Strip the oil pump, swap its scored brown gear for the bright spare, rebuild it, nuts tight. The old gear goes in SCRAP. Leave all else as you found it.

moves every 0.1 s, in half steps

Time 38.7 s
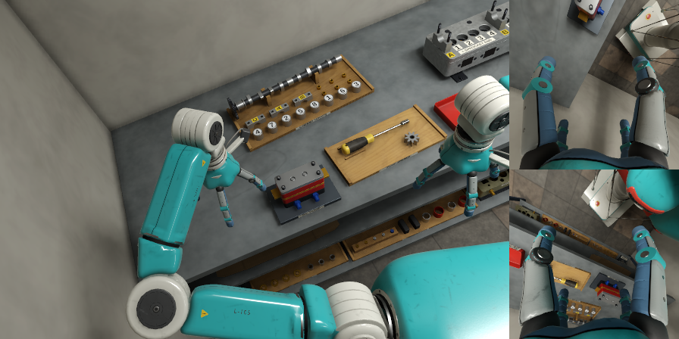C554 R567679353500600500400500494126t500427623i572500623m500572623r428500623e635644370 L453675358500600500600500506126t500573623i573500623m500427623r427500623e434647292

R499498498 L499498498
hold
R502500499e501496502 L500500500e498494497
R502500499e504492502 Le497486495
Re504486502 Le498480492
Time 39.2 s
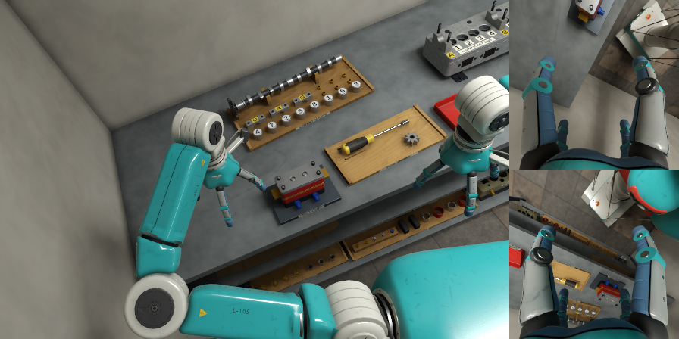C554 R567679353500600500400500494126t500427623i572500623m500572623r428500623e635643370 L453675359500600500600500506126t500573623i573500623m500427623r427500623e433646292

Re502486503 Le498476492
Re503484505 Le497472490
Re502482503 L502498499e496472493
R500498500e502484503 Le496476493
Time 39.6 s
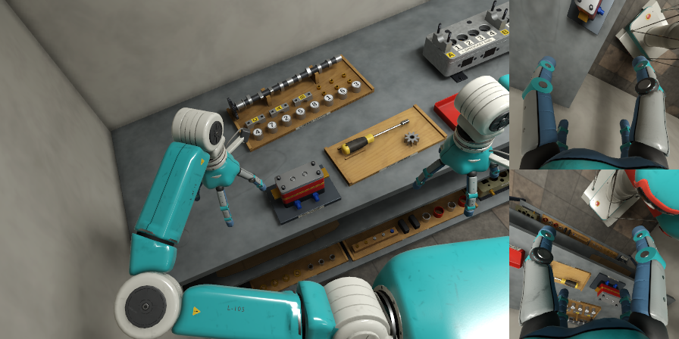C554 R567679353500600500400500494126t500427623i572500623m500572623r428500623e636639371 L453675359500600500600500506126t500573623i573500623m500427623r427500623e433640290

Re501488502 L501496497e499480494
R499496498e501492502 Le500486496
R501496497
hold
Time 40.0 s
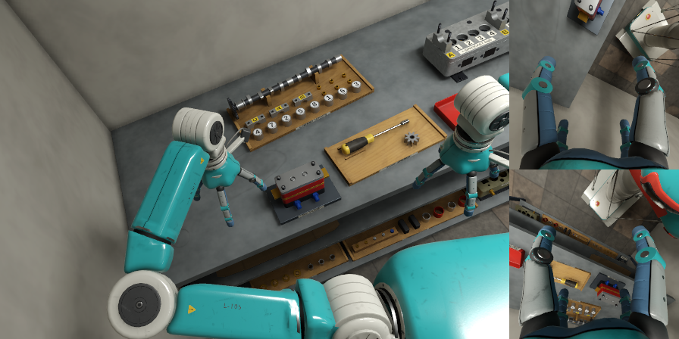C554 R567679353500600500400500494126t500427623i572500623m500572623r428500623e636637371 L453675358500600500600500506126t500573623i573500623m500427623r427500623e433637290

hold
hold
hold
hold
B500500505
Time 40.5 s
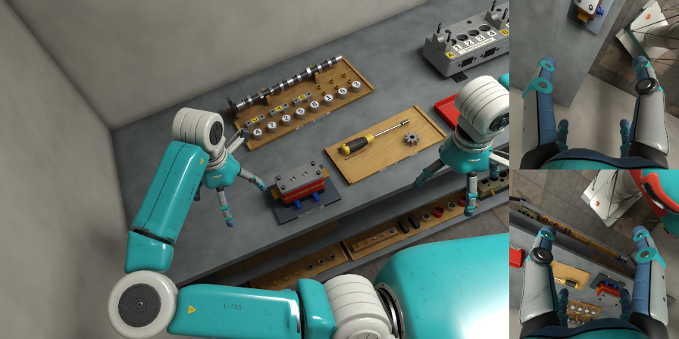C554 R567679353500600500400500494126t500427623i572500623m500572623r428500623e636637371 L453675358500600500600500506126t500573623i573500623m500427623r427500623e433637290

B500500515
B500500530
L499496494 B500501544
R498498497 B500502554
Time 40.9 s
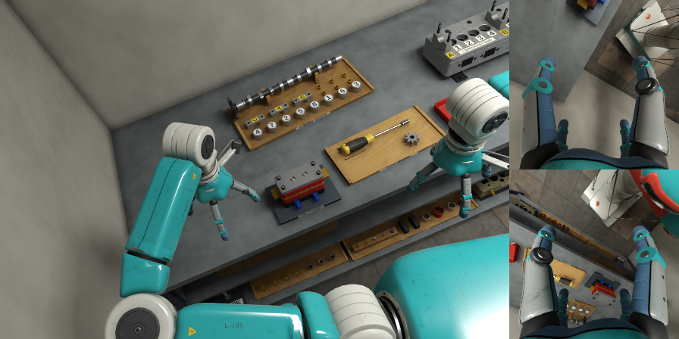C554 R562679352500600500401500486126t500427623i572500623m500572623r428500623e630637375 L448675348500600500599500514126t500573623i573500623m500427623r427500623e433637279

B500504562
L499500498 B500505569
B501507572
B501509572
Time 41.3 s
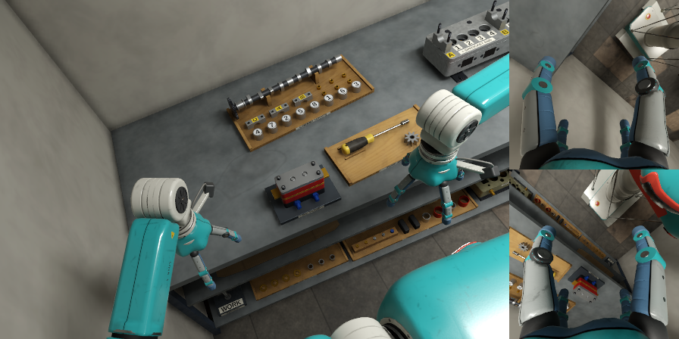C554 R550679348500600500406500467126t500427623i572500623m500572623r428500623e612637385 L439675322500600500594500533126t500573623i573500623m500427623r427500623e438637250

R498498501 L498498501 B500511569
B500513563
B500516555
L498498501 B500518545
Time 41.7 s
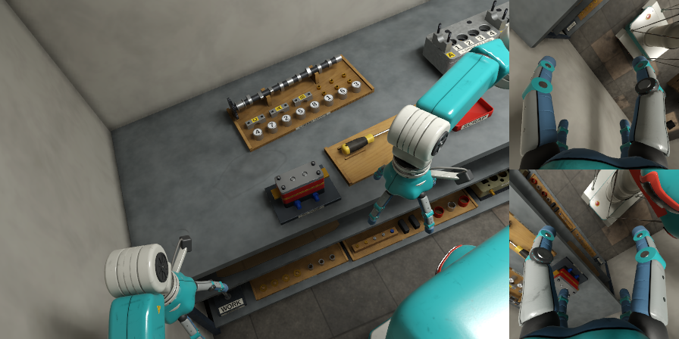C554 R539679343500600500414500449126t500427623i572500623m500572623r428500623e592637391 L435675295500600500586500551126t500573623i573500623m500427623r427500623e449637225

L499498503 B499519535
B500520524
B501521516
L502496499
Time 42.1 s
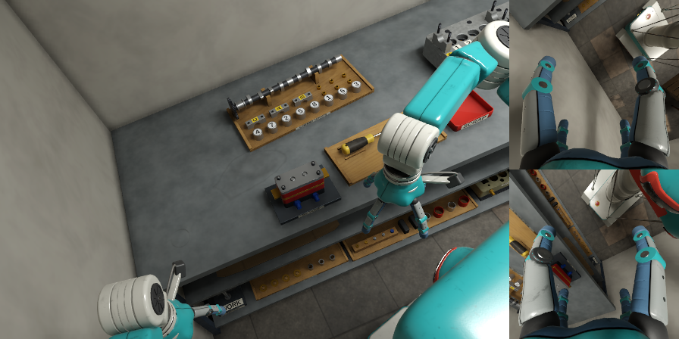C554 R536679341500600500418500443126t500427623i572500623m500572623r428500623e585637392 L436675286500600500582500557126t500573623i573500623m500427623r427500623e454637217

hold
hold
hold
hold
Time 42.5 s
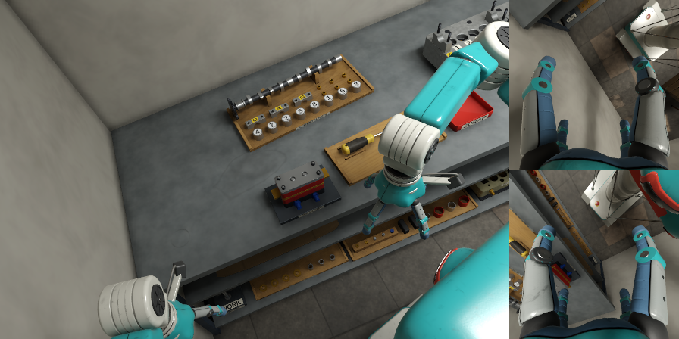C554 R536679340500600500418500443126t500427623i572500623m500572623r428500623e586637391 L436675285500600500582500557126t500573623i573500623m500427623r427500623e455637216

hold
L502498499
hold
hold
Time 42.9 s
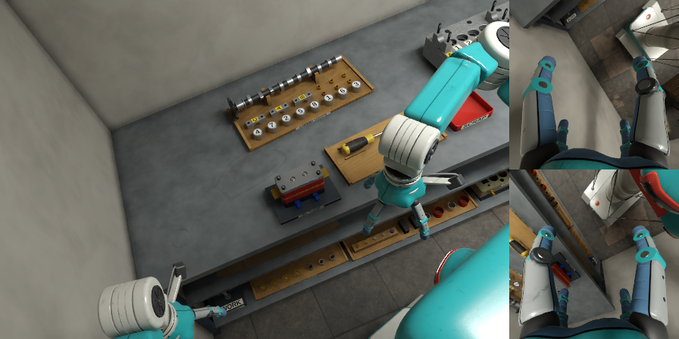C554 R536679340500600500418500443126t500427623i572500623m500572623r428500623e585637391 L436675285500600500582500557126t500573623i573500623m500427623r427500623e455637216

B501500500
B509500501
B527500500
B542500494
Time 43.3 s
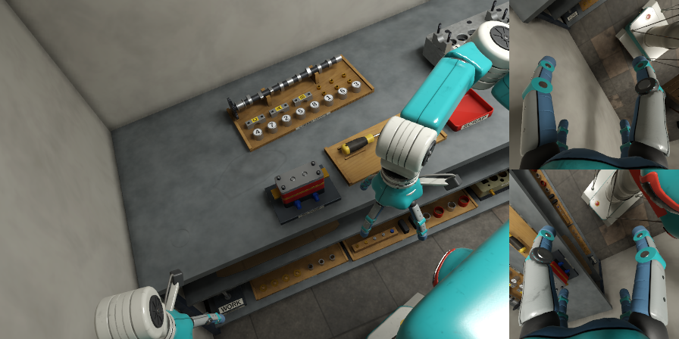C554 R533678340500600501420500440126t500427623i572500623m500572623r428500623e580637395 L435674283499600501580500560126t500573623i573500623m500427623r427500623e454637216

B549498489
B548498491
B541497494
B527497496
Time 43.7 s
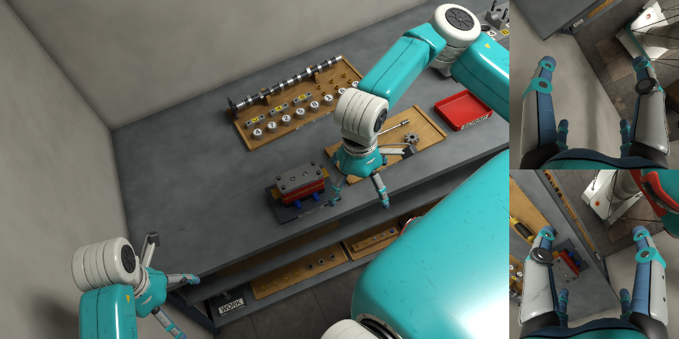C554 R520679359500600500419500441126t500427623i572500623m500572623r428500623e569637411 L421675302500600500581500559126t500573623i573500623m500427623r427500623e442637233

hold
hold
hold
hold
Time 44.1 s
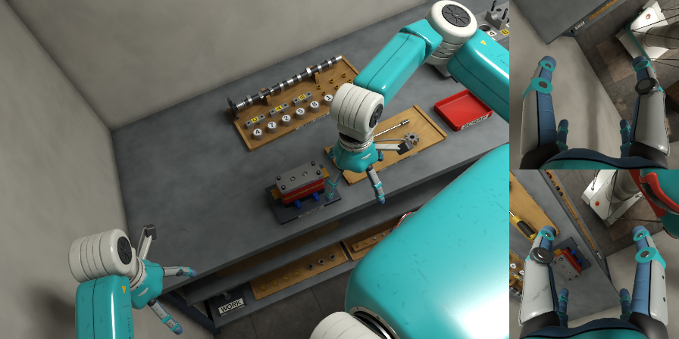C554 R519679360500600500419500441126t500427623i572500623m500572623r428500623e568637413 L420675304500600500581500559126t500573623i573500623m500427623r427500623e440637236

hold
hold
hold
B500500500
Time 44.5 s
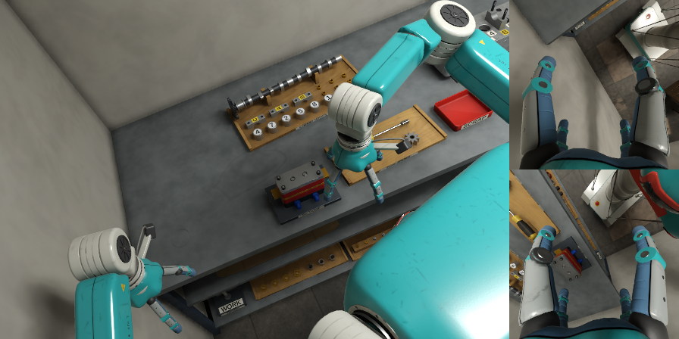C554 R519679361500600500419500442126t500427623i572500623m500572623r428500623e568637413 L420675304500600500581500559126t500573623i573500623m500427623r427500623e440637236

Li505500498r495500498
Li512500494r488500494
Li516500491r484500491
hold
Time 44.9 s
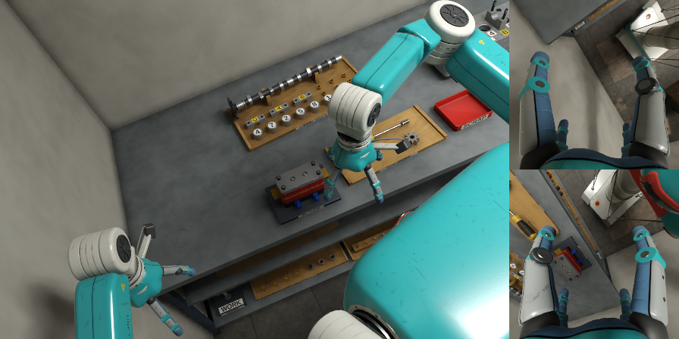C554 R519679361500600500419500442126t500427623i572500623m500572623r428500623e568637413 L420675305500600500581500559126t500573623i583500618m500427623r417500618e440637236

Li511500492r489500492
Li509500493r491500493
hold
hold
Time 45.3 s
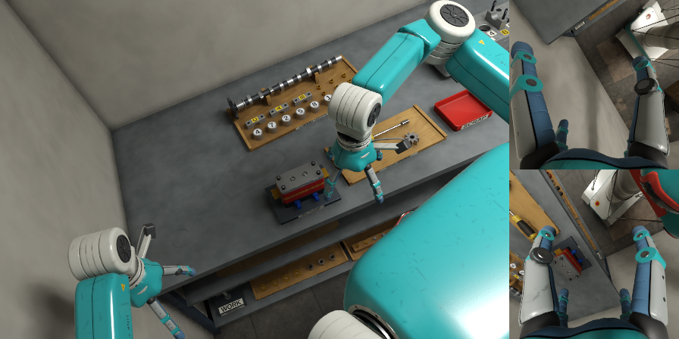C554 R519679361500600500419500442126t500427623i572500623m500572623r428500623e568637413 L420675305500600500581500559126t500573623i595500610m500427623r405500610e440637236

Ri501500500r499500500
Ri506500498r494500498 Li501500499r499500499
Ri512500494r488500494
Ri515500491r485500491
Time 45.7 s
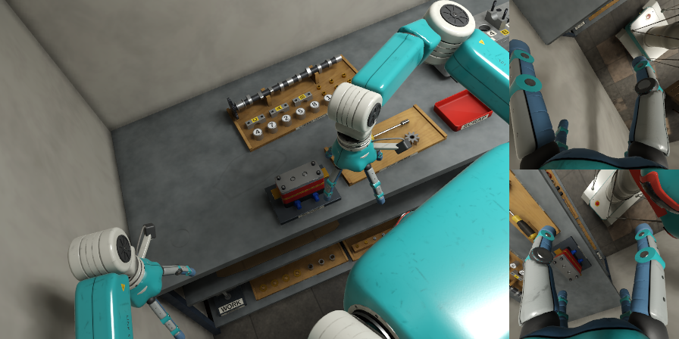C554 R519679361500600500419500442126t500427623i578500621m500572623r422500621e568637413 L420675305500600500581500559126t500573623i596500609m500427623r404500609e440637236

Ri518500487r482500487
hold
hold
hold
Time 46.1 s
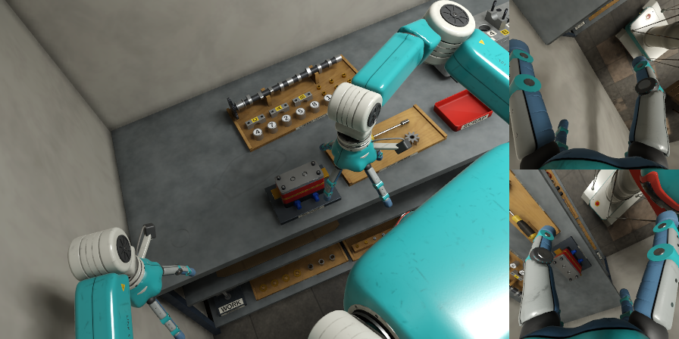C554 R519679361500600500419500442126t500427623i595500609m500572623r405500609e568637413 L420675305500600500581500559126t500573623i596500608m500427623r404500608e440637236

hold
R512504512500492500500t500506500m500494500 L512502512500508500500t500494500m500506500
R522512526500482500500t500512500m500488500 L525508527500518500500t500488500m500512500
R538520549500468500500t500511500m500489500 L541512550500528500500t500488500m500512500e493472532
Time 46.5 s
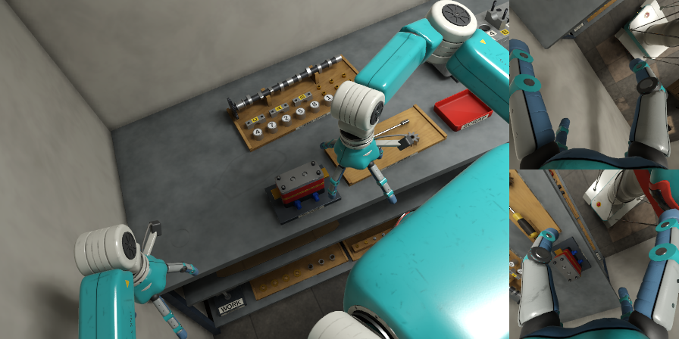C554 R521680363500600500423500436119t500434624i596500608m500566624r404500608e570639415 L422676307500600500585500553119t500566624i596500608m500434624r404500608e439635237

R551528567500456500500t500509499m500490499 L553518566500538500500t500491500m500511500e488468547
R556532576500452500500t500507500m500490500 L560522574500544500500t500494500m500511500
R557532578500450500500t500506500m500489500e586528547 L562522575501544502500t500495500m500511500
R560532574502448499500t500505500m500488500e592514538 L561522573501544502500t500495500m500511500
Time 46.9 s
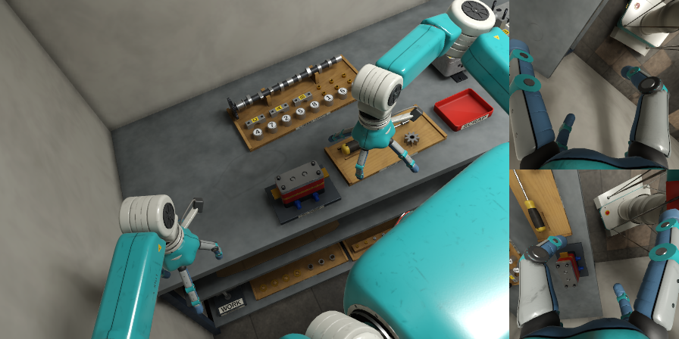C554 R533687379500600500449500414095t500444623i596500608m500553623r404500608e586647426 L435682323500600500597500525095t500556624i596500608m500448624r404500608e437626250

R560532574502448499500t500506500m500489500e594522533 L560522571500544500500t500494500m500511500
R558532575500450500500t500507500m500489500 L561522573502544499500t500493500m500511500
R556532576500450500500t500508500m500490500 L561522576502544499500t500492500m500512500
R558532575500448500500t500508500m500495500 L560522574500544500500t500492500m500512500e506474594
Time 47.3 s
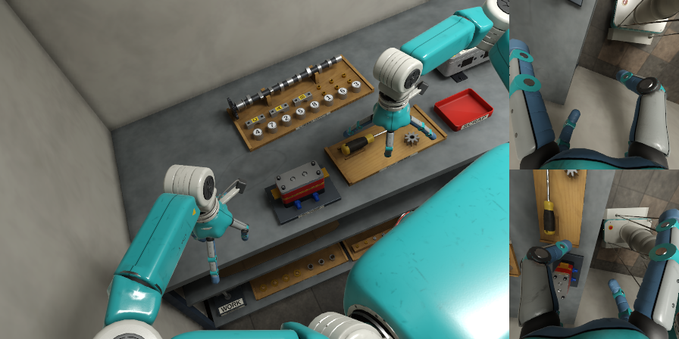C554 R545695396500600500486500401074t500453623i596500608m500540623r404500608e607654432 L449687340500600500600500491074t500548624i596500608m500461624r404500608e437619268

R558532575500448500500t500508500m500496500 L559522572500542500500t500492500m500512500e512480595
R558532575502450499500t500506500m500499500 L560522574502542499500t500490500m500513500e514490594
R555530570502452499500t500506499i499500501m500488497r501500501 L560522574502544499500t500488500m500513500
R542522552500462500500t500503500i501500500m500499500r499500500 L560522574500544500500t500487499m500513499
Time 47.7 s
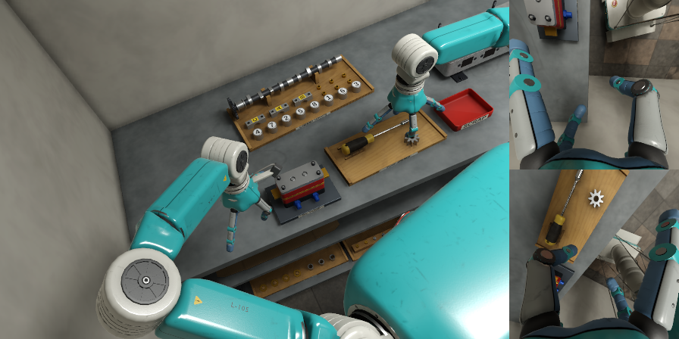C554 R558702412500600500523500403060t500461623i596500608m500535623r404500608e627659432 L462693356500600500591500459047t500536624i596500608m500475624r404500608e440617289

R527514535501476502500t500506499i500500501m500493498r500500501 L560524574500544500500t500487499m500507499
R513506518501488502500t500502500m500504501 L560522574500544500500t500487500m500506500e529512589
L560522574503544501500t500488500m500504500e535516586
Ri500500499r500500499 L560522574503544501500t500498499m500505498e535524584
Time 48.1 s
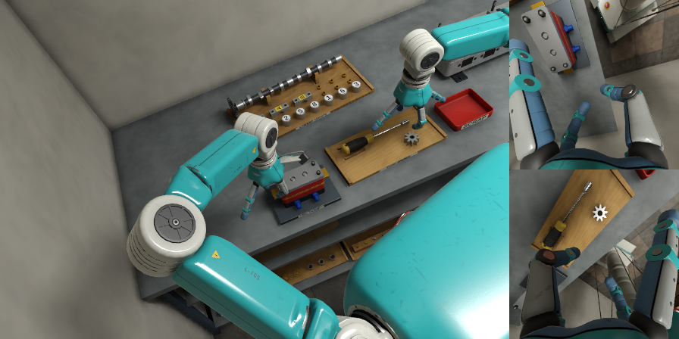C554 R562705417500600500534500406055t500465623i596500609m500534623r405500610e632660431 L476699373500600500572500431022t500519623i596500608m500484624r404500608e447620310

R501496497i501500499r498500498 L560524574500542500500t500491495i497500503m500517492r503500503e537530583
L560522574500542500500t500497499i500500501m500503499r500500501e542534580
L557520569500542500500t500490496i497500502m500511494r503500502e544536571
Rr497500497 L545516553500532500500t500485493i496500503m500517488r504500503
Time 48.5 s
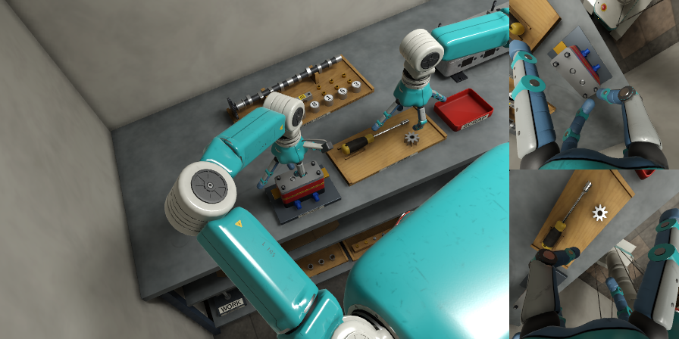C554 R562705417500600500534500406057t500465623i597500608m500535623r406500610e632660431 L489705388500600499546499411006t500513620i594500610m500493619r406500610e456627327

L530510536502522499500t500502503i502500498m500493504r498500498
L515504517t500503502i504500496m500496503r496500496
Lt500506504i504500497m500488506r496500497
L502496499501500502500i503500497r497500497
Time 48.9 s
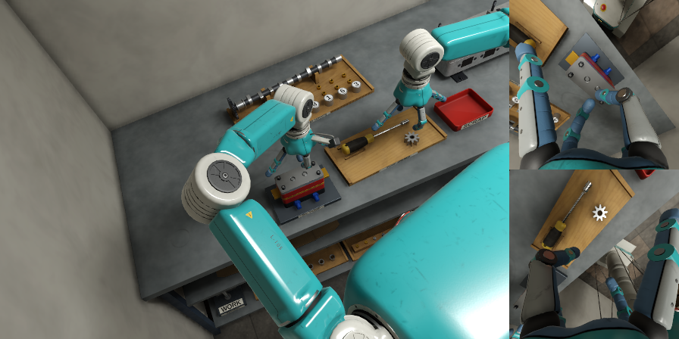C554 R561705417500600500534500406057t500465623i597500608m500535623r406500610e632660431 L493707394500600500537500407006t500512621i592500612m500492620r408500612e459630332

Li503500497r497500497
L501498497500500500500i503500497r497500497
Li502500498r498500498
Li502500498r498500498
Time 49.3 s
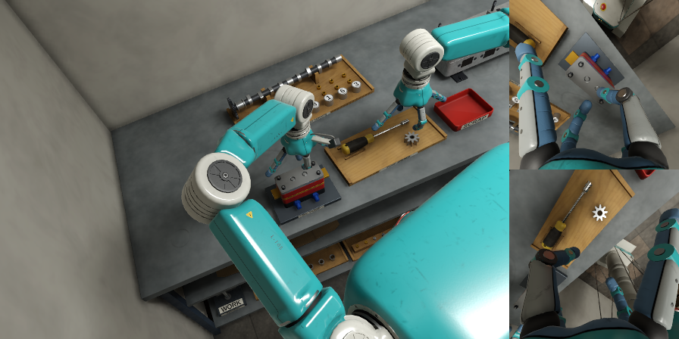C554 R561705417500600500534500406057t500465623i597500608m500535623r406500610e632660431 L493707394500600500537500407015t500514623i592500612m500486623r408500612e459630332

hold
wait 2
R501496497 L501494497
R501494497
hold
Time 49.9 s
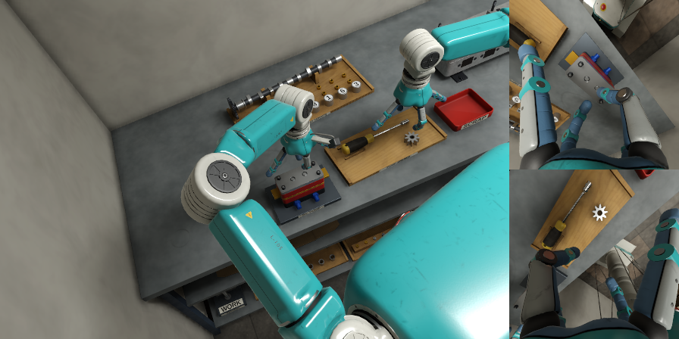C554 R561705417500600500534500406057t500465623i597500608m500535623r406500610e632660431 L493706393500600500537500407015t500515623i590500614m500486623r410500614e459630332

hold
R502498499
hold
L495502496500502500500
L483512491500506500500
L462528483500512500500
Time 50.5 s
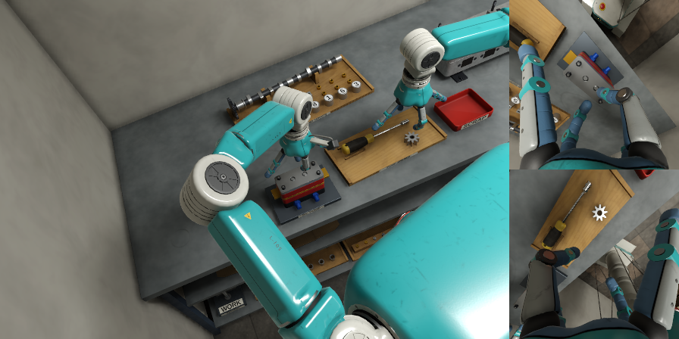C554 R562704417500600500534500406057t500465623i597500608m500535623r406500610e632660431 L491708393500600500535500406015t500515623i590500614m500486623r410500614e458631331

L442544476500520500500
L441544474500522500500
L456534480500516500500
L475518489500508500500
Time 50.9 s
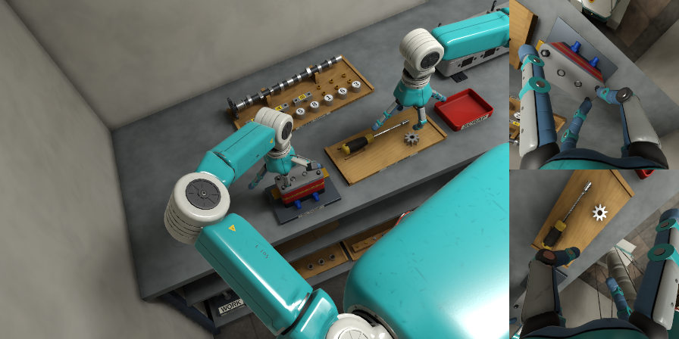C554 R561704417500600500534500406057t500465623i597500608m500535623r406500610e632660431 L480717388500600500522500402015t500515623i590500614m500486623r410500614e449636326

L492506495e499498498
Le504496502
hold
hold
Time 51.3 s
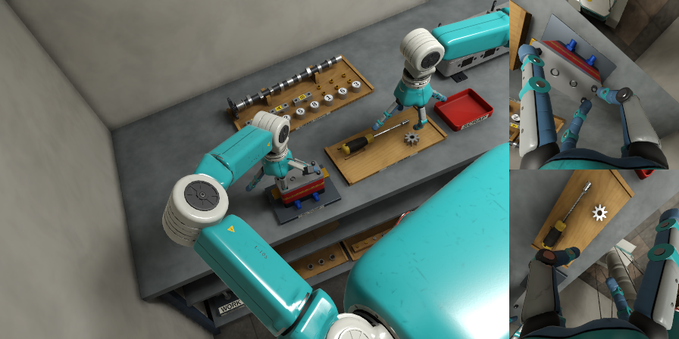C554 R562704417500600500534500406057t500465623i597500608m500535623r406500610e632660431 L478718388500600500521500402015t500515623i590500614m500486623r410500614e449636326

hold
L499506498500520500500
L499516498498540501500
L499524498498548501500
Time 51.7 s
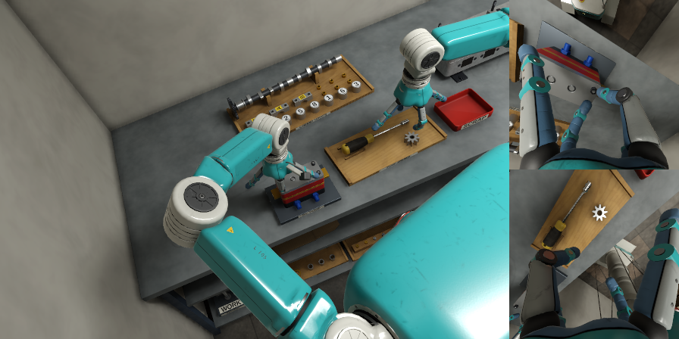C554 R561704417500600500534500406057t500465623i597500608m500535623r406500610e632660431 L478721388500600500502500400015t500515623i590500614m500486623r410500614e449638327

L502526499500546500500
L502520499500528500500
L502512499500510500500t500495499i506500495m500504500r494500495
hold
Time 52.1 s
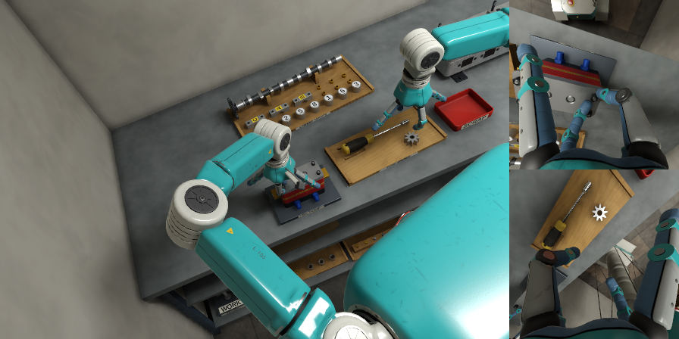C554 R562704417500600500534500406057t500465623i597500608m500535623r406500610e632660431 L478725388500600500484500401011t500512623i592500612m500487623r408500612e448642328

Lt500495500m500505500
Lt500496500m500505500
Lt500499499m500502499
Lt500496497i499500500m500507496r501500500
Lt500493495i497500503m500511493r503500503
Lt500491495i495500504m500513492r505500504
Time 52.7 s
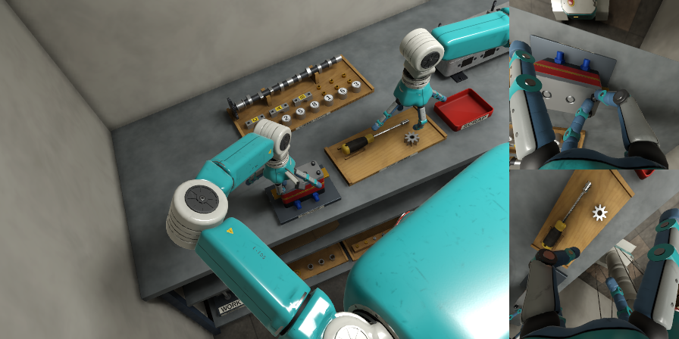C554 R562705417500600500534500406057t500465623i597500608m500535623r406500610e632660431 L478725388500600500484500401006t500510623i594500610m500490623r406500610e448642328

L501498497i495500504r505500504
Li495500504r505500504
Li495500504r505500504
Li494500504r506500504
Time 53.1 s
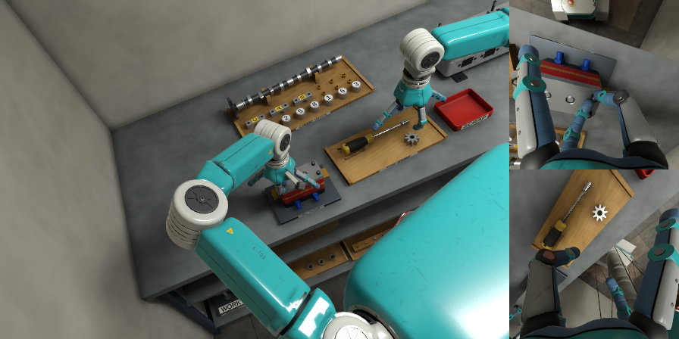C554 R562704417500600500534500406057t500465623i597500608m500535623r406500610e632660431 L478725388500600500484500401005t500509622i589500614m500490623r411500615e448642328

hold
L500496500500492500500i495500503r505500503
L502496499501450502500t500494497i495500503m500511494r505500503e508486502
L502498499503406501500i495500503m500509495r505500503
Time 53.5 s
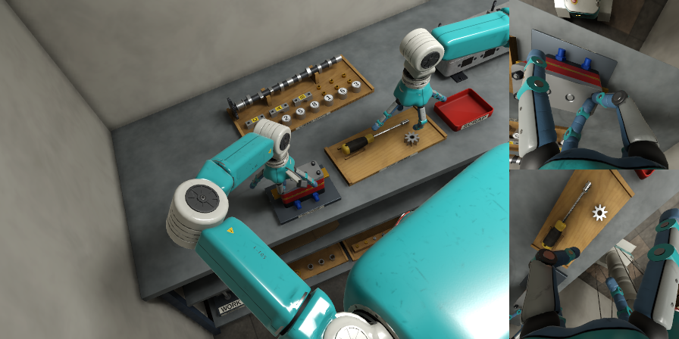C554 R561704417500600500534500406057t500465623i597500608m500535623r406500610e632660431 L478725388500600500500500400000t500505620i583500618m500493621r417500619e448641328

L501500497502386499500m500509495e512482505
L501500497502382499500
L502500496500380500500i498500501
L502500496500380500500e520476507
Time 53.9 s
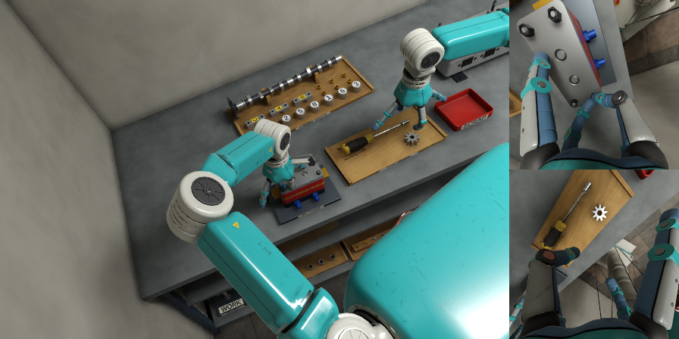C554 R562704417500600500534500406057t500465623i597500608m500535623r406500610e632660431 L478725388500600500577500436000t500505620i579500621m500493621r421500620e451637328

L502502496502380499500
L502502496503380501500
L505502497500382500500i499500500r501500500
L505502497500382500500e529476511
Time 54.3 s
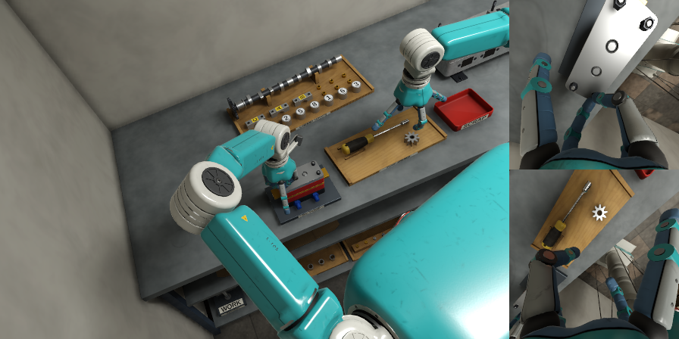C554 R562704417500600500534500406057t500465623i597500608m500535623r406500610e632660431 L478725388500600500598500520000t500505620i578500621m500493621r421500621e455631330

L505502497500380500500i499500500r501500500
L505502497500380500500i498500501r503500501
L505502497502382499500e534476510
L507502496502382499500
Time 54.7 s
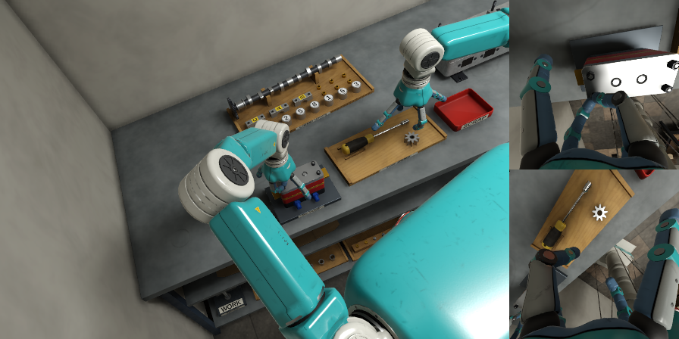C554 R561704417500600500534500406057t500465623i597500608m500535623r406500610e632660431 L478724388500600500545500589000t500505621i576500622m500493621r424500621e462626331

L507502496500382500500
L507502496500380500500
L505504497500380500500e529490511
L505504497500382500500e514498508
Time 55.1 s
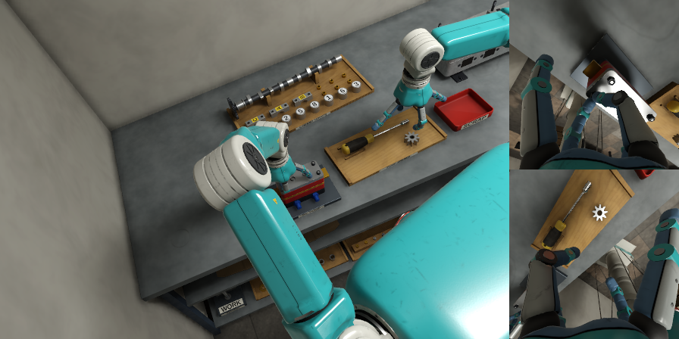C554 R562705417500600500534500406057t500465623i597500608m500535623r406500610e632660431 L478724388500600501458499591000t500506621i576500622m500494621r424500622e469621333

L505504497500382500500e505502504
L505504497500382500500e503504505
L505504497500380500500e506504506
L503504498500380500500e502504503
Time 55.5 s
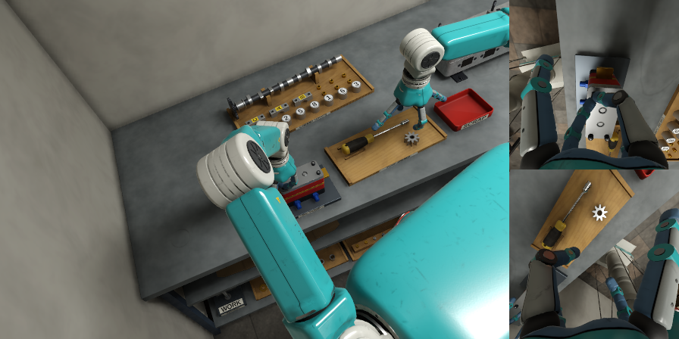C554 R562704417500600500534500406057t500465623i597500608m500535623r406500610e632660431 L478724388499600501403499524000t500506621i576500622m500495621r424500622e470621333

L502504496499382498500t500498498i505500497m500504497r495500498e499504503
L504504495499398498500t500504501i512500493m500497501r488500494e488510500
L504504495500480500500t500507502i515500491m500492502r485500491e463522492
L501504495500568500500t500508503i514500490m500490503r488500492
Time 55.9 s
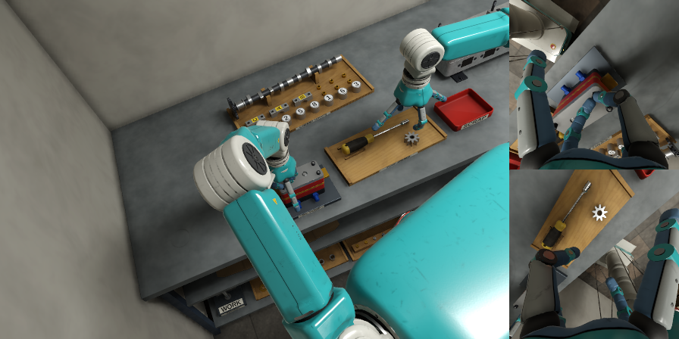C554 R562705417500600500534500406057t500465623i597500608m500535623r406500610e632660431 L478724388500600501406500467002t500508621i585500617m500492621r414500617e467623333

L500504496497612499500t500508503i511500492r491500493
L499504498497622499500t500509503m500497501r493500494
L501500502500622500500t500505501
L500496500500620500500t500499500
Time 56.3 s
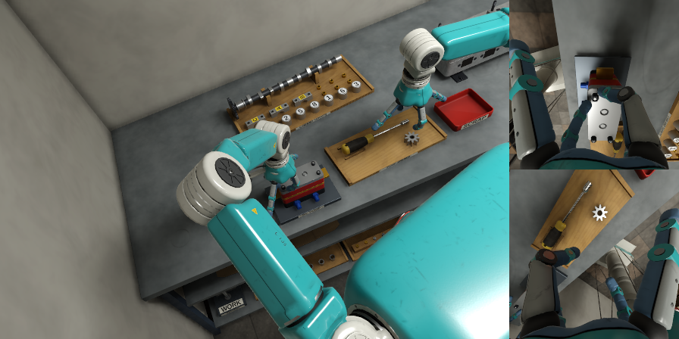C554 R561705417500600500534500406057t500465623i597500608m500535623r406500610e632660431 L478725388500600500414500550018t500517624i596500608m500486623r405500609e459629331

L501496497500618500500
L499498498500618500500
L500498500498618501500
L502496499498618501500
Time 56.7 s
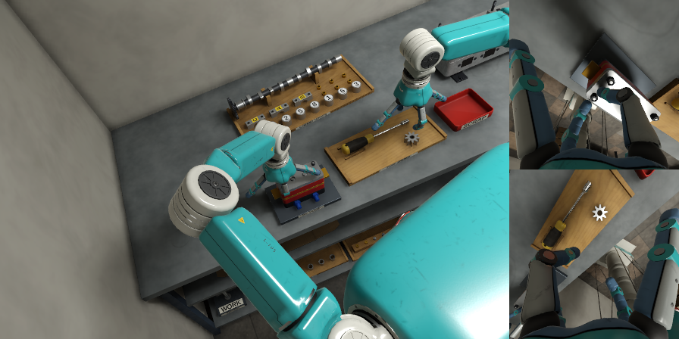C554 R561704417500600500534500406057t500465623i597500608m500535623r406500610e632660431 L478725388500600500485500599016t500515623i596500608m500486623r404500608e453635329

L502496499499618498500
L499498498499620498500e485518495
L499498498498620501500
L502498499498618501500
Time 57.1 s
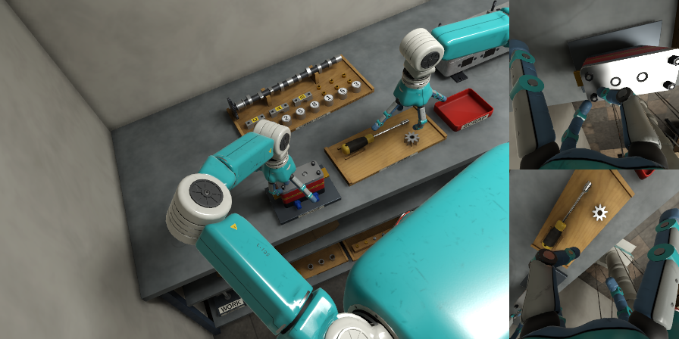C554 R561704417500600500534500406057t500465623i597500608m500535623r406500610e632660431 L478725388500600500568500573016t500515623i596500608m500486623r404500608e450639328

L502498499497618499500
L499498498499620498500
L499498498500620500500
L501496497498618501500e495512499
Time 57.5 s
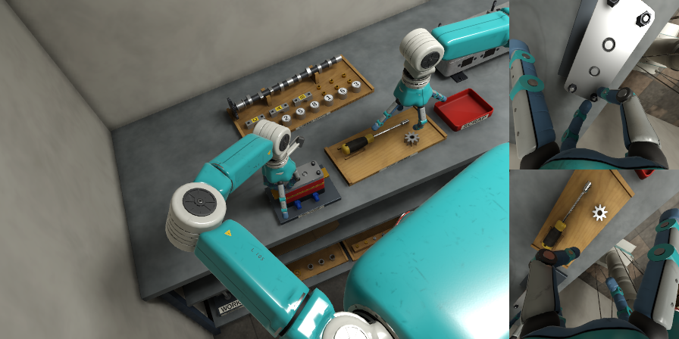C554 R561704417500600500534500406057t500465623i597500608m500535623r406500610e632660431 L478725388500600500600500492016t500515623i596500608m500486623r404500608e446644327

L502496499498618501500
L502498499498620501500
L501500497497620499500
L502498499497618499500t500495500m500504500e495514499
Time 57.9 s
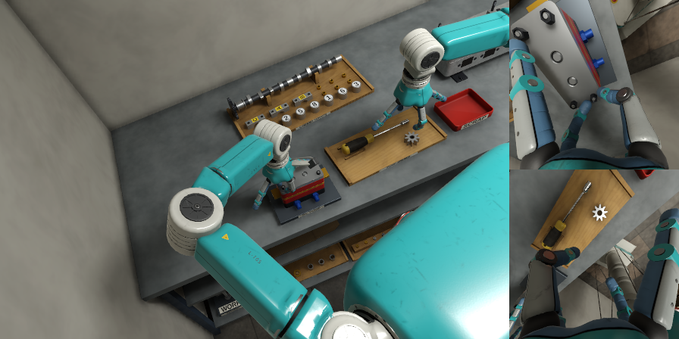C554 R561704417500600500534500406057t500465623i597500608m500535623r406500610e632660431 L478725388500600500556500417016t500515623i596500608m500486623r404500608e445647327

L500496500498618501500t500494500m500505500
L502496499498612501500t500494500m500505500
L501498497499570498500t500499500m500505500
L502498499499524498500t500497498m500504498
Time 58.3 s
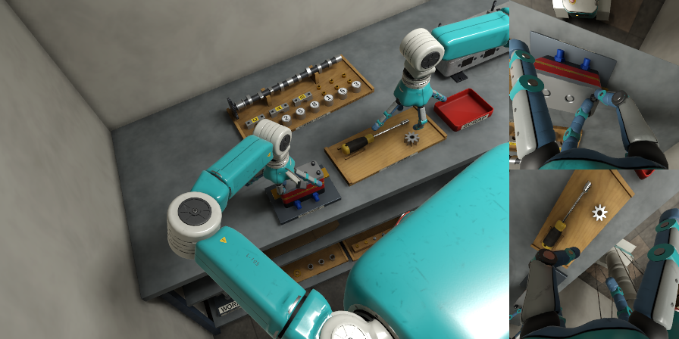C554 R562704417500600500534500406057t500465623i597500608m500535623r406500610e632660431 L478725388500600500486500401008t500510624i596500608m500489624r404500608e444650326

Lt500494496i498500501m500509495r503500502
Lt500490494i495500504m500513492r505500504
L501498497501492502500i495500504m500513492r505500504
L501496497503450501500i495500504r505500504e503490501
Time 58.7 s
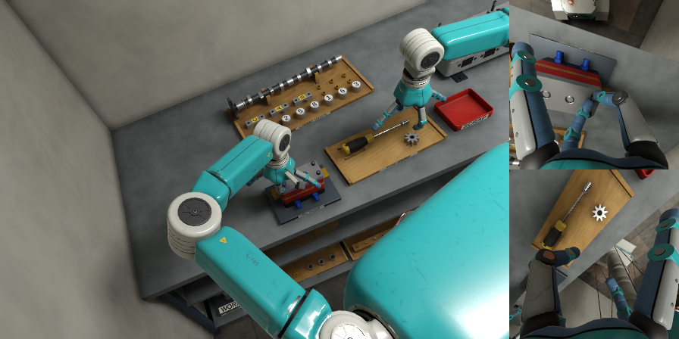C554 R561704417500600500534500406057t500465623i597500608m500535623r406500610e632660431 L478725388500600500486500401000t500506621i592500612m500493622r408500611e444650326

L502496499502406499500i495500504r505500504
L502496499502386499500i495500504r506500504
L502496499503382501500i494500504r506500504e509480504
L502496499503380501500t500493496i494500504r506500504
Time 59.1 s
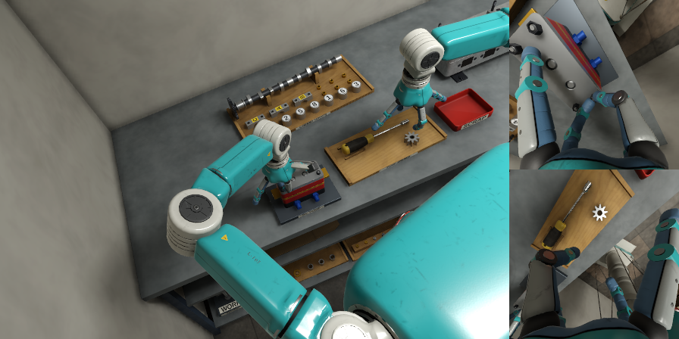C554 R561705417500600500534500406057t500465623i597500608m500535623r406500610e632660431 L478725388500600500560500420001t500507622i587500616m500493622r414500616e445646327

L501496497502380499500i494500503r506500503
L501496497502380499500i495500503r506500503
L502498499502380499500i495500502m500512493r506500503e510484506
L502498499501382502500i495500502
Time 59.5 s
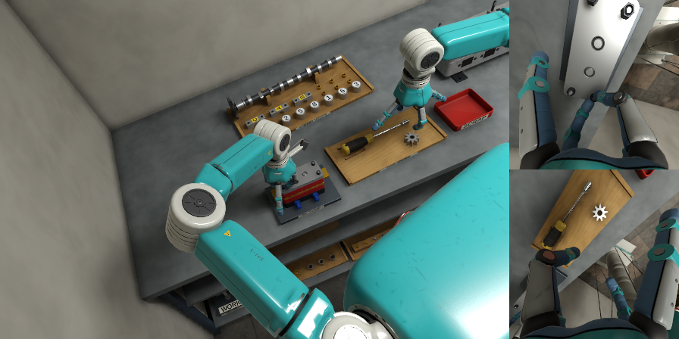C554 R561704417500600500534500406057t500465623i597500608m500535623r406500610e632660431 L478725388500600500600500498004t500508622i580500620m500491622r421500620e447643327

L501498497501382502500
L501498497502380499500i497500501r503500501
L501498497502380499500e514478504
L501498497503382501500
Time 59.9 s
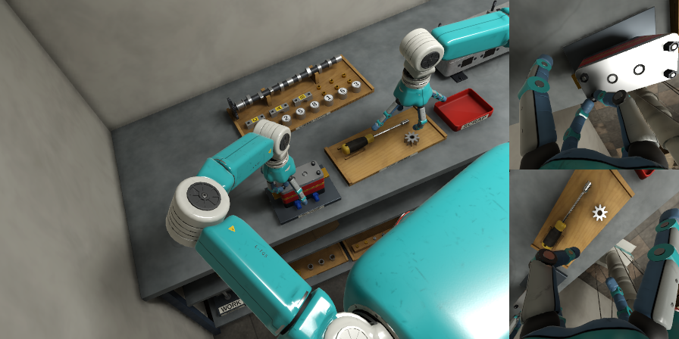C554 R561705417500600500534500406057t500465623i597500608m500535623r406500610e632660431 L478725388501600500564500577005t500509623i576500621m500490622r425500621e449639328

L501498497501382502500
L502498496500380500500
L502498496502380499500
L503498498503382501500e523474507
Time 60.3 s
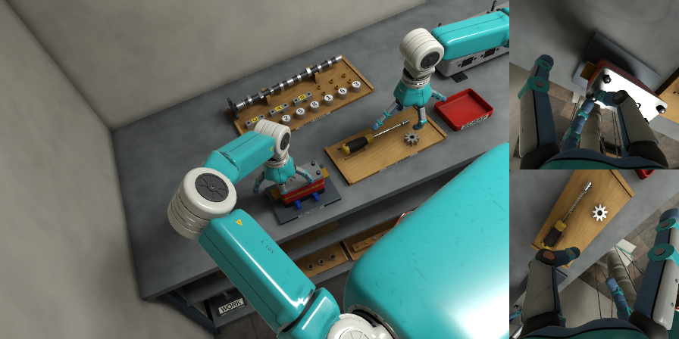C554 R561705417500600500534500406057t500465623i597500608m500535623r406500610e632660431 L478725388500600500480500598005t500509623i575500621m500491622r425500621e453635329

L503498498500382500500
L503498498500380500500
L503498498500380500500
L505498497502382499500
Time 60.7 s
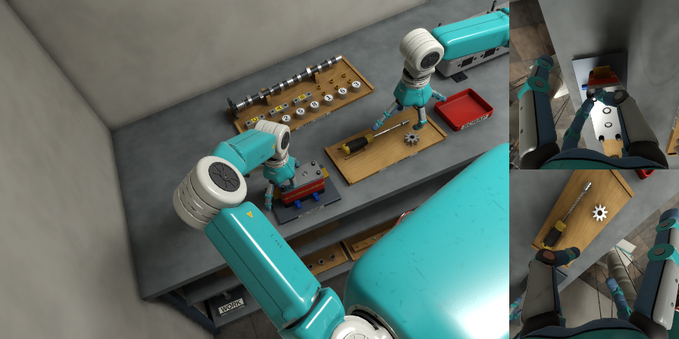C554 R561704417500600500534500406057t500465623i597500608m500535623r406500610e632660431 L478725388500600500411500545005t500509623i575500621m500491622r425500621e458629330

L505498497500382500500t500492496m500509495e536472509
L505498497500380500500t500497499m500503499
L505498497501396502500t500501500m500499500
L505498497500480500500t500502499m500497500
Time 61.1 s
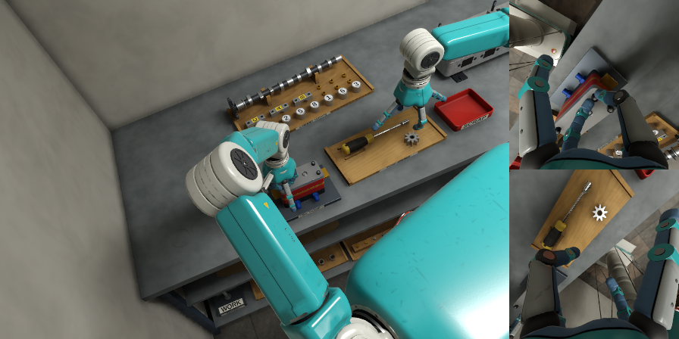C554 R562705417500600500534500406057t500465623i597500608m500535623r406500610e632660431 L478725388500600500407500463007t500511624i575500621m500491622r425500621e465624332

L503498498499570498500t500502499m500497500
L500498500500612500500
L500496500500620500500i504500498r496500498
L500496500500620500500m500499500
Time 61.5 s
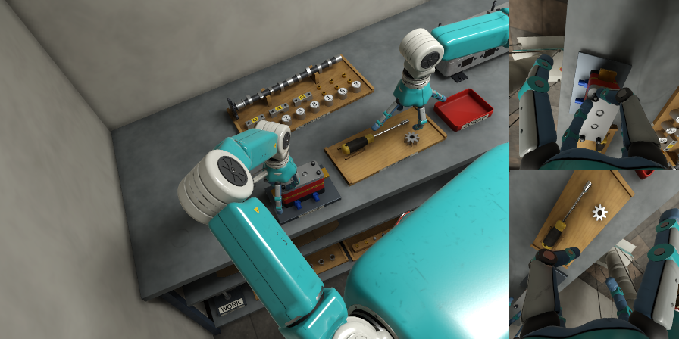C554 R561704417500600500534500406057t500465623i597500608m500535623r406500610e632660431 L478725388500600500405500530012t500514623i576500621m500488622r425500621e459628331

L500498500500618500500
L499498498498618501500
L499496498498618501500i509500495m500499500r491500495
L500496500500620500500t500501500i512500493r490500495
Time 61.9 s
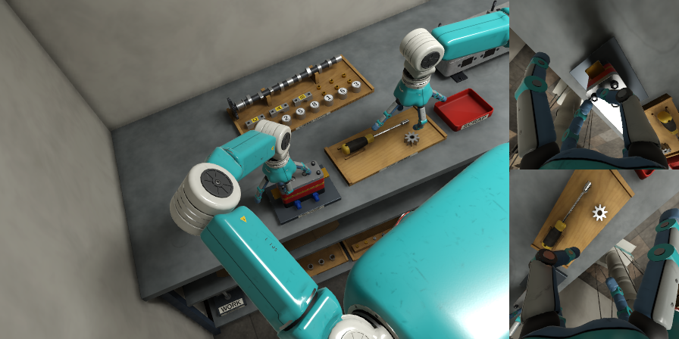C554 R562704417500600500534500406057t500465623i597500608m500535623r406500610e632660431 L478725388500600500463500593013t500513623i581500619m500487622r420500619e454634329

L502498499500620500500i511500493r488500493
L501498497498618501500i509500494m500499501r491500494e486518496
L501498497497618499500i506500496r493500495
L502498499497620499500i504500497r495500496
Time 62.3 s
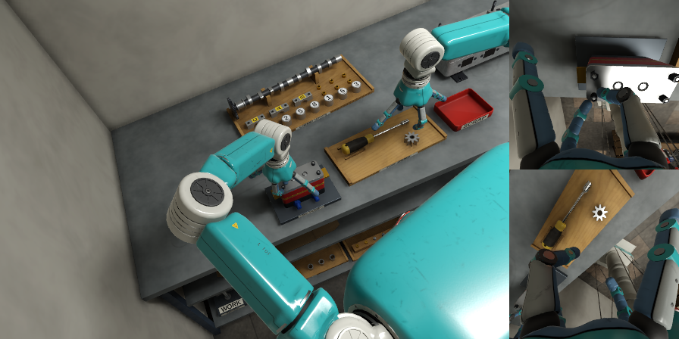C554 R562704417500600500534500406057t500465623i597500608m500535623r406500610e632660431 L478725388500600500550500587015t500514623i594500610m500486623r407500611e450638328

L500498500500620500500i502500498
L500496500500618500500r499500499e491514496
L501496497498618501500i501500499r498500498
L501496497497618499500i503500498
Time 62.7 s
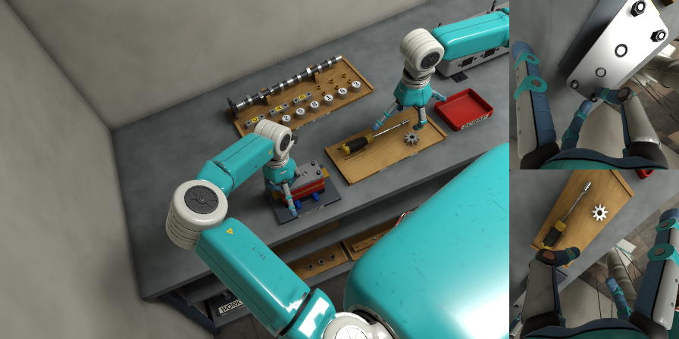C554 R562705417500600500534500406057t500465623i597500608m500535623r406500610e632660431 L478725388500600500599500515015t500514623i594500610m500486623r406500610e447642327

L499498498497620499500
L500498500498620501500i501500499
L502498499498618501500e494512497
L502498499497618499500
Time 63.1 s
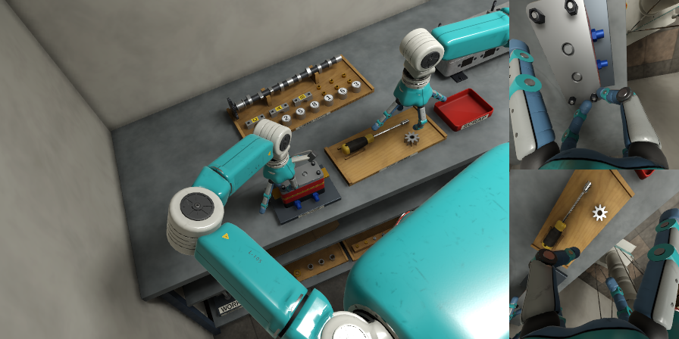C554 R562704417500600500534500406057t500465623i597500608m500535623r406500610e632660431 L478725388500600500573500432015t500514623i596500609m500486623r406500610e445646327

L501498497497620499500t500496500m500505500r498500498
L502498499499620498500e497508499
L500496500500610500500t500496500m500506499
L502496499498568501500t500497500m500501499
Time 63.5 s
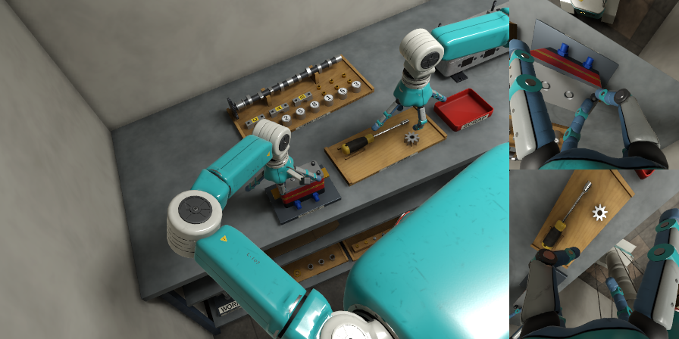C554 R562705417500600500534500406057t500465623i597500608m500535623r406500610e632660431 L478725388500600500495500400009t500511623i596500609m500489624r406500611e444649326

L501498497498524501500t500497498m500506497r498500498
L501498497500504500500t500494496i497500503m500511494r501500500
Lt500492495i495500504m500514492r503500503
L502496499500492500500i495500504r505500504
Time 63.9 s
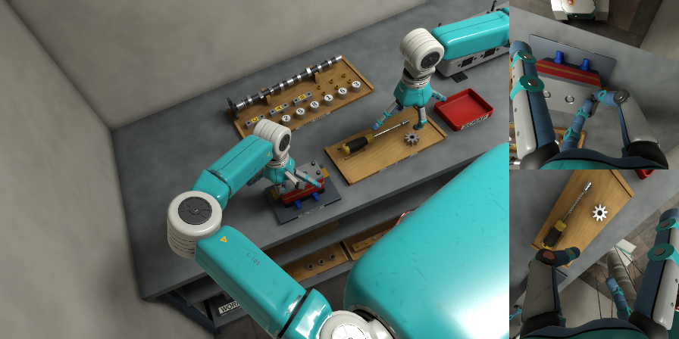C554 R562704417500600500534500406057t500465623i597500608m500535623r406500610e632660431 L478725388500600500484500401005t500509622i594500611m500491623r409500613e444649326

L502496499503450501500i495500504r505500503
L501496497503406501500i495500504r504500503
L501496497502386499500i494500504r505500503
L502496499502382499500i494500504r505500503
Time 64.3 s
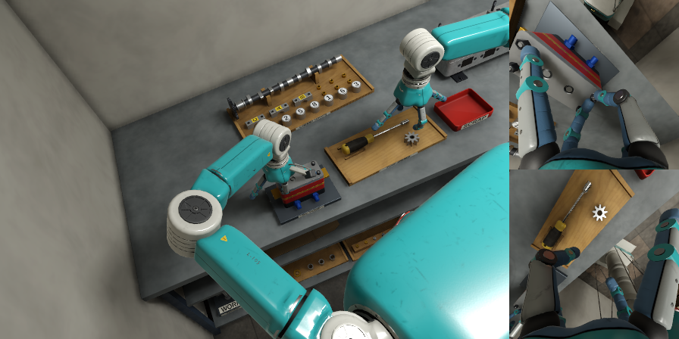C554 R562704417500600500534500406057t500465623i597500608m500535623r406500610e632660431 L478725388500600500541500409005t500509622i588500616m500491623r414500617e445648326

L502496499503380501500i495500503r504500502e508480502
L502498499503380501500i495500503r504500502
L502498499502380499500r504500502
L502496499502380499500i496500502r504500502
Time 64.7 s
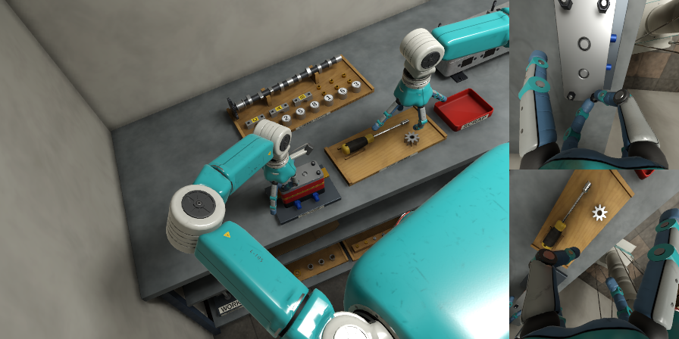C554 R562704417500600500534500406057t500465623i597500608m500535623r406500610e632660431 L478725388500600500597500476005t500509622i582500619m500491623r419500620e446645327

L502496499502382499500e512478505
L502498499503382501500i497500501r503500501
L502496499501380502500
L502496499502380499500i497500501r502500501
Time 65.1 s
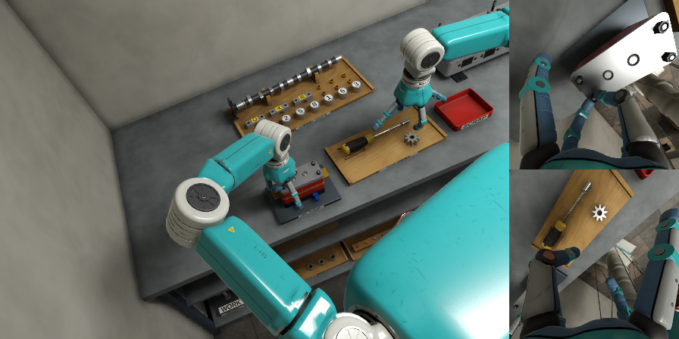C554 R562704417500600500534500406057t500465623i597500608m500535623r406500610e632660431 L478725388500600500579500561005t500509622i578500621m500491623r423500621e449640328

L502498499502382499500
L503496498503382501500e516476504
L503496498501380502500
L502498499500380500500
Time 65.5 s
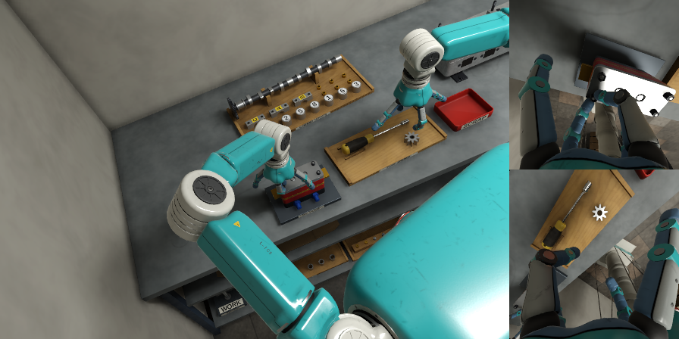C554 R562705417500600500534500406057t500465623i597500608m500535623r406500610e632660431 L478725388500600500502500600005t500510622i576500621m500491623r424500622e452636329

L502498499502382499500
L502496496503382501500e523474507
L503496498501380502500
L503498498500380500500
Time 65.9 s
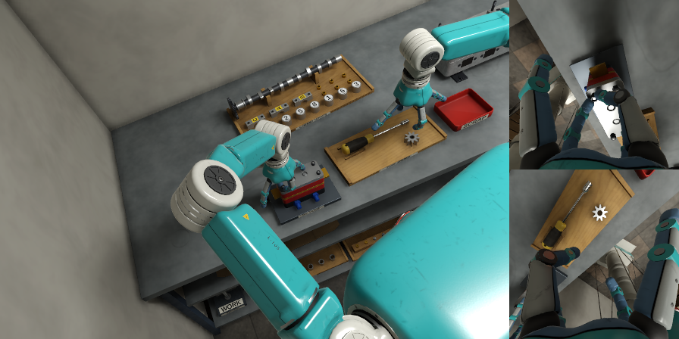C554 R562704417500600500534500406057t500465623i597500608m500535623r406500610e632660431 L478725388500600500423500564005t500510622i576500621m500492622r424500622e456631330

L503498498502382499500m500511495
L502498496502382499500t500494497m500508496e533472509
L503496498500382500500t500498499m500503499
L503498498500398500500t500501500m500499500
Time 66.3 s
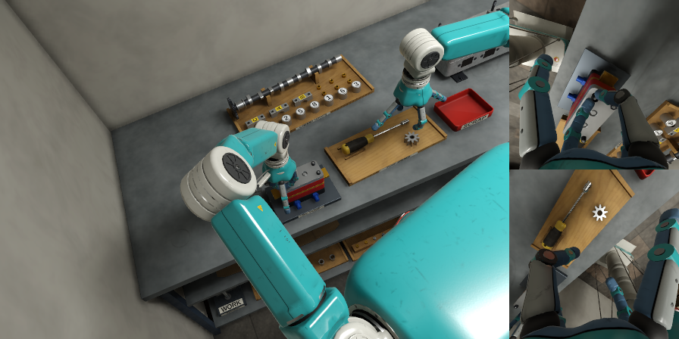C554 R562704417500600500534500406057t500465623i597500608m500535623r406500610e632660431 L478725388500600500402500480006t500511623i576500621m500492623r424500622e463625332

L502498496500480500500t500502500m500498500
L502498496500568500500m500497499
L499498498500610500500
L499496498498620501500t500500499m500498500
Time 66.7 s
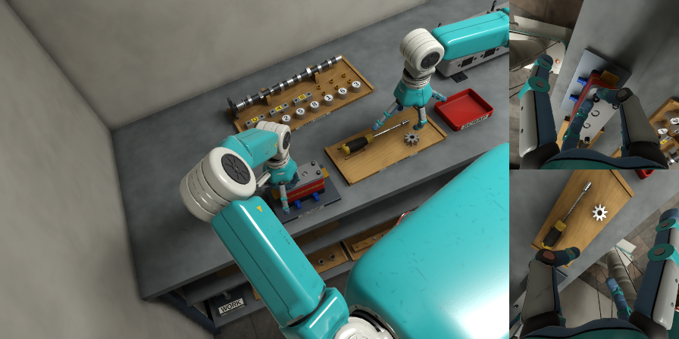C554 R561704417500600500534500406057t500465623i597500608m500535623r406500610e632660431 L478725388500600500400500507011t500514623i576500621m500489622r424500622e461627331

L500496500498620501500
L500496500500618500500
L500498500500618500500
L500498500500620500500i509500495m500498500r491500495
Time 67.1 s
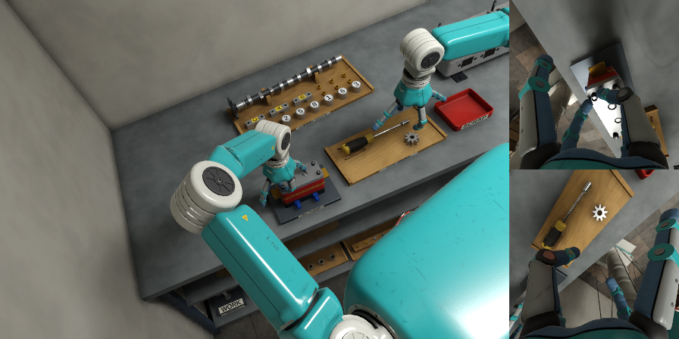C554 R562704417500600500534500406057t500465623i597500608m500535623r406500610e632660431 L478725388500600500444500583012t500514622i576500621m500488622r424500622e454633329

L500498500498620501500t500500501i514500492m500498501r487500493
L501498497498618501500i514500492m500498501r486500492
L501496497497618499500i510500494r489500492
L501496497497618499500t500501500i508500494e488516495
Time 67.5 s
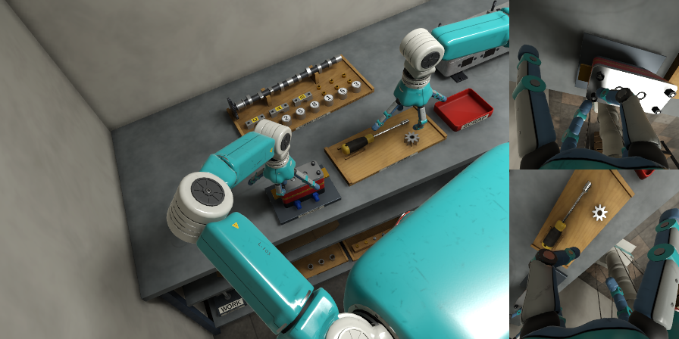C554 R562704417500600500534500406057t500465623i597500608m500535623r406500610e632660431 L478725388500600500530500596014t500514623i591500613m500487623r409500613e450638328

L500498500500618500500
L502498499500620500500r498500498
L499498498498620501500r497500497
L499498498498618501500i501500499
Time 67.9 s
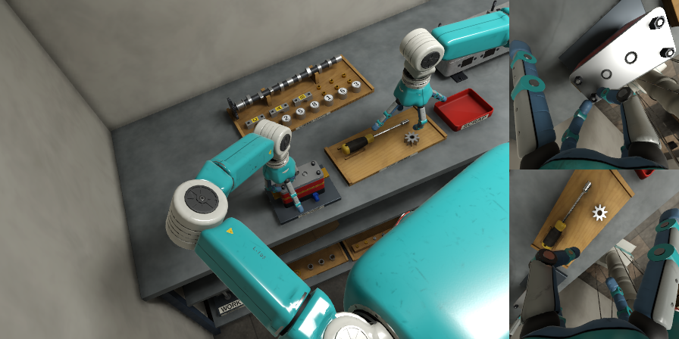C554 R561704417500600500534500406057t500465623i597500608m500535623r406500610e632660431 L478725388500600500593500536015t500515623i595500609m500486623r410500614e447642327

L502496499497618499500e495512499
L502496499497620499500
L502496499498620501500
L501498497498618501500i502500498
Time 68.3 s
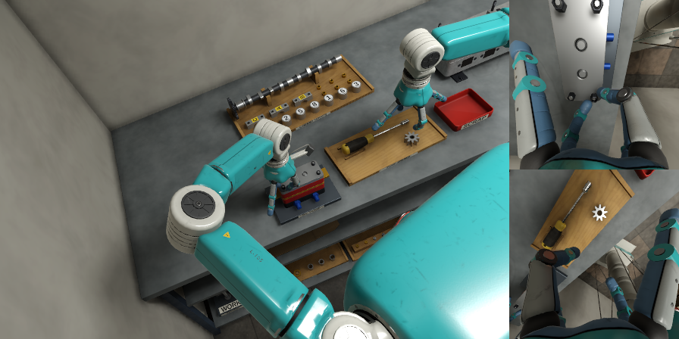C554 R562704417500600500534500406057t500465623i597500608m500535623r406500610e632660431 L478725388500600500587500450015t500515623i595500610m500486623r410500614e446646327

L501498497497618499500
L500498500497620499500t500496500i501500499m500504500r493500494e494514497
L500498500497620499500t500495500m500505500
L502498499498610501500t500495500m500505500
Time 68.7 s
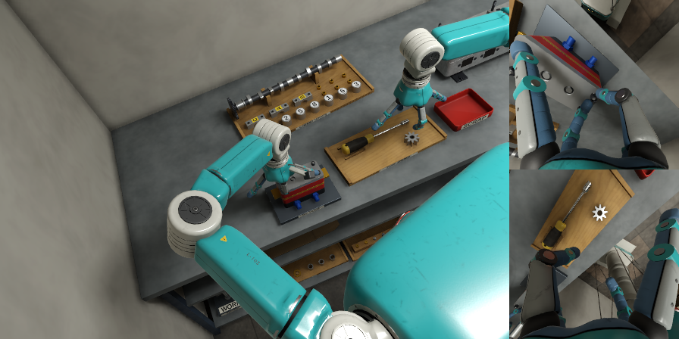C554 R562704417500600500534500406057t500465623i597500608m500535623r406500610e632660431 L478725388500600500515500401010t500512623i595500610m500488623r407500612e444649326

L502498499500568500500m500501500
L501496497500526500500t500497498m500506497r498500498
Lt500494496i499500501m500511494r501500501
Lt500492495i496500503m500514492r504500503
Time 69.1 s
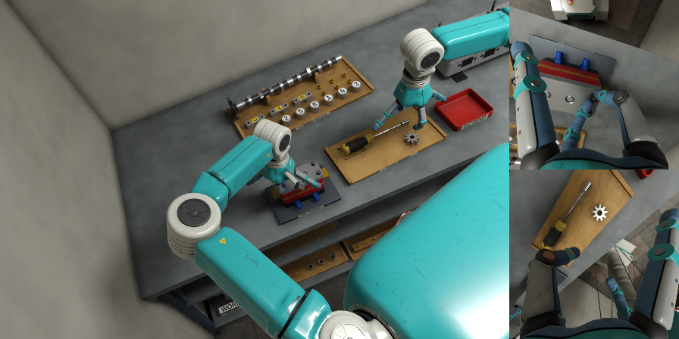C554 R562705417500600500534500406057t500465623i597500608m500535623r406500610e632660431 L478725388500600500484500401007t500510623i594500611m500490623r406500611e444650326

L502498499500490500500i494500505r506500505
L502496499502450499500t500492496i494500504m500514492r506500504e504492502
L502496499502406499500i495500504r505500504
L501496497503384501500i495500504m500512493r505500504
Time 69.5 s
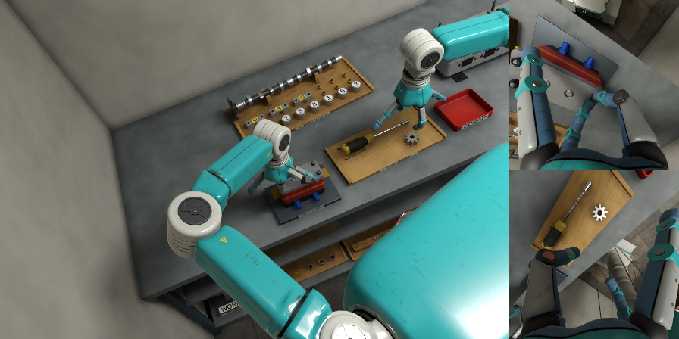C554 R562705417500600500534500406057t500465623i597500608m500535623r406500610e632660431 L478725388500600500520500402004t500509622i587500616m500492622r413500616e444649326

L501496497503380501500i495500503r505500503e505484501
L501496497502382499500i498500501r502500501
L502496499502382499500i498500501r502500501
L502496499502380499500i497500502m500511494r503500502e509482504
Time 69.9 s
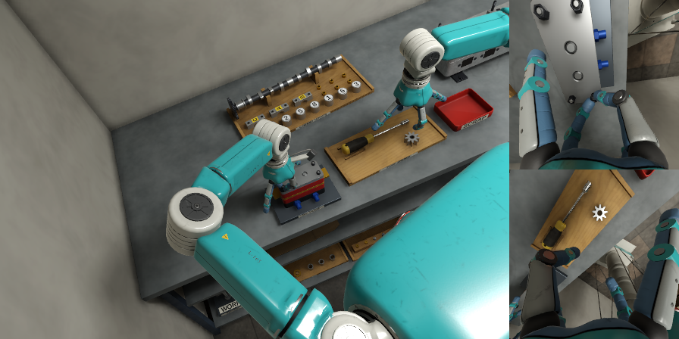C554 R561704417500600500534500406057t500465623i597500608m500535623r406500610e632660431 L478725388500600500589500454003t500509622i583500618m500492622r417500618e445646327

L503496498503380501500t500492496i496500502r504500502
L503498498501382502500t500492495
L502498499502382499500
L502498499502380499500i498500501r502500501e511480503
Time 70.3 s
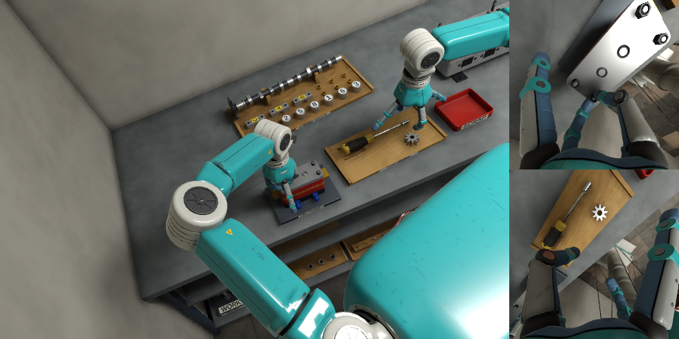C554 R562704417500600500534500406057t500465623i597500608m500535623r406500610e632660431 L478725388500600500591500541005t500509622i579500620m500491623r421500620e447642327

L502496499503380501500
L502496499501380502500
L502498499502382499500
L502498499502382499500e516476504
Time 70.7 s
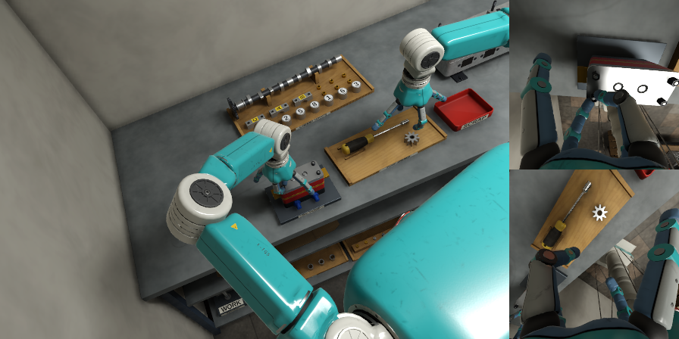C554 R562704417500600500534500406057t500465623i597500608m500535623r406500610e632660431 L478725388500600500525500597005t500509622i578500621m500491623r422500621e450638328

L502498499503380501500
L502498499501380502500
L501498497500382500500
L502498496502382499500
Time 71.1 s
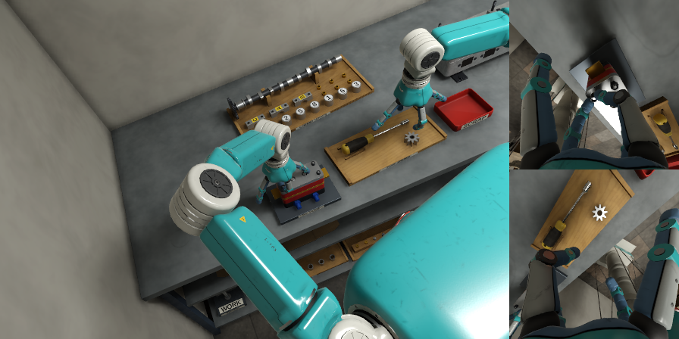C554 R561704417500600500534500406057t500465623i597500608m500535623r406500610e632660431 L478725388500600500440500580005t500510622i578500621m500491623r422500621e454633329

L503498498502380499500
L502498496500380500500e531474510
L502496496500382500500t500493496i499500500m500509495r501500500
L503498498500382500500t500497499m500503499
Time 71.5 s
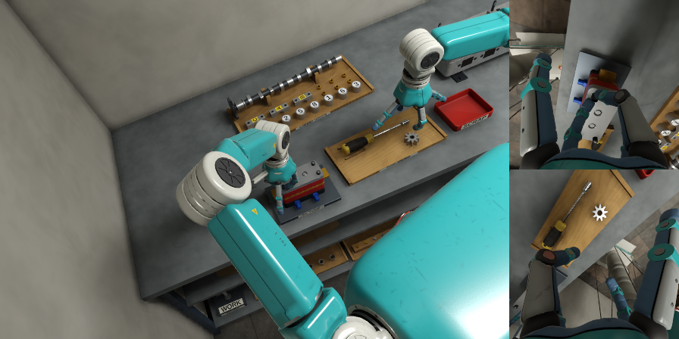C554 R562705417500600500534500406057t500465623i597500608m500535623r406500610e632660431 L478725388500600500400500502005t500510623i577500621m500492623r423500621e460627331

L503498498500396500500t500501500i501500500m500499500r499500500
L502498496500480500500t500502500i501500500m500498500r499500500
L502498496500570500500t500502500m500497500
L501498497500612500500t500501499
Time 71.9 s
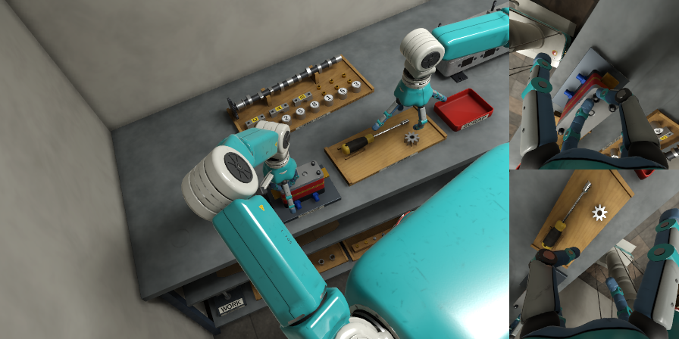C554 R562704417500600500534500406057t500465623i597500608m500535623r406500610e632660431 L478725388500600500401500485010t500513623i578500621m500490623r422500621e461626331

L500496500500618500500
L500496500498618501500
L500496500498620501500
L499498498500620500500
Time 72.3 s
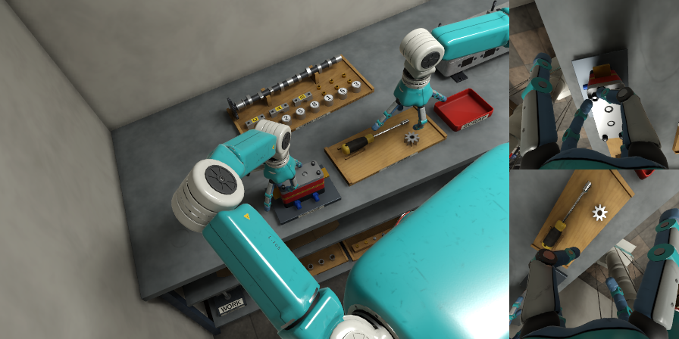C554 R562704417500600500534500406057t500465623i597500608m500535623r406500610e632660431 L478725388500600500427500568012t500514623i578500621m500488623r422500621e455632330

L499498498500618500500i509500495m500498500r491500495
L499498498498618501500i510500494r490500494
L500496500498618501500i509500494r491500494e486518496
L502496499499620498500i509500493r490500492
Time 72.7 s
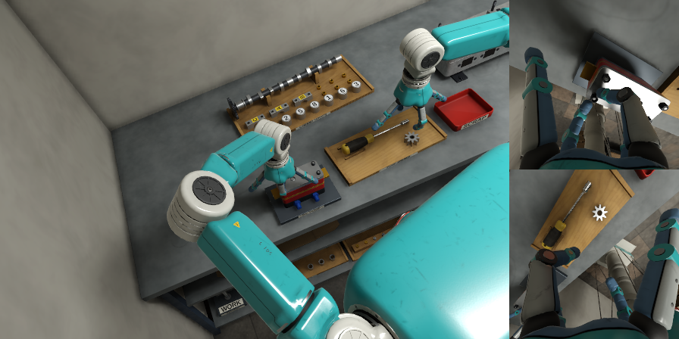C554 R562704417500600500534500406057t500465623i597500608m500535623r406500610e632660431 L478725388500600500507500600014t500514622i586500617m500487623r414500617e451637328

L502498499499620498500i509500492r490500492
L499498498498618501500i508500494
L499498498498618501500i506500495e492514498
L502498499498620501500t500500501i503500497
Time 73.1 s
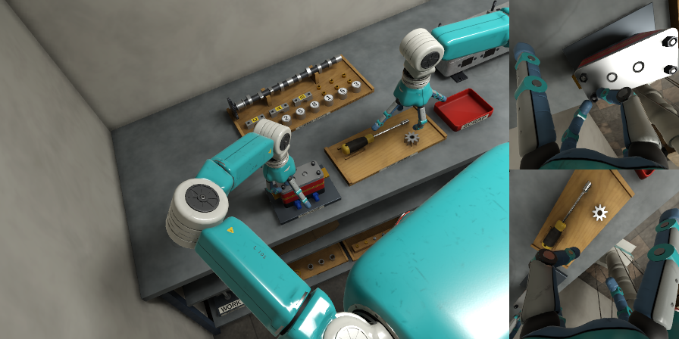C554 R561704417500600500534500406057t500465623i597500608m500535623r406500610e632660431 L478725388500600500583500556014t500514622i594500611m500486623r405500609e448641328

L502496499500620500500i502500498
L501496497497618499500
L501498497497618499500
L502498499498620501500i501500499
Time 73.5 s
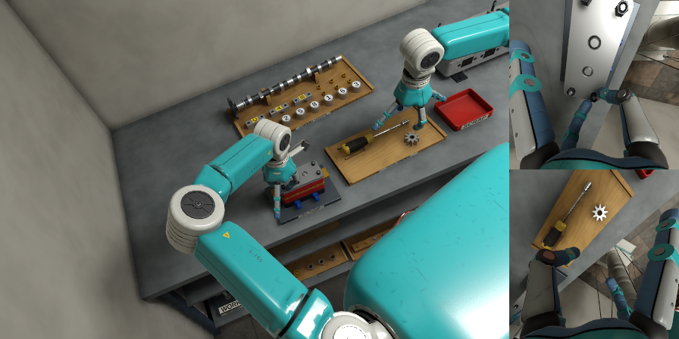C554 R562705417500600500534500406057t500465623i597500608m500535623r406500610e632660431 L478725388500600500596500471014t500514623i595500609m500486623r404500609e446645327

L502498499498620501500e497508499
L500498500497618499500
L502498499497618499500t500495500m500504500
L501498497497618499500t500494500
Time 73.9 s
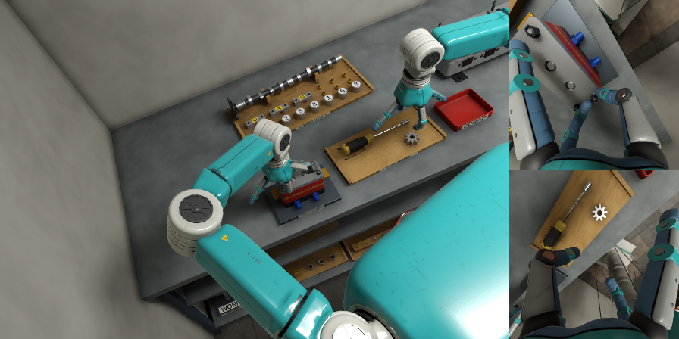C554 R562705417500600500534500406057t500465623i597500608m500535623r406500610e632660431 L478725388500600500537500407012t500513624i596500608m500487623r404500609e445648326

L499496498498612501500t500494500m500505500
L500496500500570500500t500498499m500502499
L502496499500524500500t500495497i498500502m500507496r501500501
L502498499500504500500t500492494i495500504m500512493r504500503
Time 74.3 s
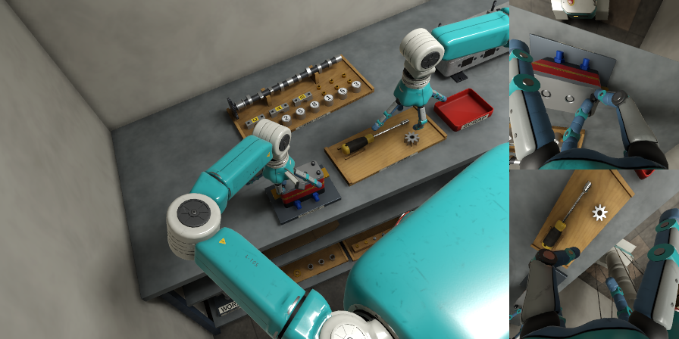C554 R562704417500600500534500406057t500465623i597500608m500535623r406500610e632660431 L478725388500600500484500401007t500510624i596500609m500489623r404500609e444650326

Lt500491494i495500504m500513492r507500506
Lt500491495i495500504m500513493r505500504
L502496499500492500500t500492496i495500504m500510495r505500504
L502496499500452500500t500495498i495500504m500506497r505500504e505486501
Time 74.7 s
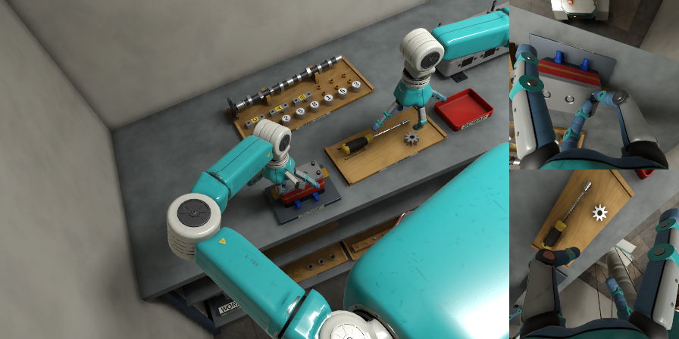C554 R561704417500600500534500406057t500465623i597500608m500535623r406500610e632660431 L478725388500600500486500401005t500509623i590500614m500490622r411500615e444650326

L502496499503408501500t500496498i494500504m500505498r502500501
L502496499503390501500t500495498r499500499
L501496497502386499500t500494497m500507497
L502496499502386499500t500493496i496500502m500509495r498500499
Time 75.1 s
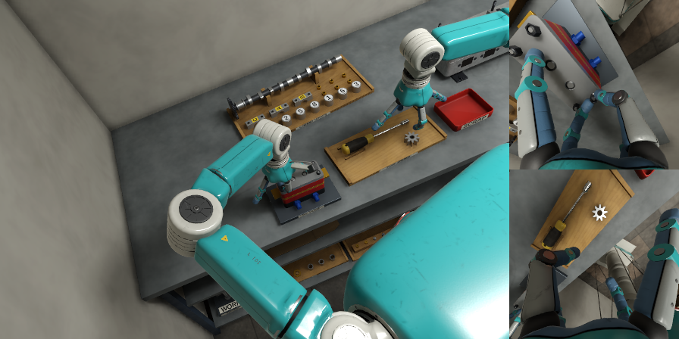C554 R562704417500600500534500406057t500465623i597500608m500535623r406500610e632660431 L478725388500600500558500419006t500509623i585500617m500489623r415500617e445647326

L502496499503386501500t500492496i495500503m500511494r499500499
L502496499503386501500t500492495i494500503m500512493e509480504
L502496499503384501500t500491495i495500503m500513493r501500500
L502496499502384499500i496500502r504500502
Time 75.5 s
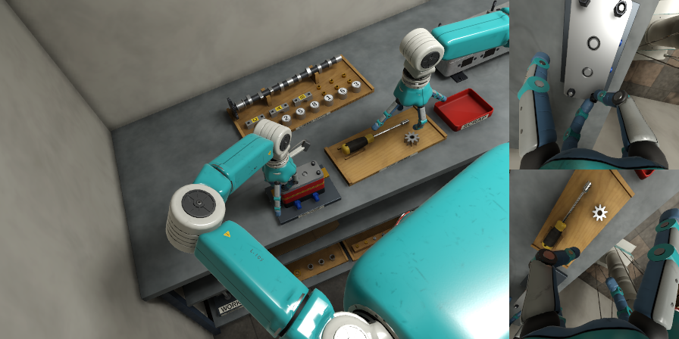C554 R562704417500600500534500406057t500465623i597500608m500535623r406500610e632660431 L478725388500600500600500491005t500509623i579500620m500490623r415500617e447644327

L501496497502386499500i497500501r505500503
L501496497503386501500r506500503
L502496499501386502500e512480505
L502496499500386500500
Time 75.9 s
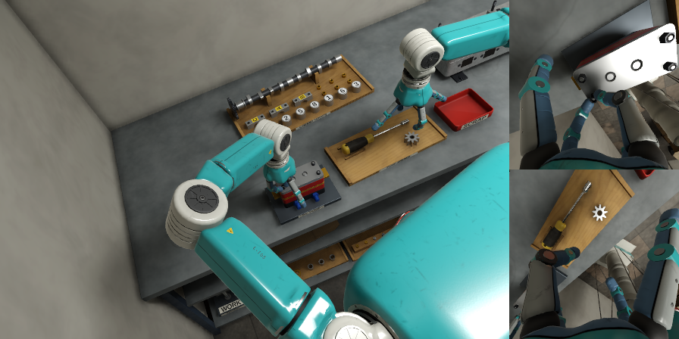C554 R562704417500600500534500406057t500465623i597500608m500535623r406500610e632660431 L478725388500600500572500570005t500509623i576500621m500490623r421500620e448641328

L501496497502386499500r504500502
L501496497503386501500e514478504
L501496497503386501500
L503496498502384499500
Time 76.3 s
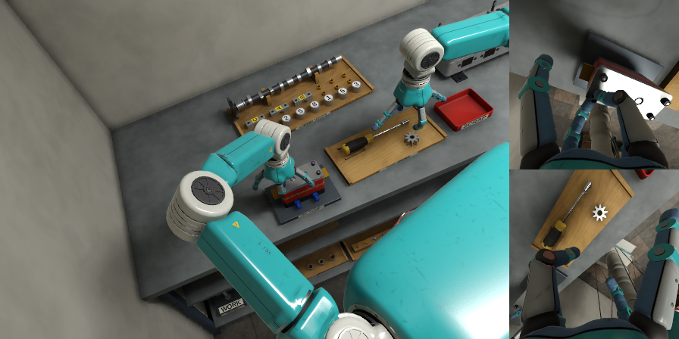C554 R562705417500600500534500406057t500465623i597500608m500535623r406500610e632660431 L478725388500600500494500600005t500509623i576500621m500490623r424500622e451636328

L502496496500384500500e520478507
L502496496500386500500
L503496498501386502500
L503496498500386500500
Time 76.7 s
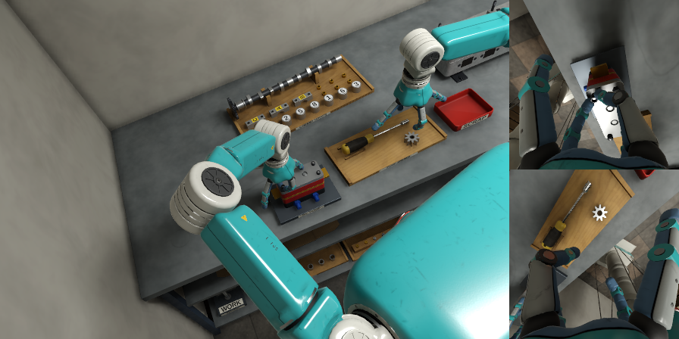C554 R562705417500600500534500406057t500465623i597500608m500535623r406500610e632660431 L478725388500600500420500560005t500510623i576500621m500491622r425500622e455632330

L503496498502386499500e528474509
L503496498503386501500m500511494
L503496498501386502500
L503498498500386500500
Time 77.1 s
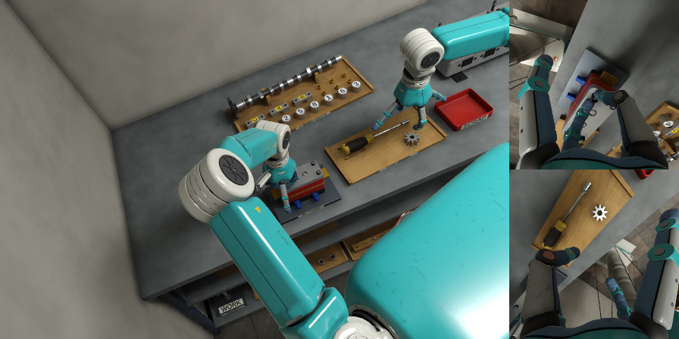C554 R562704417500600500534500406057t500465623i597500608m500535623r406500610e632660431 L478725388500600500402500478005t500510623i576500621m500491622r425500622e462626331

L505496497502394499500
L505492497500434500500
L503486498500476500500
L503478498
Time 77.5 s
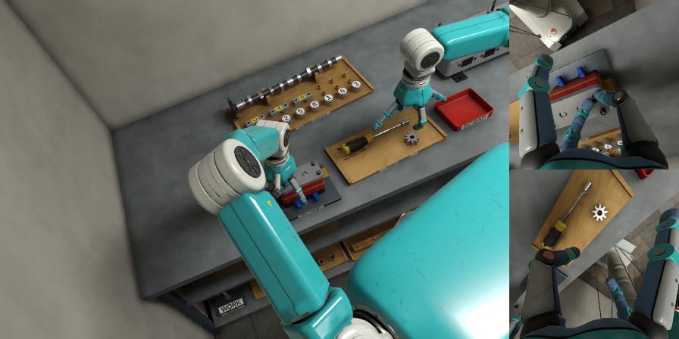C554 R562705417500600500534500406057t500465623i597500608m500535623r406500610e632660431 L478724388500600500426500433005t500510623i576500621m500491622r425500622e466623332

L502470496t500492496m500506497
L501478497t500495497i502500499m500503498r497500499
Li505500498r495500497
Lt500496498i506500497m500505497r494500497
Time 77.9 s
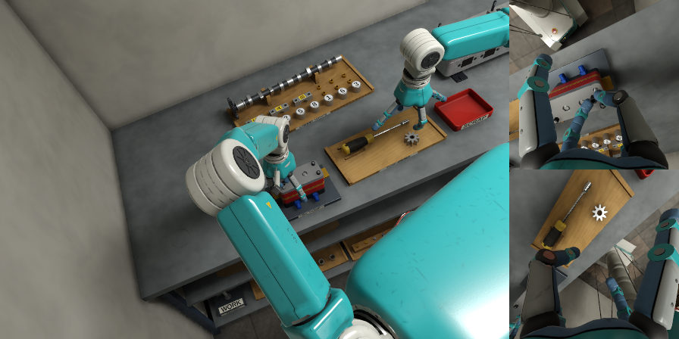C554 R562704417500600500534500406057t500465623i597500608m500535623r406500610e632660431 L478720388500600500426500433006t500509623i578500621m500489623r422500621e466621331

Li505500497m500506497r495500497
L501496497500504500500
L495496496500520500500
L490498494500542500500i502500499r498500499
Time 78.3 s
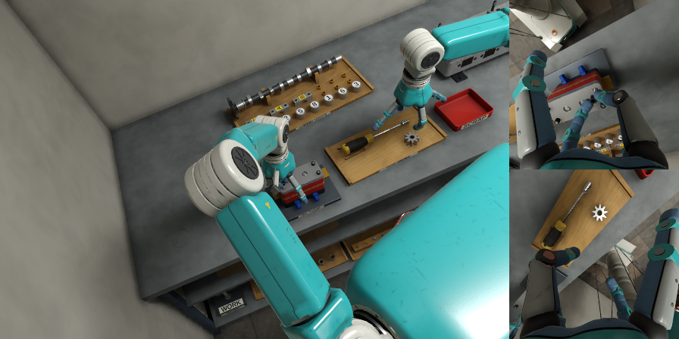C554 R562704417500600500534500406057t500465623i597500608m500535623r406500610e632660431 L478720387500600500422500438006t500509623i582500618m500489623r418500618e465621330

L481498491499574498500
L476498486500600500500
L472498484500610500500m500507497
L471496487498614501500t500495497i499500501m500508496r501500501
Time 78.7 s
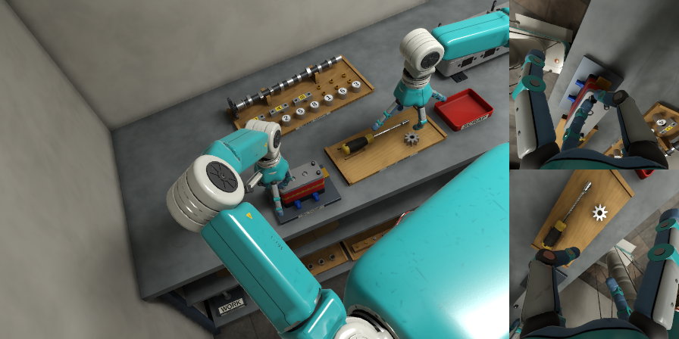C554 R561704417500600500534500406057t500465623i597500608m500535623r406500610e632660431 L473720385500600500400500501006t500509623i584500617m500489623r416500618e456625326

L471496487498614501500t500494497i497500502m500509496r503500502
L473498486500614500500t500493496i496500503m500511494r504500502
L472498484500614500500t500492496i495500503m500512494
L472496484500614500500t500491495i495500502m500513493r503500501
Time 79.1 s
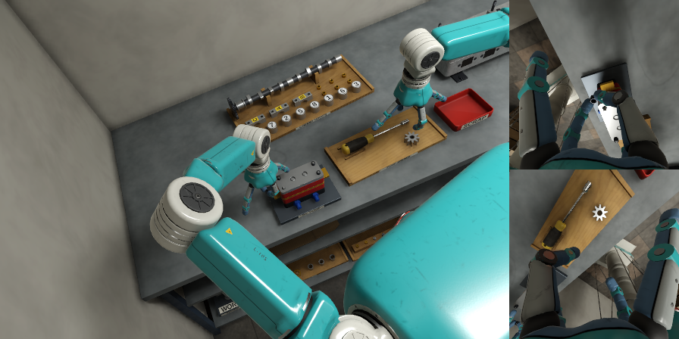C554 R562704417500600500534500406057t500465623i597500608m500535623r406500610e632660431 L466720382500600500436500576005t500509623i580500620m500490623r420500620e447630321

L473496486498614501500i497500501r504500502e472518477
L471498487498614501500i497500501r504500502e476518479
L473498486497616499500e475520477
L472498484499616498500e474522476
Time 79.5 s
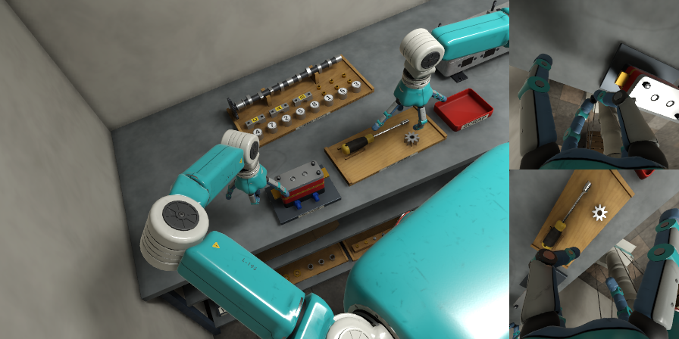C554 R562705417500600500534500406057t500465623i597500608m500535623r406500610e632660431 L460720379500600500516500599005t500509623i576500621m500490623r424500622e441635316

L472496484500614500500e476520475
L473498486498612501500e480518477
L477502488498600501500e484518484
L481512491499582498500e486520488
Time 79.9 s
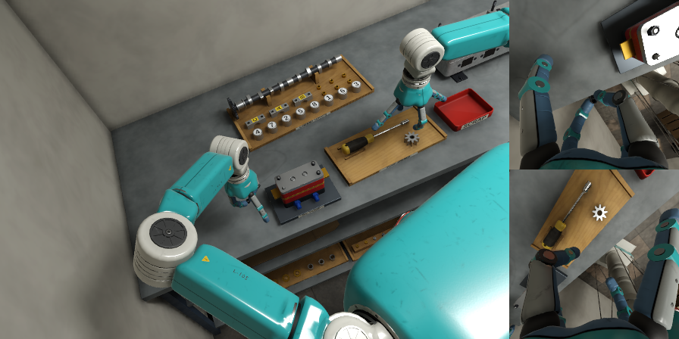C554 R562704417500600500534500406057t500465623i597500608m500535623r406500610e632660431 L454720377500600500583500556005t500509623i576500621m500490623r424500622e436639311

L489542493500550500500
L496576498500520500500
L500598500t500494497m500509496
L498604501t500497498i502500499m500505497r498500499
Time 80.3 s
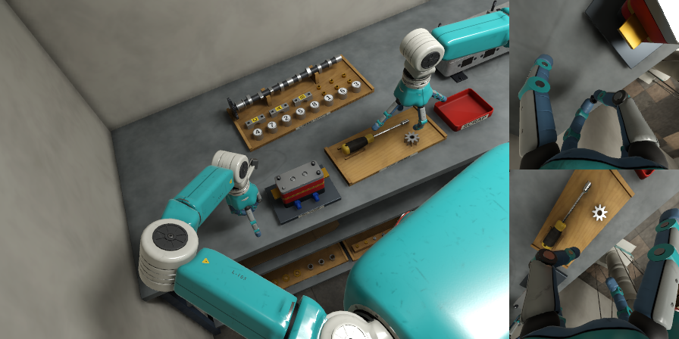C554 R562705417500600500534500406057t500465623i597500608m500535623r406500610e632660431 L453735376500600500594500535005t500509623i576500621m500490623r424500622e435648313

L499590498i505500498r495500498
L501568497i506500497m500506497r494500497
L502540499t500496498i505500497r495500497
L502518499
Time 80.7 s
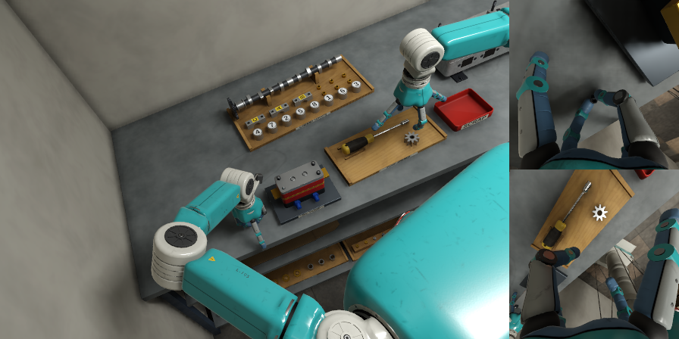C554 R562704417500600500534500406057t500465623i597500608m500535623r406500610e632660431 L453752376500600500594500535006t500510623i581500619m500490623r419500619e435658316

L499504498
Lt500497499m500504498
Lt500499500m500502500
Lt500501500i499500501m500499500r501500501
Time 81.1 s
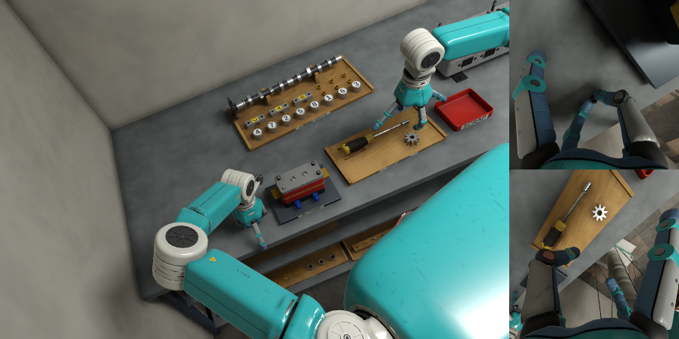C554 R562704417500600500534500406057t500465623i597500608m500535623r406500610e632660431 L453752376500600500594499535007t500509623i583500618m500489623r417500618e435658316

L500500500t500503500m500498500
Lt500504500m500497500
Lm500497500
Lt500503501m500497500
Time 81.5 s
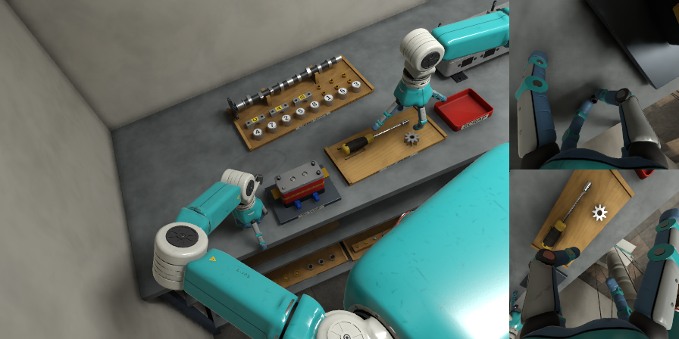C554 R562704417500600500534500406057t500465623i597500608m500535623r406500610e632660431 L453752376500600500594500535010t500511622i582500619m500488622r418500619e435658316

Lt500503501m500497500
Lt500504501m500497500
Lm500499500
Lt500504501
Lt500504502
hold
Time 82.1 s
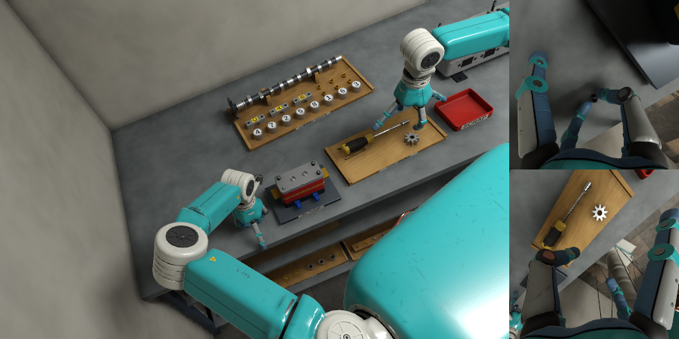C554 R562704417500600500534500406057t500465623i597500608m500535623r406500610e632660431 L452752376500600500594500535015t500513622i582500619m500485622r418500619e435658316

L501494497t500501501i514500490m500501500r486500490
Re498500501 L501478497t500503501i513500491m500500501e502482499
L502454499i512500491r488500491
L502418499t500501500
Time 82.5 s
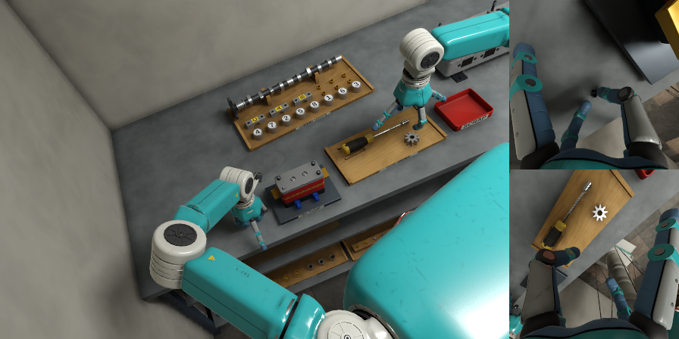C554 R561704417500600500534500406057t500465623i597500608m500535623r406500610e632660431 L452748376500600500594500535017t500516623i593500611m500485623r406500610e435655316

L503392498t500499500
L506386499500504500500t500496498i500500501m500506497r501500500
L515394505500514500500t500499500i501500500m500501500r500500499
L539422523498542501500r499500499
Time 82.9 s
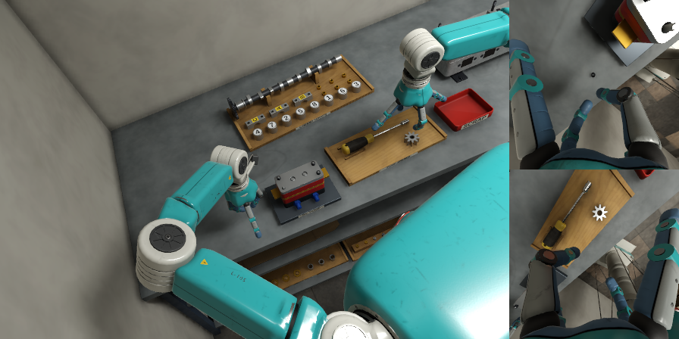C554 R562704417500600500534500406057t500465623i597500608m500535623r406500610e632660431 L454725377500600501595500531012t500513622i596500609m500488622r405500610e435643311

L566454540498572501500e532486546
L587478553498592501500e542498563
L596488560498604501500
L599492562497608499500
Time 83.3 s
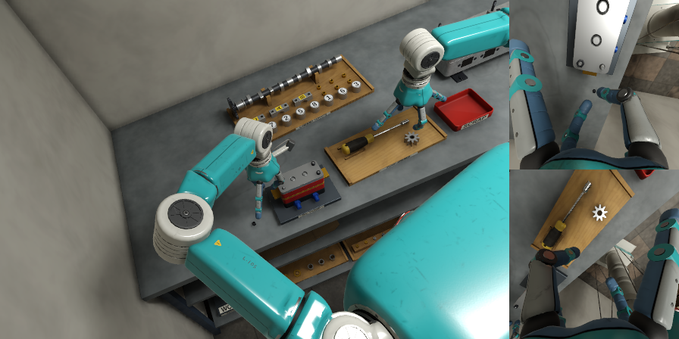C554 R562704417500600500534500406057t500465623i597500608m500535623r406500610e632660431 L471719387499600500594500467015t500515623i596500608m500486623r403500608e444642323

L601494561499610498500
L599494562500610500500
L595494558500604500500
L575494544500582500500
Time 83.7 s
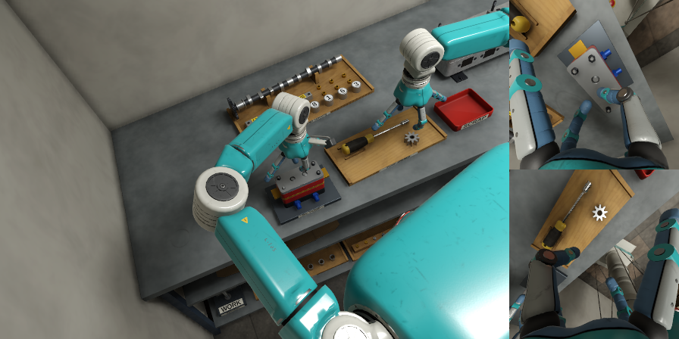C554 R562704417500600500534500406057t500465623i597500608m500535623r406500610e632660431 L493718401500600500541500409015t500515623i596500608m500486623r403500608e458648338

L549496529500556500500
L524496514500528500500
hold
hold
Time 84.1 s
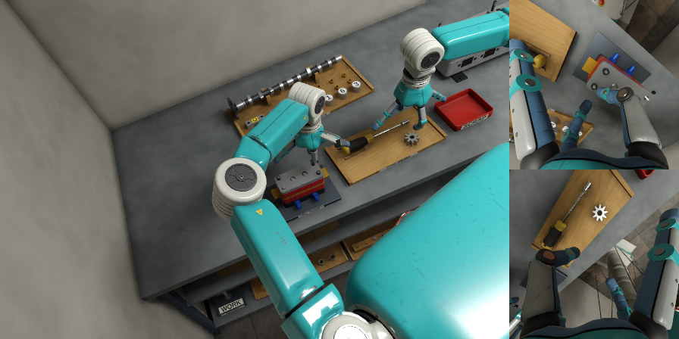C554 R562704417500600500534500406057t500465623i597500608m500535623r406500610e632660431 L500718405500600500516500401015t500515623i596500608m500486623r403500608e464650342

hold
hold
L502508499500518500500
L502520496500536500500
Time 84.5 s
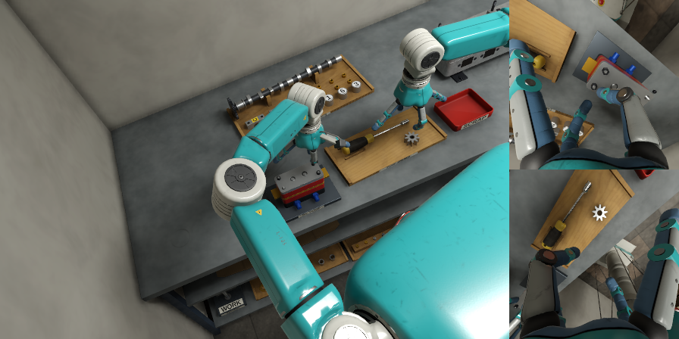C554 R562704417500600500534500406057t500465623i597500608m500535623r406500610e632660431 L500718405500600500510500401015t500515623i596500608m500486623r403500608e464650342

L502526496500540500500
L502526496500536500500
L503522498500522500500
L502512499t500496500m500504500e504502502
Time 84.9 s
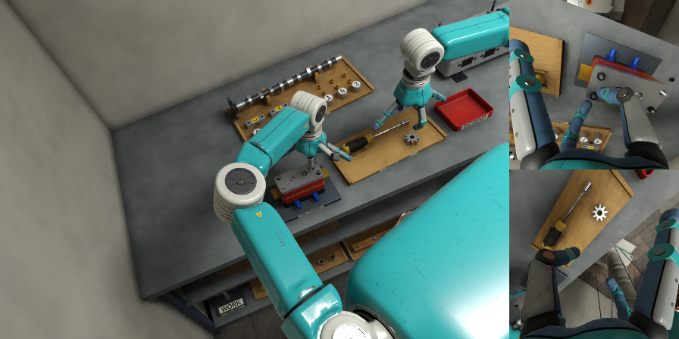C554 R562704417500600500534500406057t500465623i597500608m500535623r406500610e632660431 L500725404500600500486500401015t500515623i596500608m500486623r403500608e463654343

L499504498t500495500m500505500
L501498497t500495500m500505500
L501496497500500500500t500495500m500505500
Lt500499499m500504498
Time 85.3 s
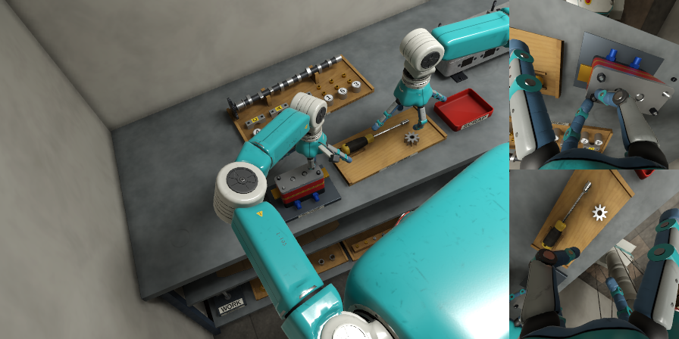C554 R562704417500600500534500406057t500465623i597500608m500535623r406500610e632660431 L500725404500600500485500401007t500510624i596500608m500489624r403500608e464654343

L502498499t500496497i498500502m500509495r503500502
Lt500492495i495500504m500514492r505500504
Lt500491495i495500504m500514492r505500504
Li495500504r505500504
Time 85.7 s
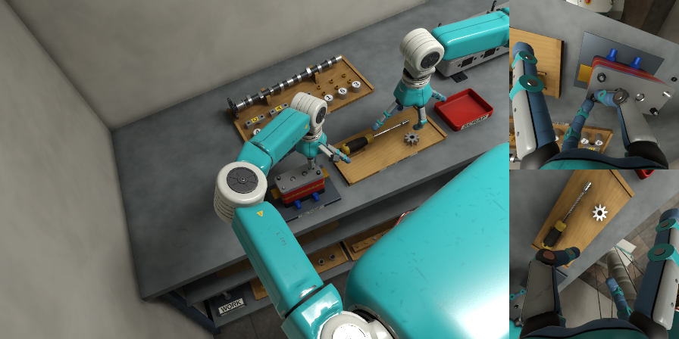C554 R562704417500600500534500406057t500465623i597500608m500535623r406500610e632660431 L500725404500600500485500401005t500509623i592500612m500491623r407500611e464654343

Li495500504r505500504
Li495500504r505500504
Li494500504r506500504
Li494500504m500514492r506500504
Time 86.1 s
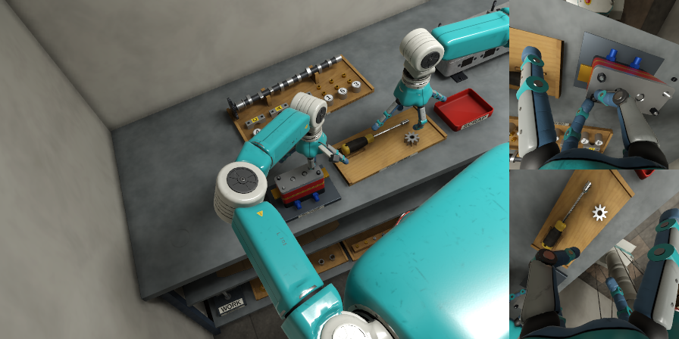C554 R562704417500600500534500406057t500465623i597500608m500535623r406500610e632660431 L500725404500600500485500401005t500509623i587500616m500491623r413500616e464654343

L501496497500492500500r506500503
L501496497500450500500i496500503r506500503
L501496497503406501500r506500503
L501496497503386501500i499500500r505500503
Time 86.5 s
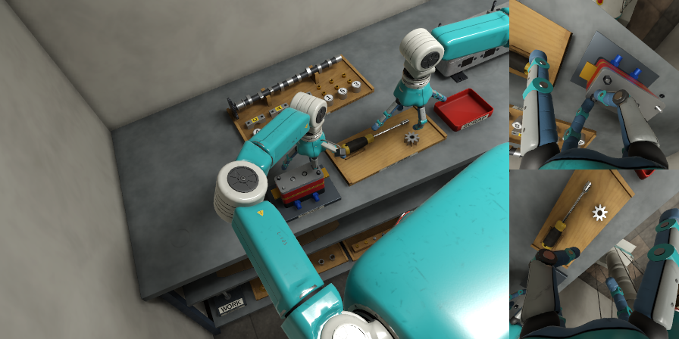C554 R562705417500600500534500406057t500465623i597500608m500535623r406500610e632660431 L500725404500600500521500402005t500509623i582500619m500491623r420500620e464653343

L501496497502382499500i502500498r504500502
L502496499502380499500
L502496499503380501500e511480503
L501496497503382501500
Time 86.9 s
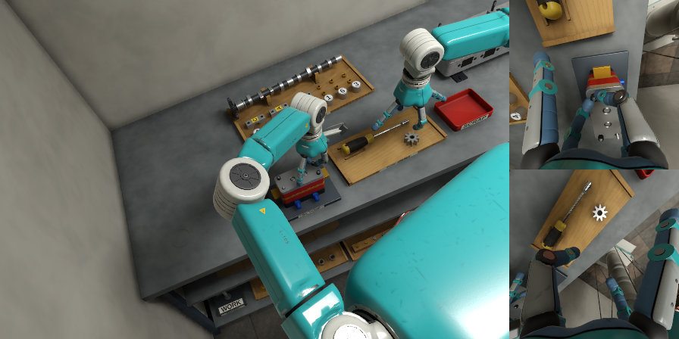C554 R561704417500600500534500406057t500465623i597500608m500535623r406500610e632660431 L500725404500600500590500456005t500509623i580500620m500491623r424500622e465650343

L501496497502382499500
L501498497502380499500
L503496498503380501500
L503496498503380501500e513480502
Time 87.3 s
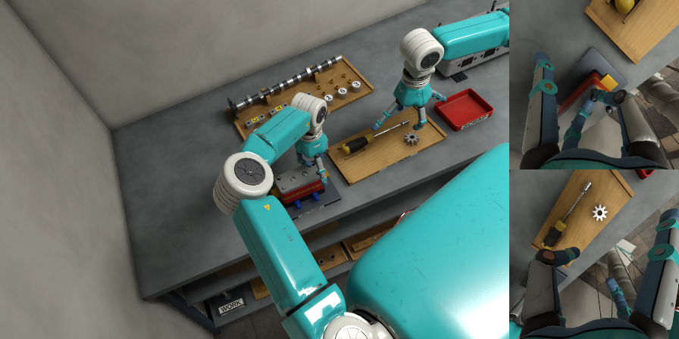C554 R561705417500600500534500406057t500465623i597500608m500535623r406500610e632660431 L500725404500600500591500542005t500509623i580500620m500491623r424500622e467647343

L503496498502382499500
L503496498502382499500
L503498498502380499500
L503496498500380500500e520478502
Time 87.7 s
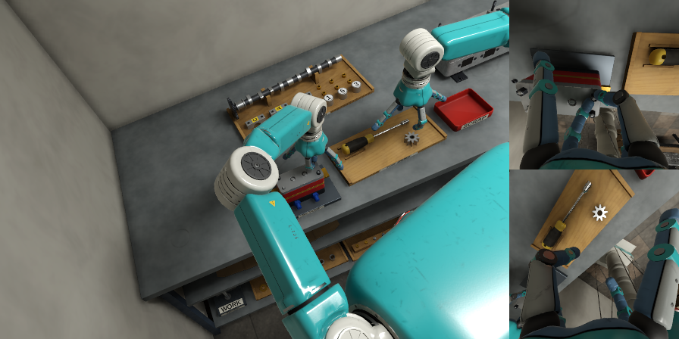C554 R561705417500600500534500406057t500465623i597500608m500535623r406500610e632660431 L500725404500600500523500597005t500509623i580500620m500491623r424500622e469643343

L503496498500382500500
L502496496501382502500
L502496496503380501500
L503496498502380499500
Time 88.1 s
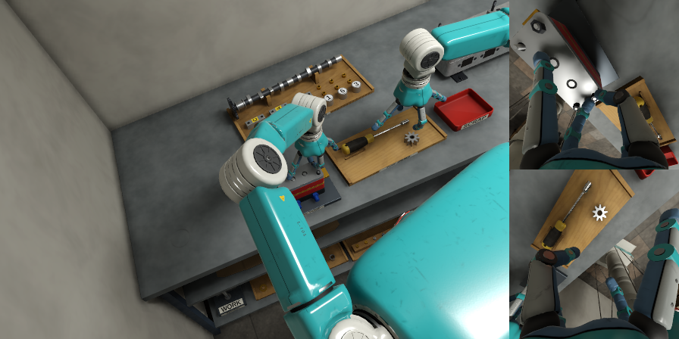C554 R561705417500600500534500406057t500465623i597500608m500535623r406500610e632660431 L500725404500600500439500579005t500510623i580500620m500492623r424500622e474638344

L503496498500382500500
L503496498500382500500
L502496496501380502500t500493496i504500498m500509495e533476501
L502496496501380502500t500497499i501500499m500503499
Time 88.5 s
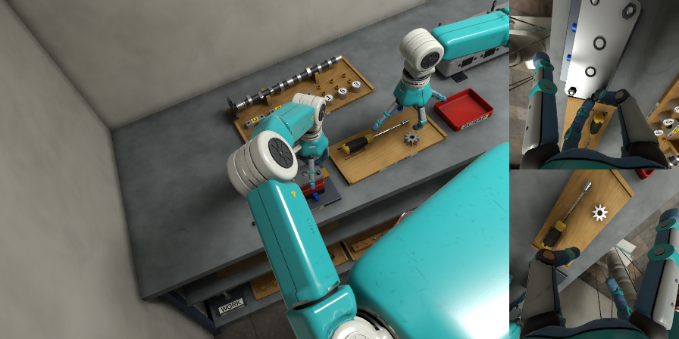C554 R561705417500600500534500406057t500465623i597500608m500535623r406500610e632660431 L500725404500600500400500501005t500511623i581500620m500492623r424500622e479634344

L502496496500398500500t500501500i499500500m500499500e519488500
L502498496500482500500t500502500m500498500e490506499
L501498497500570500500t500503499i501500500m500497499
L500498500500610500500m500497500
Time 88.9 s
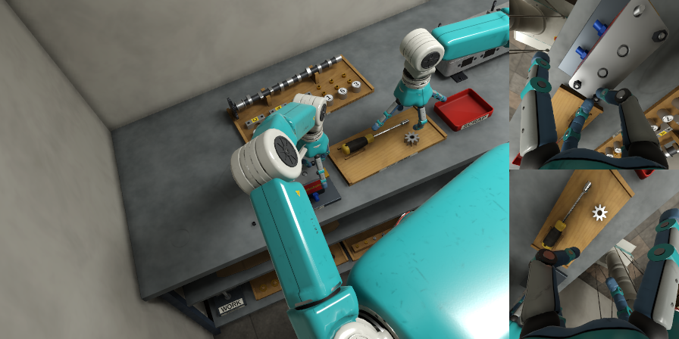C554 R562704417500600500534500406057t500465623i597500608m500535623r406500610e632660431 L500725404500600500401500485010t500513623i580500620m500490623r424500622e479634344

L500496500500618500500i503500499m500496500r496500498
L499498498498620501500i505500497r491500496
L500498500498620501500t500499500r492500496
L500496500499618498500i504500497r495500497
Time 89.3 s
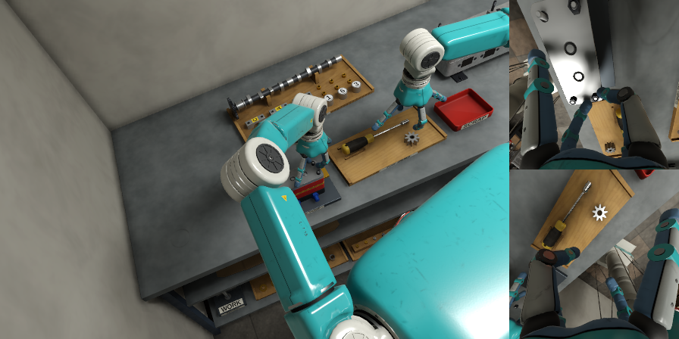C554 R562704417500600500534500406057t500465623i597500608m500535623r406500610e632660431 L500725404500600500426500568015t500515623i585500618m500486623r417500619e474639344

L499496498499618498500i505500496r492500495
L499498498498618501500i507500494r490500493
L502498499498618501500r491500493
L502498499500620500500
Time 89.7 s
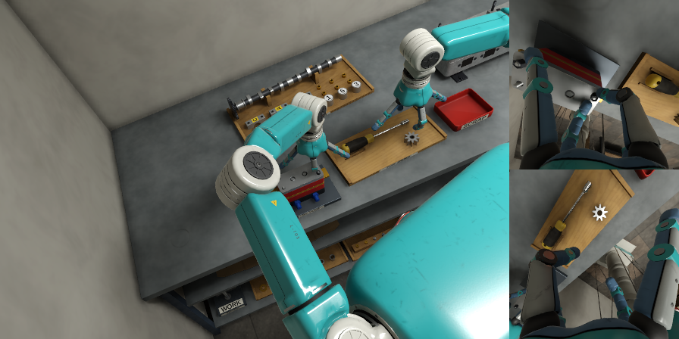C554 R562704417500600500534500406057t500465623i597500608m500535623r406500610e632660431 L500725404500600500506500600014t500514623i587500616m500486623r408500612e469644344

L499498498499620498500i505500497r497500497
L500496500497618499500i504500497r496500496e493514500
L502496499498618501500
L502498499500620500500i505500495r495500496
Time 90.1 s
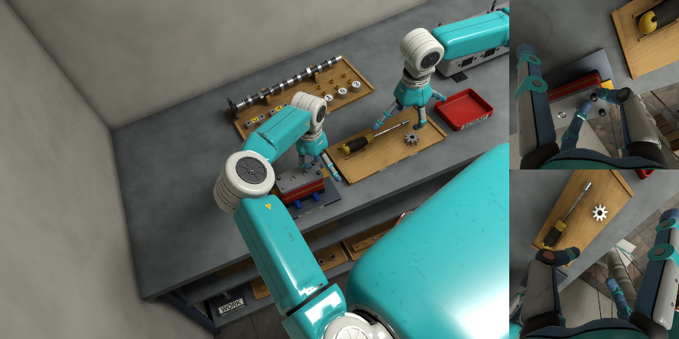C554 R562704417500600500534500406057t500465623i597500608m500535623r406500610e632660431 L500725404500600500582500557014t500514623i592500613m500486623r408500613e467647343

L501500497497620499500
L499498498498618501500r498500498
L502496499498618501500r498500498
L502496499497620499500r498500498
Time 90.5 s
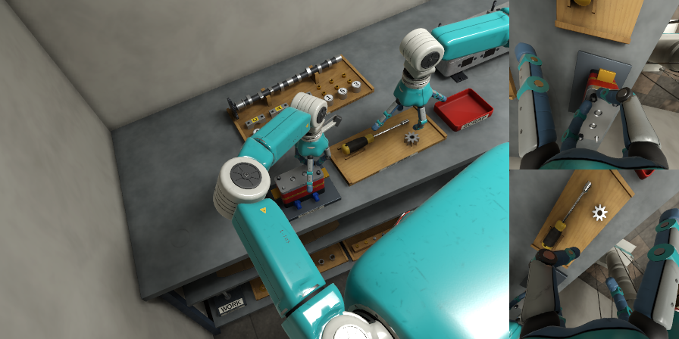C554 R562705417500600500534500406057t500465623i597500608m500535623r406500610e632660431 L500725404500600500596500472014t500514623i592500612m500486623r407500611e465651343

L502498499497620499500
L500498500500618500500
L501496497500618500500t500496500m500503500e495506499
L501498497497620499500m500504500r498500498
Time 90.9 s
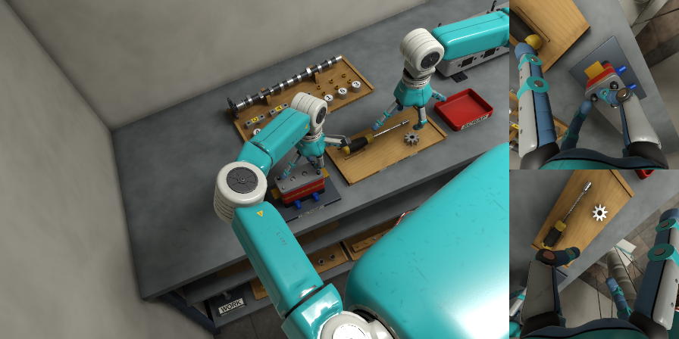C554 R562705417500600500534500406057t500465623i597500608m500535623r406500610e632660431 L500725404500600500538500407013t500513623i592500612m500486623r406500610e464654343

L502498499497612499500t500496500m500504500
L502498499498570501500t500495500m500501500
Lt500497499m500504498
Lt500495496i502500498m500509495r500500499
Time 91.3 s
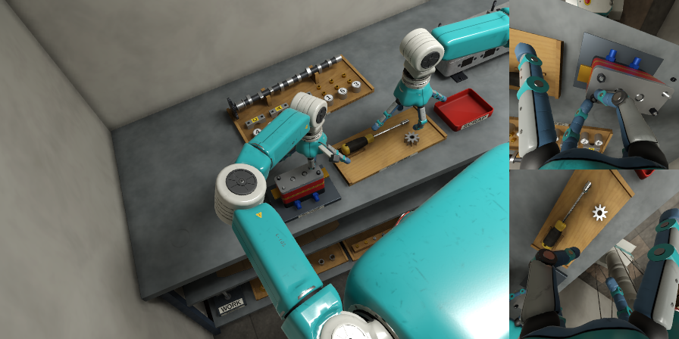C554 R562704417500600500534500406057t500465623i597500608m500535623r406500610e632660431 L500725404500600500485500401007t500509624i592500612m500488623r406500611e463655343

Lt500492494i499500501m500513492r503500502
L500496500500492500500i496500503m500512493r505500504
L502496499502450499500i496500503r504500503
L502496499503406501500i496500503r503500502
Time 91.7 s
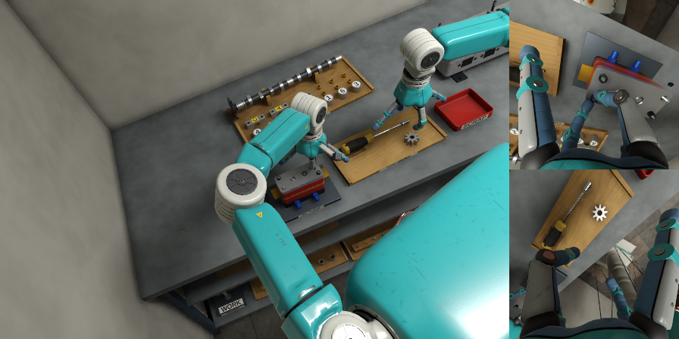C554 R562704417500600500534500406057t500465623i597500608m500535623r406500610e632660431 L500726404500600500501500400005t500509622i588500615m500490622r413500616e464655343

L499494498503386501500i496500503e504482500
L501496497503382501500
L501496497502380499500
L502496499502380499500
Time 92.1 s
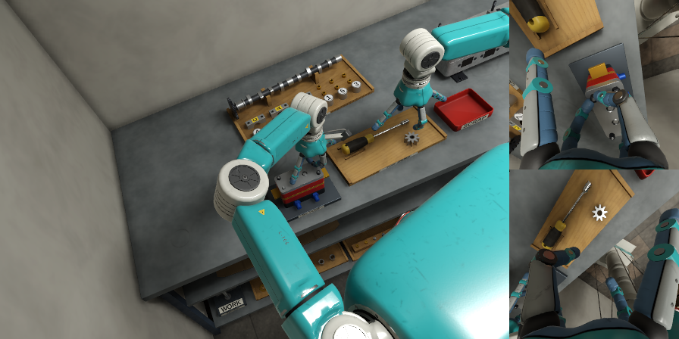C554 R562704417500600500534500406057t500465623i597500608m500535623r406500610e632660431 L500725404500600500577500437004t500508622i585500618m500490622r417500619e465652343

L502496499503380501500
L501496497503380501500
L501496497502382499500e508482502
L501496497502382499500
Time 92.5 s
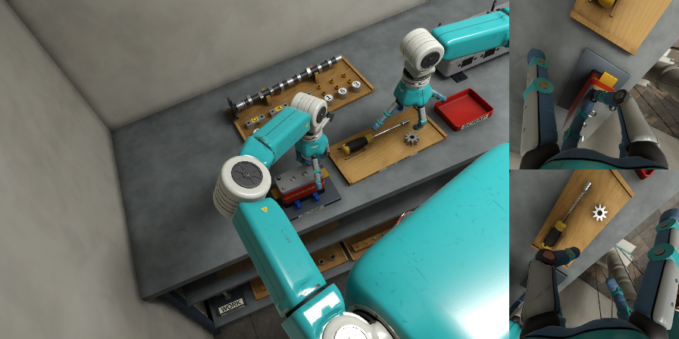C554 R561704417500600500534500406057t500465623i597500608m500535623r406500610e632660431 L500725404500600500598500521005t500509622i585500618m500490622r417500619e466649343

L501496497503380501500
L501496497503380501500
L502496496500382500500
L502496496500382500500
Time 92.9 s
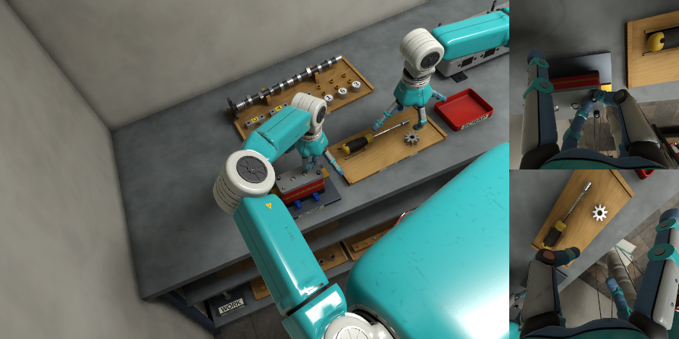C554 R562705417500600500534500406057t500465623i597500608m500535623r406500610e632660431 L500725404500600500545500590005t500509622i585500618m500490622r417500619e468646343

L502496496503380501500e515478503
L502496496503380501500
L503496498502382499500
L503496498500382500500
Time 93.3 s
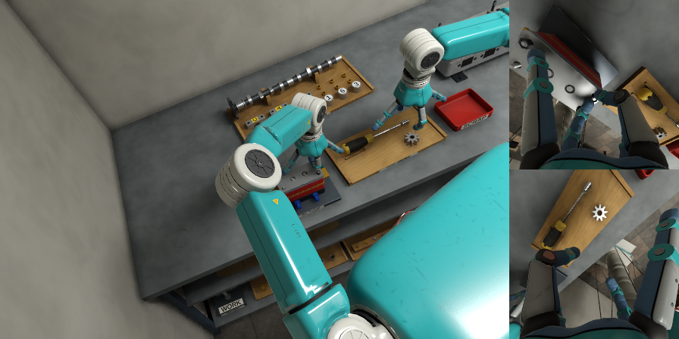C554 R562705417500600500534500406057t500465623i597500608m500535623r406500610e632660431 L500725404500600500458500591005t500510622i585500618m500491622r417500619e471641344

L503496498500380500500e524476502
L503496498503380501500
L505496497503382501500t500491495m500510495r498500499
L505496497502382499500t500493497m500507497r499500499
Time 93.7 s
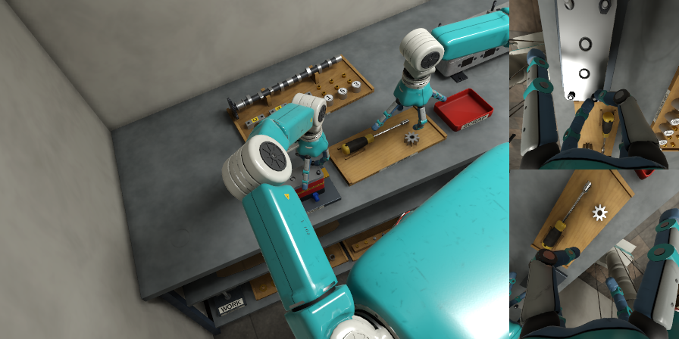C554 R561704417500600500534500406057t500465623i597500608m500535623r406500610e632660431 L500725404500600501403500523005t500510622i585500618m500491622r417500619e476636344

L503496498500382500500t500497499m500502499
L503496498500398500500t500501500m500499500r501500500
L503498498500480500500t500502500m500498500r502500502
L502498496500570500500t500501499
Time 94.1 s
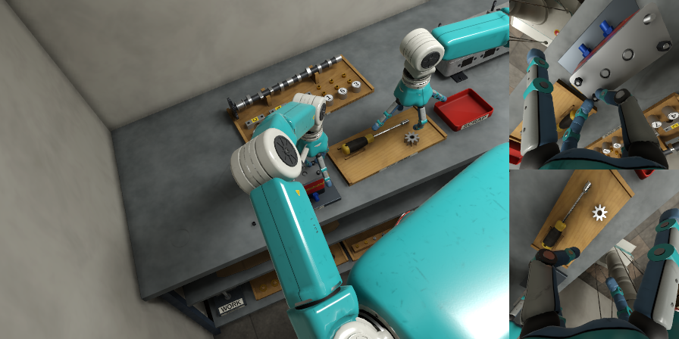C554 R562704417500600500534500406057t500465623i597500608m500535623r406500610e632660431 L500725404500600500406500466009t500512623i585500618m500490622r418500619e480634344

L501498497499610498500
L500498500499618498500t500500499i501500499r500500501
L500496500500620500500r499500499
L500496500498620501500r498500499
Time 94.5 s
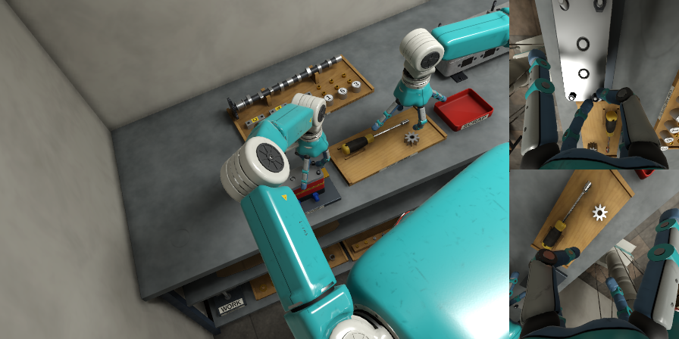C554 R561705417500600500534500406057t500465623i597500608m500535623r406500610e632660431 L500725404501600500413500549011t500513623i583500619m500489622r418500620e474638344

L499498498498618501500i502500499
L500498500500618500500t500499500
L502498499500620500500
L501498497498618501500
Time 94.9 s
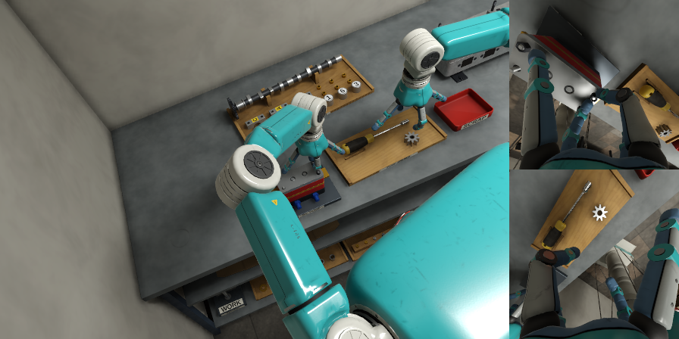C554 R562704417500600500534500406057t500465623i597500608m500535623r406500610e632660431 L500725404500600500485500599011t500513622i584500618m500489622r417500619e470643344

L499496498498618501500e490514499
L500496500499620498500i502500499r498500499
L502498499499620498500t500501500i504500497m500499500r496500497
L501498497498618501500i505500497r495500496
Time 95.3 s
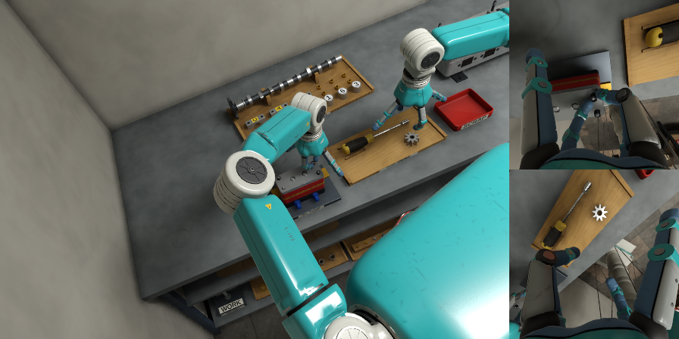C554 R562704417500600500534500406057t500465623i597500608m500535623r406500610e632660431 L500725404501600500568500574011t500512622i586500617m500488622r416500618e467647343

L499496498498618501500m500499500
L500498500498618501500
L500498500498620501500i504500497r493500495
L502498499497620499500t500501501i504500497m500499501r494500495e497508499
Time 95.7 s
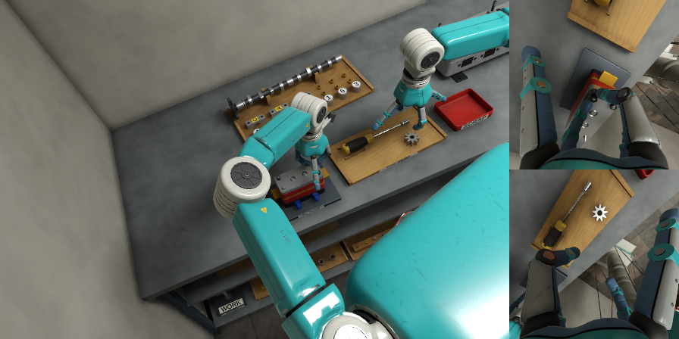C554 R561704417500600500534500406057t500465623i597500608m500535623r406500610e632660431 L500725404500600500600500493012t500513622i589500615m500487622r414500617e465651343

L501496497497618499500r490500492
L501496497497618499500i504500497
L502498499497620499500i504500497m500499500
L500498500500620500500t500495500i504500496m500504500r497500497
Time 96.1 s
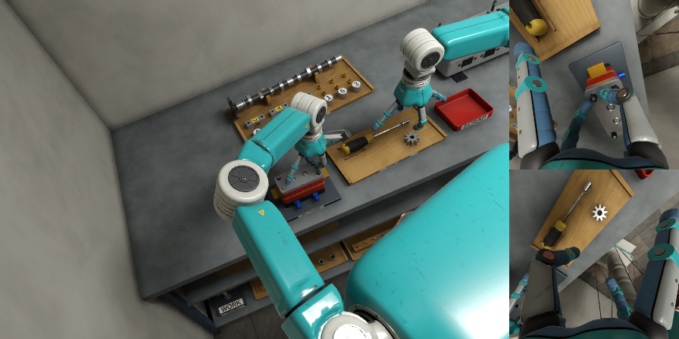C554 R561704417500600500534500406057t500465623i597500608m500535623r406500610e632660431 L500725404500600500557500418015t500514623i593500611m500486623r405500610e464653343

L502498499500618500500m500505500
L501498497498610501500t500494500i502500498m500505500r499500499
L502498499498570501500t500498499m500502499
L502498499t500496497i499500501m500507496r501500501
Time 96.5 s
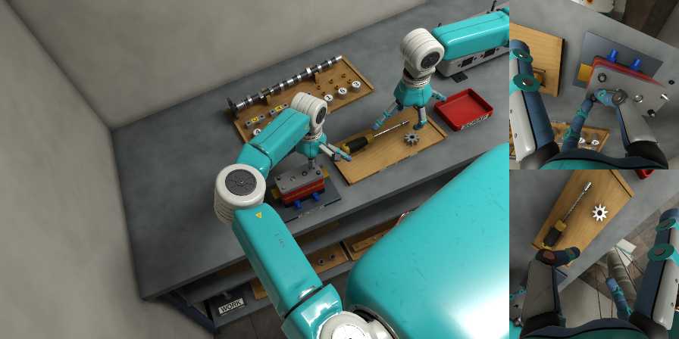C554 R562704417500600500534500406057t500465623i597500608m500535623r406500610e632660431 L500725404500600500487500401008t500510624i596500608m500489624r404500608e463655343

L502498499500504500500t500493495i496500504m500511493r504500504
Lt500491494i495500504m500513492r505500504
Lt500491495i495500504m500512493r505500504
L501496497500492500500i495500504r505500504
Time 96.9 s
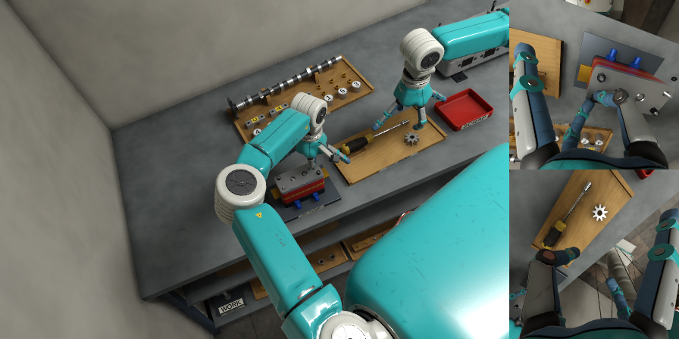C554 R562704417500600500534500406057t500465623i597500608m500535623r406500610e632660431 L500725404500600500485500401003t500508622i591500613m500492622r409500612e463655343

L501496497500450500500t500493497i495500504r505500504
L501496497502404499500i494500504r506500504
L502496499503384501500e504486500
L502496499503382501500i495500503r506500503
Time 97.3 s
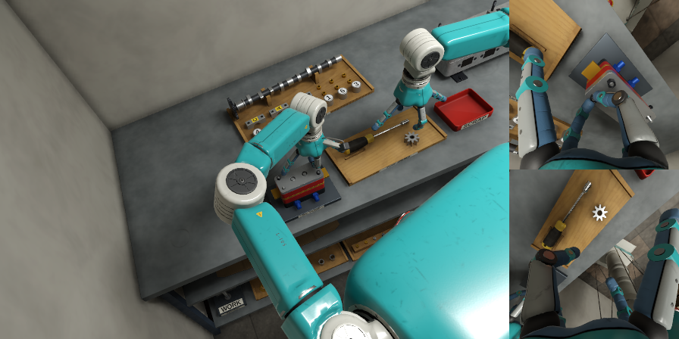C554 R561704417500600500534500406057t500465623i597500608m500535623r406500610e632660431 L500725404500600500543500410002t500507622i585500617m500492622r415500617e464654343

L502496499503382501500i494500503r506500503
L501496497502382499500t500493496i494500503r506500503
L501496497502380499500i495500503m500510494r506500503e507480500
L501496497503380501500i495500502m500511494
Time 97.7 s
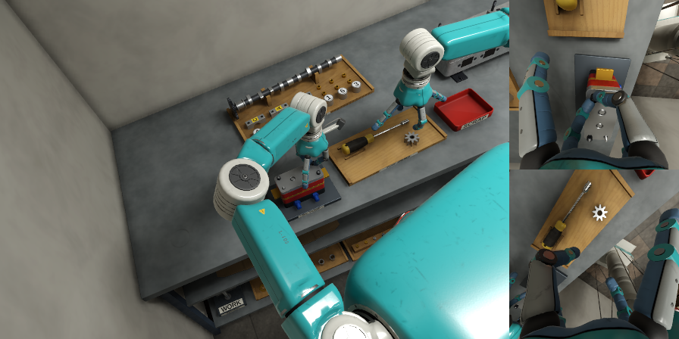C554 R561704417500600500534500406057t500465623i597500608m500535623r406500610e632660431 L500725404500600500597500477002t500507622i579500620m500492621r422500620e465651343

L501496497503380501500
L501496497502382499500
L501498497502382499500
L503498498503380501500
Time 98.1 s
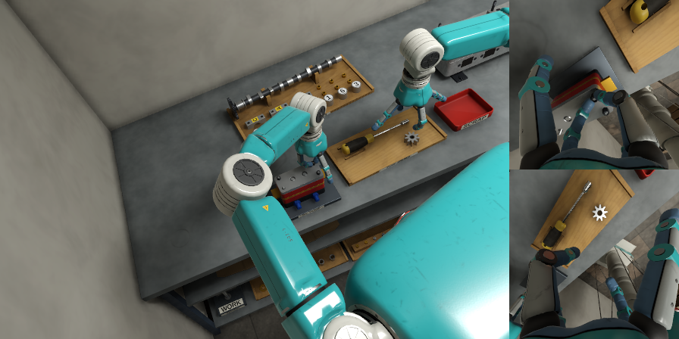C554 R561705417500600500534500406057t500465623i597500608m500535623r406500610e632660431 L500725404500600500579500561004t500509623i575500622m500491622r424500621e466648343

L503496498501380502500
L503498498500380500500e517478502
L503498498502382499500
L502498496503382501500
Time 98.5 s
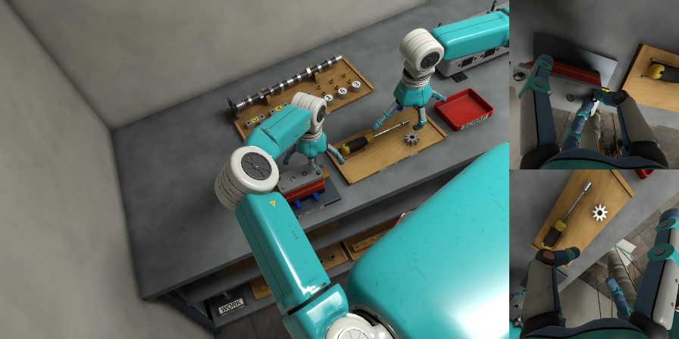C554 R562705417500600500534500406057t500465623i597500608m500535623r406500610e632660431 L500725404500600500501500600005t500509623i575500622m500491622r424500621e469643344

L502498496503382501500
L503498498500380500500
L503498498500380500500
L503496498502382499500
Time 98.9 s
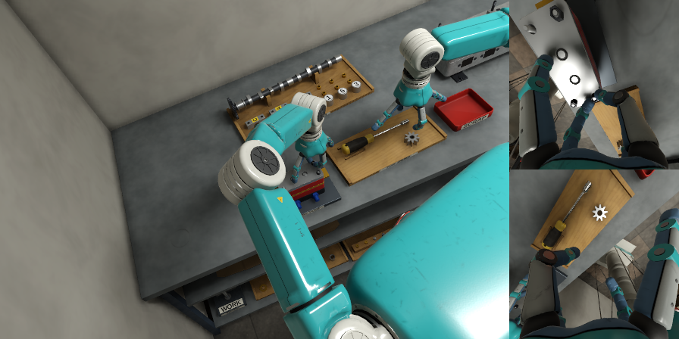C554 R561704417500600500534500406057t500465623i597500608m500535623r406500610e632660431 L500725404500600500422500563005t500510623i575500622m500491622r424500621e473639344

L503498498503382501500
L503498498500380500500t500492496m500508496
L503498498500380500500t500497499m500503499
L503498498500398500500t500501500m500499500
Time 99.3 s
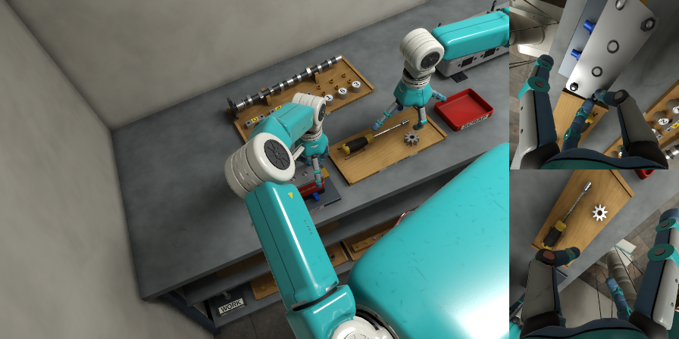C554 R561704417500600500534500406057t500465623i597500608m500535623r406500610e632660431 L500725404500600500402500479006t500510624i575500622m500491622r424500621e477635344

L502498496500482500500t500502500m500498500
L501498497500570500500t500503499m500497499
L499496498500610500500m500497500
L500496500500618500500i501500499r499500499
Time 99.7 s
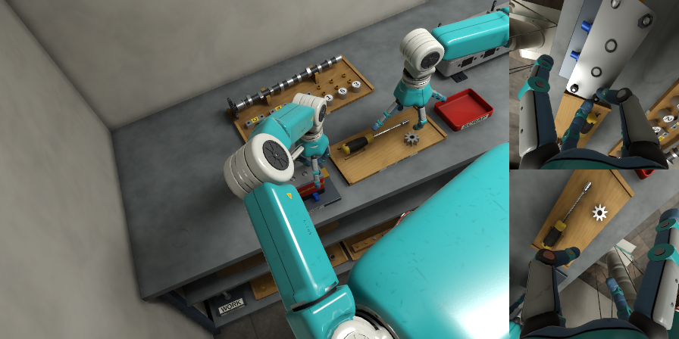C554 R561704417500600500534500406057t500465623i597500608m500535623r406500610e632660431 L500725404500600500400500507012t500514623i575500622m500489622r424500621e476636344

L500498500500618500500i510500495m500498501r490500495e481518500
L500498500498618501500
L500496500498620501500i509500495r489500493
L500496500499620498500i509500494m500499500r491500493
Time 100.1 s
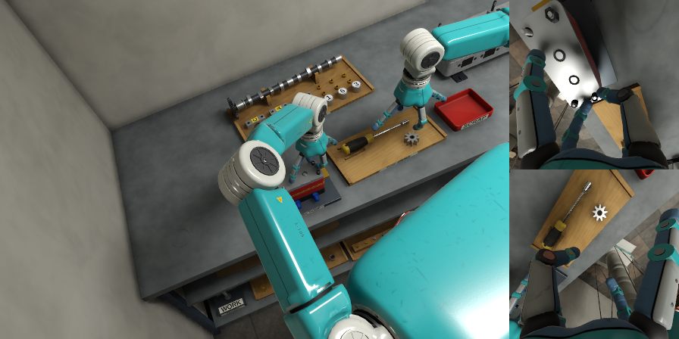C554 R562704417500600500534500406057t500465623i597500608m500535623r406500610e632660431 L500725404500600500443500582014t500514623i584500617m500487623r414500617e472641344

L499496498499618498500i509500494r491500493
L501498497498618501500i507500495
L502498499498620501500i506500496
L502498499500620500500i504500497r497500498
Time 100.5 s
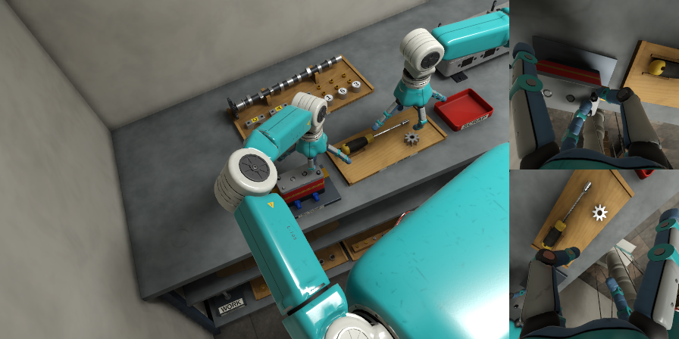C554 R562704417500600500534500406057t500465623i597500608m500535623r406500610e632660431 L500725404500600500529500596014t500514623i593500611m500487623r406500610e468645343

L499498498500618500500
L499496498498618501500i501500499e493514500
L502498499498620501500
L502496499497620499500
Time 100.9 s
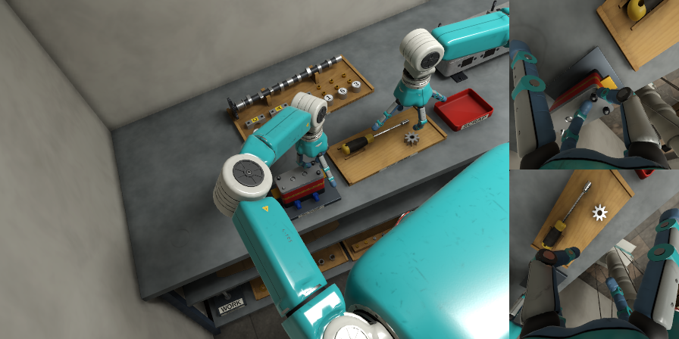C554 R562705417500600500534500406057t500465623i597500608m500535623r406500610e632660431 L500725404500600500593500537014t500514623i595500610m500486623r404500608e466649343

L499496498497618499500i502500498
L500498500497618499500
L502498499498620501500e497508499
L502498499500620500500
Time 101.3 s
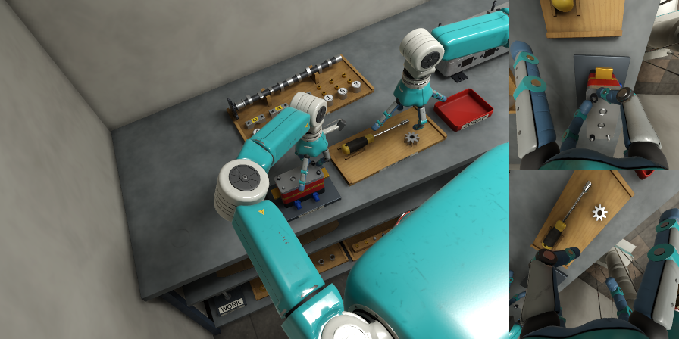C554 R562704417500600500534500406057t500465623i597500608m500535623r406500610e632660431 L500725404500600500587500451014t500514623i595500610m500486623r404500608e465652343

L501496497500618500500
L501498497497618499500t500496500i502500498m500503500
L500498500498620501500t500495500
L502498499498612501500t500495500m500504500
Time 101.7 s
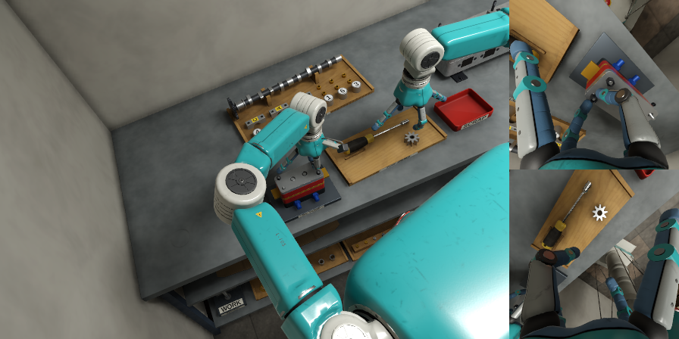C554 R562705417500600500534500406057t500465623i597500608m500535623r406500610e632660431 L500725404500600500516500401010t500512623i595500610m500488623r404500608e463655343

L501496497498570501500t500499500m500504500
Lt500499500m500501500
L502498499t500496498i501500499m500506497r501500501
Lt500492496i499500501m500510494r503500503
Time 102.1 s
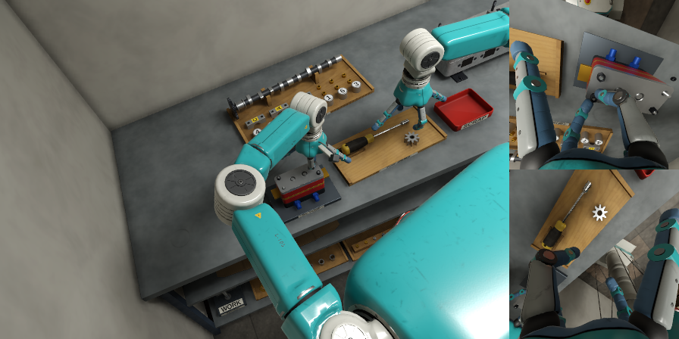C554 R562704417500600500534500406057t500465623i597500608m500535623r406500610e632660431 L500725404500600500485500401008t500510623i594500610m500489623r404500609e463656343

L502498499500492500500t500491494i496500504m500513492r506500505
L502498499502450499500t500492495i494500505r507500505
L502496499502406499500t500491495i494500505r506500504
L501496497503386501500t500491496i495500504m500512494r505500504e504482500
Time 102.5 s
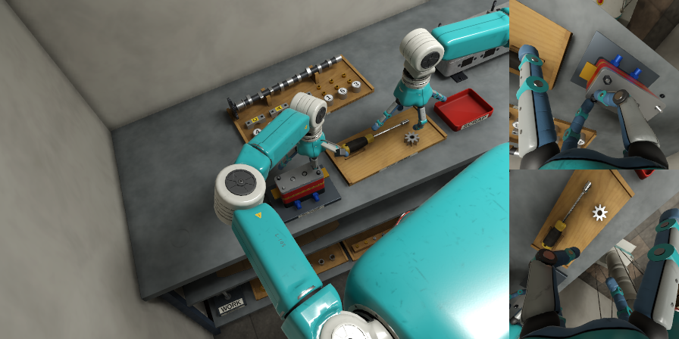C554 R561704417500600500534500406057t500465623i597500608m500535623r406500610e632660431 L500725404500600500521500402005t500509622i589500615m500490622r411500614e463655343

L502496499503382501500r506500504
L502496499502380499500i497500502
L501496497502380499500
L502496499503380501500m500513493r505500503
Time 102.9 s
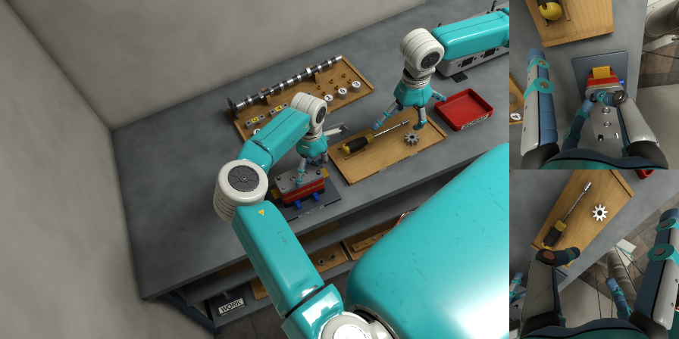C554 R561704417500600500534500406057t500465623i597500608m500535623r406500610e632660431 L500725404500600500590500456005t500509623i584500618m500490623r417500618e464652343

L502496499503380501500
L501496497502382499500e507482500
L501496497502382499500
L501498497501380502500
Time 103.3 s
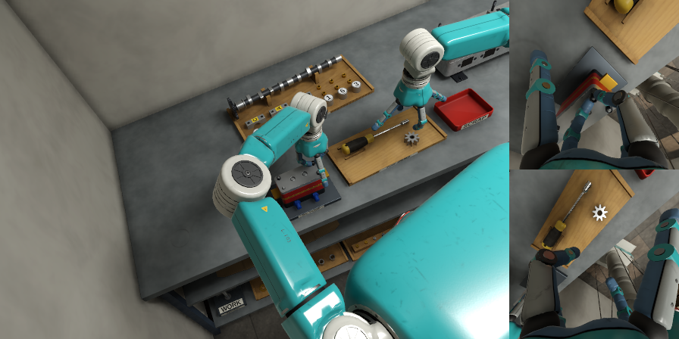C554 R562705417500600500534500406057t500465623i597500608m500535623r406500610e632660431 L500725404500600500591500542005t500509623i583500619m500490623r421500621e466648343

L501498497501380502500
L501496497502382499500
L501496497502382499500
L502496499503380501500e515478503
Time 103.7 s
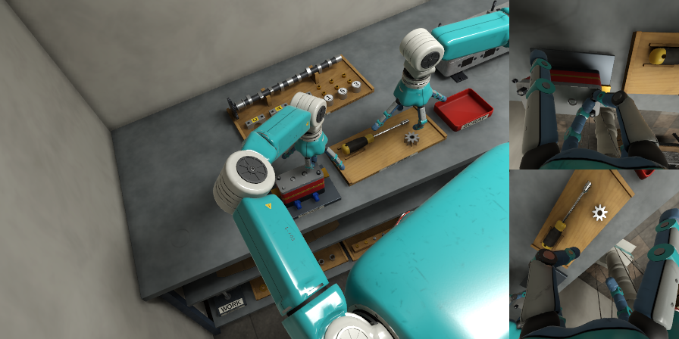C554 R561704417500600500534500406057t500465623i597500608m500535623r406500610e632660431 L500725404500600500524500597001t500507622i583500619m500493621r421500621e468646343

L502496499503380501500t500492496m500509495
L502496499503382501500
L501498497500382500500
L502498496500380500500t500491495
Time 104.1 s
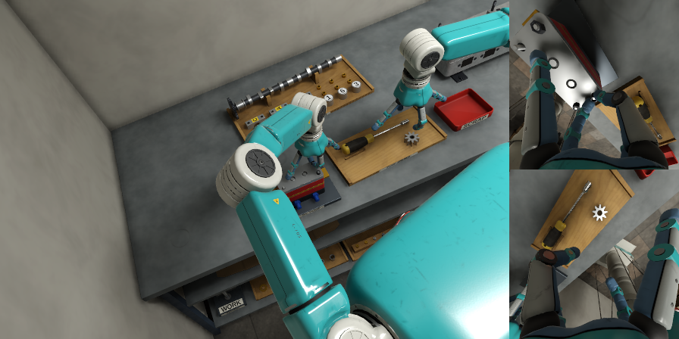C554 R561704417500600500534500406057t500465623i597500608m500535623r406500610e632660431 L500725404500600500439500579003t500509623i583500619m500492622r421500621e471641344

L502498496502380499500e524474502
L502496496502382499500
L503496498500382500500t500493496m500507496
L503498498500380500500t500497499i501500500m500503499
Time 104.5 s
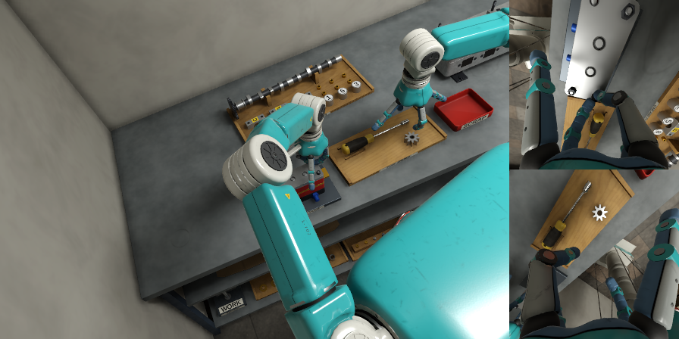C554 R561705417500600500534500406057t500465623i597500608m500535623r406500610e632660431 L500725404500600500400500502003t500509623i583500619m500493622r421500621e476636344

L502498496500396500500t500500499m500500499
L502498496500480500500t500501499m500499499
L503498498500570500500t500502499m500498499
L501498497500612500500t500502499i499500501m500498499
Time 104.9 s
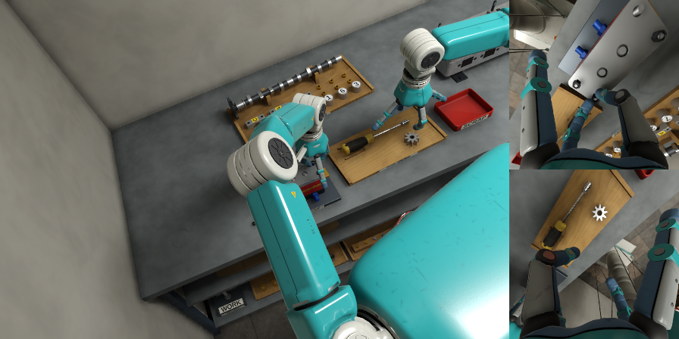C554 R562704417500600500534500406057t500465623i597500608m500535623r406500610e632660431 L500725404500600500401500484008t500512624i583500619m500490622r421500621e477635344

L499498498498620501500t500502499i500500501m500498500r499500499
L500496500498618501500i501500500
L501496502500618500500
L500498500500620500500i502500499r497500499
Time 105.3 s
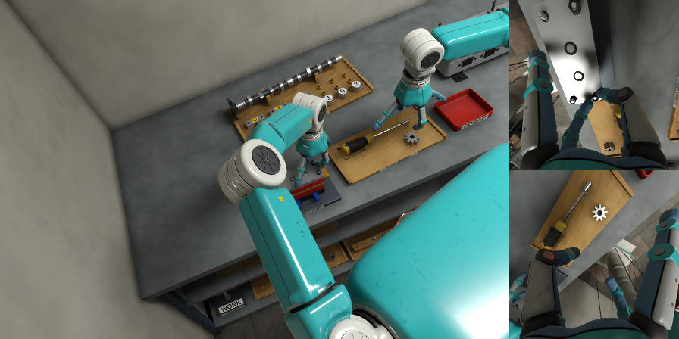C554 R562704417500600500534500406057t500465623i597500608m500535623r406500610e632660431 L500725404500600500426500567012t500514623i583500619m500489621r420500620e472640344

L499498498498620501500i507500495m500499501r491500495
L500496500498618501500i507500495m500498501r490500493
L502496499497618499500i504500497m500498501r493500495
L501498497497618499500t500500501i507500494m500498501
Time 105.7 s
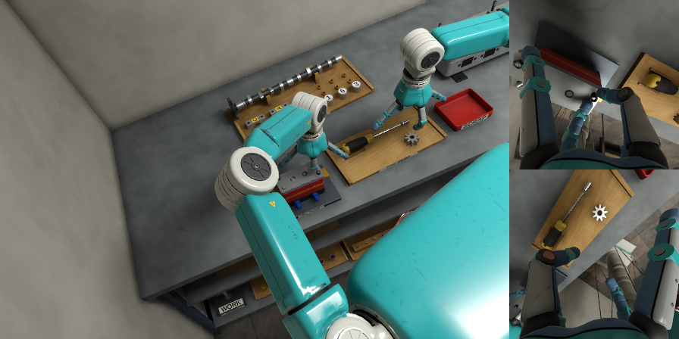C554 R562704417500600500534500406057t500465623i597500608m500535623r406500610e632660431 L500725404500600500506500600013t500514623i589500615m500487622r412500615e469645344

L501498497500620500500i507500494r491500493
L502498499500620500500r493500494
L500496500497618499500e496512500
L499498498497618499500
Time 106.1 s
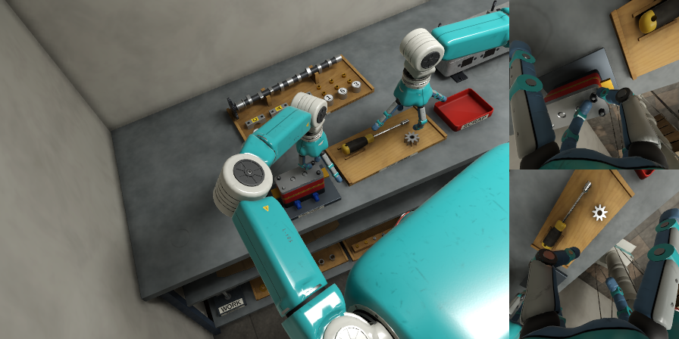C554 R562704417500600500534500406057t500465623i597500608m500535623r406500610e632660431 L500725404500600500582500557014t500514624i595500609m500486623r407500611e466648343

L502496499500620500500r497500497
L501498497498620501500
L502498499498618501500r497500497
L502496499497618499500
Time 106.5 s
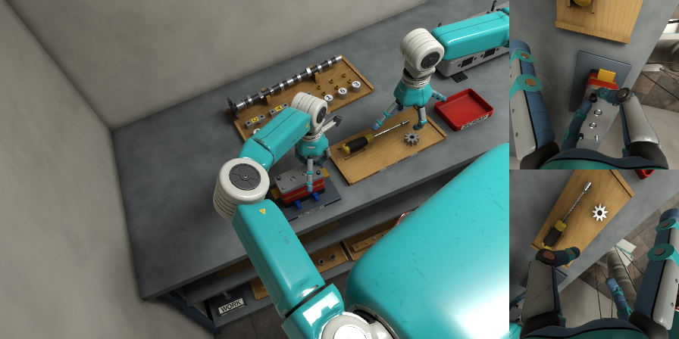C554 R562704417500600500534500406057t500465623i597500608m500535623r406500610e632660431 L500725404500600500596500472014t500514624i596500609m500486623r406500611e465651343

L499496498497620499500
L499498498498620501500
L502498499498618501500t500495499m500504500
L502498499497618499500t500494499m500505500
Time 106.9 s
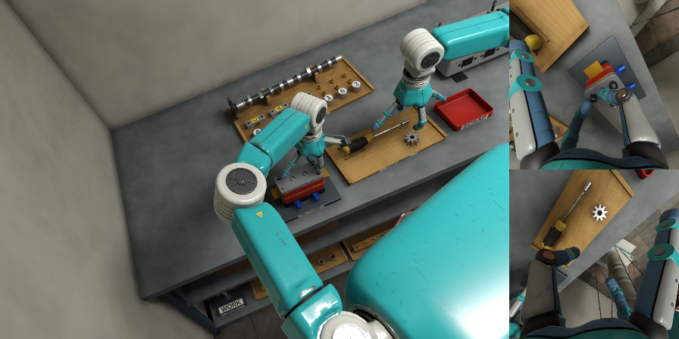C554 R562704417500600500534500406057t500465623i597500608m500535623r406500610e632660431 L500725404500600500538500407013t500513623i596500609m500487623r406500611e463655343

L500496500497612499500t500495500m500505500e500504500
L502496499500570500500t500499500m500502499r497500498
L502498499t500496497i499500501m500507496r498500499
L501498497500504500500t500492495i495500504m500511493r502500501
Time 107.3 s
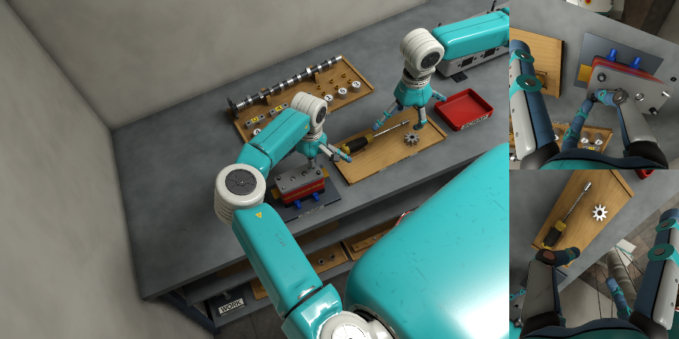C554 R562704417500600500534500406057t500465623i597500608m500535623r406500610e632660431 L500725404500600500485500401007t500510623i596500609m500490623r405500610e463655343

Lt500491495m500512493r506500505
Li495500504m500512493r507500505
L502496499500492500500i495500504r505500503
L502496499500452500500i495500504r503500502
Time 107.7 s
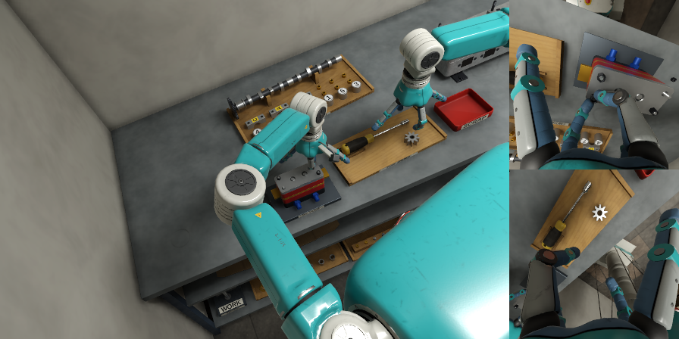C554 R562704417500600500534500406057t500465623i597500608m500535623r406500610e632660431 L500725404500600500487500401005t500509623i590500614m500490622r414500617e463655343

L502496499503410501500i494500504
L501496497503390501500i494500504r499500499
L501496497503386501500
L502496499502386499500i495500503
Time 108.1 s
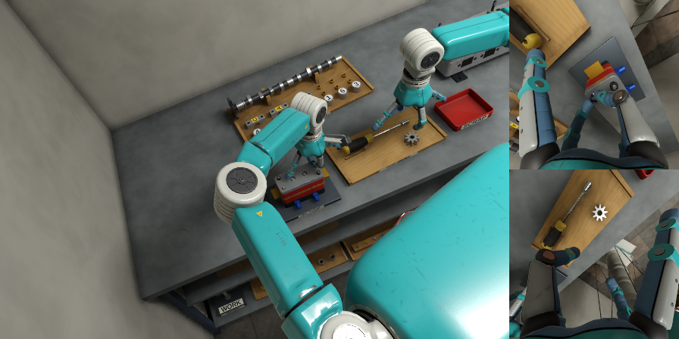C554 R561705417500600500534500406057t500465623i597500608m500535623r406500610e632660431 L500725404500600500559500419005t500509622i584500618m500490622r418500620e464654343

L502496499502386499500
L501496497503386501500e507480500
L501496497503386501500
L502496499502386499500
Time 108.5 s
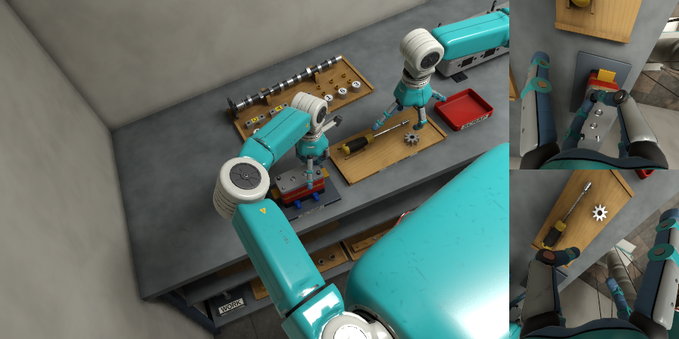C554 R562705417500600500534500406057t500465623i597500608m500535623r406500610e632660431 L500725404500600500600500491005t500509622i580500620m500490622r419500620e465650343

L501496497502386499500
L501496497503386501500
L501496497501386502500
L501496497500386500500
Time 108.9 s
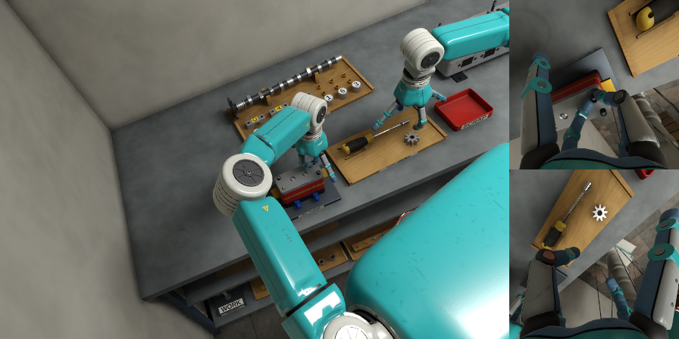C554 R562704417500600500534500406057t500465623i597500608m500535623r406500610e632660431 L500725404500600500572500570005t500509623i580500620m500491622r419500620e466648343

L502496499502386499500e513480502
L502496496503386501500
L502496496503388501500
L502496496502388499500
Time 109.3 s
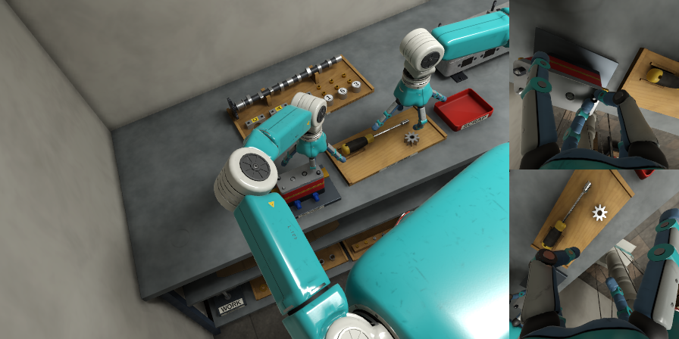C554 R562705417500600500534500406057t500465623i597500608m500535623r406500610e632660431 L500725404500600500494500600005t500510623i580500620m500491622r419500620e469644343

L503496498500386500500t500491495i499500500m500510495
L503496498500386500500
L503496498501386502500
L502496496503386501500i497500501
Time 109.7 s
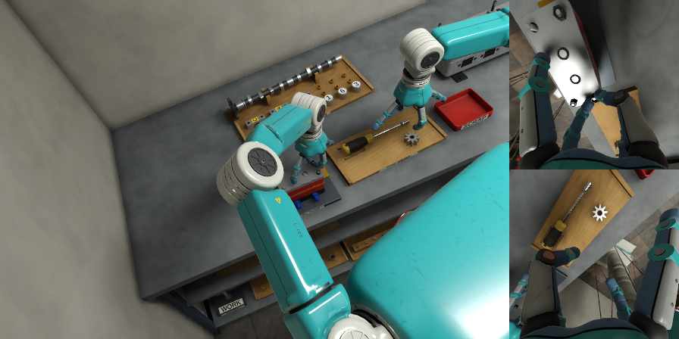C554 R561704417500600500534500406057t500465623i597500608m500535623r406500610e632660431 L500725404500600500421500561005t500510623i579500620m500491622r419500620e472640344

L503496498502386499500e521476499
L503496498502386499500
L503498498500388500500
L503498498500388500500
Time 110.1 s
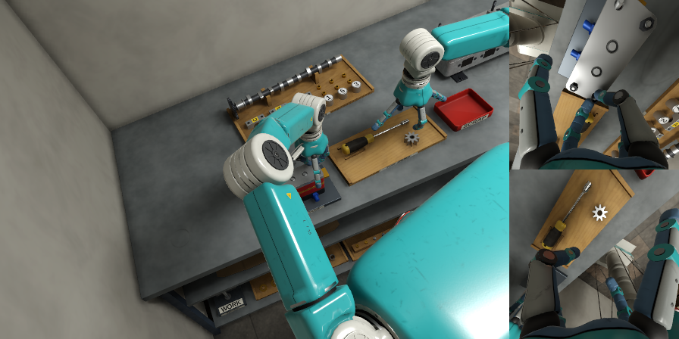C554 R561704417500600500534500406057t500465623i597500608m500535623r406500610e632660431 L500725404500600500402500480005t500510623i576500621m500491622r419500620e477635344

L503496498500394500500
L502490496500434500500
L503484498501476502500
L501478497
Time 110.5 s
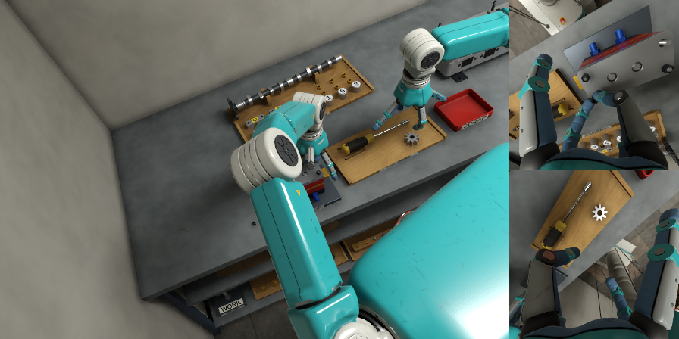C554 R562704417500600500534500406057t500465623i597500608m500535623r406500610e632660431 L500724404500600500424500435004t500508622i576500621m500491622r419500620e480632344

L501472497
L500478500
Li499500501m500512493
hold
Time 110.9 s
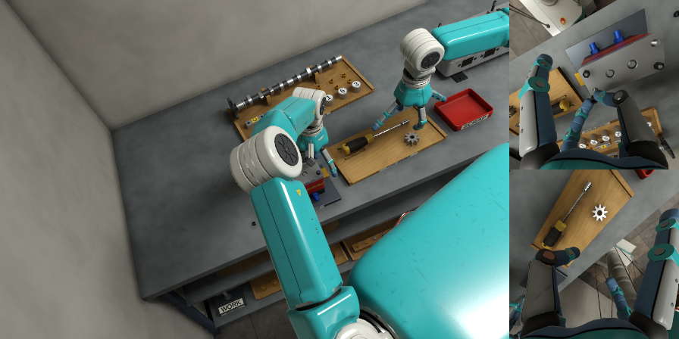C554 R562704417500600500534500406057t500465623i597500608m500535623r406500610e632660431 L500720404500600500424500435005t500508622i576500621m500490623r419500620e480630343

hold
L491496493500520500500
L478496487499544498500
L464498479499574498500
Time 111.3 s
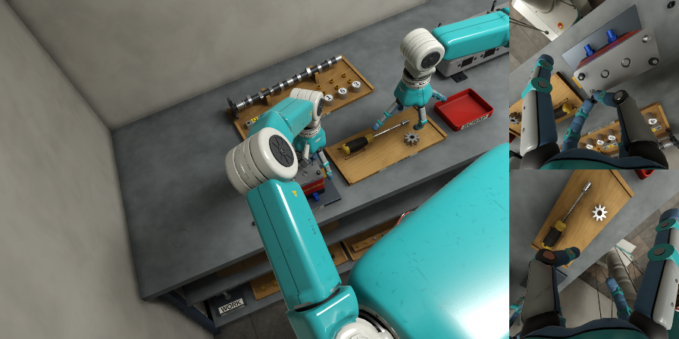C554 R562704417500600500534500406057t500465623i597500608m500535623r406500610e632660431 L498720403500600500415500448005t500508622i576500622m500490623r419500620e477630342

L453498475500600500500
L446498471500610500500
L446498471500612500500
L446498471498614501500
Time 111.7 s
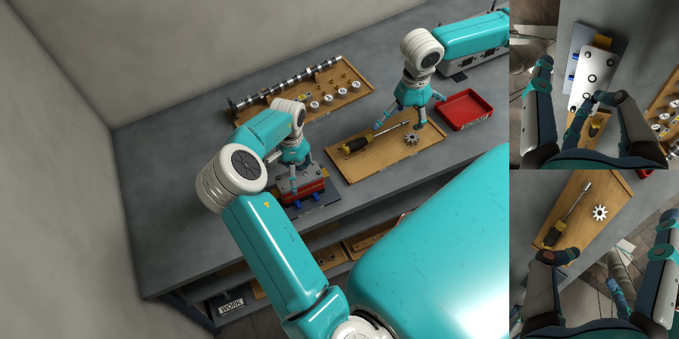C554 R562704417500600500534500406057t500465623i597500608m500535623r406500610e632660431 L487720398500600500403500524005t500508622i575500622m500490623r419500620e464632336

L446496471498616501500
L445496470498614501500
L445498470497614499500
L448498470497614499500e455514464
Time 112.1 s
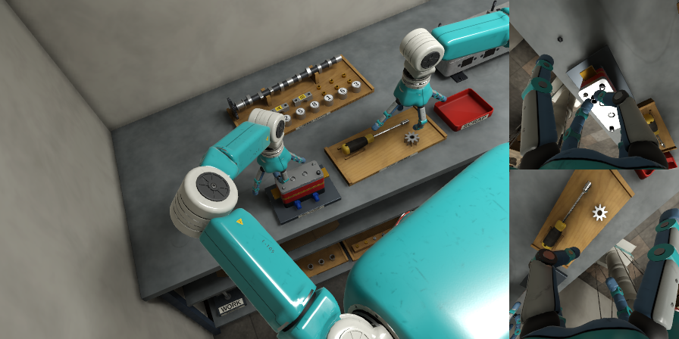C554 R562704417500600500534500406057t500465623i597500608m500535623r406500610e632660431 L474720392500600500455500589005t500508622i575500622m500490623r419500620e451636329

L448498470500614500500e457514463
L448496470500614500500e459516462
L446496471497614499500e461520461
L446498471497616499500e464520463
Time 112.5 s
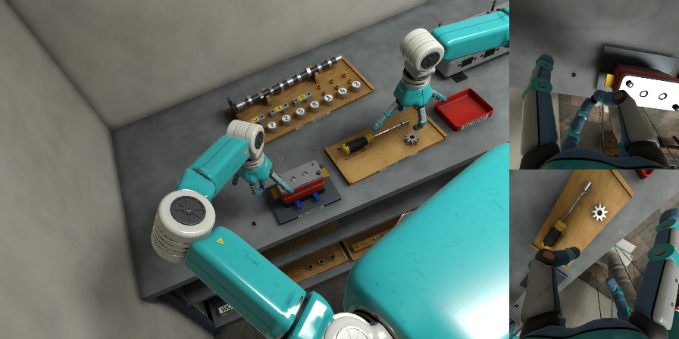C554 R562704417500600500534500406057t500465623i597500608m500535623r406500610e632660431 L462720386500600500538500593005t500508622i575500622m500490623r419500620e442640320

L447498473500612500500e469514463
L455502475500598500500
L464514479498580501500
L480546489498548501500
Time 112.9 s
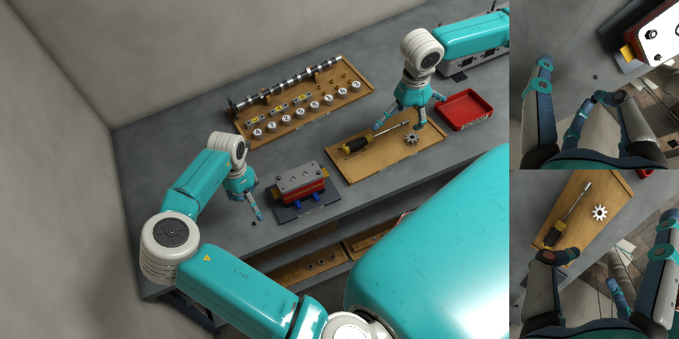C554 R562704417500600500534500406057t500465623i597500608m500535623r406500610e632660431 L452722381500600500590500543005t500508622i575500622m500490623r419500620e436643313

L491576496500518500500
L499598498500504500500
L500602500500502500500
L502590499
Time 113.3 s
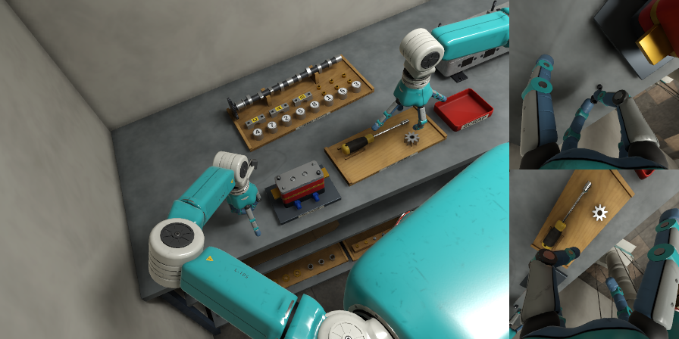C554 R562704417500600500534500406057t500465623i597500608m500535623r406500610e632660431 L451742380500600500594500535005t500508622i575500622m500490623r419500620e436655316

L500568500e506536515
L500540500
L502518499
hold
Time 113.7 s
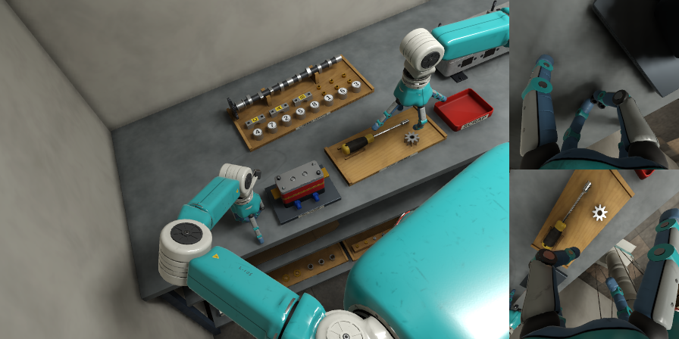C554 R562704417500600500534500406057t500465623i597500608m500535623r406500610e632660431 L451752380500600500594500535005t500508622i575500622m500490623r419500620e437661319

L501500497t500494497m500509496r497500498
Lt500498499m500503499r499500499
Lt500501500m500499500r499500500
Lt500502500m500498500
Lt500504500m500496500
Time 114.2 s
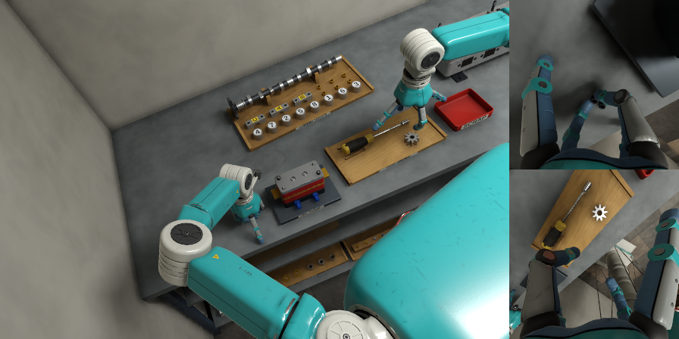C554 R562704417500600500534500406057t500465623i597500608m500535623r406500610e632660431 L451752380500600500594500535008t500510622i575500622m500489622r419500620e437661319

hold
Lt500504501i504500498r497500498
Lt500504501m500497501
Lt500504501m500496501
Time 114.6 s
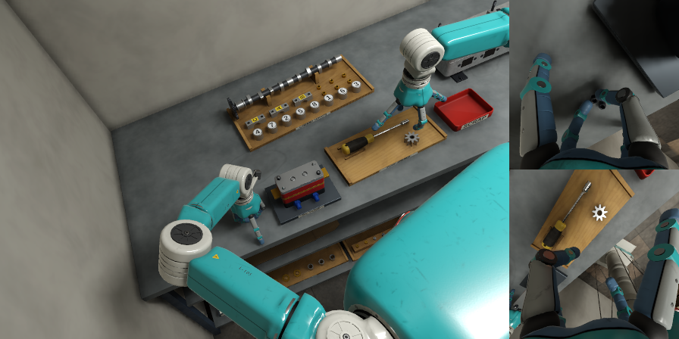C554 R562704417500600500534500406057t500465623i597500608m500535623r406500610e632660431 L451753380500600500594500535012t500512622i579500621m500487622r417500618e437661319

Lt500504501r500500501
Lt500504502
Lm500497502r500500501
Li517500488m500498501r491500493
L502496499t500499499i515500490m500504498r487500490
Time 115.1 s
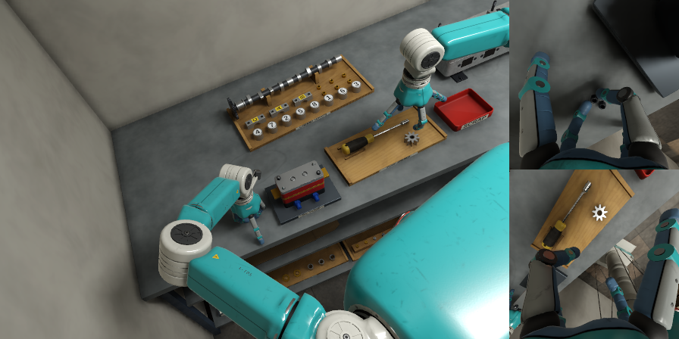C554 R562704417500600500534500406057t500465623i597500608m500535623r406500610e632660431 L451752380500600500594500535014t500513622i583500618m500486622r416500618e437661319

L502482499t500495498i506500496m500509496r495500496
L502458499t500502501i506500495m500499501r493500494
L501424497
L502398496t500503502m500496502
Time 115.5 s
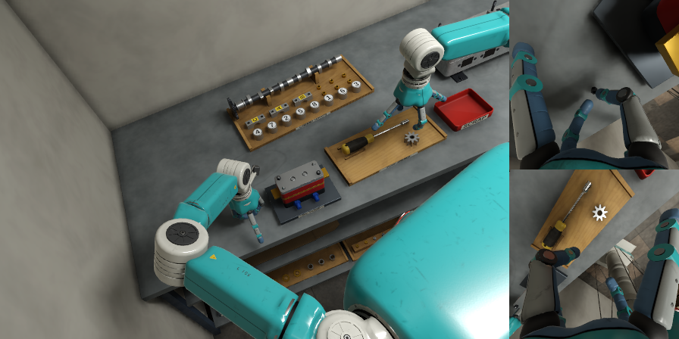C554 R561704417500600500534500406057t500465623i597500608m500535623r406500610e632660431 L451744380500600500594500535013t500514622i594500610m500487622r406500610e436656317

L503388498500502500500m500498501
L505392501500508500500
L518418508500532500500
L533446517499560498500
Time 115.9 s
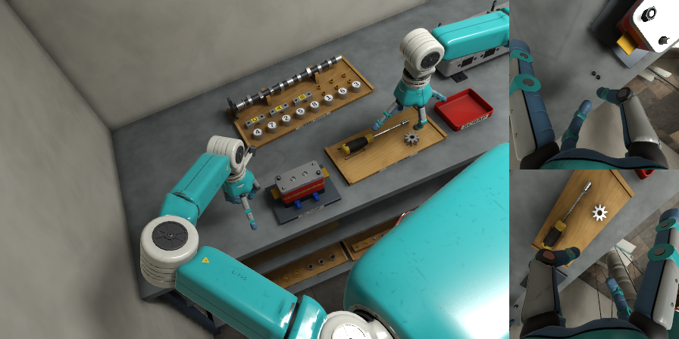C554 R562704417500600500534500406057t500465623i597500608m500535623r406500610e632660431 L453723381500600501597500525015t500514623i596500609m500486623r404500608e436645313

L544470527497584499500e520496530
L552486532498600501500e524502537
L556492532498606501500e524508537
L554494533498608501500e525514539
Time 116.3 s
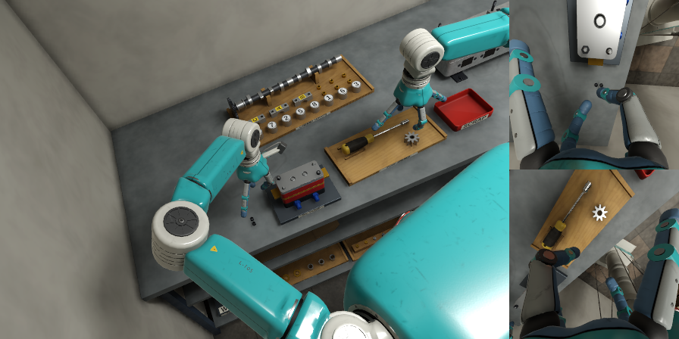C554 R562705417500600500534500406057t500465623i597500608m500535623r406500610e632660431 L463719388500600500589500455015t500514623i596500609m500486623r404500608e441645321

L554494533500606500500e527512538
L552494530499602498500
L539494523498580501500
L525496515500552500500
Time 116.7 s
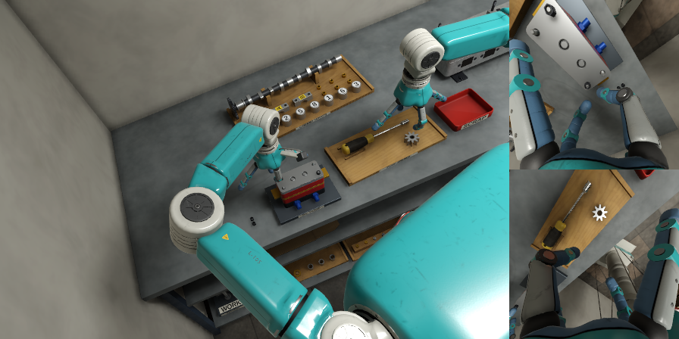C554 R562704417500600500534500406057t500465623i597500608m500535623r406500610e632660431 L474718394500600500537500407015t500514623i596500609m500486623r404500608e446648328

L513496506500526500500
hold
L502496499
hold
hold
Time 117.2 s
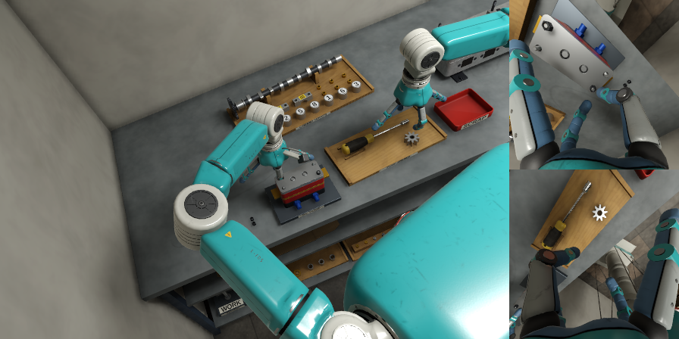C554 R562704417500600500534500406057t500465623i597500608m500535623r406500610e632660431 L476718395500600500526500404015t500514623i596500609m500486623r404500608e447648329

L500506500500522500500
L501516502500544500500
L501524502500554500500
L500526500499554498500
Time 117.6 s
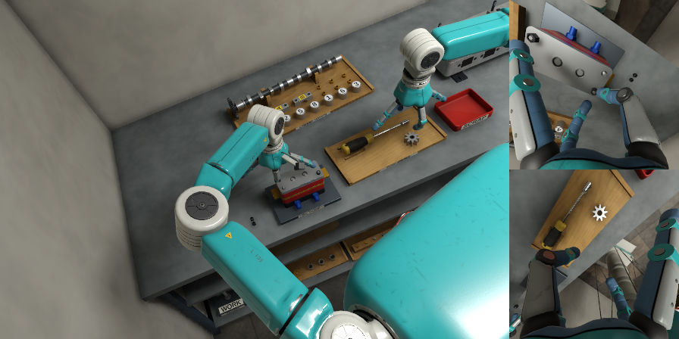C554 R562704417500600500534500406057t500465623i597500608m500535623r406500610e632660431 L476721396500600500500500400015t500514623i596500609m500486623r404500608e447651330

L500522500500534500500
L500514500500512500500t500496500m500504500
L502506499t500495500m500505500
Lt500495500m500505500
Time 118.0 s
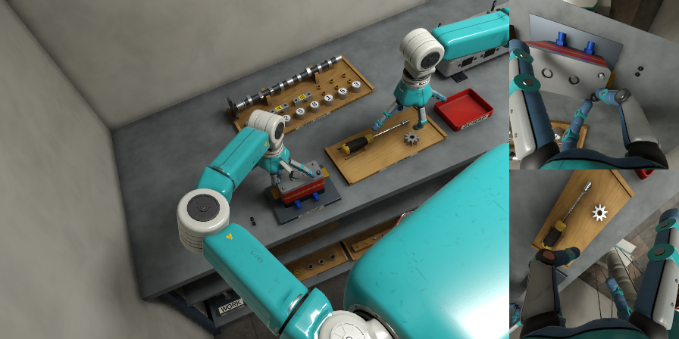C554 R562704417500600500534500406057t500465623i597500608m500535623r406500610e632660431 L476725396501600500484500401010t500511623i596500609m500488623r404500608e447654330

Lt500499500m500505500
Lt500499499m500502499
Lt500495497i499500501m500506496r501500501
Lt500491496i496500504m500510494r504500504
Lt500489495i495500504m500513493r505500504
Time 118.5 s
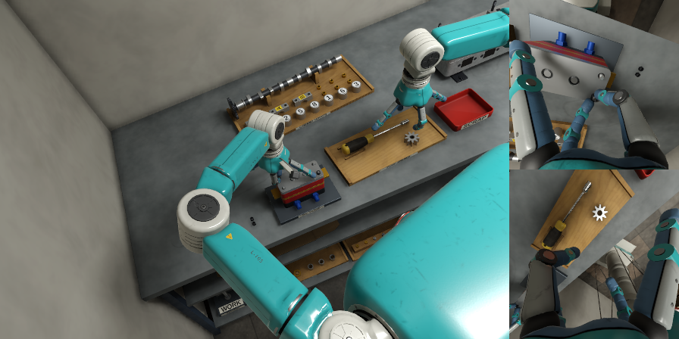C554 R561704417500600500534500406057t500465623i597500608m500535623r406500610e632660431 L476725396500600500485500401006t500510623i594500610m500491623r405500610e447654330

Lt500490495i495500504r505500504
Li495500504r505500504
Li495500504m500513493r505500504
Li494500504r506500504
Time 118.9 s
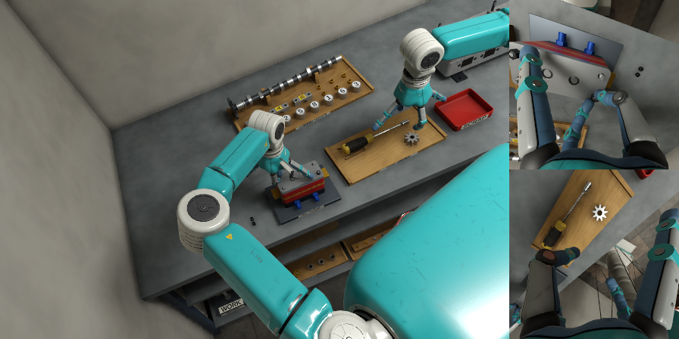C554 R562704417500600500534500406057t500465623i597500608m500535623r406500610e632660431 L476725396500600500485500401005t500509623i588500615m500491623r412500615e447654330

hold
L502496499501492502500i495500503r506500504
L502496499501450502500i495500503r506500503
L502496499500406500500i495500503r505500503e505486501
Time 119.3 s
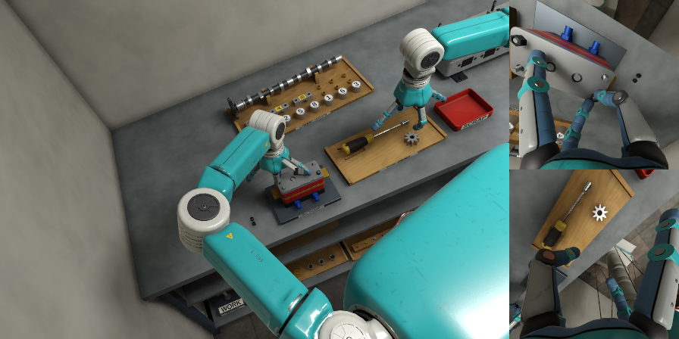C554 R561704417500600500534500406057t500465623i597500608m500535623r406500610e632660431 L476725396500600500510500401005t500509623i582500619m500491623r419500619e447654330

L502498499502386499500
L502498499503382501500i497500501r504500502
L501496497503380501500
L501496497502380499500i498500501r502500501
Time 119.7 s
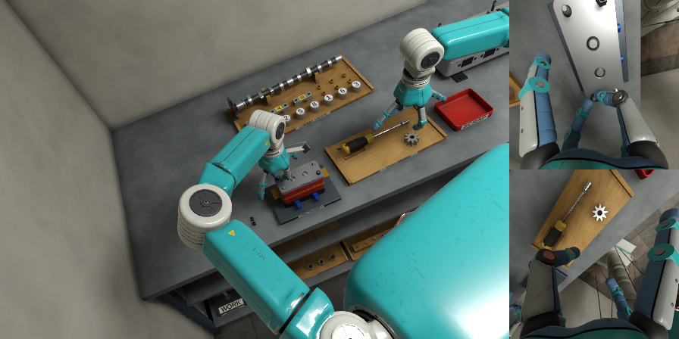C554 R561704417500600500534500406057t500465623i597500608m500535623r406500610e632660431 L476725396500600500584500445005t500509623i578500621m500491623r423500621e448651331

L502496499502382499500i497500501r502500500
L502498499503382501500e509480504
L502498499501380502500
L503496498500380500500
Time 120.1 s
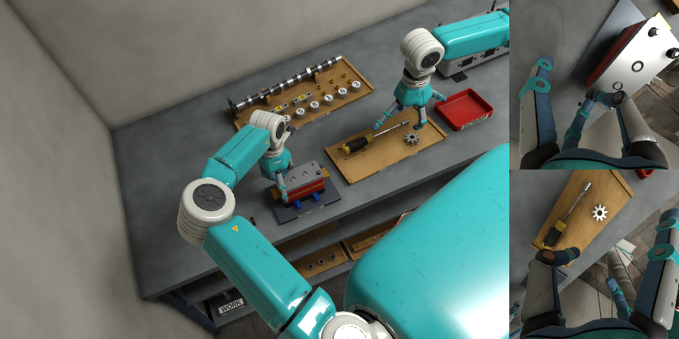C554 R562704417500600500534500406057t500465623i597500608m500535623r406500610e632660431 L476725396500600500595500531003t500507622i575500622m500491623r425500621e450647331

L502496499503382501500
L501496497503382501500
L502496496503380501500
L503498498502380499500e512480505
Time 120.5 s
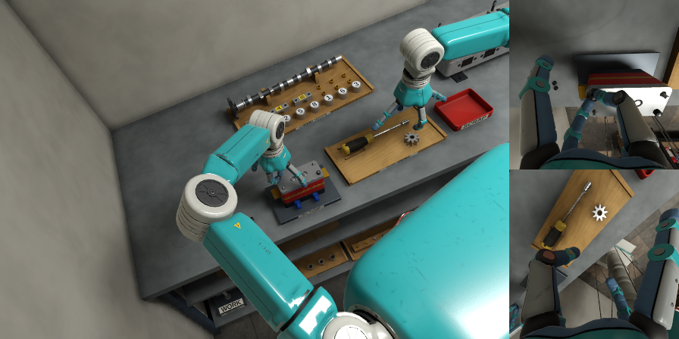C554 R561704417500600500534500406057t500465623i597500608m500535623r406500610e632660431 L475725396500600500535500594005t500509623i575500622m500491623r424500621e451644332

L503498498502382499500
L503496498501382502500
L502496499501380502500m500513493r500500501
L502496499502380499500
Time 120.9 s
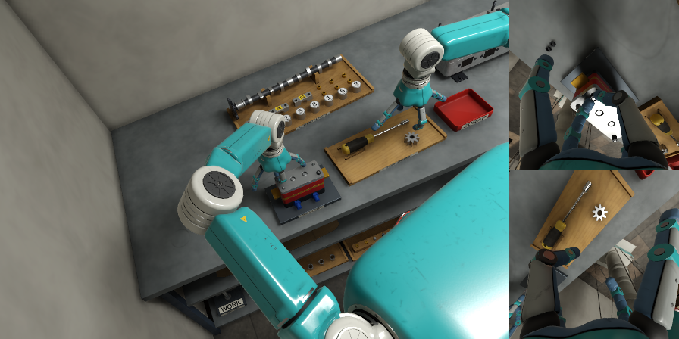C554 R561705417500600500534500406057t500465623i597500608m500535623r406500610e632660431 L475725396500600500448500586004t500509623i575500622m500492623r424500621e454640333

L503496498502380499500
L502498496500382500500m500513492e520478507
L502498499501382502500m500511493
L503496498501380502500t500493496m500508495
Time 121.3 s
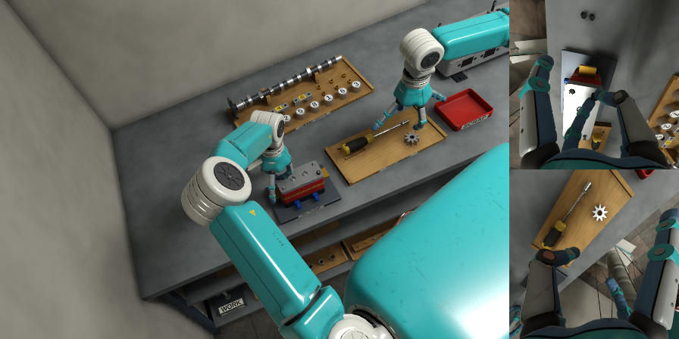C554 R562705417500600500534500406057t500465623i597500608m500535623r406500610e632660431 L475725396500600500401500513003t500510623i575500622m500493622r424500622e458636334

L502496496502380499500t500497499m500503499
L502498496500398500500t500500499m500499500
L502498496500480500500t500501499m500499499
L503498498500570500500t500502499m500498499
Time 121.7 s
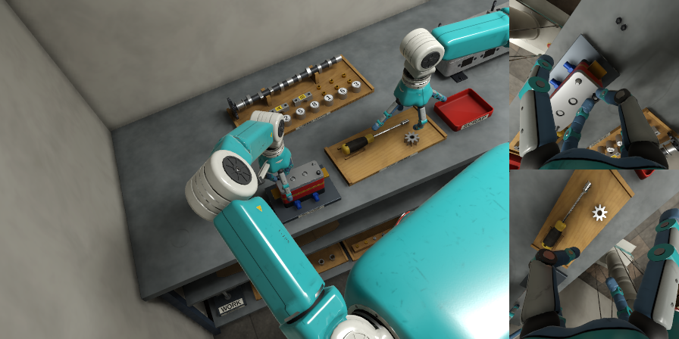C554 R562704417500600500534500406057t500465623i597500608m500535623r406500610e632660431 L476725396500600500403500475008t500513624i575500622m500491622r424500622e461633335

L501498497500612500500t500502499m500497500
L500498500498618501500i501500499m500497500r498500499
L500496500498618501500
L499496498499620498500
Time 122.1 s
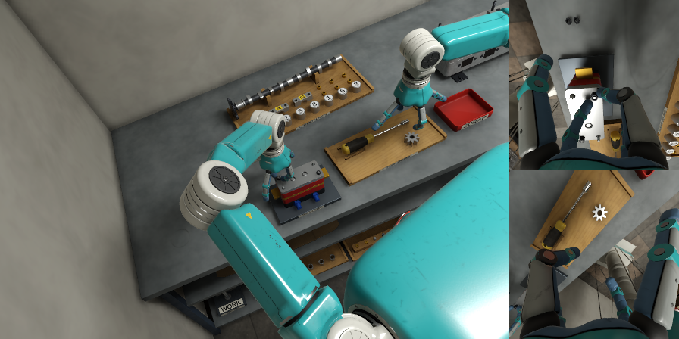C554 R562704417500600500534500406057t500465623i597500608m500535623r406500610e632660431 L476725396500600500419500559013t500515623i576500621m500488622r423500622e456637333

L499498498499620498500t500499500i507500497m500498500r493500496
L500498500500618500500i514500493m500498501r488500493e489516497
L500496500500618500500r489500493
L501496497498620501500i511500493r489500492
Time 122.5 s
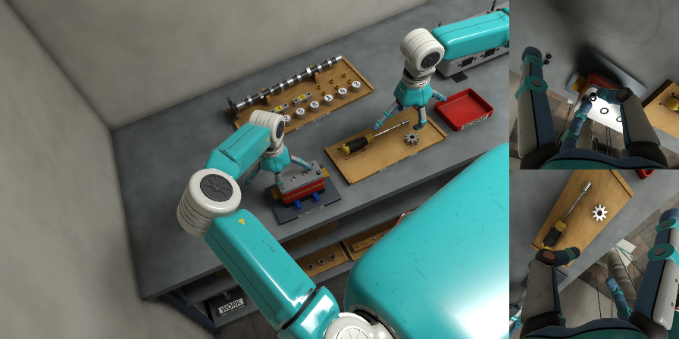C554 R562705417500600500534500406057t500465623i597500608m500535623r406500610e632660431 L476725396500600500496500600014t500514623i588500615m500486623r412500615e453642332

L501498497498620501500t500501500i508500494r491500493
L502498499500618500500i506500495
L502498499500618500500r496500497
L501498497498620501500i502500498
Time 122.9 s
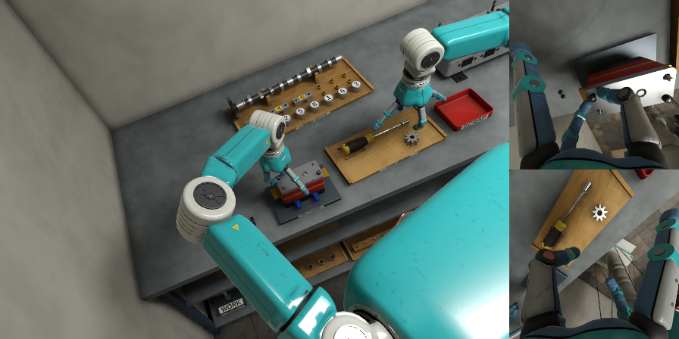C554 R562704417500600500534500406057t500465623i597500608m500535623r406500610e632660431 L476725396500600500576500565015t500515623i595500610m500486623r404500609e450646331

L499498498497620499500r499500499e496512500
L500498500497618499500
L502496499500618500500i502500498
L501498497500620500500i503500497r498500498
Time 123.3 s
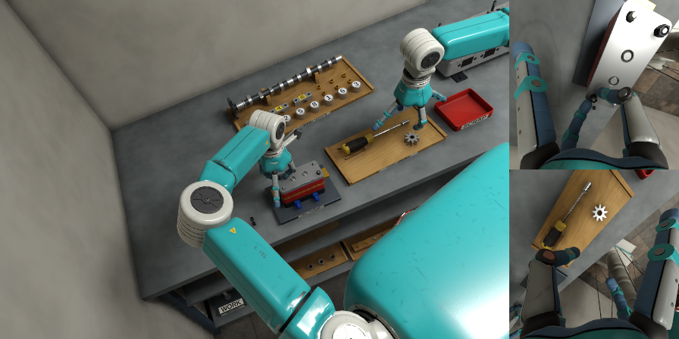C554 R562705417500600500534500406057t500465623i597500608m500535623r406500610e632660431 L476725396500600500598500482015t500515623i594500611m500486623r406500610e449649331

L499496498498620501500
L502496499498618501500
L502498499497618499500i502500498
L502498499497620499500t500496500m500504500r498500499
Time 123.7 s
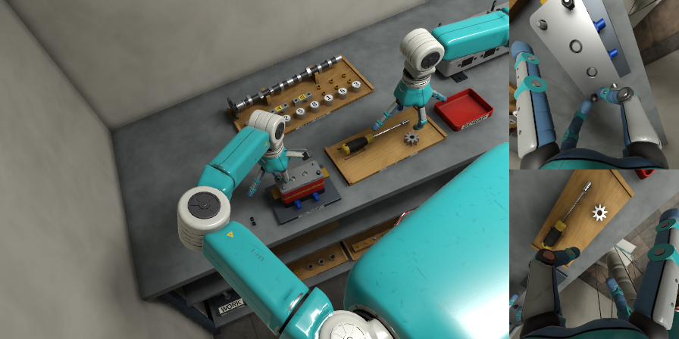C554 R562704417500600500534500406057t500465623i597500608m500535623r406500610e632660431 L476725396500600500547500412015t500514623i594500611m500486623r405500610e447652330

L502498499498620501500m500505500e500504500
L502498499498610501500t500495500m500505500
L501496497498568501500m500505500
L499496498500524500500t500498499m500503498
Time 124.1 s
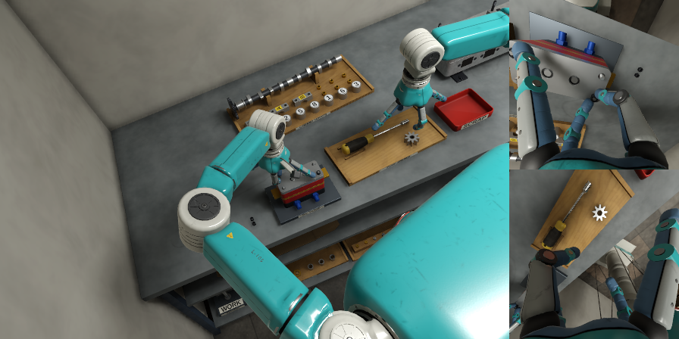C554 R562704417500600500534500406057t500465623i597500608m500535623r406500610e632660431 L476725396500600500485500401008t500511624i594500611m500490624r404500609e447653330

Lt500496497i501500499m500508495r502500502
L502498499500500500500t500492495i498500501m500513492r505500504
L502498499500492500500i496500503m500513492r505500504
L502496499500450500500t500492496i495500504r505500504
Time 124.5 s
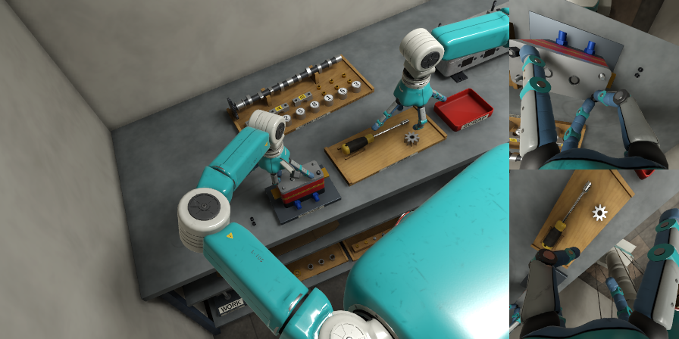C554 R562704417500600500534500406057t500465623i597500608m500535623r406500610e632660431 L476725396500600500492500400003t500509622i588500615m500492622r408500612e447654330

L501496497502406499500i497500502r505500504
L501496497503386501500i498500501r505500504
L501496497503382501500r506500504
L502496499503380501500i496500502r506500504e506484503
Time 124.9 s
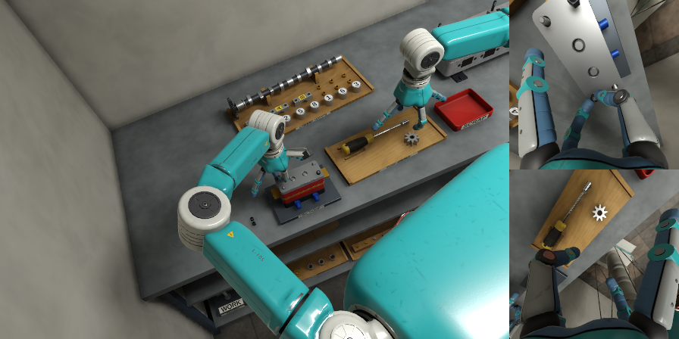C554 R562704417500600500534500406057t500465623i597500608m500535623r406500610e632660431 L475725396500600500569500428005t500510622i585500617m500491622r414500617e448652330

L502496499502380499500i495500503m500513493r506500503
L502496499502380499500i494500503r506500503
L503496498503382501500
L503496498503382501500i496500502r505500503
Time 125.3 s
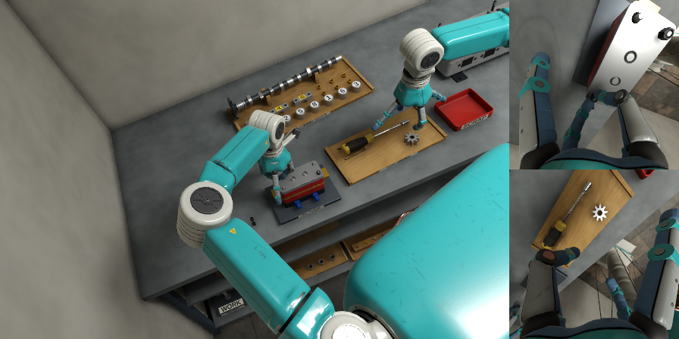C554 R561704417500600500534500406057t500465623i597500608m500535623r406500610e632660431 L475725396500600500600500509005t500509622i579500620m500491623r421500620e449649331

L503496498502380499500i496500502e509480504
L502498499502380499500
L502496499501382502500
L503496498501382502500
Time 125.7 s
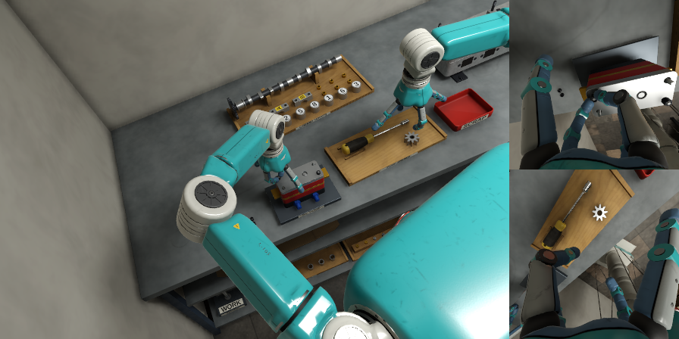C554 R561704417500600500534500406057t500465623i597500608m500535623r406500610e632660431 L475725396500600500555500583005t500509622i576500622m500491623r424500622e451645332

L503496498502380499500
L503498498502380499500
L503496498503382501500e515478505
L503496498501382502500
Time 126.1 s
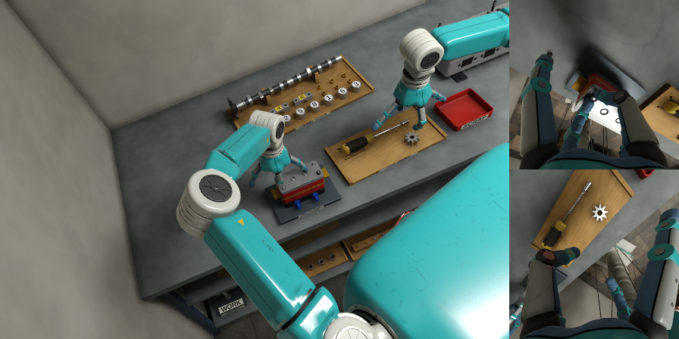C554 R561705417500600500534500406057t500465623i597500608m500535623r406500610e632660431 L475725396500600500469500595005t500510623i576500622m500491623r424500622e453642332

L503498498500380500500
L502498499502380499500
L503496498503380501500
L503496498501382502500e523476507
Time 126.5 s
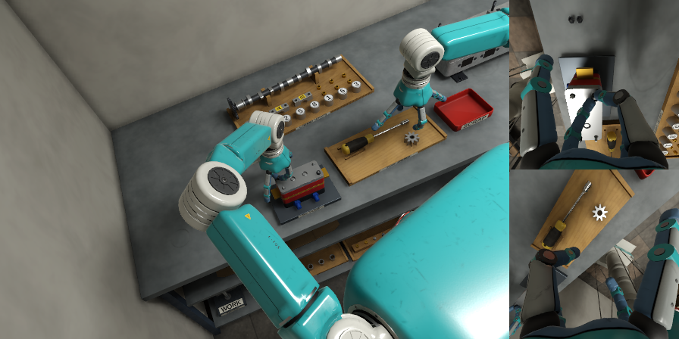C554 R561704417500600500534500406057t500465623i597500608m500535623r406500610e632660431 L476725396500600500406500535003t500510623i576500622m500493622r424500622e456638333

L502496499500382500500t500494497m500508496
L502496499502380499500t500497499m500502499
L501498497502396499500t500500499m500499500
L502498496500480500500t500501499m500498499
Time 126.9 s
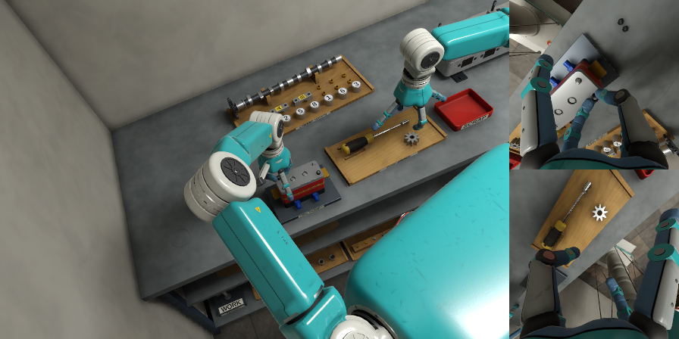C554 R562704417500600500534500406057t500465623i597500608m500535623r406500610e632660431 L475725396500600500408500461007t500512623i576500622m500491623r424500622e460633334

L503498498498570501500t500502499m500498499
L502498499498612501500
L499496498500620500500
L499496498500618500500
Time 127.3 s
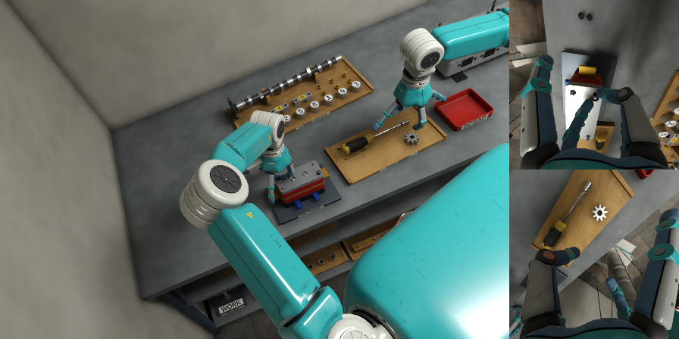C554 R562704417500600500534500406057t500465623i597500608m500535623r406500610e632660431 L476725396500600500408500540011t500514623i576500622m500490622r424500622e457637333

L500498500500618500500t500499499
L500498500498620501500t500499500i506500497m500498501r494500497e488520500
L499496498498620501500i510500495r490500494
L501496497500618500500t500500501i512500493m500497501r489500494
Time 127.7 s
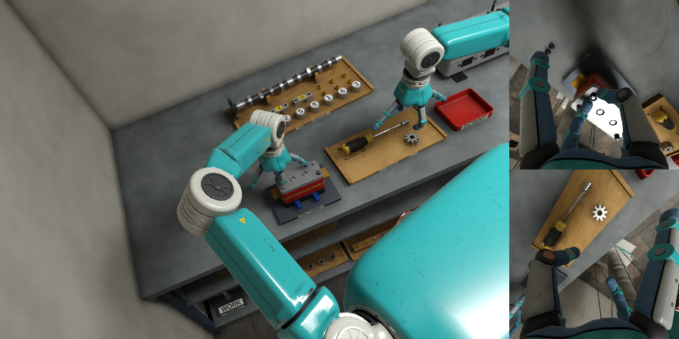C554 R562704417500600500534500406057t500465623i597500608m500535623r406500610e632660431 L476725396500600500474500597012t500513623i583500619m500488622r418500619e453641332

L501498497499618498500t500501501i511500493r490500493
L500498500497620499500i509500494r491500493
L500498500498620501500i507500494r492500494e496512500
L502498499500618500500i504500496r494500495
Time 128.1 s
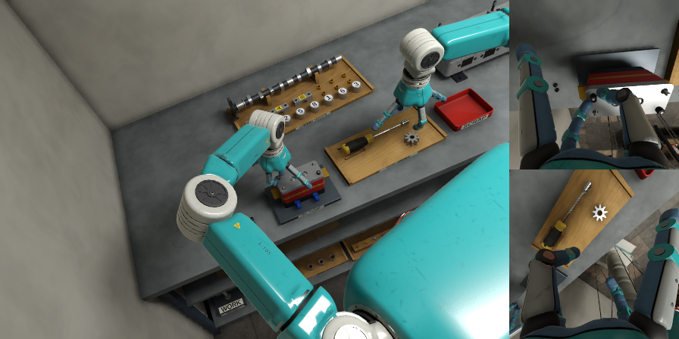C554 R562704417500600500534500406057t500465623i597500608m500535623r406500610e632660431 L476725396500600500559500580014t500514623i592500612m500486623r406500611e451645332

L501496497500618500500r496500497
L499496498498618501500i506500495
L500498500498620501500
L502498499497620499500i503500497
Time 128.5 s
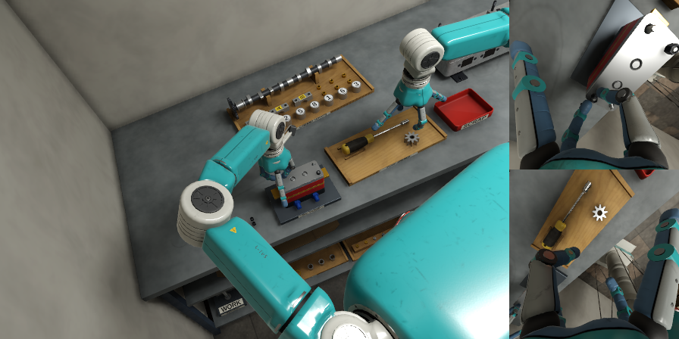C554 R562705417500600500534500406057t500465623i597500608m500535623r406500610e632660431 L476725396500600500600500504014t500514623i596500609m500486623r404500609e449649331

L501498497497618499500i502500498
L499496498500618500500
L502496499498620501500i503500497e497510499
L502498499498620501500
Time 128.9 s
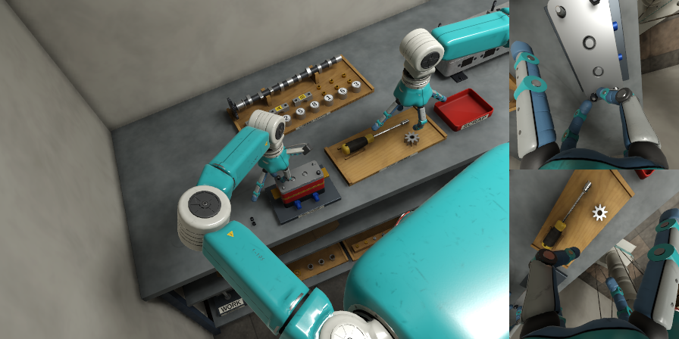C554 R561705417500600500534500406057t500465623i597500608m500535623r406500610e632660431 L476725396500600500565500424014t500514623i594500610m500486623r404500609e448652331

L502498499497618499500t500495500i502500498m500504501
L501498497497618499500t500494500
L502498499497612499500t500494500m500505500e500504500
L502496499500570500500t500498499m500503499
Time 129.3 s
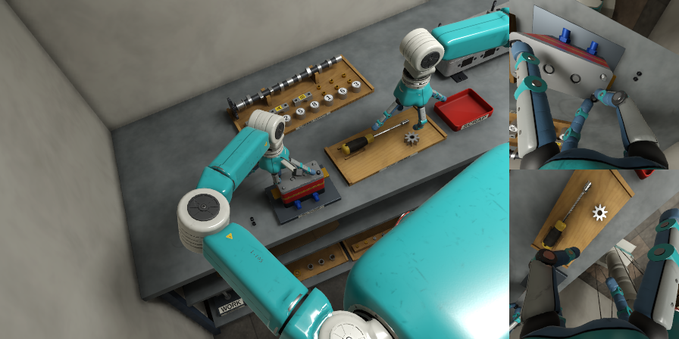C554 R562704417500600500534500406057t500465623i597500608m500535623r406500610e632660431 L476725396500600500489500401008t500510624i594500611m500489624r404500609e447654330

L502498499500524500500t500495497i502500499m500507496
L500498500500504500500t500492494i499500501m500512493r503500503
Lt500490494i496500503m500514492r506500505
Li495500504m500513493r506500505
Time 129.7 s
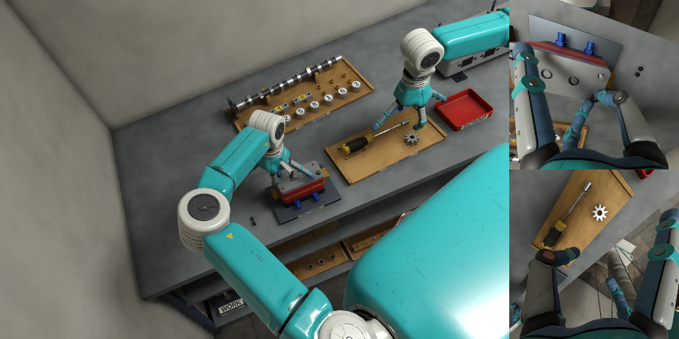C554 R562704417500600500534500406057t500465623i597500608m500535623r406500610e632660431 L476725396500600500484500401005t500509623i592500612m500491623r408500612e447654330

L502496499500490500500i495500504r506500504
L502496499501450502500i495500504r505500504
L502496499503406501500i494500504r506500504
L502496499503386501500
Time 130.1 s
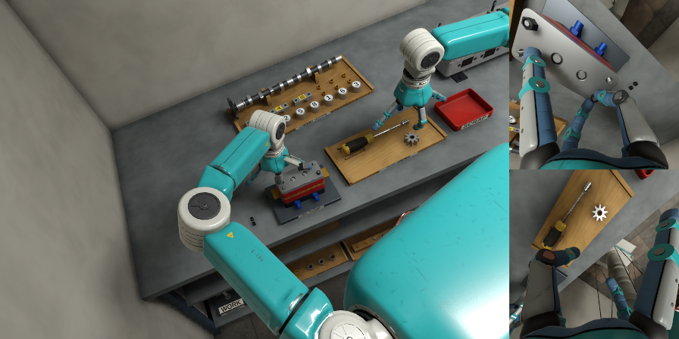C554 R562704417500600500534500406057t500465623i597500608m500535623r406500610e632660431 L476725396500600500531500405005t500509623i586500617m500491623r414500617e447653331

L501496497502382499500m500512493r504500503
L501496497502380499500i497500502r504500503
L501496497503380501500i496500502r503500502e505482501
L502496499503380501500r499500499
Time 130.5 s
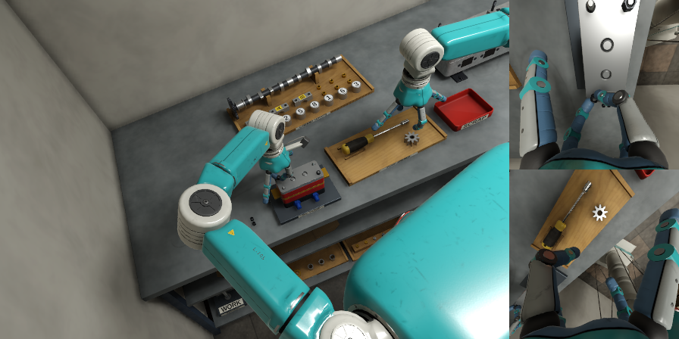C554 R561705417500600500534500406057t500465623i597500608m500535623r406500610e632660431 L476725396500600500594500465005t500509623i581500619m500490623r418500620e448651331

L502496499503382501500
L501496497502382499500i497500501r497500498
L501496497502380499500
L502496499500380500500i496500502e511478503
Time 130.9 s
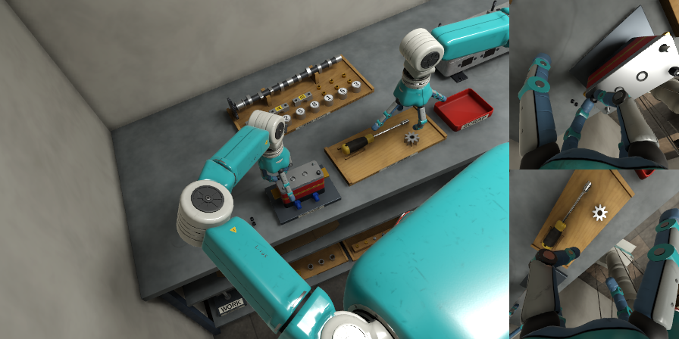C554 R561704417500600500534500406057t500465623i597500608m500535623r406500610e632660431 L475725396500600500586500552005t500509623i578500621m500490623r419500620e449648331

L503496498501382502500
L503496498503382501500
L503496498503380501500
L503496498502380499500
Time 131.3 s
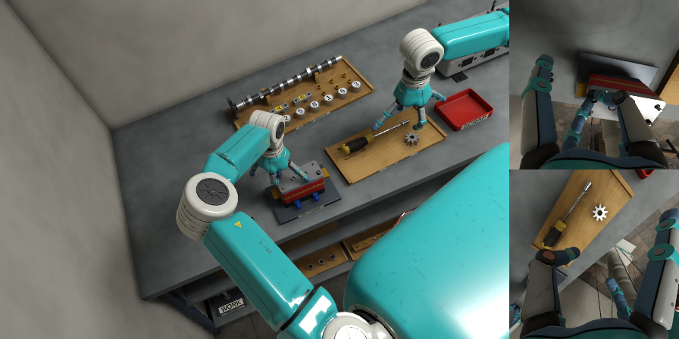C554 R561705417500600500534500406057t500465623i597500608m500535623r406500610e632660431 L475725396500600500513500599005t500509623i576500622m500490623r418500620e451644332

L503496498502380499500
L503496498502382499500
L503496498501382502500e517478506
L503496498501382502500
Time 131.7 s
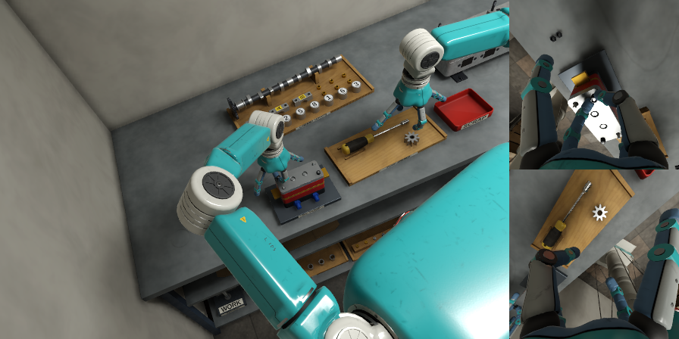C554 R561705417500600500534500406057t500465623i597500608m500535623r406500610e632660431 L475725396500600500431500572005t500509623i575500622m500491623r418500620e454640333

L505496497502380499500
L505496497502380499500
L504496500500382500500t500493496m500509495e526476508
L504496500500382500500t500497499m500503499r499500500
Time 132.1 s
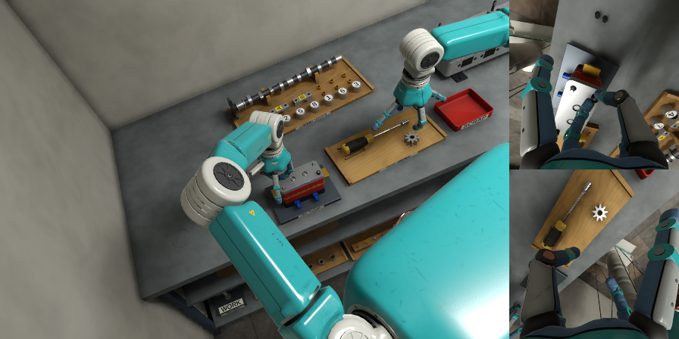C554 R561705417500600500534500406057t500465623i597500608m500535623r406500610e632660431 L475725396500600500400500491006t500510623i575500622m500491623r418500619e458635334

L503496498500398500500t500501500m500499500
L503496498500480500500t500501499m500497500
L502496499500568500500t500502499m500496500
L502498499500610500500r501500501
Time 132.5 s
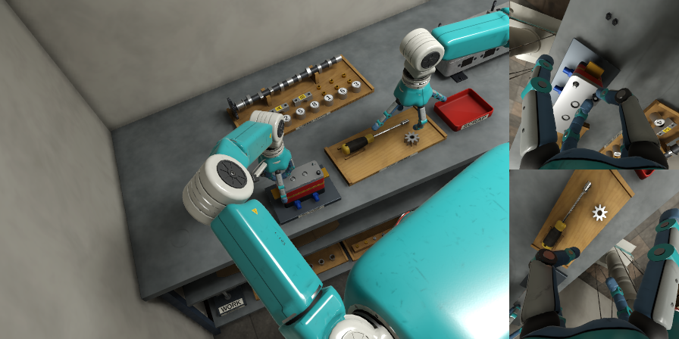C554 R562704417500600500534500406057t500465623i597500608m500535623r406500610e632660431 L476725396500600500400500496012t500513623i575500622m500488623r418500619e459634334

L499498498500620500500i503500499r499500500
L499496498500620500500t500501500r499500499
L502496499500618500500i502500499r499500499
L502498499498618501500i508500495r495500496
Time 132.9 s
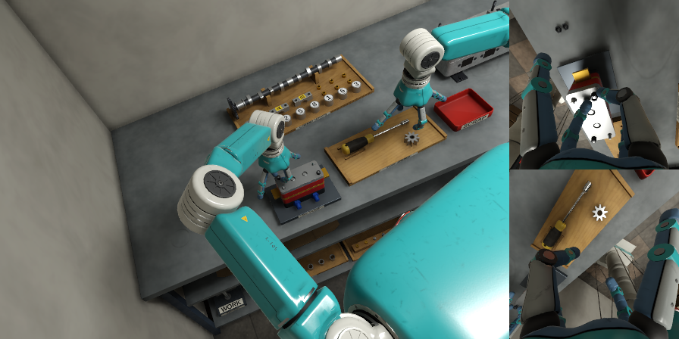C554 R562704417500600500534500406057t500465623i597500608m500535623r406500610e632660431 L476725396500600500434500576014t500514623i578500621m500487623r420500620e454639333

L499498498498620501500i513500492r492500495
L499496498500620500500i514500491m500499500r487500491
L501498497500618500500i509500493r490500493e493512500
L502498499498618501500i505500496r495500496
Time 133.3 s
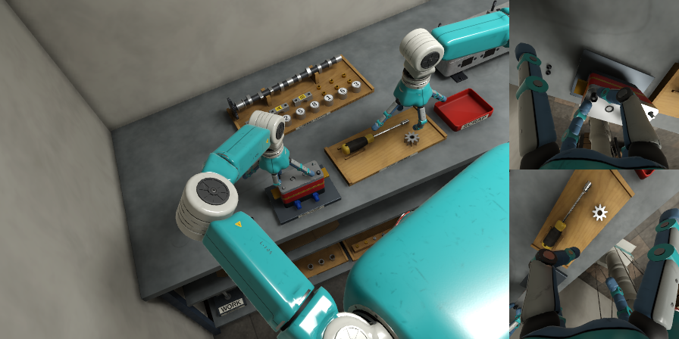C554 R561704417500600500534500406057t500465623i597500608m500535623r406500610e632660431 L476725396500600500518500598015t500515623i592500612m500486623r409500613e452643332

L502496499498620501500i503500497r496500497
L499496498497620499500r496500496
L499498498497618499500i503500497r496500496
L500498500500618500500i502500498r497500497
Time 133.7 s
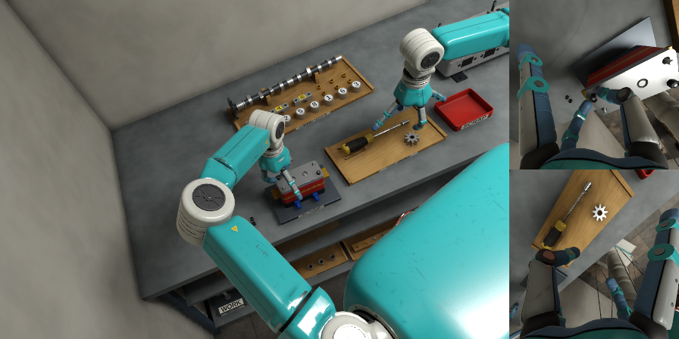C554 R562704417500600500534500406057t500465623i597500608m500535623r406500610e632660431 L476725396500600500588500547015t500515623i592500612m500486623r406500610e450647331

L502498499500618500500i504500496
L502496499498620501500
L501498497498620501500
L502498499497618499500e497510499
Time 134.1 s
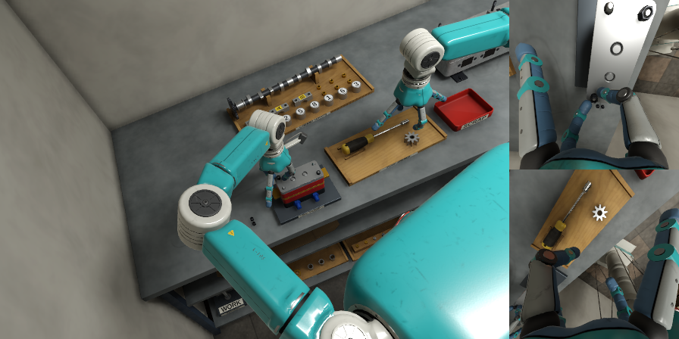C554 R562704417500600500534500406057t500465623i597500608m500535623r406500610e632660431 L476725396500600500592500460015t500515623i592500612m500486623r404500609e448651331

L499498498497618499500
L502496499498620501500
L502496499498620501500t500495500m500504500
L502498499497620499500m500505500
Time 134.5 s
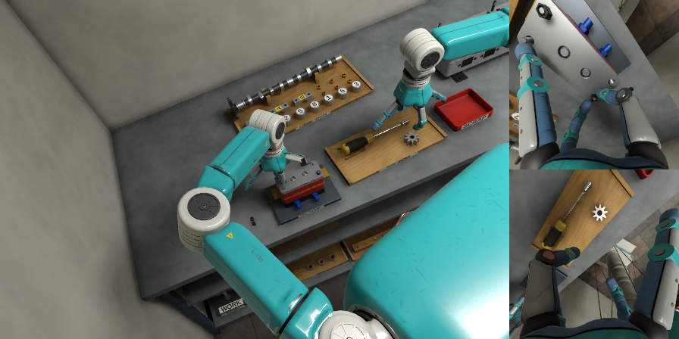C554 R562704417500600500534500406057t500465623i597500608m500535623r406500610e632660431 L476725396500600500526500403012t500512623i592500612m500487623r404500609e447653330

L502498499497610499500t500495500
L499496498500568500500t500499500m500505500
L501496497500526500500t500498499m500502499e501496502
L502498499t500495497i504500497m500506497r501500501
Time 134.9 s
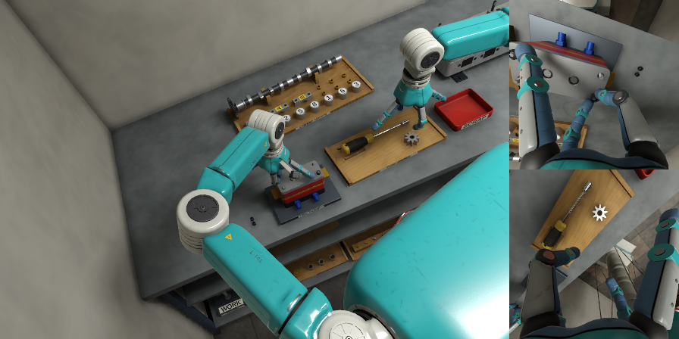C554 R561704417500600500534500406057t500465623i597500608m500535623r406500610e632660431 L476725396500600500484500401008t500511624i592500612m500489624r404500609e447654330

Lt500491495i501500499m500511493r503500503
L501498497500490500500t500490494i497500502m500513492r505500504
L502496499503448501500i495500504r505500504
L502496499503406501500t500491495i495500504r505500504
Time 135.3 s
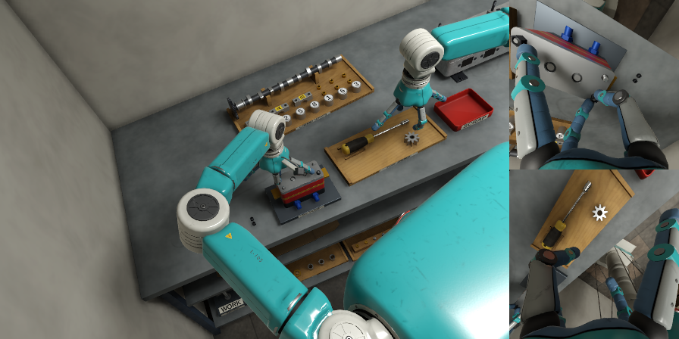C554 R561705417500600500534500406057t500465623i597500608m500535623r406500610e632660431 L476725396500600500510500401005t500509623i590500614m500491623r409500613e447654330

L502496499503386501500i494500504r505500504
L502496499502382499500i494500504r506500504e506484503
L502496499502380499500i495500503r506500504
L501496497503380501500i495500503r506500504
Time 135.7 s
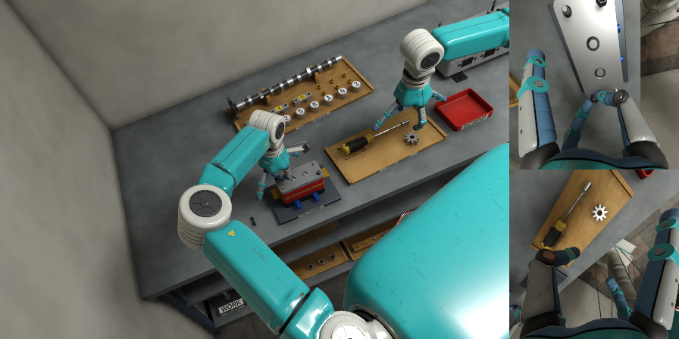C554 R562705417500600500534500406057t500465623i597500608m500535623r406500610e632660431 L476725396500600500584500445005t500509623i584500618m500491623r415500617e448651331

L501496497503382501500i495500503m500513493r506500503
L502496499502382499500i496500502r505500503
L502496499502380499500
L502496499503380501500t500492496i498500501r504500502e509480504
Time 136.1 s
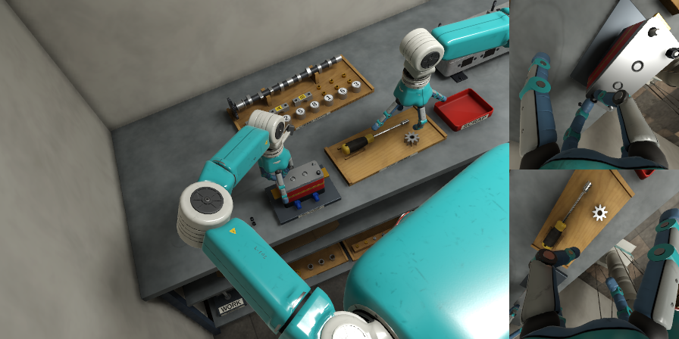C554 R561704417500600500534500406057t500465623i597500608m500535623r406500610e632660431 L475725396500600500595500531005t500509623i579500620m500490623r421500620e449649331

L503496498501380502500i497500501r503500501
L503496498502380499500
L502496499502382499500m500514492r502500501
L503496498502382499500
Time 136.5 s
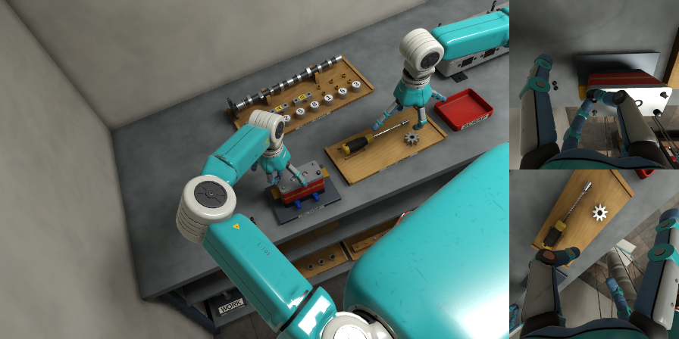C554 R561705417500600500534500406057t500465623i597500608m500535623r406500610e632660431 L475725396500600500535500594005t500509623i576500621m500490623r424500622e451645332

L503496498503380501500
L503496498501380502500e515478505
L503496498500382500500
L503496498502382499500
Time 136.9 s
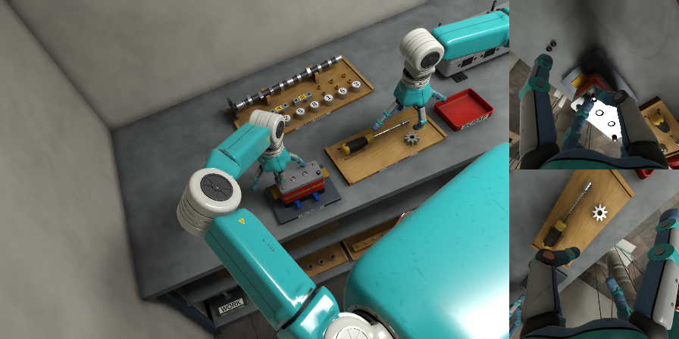C554 R562704417500600500534500406057t500465623i597500608m500535623r406500610e632660431 L475725396500600500449500586005t500509623i576500621m500491623r425500622e453641332

L503496498503382501500
L503498498501380502500
L503496498500380500500e523476507
L503496498502382499500t500493496i499500500m500509495
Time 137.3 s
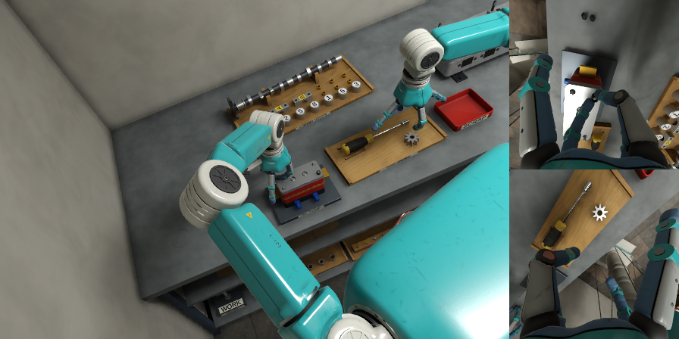C554 R561705417500600500534500406057t500465623i597500608m500535623r406500610e632660431 L475725396500600500401500513005t500510623i576500621m500492622r425500622e457637333

L503496498503382501500t500497499i499500500m500503499
L503496498500396500500t500501500i501500500m500499500
L503498498500480500500t500502500i501500500m500498500
L502498499500570500500t500503499m500496499
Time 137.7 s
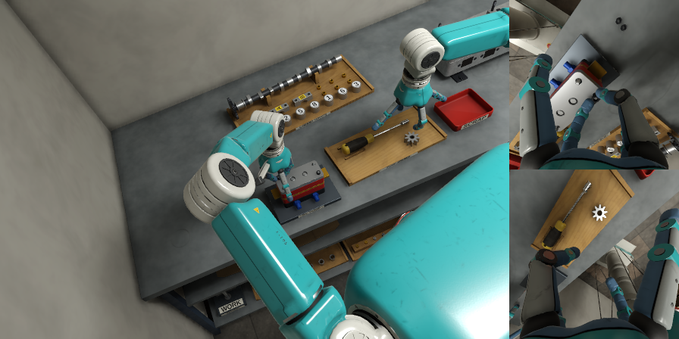C554 R562704417500600500534500406057t500465623i597500608m500535623r406500610e632660431 L476725396500600500403500475010t500513624i577500621m500490622r425500622e460634334

L499498498499612498500m500497500
L499498498498618501500
L500496500498618501500
L502496499500620500500i507500496m500499500r492500496
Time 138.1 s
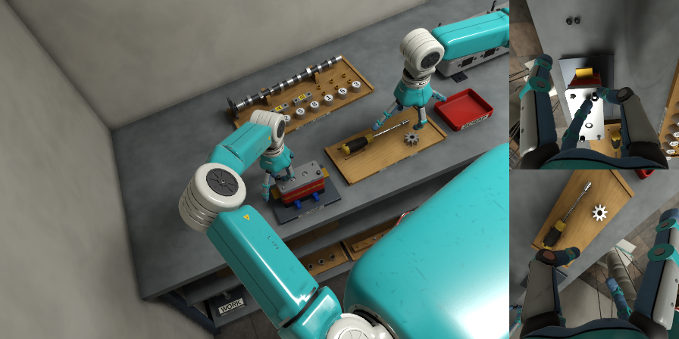C554 R562704417500600500534500406057t500465623i597500608m500535623r406500610e632660431 L476725396500600500419500559013t500514623i577500621m500488622r424500622e455639333

L499498498500620500500i512500493m500498500r488500494
L499498498498618501500r486500491
L500496500497618499500i510500493m500499501r488500491e492514498
L502496499499620498500i508500494m500499501
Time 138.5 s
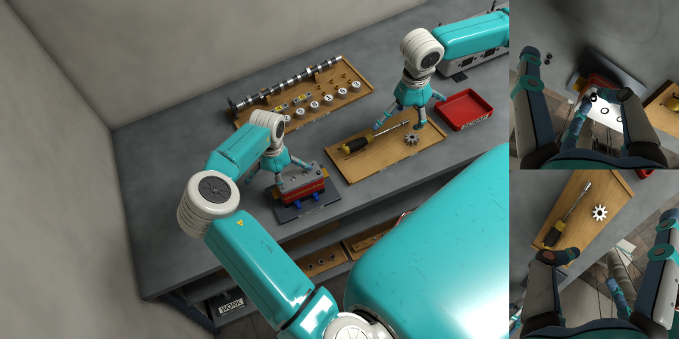C554 R562704417500600500534500406057t500465623i597500608m500535623r406500610e632660431 L476725396500600500496500600015t500514623i589500614m500486623r411500615e452643332

L501498497500620500500i507500495r493500494
L499498498498618501500
L500498500498618501500i503500498
L502496499499620498500r495500496
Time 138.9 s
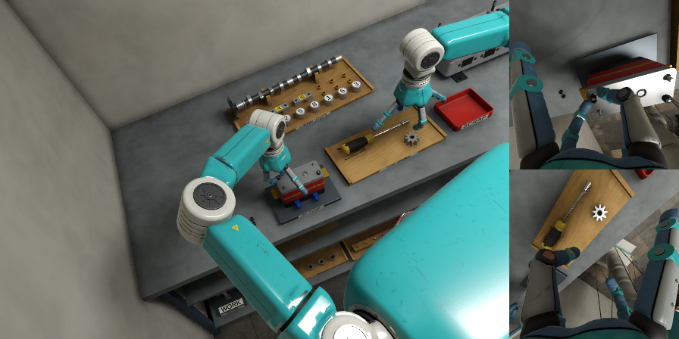C554 R562705417500600500534500406057t500465623i597500608m500535623r406500610e632660431 L476725396500600500576500565015t500514623i596500609m500486623r408500612e450647331

L501496497497620499500i501500499
L499498498498618501500
L502498499500618500500e495512499
L502496499499620498500
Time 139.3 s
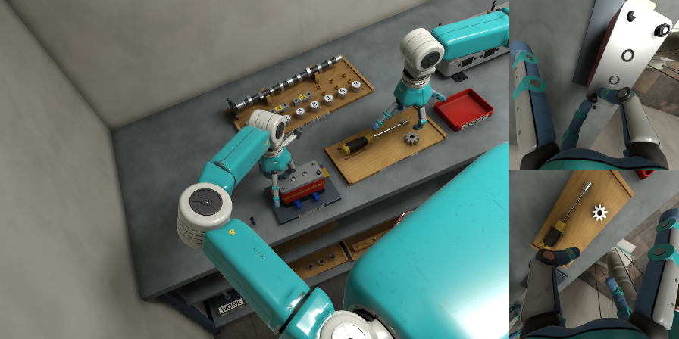C554 R562704417500600500534500406057t500465623i597500608m500535623r406500610e632660431 L476725396500600500598500482015t500514623i595500610m500486623r404500609e448650331

L501498497497620499500i502500498
L501498497498618501500
L502496499498618501500e500504500
L500498500498620501500t500496500m500504500
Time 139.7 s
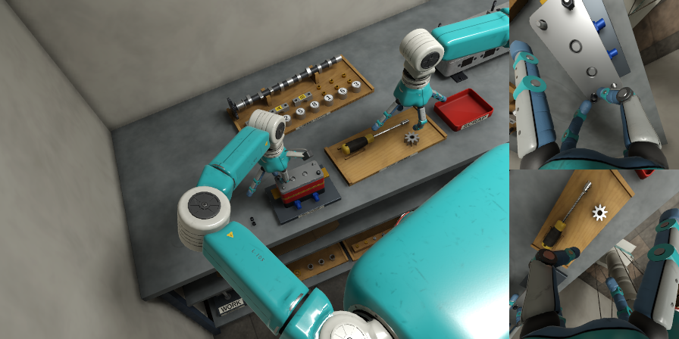C554 R562705417500600500534500406057t500465623i597500608m500535623r406500610e632660431 L476725396500600500547500412015t500514623i595500610m500486623r404500609e448652330

L500498500497620499500t500495500i502500499m500505500
L502496499497610499500t500495500m500506500
L502498499500568500500t500501500m500506500
L502498499500526500500t500498499m500503499
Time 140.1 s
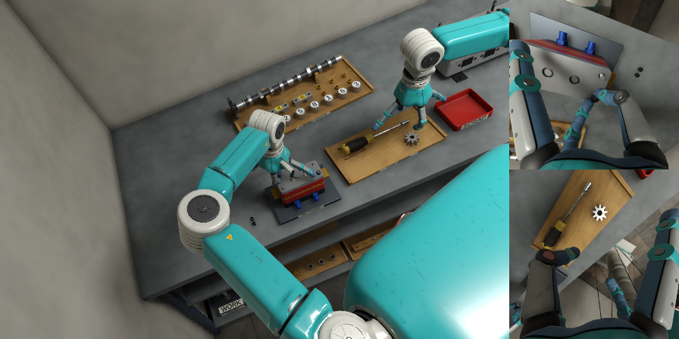C554 R562704417500600500534500406057t500465623i597500608m500535623r406500610e632660431 L476725396500600500485500401008t500512624i596500609m500490624r404500609e447654330

Lt500494497i499500501m500507496r501500500
Lt500490495i495500504m500511493r503500503
L501496497500490500500t500490495m500513492r506500505
L501496497501450502500i495500504r506500505
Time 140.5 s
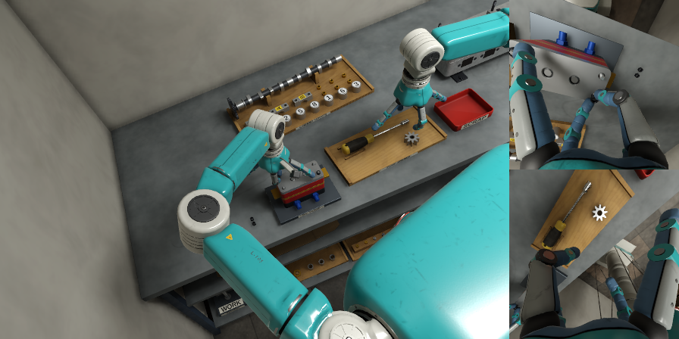C554 R562704417500600500534500406057t500465623i597500608m500535623r406500610e632660431 L476725396500600500492500400005t500510623i592500612m500491623r409500613e447655330

L502496499503408501500i495500504m500513492r506500504
L502496499503388501500i495500504m500514492r505500503e503488501
L501496497502384499500i494500504r504500503
L502496499502382499500i494500504r506500503
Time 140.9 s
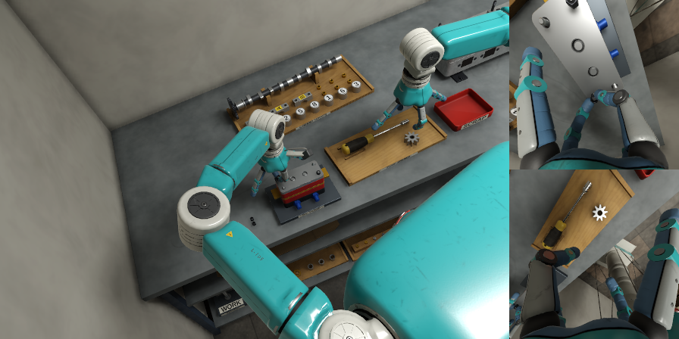C554 R562704417500600500534500406057t500465623i597500608m500535623r406500610e632659431 L476725396500600500568500427005t500509623i586500616m500491623r414500617e447653331

L502496499503382501500i494500503e505486501
L502496499503384501500i494500503r503500502
L501496497503384501500i494500503r505500502
L502496496502384499500i494500503
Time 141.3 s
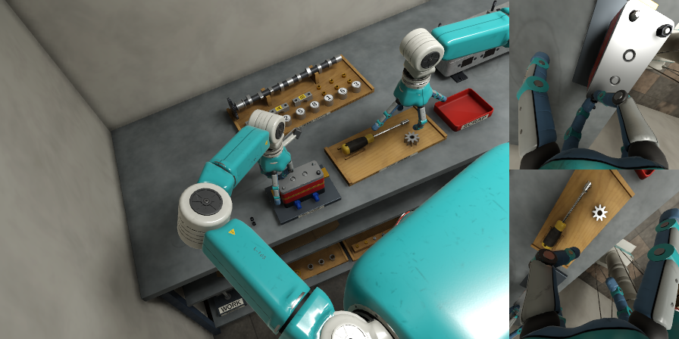C554 R561704417500600500534500406057t500465623i597500608m500535623r406500610e632660431 L475725396500600500600500505003t500508622i579500620m500492623r421500620e448650331

L503496498502384499500r503500501e508480502
L503496498503384501500r502500501
L503496498501384502500
L503496498502384499500
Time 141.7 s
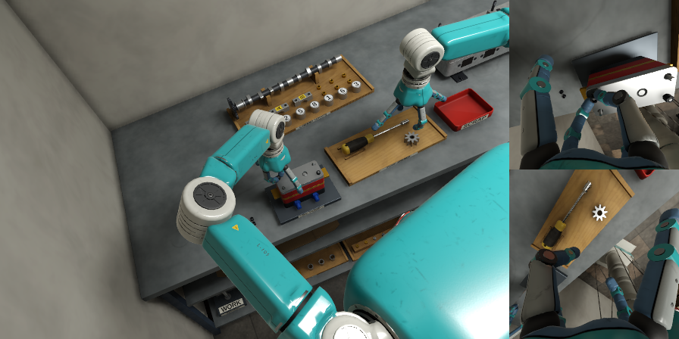C554 R561704417500600500534500406057t500465623i597500608m500535623r406500610e632660431 L475725396500600500560500580005t500509623i575500622m500491623r424500622e450646331

L503496498502382499500
L503496498503382501500
L503496498503384501500
L503496498502384499500e513482506
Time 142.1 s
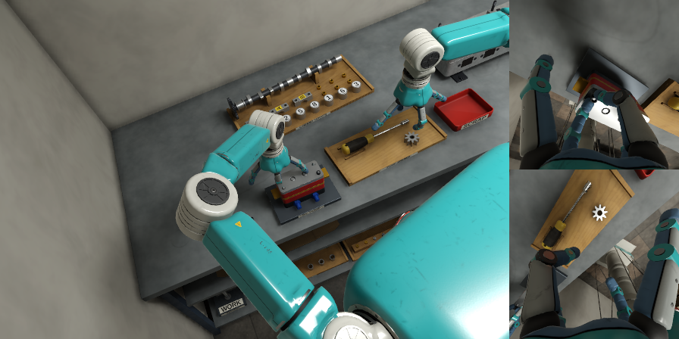C554 R561704417500600500534500406057t500465623i597500608m500535623r406500610e632660431 L475725396500600500476500597005t500509623i575500622m500491623r424500622e451643332

L503496498502384499500
L504496500500384500500
L503496498500384500500
L503498498503384501500e519474505
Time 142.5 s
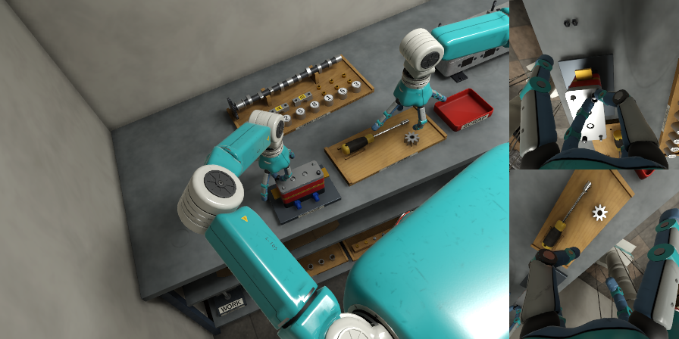C554 R561704417500600500534500406057t500465623i597500608m500535623r406500610e632660431 L475725396500600500410500544005t500510623i575500622m500491623r424500622e454639333

L503496498503384501500
L503496498500382500500
L502498499500382500500
L502498499500384500500
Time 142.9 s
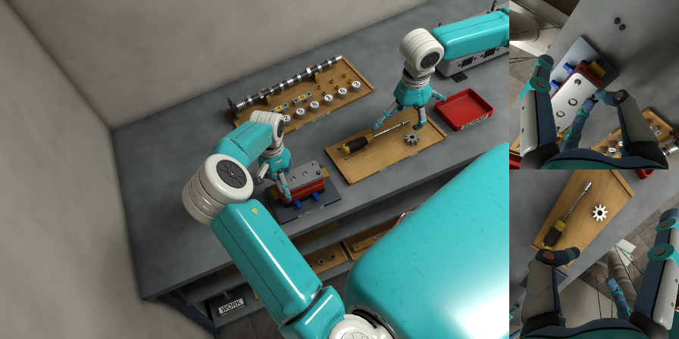C554 R561705417500600500534500406057t500465623i597500608m500535623r406500610e632660431 L475725396500600500409500458005t500510623i575500622m500492623r424500622e459634334

L503496498502392499500
L503492498500432500500
L502486499500476500500
L503476498
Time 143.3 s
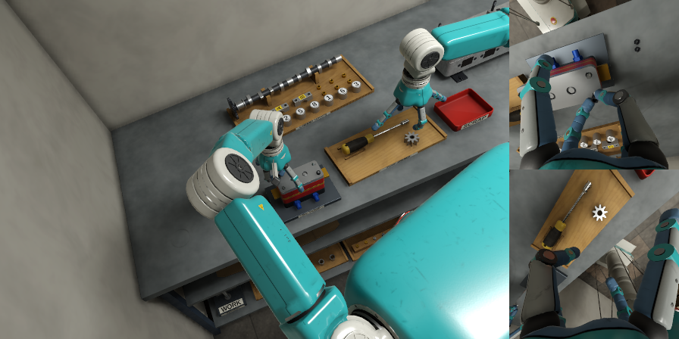C554 R562705417500600500534500406057t500465623i597500608m500535623r406500610e632660431 L476723396500600500434500425005t500510623i575500622m500492623r424500622e462631335

L501470497
L499478498
hold
hold
hold
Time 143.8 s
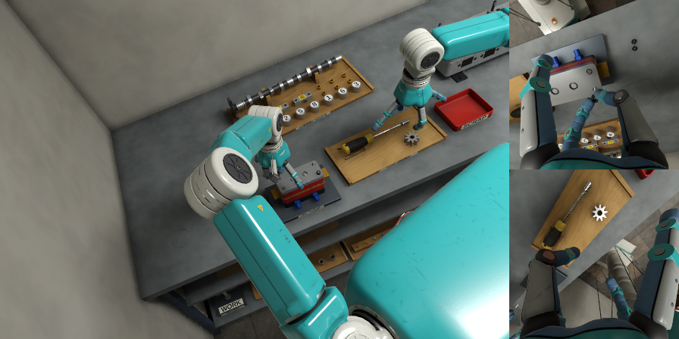C554 R562705417500600500534500406057t500465623i597500608m500535623r406500610e632660431 L476720396500600500433500426005t500510623i575500622m500492623r424500622e462629333

L495496496500520500500
L489496493500546500500
L482498490500578500500
L476498486500602500500
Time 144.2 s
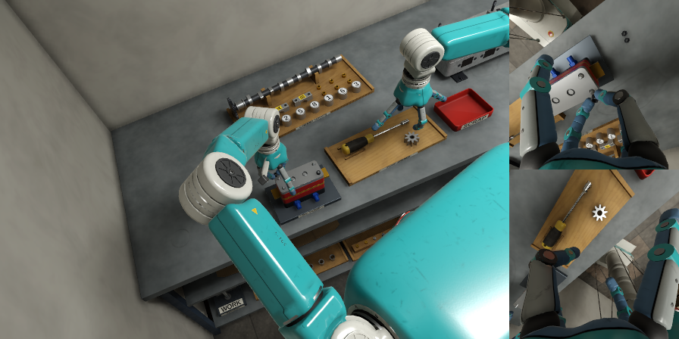C554 R562704417500600500534500406057t500465623i597500608m500535623r406500610e632660431 L473720395500600500412500452005t500510623i575500622m500492623r424500622e458631332

L473498486500612500500
L471496487498616501500
L471496487498618501500
L473498486500618500500t500490494m500512493
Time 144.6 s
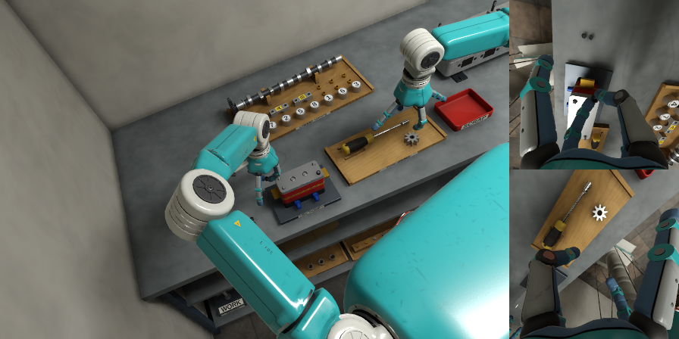C554 R562704417500600500534500406057t500465623i597500608m500535623r406500610e632660431 L467720392500600500406500535005t500510623i575500622m500492623r424500622e450635327

L472498484500616500500
L472496484500616500500e473516479
L471496487498618501500e477516481
L471498487498618501500e478518483
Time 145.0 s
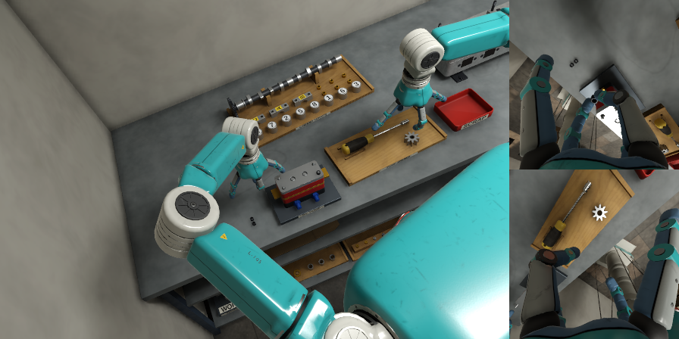C554 R562705417500600500534500406057t500465623i597500608m500535623r406500610e632660431 L460720389500600500468500595005t500509623i575500622m500491623r424500622e444639322

L473498486499616498500e480514482
L472496484497616499500e478518478
L473496486498618501500e479520480
L473498486500616500500e481516479
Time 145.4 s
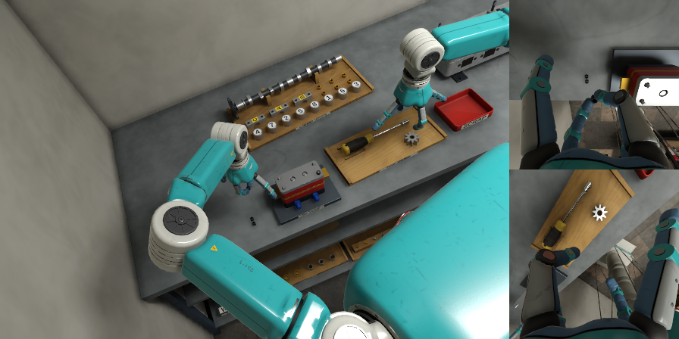C554 R562704417500600500534500406057t500465623i597500608m500535623r406500610e632660431 L454720386500600500553500585005t500509623i575500622m500491623r424500622e439643318

L476502486499604498500e485512483
L480510489497586499500
L487540494500554500500
L495574499500524500500
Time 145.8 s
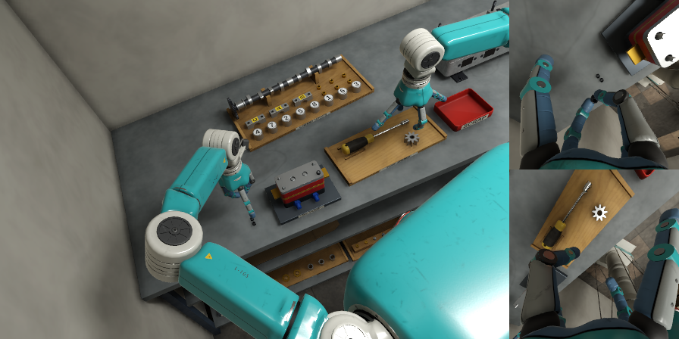C554 R562704417500600500534500406057t500465623i597500608m500535623r406500610e632660431 L450724384500600500592500538005t500509623i575500622m500491623r424500622e437647316

L499598498
L500606500
L500592500
L502572499
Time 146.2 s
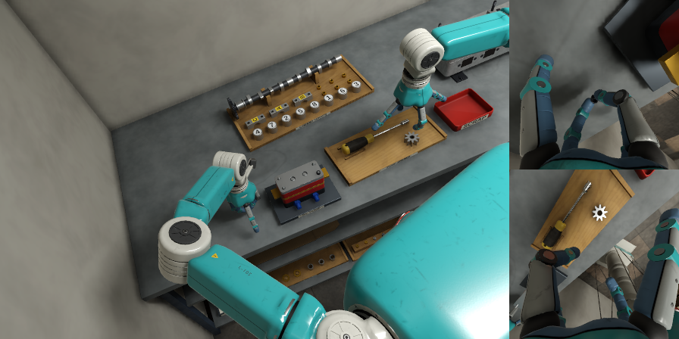C554 R561705417500600500534500406057t500465623i597500608m500535623r406500610e632660431 L449746384500600499593500535005t500509623i575500622m500491623r424500622e437660320

L502542499
L502520499
hold
Lt500493497m500510495
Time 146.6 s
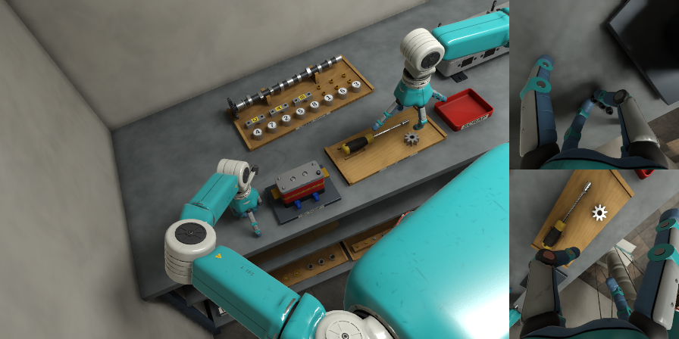C554 R562704417500600500534500406057t500465623i597500608m500535623r406500610e632660431 L449752384500600500593500536005t500509623i575500622m500491623r424500622e438664321

L502502499500502500500t500498499m500504498
Lt500501500m500499500
L501502497500500500500t500502500m500498500
Lt500504500m500497500
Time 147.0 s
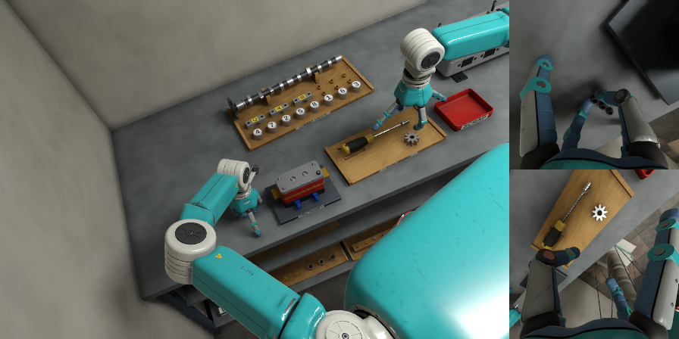C554 R562704417500600500534500406057t500465623i597500608m500535623r406500610e632660431 L450752384500600500594500535007t500511622i575500622m500490623r424500622e438664321

Lt500504500m500496500
Lt500504501m500496501
Lt500504501m500495501
Lt500505502
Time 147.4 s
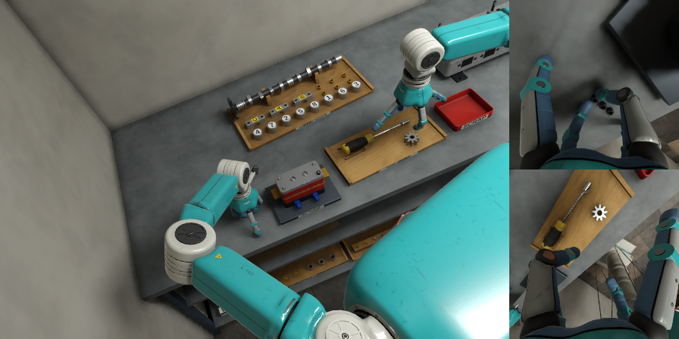C554 R562704417500600500534500406057t500465623i597500608m500535623r406500610e632660431 L449753384500600500594500535011t500512622i575500622m500488622r424500622e438664320

Lm500495502
Lt500505502m500495502
L502500499t500505502
Lt500505502
L502496499t500505502
L502478499t500505502m500496502
L502452499
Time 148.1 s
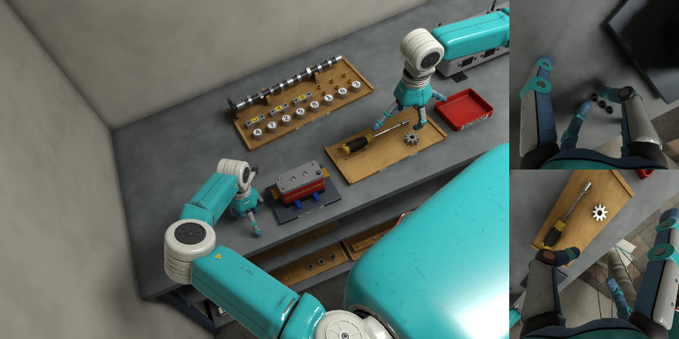C554 R561705417500600500534500406057t500465623i597500608m500535623r406500610e632660431 L449751384500600500594500535021t500518623i575500622m500483624r424500622e438663320

L503416498t500498500i509500496m500501500r491500496
L502390496t500498499i521500487m500502499r479500487e495432480
L506382499500506500500t500495498i517500488m500508497r483500489
L517392502500516500500t500499499i511500491m500502499r489500491
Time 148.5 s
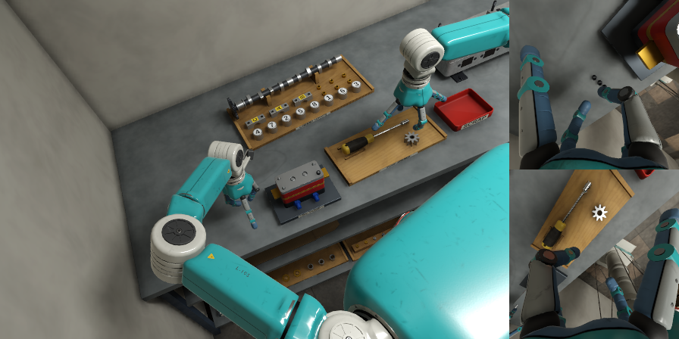C554 R562704417500600500534500406057t500465623i597500608m500535623r406500610e632660431 L450730385500600500594500533017t500516623i591500613m500485623r408500613e437651317

L547424509500546500500t500496499i504500496m500505498r496500496
L577458517498580501500t500494498i501500499m500508496r501500500
L599480523498602501500t500492496i498500502m500511494r505500504
L609488527497610499500t500502502i502500498m500496502r498500499
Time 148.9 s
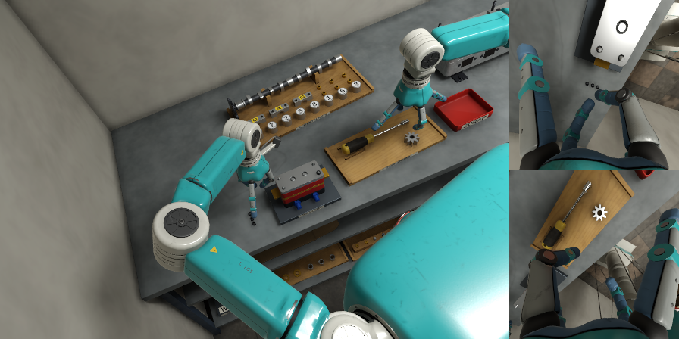C554 R562704417500600500534500406057t500465623i597500608m500535623r406500610e632660431 L465719388500600500598500481002t500509620i591500613m500494619r407500611e441646321

L611492527497614499500t500505503e543506554
L611494527498616501500i505500496e551502556
L611494527500616500500i505500496
L607494525499610498500
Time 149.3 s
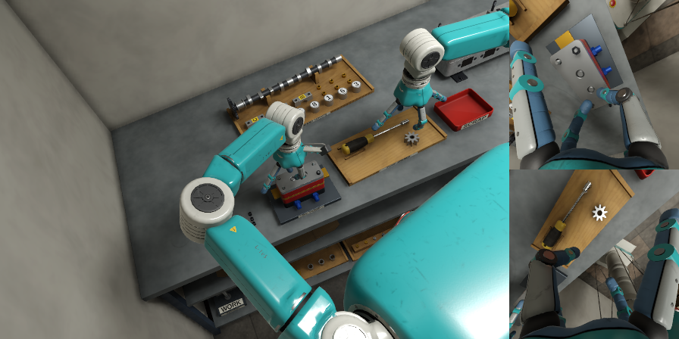C554 R562705417500600500534500406057t500465623i597500608m500535623r406500610e632660431 L490718394500600500548500413014t500514623i595500609m500487623r404500609e452647333

L584494520498586501500i501500499
L556496513500560500500
L528496504500530500500
L507498500500508500500
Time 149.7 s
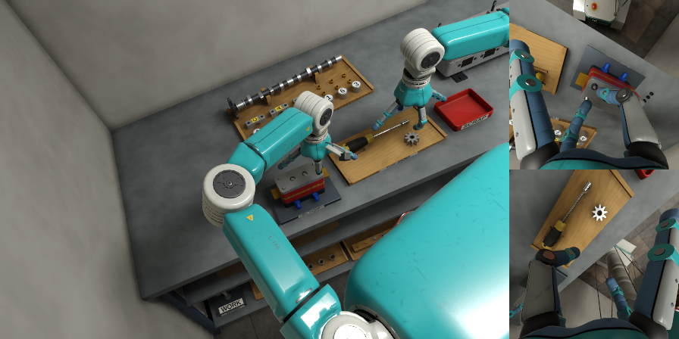C554 R562704417500600500534500406057t500465623i597500608m500535623r406500610e632660431 L503718397500600500503500400014t500514623i596500609m500486623r404500609e460649339

hold
hold
L501496497500500500500
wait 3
L501508497500508500500
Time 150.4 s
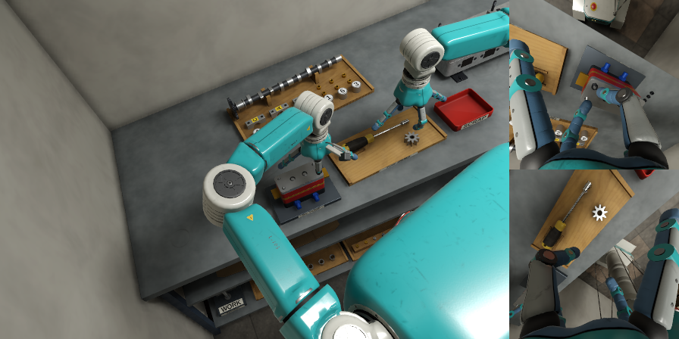C554 R562704417500600500534500406057t500465623i597500608m500535623r406500610e632660431 L503718397500600500502500400015t500514623i596500608m500486623r404500609e460649339

L502520496500516500500
L501528495500518500500
L501528495500514500500
L502520496500508500500
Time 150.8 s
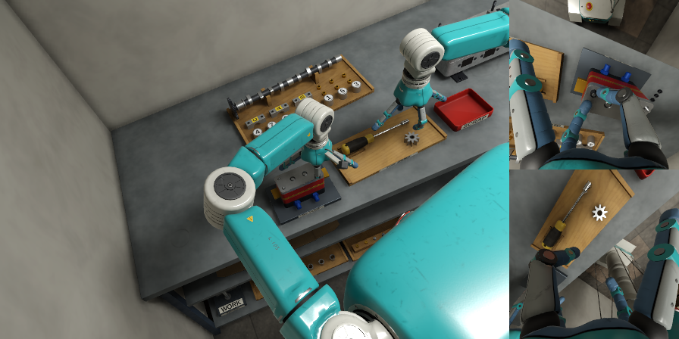C554 R562704417500600500534500406057t500465623i597500608m500535623r406500610e632660431 L503723396500600500491500400015t500514623i596500608m500486623r404500609e459653340

L502512499
hold
hold
Lt500495500m500504500
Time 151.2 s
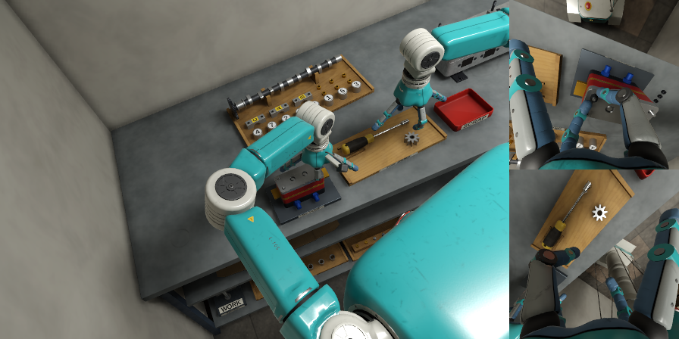C554 R562704417500600500534500406057t500465623i597500608m500535623r406500610e632660431 L503725396500600500489500401015t500514623i596500608m500486623r404500609e459654340

Lm500505500
Lm500505500
Lt500498499m500502499
Lt500496498i499500501m500506497
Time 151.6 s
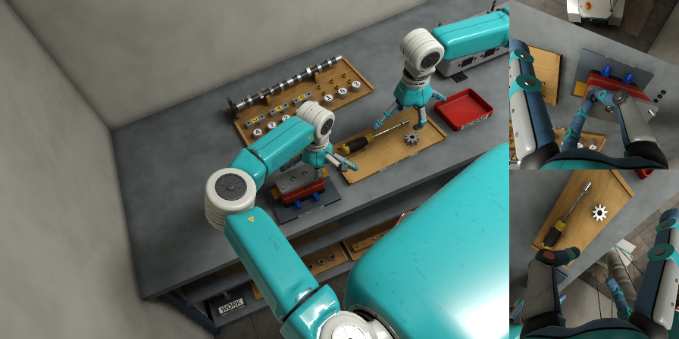C554 R562704417500600500534500406057t500465623i597500608m500535623r406500610e632660431 L503725396500600500490500401008t500511624i596500608m500489624r404500609e459654340

L501498497t500492495i496500503m500510494r503500502
Lt500490494i495500504m500513492r505500504
Lt500491495i495500504r505500504
Li495500504r505500504
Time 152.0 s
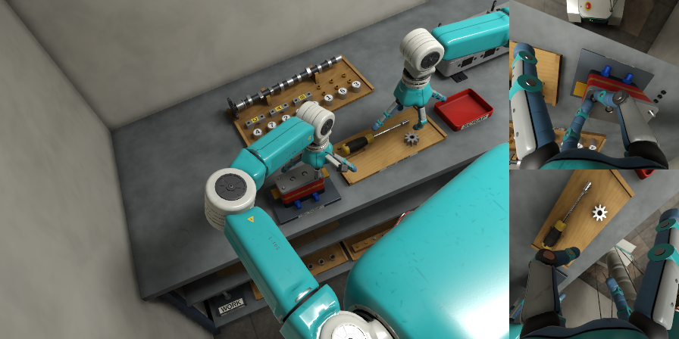C554 R562704417500600500534500406057t500465623i597500608m500535623r406500610e632660431 L503725396500600500490500401005t500509622i592500612m500490623r408500612e459654340

Li495500504r505500504
Li494500504r506500504
L502496499500492500500i494500504r506500504
L502496499502452499500i494500504r506500504
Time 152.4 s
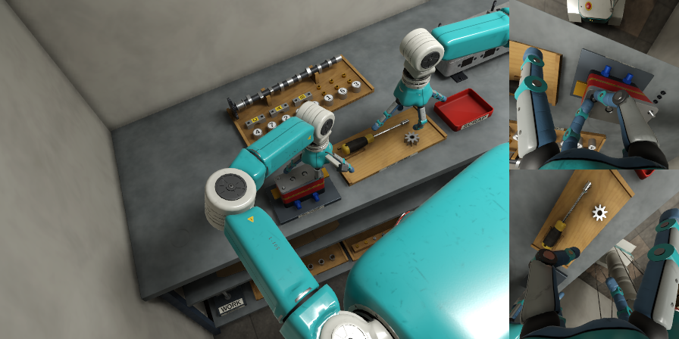C554 R562704417500600500534500406057t500465623i597500608m500535623r406500610e632660431 L503725396500600500492500400005t500509623i585500617m500490622r414500617e459654340

L501496497503406501500i494500503r506500503
L501496497503386501500r505500503e504482500
L502496499502382499500
L501496497502380499500i496500502r504500502
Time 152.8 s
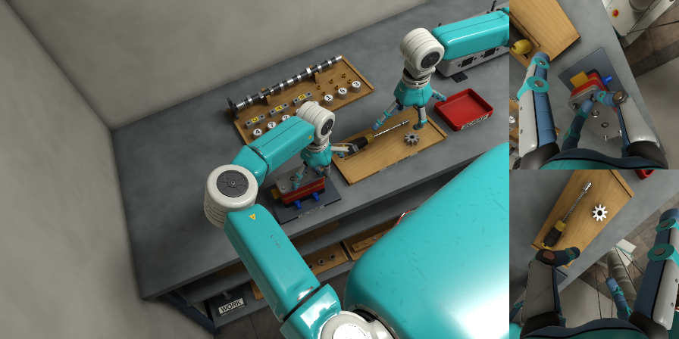C554 R562704417500600500534500406057t500465623i597500608m500535623r406500610e632660431 L503725396500600500564500424005t500509623i579500620m500490623r420500620e460651340

L501496497503380501500
L501496497503382501500
L501496497502382499500e507482500
L501496497502380499500
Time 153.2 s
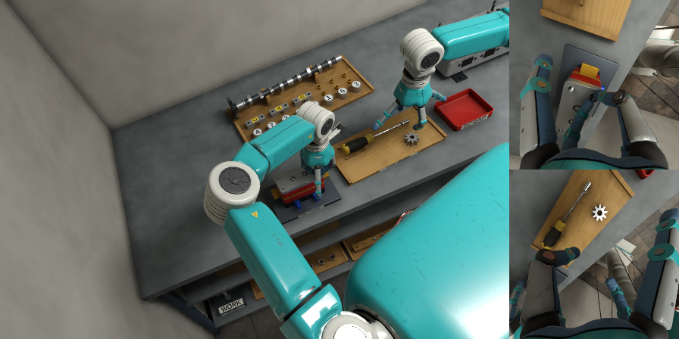C554 R561705417500600500534500406057t500465623i597500608m500535623r406500610e632660431 L503725396500600500600500503005t500509623i576500622m500490622r423500621e461648340

L501496497503380501500
L501496497503380501500
L502496496502380499500
L502496496502382499500e513478502
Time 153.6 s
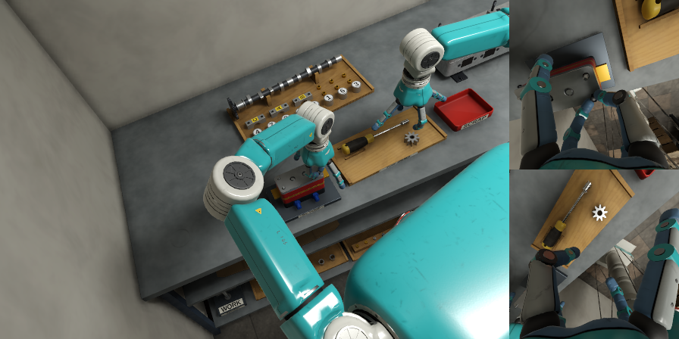C554 R561704417500600500534500406057t500465623i597500608m500535623r406500610e632660431 L503725396500600500560500580005t500509623i576500622m500490622r423500621e463645340

L502496496502382499500
L502496496503380501500
L502496496501380502500
L502496496500382500500
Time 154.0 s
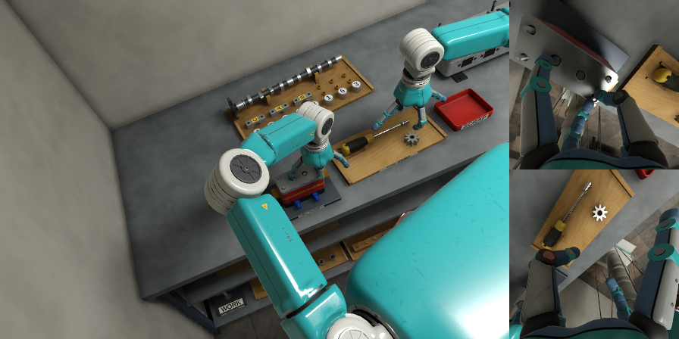C554 R561705417500600500534500406057t500465623i597500608m500535623r406500610e632660431 L503725396500600500475500597005t500509623i576500622m500491622r423500621e466640341

L505496497502382499500e520476502
L505496497502380499500i499500500m500511494r501500500
L505496497502380499500
L505496497502382499500
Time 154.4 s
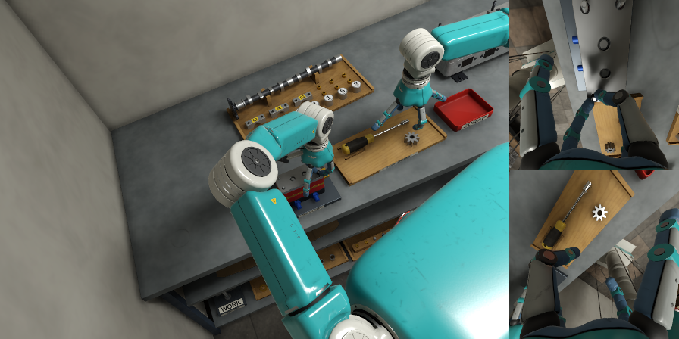C554 R561705417500600500534500406057t500465623i597500608m500535623r406500610e632660431 L503725396500600500409500540005t500510623i575500622m500491622r424500622e470635341

L505496497500382500500t500493496m500508496
L505496497500382500500t500498499m500503499
L505496497503398501500t500501500m500499500
L505496497500480500500t500502500m500498500
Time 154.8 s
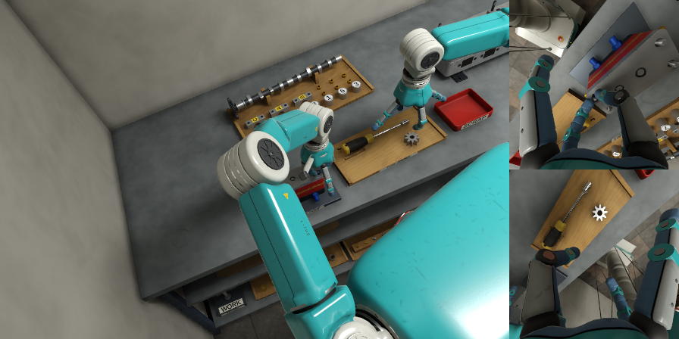C554 R561705417500600500534500406057t500465623i597500608m500535623r406500610e632660431 L503725396500600500409500459007t500511624i575500622m500490623r424500622e476630341

L503498498498568501500t500502500m500497500
L498498501500610500500t500501499m500498500
L500498500499620498500
L499496498497620499500
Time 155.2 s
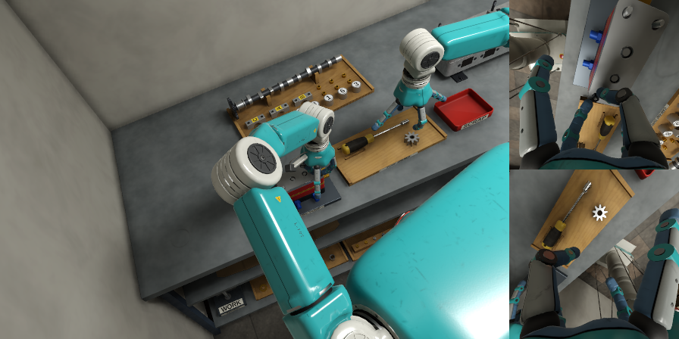C554 R561704417500600500534500406057t500465623i597500608m500535623r406500610e632660431 L503725396500600500403500525012t500514623i575500622m500488622r424500622e471634341

L499496498498618501500
L502498499500618500500e482518497
L502498499500620500500i509500496m500499500r491500496
L500498500498620501500i511500494r486500493
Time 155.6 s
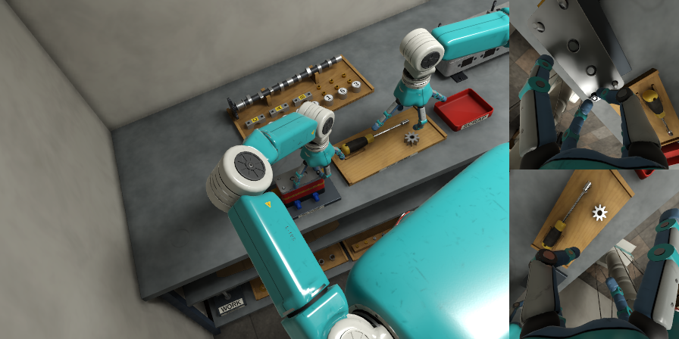C554 R562704417500600500534500406057t500465623i597500608m500535623r406500610e632660431 L503725396500600500459500591012t500514623i577500621m500488622r422500621e466639341

L499498498498618501500i511500494m500499500r488500493
L501498497498618501500i511500493m500499500r492500494
L501498497498618501500i509500494m500499501r493500495
L500496500497620499500i507500494m500499501r493500495
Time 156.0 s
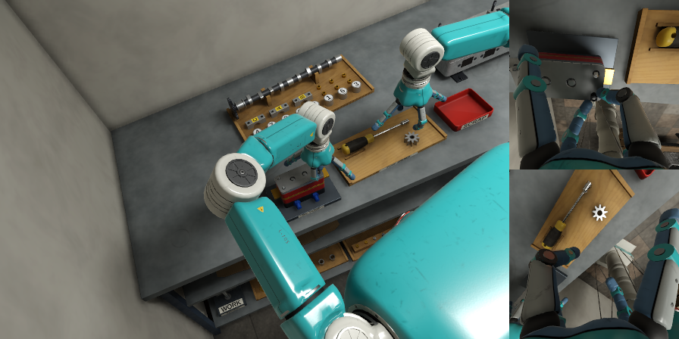C554 R562704417500600500534500406057t500465623i597500608m500535623r406500610e632660431 L503725396500600500545500589013t500514623i591500613m500487622r409500613e463644341

L500498500497620499500t500501500i504500496r495500496
L502498499498618501500i503500497e495510499
L501496497498618501500r499500499
L502496499497620499500
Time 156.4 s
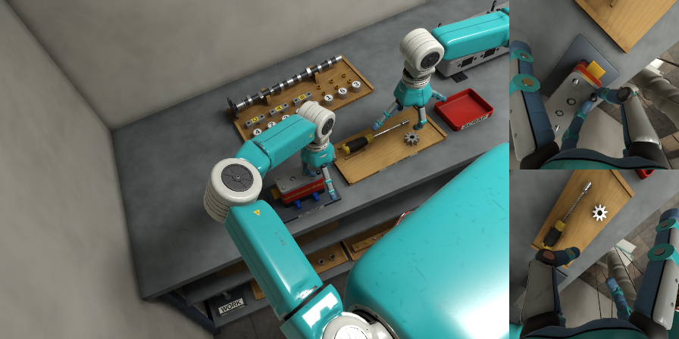C554 R562704417500600500534500406057t500465623i597500608m500535623r406500610e632660431 L503725396499600500598501520015t500515623i595500609m500486623r405500610e462647340

L499498498497620499500r498500498
L499498498497618499500
L502498499498618501500
L502498499498620501500
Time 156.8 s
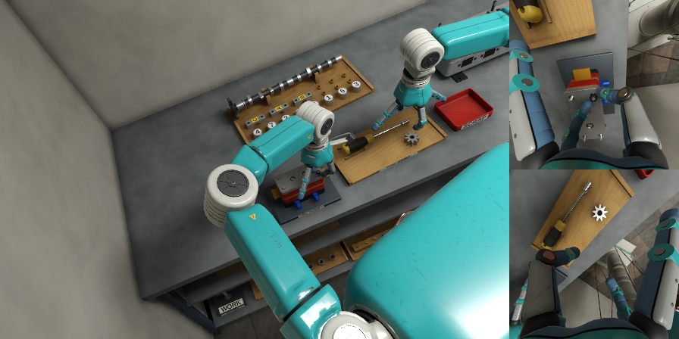C554 R562704417500600500534500406057t500465623i597500608m500535623r406500610e632660431 L503725396500600500577500436015t500515623i595500609m500486623r405500610e460651340

L502498499497620499500t500496500m500504500
L501498497497618499500m500505500e497506499
L502498499500610500500t500495500m500505500
L502498499500570500500t500495500m500500499
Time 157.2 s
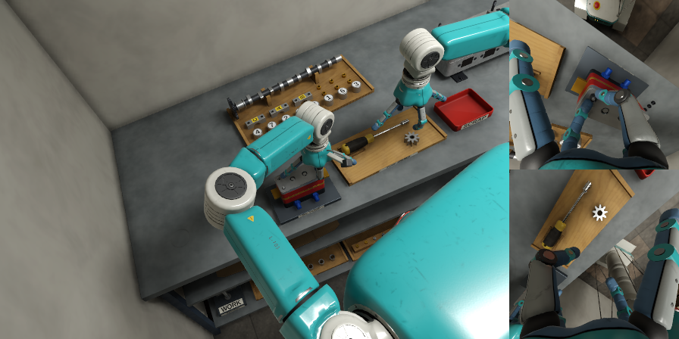C554 R561704417500600500534500406057t500465623i597500608m500535623r406500610e632660431 L503725396500600500501500400009t500511623i595500609m500489624r405500610e459653340

L501498497498526501500t500499500m500502499
Lt500497498i499500501m500508496r499500499
L502498499t500494496i497500503m500514493r502500501
Lt500492495i495500504m500515492r505500504
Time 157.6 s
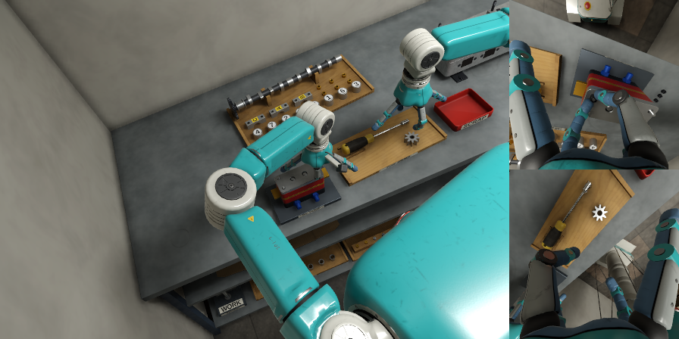C554 R562705417500600500534500406057t500465623i597500608m500535623r406500610e632660431 L503725396500600500489500401006t500509623i595500610m500490623r407500611e459654340

Li495500504r506500504
L501496497502472499500i495500504r504500503
L501496497502426499500i495500504r502500502
L502496499502394499500i494500504
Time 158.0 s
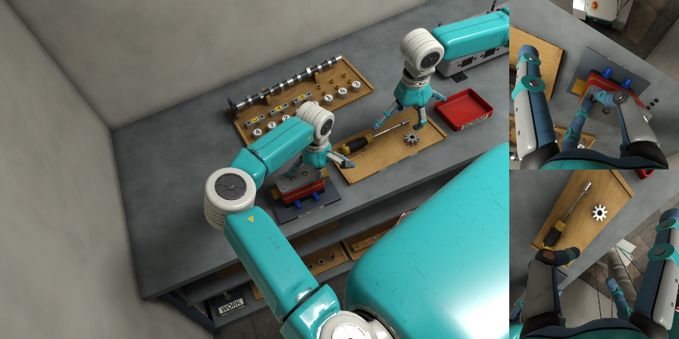C554 R561705417500600500534500406057t500465623i597500608m500535623r406500610e632660431 L503725396500600500515500401005t500509622i589500614m500490623r415500618e459653340

L502496499503382501500
L501496497503380501500i494500504r501500500
L501496497502380499500i494500503r502500501e508480502
L502496499502380499500i494500503r503500502
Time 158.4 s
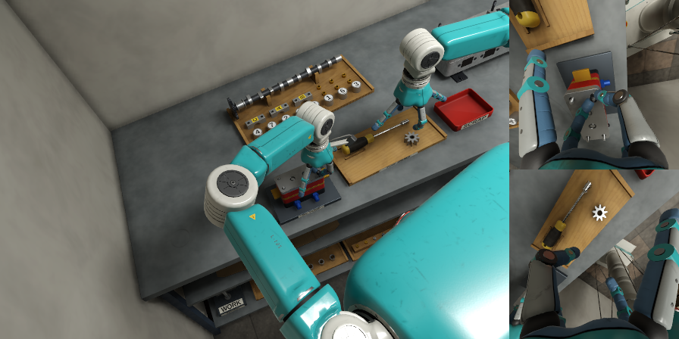C554 R561705417500600500534500406057t500465623i597500608m500535623r406500610e632660431 L503725396500600500586500450005t500509622i582500619m500491623r416500618e460650340

L503496498503382501500r504500502
L502496496503382501500i496500502m500513493
L502496496502380499500
L502496499502380499500r503500501
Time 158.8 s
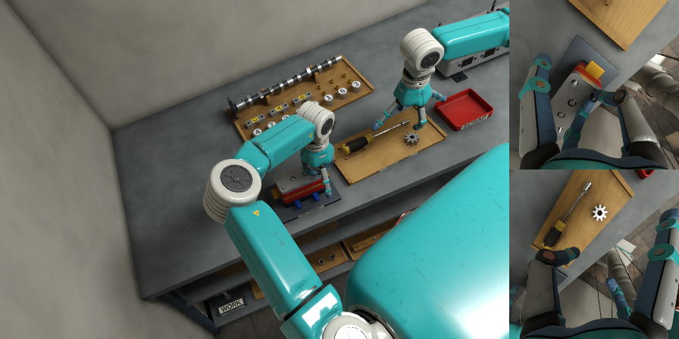C554 R561705417500600500534500406057t500465623i597500608m500535623r406500610e632660431 L503725396500600500593500536005t500509622i577500621m500490623r420500620e462647340

L502496499503382501500
L502496496503382501500r504500502
L502496496503380501500e512476500
L501496497502380499500
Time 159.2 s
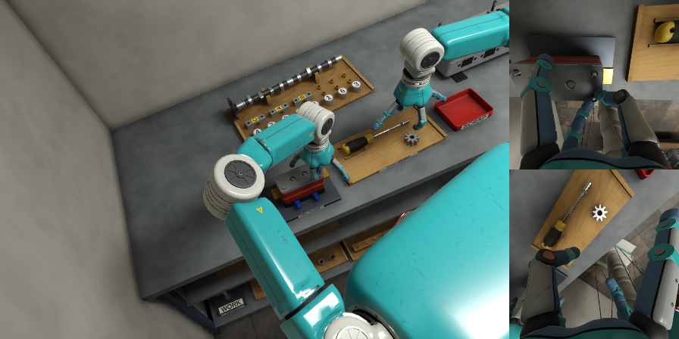C554 R561704417500600500534500406057t500465623i597500608m500535623r406500610e632660431 L503725396500600500530500595005t500510623i576500622m500491623r424500622e464643341

L503496498502382499500
L503496498503382501500
L502496499503380501500e520474502
L503496498502380499500
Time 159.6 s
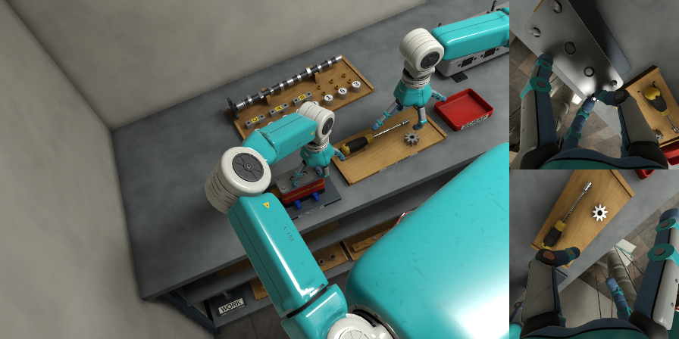C554 R561704417500600500534500406057t500465623i597500608m500535623r406500610e632660431 L503725396500600500444500583005t500510623i576500622m500491623r425500622e467639341

L502496496502382499500t500490495i499500500m500511494
L502496496500382500500
L503496498500380500500
L503496498502380499500t500495497m500505497
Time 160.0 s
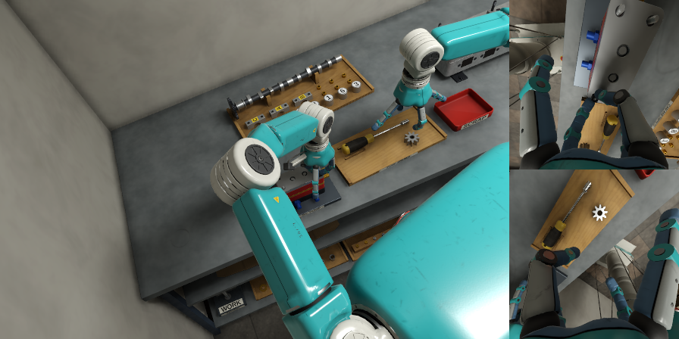C554 R561705417500600500534500406057t500465623i597500608m500535623r406500610e632660431 L503725396500600500400500508005t500510623i575500622m500492623r425500622e471634341

L502496496502382499500t500500499m500501500e533472501
L502496496500434500500t500502500m500499500
L502498496498530501500t500503500m500498500
L501498497500596500500t500502500m500497500
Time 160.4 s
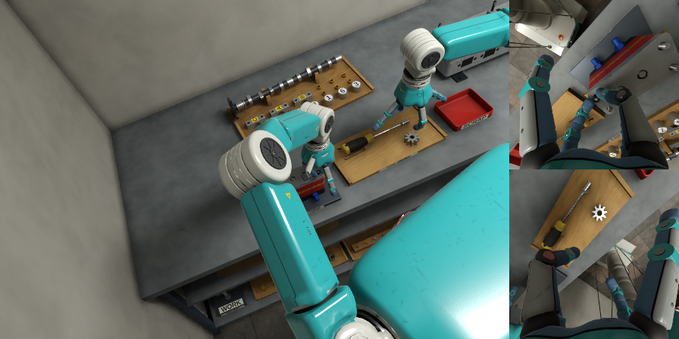C554 R562704417500600500534500406057t500465623i597500608m500535623r406500610e632660431 L503725396500600500405500470009t500513623i575500622m500491623r425500622e475631341

L499498498500616500500m500497500
L500496500498620501500i507500497m500497500r493500496
L500496500498620501500i511500494r488500494
L500498500500618500500i511500494r488500493
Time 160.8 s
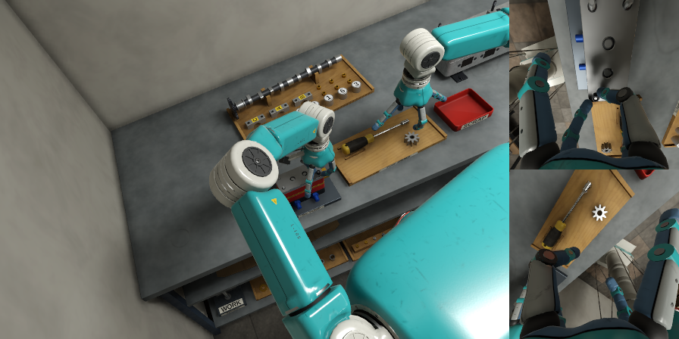C554 R562704417500600500534500406057t500465623i597500608m500535623r406500610e632660431 L503725396500600500417500555014t500515623i580500619m500487623r419500619e469636341

L499498498500618500500i509500494m500499500r491500494
L499498498498620501500i508500494
L502498499498620501500i508500495m500499500r495500496
L502498499498618501500
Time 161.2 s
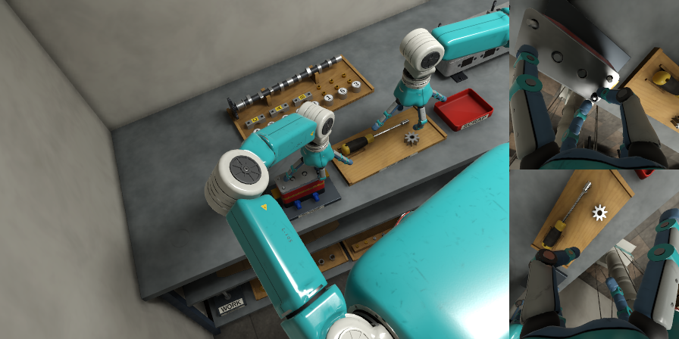C554 R562704417500600500534500406057t500465623i597500608m500535623r406500610e632660431 L503725396500600500492500600015t500514623i591500612m500486623r413500616e465642341

L499498498498618501500i504500497
L499496498498618501500i502500498r495500496
L502498499497620499500i502500498
L502498499497620499500r491500493e492514498
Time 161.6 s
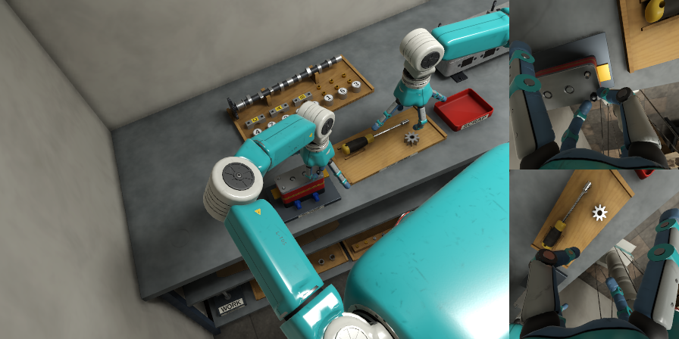C554 R562704417500600500534500406057t500465623i597500608m500535623r406500610e632660431 L503725396500600500572500569015t500514623i595500609m500486623r411500614e462646340

L500498500498618501500
L502496499498618501500
L501498497497620499500r497500497
L501498497497620499500r498500498
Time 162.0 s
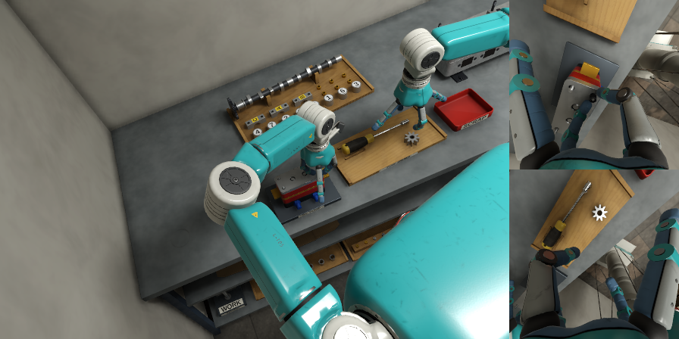C554 R562704417500600500534500406057t500465623i597500608m500535623r406500610e632660431 L503725396500600500599500486015t500514623i596500608m500486623r405500610e461650340

L500498500498618501500r498500498
L502496499498618501500
L502496499497620499500e497508499
L501498497497620499500t500495500m500504500r498500498
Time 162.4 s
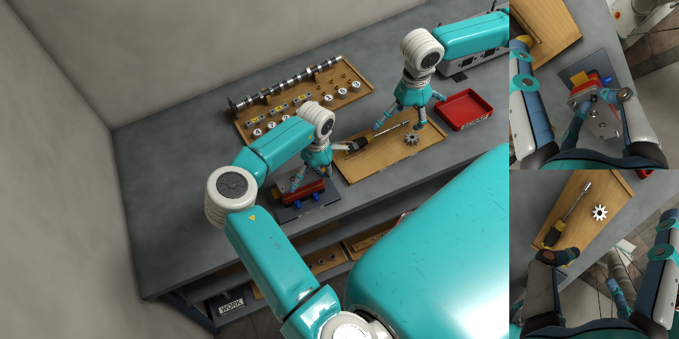C554 R562705417500600500534500406057t500465623i597500608m500535623r406500610e632660431 L503725396500600500551500414015t500514623i596500608m500486623r406500610e460652340

L499498498498618501500
L500498500498592501500t500495500m500505500
L502498499500546500500t500495500m500499500
Lt500497498m500503498
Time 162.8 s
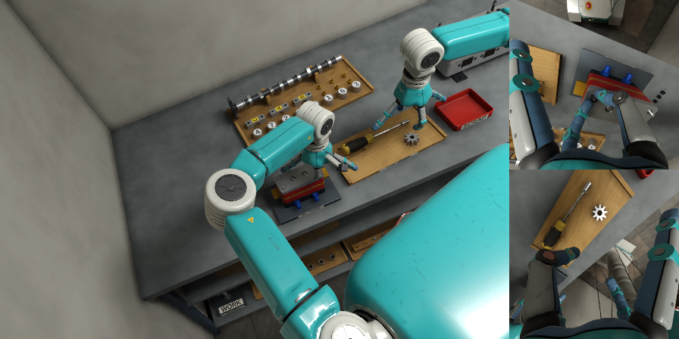C554 R562704417500600500534500406057t500465623i597500608m500535623r406500610e632660431 L503725396500600500489500401008t500510624i596500608m500488624r406500611e459654340

Lt500495496i498500502m500508495r499500499
Lt500492495i495500504m500514493r502500502
Lt500492495i495500504r505500504
L502496499500492500500i495500504r506500504
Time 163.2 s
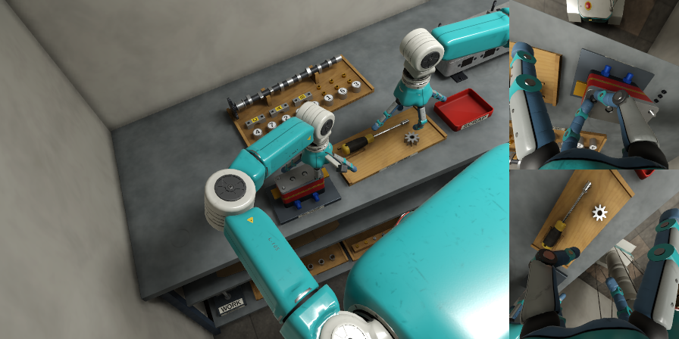C554 R562704417500600500534500406057t500465623i597500608m500535623r406500610e632660431 L503725396500600500489500401005t500509623i592500612m500490622r408500613e459654340

L502496499500450500500i495500504r506500504
L502496499502406499500i495500504r506500504
L502496499503384501500i494500504r506500504e504484500
L501496497503380501500i494500504r506500503
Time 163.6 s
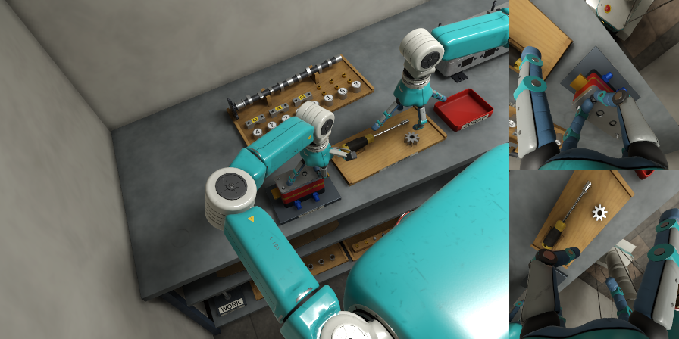C554 R561704417500600500534500406057t500465623i597500608m500535623r406500610e632660431 L503725396500600500546500411005t500509622i587500616m500490623r416500618e460653340

L501496497502382499500i494500503r504500502
L501496497502382499500i494500503r503500502
L502496499503380501500i494500503m500512493r504500502
L502496499503380501500i494500503e506480499
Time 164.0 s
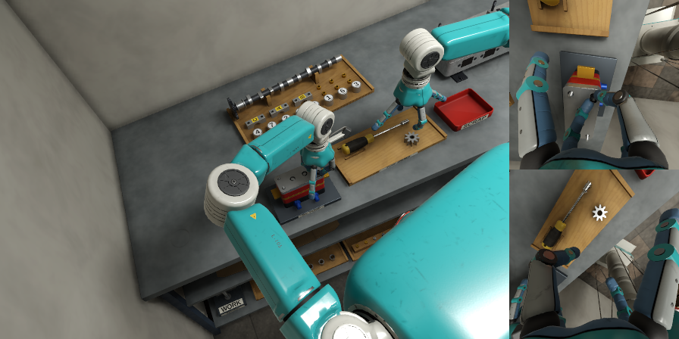C554 R561705417500600500534500406057t500465623i597500608m500535623r406500610e632660431 L503725396500600500598500481005t500509622i580500620m500490623r421500621e460650340

L501496497503380501500r501500500
L501496497502382499500r501500500
L501496497502382499500
L501496497503380501500
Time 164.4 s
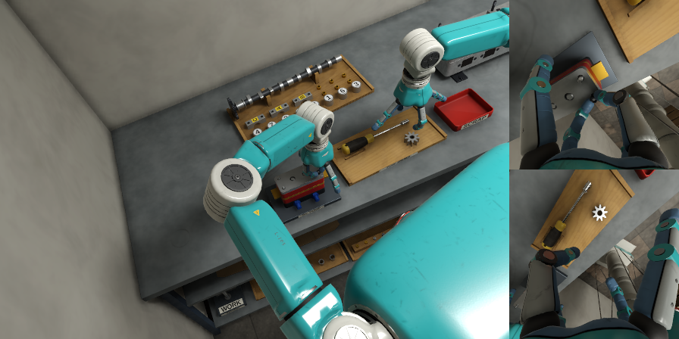C554 R561705417500600500534500406057t500465623i597500608m500535623r406500610e632660431 L503725396500600500576500565005t500509623i575500622m500490622r424500621e462647340

L502496496503380501500e513476502
L502496496503382501500
L502496496502382499500
L502496496502380499500
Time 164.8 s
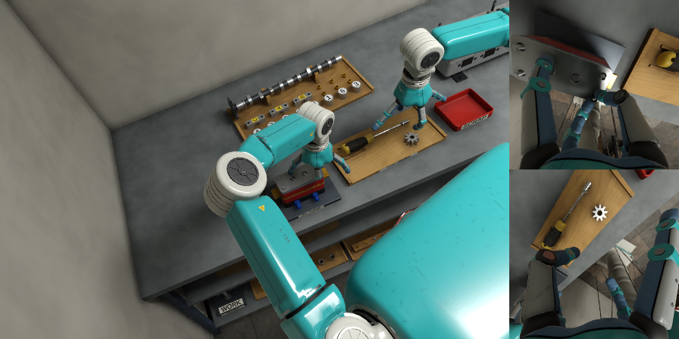C554 R562705417500600500534500406057t500465623i597500608m500535623r406500610e632660431 L503725396500600500497500600005t500510623i575500622m500491622r424500621e464642341

L503496498502380499500t500491495m500510495r501500501
L503496498500382500500e520476502
L503496498500382500500
L502496496503380501500
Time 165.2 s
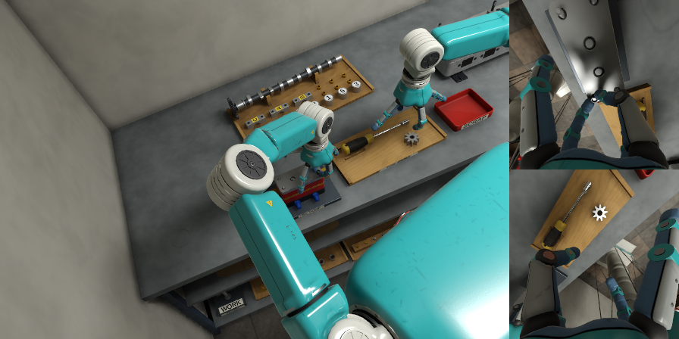C554 R561704417500600500534500406057t500465623i597500608m500535623r406500610e632660431 L503725396500600500420500560005t500510623i575500622m500491622r424500622e468637341

L502496496503380501500
L505496497502382499500t500493496m500507496
L505496497500382500500t500498499m500503499
L505496497500398500500t500501500m500499500
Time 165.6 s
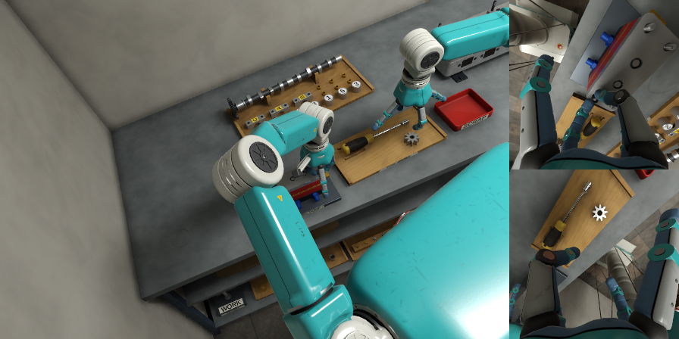C554 R561705417500600500534500406057t500465623i597500608m500535623r406500610e632660431 L503725396500600500403500475006t500511623i575500622m500491622r425500622e473632341

L503496498500480500500t500502500m500498500
L501496497500570500500t500502500m500497500
L499498498500610500500t500501499
L500498500498618501500
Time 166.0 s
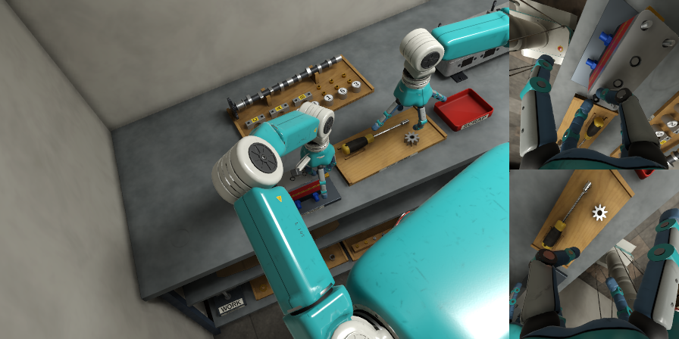C554 R561704417500600500534500406057t500465623i597500608m500535623r406500610e632660431 L503725396500600500400500502011t500513623i575500622m500488622r425500622e471634341

L502498499498620501500i509500496r491500495
L500496500497620499500m500499500
L499496498497618499500
L500498500500618500500i503500498r495500497
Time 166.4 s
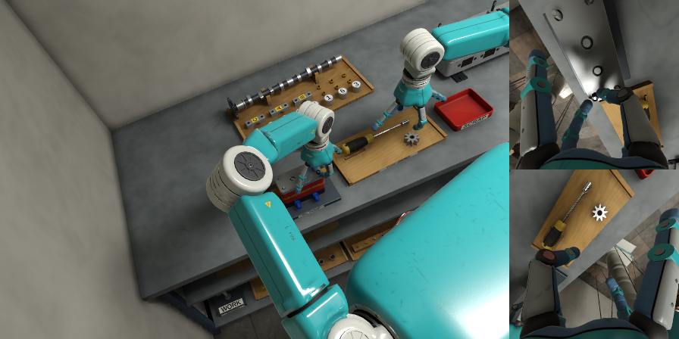C554 R561704417500600500534500406057t500465623i597500608m500535623r406500610e632660431 L503725396500600499440500580013t500514623i584500618m500487623r417500618e466639341

L502498499500618500500i505500496m500499500r492500495
L501498497498620501500i509500493r491500493e490516499
L501498497498620501500r492500494
L502496499498618501500i508500494m500499501r494500495
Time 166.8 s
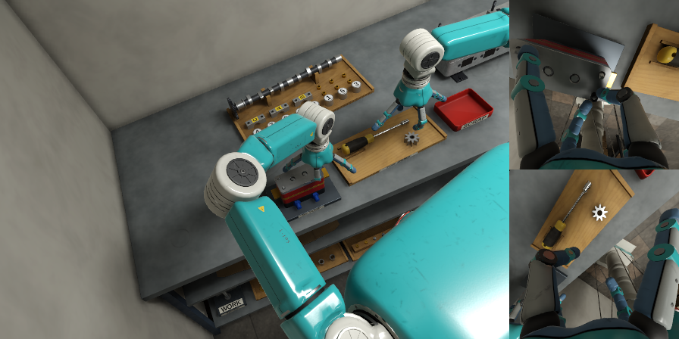C554 R562705417500600500534500406057t500465623i597500608m500535623r406500610e632660431 L503725396500600500525500597014t500514623i591500613m500487623r408500612e464643341

L500496500497618499500
L499498498497620499500r498500498
L499498498498620501500i501500499
L502498499498618501500r499500499
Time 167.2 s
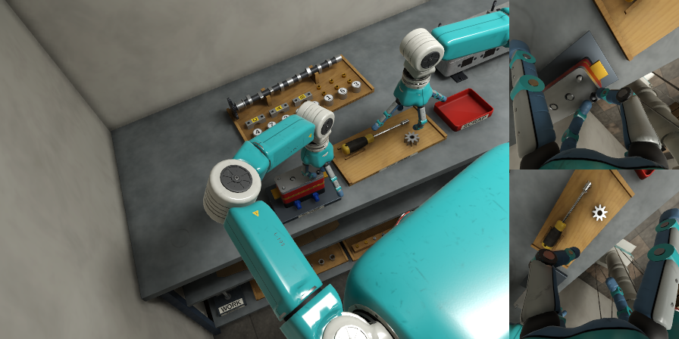C554 R561704417500600500534500406057t500465623i597500608m500535623r406500610e632660431 L503725396500600500591500541015t500514623i596500609m500486623r405500609e461648340

L502498499497618499500
L502498499497620499500e495512499
L499498498498618501500i502500498
L501496497498618501500
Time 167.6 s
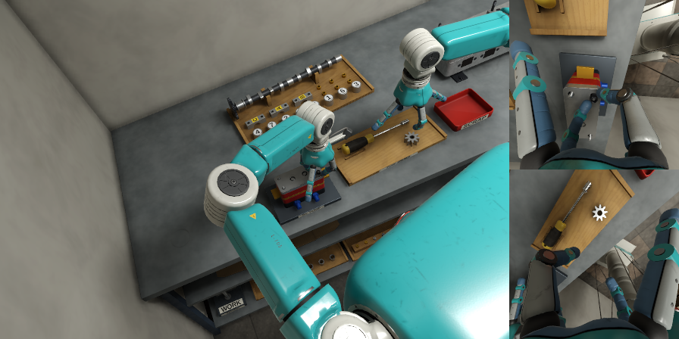C554 R562704417500600500534500406057t500465623i597500608m500535623r406500610e632660431 L503725396500600500589500455015t500514623i595500610m500486623r404500609e460651340

L502496499497620499500
L502498499497620499500t500497501i501500499m500505500
L502498499498618501500t500496501m500506500
L502498499498610501500t500495500m500506499
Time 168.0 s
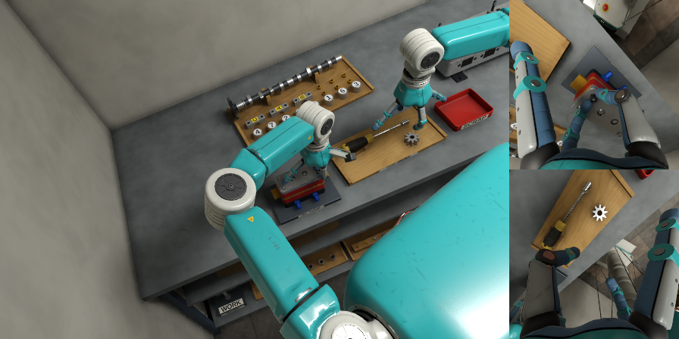C554 R562705417500600500534500406057t500465623i597500608m500535623r406500610e632660431 L503725396500600500520500402010t500512624i594500610m500488624r404500609e459654340

L501498497498570501500t500494500i502500498m500502499
L501498497500526500500t500497498m500506497
Lt500494496i499500500m500512494r503500503
Lt500492494i497500503m500516491r505500504
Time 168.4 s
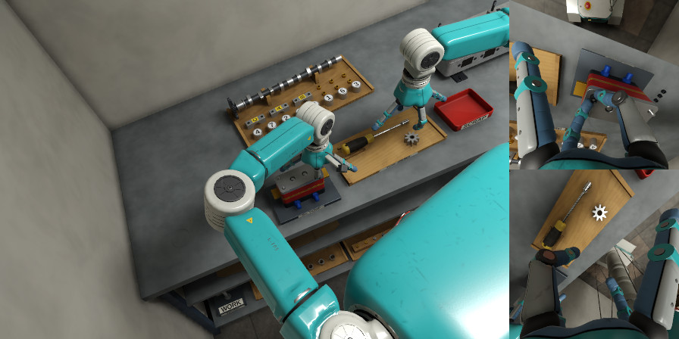C554 R562704417500600500534500406057t500465623i597500608m500535623r406500610e632660431 L503725396500600500489500401006t500509623i593500611m500489624r404500609e459655340

L502496499500490500500i495500504r505500504
L502496499500450500500i495500503r505500504e505488501
L502496499502406499500i496500503r505500504
L501496497503386501500i495500503r506500504
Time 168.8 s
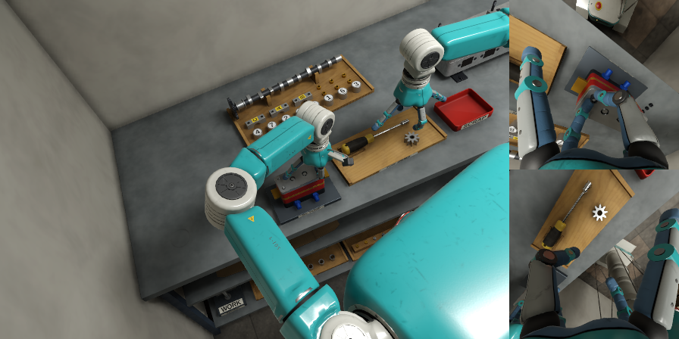C554 R562705417500600500534500406057t500465623i597500608m500535623r406500610e632660431 L503725396500600500525500403005t500509623i587500616m500490623r410500614e459653340

L501496497503382501500i494500504r506500504
L501496497502380499500i496500502r506500504
L501496497502380499500i496500502r506500503
L501496497503380501500e507480500
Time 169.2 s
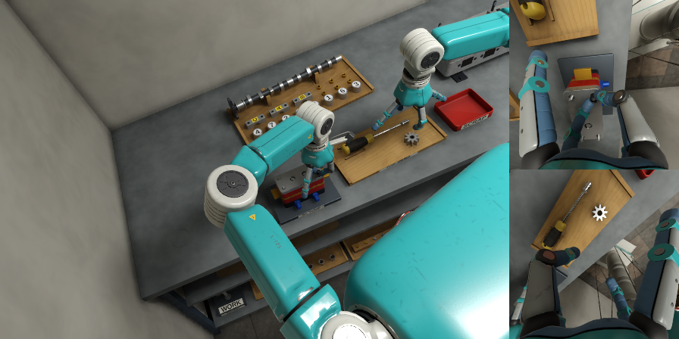C554 R561704417500600500534500406057t500465623i597500608m500535623r406500610e632660431 L503725396500600500591500459005t500509623i582500619m500490623r418500619e460651340

L502496499503380501500i496500502r504500502
L502496496503382501500i496500502r505500502
L502496496502382499500
L501496497502380499500
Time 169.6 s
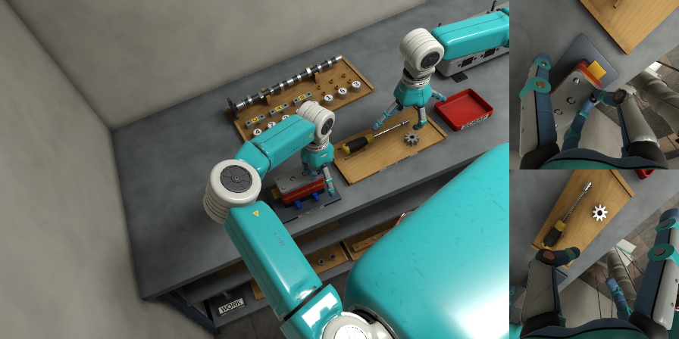C554 R561705417500600500534500406057t500465623i597500608m500535623r406500610e632660431 L503725396500600500589500546005t500509623i578500621m500491623r424500621e462648340

L502496499503380501500i498500501
L503496498503382501500
L502496496503382501500e512476500
L502496496502380499500
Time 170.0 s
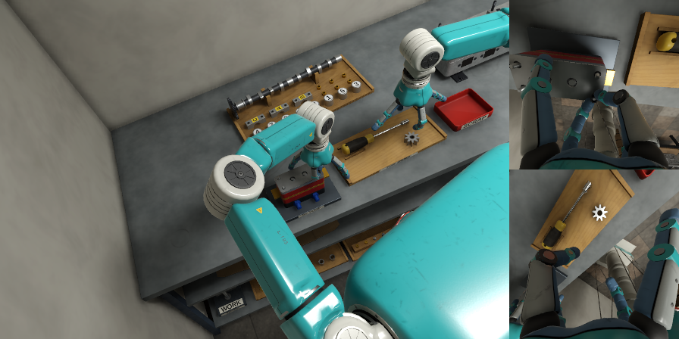C554 R561704417500600500534500406057t500465623i597500608m500535623r406500610e632660431 L503725396500600500520500598005t500510623i576500622m500491623r425500622e464644340

L503496498502380499500
L503496498503380501500t500490495i499500500m500512493
L503496498503382501500
L503496498502382499500e520474502
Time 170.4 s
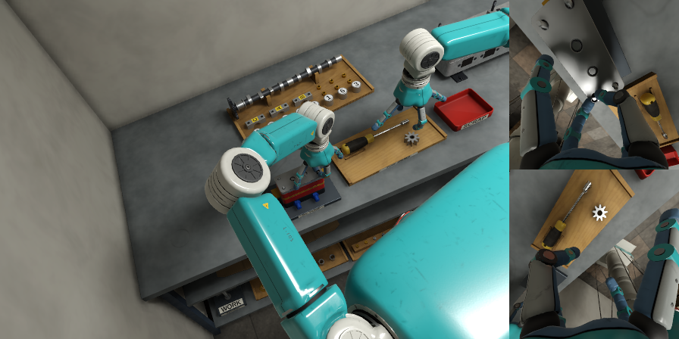C554 R561705417500600500534500406057t500465623i597500608m500535623r406500610e632660431 L503725396500600500435500576005t500510623i575500622m500491623r425500622e466639341

L502496496502380499500
L502496496500380500500
L503496498500382500500t500492496m500509496
L503496498502382499500t500497499m500503499
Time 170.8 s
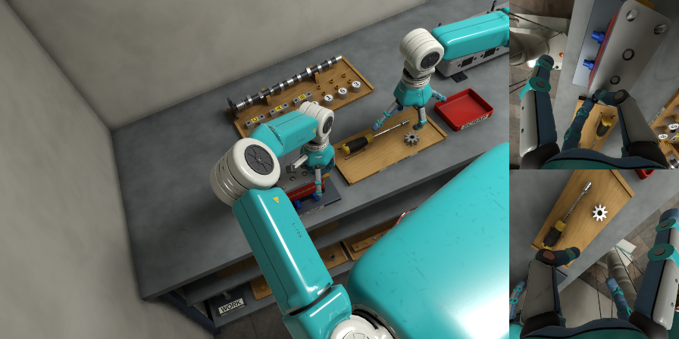C554 R561705417500600500534500406057t500465623i597500608m500535623r406500610e632660431 L503725396500600500400500497005t500510623i575500622m500492623r425500622e471634341

L502496496503398501500t500501500m500499500
L502496496500480500500t500502500m500498500
L501498497498568501500t500503499m500497499
L500498500498610501500
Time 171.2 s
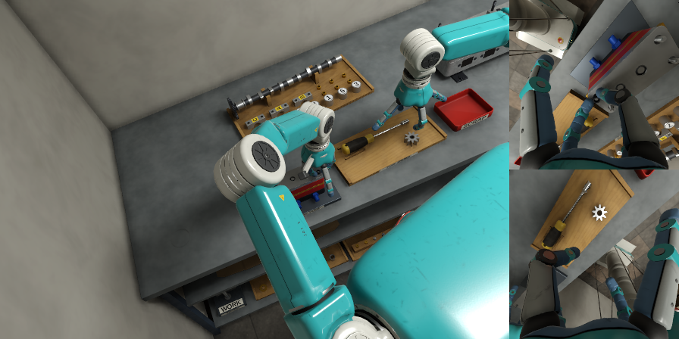C554 R562704417500600500534500406057t500465623i597500608m500535623r406500610e632660431 L503725396500600500402500480010t500513624i575500622m500490623r425500622e472633341

L500498500498620501500i503500499m500497500r497500499
L500496500499620498500i511500494r489500494
L499496498499618498500
L499498498498618501500i508500495
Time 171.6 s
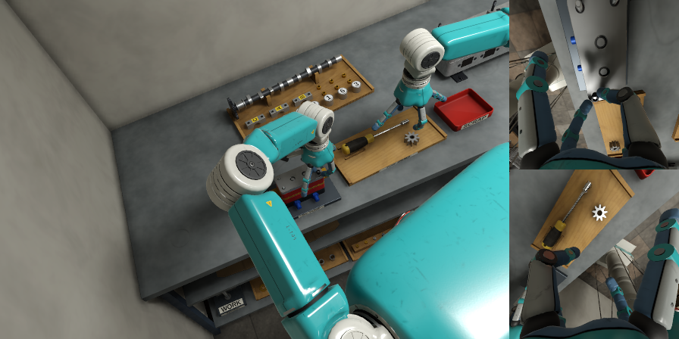C554 R562704417500600500534500406057t500465623i597500608m500535623r406500610e632660431 L503725396501600500423500564014t500514623i583500618m500487623r417500618e467638341

L502498499498620501500i508500495m500499500r493500495
L502498499498620501500i508500495r492500494
L499496498500618500500i507500495r492500494
L499496498500618500500i505500496r494500496
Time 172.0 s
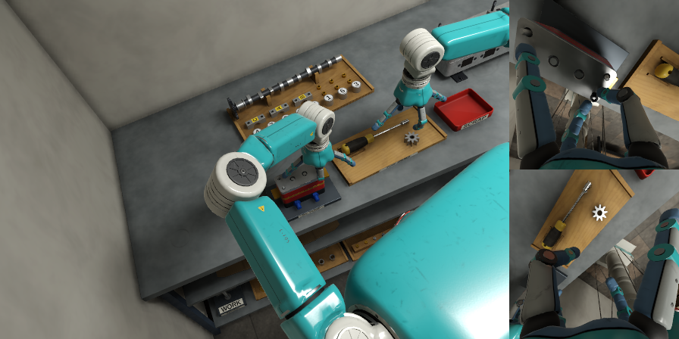C554 R562704417500600500534500406057t500465623i597500608m500535623r406500610e632660431 L503725396500600500502500600015t500514623i593500612m500486623r408500612e463643340

L502498499498618501500i503500497r496500497e492514498
L502498499498620501500
L502498499497620499500i503500497r499500499
L499498498497618499500i502500498
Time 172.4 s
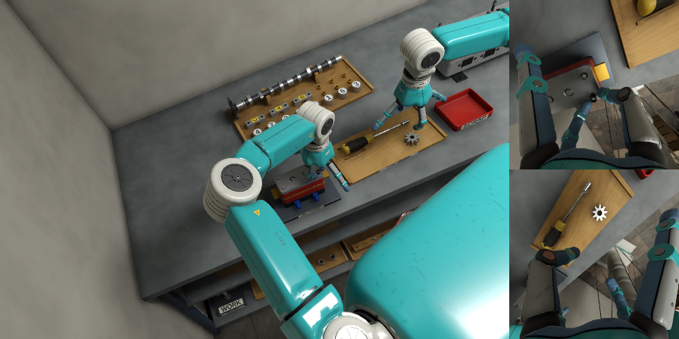C554 R562704417500600500534500406057t500465623i597500608m500535623r406500610e632660431 L503725396500600500580500560015t500514623i593500611m500486623r405500609e461647340

L499498498498618501500
L502496499498620501500i502500498
L502496499498620501500i502500498
L502498499498618501500i502500498e497508499
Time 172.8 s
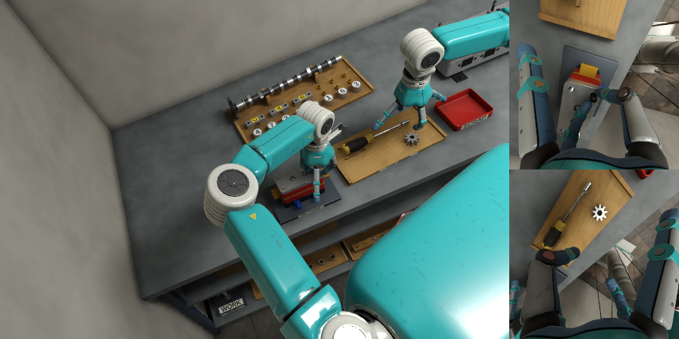C554 R562704417500600500534500406057t500465623i597500608m500535623r406500610e632660431 L503725396500600500597500475015t500514623i592500612m500486623r404500609e460651340

L502498499498618501500i504500496
L502498499497620499500
L501498497497620499500t500496500m500503500
L499498498498618501500m500504500
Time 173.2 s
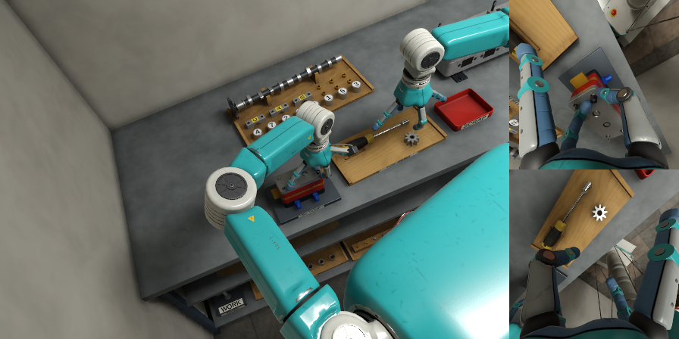C554 R562704417500600500534500406057t500465623i597500608m500535623r406500610e632660431 L503725396500600500541500409014t500514623i592500612m500487623r404500609e459653340

L502496499498610501500t500495500m500504500
L502498499498570501500t500495500m500505500
L502498499500526500500t500495500m500500499
Lt500498498m500505497
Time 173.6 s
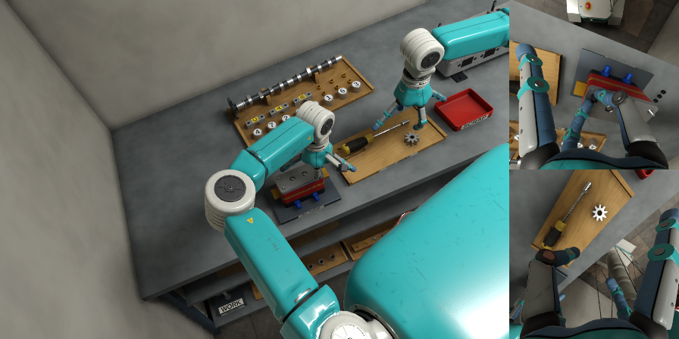C554 R562704417500600500534500406057t500465623i597500608m500535623r406500610e632660431 L503725396500600500489500401007t500509624i592500612m500489624r404500609e459655340

Lt500494495i502500498m500510494r502500502
L500498500500492500500t500492494i499500501m500514492r505500504
L502496499500454500500i497500503m500513493
L501496497503412501500i496500503r505500504e502486499
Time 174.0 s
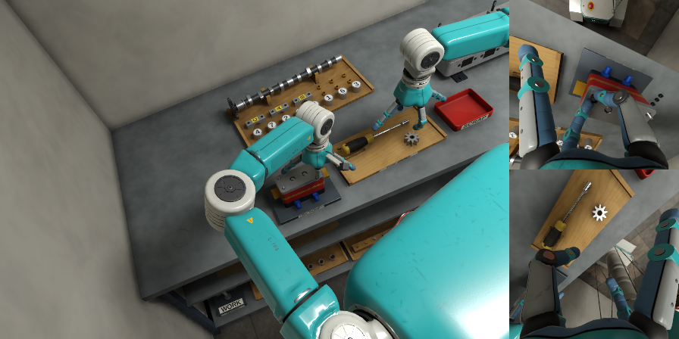C554 R562704417500600500534500406057t500465623i597500608m500535623r406500610e632660431 L503725396500600500503500400005t500509622i590500614m500490622r408500612e459655340

L501496497503394501500i496500503r505500504
L501496497502390499500i496500502r506500504
L501496497502390499500
L501496497502390499500i497500502r506500504e505486501
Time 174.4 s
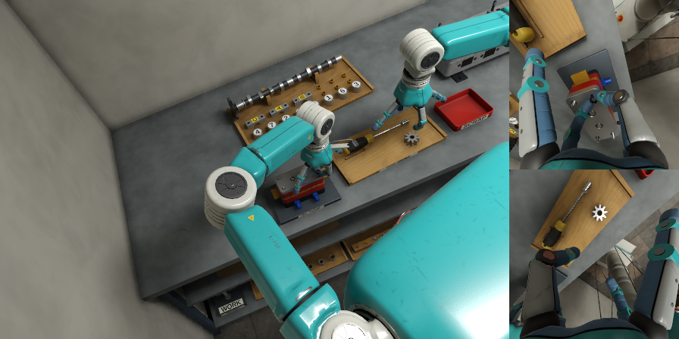C554 R561705417500600500534500406057t500465623i597500608m500535623r406500610e632660431 L503725396500600500575500434005t500509622i584500617m500490622r414500616e459652340

L501496497503390501500i494500503r506500503
L501496497503390501500r506500503
L501496497502390499500i497500502r506500503
L501496497502390499500i496500502
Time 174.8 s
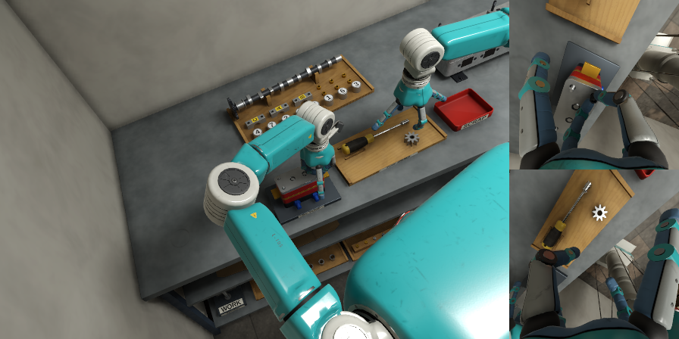C554 R562704417500600500534500406057t500465623i597500608m500535623r406500610e632660431 L503725396500600500599500511005t500509622i580500620m500490622r421500620e461649340

L501496497502388499500e507482500
L502496496503388501500i499500500r503500502
L502496496503390501500i499500500m500511494r502500501
L502496496502390499500
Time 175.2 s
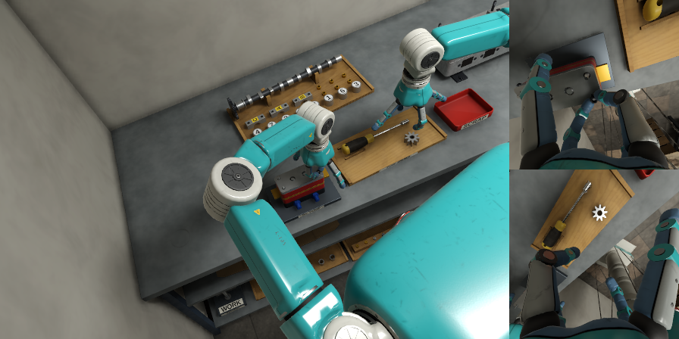C554 R562705417500600500534500406057t500465623i597500608m500535623r406500610e632660431 L503725396500600500559500581005t500509622i577500621m500491622r424500622e462646340

L502496496502390499500
L503496498500390500500
L503496498500390500500e514478501
L503496498503390501500
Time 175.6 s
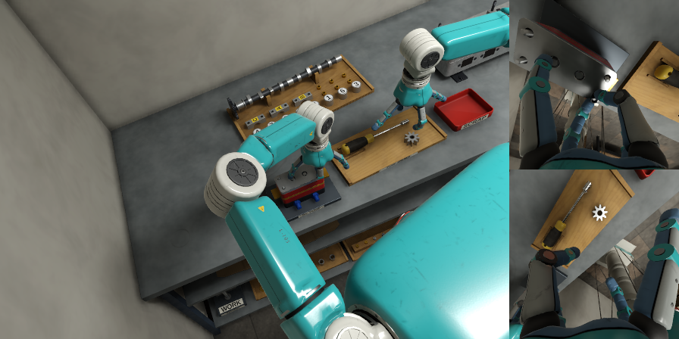C554 R561704417500600500534500406057t500465623i597500608m500535623r406500610e632660431 L503725396500600500480500598005t500510623i576500621m500491622r425500622e464642341

L502496496503390501500
L502496496502390499500
L503496498502390499500
L503496498502390499500
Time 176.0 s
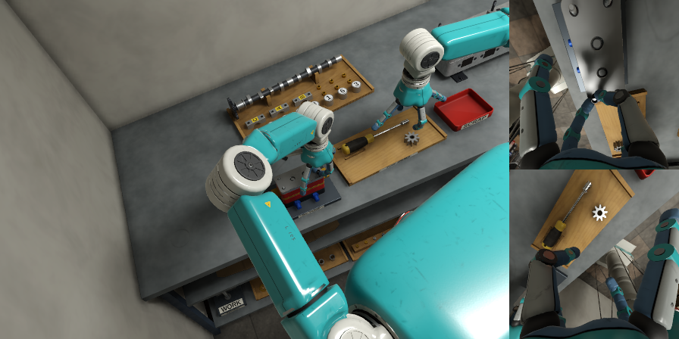C554 R561705417500600500534500406057t500465623i597500608m500535623r406500610e632660431 L503725396500600500414500551005t500510623i576500621m500491622r425500622e467638341

L503496498502390499500
L503496498500390500500e527474503
L503496498500390500500
L503496498501398502500
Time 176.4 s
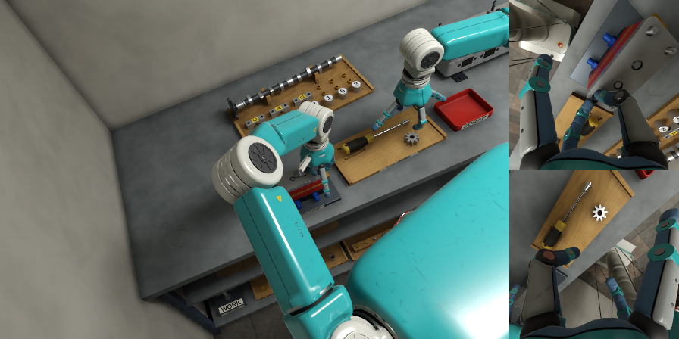C554 R561704417500600500534500406057t500465623i597500608m500535623r406500610e632660431 L503725396500600500404500471005t500510623i576500621m500491622r425500622e473633341

L502492496500436500500
L502486496500478500500
L503476498
L502470499
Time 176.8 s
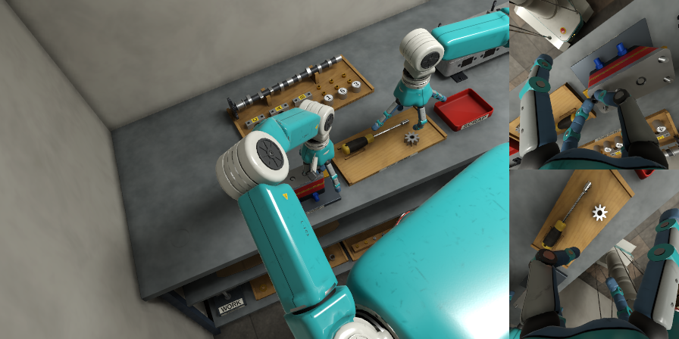C554 R562704417500600500534500406057t500465623i597500608m500535623r406500610e632660431 L503722396500600500416500445005t500510623i576500621m500491622r425500622e475629341

L499478498
Lt500491495i499500500m500509495
hold
hold
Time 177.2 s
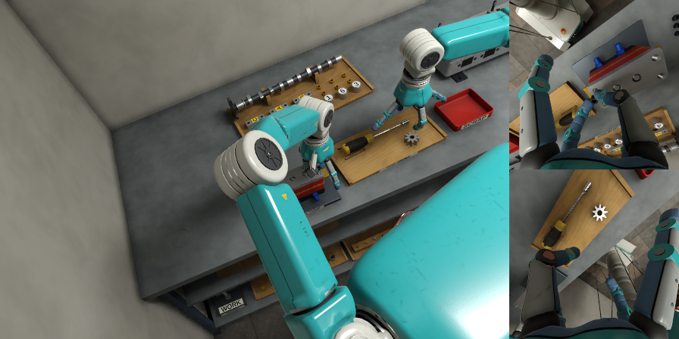C554 R562704417500600500534500406057t500465623i597500608m500535623r406500610e632660431 L503720396500600500416500446005t500509622i575500622m500490622r425500622e474628340

L490498499500518500500
L476498495500542500500
L458498492500572500500
L446498490500596500500
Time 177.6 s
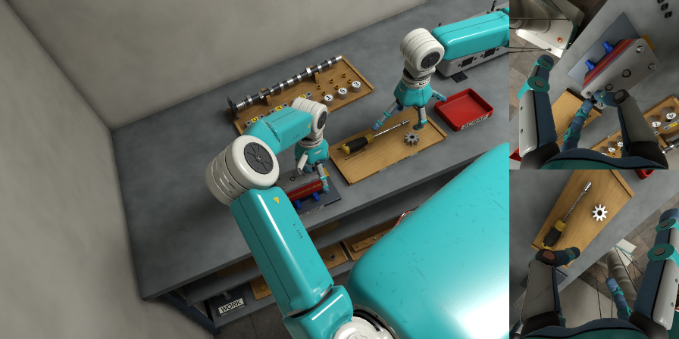C554 R562704417500600500534500406057t500465623i597500608m500535623r406500610e632660431 L498720395500600500403500474005t500509622i575500622m500490622r425500622e469630338

L440496489499608498500
L438496490498610501500
L438498490498612501500
L438498490498612501500
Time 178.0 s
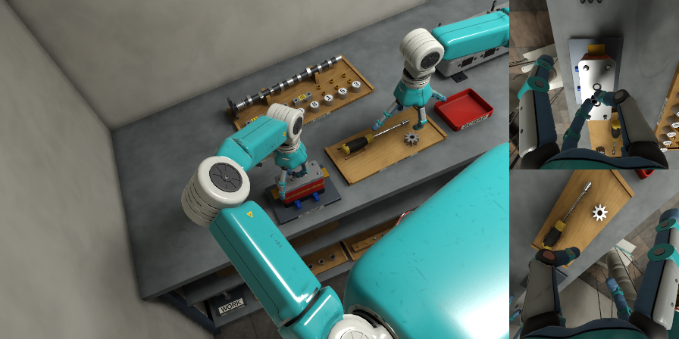C554 R562704417500600500534500406057t500465623i597500608m500535623r406500610e632660431 L484720394500600500415500553005t500509622i575500622m500490622r425500622e456636333

L437496488498612501500
L438496490500612500500
L438498490499612498500
L438498490498612501500
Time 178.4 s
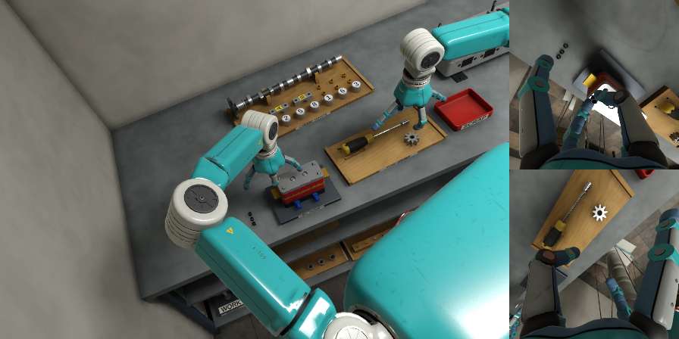C554 R562704417500600500534500406057t500465623i597500608m500535623r406500610e632660431 L470720392500600500483500599005t500509622i575500622m500490622r425500622e447641326

L440496489498612501500
L440496489498612501500e474518476
L437496488498612501500e476516475
L440498489497608499500e479516475
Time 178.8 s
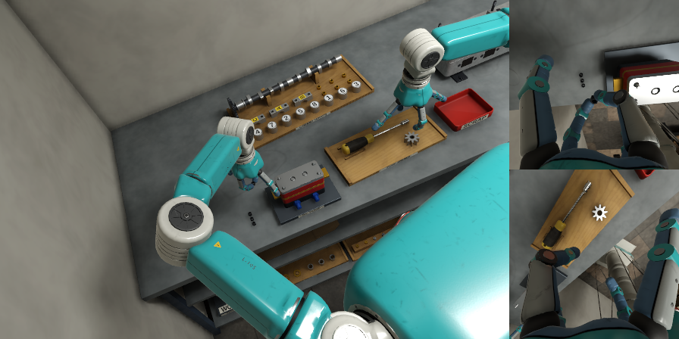C554 R562705417500600500534500406057t500465623i597500608m500535623r406500610e632660431 L457720390499600500562500578005t500509622i575500622m500490622r425500622e441645321

L451506492499592498500e484518484
L464518494500570500500
L479548496500540500500
L493578500500516500500
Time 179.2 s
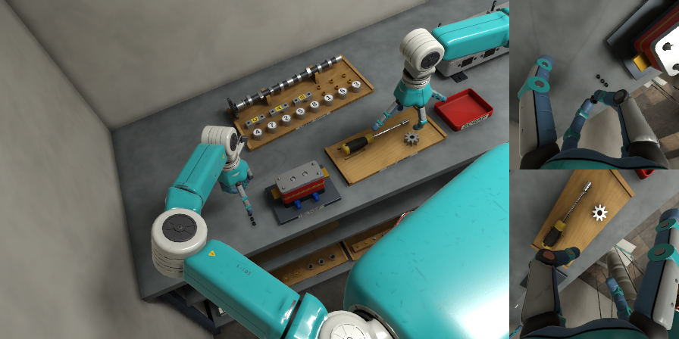C554 R562704417500600500534500406057t500465623i597500608m500535623r406500610e632660431 L448726389500600500593500537005t500509622i575500622m500490622r425500622e438651319

L500600500
L502602499
L502586499
L500564500
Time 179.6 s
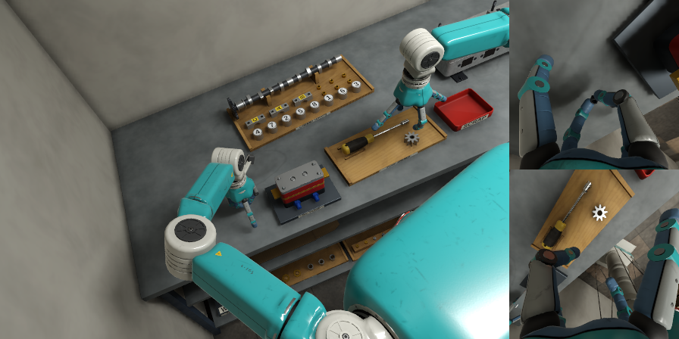C554 R561704417500600500534500406057t500465623i597500608m500535623r406500610e632660431 L448747389500600500594500535005t500509622i575500622m500490622r425500622e439663322

L499538498
L501518497
L502504499500500500500
L502500499t500494497m500508496
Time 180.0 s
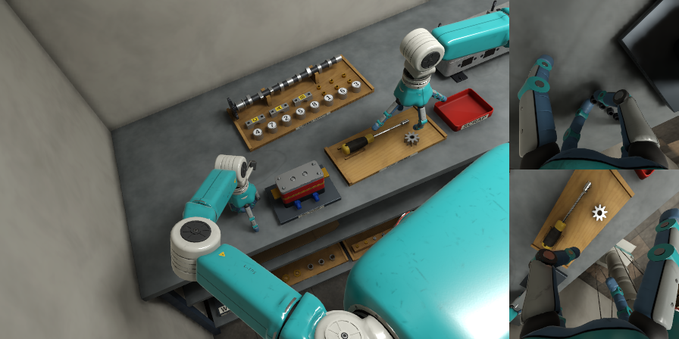C554 R562704417500600500534500406057t500465623i597500608m500535623r406500610e632660431 L448753389500600500594500535005t500509622i575500622m500490622r425500622e440667323

Lt500498499m500503499
Lt500501500m500499500
Lt500503500m500498500
Lt500504500m500497500
hold
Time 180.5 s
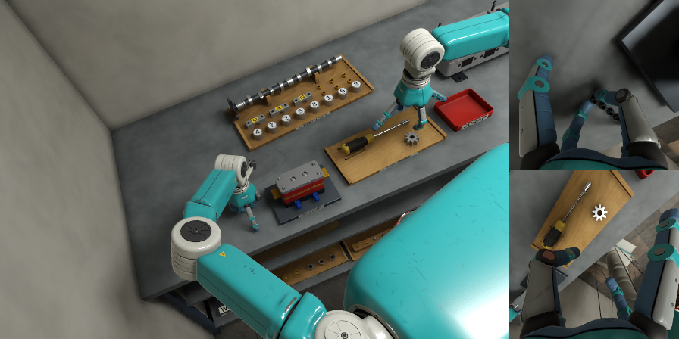C554 R562704417500600500534500406057t500465623i597500608m500535623r406500610e632660431 L448753389500600500594500535009t500511622i575500622m500489622r425500622e440667323

Lt500503501i503500499m500497501r497500499
Lt500503501m500497501
Li502500499m500496501r498500499
hold
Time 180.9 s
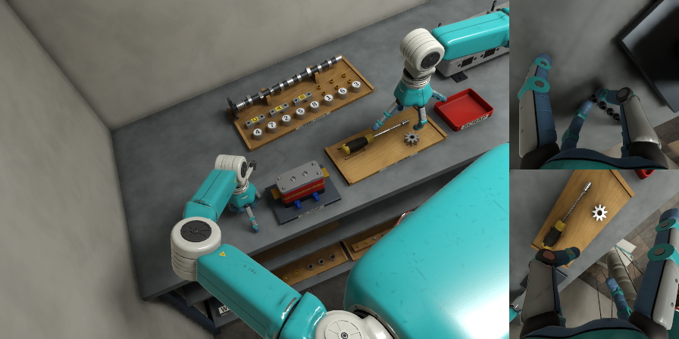C554 R562704417500600500534500406057t500465623i597500608m500535623r406500610e632660431 L448753389500600500594500535011t500512621i578500621m500487622r422500621e440667323

Lt500503501
Lt500503502m500497501
Lt500503502
L501496497t500503502
L501478497t500504502m500498502
L503454498m500500501
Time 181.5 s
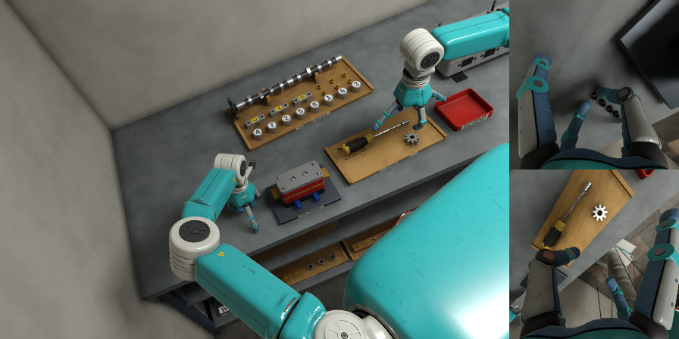C554 R561705417500600500534500406057t500465623i597500608m500535623r406500610e632660431 L448750389500600500594500535018t500515623i578500620m500484623r422500621e439666323

L503418498t500501500i508500496m500501500r492500496
L502392499t500499499i513500493r489500493
L501380497i511500493r489500493e497428483
L502384496i510500493r489500492
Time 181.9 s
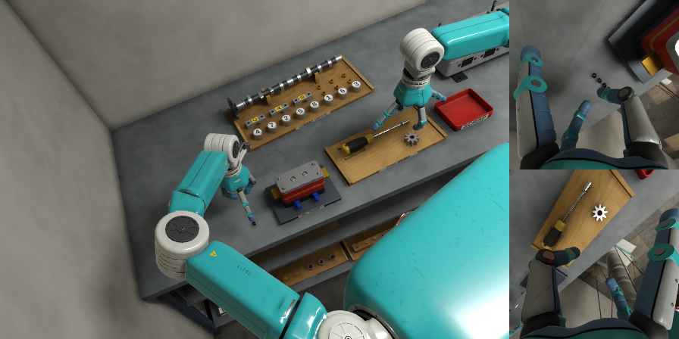C554 R561704417500600500534500406057t500465623i597500608m500535623r406500610e632660431 L448727389500600500594500535017t500515623i589500614m500485623r411500614e438653319

L503408498i507500494
L502440499r494500496
L499468498t500500501i502500498
L499488498i503500497
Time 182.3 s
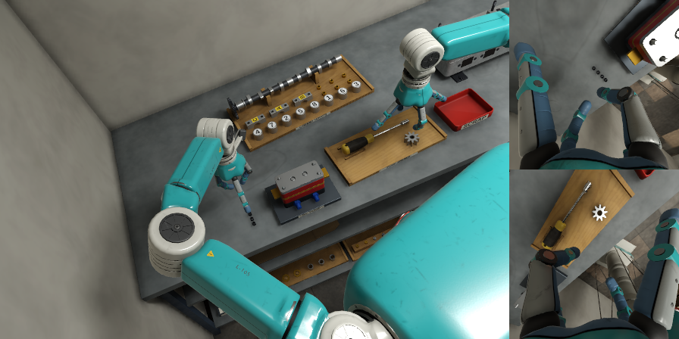C554 R562705417500600500534500406057t500465623i597500608m500535623r406500610e632660431 L448716389500600500594500535017t500515623i593500612m500485623r405500609e438646317

Li503500497r499500499
Li503500497
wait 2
Lt500503501i502500498m500497501r499500499
Lt500517505i497500502m500483505r505500504
Lt500536505i489500507m500463505r513500509
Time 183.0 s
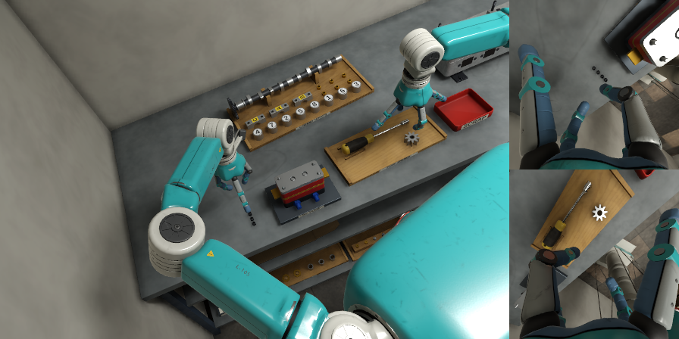C554 R562704417500600500534500406057t500465623i597500608m500535623r406500610e632660431 L448717389500600500594500535036t500525627i589500615m500476627r409500613e438646317

Lt500546500i484500509m500451500r519500511
Lt500540495i487500507m500458495r516500508
Lt500524494i493500502r509500503
hold
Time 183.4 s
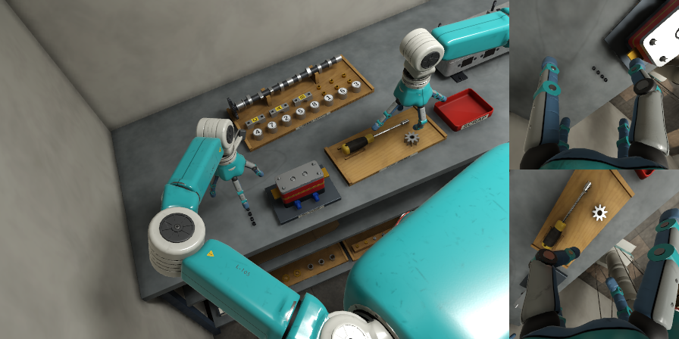C554 R562704417500600500534500406057t500465623i597500608m500535623r406500610e632660431 L448717389500600500594500535126t500571624i571500625m500430624r429500625e438646318

hold
hold
L517496502500492500500t500492500i493500500m500508500r507500500
L538496505500480500500t500491501i495500501m500506501r505500501
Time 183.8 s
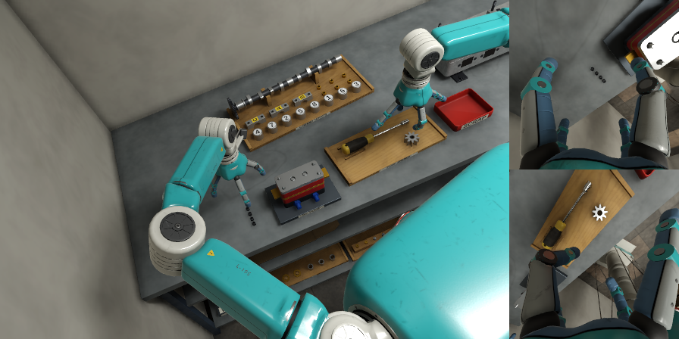C554 R561704417500600500534500406057t500465623i597500608m500535623r406500610e632660431 L450716389500600500592500539122t500568624i568500624m500432624r432500624e439646318

L567498512501466502500t500494501i492500502m500507502r508500502
L590498514501454502500t500498499i497500499m500503499r503500499
L600496516502446499500t500499499m500502499
L601496517502444499500t500499499i498500499m500501499r501500499
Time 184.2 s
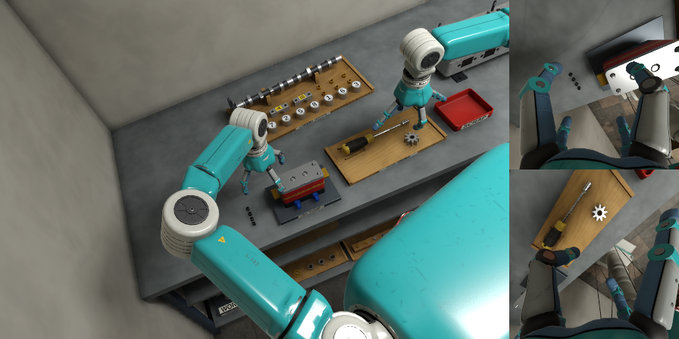C554 R562704417500600500534500406057t500465623i597500608m500535623r406500610e632660431 L469716392500600500572500569113t500564623i563500623m500437624r437500623e444644324

L601498517501446502500t500497500i497500500m500503500r502500500
L595498516501448502500t500499501i496500501r504500501e550482542
L574496512502460499500t500495501i490500501m500510501r510500501
L548496507502474499500t500499500i499500500m500501500r501500500
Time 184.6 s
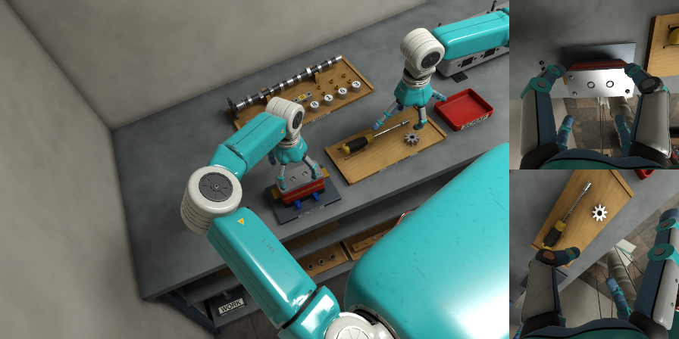C554 R562704417500600500534500406057t500465623i597500608m500535623r406500610e632660431 L488716395500600500546500589104t500560624i557500624m500443624r443500624e454641333

L524498502500486500500t500496500i494500500m500505500r505500500
Lt500501499i504500499m500496499r496500499
hold
hold
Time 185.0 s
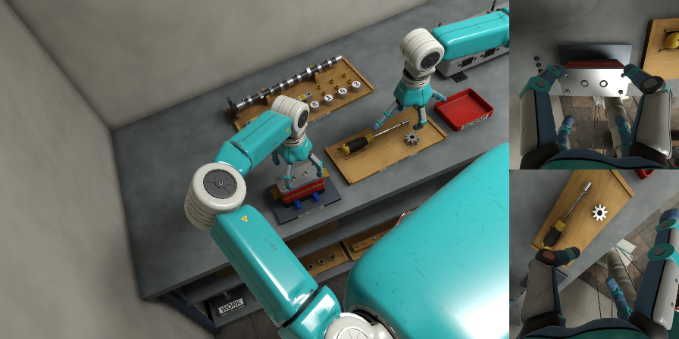C554 R562704417500600500534500406057t500465623i597500608m500535623r406500610e632660431 L490717396500600500542500591106t500560623i559500623m500440623r441500624e456640334

hold
hold
L500512500
L498526501
L499534503
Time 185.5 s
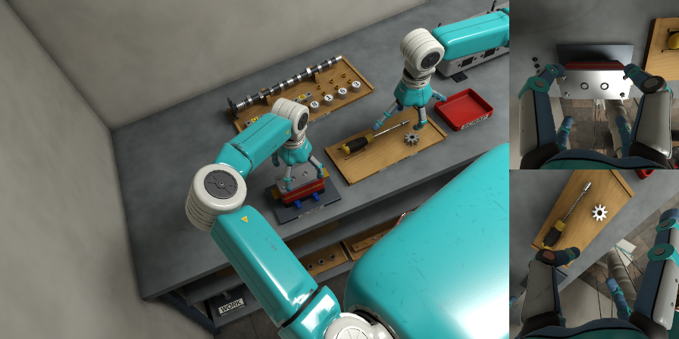C554 R562704417500600500534500406057t500465623i597500608m500535623r406500610e632660431 L489720396500600500542500591108t500560623i560500623m500439623r440500623e456642335

L499534503
L500542500
L500550500
L502556499
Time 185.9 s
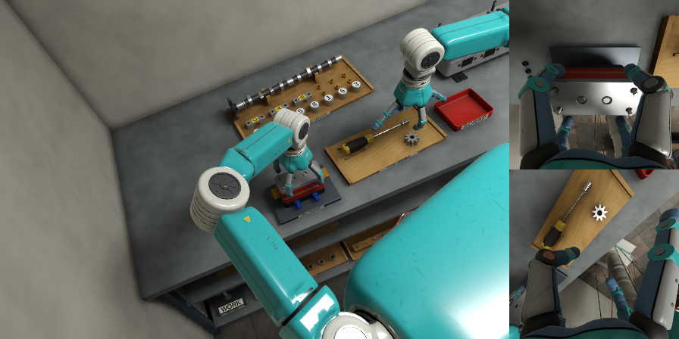C554 R562704417500600500534500406057t500465623i597500608m500535623r406500610e632660431 L489730396500600500542500591108t500560623i560500623m500439623r440500623e456648337

L500556500
L501544497
L501528497
L502512499
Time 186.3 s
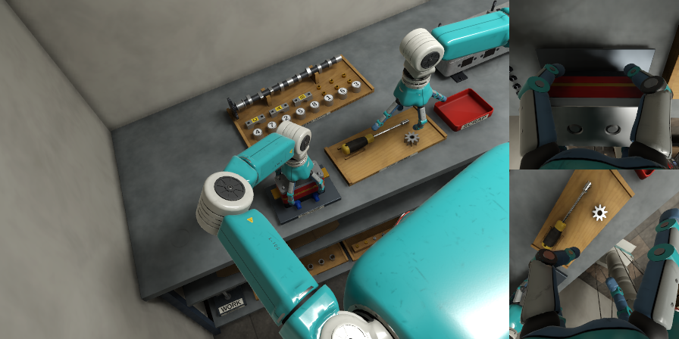C554 R561704417500600500534500406057t500465623i597500608m500535623r406500610e632660431 L489740396500600500542500591108t500561623i560500623m500439623r440500623e457654338

hold
hold
Lt500493500i496500500m500504500r504500500
Li495500500m500505500
Li495500500r505500500
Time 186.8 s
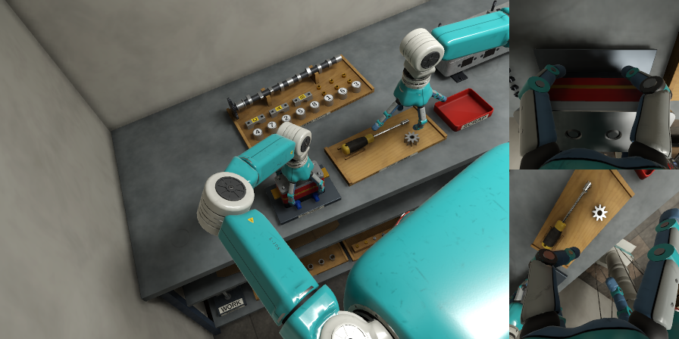C554 R562704417500600500534500406057t500465623i597500608m500535623r406500610e632660431 L489740396500600500542500591100t500555623i557500623m500442623r442500623e457655338

Li495500500m500505500r505500500
Li495500500m500505500r505500500
Li495500500m500505500r505500500
Lt500498500i495500500m500505500r505500500
Lt500497500i495500500m500505500r505500500
Lt500496500i495500500m500505500r505500500
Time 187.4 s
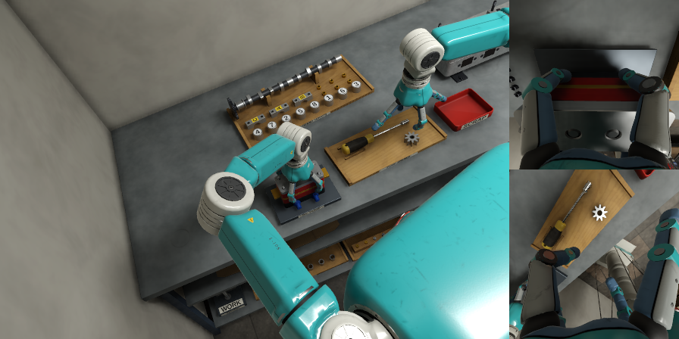C554 R562704417500600500534500406057t500465623i597500608m500535623r406500610e632660431 L489740396500600500542500591089t500552623i549500623m500450623r450500623e457655338

Lt500496500i495500500m500499500r499500500
Lt500497500i499500500m500499500r499500500
Lt500497500i501500500
Lt500496500
Lt500501500i499500500m500501500
Lt500491499i484500498m500516499r516500499
Lt500481497i469500494m500531495r531500495
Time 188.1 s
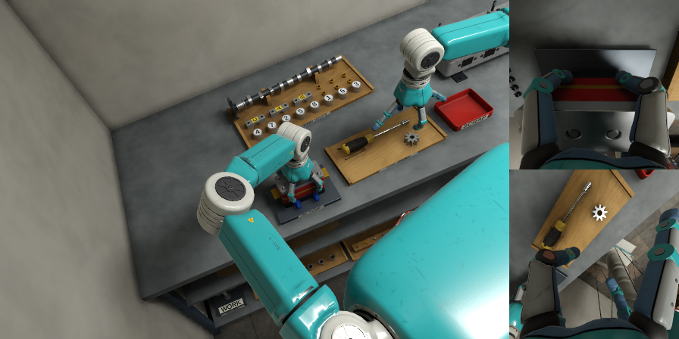C554 R562704417500600500534500406057t500465623i597500608m500535623r406500610e632660431 L489740396500600500542500591083t500547623i547500623m500451623r451500623e457655338

Lt500473494i461500488m500540489r540500489
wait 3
L502490499
L502482499
L502470499
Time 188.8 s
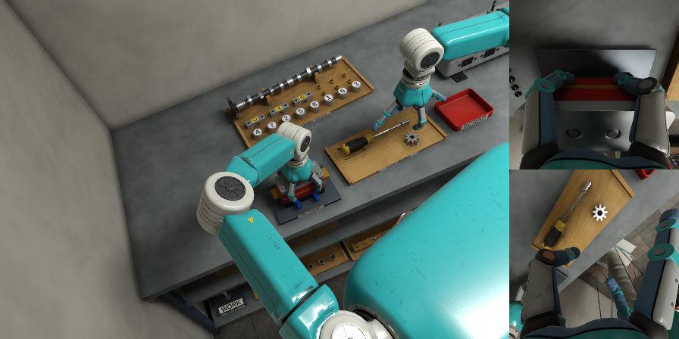C554 R561705417500600500534500406057t500465623i597500608m500535623r406500610e632660431 L489740396500600500542500591079t500545623i545500623m500453623r453500623e457654338

L502456499
L502440499
L502424499
L502416499
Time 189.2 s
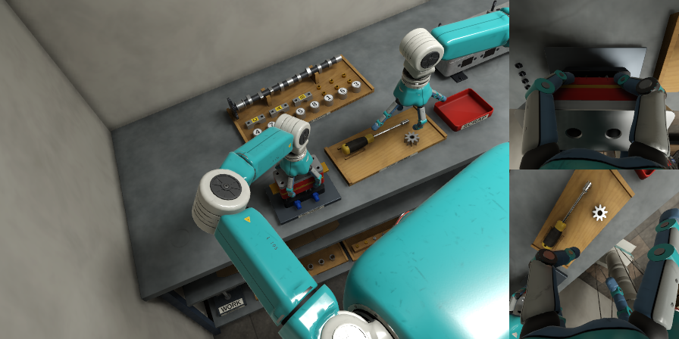C554 R561704417500600500534500406057t500465623i597500608m500535623r406500610e632660431 L489731396500600500542500591079t500545623i545500623m500453623r453500623e456649337

L503418498
L503434498
L502450499
L502470499
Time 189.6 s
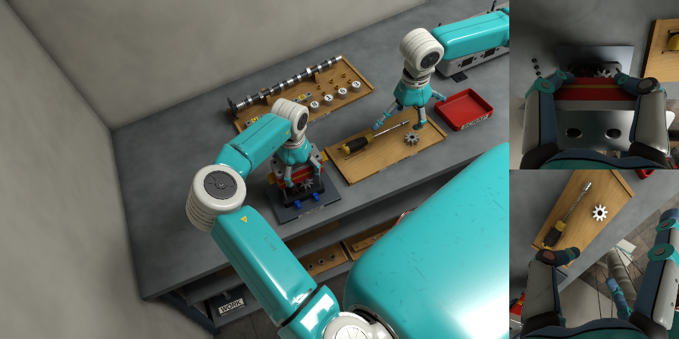C554 R561704417500600500534500406057t500465623i597500608m500535623r406500610e632660431 L489719396500600500542500591079t500545623i545500623m500453623r453500623e456642335

L501482497
hold
hold
hold
R500498496 L488488491e493492492
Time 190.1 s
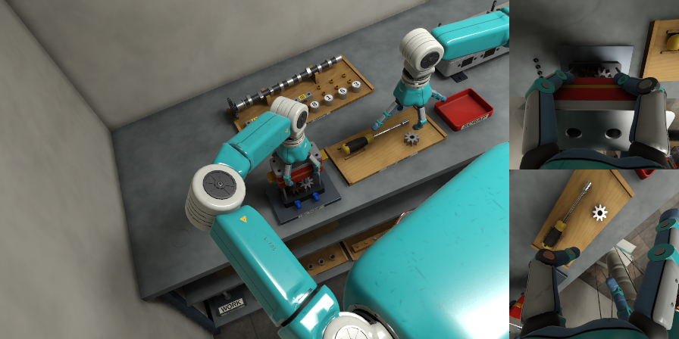C554 R561705417500600500534500406057t500465623i597500608m500535623r406500610e632660431 L489718396500600500542500591079t500545623i545500623m500453623r453500623e456642335

R491498493 L470488485e481496483
R465502488 L445486477e466496469
R440506482 L426488469e457494458
R424510477 L417488465e455492452
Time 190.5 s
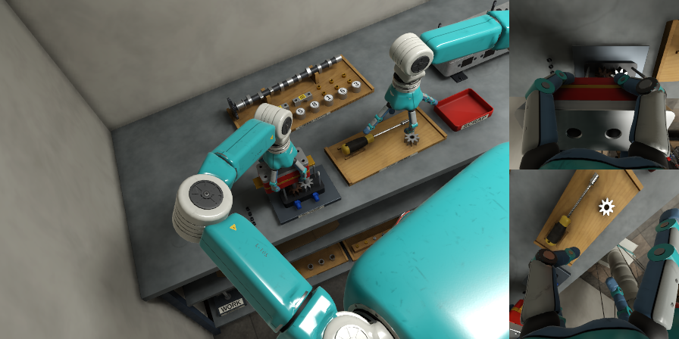C554 R554706415500600500534500406057t500465623i597500608m500535623r406500610e624662433 L478718392500600500542500591079t500545623i545500623m500453623r453500623e449642328

R417512473 L419488464e458498453
R414510472 L420486466e461502453
R413510475 L419488464e465498453
R413512475 L419486464e468500454
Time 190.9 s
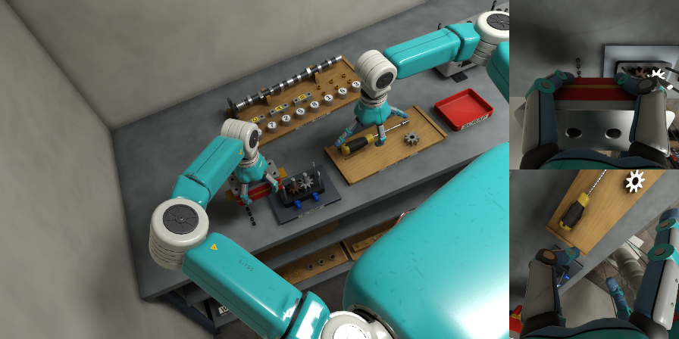C554 R535709410500600500534500406057t500465623i597500608m500535623r406500610e603665433 L459718385500600500542500591079t500545623i545500623m500453623r453500623e440642318

R413512475 L421486465499498498500e472502456
R415512474 L420486466e476502459
R415510474 L422486467500500500500e479500461
R415510474 L441486474e484502470
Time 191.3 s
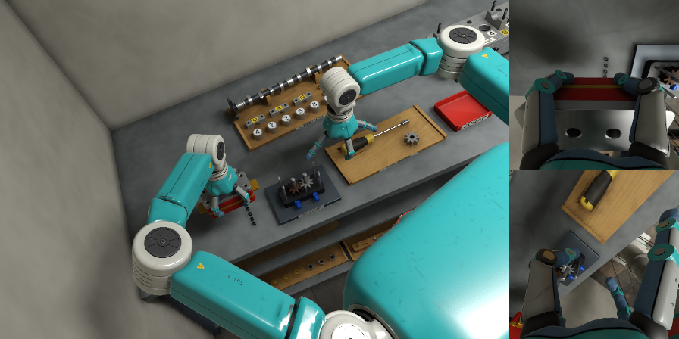C554 R515712405500600500534500406057t500465623i597500608m500535623r406500610e584666427 L440718379500600500542500591079t500545623i545500623m500453623r453500623e434643308

R415512474 L464486482e492500482
R416512475 L483486491e498496492
R419510476 L498486497e500498500
R437506479 Le501498502
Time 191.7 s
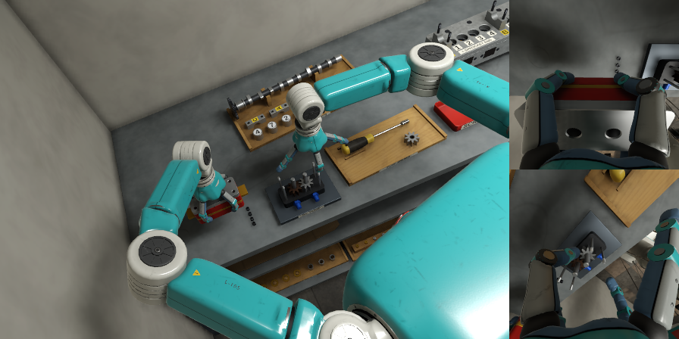C554 R496716400500600500534500406057t500465623i597500608m500535623r406500610e566667417 L435718376500600500542500591079t500545623i545500623m500453623r453500623e432643306

R461504486
R483498494
hold
hold
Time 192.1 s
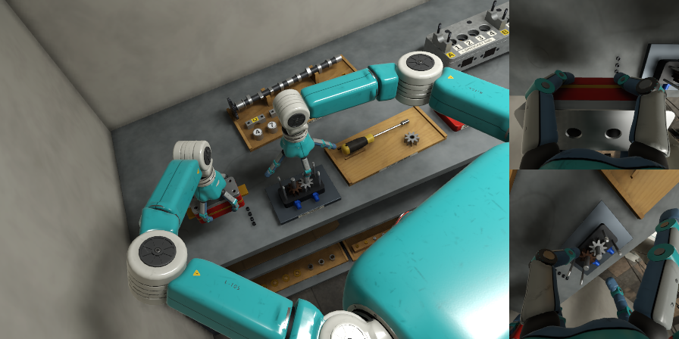C554 R490716399500600500534500406057t500465623i597500608m500535623r406500610e561667413 L435718376500600500542500591079t500545623i545500623m500453623r453500623e432643306

R503496498500500500500
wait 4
L503486498
R505494497 L505484497
hold
hold
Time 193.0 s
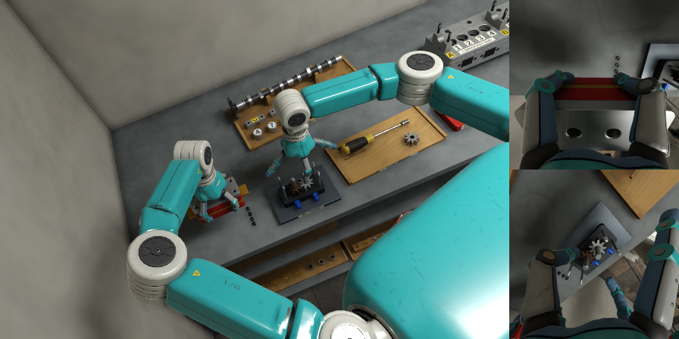C554 R490716399500600500534500406057t500465623i597500608m500535623r406500610e562667413 L435718376500600500542500591079t500545623i545500623m500453623r453500623e433643306

hold
R495500491
R485504486
R473510479
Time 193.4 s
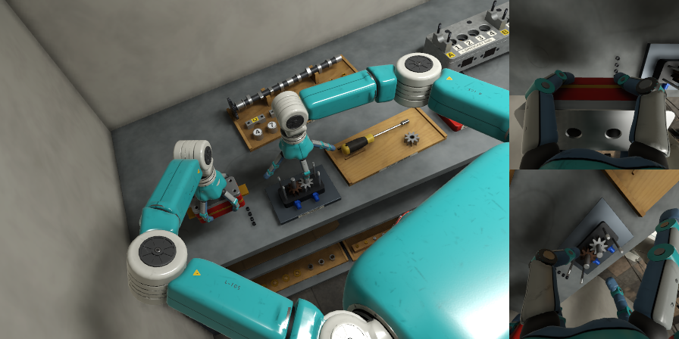C554 R489717397500600500534500406057t500465623i597500608m500535623r406500610e560667412 L435718376500600500542500591079t500545623i545500623m500453623r453500623e432643306

R466514474
R474522480
R488532488
R499548494
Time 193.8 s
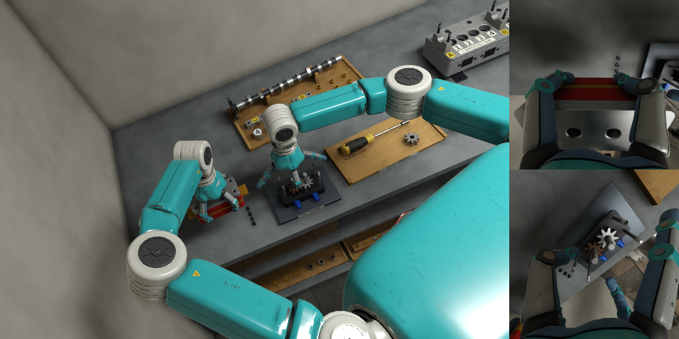C554 R483723393500600500534500406057t500465623i597500608m500535623r406500610e555670406 L435718376500600500542500591079t500545623i545500623m500453623r453500623e432643306

R501560497
R503558498
R503546498
R503530498
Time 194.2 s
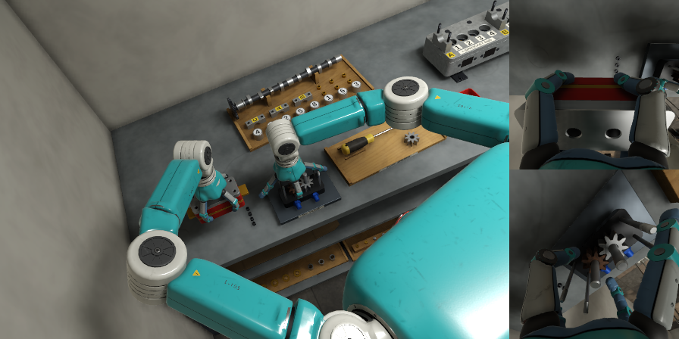C554 R483736393500600500534500406057t500465623i597500608m500535623r406500610e554677404 L435718376500600500542500591079t500545623i545500623m500453623r453500623e432643306

R503518498
hold
hold
Rt500503500m500496500r498500498
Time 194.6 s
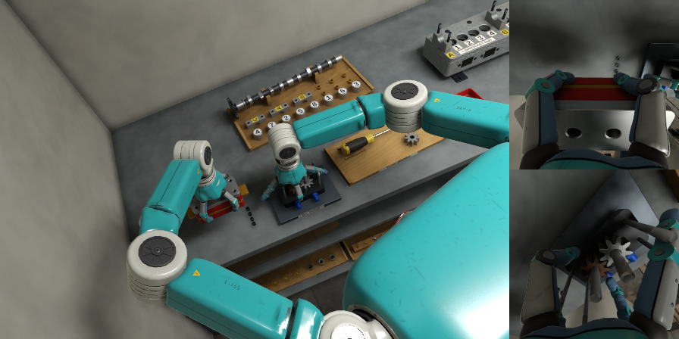C554 R483738393500600500534500406057t500465623i597500608m500535623r406500610e555679404 L435718376500600500542500591079t500545623i545500623m500453623r453500623e432643306

Rt500504500m500495500
Rt500504500m500495500
Rt500504500m500495500
Rt500504500m500495500
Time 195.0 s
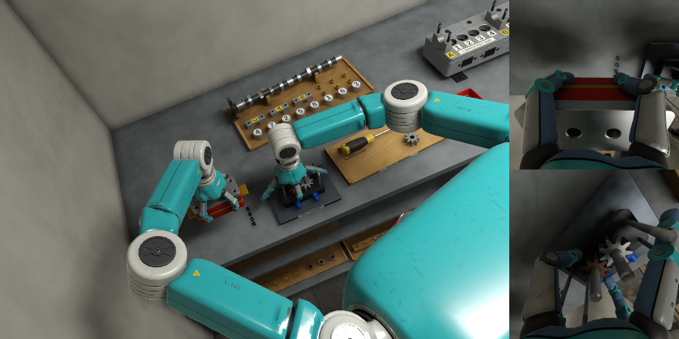C554 R483738393500600500534500406046t500470623i597500608m500529623r406500611e555678404 L435718376500600500542500591079t500545623i545500623m500453623r453500623e432643306

Rt500504500m500495500
Rt500504501m500495500
Rt500504501m500495500
Rt500504500m500495500
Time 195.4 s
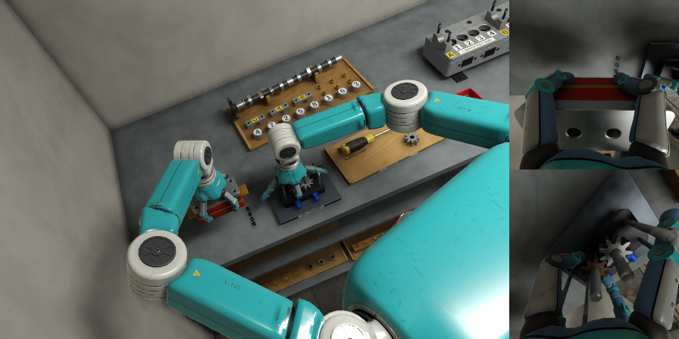C554 R483738393500600500534500406036t500475624i597500608m500524623r406500611e555678404 L435718376500600500542500591079t500545623i545500623m500453623r453500623e432643306

Rt500506500m500495500
Rt500503499m500496499
Rt500506497i496500503m500491496r499500499
Ri495500504r503500502
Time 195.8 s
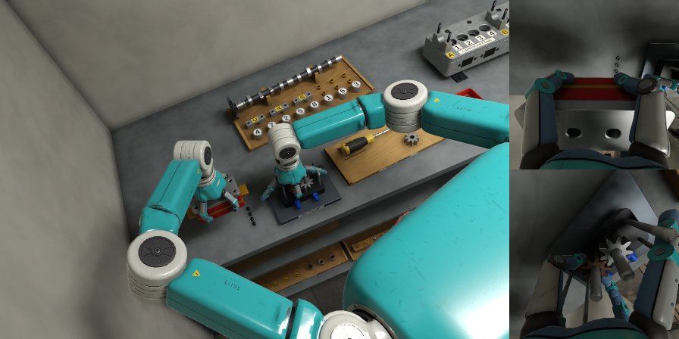C554 R483738393500600500534500406030t500478623i595500610m500521623r407500611e555678404 L435718376500600500542500591079t500545623i545500623m500453623r453500623e432643306

Rt500507498i495500504m500490496r505500504
Rt500507498i495500504m500489496r505500504
Rt500508497i495500504m500487495r503500502
Rt500510496i495500504m500485493r502500501
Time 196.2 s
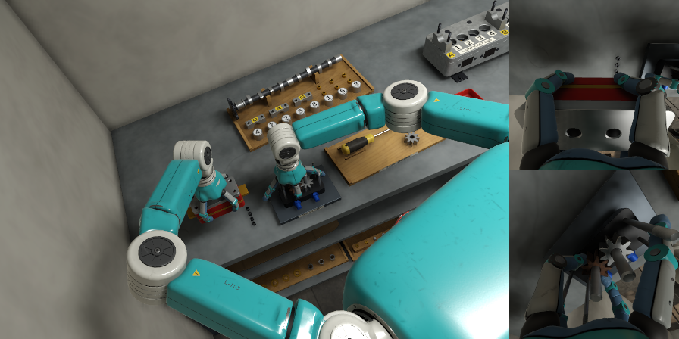C554 R483738393500600500534500406028t500479623i589500614m500520623r414500617e554679404 L435718376500600500542500591079t500545623i545500623m500453623r453500623e432643306

Rt500512495i494500504m500482492
R504488500t500513494i494500504m500481490r503500502e499488503
R503478498i494500503r505500503
R503462498i494500503
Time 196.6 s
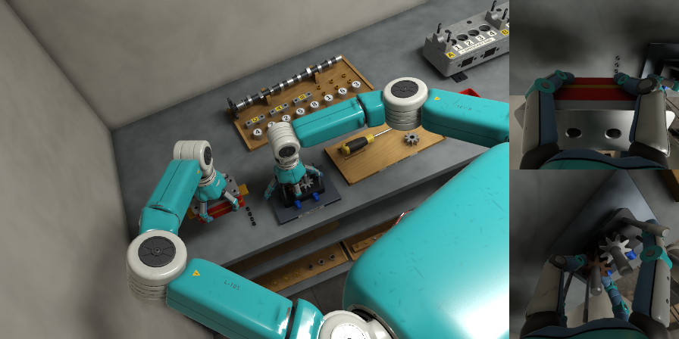C554 R483736393500600500534500406026t500480623i582500619m500519622r418500619e554677404 L435718376500600500542500591079t500545623i545500623m500453623r453500623e432643306

R503448498i494500503m500481491
R503428498i494500503r502500501
R503414498t500511495m500483492r502500501
R503426498t500513494m500482491
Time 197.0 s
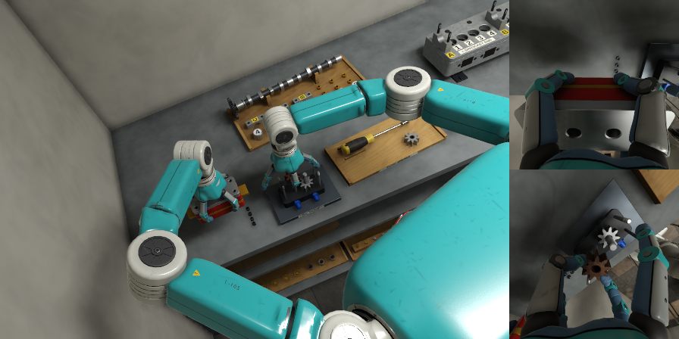C554 R483721393500600500534500406026t500480623i576500622m500519622r420500620e554670406 L435718376500600500542500591079t500545623i545500623m500453623r453500623e432643306

R502446496t500509496m500487494r502500501
R502470496t500507497m500489495
Rt500509496m500487494
R502494496t500510495m500485493
Rt500512495m500483492r501500500
Rt500513494m500481491
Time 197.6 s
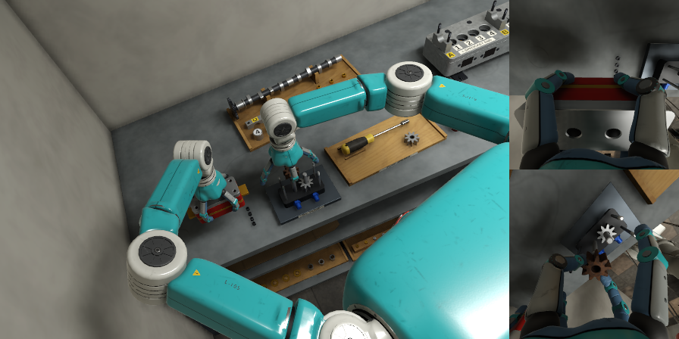C554 R483717393500600500534500406026t500480623i575500622m500519622r423500621e554666406 L435718376500600500542500591079t500545623i545500623m500453623r453500623e432643306

Rr501500500 Li463501488m499537489r537501489
R513496502500502500500r502500501 Li463501488m499537489r537501489
R529496511500508500500 Li463501488m499537489r537501489
R556496520500516500500 Li463501488m499537489r537501489
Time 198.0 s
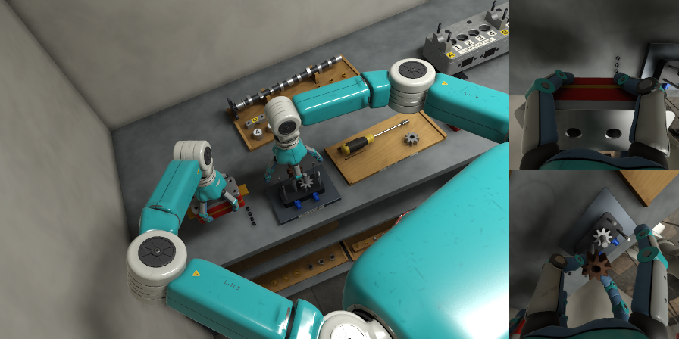C554 R486717395500600500530500405026t500480623i575500622m500519622r424500622e556667408 L435718376500600500542500591079t500545623i545500623m500453623r453500623e432643306

R584498532500526500500e572506567 Li463501488m499537489r537501489
R602498540500532500500e589506573 Li463501488m499537489r537501489
R608498541500534500500e594508565 Li463501488m499537489r537501489
R608498538500534500500e598510556 Li463501488m499537489r537501489
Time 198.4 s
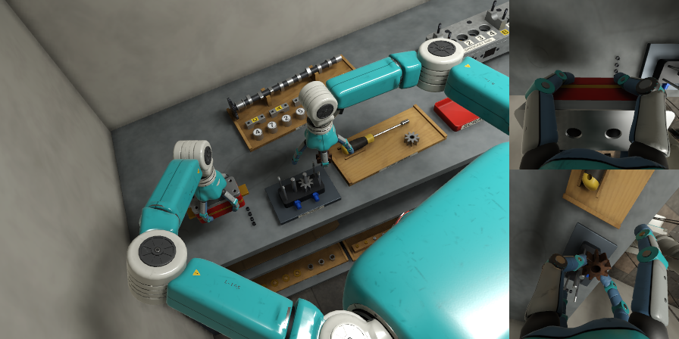C554 R508717404500600500506500400026t500480623i575500622m500519623r425500622e575668423 L435718376500600500542500591079t500545623i545500623m500453623r453500623e432643306

R608498538500534500500e603504549 Li463501488m499537489r537501489
R608500541500534500500 Li463501488m499537489r537501489
R608498541499536498500 Li463501488m499537489r537501489
R608498541499536498500 Li463501488m499537489r537501489
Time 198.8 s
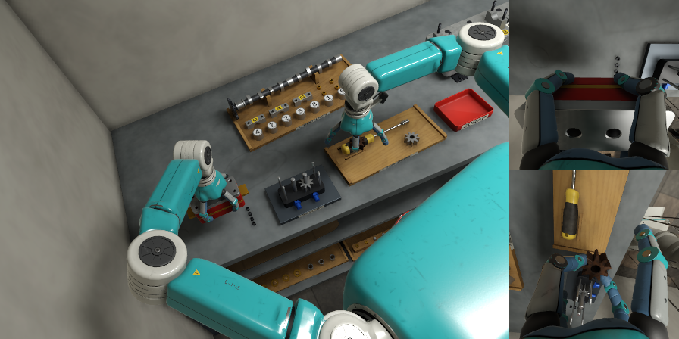C554 R531718413500600500479500402026t500480623i575500622m500519623r425500622e598669432 L435718376500600500542500591079t500545623i545500623m500453623r453500623e432643306

R607498539502534499500 L503486498i463501488m499537489r537501489
R607498539502534499500 Li463501488m499537489r537501489
R608498541500534500500 Li463501488m499537489r537501489
R608498541500534500500 Li463501488m499537489r537501489
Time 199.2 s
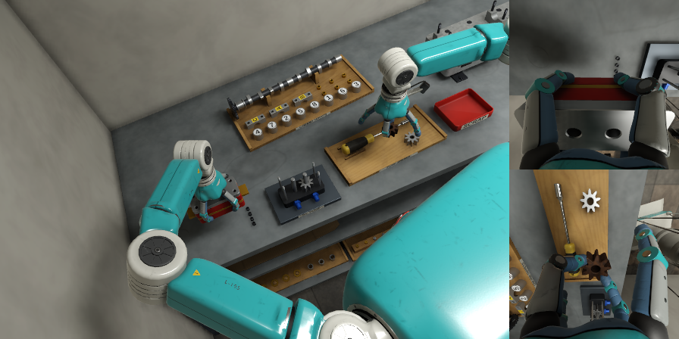C554 R554718422500600500455500411026t500480623i575500622m500519623r425500622e623668433 L435718376500600500542500591079t500545623i545500623m500453623r453500623e433643306

R608498541500534500500 Li463501488m499537489r537501489
R605498540500534500500 Li463501488m499537489r537501489
R605498540500534500500 Li463501488m499537489r537501489
R608500541500534500500 Li463501488m499537489r537501489
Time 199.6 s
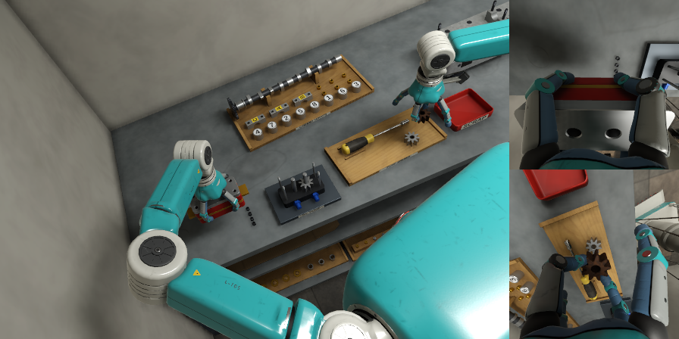C554 R577719432500600500433500426026t500480623i575500622m500519623r425500622e647663426 L435718376500600500542500591079t500545623i545500623m500453623r453500623e433643306

R608498541500534500500 Li463501488m499537489r537501489
R607498539500534500500 Li463501488m499537489r537501489
R607498539500534500500 Li463501488m499537489r537501489
R606498542502534499500 Li463501488m499537489r537501489
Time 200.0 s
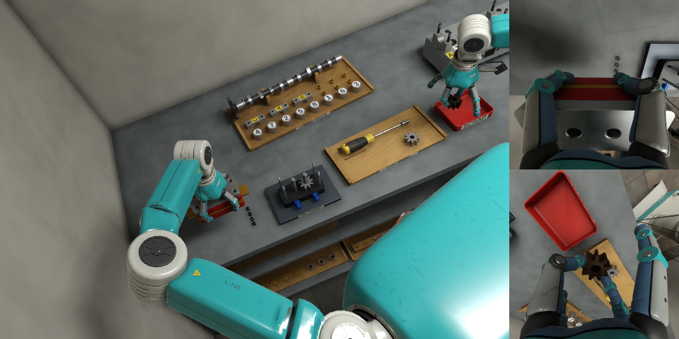C554 R601719441500600500416500446026t500480623i575500622m500519623r425500622e665654414 L435718376500600500542500591079t500545623i545500623m500453623r453500623e433643306

R605498540502534499500 Li463501488m499537489r537501489
R592498534500528500500 Li463501488m499537489r537501489
R567498523500520500500 Li463501488m499537489r537501489
R540498513500512500500 Li463501489m499537489r537501489
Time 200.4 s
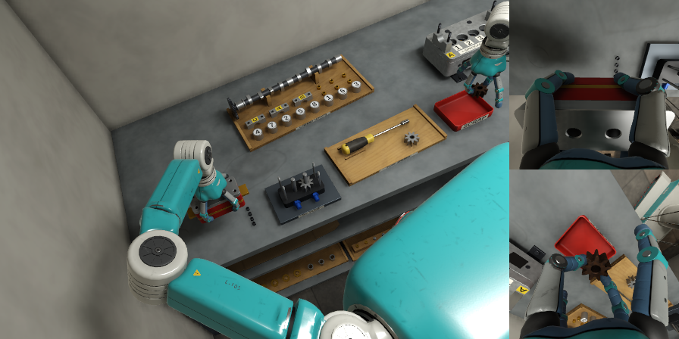C554 R618720448500600500407500463026t500480623i575500622m500519623r425500622e672646404 L435718376500600500542500591079t500545623i545500623m500453623r453500623e433643306

Li463501489m499537489r537501489
Li463501488m499537489r537501489
Li463502488m499537489r537501489
Li463502488m499537489r537501489
Li463502488m499537489r537501489
Li463502488m499537489r537501489
Li463502488m499537489r537501489
Li463502488m499537489r537501489
Li463502488m499537489r537501489
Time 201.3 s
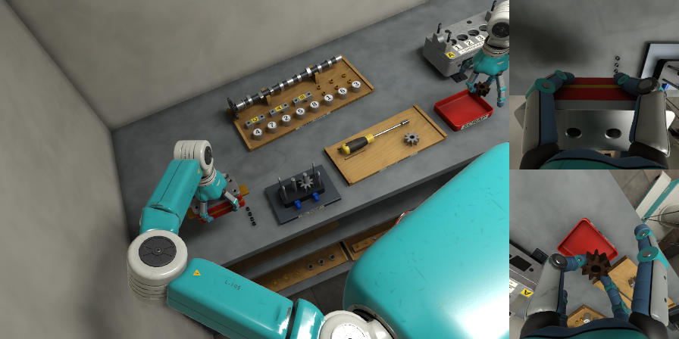C554 R618720448500600500407500463026t500480623i575500622m500519623r425500622e672645404 L435718376500600500542500591079t500545623i544500623m500453623r453500623e433643306

Li463502488m499537489r537502489
Li463502488m499537489r537502489
Li463502488m499537489r537502489
Li463502488m499537489r537502489
Li463502488m499537489r537502489
Li463502488m499537489r537502489
R502500499 Li463502488m499537489r537502489
R501510502 Li463502488m499537489r537502489
R499524505 Li463502488m499537489r537502489
R494540513 Li463502488m499537489r537502489
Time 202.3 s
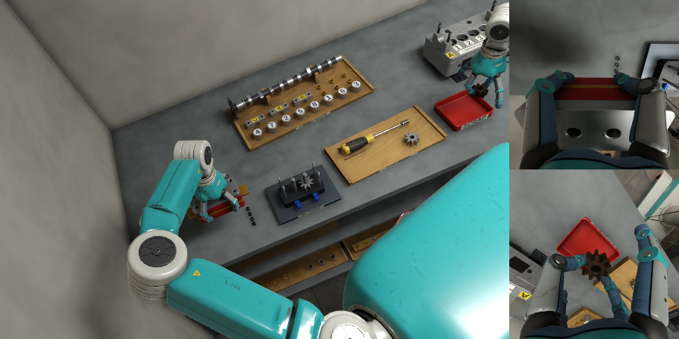C554 R618723449500600500407500463026t500480623i575500622m500519623r425500622e672647405 L435718376500600500542500591079t500545623i544500623m500453623r453500623e433643306

R491554519 Li463502488m499537489r537502489
R492556518 Li463502488m499537489r537502489
R493552516e484530524 Li463502488m498537489r537502489
R496544509 Li463502488m498537489r537502489
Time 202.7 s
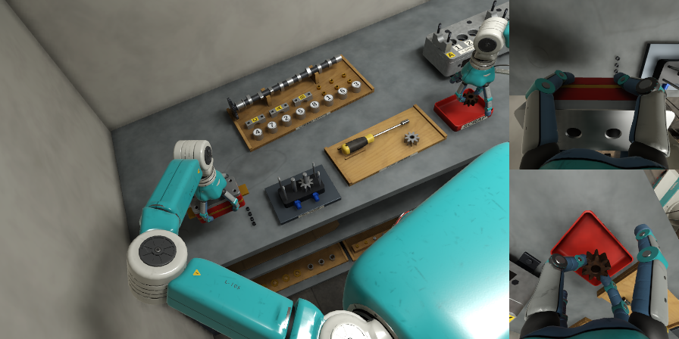C554 R616736453500600500407500463026t500480623i575500622m500519623r425500622e669655411 L435718376500600500542500591079t500545623i544500623m500453623r453500623e433643306

R499538503 Li463502488m498537489r537502489
R503536498 Li463502488m498537489r537502489
R502534496 Li463502488m498537489r537502489
R502528499 Li463502488m498537489r537502489
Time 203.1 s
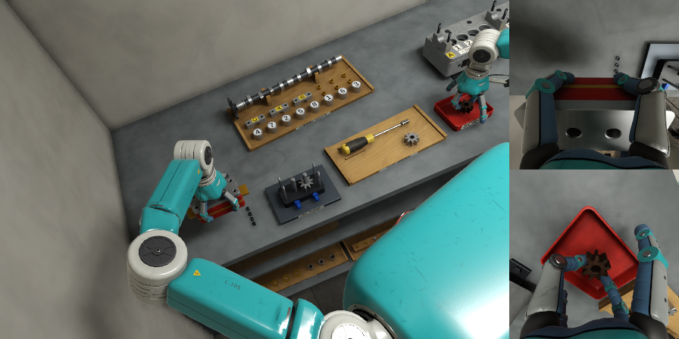C554 R615745454500600500407500463026t500480623i575500622m500519623r425500622e667660413 L435718376500600500542500591079t500545623i544500623m500453623r453500623e433643306

R502518499 Li463502488m498537489r537502489
R503506498 Li463502488m498537489r537502489
R502500496t500510496m500485493 Li463502488m498537489r537502489
Rt500503499m500495498 Li463502488m498537489r537502489
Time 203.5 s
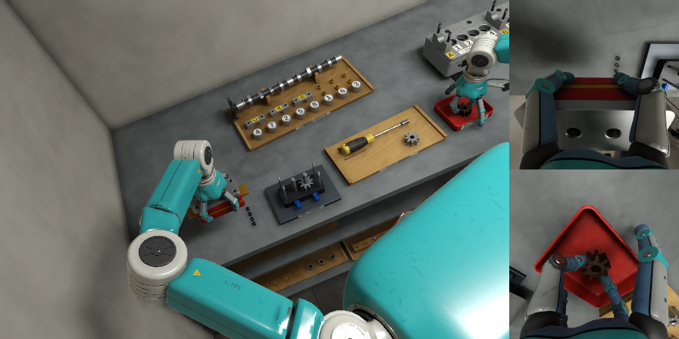C554 R615748454500600500407500463026t500480623i575500622m500519623r425500622e667661414 L435718376500600500542500591079t500545623i544500623m500453623r453500623e433643306

Rt500499500m500501500 Li463502488m498537489r537502489
Rt500498500m500502500 Li463502488m498537489r537502489
Rt500497500m500503500 Li463502488m498537489r537502489
Rt500496500m500503500 Li463502488m498537489r537502489
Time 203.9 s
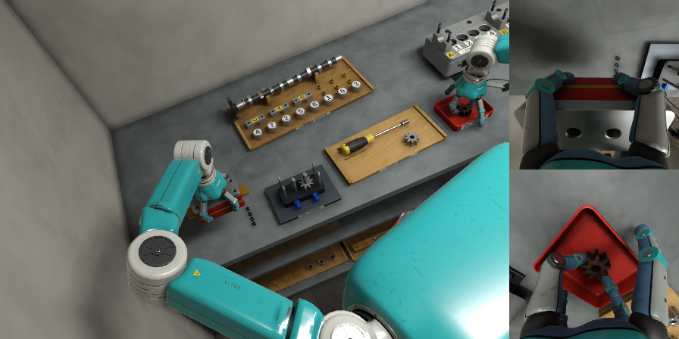C554 R615748454500600500407500463032t500477623i575500622m500522623r425500622e667661414 L435718376500600500542500591079t500545623i544500623m500453623r453500623e433643306

Rt500495500i510500495m500506500r490500495 Li463502488m498537489r537502489
Rt500497500i512500494r486500492 Li463502488m498537489r537502489
Ri512500493r486500491 Li463502488m498537489r537502489
Ri510500493r488500491 Li463502488m498537489r537502489
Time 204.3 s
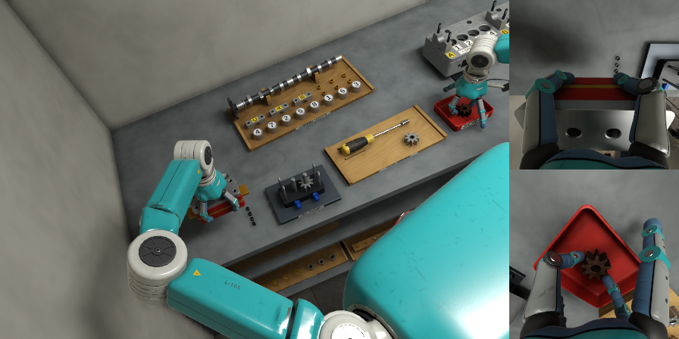C554 R615748454500600500407500463041t500472623i586500617m500527623r413500616e667661414 L435718376500600500542500591079t500545623i544500623m500453623r453500623e433643306

Ri508500494 Li463502488m498537489r537502489
Ri507500494r495500496 Li463502488m498537489r537502489
Ri505500496r497500497 Li463502488m498537489r537502489
Li463502488m498537489r537502489
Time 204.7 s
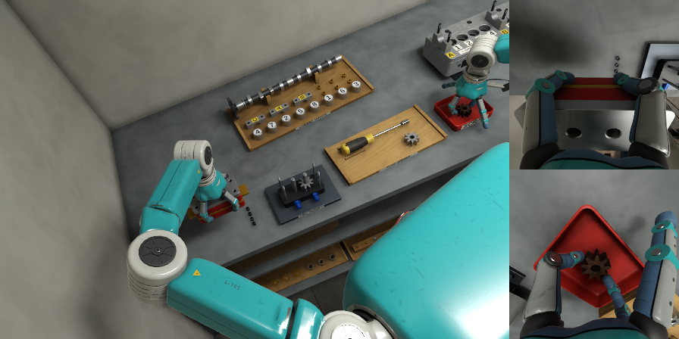C554 R615748454500600500407500463042t500472623i594500610m500528623r405500610e667661414 L435718376500600500542500591079t500545623i544500623m500453623r453500623e433643306

Li463502488m498537489r537502489
R503494498 Li463502488m498537489r537502489
R503484498 Li463502488m498537489r537502489
R502472499 Li463502488m498537489r537502489
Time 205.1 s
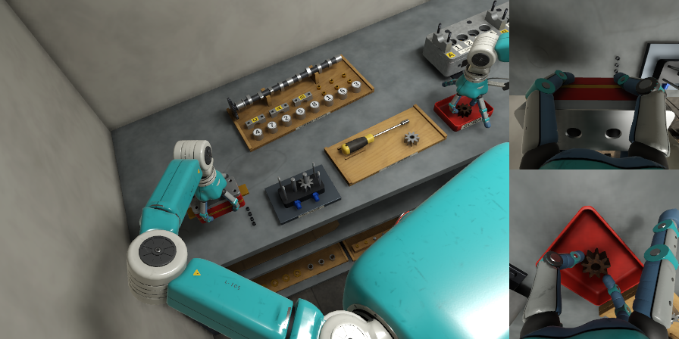C554 R615746454500600500407500463042t500472623i596500609m500528623r404500608e667661414 L435718376500600500542500591079t500545623i544500623m500453623r453500623e433643306

R502456499 Li463502488m498537489r537502489
R502444496 Li463502488m498537489r537502489
R508440486 Li463502488m498537489r537502489
R511442475500496500500t500496500m500504500 Li463502488m498537489r537502489
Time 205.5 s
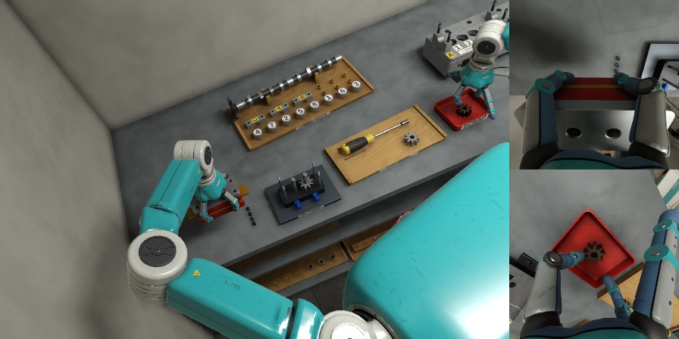C554 R616735452500600500407500463042t500472623i596500609m500528623r404500608e669655411 L435718376500600500542500591079t500545623i544500623m500453623r453500623e433643306

R498446464500482500500t500492500m500508500 Li463502488m498537489r537502489
R475454457500462500500 Li463502488m498537489r537502489
R439474455500432500500 Li463502488m498537489r537502489
R409496456500406500500 Li463502488m498537489r537502489
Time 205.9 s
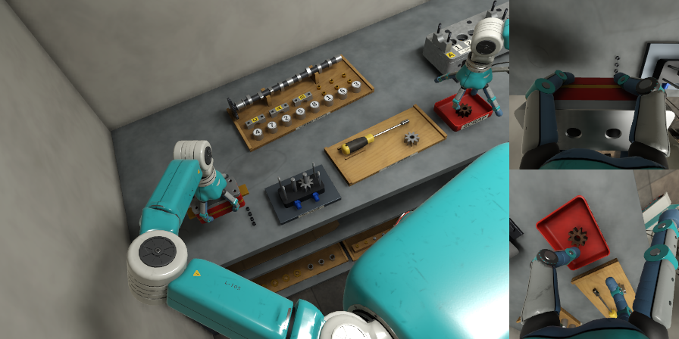C554 R606727444500600500428500430057t500465623i596500609m500535623r404500608e669652410 L435718376500600500542500591079t500545623i544500623m500453623r453500623e433643306

R393506456500394500500e449552555 Li463502488m498537489r537502489
R390506456500394500500e431550559 Li463502488m498537489r537502489
R391504453500394500500 Li463502488m498537489r537502489
R396504454500400500500 Li463502488m498537489r537502489
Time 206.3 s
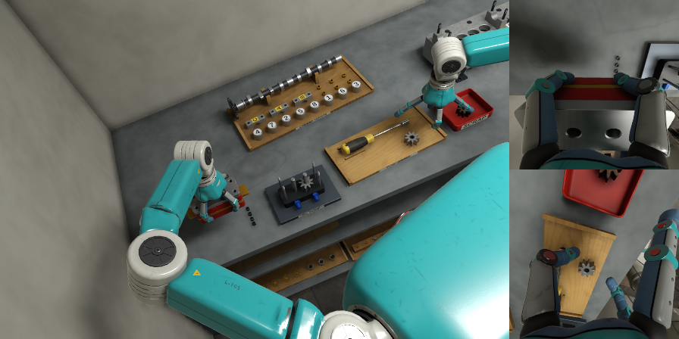C554 R582729434500600500501500400058t500465623i596500609m500536623r404500608e656663422 L435718376500600500542500591079t500545623i544500623m500453623r453500623e433643306

R420502466500422500500 Li463502488m498537489r537502489
R447500478500446500500 Li463502488m498537489r537502489
R476498486500472500500 L503486498i463502488m498537489r537502489
Li463502488m498537489r537502489
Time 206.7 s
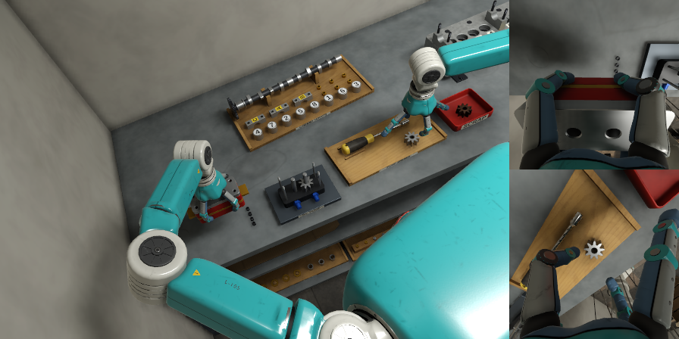C554 R572730430501600500535500406058t500465623i596500609m500536623r404500608e644668428 L435718376500600500542500591079t500545623i544500623m500453623r453500623e433643306

Li463502488m498537489r537502489
Li463502488m498537489r537502489
Li463502488m498537489r537502489
Li463502488m498537489r537502489
Li463502488m498537489r537502489
Li463502488m498537489r537502489
R503500498 Li463502488m498537489r537502489
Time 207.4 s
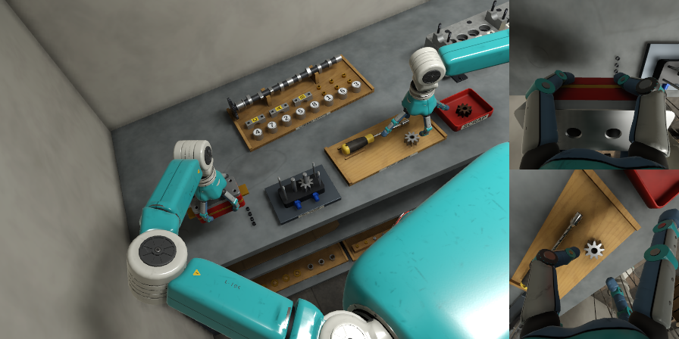C554 R572730430501600500534500406058t500465623i596500609m500536623r404500608e644668428 L435718376500600500542500591079t500545623i544500623m500453623r453500623e433643306

R502512499500498500500 Li463502488m498537489r537502489
R501528497500494500500 Li463502488m498537489r537502489
R501542497500492500500 Li463502488m498537489r537502489
R502550499501492502500 Li463502488m498537489r537502489
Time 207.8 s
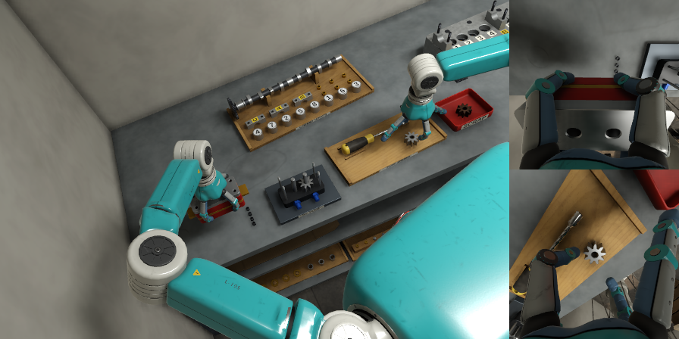C554 R572736431501600500538500407058t500465623i596500609m500536623r404500608e643672428 L435718376500600500542500591079t500545623i544500623m500453623r453500623e433643306

R500546500 Li463502488m498537489r537502489
R502536499 Li463502488m498537489r537502489
R502524499500500500500 Li463502488m498537489r537502489
R502516496 Li463502488m498537489r537502489
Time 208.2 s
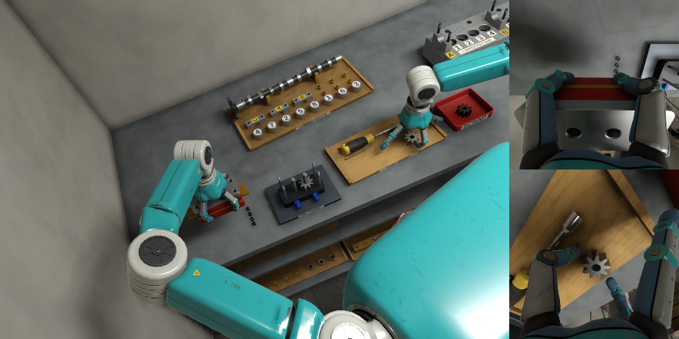C554 R571745431500600500539500408058t500465623i596500609m500536623r404500608e643676428 L435718376500600500542500591079t500545623i544500623m500453623r453500623e433643306

Li463502488m498537489r537502489
R503498498 Li463502488m498537489r537502489
Rt500504500m500496500 Li463502488m498537489r537502489
Rt500505500m500495500 Li463502488m498537489r537502489
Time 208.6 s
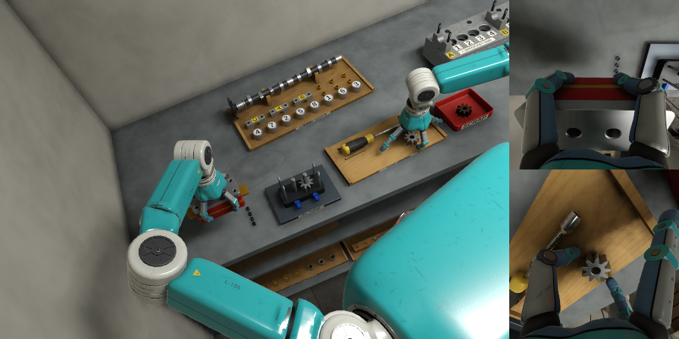C554 R571746431500600500540500408056t500465623i596500609m500535623r404500608e643677428 L435718376500600500542500591079t500545623i544500623m500453623r453500623e433643306

Rt500505500m500495500 Li463502488m498537489r537502489
Rt500505500m500495500 Li463502488m498537489r537502489
Rt500505500m500495500 Li463502488m498537489r537502489
Rt500505500m500495500 Li463502488m498537489r537502489
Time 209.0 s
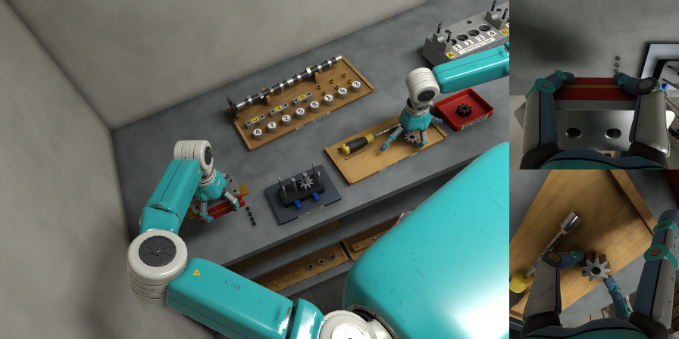C554 R571746431500600500539500408043t500472623i596500609m500529623r404500608e643677428 L435718376500600500542500591079t500545623i544500623m500453623r453500623e433643306

Rt500505500m500495500 Li463502488m498537489r537502489
Rt500505500m500495500 Li463502488m498537489r537502489
Rt500505500m500495500 Li463502488m498537489r537502489
Rt500501499m500498499 Li463502488m498537489r537502489
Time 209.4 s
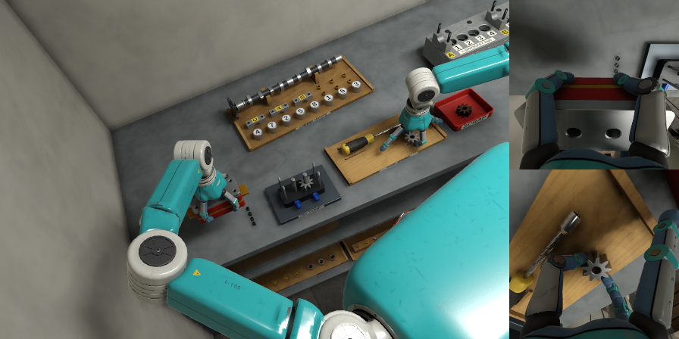C554 R571746431500600500539500408033t500478623i596500609m500524623r404500608e643677428 L435718376500600500542500591079t500545623i544500623m500453623r453500623e433643306

Rt500505498i499500501m500492497r501500501 Li463502488m498537489r537502489
Rt500507497i496500504m500489496r503500503 Li463502488m498537489r537502489
Ri493500505m500490496r505500504 Li463502488m498537489r537502489
Ri494500505r505500504 Li463502488m498537489r537502489
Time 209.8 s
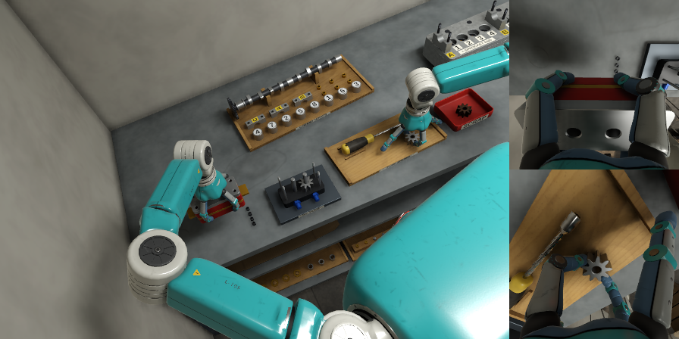C554 R572746431500600500539500408028t500480623i592500612m500522622r406500610e643677428 L435718376500600500542500591079t500545623i544500623m500453623r453500623e433643306

Rt500507498i495500504r505500504 Li463502488m498537489r537502489
Ri494500504m500491497r505500504 Li463502488m498537489r537502489
Rr506500504 Li463502488m498537489r537502489
R502494499 Li463502488m497537489r537502489
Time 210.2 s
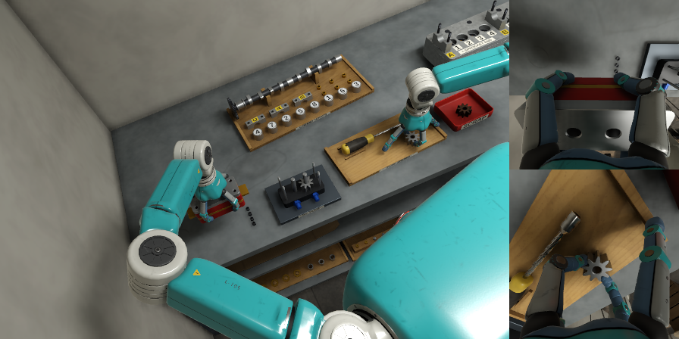C554 R571746431500600500539500408028t500480623i585500617m500522623r412500615e643677428 L435718376500600500542500591079t500545623i544500623m500453623r453500623e433643306

R502478499i495500503m500490496r506500504 Li463502488m497537489r537502489
R502454496i494500503r506500503 Li463502488m497537489r537502489
R502422496r506500503 Li463502488m497537489r537502489
R501398497t500507497i496500502m500489496r506500503 Li463502488m497537489r537502489
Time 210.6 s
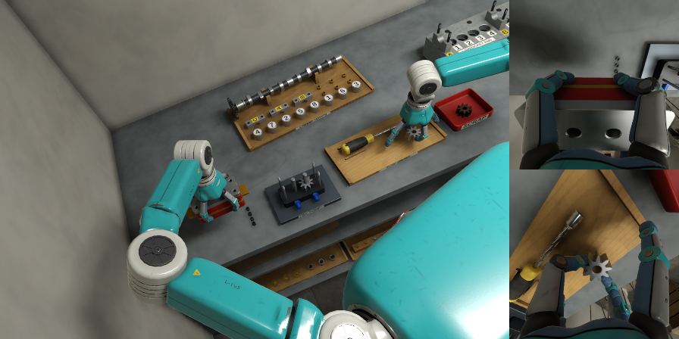C554 R571737431500600500539500408028t500480623i579500620m500522623r420500619e643672428 L435718376500600500542500591079t500545623i544500623m500453623r453500623e433643306

R497390495t500509496i496500502m500486495 Li463502488m497537489r537502489
R488400491t500511495m500484493r504500502 Li463502488m497537489r537502489
R459432478t500512494m500482492e458478515 Li463502488m497537489r537502489
R427462466t500514493m500481490e424500524 Li463502488m497537489r537502489
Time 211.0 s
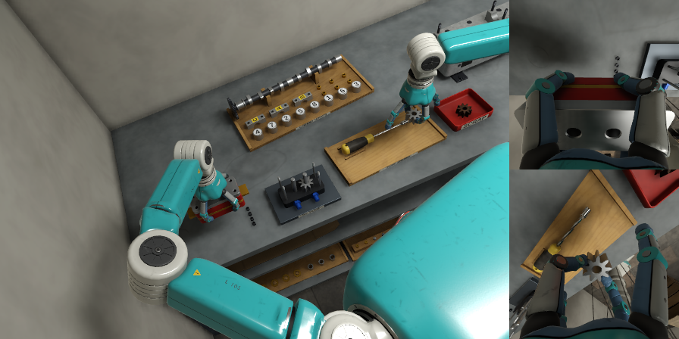C554 R567718429500600500540500408027t500481623i576500622m500521623r424500621e640664429 L435718376500600500542500591079t500545623i544500623m500453623r453500623e433644306

R406484458500502500500t500515492m500479489e396512524 Li463502488m497537489r537502489
R394492454e386514519 Li463502488m497537489r537502489
R392498450500502500500m500478489 Li463503488m497537489r537502489
R392498450 Li463503488m497537489r537502489
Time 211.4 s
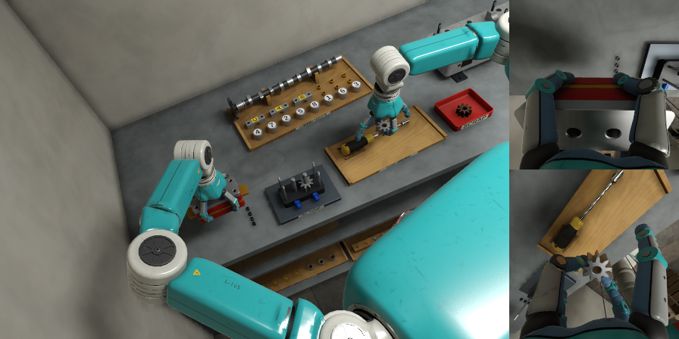C554 R544716419501600500538500408026t500481622i576500622m500521622r424500622e615667433 L435718376500600500542500591079t500545623i544500623m500453623r453500623e433643306

R394498451501502502500 Li463503488m497537489r537502489
R394496451501504502500 Li463503488m497537489r537502489
R393496452 Li463503488m497537489r537502489
R393496452 Li463503488m497537489r537502489
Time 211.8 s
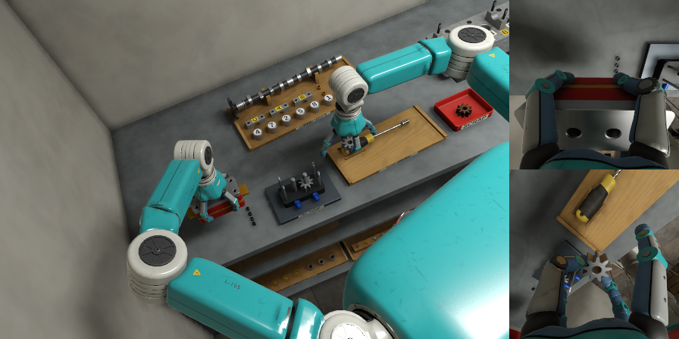C554 R520716409501600500537500407026t500481622i576500622m500520622r425500622e589669429 L435718376500600500542500591079t500545623i544500623m500453623r453500623e433643306

R393498452501502502500 Li463503488m497537489r537502489
R394498451 Li463503488m497537489r537502489
R394496451499502503500 Li463503488m497537489r537502489
R398496453 Li463503488m497537489r537502489
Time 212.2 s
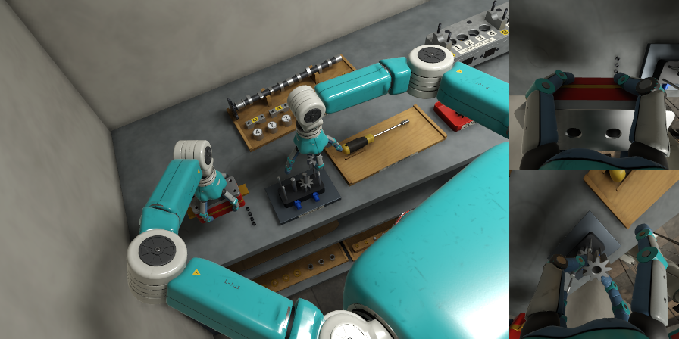C554 R496717399501600500535500406026t500481622i576500622m500520622r425500622e566668417 L435718376500600500542500591079t500545623i544500623m500453623r453500623e433643306

R420496463501502502500 Li463503488m497537489r537502489
R448496475 Li463503488m497537489r537502489
R477496488 Li463503488m497537489r537502489
R497494495 Li463503488m497537489r537502489
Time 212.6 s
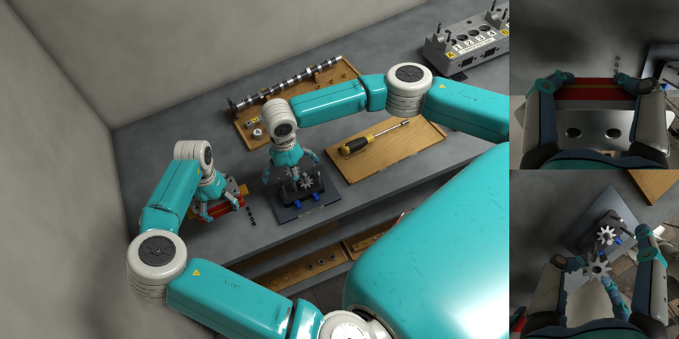C554 R483717393500600500535500406026t500481622i576500622m500520622r425500622e554667406 L435718376500600500542500591079t500545623i544500623m500453623r453500623e433643306

R503494498 Li463503488m497537489r537503489
Li463503488m497537489r537503489
Li463503488m497537489r537503489
Li463503488m497537489r537503489
Li463503488m497537489r537503489
Li464503488m497537489r537503489
R503498498 Li464503488m497537489r537503489
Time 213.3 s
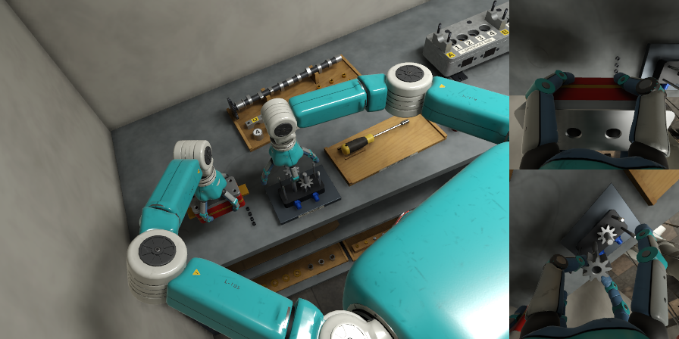C554 R483717393500600500535500406026t500481622i576500622m500520622r425500622e554667406 L435718376500600500542500591079t500545623i544500623m500453623r453500623e433643306

R502506499500502500500 Li464503488m497537489r537503489
R499514498500504500500 Li464503488m497537489r537503489
R501514497500504500500 Li464503488m497537489r537503489
R502512499e500502500 Li464503488m497537489r537503489
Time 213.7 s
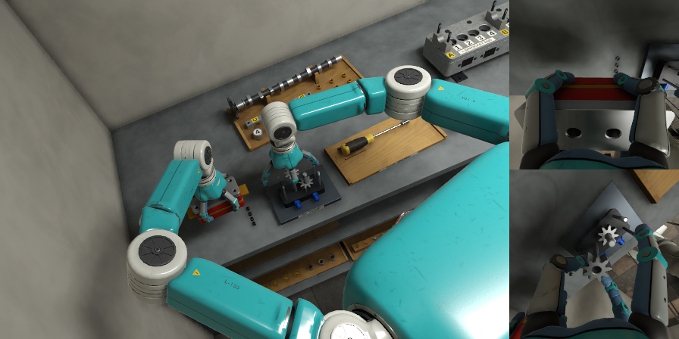C554 R482720394500600500533500405026t500481622i576500622m500520622r425500622e554669405 L435718376500600500542500591079t500545623i545500623m500453623r453500623e433643306

R503512498 Lt500475495i464503488m497537489r537503489
R503510498 Li464503488m497537489r537503489
R503508498 Li464503488m497537489r537503489
R503506498 Li464503488m497537489r537503489
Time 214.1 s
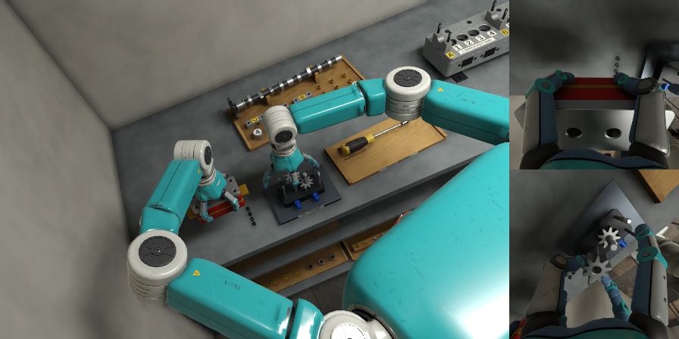C554 R482723394500600500532500405026t500481622i576500622m500520622r425500622e554670405 L435718376500600500542500591078t500545623i544500623m500453623r453500623e433643306

Li464503488m497537489r537503489
Li464503488m497537489r537503489
Li464503488m497537489r537503489
Li464503488m497537489r537503489
Li464503488m497537489r537503489
Li464503488m497537489r537503489
Li464503488m497537489r538503489
Li464503488m497537489r538503488
Li464503488m497537489r537503488
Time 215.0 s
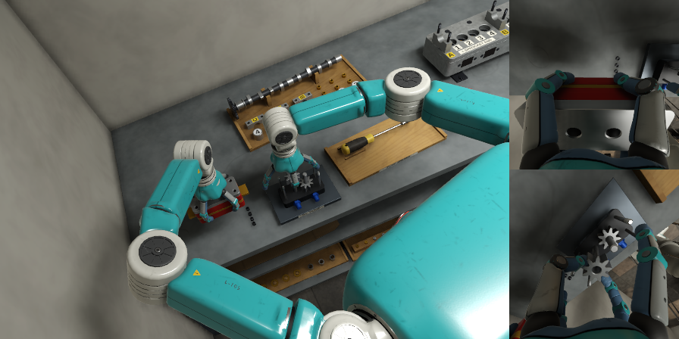C554 R482724394500600500532500405026t500481622i576500622m500520622r425500622e554670405 L435718376500600500542500591078t500545623i544500623m500453623r453500623e433643306

Li464503488m497537489r537503489
Li464503488m497537489r537503489
Li464503488m497537489r538503489
R503500498 Li464503488m497537489r538503488
R503510498 Li464503488m497537489r538503488
R502522499 Li464503488m497537489r538503488
R502532499 Li464503488m497537489r537503489
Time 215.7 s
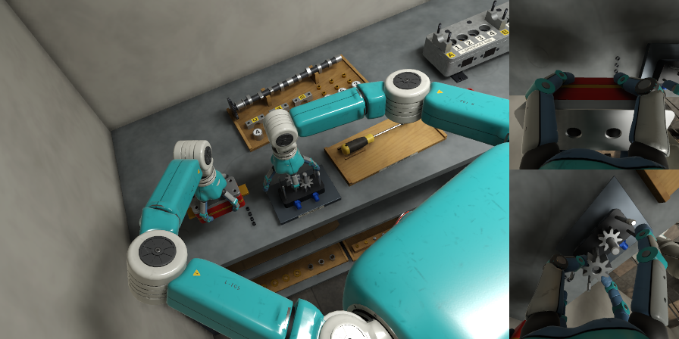C554 R482727394500600500532500405026t500481622i576500622m500521623r425500622e554672405 L435718376500600500542500591078t500545623i545500623m500453623r453500623e433643306

R503534498 Li464503488m497537489r538503489
R503526498 Li464503488m497537489r538503488
R503522498 Li464503488m497537489r538503488
R503520498 Li464503488m497537489r538503488
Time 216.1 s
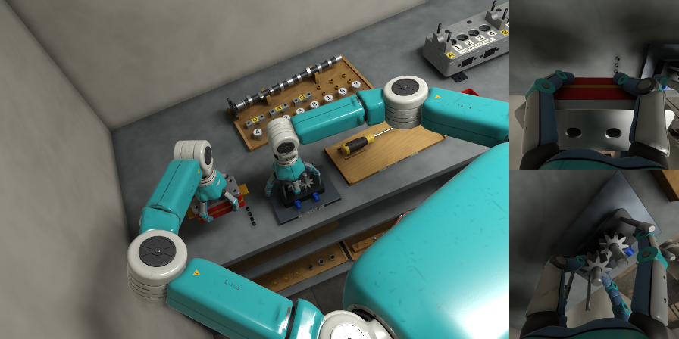C554 R482734394500600500532500405026t500481622i576500622m500520623r425500622e554676404 L435718376500600500542500591078t500545623i545500623m500453623r453500623e433643306

R503518498 Li464503488m497537489r538503488
R502514499 Li464503488m497537489r538503488
R502506499 Li464503488m497537489r538503488
Li464503488m497537489r538503488
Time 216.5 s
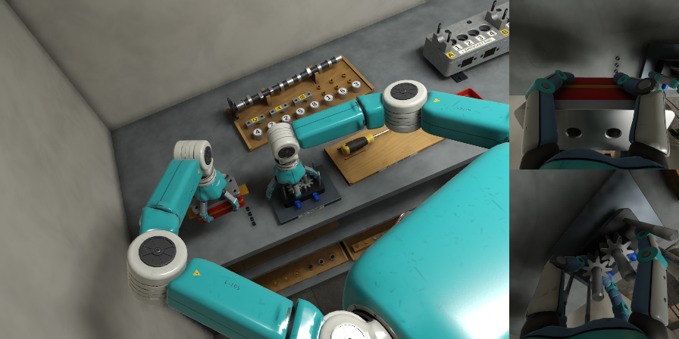C554 R482738394500600500532500405026t500481622i576500622m500521623r425500622e554678404 L435718376500600500542500591078t500545623i545500623m500453623r453500623e433643306

R503496498 Li464503488m497537489r538503488
Li464503488m497537489r538503488
Li464503488m497537489r538503488
Li464503488m497537489r538503488
Li464503488m497537489r538503488
Rt500507497m500488495 Li464503488m497537489r538503488
Rt500499500m500499500 Li464503488m497537489r538503488
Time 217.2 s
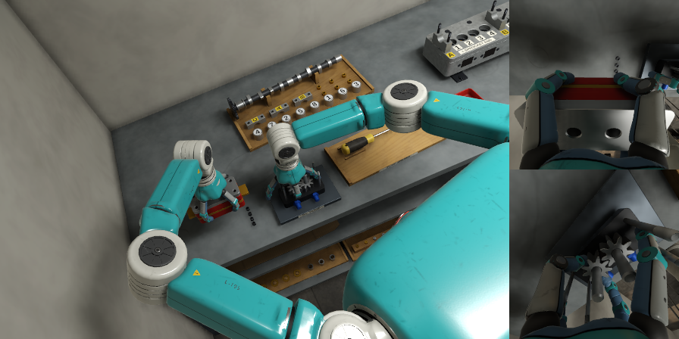C554 R482738394500600500532500405027t500481622i576500622m500521623r425500622e554678404 L435718376500600500542500591078t500545623i545500623m500453623r453500623e433643306

Rt500499500m500501500 Li464503488m497537489r538503488
Rt500498500m500502500 Li464503488m497537489r538503488
Rt500497499m500503499 Li464503488m497537489r538503488
Rt500493500i506500497m500506500r494500497 Li464503488m497537489r538503488
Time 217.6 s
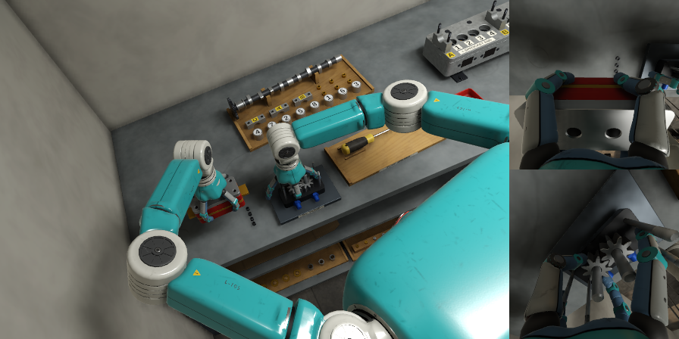C554 R482738394500600500532500405034t500477622i576500622m500524623r424500622e554678404 L435718376500600500542500591078t500545623i545500623m500453623r453500623e433643306

Rt500492501i512500493m500507500r487500493 Li464503488m497537489r538503488
Rt500495501i516500490r486500492 Li464503488m497537489r538503488
Rm500502500r487500491 Li464503488m497537489r538503488
Rt500499500i509500493r491500493 Li464503488m497537489r538503488
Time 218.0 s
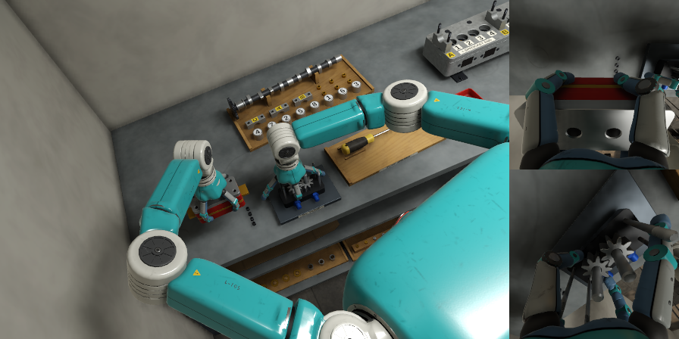C554 R482738394500600500532500405045t500471623i591500613m500530623r409500613e554678404 L435718376500600500542500591078t500545623i545500623m500453623r453500623e433643306

Ri506500495r494500495 Lt500475494i464503488m497537489r538503488
Rr496500497 Li464503488m497537489r538503488
Li464503488m497537489r538503488
Li464503488m497537489r538503488
Li464503488m497537489r538503488
R502490499 Li464503488m497537489r538503488
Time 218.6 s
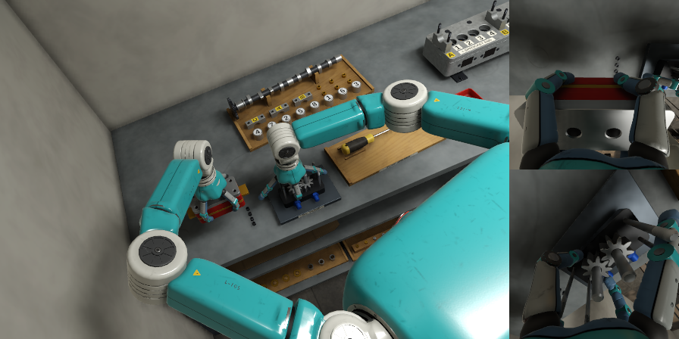C554 R482738394500600500532500405046t500470623i596500609m500530623r404500608e554678404 L435718376500600500542500591078t500545623i544500623m500453623r453500623e433643306

R503476498 Li464503488m497537489r538503488
R503454498 Li464503488m497537489r538503488
R502430496 Li464503488m497537489r538503488
R506418499500502500500 L503486498i464503488m497537489r538503488
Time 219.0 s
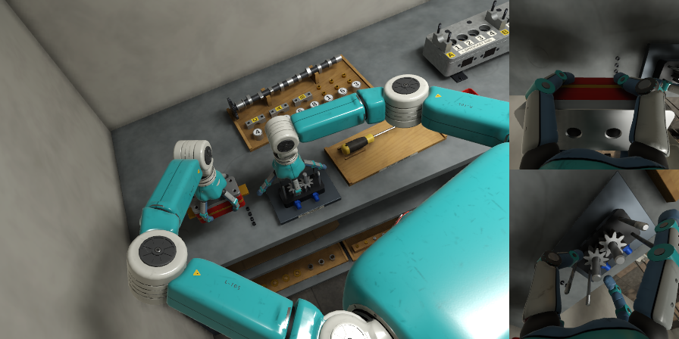C554 R482730394500600500533500405046t500470623i596500609m500530623r404500609e554674405 L435718376500600500542500591078t500545623i544500623m500453623r453500623e433643306

R510418501e504454511 L506486499i464503488m497537489r538503488
R529432506 L522486506i464503488m497537489r538503488
R559452514 L543486514i464503488m497537489r538503488
R583468523 L564486522i464503488m497537489r538503488
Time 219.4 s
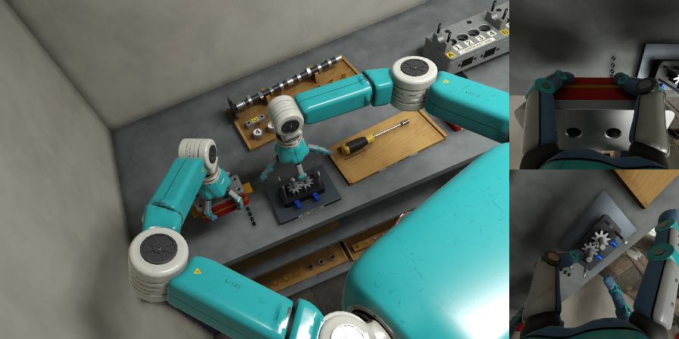C554 R489716395500600500532500405046t500470623i596500609m500530623r404500609e560666411 L440718378500600500542500591078t500545623i544500623m500453623r453500623e434643308

R597476527500498500500 L576486527i464503488m497537489r538503488
R601480526 L581486527i464503488m497537489r538503488e525492543
R602482528 L582486528i464503488m497537489r538503488e530488543
R602482528 L582484528i464503488m497537489r538503488e532488542
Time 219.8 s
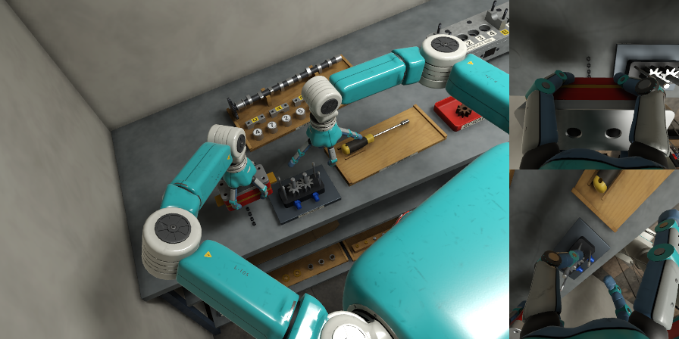C554 R510712402500600500532500405046t500470623i596500609m500530623r404500609e579666425 L456718384500600500542500591078t500545623i545500623m500453623r453500623e439642316

R601482526 L581486527i464503488m497537489r538503488e534494545
R601480526 L579486528i464503488m497537489r538503488e535496544
R601480526 L580488529503500501500i464503488m497537489r538503488e541494546
R602482528500498500500 L581488527i464503488m497537489r538503488
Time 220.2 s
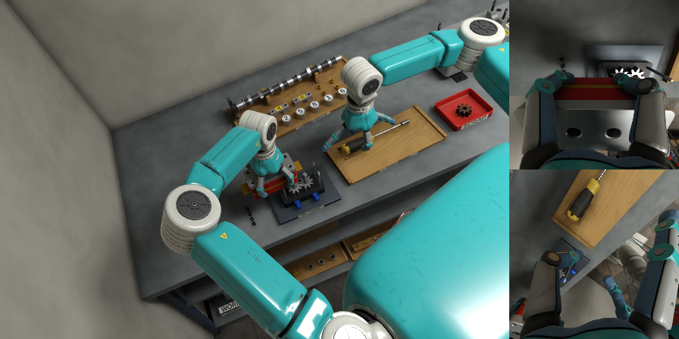C554 R532708408500600500533500405046t500470623i596500609m500530623r404500609e600665432 L474718391500600500542500591078t500545623i544500623m500453623r453500623e447641326

R600482527e601482510 L578486526i464503488m497537489r538503488
R600480527 L567486523i464503488m497537489r538503488
R599480526 L549486515i464503488m497537489r538503488
R585484522499498498500 L527488507i464503488m497537489r538503488
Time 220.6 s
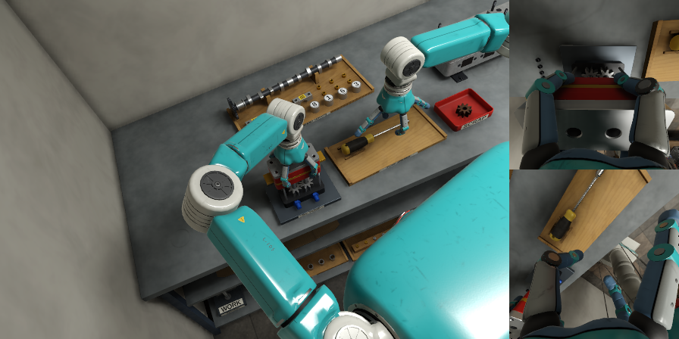C554 R554705415499600500533500406046t500470623i596500609m500530623r404500609e623662433 L488718396500600500542500591078t500545623i544500623m500453623r453500623e455641334

R560486516 Li464503488m497537489r538503488
R536492506 Li464503488m497537489r538503488
R514496501 L501486497i464503488m497537489r538503488
R503496498 Li464503488m497537489r538503488
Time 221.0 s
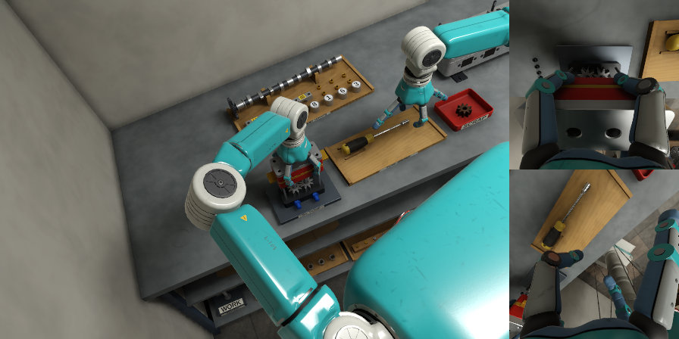C554 R562704417500600500534500406046t500470623i596500609m500530623r404500609e633660431 L489718396500600500542500591078t500545623i544500623m500453623r453500623e456641335

Li464503488m497537489r538503488
Li464503488m497537489r538503488
Li464503488m497537489r538503488
Li464503488m497537489r538503488
L501492497i464503488m497537489r538503488
L503502498i464503488m497537489r538503488
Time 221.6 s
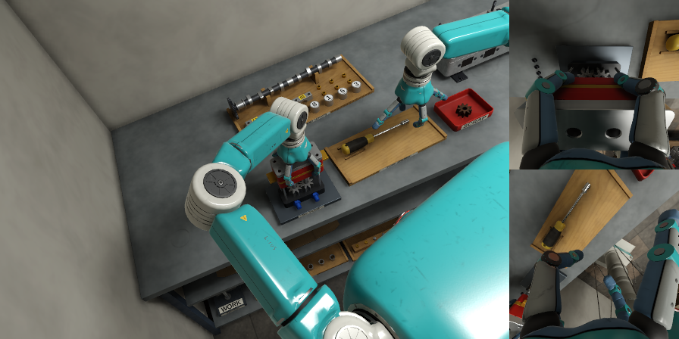C554 R562703417500600500534500406046t500470623i596500609m500530623r404500609e633660431 L489719396500600500542500591078t500545623i544500623m500453623r453500623e456641335

L503508498i464503488m497537489r538503488
L503508498i464503488m497537489r538503488
L501504497i464503488m497537489r538503488
L502500496i464503489m497537489r537503489
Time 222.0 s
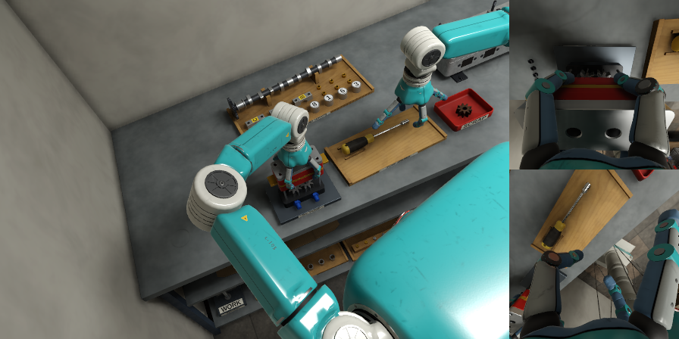C554 R562703417500600500534500406046t500470623i596500609m500530623r404500609e633660431 L489723396500600500542500591078t500545623i545500623m500453623r453500623e456643335

L503498498i464503488m497537489r537503488
Li464503488m497537489r537503488
Li464503489m497537489r537503489
Li464503489m497537489r537503489
Li464503489m497537489r537503489
L503488498i464503489m497537489r537503489
L503492498i464503489m497537489r537503489
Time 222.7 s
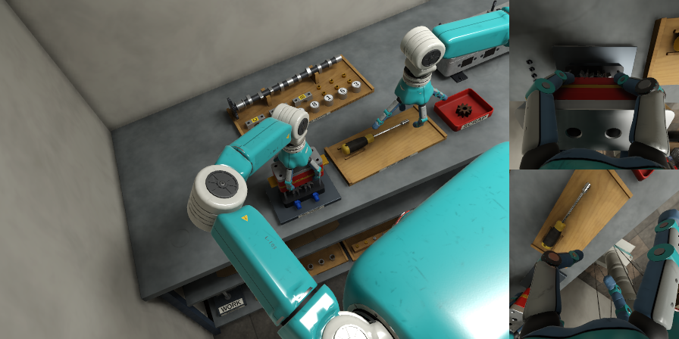C554 R562703417500600500534500406046t500470623i596500609m500530623r404500609e633660431 L489724396500600500542500591078t500545623i545500623m500453623r453500623e456644336

L503500498i464503489m497537489r537503489
L503508498i464503489m497537489r537503489
L503514498i464503489m497537489r537503489
L503514498i464503489m497537489r537503489
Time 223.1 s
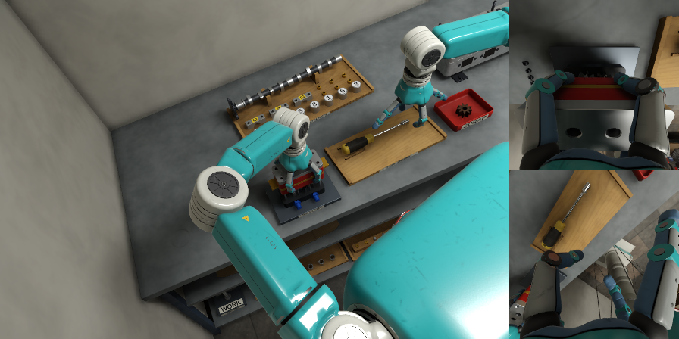C554 R562703417500600500534500406046t500470623i596500609m500530623r404500609e633660431 L489728396500600500542500591078t500545623i545500623m500453623r453500623e456647336

L503514498i464503489m496537489r537503489
L503514498i464503489m496537489r537503489
L503514498i464503488m496537489r537503488
L504514500i464503488m496537489r537503488
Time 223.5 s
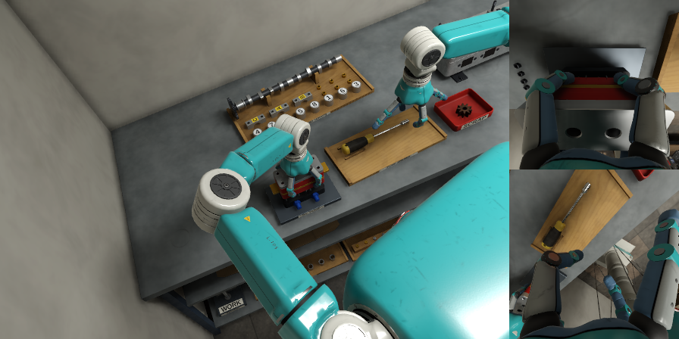C554 R562703417500600500534500406046t500470623i596500609m500530623r404500609e633660431 L489734396500600500542500591078t500545623i545500623m500453623r453500623e456650337

L504514500i464503489m496537489r537503489
L503514498i464503489m496537489r537503489
L503510498i464503489m496537489r537503489
L503502498i464503489m496537489r537503489
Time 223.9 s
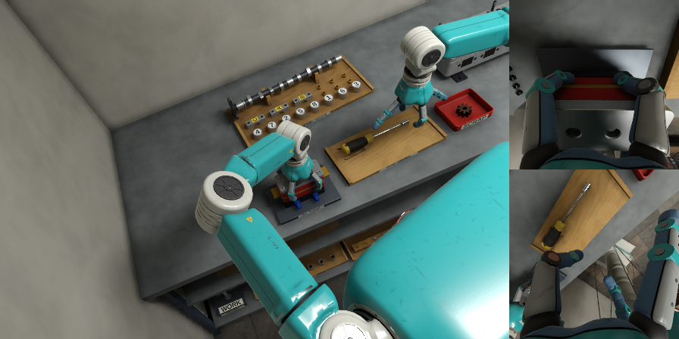C554 R562703417500600500534500406046t500470623i596500609m500530623r404500609e633660431 L489739396500600500542500591078t500545623i545500623m500453623r453500623e456654338

L503496498i464503489m496537489r537503489
Li464503489m496537489r537503489
Li464503489m496537489r537503489
Li464503489m496537489r537503489
Li464503489m496537489r537503489
L503498498t500487498i481502497m498520497r520501497
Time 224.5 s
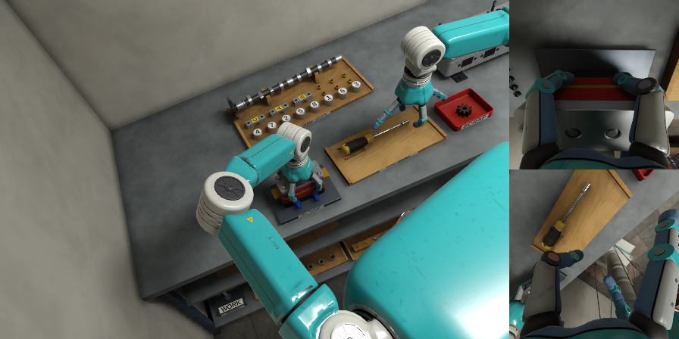C554 R562703417500600500534500406046t500470623i596500609m500530623r404500609e633660431 L489740396500600500542500591079t500545623i545500623m500453623r453500623e457654338

Lt500499500i499500500m500500501r500500501
Lt500502500i501500500m500499500r499500500
Lt500502500i502500500m500498500r498500500
Lt500503500i503500500m500498500r497500500
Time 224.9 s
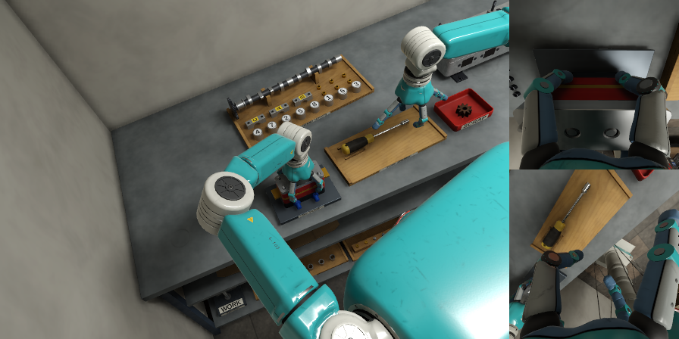C554 R562703417500600500534500406046t500470623i596500609m500530623r404500609e633660431 L490740396500600501542499591085t500548623i548500623m500449623r450500623e457654338

Lt500508500i508500500m500494500r493500500
L501500497498500501500t500511500i510500500m500491500r490500500
Lt500507500i507500500m500493500r494500500
Lm500499500r499500500
hold
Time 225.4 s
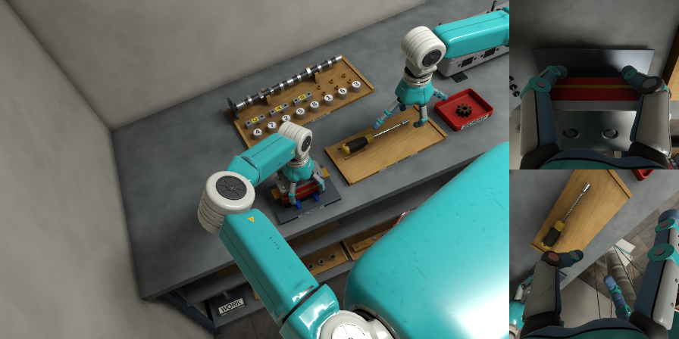C554 R562703417500600500534500406046t500470623i596500609m500530623r404500609e633660431 L490740396500600500542500591101t500557623i557500623m500442624r442500624e457654339

hold
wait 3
L499496498
L497498499
hold
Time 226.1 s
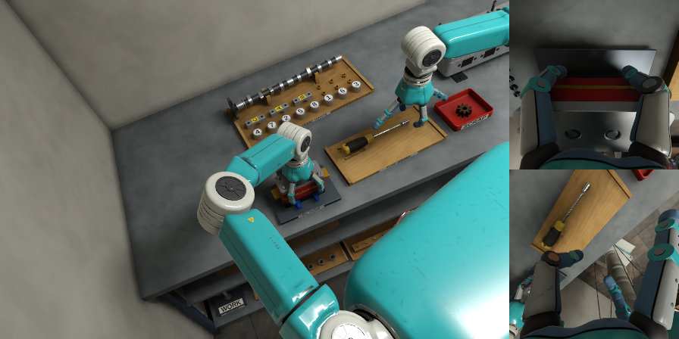C554 R562703417500600500534500406046t500470623i596500609m500530623r404500609e633660431 L489740396500600500542500591101t500557623i557500623m500443624r443500624e457654339

hold
hold
L502484499
L501468497
L501448497
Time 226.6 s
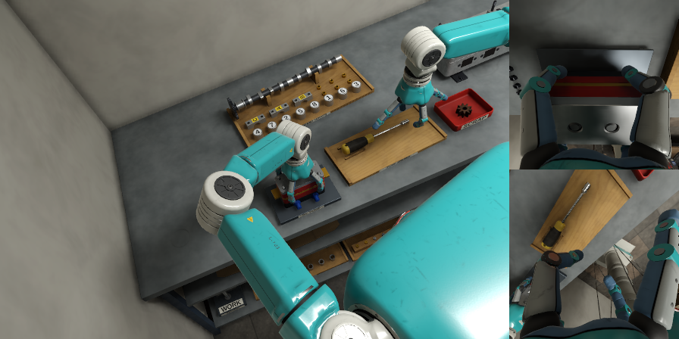C554 R562703417500600500534500406046t500470623i596500609m500530623r404500609e633660431 L489737396500600500542500591101t500557623i557500623m500443624r443500624e456653338

L503432498
L502422499
L501424497
L501442497
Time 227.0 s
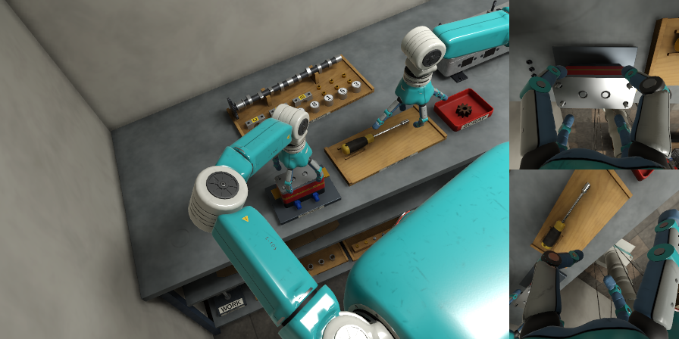C554 R562703417500600500534500406046t500470623i596500609m500530623r404500609e633660431 L489722396500600500542500591101t500557623i557500623m500443624r443500624e456644335

L501462497
L502480499
hold
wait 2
Lt500502500i506500499m500498500r494500499
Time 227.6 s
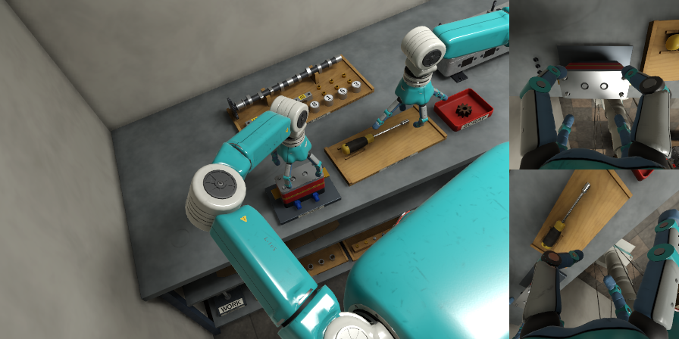C554 R562703417500600500534500406046t500470623i596500609m500530623r404500609e633660431 L489718396500600500542500591101t500557623i557500623m500443624r443500624e456642335

Lt500507501i520500496m500493501r481500496
Lt500510501i532500490m500487500r471500491
Lt500512499i530500488m500487499r472500489
Lt500508499r481500490
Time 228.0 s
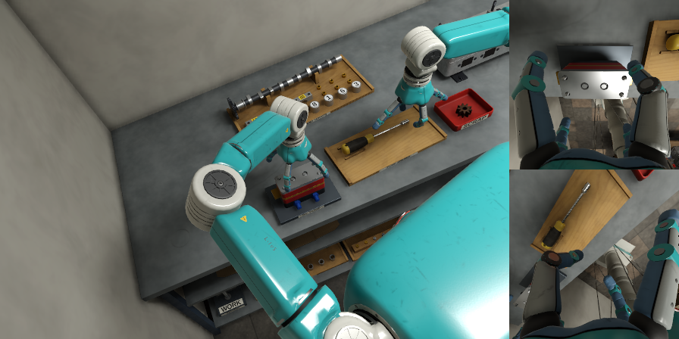C554 R562703417500600500534500406046t500470623i596500609m500530623r404500609e633660431 L489718396500600500542500591124t500568624i586500616m500431624r416500617e456642335

Lt500505499i508500494
Li505500496r494500496
Lr496500497
L498496497500502500500t500495500m500505500r497500498
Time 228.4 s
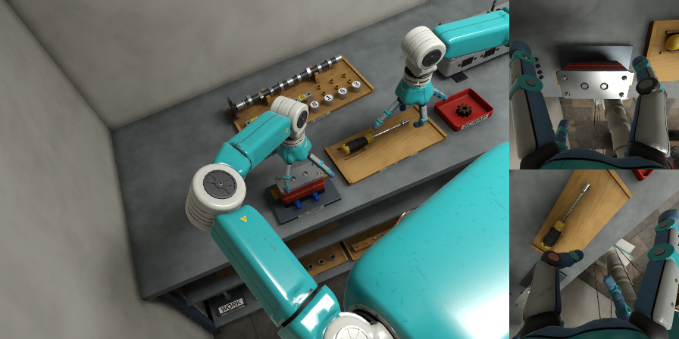C554 R562703417500600500534500406046t500470623i596500609m500530623r404500609e633660431 L489718396500600500542500591126t500573623i596500609m500427623r405500609e456642335

L484496489500510500500t500487500m500513500
L466498478500522500500t500488500m500512500
L439498464500538500500t500490500m500511500
L415496450500552500500t500493500m500511500e443494438
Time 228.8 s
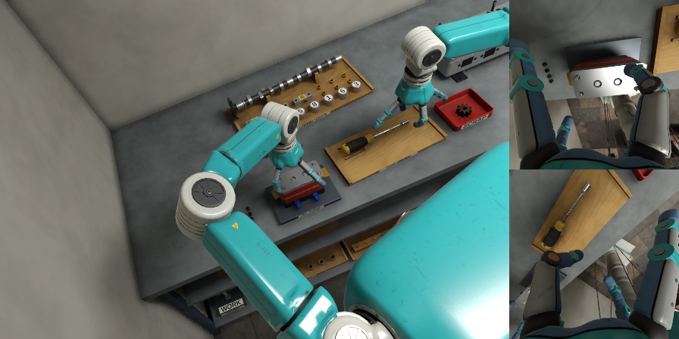C554 R562703417500600500534500406046t500470623i596500609m500530623r404500609e633660431 L481718392500600500557500582105t500559623i597500608m500441623r404500608e449642329

L406494444500558500500t500495500m500512500
L405496442498558501500t500495500m500511500
R502496499 L410502446497556499500t500494500m500512500
L420514452497552499500t500493500m500512500
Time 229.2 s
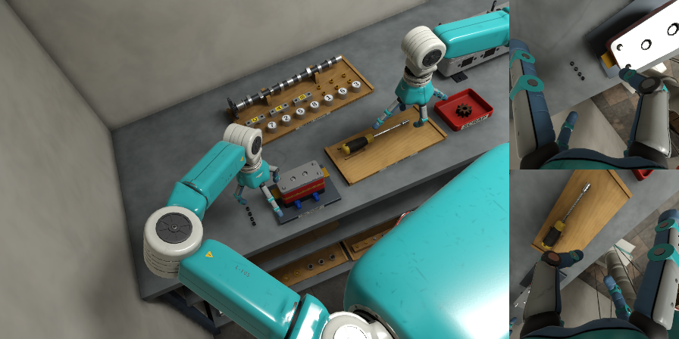C554 R562703417500600500534500406046t500470623i596500609m500530623r404500609e633660431 L461718380500600500586500551084t500552623i597500608m500455623r404500608e437642314

L447542469500536500500t500492500m500512500
L472570484500518500500t500492500m500512500
L490588494t500492500m500512500
L497592499t500489500m500513500
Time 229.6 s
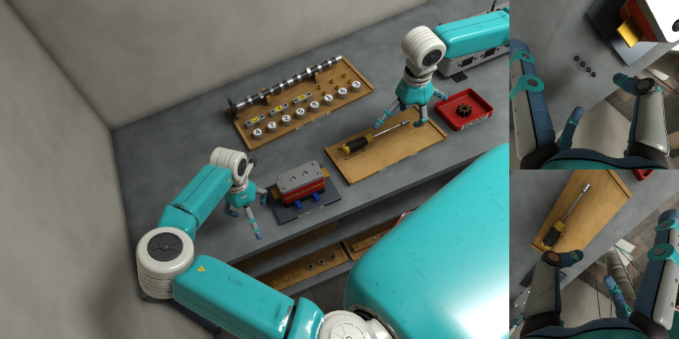C554 R562703417500600500534500406046t500470623i596500609m500530623r404500609e633660431 L453732376500600500594500535060t500542623i597500608m500469624r404500608e433651310

L502572499t500488500m500513500e503536517
L502546499t500487500m500512500
L500520500t500487500m500506500
Lt500487499m500505499
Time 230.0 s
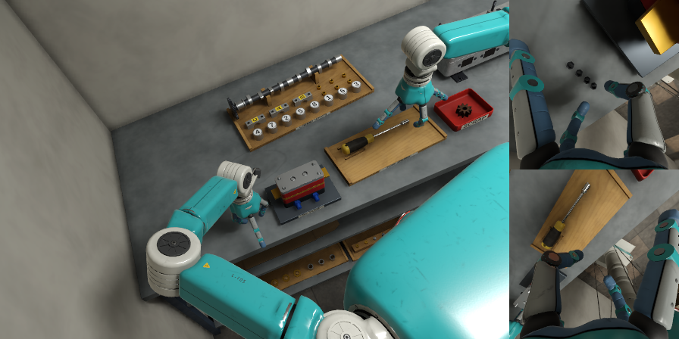C554 R562703417500600500534500406046t500470623i596500609m500530623r404500609e633660431 L453744376500600500593500536031t500527624i597500608m500482624r404500608e433657313

L502496499t500494500m500504499
Lt500494497i499500501m500513494r501500501
Lt500497500i499500500m500501500r501500500
Lt500495499m500505498
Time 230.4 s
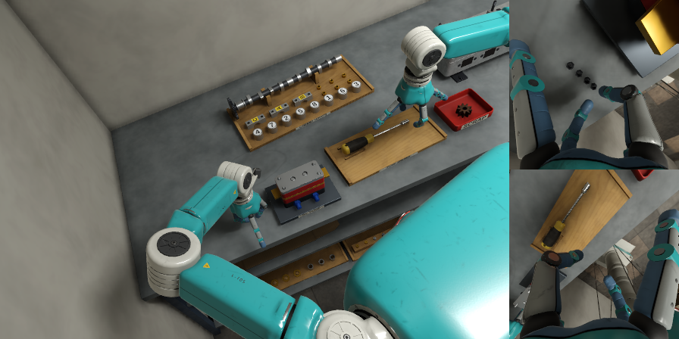C554 R562703417500600500534500406046t500470623i596500609m500530623r404500609e633660431 L453744376500600500593500536015t500518622i596500609m500490621r404500609e433657313

Lt500489495i498500502m500513492r502500502
Lt500501500i502500498m500499501r498500498
L502500499500502500500t500497498i502500498m500504498r498500498
L501518502500508500500t500504503i503500497m500489505r497500497
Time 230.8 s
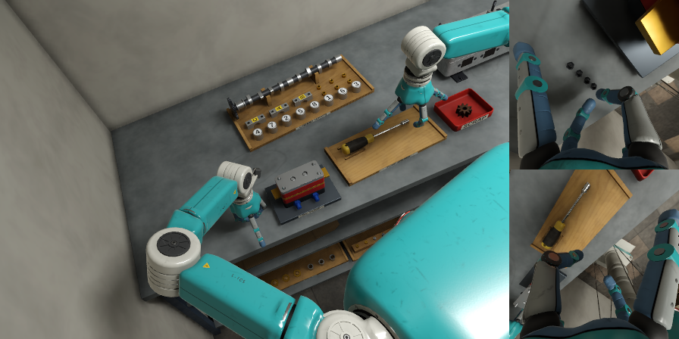C554 R562703417500600500534500406046t500470623i596500609m500530623r404500609e633660431 L453744376500600500594500535007t500513621i593500611m500493620r407500611e433657313

L501534502500512500500r498500498
L500534500500508500500r498500498
L502524499t500501501
L502516499r498500498
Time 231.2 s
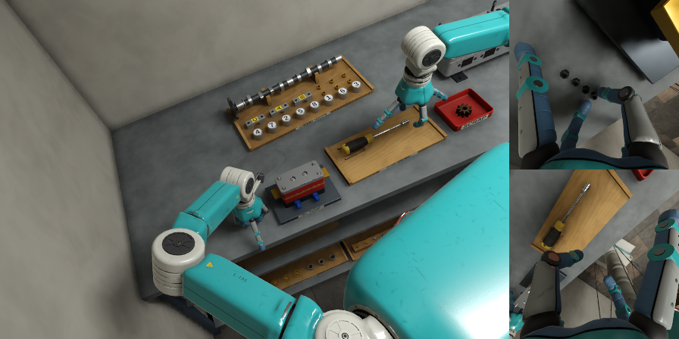C554 R562703417500600500534500406046t500470623i596500609m500530623r404500609e633660431 L453751376501600500596500530017t500515623i593500612m500485623r409500613e434661315

L500510500r498500498
hold
hold
Lt500497501m500503501r494500495
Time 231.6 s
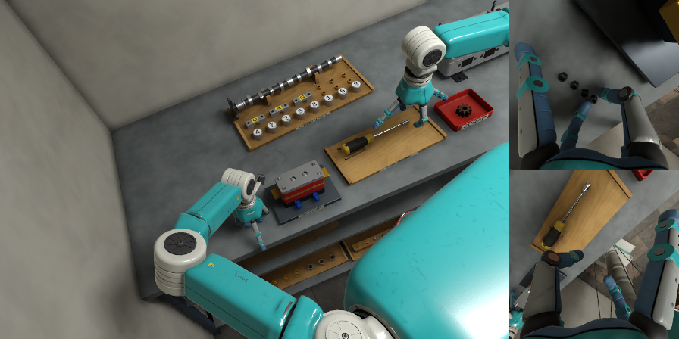C554 R562703417500600500534500406046t500470623i596500609m500530623r404500609e633660431 L453752376501600500596499530016t500515622i593500612m500485623r410500614e434662315

Lm500504501
Lt500496500m500505500
Lt500495500m500506500
Lt500495500m500505500
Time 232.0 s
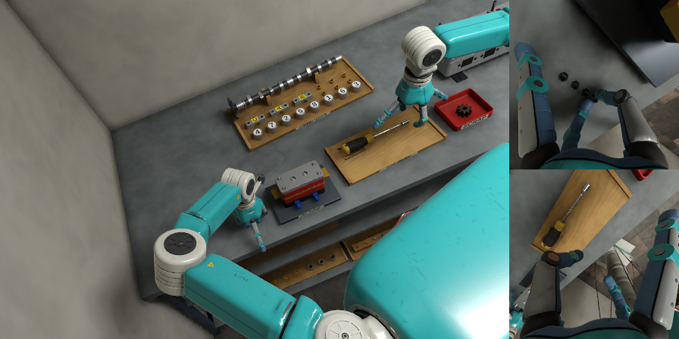C554 R562703417500600500534500406046t500470623i596500609m500530623r404500609e633660431 L453752377500600500595500530007t500510623i593500612m500489624r404500609e434662315

Lt500499499m500503498
Lt500496497i502500498m500508495r501500501
Lt500493495i499500500m500512492r504500503
Lt500492495i497500503m500513493r507500505
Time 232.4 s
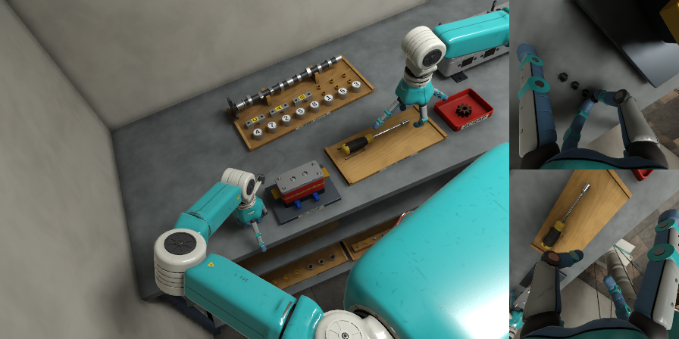C554 R562703417500600500534500406046t500470623i596500609m500530623r404500609e633660431 L453752377501600500595499530005t500510622i590500614m500491622r407500611e434662315

Li496500503
L500500496i497500502r505500504
Li497500502r506500504
Li496500503
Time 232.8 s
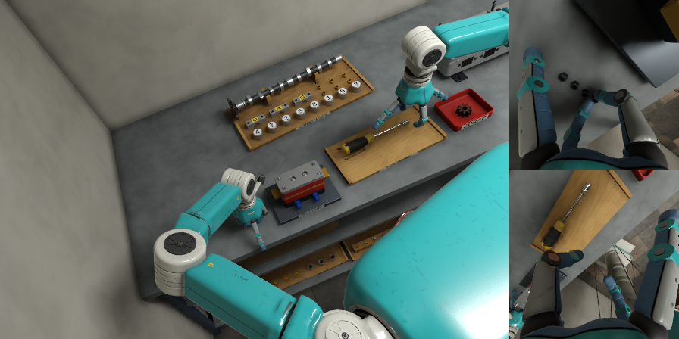C554 R562703417500600500534500406046t500470623i596500609m500530623r404500609e633660431 L453752377501600500595499530005t500510622i586500616m500491622r414500616e434662315

L501496497i496500503r506500504
L501480497i497500502r506500503
L501456497t500492496i499500500r506500503
L501424497
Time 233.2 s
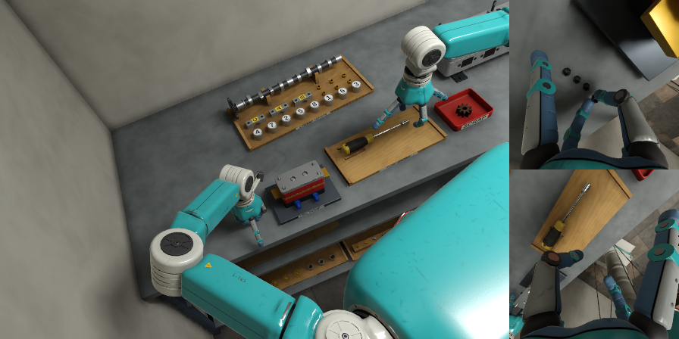C554 R562703417500600500534500406046t500470623i596500609m500530623r404500609e633660431 L453746376500600500595500530005t500510622i582500620m500491623r421500620e434660314

L503400498i502500498r504500502
L502388499
L503392498500494500500e503438482
L510418501500468500500
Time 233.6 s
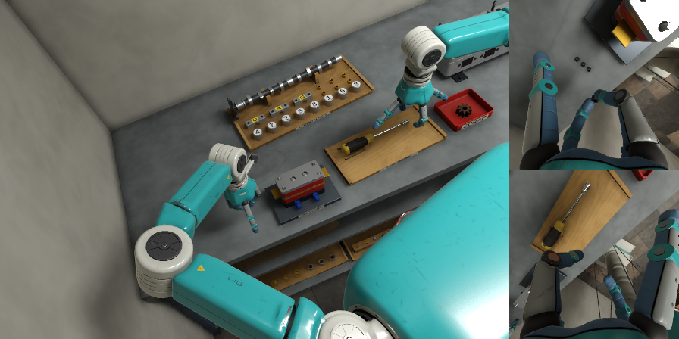C554 R562703417500600500534500406046t500470623i596500609m500530623r404500609e633660431 L453724376500600500594500534005t500510622i580500620m500491623r424500621e433647310

L517446506500440500500
L524472509500412500500
L528490512501394502500
L530498512501386502500e520484526
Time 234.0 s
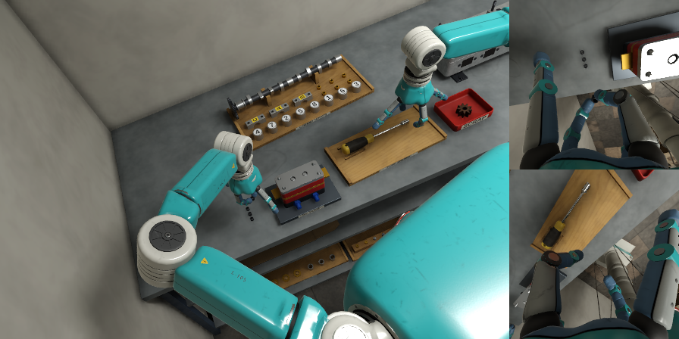C554 R562703417500600500534500406046t500470623i596500609m500530623r404500609e633660431 L458719379500600500551500586005t500510622i580500620m500491623r424500622e436642312

L530496512503384501500e520480523
L530496512503384501500e521478520
L529496511502384499500
L529496513502384499500
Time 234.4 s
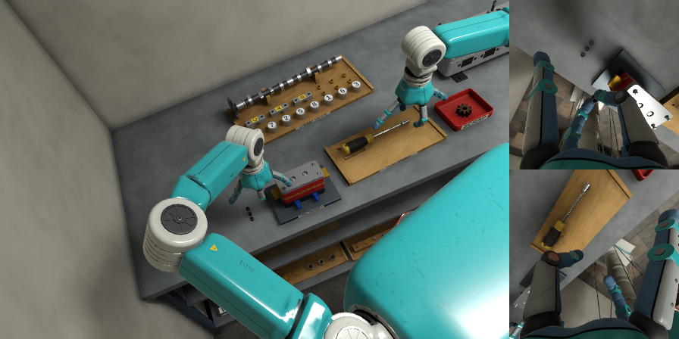C554 R562703417500600500534500406046t500470623i596500609m500530623r404500609e633660431 L465719381500600500466500594005t500510622i580500620m500491623r424500622e441638317

L529496513503384501500
L530496512501386502500
L532496511500386500500e530476524
L530496512502384499500
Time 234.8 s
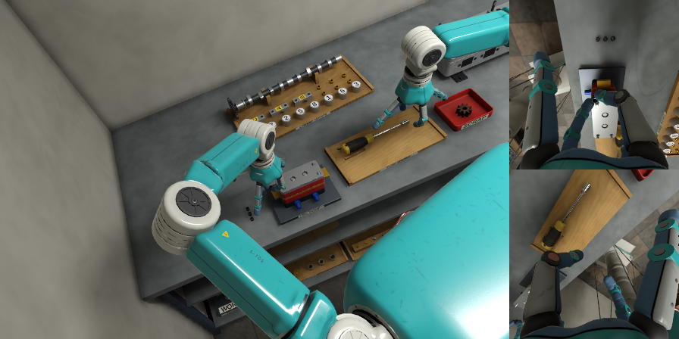C554 R562703417500600500534500406046t500470623i596500609m500530623r404500609e633660431 L471718385500600500407500536005t500510622i580500620m500491623r424500622e446634322

L529496511503384501500
L529496511501386502500
L529496511500390500500
L524496509502412499500
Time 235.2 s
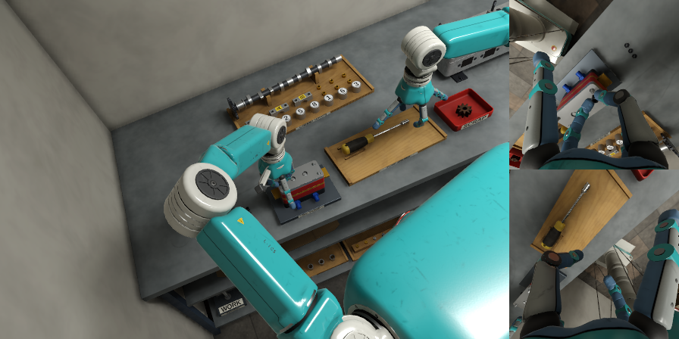C554 R562703417500600500534500406046t500470623i596500609m500530623r404500609e633660431 L477718387500600500411500455005t500510622i580500620m500491623r424500622e454629327

L515496505502440499500
L507496500500470500500
hold
hold
L500498500
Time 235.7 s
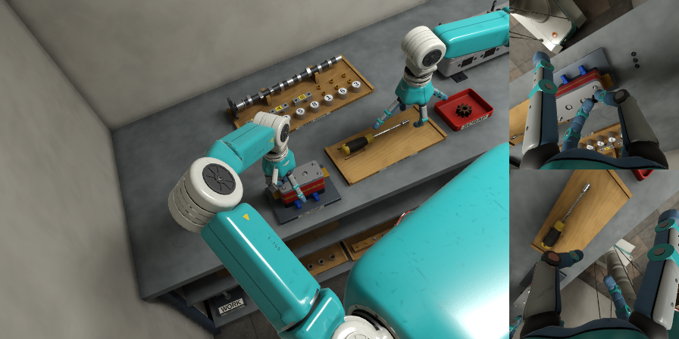C554 R562703417500600500534500406046t500470623i596500609m500530623r404500609e633660431 L479718388500600500421500439005t500510622i580500620m500491623r424500622e456627328

hold
hold
hold
L499508498
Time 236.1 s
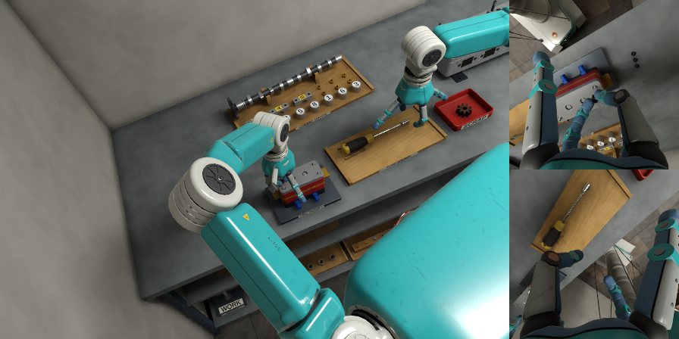C554 R562703417500600500534500406046t500470623i596500609m500530623r404500609e633660431 L478718388500600500421500439005t500510622i580500620m500491623r424500622e456628328

L497520499
L498524501
L500522500
L500516500
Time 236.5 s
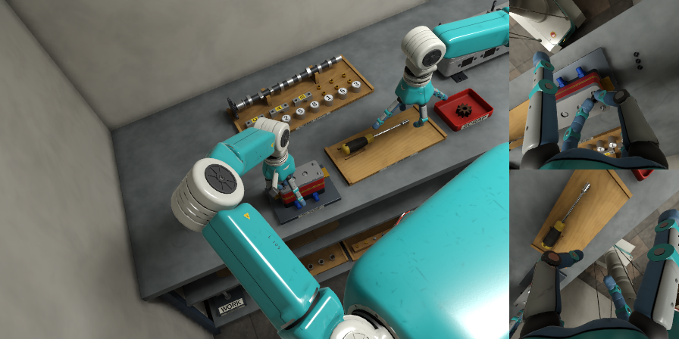C554 R562703417500600500534500406046t500470623i596500609m500530623r404500609e633660431 L478724388500600500421500439005t500510622i580500620m500491622r424500622e456630330

L499508498
Lm500511494
hold
hold
L500500500500548500500
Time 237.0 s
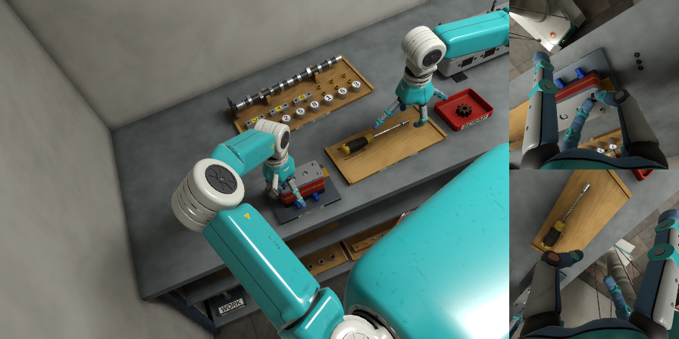C554 R562703417500600500534500406046t500470623i596500609m500530623r404500609e633660431 L478725388500600500421500439005t500510622i580500620m500491622r424500622e456631330

L500500500500598500500
L500498500500618500500
L500498500498620501500
L500498500498618501500
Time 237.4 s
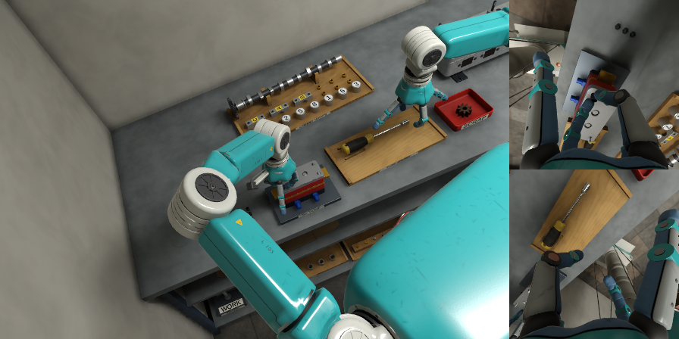C554 R562703417500600500534500406046t500470623i596500609m500530623r404500609e633660431 L478725388500600500401500515005t500509622i580500620m500491623r424500622e452636329

L500500500500618500500e488516495
L500500500500620500500
L500498500498620501500
L498498501497618499500
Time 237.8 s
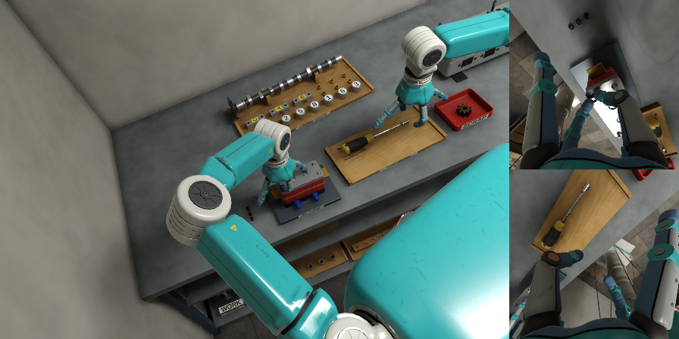C554 R562703417500600500534500406046t500470623i596500609m500530623r404500609e633660431 L478725388500600500450500587005t500509622i580500620m500490623r424500622e449640328

L498500501497618499500
L500500500500620500500
L500498500500620500500
L500498500498618501500
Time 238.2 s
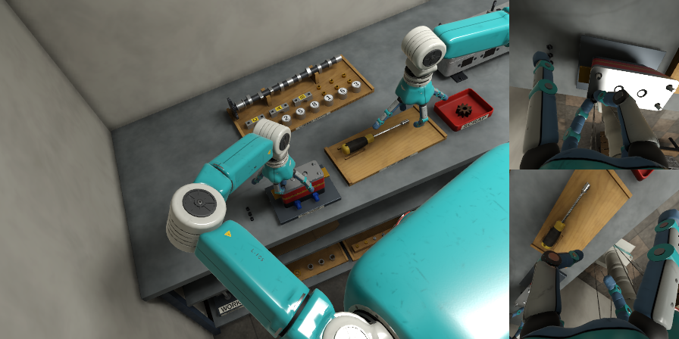C554 R562703417500600500534500406046t500470623i596500609m500530623r404500609e633660431 L478725388500600500537500593005t500509622i580500620m500490623r424500622e446644327

L500498500498618501500m500513492e496514500
L499500498498620501500
L497498499497620499500
L498498501497620499500
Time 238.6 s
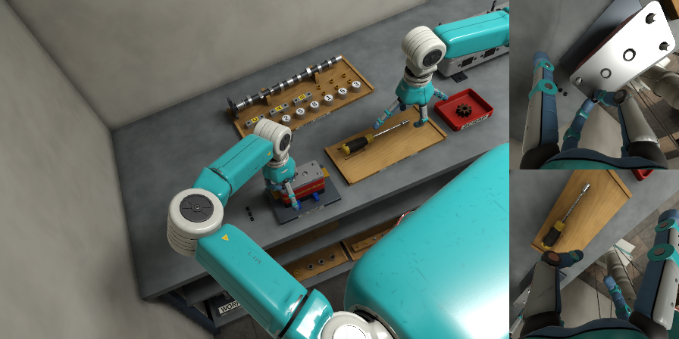C554 R562703417500600500534500406046t500470623i596500609m500530623r404500609e633660431 L478725388500600500596500530005t500510622i581500620m500491622r424500622e445648327

L500498500498618501500m500511494e497508499
L500498500500618500500
L498498501497620499500
L497498499497620499500
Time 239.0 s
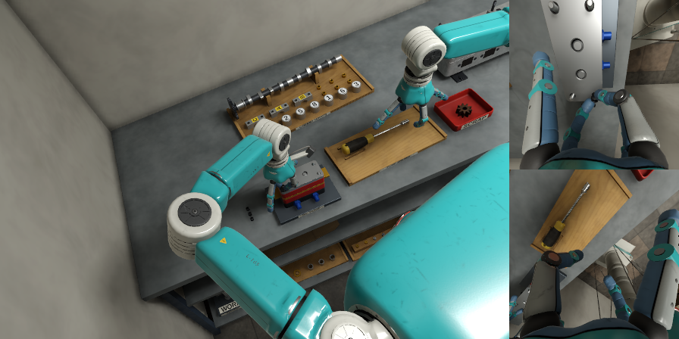C554 R562703417500600500534500406046t500470623i596500609m500530623r404500609e633660431 L478725388500600500583500444005t500510623i581500620m500492622r424500622e444650326

L498498501498618501500t500493496i503500498m500508496
L500498500498618501500t500497499i501500499m500502499e499504498
L499498498498604501500t500501500i501500500m500499500
L497498499500520500500t500502500m500498500
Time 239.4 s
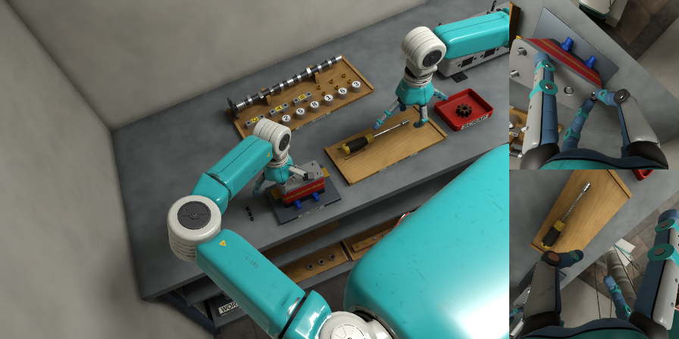C554 R562703417500600500534500406046t500470623i596500609m500530623r404500609e633661431 L478725388500600500512500401007t500511623i579500621m500491622r424500622e443652326

L500498500502430499500m500498500
L502498499503390501500m500498500
L502498499503382501500t500500499i503500498m500498500r496500498
L502498499502380499500e503488501
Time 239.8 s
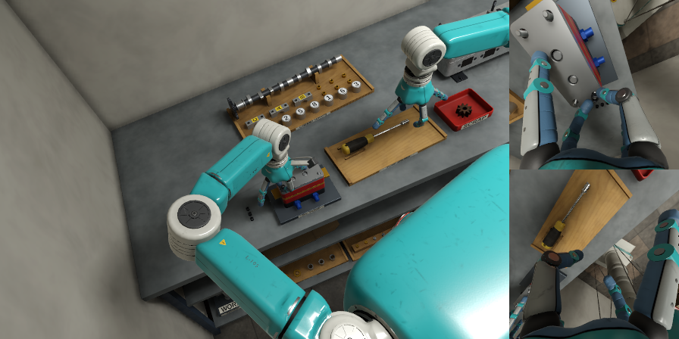C554 R562703417500600500534500406046t500470623i596500609m500530623r404500609e633661431 L478725388500600500572500430012t500514623i581500620m500489622r423500621e444651326

L502496499502380499500
L502496499503382501500
L502498499503382501500e506486503
L502498499502380499500
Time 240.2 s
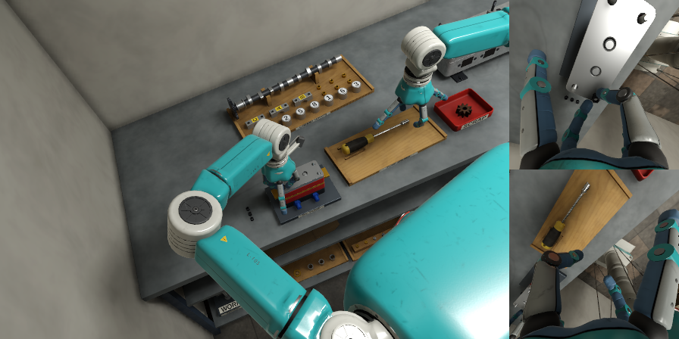C554 R562703417500600500534500406046t500470623i596500609m500530623r404500609e633660431 L478725388500600500599500513012t500513622i583500618m500488622r420500620e445648327

L501496497502380499500
L501496497503382501500t500500501i505500496m500499501r493500496
L502498499503382501500t500501501i509500494r490500494e510482506
L502498499502380499500i510500493m500498501r489500493
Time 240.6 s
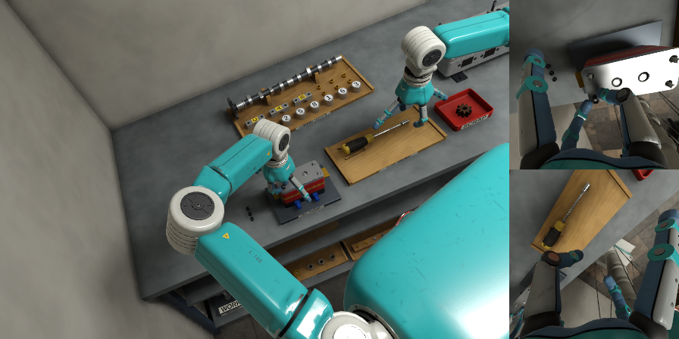C554 R562703417500600500534500406046t500470623i596500609m500530623r404500609e633660431 L478725388500600500552500585013t500514623i587500616m500487623r415500617e446645327

L502496499502380499500i508500494r490500493
L501496497500380500500
L502498499501382502500i502500498r496500496e513482506
L502498499503382501500i502500498
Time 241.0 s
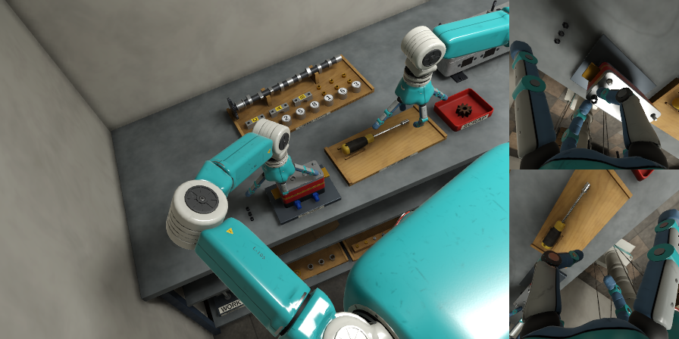C554 R562703417500600500534500406046t500470623i596500609m500530623r404500609e633660431 L478725388500600500465500594015t500514623i595500610m500486623r405500610e448641328

L502496499503382501500r498500498
L501496497502380499500i503500497r498500498e516474504
L502496499502380499500r498500498
L503498498500382500500r498500498
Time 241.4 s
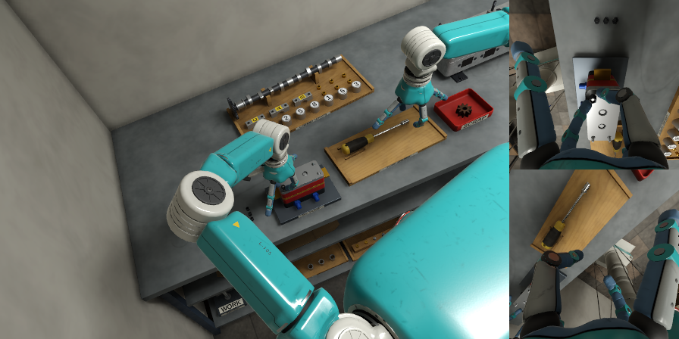C554 R562703417500600500534500406046t500470623i596500609m500530623r404500609e633660431 L478725388500600500405500531015t500514623i594500610m500486623r407500612e451636329

L502498499500382500500t500495500i502500498m500504500r497500497
L499496498501380502500m500505500
L502496499503388501500t500494500m500505500
L503498498502432499500t500498500m500506500
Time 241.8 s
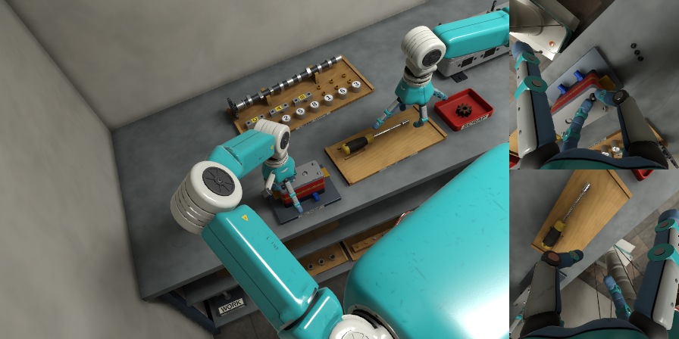C554 R562703417500600500534500406046t500470623i596500609m500530623r404500609e633660431 L478725388500600500415500447008t500511624i594500611m500489624r408500612e455632330

L503498498500476500500t500496497i502500498m500505497
L502498499t500492495i500500499m500509494r499500499
Lt500493496i497500502m500506495r501500501
L501496497500508500500t500495497i497500502m500504497r502500501
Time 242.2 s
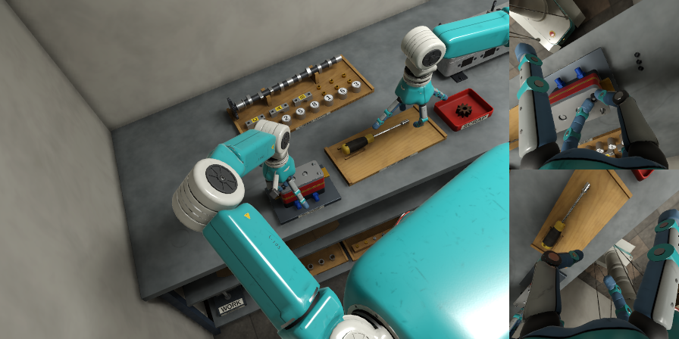C554 R562703417500600500534500406046t500470623i596500609m500530623r404500609e633660431 L478725388500600500421500438006t500510623i591500613m500491623r409500613e456631330

L502496499500550500500r501500501
L502496499500596500500t500496498
L500496500500614500500t500495498m500506498r503500502
L499496498498618501500t500494497i502500498m500507496r502500501
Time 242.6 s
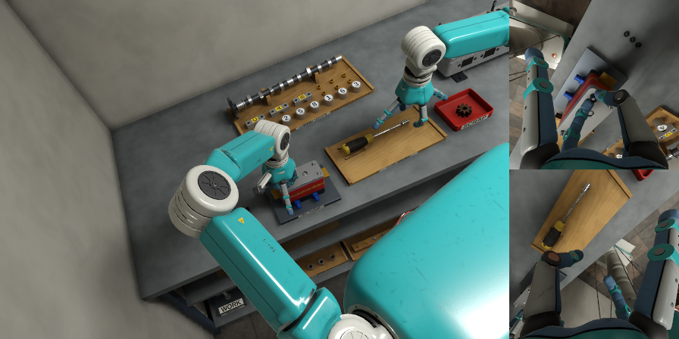C554 R562703417500600500534500406046t500470623i596500609m500530623r404500609e633660431 L478725388500600500400500492007t500510623i586500617m500490623r410500614e453635329

L499496498498620501500t500493497i501500499m500509496r502500502
L499496498497620499500t500493496i501500500m500511494r505500503
L499496498497618499500t500493496i501500499m500512493
L499496498500618500500t500492496i501500499m500514492r505500503
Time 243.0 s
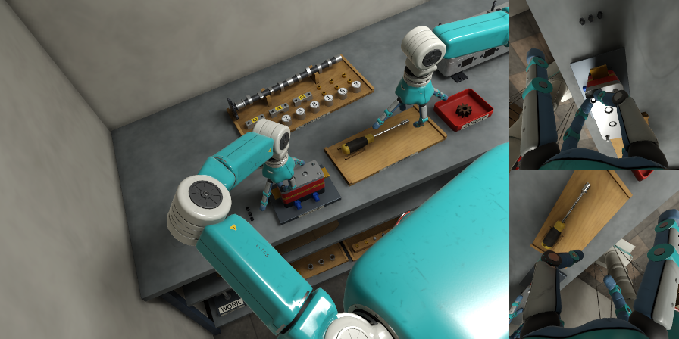C554 R562703417500600500534500406046t500470623i596500609m500530623r404500609e633660431 L478725388500600499432501573006t500509623i585500617m500490623r416500617e449640328

L499496498500618500500t500493496i499500501r505500503e491512496
L499496498498620501500i496500502r505500503
L500496500498620501500
L497496499500618500500
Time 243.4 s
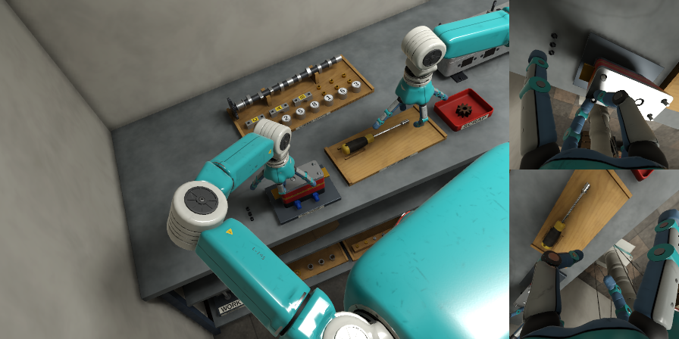C554 R562703417500600500534500406046t500470623i596500609m500530623r404500609e633660431 L478725388500600499515501599005t500509623i582500619m500490623r420500620e447644328

L497496499500618500500i497500502
L497496499498620501500i496500502
L498496501498620501500
L498496501498618501500i499500500e496508498
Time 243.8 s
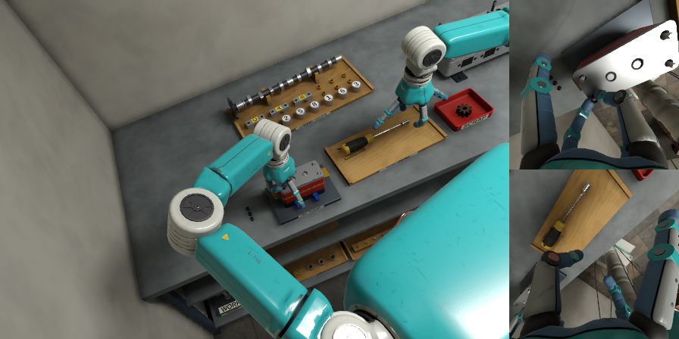C554 R562703417500600500534500406046t500470623i596500609m500530623r404500609e633660431 L478725388500600500587500550005t500510623i578500621m500491623r421500621e445648327

L498496501500618500500i499500500m500512493
L498496501497620499500t500491495i498500501
L498496501497620499500
L498496501498618501500
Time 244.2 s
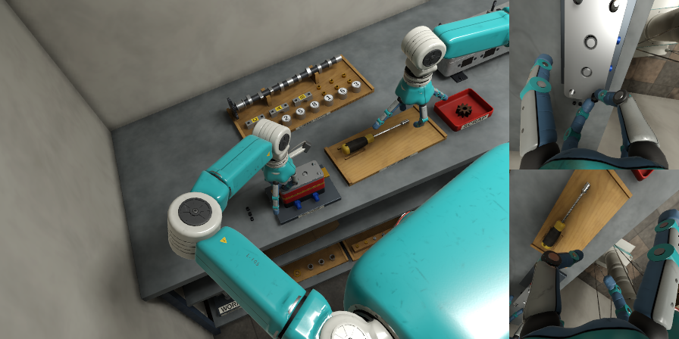C554 R562703417500600500534500406046t500470623i596500609m500530623r404500609e633660431 L478725388500600499593499464005t500510623i576500622m500492622r421500621e444650326

L500496500500618500500
L500496500500620500500t500493496m500508495e496506498
L500496500498620501500t500498499m500503499
L500496500498602501500t500501500m500499500
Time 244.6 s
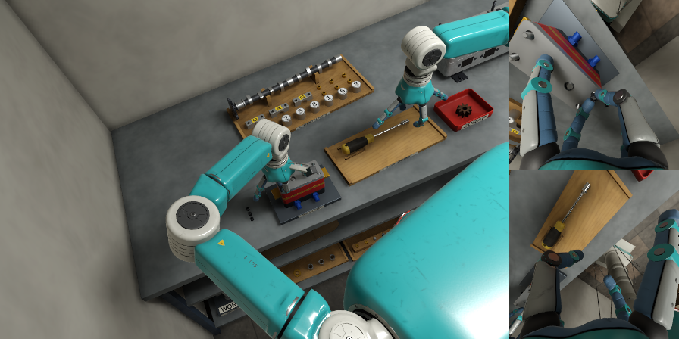C554 R562703417500600500534500406046t500470623i596500609m500530623r404500609e633660431 L478725388500600500530500405006t500511623i575500622m500491622r421500621e443652326

L500498500500520500500t500502500m500498500
L500498500502432499500t500503500m500497500
L502496499502390499500e506484503
L502496499503380501500m500498500
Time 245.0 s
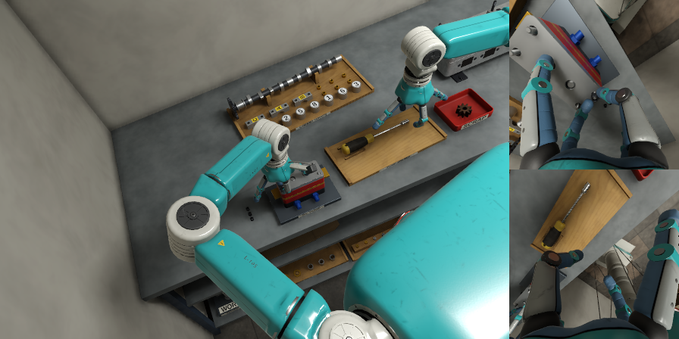C554 R562703417500600500534500406046t500470623i596500609m500530623r404500609e633660431 L478725388500600500555500416012t500514624i575500622m500489622r421500621e444651326

L502496499503380501500
L502498499502382499500t500499499
L501500497502382499500i510500495m500499500r492500495
L501498497503380501500i512500493m500498501r490500493
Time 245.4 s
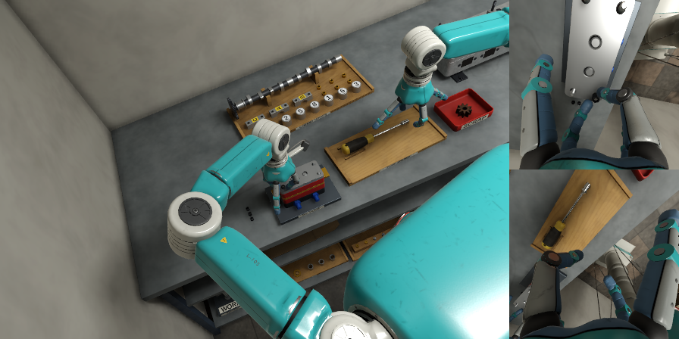C554 R562703417500600500534500406046t500470623i596500609m500530623r404500609e633661431 L478725388500600500600500490013t500515623i578500621m500488622r420500620e444649326

L502496499503380501500i511500493r489500493e506484503
L502496499502382499500i509500494r490500493
L502496499502382499500i509500493r492500494
L502498499502380499500i507500494
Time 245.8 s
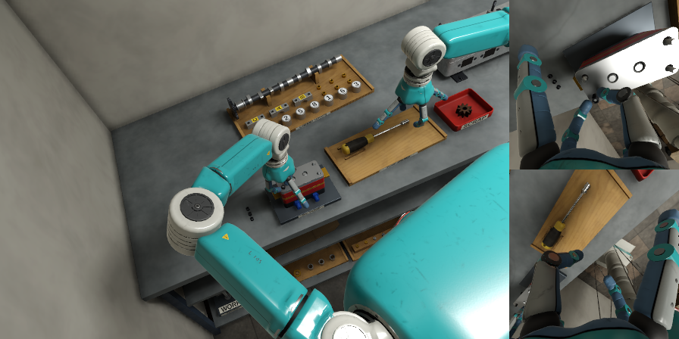C554 R562703417500600500534500406046t500470623i596500609m500530623r404500609e633660431 L478725388500600500570500572015t500514623i592500612m500486623r407500611e445646327

L502498499503380501500r497500497e509482504
L502498499501380502500
L502496496500382500500
L501496497502382499500
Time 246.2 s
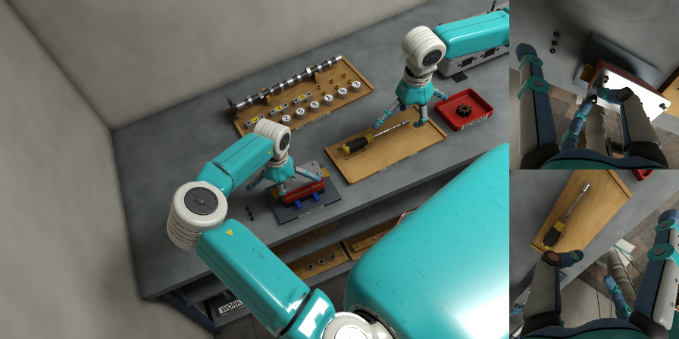C554 R562703417500600500534500406046t500470623i596500609m500530623r404500609e633660431 L478725388500600500487500599015t500514623i592500612m500486623r404500609e447643328

L501496497503380501500e513480506
L502498499503380501500
L502496499503382501500
L502498499502382499500e517476506
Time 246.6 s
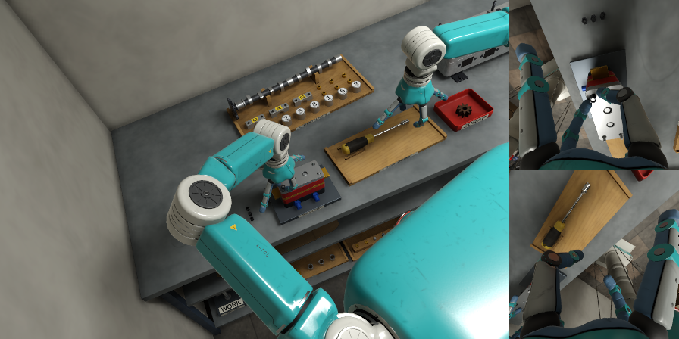C554 R562703417500600500534500406046t500470623i596500609m500530623r404500609e633660431 L478725388500600500414500552015t500514623i592500612m500486623r404500609e450639328

L502498499502380499500
L502496499500380500500t500496500i505500496m500504500
L501496497500382500500t500495500m500505500
L502496499501390502500t500495500m500505500
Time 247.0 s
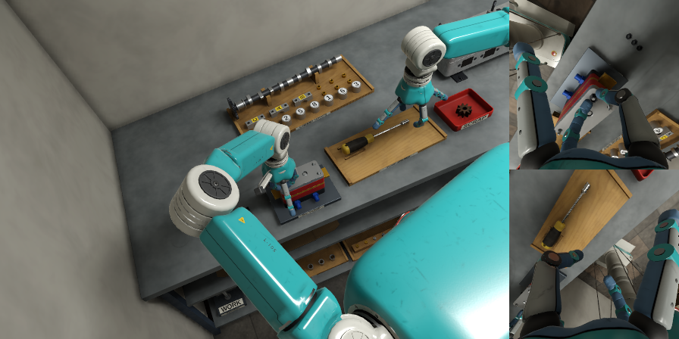C554 R562703417500600500534500406046t500470623i596500609m500530623r404500609e633660431 L478725388500600500406500465010t500512623i594500611m500488624r404500609e454634329

L502496499500430500500t500495500m500501500
L502498499t500497498i501500499m500505497
Lt500494495i498500501m500510494r503500503
Lt500493495i495500504m500512493r505500504
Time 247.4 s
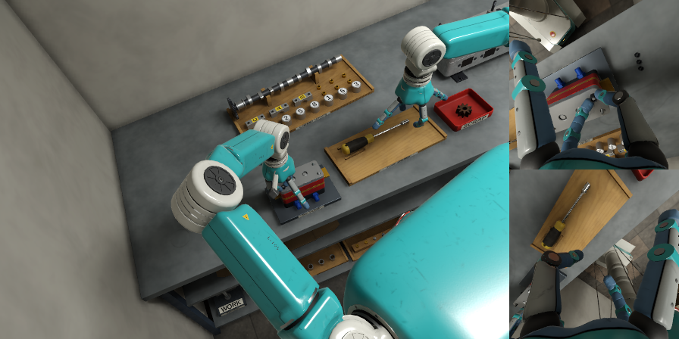C554 R562703417500600500534500406046t500470623i596500609m500530623r404500609e633660431 L478725388500600500421500438006t500510623i595500610m500490623r404500609e455632330

L502496499501500502500i494500505m500511494r505500504
Lt500492496i495500504r505500504
L501496497500526500500i497500502r505500504
L501496497500574500500i497500502m500511494r506500504
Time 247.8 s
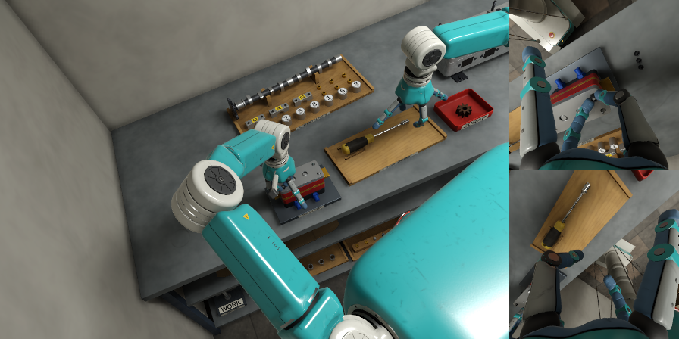C554 R562703417500600500534500406046t500470623i596500609m500530623r404500609e633660431 L478725388500600500417500445006t500510623i587500616m500491622r410500614e455632330

L501496497500608500500r506500504
L502496499498618501500t500492496i497500502m500512493r506500504
L499496498498618501500r506500503
L499496498497618499500r506500503
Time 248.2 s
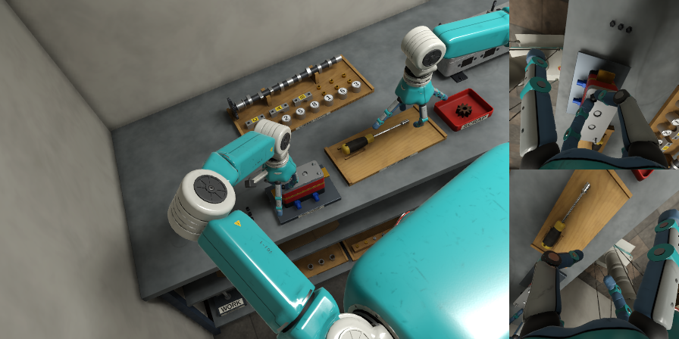C554 R562703417500600500534500406046t500470623i596500609m500530623r404500609e633660431 L478725388500600500403500526005t500510623i584500618m500491623r418500619e451637329

L499496498498620501500
L499496498500620500500m500513493r505500502
L499496498500618500500
L497496499498618501500
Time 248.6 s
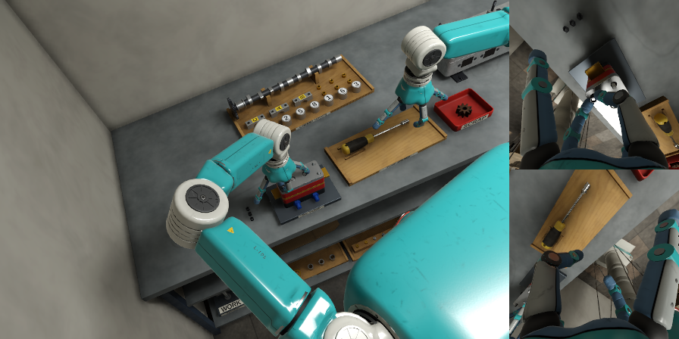C554 R562703417500600500534500406046t500470623i596500609m500530623r404500609e633660431 L478725388500600500460500591005t500509622i583500619m500490623r424500621e448642327

L497496499498620501500e494510497
L497496499498620501500
L498496501500618500500
L498496501499618498500
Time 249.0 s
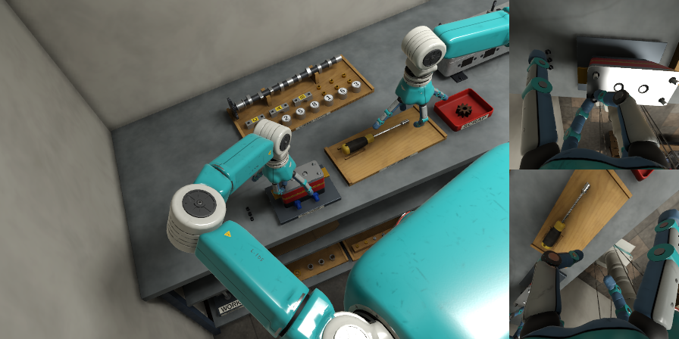C554 R562703417500600500534500406046t500470623i596500609m500530623r404500609e633660431 L478725388500600500546500589005t500509622i583500619m500490623r425500621e446645327

L498496501498620501500
L498496501498620501500
L498496501498618501500
L498496501500618500500e498508501
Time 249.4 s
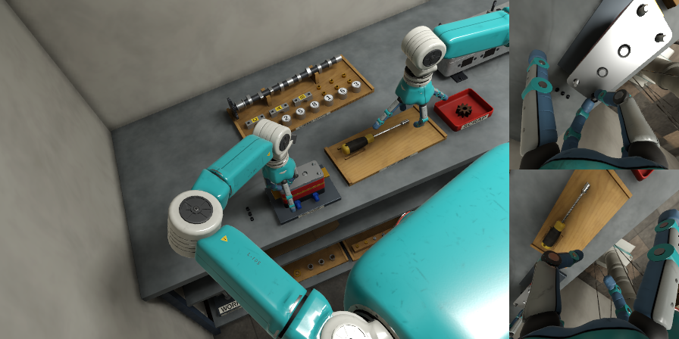C554 R562703417500600500534500406046t500470623i596500609m500530623r404500609e633660431 L478725388500600500598500519005t500510623i583500619m500491623r425500621e445649327

L498496501500620500500
L498496501498620501500
L500496500497618499500
L501496502497618499500
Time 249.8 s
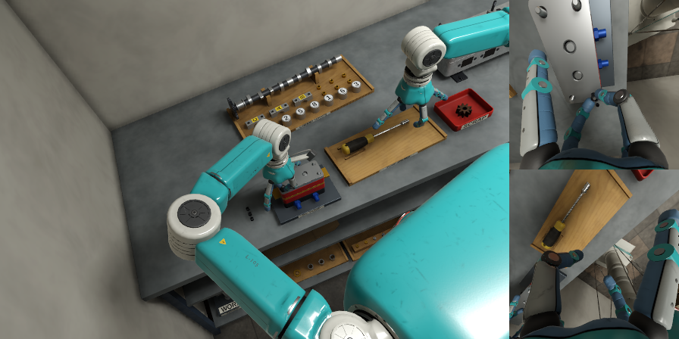C554 R562703417500600500534500406046t500470623i596500609m500530623r404500609e633660431 L478725388500600500576500435005t500511623i583500619m500492622r425500621e444651326

L500496500498620501500t500496498m500506497
L500496500500620500500t500501500m500501500e497506499
L500498500500566500500t500502500m500499500
L500498500500470500500t500502500m500497500
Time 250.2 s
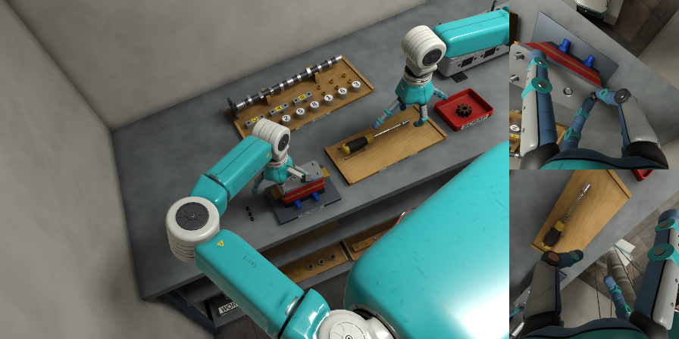C554 R562703417500600500534500406046t500470623i596500609m500530623r404500609e633659431 L478725388500600500512500401008t500513624i583500619m500491623r425500621e443653326

L502498499500404500500t500502499
L502496499503384501500i501500499m500497500r499500499e505484501
L503496498503382501500
L503496498502380499500
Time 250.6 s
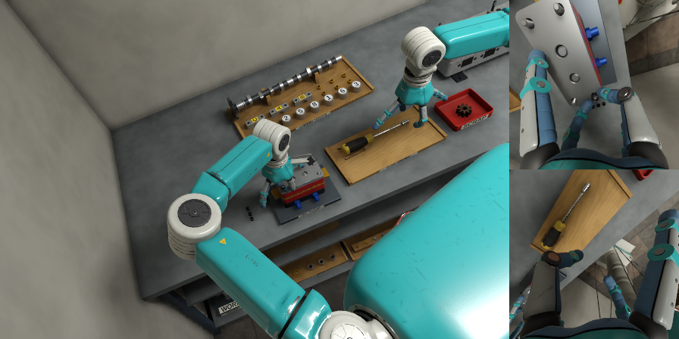C554 R562704417500600500534500406046t500470623i596500609m500530623r404500609e633661431 L478725388500600500579500439013t500515623i583500618m500488623r424500621e444651326

L502496499503380501500t500499500i504500498m500499500r494500498
L501498497503382501500i508500495m500498500r488500494
L502498499503382501500i509500493r488500493
L502498499502380499500i506500495r489500493e505484501
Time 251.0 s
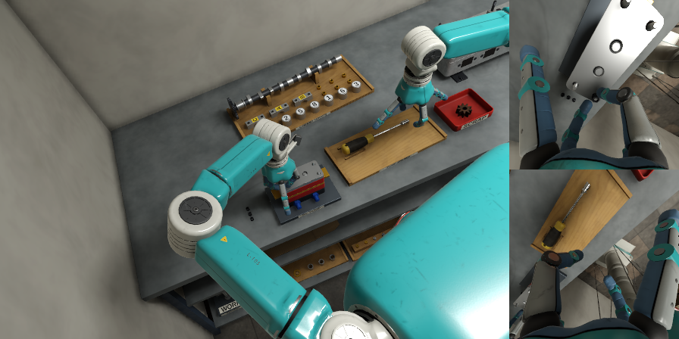C554 R562703417500600500534500406046t500470623i596500609m500530623r404500609e633660431 L478725388500600500597500524014t500514623i590500614m500487623r414500616e445649327

L502498499502380499500i506500495r492500494
L501496497503382501500r493500495
L501498497503382501500i506500495
L501496497503380501500i503500498
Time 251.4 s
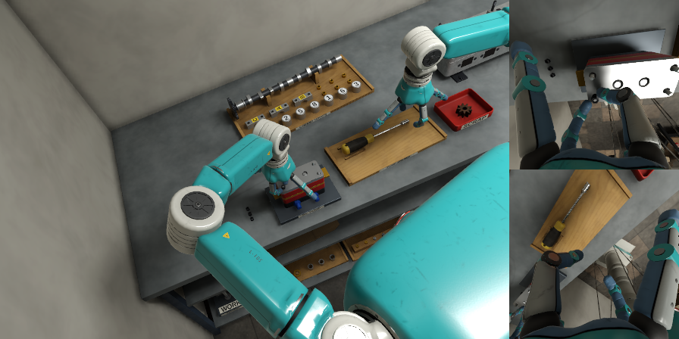C554 R562703417500600500534500406046t500470623i596500609m500530623r404500609e633660431 L478725388500600500542500591015t500514623i595500609m500486623r405500609e446646327

L502496499502380499500r499500499e512478505
L502498499502382499500
L502496499503382501500
L502496499501380502500
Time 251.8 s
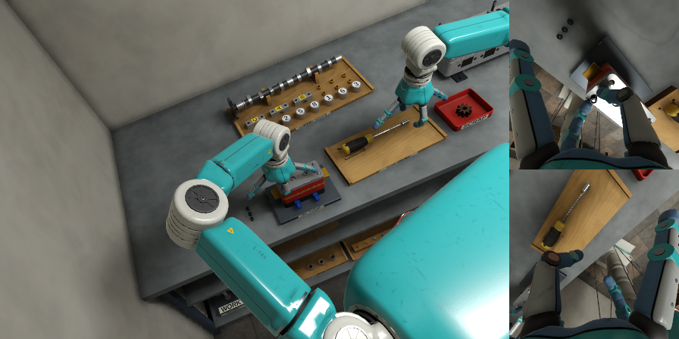C554 R562703417500600500534500406046t500470623i596500609m500530623r404500609e633660431 L478725388500600500455500589015t500514623i596500609m500486623r404500609e448641328

L502496499500380500500
L502498499502382499500
L501498497503382501500
L501498497502380499500e517476506
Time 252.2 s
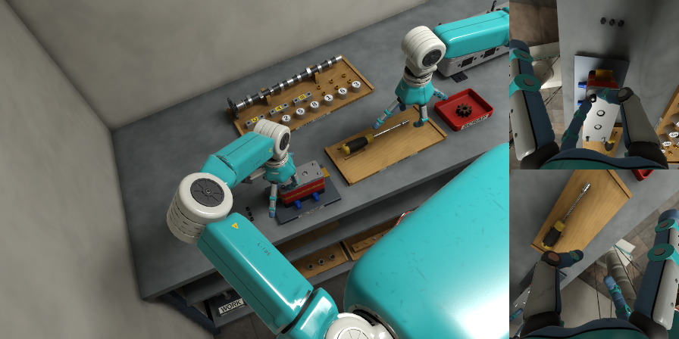C554 R562703417500600500534500406046t500470623i596500609m500530623r404500609e633660431 L478725388500600500402500521015t500514623i596500609m500486623r404500609e451638328

L502496499502380499500t500496500m500504500
L502496499501382502500
L502498499500408500500t500496500m500504500
L502498499500456500500t500501500m500505500
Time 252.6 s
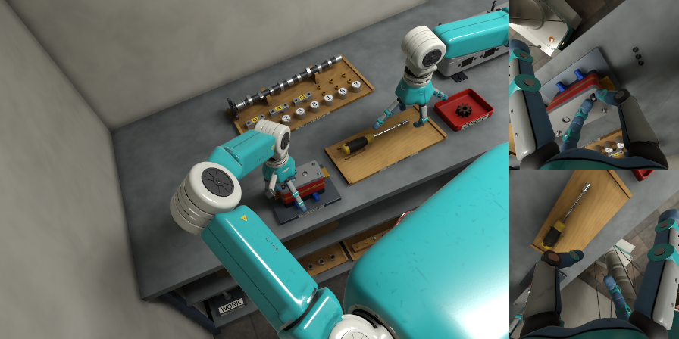C554 R562703417500600500534500406046t500470623i596500609m500530623r404500609e633660431 L478725388500600500418500442009t500511623i596500609m500489623r404500609e455633330

L502496499500488500500t500501500m500505500
Lt500497499m500503499
Lt500493497i498500502m500507495r502500502
L501498497500528500500t500490495i495500504m500512492r505500504
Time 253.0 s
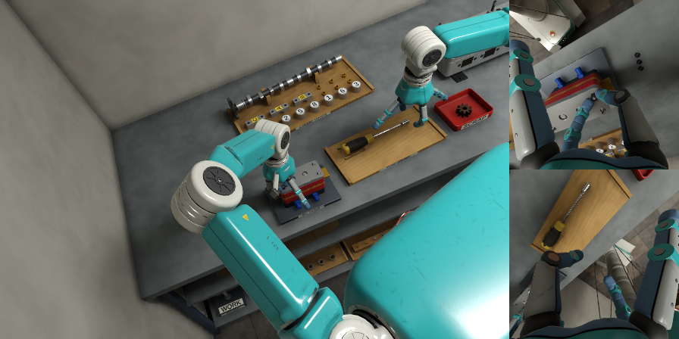C554 R562703417500600500534500406046t500470623i596500609m500530623r404500609e633660431 L478725388500600500422500438007t500511623i596500609m500491623r404500609e455632330

L501498497500576500500t500490495i495500504m500513492
L499496498500608500500i495500504r505500504
L499496498498618501500i495500504r505500504
L500496500498618501500i495500504m500512493r505500504
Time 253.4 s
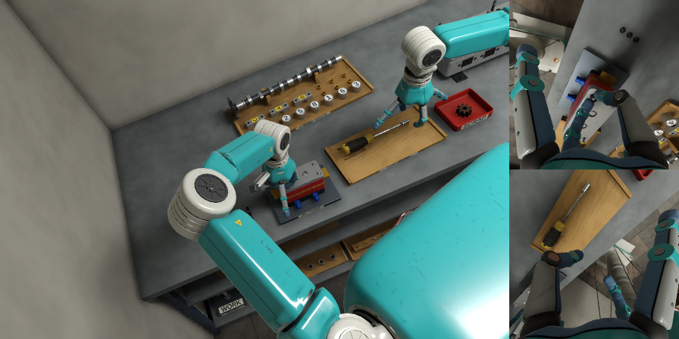C554 R562703417500600500534500406046t500470623i596500609m500530623r404500609e633660431 L478725388500600500400500504005t500509623i590500614m500491623r410500614e451636329

L500496500500618500500i494500504r506500504
L499496498500620500500i494500504r506500504
L499496498498620501500i494500503r505500503
L500496500498618501500t500493496i495500503r505500503
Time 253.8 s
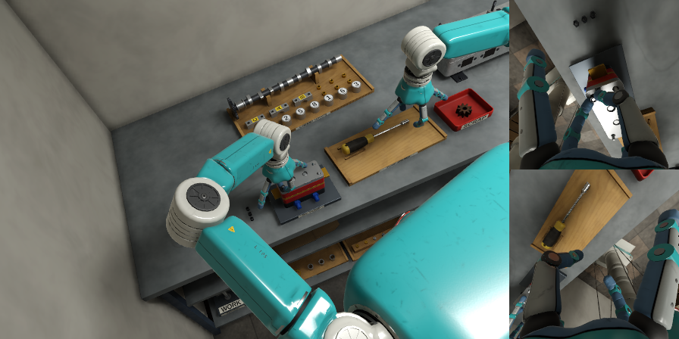C554 R562703417500600500534500406046t500470623i596500609m500530623r404500609e633660431 L478725388500600500441500581005t500509623i583500618m500490623r417500618e448641328

L497496499497618499500
L497496499497620499500i496500502e494512497
L498496501500620500500m500514492r502500501
L498496501500618500500
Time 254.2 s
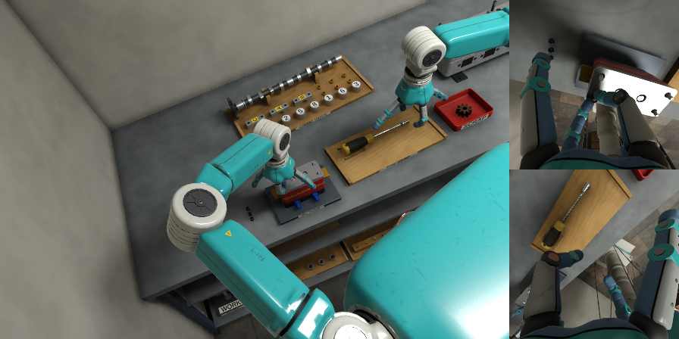C554 R562703417500600500534500406046t500470623i596500609m500530623r404500609e633660431 L478725388500600500526500597005t500509622i578500621m500490623r420500620e446645327

L497496499500618500500i498500501
L498496501498618501500
L498496501498620501500
L500496500498620501500e497508499
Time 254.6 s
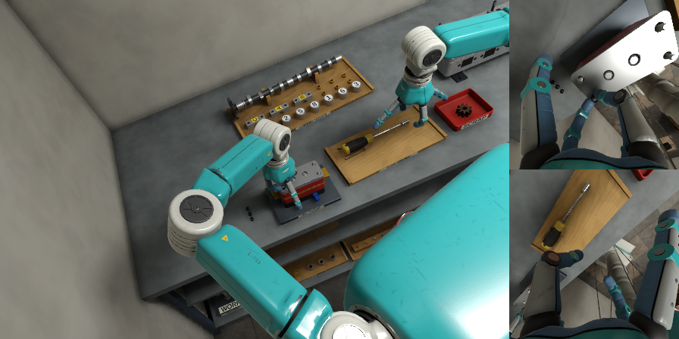C554 R562703417500600500534500406046t500470623i596500609m500530623r404500609e633660431 L478725388500600500592500540005t500510623i577500622m500491623r421500621e445649327

L500496500500618500500
L500496500497618499500t500491495i499500500m500512493r501500500
L500496500497620499500
L498496501498620501500t500490495m500511494r502500501
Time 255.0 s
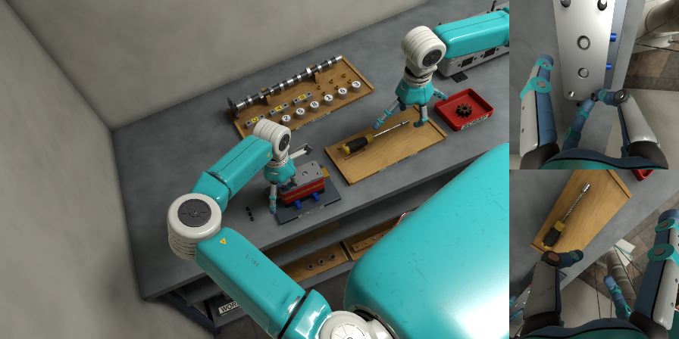C554 R562703417500600500534500406046t500470623i596500609m500530623r404500609e633660431 L478725388500600500589500454005t500510623i575500622m500492622r422500621e444651326

L500496500500620500500r503500501
L500496500498618501500t500495497m500505497r501500501e500502500
L498496501498618501500t500500499m500500499r499500499
L500496500498566501500t500501500m500498500r498500499
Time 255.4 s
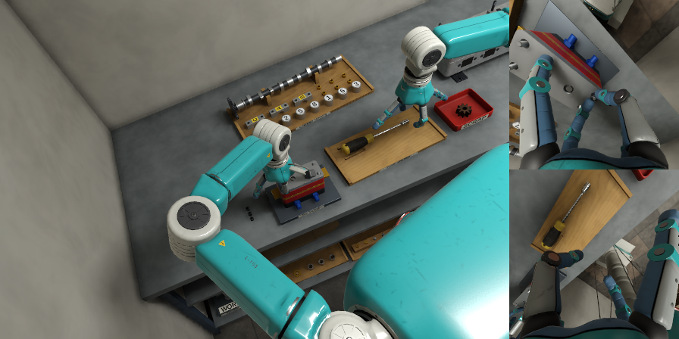C554 R562703417500600500534500406046t500470623i596500609m500530623r404500609e633661431 L478725388500600500519500402007t500512623i575500622m500491622r423500621e443653326

L499496498500472500500t500502500m500497500
L502498499502404499500t500502500m500497500
L502498499502382499500
L502498499503382501500
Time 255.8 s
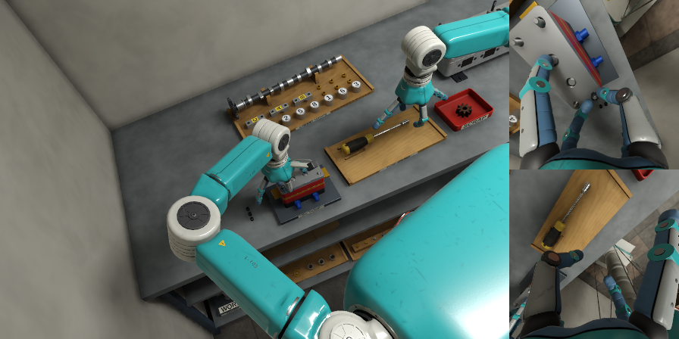C554 R562703417500600500534500406046t500470623i596500609m500530623r404500609e633661431 L478725388500600500564500423013t500514623i575500622m500488622r422500621e443652326

L502496499503382501500e506482503
L502496499503380501500t500500499
L502498499502380499500t500499499i505500498m500499500r496500498
L501500497502382499500i508500496r493500496
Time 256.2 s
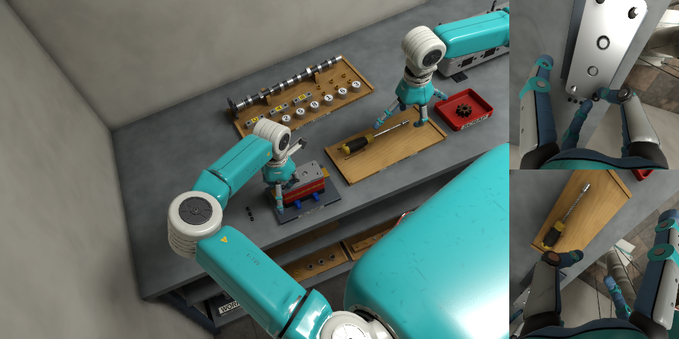C554 R562703417500600500534500406046t500470623i596500609m500530623r404500609e633660431 L478725388500600500600500502013t500514623i576500621m500488622r421500620e444649326

L502498499503382501500i513500493r489500493
L503496498503380501500t500500501i511500493m500499501r489500493
L503496498503380501500i510500493r491500494e505484501
L501496497502382499500i507500494r494500495
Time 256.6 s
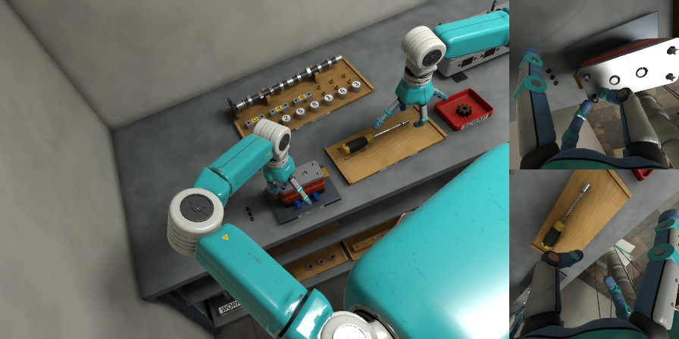C554 R562703417500600500534500406046t500470623i596500609m500530623r404500609e633660431 L478725388500600500561500579014t500514623i590500614m500486623r408500612e445647327

L502498499502382499500i506500495r496500497e509482504
L500498500503380501500r497500497
L500496500501380502500r498500498
L501496497502380499500r497500497
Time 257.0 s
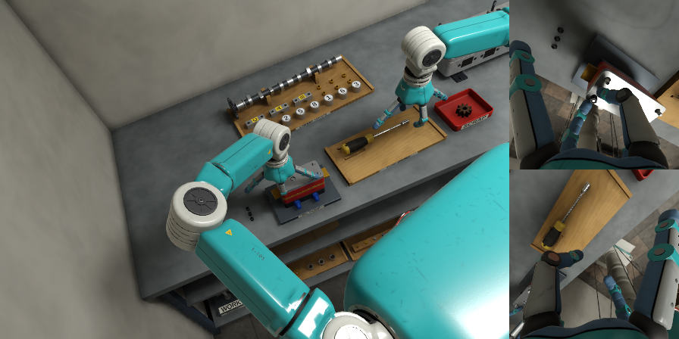C554 R562703417500600500534500406046t500470623i596500609m500530623r404500609e633660431 L478725388500600500476500597014t500514624i595500609m500486623r407500611e447643328

L501498497502382499500i501500499r498500498
L501498497503382501500r498500498e515476505
L502496499501380502500
L503496498500380500500r498500498
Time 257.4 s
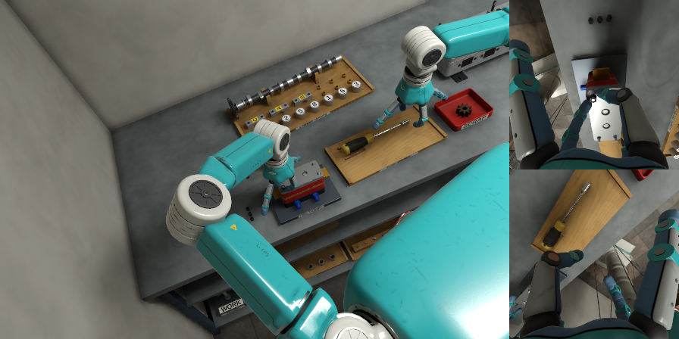C554 R562703417500600500534500406046t500470623i596500609m500530623r404500609e633660431 L478725388500600500409500542014t500514624i596500609m500486623r408500613e450638328

L502498499502382499500r495500496
L502498499503382501500t500494500m500506500
L502498499501382502500
L502496499500408500500t500494500m500506500
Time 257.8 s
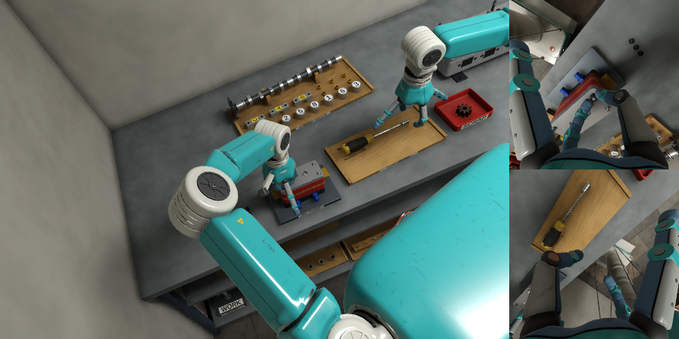C554 R562703417500600500534500406046t500470623i596500609m500530623r404500609e633660431 L478725388500600500411500455008t500511624i596500608m500489624r405500610e453634329

L502498499502454499500t500497498m500503498
Lt500493496i498500502m500508495r501500500
Lt500490493i495500504m500512492r504500503
Lt500490494i495500504m500513492r506500505
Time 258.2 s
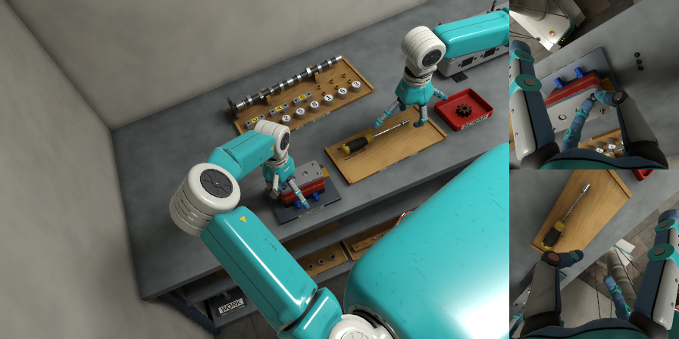C554 R562703417500600500534500406046t500470623i596500609m500530623r404500609e633660431 L478725388500600500421500438006t500510624i594500610m500491623r407500612e454633329

Li495500504m500512493r505500504
Li495500504r504500503
Li495500504
Li494500504r502500502
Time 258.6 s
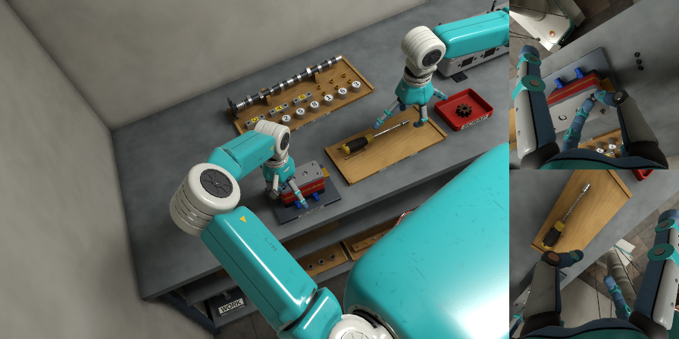C554 R562703417500600500534500406046t500470623i596500609m500530623r404500609e633660431 L478725388500600500421500438005t500510623i588500615m500491623r413500616e454633330

L503496498i494500504
Li494500503
Li494500503r502500501
L502496499500508500500i495500503
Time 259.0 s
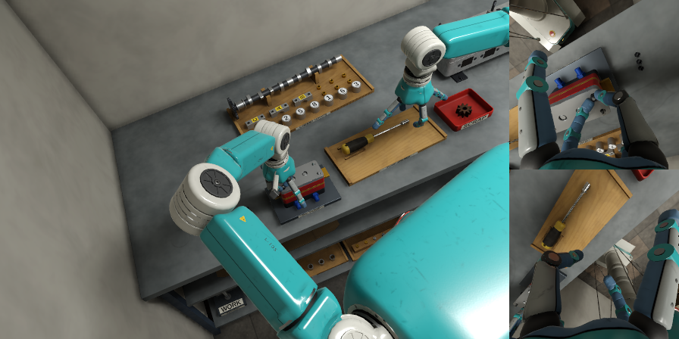C554 R562703417500600500534500406046t500470623i596500609m500530623r404500609e633660431 L478725388500600500421500438005t500510623i581500619m500491623r416500618e454633329

L502496499500548500500i494500503r503500502
L502496499498592501500
L502496499498612501500
L502496499497614499500
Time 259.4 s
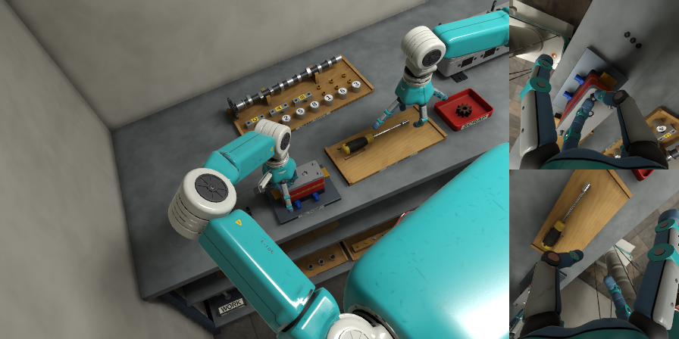C554 R562703417500600500534500406046t500470623i596500609m500530623r404500609e633660431 L478725388500600500400500491005t500510623i576500622m500491623r418500619e451637329

L502496499499614498500r499500499
L499496498500616500500e488516495
L499496498500616500500
L500496500498614501500r502500501
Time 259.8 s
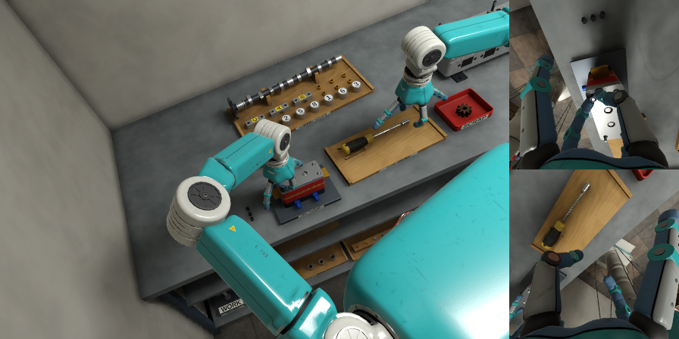C554 R562703417500600500534500406046t500470623i596500609m500530623r404500609e633660431 L478725388500600500429500570005t500509623i575500622m500490623r418500619e449641328

L499496498498614501500
L499496498500616500500
L499496498500616500500r503500501
L498496501498616501500e494512497
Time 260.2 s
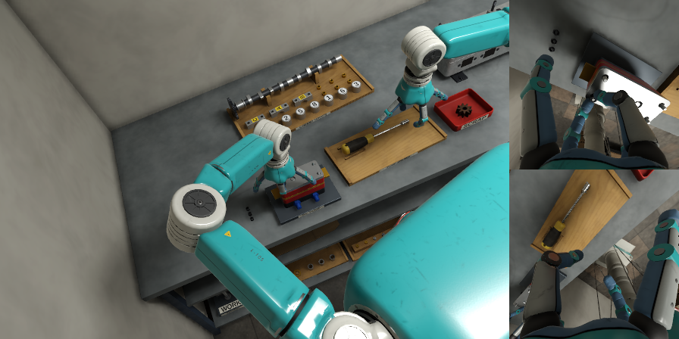C554 R562703417500600500534500406046t500470623i596500609m500530623r404500609e633660431 L478725388500600500507500600005t500509623i575500622m500490623r420500620e446645327

L498496501498614501500
L498496501498614501500r503500501
L498496501500616500500
L498496501499616498500
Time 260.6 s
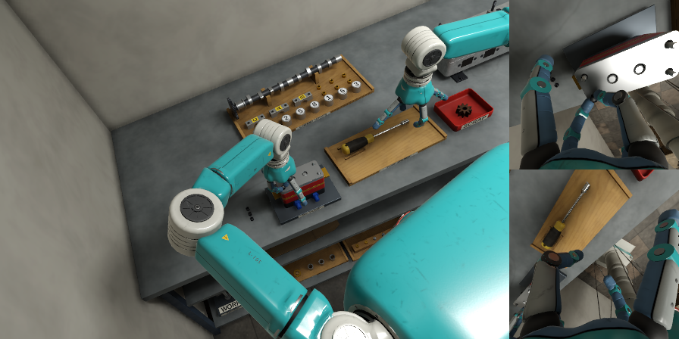C554 R562703417500600500534500406046t500470623i596500609m500530623r404500609e633660431 L478725388500600500581500559005t500509623i575500622m500490623r424500621e445648327

L498494501498616501500e497508499
L498496501498614501500
L498496501498614501500
L498496501500616500500
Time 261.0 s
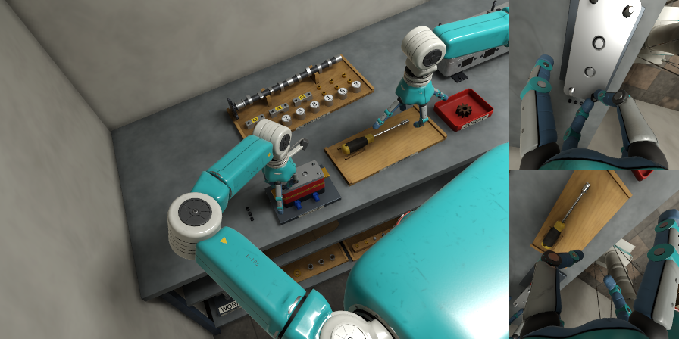C554 R562703417500600500534500406046t500470623i596500609m500530623r404500609e633660431 L478725388500600500597500477005t500510623i575500622m500491623r424500621e444651326

L498496501500616500500
L500496500498616501500e500502500
L501496502498616501500
L501496502497616499500
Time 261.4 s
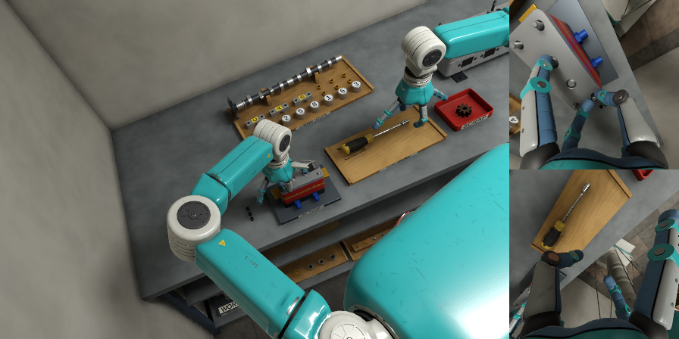C554 R562703417500600500534500406046t500470623i596500609m500530623r404500609e633660431 L478725388500600500545500411001t500508622i575500622m500494621r424500621e443652326

L500496500497614499500
L500498500498606501500t500494496m500507496
L499502498498568501500t500499500m500502499
L499502498t500502501m500499500
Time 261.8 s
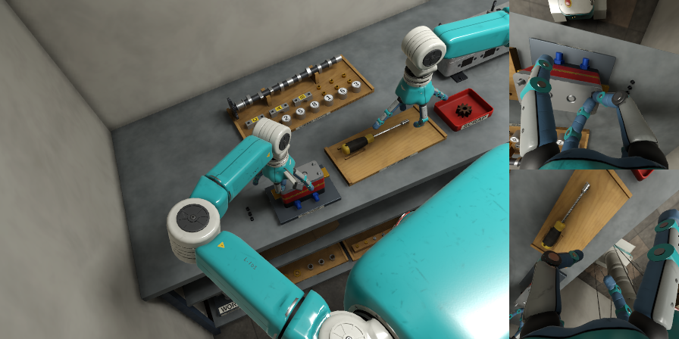C554 R562703417500600500534500406046t500470623i596500609m500530623r404500609e633660431 L478725388500600500475500403000t500507621i575500622m500494621r424500621e443654326

L499502498500504500500t500504501m500497500
Lt500506501m500496500
Lt500507501m500495500
hold
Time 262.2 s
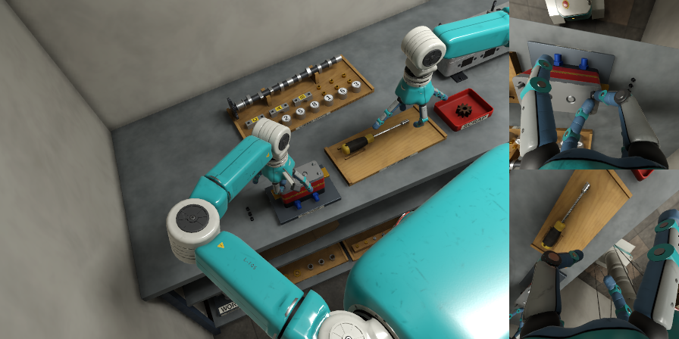C554 R562703417500600500534500406046t500470623i596500609m500530623r404500609e633660431 L478725388500600500473500404007t500511622i575500622m500491621r424500621e443654326

Lt500504501
Li503500499m500498501r497500499
Li511500494m500497502r489500494
Li515500491m500497502r486500492
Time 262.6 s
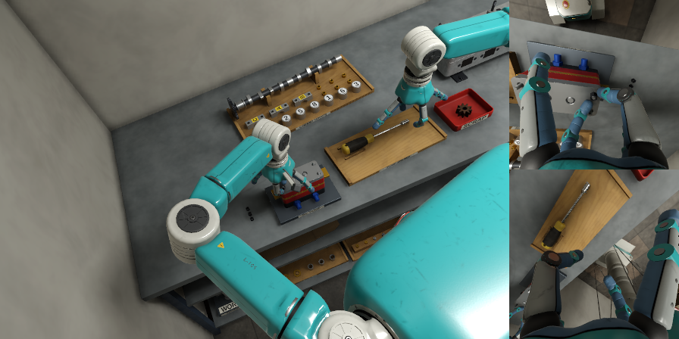C554 R562703417500600500534500406046t500470623i596500609m500530623r404500609e633660431 L478725388500600500473500404014t500515623i581500619m500487622r418500619e443655326

Li514500491m500497501r487500491
L502496499i511500492r490500493
L502494499r493500495
L501478497i504500497r495500496
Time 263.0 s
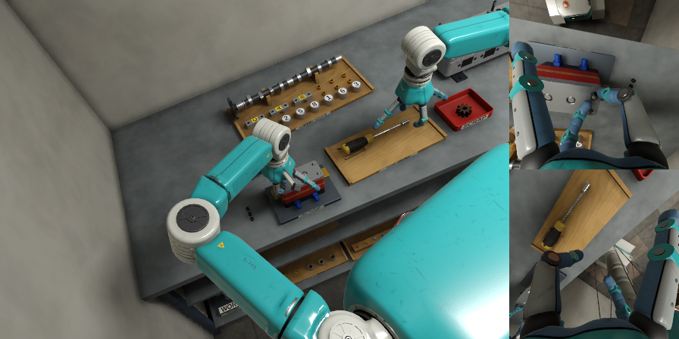C554 R562703417500600500534500406046t500470623i596500609m500530623r404500609e633660431 L478725388500600500473500404016t500515623i594500610m500485623r405500610e443654326

L498464497500494500500
L490472494500470500500i501500499
L476488491500442500500r498500498
L464496486503414501500i501500499e486488480
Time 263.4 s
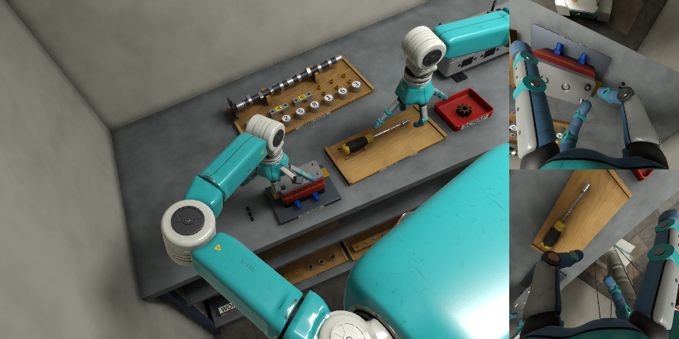C554 R562703417500600500534500406046t500470623i596500609m500530623r404500609e633660431 L474720387500600500504500400017t500515623i594500610m500485623r406500610e442652324

L456496484503394501500i502500498e485482474
L456496484502388499500
L453498483502386499500
L453496483503384501500
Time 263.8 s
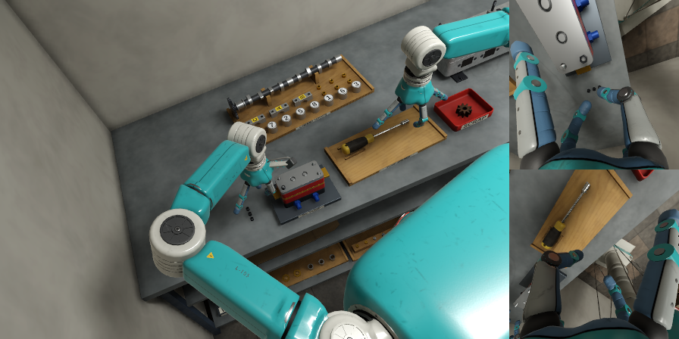C554 R562703417500600500534500406046t500470623i596500609m500530623r404500609e633661431 L464720384500600500578500437017t500515623i594500610m500485623r405500610e438649318

L455498482503384501500
L455498482500386500500e490486478
L455502482500390500500
L465522488503412501500
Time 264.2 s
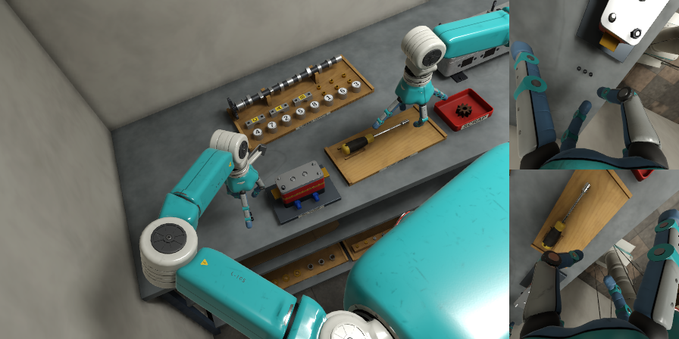C554 R562703417500600500534500406046t500470623i596500609m500530623r404500609e633660431 L454721381500600500599500515017t500515623i594500610m500485623r405500610e435646313

L474550492503438501500
L486578496500468500500
L497592499500490500500
L502578499
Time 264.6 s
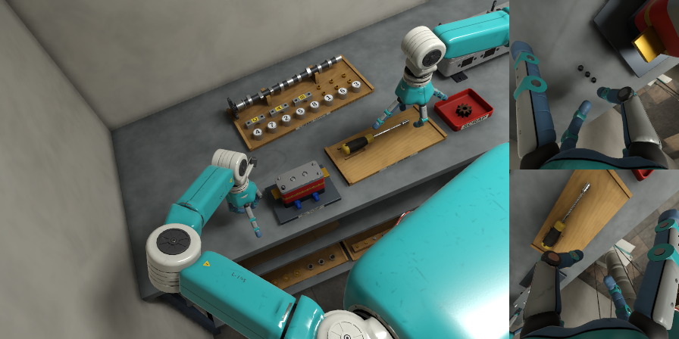C554 R562703417500600500534500406046t500470623i596500609m500530623r404500609e633660431 L451739380500600500594500535017t500515623i594500610m500485623r405500610e434655314

L502552499
L500524500
hold
L502496499500500500500
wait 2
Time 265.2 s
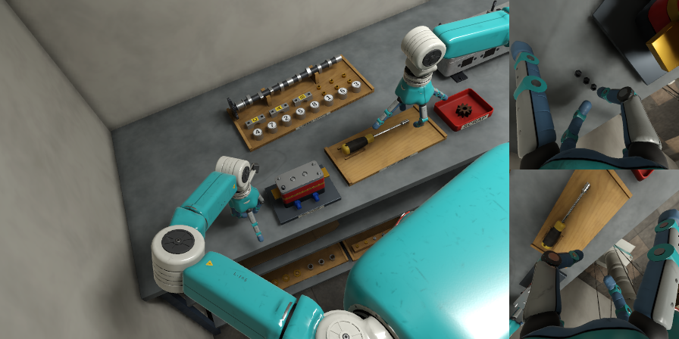C554 R562703417500600500534500406046t500470623i596500609m500530623r404500609e633660431 L451744380500600500594500535017t500515623i594500610m500485623r405500610e435659315

L501516497
L501534497500502500500
L501536497
L500524500
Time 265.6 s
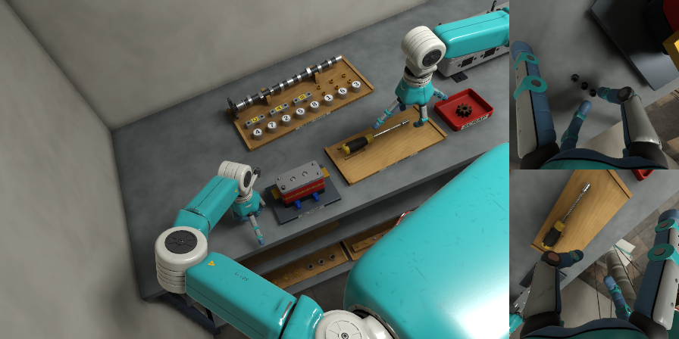C554 R562703417500600500534500406046t500470623i596500609m500530623r404500609e633660431 L451750380500600500594500534017t500515623i594500610m500485623r405500610e435663316

L500516500
L502510499
L501504497
hold
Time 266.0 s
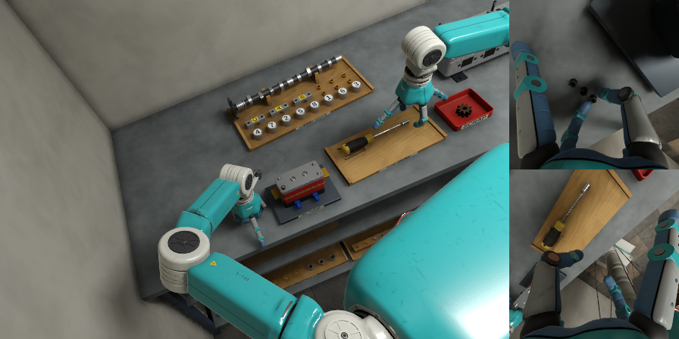C554 R562703417500600500534500406046t500470623i596500609m500530623r404500609e633660431 L452752380500600500594500534016t500514622i594500610m500485623r405500610e435664317

Lt500497501m500503501r498500498
Lm500504501
Lt500496500m500504500
Lt500495500m500506500
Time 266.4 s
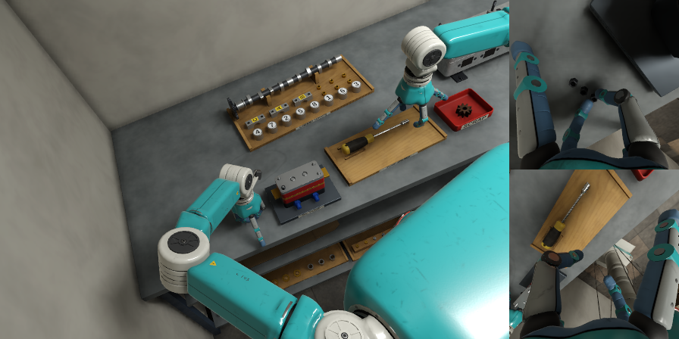C554 R562703417500600500534500406046t500470623i596500609m500530623r404500609e633660431 L452752380500600500594500534009t500511623i594500610m500489623r406500610e435664317

Lt500495500m500505500
Lt500499499i502500498m500503498r498500498
Lt500496497i501500499m500508495r499500499
Lt500493495i498500502m500512492r502500502
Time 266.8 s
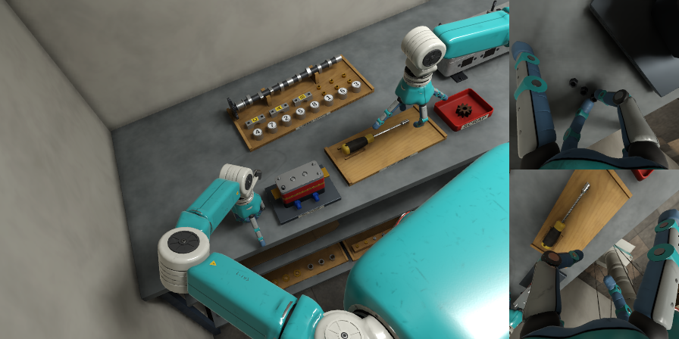C554 R562703417500600500534500406046t500470623i596500609m500530623r404500609e633660431 L452752380500600500594500534006t500510623i594500611m500490623r406500611e435664317

Lt500492495i495500504m500513493r505500504
Li494500505r506500504
Lt500492496i494500504r506500504
Li495500503r506500504
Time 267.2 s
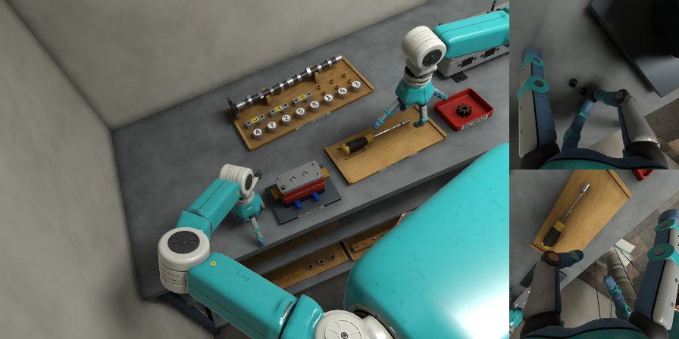C554 R562703417500600500534500406046t500470623i596500609m500530623r404500609e633660431 L452752380500600500594500534005t500509622i587500616m500491622r413500616e435664317

Li496500503r506500504
L499496498i494500503r506500503
L501480497
L501458497i497500501r504500502
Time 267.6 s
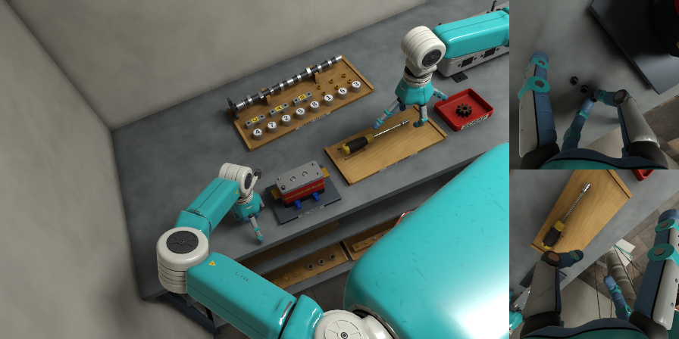C554 R562703417500600500534500406046t500470623i596500609m500530623r404500609e633660431 L451750380500600500594500534005t500509623i580500620m500491623r420500620e435664316

L502426499i496500502r505500502e496450489
L502400499i495500502
L503388498
L506394499500494500500
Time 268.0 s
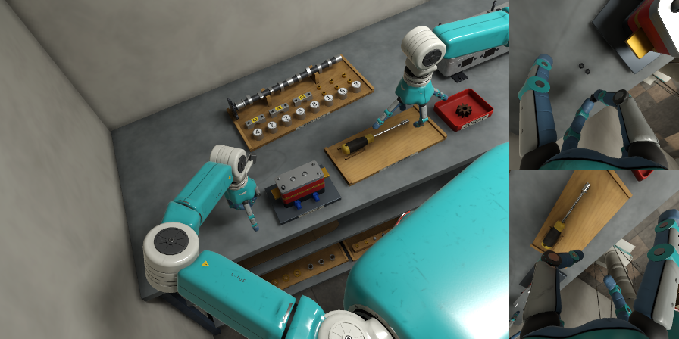C554 R562703417500600500534500406046t500470623i596500609m500530623r404500609e633660431 L452729380500600500594500535005t500509623i576500621m500491623r424500621e434652313

L515416505500470500500
L528444512500444500500
L543470521500416500500
L552488525501396502500e529482537
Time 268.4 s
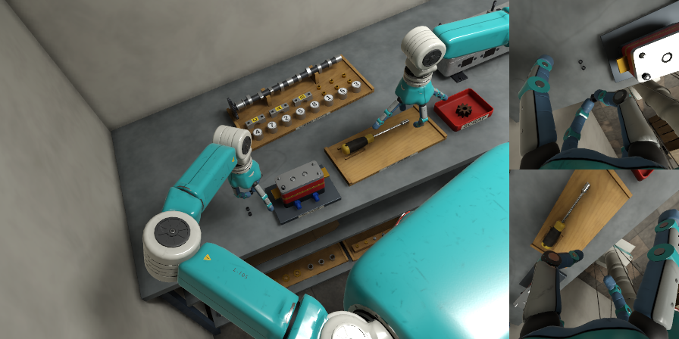C554 R562703417500600500534500406046t500470623i596500609m500530623r404500609e633660431 L459719384500600500566500575005t500509623i575500622m500491623r424500621e437645315

L556496528503388501500e533480541
L556496528503386501500
L554496529502386499500
L556496528502386499500
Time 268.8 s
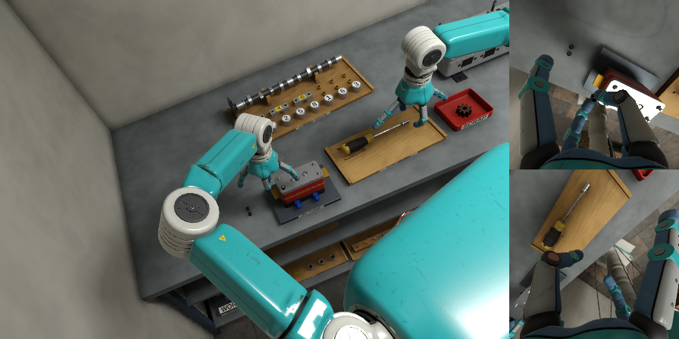C554 R562703417500600500534500406046t500470623i596500609m500530623r404500609e633660431 L471719390500600500487500599005t500509623i575500622m500491623r424500621e444641324

L556496528503386501500
L555496526501386502500e548480539
L556496528502384499500
L556496528503384501500
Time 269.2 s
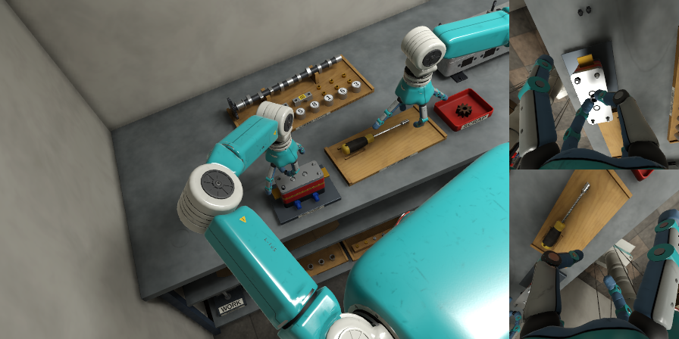C554 R562703417500600500534500406046t500470623i596500609m500530623r404500609e633660431 L483718396500600500416500554005t500509623i575500622m500491623r424500621e454638332

L555496526503386501500
L555496526502386499500
L556496528502386499500
L553496527500392500500
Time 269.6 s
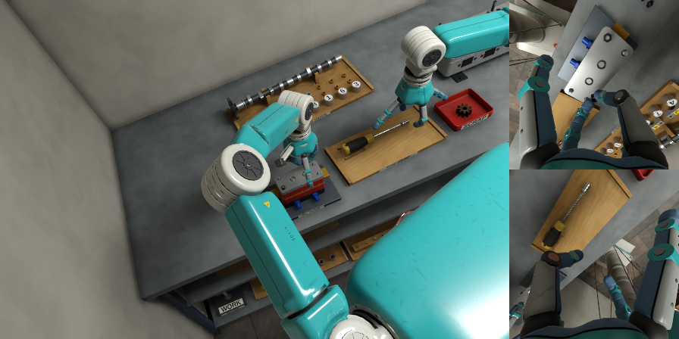C554 R562703417500600500534500406046t500470623i596500609m500530623r404500609e633660431 L495718402500600500404500472005t500509623i575500622m500491623r424500621e466635339

L542496520500416500500
L528496512500442500500
L513496506503470501500
hold
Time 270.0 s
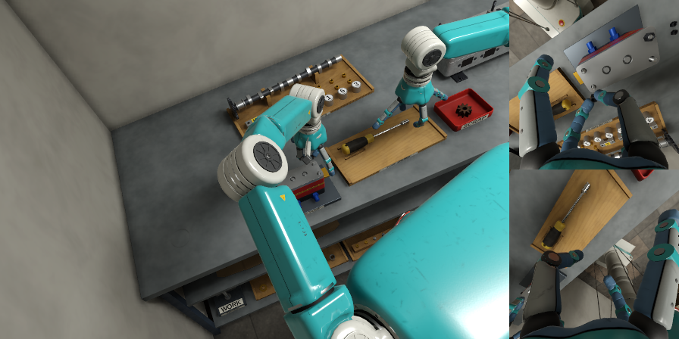C554 R562703417500600500534500406046t500470623i596500609m500530623r404500609e633660431 L500718405500600500420500439005t500509623i575500622m500491623r424500621e474634342

L501498497500500500500
hold
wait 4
L499498498
hold
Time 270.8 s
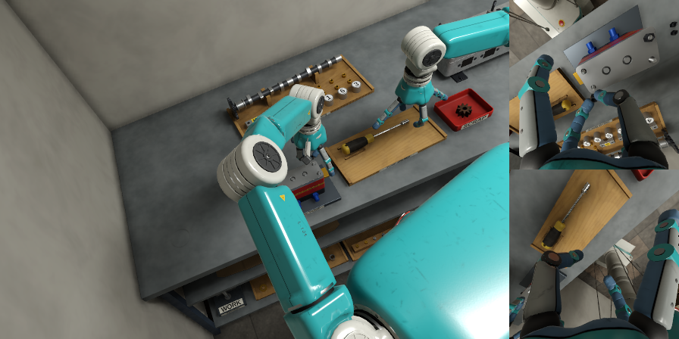C554 R562703417500600500534500406046t500470623i596500609m500530623r404500609e633660431 L499718405500600500420500440005t500509623i575500622m500491623r424500621e474634342

hold
hold
L502508499
L502520499
L501524497500498500500
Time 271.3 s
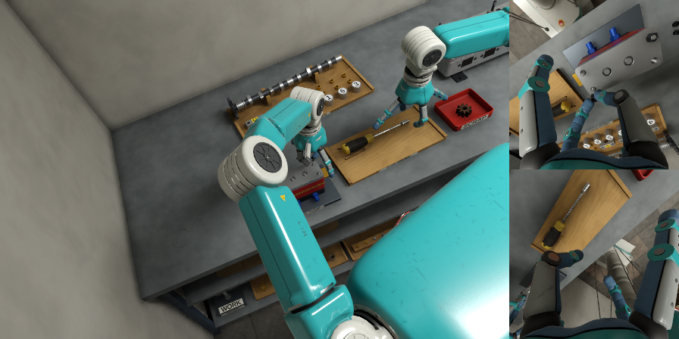C554 R562703417500600500534500406046t500470623i596500609m500530623r404500609e633660431 L499721405500600500420500440005t500509623i575500622m500491623r424500621e474636343

L501522497
L502516499
L502508499
hold
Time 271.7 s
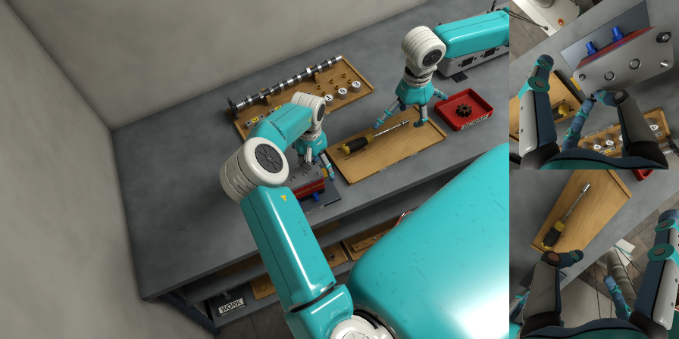C554 R562703417500600500534500406046t500470623i596500609m500530623r404500609e633660431 L500725405500600500421500439005t500509622i575500622m500491623r424500621e474638344

L499500498
hold
hold
L499498498500550500500
L499498498498600501500
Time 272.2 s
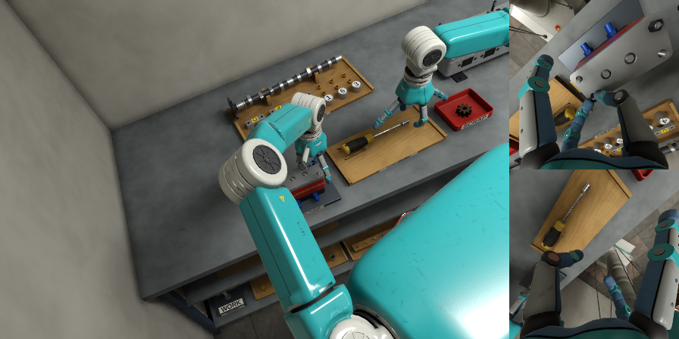C554 R562703417500600500534500406046t500470623i596500609m500530623r404500609e633660431 L500725405500600500408500461005t500509622i575500622m500490623r424500621e473639344

L499500498498618501500
L499500498498618501500
L499498498498618501500
L499498498497620499500
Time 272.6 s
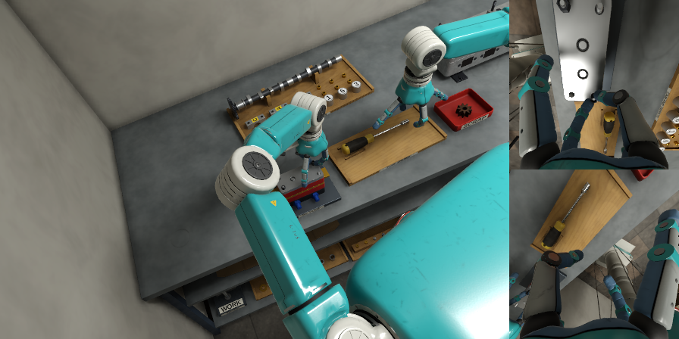C554 R562703417500600500534500406046t500470623i596500609m500530623r404500609e633660431 L500725404500600500412500547005t500509622i575500622m500490623r424500621e469643344

L499500498499620498500
L497498499500618500500
L497498499498618501500
L497500499498620501500
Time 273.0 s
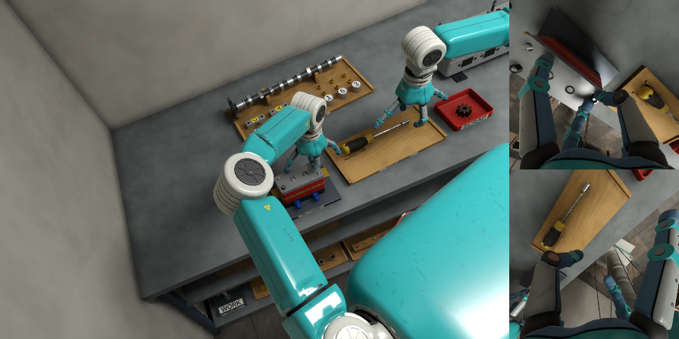C554 R562703417500600500534500406046t500470623i596500609m500530623r404500609e633660431 L500725404500600500482500598005t500509622i575500622m500490623r424500621e467648343

L497500499498620501500
L497498499498618501500e495510499
L497498499497618499500
L497498499499620498500
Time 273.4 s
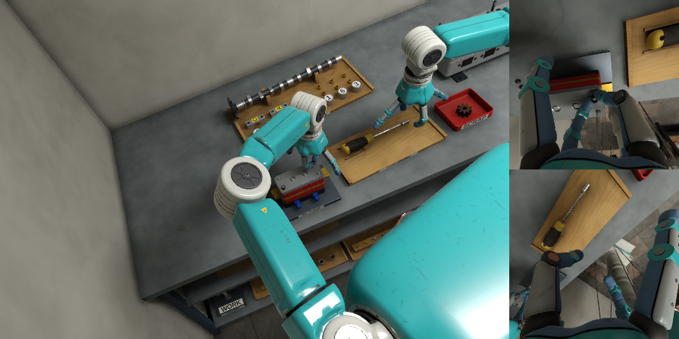C554 R562703417500600500534500406046t500470623i596500609m500530623r404500609e633660431 L500725404500600500566500575005t500509623i575500622m500491623r424500621e465650343

L497498499500620500500
L497500499498618501500
L497498499498618501500t500491495m500510494
L497498499498620501500
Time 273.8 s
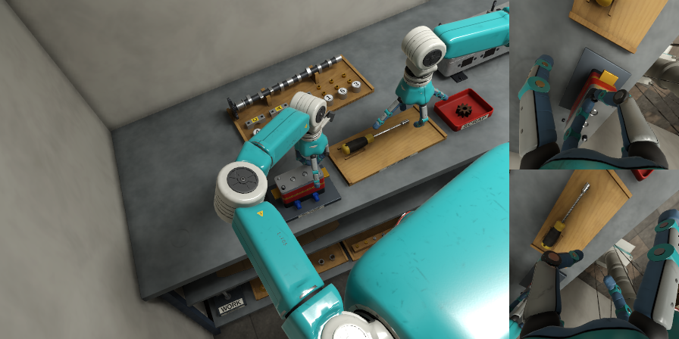C554 R562703417500600500534500406046t500470623i596500609m500530623r404500609e633660431 L500725404500600500600500495005t500510623i575500622m500491622r424500621e464654343

L497500499498620501500
L497498499498618501500
L497498499497618499500
L497500499497618499500t500493496m500507496
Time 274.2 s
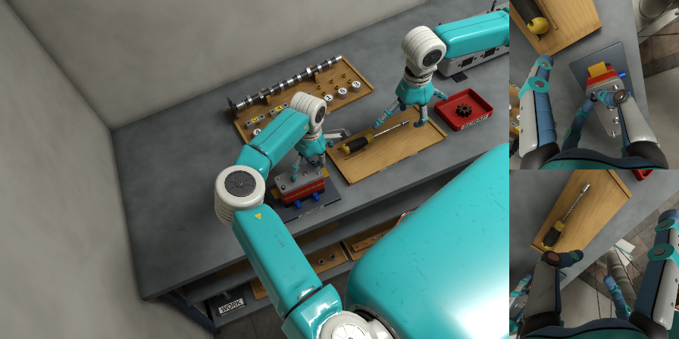C554 R562703417500600500534500406046t500470623i596500609m500530623r404500609e633660431 L500725404500600500559499419005t500510623i575500622m500491622r424500621e463656343

L497498499498620501500t500498499m500503499
L497498499498604501500t500501500m500499500
L497498499500520500500t500502500m500498500e500494500
L500498500502430499500t500503500m500498500
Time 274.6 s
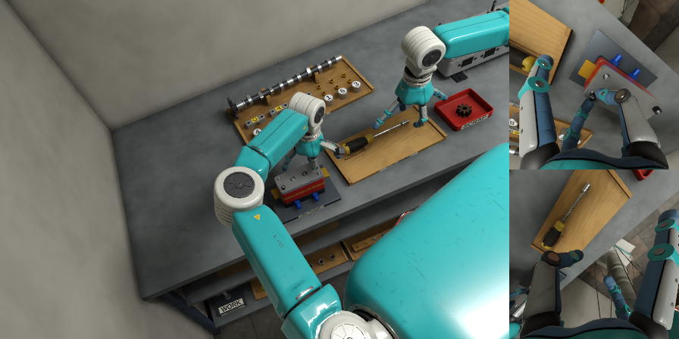C554 R562703417500600500534500406046t500470623i596500609m500530623r404500609e633660431 L499725404500600500524500403009t500512623i575500622m500490622r424500621e463657343

L503496498503388501500m500498500
L504496500503382501500i501500499r499500499
L502496499503382501500i508500496m500498500r492500496
L502498499502380499500i512500494r489500494
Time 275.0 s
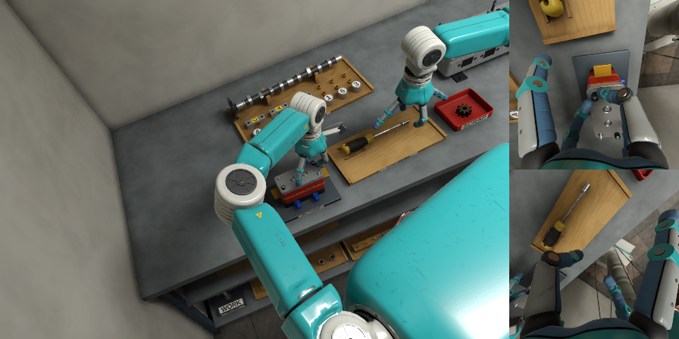C554 R562703417500600500534500406046t500470623i596500609m500530623r404500609e633660431 L499725404500600500590500457013t500514623i579500620m500488623r420500619e463655343

L502498499502380499500
L501496497503380501500i507500496r493500496
L501496497503382501500i507500495r494500496e504482500
L502496499503382501500r495500497
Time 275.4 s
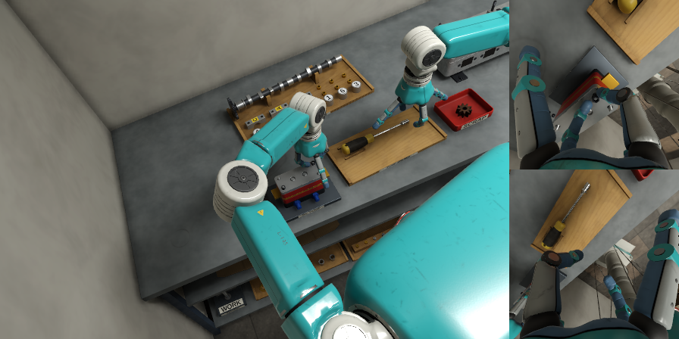C554 R562703417500600500534500406046t500470623i596500609m500530623r404500609e633660431 L499725404500600500590500544014t500514623i590500614m500487623r411500614e464653343

L502498499503380501500m500499500r496500497
L502498499502380499500i503500498r496500497
L501498497502382499500i503500497r496500497
L499496498503382501500i503500498r496500497
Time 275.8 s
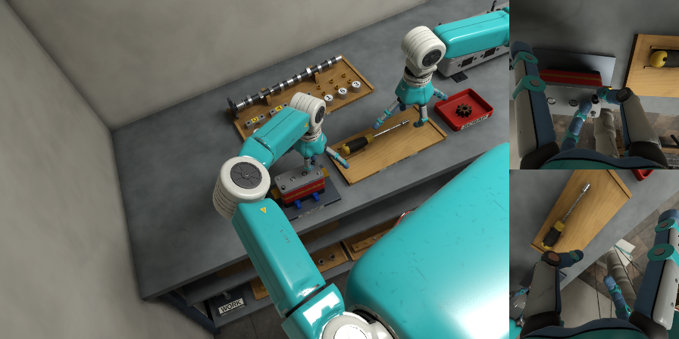C554 R562703417500600500534500406046t500470623i596500609m500530623r404500609e633660431 L499725404500600500522500598015t500514623i594500611m500486623r406500610e465650343

L502496499503380501500
L502496499502380499500i503500497e513478502
L502498499502382499500
L502496499501382502500
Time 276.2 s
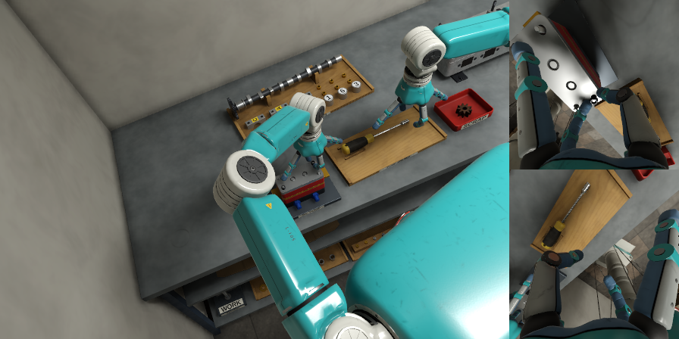C554 R562703417500600500534500406046t500470623i596500609m500530623r404500609e633660431 L499725405500600500437500578015t500514623i594500611m500486623r404500609e467646343

L501496497500380500500i503500497
L501498497502380499500
L502498499503382501500
L503498498501382502500t500496500i503500497m500503500
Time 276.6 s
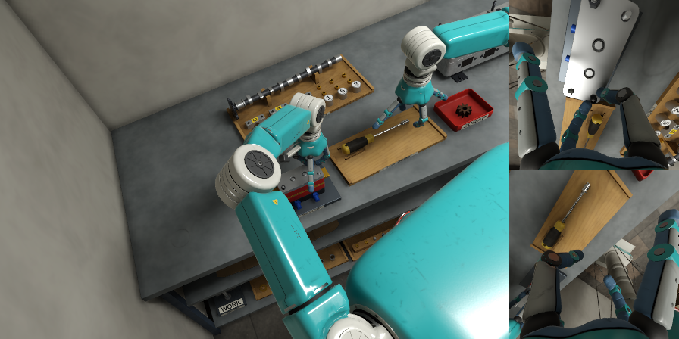C554 R562703417500600500534500406046t500470623i596500609m500530623r404500609e633660431 L499725404500600500400500500015t500514623i594500611m500486623r404500609e470642344

L502496499500380500500t500495500m500504501
L501496497502388499500t500495500
L501496497503432501500t500495500m500505500
L502498499500476500500t500498499m500504498
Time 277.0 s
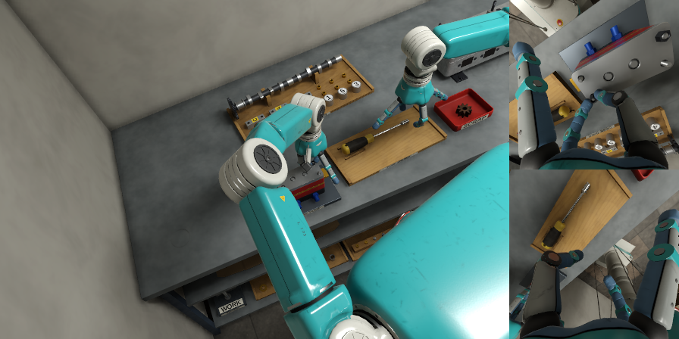C554 R562703417500600500534500406046t500470623i596500609m500530623r404500609e633660431 L499725404500600500420500440008t500509624i593500611m500488624r404500609e473638344

Lt500495497i502500499m500509495r502500501
Lt500492494i499500501m500513492r505500504
L501498497500510500500t500491494i496500503m500513492r505500504
L501496497500550500500t500491495i494500504m500513493r505500504
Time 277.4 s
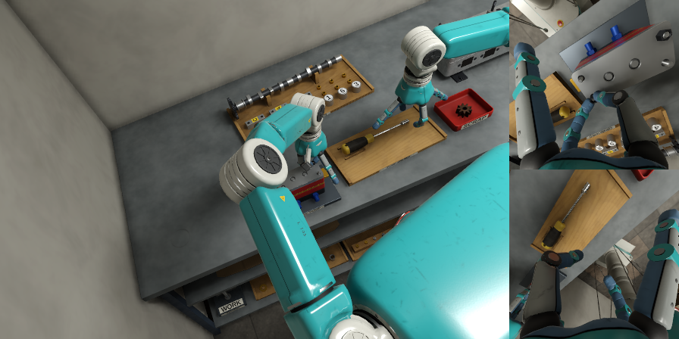C554 R562703417500600500534500406046t500470623i596500609m500530623r404500609e633660431 L500725404500600500416500445003t500508622i591500613m500491622r409500612e473639344

L499496498500594500500i495500504r505500504
L499496498500614500500i494500504r506500504
L499496498498618501500i494500504r506500504
L499498498498620501500r506500504
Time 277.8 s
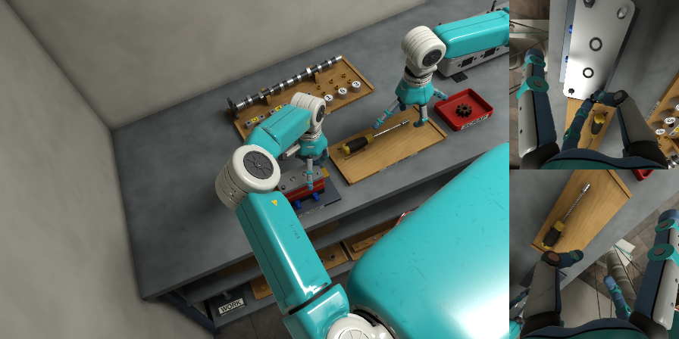C554 R562703417500600500534500406046t500470623i596500609m500530623r404500609e633660431 L500725405500600500404500527005t500508623i584500618m500490623r415500617e470643344

L499498498498620501500i495500503m500514492r506500503
L499498498500618500500i496500502r506500503
L499498498500618500500
L498496497498620501500i497500501r505500502
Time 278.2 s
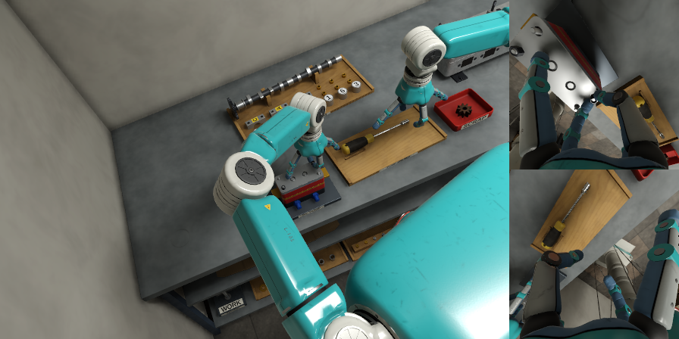C554 R562703417500600500534500406046t500470623i596500609m500530623r404500609e633660431 L500725405500600500461500592005t500509623i580500620m500490623r421500620e467647343

L499496498498620501500i497500501
L497498499498618501500i496500502m500513493
L496498498498618501500
L497496499498620501500
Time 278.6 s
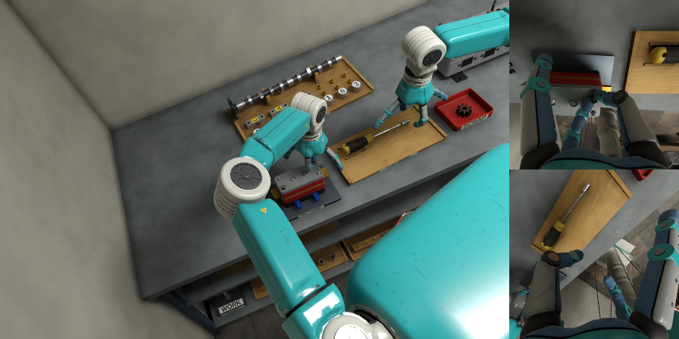C554 R562703417500600500534500406046t500470623i596500609m500530623r404500609e633660431 L500725404500600500548500588005t500509623i576500622m500490623r425500621e465651343

L497498499498620501500e494510497
L497498499497618499500
L497496499497618499500
L497496499500618500500
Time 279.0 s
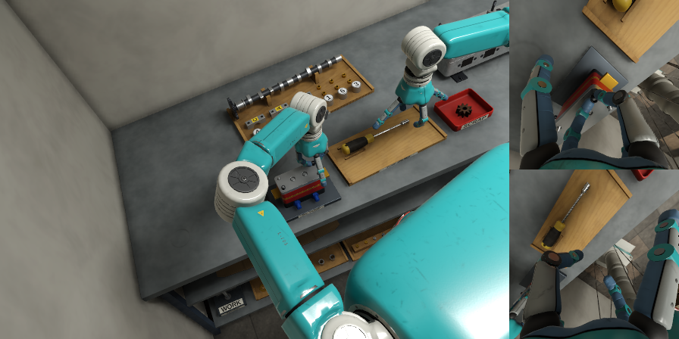C554 R562703417500600500534500406046t500470623i596500609m500530623r404500609e633660431 L500725404500600500598500518005t500509623i576500622m500491623r425500621e464653343

L496498500500618500500
L497498499498620501500
L497496499498620501500
L497498499498618501500m500511494
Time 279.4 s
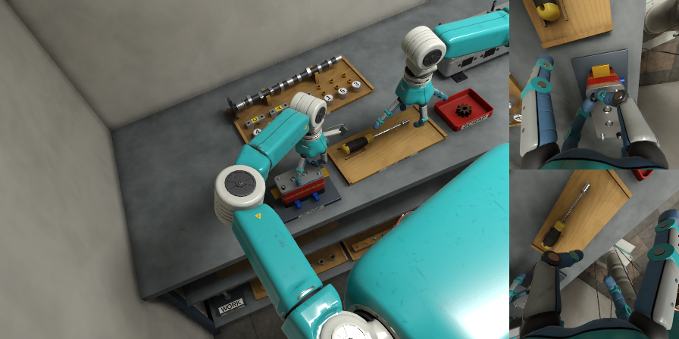C554 R562703417500600500534500406046t500470623i596500609m500530623r404500609e633660431 L500725404500600500575500434005t500510623i576500622m500491623r425500621e463656343

L498498501498618501500t500492496m500508496
L498496501498620501500t500497499m500503499
L497498499498604501500t500501500m500499500
L497498499500520500500t500502500m500498500e500494500
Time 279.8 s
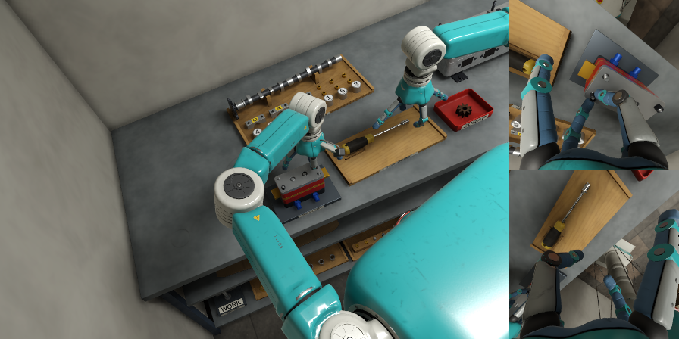C554 R562703417500600500534500406046t500470623i596500609m500530623r404500609e633660431 L499725404500600500510500400006t500510623i576500622m500491623r425500621e462658343

L500498500502430499500t500504500m500496500
L502496499502388499500i501500499r499500499
L503496498502382499500t500503500
L502498499503382501500i505500498r495500498
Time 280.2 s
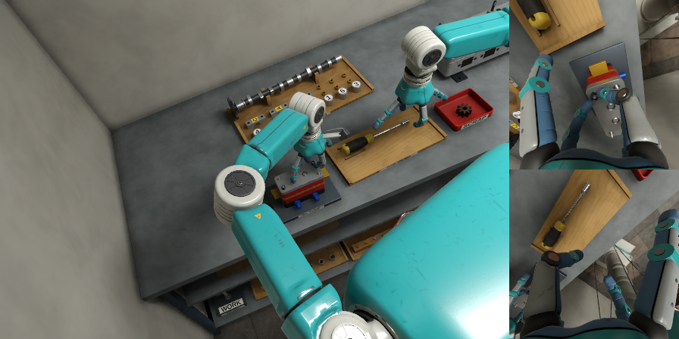C554 R562703417500600500534500406046t500470623i596500609m500530623r404500609e633660431 L499725404500600500578500438014t500515624i576500621m500487623r424500621e463656343

L502498499503380501500
L503498498503380501500
L502498499502380499500
L502496499502382499500e504486500
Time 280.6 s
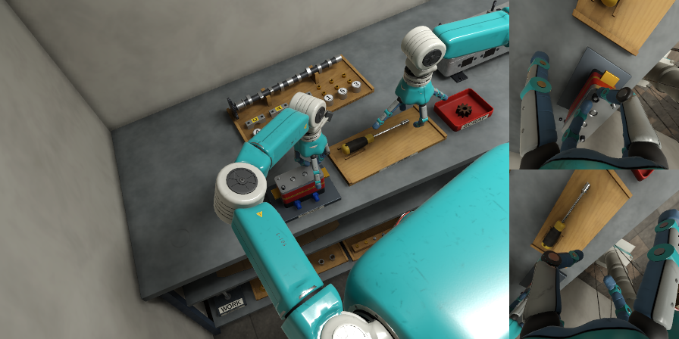C554 R562703417500600500534500406046t500470623i596500609m500530623r404500609e633660431 L499725404500600500597500523014t500515623i581500620m500487623r420500619e464654343

L502496499503382501500i502500499r498500499
L501496497503380501500i506500496m500499500r494500497
L501498497502380499500i508500495r490500494
L500498500502382499500i511500492r489500493
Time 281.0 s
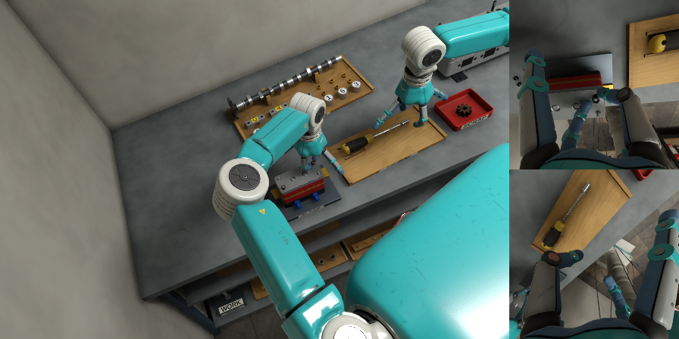C554 R562703417500600500534500406046t500470623i596500609m500530623r404500609e633660431 L499725404500600500543500590015t500515623i587500616m500486623r412500615e465651343

L502498499503382501500r491500493e512482505
L502496499501380502500r494500495
L502496496502380499500i503500497
L501498497502380499500r498500498
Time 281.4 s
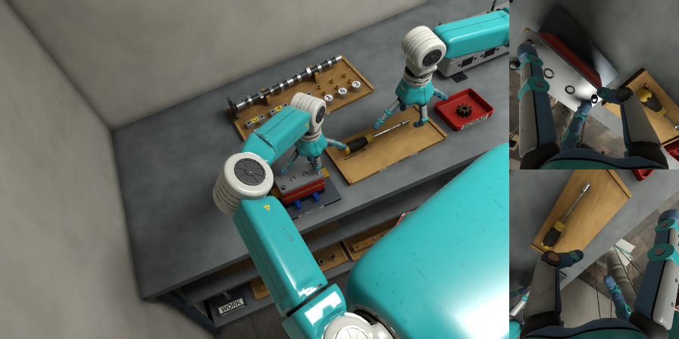C554 R562703417500600500534500406046t500470623i596500609m500530623r404500609e633660431 L500725404500600500456500590015t500515623i591500613m500486623r405500610e467647343

L499496498503382501500i502500498
L502496499503382501500r499500499
L503496498502380499500i503500497
L502498499500380500500e520478502
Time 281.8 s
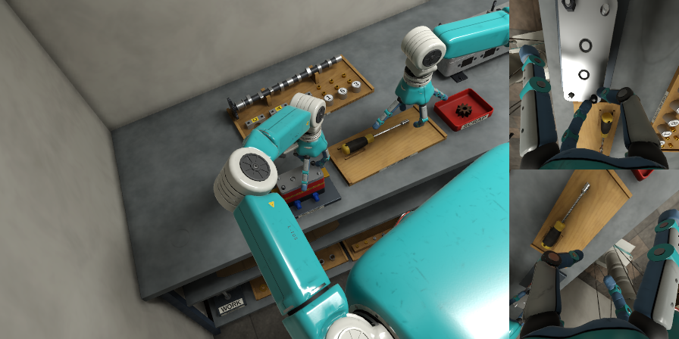C554 R562703417500600500534500406046t500470623i596500609m500530623r404500609e633660431 L499725404500600500402500521015t500515623i590500614m500486623r404500609e468644343

L502498499500382500500t500495500i507500494m500504500
L502498499503382501500m500505500
L501496497503390501500t500495500m500505500
L499496498500430500500t500494500m500499500
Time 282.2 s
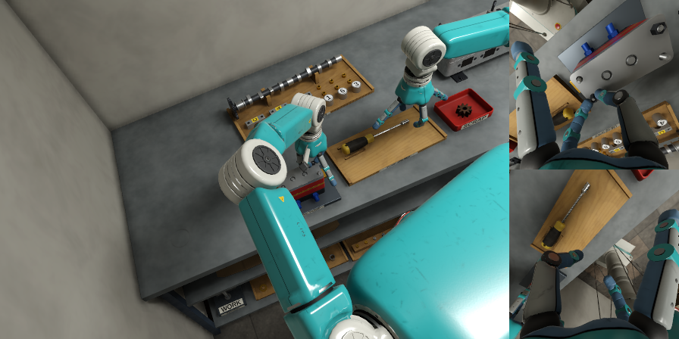C554 R562703417500600500534500406046t500470623i596500609m500530623r404500609e633660431 L500725404500600500418500443008t500510624i594500610m500488624r404500609e473639344

Lt500497499i502500498m500502499
L502498499500496500500t500496497i501500499m500508496r501500501
Lt500494495i499500501m500514493r504500503
Lt500492495i496500503m500516492r505500504
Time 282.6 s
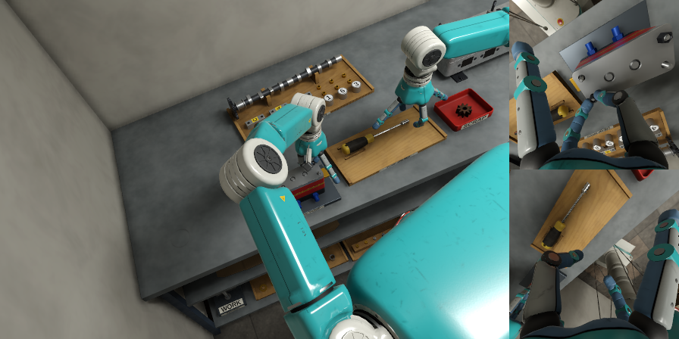C554 R562703417500600500534500406046t500470623i596500609m500530623r404500609e633660431 L499725405500600500421500439005t500509623i593500611m500490623r406500610e473639344

L502496499500510500500i494500505m500514492r505500504
L499496498500550500500i494500504m500512494r505500504
L499496498500594500500i495500504r505500504
L499498498498614501500i495500503m500512493r506500504
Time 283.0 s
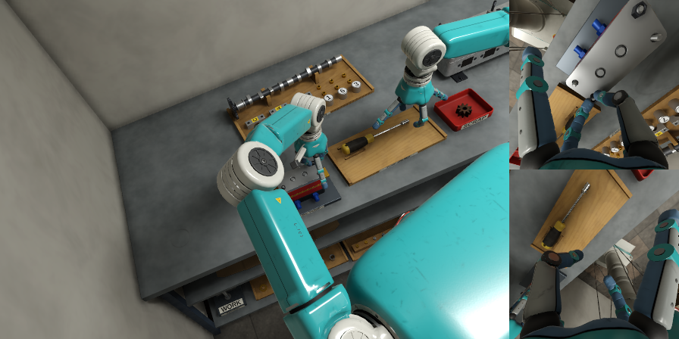C554 R562703417500600500534500406046t500470623i596500609m500530623r404500609e633660431 L500725405500600500402500482005t500508623i587500616m500490623r412500615e472640344

L499498498498618501500i495500503r506500504
L499498498498620501500m500514492r506500503
L499498498498620501500i496500502r506500503
L499498498497618499500i496500502r506500503
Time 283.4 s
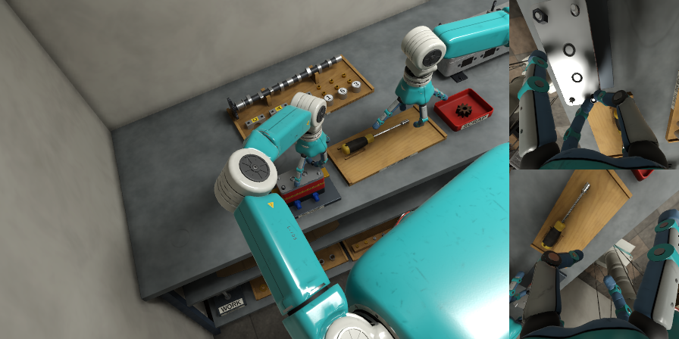C554 R562703417500600500534500406046t500470623i596500609m500530623r404500609e633660431 L500725405500600500425500566005t500508623i581500619m500490623r419500619e468645343

L499498498497618499500i496500502r505500503
L499498498500620500500i496500502r504500502
L498498497500620500500
L496498498498618501500
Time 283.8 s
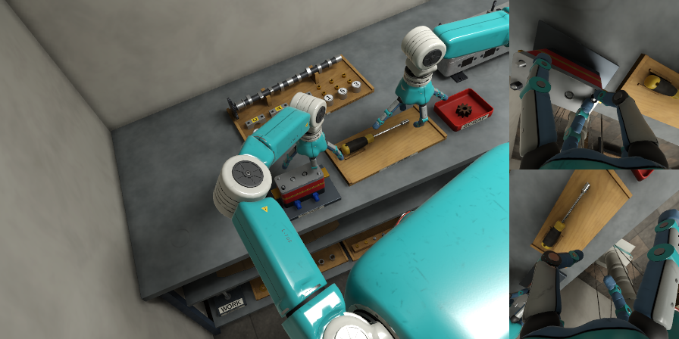C554 R562703417500600500534500406046t500470623i596500609m500530623r404500609e633660431 L500725404500600500505500600005t500509623i578500621m500491623r424500621e466649343

L497498499498618501500t500491495i498500501
L497496499498620501500
L497496499498620501500
L497498499498618501500
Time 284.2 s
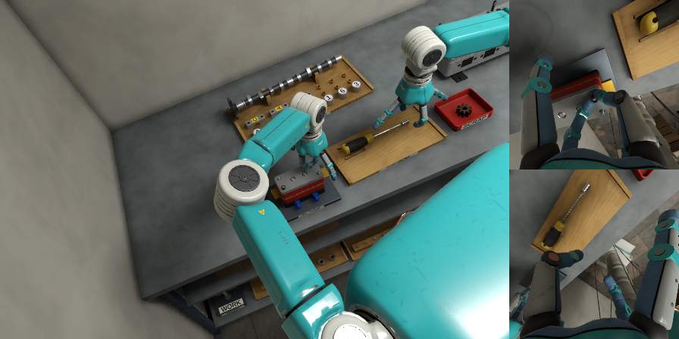C554 R562703417500600500534500406046t500470623i596500609m500530623r404500609e633660431 L500725404500600500581500558005t500509623i576500622m500491623r424500622e464652343

L497498499498618501500
L497498499497618499500
L497496499497618499500i499500500m500511494
L497496499500620500500e498502501
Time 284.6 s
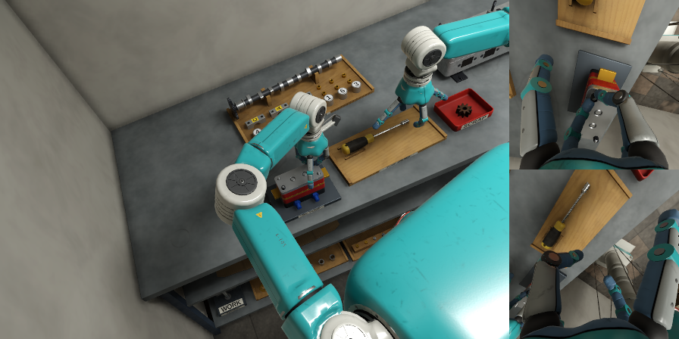C554 R562703417500600500534500406046t500470623i596500609m500530623r404500609e633660431 L500725404500600500596500474005t500510623i575500622m500491623r424500622e463655343

L497498499500620500500
L497496499498618501500
L497496499498618501500t500493496m500509495
L498498501498620501500t500498499m500503499
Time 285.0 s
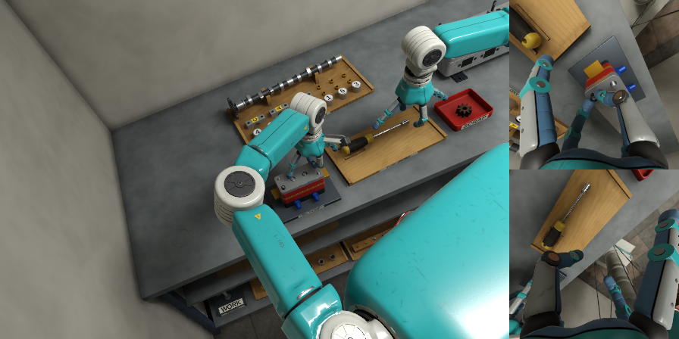C554 R562703417500600500534500406046t500470623i596500609m500530623r404500609e633660431 L500725404500600500539500408006t500510623i575500622m500491623r424500622e463656343

L498498501498604501500t500501500m500499500
L500498500500520500500t500503500m500497500
L502496499502430499500t500504500i501500499m500495500r499500499
L502496499502388499500
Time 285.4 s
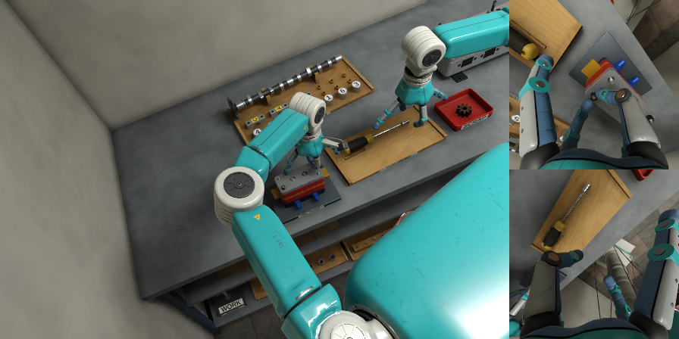C554 R562703417500600500534500406046t500470623i596500609m500530623r404500609e633660431 L499725405500600500544500410011t500513623i575500622m500489623r424500621e463657343

L501498497502382499500
L501498497503382501500i508500496r493500497
L502496499503380501500m500499500e505486501
L503498501502380499500i505500498r494500497
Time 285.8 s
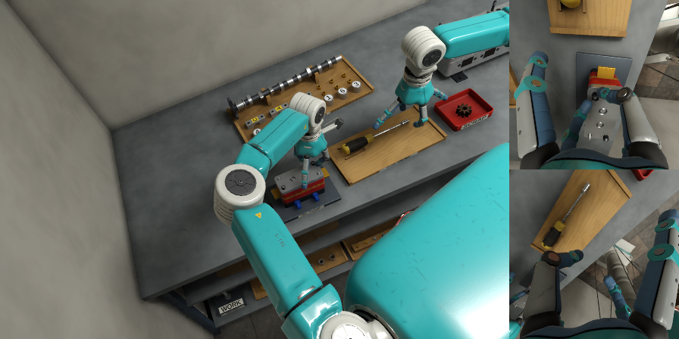C554 R562703417500600500534500406046t500470623i596500609m500530623r404500609e633660431 L499725405500600500598500479015t500515623i582500618m500487623r418500619e463655343

L502498499502380499500i503500499
L501498497503382501500i505500497r494500496
L501498497503382501500i505500497r495500497
L502496499502380499500e508482502
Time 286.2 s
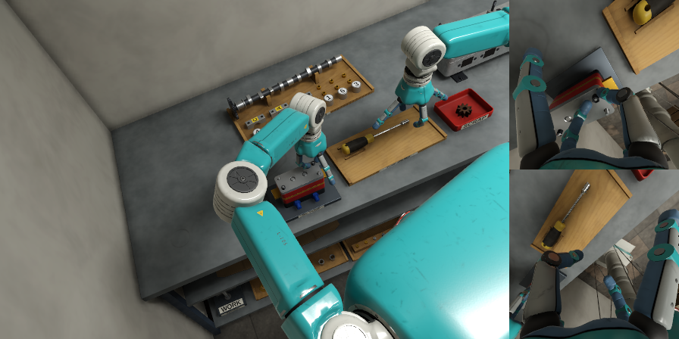C554 R562703417500600500534500406046t500470623i596500609m500530623r404500609e633660431 L499725404500600500578500563015t500514623i587500616m500486623r413500615e464653343

L502496499502380499500i505500497r496500497
L502496499503382501500i505500496r496500497
L501498497501382502500i505500496r494500496
L502496499502380499500i503500497r495500496
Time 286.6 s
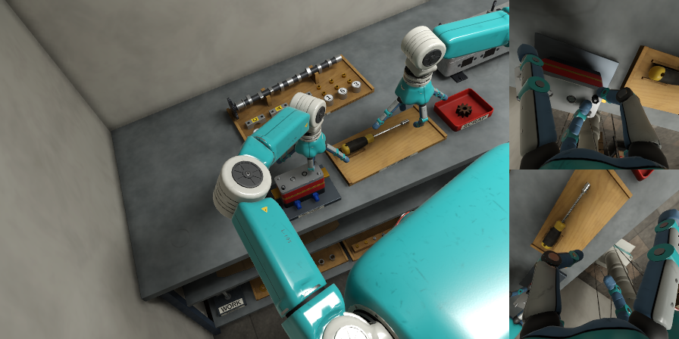C554 R562703417500600500534500406046t500470623i596500609m500530623r404500609e633660431 L499725404500600500500500600015t500515623i591500613m500486623r407500611e466649343

L502496499502380499500i506500495r496500497
L501498497503380501500
L502498499503382501500
L502496499502382499500i502500498
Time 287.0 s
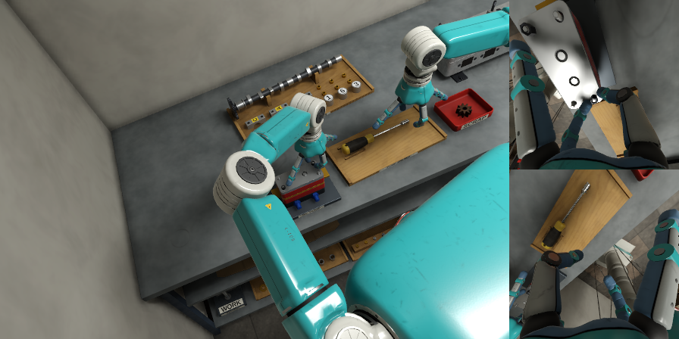C554 R562703417500600500534500406046t500470623i596500609m500530623r404500609e633660431 L500725405500600500422500562015t500515623i596500609m500486623r404500609e467646343

L500496500500380500500
L501498497500380500500
L503498498503382501500t500495500m500503501e517476502
L502496496503382501500m500504501
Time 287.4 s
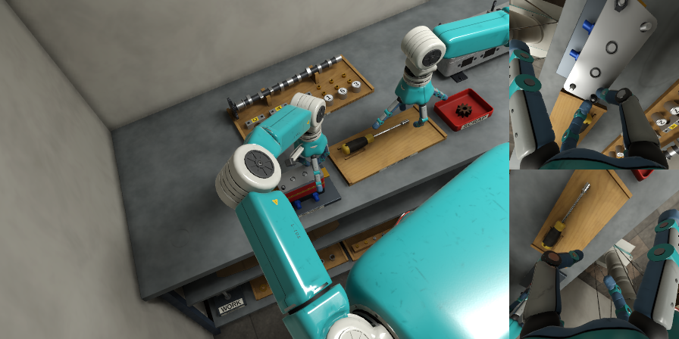C554 R562703417500600500534500406046t500470623i596500609m500530623r404500609e633660431 L500725405500600500403500477011t500512623i596500609m500487623r404500609e470642344

L501496497500390500500t500494500m500505500
L500498500500430500500t500494499m500501499
Lt500497498m500506497
L502498499500496500500t500494496i497500503m500511494r502500501
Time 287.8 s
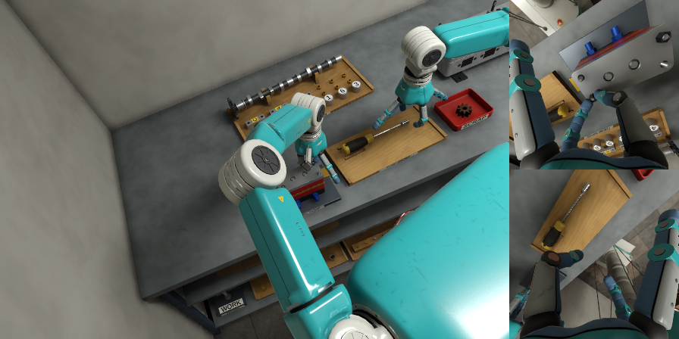C554 R562703417500600500534500406046t500470623i596500609m500530623r404500609e633660431 L499725405500600500421500439007t500509624i596500609m500489623r404500609e473639344

Lt500491494i495500504m500516492r505500504
Li495500504m500514492r505500504
L501498497500510500500i495500504m500514492r505500504
L501498497500550500500i495500504m500512493r505500504
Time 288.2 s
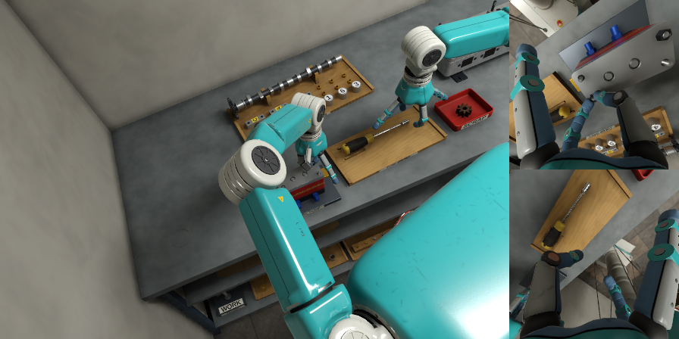C554 R562703417500600500534500406046t500470623i596500609m500530623r404500609e633660431 L500725405500600500416500445004t500508622i590500613m500491623r410500614e473640344

L501496497500594500500i495500504r506500504
L499496498498616501500i494500504r506500504
L499498498498618501500i495500503r506500504
L499498498497618499500r506500503
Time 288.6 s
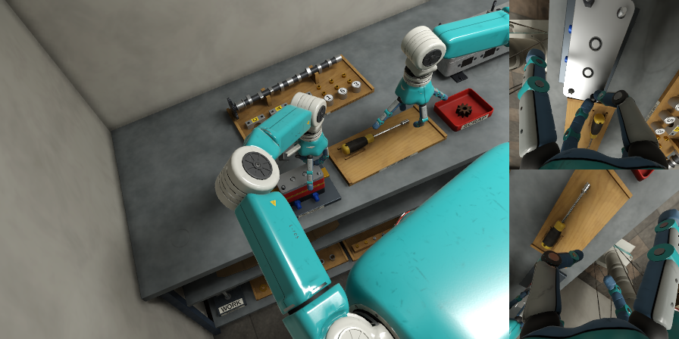C554 R562703417500600500534500406046t500470623i596500609m500530623r404500609e633660431 L500725405500600500404500527005t500509623i584500618m500490623r417500618e469643344

L499498498497620499500i496500502r505500503
L499496498500620500500i496500502
L498496497500618500500i496500502r504500502
L498498497498618501500i496500502r502500501
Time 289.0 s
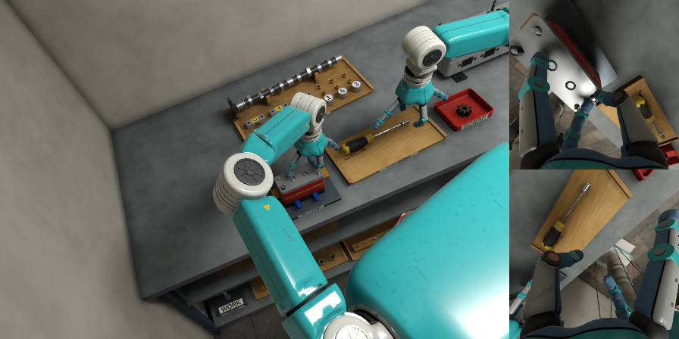C554 R562703417500600500534500406046t500470623i596500609m500530623r404500609e633660431 L500725404500600500461500592005t500509623i580500620m500490623r422500621e466648343

L497498499498620501500
L497496499498620501500i497500501r501500500
L496496498498618501500
L496498498498618501500
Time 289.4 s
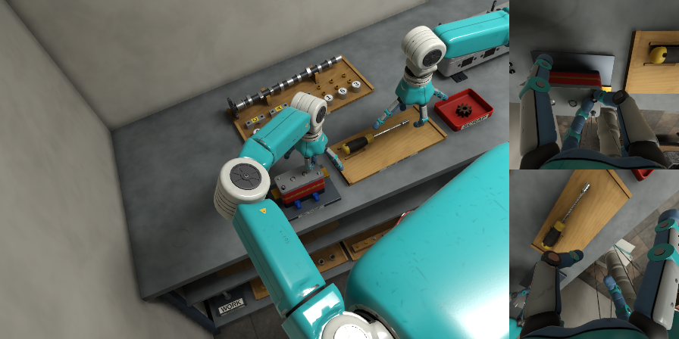C554 R562703417500600500534500406046t500470623i596500609m500530623r404500609e633660431 L500725404500600500547500588005t500509623i576500621m500491623r423500621e465651343

L497498499498620501500i499500500r502500501
L497496499500620500500
L497496499497618499500
L496496500498618501500
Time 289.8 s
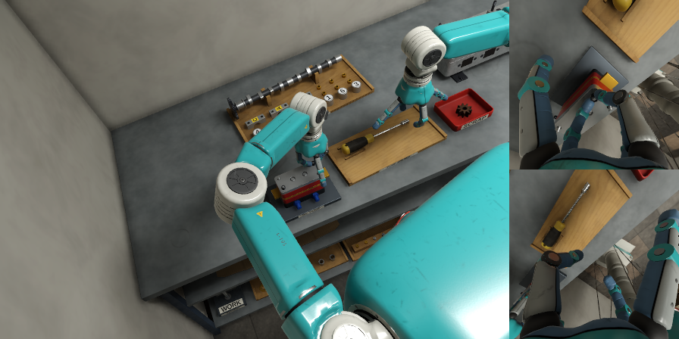C554 R562703417500600500534500406046t500470623i596500609m500530623r404500609e633660431 L500725404500600500598500518005t500510623i575500622m500491623r425500622e464654343

L496496500498618501500e496506498
L497496499498618501500
L498496501498620501500
L498498501497620499500
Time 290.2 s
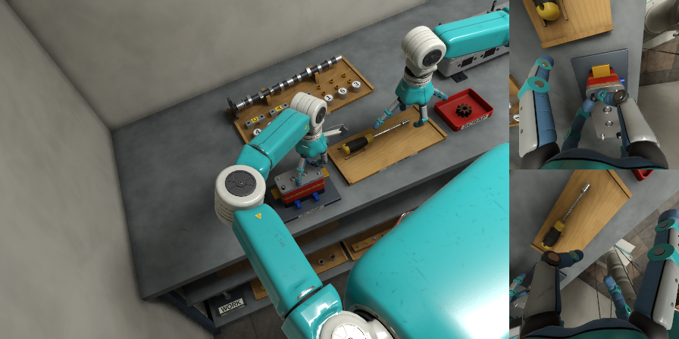C554 R562703417500600500534500406046t500470623i596500609m500530623r404500609e633660431 L500725404500600500575500434003t500509623i575500621m500493622r425500622e463656343

L497496499497618499500t500492496m500509495
L499496498500618500500t500498499m500501499
L499498498500604500500t500502500m500498500
L500498500500520500500t500503500m500497500
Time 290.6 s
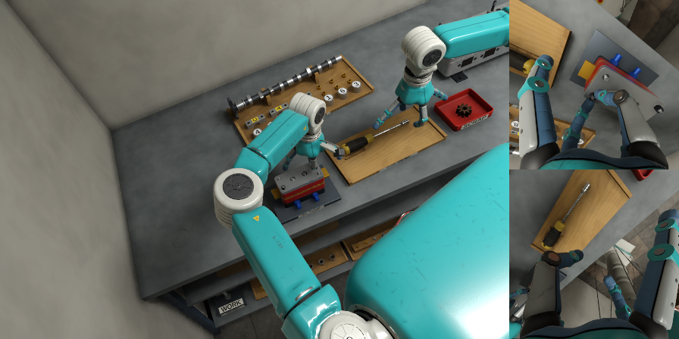C554 R562703417500600500534500406046t500470623i596500609m500530623r404500609e633660431 L499725404500600500510500400006t500510623i575500621m500491622r425500622e462658342

L500496500500430500500t500504500m500496500
L502496499503390501500i505500498m500496501r495500498e504484502
L503498498503382501500
L502498499502380499500r496500498
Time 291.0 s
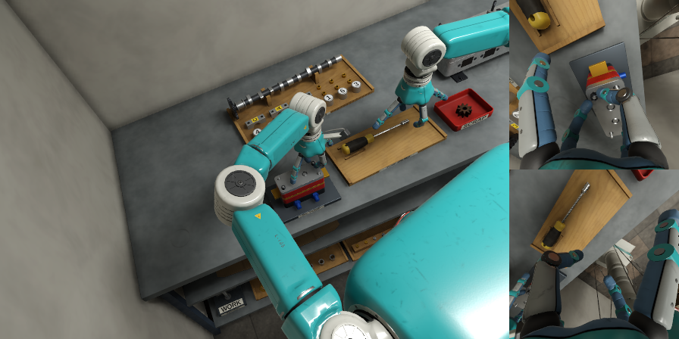C554 R562703417500600500534500406046t500470623i596500609m500530623r404500609e633660431 L499725404500600500579500438013t500514623i579500620m500487623r421500621e463656343

L502498499502380499500
L502496499503382501500
L501496497503382501500
L501498497503380501500
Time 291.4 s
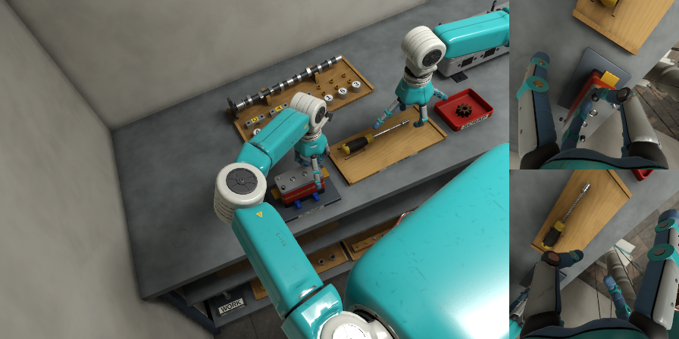C554 R562703417500600500534500406046t500470623i596500609m500530623r404500609e633660431 L499725404500600500597500523014t500514623i580500620m500487623r420500620e463654343

L500498500502380499500
L502496499502382499500e508482502
L501496497503382501500i505500497r495500497
L502496499503380501500i509500494r491500494
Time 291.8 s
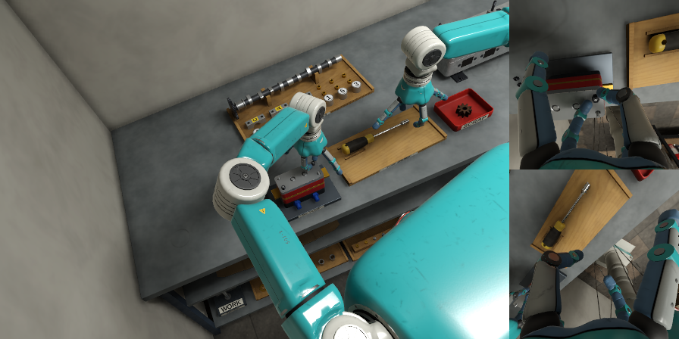C554 R562703417500600500534500406046t500470623i596500609m500530623r404500609e633660431 L499725404500600500543500590014t500514623i582500618m500487623r418500619e465651343

L502498499502380499500i511500493m500499500r489500493
L502498499502380499500i510500493r490500493
L501496497501382502500i508500494r492500494
L501496497501382502500
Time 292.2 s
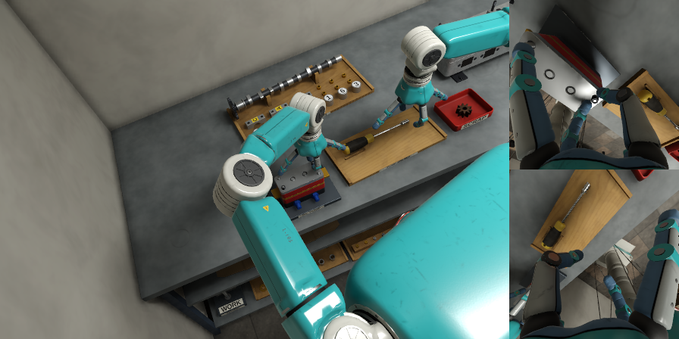C554 R562703417500600500534500406046t500470623i596500609m500530623r404500609e633660431 L499725404500600500456500590015t500514623i593500611m500486623r406500611e466648343

L502496499503380501500i503500497r497500497
L502498499502380499500
L502498499502382499500i501500499r499500499
L502498499503382501500i501500500r498500498
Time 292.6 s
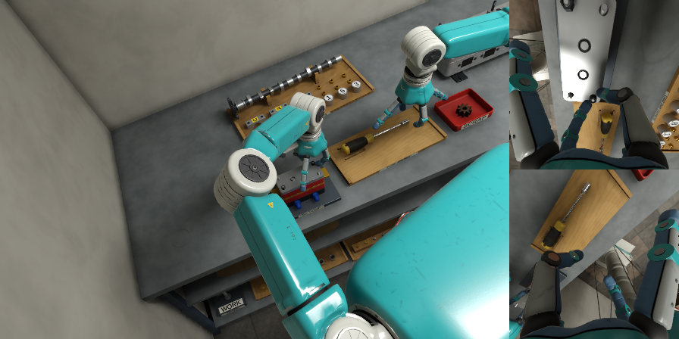C554 R562703417500600500534500406046t500470623i596500609m500530623r404500609e633660431 L499725405500600500402500522015t500514623i596500608m500486623r407500611e468645343

L501498497501382502500t500496500i501500500m500503500e521476504
L501496497502380499500t500495500m500504500
L502496499502388499500t500495500m500502500
L501498497500430500500t500495500m500499500
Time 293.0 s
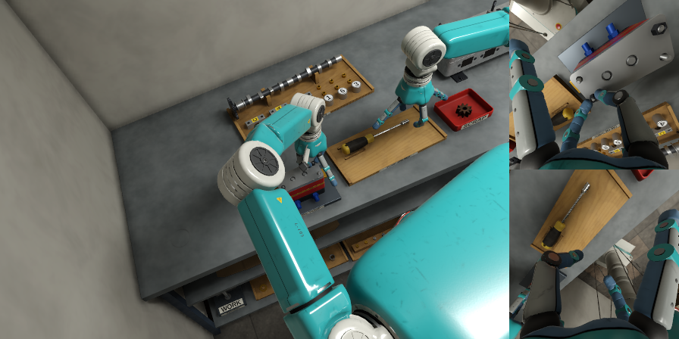C554 R562703417500600500534500406046t500470623i596500609m500530623r404500609e633660431 L499725404500600500418500443009t500510624i596500608m500488623r407500611e472640344

Lt500498499m500503499
Lt500496497i498500501m500509496r498500499
Lt500493495i495500504m500514493r501500501
L502498499500508500500t500492495i495500504r505500504
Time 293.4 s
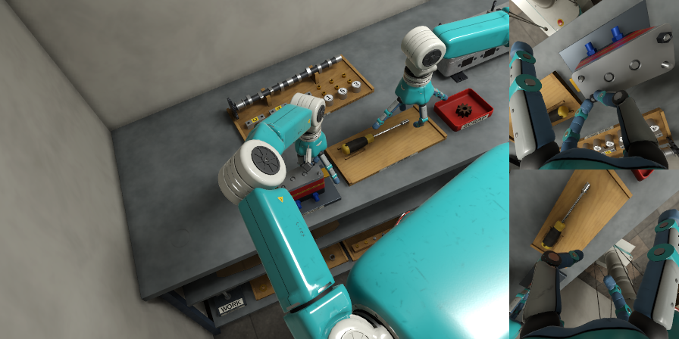C554 R562703417500600500534500406046t500470623i596500609m500530623r404500609e633660431 L499725404500600500420500440006t500508623i593500611m500489623r407500611e472640344

L502496499500548500500t500492495i495500504
L502496499500592500500t500493496i495500504r506500504
L499496498500612500500i495500504r505500503
L499496498498614501500i494500504r504500503
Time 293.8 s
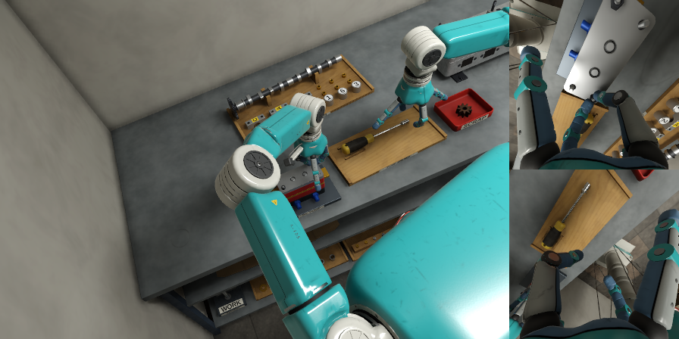C554 R562703417500600500534500406046t500470623i596500609m500530623r404500609e633660431 L500725405500600500400500503005t500508622i588500616m500490622r414500616e470642343

L499496498498614501500i494500504r506500503
L499496498498616501500
L499496498498616501500i495500503m500512493r503500502
L499498498498616501500r505500502
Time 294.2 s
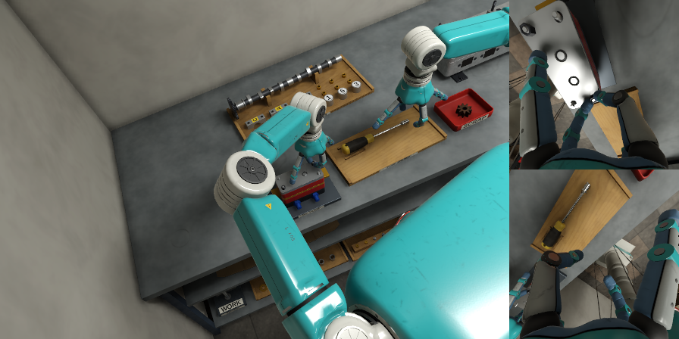C554 R562703417500600500534500406046t500470623i596500609m500530623r404500609e633660431 L500725405500600500437500578005t500508622i582500619m500489623r419500619e467647343

L499496498499614498500
L498496497497614499500t500493496i498500501r503500501
L498496497498616501500r502500501
L498496497500616500500
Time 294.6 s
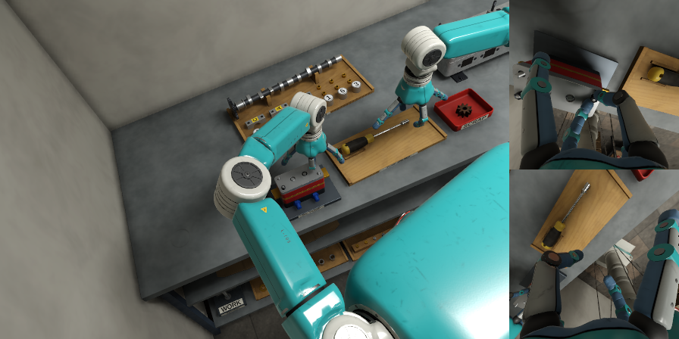C554 R562703417500600500534500406046t500470623i596500609m500530623r404500609e633660431 L500725405500600500519500598005t500509623i579500620m500490622r423500621e465650343

L496496498500614500500
L496496498498614501500
L497496499498616501500
L497496499498616501500i499500500m500510495
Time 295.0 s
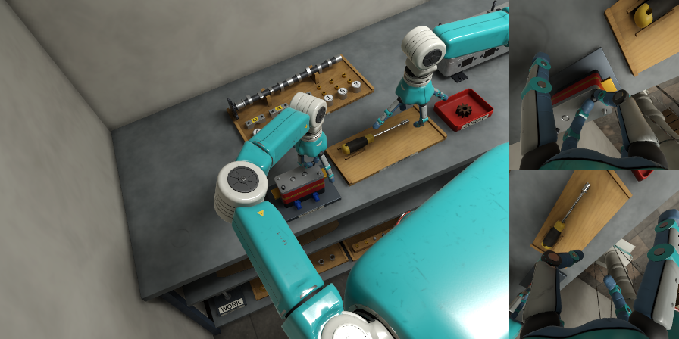C554 R562703417500600500534500406046t500470623i596500609m500530623r404500609e633660431 L500725404500600500587500549005t500510623i579500621m500491622r424500622e464653343

L497496499498614501500
L497496499498614501500i498500501
L497496499498616501500t500491495i497500501
L497496499498616501500
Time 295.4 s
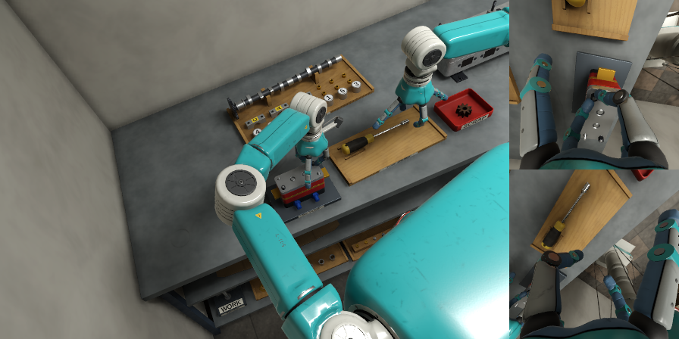C554 R562703417500600500534500406046t500470623i596500609m500530623r404500609e633660431 L500725404500600500594500465005t500510623i576500622m500491622r424500622e463656343

L497498499498614501500e497502499
L497496499498614501500
L498496501497616499500m500509495
L498498501497616499500
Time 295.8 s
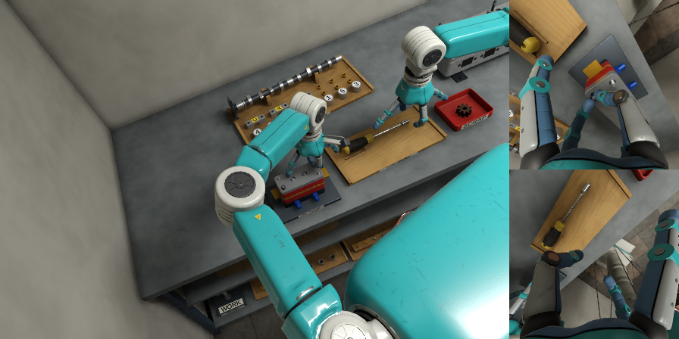C554 R562703417500600500534500406046t500470623i596500609m500530623r404500609e633660431 L500725404500600500534500406004t500510623i575500622m500492621r424500622e463657343

L497498499498616501500
L499498498500608500500t500493496m500507496
L499498498500566500500t500497499m500503499
L499498498500524500500t500501500m500501500
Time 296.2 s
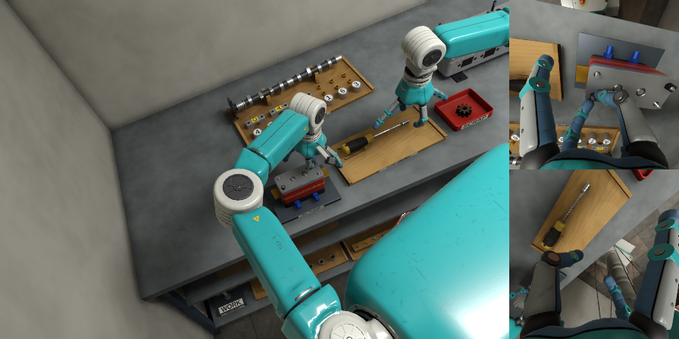C554 R562703417500600500534500406046t500470623i596500609m500530623r404500609e633660431 L500725404500600500473500404006t500510623i575500622m500490623r424500622e462659342

Lt500502500m500499499
Lt500503500m500498499
Lt500503500
L502496499
hold
Lt500501500i505500498m500499500r495500498
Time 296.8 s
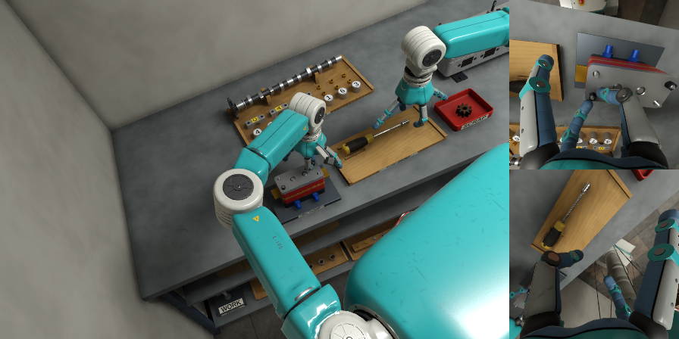C554 R562703417500600500534500406046t500470623i596500609m500530623r404500609e633660431 L499725404500600500472500404012t500514623i575500622m500488622r424500622e462659342

Li511500494m500498501r488500494
Lt500501500i512500493m500498501r487500492
Li511500493m500498501r491500494
Li510500493m500498501r496500497
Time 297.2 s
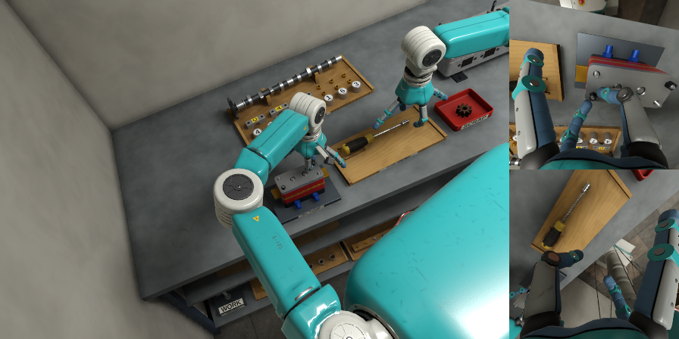C554 R562703417500600500534500406046t500470623i596500609m500530623r404500609e633660431 L500725405500600500472500404015t500515623i587500616m500486623r413500616e462659342

L501494497i507500495r495500496
L499480498500498500500i506500495
L495466496500494500500i504500497
L480472489500470500500
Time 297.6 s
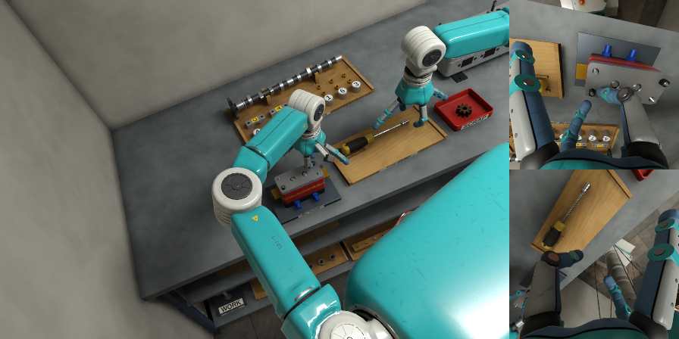C554 R562703417500600500534500406046t500470623i596500609m500530623r404500609e633660431 L499722404500600500474500403017t500515623i595500609m500485623r411500614e462657342

L457486479500442500500
L433494470502414499500
L419496464503396501500
L412498461500386500500e447480450
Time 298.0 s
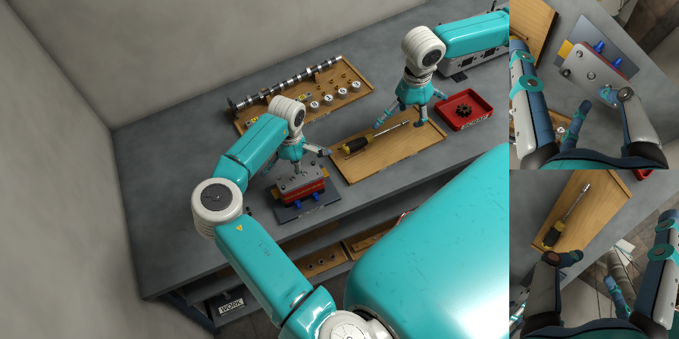C554 R562703417500600500534500406046t500470623i596500609m500530623r404500609e633660431 L485720399500600500533500406017t500515623i596500609m500485623r411500614e452654335

Re502496499 L412498461502384499500r497500497e450484451
L412496461503384501500e452486447
L412496461503386501500r497500498
L414500460500386500500r496500497
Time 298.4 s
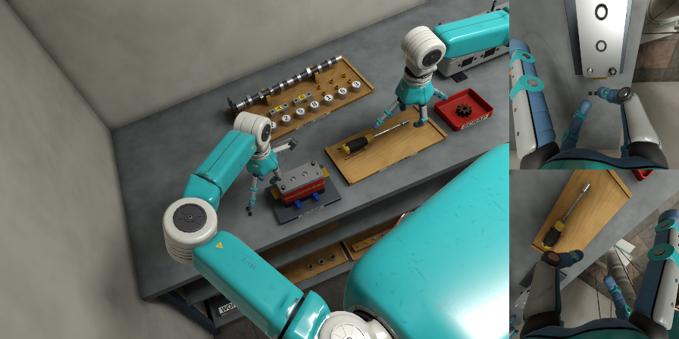C554 R562703417500600500534500406046t500470623i596500609m500530623r404500609e633660431 L466720391500600501593500465017t500515623i596500609m500485623r411500614e441651323

L418502463500390500500
L433522470500410500500r497500497
L453546479502436499500r497500497
L475576489501466502500r497500497
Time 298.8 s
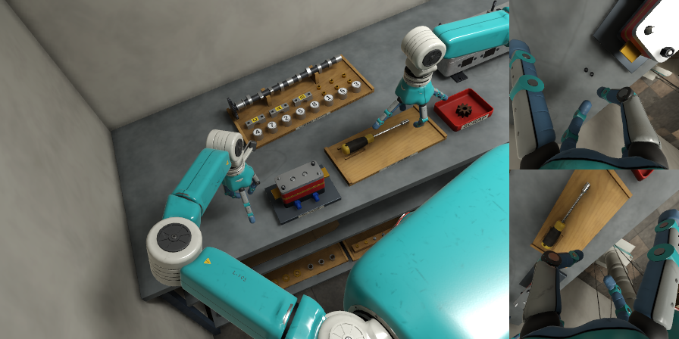C554 R562703417500600500534500406046t500470623i596500609m500530623r404500609e633660431 L451726385501600500595499531017t500515623i596500609m500485623r409500613e435653315

L491592496r495500496
L502580499500500500500
L503552501
L502522499
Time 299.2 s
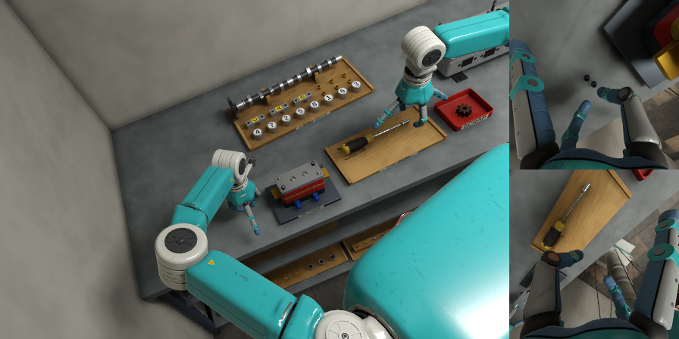C554 R562703417500600500534500406046t500470623i596500609m500530623r404500609e633660431 L450743384500600500594500535017t500515623i596500609m500485623r405500610e436662317

L502506499
hold
hold
hold
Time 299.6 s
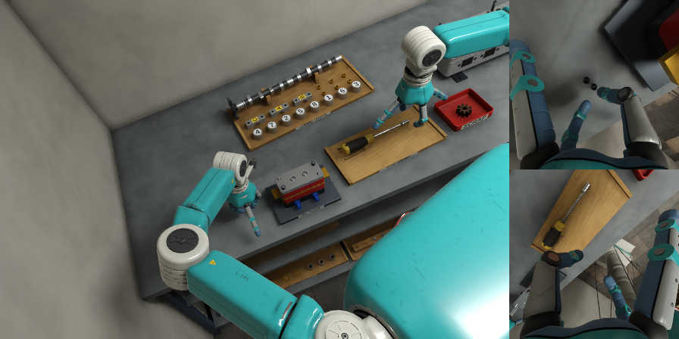C554 R562703417500600500534500406046t500470623i596500609m500530623r404500609e633660431 L450744384500600500594500535017t500515623i596500609m500485623r404500609e436663317

L502514499500504500500
L501532502500508500500
L501534502500506500500
L502524499
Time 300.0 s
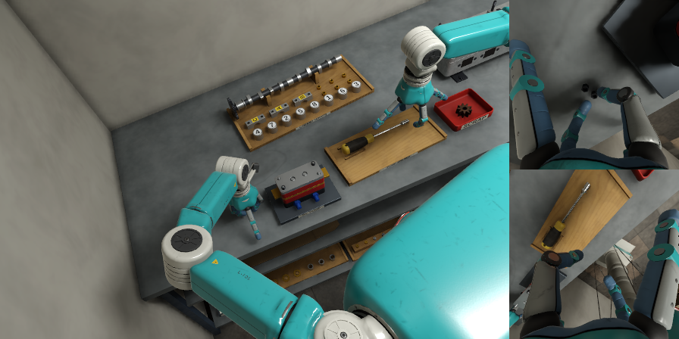C554 R562703417500600500534500406046t500470623i596500609m500530623r404500609e633660431 L450750385500600500595500531017t500515623i596500609m500485623r404500609e436666319

L502514499
L502510499
hold
hold
L499500498t500496500m500504500
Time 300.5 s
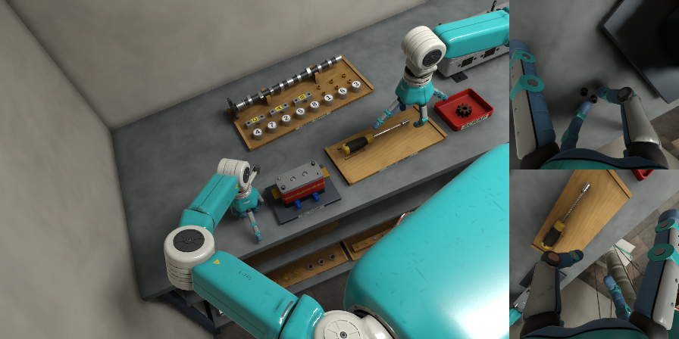C554 R562703417500600500534500406046t500470623i596500609m500530623r404500609e633660431 L450752385500600500595500532016t500515623i596500609m500485623r404500609e437668319

Lm500505500
Lt500495500m500505500
Lt500496500m500505500
Lt500499500m500503500
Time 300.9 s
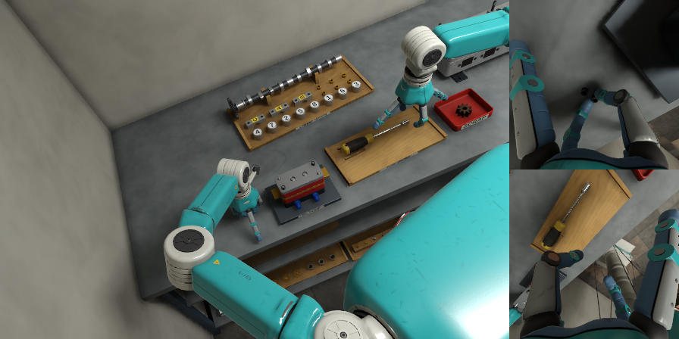C554 R562703417500600500534500406046t500470623i596500609m500530623r404500609e633660431 L450752385500600500595500532007t500510624i596500609m500489624r404500609e437668319

Lt500497498m500505497
Lt500494496i498500502m500510494r502500502
Lt500491495i494500505m500513492r505500504
Li494500505r507500506
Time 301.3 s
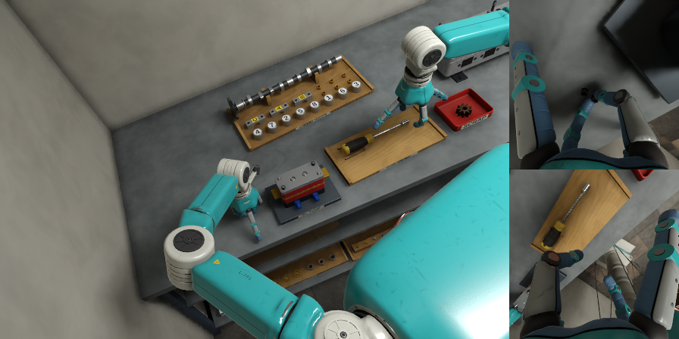C554 R562703417500600500534500406046t500470623i596500609m500530623r404500609e633660431 L450752385500600500595500532005t500510622i593500612m500491622r407500612e437668319

Li494500505
Li495500504r505500504
Li495500504r505500503
hold
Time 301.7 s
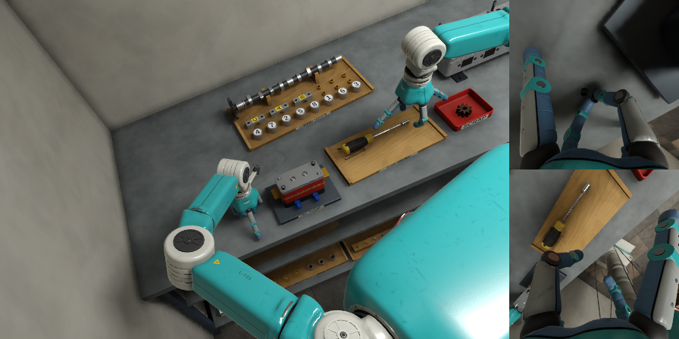C554 R562703417500600500534500406046t500470623i596500609m500530623r404500609e633660431 L450752385500600500595500532005t500509622i587500616m500491622r414500617e437668319

L501496497r503500502
L501482497r505500503e500484500
L502460499
L503428501
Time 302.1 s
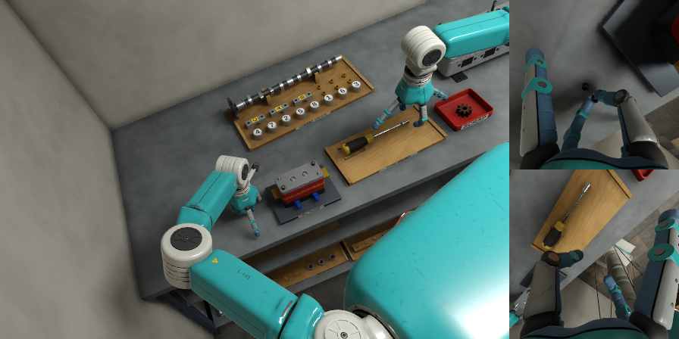C554 R562703417500600500534500406046t500470623i596500609m500530623r404500609e633660431 L450747385500600500595500532005t500510623i586500617m500491622r419500619e437665319

L502406499
L501394497r502500501
L502398496500498500500
L507414500500480500500
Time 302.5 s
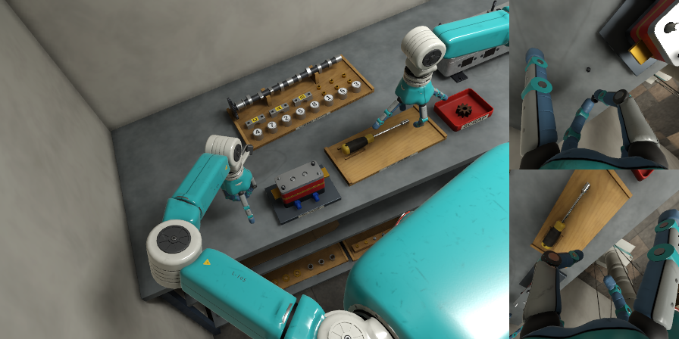C554 R562703417500600500534500406046t500470623i596500609m500530623r404500609e633660431 L450726385500600500594500534005t500510623i586500617m500491622r420500620e435654315

L512434505500458500500
L518462508500428500500r502500501
L524484509500406500500e515482517
L527496510501396502500e517484520
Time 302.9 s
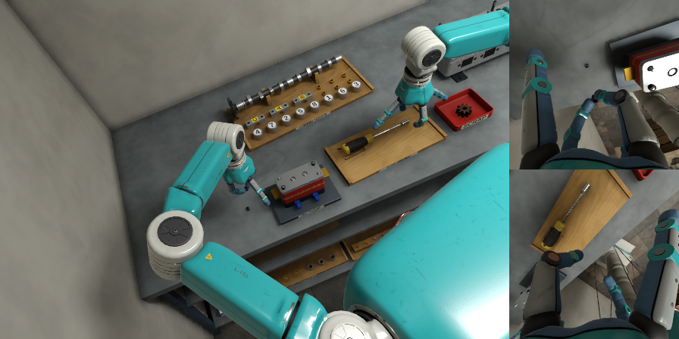C554 R562703417500600500534500406046t500470623i596500609m500530623r404500609e633660431 L454719387500600500560500580005t500510623i586500617m500491622r422500621e437648317

L528496512503392501500e516486519
L527496510503392501500e515488517
L527498510503392501500e517484518
L528496512502392499500
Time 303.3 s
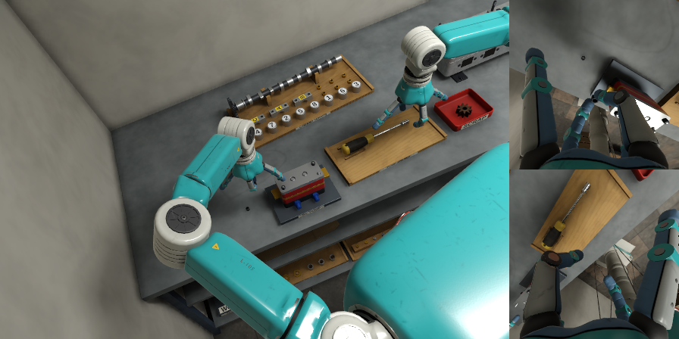C554 R562703417500600500534500406046t500470623i596500609m500530623r404500609e633660431 L460719389500600500483500599005t500510623i586500617m500491622r422500621e441644321

L527496510500390500500
L527496510501390502500
L527496510503392501500
L527496510502392499500
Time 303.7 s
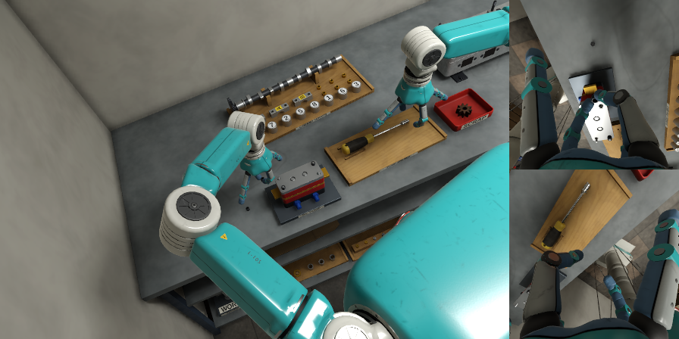C554 R562703417500600500534500406046t500470623i596500609m500530623r404500609e633660431 L466719392500600500416500555005t500510623i586500617m500491622r422500621e445641324

L525496511502392499500
L528496512501392502500
L528496512501392502500e528482520
L527496510502392499500e529478518
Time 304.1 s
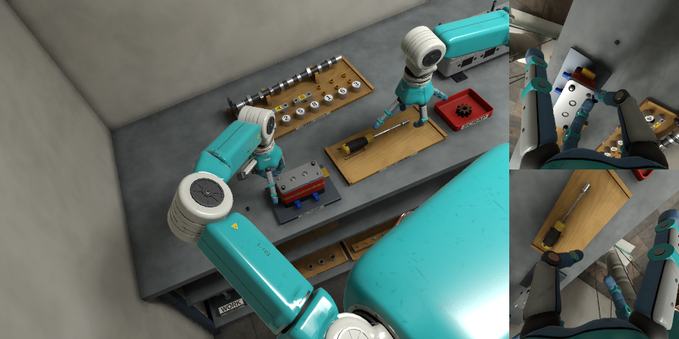C554 R562703417500600500534500406046t500470623i596500609m500530623r404500609e633660431 L471718394500600500403500477005t500510623i586500617m500491622r422500621e450638328

L524496509502398499500
L520496507500420500500
L515496505500448500500
L507496500500474500500
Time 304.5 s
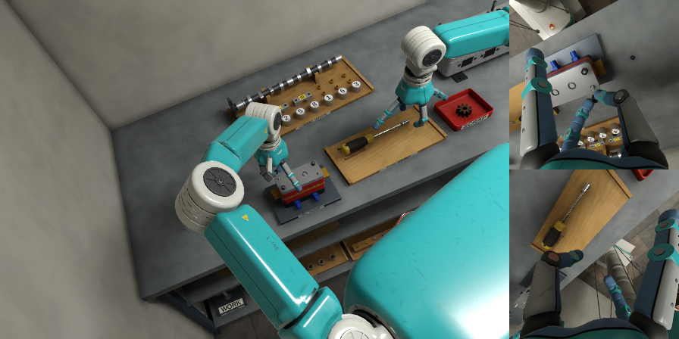C554 R562703417500600500534500406046t500470623i596500609m500530623r404500609e633660431 L475718396500600500427500431005t500510623i586500617m500491622r422500621e455635331

L502496499
hold
L501498497500500500500
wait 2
Lt500491495m500511494r501500500
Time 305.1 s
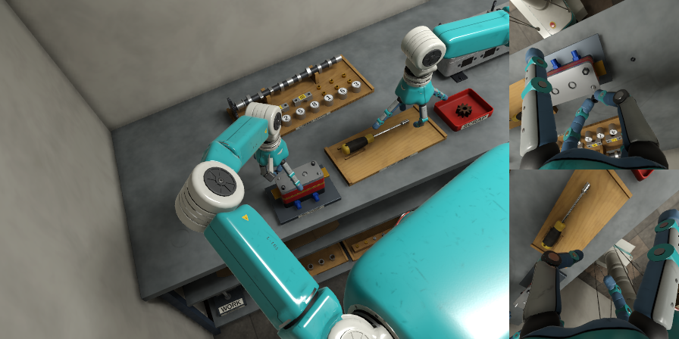C554 R562703417500600500534500406046t500470623i596500609m500530623r404500609e633660431 L475718396500600500428500430005t500510623i586500617m500491622r422500621e455635331

hold
L502498499
L502508499r501500500
L502520499
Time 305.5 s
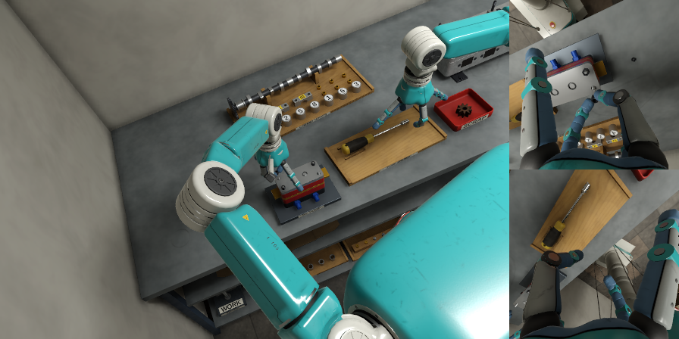C554 R562703417500600500534500406046t500470623i596500609m500530623r404500609e633660431 L475720396500600500428500430005t500509622i586500617m500491623r424500621e455635332

L502524499
L502522499
L502516499
L499508498
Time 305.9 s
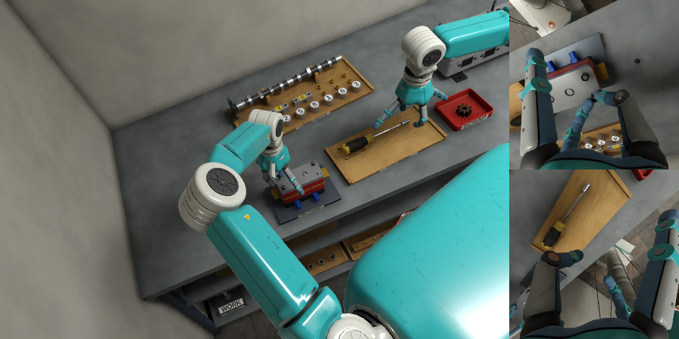C554 R562703417500600500534500406046t500470623i596500609m500530623r404500609e633660431 L475725396500600499428500430005t500509622i586500617m500491623r424500622e455638333

L499502498
hold
hold
L500498500500548500500
L500498500500598500500
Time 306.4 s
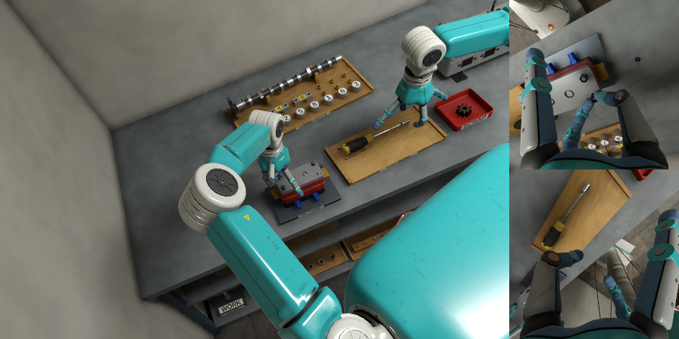C554 R562703417500600500534500406046t500470623i596500609m500530623r404500609e633660431 L475725396500600500419500441005t500509622i586500617m500491623r424500622e455639333

L500498500500618500500
L500498500500620500500
L500500500498620501500
L500498500498620501500
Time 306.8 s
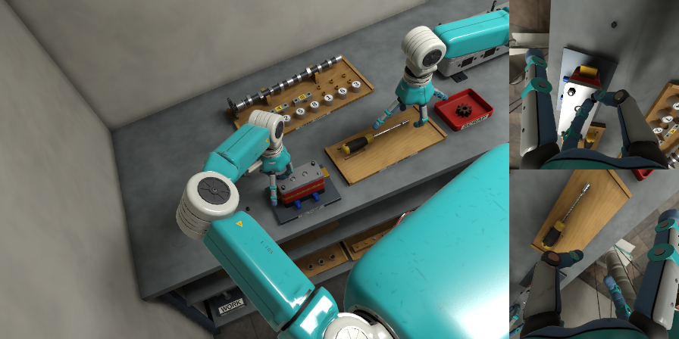C554 R562703417500600500534500406046t500470623i596500609m500530623r404500609e633660431 L475725396500600500403500526005t500509622i586500617m500490623r424500622e452643332

L500498500500618500500
L500498500499618498500
L500498500498620501500
L500498500498620501500
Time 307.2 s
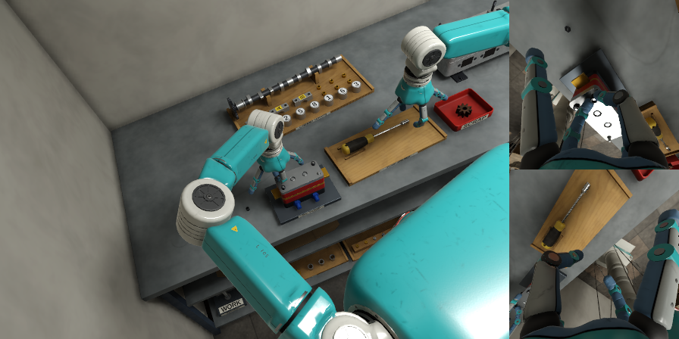C554 R562703417500600500534500406046t500470623i596500609m500530623r404500609e633660431 L475725396500600500460500592005t500509622i586500617m500490623r424500622e449647331

L500498500498618501500
L500498500497618499500e496510498
L499498498499620498500
L501498497500620500500
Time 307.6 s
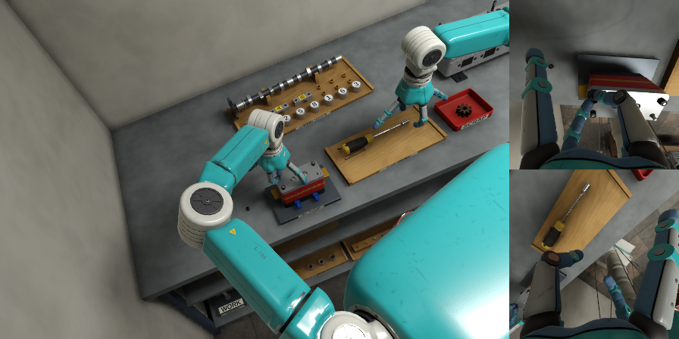C554 R562703417500600500534500406046t500470623i596500609m500530623r404500609e633660431 L475725396500600500547500588005t500509622i586500617m500490623r424500622e448650331

L499498498498618501500
L499500498498618501500
L499498498497620499500
L499498498497620499500
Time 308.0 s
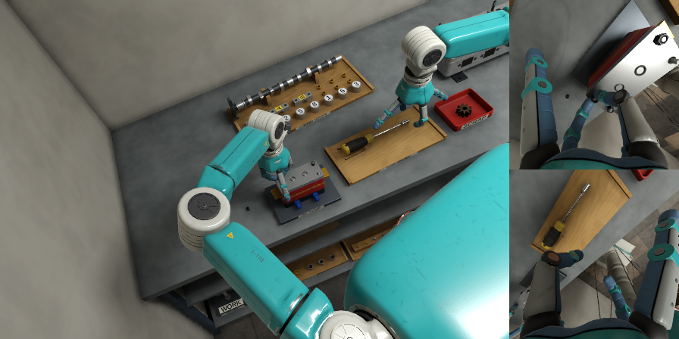C554 R562703417500600500534500406046t500470623i596500609m500530623r404500609e633660431 L475725396500600500598500519005t500510623i586500617m500491622r424500622e447653330

L499500498498620501500e499508503
L499498498498618501500
L499498498498618501500
L497500499497620499500t500493496m500508496
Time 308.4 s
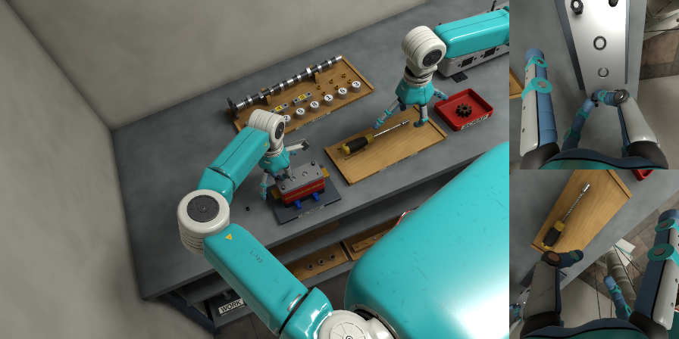C554 R562703417500600500534500406046t500470623i596500609m500530623r404500609e633659431 L475725396500600500576500435005t500510623i586500617m500491622r424500622e447655330

L497498499497620499500t500498499m500503499
L497498499500602500500t500501500m500499500
L497498499500520500500t500502500m500498500
L499498498500430500500t500502500m500497500
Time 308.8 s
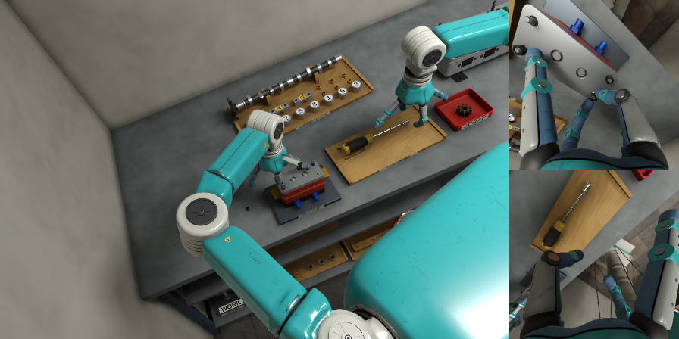C554 R562703417500600500534500406046t500470623i596500609m500530623r404500609e633659431 L475725396500600500527500404009t500512623i586500617m500490623r424500622e446657330

L502498499503388501500
L503498498503382501500
L502496499503382501500t500500499e506482503
L502496499502380499500
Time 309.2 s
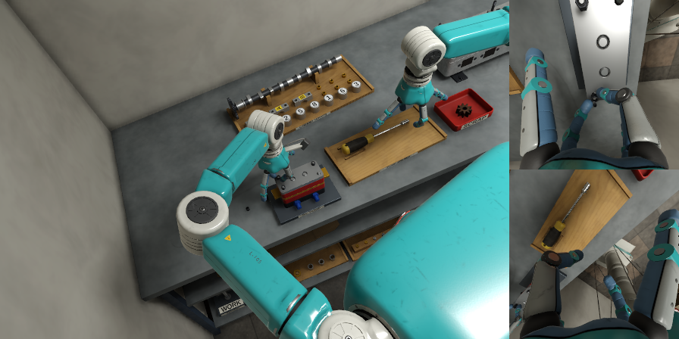C554 R562703417500600500534500406046t500470623i596500609m500530623r404500609e633660431 L475725396500600500591500458012t500514623i586500617m500488623r424500622e447655330

L502496499502380499500
L502496499503382501500i502500498m500499500r495500498
L502496499503382501500i504500497r491500496
L502498499502380499500
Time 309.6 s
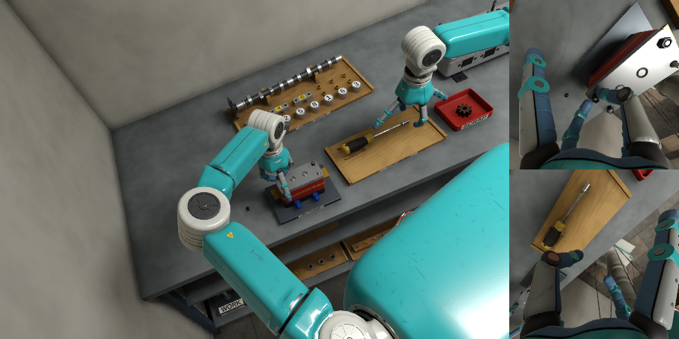C554 R562703417500600500534500406046t500470623i596500609m500530623r404500609e633660431 L475725396500600500590500545013t500514622i587500616m500487623r420500620e447652330

L501498497502380499500i506500495m500499500r490500494e506482503
L501498497501382502500t500500501i506500495r491500494
L502496499501382502500i506500495r492500494
L502498499502380499500r494500495
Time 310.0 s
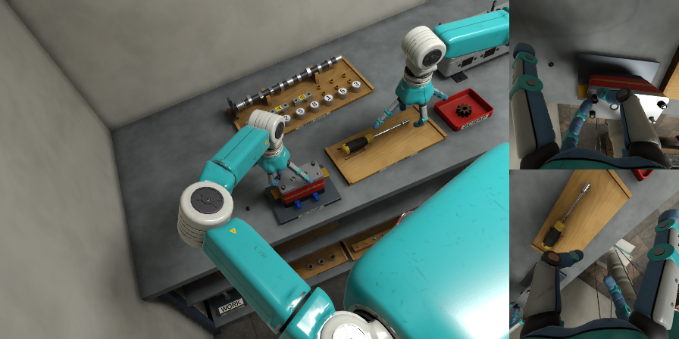C554 R562703417500600500534500406046t500470623i596500609m500530623r404500609e633660431 L475725396500600500521500598014t500514623i593500611m500487623r409500613e449649331

L499496498503380501500i503500498
L501496497503380501500
L503496498503382501500r497500497
L502498499500382500500t500501500
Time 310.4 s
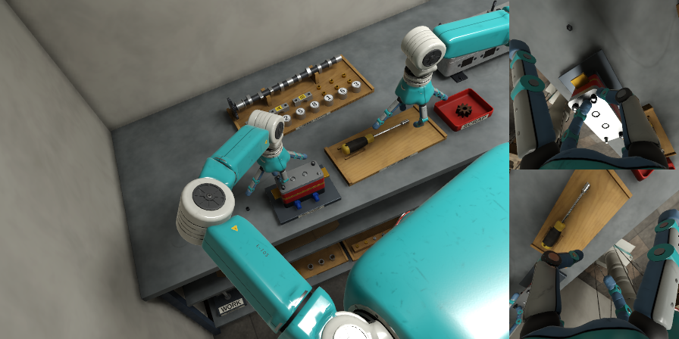C554 R562703417500600500534500406046t500470623i596500609m500530623r404500609e633660431 L475725396500600500436500577014t500514623i596500609m500486623r408500612e450646331

L502498499502382499500r498500498
L502498499503380501500i501500499r498500498e511480503
L501496497501380502500
L502496499500382500500t500495500m500503501r494500495
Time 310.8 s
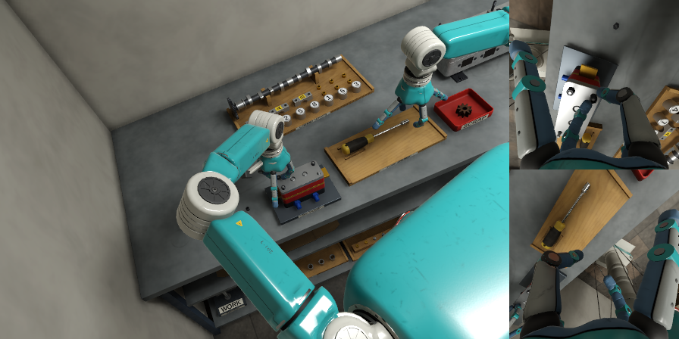C554 R562703417500600500534500406046t500470623i596500609m500530623r404500609e633660431 L475725396500600500400500498015t500515623i595500610m500486623r410500614e452643332

L502496499502382499500m500504501
L502498499503388501500t500494500m500505500
L501498497500430500500t500499499m500506499
L502496499500476500500t500496498m500506497r499500499
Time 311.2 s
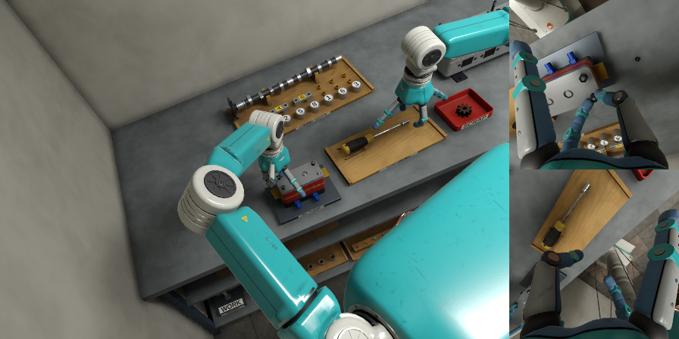C554 R562703417500600500534500406046t500470623i596500609m500530623r404500609e633660431 L475725396500600500427500431007t500510624i595500610m500490624r404500609e454640333

Lt500493496i499500500m500509495r502500501
L501496497t500490495i496500503m500514492r505500504
Lt500490495i494500505r505500504
L501496497500508500500i495500504m500514492r505500504
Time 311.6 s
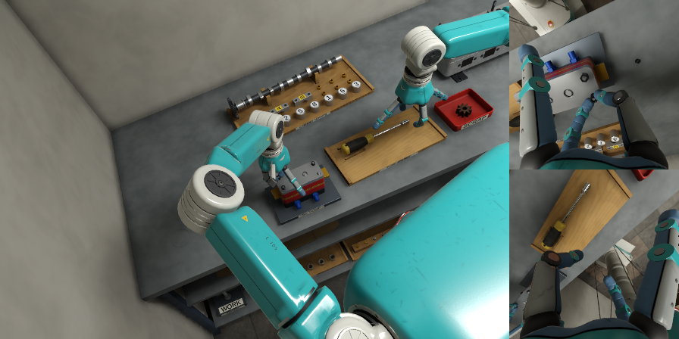C554 R562703417500600500534500406046t500470623i596500609m500530623r404500609e633660431 L475725396500600500428500430005t500509623i589500615m500491623r408500612e454639333

L502496499500550500500i497500502r505500504
L500496500500594500500i497500502r505500504
L499498498499614498500r506500504
L501498497498618501500i497500502r506500504
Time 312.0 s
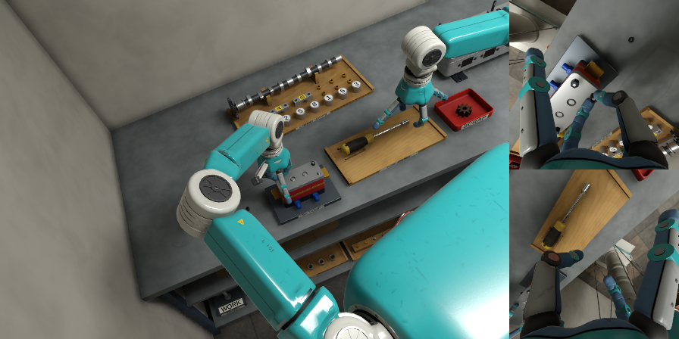C554 R562703417500600500534500406046t500470623i596500609m500530623r404500609e633660431 L475725396501600500402501481004t500508623i586500617m500491623r413500616e452643332

L499498498498620501500r505500503e494510497
L499498498498620501500r505500503
L499498498498618501500
L499498498497618499500
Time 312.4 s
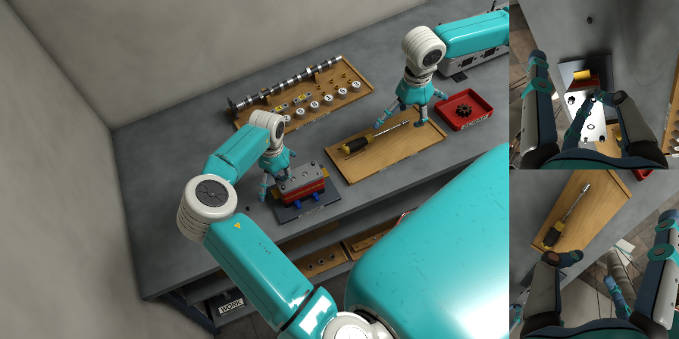C554 R562703417500600500534500406046t500470623i596500609m500530623r404500609e633660431 L475725396500600500424500565005t500509623i583500619m500490624r419500620e451645332

L499498498497620499500
L499498498500620500500
L499496498500618500500
L499498498498618501500
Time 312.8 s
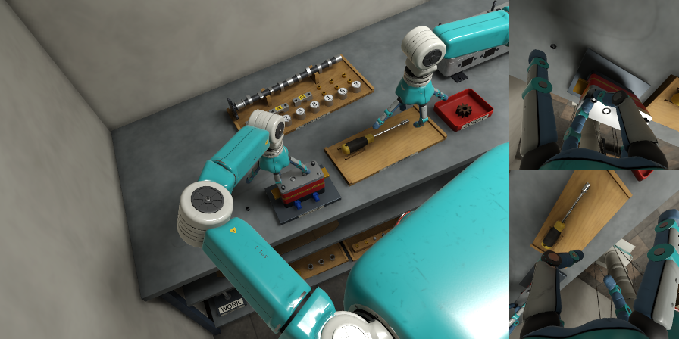C554 R562703417500600500534500406046t500470623i596500609m500530623r404500609e633660431 L475725396500600500504500600005t500509623i583500619m500490623r420500620e449649331

L497498499498620501500
L497498499497620499500
L497498499497618499500
L497498499500618500500
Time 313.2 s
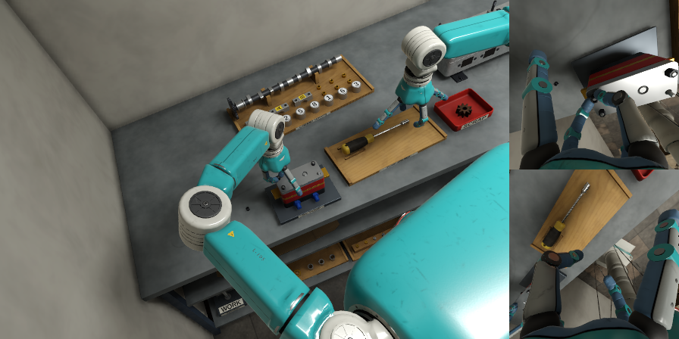C554 R562703417500600500534500406046t500470623i596500609m500530623r404500609e633660431 L475725396500600499580500559005t500509623i583500619m500491623r420500620e448652331

L497498499500620500500e495506496
L497496499498620501500
L498496501498618501500
L498498501497618499500
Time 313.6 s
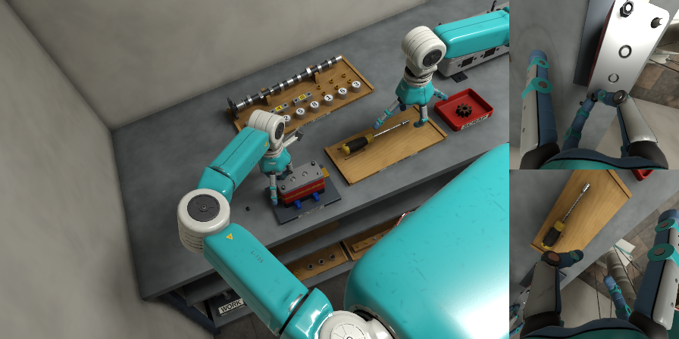C554 R562703417500600500534500406046t500470623i596500609m500530623r404500609e633660431 L475725396500600500597500474005t500510624i583500619m500492623r420500620e447654330

L500498500497620499500
L500498500498620501500t500491496m500509495r501500500
L500498500500618500500t500497499m500503499
L500496500500602500500t500501500m500499500r499500500
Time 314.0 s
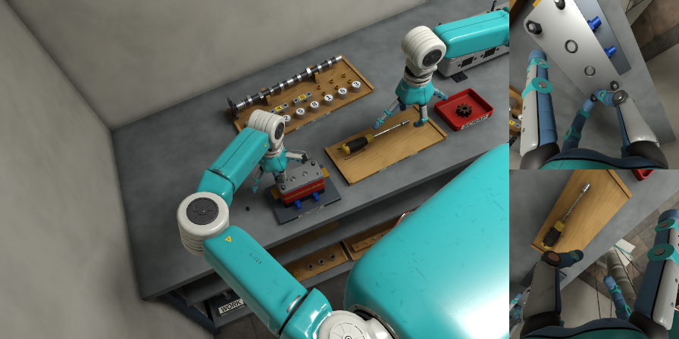C554 R562703417500600500534500406046t500470623i596500609m500530623r404500609e633660431 L475725396500600500540500409006t500510624i583500619m500491623r421500621e446657330

L500498500500520500500t500502500m500498500r499500500e499498503
L502498499500432500500t500504500m500496500
L502498499502390499500t500504500i502500499m500495500r499500499
L502498499503382501500i504500497r495500497
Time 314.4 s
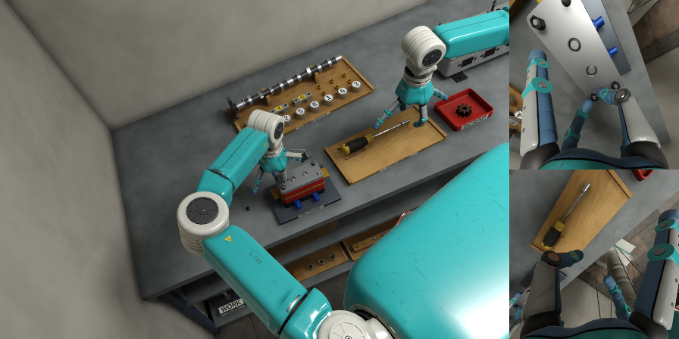C554 R562703417500600500534500406046t500470623i596500609m500530623r404500609e633660431 L475725396500600500563500423012t500514624i584500618m500489623r420500620e446656330

L502498499503380501500t500501499i506500496r492500495
L502498499503380501500i504500497e505482501
L501496497502380499500
L501496497502382499500
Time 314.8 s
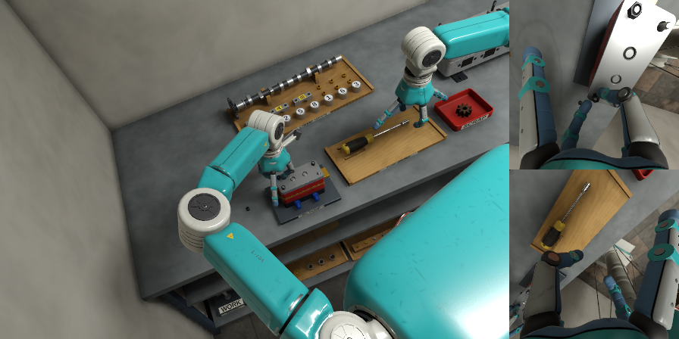C554 R562704417500600500534499406046t500470623i596500609m500530623r404500609e633660431 L475725396500600500600500502015t500515623i588500615m500486623r413500616e447653330

L502496499503382501500i504500497r497500497
L502498499503380501500i505500496r494500495
L502496499502380499500i505500495r493500495
L502496499502382499500i504500497r494500495
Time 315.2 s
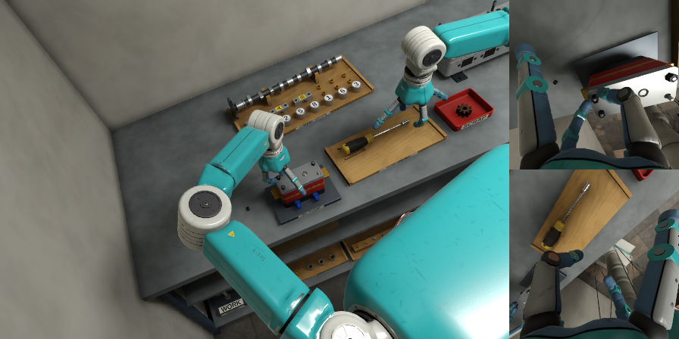C554 R562703417500600500534500406046t500470623i596500609m500530623r404500609e633660431 L475725396500600500561500579015t500515623i592500612m500486623r408500612e448651330

L501498497501382502500
L503498498501380502500r498500498
L502496499503380501500i502500498e506484503
L500496500503380501500
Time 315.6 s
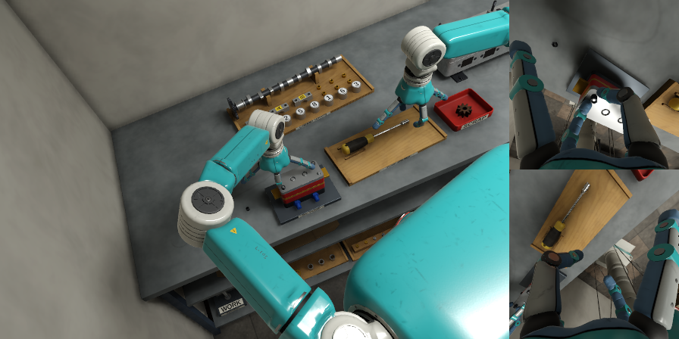C554 R562703417500600500534500406046t500470623i596500609m500530623r404500609e633660431 L475725396500600500476500597015t500515623i595500610m500486623r404500609e449649331

L501498497502382499500
L502498499502382499500i501500499e508484502
L499496498503380501500
L502496499501380502500
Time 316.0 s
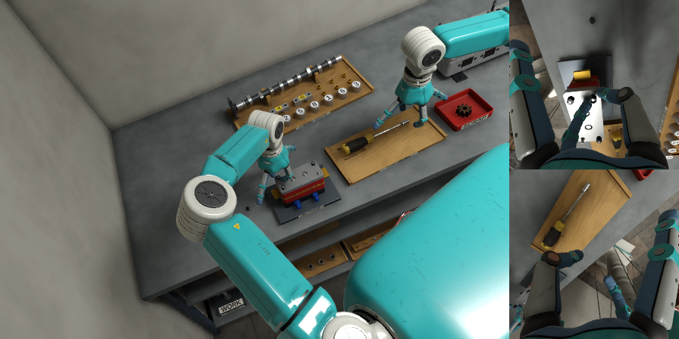C554 R562703417500600500534500406046t500470623i596500609m500530623r404500609e633660431 L475725396500600500409500542015t500515623i596500609m500486623r404500609e451645332

L503496498500382500500
L502498499502382499500t500496500m500504500
L501498497503380501500t500495500m500505500
L501498497501388502500t500495500m500505500
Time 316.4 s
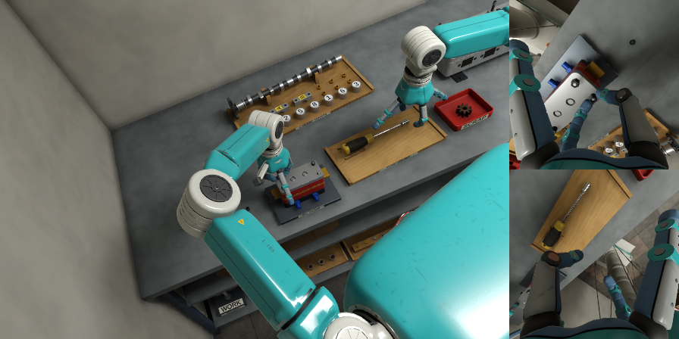C554 R562703417500600500534500406046t500470623i596500609m500530623r404500609e633660431 L475725396500600500411500455010t500512623i596500608m500488623r404500609e453641332

L502496499500432500500t500495500
L502496499500476500500t500498499m500505498
Lt500494497i497500503m500509495r502500502
Lt500491494i495500504m500514492r505500504
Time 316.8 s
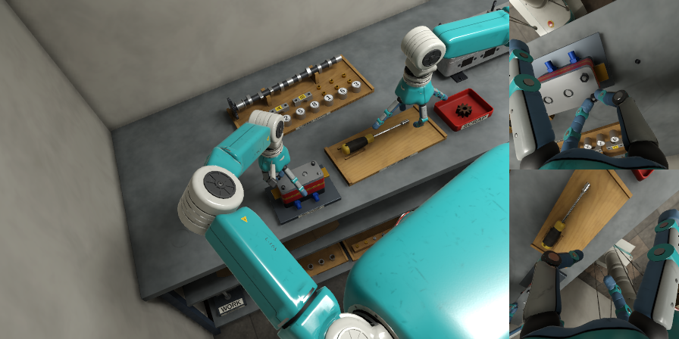C554 R562703417500600500534500406046t500470623i596500609m500530623r404500609e633660431 L475725396500600500429500430006t500510623i596500609m500490623r404500609e454640333

L500498500500508500500i495500504r505500504
L500498500500550500500t500491495i495500504m500514492r505500504
L502496499500596500500i495500504r505500504e491510496
L499496498499616498500i495500504r506500504
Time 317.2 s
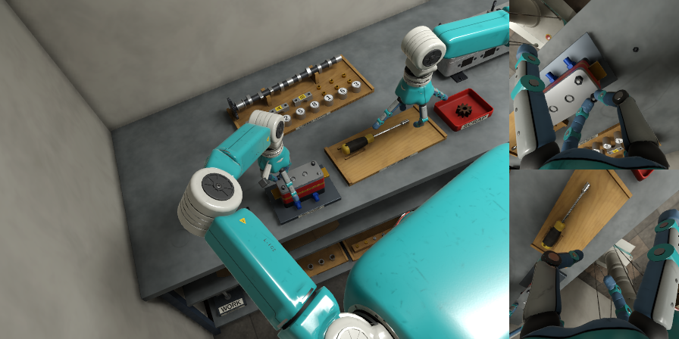C554 R562703417500600500534500406046t500470623i596500609m500530623r404500609e633660431 L475725396500600500408500460005t500509623i590500614m500491623r410500614e453641332

L499496498497618499500i494500504r506500504
L499496498500618500500i494500504r506500504
L499496498500618500500i495500503r506500503
L499496498498620501500i496500503r506500503
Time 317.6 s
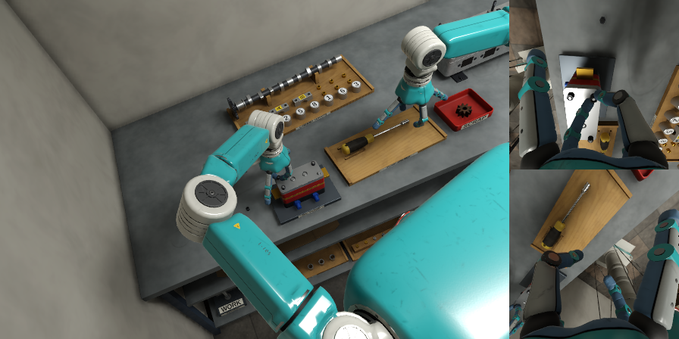C554 R562703417500600500534500406046t500470623i596500609m500530623r404500609e633660431 L475725396500600500411500547005t500509623i583500618m500490623r417500618e450646331

L499496498498620501500r506500503
L499498498500618500500
L499496498500618500500i502500498r504500502
L499496498498620501500
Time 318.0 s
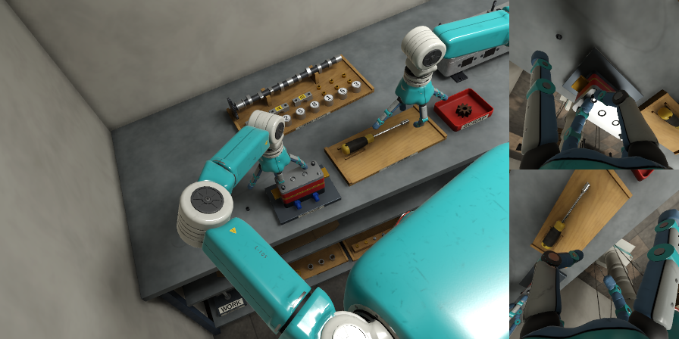C554 R562703417500600500534500406046t500470623i596500609m500530623r404500609e633660431 L475725396500600500481500598005t500509623i582500620m500490623r423500621e449649331

L498496501498620501500e497508499
L498496501497618499500
L499496498497618499500
L499496498500620500500
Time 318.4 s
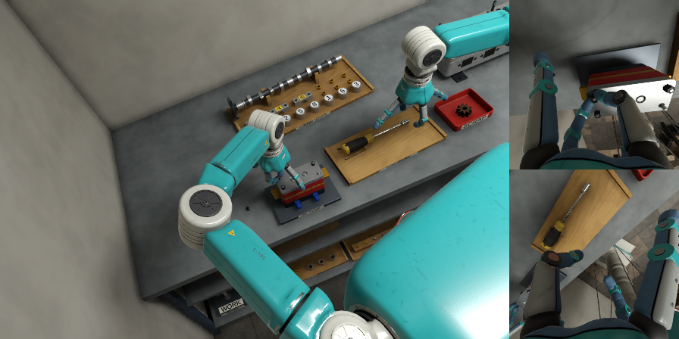C554 R562703417500600500534500406046t500470623i596500609m500530623r404500609e633660431 L475725396500600499565500576005t500509623i580500620m500491623r425500622e448652331

L497496499500620500500
L497496499498620501500
L500496500498618501500
L500496500497618499500
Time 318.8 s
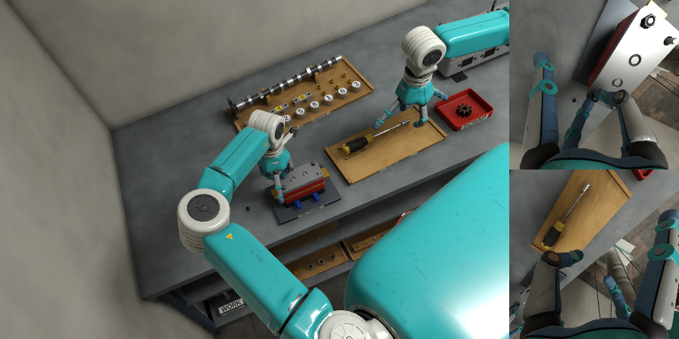C554 R562703417500600500534500406046t500470623i596500609m500530623r404500609e633660431 L475725396500600500600500497005t500510623i580500620m500492623r425500622e447654330

L500496500497620499500
L500496500498620501500
L500496500500620500500t500492496i504500498m500510495e499502498
L499496498499618498500t500497499i501500499m500503499
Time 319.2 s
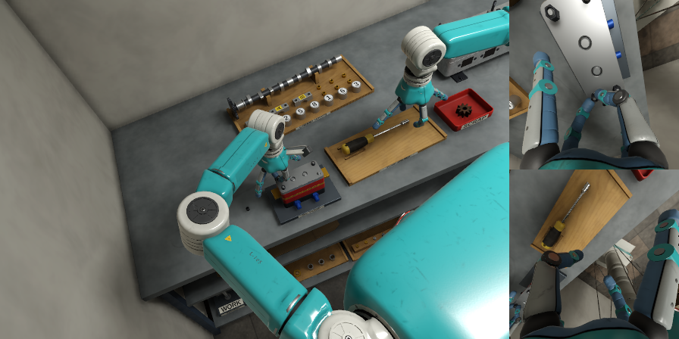C554 R562703417500600500534500406046t500470623i596500609m500530623r404500609e633660431 L475725396500600500559500419005t500510623i581500620m500492623r425500622e446656330

L499496498498602501500t500501500i499500500m500499500
L500498500500520500500t500502500m500498500
L502498499500432500500t500503499i501500500m500497499
L502498499502390499500t500503499m500497499
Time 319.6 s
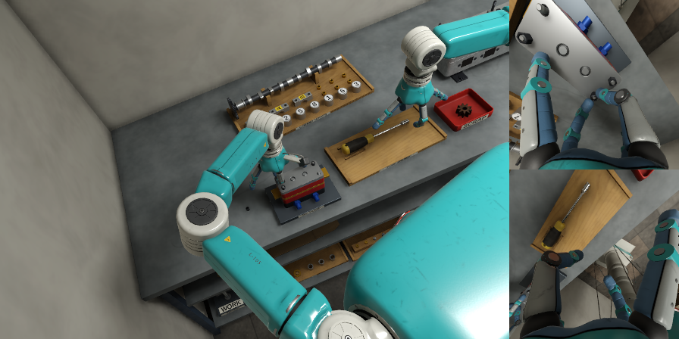C554 R562703417500600500534500406046t500470623i596500609m500530623r404500609e633660431 L475725396500600500545500411010t500513624i580500620m500490623r425500622e446657330

L502496499503382501500t500502500i506500497m500497500r492500496
L501496497503380501500i507500496r490500495e504486502
L502498499503380501500
L502496499502380499500i506500496m500499500r492500495
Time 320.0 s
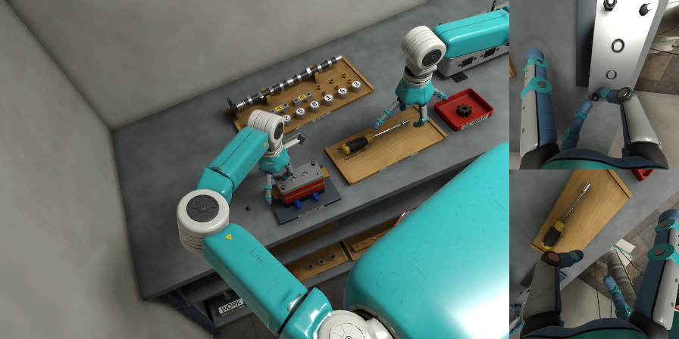C554 R562703417500600500534500406046t500470623i596500609m500530623r404500609e633659431 L475725396500600500598500479014t500515624i586500617m500487623r416500618e447654330

L502498499502382499500i507500494m500499500r491500494
L501498497503382501500i506500495r491500493
L502496499503380501500r493500495e505482501
L502496499502380499500
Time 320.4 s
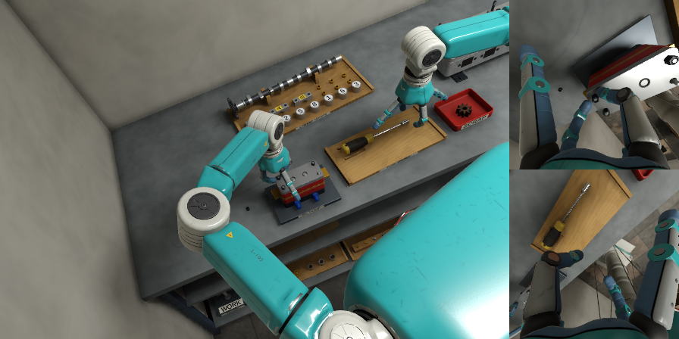C554 R562703417500600500534500406046t500470623i596500609m500530623r404500609e633660431 L475725396500600500577500564015t500515623i591500613m500486623r407500612e448652330

L502498499502380499500r497500497
L501498497501382502500i502500498
L501496497501382502500
L502496499502380499500r499500499
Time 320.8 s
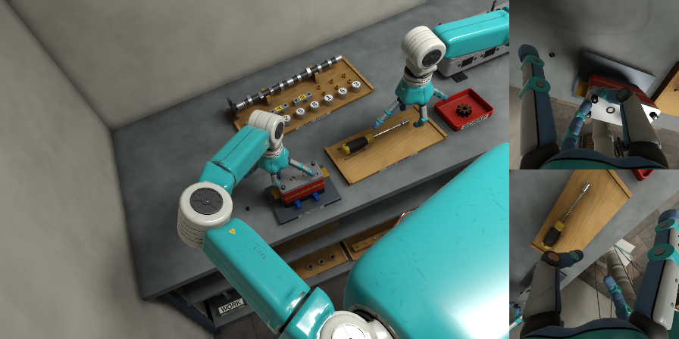C554 R562703417500600500534500406046t500470623i596500609m500530623r404500609e633660431 L475725396500600500499500600015t500515624i590500614m500486623r405500609e449649331

L502496499502380499500i504500497
L502496499503382501500e509482504
L502498499501382502500
L501498497501380502500i503500497
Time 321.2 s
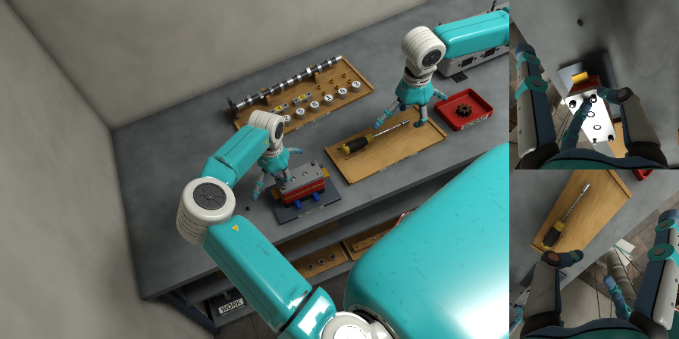C554 R562703417500600500534500406046t500470623i596500609m500530623r404500609e633660431 L475725396500600500421500561015t500515624i593500612m500486623r404500609e450646331

L501498497503380501500i503500497
L502496499502382499500i503500497
L502496499502382499500t500495499m500504500e513482506
L502496499502380499500t500494499
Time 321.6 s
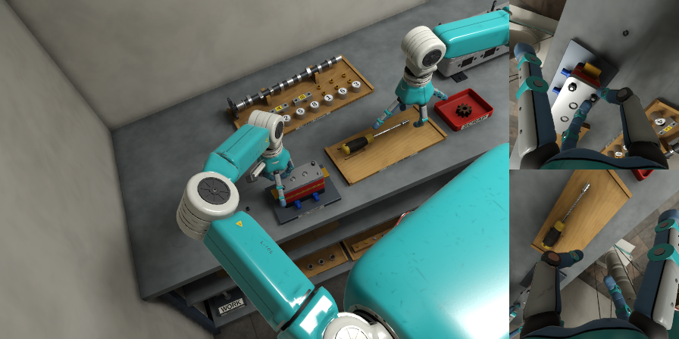C554 R562703417500600500534500406046t500470623i596500609m500530623r404500609e633660431 L475725396500600500403500476014t500514623i593500612m500487623r404500609e452643332

L503498498500388500500t500495500m500505500
L501498497500432500500t500499500m500505500
L502496499501476502500t500498499i503500497m500504498
Lt500493497i501500499m500510495r503500503
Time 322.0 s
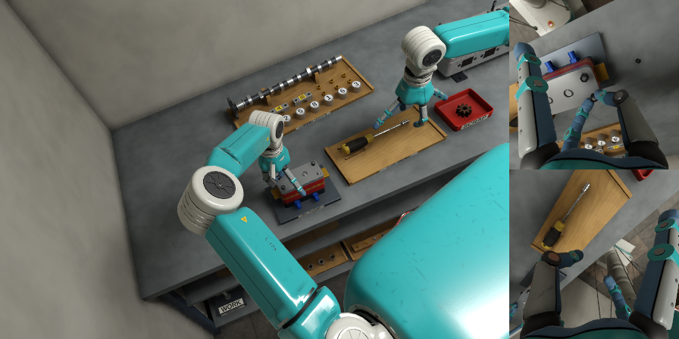C554 R562703417500600500534500406046t500470623i596500609m500530623r404500609e633660431 L475725396500600500428500430006t500510623i593500612m500491624r404500609e454640333

L499498498500500500500t500490495i498500501m500514492r505500504
L499498498500508500500i496500503r505500504
L501496497500550500500i496500503r505500504
L501496497500596500500i497500502r505500504
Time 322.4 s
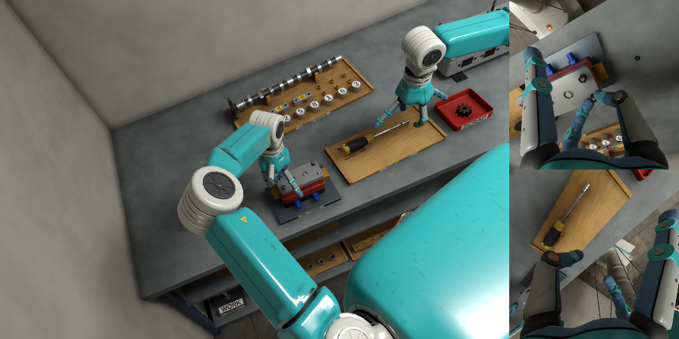C554 R562703417500600500534500406046t500470623i596500609m500530623r404500609e633660431 L475725396500600500418500442005t500509623i587500616m500491623r409500613e454641332

L500498500497616499500r506500504
L500498500498618501500
L499498498500618500500i501500499r506500504
L499496498500620500500r506500503
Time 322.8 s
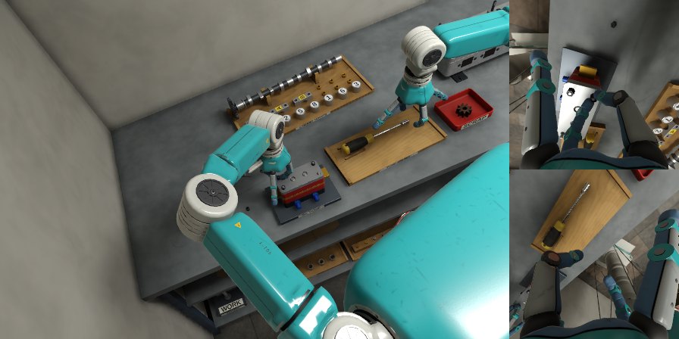C554 R562703417500600500534500406046t500470623i596500609m500530623r404500609e633660431 L475725396500600500403500526005t500509623i582500619m500490624r415500617e451645332

L499498498498620501500
L499498498498618501500r505500502
L499496498498618501500r505500502
L500496500498620501500e497508499
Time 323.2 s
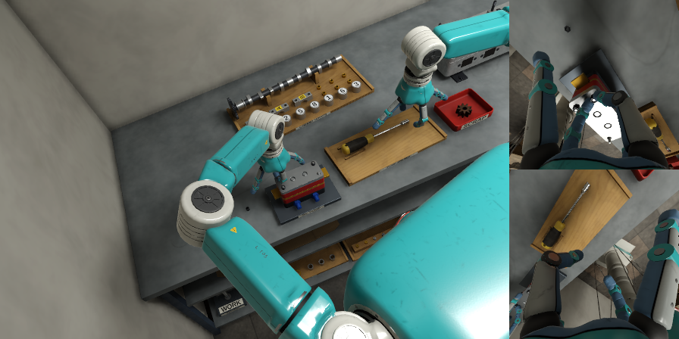C554 R562703417500600500534500406046t500470623i596500609m500530623r404500609e633660431 L475725396500600500460500592003t500508622i581500620m500491623r422500620e449649331

L499498498497620499500
L499496498497618499500
L499496498500618500500
L499498498500620500500
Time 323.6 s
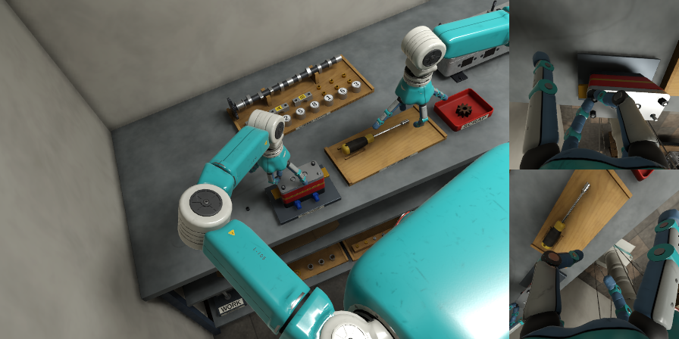C554 R562703417500600500534500406046t500470623i596500609m500530623r404500609e633660431 L475725396500600500547500588005t500509623i581500620m500491623r424500621e448651331

L499498498498620501500
L500496500498618501500
L498498501497618499500
L497498499497620499500
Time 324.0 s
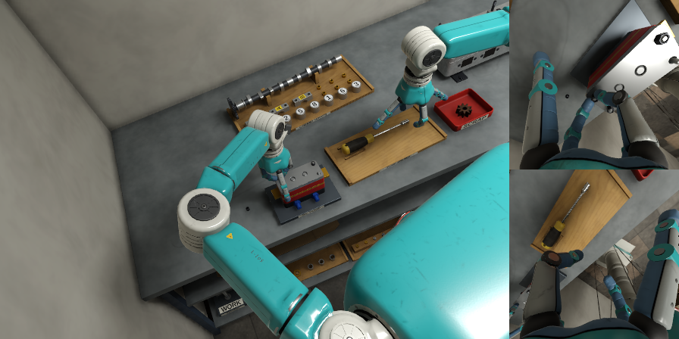C554 R562703417500600500534500406046t500470623i596500609m500530623r404500609e633660431 L475725396500600500598500519005t500510623i581500620m500491623r424500621e447654330

L499496498498620501500e498502497
L499496498498618501500
L498496501498618501500
L498496501499620498500t500492496i503500498m500510495
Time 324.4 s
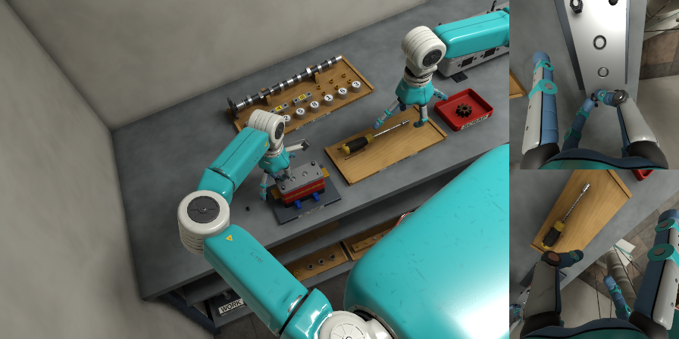C554 R562703417500600500534500406046t500470623i596500609m500530623r404500609e633660431 L475725396500600500576500435005t500510624i581500620m500492623r424500621e447656330

L499498498499620498500t500497498i501500499m500503498
L499498498498602501500t500501500i501500500m500499500
L500498500499520503500t500502500m500498500
L502496499501432502500t500503500m500497500e504490502
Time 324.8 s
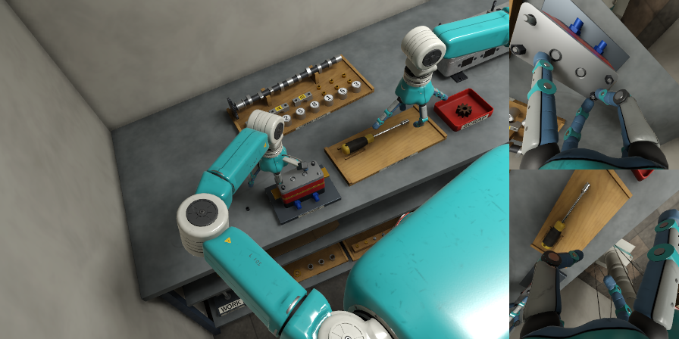C554 R562703417500600500534500406046t500470623i596500609m500530623r404500609e633660431 L475725396500600500528500404007t500511624i580500621m500491623r424500621e446657330

L503496498502390499500t500504500i502500499m500495500r499500499
L502498499503382501500i504500498r495500498
L502500499503380501500t500501500i507500495r490500495
L502496499503380501500i506500496r488500493e504488502
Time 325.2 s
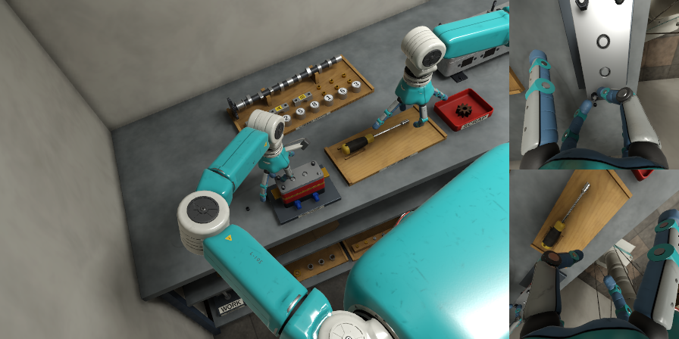C554 R562703417500600500534500406046t500470623i596500609m500530623r404500609e633660431 L475725396500600500591500458015t500515624i583500619m500486623r420500619e447655330

L502496499503380501500
L502498499503382501500r493500496
L501498497502382499500i504500497r493500496
L499496498503380501500i504500497r495500496
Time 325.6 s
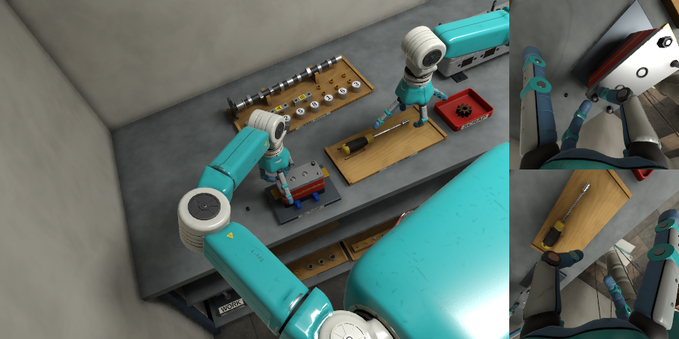C554 R562703417500600500534500406046t500470623i596500609m500530623r404500609e633660431 L475725396500600500590500544016t500515624i588500615m500486623r408500612e447653330

L500496500503380501500i504500497e505484501
L502498499503382501500i504500497r497500497
L502498499503380501500i504500497r497500497
L501496497503380501500i504500497
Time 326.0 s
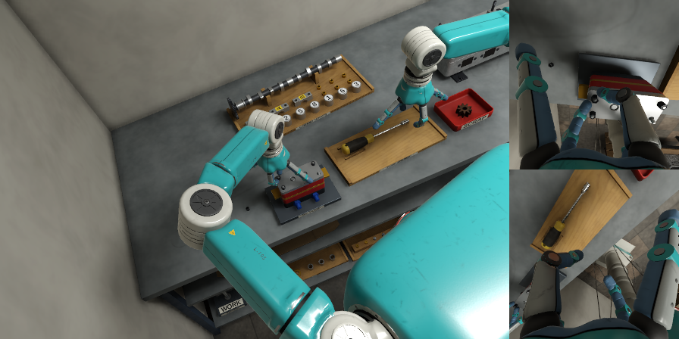C554 R562703417500600500534500406046t500470623i596500609m500530623r404500609e633660431 L475725396500600500521500598016t500515624i592500612m500486623r409500613e448650331

L503496498502382499500i503500497
L502496499502382499500i503500497
L502498499503380501500e508480502
L501498497501380502500
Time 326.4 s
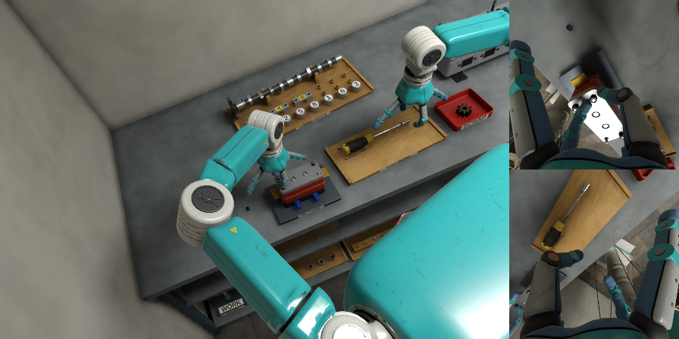C554 R562703417500600500534500406046t500470623i596500609m500530623r404500609e633660431 L475725396500600500436500577016t500515624i596500609m500486623r409500613e449647331

L502496499500382500500
L502498499502382499500
L502498499503380501500
L501496497501380502500t500495500m500505500r495500495
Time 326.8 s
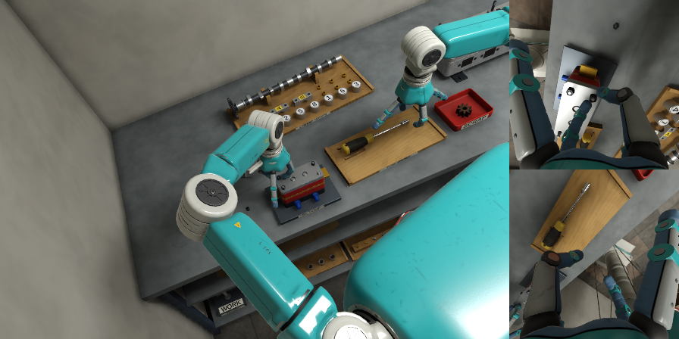C554 R562703417500600500534500406046t500470623i596500609m500530623r404500609e633660431 L475725396500600500400500498016t500515624i596500608m500486623r409500613e451644332

L502496499502382499500t500494500
L502498499502390499500t500494500m500506500
L501498497500430500500t500497499m500506499e512484505
Lt500496497i499500501m500506497r496500497
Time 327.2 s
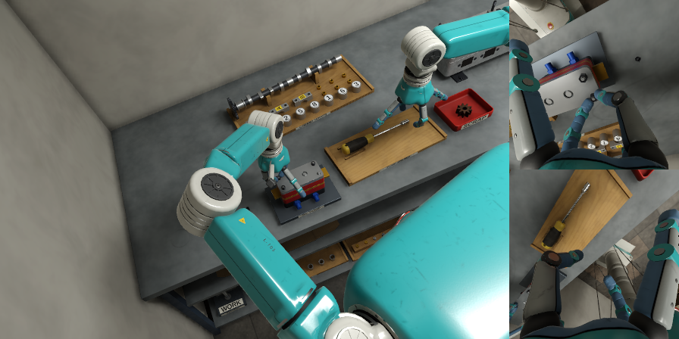C554 R562703417500600500534500406046t500470623i596500609m500530623r404500609e633660431 L475725396500600500427500431007t500510624i596500608m500490624r408500612e454640333

Lt500492496i496500503m500510494r498500498
L501498497500500500500t500489494i495500504m500514491r502500502
Li495500504r505500504
L502496499i495500504r505500504
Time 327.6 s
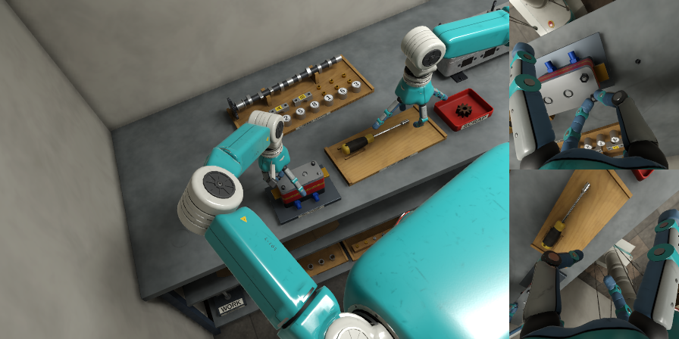C554 R562703417500600500534500406046t500470623i596500609m500530623r404500609e633660431 L475725396500600500428500430005t500509623i592500612m500490623r408500612e454640333

L502496499500508500500i495500504r505500504
L502496499500548500500i494500504r506500504
L500496500500592500500i494500504
L500496500500612500500i494500504
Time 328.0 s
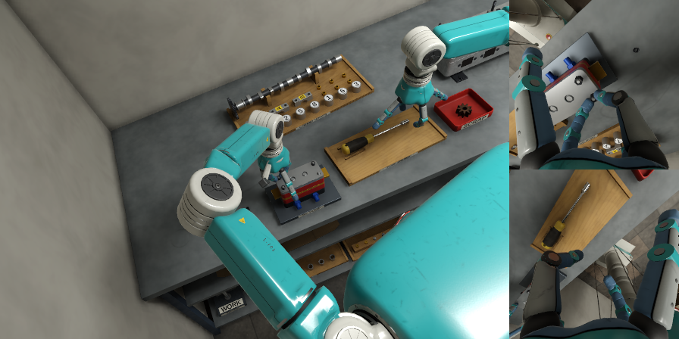C554 R562703417500600500534500406046t500470623i596500609m500530623r404500609e633660431 L475725396500600500409500459005t500509623i586500616m500490623r415500617e453642332

L501496497500616500500i494500503r504500502
L501496497498616501500i494500503r504500502
L499496498498616501500i494500503r504500502
L499496498498616501500t500491495i495500502r504500502
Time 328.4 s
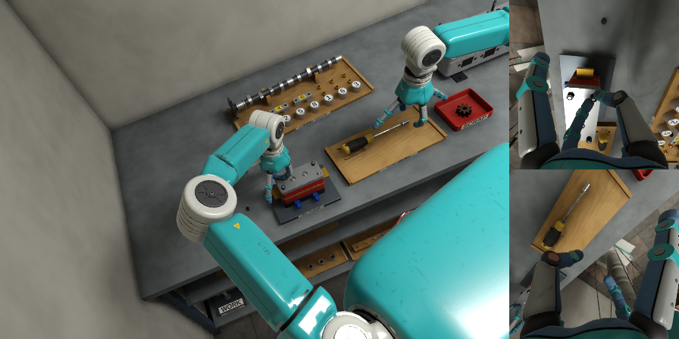C554 R562703417500600500534500406046t500470623i596500609m500530623r404500609e633660431 L475725396500600500410500544005t500509623i579500620m500490623r419500620e450646332

L499496498500616500500
L499496498499616498500r504500502
L499496498498616501500
L499496498498614501500
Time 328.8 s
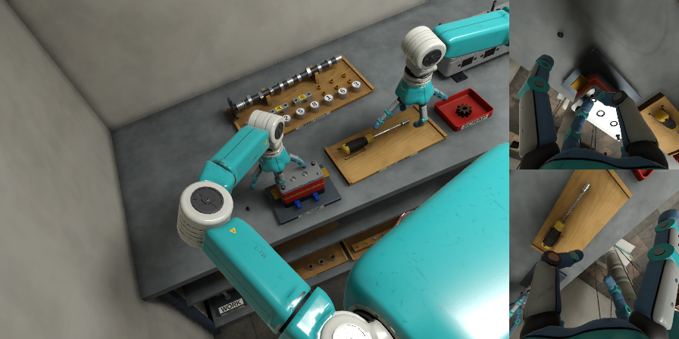C554 R562703417500600500534500406046t500470623i596500609m500530623r404500609e633660431 L475725396500600500476500597005t500509623i575500622m500490623r423500621e449649331

L499496498498614501500
L497496499498616501500
L497496499498616501500
L499496498499616498500
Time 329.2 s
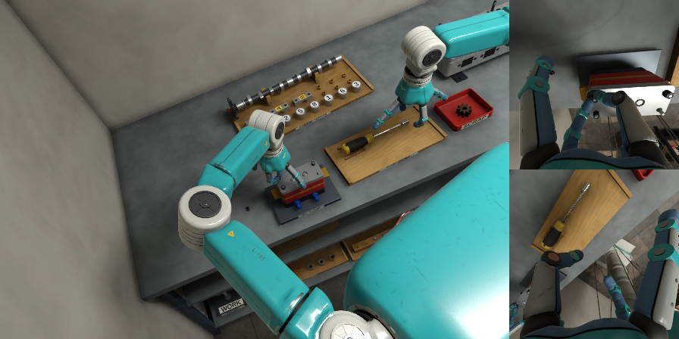C554 R562703417500600500534500406046t500470623i596500609m500530623r404500609e633660431 L475725396500600500558500581003t500508623i575500622m500491622r424500622e448652331

L499496498499616498500e496506498
L499496498498616501500
L500496500498616501500
L500496500498616501500
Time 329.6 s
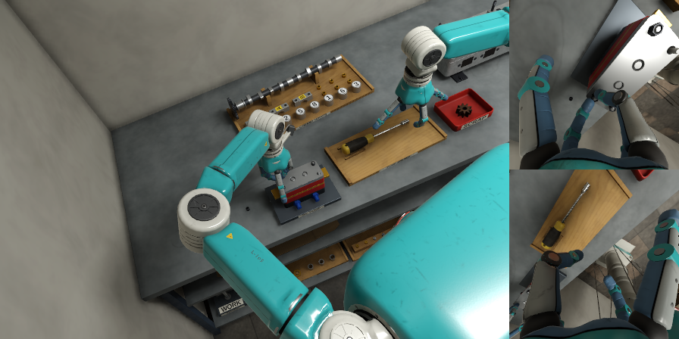C554 R562703417500600500534500406046t500470623i596500609m500530623r404500609e633660431 L475725396500600500600500507005t500510624i575500622m500491623r424500622e447654330

L499496498498616501500
L499498498498616501500m500512494r501500500
L499498498497616499500
L499496498497616499500m500511494
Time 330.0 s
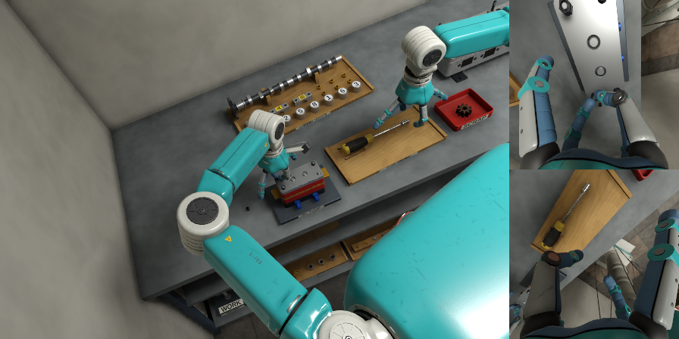C554 R562703417500600500534500406046t500470623i596500609m500530623r404500609e633660431 L475725396500600500570500428003t500509623i575500622m500493622r425500622e446656330

L500498500498616501500
L499498498498616501500t500490494e499500498
L499498498497608499500t500492495m500508495
L499498498498568501500t500497498m500504498
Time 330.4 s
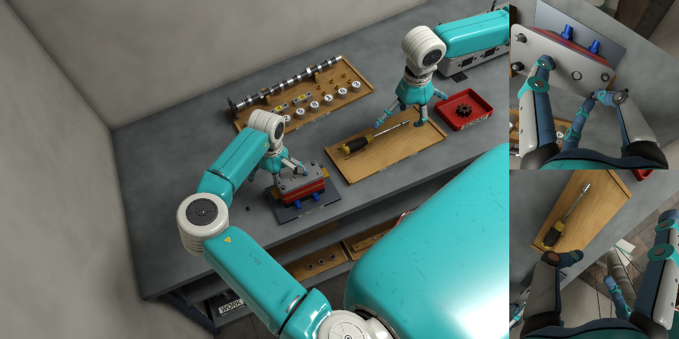C554 R562703417500600500534500406046t500470623i596500609m500530623r404500609e633660431 L475725396500600500492500400005t500510624i575500622m500492622r425500622e446657330

L499500498500524500500t500501500m500500499
Lt500502500m500499499
Lt500503500m500498500
Lt500504500m500497500
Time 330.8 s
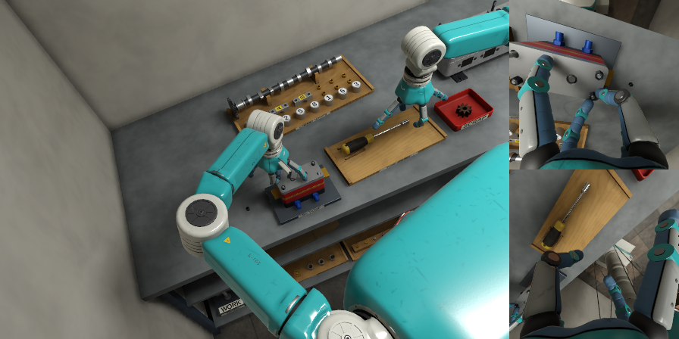C554 R562703417500600500534500406046t500470623i596500609m500530623r404500609e633660431 L475725396500600500481500402009t500512624i575500622m500490622r425500622e446657330

Li509500496m500495500r490500495
Li516500492r488500494
Li513500493m500497501r488500493
Li510500493r489500492
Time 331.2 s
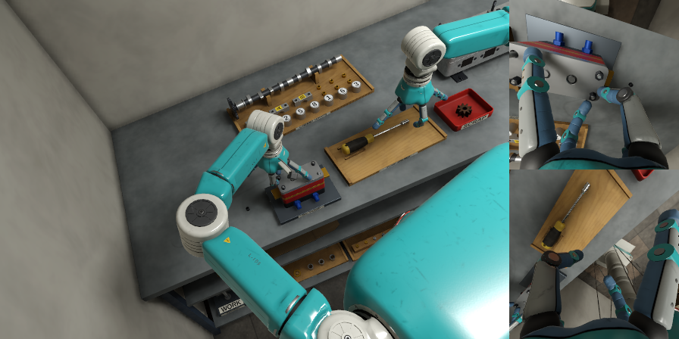C554 R562703417500600500534500406046t500470623i596500609m500530623r404500609e633660431 L475725396500600500482500402017t500516624i589500615m500485623r414500617e446657330

Lt500500499i504500497r490500492
Li504500496
hold
L502494499i503500497r498500498
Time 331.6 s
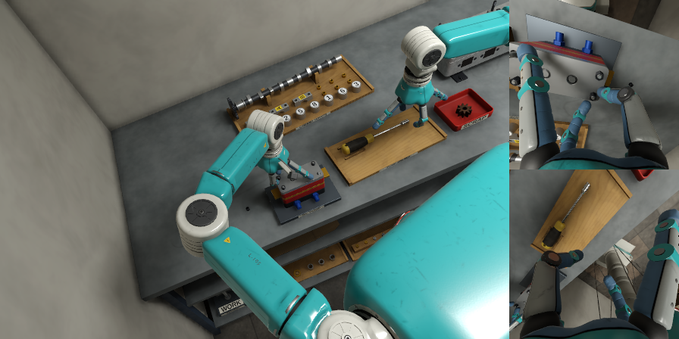C554 R562703417500600500534500406046t500470623i596500609m500530623r404500609e633660431 L475725396500600500482500402018t500516623i591500613m500484623r405500609e446657330

L502480499i503500498
L499466498500496500500
L490472494500472500500i503500497
L478486490500446500500i504500496
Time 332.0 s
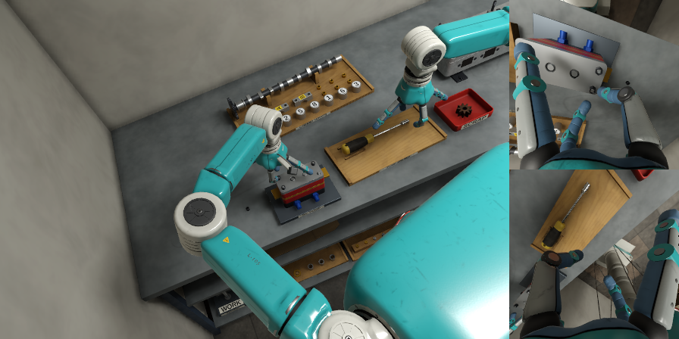C554 R562703417500600500534500406046t500470623i596500609m500530623r404500609e633660431 L474721396500600500490500400018t500516623i593500612m500485623r404500608e446655329

L462494487501418502500r500500501
L454496485503398501500
L453498483502390499500r500500501
L453498483502388499500e483488475
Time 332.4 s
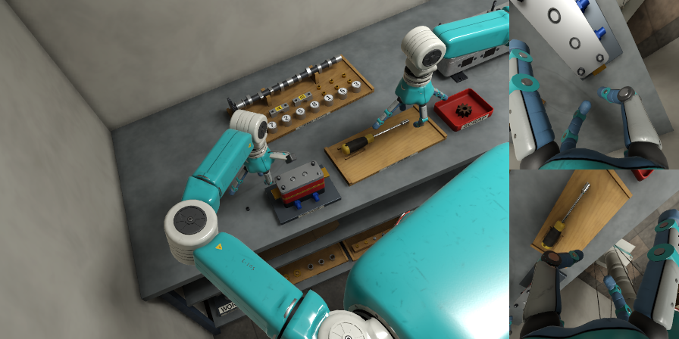C554 R562703417500600500534500406046t500470623i596500609m500530623r404500609e633660431 L465720393500600500557500418018t500516623i596500608m500485623r404500608e442654324

L451496485503386501500
L452496486501388502500r499500499
L453498483500388500500
L454504485502392499500
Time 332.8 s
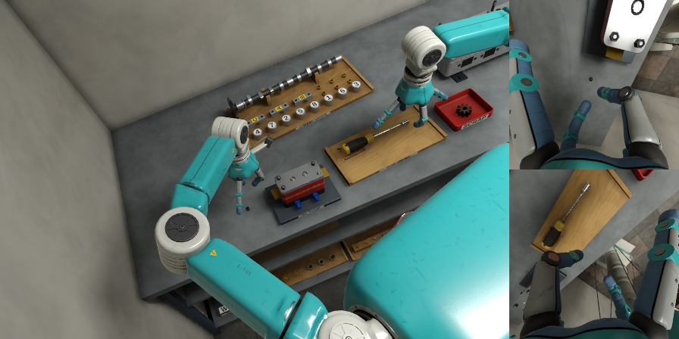C554 R562703417500600500534500406046t500470623i596500609m500530623r404500609e633660431 L454720390500600500599500489018t500516623i596500608m500485623r405500610e439652320

L465524488503416501500
L476550491501444502500
L488578495500472500500
L497592499500490500500
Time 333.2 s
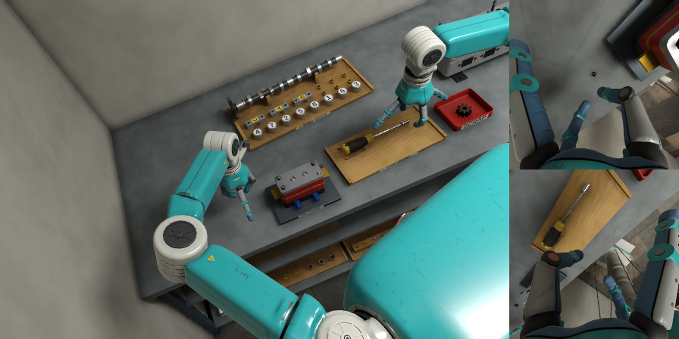C554 R562703417500600500534500406046t500470623i596500609m500530623r404500609e633660431 L448731389500600500594500535018t500516623i596500608m500485623r405500610e437657319

L500576500
L502550499
L502524499
hold
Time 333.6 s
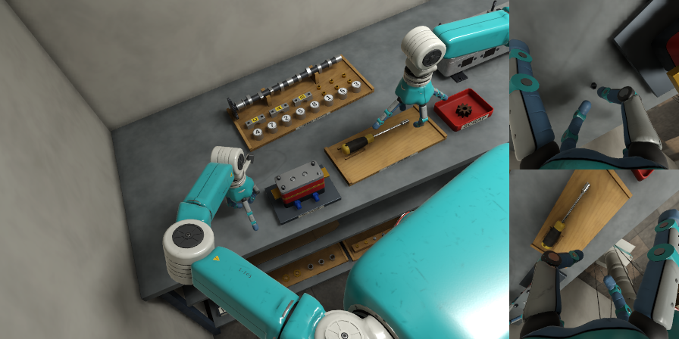C554 R562703417500600500534500406046t500470623i596500609m500530623r404500609e633660431 L448744389500600500593500536018t500516623i596500608m500485623r405500610e438664321

hold
hold
hold
L502516499500508500500
L503534501500514500500
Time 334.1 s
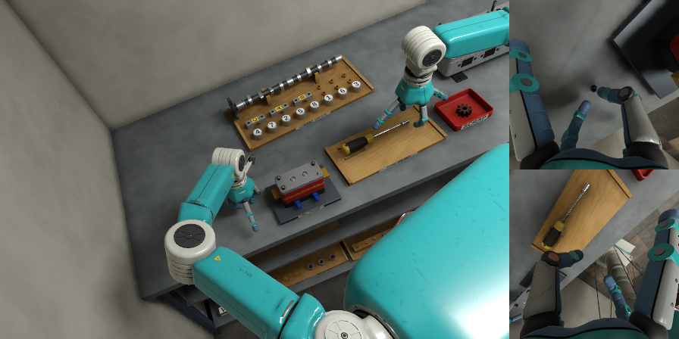C554 R562703417500600500534500406046t500470623i596500609m500530623r404500609e633660431 L448747389500600500595500532018t500516623i596500608m500485623r405500610e438665321

L500534500500512500500
L500524500
L502516499
L502510499
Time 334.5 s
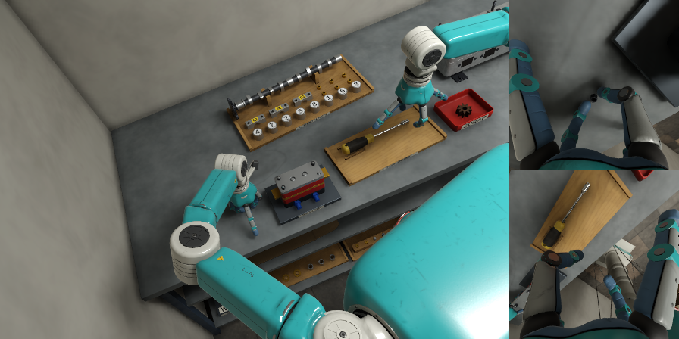C554 R562703417500600500534500406046t500470623i596500609m500530623r404500609e633660431 L448752389500600500596500528018t500516623i596500608m500485623r405500610e439670322

hold
hold
Lt500497501m500504500
Lt500496500m500505500
Lt500496500m500505500
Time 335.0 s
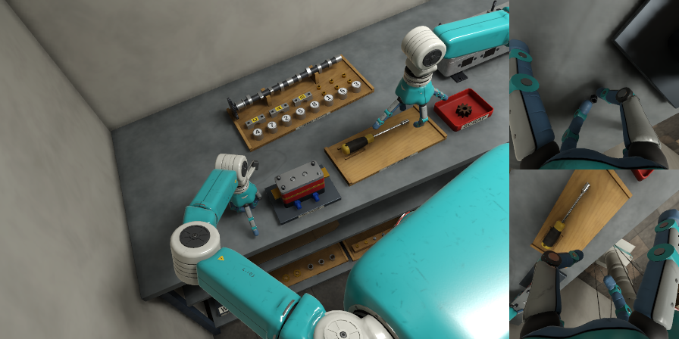C554 R562703417500600500534500406046t500470623i596500609m500530623r404500609e633660431 L448752389500600500596500528012t500513623i596500608m500487623r405500610e439670322

Lt500495500m500505500
Lm500505500
Lt500499500m500502499
Lt500496497i499500502m500508495r500500499
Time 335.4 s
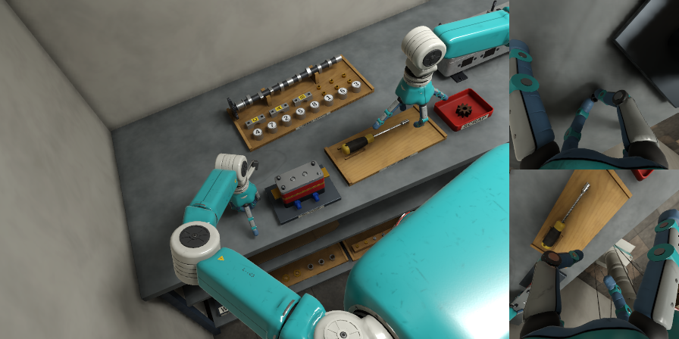C554 R562703417500600500534500406046t500470623i596500609m500530623r404500609e633660431 L448752389500600500596500528007t500510624i596500608m500490624r405500610e439670322

Lt500493495i497500503m500512492r502500502
Lt500492495i495500504m500513492r505500504
Li495500504m500512493r505500504
Li495500504r505500504
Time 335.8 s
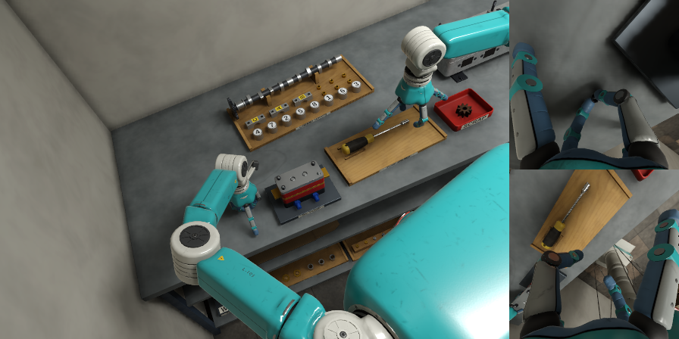C554 R562703417500600500534500406046t500470623i596500609m500530623r404500609e633660431 L448752389500600500596500528005t500510622i592500612m500491622r410500614e439670322

Li495500504r505500503
Li494500504
L501496497i494500504r503500502
L501480497i494500504r505500503e499482498
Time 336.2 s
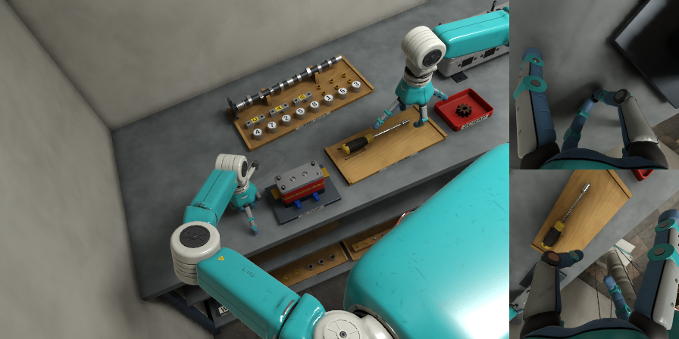C554 R562703417500600500534500406046t500470623i596500609m500530623r404500609e633660431 L448752389500600500596500528005t500510622i586500616m500491622r415500617e439670322

L501458497t500492496i494500503r505500503
L502426499i494500503
L501404497
L502390499i495500502m500511494r502500501
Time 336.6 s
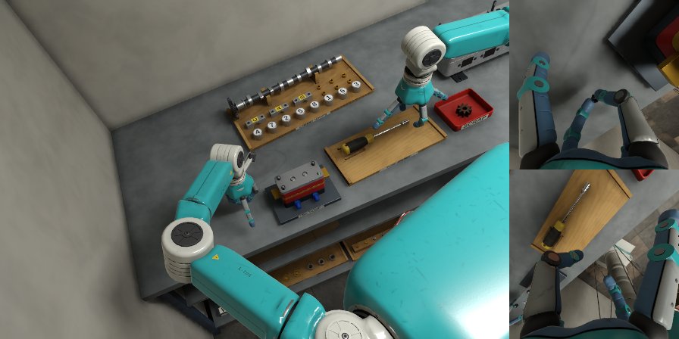C554 R562703417500600500534500406046t500470623i596500609m500530623r404500609e633660431 L448738389500600500596500528005t500510623i579500620m500491622r420500620e437661320

L506394499500494500500
L516414500500474500500
L529440502500448500500
L545468506500420500500r502500501
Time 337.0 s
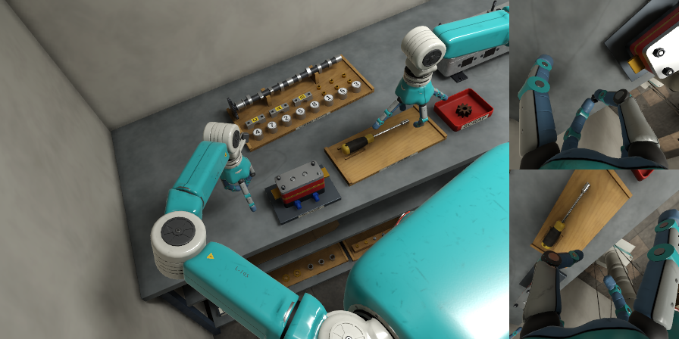C554 R562703417500600500534500406046t500470623i596500609m500530623r404500609e633660431 L451720389500600500588500547005t500510623i575500621m500491622r421500621e438651319

L561488508502398499500e520478523
L563496509503390501500
L562496507501388502500
L562496507500386500500
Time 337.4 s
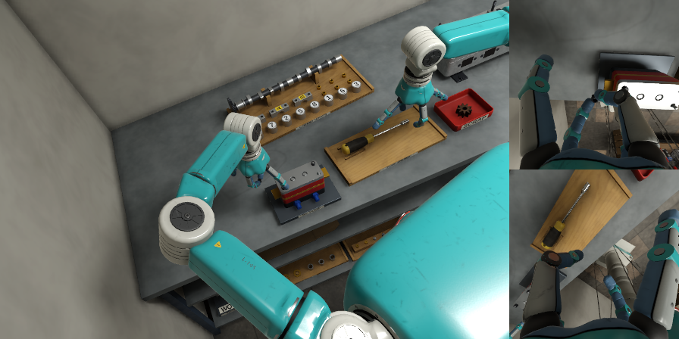C554 R562703417500600500534500406046t500470623i596500609m500530623r404500609e633660431 L464719391500600500528500596005t500510623i575500621m500491622r422500621e443646323

L562496507503386501500
L562498507503388501500e531478526
L562496507503388501500
L563496509502386499500
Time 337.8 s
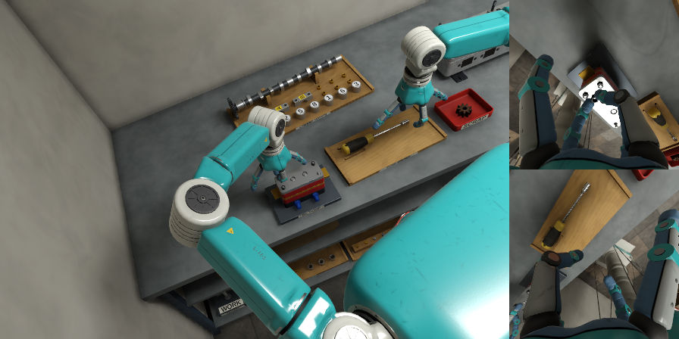C554 R562703417500600500534500406046t500470623i596500609m500530623r404500609e633660431 L478719393500600500447500585005t500510623i575500621m500491622r422500621e449642329

L563496509502386499500
L562496507502388499500
L562496507503388501500
L561496508501388502500
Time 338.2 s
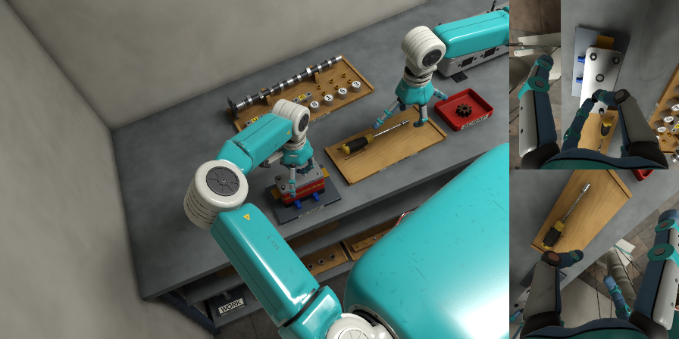C554 R562703417500600500534500406046t500470623i596500609m500530623r404500609e633660431 L492718395500600500401500516005t500510623i575500621m500491622r422500621e458638335

L558496508502392499500e552474525
L545496506502416499500e542478517
L532496502502444499500
L516498500500470500500
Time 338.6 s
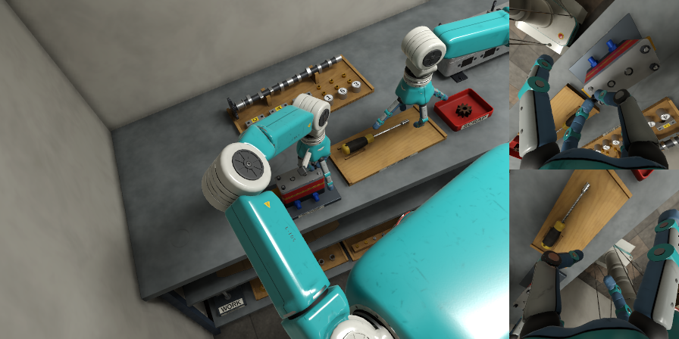C554 R562703417500600500534500406046t500470623i596500609m500530623r404500609e633660431 L502718396500600500411500455005t500510623i575500621m500491622r422500621e467633339

hold
hold
hold
Lt500491495
hold
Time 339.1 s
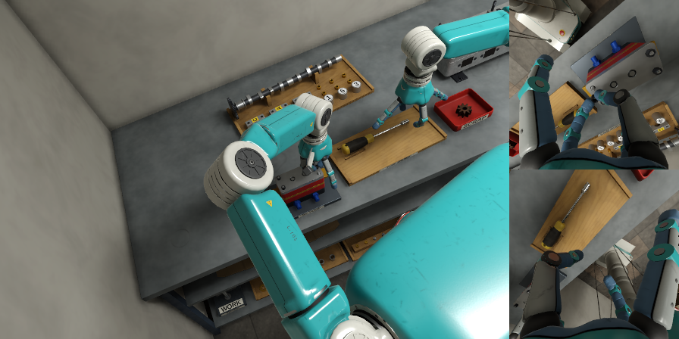C554 R562703417500600500534500406046t500470623i596500609m500530623r404500609e633660431 L502718396500600500413500451005t500510623i575500621m500491622r422500621e468633339

hold
L502508499
L503520501
L503524501
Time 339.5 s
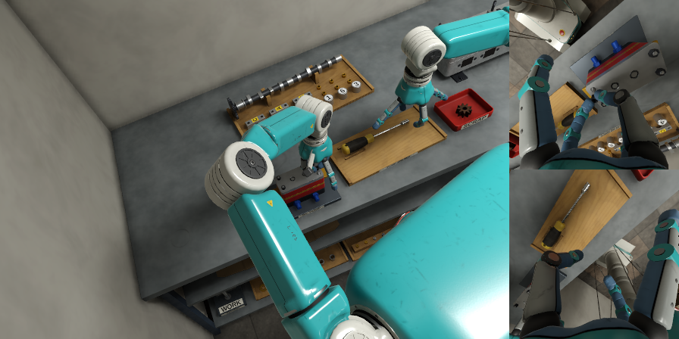C554 R562703417500600500534500406046t500470623i596500609m500530623r404500609e633660431 L502721396500600500413500451005t500510622i575500621m500491622r422500621e468635340

L503522501
L502516499
L502510499
hold
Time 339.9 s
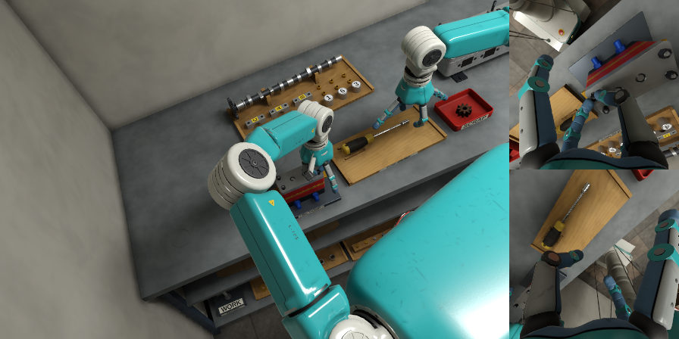C554 R562703417500600500534500406046t500470623i596500609m500530623r404500609e633660431 L503725397500600500413500451005t500510622i575500621m500491622r422500621e469637341

hold
L500498500500548500500
L500498500500598500500
L500500500498618501500
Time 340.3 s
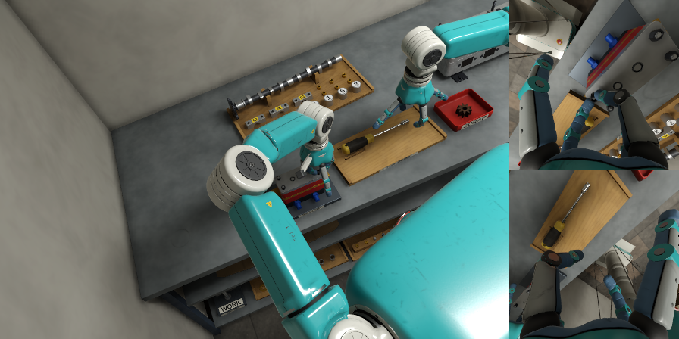C554 R562703417500600500534500406046t500470623i596500609m500530623r404500609e633660431 L503725397500600500401500485005t500510622i575500621m500491622r422500621e467639341

L500500500498620501500
L500498500498620501500
L499498498498618501500
L500498500497618499500
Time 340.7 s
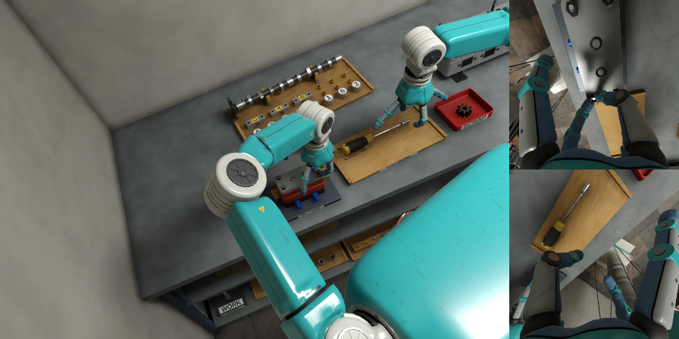C554 R562703417500600500534500406046t500470623i596500609m500530623r404500609e633660431 L503725396500600500426500568005t500509622i575500621m500491623r422500621e464644341

L500500500497618499500
L500500500500620500500
L500498500500620500500
L500498500498620501500
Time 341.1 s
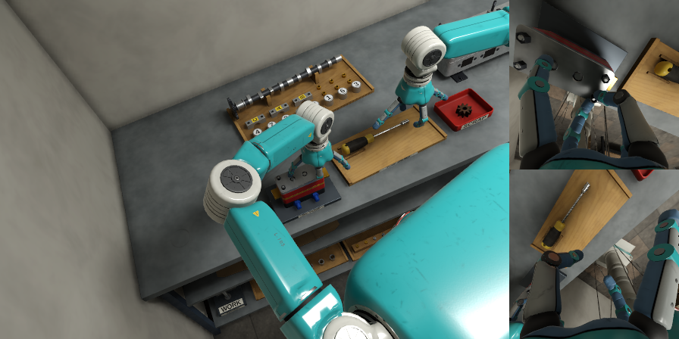C554 R562703417500600500534500406046t500470623i596500609m500530623r404500609e633660431 L503725396500600500507500600005t500509622i575500621m500490623r422500621e461648340

L500500500498618501500
L500500500498618501500
L500498500498620501500
L498498501498620501500
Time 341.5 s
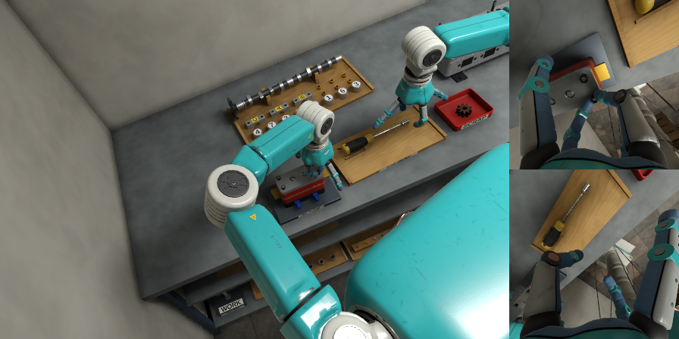C554 R562703417500600500534500406046t500470623i596500609m500530623r404500609e633660431 L503725396500600500582500557005t500509622i575500621m500490623r422500621e460652340

L498500501497618499500e497508499
L499500498497618499500
L500498500498620501500
L498498501498620501500
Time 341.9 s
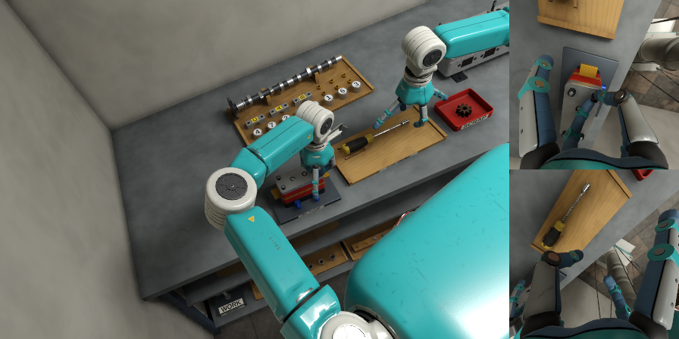C554 R562703417500600500534500406046t500470623i596500609m500530623r404500609e633660431 L503725396500600500596500471005t500510622i575500621m500491622r422500621e459654340

L498500501498620501500
L500500500498618501500
L500498500498618501500t500493496m500508496
L500498500498620501500t500498499m500503499
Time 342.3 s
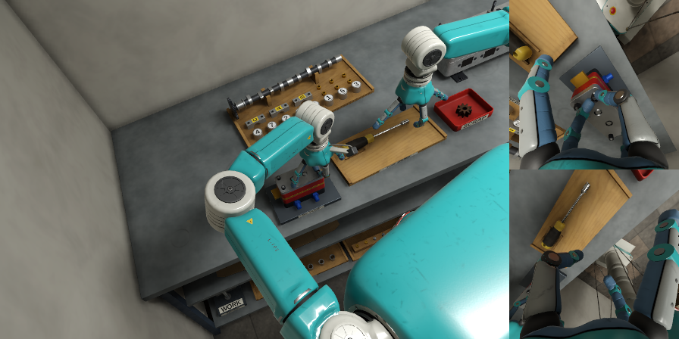C554 R562703417500600500534500406046t500470623i596500609m500530623r404500609e633660431 L503725396500600500537500407005t500510622i575500621m500492622r422500621e458656340

L500500500498604501500t500501500m500499500
L499500498498520501500t500502500m500498500
L499498498500430500500t500502500m500497500
L502496499502390499500e504484500
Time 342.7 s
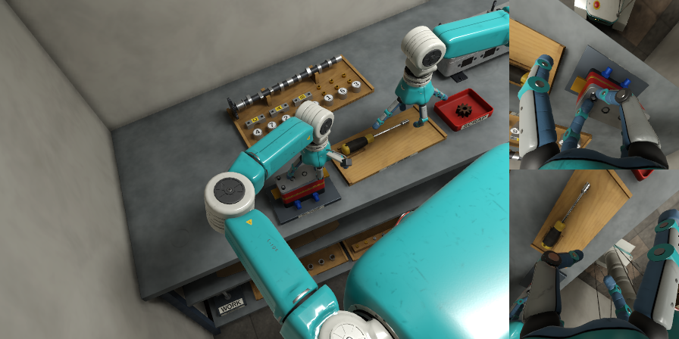C554 R562703417500600500534500406046t500470623i596500609m500530623r404500609e633660431 L503725397500600500521500402010t500513623i575500621m500489623r422500621e458657340

L502496499504382500500i501500499m500498500r499500499
L502496499503380501500
L502498499502380499500
L502498499502380499500i501500500r499500500
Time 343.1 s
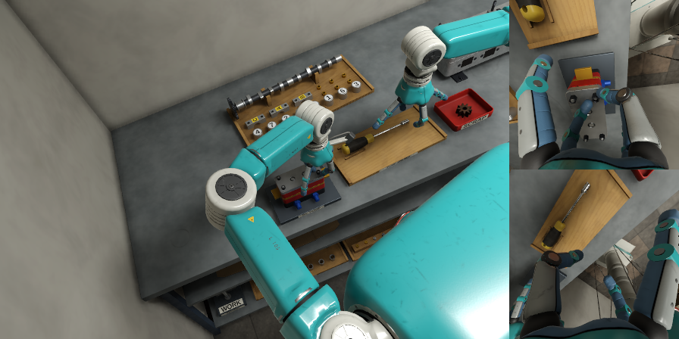C554 R562703417500600500534500406046t500470623i596500609m500530623r404500609e633660431 L503725397500600500589500455012t500514623i576500621m500488623r422500621e459654340

L501498497503382501500i506500497m500499500r493500497
L501496497503382501500i512500494r490500494
L502496499503380501500i511500494r492500494
L502498499502380499500i510500494m500499500
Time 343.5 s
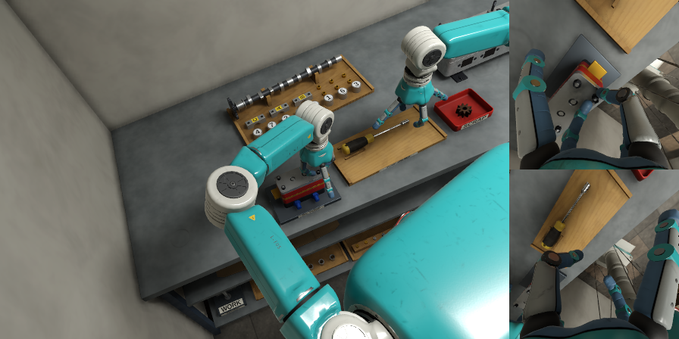C554 R562703417500600500534500406046t500470623i596500609m500530623r404500609e633660431 L503725397500600500591500542013t500514623i586500616m500487623r414500617e460652340

L502498499502382499500i508500494r496500497e504486500
L499496498503382501500t500501500i507500495r489500491
L501496497503380501500i505500496
L502498499503380501500r492500494
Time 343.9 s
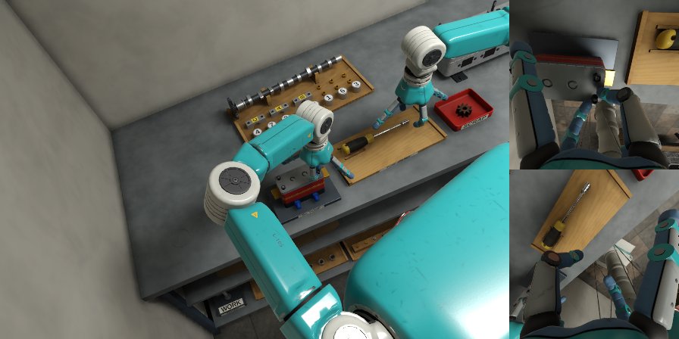C554 R562703417500600500534500406046t500470623i596500609m500530623r404500609e633660431 L503725397500600500524500597014t500514623i595500609m500486623r409500613e461649340

L502498499503380501500i501500499r495500496
L502496499503382501500i502500498e510480501
L501496497502382499500
L502496499502380499500r499500499
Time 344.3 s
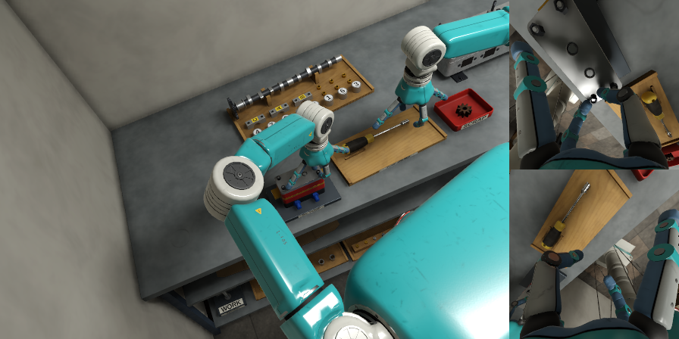C554 R562703417500600500534500406046t500470623i596500609m500530623r404500609e633660431 L503725397500600500439500579015t500515623i594500610m500486623r404500609e463645341

L502498499502380499500
L502498499503382501500
L503496498503382501500t500496500i502500498m500503500e517474502
L501498497502380499500t500495500m500504500
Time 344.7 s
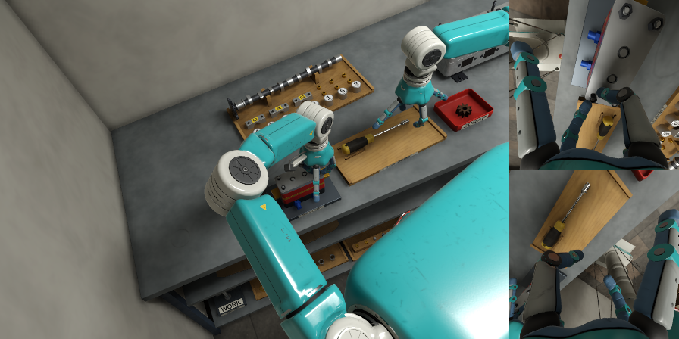C554 R562703417500600500534500406046t500470623i596500609m500530623r404500609e633660431 L503725397500600500400500502014t500514623i594500610m500487623r405500610e466641341

L501498497502390499500
L502498499500432500500t500499500m500504500
L502496499500476500500t500501500m500505500
L502496499500496500500t500497498i502500498m500503498r499500499
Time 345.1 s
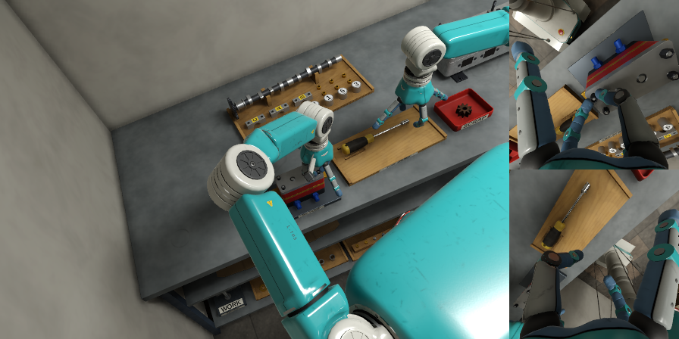C554 R562703417500600500534500406046t500470623i596500609m500530623r404500609e633660431 L503725397500600500413500451008t500512624i594500611m500490623r405500610e468638341

Lt500492496i500500499m500507495r501500501
L501498497500508500500t500489494i497500502m500511492r504500503
L501496497500550500500t500490495i495500504r506500505
L502496499498594501500i496500503m500511494r506500504
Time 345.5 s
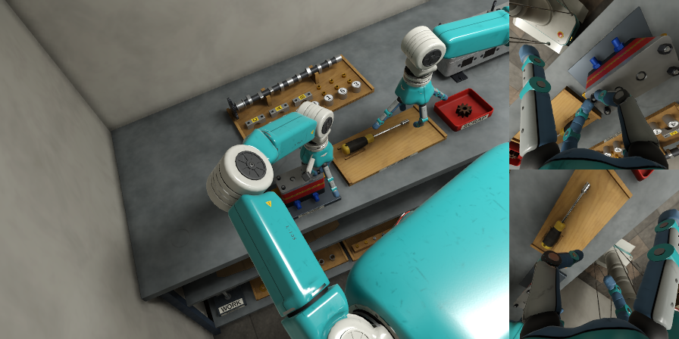C554 R562703417500600500534500406046t500470623i596500609m500530623r404500609e633660431 L503725397500600500406500465005t500510622i589500615m500491622r409500613e467639341

L500496500498614501500t500492496i497500502r505500504
L500496500498618501500r506500504
L501496497498620501500r506500504
L499496498497620499500i501500499r504500502
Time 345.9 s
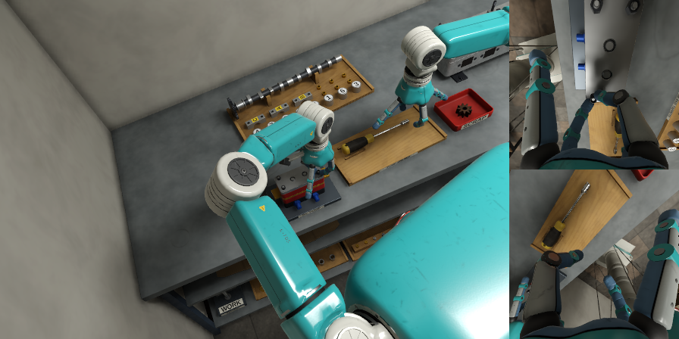C554 R562703417500600500534500406046t500470623i596500609m500530623r404500609e633660431 L503725397500600500413500550006t500509622i583500619m500490622r415500618e464644341

L500496500497620499500m500512493r503500502
L500496500500618500500r503500502
L499496498500618500500
L499496498498620501500r501500500
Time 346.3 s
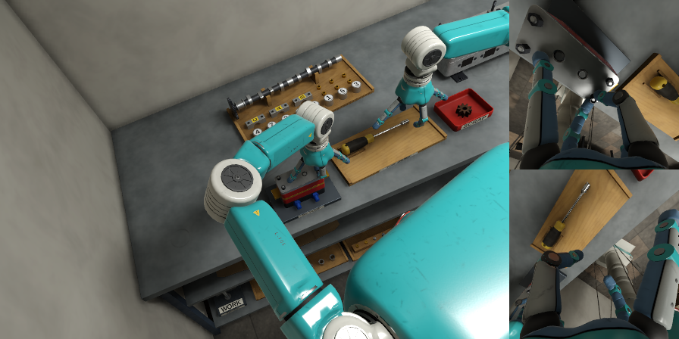C554 R562703417500600500534500406046t500470623i596500609m500530623r404500609e633660431 L503725396500600500484500599005t500509622i581500620m500490623r419500620e461648340

L500498500498620501500
L500496500498618501500
L497496499498618501500r503500501
L497496499497620499500
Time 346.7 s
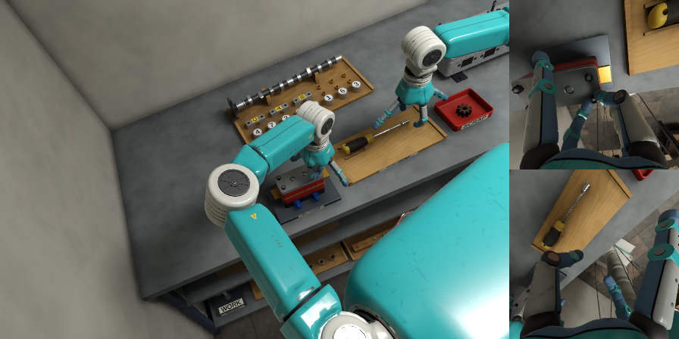C554 R562703417500600500534500406046t500470623i596500609m500530623r404500609e633660431 L503725396500600500568500574005t500509623i581500620m500490622r420500620e460651340

L498496501497620499500r504500502e497508499
L498496501498618501500
L498496501498618501500
L498496501498618501500
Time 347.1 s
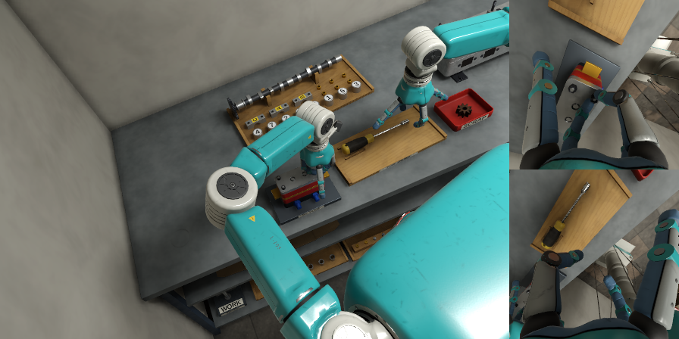C554 R562703417500600500534500406046t500470623i596500609m500530623r404500609e633660431 L503725396500600500600500493005t500510623i581500620m500491622r424500622e459654340

L498496501500620500500
L500496500497620499500
L500496500497618499500
L501498502498618501500t500493497i503500498m500508496r501500500
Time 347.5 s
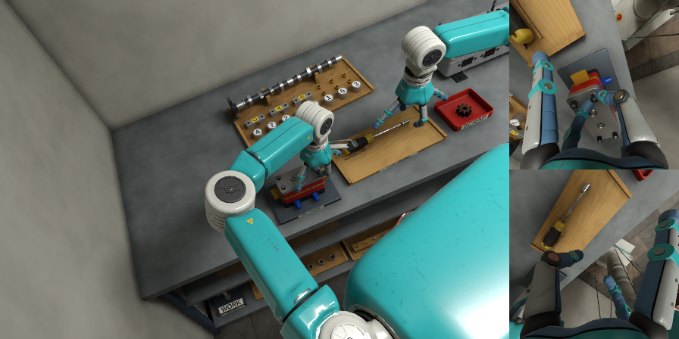C554 R562703417500600500534500406046t500470623i596500609m500530623r404500609e633660431 L503725396500600500557499418005t500510623i581500620m500491622r424500622e458656340

L500496500498620501500t500498499i501500499m500503499r501500500
L500498500498604501500t500502500i501500500m500498501r499500500
L500498500500520500500t500503500m500497500r499500500e499496498
L501498497502430499500t500503500m500497500r498500499
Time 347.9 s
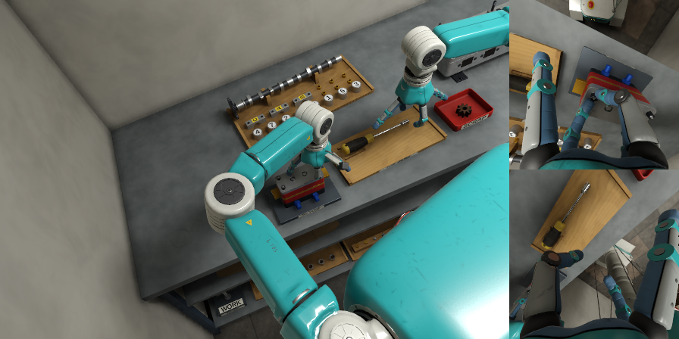C554 R562703417500600500534500406046t500470623i596500609m500530623r404500609e633660431 L503725397500600500502500400007t500512623i580500621m500491622r423500622e458657340

L502498499502388499500i507500495m500496501r492500496
L502498499502382499500i508500494m500496501r488500493
L502498499503382501500i509500494r489500493
L501498497503380501500i509500493r490500493
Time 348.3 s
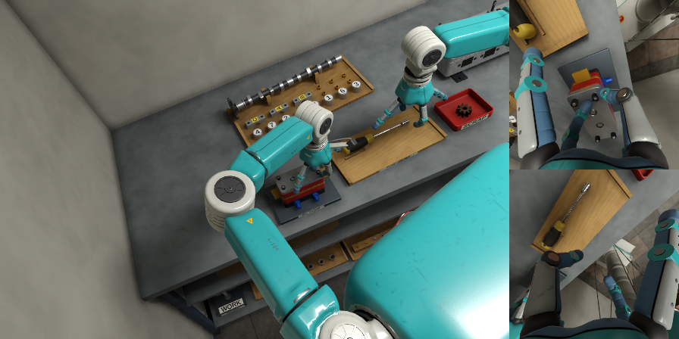C554 R562703417500600500534500406046t500470623i596500609m500530623r404500609e633660431 L503725397500600500577500436014t500514623i588500615m500487623r414500616e459655340

L502498499503380501500i507500494r492500494e505486501
L502498499502382499500i504500496r494500495
L502498499502382499500i502500498r496500497
L502498499503380501500i505500496
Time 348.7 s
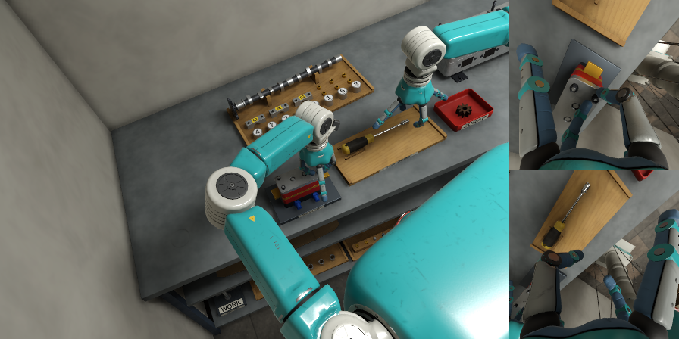C554 R562703417500600500534500406046t500470623i596500609m500530623r404500609e633660431 L503725397500600500598500520014t500514623i591500613m500486623r405500610e460653340

L502496499503380501500
L501496497503382501500i506500495r500500499
L501496497502382499500i503500498e504484500
L501498497502380499500r499500499
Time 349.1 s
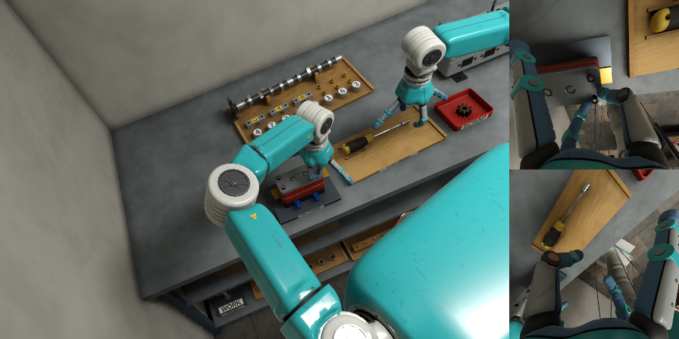C554 R562703417500600500534500406046t500470623i596500609m500530623r404500609e633660431 L503725397500600500545500589014t500514623i596500609m500486623r405500609e461650340

L502498499503380501500
L502498499503382501500
L501496497502382499500
L502496499502380499500e510480501
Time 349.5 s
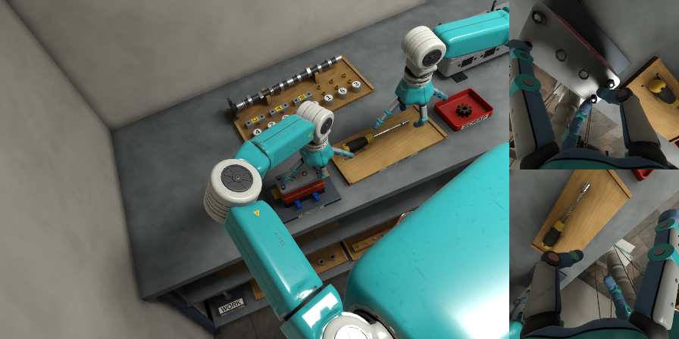C554 R562703417500600500534500406046t500470623i596500609m500530623r404500609e633660431 L503725397500600500459500591014t500514623i596500609m500486623r403500608e462647340

L502498499503380501500
L502496499503382501500
L501498497502382499500
L502496499502380499500t500496500m500503501
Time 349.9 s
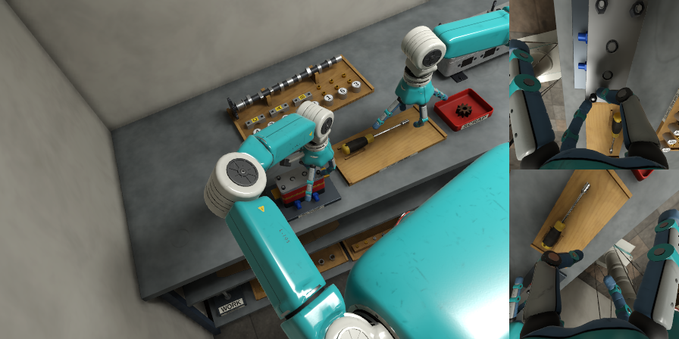C554 R562703417500600500534500406046t500470623i596500609m500530623r404500609e633660431 L503725397500600500403500524014t500514623i596500608m500486623r404500608e464643341

L502498499500380500500t500495500m500504501
L502496499500390500500t500495500m500505500
L501498497500432500500t500494500m500506500
L501498497501474502500t500494499m500506499
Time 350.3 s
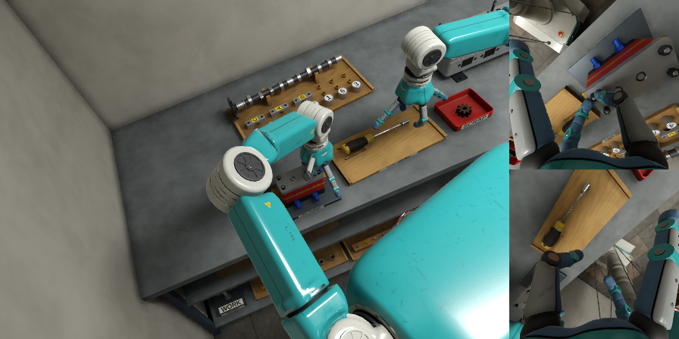C554 R562703417500600500534500406046t500470623i596500609m500530623r404500609e633660431 L503725397500600500412500452006t500509624i596500608m500490624r404500608e467639341

Lt500496498m500506497r501500501
Lt500492495i496500503m500512493r504500503
Lt500489494i495500504m500515491r505500504
Li495500504r505500504
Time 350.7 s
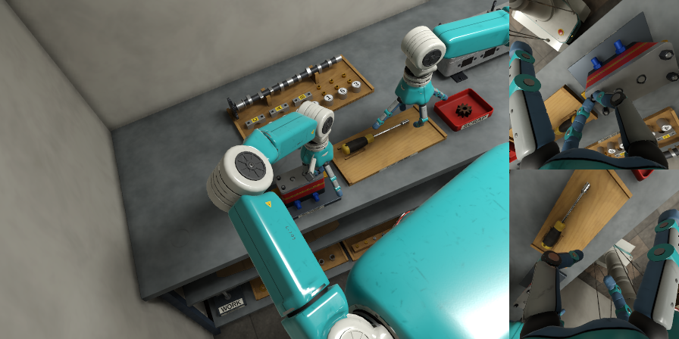C554 R562703417500600500534500406046t500470623i596500609m500530623r404500609e633660431 L503725397500600500413500450001t500507623i593500611m500493623r407500611e467639341

L502496499500528500500i495500504r505500504
L500498500499576498500i495500504r505500504
L500498500499608498500i494500504r506500504
L500498500498616501500i494500504r506500504
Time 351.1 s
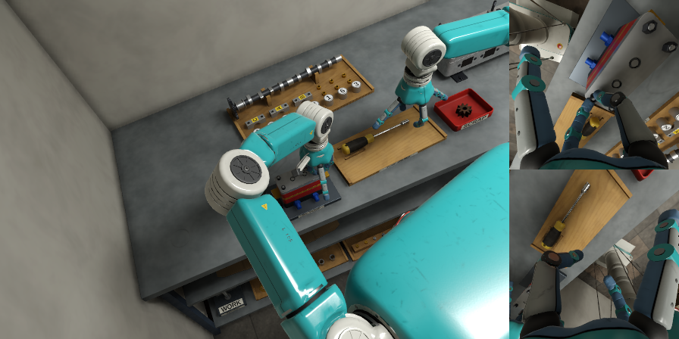C554 R562703417500600500534500406046t500470623i596500609m500530623r404500609e633660431 L503725397500600500400500496003t500508624i588500615m500491624r413500615e465642341

L500498500498618501500i494500504r506500504
L502498499498620501500i494500503r506500503
L499498498500620500500t500490494i494500503m500516491r506500503
L499498498498618501500i495500503
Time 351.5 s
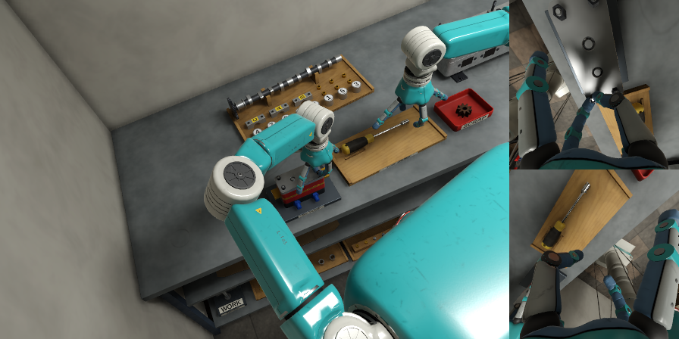C554 R562703417500600500534500406046t500470623i596500609m500530623r404500609e633660431 L503725397500600500435500576000t500506623i580500620m500492624r420500620e462646340

L499498498498618501500i495500502r505500502
L500498500497620499500e495512499
L500498500497620499500
L502498499498620501500
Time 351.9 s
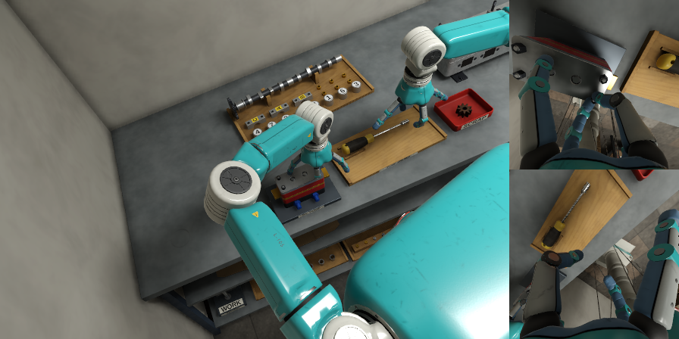C554 R562703417500600500534500406046t500470623i596500609m500530623r404500609e633660431 L503725397500600500518500598000t500505623i575500622m500493623r424500621e461649340

L502498499498620501500
L501498497498618501500
L501498497498618501500
L499498498497620499500
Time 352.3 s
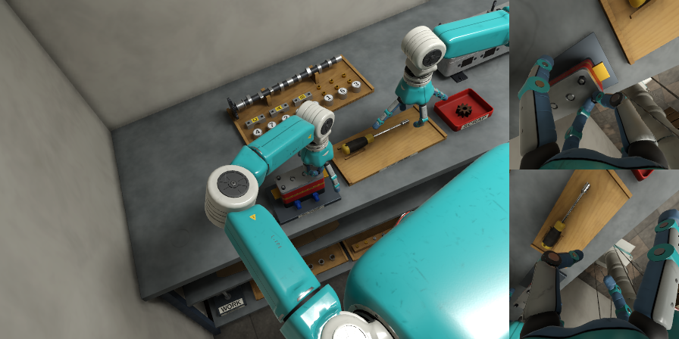C554 R562703417500600500534500406046t500470623i596500609m500530623r404500609e633660431 L503725397500600500588500547000t500506623i575500622m500493623r425500622e460652340

L499498498497620499500
L500498500498618501500
L499498498498618501500m500512493
L499498498497620499500
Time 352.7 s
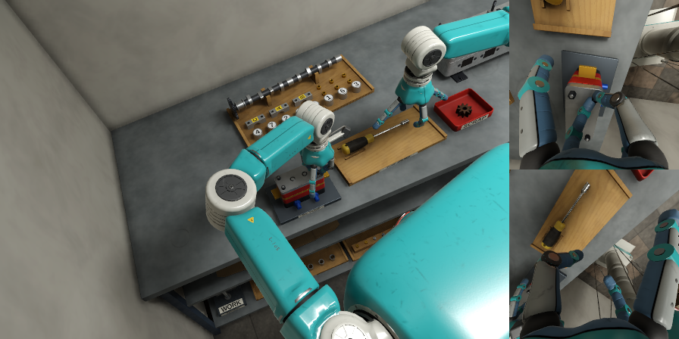C554 R562703417500600500534500406046t500470623i596500609m500530623r404500609e633660431 L503725397500600500592500461000t500507623i575500622m500494623r425500622e459655340

L499498498497620499500
L500498500498618501500e500502500
L500498500498618501500t500495497m500506496
L500498500498620501500t500499500m500500501
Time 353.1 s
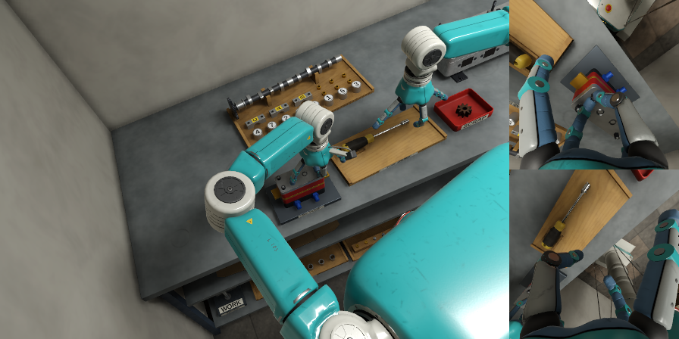C554 R562703417500600500534500406046t500470623i596500609m500530623r404500609e633660431 L503725396500600500527500404000t500507623i575500622m500494623r425500622e458656340

L500498500498566501500t500501500m500499500
L500500500500470500500t500502500m500498500
L502500499502404499500t500504499i503500499m500496499r497500499
L502500499503384501500t500506499i510500495m500494499r490500495
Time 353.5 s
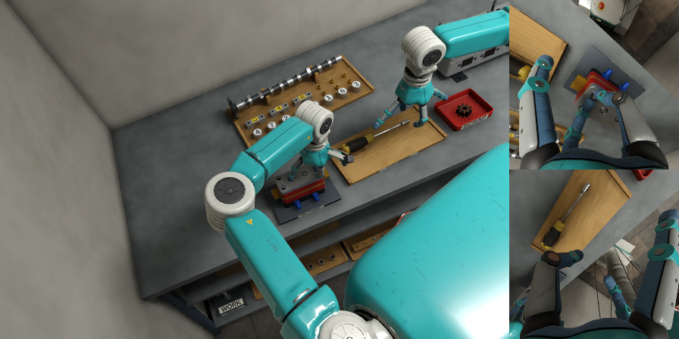C554 R562703417500600500534500406046t500470623i596500609m500530623r404500609e633660431 L503725396500600500532500405006t500510624i576500621m500491623r424500621e458657340

L502500499503382501500i515500492m500495500r488500494
L502498499504380500500t500502500i514500492r489500493
Re499500498 L502498499504380500500i511500492r489500492e503486501
L500498500502382499500i507500494r491500493
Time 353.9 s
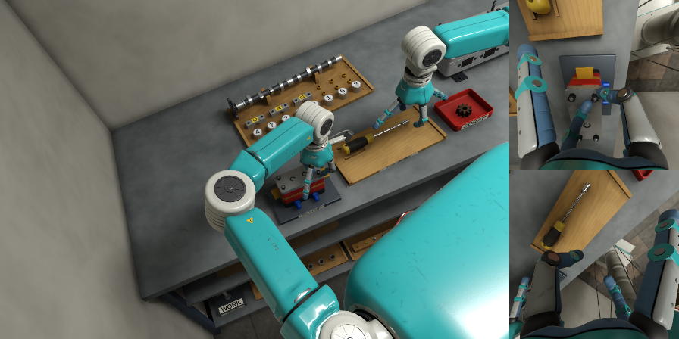C554 R562703417500600500534500406046t500470623i596500609m500530623r404500609e633660431 L503725396500600500594500465014t500514623i592500612m500487623r411500614e459655340

L500498500502382499500i503500497
L502498499503380501500i503500497
L502498499503380501500r498500498
L503498498502380499500i506500495r499500499e504486500
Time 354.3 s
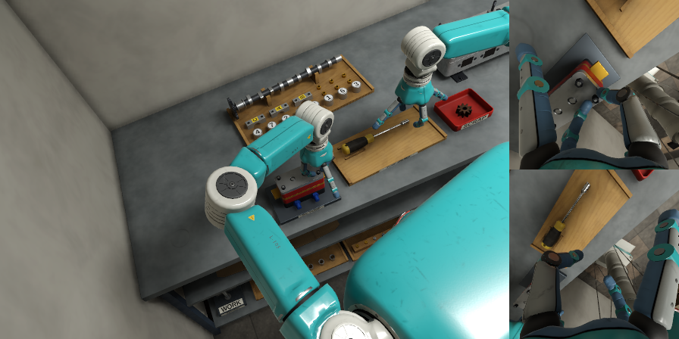C554 R562703417500600500534500406046t500470623i596500609m500530623r404500609e633660431 L503725397500600500586500552014t500514623i592500612m500486623r405500609e460653340

L501498497502380499500
L501496497503382501500i503500497
L497498499503382501500i502500498
L494498501503380501500
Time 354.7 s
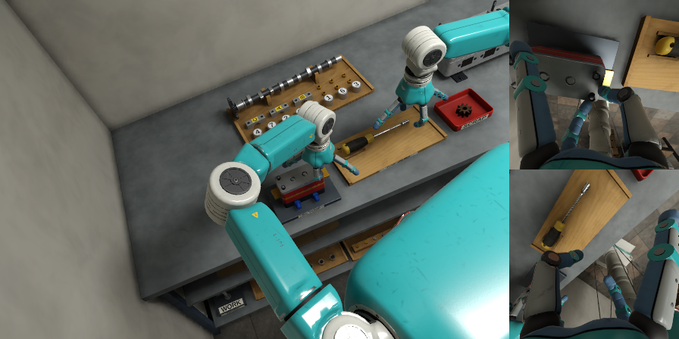C554 R563703417500600500534500406046t500470623i596500609m500530623r404500609e633660431 L503725397500600500514500599016t500515624i594500610m500486623r404500609e461649340

L497498499502380499500i502500498e511480503
L502498499500380500500i503500497
L503498498503380501500
L501498497503380501500
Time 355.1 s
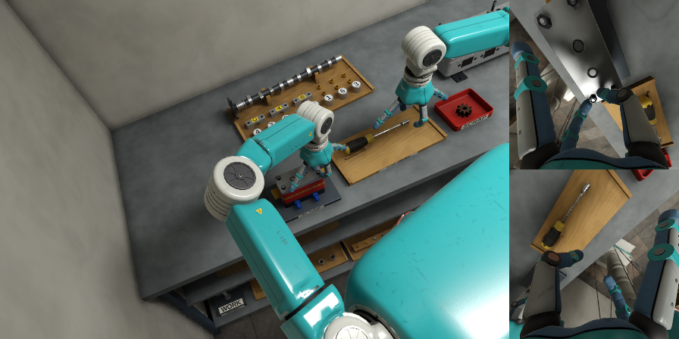C554 R562703417500600500534500406046t500470623i596500609m500530623r404500609e633660431 L503725397500600500430500572014t500514623i594500610m500486623r404500609e463645341

L502498499502382499500i502500498
L501498502502382499500
L502498499503380501500t500495500m500504500
L501498497501380502500
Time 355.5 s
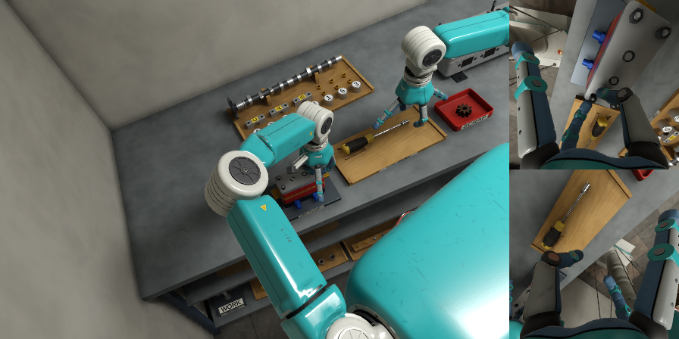C554 R562703417500600500534500406046t500470623i596500609m500530623r404500609e633660431 L503725397500600500400500490013t500513623i594500611m500487623r404500609e465641341

L501498497500408500500t500495500m500504500
L502498499502456499500t500495500m500505500
Lt500495500m500505500
Lt500500499m500505500
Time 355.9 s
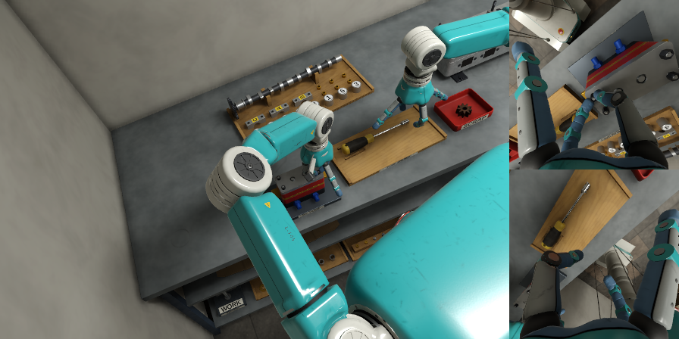C554 R562703417500600500534500406046t500470623i596500609m500530623r404500609e633660431 L503725397500600500413500450004t500508624i594500611m500491624r404500609e467639341

Lt500496497i502500498m500506497
L500500500498526501500t500491496i500500499m500510494r503500502
L500500500498574501500t500488494i497500502m500514491r505500504
L502498499497608499500i496500503r505500504
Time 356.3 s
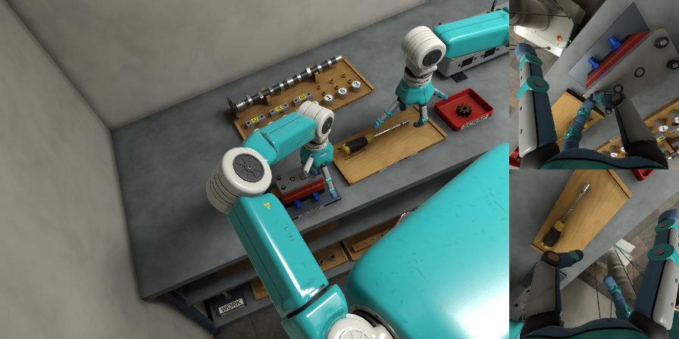C554 R562703417500600500534500406046t500470623i596500609m500530623r404500609e633660431 L503725397500600500403500474000t500506623i591500613m500494623r407500610e466641341

L502498499497618499500i496500503r505500504
L500498500500618500500i498500502r505500504
L499498498500620500500i499500501r506500504
L499498498498620501500t500491495r506500504
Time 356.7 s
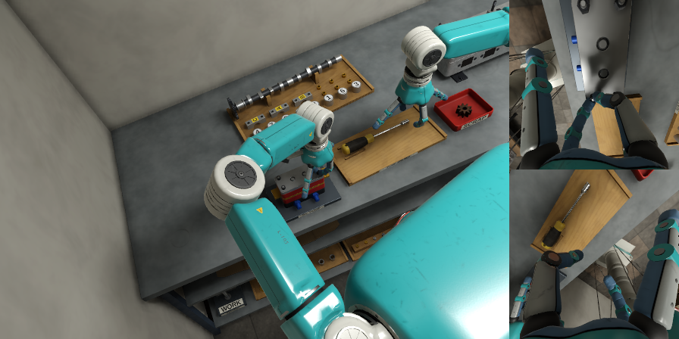C554 R562703417500600500534500406046t500470623i596500609m500530623r404500609e633660431 L503725397500600500419500559000t500506623i586500617m500493623r413500615e463645341

L499498498498618501500i499500500r506500503
L500498500498618501500r506500503
L500498500498620501500r506500503
L500498500498620501500
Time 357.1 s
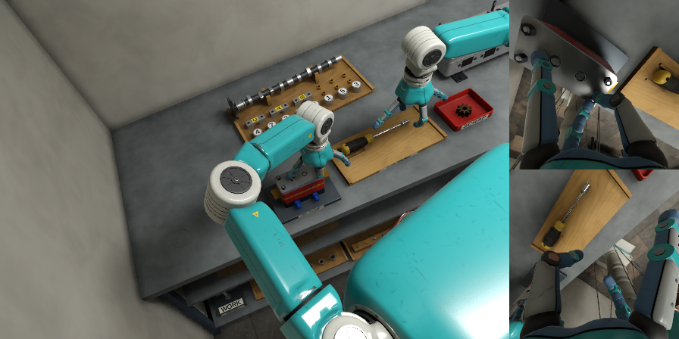C554 R562703417500600500534500406046t500470623i596500609m500530623r404500609e633660431 L503725397500600500496500600000t500505622i582500620m500493623r420500619e461649340

L499498498497620499500
L501498497497618499500r503500502e498506501
L502498499498618501500
L502498499498620501500
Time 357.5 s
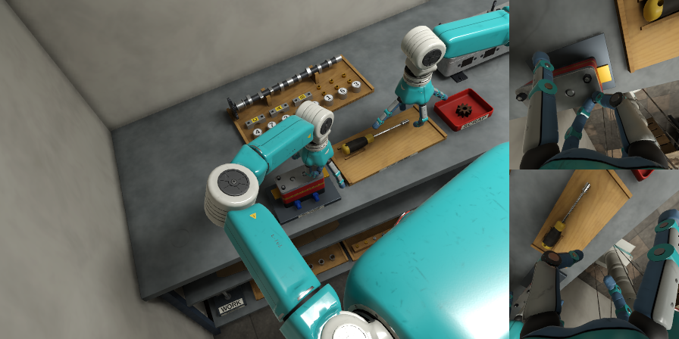C554 R562703417500600500534500406046t500470623i596500609m500530623r404500609e633660431 L503725397500600500575500566000t500505623i581500620m500493623r423500621e460651340

L499498498497620499500
L499498498497620499500r501500501
L499498498498618501500m500513493
L499500498498618501500
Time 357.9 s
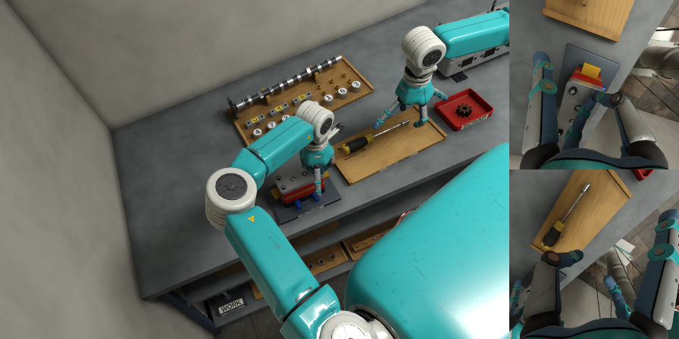C554 R562703417500600500534500406046t500470623i596500609m500530623r404500609e633660431 L503725397500600500598500482000t500507623i581500620m500494622r424500622e459654340

L499500498498620501500
L499500498498620501500r500500499
L500500500498620501500
L500500500497620499500t500495497i502500499m500506496r499500500
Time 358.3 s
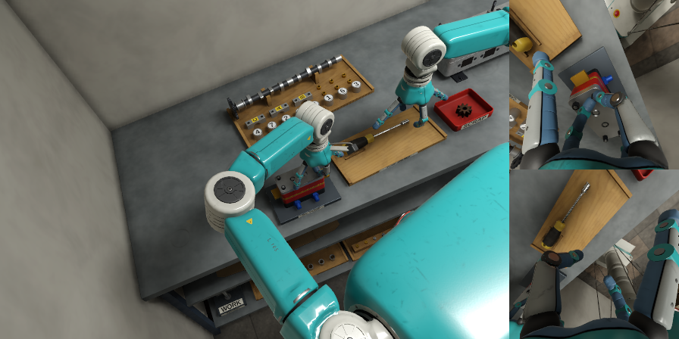C554 R562703417500600500534500406046t500470623i596500609m500530623r404500609e633660431 L503725396500600500547500412000t500507623i581500620m500495622r425500622e458656340

L500500500498620501500t500499500i501500500m500499500r499500500
L500500500498566501500t500502500m500498500
L500500500500470500500t500503500m500497500r499500500
L502500499502404499500t500504500i502500499m500496500r498500499
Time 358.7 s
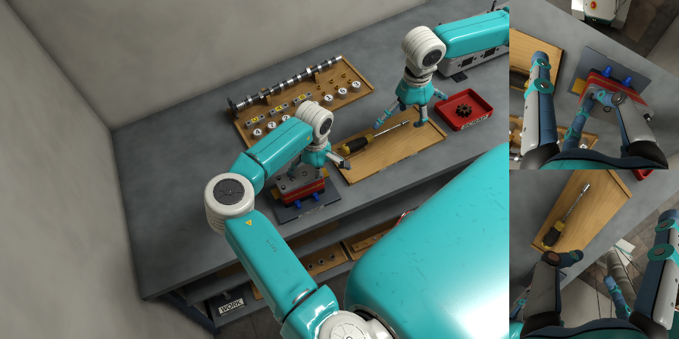C554 R562703417500600500534500406046t500470623i596500609m500530623r404500609e633660431 L503725397500600500511500401004t500510624i581500620m500492623r423500622e458657340

L502500499503384501500t500505499i508500494m500495500r490500494
L502500499503380501500m500496500r487500491e505488504
L503500501503380501500i510500492r486500491
L502498499502382499500t500502501r490500493
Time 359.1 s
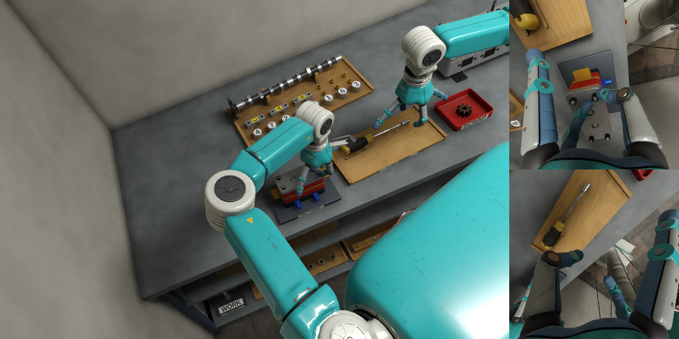C554 R562703417500600500534500406046t500470623i596500609m500530623r404500609e633660431 L503725397500600500584500446013t500513622i586500617m500487623r411500614e459655340

L502498499502382499500t500502501i507500494r493500495
L500498500503380501500i505500496
L502498499503380501500r498500498e505486501
L501498497503380501500i503500497
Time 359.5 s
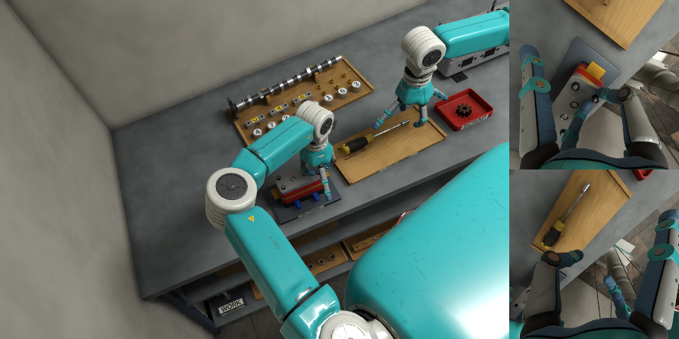C554 R562703417500600500534500406046t500470623i596500609m500530623r404500609e633660431 L503726397500600500595500531015t500515623i590500614m500487623r405500609e460653340

L501496497503380501500t500499500i503500497m500499501
L502496499503382501500t500499500i504500497
L502498499503382498500i504500497
L497498499503380501500e503484498
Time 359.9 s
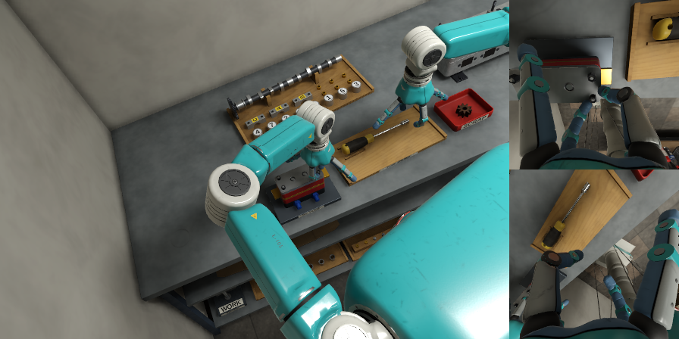C554 R563703417500600500534500406046t500470623i596500609m500530623r404500609e633660431 L504725397501600500535500594018t500517624i592500612m500486623r404500609e460651340

L495498499501380502500t500496498i503500497
L487500501501378502500i503500497
L478500499502378503500t500494498i503500497
L471498494500376504500t500494498
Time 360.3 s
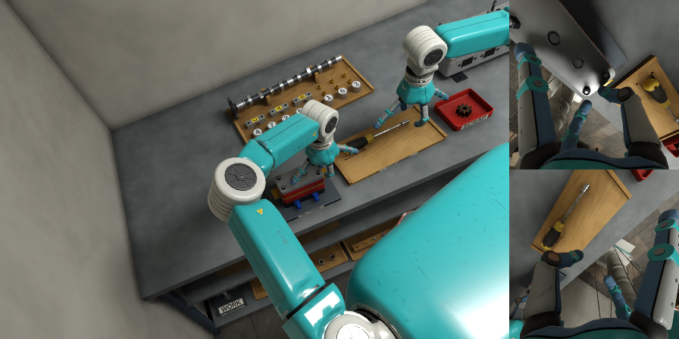C554 R563704418500600500534500406046t500470623i596500609m500530623r404500609e633660431 L507725398502600501451500587016t500515624i593500612m500486623r404500609e463648341

L469498490498374504500t500497499e505474497
L491498493500378500500t500502501
L504498500501380502500
L504498500501380502500t500496501m500506500
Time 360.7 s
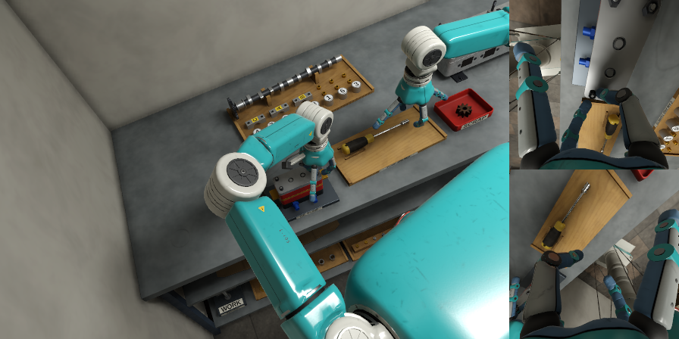C554 R563703417500600500534500406046t500470623i596500609m500530623r404500609e633660431 L503725397500600500401500513015t500514623i593500611m500486624r404500609e464643341

L501498497500380500500t500495500
L502500496502408499500t500494499m500506499
L505500497500456500500t500499499m500507499
L505500497500488500500m500506499
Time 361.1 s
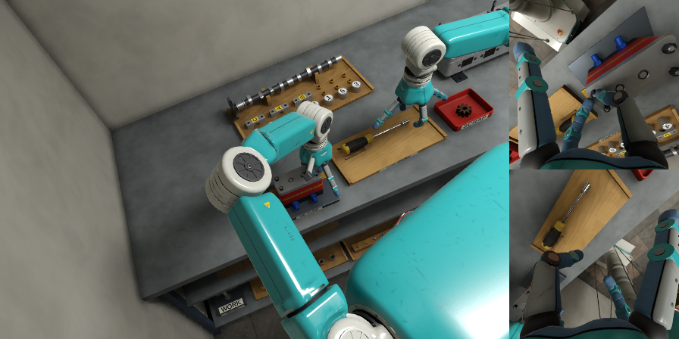C554 R562703417500600500534500406046t500470623i596500609m500530623r404500609e633660431 L502725397500600500413500451005t500510624i593500611m500492623r404500609e467640341

Lt500498499
Lt500494498i502500498m500504497r501500501
Lt500490495i500500499m500509494r505500504
L505500497499528498500t500487494i497500502m500512492
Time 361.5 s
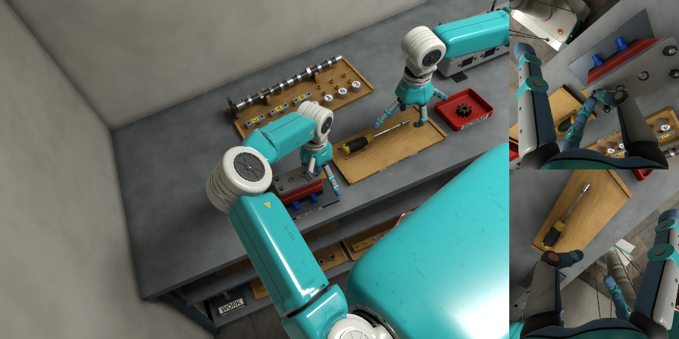C554 R562703417500600500534500406046t500470623i596500609m500530623r404500609e633660431 L502725397499600500413500450000t500510624i592500612m500497621r405500610e467639341

L505500497499574498500i496500503m500510494r505500504
L505498497497606499500i496500503r505500504
L504498495498616501500r505500504
L502498496498618501500i499500500r506500504
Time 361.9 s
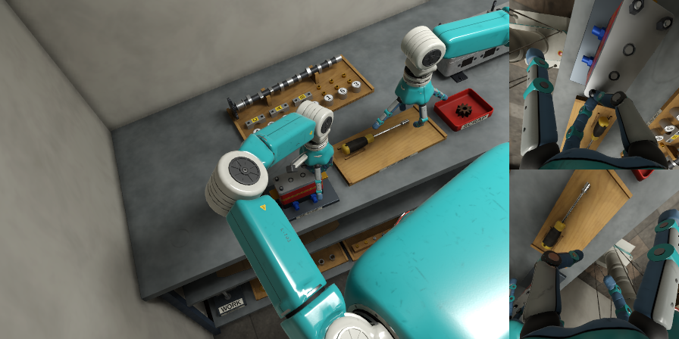C554 R562703417500600500534500406046t500470623i596500609m500530623r404500609e633660431 L503725397500600500401500515000t500506623i585500617m500499620r411500615e464643341

L499498494498618501500r506500504
L497498495498618501500t500494496r506500504
L496498498498618501500i502500499r506500503
L495498499498618501500
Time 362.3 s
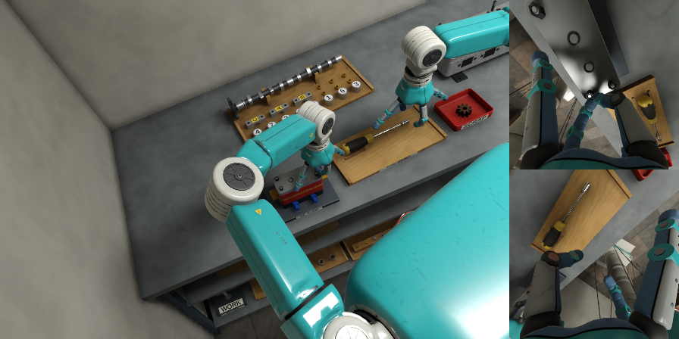C554 R562703417500600500534500406046t500470623i596500609m500530623r404500609e633660431 L504726397500600500448500586000t500504622i582500620m500499620r418500619e462647341

L494496497498618501500r503500502
L494498497498618501500t500493496r504500502
L493498500498618501500
L491498501498618501500r501500500
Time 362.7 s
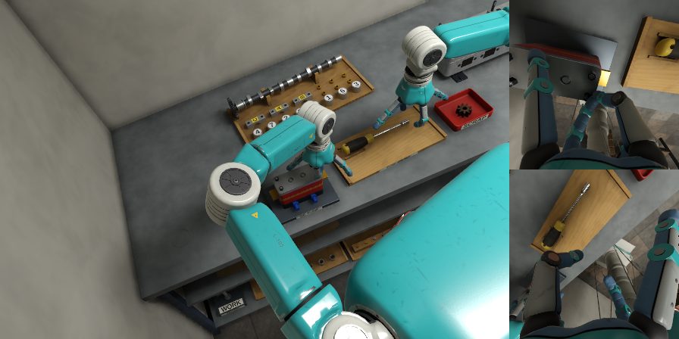C554 R563703417500600500534500406046t500470623i596500609m500530623r404500609e633660431 L504725396501600500533500594000t500507623i584500618m500499620r423500622e461651341

L489498502499616503500t500491495r501500500
L489500502499616503500r501500500
L490500499498618501500
L491502501498618501500
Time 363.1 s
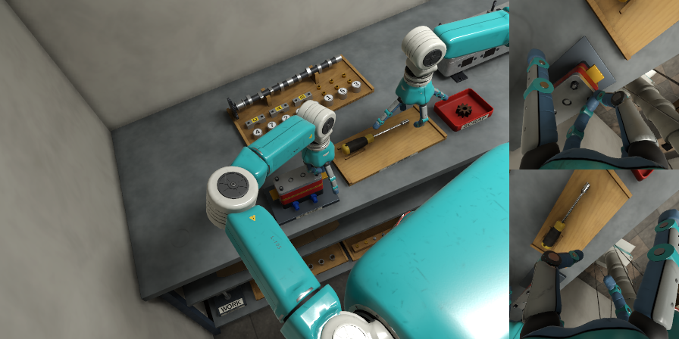C554 R563703417500600500534500406046t500470623i596500609m500530623r404500609e633660431 L504725396500600500593500536000t500508623i584500618m500501619r425500622e460653340

L493502500498618501500t500496498m500497502r501500501
L493502500498618501500t500497498i502500498r496500498e497506499
L493502500498618501500i504500497m500496502r493500497
L491500501498616501500i505500497r492500496
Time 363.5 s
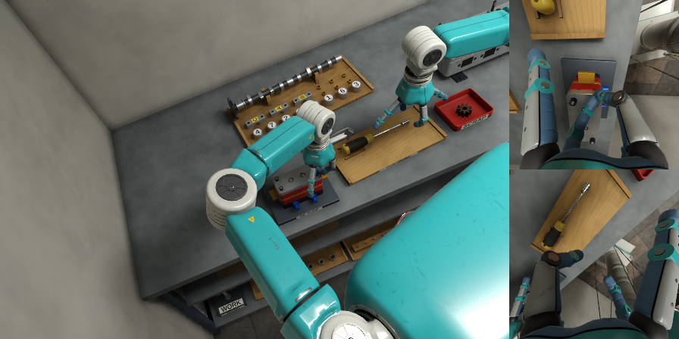C554 R563703417500600500534500406046t500470623i596500609m500530623r404500609e633660431 L504725397501600500587499451000t500510624i584500618m500501619r422500621e459655340

L492500498498616501500r494500496
L492500498499618503500t500496498i505500497r496500497
L492500498499618503500t500497498r497500498
L493500500497618502500m500497501
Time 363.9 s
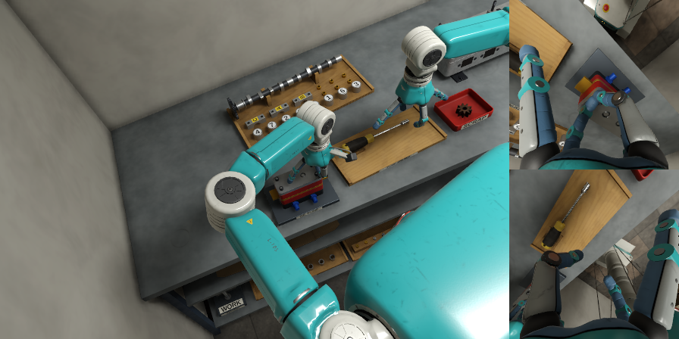C554 R562703417500600500534500406046t500470623i596500609m500530623r404500609e633660431 L504725396501600500519500402000t500508623i590500614m500500619r415500617e458657340

L491500501497618502500t500495497m500502499
L491500501498590501500t500495498i503500498m500501499r498500499
L489498502501544502500t500501499m500495501r495500497
Lt500508501i506500495m500487503r492500494
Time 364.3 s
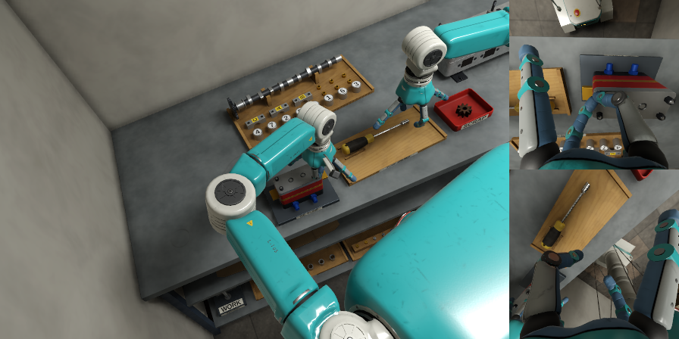C554 R563703417500600500534500406046t500470623i596500609m500530623r404500609e633660431 L504725396501600499458500409000t500507622i590500614m500498619r412500615e458658340

L488498507t500509502m500486504r492500493
Lt500508502i504500496r494500495
Lt500503501
Lt500501500i502500498
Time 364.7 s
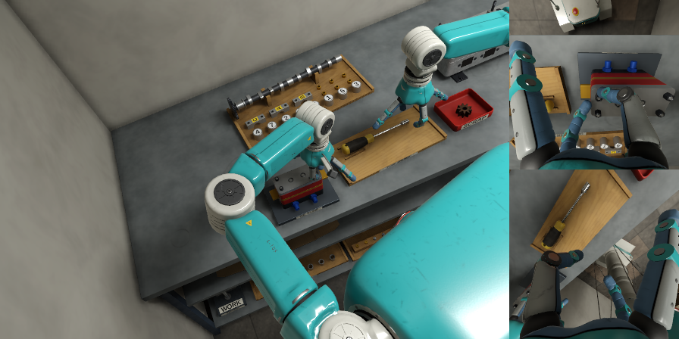C554 R562703417500600500534500406046t500470623i596500609m500530623r404500609e633660431 L503725396500600500458500409016t500515623i595500610m500485623r404500609e458658340

hold
hold
hold
L495478499500498500500t500497499i499500501m500504498r501500501
L492458495500490500500t500493497i496500503m500509495r504500503
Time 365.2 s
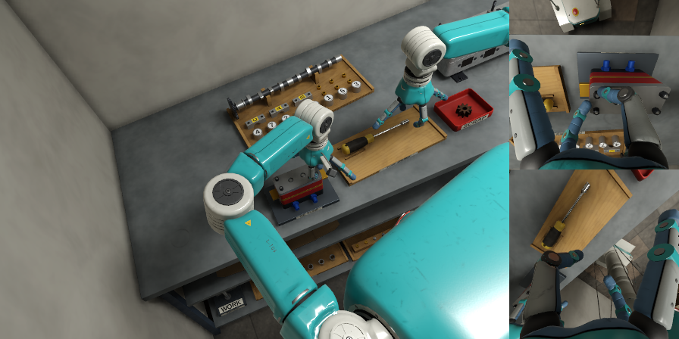C554 R562703417500600500534500406046t500470623i596500609m500530623r404500609e633660431 L502723396500600499459500409015t500515623i596500609m500486622r404500609e458657340

L497464495503462501500t500490495i495500504m500513493r505500504
L501484497503430501500i495500504m500510495r505500504
L502494499502406499500t500505503i503500498m500493504r497500497
L500496500502394499500t500507504e502488499
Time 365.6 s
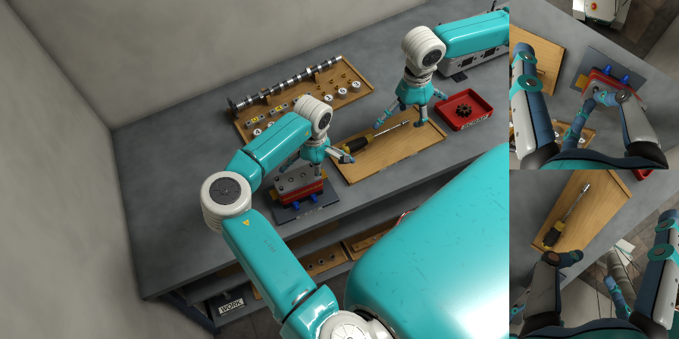C554 R562703417500600500534500406046t500470623i596500609m500530623r404500609e633660431 L502720396500600500514500401006t500511621i594500610m500492620r407500611e457654339

L499496498503388501500
L501494497503386501500r498500499
L501496497502388499500
L501496497502388499500
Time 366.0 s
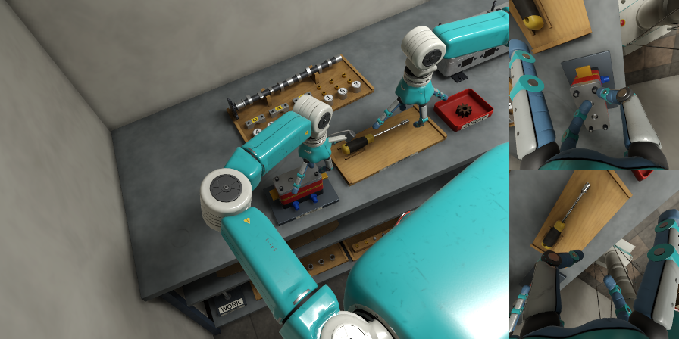C554 R562703417500600500534500406046t500470623i596500609m500530623r404500609e633660431 L502719396500600500584500445015t500514623i596500609m500486623r403500608e458652339

L502496499503386501500e504484500
L502496499503386501500
L501496497502388499500
L499496498502388499500
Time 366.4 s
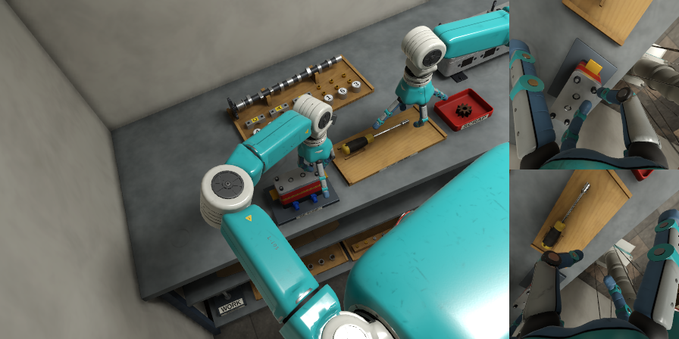C554 R562703417500600500534500406046t500470623i596500609m500530623r404500609e633660431 L502719396500600500596500527015t500514623i596500609m500486623r404500609e459649339

L499494498503386501500
L502494499503386501500e509476499
L503496498503386501500
L501496497502386499500
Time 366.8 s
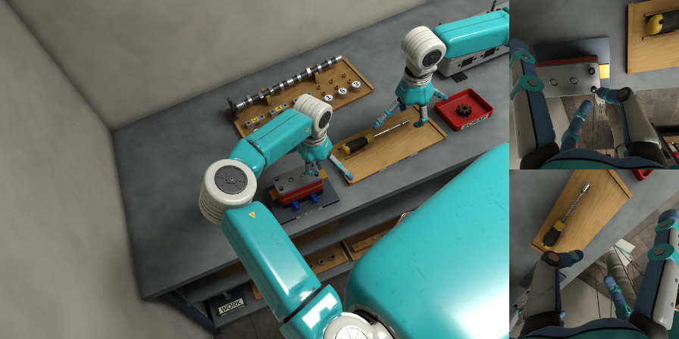C554 R562703417500600500534500406046t500470623i596500609m500530623r404500609e633660431 L502719396500600500542500591015t500514623i596500609m500486623r404500609e460645339

L501496497502388499500
L501496497503388501500
L503496498503388501500
L502496499502386499500
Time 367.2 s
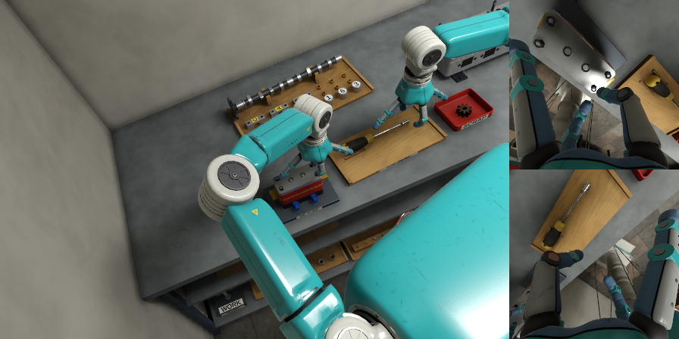C554 R562703417500600500534500406046t500470623i596500609m500530623r404500609e633660431 L502718396500600500460500592015t500514623i596500609m500486623r404500609e461641339

L502496499502386499500
L501494497502388499500e514476501
L501494497502388499500
L501496497500392500500
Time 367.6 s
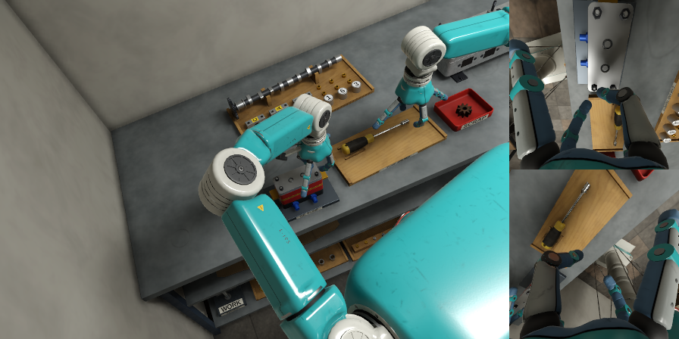C554 R562703417500600500534500406046t500470623i596500609m500530623r404500609e633660431 L502718395500600500405500531015t500514623i596500609m500486623r404500609e464636338

L501496497500416500500
L500496500501444502500
L502496499501470502500
hold
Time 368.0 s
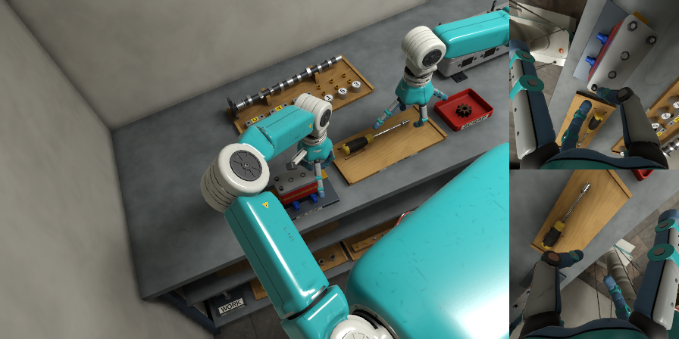C554 R562703417500600500534500406046t500470623i596500609m500530623r404500609e633660431 L502718395500600500400500494015t500514623i596500609m500486623r404500609e466634338

hold
hold
hold
L499508498500512500500
L499520498500522500500
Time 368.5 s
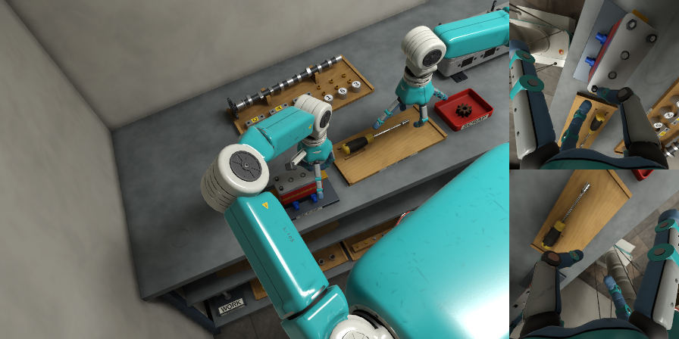C554 R562703417500600500534500406046t500470623i596500609m500530623r404500609e633660431 L502719395500600500400500500015t500514623i596500609m500486623r404500609e466635339

L499528498500524500500
L500528500500522500500
L500520500500514500500
L500510500
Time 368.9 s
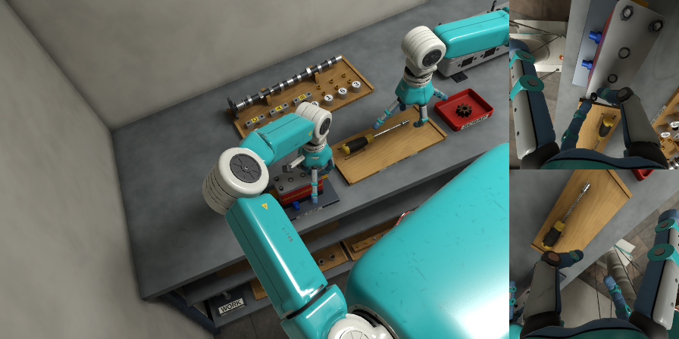C554 R562703417500600500534500406046t500470623i596500609m500530623r404500609e633660431 L501725396500600500401500513015t500514623i596500609m500486623r404500609e465639340

L501504497
hold
hold
Lt500496500m500504500
Lt500495500
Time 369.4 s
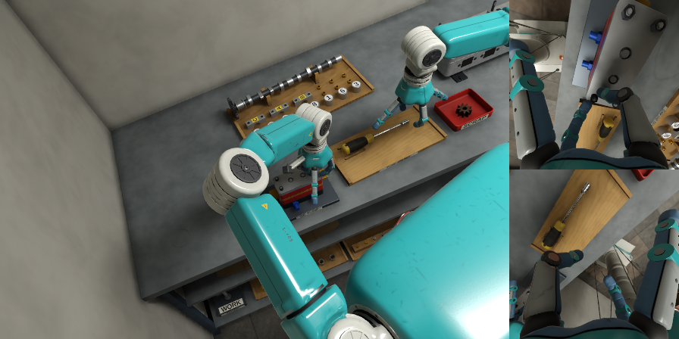C554 R562703417500600500534500406046t500470623i596500609m500530623r404500609e633660431 L501725395500600500401500513014t500514623i596500609m500486623r404500609e465639340

Lt500495500m500505500
Lt500495500m500505500
Lt500495500m500505500
Lt500495500m500506500
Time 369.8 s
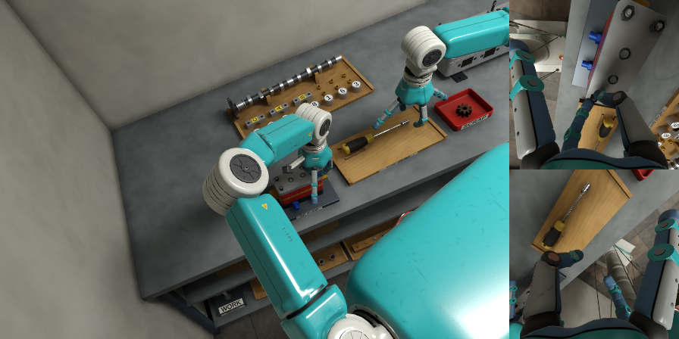C554 R562703417500600500534500406046t500470623i596500609m500530623r404500609e633660431 L501725395500600500401500513004t500508624i596500609m500491624r404500609e465639340

Lt500498499m500503499
Lt500494497i499500501m500508496
Lt500490494i496500503m500514492r503500503
Lt500488494i494500505m500516491r506500505
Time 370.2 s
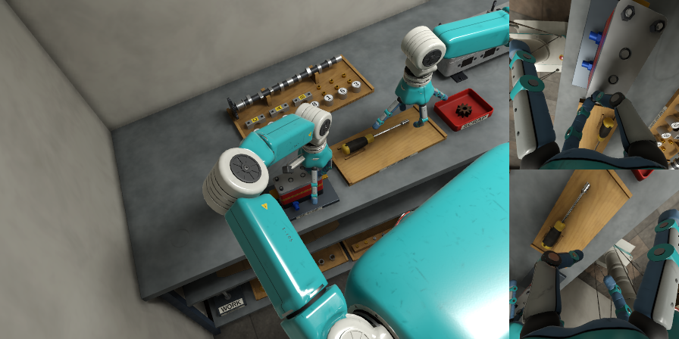C554 R562703417500600500534500406046t500470623i596500609m500530623r404500609e633660431 L501725395500600500401500513000t500506623i595500610m500493623r404500609e465639340

Li495500504r506500505
Lt500490494i495500504r506500504
Li495500504r505500504
Li494500504r506500504
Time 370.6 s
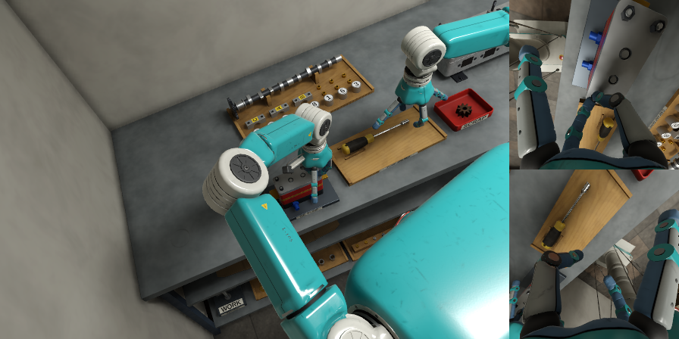C554 R562703417500600500534500406046t500470623i596500609m500530623r404500609e633660431 L501725395500600500401500513000t500506623i589500615m500494623r412500615e465639340

Lr506500504
L500498500500508500500
L500498500500546500500i496500502r504500502
L500498500500588500500i495500503
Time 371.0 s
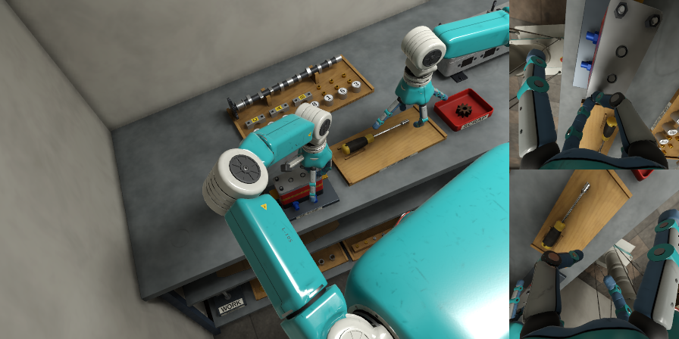C554 R562703417500600500534500406046t500470623i596500609m500530623r404500609e633660431 L501725395500600500404500528000t500506623i583500618m500493623r418500619e465640340

L500498500498608501500r503500501
L502498499498610501500i496500502r503500502
L502498499497612499500i498500501r504500502
L502498499497612499500
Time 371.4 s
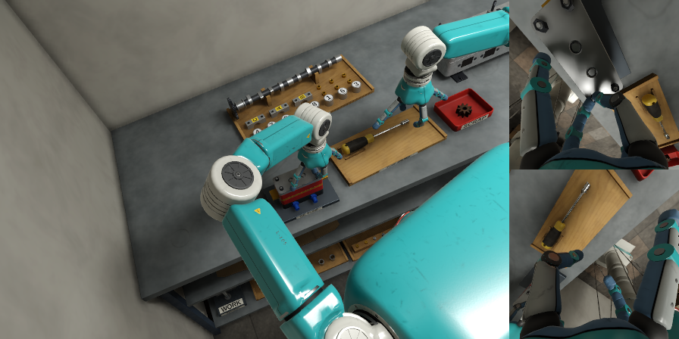C554 R562703417500600500534500406046t500470623i596500609m500530623r404500609e633660431 L501725395500600500455500589000t500505623i578500621m500493624r421500621e462644340

L499500498498612501500i499500500r501500500
L499498498498612501500m500515491r501500500
L501498497498612501500i498500501r501500500
L499498498498610501500i498500501e495510499
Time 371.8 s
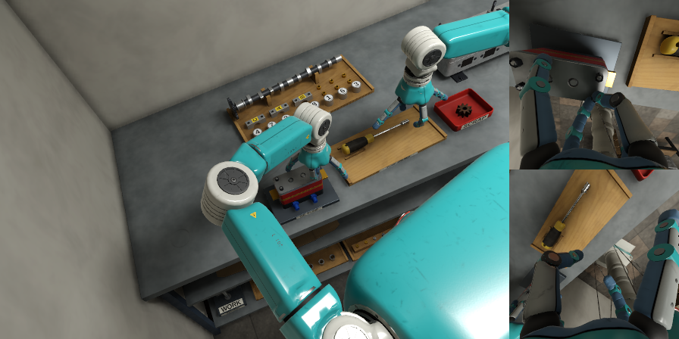C554 R562703417500600500534500406046t500470623i596500609m500530623r404500609e633660431 L501725396500600500536500593000t500506623i577500621m500493623r424500621e460648339

L499498498498610501500
L502498499498612501500
L501498497497612499500
L499498498497612499500
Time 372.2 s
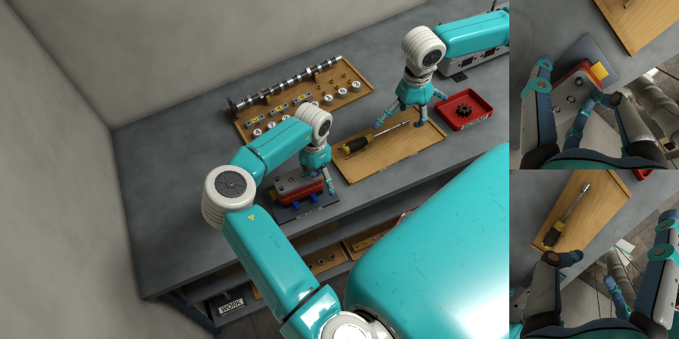C554 R562703417500600500534500406046t500470623i596500609m500530623r404500609e633660431 L502725395500600500594500535000t500506623i576500622m500494623r424500622e459651339

L499498498498612501500
L499498498498612501500
L499498498497610499500
L500498500497610499500
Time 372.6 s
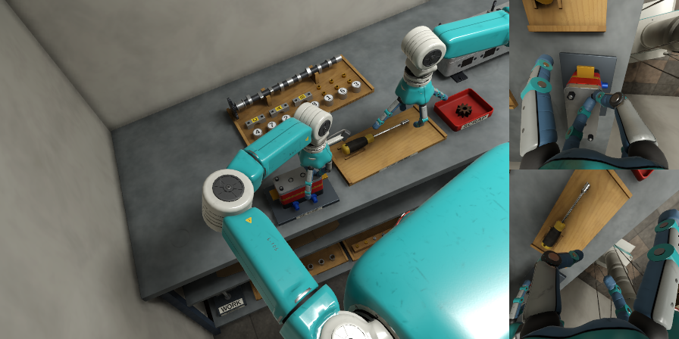C554 R562703417500600500534500406046t500470623i596500609m500530623r404500609e633660431 L502725395500600500589500454000t500506623i576500622m500494623r424500622e458654339

L500498500498612501500e500504500
L500498500498612501500
L500498500497612499500
L500498500497612499500t500492496m500510494
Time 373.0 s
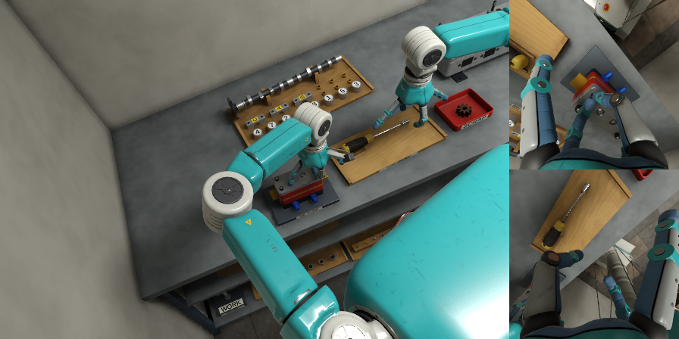C554 R562703417500600500534500406046t500470623i596500609m500530623r404500609e633660431 L501725395500600500525500403000t500507624i576500622m500494623r424500622e457655339

L500498500498612501500t500497499m500504498
L499498498500596500500t500501500m500499500
L501500497500514500500t500502500m500498500
L502500499500428500500t500504499i501500499m500496499r499500499
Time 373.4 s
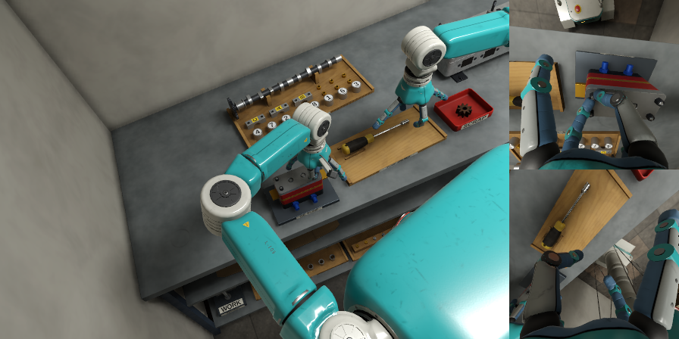C554 R562703417500600500534500406046t500470623i596500609m500530623r404500609e633660431 L501725395500600500472500404003t500508624i576500622m500492624r424500622e457657339

L502500499502390499500t500506499i506500497m500494499r494500497e504490502
L502498499503382501500i512500494r487500493
L502498499503380501500i512500493r487500493
L502498499503380501500i511500493m500498501r490500493
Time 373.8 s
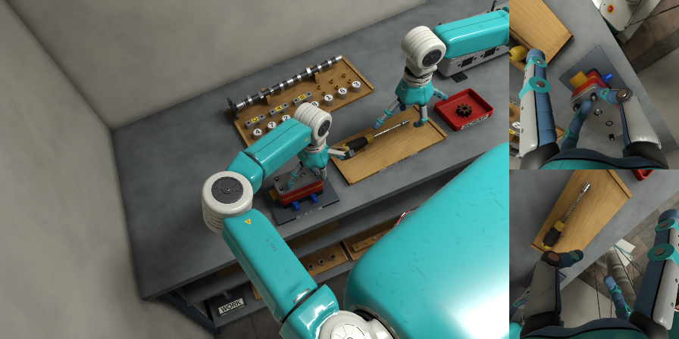C554 R562703417500600500534500406046t500470623i596500609m500530623r404500609e633660431 L501726395500600500555500416014t500514623i587500616m500487622r414500616e458655339

L502496499504382500500r491500493
L501496497504382500500i506500496e502486499
L501498497502380499500
L502498499502380499500i504500497r497500498
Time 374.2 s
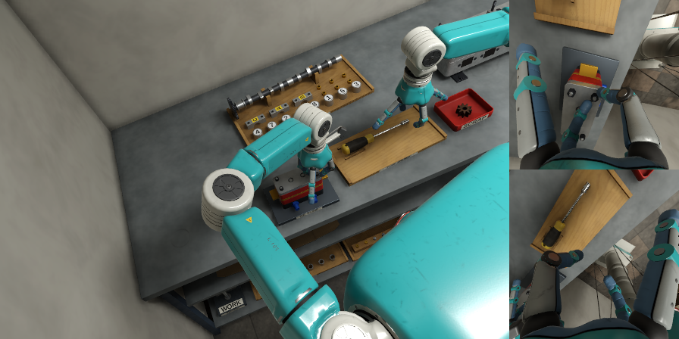C554 R562703417500600500534500406046t500470623i596500609m500530623r404500609e633660431 L501725395500600500600500490015t500515623i592500612m500486623r405500610e458652339

L500498500502380499500i504500496m500499500
L501498497502382499500e504484500
L501496497503382501500i502500498
L502496499503380501500
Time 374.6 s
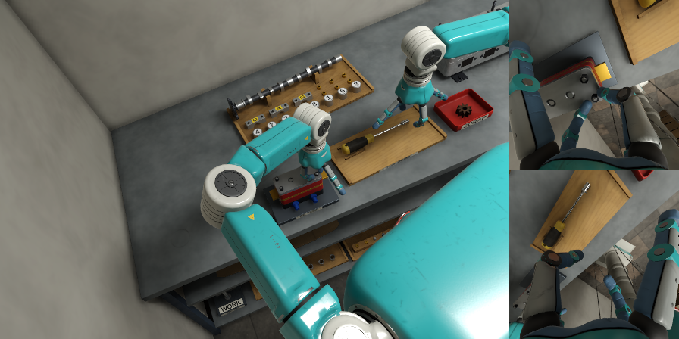C554 R562703417500600500534500406046t500470623i596500609m500530623r404500609e633660431 L501725395500600500570500572016t500515623i595500609m500486623r403500608e459649339

L502498499503380501500
L501498497502382499500
L502498499502382499500e510480501
L500498500503380501500
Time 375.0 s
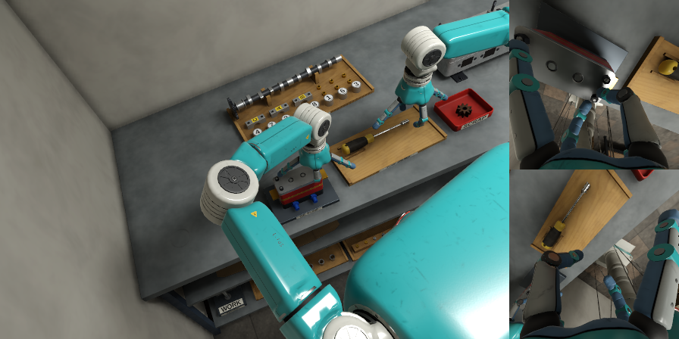C554 R562703417500600500534500406046t500470623i596500609m500530623r404500609e633660431 L501725395500600500488500599015t500514623i596500608m500486623r404500608e461646340

L502498499503380501500
L503498498502382499500
L502496499502382499500m500501500
L501496497502380499500t500496500
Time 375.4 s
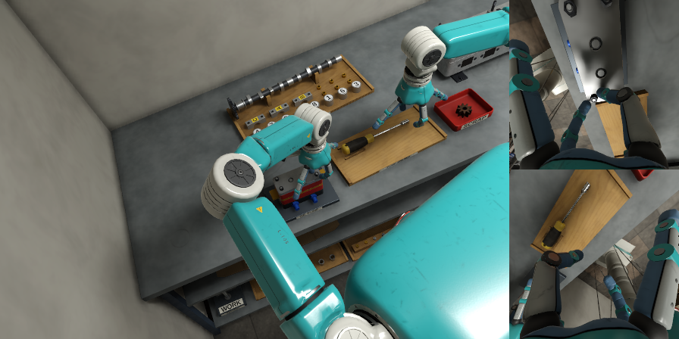C554 R562703417500600500534500406046t500470623i596500609m500530623r404500609e633660431 L501725395500600500415500552016t500514623i596500608m500484624r404500608e463642340

L502496499503380501500
L502498499500390500500t500495500
L500498500500430500500t500498500m500502499
Lt500497498i499500501m500507497r501500501
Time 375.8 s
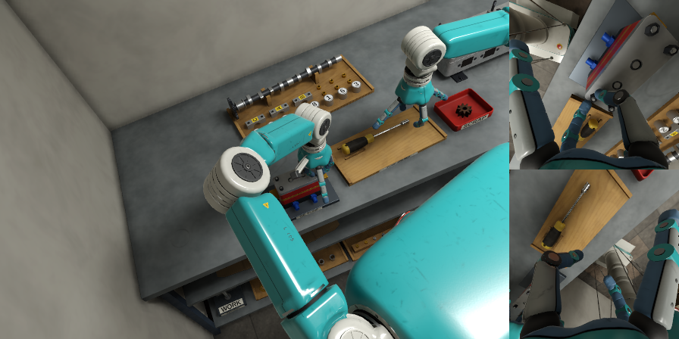C554 R562703417500600500534500406046t500470623i596500609m500530623r404500609e633660431 L501725396500600500402500480011t500510623i596500608m500485623r404500608e466638340

Lt500494496i497500503m500511494r503500503
Lt500492495i495500504m500514493r506500505
Li495500504r507500505
L501496497500508500500i495500504r506500504
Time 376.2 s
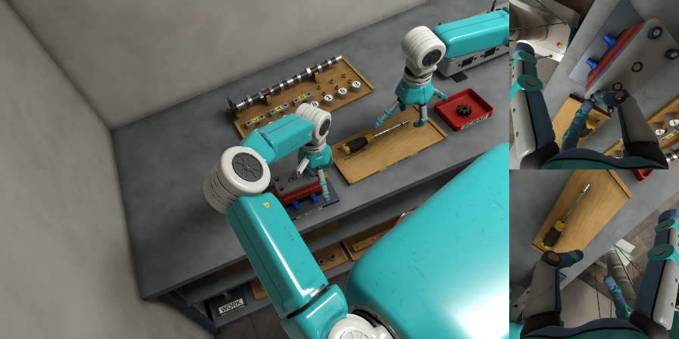C554 R562703417500600500534500406046t500470623i596500609m500530623r404500609e633660431 L501726396500600500402500479006t500509622i592500612m500490621r409500613e466638340

L501496497500546500500i495500504m500509495r505500504
L502496499500586500500i494500504r506500504
L501496497498606501500i494500504
L501496497498610501500i494500504r505500503
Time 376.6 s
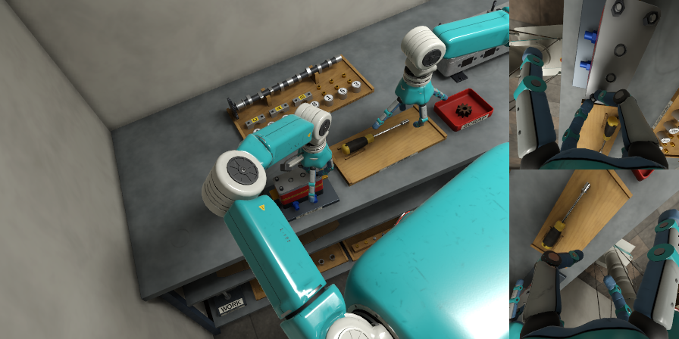C554 R562703417500600500534500406046t500470623i596500609m500530623r404500609e633660431 L501725396500600500405500532006t500509622i586500616m500489622r416500618e464641340

L501498497498610501500i494500503m500510495r505500503
L499498498498610501500i494500503r505500503
L499498498498610501500
L500498500497610499500i495500502e495510499
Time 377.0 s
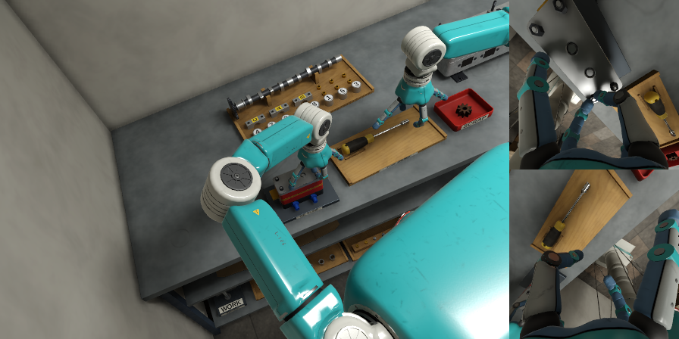C554 R562703417500600500534500406046t500470623i596500609m500530623r404500609e633660431 L501725395500600500460500592005t500509622i579500620m500490621r421500621e461645340

L502500499497610499500
L504500500498610501500
L503500498500610500500
L505500497497610499500t500495497m500506497
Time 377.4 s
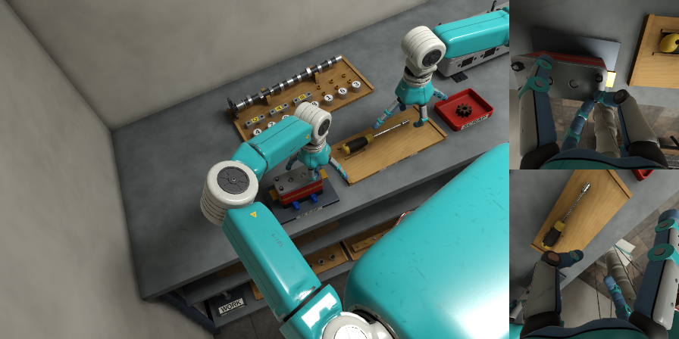C554 R562703417500600500534500406046t500470623i596500609m500530623r404500609e633660431 L501725396500600500540500592003t500508621i575500621m500492621r422500621e460648339

L502502496497610499500t500497499i503500499m500502500r498500499
L502504496497610499500i506500498m500503499r497500498
L501504497498610501500
L500504496498604501500t500499499i502500499m500505497r497500498
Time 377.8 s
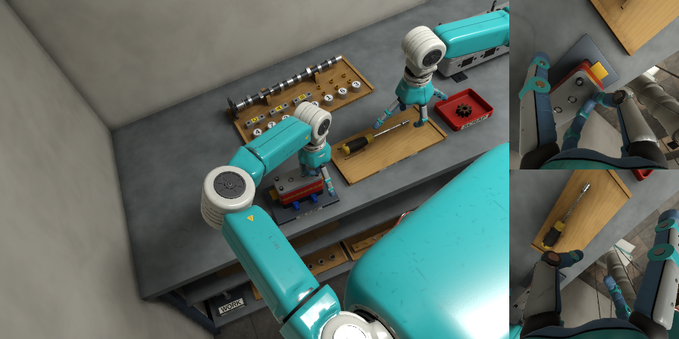C554 R562703417500600500534500406046t500470623i596500609m500530623r404500609e633660431 L501724396500600501595500532000t500506620i581500620m500493621r420500620e459651339

L500504496498564501500t500501500i504500497m500502499r495500497
L500504496498522501500t500505502i509500494m500496501r489500493
Lt500509503i511500493m500492503r489500492
L500504496t500509503i511500492m500492503r491500493
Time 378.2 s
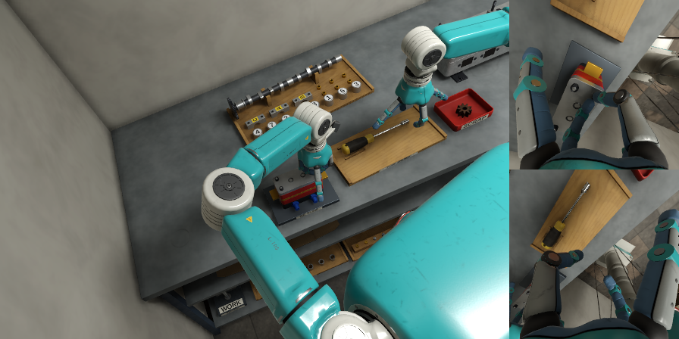C554 R562703417500600500534500406046t500470623i596500609m500530623r404500609e633660431 L501725396500600501600500504004t500508620i589500615m500490621r409500613e458652339

Lt500510504i508500494
hold
L502496499500500500500t500501500
Lt500499499
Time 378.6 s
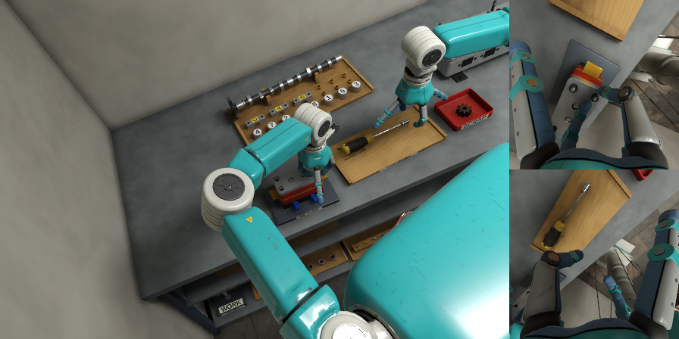C554 R562703417500600500534500406046t500470623i596500609m500530623r404500609e633660431 L501725395500600500600500504018t500517623i596500609m500485623r408500612e458652339

hold
Lt500499500
hold
Rt500494502i497500503m500506502r503500503
Rt500483504i490500508m500520504r510500508
Rt500466502i482500512m500532502r518500512
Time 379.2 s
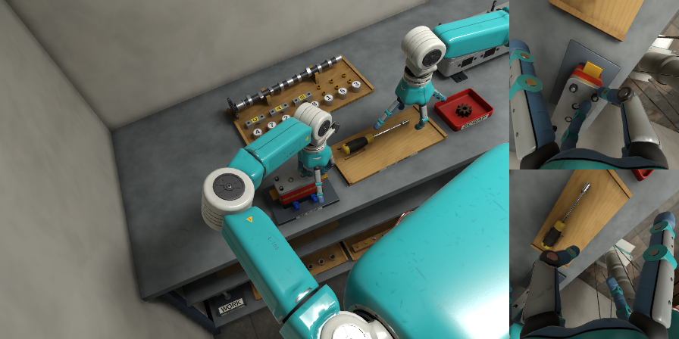C554 R562703417500600500534500406070t500459627i590500614m500542627r409500613e633660431 L501725395500600500600500504017t500515623i596500609m500485623r408500612e458652339

Rt500467499i480500512m500534498r520500512
Rt500474496m500525496
Rt500488496
Rt500495498
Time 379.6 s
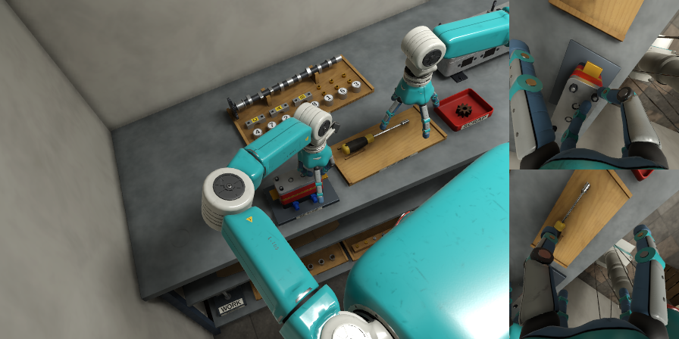C554 R562703417500600500534500406126t500428623i574500623m500571624r426500623e633660431 L501725395500600500600500504017t500515623i596500609m500485623r408500612e458652339

hold
R500498500500504500500t500505500i495500500m500497500r505500500
R497500502500522500500t500513500i487500500m500488500r513500500 L501486497
R491506505500544500500t500512500 L499472498t500504500m500496500
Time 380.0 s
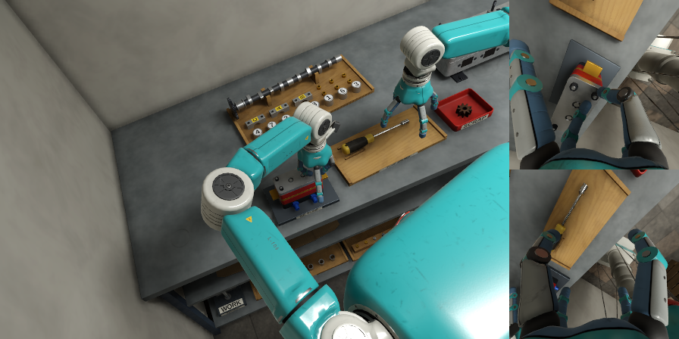C554 R562704418500600500523500403114t500436624i564500624m500564624r436500624e633660431 L501724395500600500600500504017t500515623i596500609m500485623r408500612e458652339

R484512509500574500500t500509499i490500499m500490499r510500499 L496454498500496500500t500512500m500487500
R478516513502600499500t500506499i490500499m500490499r511500499 L490444494500486500500t500520500m500480500
R476518514502612499500t500505500i489500500m500489500r511500500 L468446489500456500500t500524500m500474500r497500497
R476518514501616502500t500505500i488500500m500488500r512500500 L442454481502426499500t500526500m500472500e467464464
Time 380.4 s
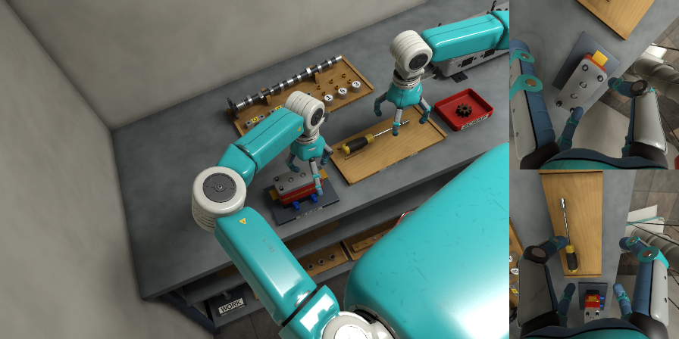C554 R557708421500600500451500413094t500445623i552500623m500552623r448500623e628662432 L496713394500600500596500527063t500539624i596500609m500463624r408500612e456646336

R474518515501618502500t500506500i488500500m500488500r513500500 L424460473502404499500t500527500m500472500e458464453
R475518512500616500500t500507500i490500500m500490500r510500500 L416464471502394499500t500527499m500472499e458466448
R475518512500616500500t500508500i495500500m500495500r505500500 L413468470502390499500t500521499m500478499
R476518514500616500500t500509500i496500500m500496500r503500500 L413468470500388500500t500513499
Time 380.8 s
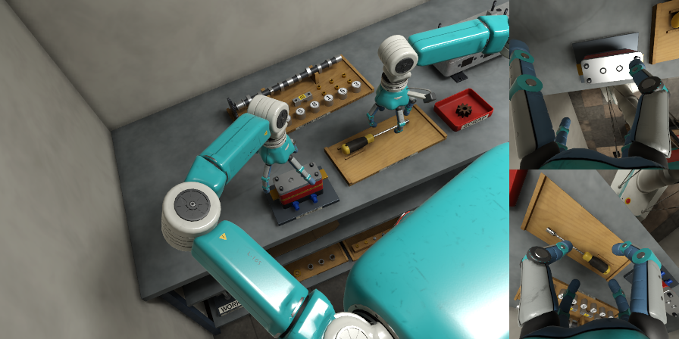C554 R551713424500600500402500482074t500454623i542500623m500542623r459500623e623664433 L477706388501600500547499588126t500570623i596500609m500431623r409500613e447638325

R477518516500616500500t500505500i499500500m500499500r501500500e480506502 L415468469500388500500t500504500
R477518516501616502500i491500499m500491499r509500499 L414466472501388502500t500501500m500498500
R474518515501618502500t500503500i499500500m500499500r501500500 L414466472501388502500
R476518514500618500500t500506500i493500499m500493499r506500499 L414466472500388500500e484476454
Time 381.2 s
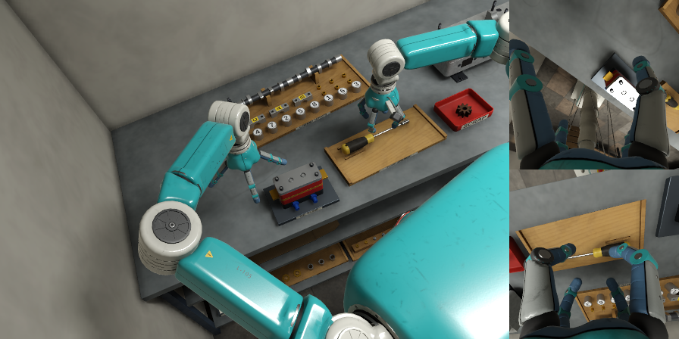C554 R545717428500600500424500565065t500459623i537500623m500537623r463500623e619666433 L457699383500600500465500594126t500573623i596500609m500427623r409500613e440633314

R476518514500616500500t500503500i503500500m500503500r497500500 L414466472502388499500e488474456
R476518514500616500500 L418468472500394500500
R476518514500616500500t500499500 L436474478500418500500
R476516514500610500500 L459482485500444500500
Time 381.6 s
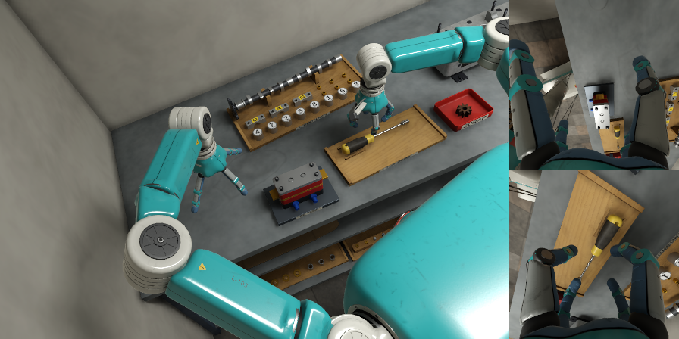C554 R540722431500600499500501600065t500461623i539500623m500539623r461500623e613670433 L441694378501600500413501549126t500573623i596500608m500427623r409500613e438629305

R481512511503588501500 L480490493501472502500
R490508506503560501500
R497502502500530500500
hold
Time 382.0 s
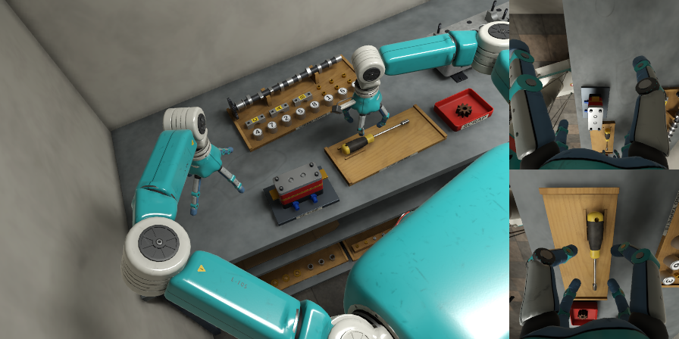C554 R538724433501600500537500593065t500460623i539500623m500539623r461500623e610672433 L439693378500600500409500542126t500573623i596500608m500427623r409500613e438629304

hold
R501498497501500502500
hold
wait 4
R500498500
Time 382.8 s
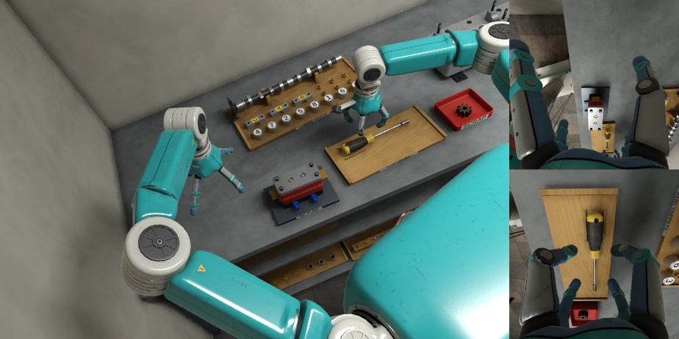C554 R537724433500600500537500593065t500460623i539500623m500539623r461500623e610672433 L439693378500600500410500543126t500573623i596500608m500427623r409500613e438629304

hold
hold
hold
R499508498
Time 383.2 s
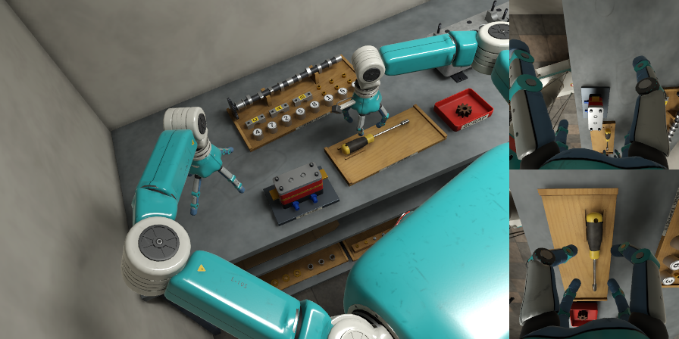C554 R537724433500600500537500593065t500460623i539500623m500539623r461500623e610672433 L439693378500600500410500543126t500573623i596500608m500427623r409500613e438629304

R496524498
R494542497e492516498
R494550497
R496548498
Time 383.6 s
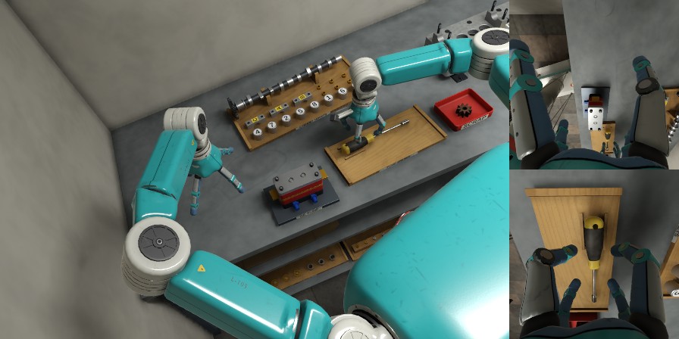C554 R536734433500600500537500593065t500460623i539500623m500539623r461500623e609675433 L439693378500600500410500543126t500573623i596500608m500427623r409500613e438629304

R499542498
R500540500
R499540498
R502530499
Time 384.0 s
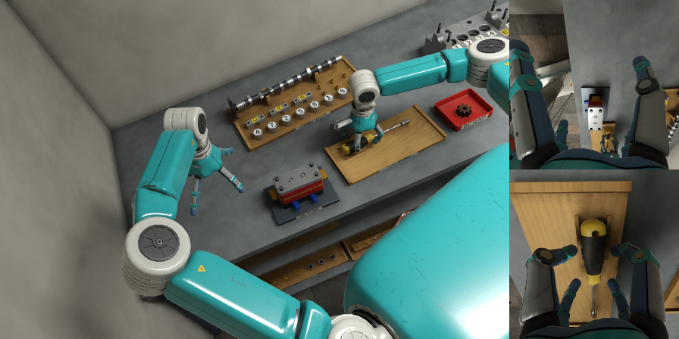C554 R535743433500600500537500593065t500460623i539500623m500539623r461500623e608681432 L439693378500600500410500543126t500573623i596500608m500427623r409500613e438629304

R502518499
R502508499
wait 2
Rt500504500i496500500m500496500r504500500
Rt500505500m500495500
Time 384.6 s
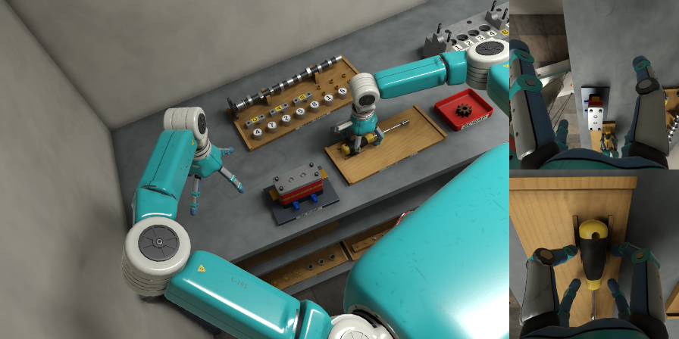C554 R536745433500600500537500593064t500461623i539500623m500539623r461500623e608682431 L439693378500600500410500543126t500573623i596500608m500427623r409500613e438629304

Rt500505500i495500500r505500500
Rt500505500i496500500m500495500r504500500
Rt500505500i496500500m500495500r504500500
Rt500505500i496500500m500495500r504500500
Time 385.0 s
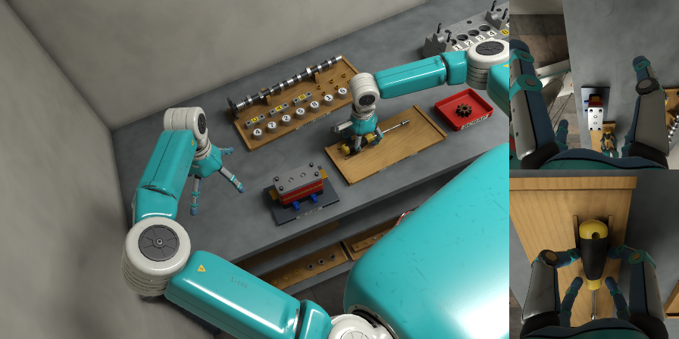C554 R536745433500600500537500593052t500468623i534500623m500533623r466500623e608682431 L439693378500600500410500543126t500573623i596500608m500427623r409500613e438629304

Rt500505500i496500500m500495500r504500500
Rt500505500i496500500m500495500r504500500
Rt500499500i501500500m500496500r504500500
Rm500495500r504500500
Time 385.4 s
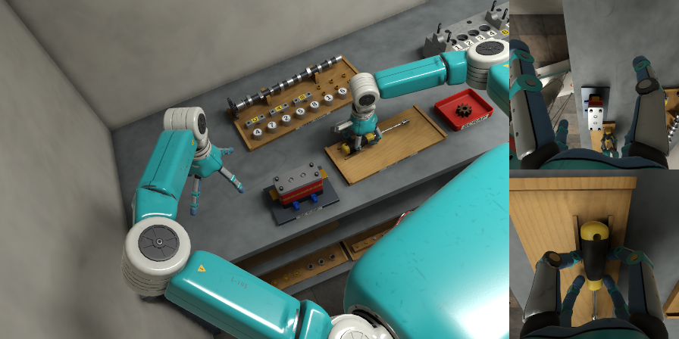C554 R536745433500600500537500593043t500471624i532500623m500527623r471500623e608682431 L439693378500600500410500543126t500573623i596500608m500427623r409500613e438629304

Rm500495500r504500500
R501498497m500498500r504500500
Rm500501500r504500500
Rr504500500
Rt500505499i494500499m500494498r505500499
Rt500514495i480500493m500480491r518500492
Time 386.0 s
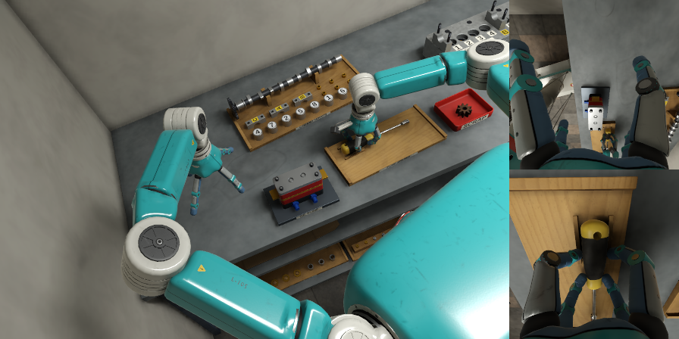C554 R536745433500600500537500593042t500470623i533500623m500525623r476500623e608682431 L439693378500600500410500543126t500573623i596500608m500427623r409500613e438629304

Rt500522490i469500486m500469483r529500483
Rt500524488i467500483m500468480r532500479
Rt500522489i469500484
hold
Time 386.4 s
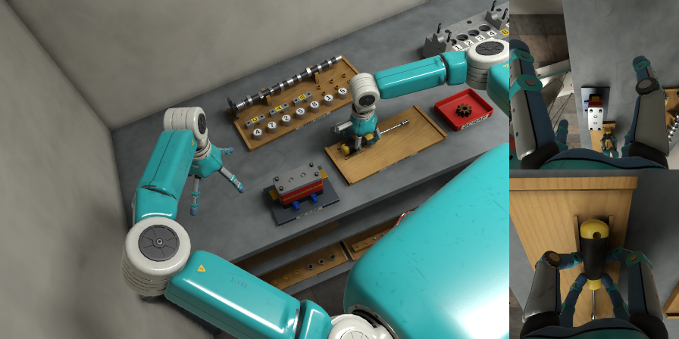C554 R536745433500600500537500593036t500473622i529500622m500523622r477500623e608682431 L439693378500600500410500543126t500573623i596500608m500427623r409500613e438629304

Rt500521490i470500485
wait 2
R502478499
R502456499
R500426500
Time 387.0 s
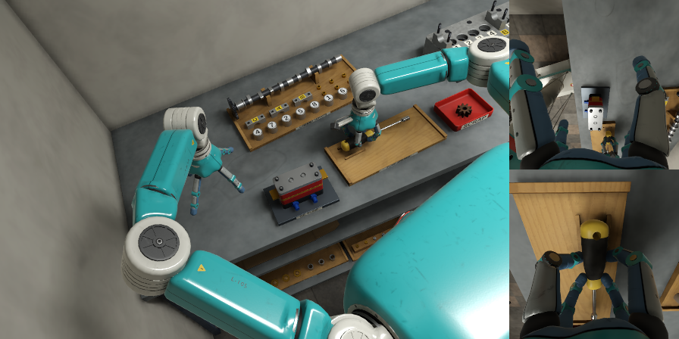C554 R536739433500600500537500593036t500473622i529500622m500523622r477500623e608680432 L439693378500600500410500543126t500573623i596500608m500427623r409500613e438629304

R501404497m499468480r533500479
R495396491495496503500m499468480
R488404484487492510500m499468480e505458504
R475418473474486522500m498468480
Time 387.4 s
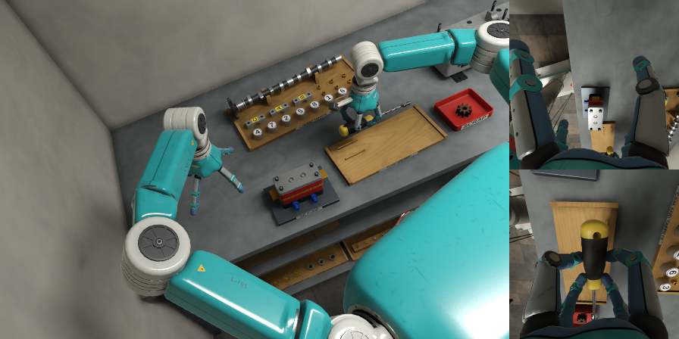C554 R533719430494600493533509594036t500473622i529500622m500523622r477500623e609671433 L439693378500600500410500543126t500573623i596500608m500427623r409500613e438629304

R464430463464478533500m498468480r533500478
R460438456458474539500m498468480
R458438453456472540500m498468480
R456440454453472539500m498468480
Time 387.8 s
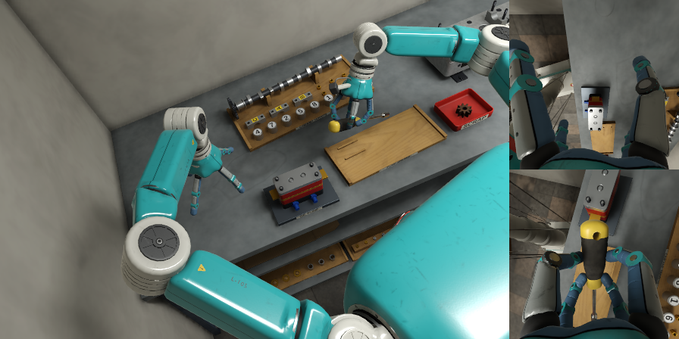C554 R524705420471587459507545589036t500473622i529500622m500523622r477500623e610673433 L440693378500600500410500543126t500573623i596500608m500427623r409500613e438629304

R454442453453472539500m498468480 L501496497
R454442453456474540500m498468480
R455442452456474540500i470501485m497468480
R455442452456474540500i470501485m497468480
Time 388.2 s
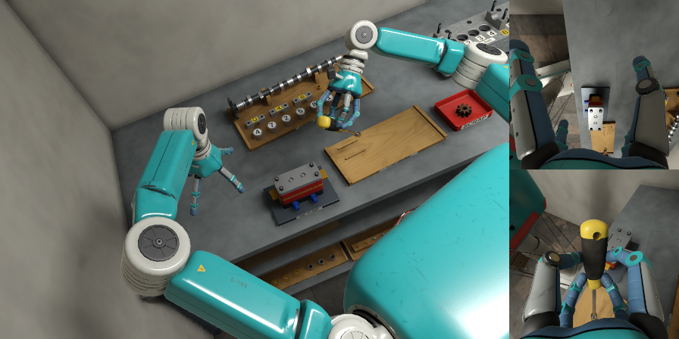C554 R513692409461556427473569567036t500473622i529500622m500523622r477500623e602682431 L439693378500600500410500543126t500573623i596500608m500427623r409500613e438629304

R455442452456472540500i470501485m497468480r533501478
R453442451454472541500i470501485m497468479r533501478
R455446452455474538500i470501485m497468479r533501478
R462460460463478531500i470501485m497468479r533501478
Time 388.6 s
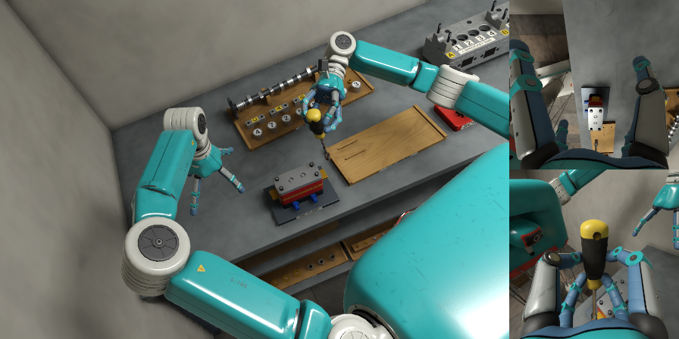C554 R503680399468517407441573534036t500473622i529500622m500523622r477500623e587690424 L439693378500600500410500543126t500573623i596500608m500427623r409500613e438629304

R472476468473484525500i470501486m497468480r533501478
R486500480487492513500i470501486m497468480r533501478
R496518493495498503500i470501485m496468479
R501514497i470501485m496468479r533501477
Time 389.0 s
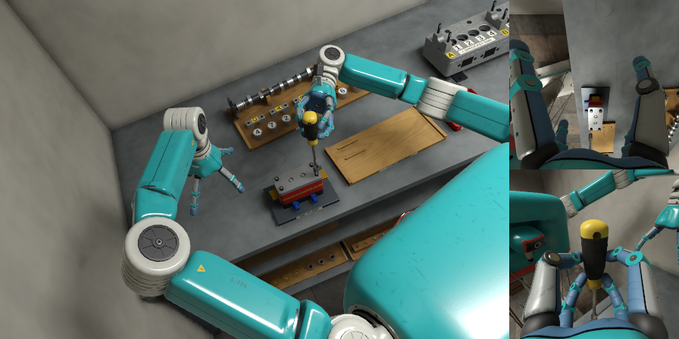C554 R500680396472505404433571523036t500473622i529500622m500523622r477500623e580694420 L439693378500600500410500543126t500573623i596500608m500427623r409500613e438629304

Ri470501485m496468479r533501477
Ri470501485m496468479r533501477
R502498499i470501486m496468479r533501477
Ri471501486m496468479r533501477
Ri471501486m496468479r534501477
Ri471501486m496468479r534501477
Ri471501486m496468479r534501477
Ri471501486m496468479r534501476
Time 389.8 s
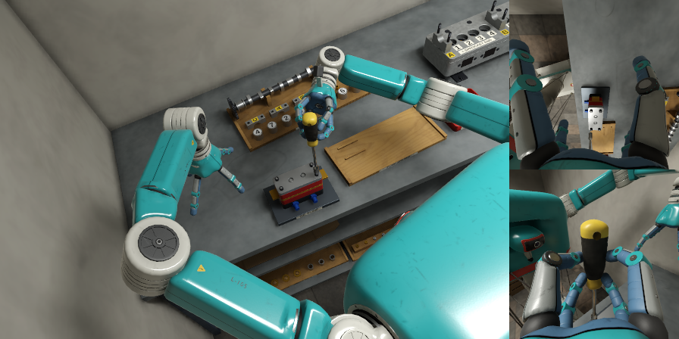C554 R500681396472505404434571523036t500473622i529500622m500523622r477500623e580694419 L439693378500600500410500543126t500573623i596500608m500427623r409500613e438629304

R503500498501508502500i471501486m496468479r534501476
R503504498503516501500i471501486m496468479r534501476
R506506499503520501500i471501487m496467479r534501476e541520511
R504506500502520499500t499520491i471501487m496467479r534501476
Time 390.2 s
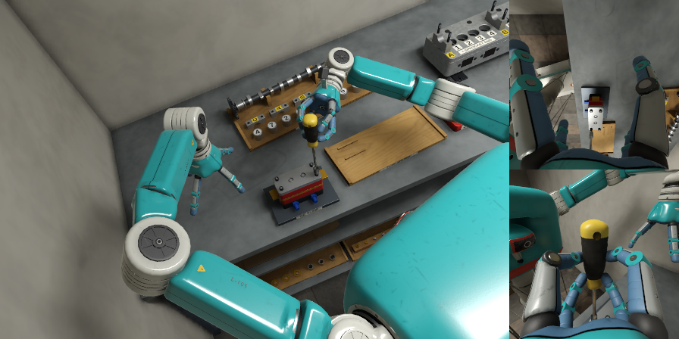C554 R501682396461506408437570532036t500473622i529500622m500523622r477500623e586697421 L439693378500600500410500543126t500573623i596500608m500427623r409500613e438629304

R503504498500512500500i471501487m496467479r534501476
Ri471501487m495467479r534501476
Ri471501487m495467479r534501476
Rt499520491i471501487m495467479r535501476
Rt499520491i472501487m495467479r535501476
Rt499520491i472501487m495467479r535501476
Rt499520491i472501487m495467478r535501475
Rt499520491i472501487m495467478r535501475
Rt499520491i472501487m495467478r535501475
R501498497t499520491i472501487m495467478r534501476
R501502497502502499500t499520491i472501487m495467478r534501475
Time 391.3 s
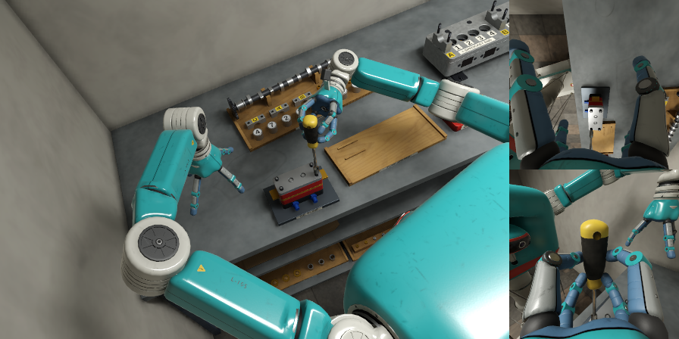C554 R501683396458506410438570534036t500473622i529500622m500522622r477500623e589699421 L439693378500600500410500543126t500573623i596500608m500427623r409500613e438629304

Rt499520491i472501487m495467478r535501475
Rt499520491i472501487m495467478r535501475
Rt499520491i472501487m495467478r534501476
Rt499520491i472501487m495467478r534501476
Rt499520491i472501487m495467478r535501475
R502498496t499520491i473501487m495467478r535501475
R501498495t499520491i473501487m495467478r534501475
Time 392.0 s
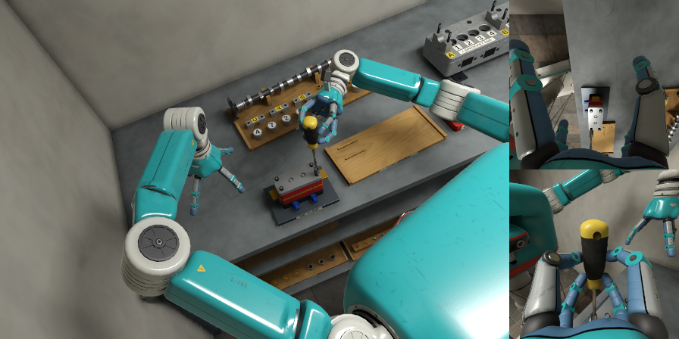C554 R501683396457507410438570535036t500473622i529500622m500522622r477500623e590700421 L439693378500600500410500543126t500573623i596500608m500427623r409500613e438629304

R502500496i473501488m494467478r534501476
R501502497i473501488m494467478r534501476
R501502497t499520491i473501487m494468478r534501476
R501504497i473502488m494468479r533501478
Ri473502488m494468479r533501478
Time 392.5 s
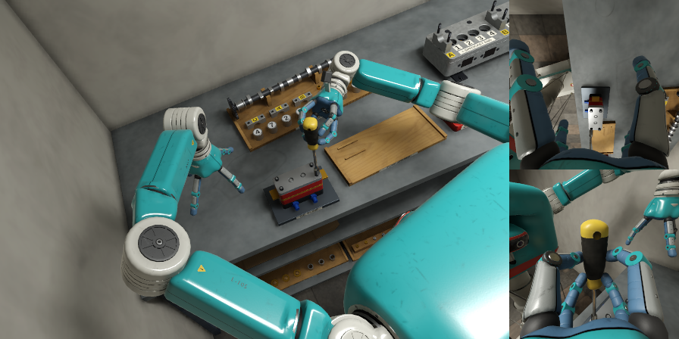C554 R501684395457507410438570535036t500473622i529500622m500522622r477500623e590700421 L439693377500600500410500543126t500573623i596500608m500427623r409500613e438629304

Ri473502488m494468479r533501478
Rt499519492i473502488m494468479r533501478
Rt499519492i473502488m494468479r533501478
Rt499520491i473502488m494468478r533501477
R502500499t499520491i474502488m494468478r533501477
R502496499t499520491i474502488m494468478r533501477
R500490500t499520491i474502488m494468478r534501475
R501486497t499519491i474502488m494467478r536501473
Rt499519491i474502488m494467477r535501474
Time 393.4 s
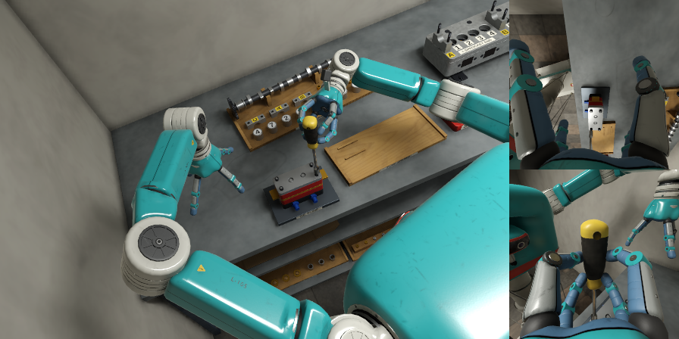C554 R501682395457507410438570535036t500473622i529500622m500523622r477500623e590699421 L439693378500600500410500543126t500573623i596500608m500427623r409500613e438629304

R502496499t499519491i474502488m494467478r534501476
Rt499519491i474502488m493467478r533501476
Rt499519492i474502489m493467478r534501476
Rt499519492i474502489m493467478r535501475
Rt499519492i474502489m493467478r535501475
Rt499519492i474502489m493467478r534501476
Rt499519491i474502488m493467478r534501475
Rt499519491i475502489m493467478r534501475
Rt499519491i475502489m493467478r534501475
Rt499519491i475502489m493467478r534502475
R501498497t499519491i475502489m493467478r534502475
R501500497t499519491i475502489m493467478r534502475
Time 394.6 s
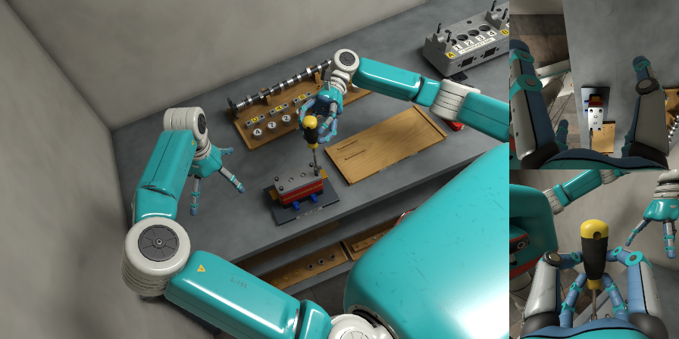C554 R501683395457507410438570535036t500473622i529500622m500523622r477500622e590699421 L439693378500600500410500543126t500573623i596500608m500427623r409500613e438629304

R501502497t499519492i475502489m493467478r534502475
R501502497t499519492i475502489m493467478r534502475
Rt499519492i475502489m493467478r535502475
Rt499519491i475502489m493467478r534502475
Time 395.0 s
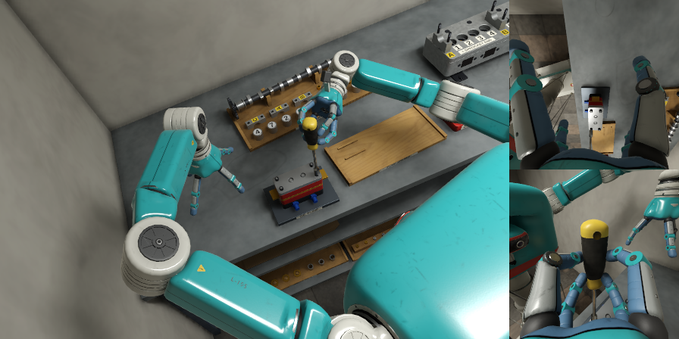C554 R500684395457507410438570535036t500473622i529500622m500523622r477500622e590700421 L439693378500600500410500543126t500573623i596500608m500427623r409500613e438629304

Rt499519491i475502489m493467478r534502475
Rt499519491i475502489m493467478r534502475
Rt499519492i475502490m493467478r534502475
Rt499519492i476502490m492467478r535502475
R500498500t499519492i476502490m492467478r535502475
R500500500t499519492i476502490m492467478r534502476
R501502497t499519492i476502490m492467478r534502476
R501504497t499519492i476502490m492467478r533502476
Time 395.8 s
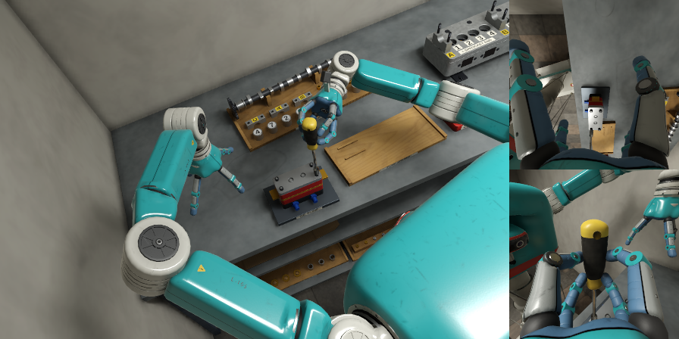C554 R500684395457507410438570535036t500473622i529500622m500523622r477500622e589700421 L439693377500600500410500543126t500573623i596500608m500427623r409500613e438629304

Rt499519492i476502490m492467478r533502477
Rt499519492i476502490m492467478r533502477
Rt499519492i476502490m492467478r533502477
Rt499519492i476502490m492467478r533502477
Rt499519491i476502490m492467478r533502477
Rt499519491i476502490m492467478r533502477
R502500499t499519491i476502490m492467478r533502477
R502496499t499519492i476502490m492467478r533502477
R501490497t499519492i477502490m492467478r534502476
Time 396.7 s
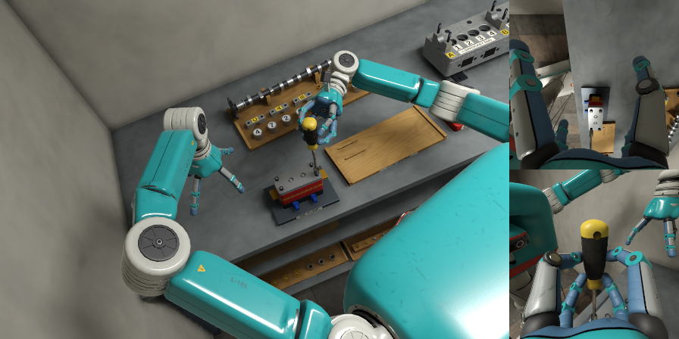C554 R500684395457507410438570535036t500473622i529500622m500523622r477500622e589700421 L439693378500600500410500543126t500573623i596500608m500427623r409500613e438629304

R501486497t499519492i477502491m492467478r536502474
Rt499519491i477502490m492467477r535502474
R502496499t499519491i477502490m492467477r534502475
Rt499519492i477502491m492467478r534502476
Rt499518492i477502491m491467478r534502476
Rt499518492i477502491m491467478r535502475
Rt499518492i477503491m491467478r535502475
Rt499518492i477503491m491467478r534502475
Rt499518492i477503491m491467478r534502476
Rt499518492i477503491m491467478r534502475
Rt499518492i477503491m491467478r535502475
Rt499518492i477503491m491467478r535502475
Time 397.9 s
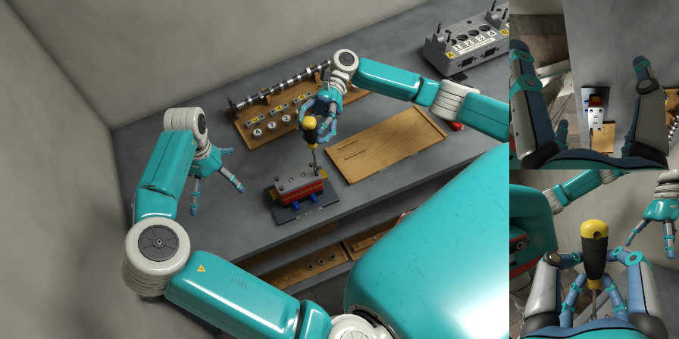C554 R500683395457507410438570535036t500473622i529500622m500523622r477500622e589699421 L439693378500600500410500543126t500573623i596500608m500427623r409500613e438629304

R502498496500506500500t499518492i477503491m491467478r534502476
R502500496500510500500t499518492i477503491m491467478r534502476
R503500498500508500500t499518492i477503491m491467478r535502475
R502500499t499518492i477503491m491467478r535502475
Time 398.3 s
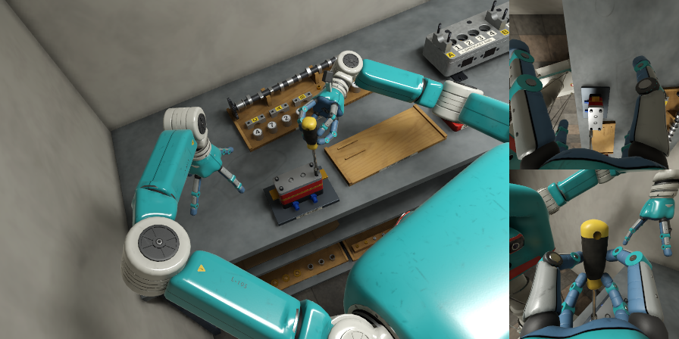C554 R500683395452507412440570538036t500473622i529500622m500523622r477500622e592701421 L440693378500600500410500543126t500573623i596500608m500427623r409500613e438629304

R501500497500502500500t499518492i477503491m491467478r534502475
R501498497t499518492i477503491m491467478r534502476
Rt499518492i477503491m491467478r534502475
Rt499518492i477503491m491467478r535502475
Rt499518492i477503491m491467478r535502475
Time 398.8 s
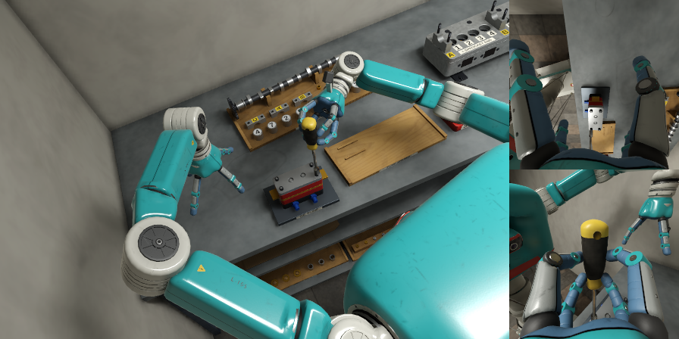C554 R500683395452507413441571539036t500473622i529500622m500523622r477500622e592701421 L439693378500600500410500543126t500573623i596500608m500427623r409500613e438629304

R500498500t499518492i477503491m491467478r534502475
Rt499518492i477503491m491467478r534502476
R501500497t499518492i477503491m491467478r534502475
R501502497t499518492i477503491m491467478r535502475
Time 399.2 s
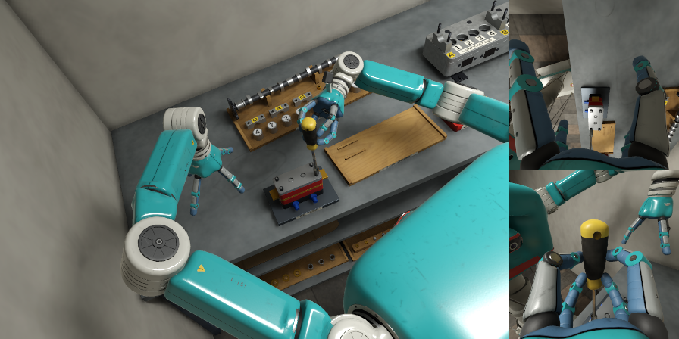C554 R500684395452507413440570539036t500473622i529500622m500523622r477500622e592701421 L439693378500600500410500543126t500573623i596500608m500427623r409500613e438629304

R501502497t499518492i477503491m491467478r534502476
R502504499t499518492i477503491m491467478r533502477
R500504500500500500500t499518492i477503491m491467478r533502477
Rt499518492i477503491m491467478r533502477
Rt499518492i477503491m491467478r533502477
Rt499518492i477503491m491467478r533502477
Rt499518492i477503491m491467478r533502477
R502500499t499518492i477503491m491467478r533502477
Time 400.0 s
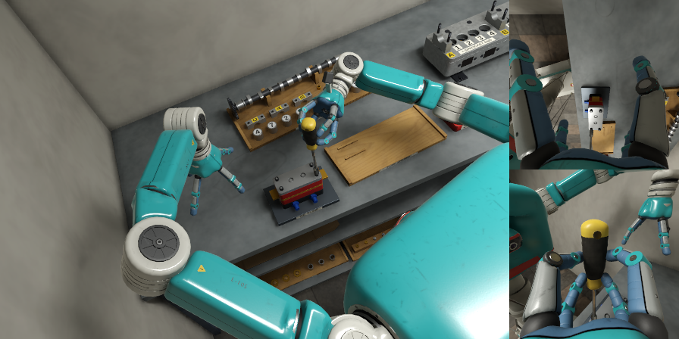C554 R500684395452506413440570538036t500473622i529500622m500523622r477500622e592702421 L440693377500600500410500543126t500573623i596500608m500427623r409500613e438629304

R502496499t499518492i477503491m491467478r533503477
R502490499t499518492i477503491m491468478r533503477
R501486497t499518492i477503491m491467478r535502475
Rt499518492i477503491m491467478r535502474
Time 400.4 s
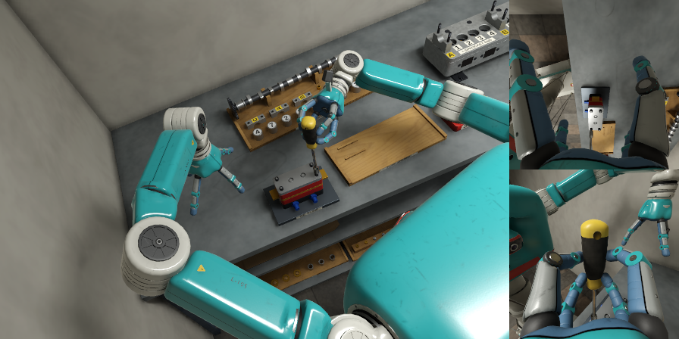C554 R500682395452507413440570539036t500473622i529500622m500523622r477500622e592701421 L439693378500600500410500543126t500573623i596500608m500427623r409500613e438629304

Rt499518492i477503491m491468478r534503475
R502498499t499518492i477503491m491468478r534503476
Rt499518492i477503491m491468478r534503475
Rt499518492i477503491m491467478r535503475
Rt499518492i477503491m491468478r535503475
Rt499518492i477503491m491468478r534503475
Rt499518492i477503491m491468478r534503475
Rt499518492i477503491m491468478r534503475
Rt499518492i477503491m491468478r534503475
R501498497500498500500t499518492i477503491m491468478r534503475
R501498497500490500500t499518492i477503491m491468478r534503475
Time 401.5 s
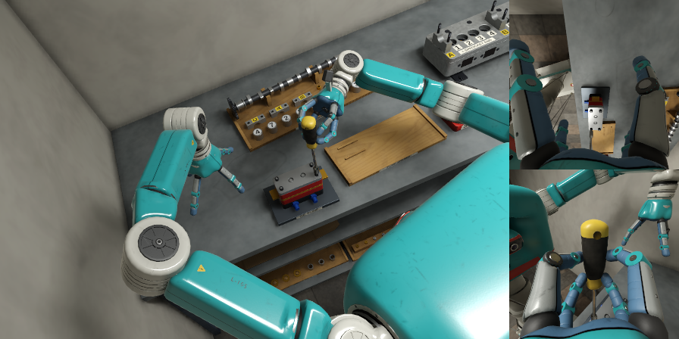C554 R500683395452507413440570538036t500473622i529500622m500523622r477500622e592701421 L439693378500600500410500543126t500573623i596500608m500427623r409500613e438629304

R501500497500482500500t499518492i477503491m491468478r534503475
R500500500500484500500t499518492i477504491m491467478r534503475
R500500500500492500500t499518492i477504491m491467478r534503475
Rt499518492i477504491m491468478r534503475
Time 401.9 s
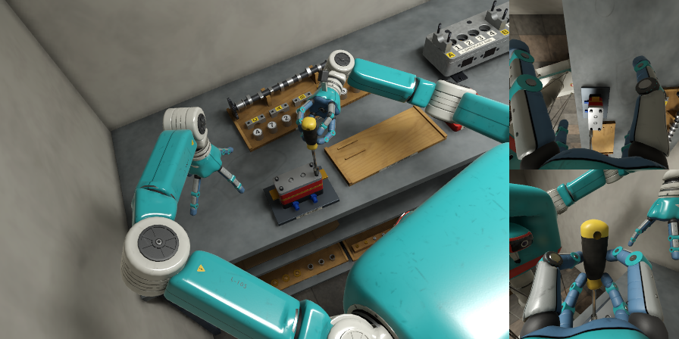C554 R500683395461507408437571532036t500473622i529500622m500523622r477500622e587699421 L439693378500600500410500543126t500573623i596500608m500427623r409500613e438629304

Rt499518492i477504491m491468478r534503475
Rt499518492i477504491m491468478r534503475
Rt499518492i477504491m491468478r534503475
Rt499518492i477504491m491468478r534503475
R502498499t499518492i477504491m491468478r534503475
R501500497t499518492i477504491m491468478r534503475
R501502497t499518492i477504491m491468478r534503475
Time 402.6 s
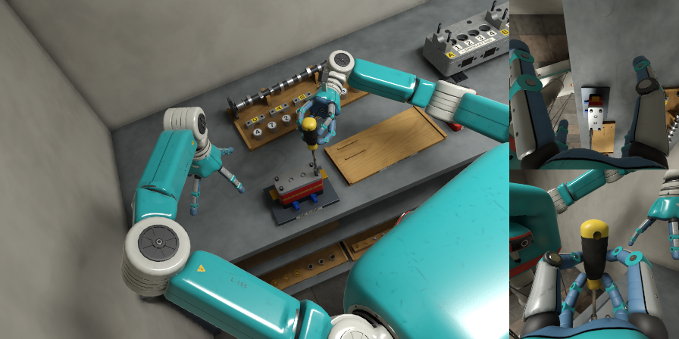C554 R500684395461507408437571532036t500473622i529500622m500523622r477500622e587699420 L439693378500600500410500543126t500573623i596500608m500427623r409500613e438629304

R502502499t499518492i477504491m491468478r535503475
R502502499t499518492i477504490m491468478r533503476
R502504499t499518492i477504490m491468478r533503476
Rt499518492i477504490m491468478r533503476
Rt499518492i477504491m491468478r533503477
Rt499518492i477504491m491468478r533503477
Rt499518492i477504491m491468479r533503477
Rt499518492i477504491m491468479r533503477
R501500497t499518492i477504491m491468479r533503477
R501496497t499518492i477504490m491468478r533503476
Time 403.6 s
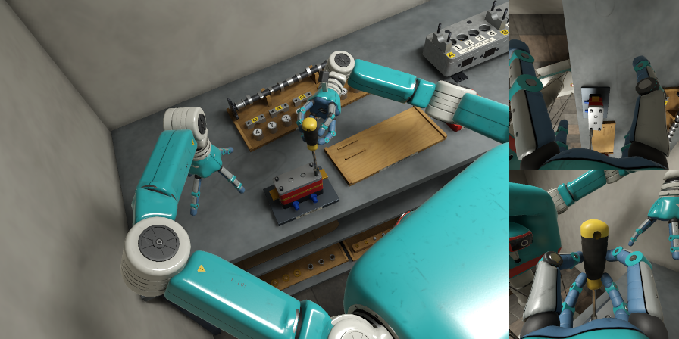C554 R500684395461506408437570532036t500473622i529500622m500523622r477500622e587699420 L439693378500600500410500543126t500573623i596500608m500427623r409500613e438629304

R502490499t499518492i477504490m491468478r533503476
R502486499t499518492i477504490m491468478r535503474
Rt499518492i477504491m491467478r535503475
R501496497t499518492i477504491m491468478r534503475
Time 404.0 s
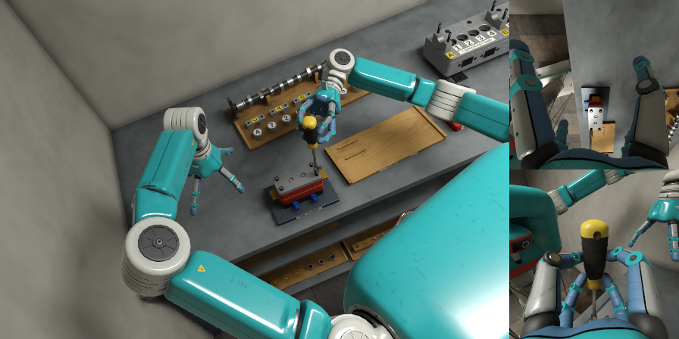C554 R500682395461507408437571532036t500473622i529500622m500523622r477500622e587698421 L439693378500600500410500543126t500573623i596500608m500427623r409500613e438629304

Rt499518492i477504491m491468478r534503476
Rt499518492i477504490m491468478r534503475
Rt499518492i477504491m491468479r534503475
Rt499518492i477504491m491468479r534503475
Rt499518492i477504491m491468479r534503475
Rt499518492i477504491m491468478r534503475
Rt499518492i477504491m491468478r534503475
Rt499518492i477504490m491468478r534503475
R502498499t499518492i477504490m491468478r534503475
R502500499500506500500t499518492i478504490m491468478r534503475
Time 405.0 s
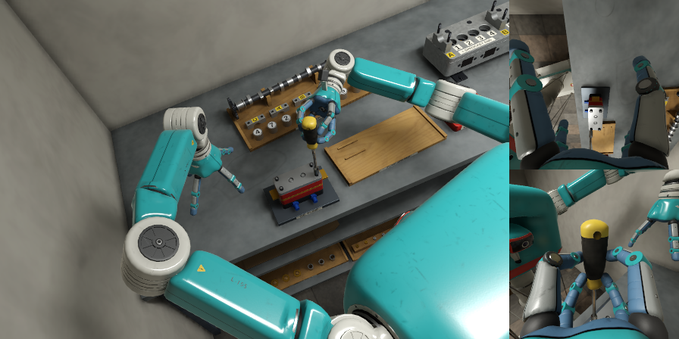C554 R500683395461507408437571532036t500473622i529500622m500523622r477500622e587698421 L439693378500600500410500543126t500573623i596500608m500427623r409500613e438629304

R502502499500510500500t499518492i478504491m491468479r534503475
R503500498501508502500t499518492i478504491m491468479r534503475
Rt499518492i478504491m491468479r534503475
Rt499518492i478504491m491468479r535503475
Rt499518492i478504491m491468478r534503475
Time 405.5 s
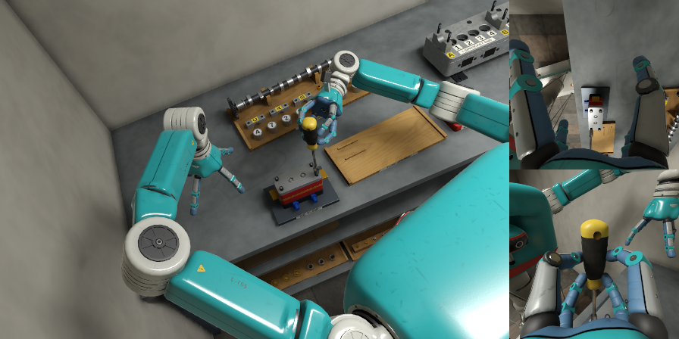C554 R500683395456507410438570535036t500473622i529500622m500523622r477500622e589700421 L439693378500600500410500543126t500573623i596500608m500427623r409500613e438629304

Rt499518492i478504491m491468478r534503475
R502498499t499518492i478504491m491468479r534503475
R501500497t499518492i478504491m491468479r534503475
R501502497t499518492i478504491m491468479r534503475
R501502497t499518492i478505491m491468479r534504475
R502504499t499518492i478505491m491468479r533504477
Rt499517492i478505491m491468479r533504477
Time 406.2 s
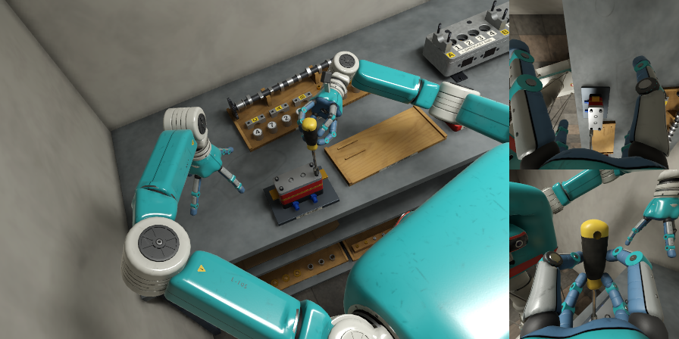C554 R500684395456506410438570535036t500473622i529500622m500523622r477500622e589701421 L439693377500600500410500543126t500573623i596500608m500427623r409500613e438629304

Rt499517492i478505491m491468479r533504477
Rt499518492i478505491m491468479r533504477
Rt499518493i478505491m491468479r533504477
Rt499517493i478505491m491468479r533504477
Rt499517492i478505491m491468479r533504477
R501502497t499518492i478505491m491468479r533504477
R502496499t499518492i478505491m491468479r533504477
R502490499t499518492i478505491m491467477r535504474
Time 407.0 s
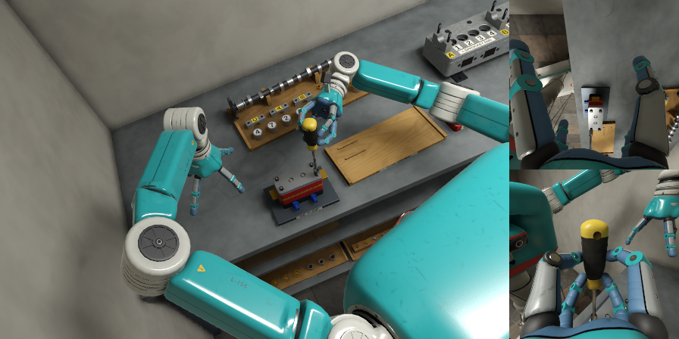C554 R500684395456507410438570535036t500473622i529500622m500523622r477500622e589701421 L439693378500600500410500543126t500573623i596500608m500427623r409500613e438629304

R502484499500500500500t499518492i478505491m491467478r536504473
Rt499518492i478505491m491468479r534504476
R501496497t499517492i478505491m491468479r533504477
Rt499517492i478505491m491468479r534504476
Rt499517492i478505491m491468478r535504474
Rt499517492i478505491m491468478r535504474
Rt499517493i478505491m491468479r534504476
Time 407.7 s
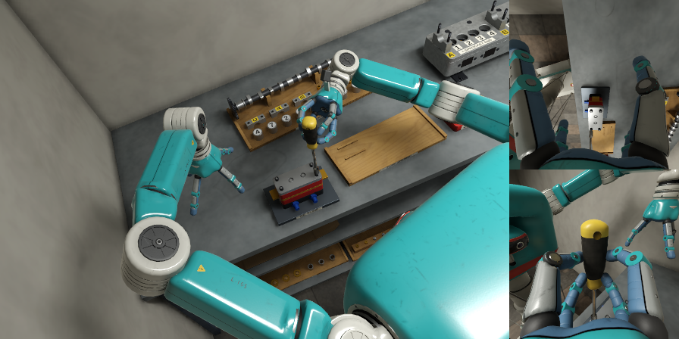C554 R500683395456507410438570535036t500473622i529500622m500523622r477500622e589700421 L439693378500600500410500543126t500573623i596500608m500427623r409500613e438629304

Rt499517492i478505491m491468478r533504476
Rt499517493i478505491m491468479r534504476
Rt499517493i478505491m491468479r534504475
Rt499517493i478505491m491468479r534504475
R502498499500502500500t499517492i478505491m491468479r534504475
R503500498500510500500t499517492i478505491m491468479r534504475e522506506
R504502500500518500500t499517492i478505491m491468478r534504475
R504500500500516500500t499517493i478505491m491468479r534504475
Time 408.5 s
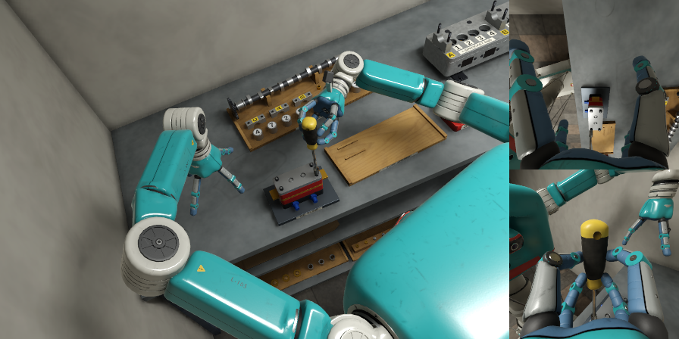C554 R500683395450507414441570539036t500473622i529500622m500523622r477500622e593701422 L439693378500600500410500543126t500573623i596500608m500427623r409500613e438629304

Rt499517493i478505491m491468479r534504475
Rt499517493i478505491m491468479r534504475
Rt499517492i478505491m491468478r534504475
Rt499517492i478505491m491468478r534504475
Rt499517493i478505491m491468479r534504476
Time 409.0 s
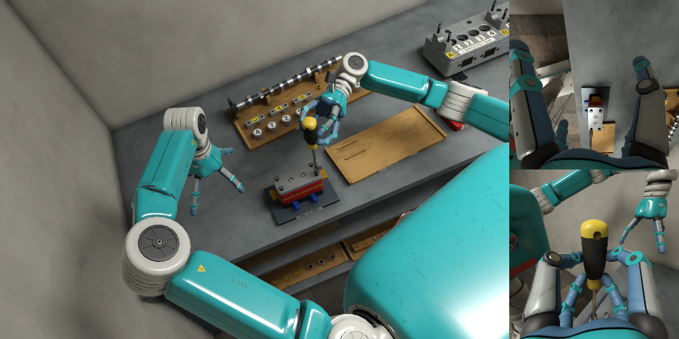C554 R501683395447507415442570541036t500473622i529500622m500523622r477500622e595702422 L439693378500600500410500543126t500573623i596500608m500427623r409500613e438629304

R501500497t499517493i478505491m491468479r534504476
R502502499t499517493i478505491m491468479r534504475
R502502499t499517493i478505491m491468479r534504475
R500504500t499517492i478505491m491468478r533504476
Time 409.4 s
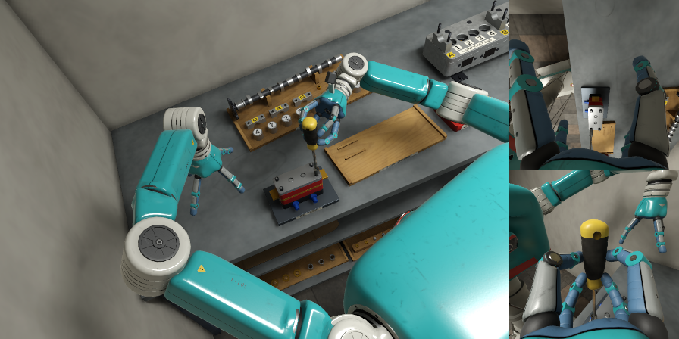C554 R501684395448506415442570541036t500473622i529500622m500523622r477500622e595702422 L439693377500600500410500543126t500573623i596500608m500427623r409500613e438629304

Rt499517492i478505491m491468478r533504476
Rt499517493i478505491m491468479r533504477
Rt499517493i478505491m491468479r533504476
Rt499517493i478505491m491468479r533504476
Rt499517493i478505491m491468479r533504476
Rt499517493i478505491m491468479r533504477
R502500499t499517493i478505491m491468479r533504476
R502496499t499517493i478505491m491468479r533504476
R501492497t499517492i478505491m491468478r533504476
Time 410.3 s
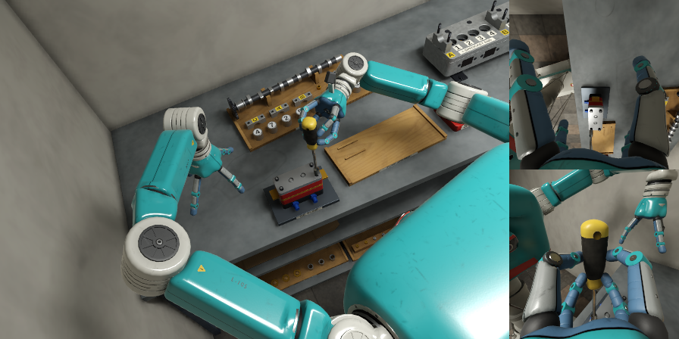C554 R500684395448506415442571541036t500473622i529500622m500523622r477500622e595702422 L439693378500600500410500543126t500573623i596500608m500427623r409500613e438629304

R501486497t499517492i478505491m491468478r534504475
Rt499517493i478505491m491468479r534504475
R502496499t499517493i478505491m491468479r534504476
Rt499517493i478505491m491468479r534504476
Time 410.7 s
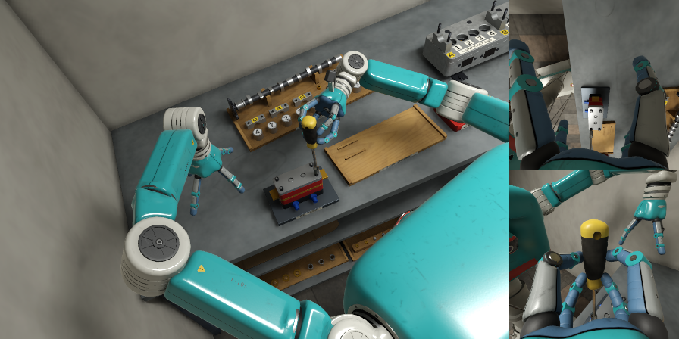C554 R500683395447507415442570541036t500473622i529500622m500523622r477500622e595702422 L439693378500600500410500543126t500573623i596500608m500427623r409500613e438629304

Rt499517493i478506491m491468479r534504475
Rt499517493i478506491m491468479r534504475
Rt499517493i478506491m491468479r534504475
Rt499517493i478506491m491468479r534504476
Rt499517493i478506491m491468479r534504476
Rt499517493i478506491m491468479r534504475
Rt499517493i478506491m491468479r534504475
R502496499500498500500t499517493i478506491m491468479r534504475
R502496503497488502500t499517493i478506491m491468479r534504476
R504496507493480504500t499517493i478506491m491468479r534504476
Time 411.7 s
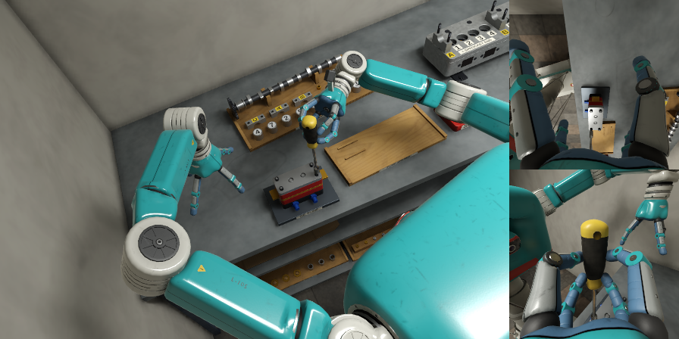C554 R501683396451505413440571538036t500473622i529500622m500523622r477500622e593701422 L440693378500600500410500543126t500573623i596500608m500427623r409500613e438629304

R503498505494484506500t499517493i478506491m491468479r534504476
R503498501t499517492i478506491m491468478r534504475
R503496498500500500500t499517493i478506491m491468479r534504475
Rt499517493i478506491m491468479r534505476
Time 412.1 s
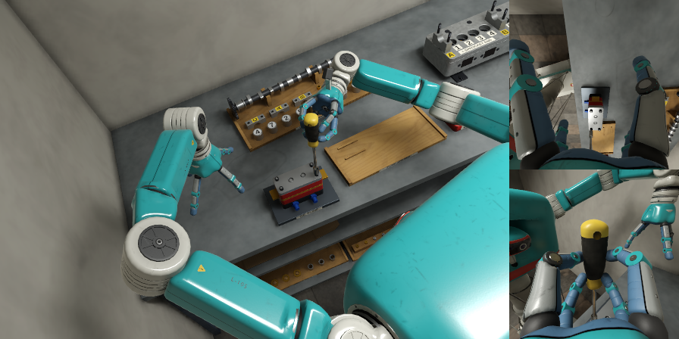C554 R501682397457502410436570532036t500473622i529500622m500523622r477500622e590701421 L439693378500600500410500543126t500573623i596500608m500427623r409500613e438629304

Rt499517493i478506491m491468479r534505476
Rt499517493i478506491m491468479r534505475
Rt499517493i478506491m491468479r534505475
Rt499517493i478506491m491468479r534505475
Rt499517493i478506491m491468479r534505475
R501500497t499517493i478506491m491468479r534505475
R499502498t499517493i478506491m491468479r534505475
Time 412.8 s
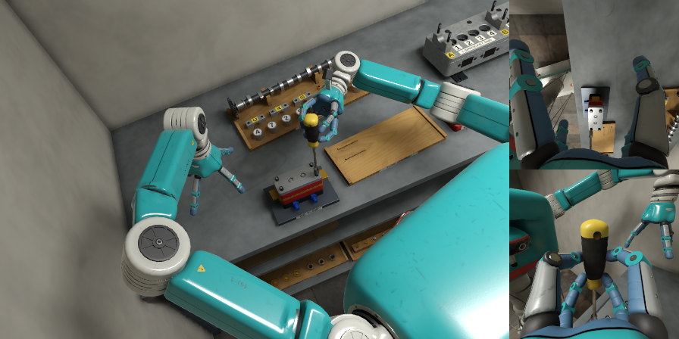C554 R501683397456502410437570532036t500473622i529500622m500523622r477500622e590701421 L439693378500600500410500543126t500573623i596500608m500427623r409500613e438629304

R500502500t499517493i478506491m491468479r534505475
R502500499t499517493i478506491m491468479r534505475
Rt499517493i478506491m491468479r534505475
Rt499517493i478506491m491468479r534505475
Rt499517493i478506491m491468479r534505475
Rt499517493i478506491m491468479r534505475
Rt499517493i478506491m491468479r534505475
Rt499517493i478506491m491468479r534505475
Rt499517493i478506491m491468479r534505475
R502498499t499517493i478506491m491468479r534505475
Rt499517493i478506491m491468479r534505475
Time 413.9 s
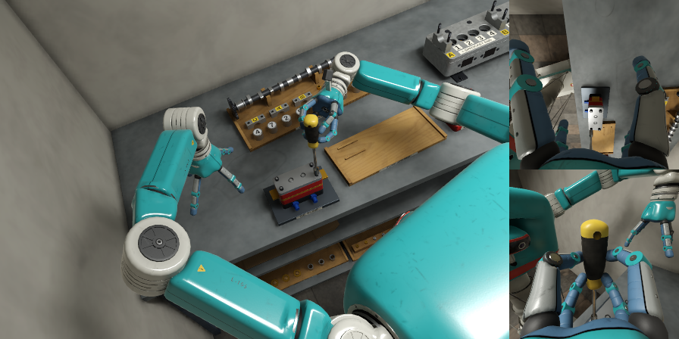C554 R501684397456502410437570532036t500473622i529500622m500523622r477500622e590701420 L439693378500600500410500543126t500573623i596500608m500427623r409500613e438629304

R502500499t499517493i478506491m491468479r534505475
R501502497t499517493i478506491m491468479r534505475
R501504497t499517493i478506491m491468479r534505475
Rt499517493i478506491m491468479r534505475
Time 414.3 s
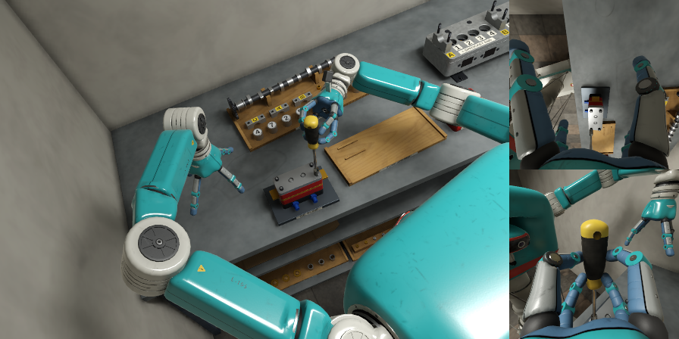C554 R501685397456502410437570532036t500473622i529500622m500523622r477500622e590702420 L439693378500600500410500543126t500573623i596500608m500427623r409500613e438629304

Rt499517493i478506491m491468479r534505475
Rt499517493i478506491m491468479r534505475
Rt499517493i478506491m491468479r534505475
Rt499517493i478506491m491468479r534505475
Rt499517493i478506491m491468479r534505475
R502500499500502500500t499517493i478506491m491468479r534505475
R502502499500506500500t499517493i478506491m491468479r534505475
R505500497500520500500t499517493i478506491m491468479r533505476
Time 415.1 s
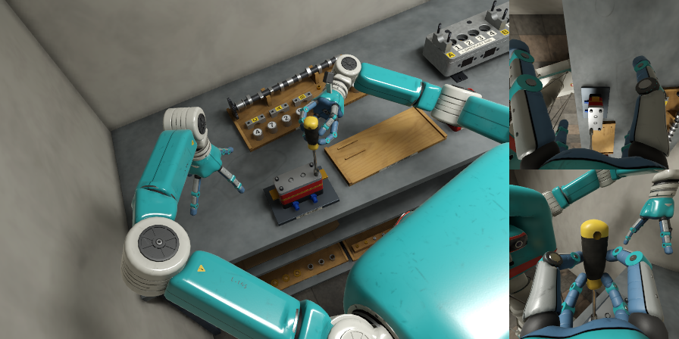C554 R501686397453502412438571535036t500473622i529500622m500523622r477500622e591703420 L439693378500600500410500543126t500573623i596500608m500427623r409500613e438629304

R506498494502536499500t499517493i478506491m491468479r534505475
R508498493502548499500t499517493i478506491m491467478r534505476
R506498494500554500500t499516493i478506491m491468479r533505476
R506500494500556500500t499516493i478506491m491468478r533505476
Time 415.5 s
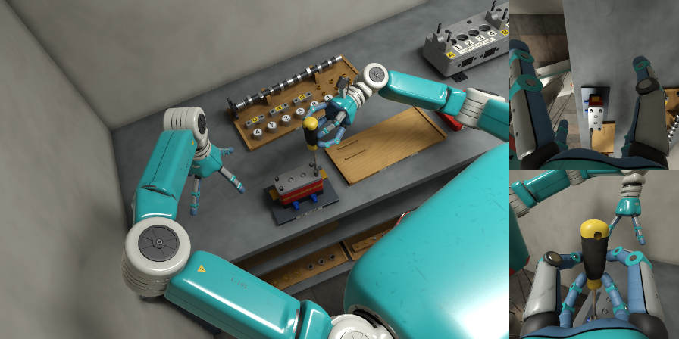C554 R501685396425503434455571554035t500474622i529500622m500523623r477500622e606709420 L439693377500600500410500543126t500573623i596500608m500427623r409500613e438629304

R506500494500554500500t499516493i478506491m491468478r533505476e579490512
R504500495500542500500t499516493i478506491m491468478r533505477e559476517
R503500498500530500500t499516493i477507490m491468478r533505477
R502500499502524499500t499516493i477507490m491468478r533505477e529456522
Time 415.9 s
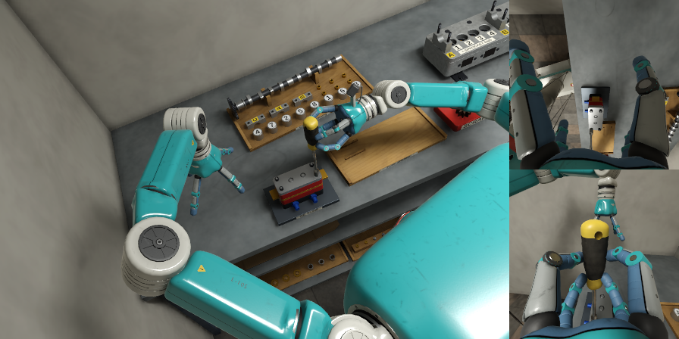C554 R502685396410502457471571565035t500474622i529500623m500523623r477500621e618706423 L439693378500600500410500543126t500573623i596500608m500427623r409500613e438629304

R502500499502522499500t499516493i477507490m491468478r533505477
R502500499502522499500t499515494i477507490m491468478r533505478e516464516
R501500495502522499500t499515494i477507490m491468478r533505478
R500500493500526500500t499515494i477507490m491468478r533505478
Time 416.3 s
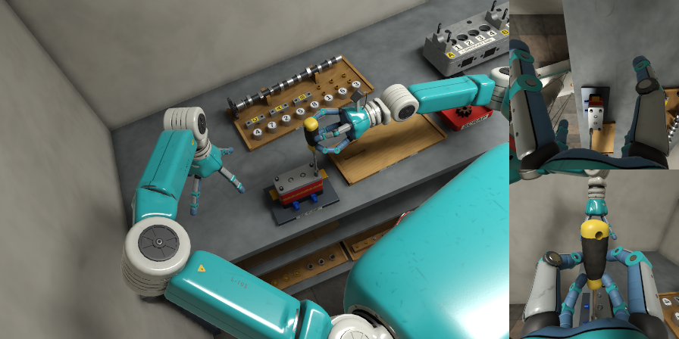C554 R502685394405503470480570569035t500474622i529500623m500523623r477500621e622700426 L439693378500600500410500543126t500573623i596500608m500427623r409500613e438629304

R502500496500532500500t500521490i468500483m500468479r531500482
R502500499499538498500
R500502496499546498500e445624395
R500502496500554500500e428626366
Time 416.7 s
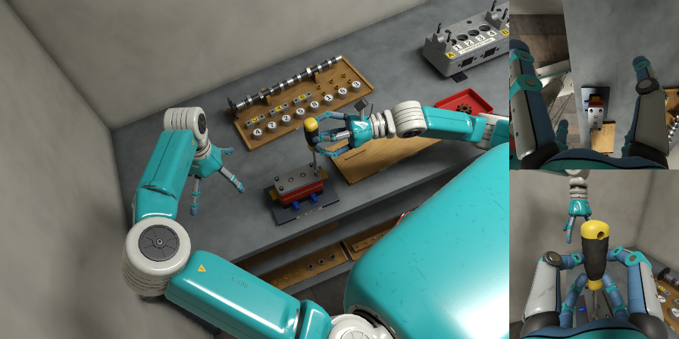C554 R502685394400501497499570571035t500475621i529500623m500524623r478500621e615722410 L440693378500600500410500543126t500573623i596500608m500427623r409500613e438629304

R501502497499548498500e429598368
R500502500499536498500e445562395
R501502502501516497500e473528446
R502502503501500497500t500519491m500466477
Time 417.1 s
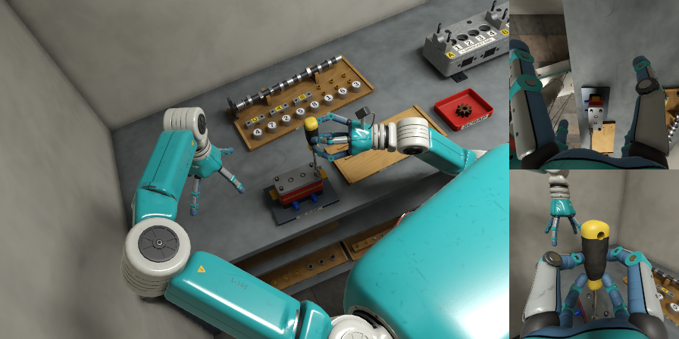C554 R502685394401502514511571570035t500475621i529500623m500524623r478500621e605736391 L439693377500600500410500543126t500573623i596500608m500427623r409500613e438629304

R500502504501492497500
R500502504501490497500
R500498504502492499500
R500494504502492499500
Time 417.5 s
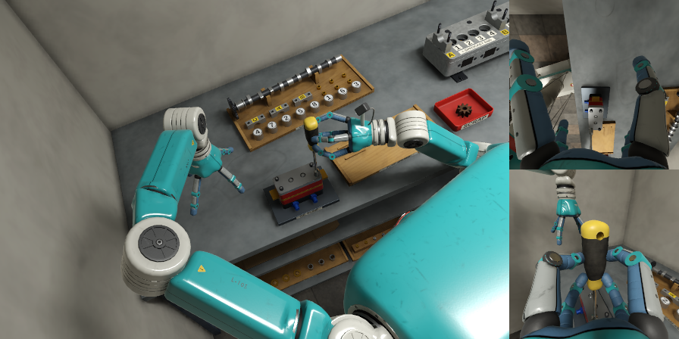C554 R502685394400502506506571570035t500475621i529500622m500523623r478500622e607734396 L439693377500600500410500543126t500573623i596500608m500427623r409500613e438629304

R500486504502488499500
R502478503502484499500
R504474502503486501500
R504484502502490499500
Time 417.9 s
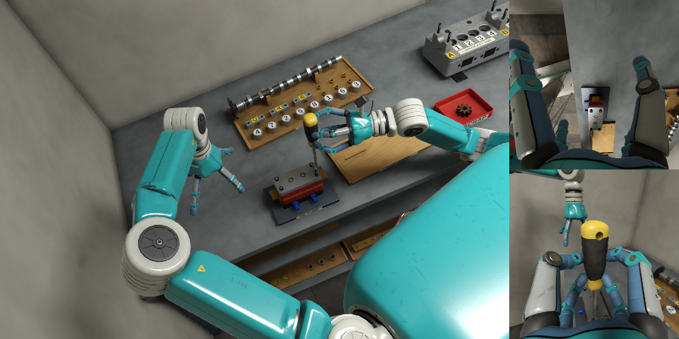C554 R502682395400502496499571571035t500475621i529500622m500523623r478500622e609729403 L439693378500600500410500543126t500573623i596500608m500427623r409500613e438629304

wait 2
R501496497i469501483m500467478r530501481
Ri469501483r530501481
Ri469501484r530501481
Ri469501484r530501481
R499496498501498502500i469502484r530501481
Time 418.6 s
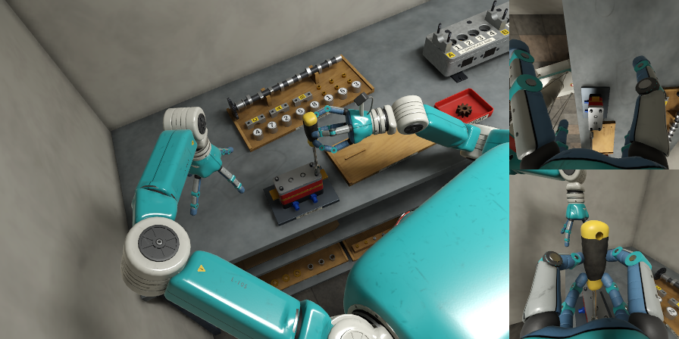C554 R502682395400503494498571571035t500475621i529500622m500523623r478500622e609727405 L439693378500600500410500543126t500573623i596500608m500427623r409500613e438629304

R490498499501490502500i469502483r530501480
R478498502499482503500i469502483r531502480
R463496501499474503500i469502483r531502480e500444556
R454496501501468502500i469502483r531502480e495414575
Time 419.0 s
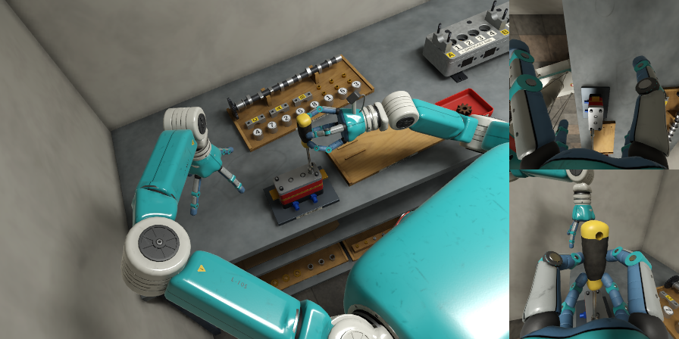C554 R497682395402501482488570570035t500475621i529500622m500523623r478500622e610721412 L439693378500600500410500543126t500573623i596500608m500427623r409500613e438629304

R452496505500466500500t500519491i469502483r531502480e481416562
R447496508499466498500i469502483r531502480e452454526
R442494504500462500500i469502483r531502480e422490490
R439494499500458500500i469502483r531502480
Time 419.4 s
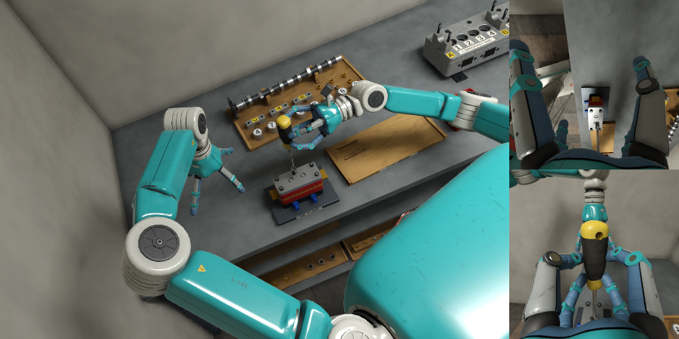C554 R485682396410502456470571564035t500475621i529500622m500523623r478500622e599710419 L439693378500600500410500543126t500573623i596500608m500427623r409500613e438629304

R443494499501460502500i469502483r531502480
R448496498499464503500i469502483r531502480
R467502499498478501500i469502484r531502480
R487506498500492500500i469502484r531502480
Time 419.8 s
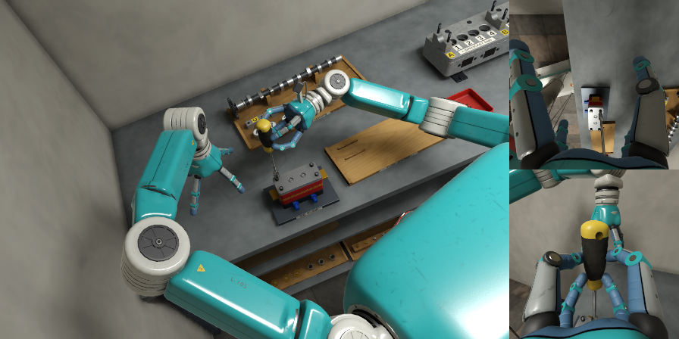C554 R474682395424501435454571554035t500475621i529500622m500523623r478500622e582706414 L439693378500600500410500543126t500573623i596500608m500427623r409500613e438629304

R500504500i469502484r531502480
Ri469502484r531502480
Ri469502484r531502480
Ri469502484r531502480
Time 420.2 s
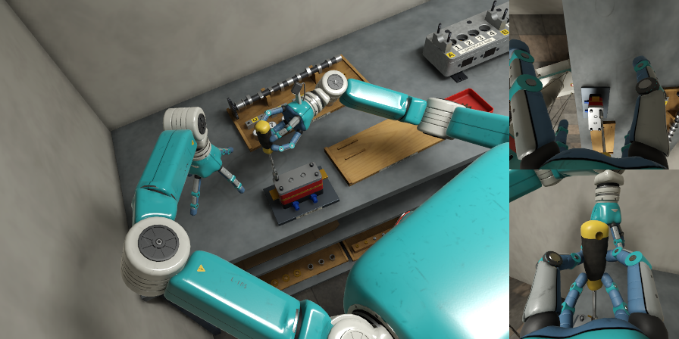C554 R474683396424501435454571554035t500475621i529500622m500523623r478500622e581706414 L439693378500600500410500543126t500573623i596500608m500427623r409500613e438629304

Ri469502483r531502479
Ri469502483r531502479
Ri469502484r531502480
Ri469502484r531502480
Ri469503483r531502479
R502498496i469503483r531502479
R502500496i469503483r531502479
Ri469503483r531502479
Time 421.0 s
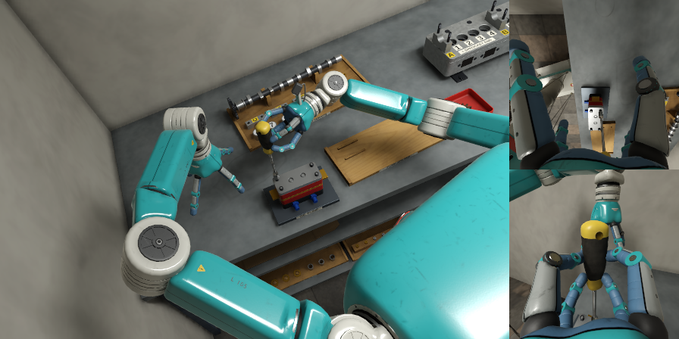C554 R474683395424501435454571554035t500475621i529500622m500523623r478500622e581706414 L439693378500600500410500543126t500573623i596500608m500427623r409500613e438629304

Ri469503483r531502479
Ri469503484r531502479
Ri469503484r531503479
Ri469503484r531503479
Ri469503484r531503479
Ri469503484r531503479
Ri469503484r531503479
R501498497i469503484r531503479
R501500497t500519492i469503484r531503479
R502502499i469503484r531503479
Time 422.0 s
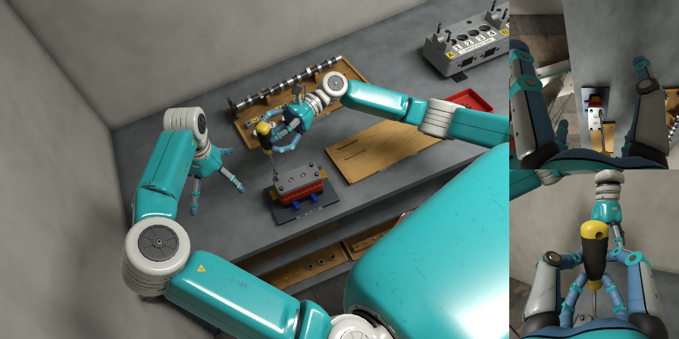C554 R474684395424501435454571554035t500475622i529500622m500523623r478500622e581706413 L439693378500600500410500543126t500573623i596500608m500427623r409500613e438629304

R502502499i469503484r532503478
R502502499t500519491i469503484r532503478
Ri469503484r532503478
Ri469503484r532503478
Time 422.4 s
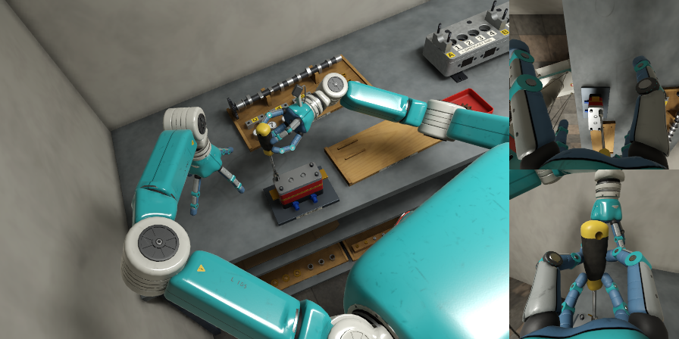C554 R474685395424501435454571554035t500475622i529500622m500523623r478500622e581707413 L439693378500600500410500543126t500573623i596500608m500427623r409500613e438629304

Ri469503484r532503478
Ri469503484r532503478
Ri469503484r532503478
R502498499i469503484r532503478
R503500498502506499500i469503484r532503478
R502502496502524499500i469503484r532503478
R503500494502538499500i470503484r532503478
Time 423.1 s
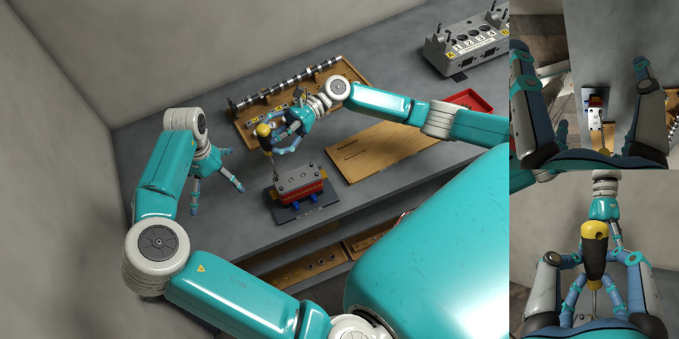C554 R474685395419501441459571558035t500475622i529500622m500523623r478500622e584709413 L439693378500600500410500543126t500573623i596500608m500427623r409500613e438629304

R506498494500540500500i469503484r532503478
R504498495500534500500i469504484r532503478
R504498495502530499500i469504484r532503478
R503498494502530499500i469504484r532503478
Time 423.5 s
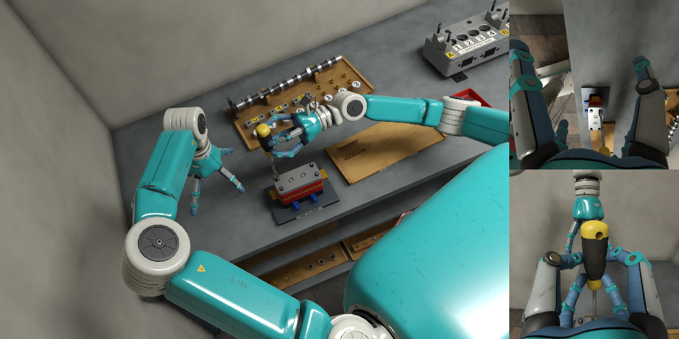C554 R475685395407501464475571566035t500475622i529500622m500523623r478500622e593708417 L439693378500600500410500543126t500573623i596500608m500427623r409500613e438629304

R502498492503530501500i469504484r532503478e500540472
R502498492500532500500t500518492i469504484r532503478e481582428
R501498495500536500500i469504484r532503478e468594398
R500498493500542500500i469504484r532503478
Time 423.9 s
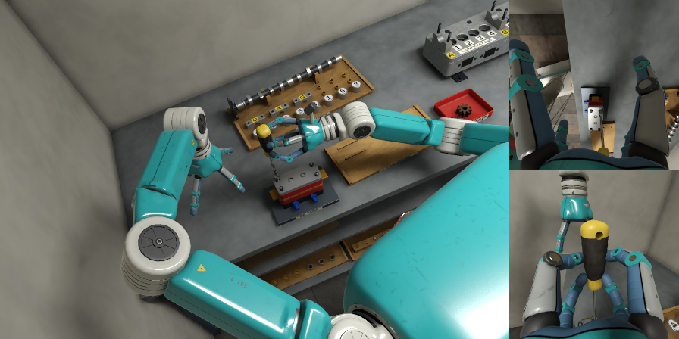C554 R475685394401500486490570571035t500475622i529500622m500523623r478500622e590721405 L439693378500600500410500543126t500573623i596500608m500427623r409500613e438629304

R500500493499552498500i469504484r532503478
R500500493499552498500i469504484r532503478
R500500496499540498500i469504484r532503478
R501500497499522498500i469504484r532503478
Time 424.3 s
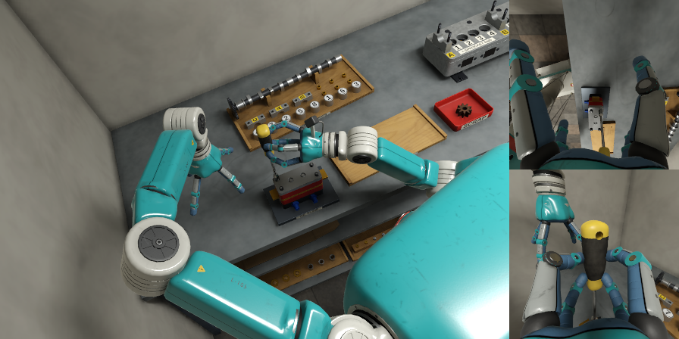C554 R475685393402500519513570570035t500475622i529500622m500523623r478500622e581733381 L439693377500600500410500543126t500573623i596500608m500427623r409500613e438629304

R502500499499504498500i469504484r532503478
R501500502501492497500i469504484m501467478r532503477
R501498502501488497500i469504484m501467478r532503477
R503496501500490500500i469504484r532503477
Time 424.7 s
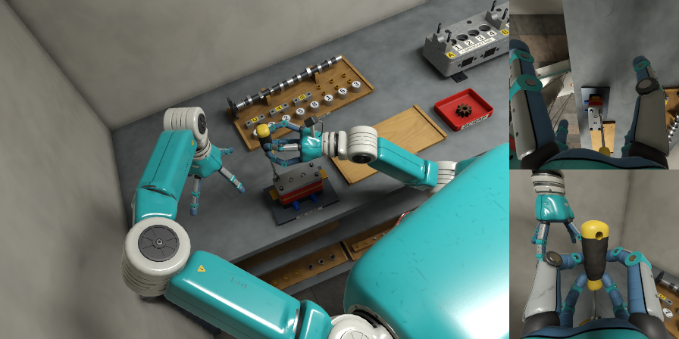C554 R475685393401501515511570570035t500475622i529500622m500523623r478500622e582732383 L439693377500600500410500543126t500573623i596500608m500427623r409500613e438629304

R503494501500492500500i470504484r532503477
R503486501502490499500i470504484r532503477
R501478502502484499500i470504484r532503477
R502478503500484500500i470504484m501467478r532503477
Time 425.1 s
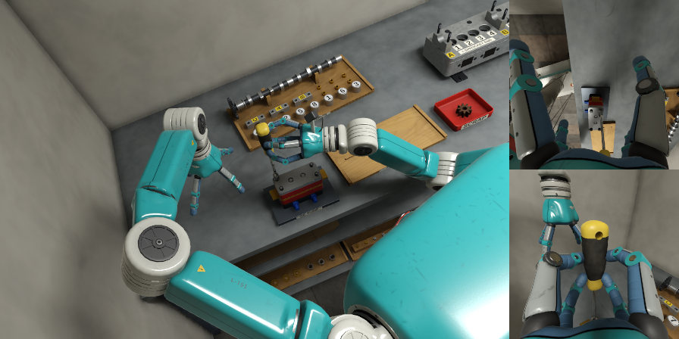C554 R475683394400500506505570571035t500475622i528500622m500523623r478500622e583729390 L439693377500600500410500543126t500573623i596500608m500427623r409500613e438629304

R504482502500488500500i470504484m501467479r532503477
R502488499502492499500i470504484m501467479r532503477
Ri470504485m501467479r532503477
Ri470504485m501467479r532503477
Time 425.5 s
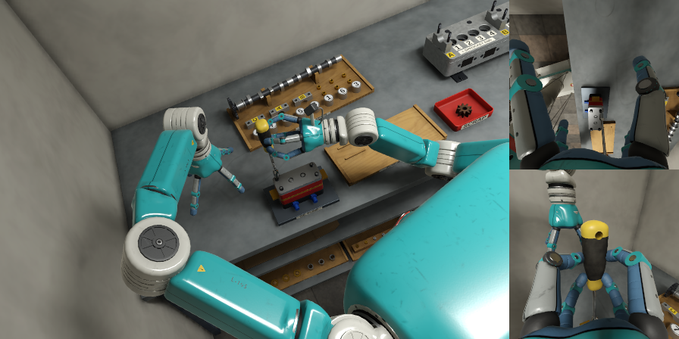C554 R475681394400501500501570571035t500474622i528500622m500523623r478500622e584726395 L439693378500600500410500543126t500573623i596500608m500427623r409500613e438629304

Ri470504485m501467479r532503477
Ri470504485m501467479r532503477
Ri470504485m501467479r532504477
R501498497498500501500i470504485m501467479r532504477
Ri470504485m501467479r532504477
R502496499i470504485m501467479r532504477
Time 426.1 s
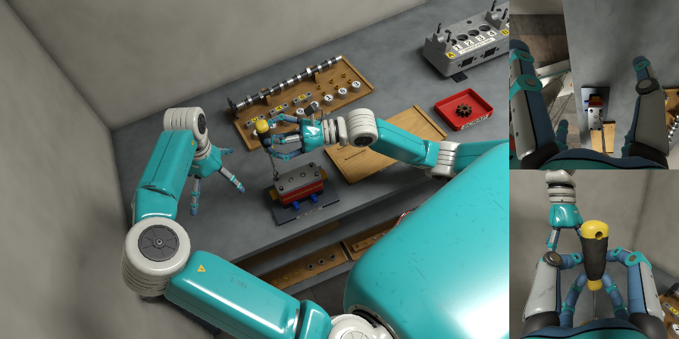C554 R475681394400501500500571571035t500474622i528500622m500523623r478500622e584727395 L439693378500600500410500543126t500573623i596500608m500427623r409500613e438629304

R510496501500494500500i470504485m501467479r532504477
R523496507501486502500i470504485m501467479r532504477
R534496515501476502500i470504485m501467479r532504477e554472568
R541496518501468502500i470504485m501467479r532504477e570446596
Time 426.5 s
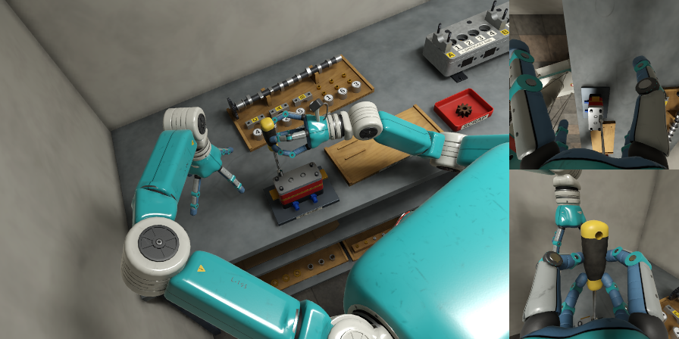C554 R479681395401500490493570571035t500474622i528500622m500523623r478500622e590724403 L439693378500600500410500543126t500573623i596500608m500427623r409500613e438629304

R544496520500466500500i470504485m501467479r532504477
R545496522499466498500i470504485m501467479r532504477e561448564
R545494522499464498500i470504485m501467479r532504477e536478525
R545494522498462501500i470504485m501467479r532504477e516498504
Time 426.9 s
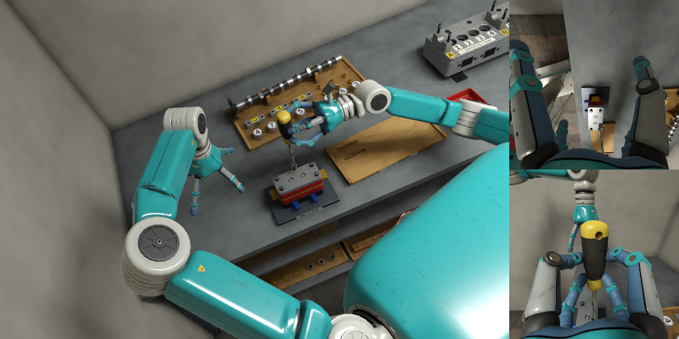C554 R488681400406501465476571566035t500474622i528500622m500523623r478500622e603714416 L439693378500600500410500543126t500573623i596500608m500427623r409500613e438629304

R546494519499460503500i470504485m501467479r532504477
R545496518501462502500i470504485m501467479r533504477
R540498513501468502500i470504484r533504476
R525502506498480501500i470504485m501467479r533504476
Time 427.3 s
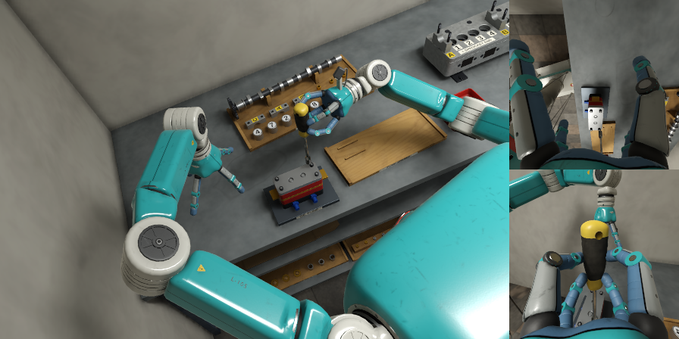C554 R498681404419500441458570557035t500474622i528500622m500523623r478500622e603713417 L439693378500600500410500543126t500573623i596500608m500427623r409500613e438629304

R507504500i470504485m501467479r533504476
R501502497i470504485m501467479r533504476
Ri470504485m501467479r533504476
Ri470504485m501467479r533504476
Ri470504485m501467479r533504476
Rt500517493i470504485m501467479r533504476
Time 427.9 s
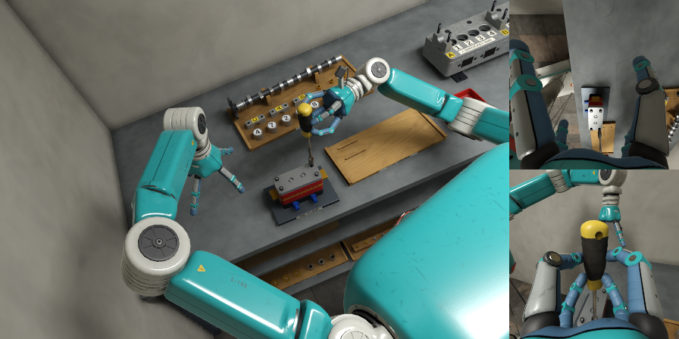C554 R499682404421499438456571555035t500474622i528500622m500523623r478500622e603714416 L439693378500600500410500543126t500573623i596500608m500427623r409500613e438629304

Ri470504485m501467479r533504476
Ri470504485m501467479r533504476
Ri470504485m501467479r533504476
R502498499i470504485m501467479r533504476
R502500499i470505485m501467479r533504476
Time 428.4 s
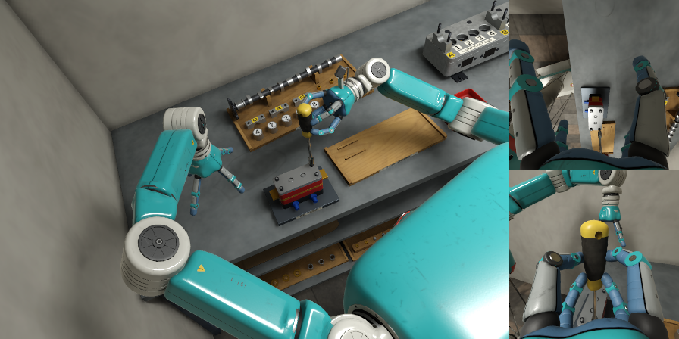C554 R499682404421500438456571555035t500474622i528500622m500523623r478500622e603714416 L439693378500600500410500543126t500573623i596500608m500427623r409500613e438629304

R501502497i470505485m501467479r533504476
Ri470505485m501467479r533504476
R501500497i470505485m501467479r533504475
R502498499i470505485m501467479r533504475
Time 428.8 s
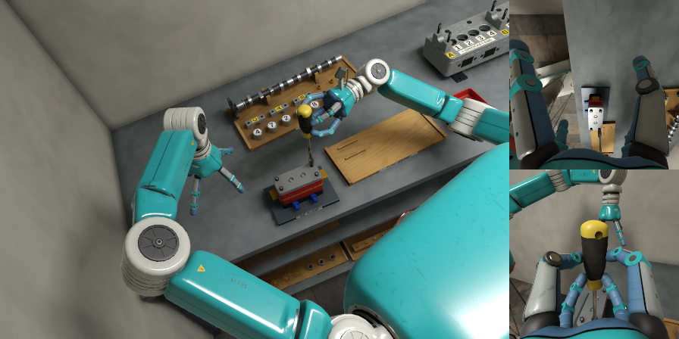C554 R499683404421499438456571555035t500474622i528500622m500523623r478500622e603714416 L439693378500600500410500543126t500573623i596500608m500427623r409500613e438629304

Ri470505485m501467479r533504475
Ri470505485m501467479r533504475
Ri470505485m501467479r533504475
Ri470505485m501467479r533504475
Ri470505485m501467479r533504475
Ri470505485m501467479r533504475
R501498497i470505485m501467479r533504475
R501500497i470505485m501467479r533504475
R501502497i470505485m501467479r533504475
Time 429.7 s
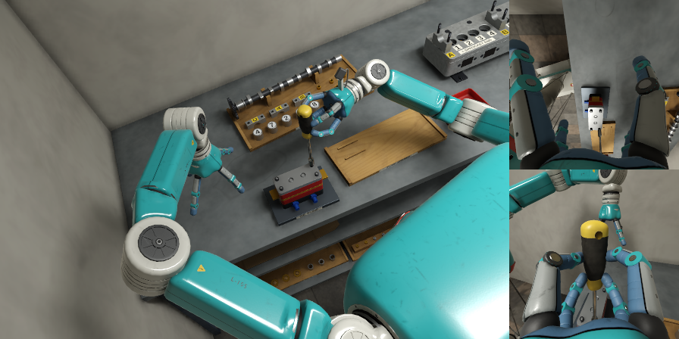C554 R499684404421499438456571555035t500474622i528500622m500523623r478500622e603714416 L439693378500600500410500543126t500573623i596500608m500427623r409500613e438629304

R501502497i470505485m501467479r533504475
R501502497i470505485m501467479r533504475
R502500499i470505485m501467479r533504475
Ri470505485m501467479r533504475
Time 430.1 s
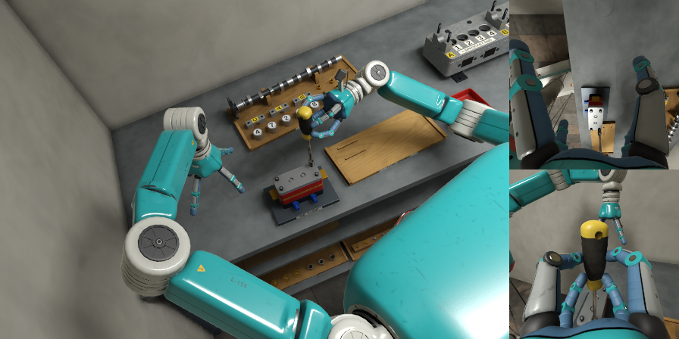C554 R499685404421499438456571555035t500474622i528500622m500523623r478500622e603715415 L439693378500600500410500543126t500573623i596500608m500427623r409500613e438629304

Ri470505485m501467479r533504475
Ri470505485m501467479r533504475
Ri470505485m501467479r533504474
Ri470505485m501467479r533504474
R501500497502504499500i470505485m501467479r533504474
R502502496502512499500i470505485m501467479r533504474
R504500495502526499500i470505485m501467479r533504474
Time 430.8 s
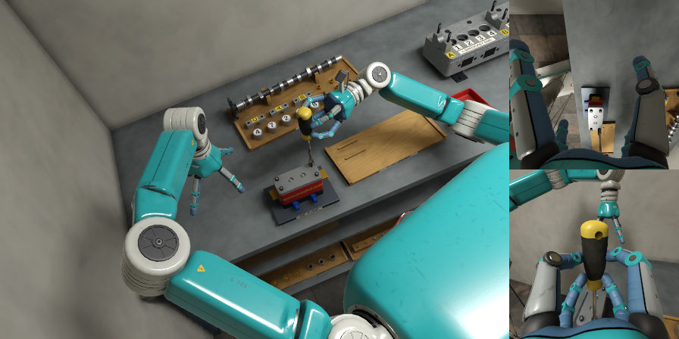C554 R499685404419500442459571557035t500474622i528500622m500523623r478500622e605716415 L439693378500600500410500543126t500573623i596500608m500427623r409500613e438629304

R504500495502538499500i470505485r533504474
R504498495502544499500i470505485r533504474
R504500495502546499500i470505485r533504474e552488513
R503498494501542502500i470505485r533504474e536490509
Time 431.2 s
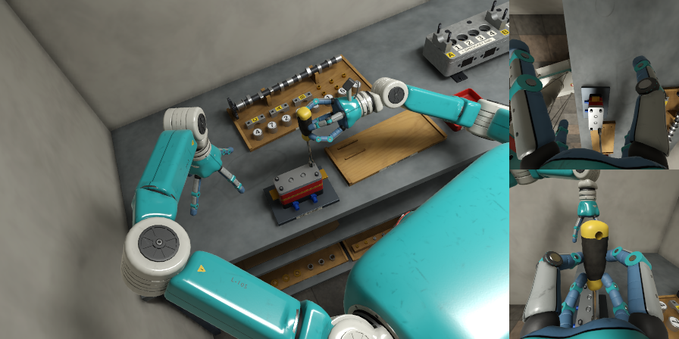C554 R499685403405500470479571567035t500474622i528500622m500523623r478500622e615716416 L439693377500600500410500543126t500573623i596500608m500427623r409500613e438629304

R504498491503536501500i470505485r533504474
R502498492503534501500i470505485r533504474
R500498493502540499500i470505485r533504474
R500498493500550500500i470505485r533504474
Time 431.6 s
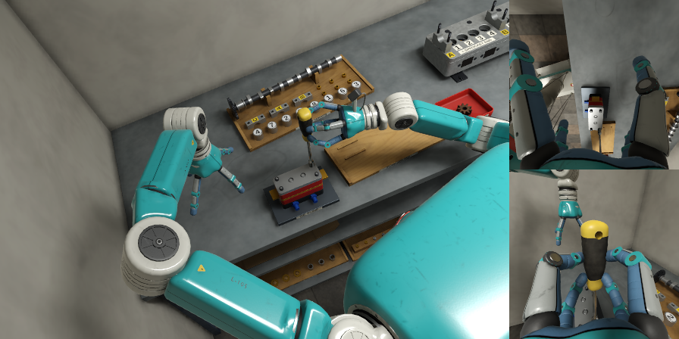C554 R499685402400500496497570571035t500474622i528500622m500523623r478500622e612726406 L439693378500600500410500543126t500573623i596500608m500427623r409500613e438629304

R499500494500556500500i470505485r533504474e429576379
R498498492500558500500i470505485r533504474
R498500492500558500500i470505485r533504474e425540372
R498500492502556499500i470505485r533504474e432524377
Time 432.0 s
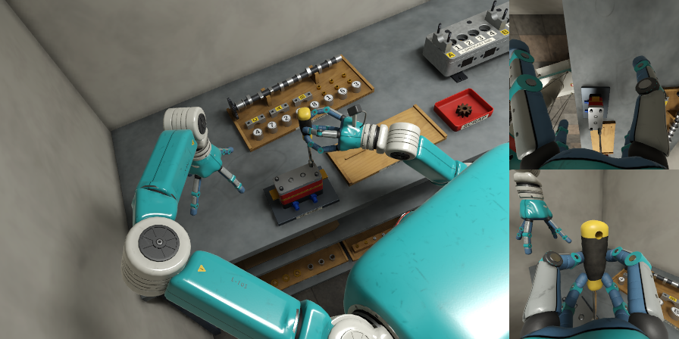C554 R499685402407499537526571566035t500474622i528500622m500523623r478500622e596739380 L439693377500600500410500543126t500573623i596500608m500427623r409500613e438629304

R499498494501546497500i470505485r533504474e448508412
R498498497501534497500i470505485r533504475e469498460
R500498500502516499500i470505485m501467479r533504474
R503498501502498499500i470505485r533504474
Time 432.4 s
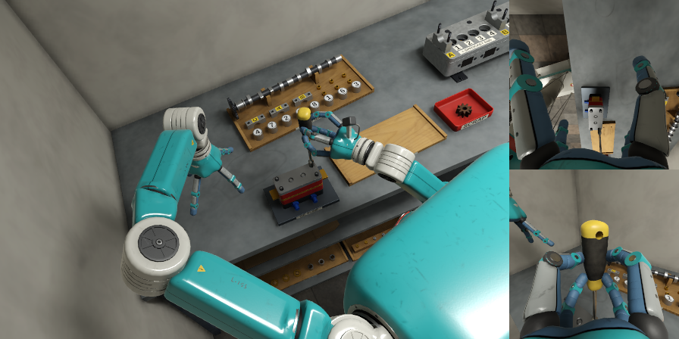C554 R499685401419499558540571558035t500474622i529500623m500523623r478500621e589740369 L439693377500600500410500543126t500573623i596500608m500427623r409500613e438629304

R503498501502490499500i470505485r533504475e508502502
R501498502501488497500i470505485r533504474
R503496501501490497500i470505485r533504474e504502502
R503492501502492499500i470505485r533504474e501502497
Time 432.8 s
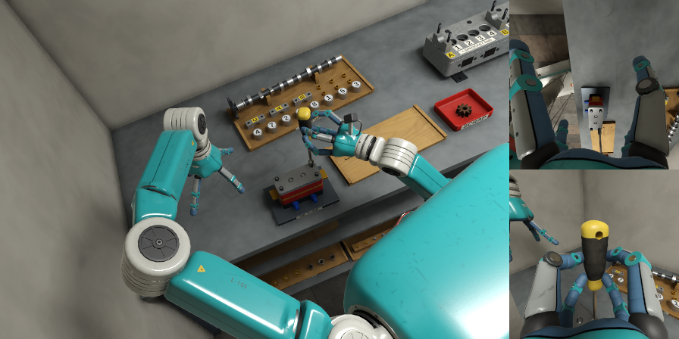C554 R499685402414500551536571561035t500474622i528500622m500523623r478500622e591740370 L439693377500600500410500543126t500573623i596500608m500427623r409500613e438629304

R503484501502488499500i470505485r533504474
R504476500502484499500i470505485r533504474
R505480501502484499500i470505485r533504474
R503486501500488500500i470505485r533504474
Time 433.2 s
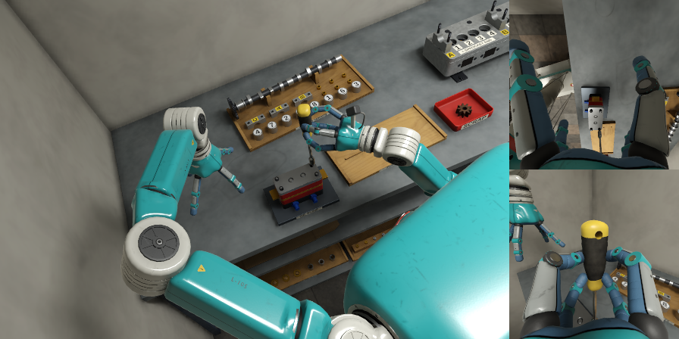C554 R499682402409499542529571565035t500474622i528500623m500523623r478500622e592739376 L439693378500600500410500543126t500573623i596500608m500427623r409500613e438629304

R502490499500494500500i470505485r533504474
Ri470505485r533504474
Ri470505485r533504474
Ri470505485r533504474
Ri470505485r533504474
Ri470505485r533504474
Ri470505485r533504474
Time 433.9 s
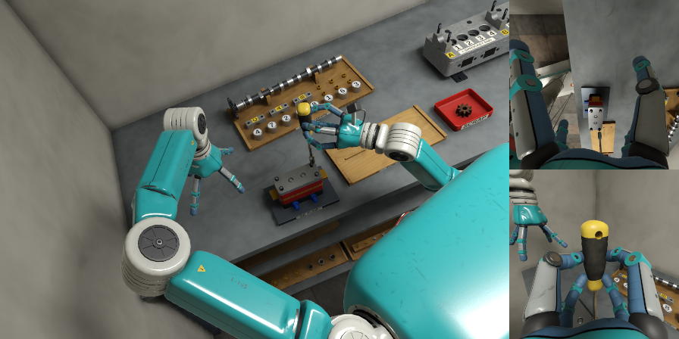C554 R499681402408500539528571565035t500474622i528500623m500523623r478500622e592739378 L439693378500600500410500543126t500573623i596500608m500427623r409500613e438629304

R497496495501492502500i470505485r533504474
R492496491499482503500i470505485r533504474
R483498487499468503500i470505485r533504474
R473498481501454502500i470505485r533504474e530470587
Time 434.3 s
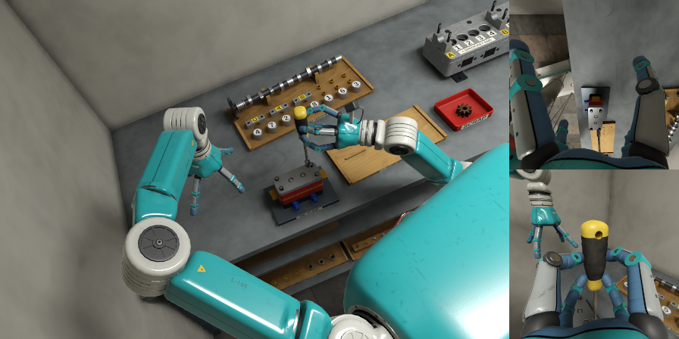C554 R496681399402498522514571569035t500474622i528500623m500523623r478500622e594737383 L439693377500600500410500543126t500573623i596500608m500427623r409500613e438629304

R466496478501446502500i470505485r533504474e531452607
R464496479500444500500i470505485r533504474e525434610
R466494481500448500500i470505485r533504474e518426601
R469494483500454500500i470505485r533504474e513416592
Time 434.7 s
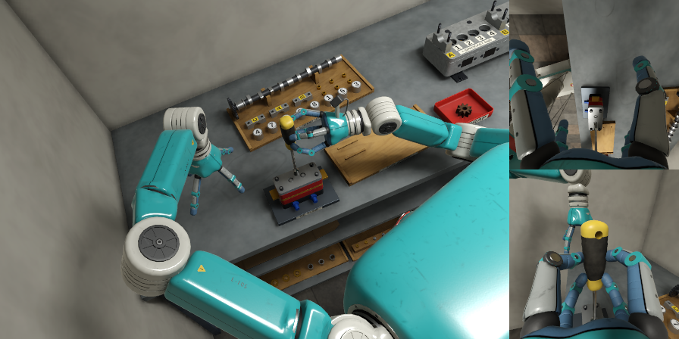C554 R488681394402498482486571569035t500474622i528500623m500523623r478500622e600725406 L439693378500600500410500543126t500573623i596500608m500427623r409500613e438629304

R472496484500458500500i470506485r533504474e506408585
R474496487500462500500i470506485r533504474e487432552
R474496487499462498500i471506485r533504474e462476506
R473494481500460500500i471506485r533504474e442500481
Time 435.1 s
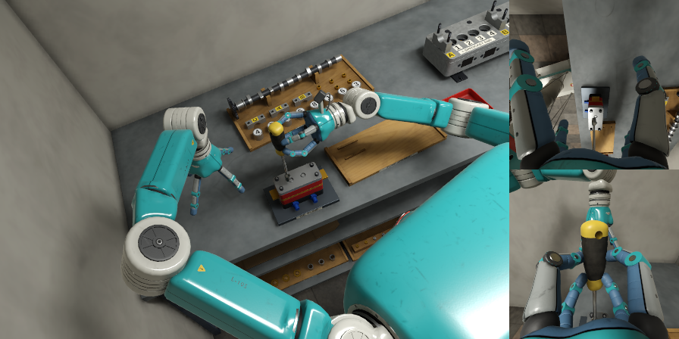C554 R482681391411499455467571562035t500474622i528500623m500523623r478500622e597712417 L439693378500600500410500543126t500573623i596500608m500427623r409500613e438629304

R473494479501462502500i471506485m501468480r533504474
R475498482500464500500i471506485r533504474
R484502489500476500500i471506485r533504474
R495506491501490502500i471506485r533504474
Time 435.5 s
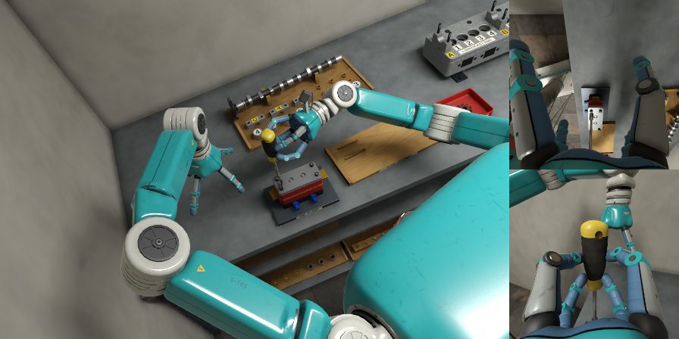C554 R477682388423498437454571554035t500474622i528500623m500523623r478500622e585710413 L439693378500600500410500543126t500573623i596500608m500427623r409500613e438629304

Ri471506485r533504474
R502500499i471506485r533504474
Ri471506485r533504474
Ri471506485r533504474
Ri471506485r533504474
Ri471506485r533504474
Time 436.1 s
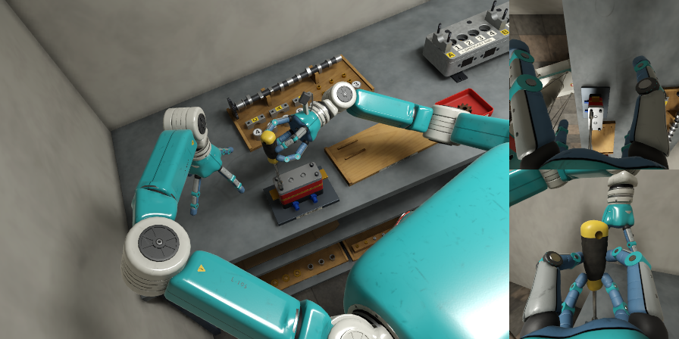C554 R477683387423498436454571554035t500474622i528500623m500523623r478500622e585711412 L439693378500600500410500543126t500573623i596500608m500427623r409500613e438629304

Ri471506485r533504474
Ri471506485r533504474
Ri471506485r533504474
R502498496i471506485r533504474
R502500496i471506485r533504474
R501500497i471506485r533504474
R501498497i471506485r533504474
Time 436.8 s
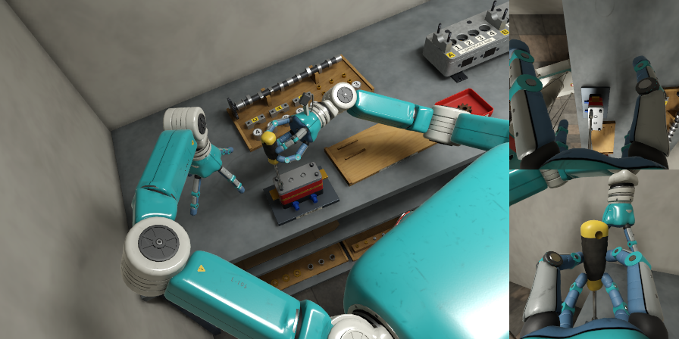C554 R477683387423498436454571554035t500474622i528500623m500523623r478500622e585711412 L439693378500600500410500543126t500573623i596500608m500427623r409500613e438629304

Ri471506485r533504474
Ri471506485r533504474
Ri471506485r533504474
Ri471506485r533504474
Ri471506485r533504474
R502498499i471506485r533504474
Ri471506485r533504474
R502500499i471506485r533504474
R502502499i471506485r533504474
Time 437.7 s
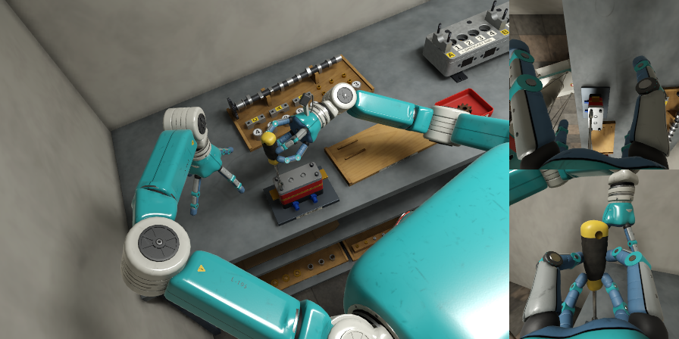C554 R477683387423498436454571554035t500474622i528500623m500523623r478500622e585711412 L439693378500600500410500543126t500573623i596500608m500427623r409500613e438629304

R501502497i471506485r533504474
R501502497i471506485r533504474
Ri471506485r533504474
R502498499i471506485r533504474
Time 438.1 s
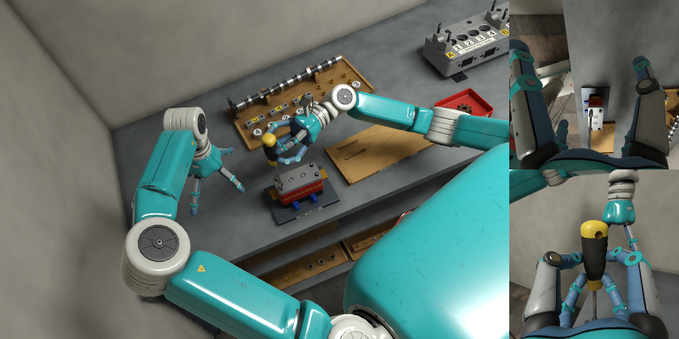C554 R477684387423498436454571554035t500474622i528500622m500523623r478500622e585712411 L439693378500600500410500543126t500573623i596500608m500427623r409500613e438629304

Ri471506485r533504474
Ri471506485r533504474
Ri471506485r533504474
Ri471506485r533504474e509484516
R501496497i471506485r533504474e517466532
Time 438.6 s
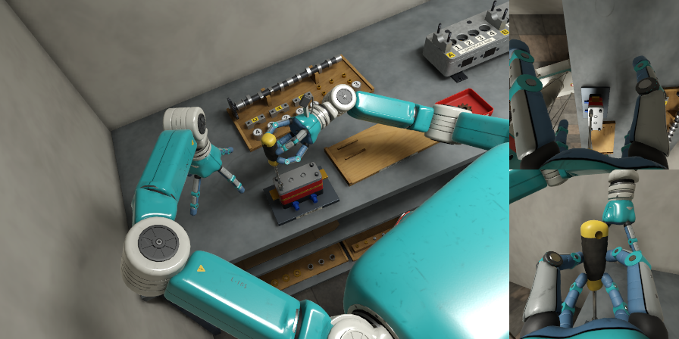C554 R477684387423498436454571554035t500474622i528500623m500523623r478500622e586711413 L439693378500600500410500543126t500573623i596500608m500427623r409500613e438629304

Ri471506485r533504474e518458538
Ri471506485r533504474e516458535
R502496499i471506485r533504474e514458531
Ri471506485r533504474e511458526
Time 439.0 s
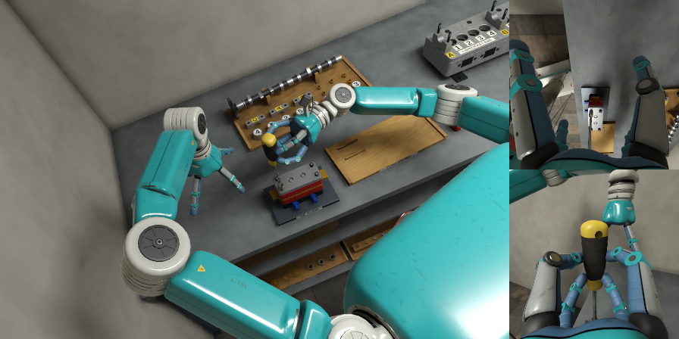C554 R477684387423498436454571554035t500474622i528500623m500523623r478500622e589702420 L439693378500600500410500543126t500573623i596500608m500427623r409500613e438629304

R502498499500502500500i471506485r533504474e508468518
R502500499500504500500i471506485r533504474e508486509
R501502497500514500500i471506485r533504474
R501500495500530500500i471506485r533504474
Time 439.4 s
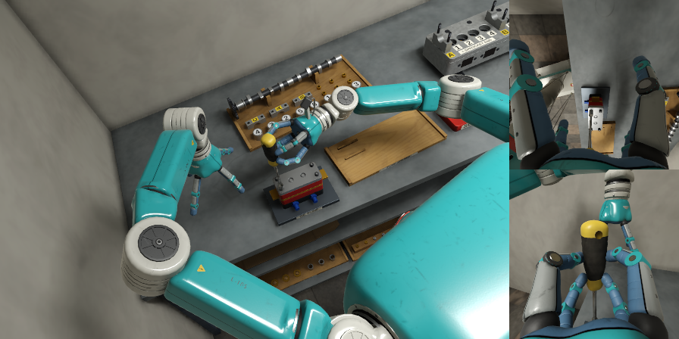C554 R477685387418498443459571557035t500474622i528500623m500523623r478500622e592697423 L439693378500600500410500543126t500573623i596500608m500427623r409500613e438629304

R503498494502540499500i471506485r533504474
R504494491501542502500i471506485r533504474
R504492491499542503500i471506486r533504474e495368531
R505490492499548503500t500517493i471506485r533504474e471362515
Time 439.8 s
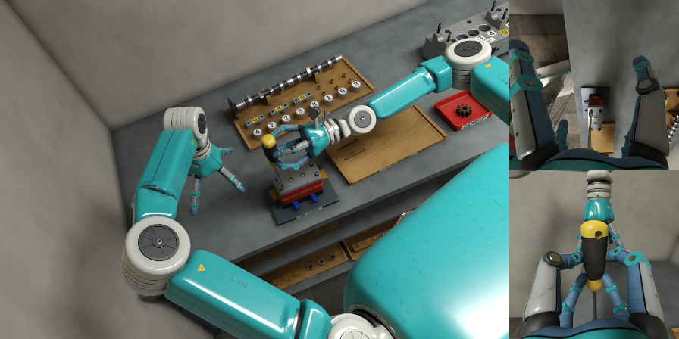C554 R478685386404498471478571567035t500474622i528500623m500523623r478500621e595678430 L439693378500600500410500543126t500573623i596500608m500427623r409500613e438629304

R502490492498554501500i471506485r533504474e450392494
R500492493500556500500i471506485r533504474
R500492493500556500500i471506486r533504474
R500492493500544500500i471506486r534504474
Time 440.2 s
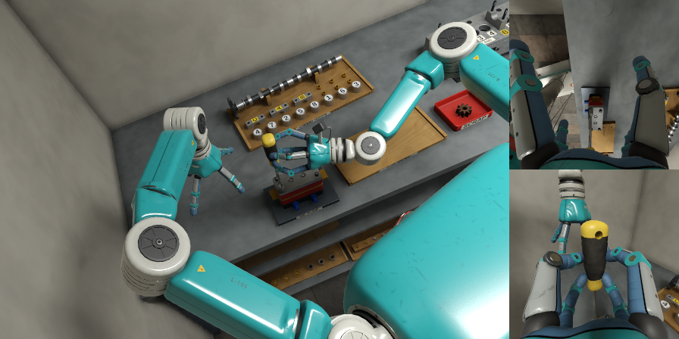C554 R478685385401498510506571570035t500474622i528500623m500523623r478500621e583663427 L439693378500600500410500543126t500573623i596500608m500427623r409500613e438629304

R499494491503530501500i471506485r534504474e461522481
R499496487503522501500i471506485r534504474e488600488
R501494497501522502500i471507485r533504474e503648482
R502494503498522501500i471507485r533504474e495608475
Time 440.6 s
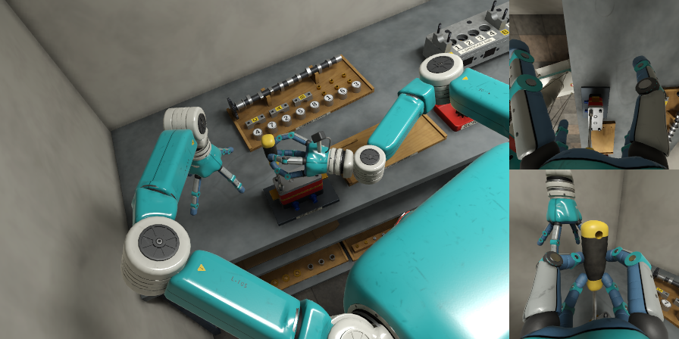C554 R477685385404498527517571568035t500474622i528500623m500523623r478500621e579681423 L439693378500600500410500543126t500573623i596500608m500427623r409500613e438629304

R500494500500530500500i471507485r534504474
R499496494503544501500i471507485r534504474e442552446
R500496493503546501500i471507485r534504474e443564434
R501496495502536499500i471507485r534504474e458554441
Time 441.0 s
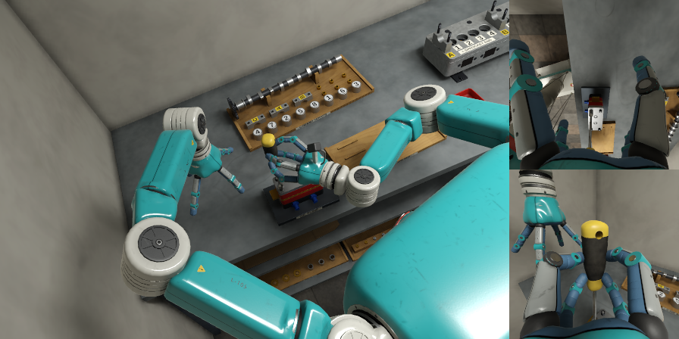C554 R477685385415498552536571560035t500474622i528500623m500523623r478500621e570694413 L439693377500600500410500543126t500573623i596500608m500427623r409500613e438629304

R501496497502520499500i471507485r534504474e480538463
R503496501502502499500i471507485r534504474
R504496502503492501500i471507485r534504474e517512506
R504496502503488501500i471507485r534504474
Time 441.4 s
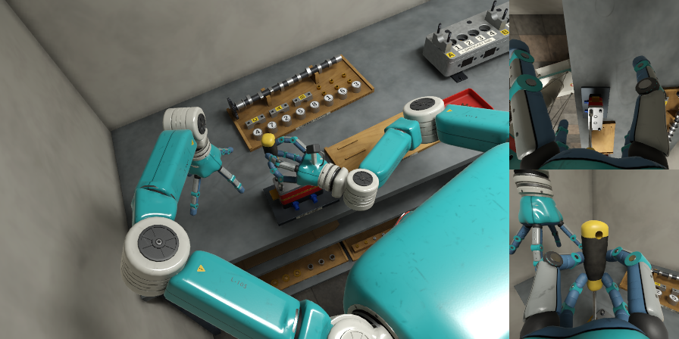C554 R477685385415498552535571560035t500474622i528500623m500523623r478500622e570700409 L439693378500600500410500543126t500573623i596500608m500427623r409500613e438629304

R503494501502488499500i471507485r534504474
R503490501502490499500i471507486r534504474
R503488501502488499500i471507486r534504474
R504482500502484499500i471507486r534504474
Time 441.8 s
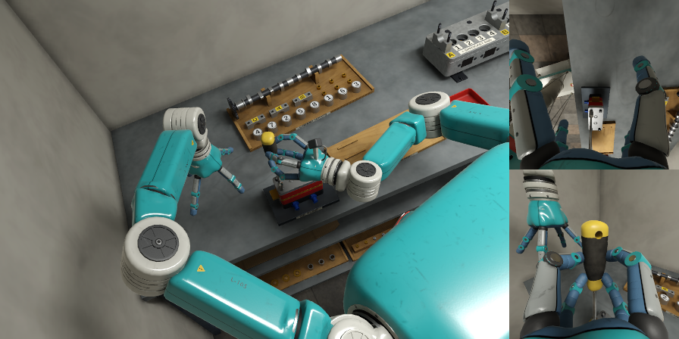C554 R477683385410498545530572563035t500474622i528500623m500523623r478500622e573699413 L439693377500600500410500543126t500573623i596500608m500427623r409500613e438629304

R504480500502484499500i471507486r534504474
R502484499502486499500i471507486r534504474
R501490497i471507486r534504474
Ri471507486r534504474
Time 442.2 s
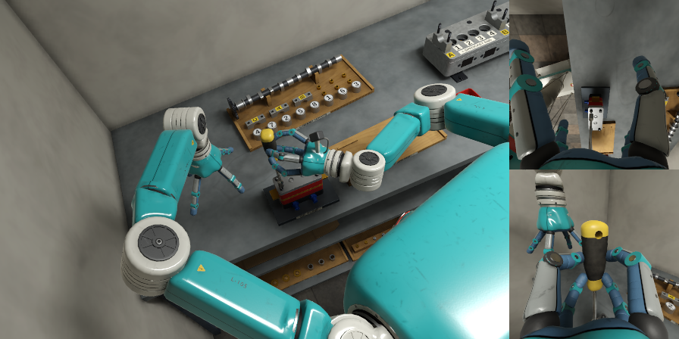C554 R478681385407498537525571566035t500474622i528500623m500523623r478500622e577697416 L439693378500600500410500543126t500573623i596500608m500427623r409500613e438629304

Ri471507486r534504474
Ri471507486r534504474
Ri471507486r534504474
Ri471507486r534504474
Ri471507486r534504474
R506496499502496503500i471507486r534504474
R514496496503488510500i471507486m500468481r534504474
R522496501505478516500i471507486r534504474
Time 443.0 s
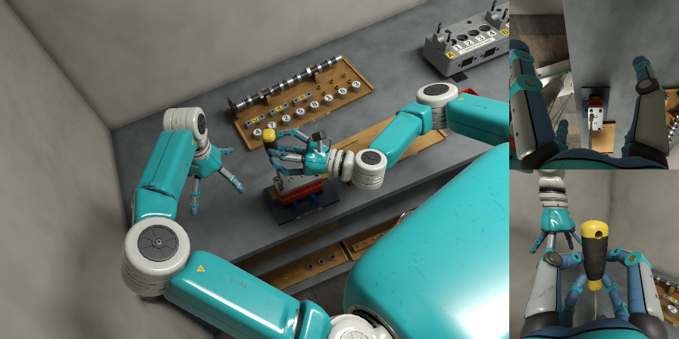C554 R479681385406495534520571568035t500474622i528500623m500523623r478500622e579697417 L439693377500600500410500543126t500573623i596500608m500427623r409500613e438629304

R526492508504466519500i471507486r534504474e571502535
R523492515504458519500i471507486r534504474e582496537
R518490519504454514500i471507486r534504474e580496529
R511490523501452509500i471507486r534504474e567492523
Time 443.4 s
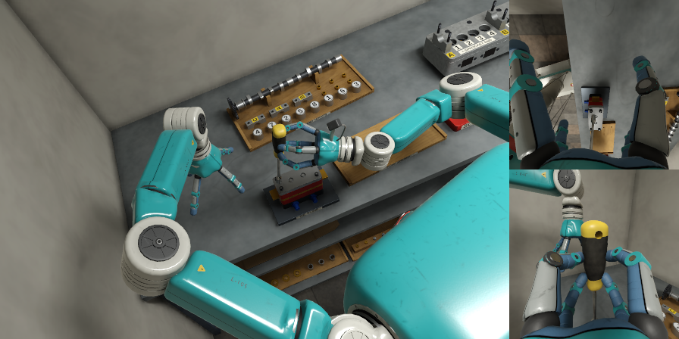C554 R483679388402482505491570571035t500474622i528500623m500523623r478500622e596697424 L439693378500600500410500543126t500573623i596500608m500427623r409500613e438629304

R504490526500450504500i471507486r534504474e549492515
R495492524501450502500i471507486r534504474e527508503
R490494522502452499500i471507486r534504474
R486500520503452494500i471507486r534504474
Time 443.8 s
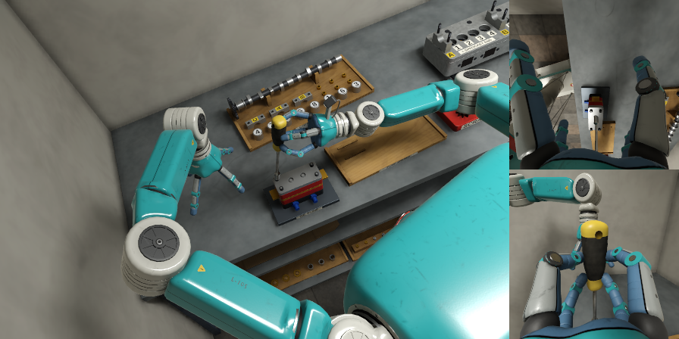C554 R482678393407480470465569563035t500474622i528500623m500523623r478500622e602699425 L439693378500600500410500543126t500573623i596500608m500427623r409500613e438629304

R482498517504452491500i471507486r534504474
R479496512505452492500i471507486r534504474e439500483
R476498507507452491500i471507486r534504474e423490480
R477502504508452490500i471507486r534504474e415476478
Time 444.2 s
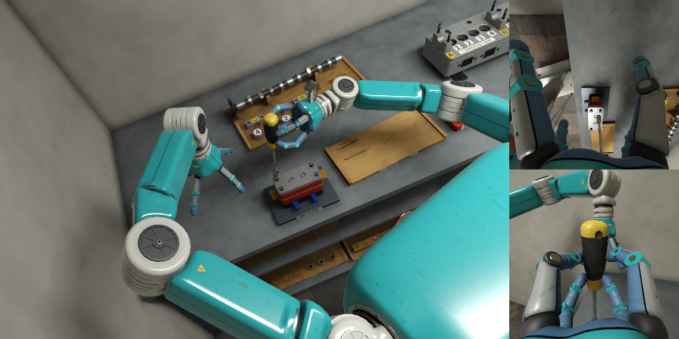C554 R478679396422488438449570550035t500474622i528500623m500523623r478500622e590700421 L439693378500600500410500543126t500573623i596500608m500427623r409500613e438629304

R478502502511454491500i471507486r534504474e409460475
R483502498509462492500i471507486r534504474e420456475
R491500496506474494500i471507486r534504474e443462482
R498502497503484498500i471507486r534504474
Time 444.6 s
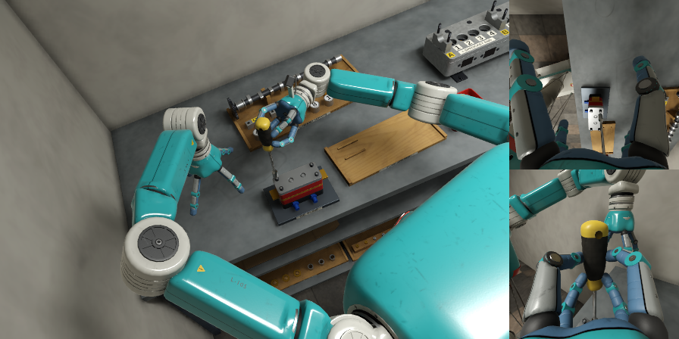C554 R474680396443496418441571538035t500474622i528500623m500523623r478500622e573692416 L439693377500600500410500543126t500573623i596500608m500427623r409500613e438629304

R501504497i471507486r534504474
R501504497i471507486r534504474
R502504499i471507486r534504474
R502504499i471507486r534504474
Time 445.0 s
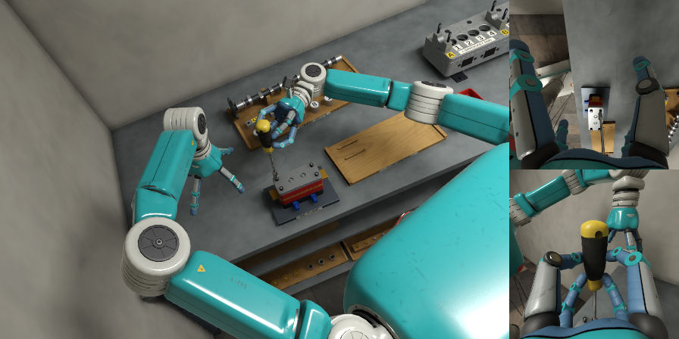C554 R474682395445497416440571537035t500474622i528500623m500523623r478500622e571691415 L439693378500600500410500543126t500573623i596500608m500427623r409500613e438629304

Ri471507486r534504474
Ri471507486r534504474
Ri471507486r534504474
Ri471507486r534504474
Ri471507486r534504474
Ri471507486r534504474
Ri471507486r534504474
Ri471507486r534504474
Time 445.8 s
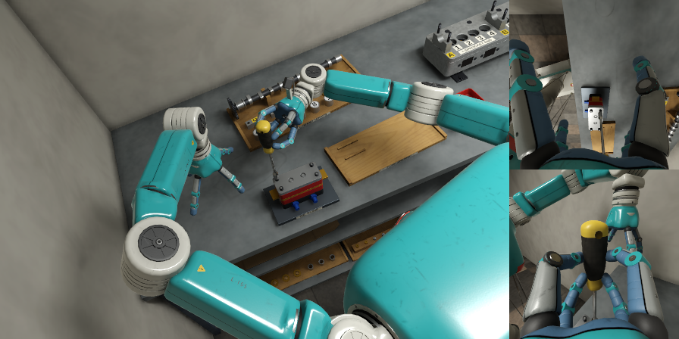C554 R474682395445497417440571537035t500474622i528500623m500523623r478500622e572691415 L439693378500600500410500543126t500573623i596500608m500427623r409500613e438629304

R500498500i471507486r534504474
R501500502i471507486r534504474
R503500501i471507486r534504474
R502502499i471507486r534504474
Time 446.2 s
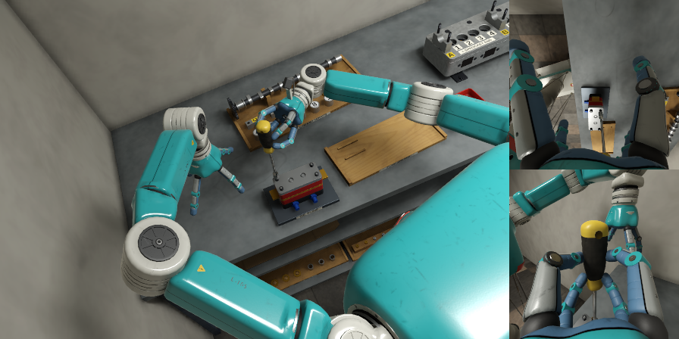C554 R474683396445497417440571537035t500474622i528500623m500523623r478500622e571691415 L439693378500600500410500543126t500573623i596500608m500427623r409500613e438629304

Ri471507486m500469481r534504474
Ri471507486r534504474
Ri471507486r534504474
R502496499i471507486r534504474
Ri471507486r534504474
Ri471507486r534504474
Ri471507486r534504474
R502498499i471507486r534504474
Ri471507486r534504474
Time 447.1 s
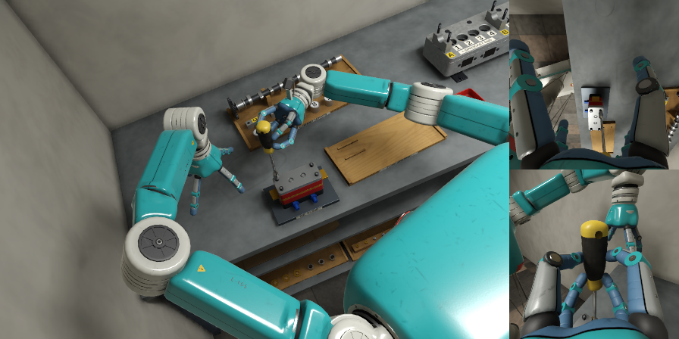C554 R474683396445497417440571537035t500474622i528500623m500523623r478500622e571691415 L439693378500600500410500543126t500573623i596500608m500427623r409500613e438629304

R502500499i471507486r534504474
R501502497i471507486r534504474
R501502497i471507486r534504474
R502502499i471507486r534504474
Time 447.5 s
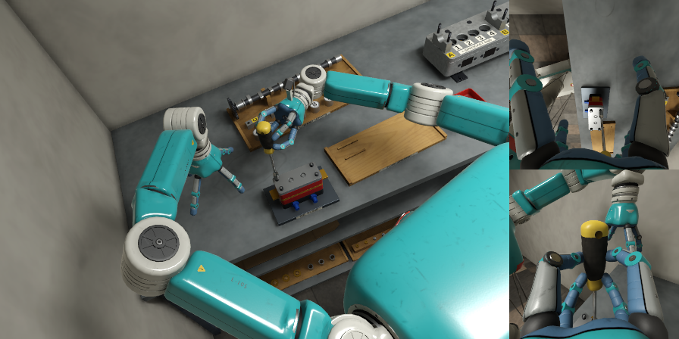C554 R474684396445496417440571537035t500474622i528500623m500523623r478500622e571692415 L439693377500600500410500543126t500573623i596500608m500427623r409500613e438629304

Ri471507486r534504474
Ri471507486r534504474
R501504497i471507486r534504474
Ri471508486r534504474
Ri471508486m500469482r534504474
R501500497t500517492i471508486r534504474
R501496497i471508486r534504474
Ri471508486r534504474
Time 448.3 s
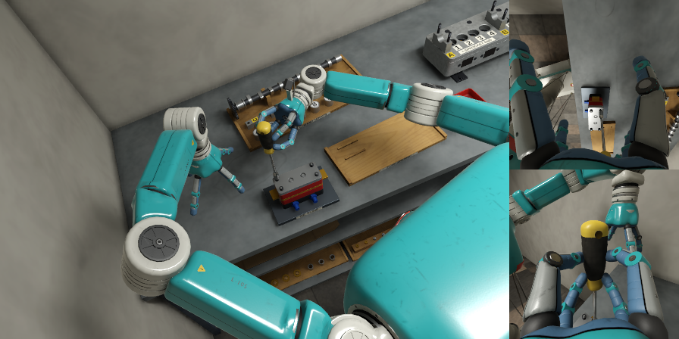C554 R474684396445497417440571537035t500474622i528500623m500523623r478500622e571692415 L439693378500600500410500543126t500573623i596500608m500427623r409500613e438629304

R502494496i471508486r534504474
Ri471508486r534504474
Ri471508486r534504474
Ri471508486r534504474
Ri471508486r534504474
Ri471508486r534504474
Ri471508486r534504474
Ri471508486r534504474
Ri471508486r534504474
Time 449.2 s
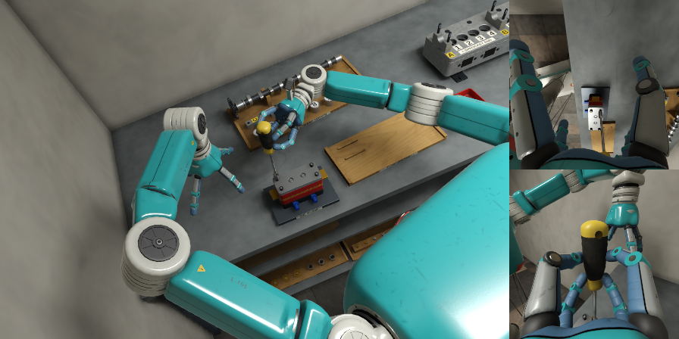C554 R474684396445497417440571537035t500474622i528500623m500523623r478500622e572692415 L439693378500600500410500543126t500573623i596500608m500427623r409500613e438629304

R500498500i471508486r534504474
Ri471508486r534504474
R501500497i471508486r534504474
R501502497i471508486r534504474
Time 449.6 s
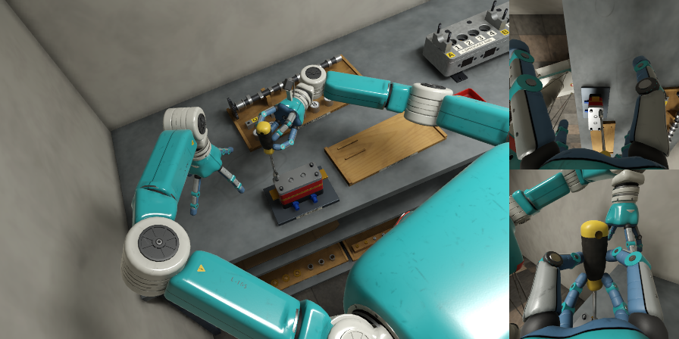C554 R474684396445497417440571537035t500474622i528500623m500523623r478500622e571692415 L439693378500600500410500543126t500573623i596500608m500427623r409500613e438629304

R502502499i471508486r534504474
R502500499i471508486r534504474
Ri471508486r534504474
Ri471508486r534504474
Ri471508486r534504474
Ri471508486r534504474
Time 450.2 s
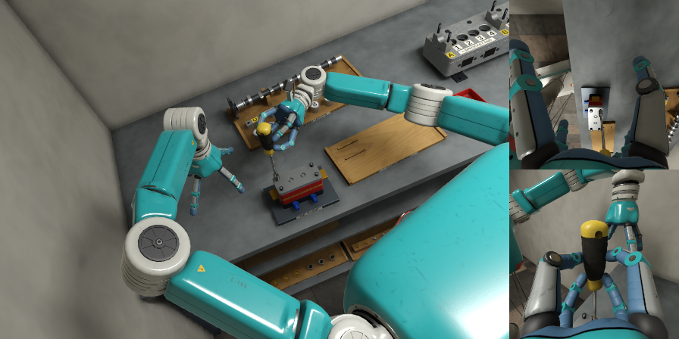C554 R474685396445497417440571537035t500474622i528500623m500523623r478500622e571692415 L439693378500600500410500543126t500573623i596500608m500427623r409500613e438629304

R501498497500502500500i471508486r534504474
R501500497500504500500i471508486r534504474
R503502498502516499500i471508486r534504474
R505500497502532499500i471508486r534504474
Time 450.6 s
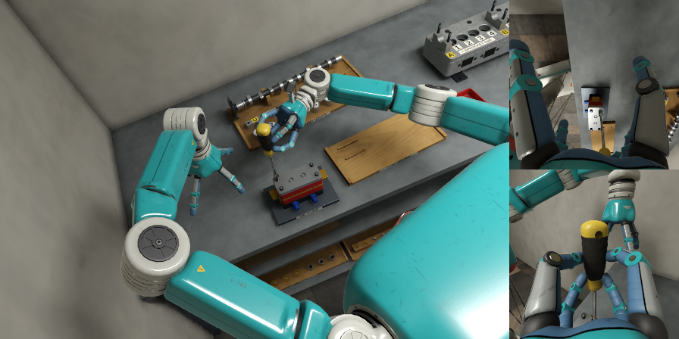C554 R474685396438498422444571543035t500474622i528500623m500523623r478500622e574694416 L439693377500600500410500543126t500573623i596500608m500427623r409500613e438629304

R506498494500546500500i471508486r534504474
R506498494501556502500i471508486r534504474e583530527
R506498494501552502500i471508486r534504474
R505498497501540502500i471508485r534504474
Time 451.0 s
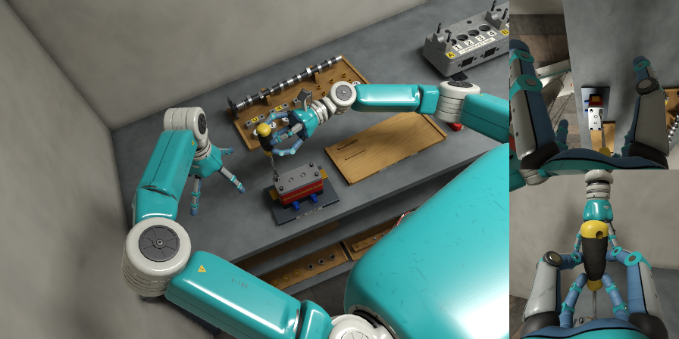C554 R475685395414497449462571559035t500475622i529500623m500523623r478500621e591700421 L440693377500600500410500543126t500573623i596500608m500427623r409500613e438629304

R502498499501522502500i471508485r534504474
R500498500501502502500i470508485r534504474
R499498503500492500500t500516493i470508485r534504474
R499498503500490500500i470508485r534504474
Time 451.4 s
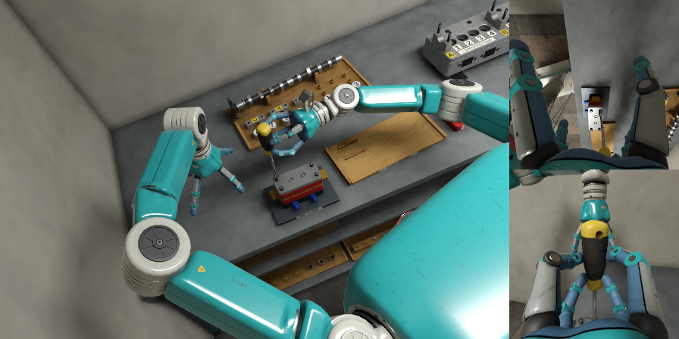C554 R475685395414497449463571559035t500474622i529500623m500523623r478500621e592700422 L439693378500600500410500543126t500573623i596500608m500427623r409500613e438629304

R500496500501490502500i471508485r534504474
R500492500501490502500i471508485r534504474
R500484500501488502500i471508485r534504474
R500478500501484502500i471508485r534504474
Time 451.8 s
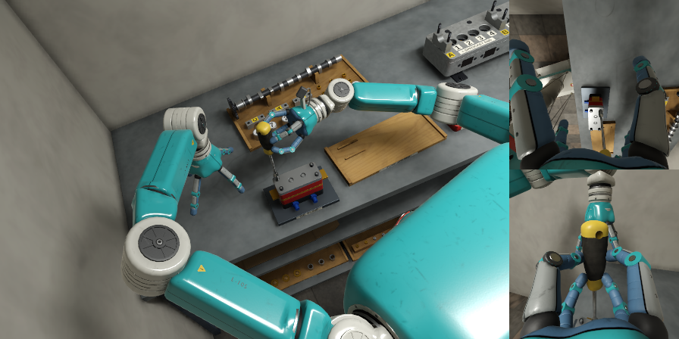C554 R475684396419497442457571555035t500474622i529500623m500523623r478500621e589701421 L439693378500600500410500543126t500573623i596500608m500427623r409500613e438629304

R500478500501484502500i471508485r534504474
R501482497503488501500i471508485r534504474
R501488497503492501500i471508485r534504474
Ri471508485r534504474
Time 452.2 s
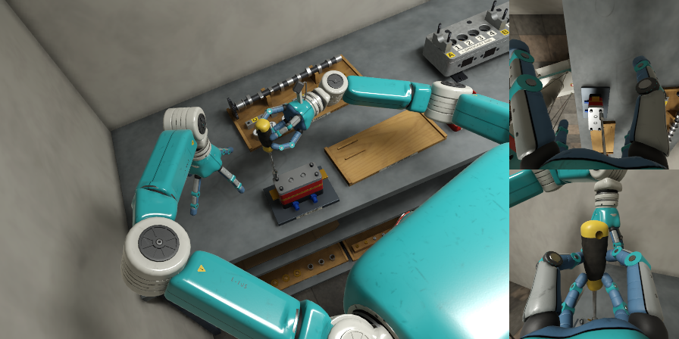C554 R475681396424497435452570553035t500474622i529500623m500523623r478500621e585698420 L439693378500600500410500543126t500573623i596500608m500427623r409500613e438629304

Ri471508485r534504474
Ri471508485r534504474
Ri471508485r534504474
Ri471508485r534504474
Ri471508485r534504474
R502490499i471508485r534504474
R502478499i471508485r534504474
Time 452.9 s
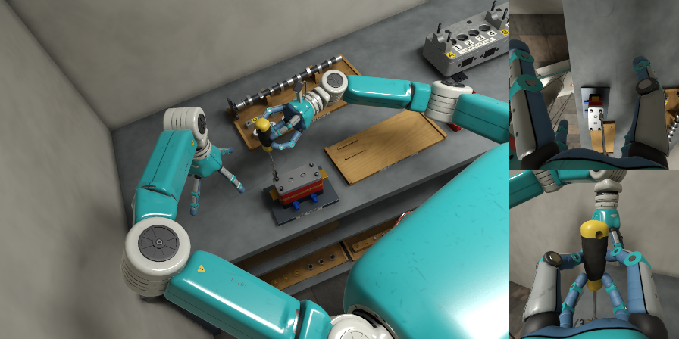C554 R475680396424497435452570553035t500474622i529500623m500523623r478500621e585698420 L439693378500600500410500543126t500573623i596500608m500427623r409500613e438629304

R502460499i470508485r534504474
R503446501501500497500i470508485r534504474
R517458509506502490500i470508485r534504474
R539488519513506478500i470508485r534504474
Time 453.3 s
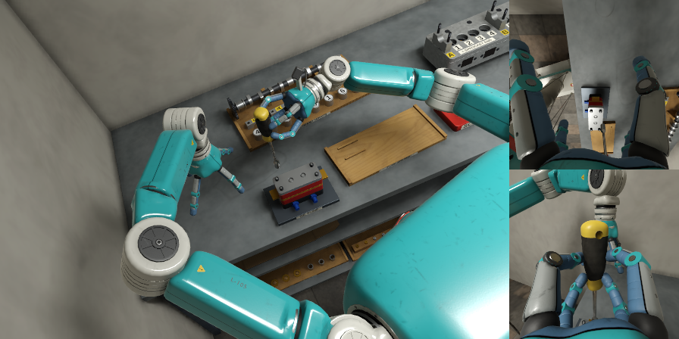C554 R477673397423504436457571555035t500474622i529500623m500523623r478500621e586691424 L439693377500600500410500543126t500573623i596500608m500427623r409500613e438629304

R558520531520506467500i470508485r534504474e567434542
R569542538527506459500i470508485r534504474e572424539
R573552541528508453500i470508485r534504474
R574554542528510453500i470508485r534504474
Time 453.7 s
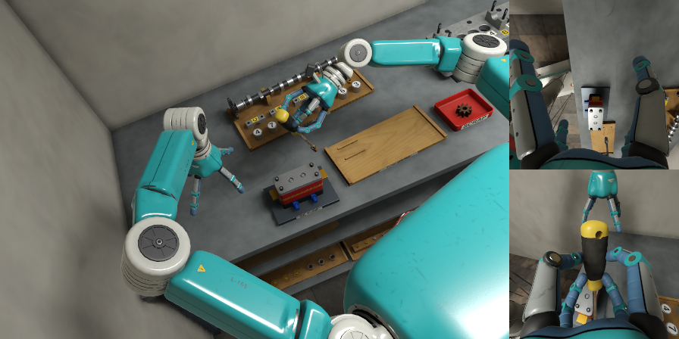C554 R492684406427539445484569571035t500474622i529500623m500523623r478500621e601676432 L439693378500600500410500543126t500573623i596500608m500427623r409500613e438629304

R574554542528508453500i470508485r534504474
R574556542530508452500i470508485r534504474
R573556541530508452500i470508485r534504474
R573554541531508454500i470509485r534504474
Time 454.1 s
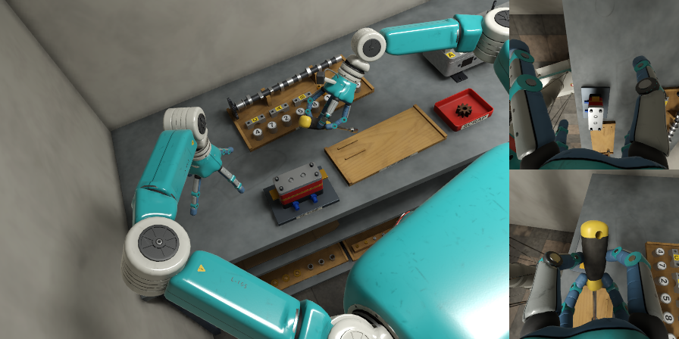C554 R508697416444573462511552585035t500474622i528500623m500523623r478500621e610663433 L439693378500600500410500543126t500573623i596500608m500427623r409500613e438629304

R573556541529508455500i470509485r534504474
R571556542528508453500i470509485r534504474
R571556542530508452500i470509485r534504474e498466497
R570556540530508452500i470509484r534504474e491470496
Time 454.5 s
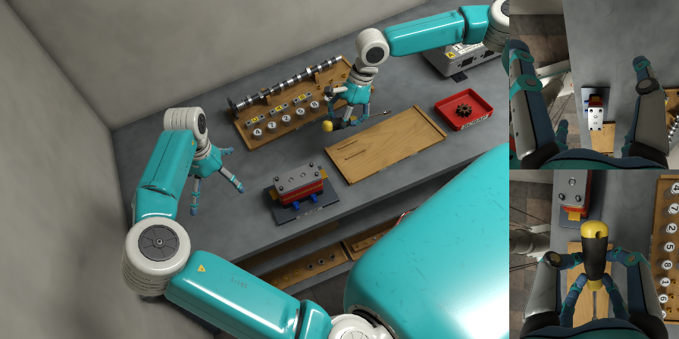C554 R525711426472595483530525592035t500474622i528500623m500523623r478500621e612656433 L439693378500600500410500543126t500573623i596500608m500427623r409500613e438629304

R565556536526508457500i470509484r534504474e485484497
R555552530523506463500i470509485r534504474
R538550522517504474500i470509485r534504474
R518552508i470509485r534504474
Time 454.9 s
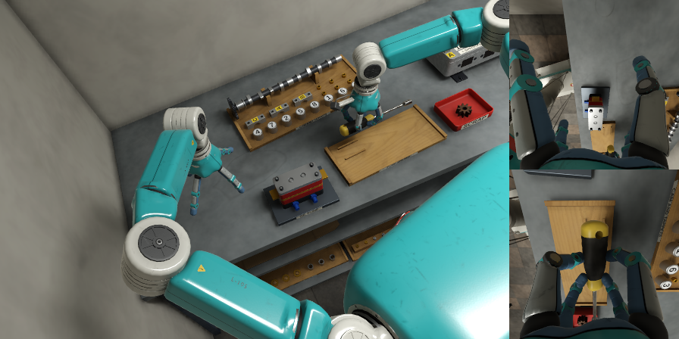C554 R535724432495600498537504593035t500474622i528500623m500523623r478500621e609654433 L439693378500600500410500543126t500573623i596500608m500427623r409500613e438629304

R505542501502500496500i470509485r534504474
R502518499i470509484r534504474
Ri470509484r534504474
Ri470509485r534504474
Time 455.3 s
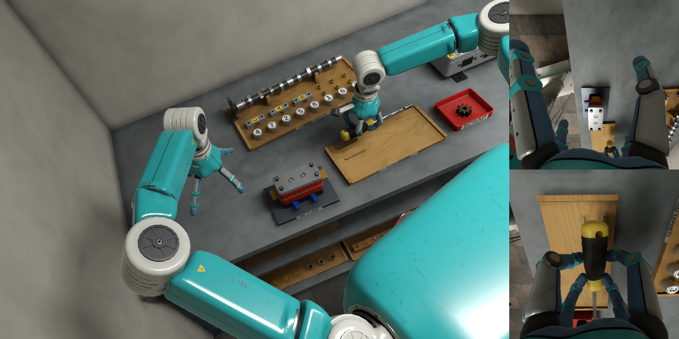C554 R536728433496600498537503593035t500474622i528500623m500523623r478500621e609657433 L439693377500600500410500543126t500573623i596500608m500427623r409500613e438629304

Ri470509485r534504474
R499502498i470509484r534504474
R499516498i470509484r534504474
R502536499i470509484r534504474
R502554499i470509485r533504474
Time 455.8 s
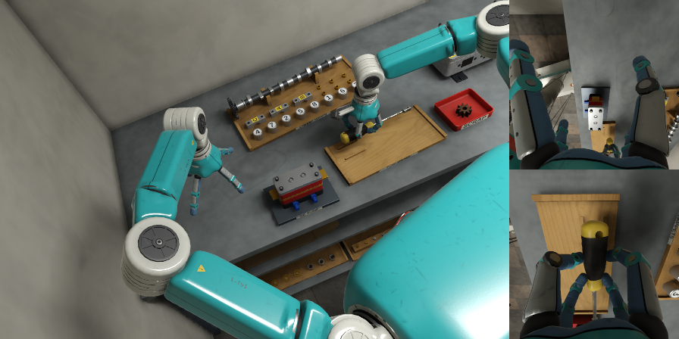C554 R536732433496600498537503593035t500474622i528500623m500523623r478500621e608660433 L439693378500600500410500543126t500573623i596500608m500427623r409500613e438629304

R502558499i470509485r533504474
R502550499i470509484r533504474
R500534500i470509484r533504474
R500520500i470509484r533504474
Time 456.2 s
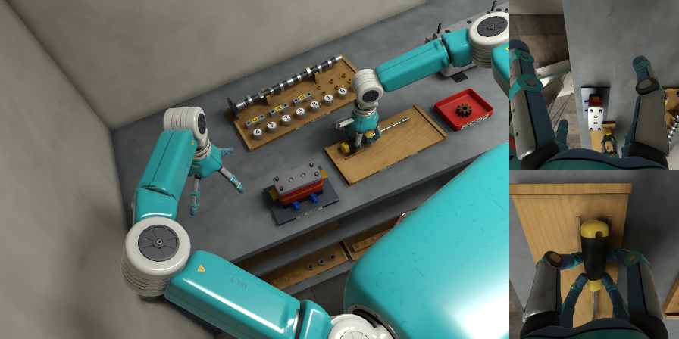C554 R536744433496600498537503593035t500474622i528500623m500523623r478500621e607666433 L439693378500600500410500543126t500573623i596500608m500427623r409500613e438629304

R502508499i470509484r533504474e493500500
Ri470509484r533504474
Rt500508497i484503494m500483492r519502489
Rt500501500i500500501m500499500r501500500
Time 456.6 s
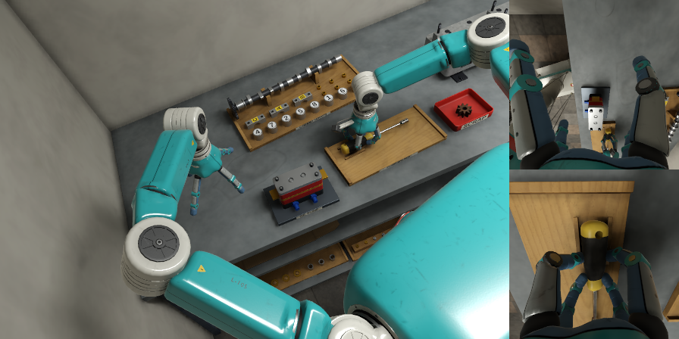C554 R536745433496600498537503593035t500474622i528500623m500523623r478500621e606666433 L439693377500600500410500543126t500573623i596500608m500427623r409500613e438629304

Rt500499500i502500500m500501500r498500500
Rt500498500i503500500m500503500r497500500
Rt500497500i503500500m500504500r496500500
Rt500492500i508500500m500513500r489500500
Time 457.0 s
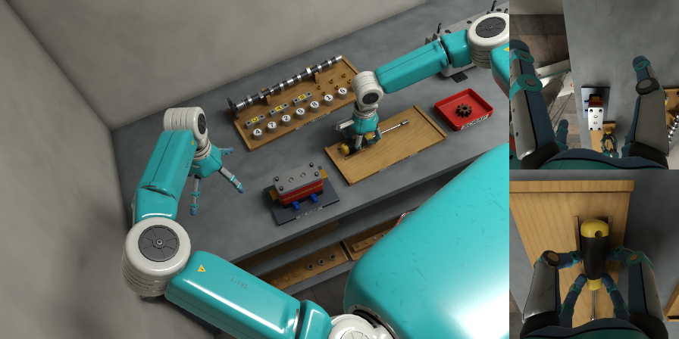C554 R536745433496600498537503593041t500471622i531500623m500526623r475500622e606666433 L439693378500600500410500543126t500573623i596500608m500427623r409500613e438629304

Rt500487501i512500500m500517500r485500501
R499498498t500488501i509500500m500512500r488500501
Rt500496501i503500500m500505500
hold
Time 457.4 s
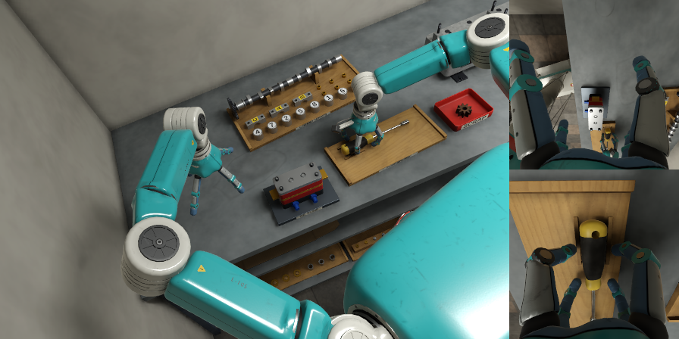C554 R535745433496600498537503593067t500460623i541500623m500540623r461500623e606666433 L439693378500600500410500543126t500573623i596500608m500427623r409500613e438629304

hold
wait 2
R502478499
R502454499
R502426499
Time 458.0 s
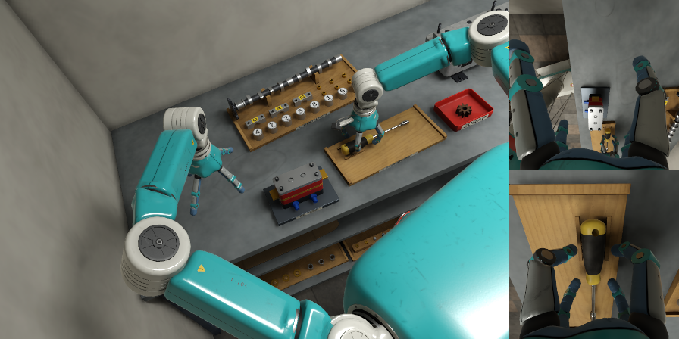C554 R536741433496600498537503593066t500460623i540500623m500540623r461500623e607664433 L439693378500600500410500543126t500573623i596500608m500427623r409500613e438629304

R501406497
R501394497
R501398497e509448495
R501420497e506456494
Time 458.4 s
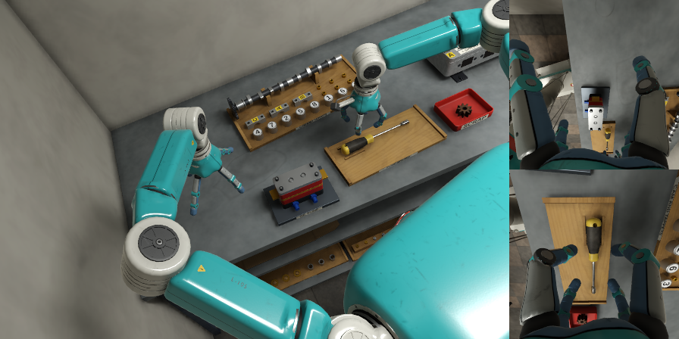C554 R536720433496600499537503593066t500460623i540500623m500540623r461500623e609653433 L439693378500600500410500543126t500573623i596500608m500427623r409500613e438629304

R501444497
R502472499
hold
R502496499
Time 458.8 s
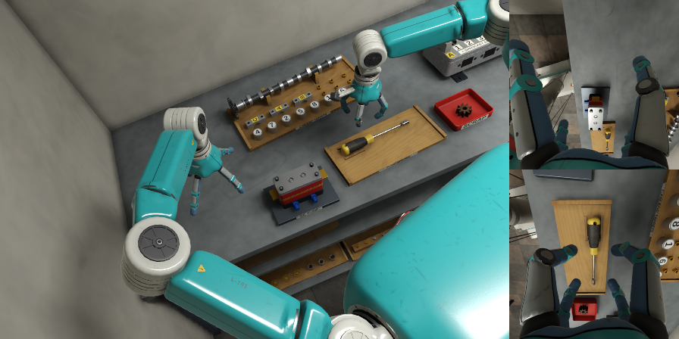C554 R536713433496600498537503593066t500460623i540500623m500540623r461500623e610649432 L439693378500600500410500543126t500573623i596500608m500427623r409500613e438629304

hold
hold
hold
hold
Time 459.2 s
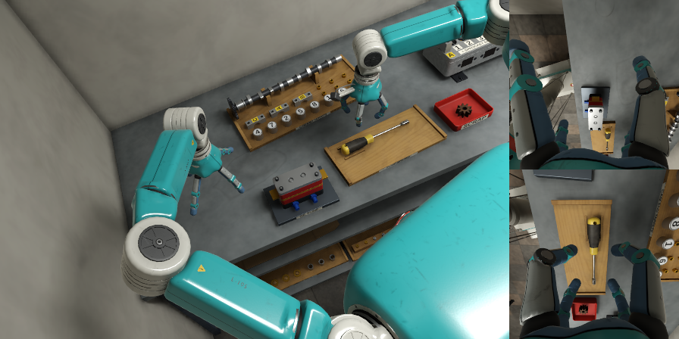C554 R536713433496600498537503593066t500460623i540500623m500540623r461500623e610649432 L439693378500600500410500543126t500573623i596500608m500427623r409500613e438629304

hold
hold
hold
hold
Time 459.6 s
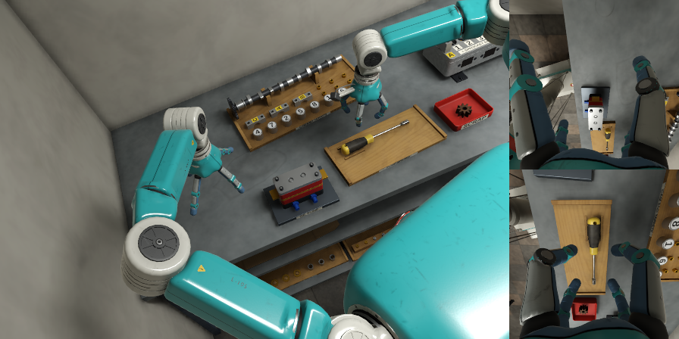C554 R536713433496600498537503593066t500460623i540500623m500540623r461500623e610649432 L439693378500600500410500543126t500573623i596500608m500427623r409500613e438629304

done
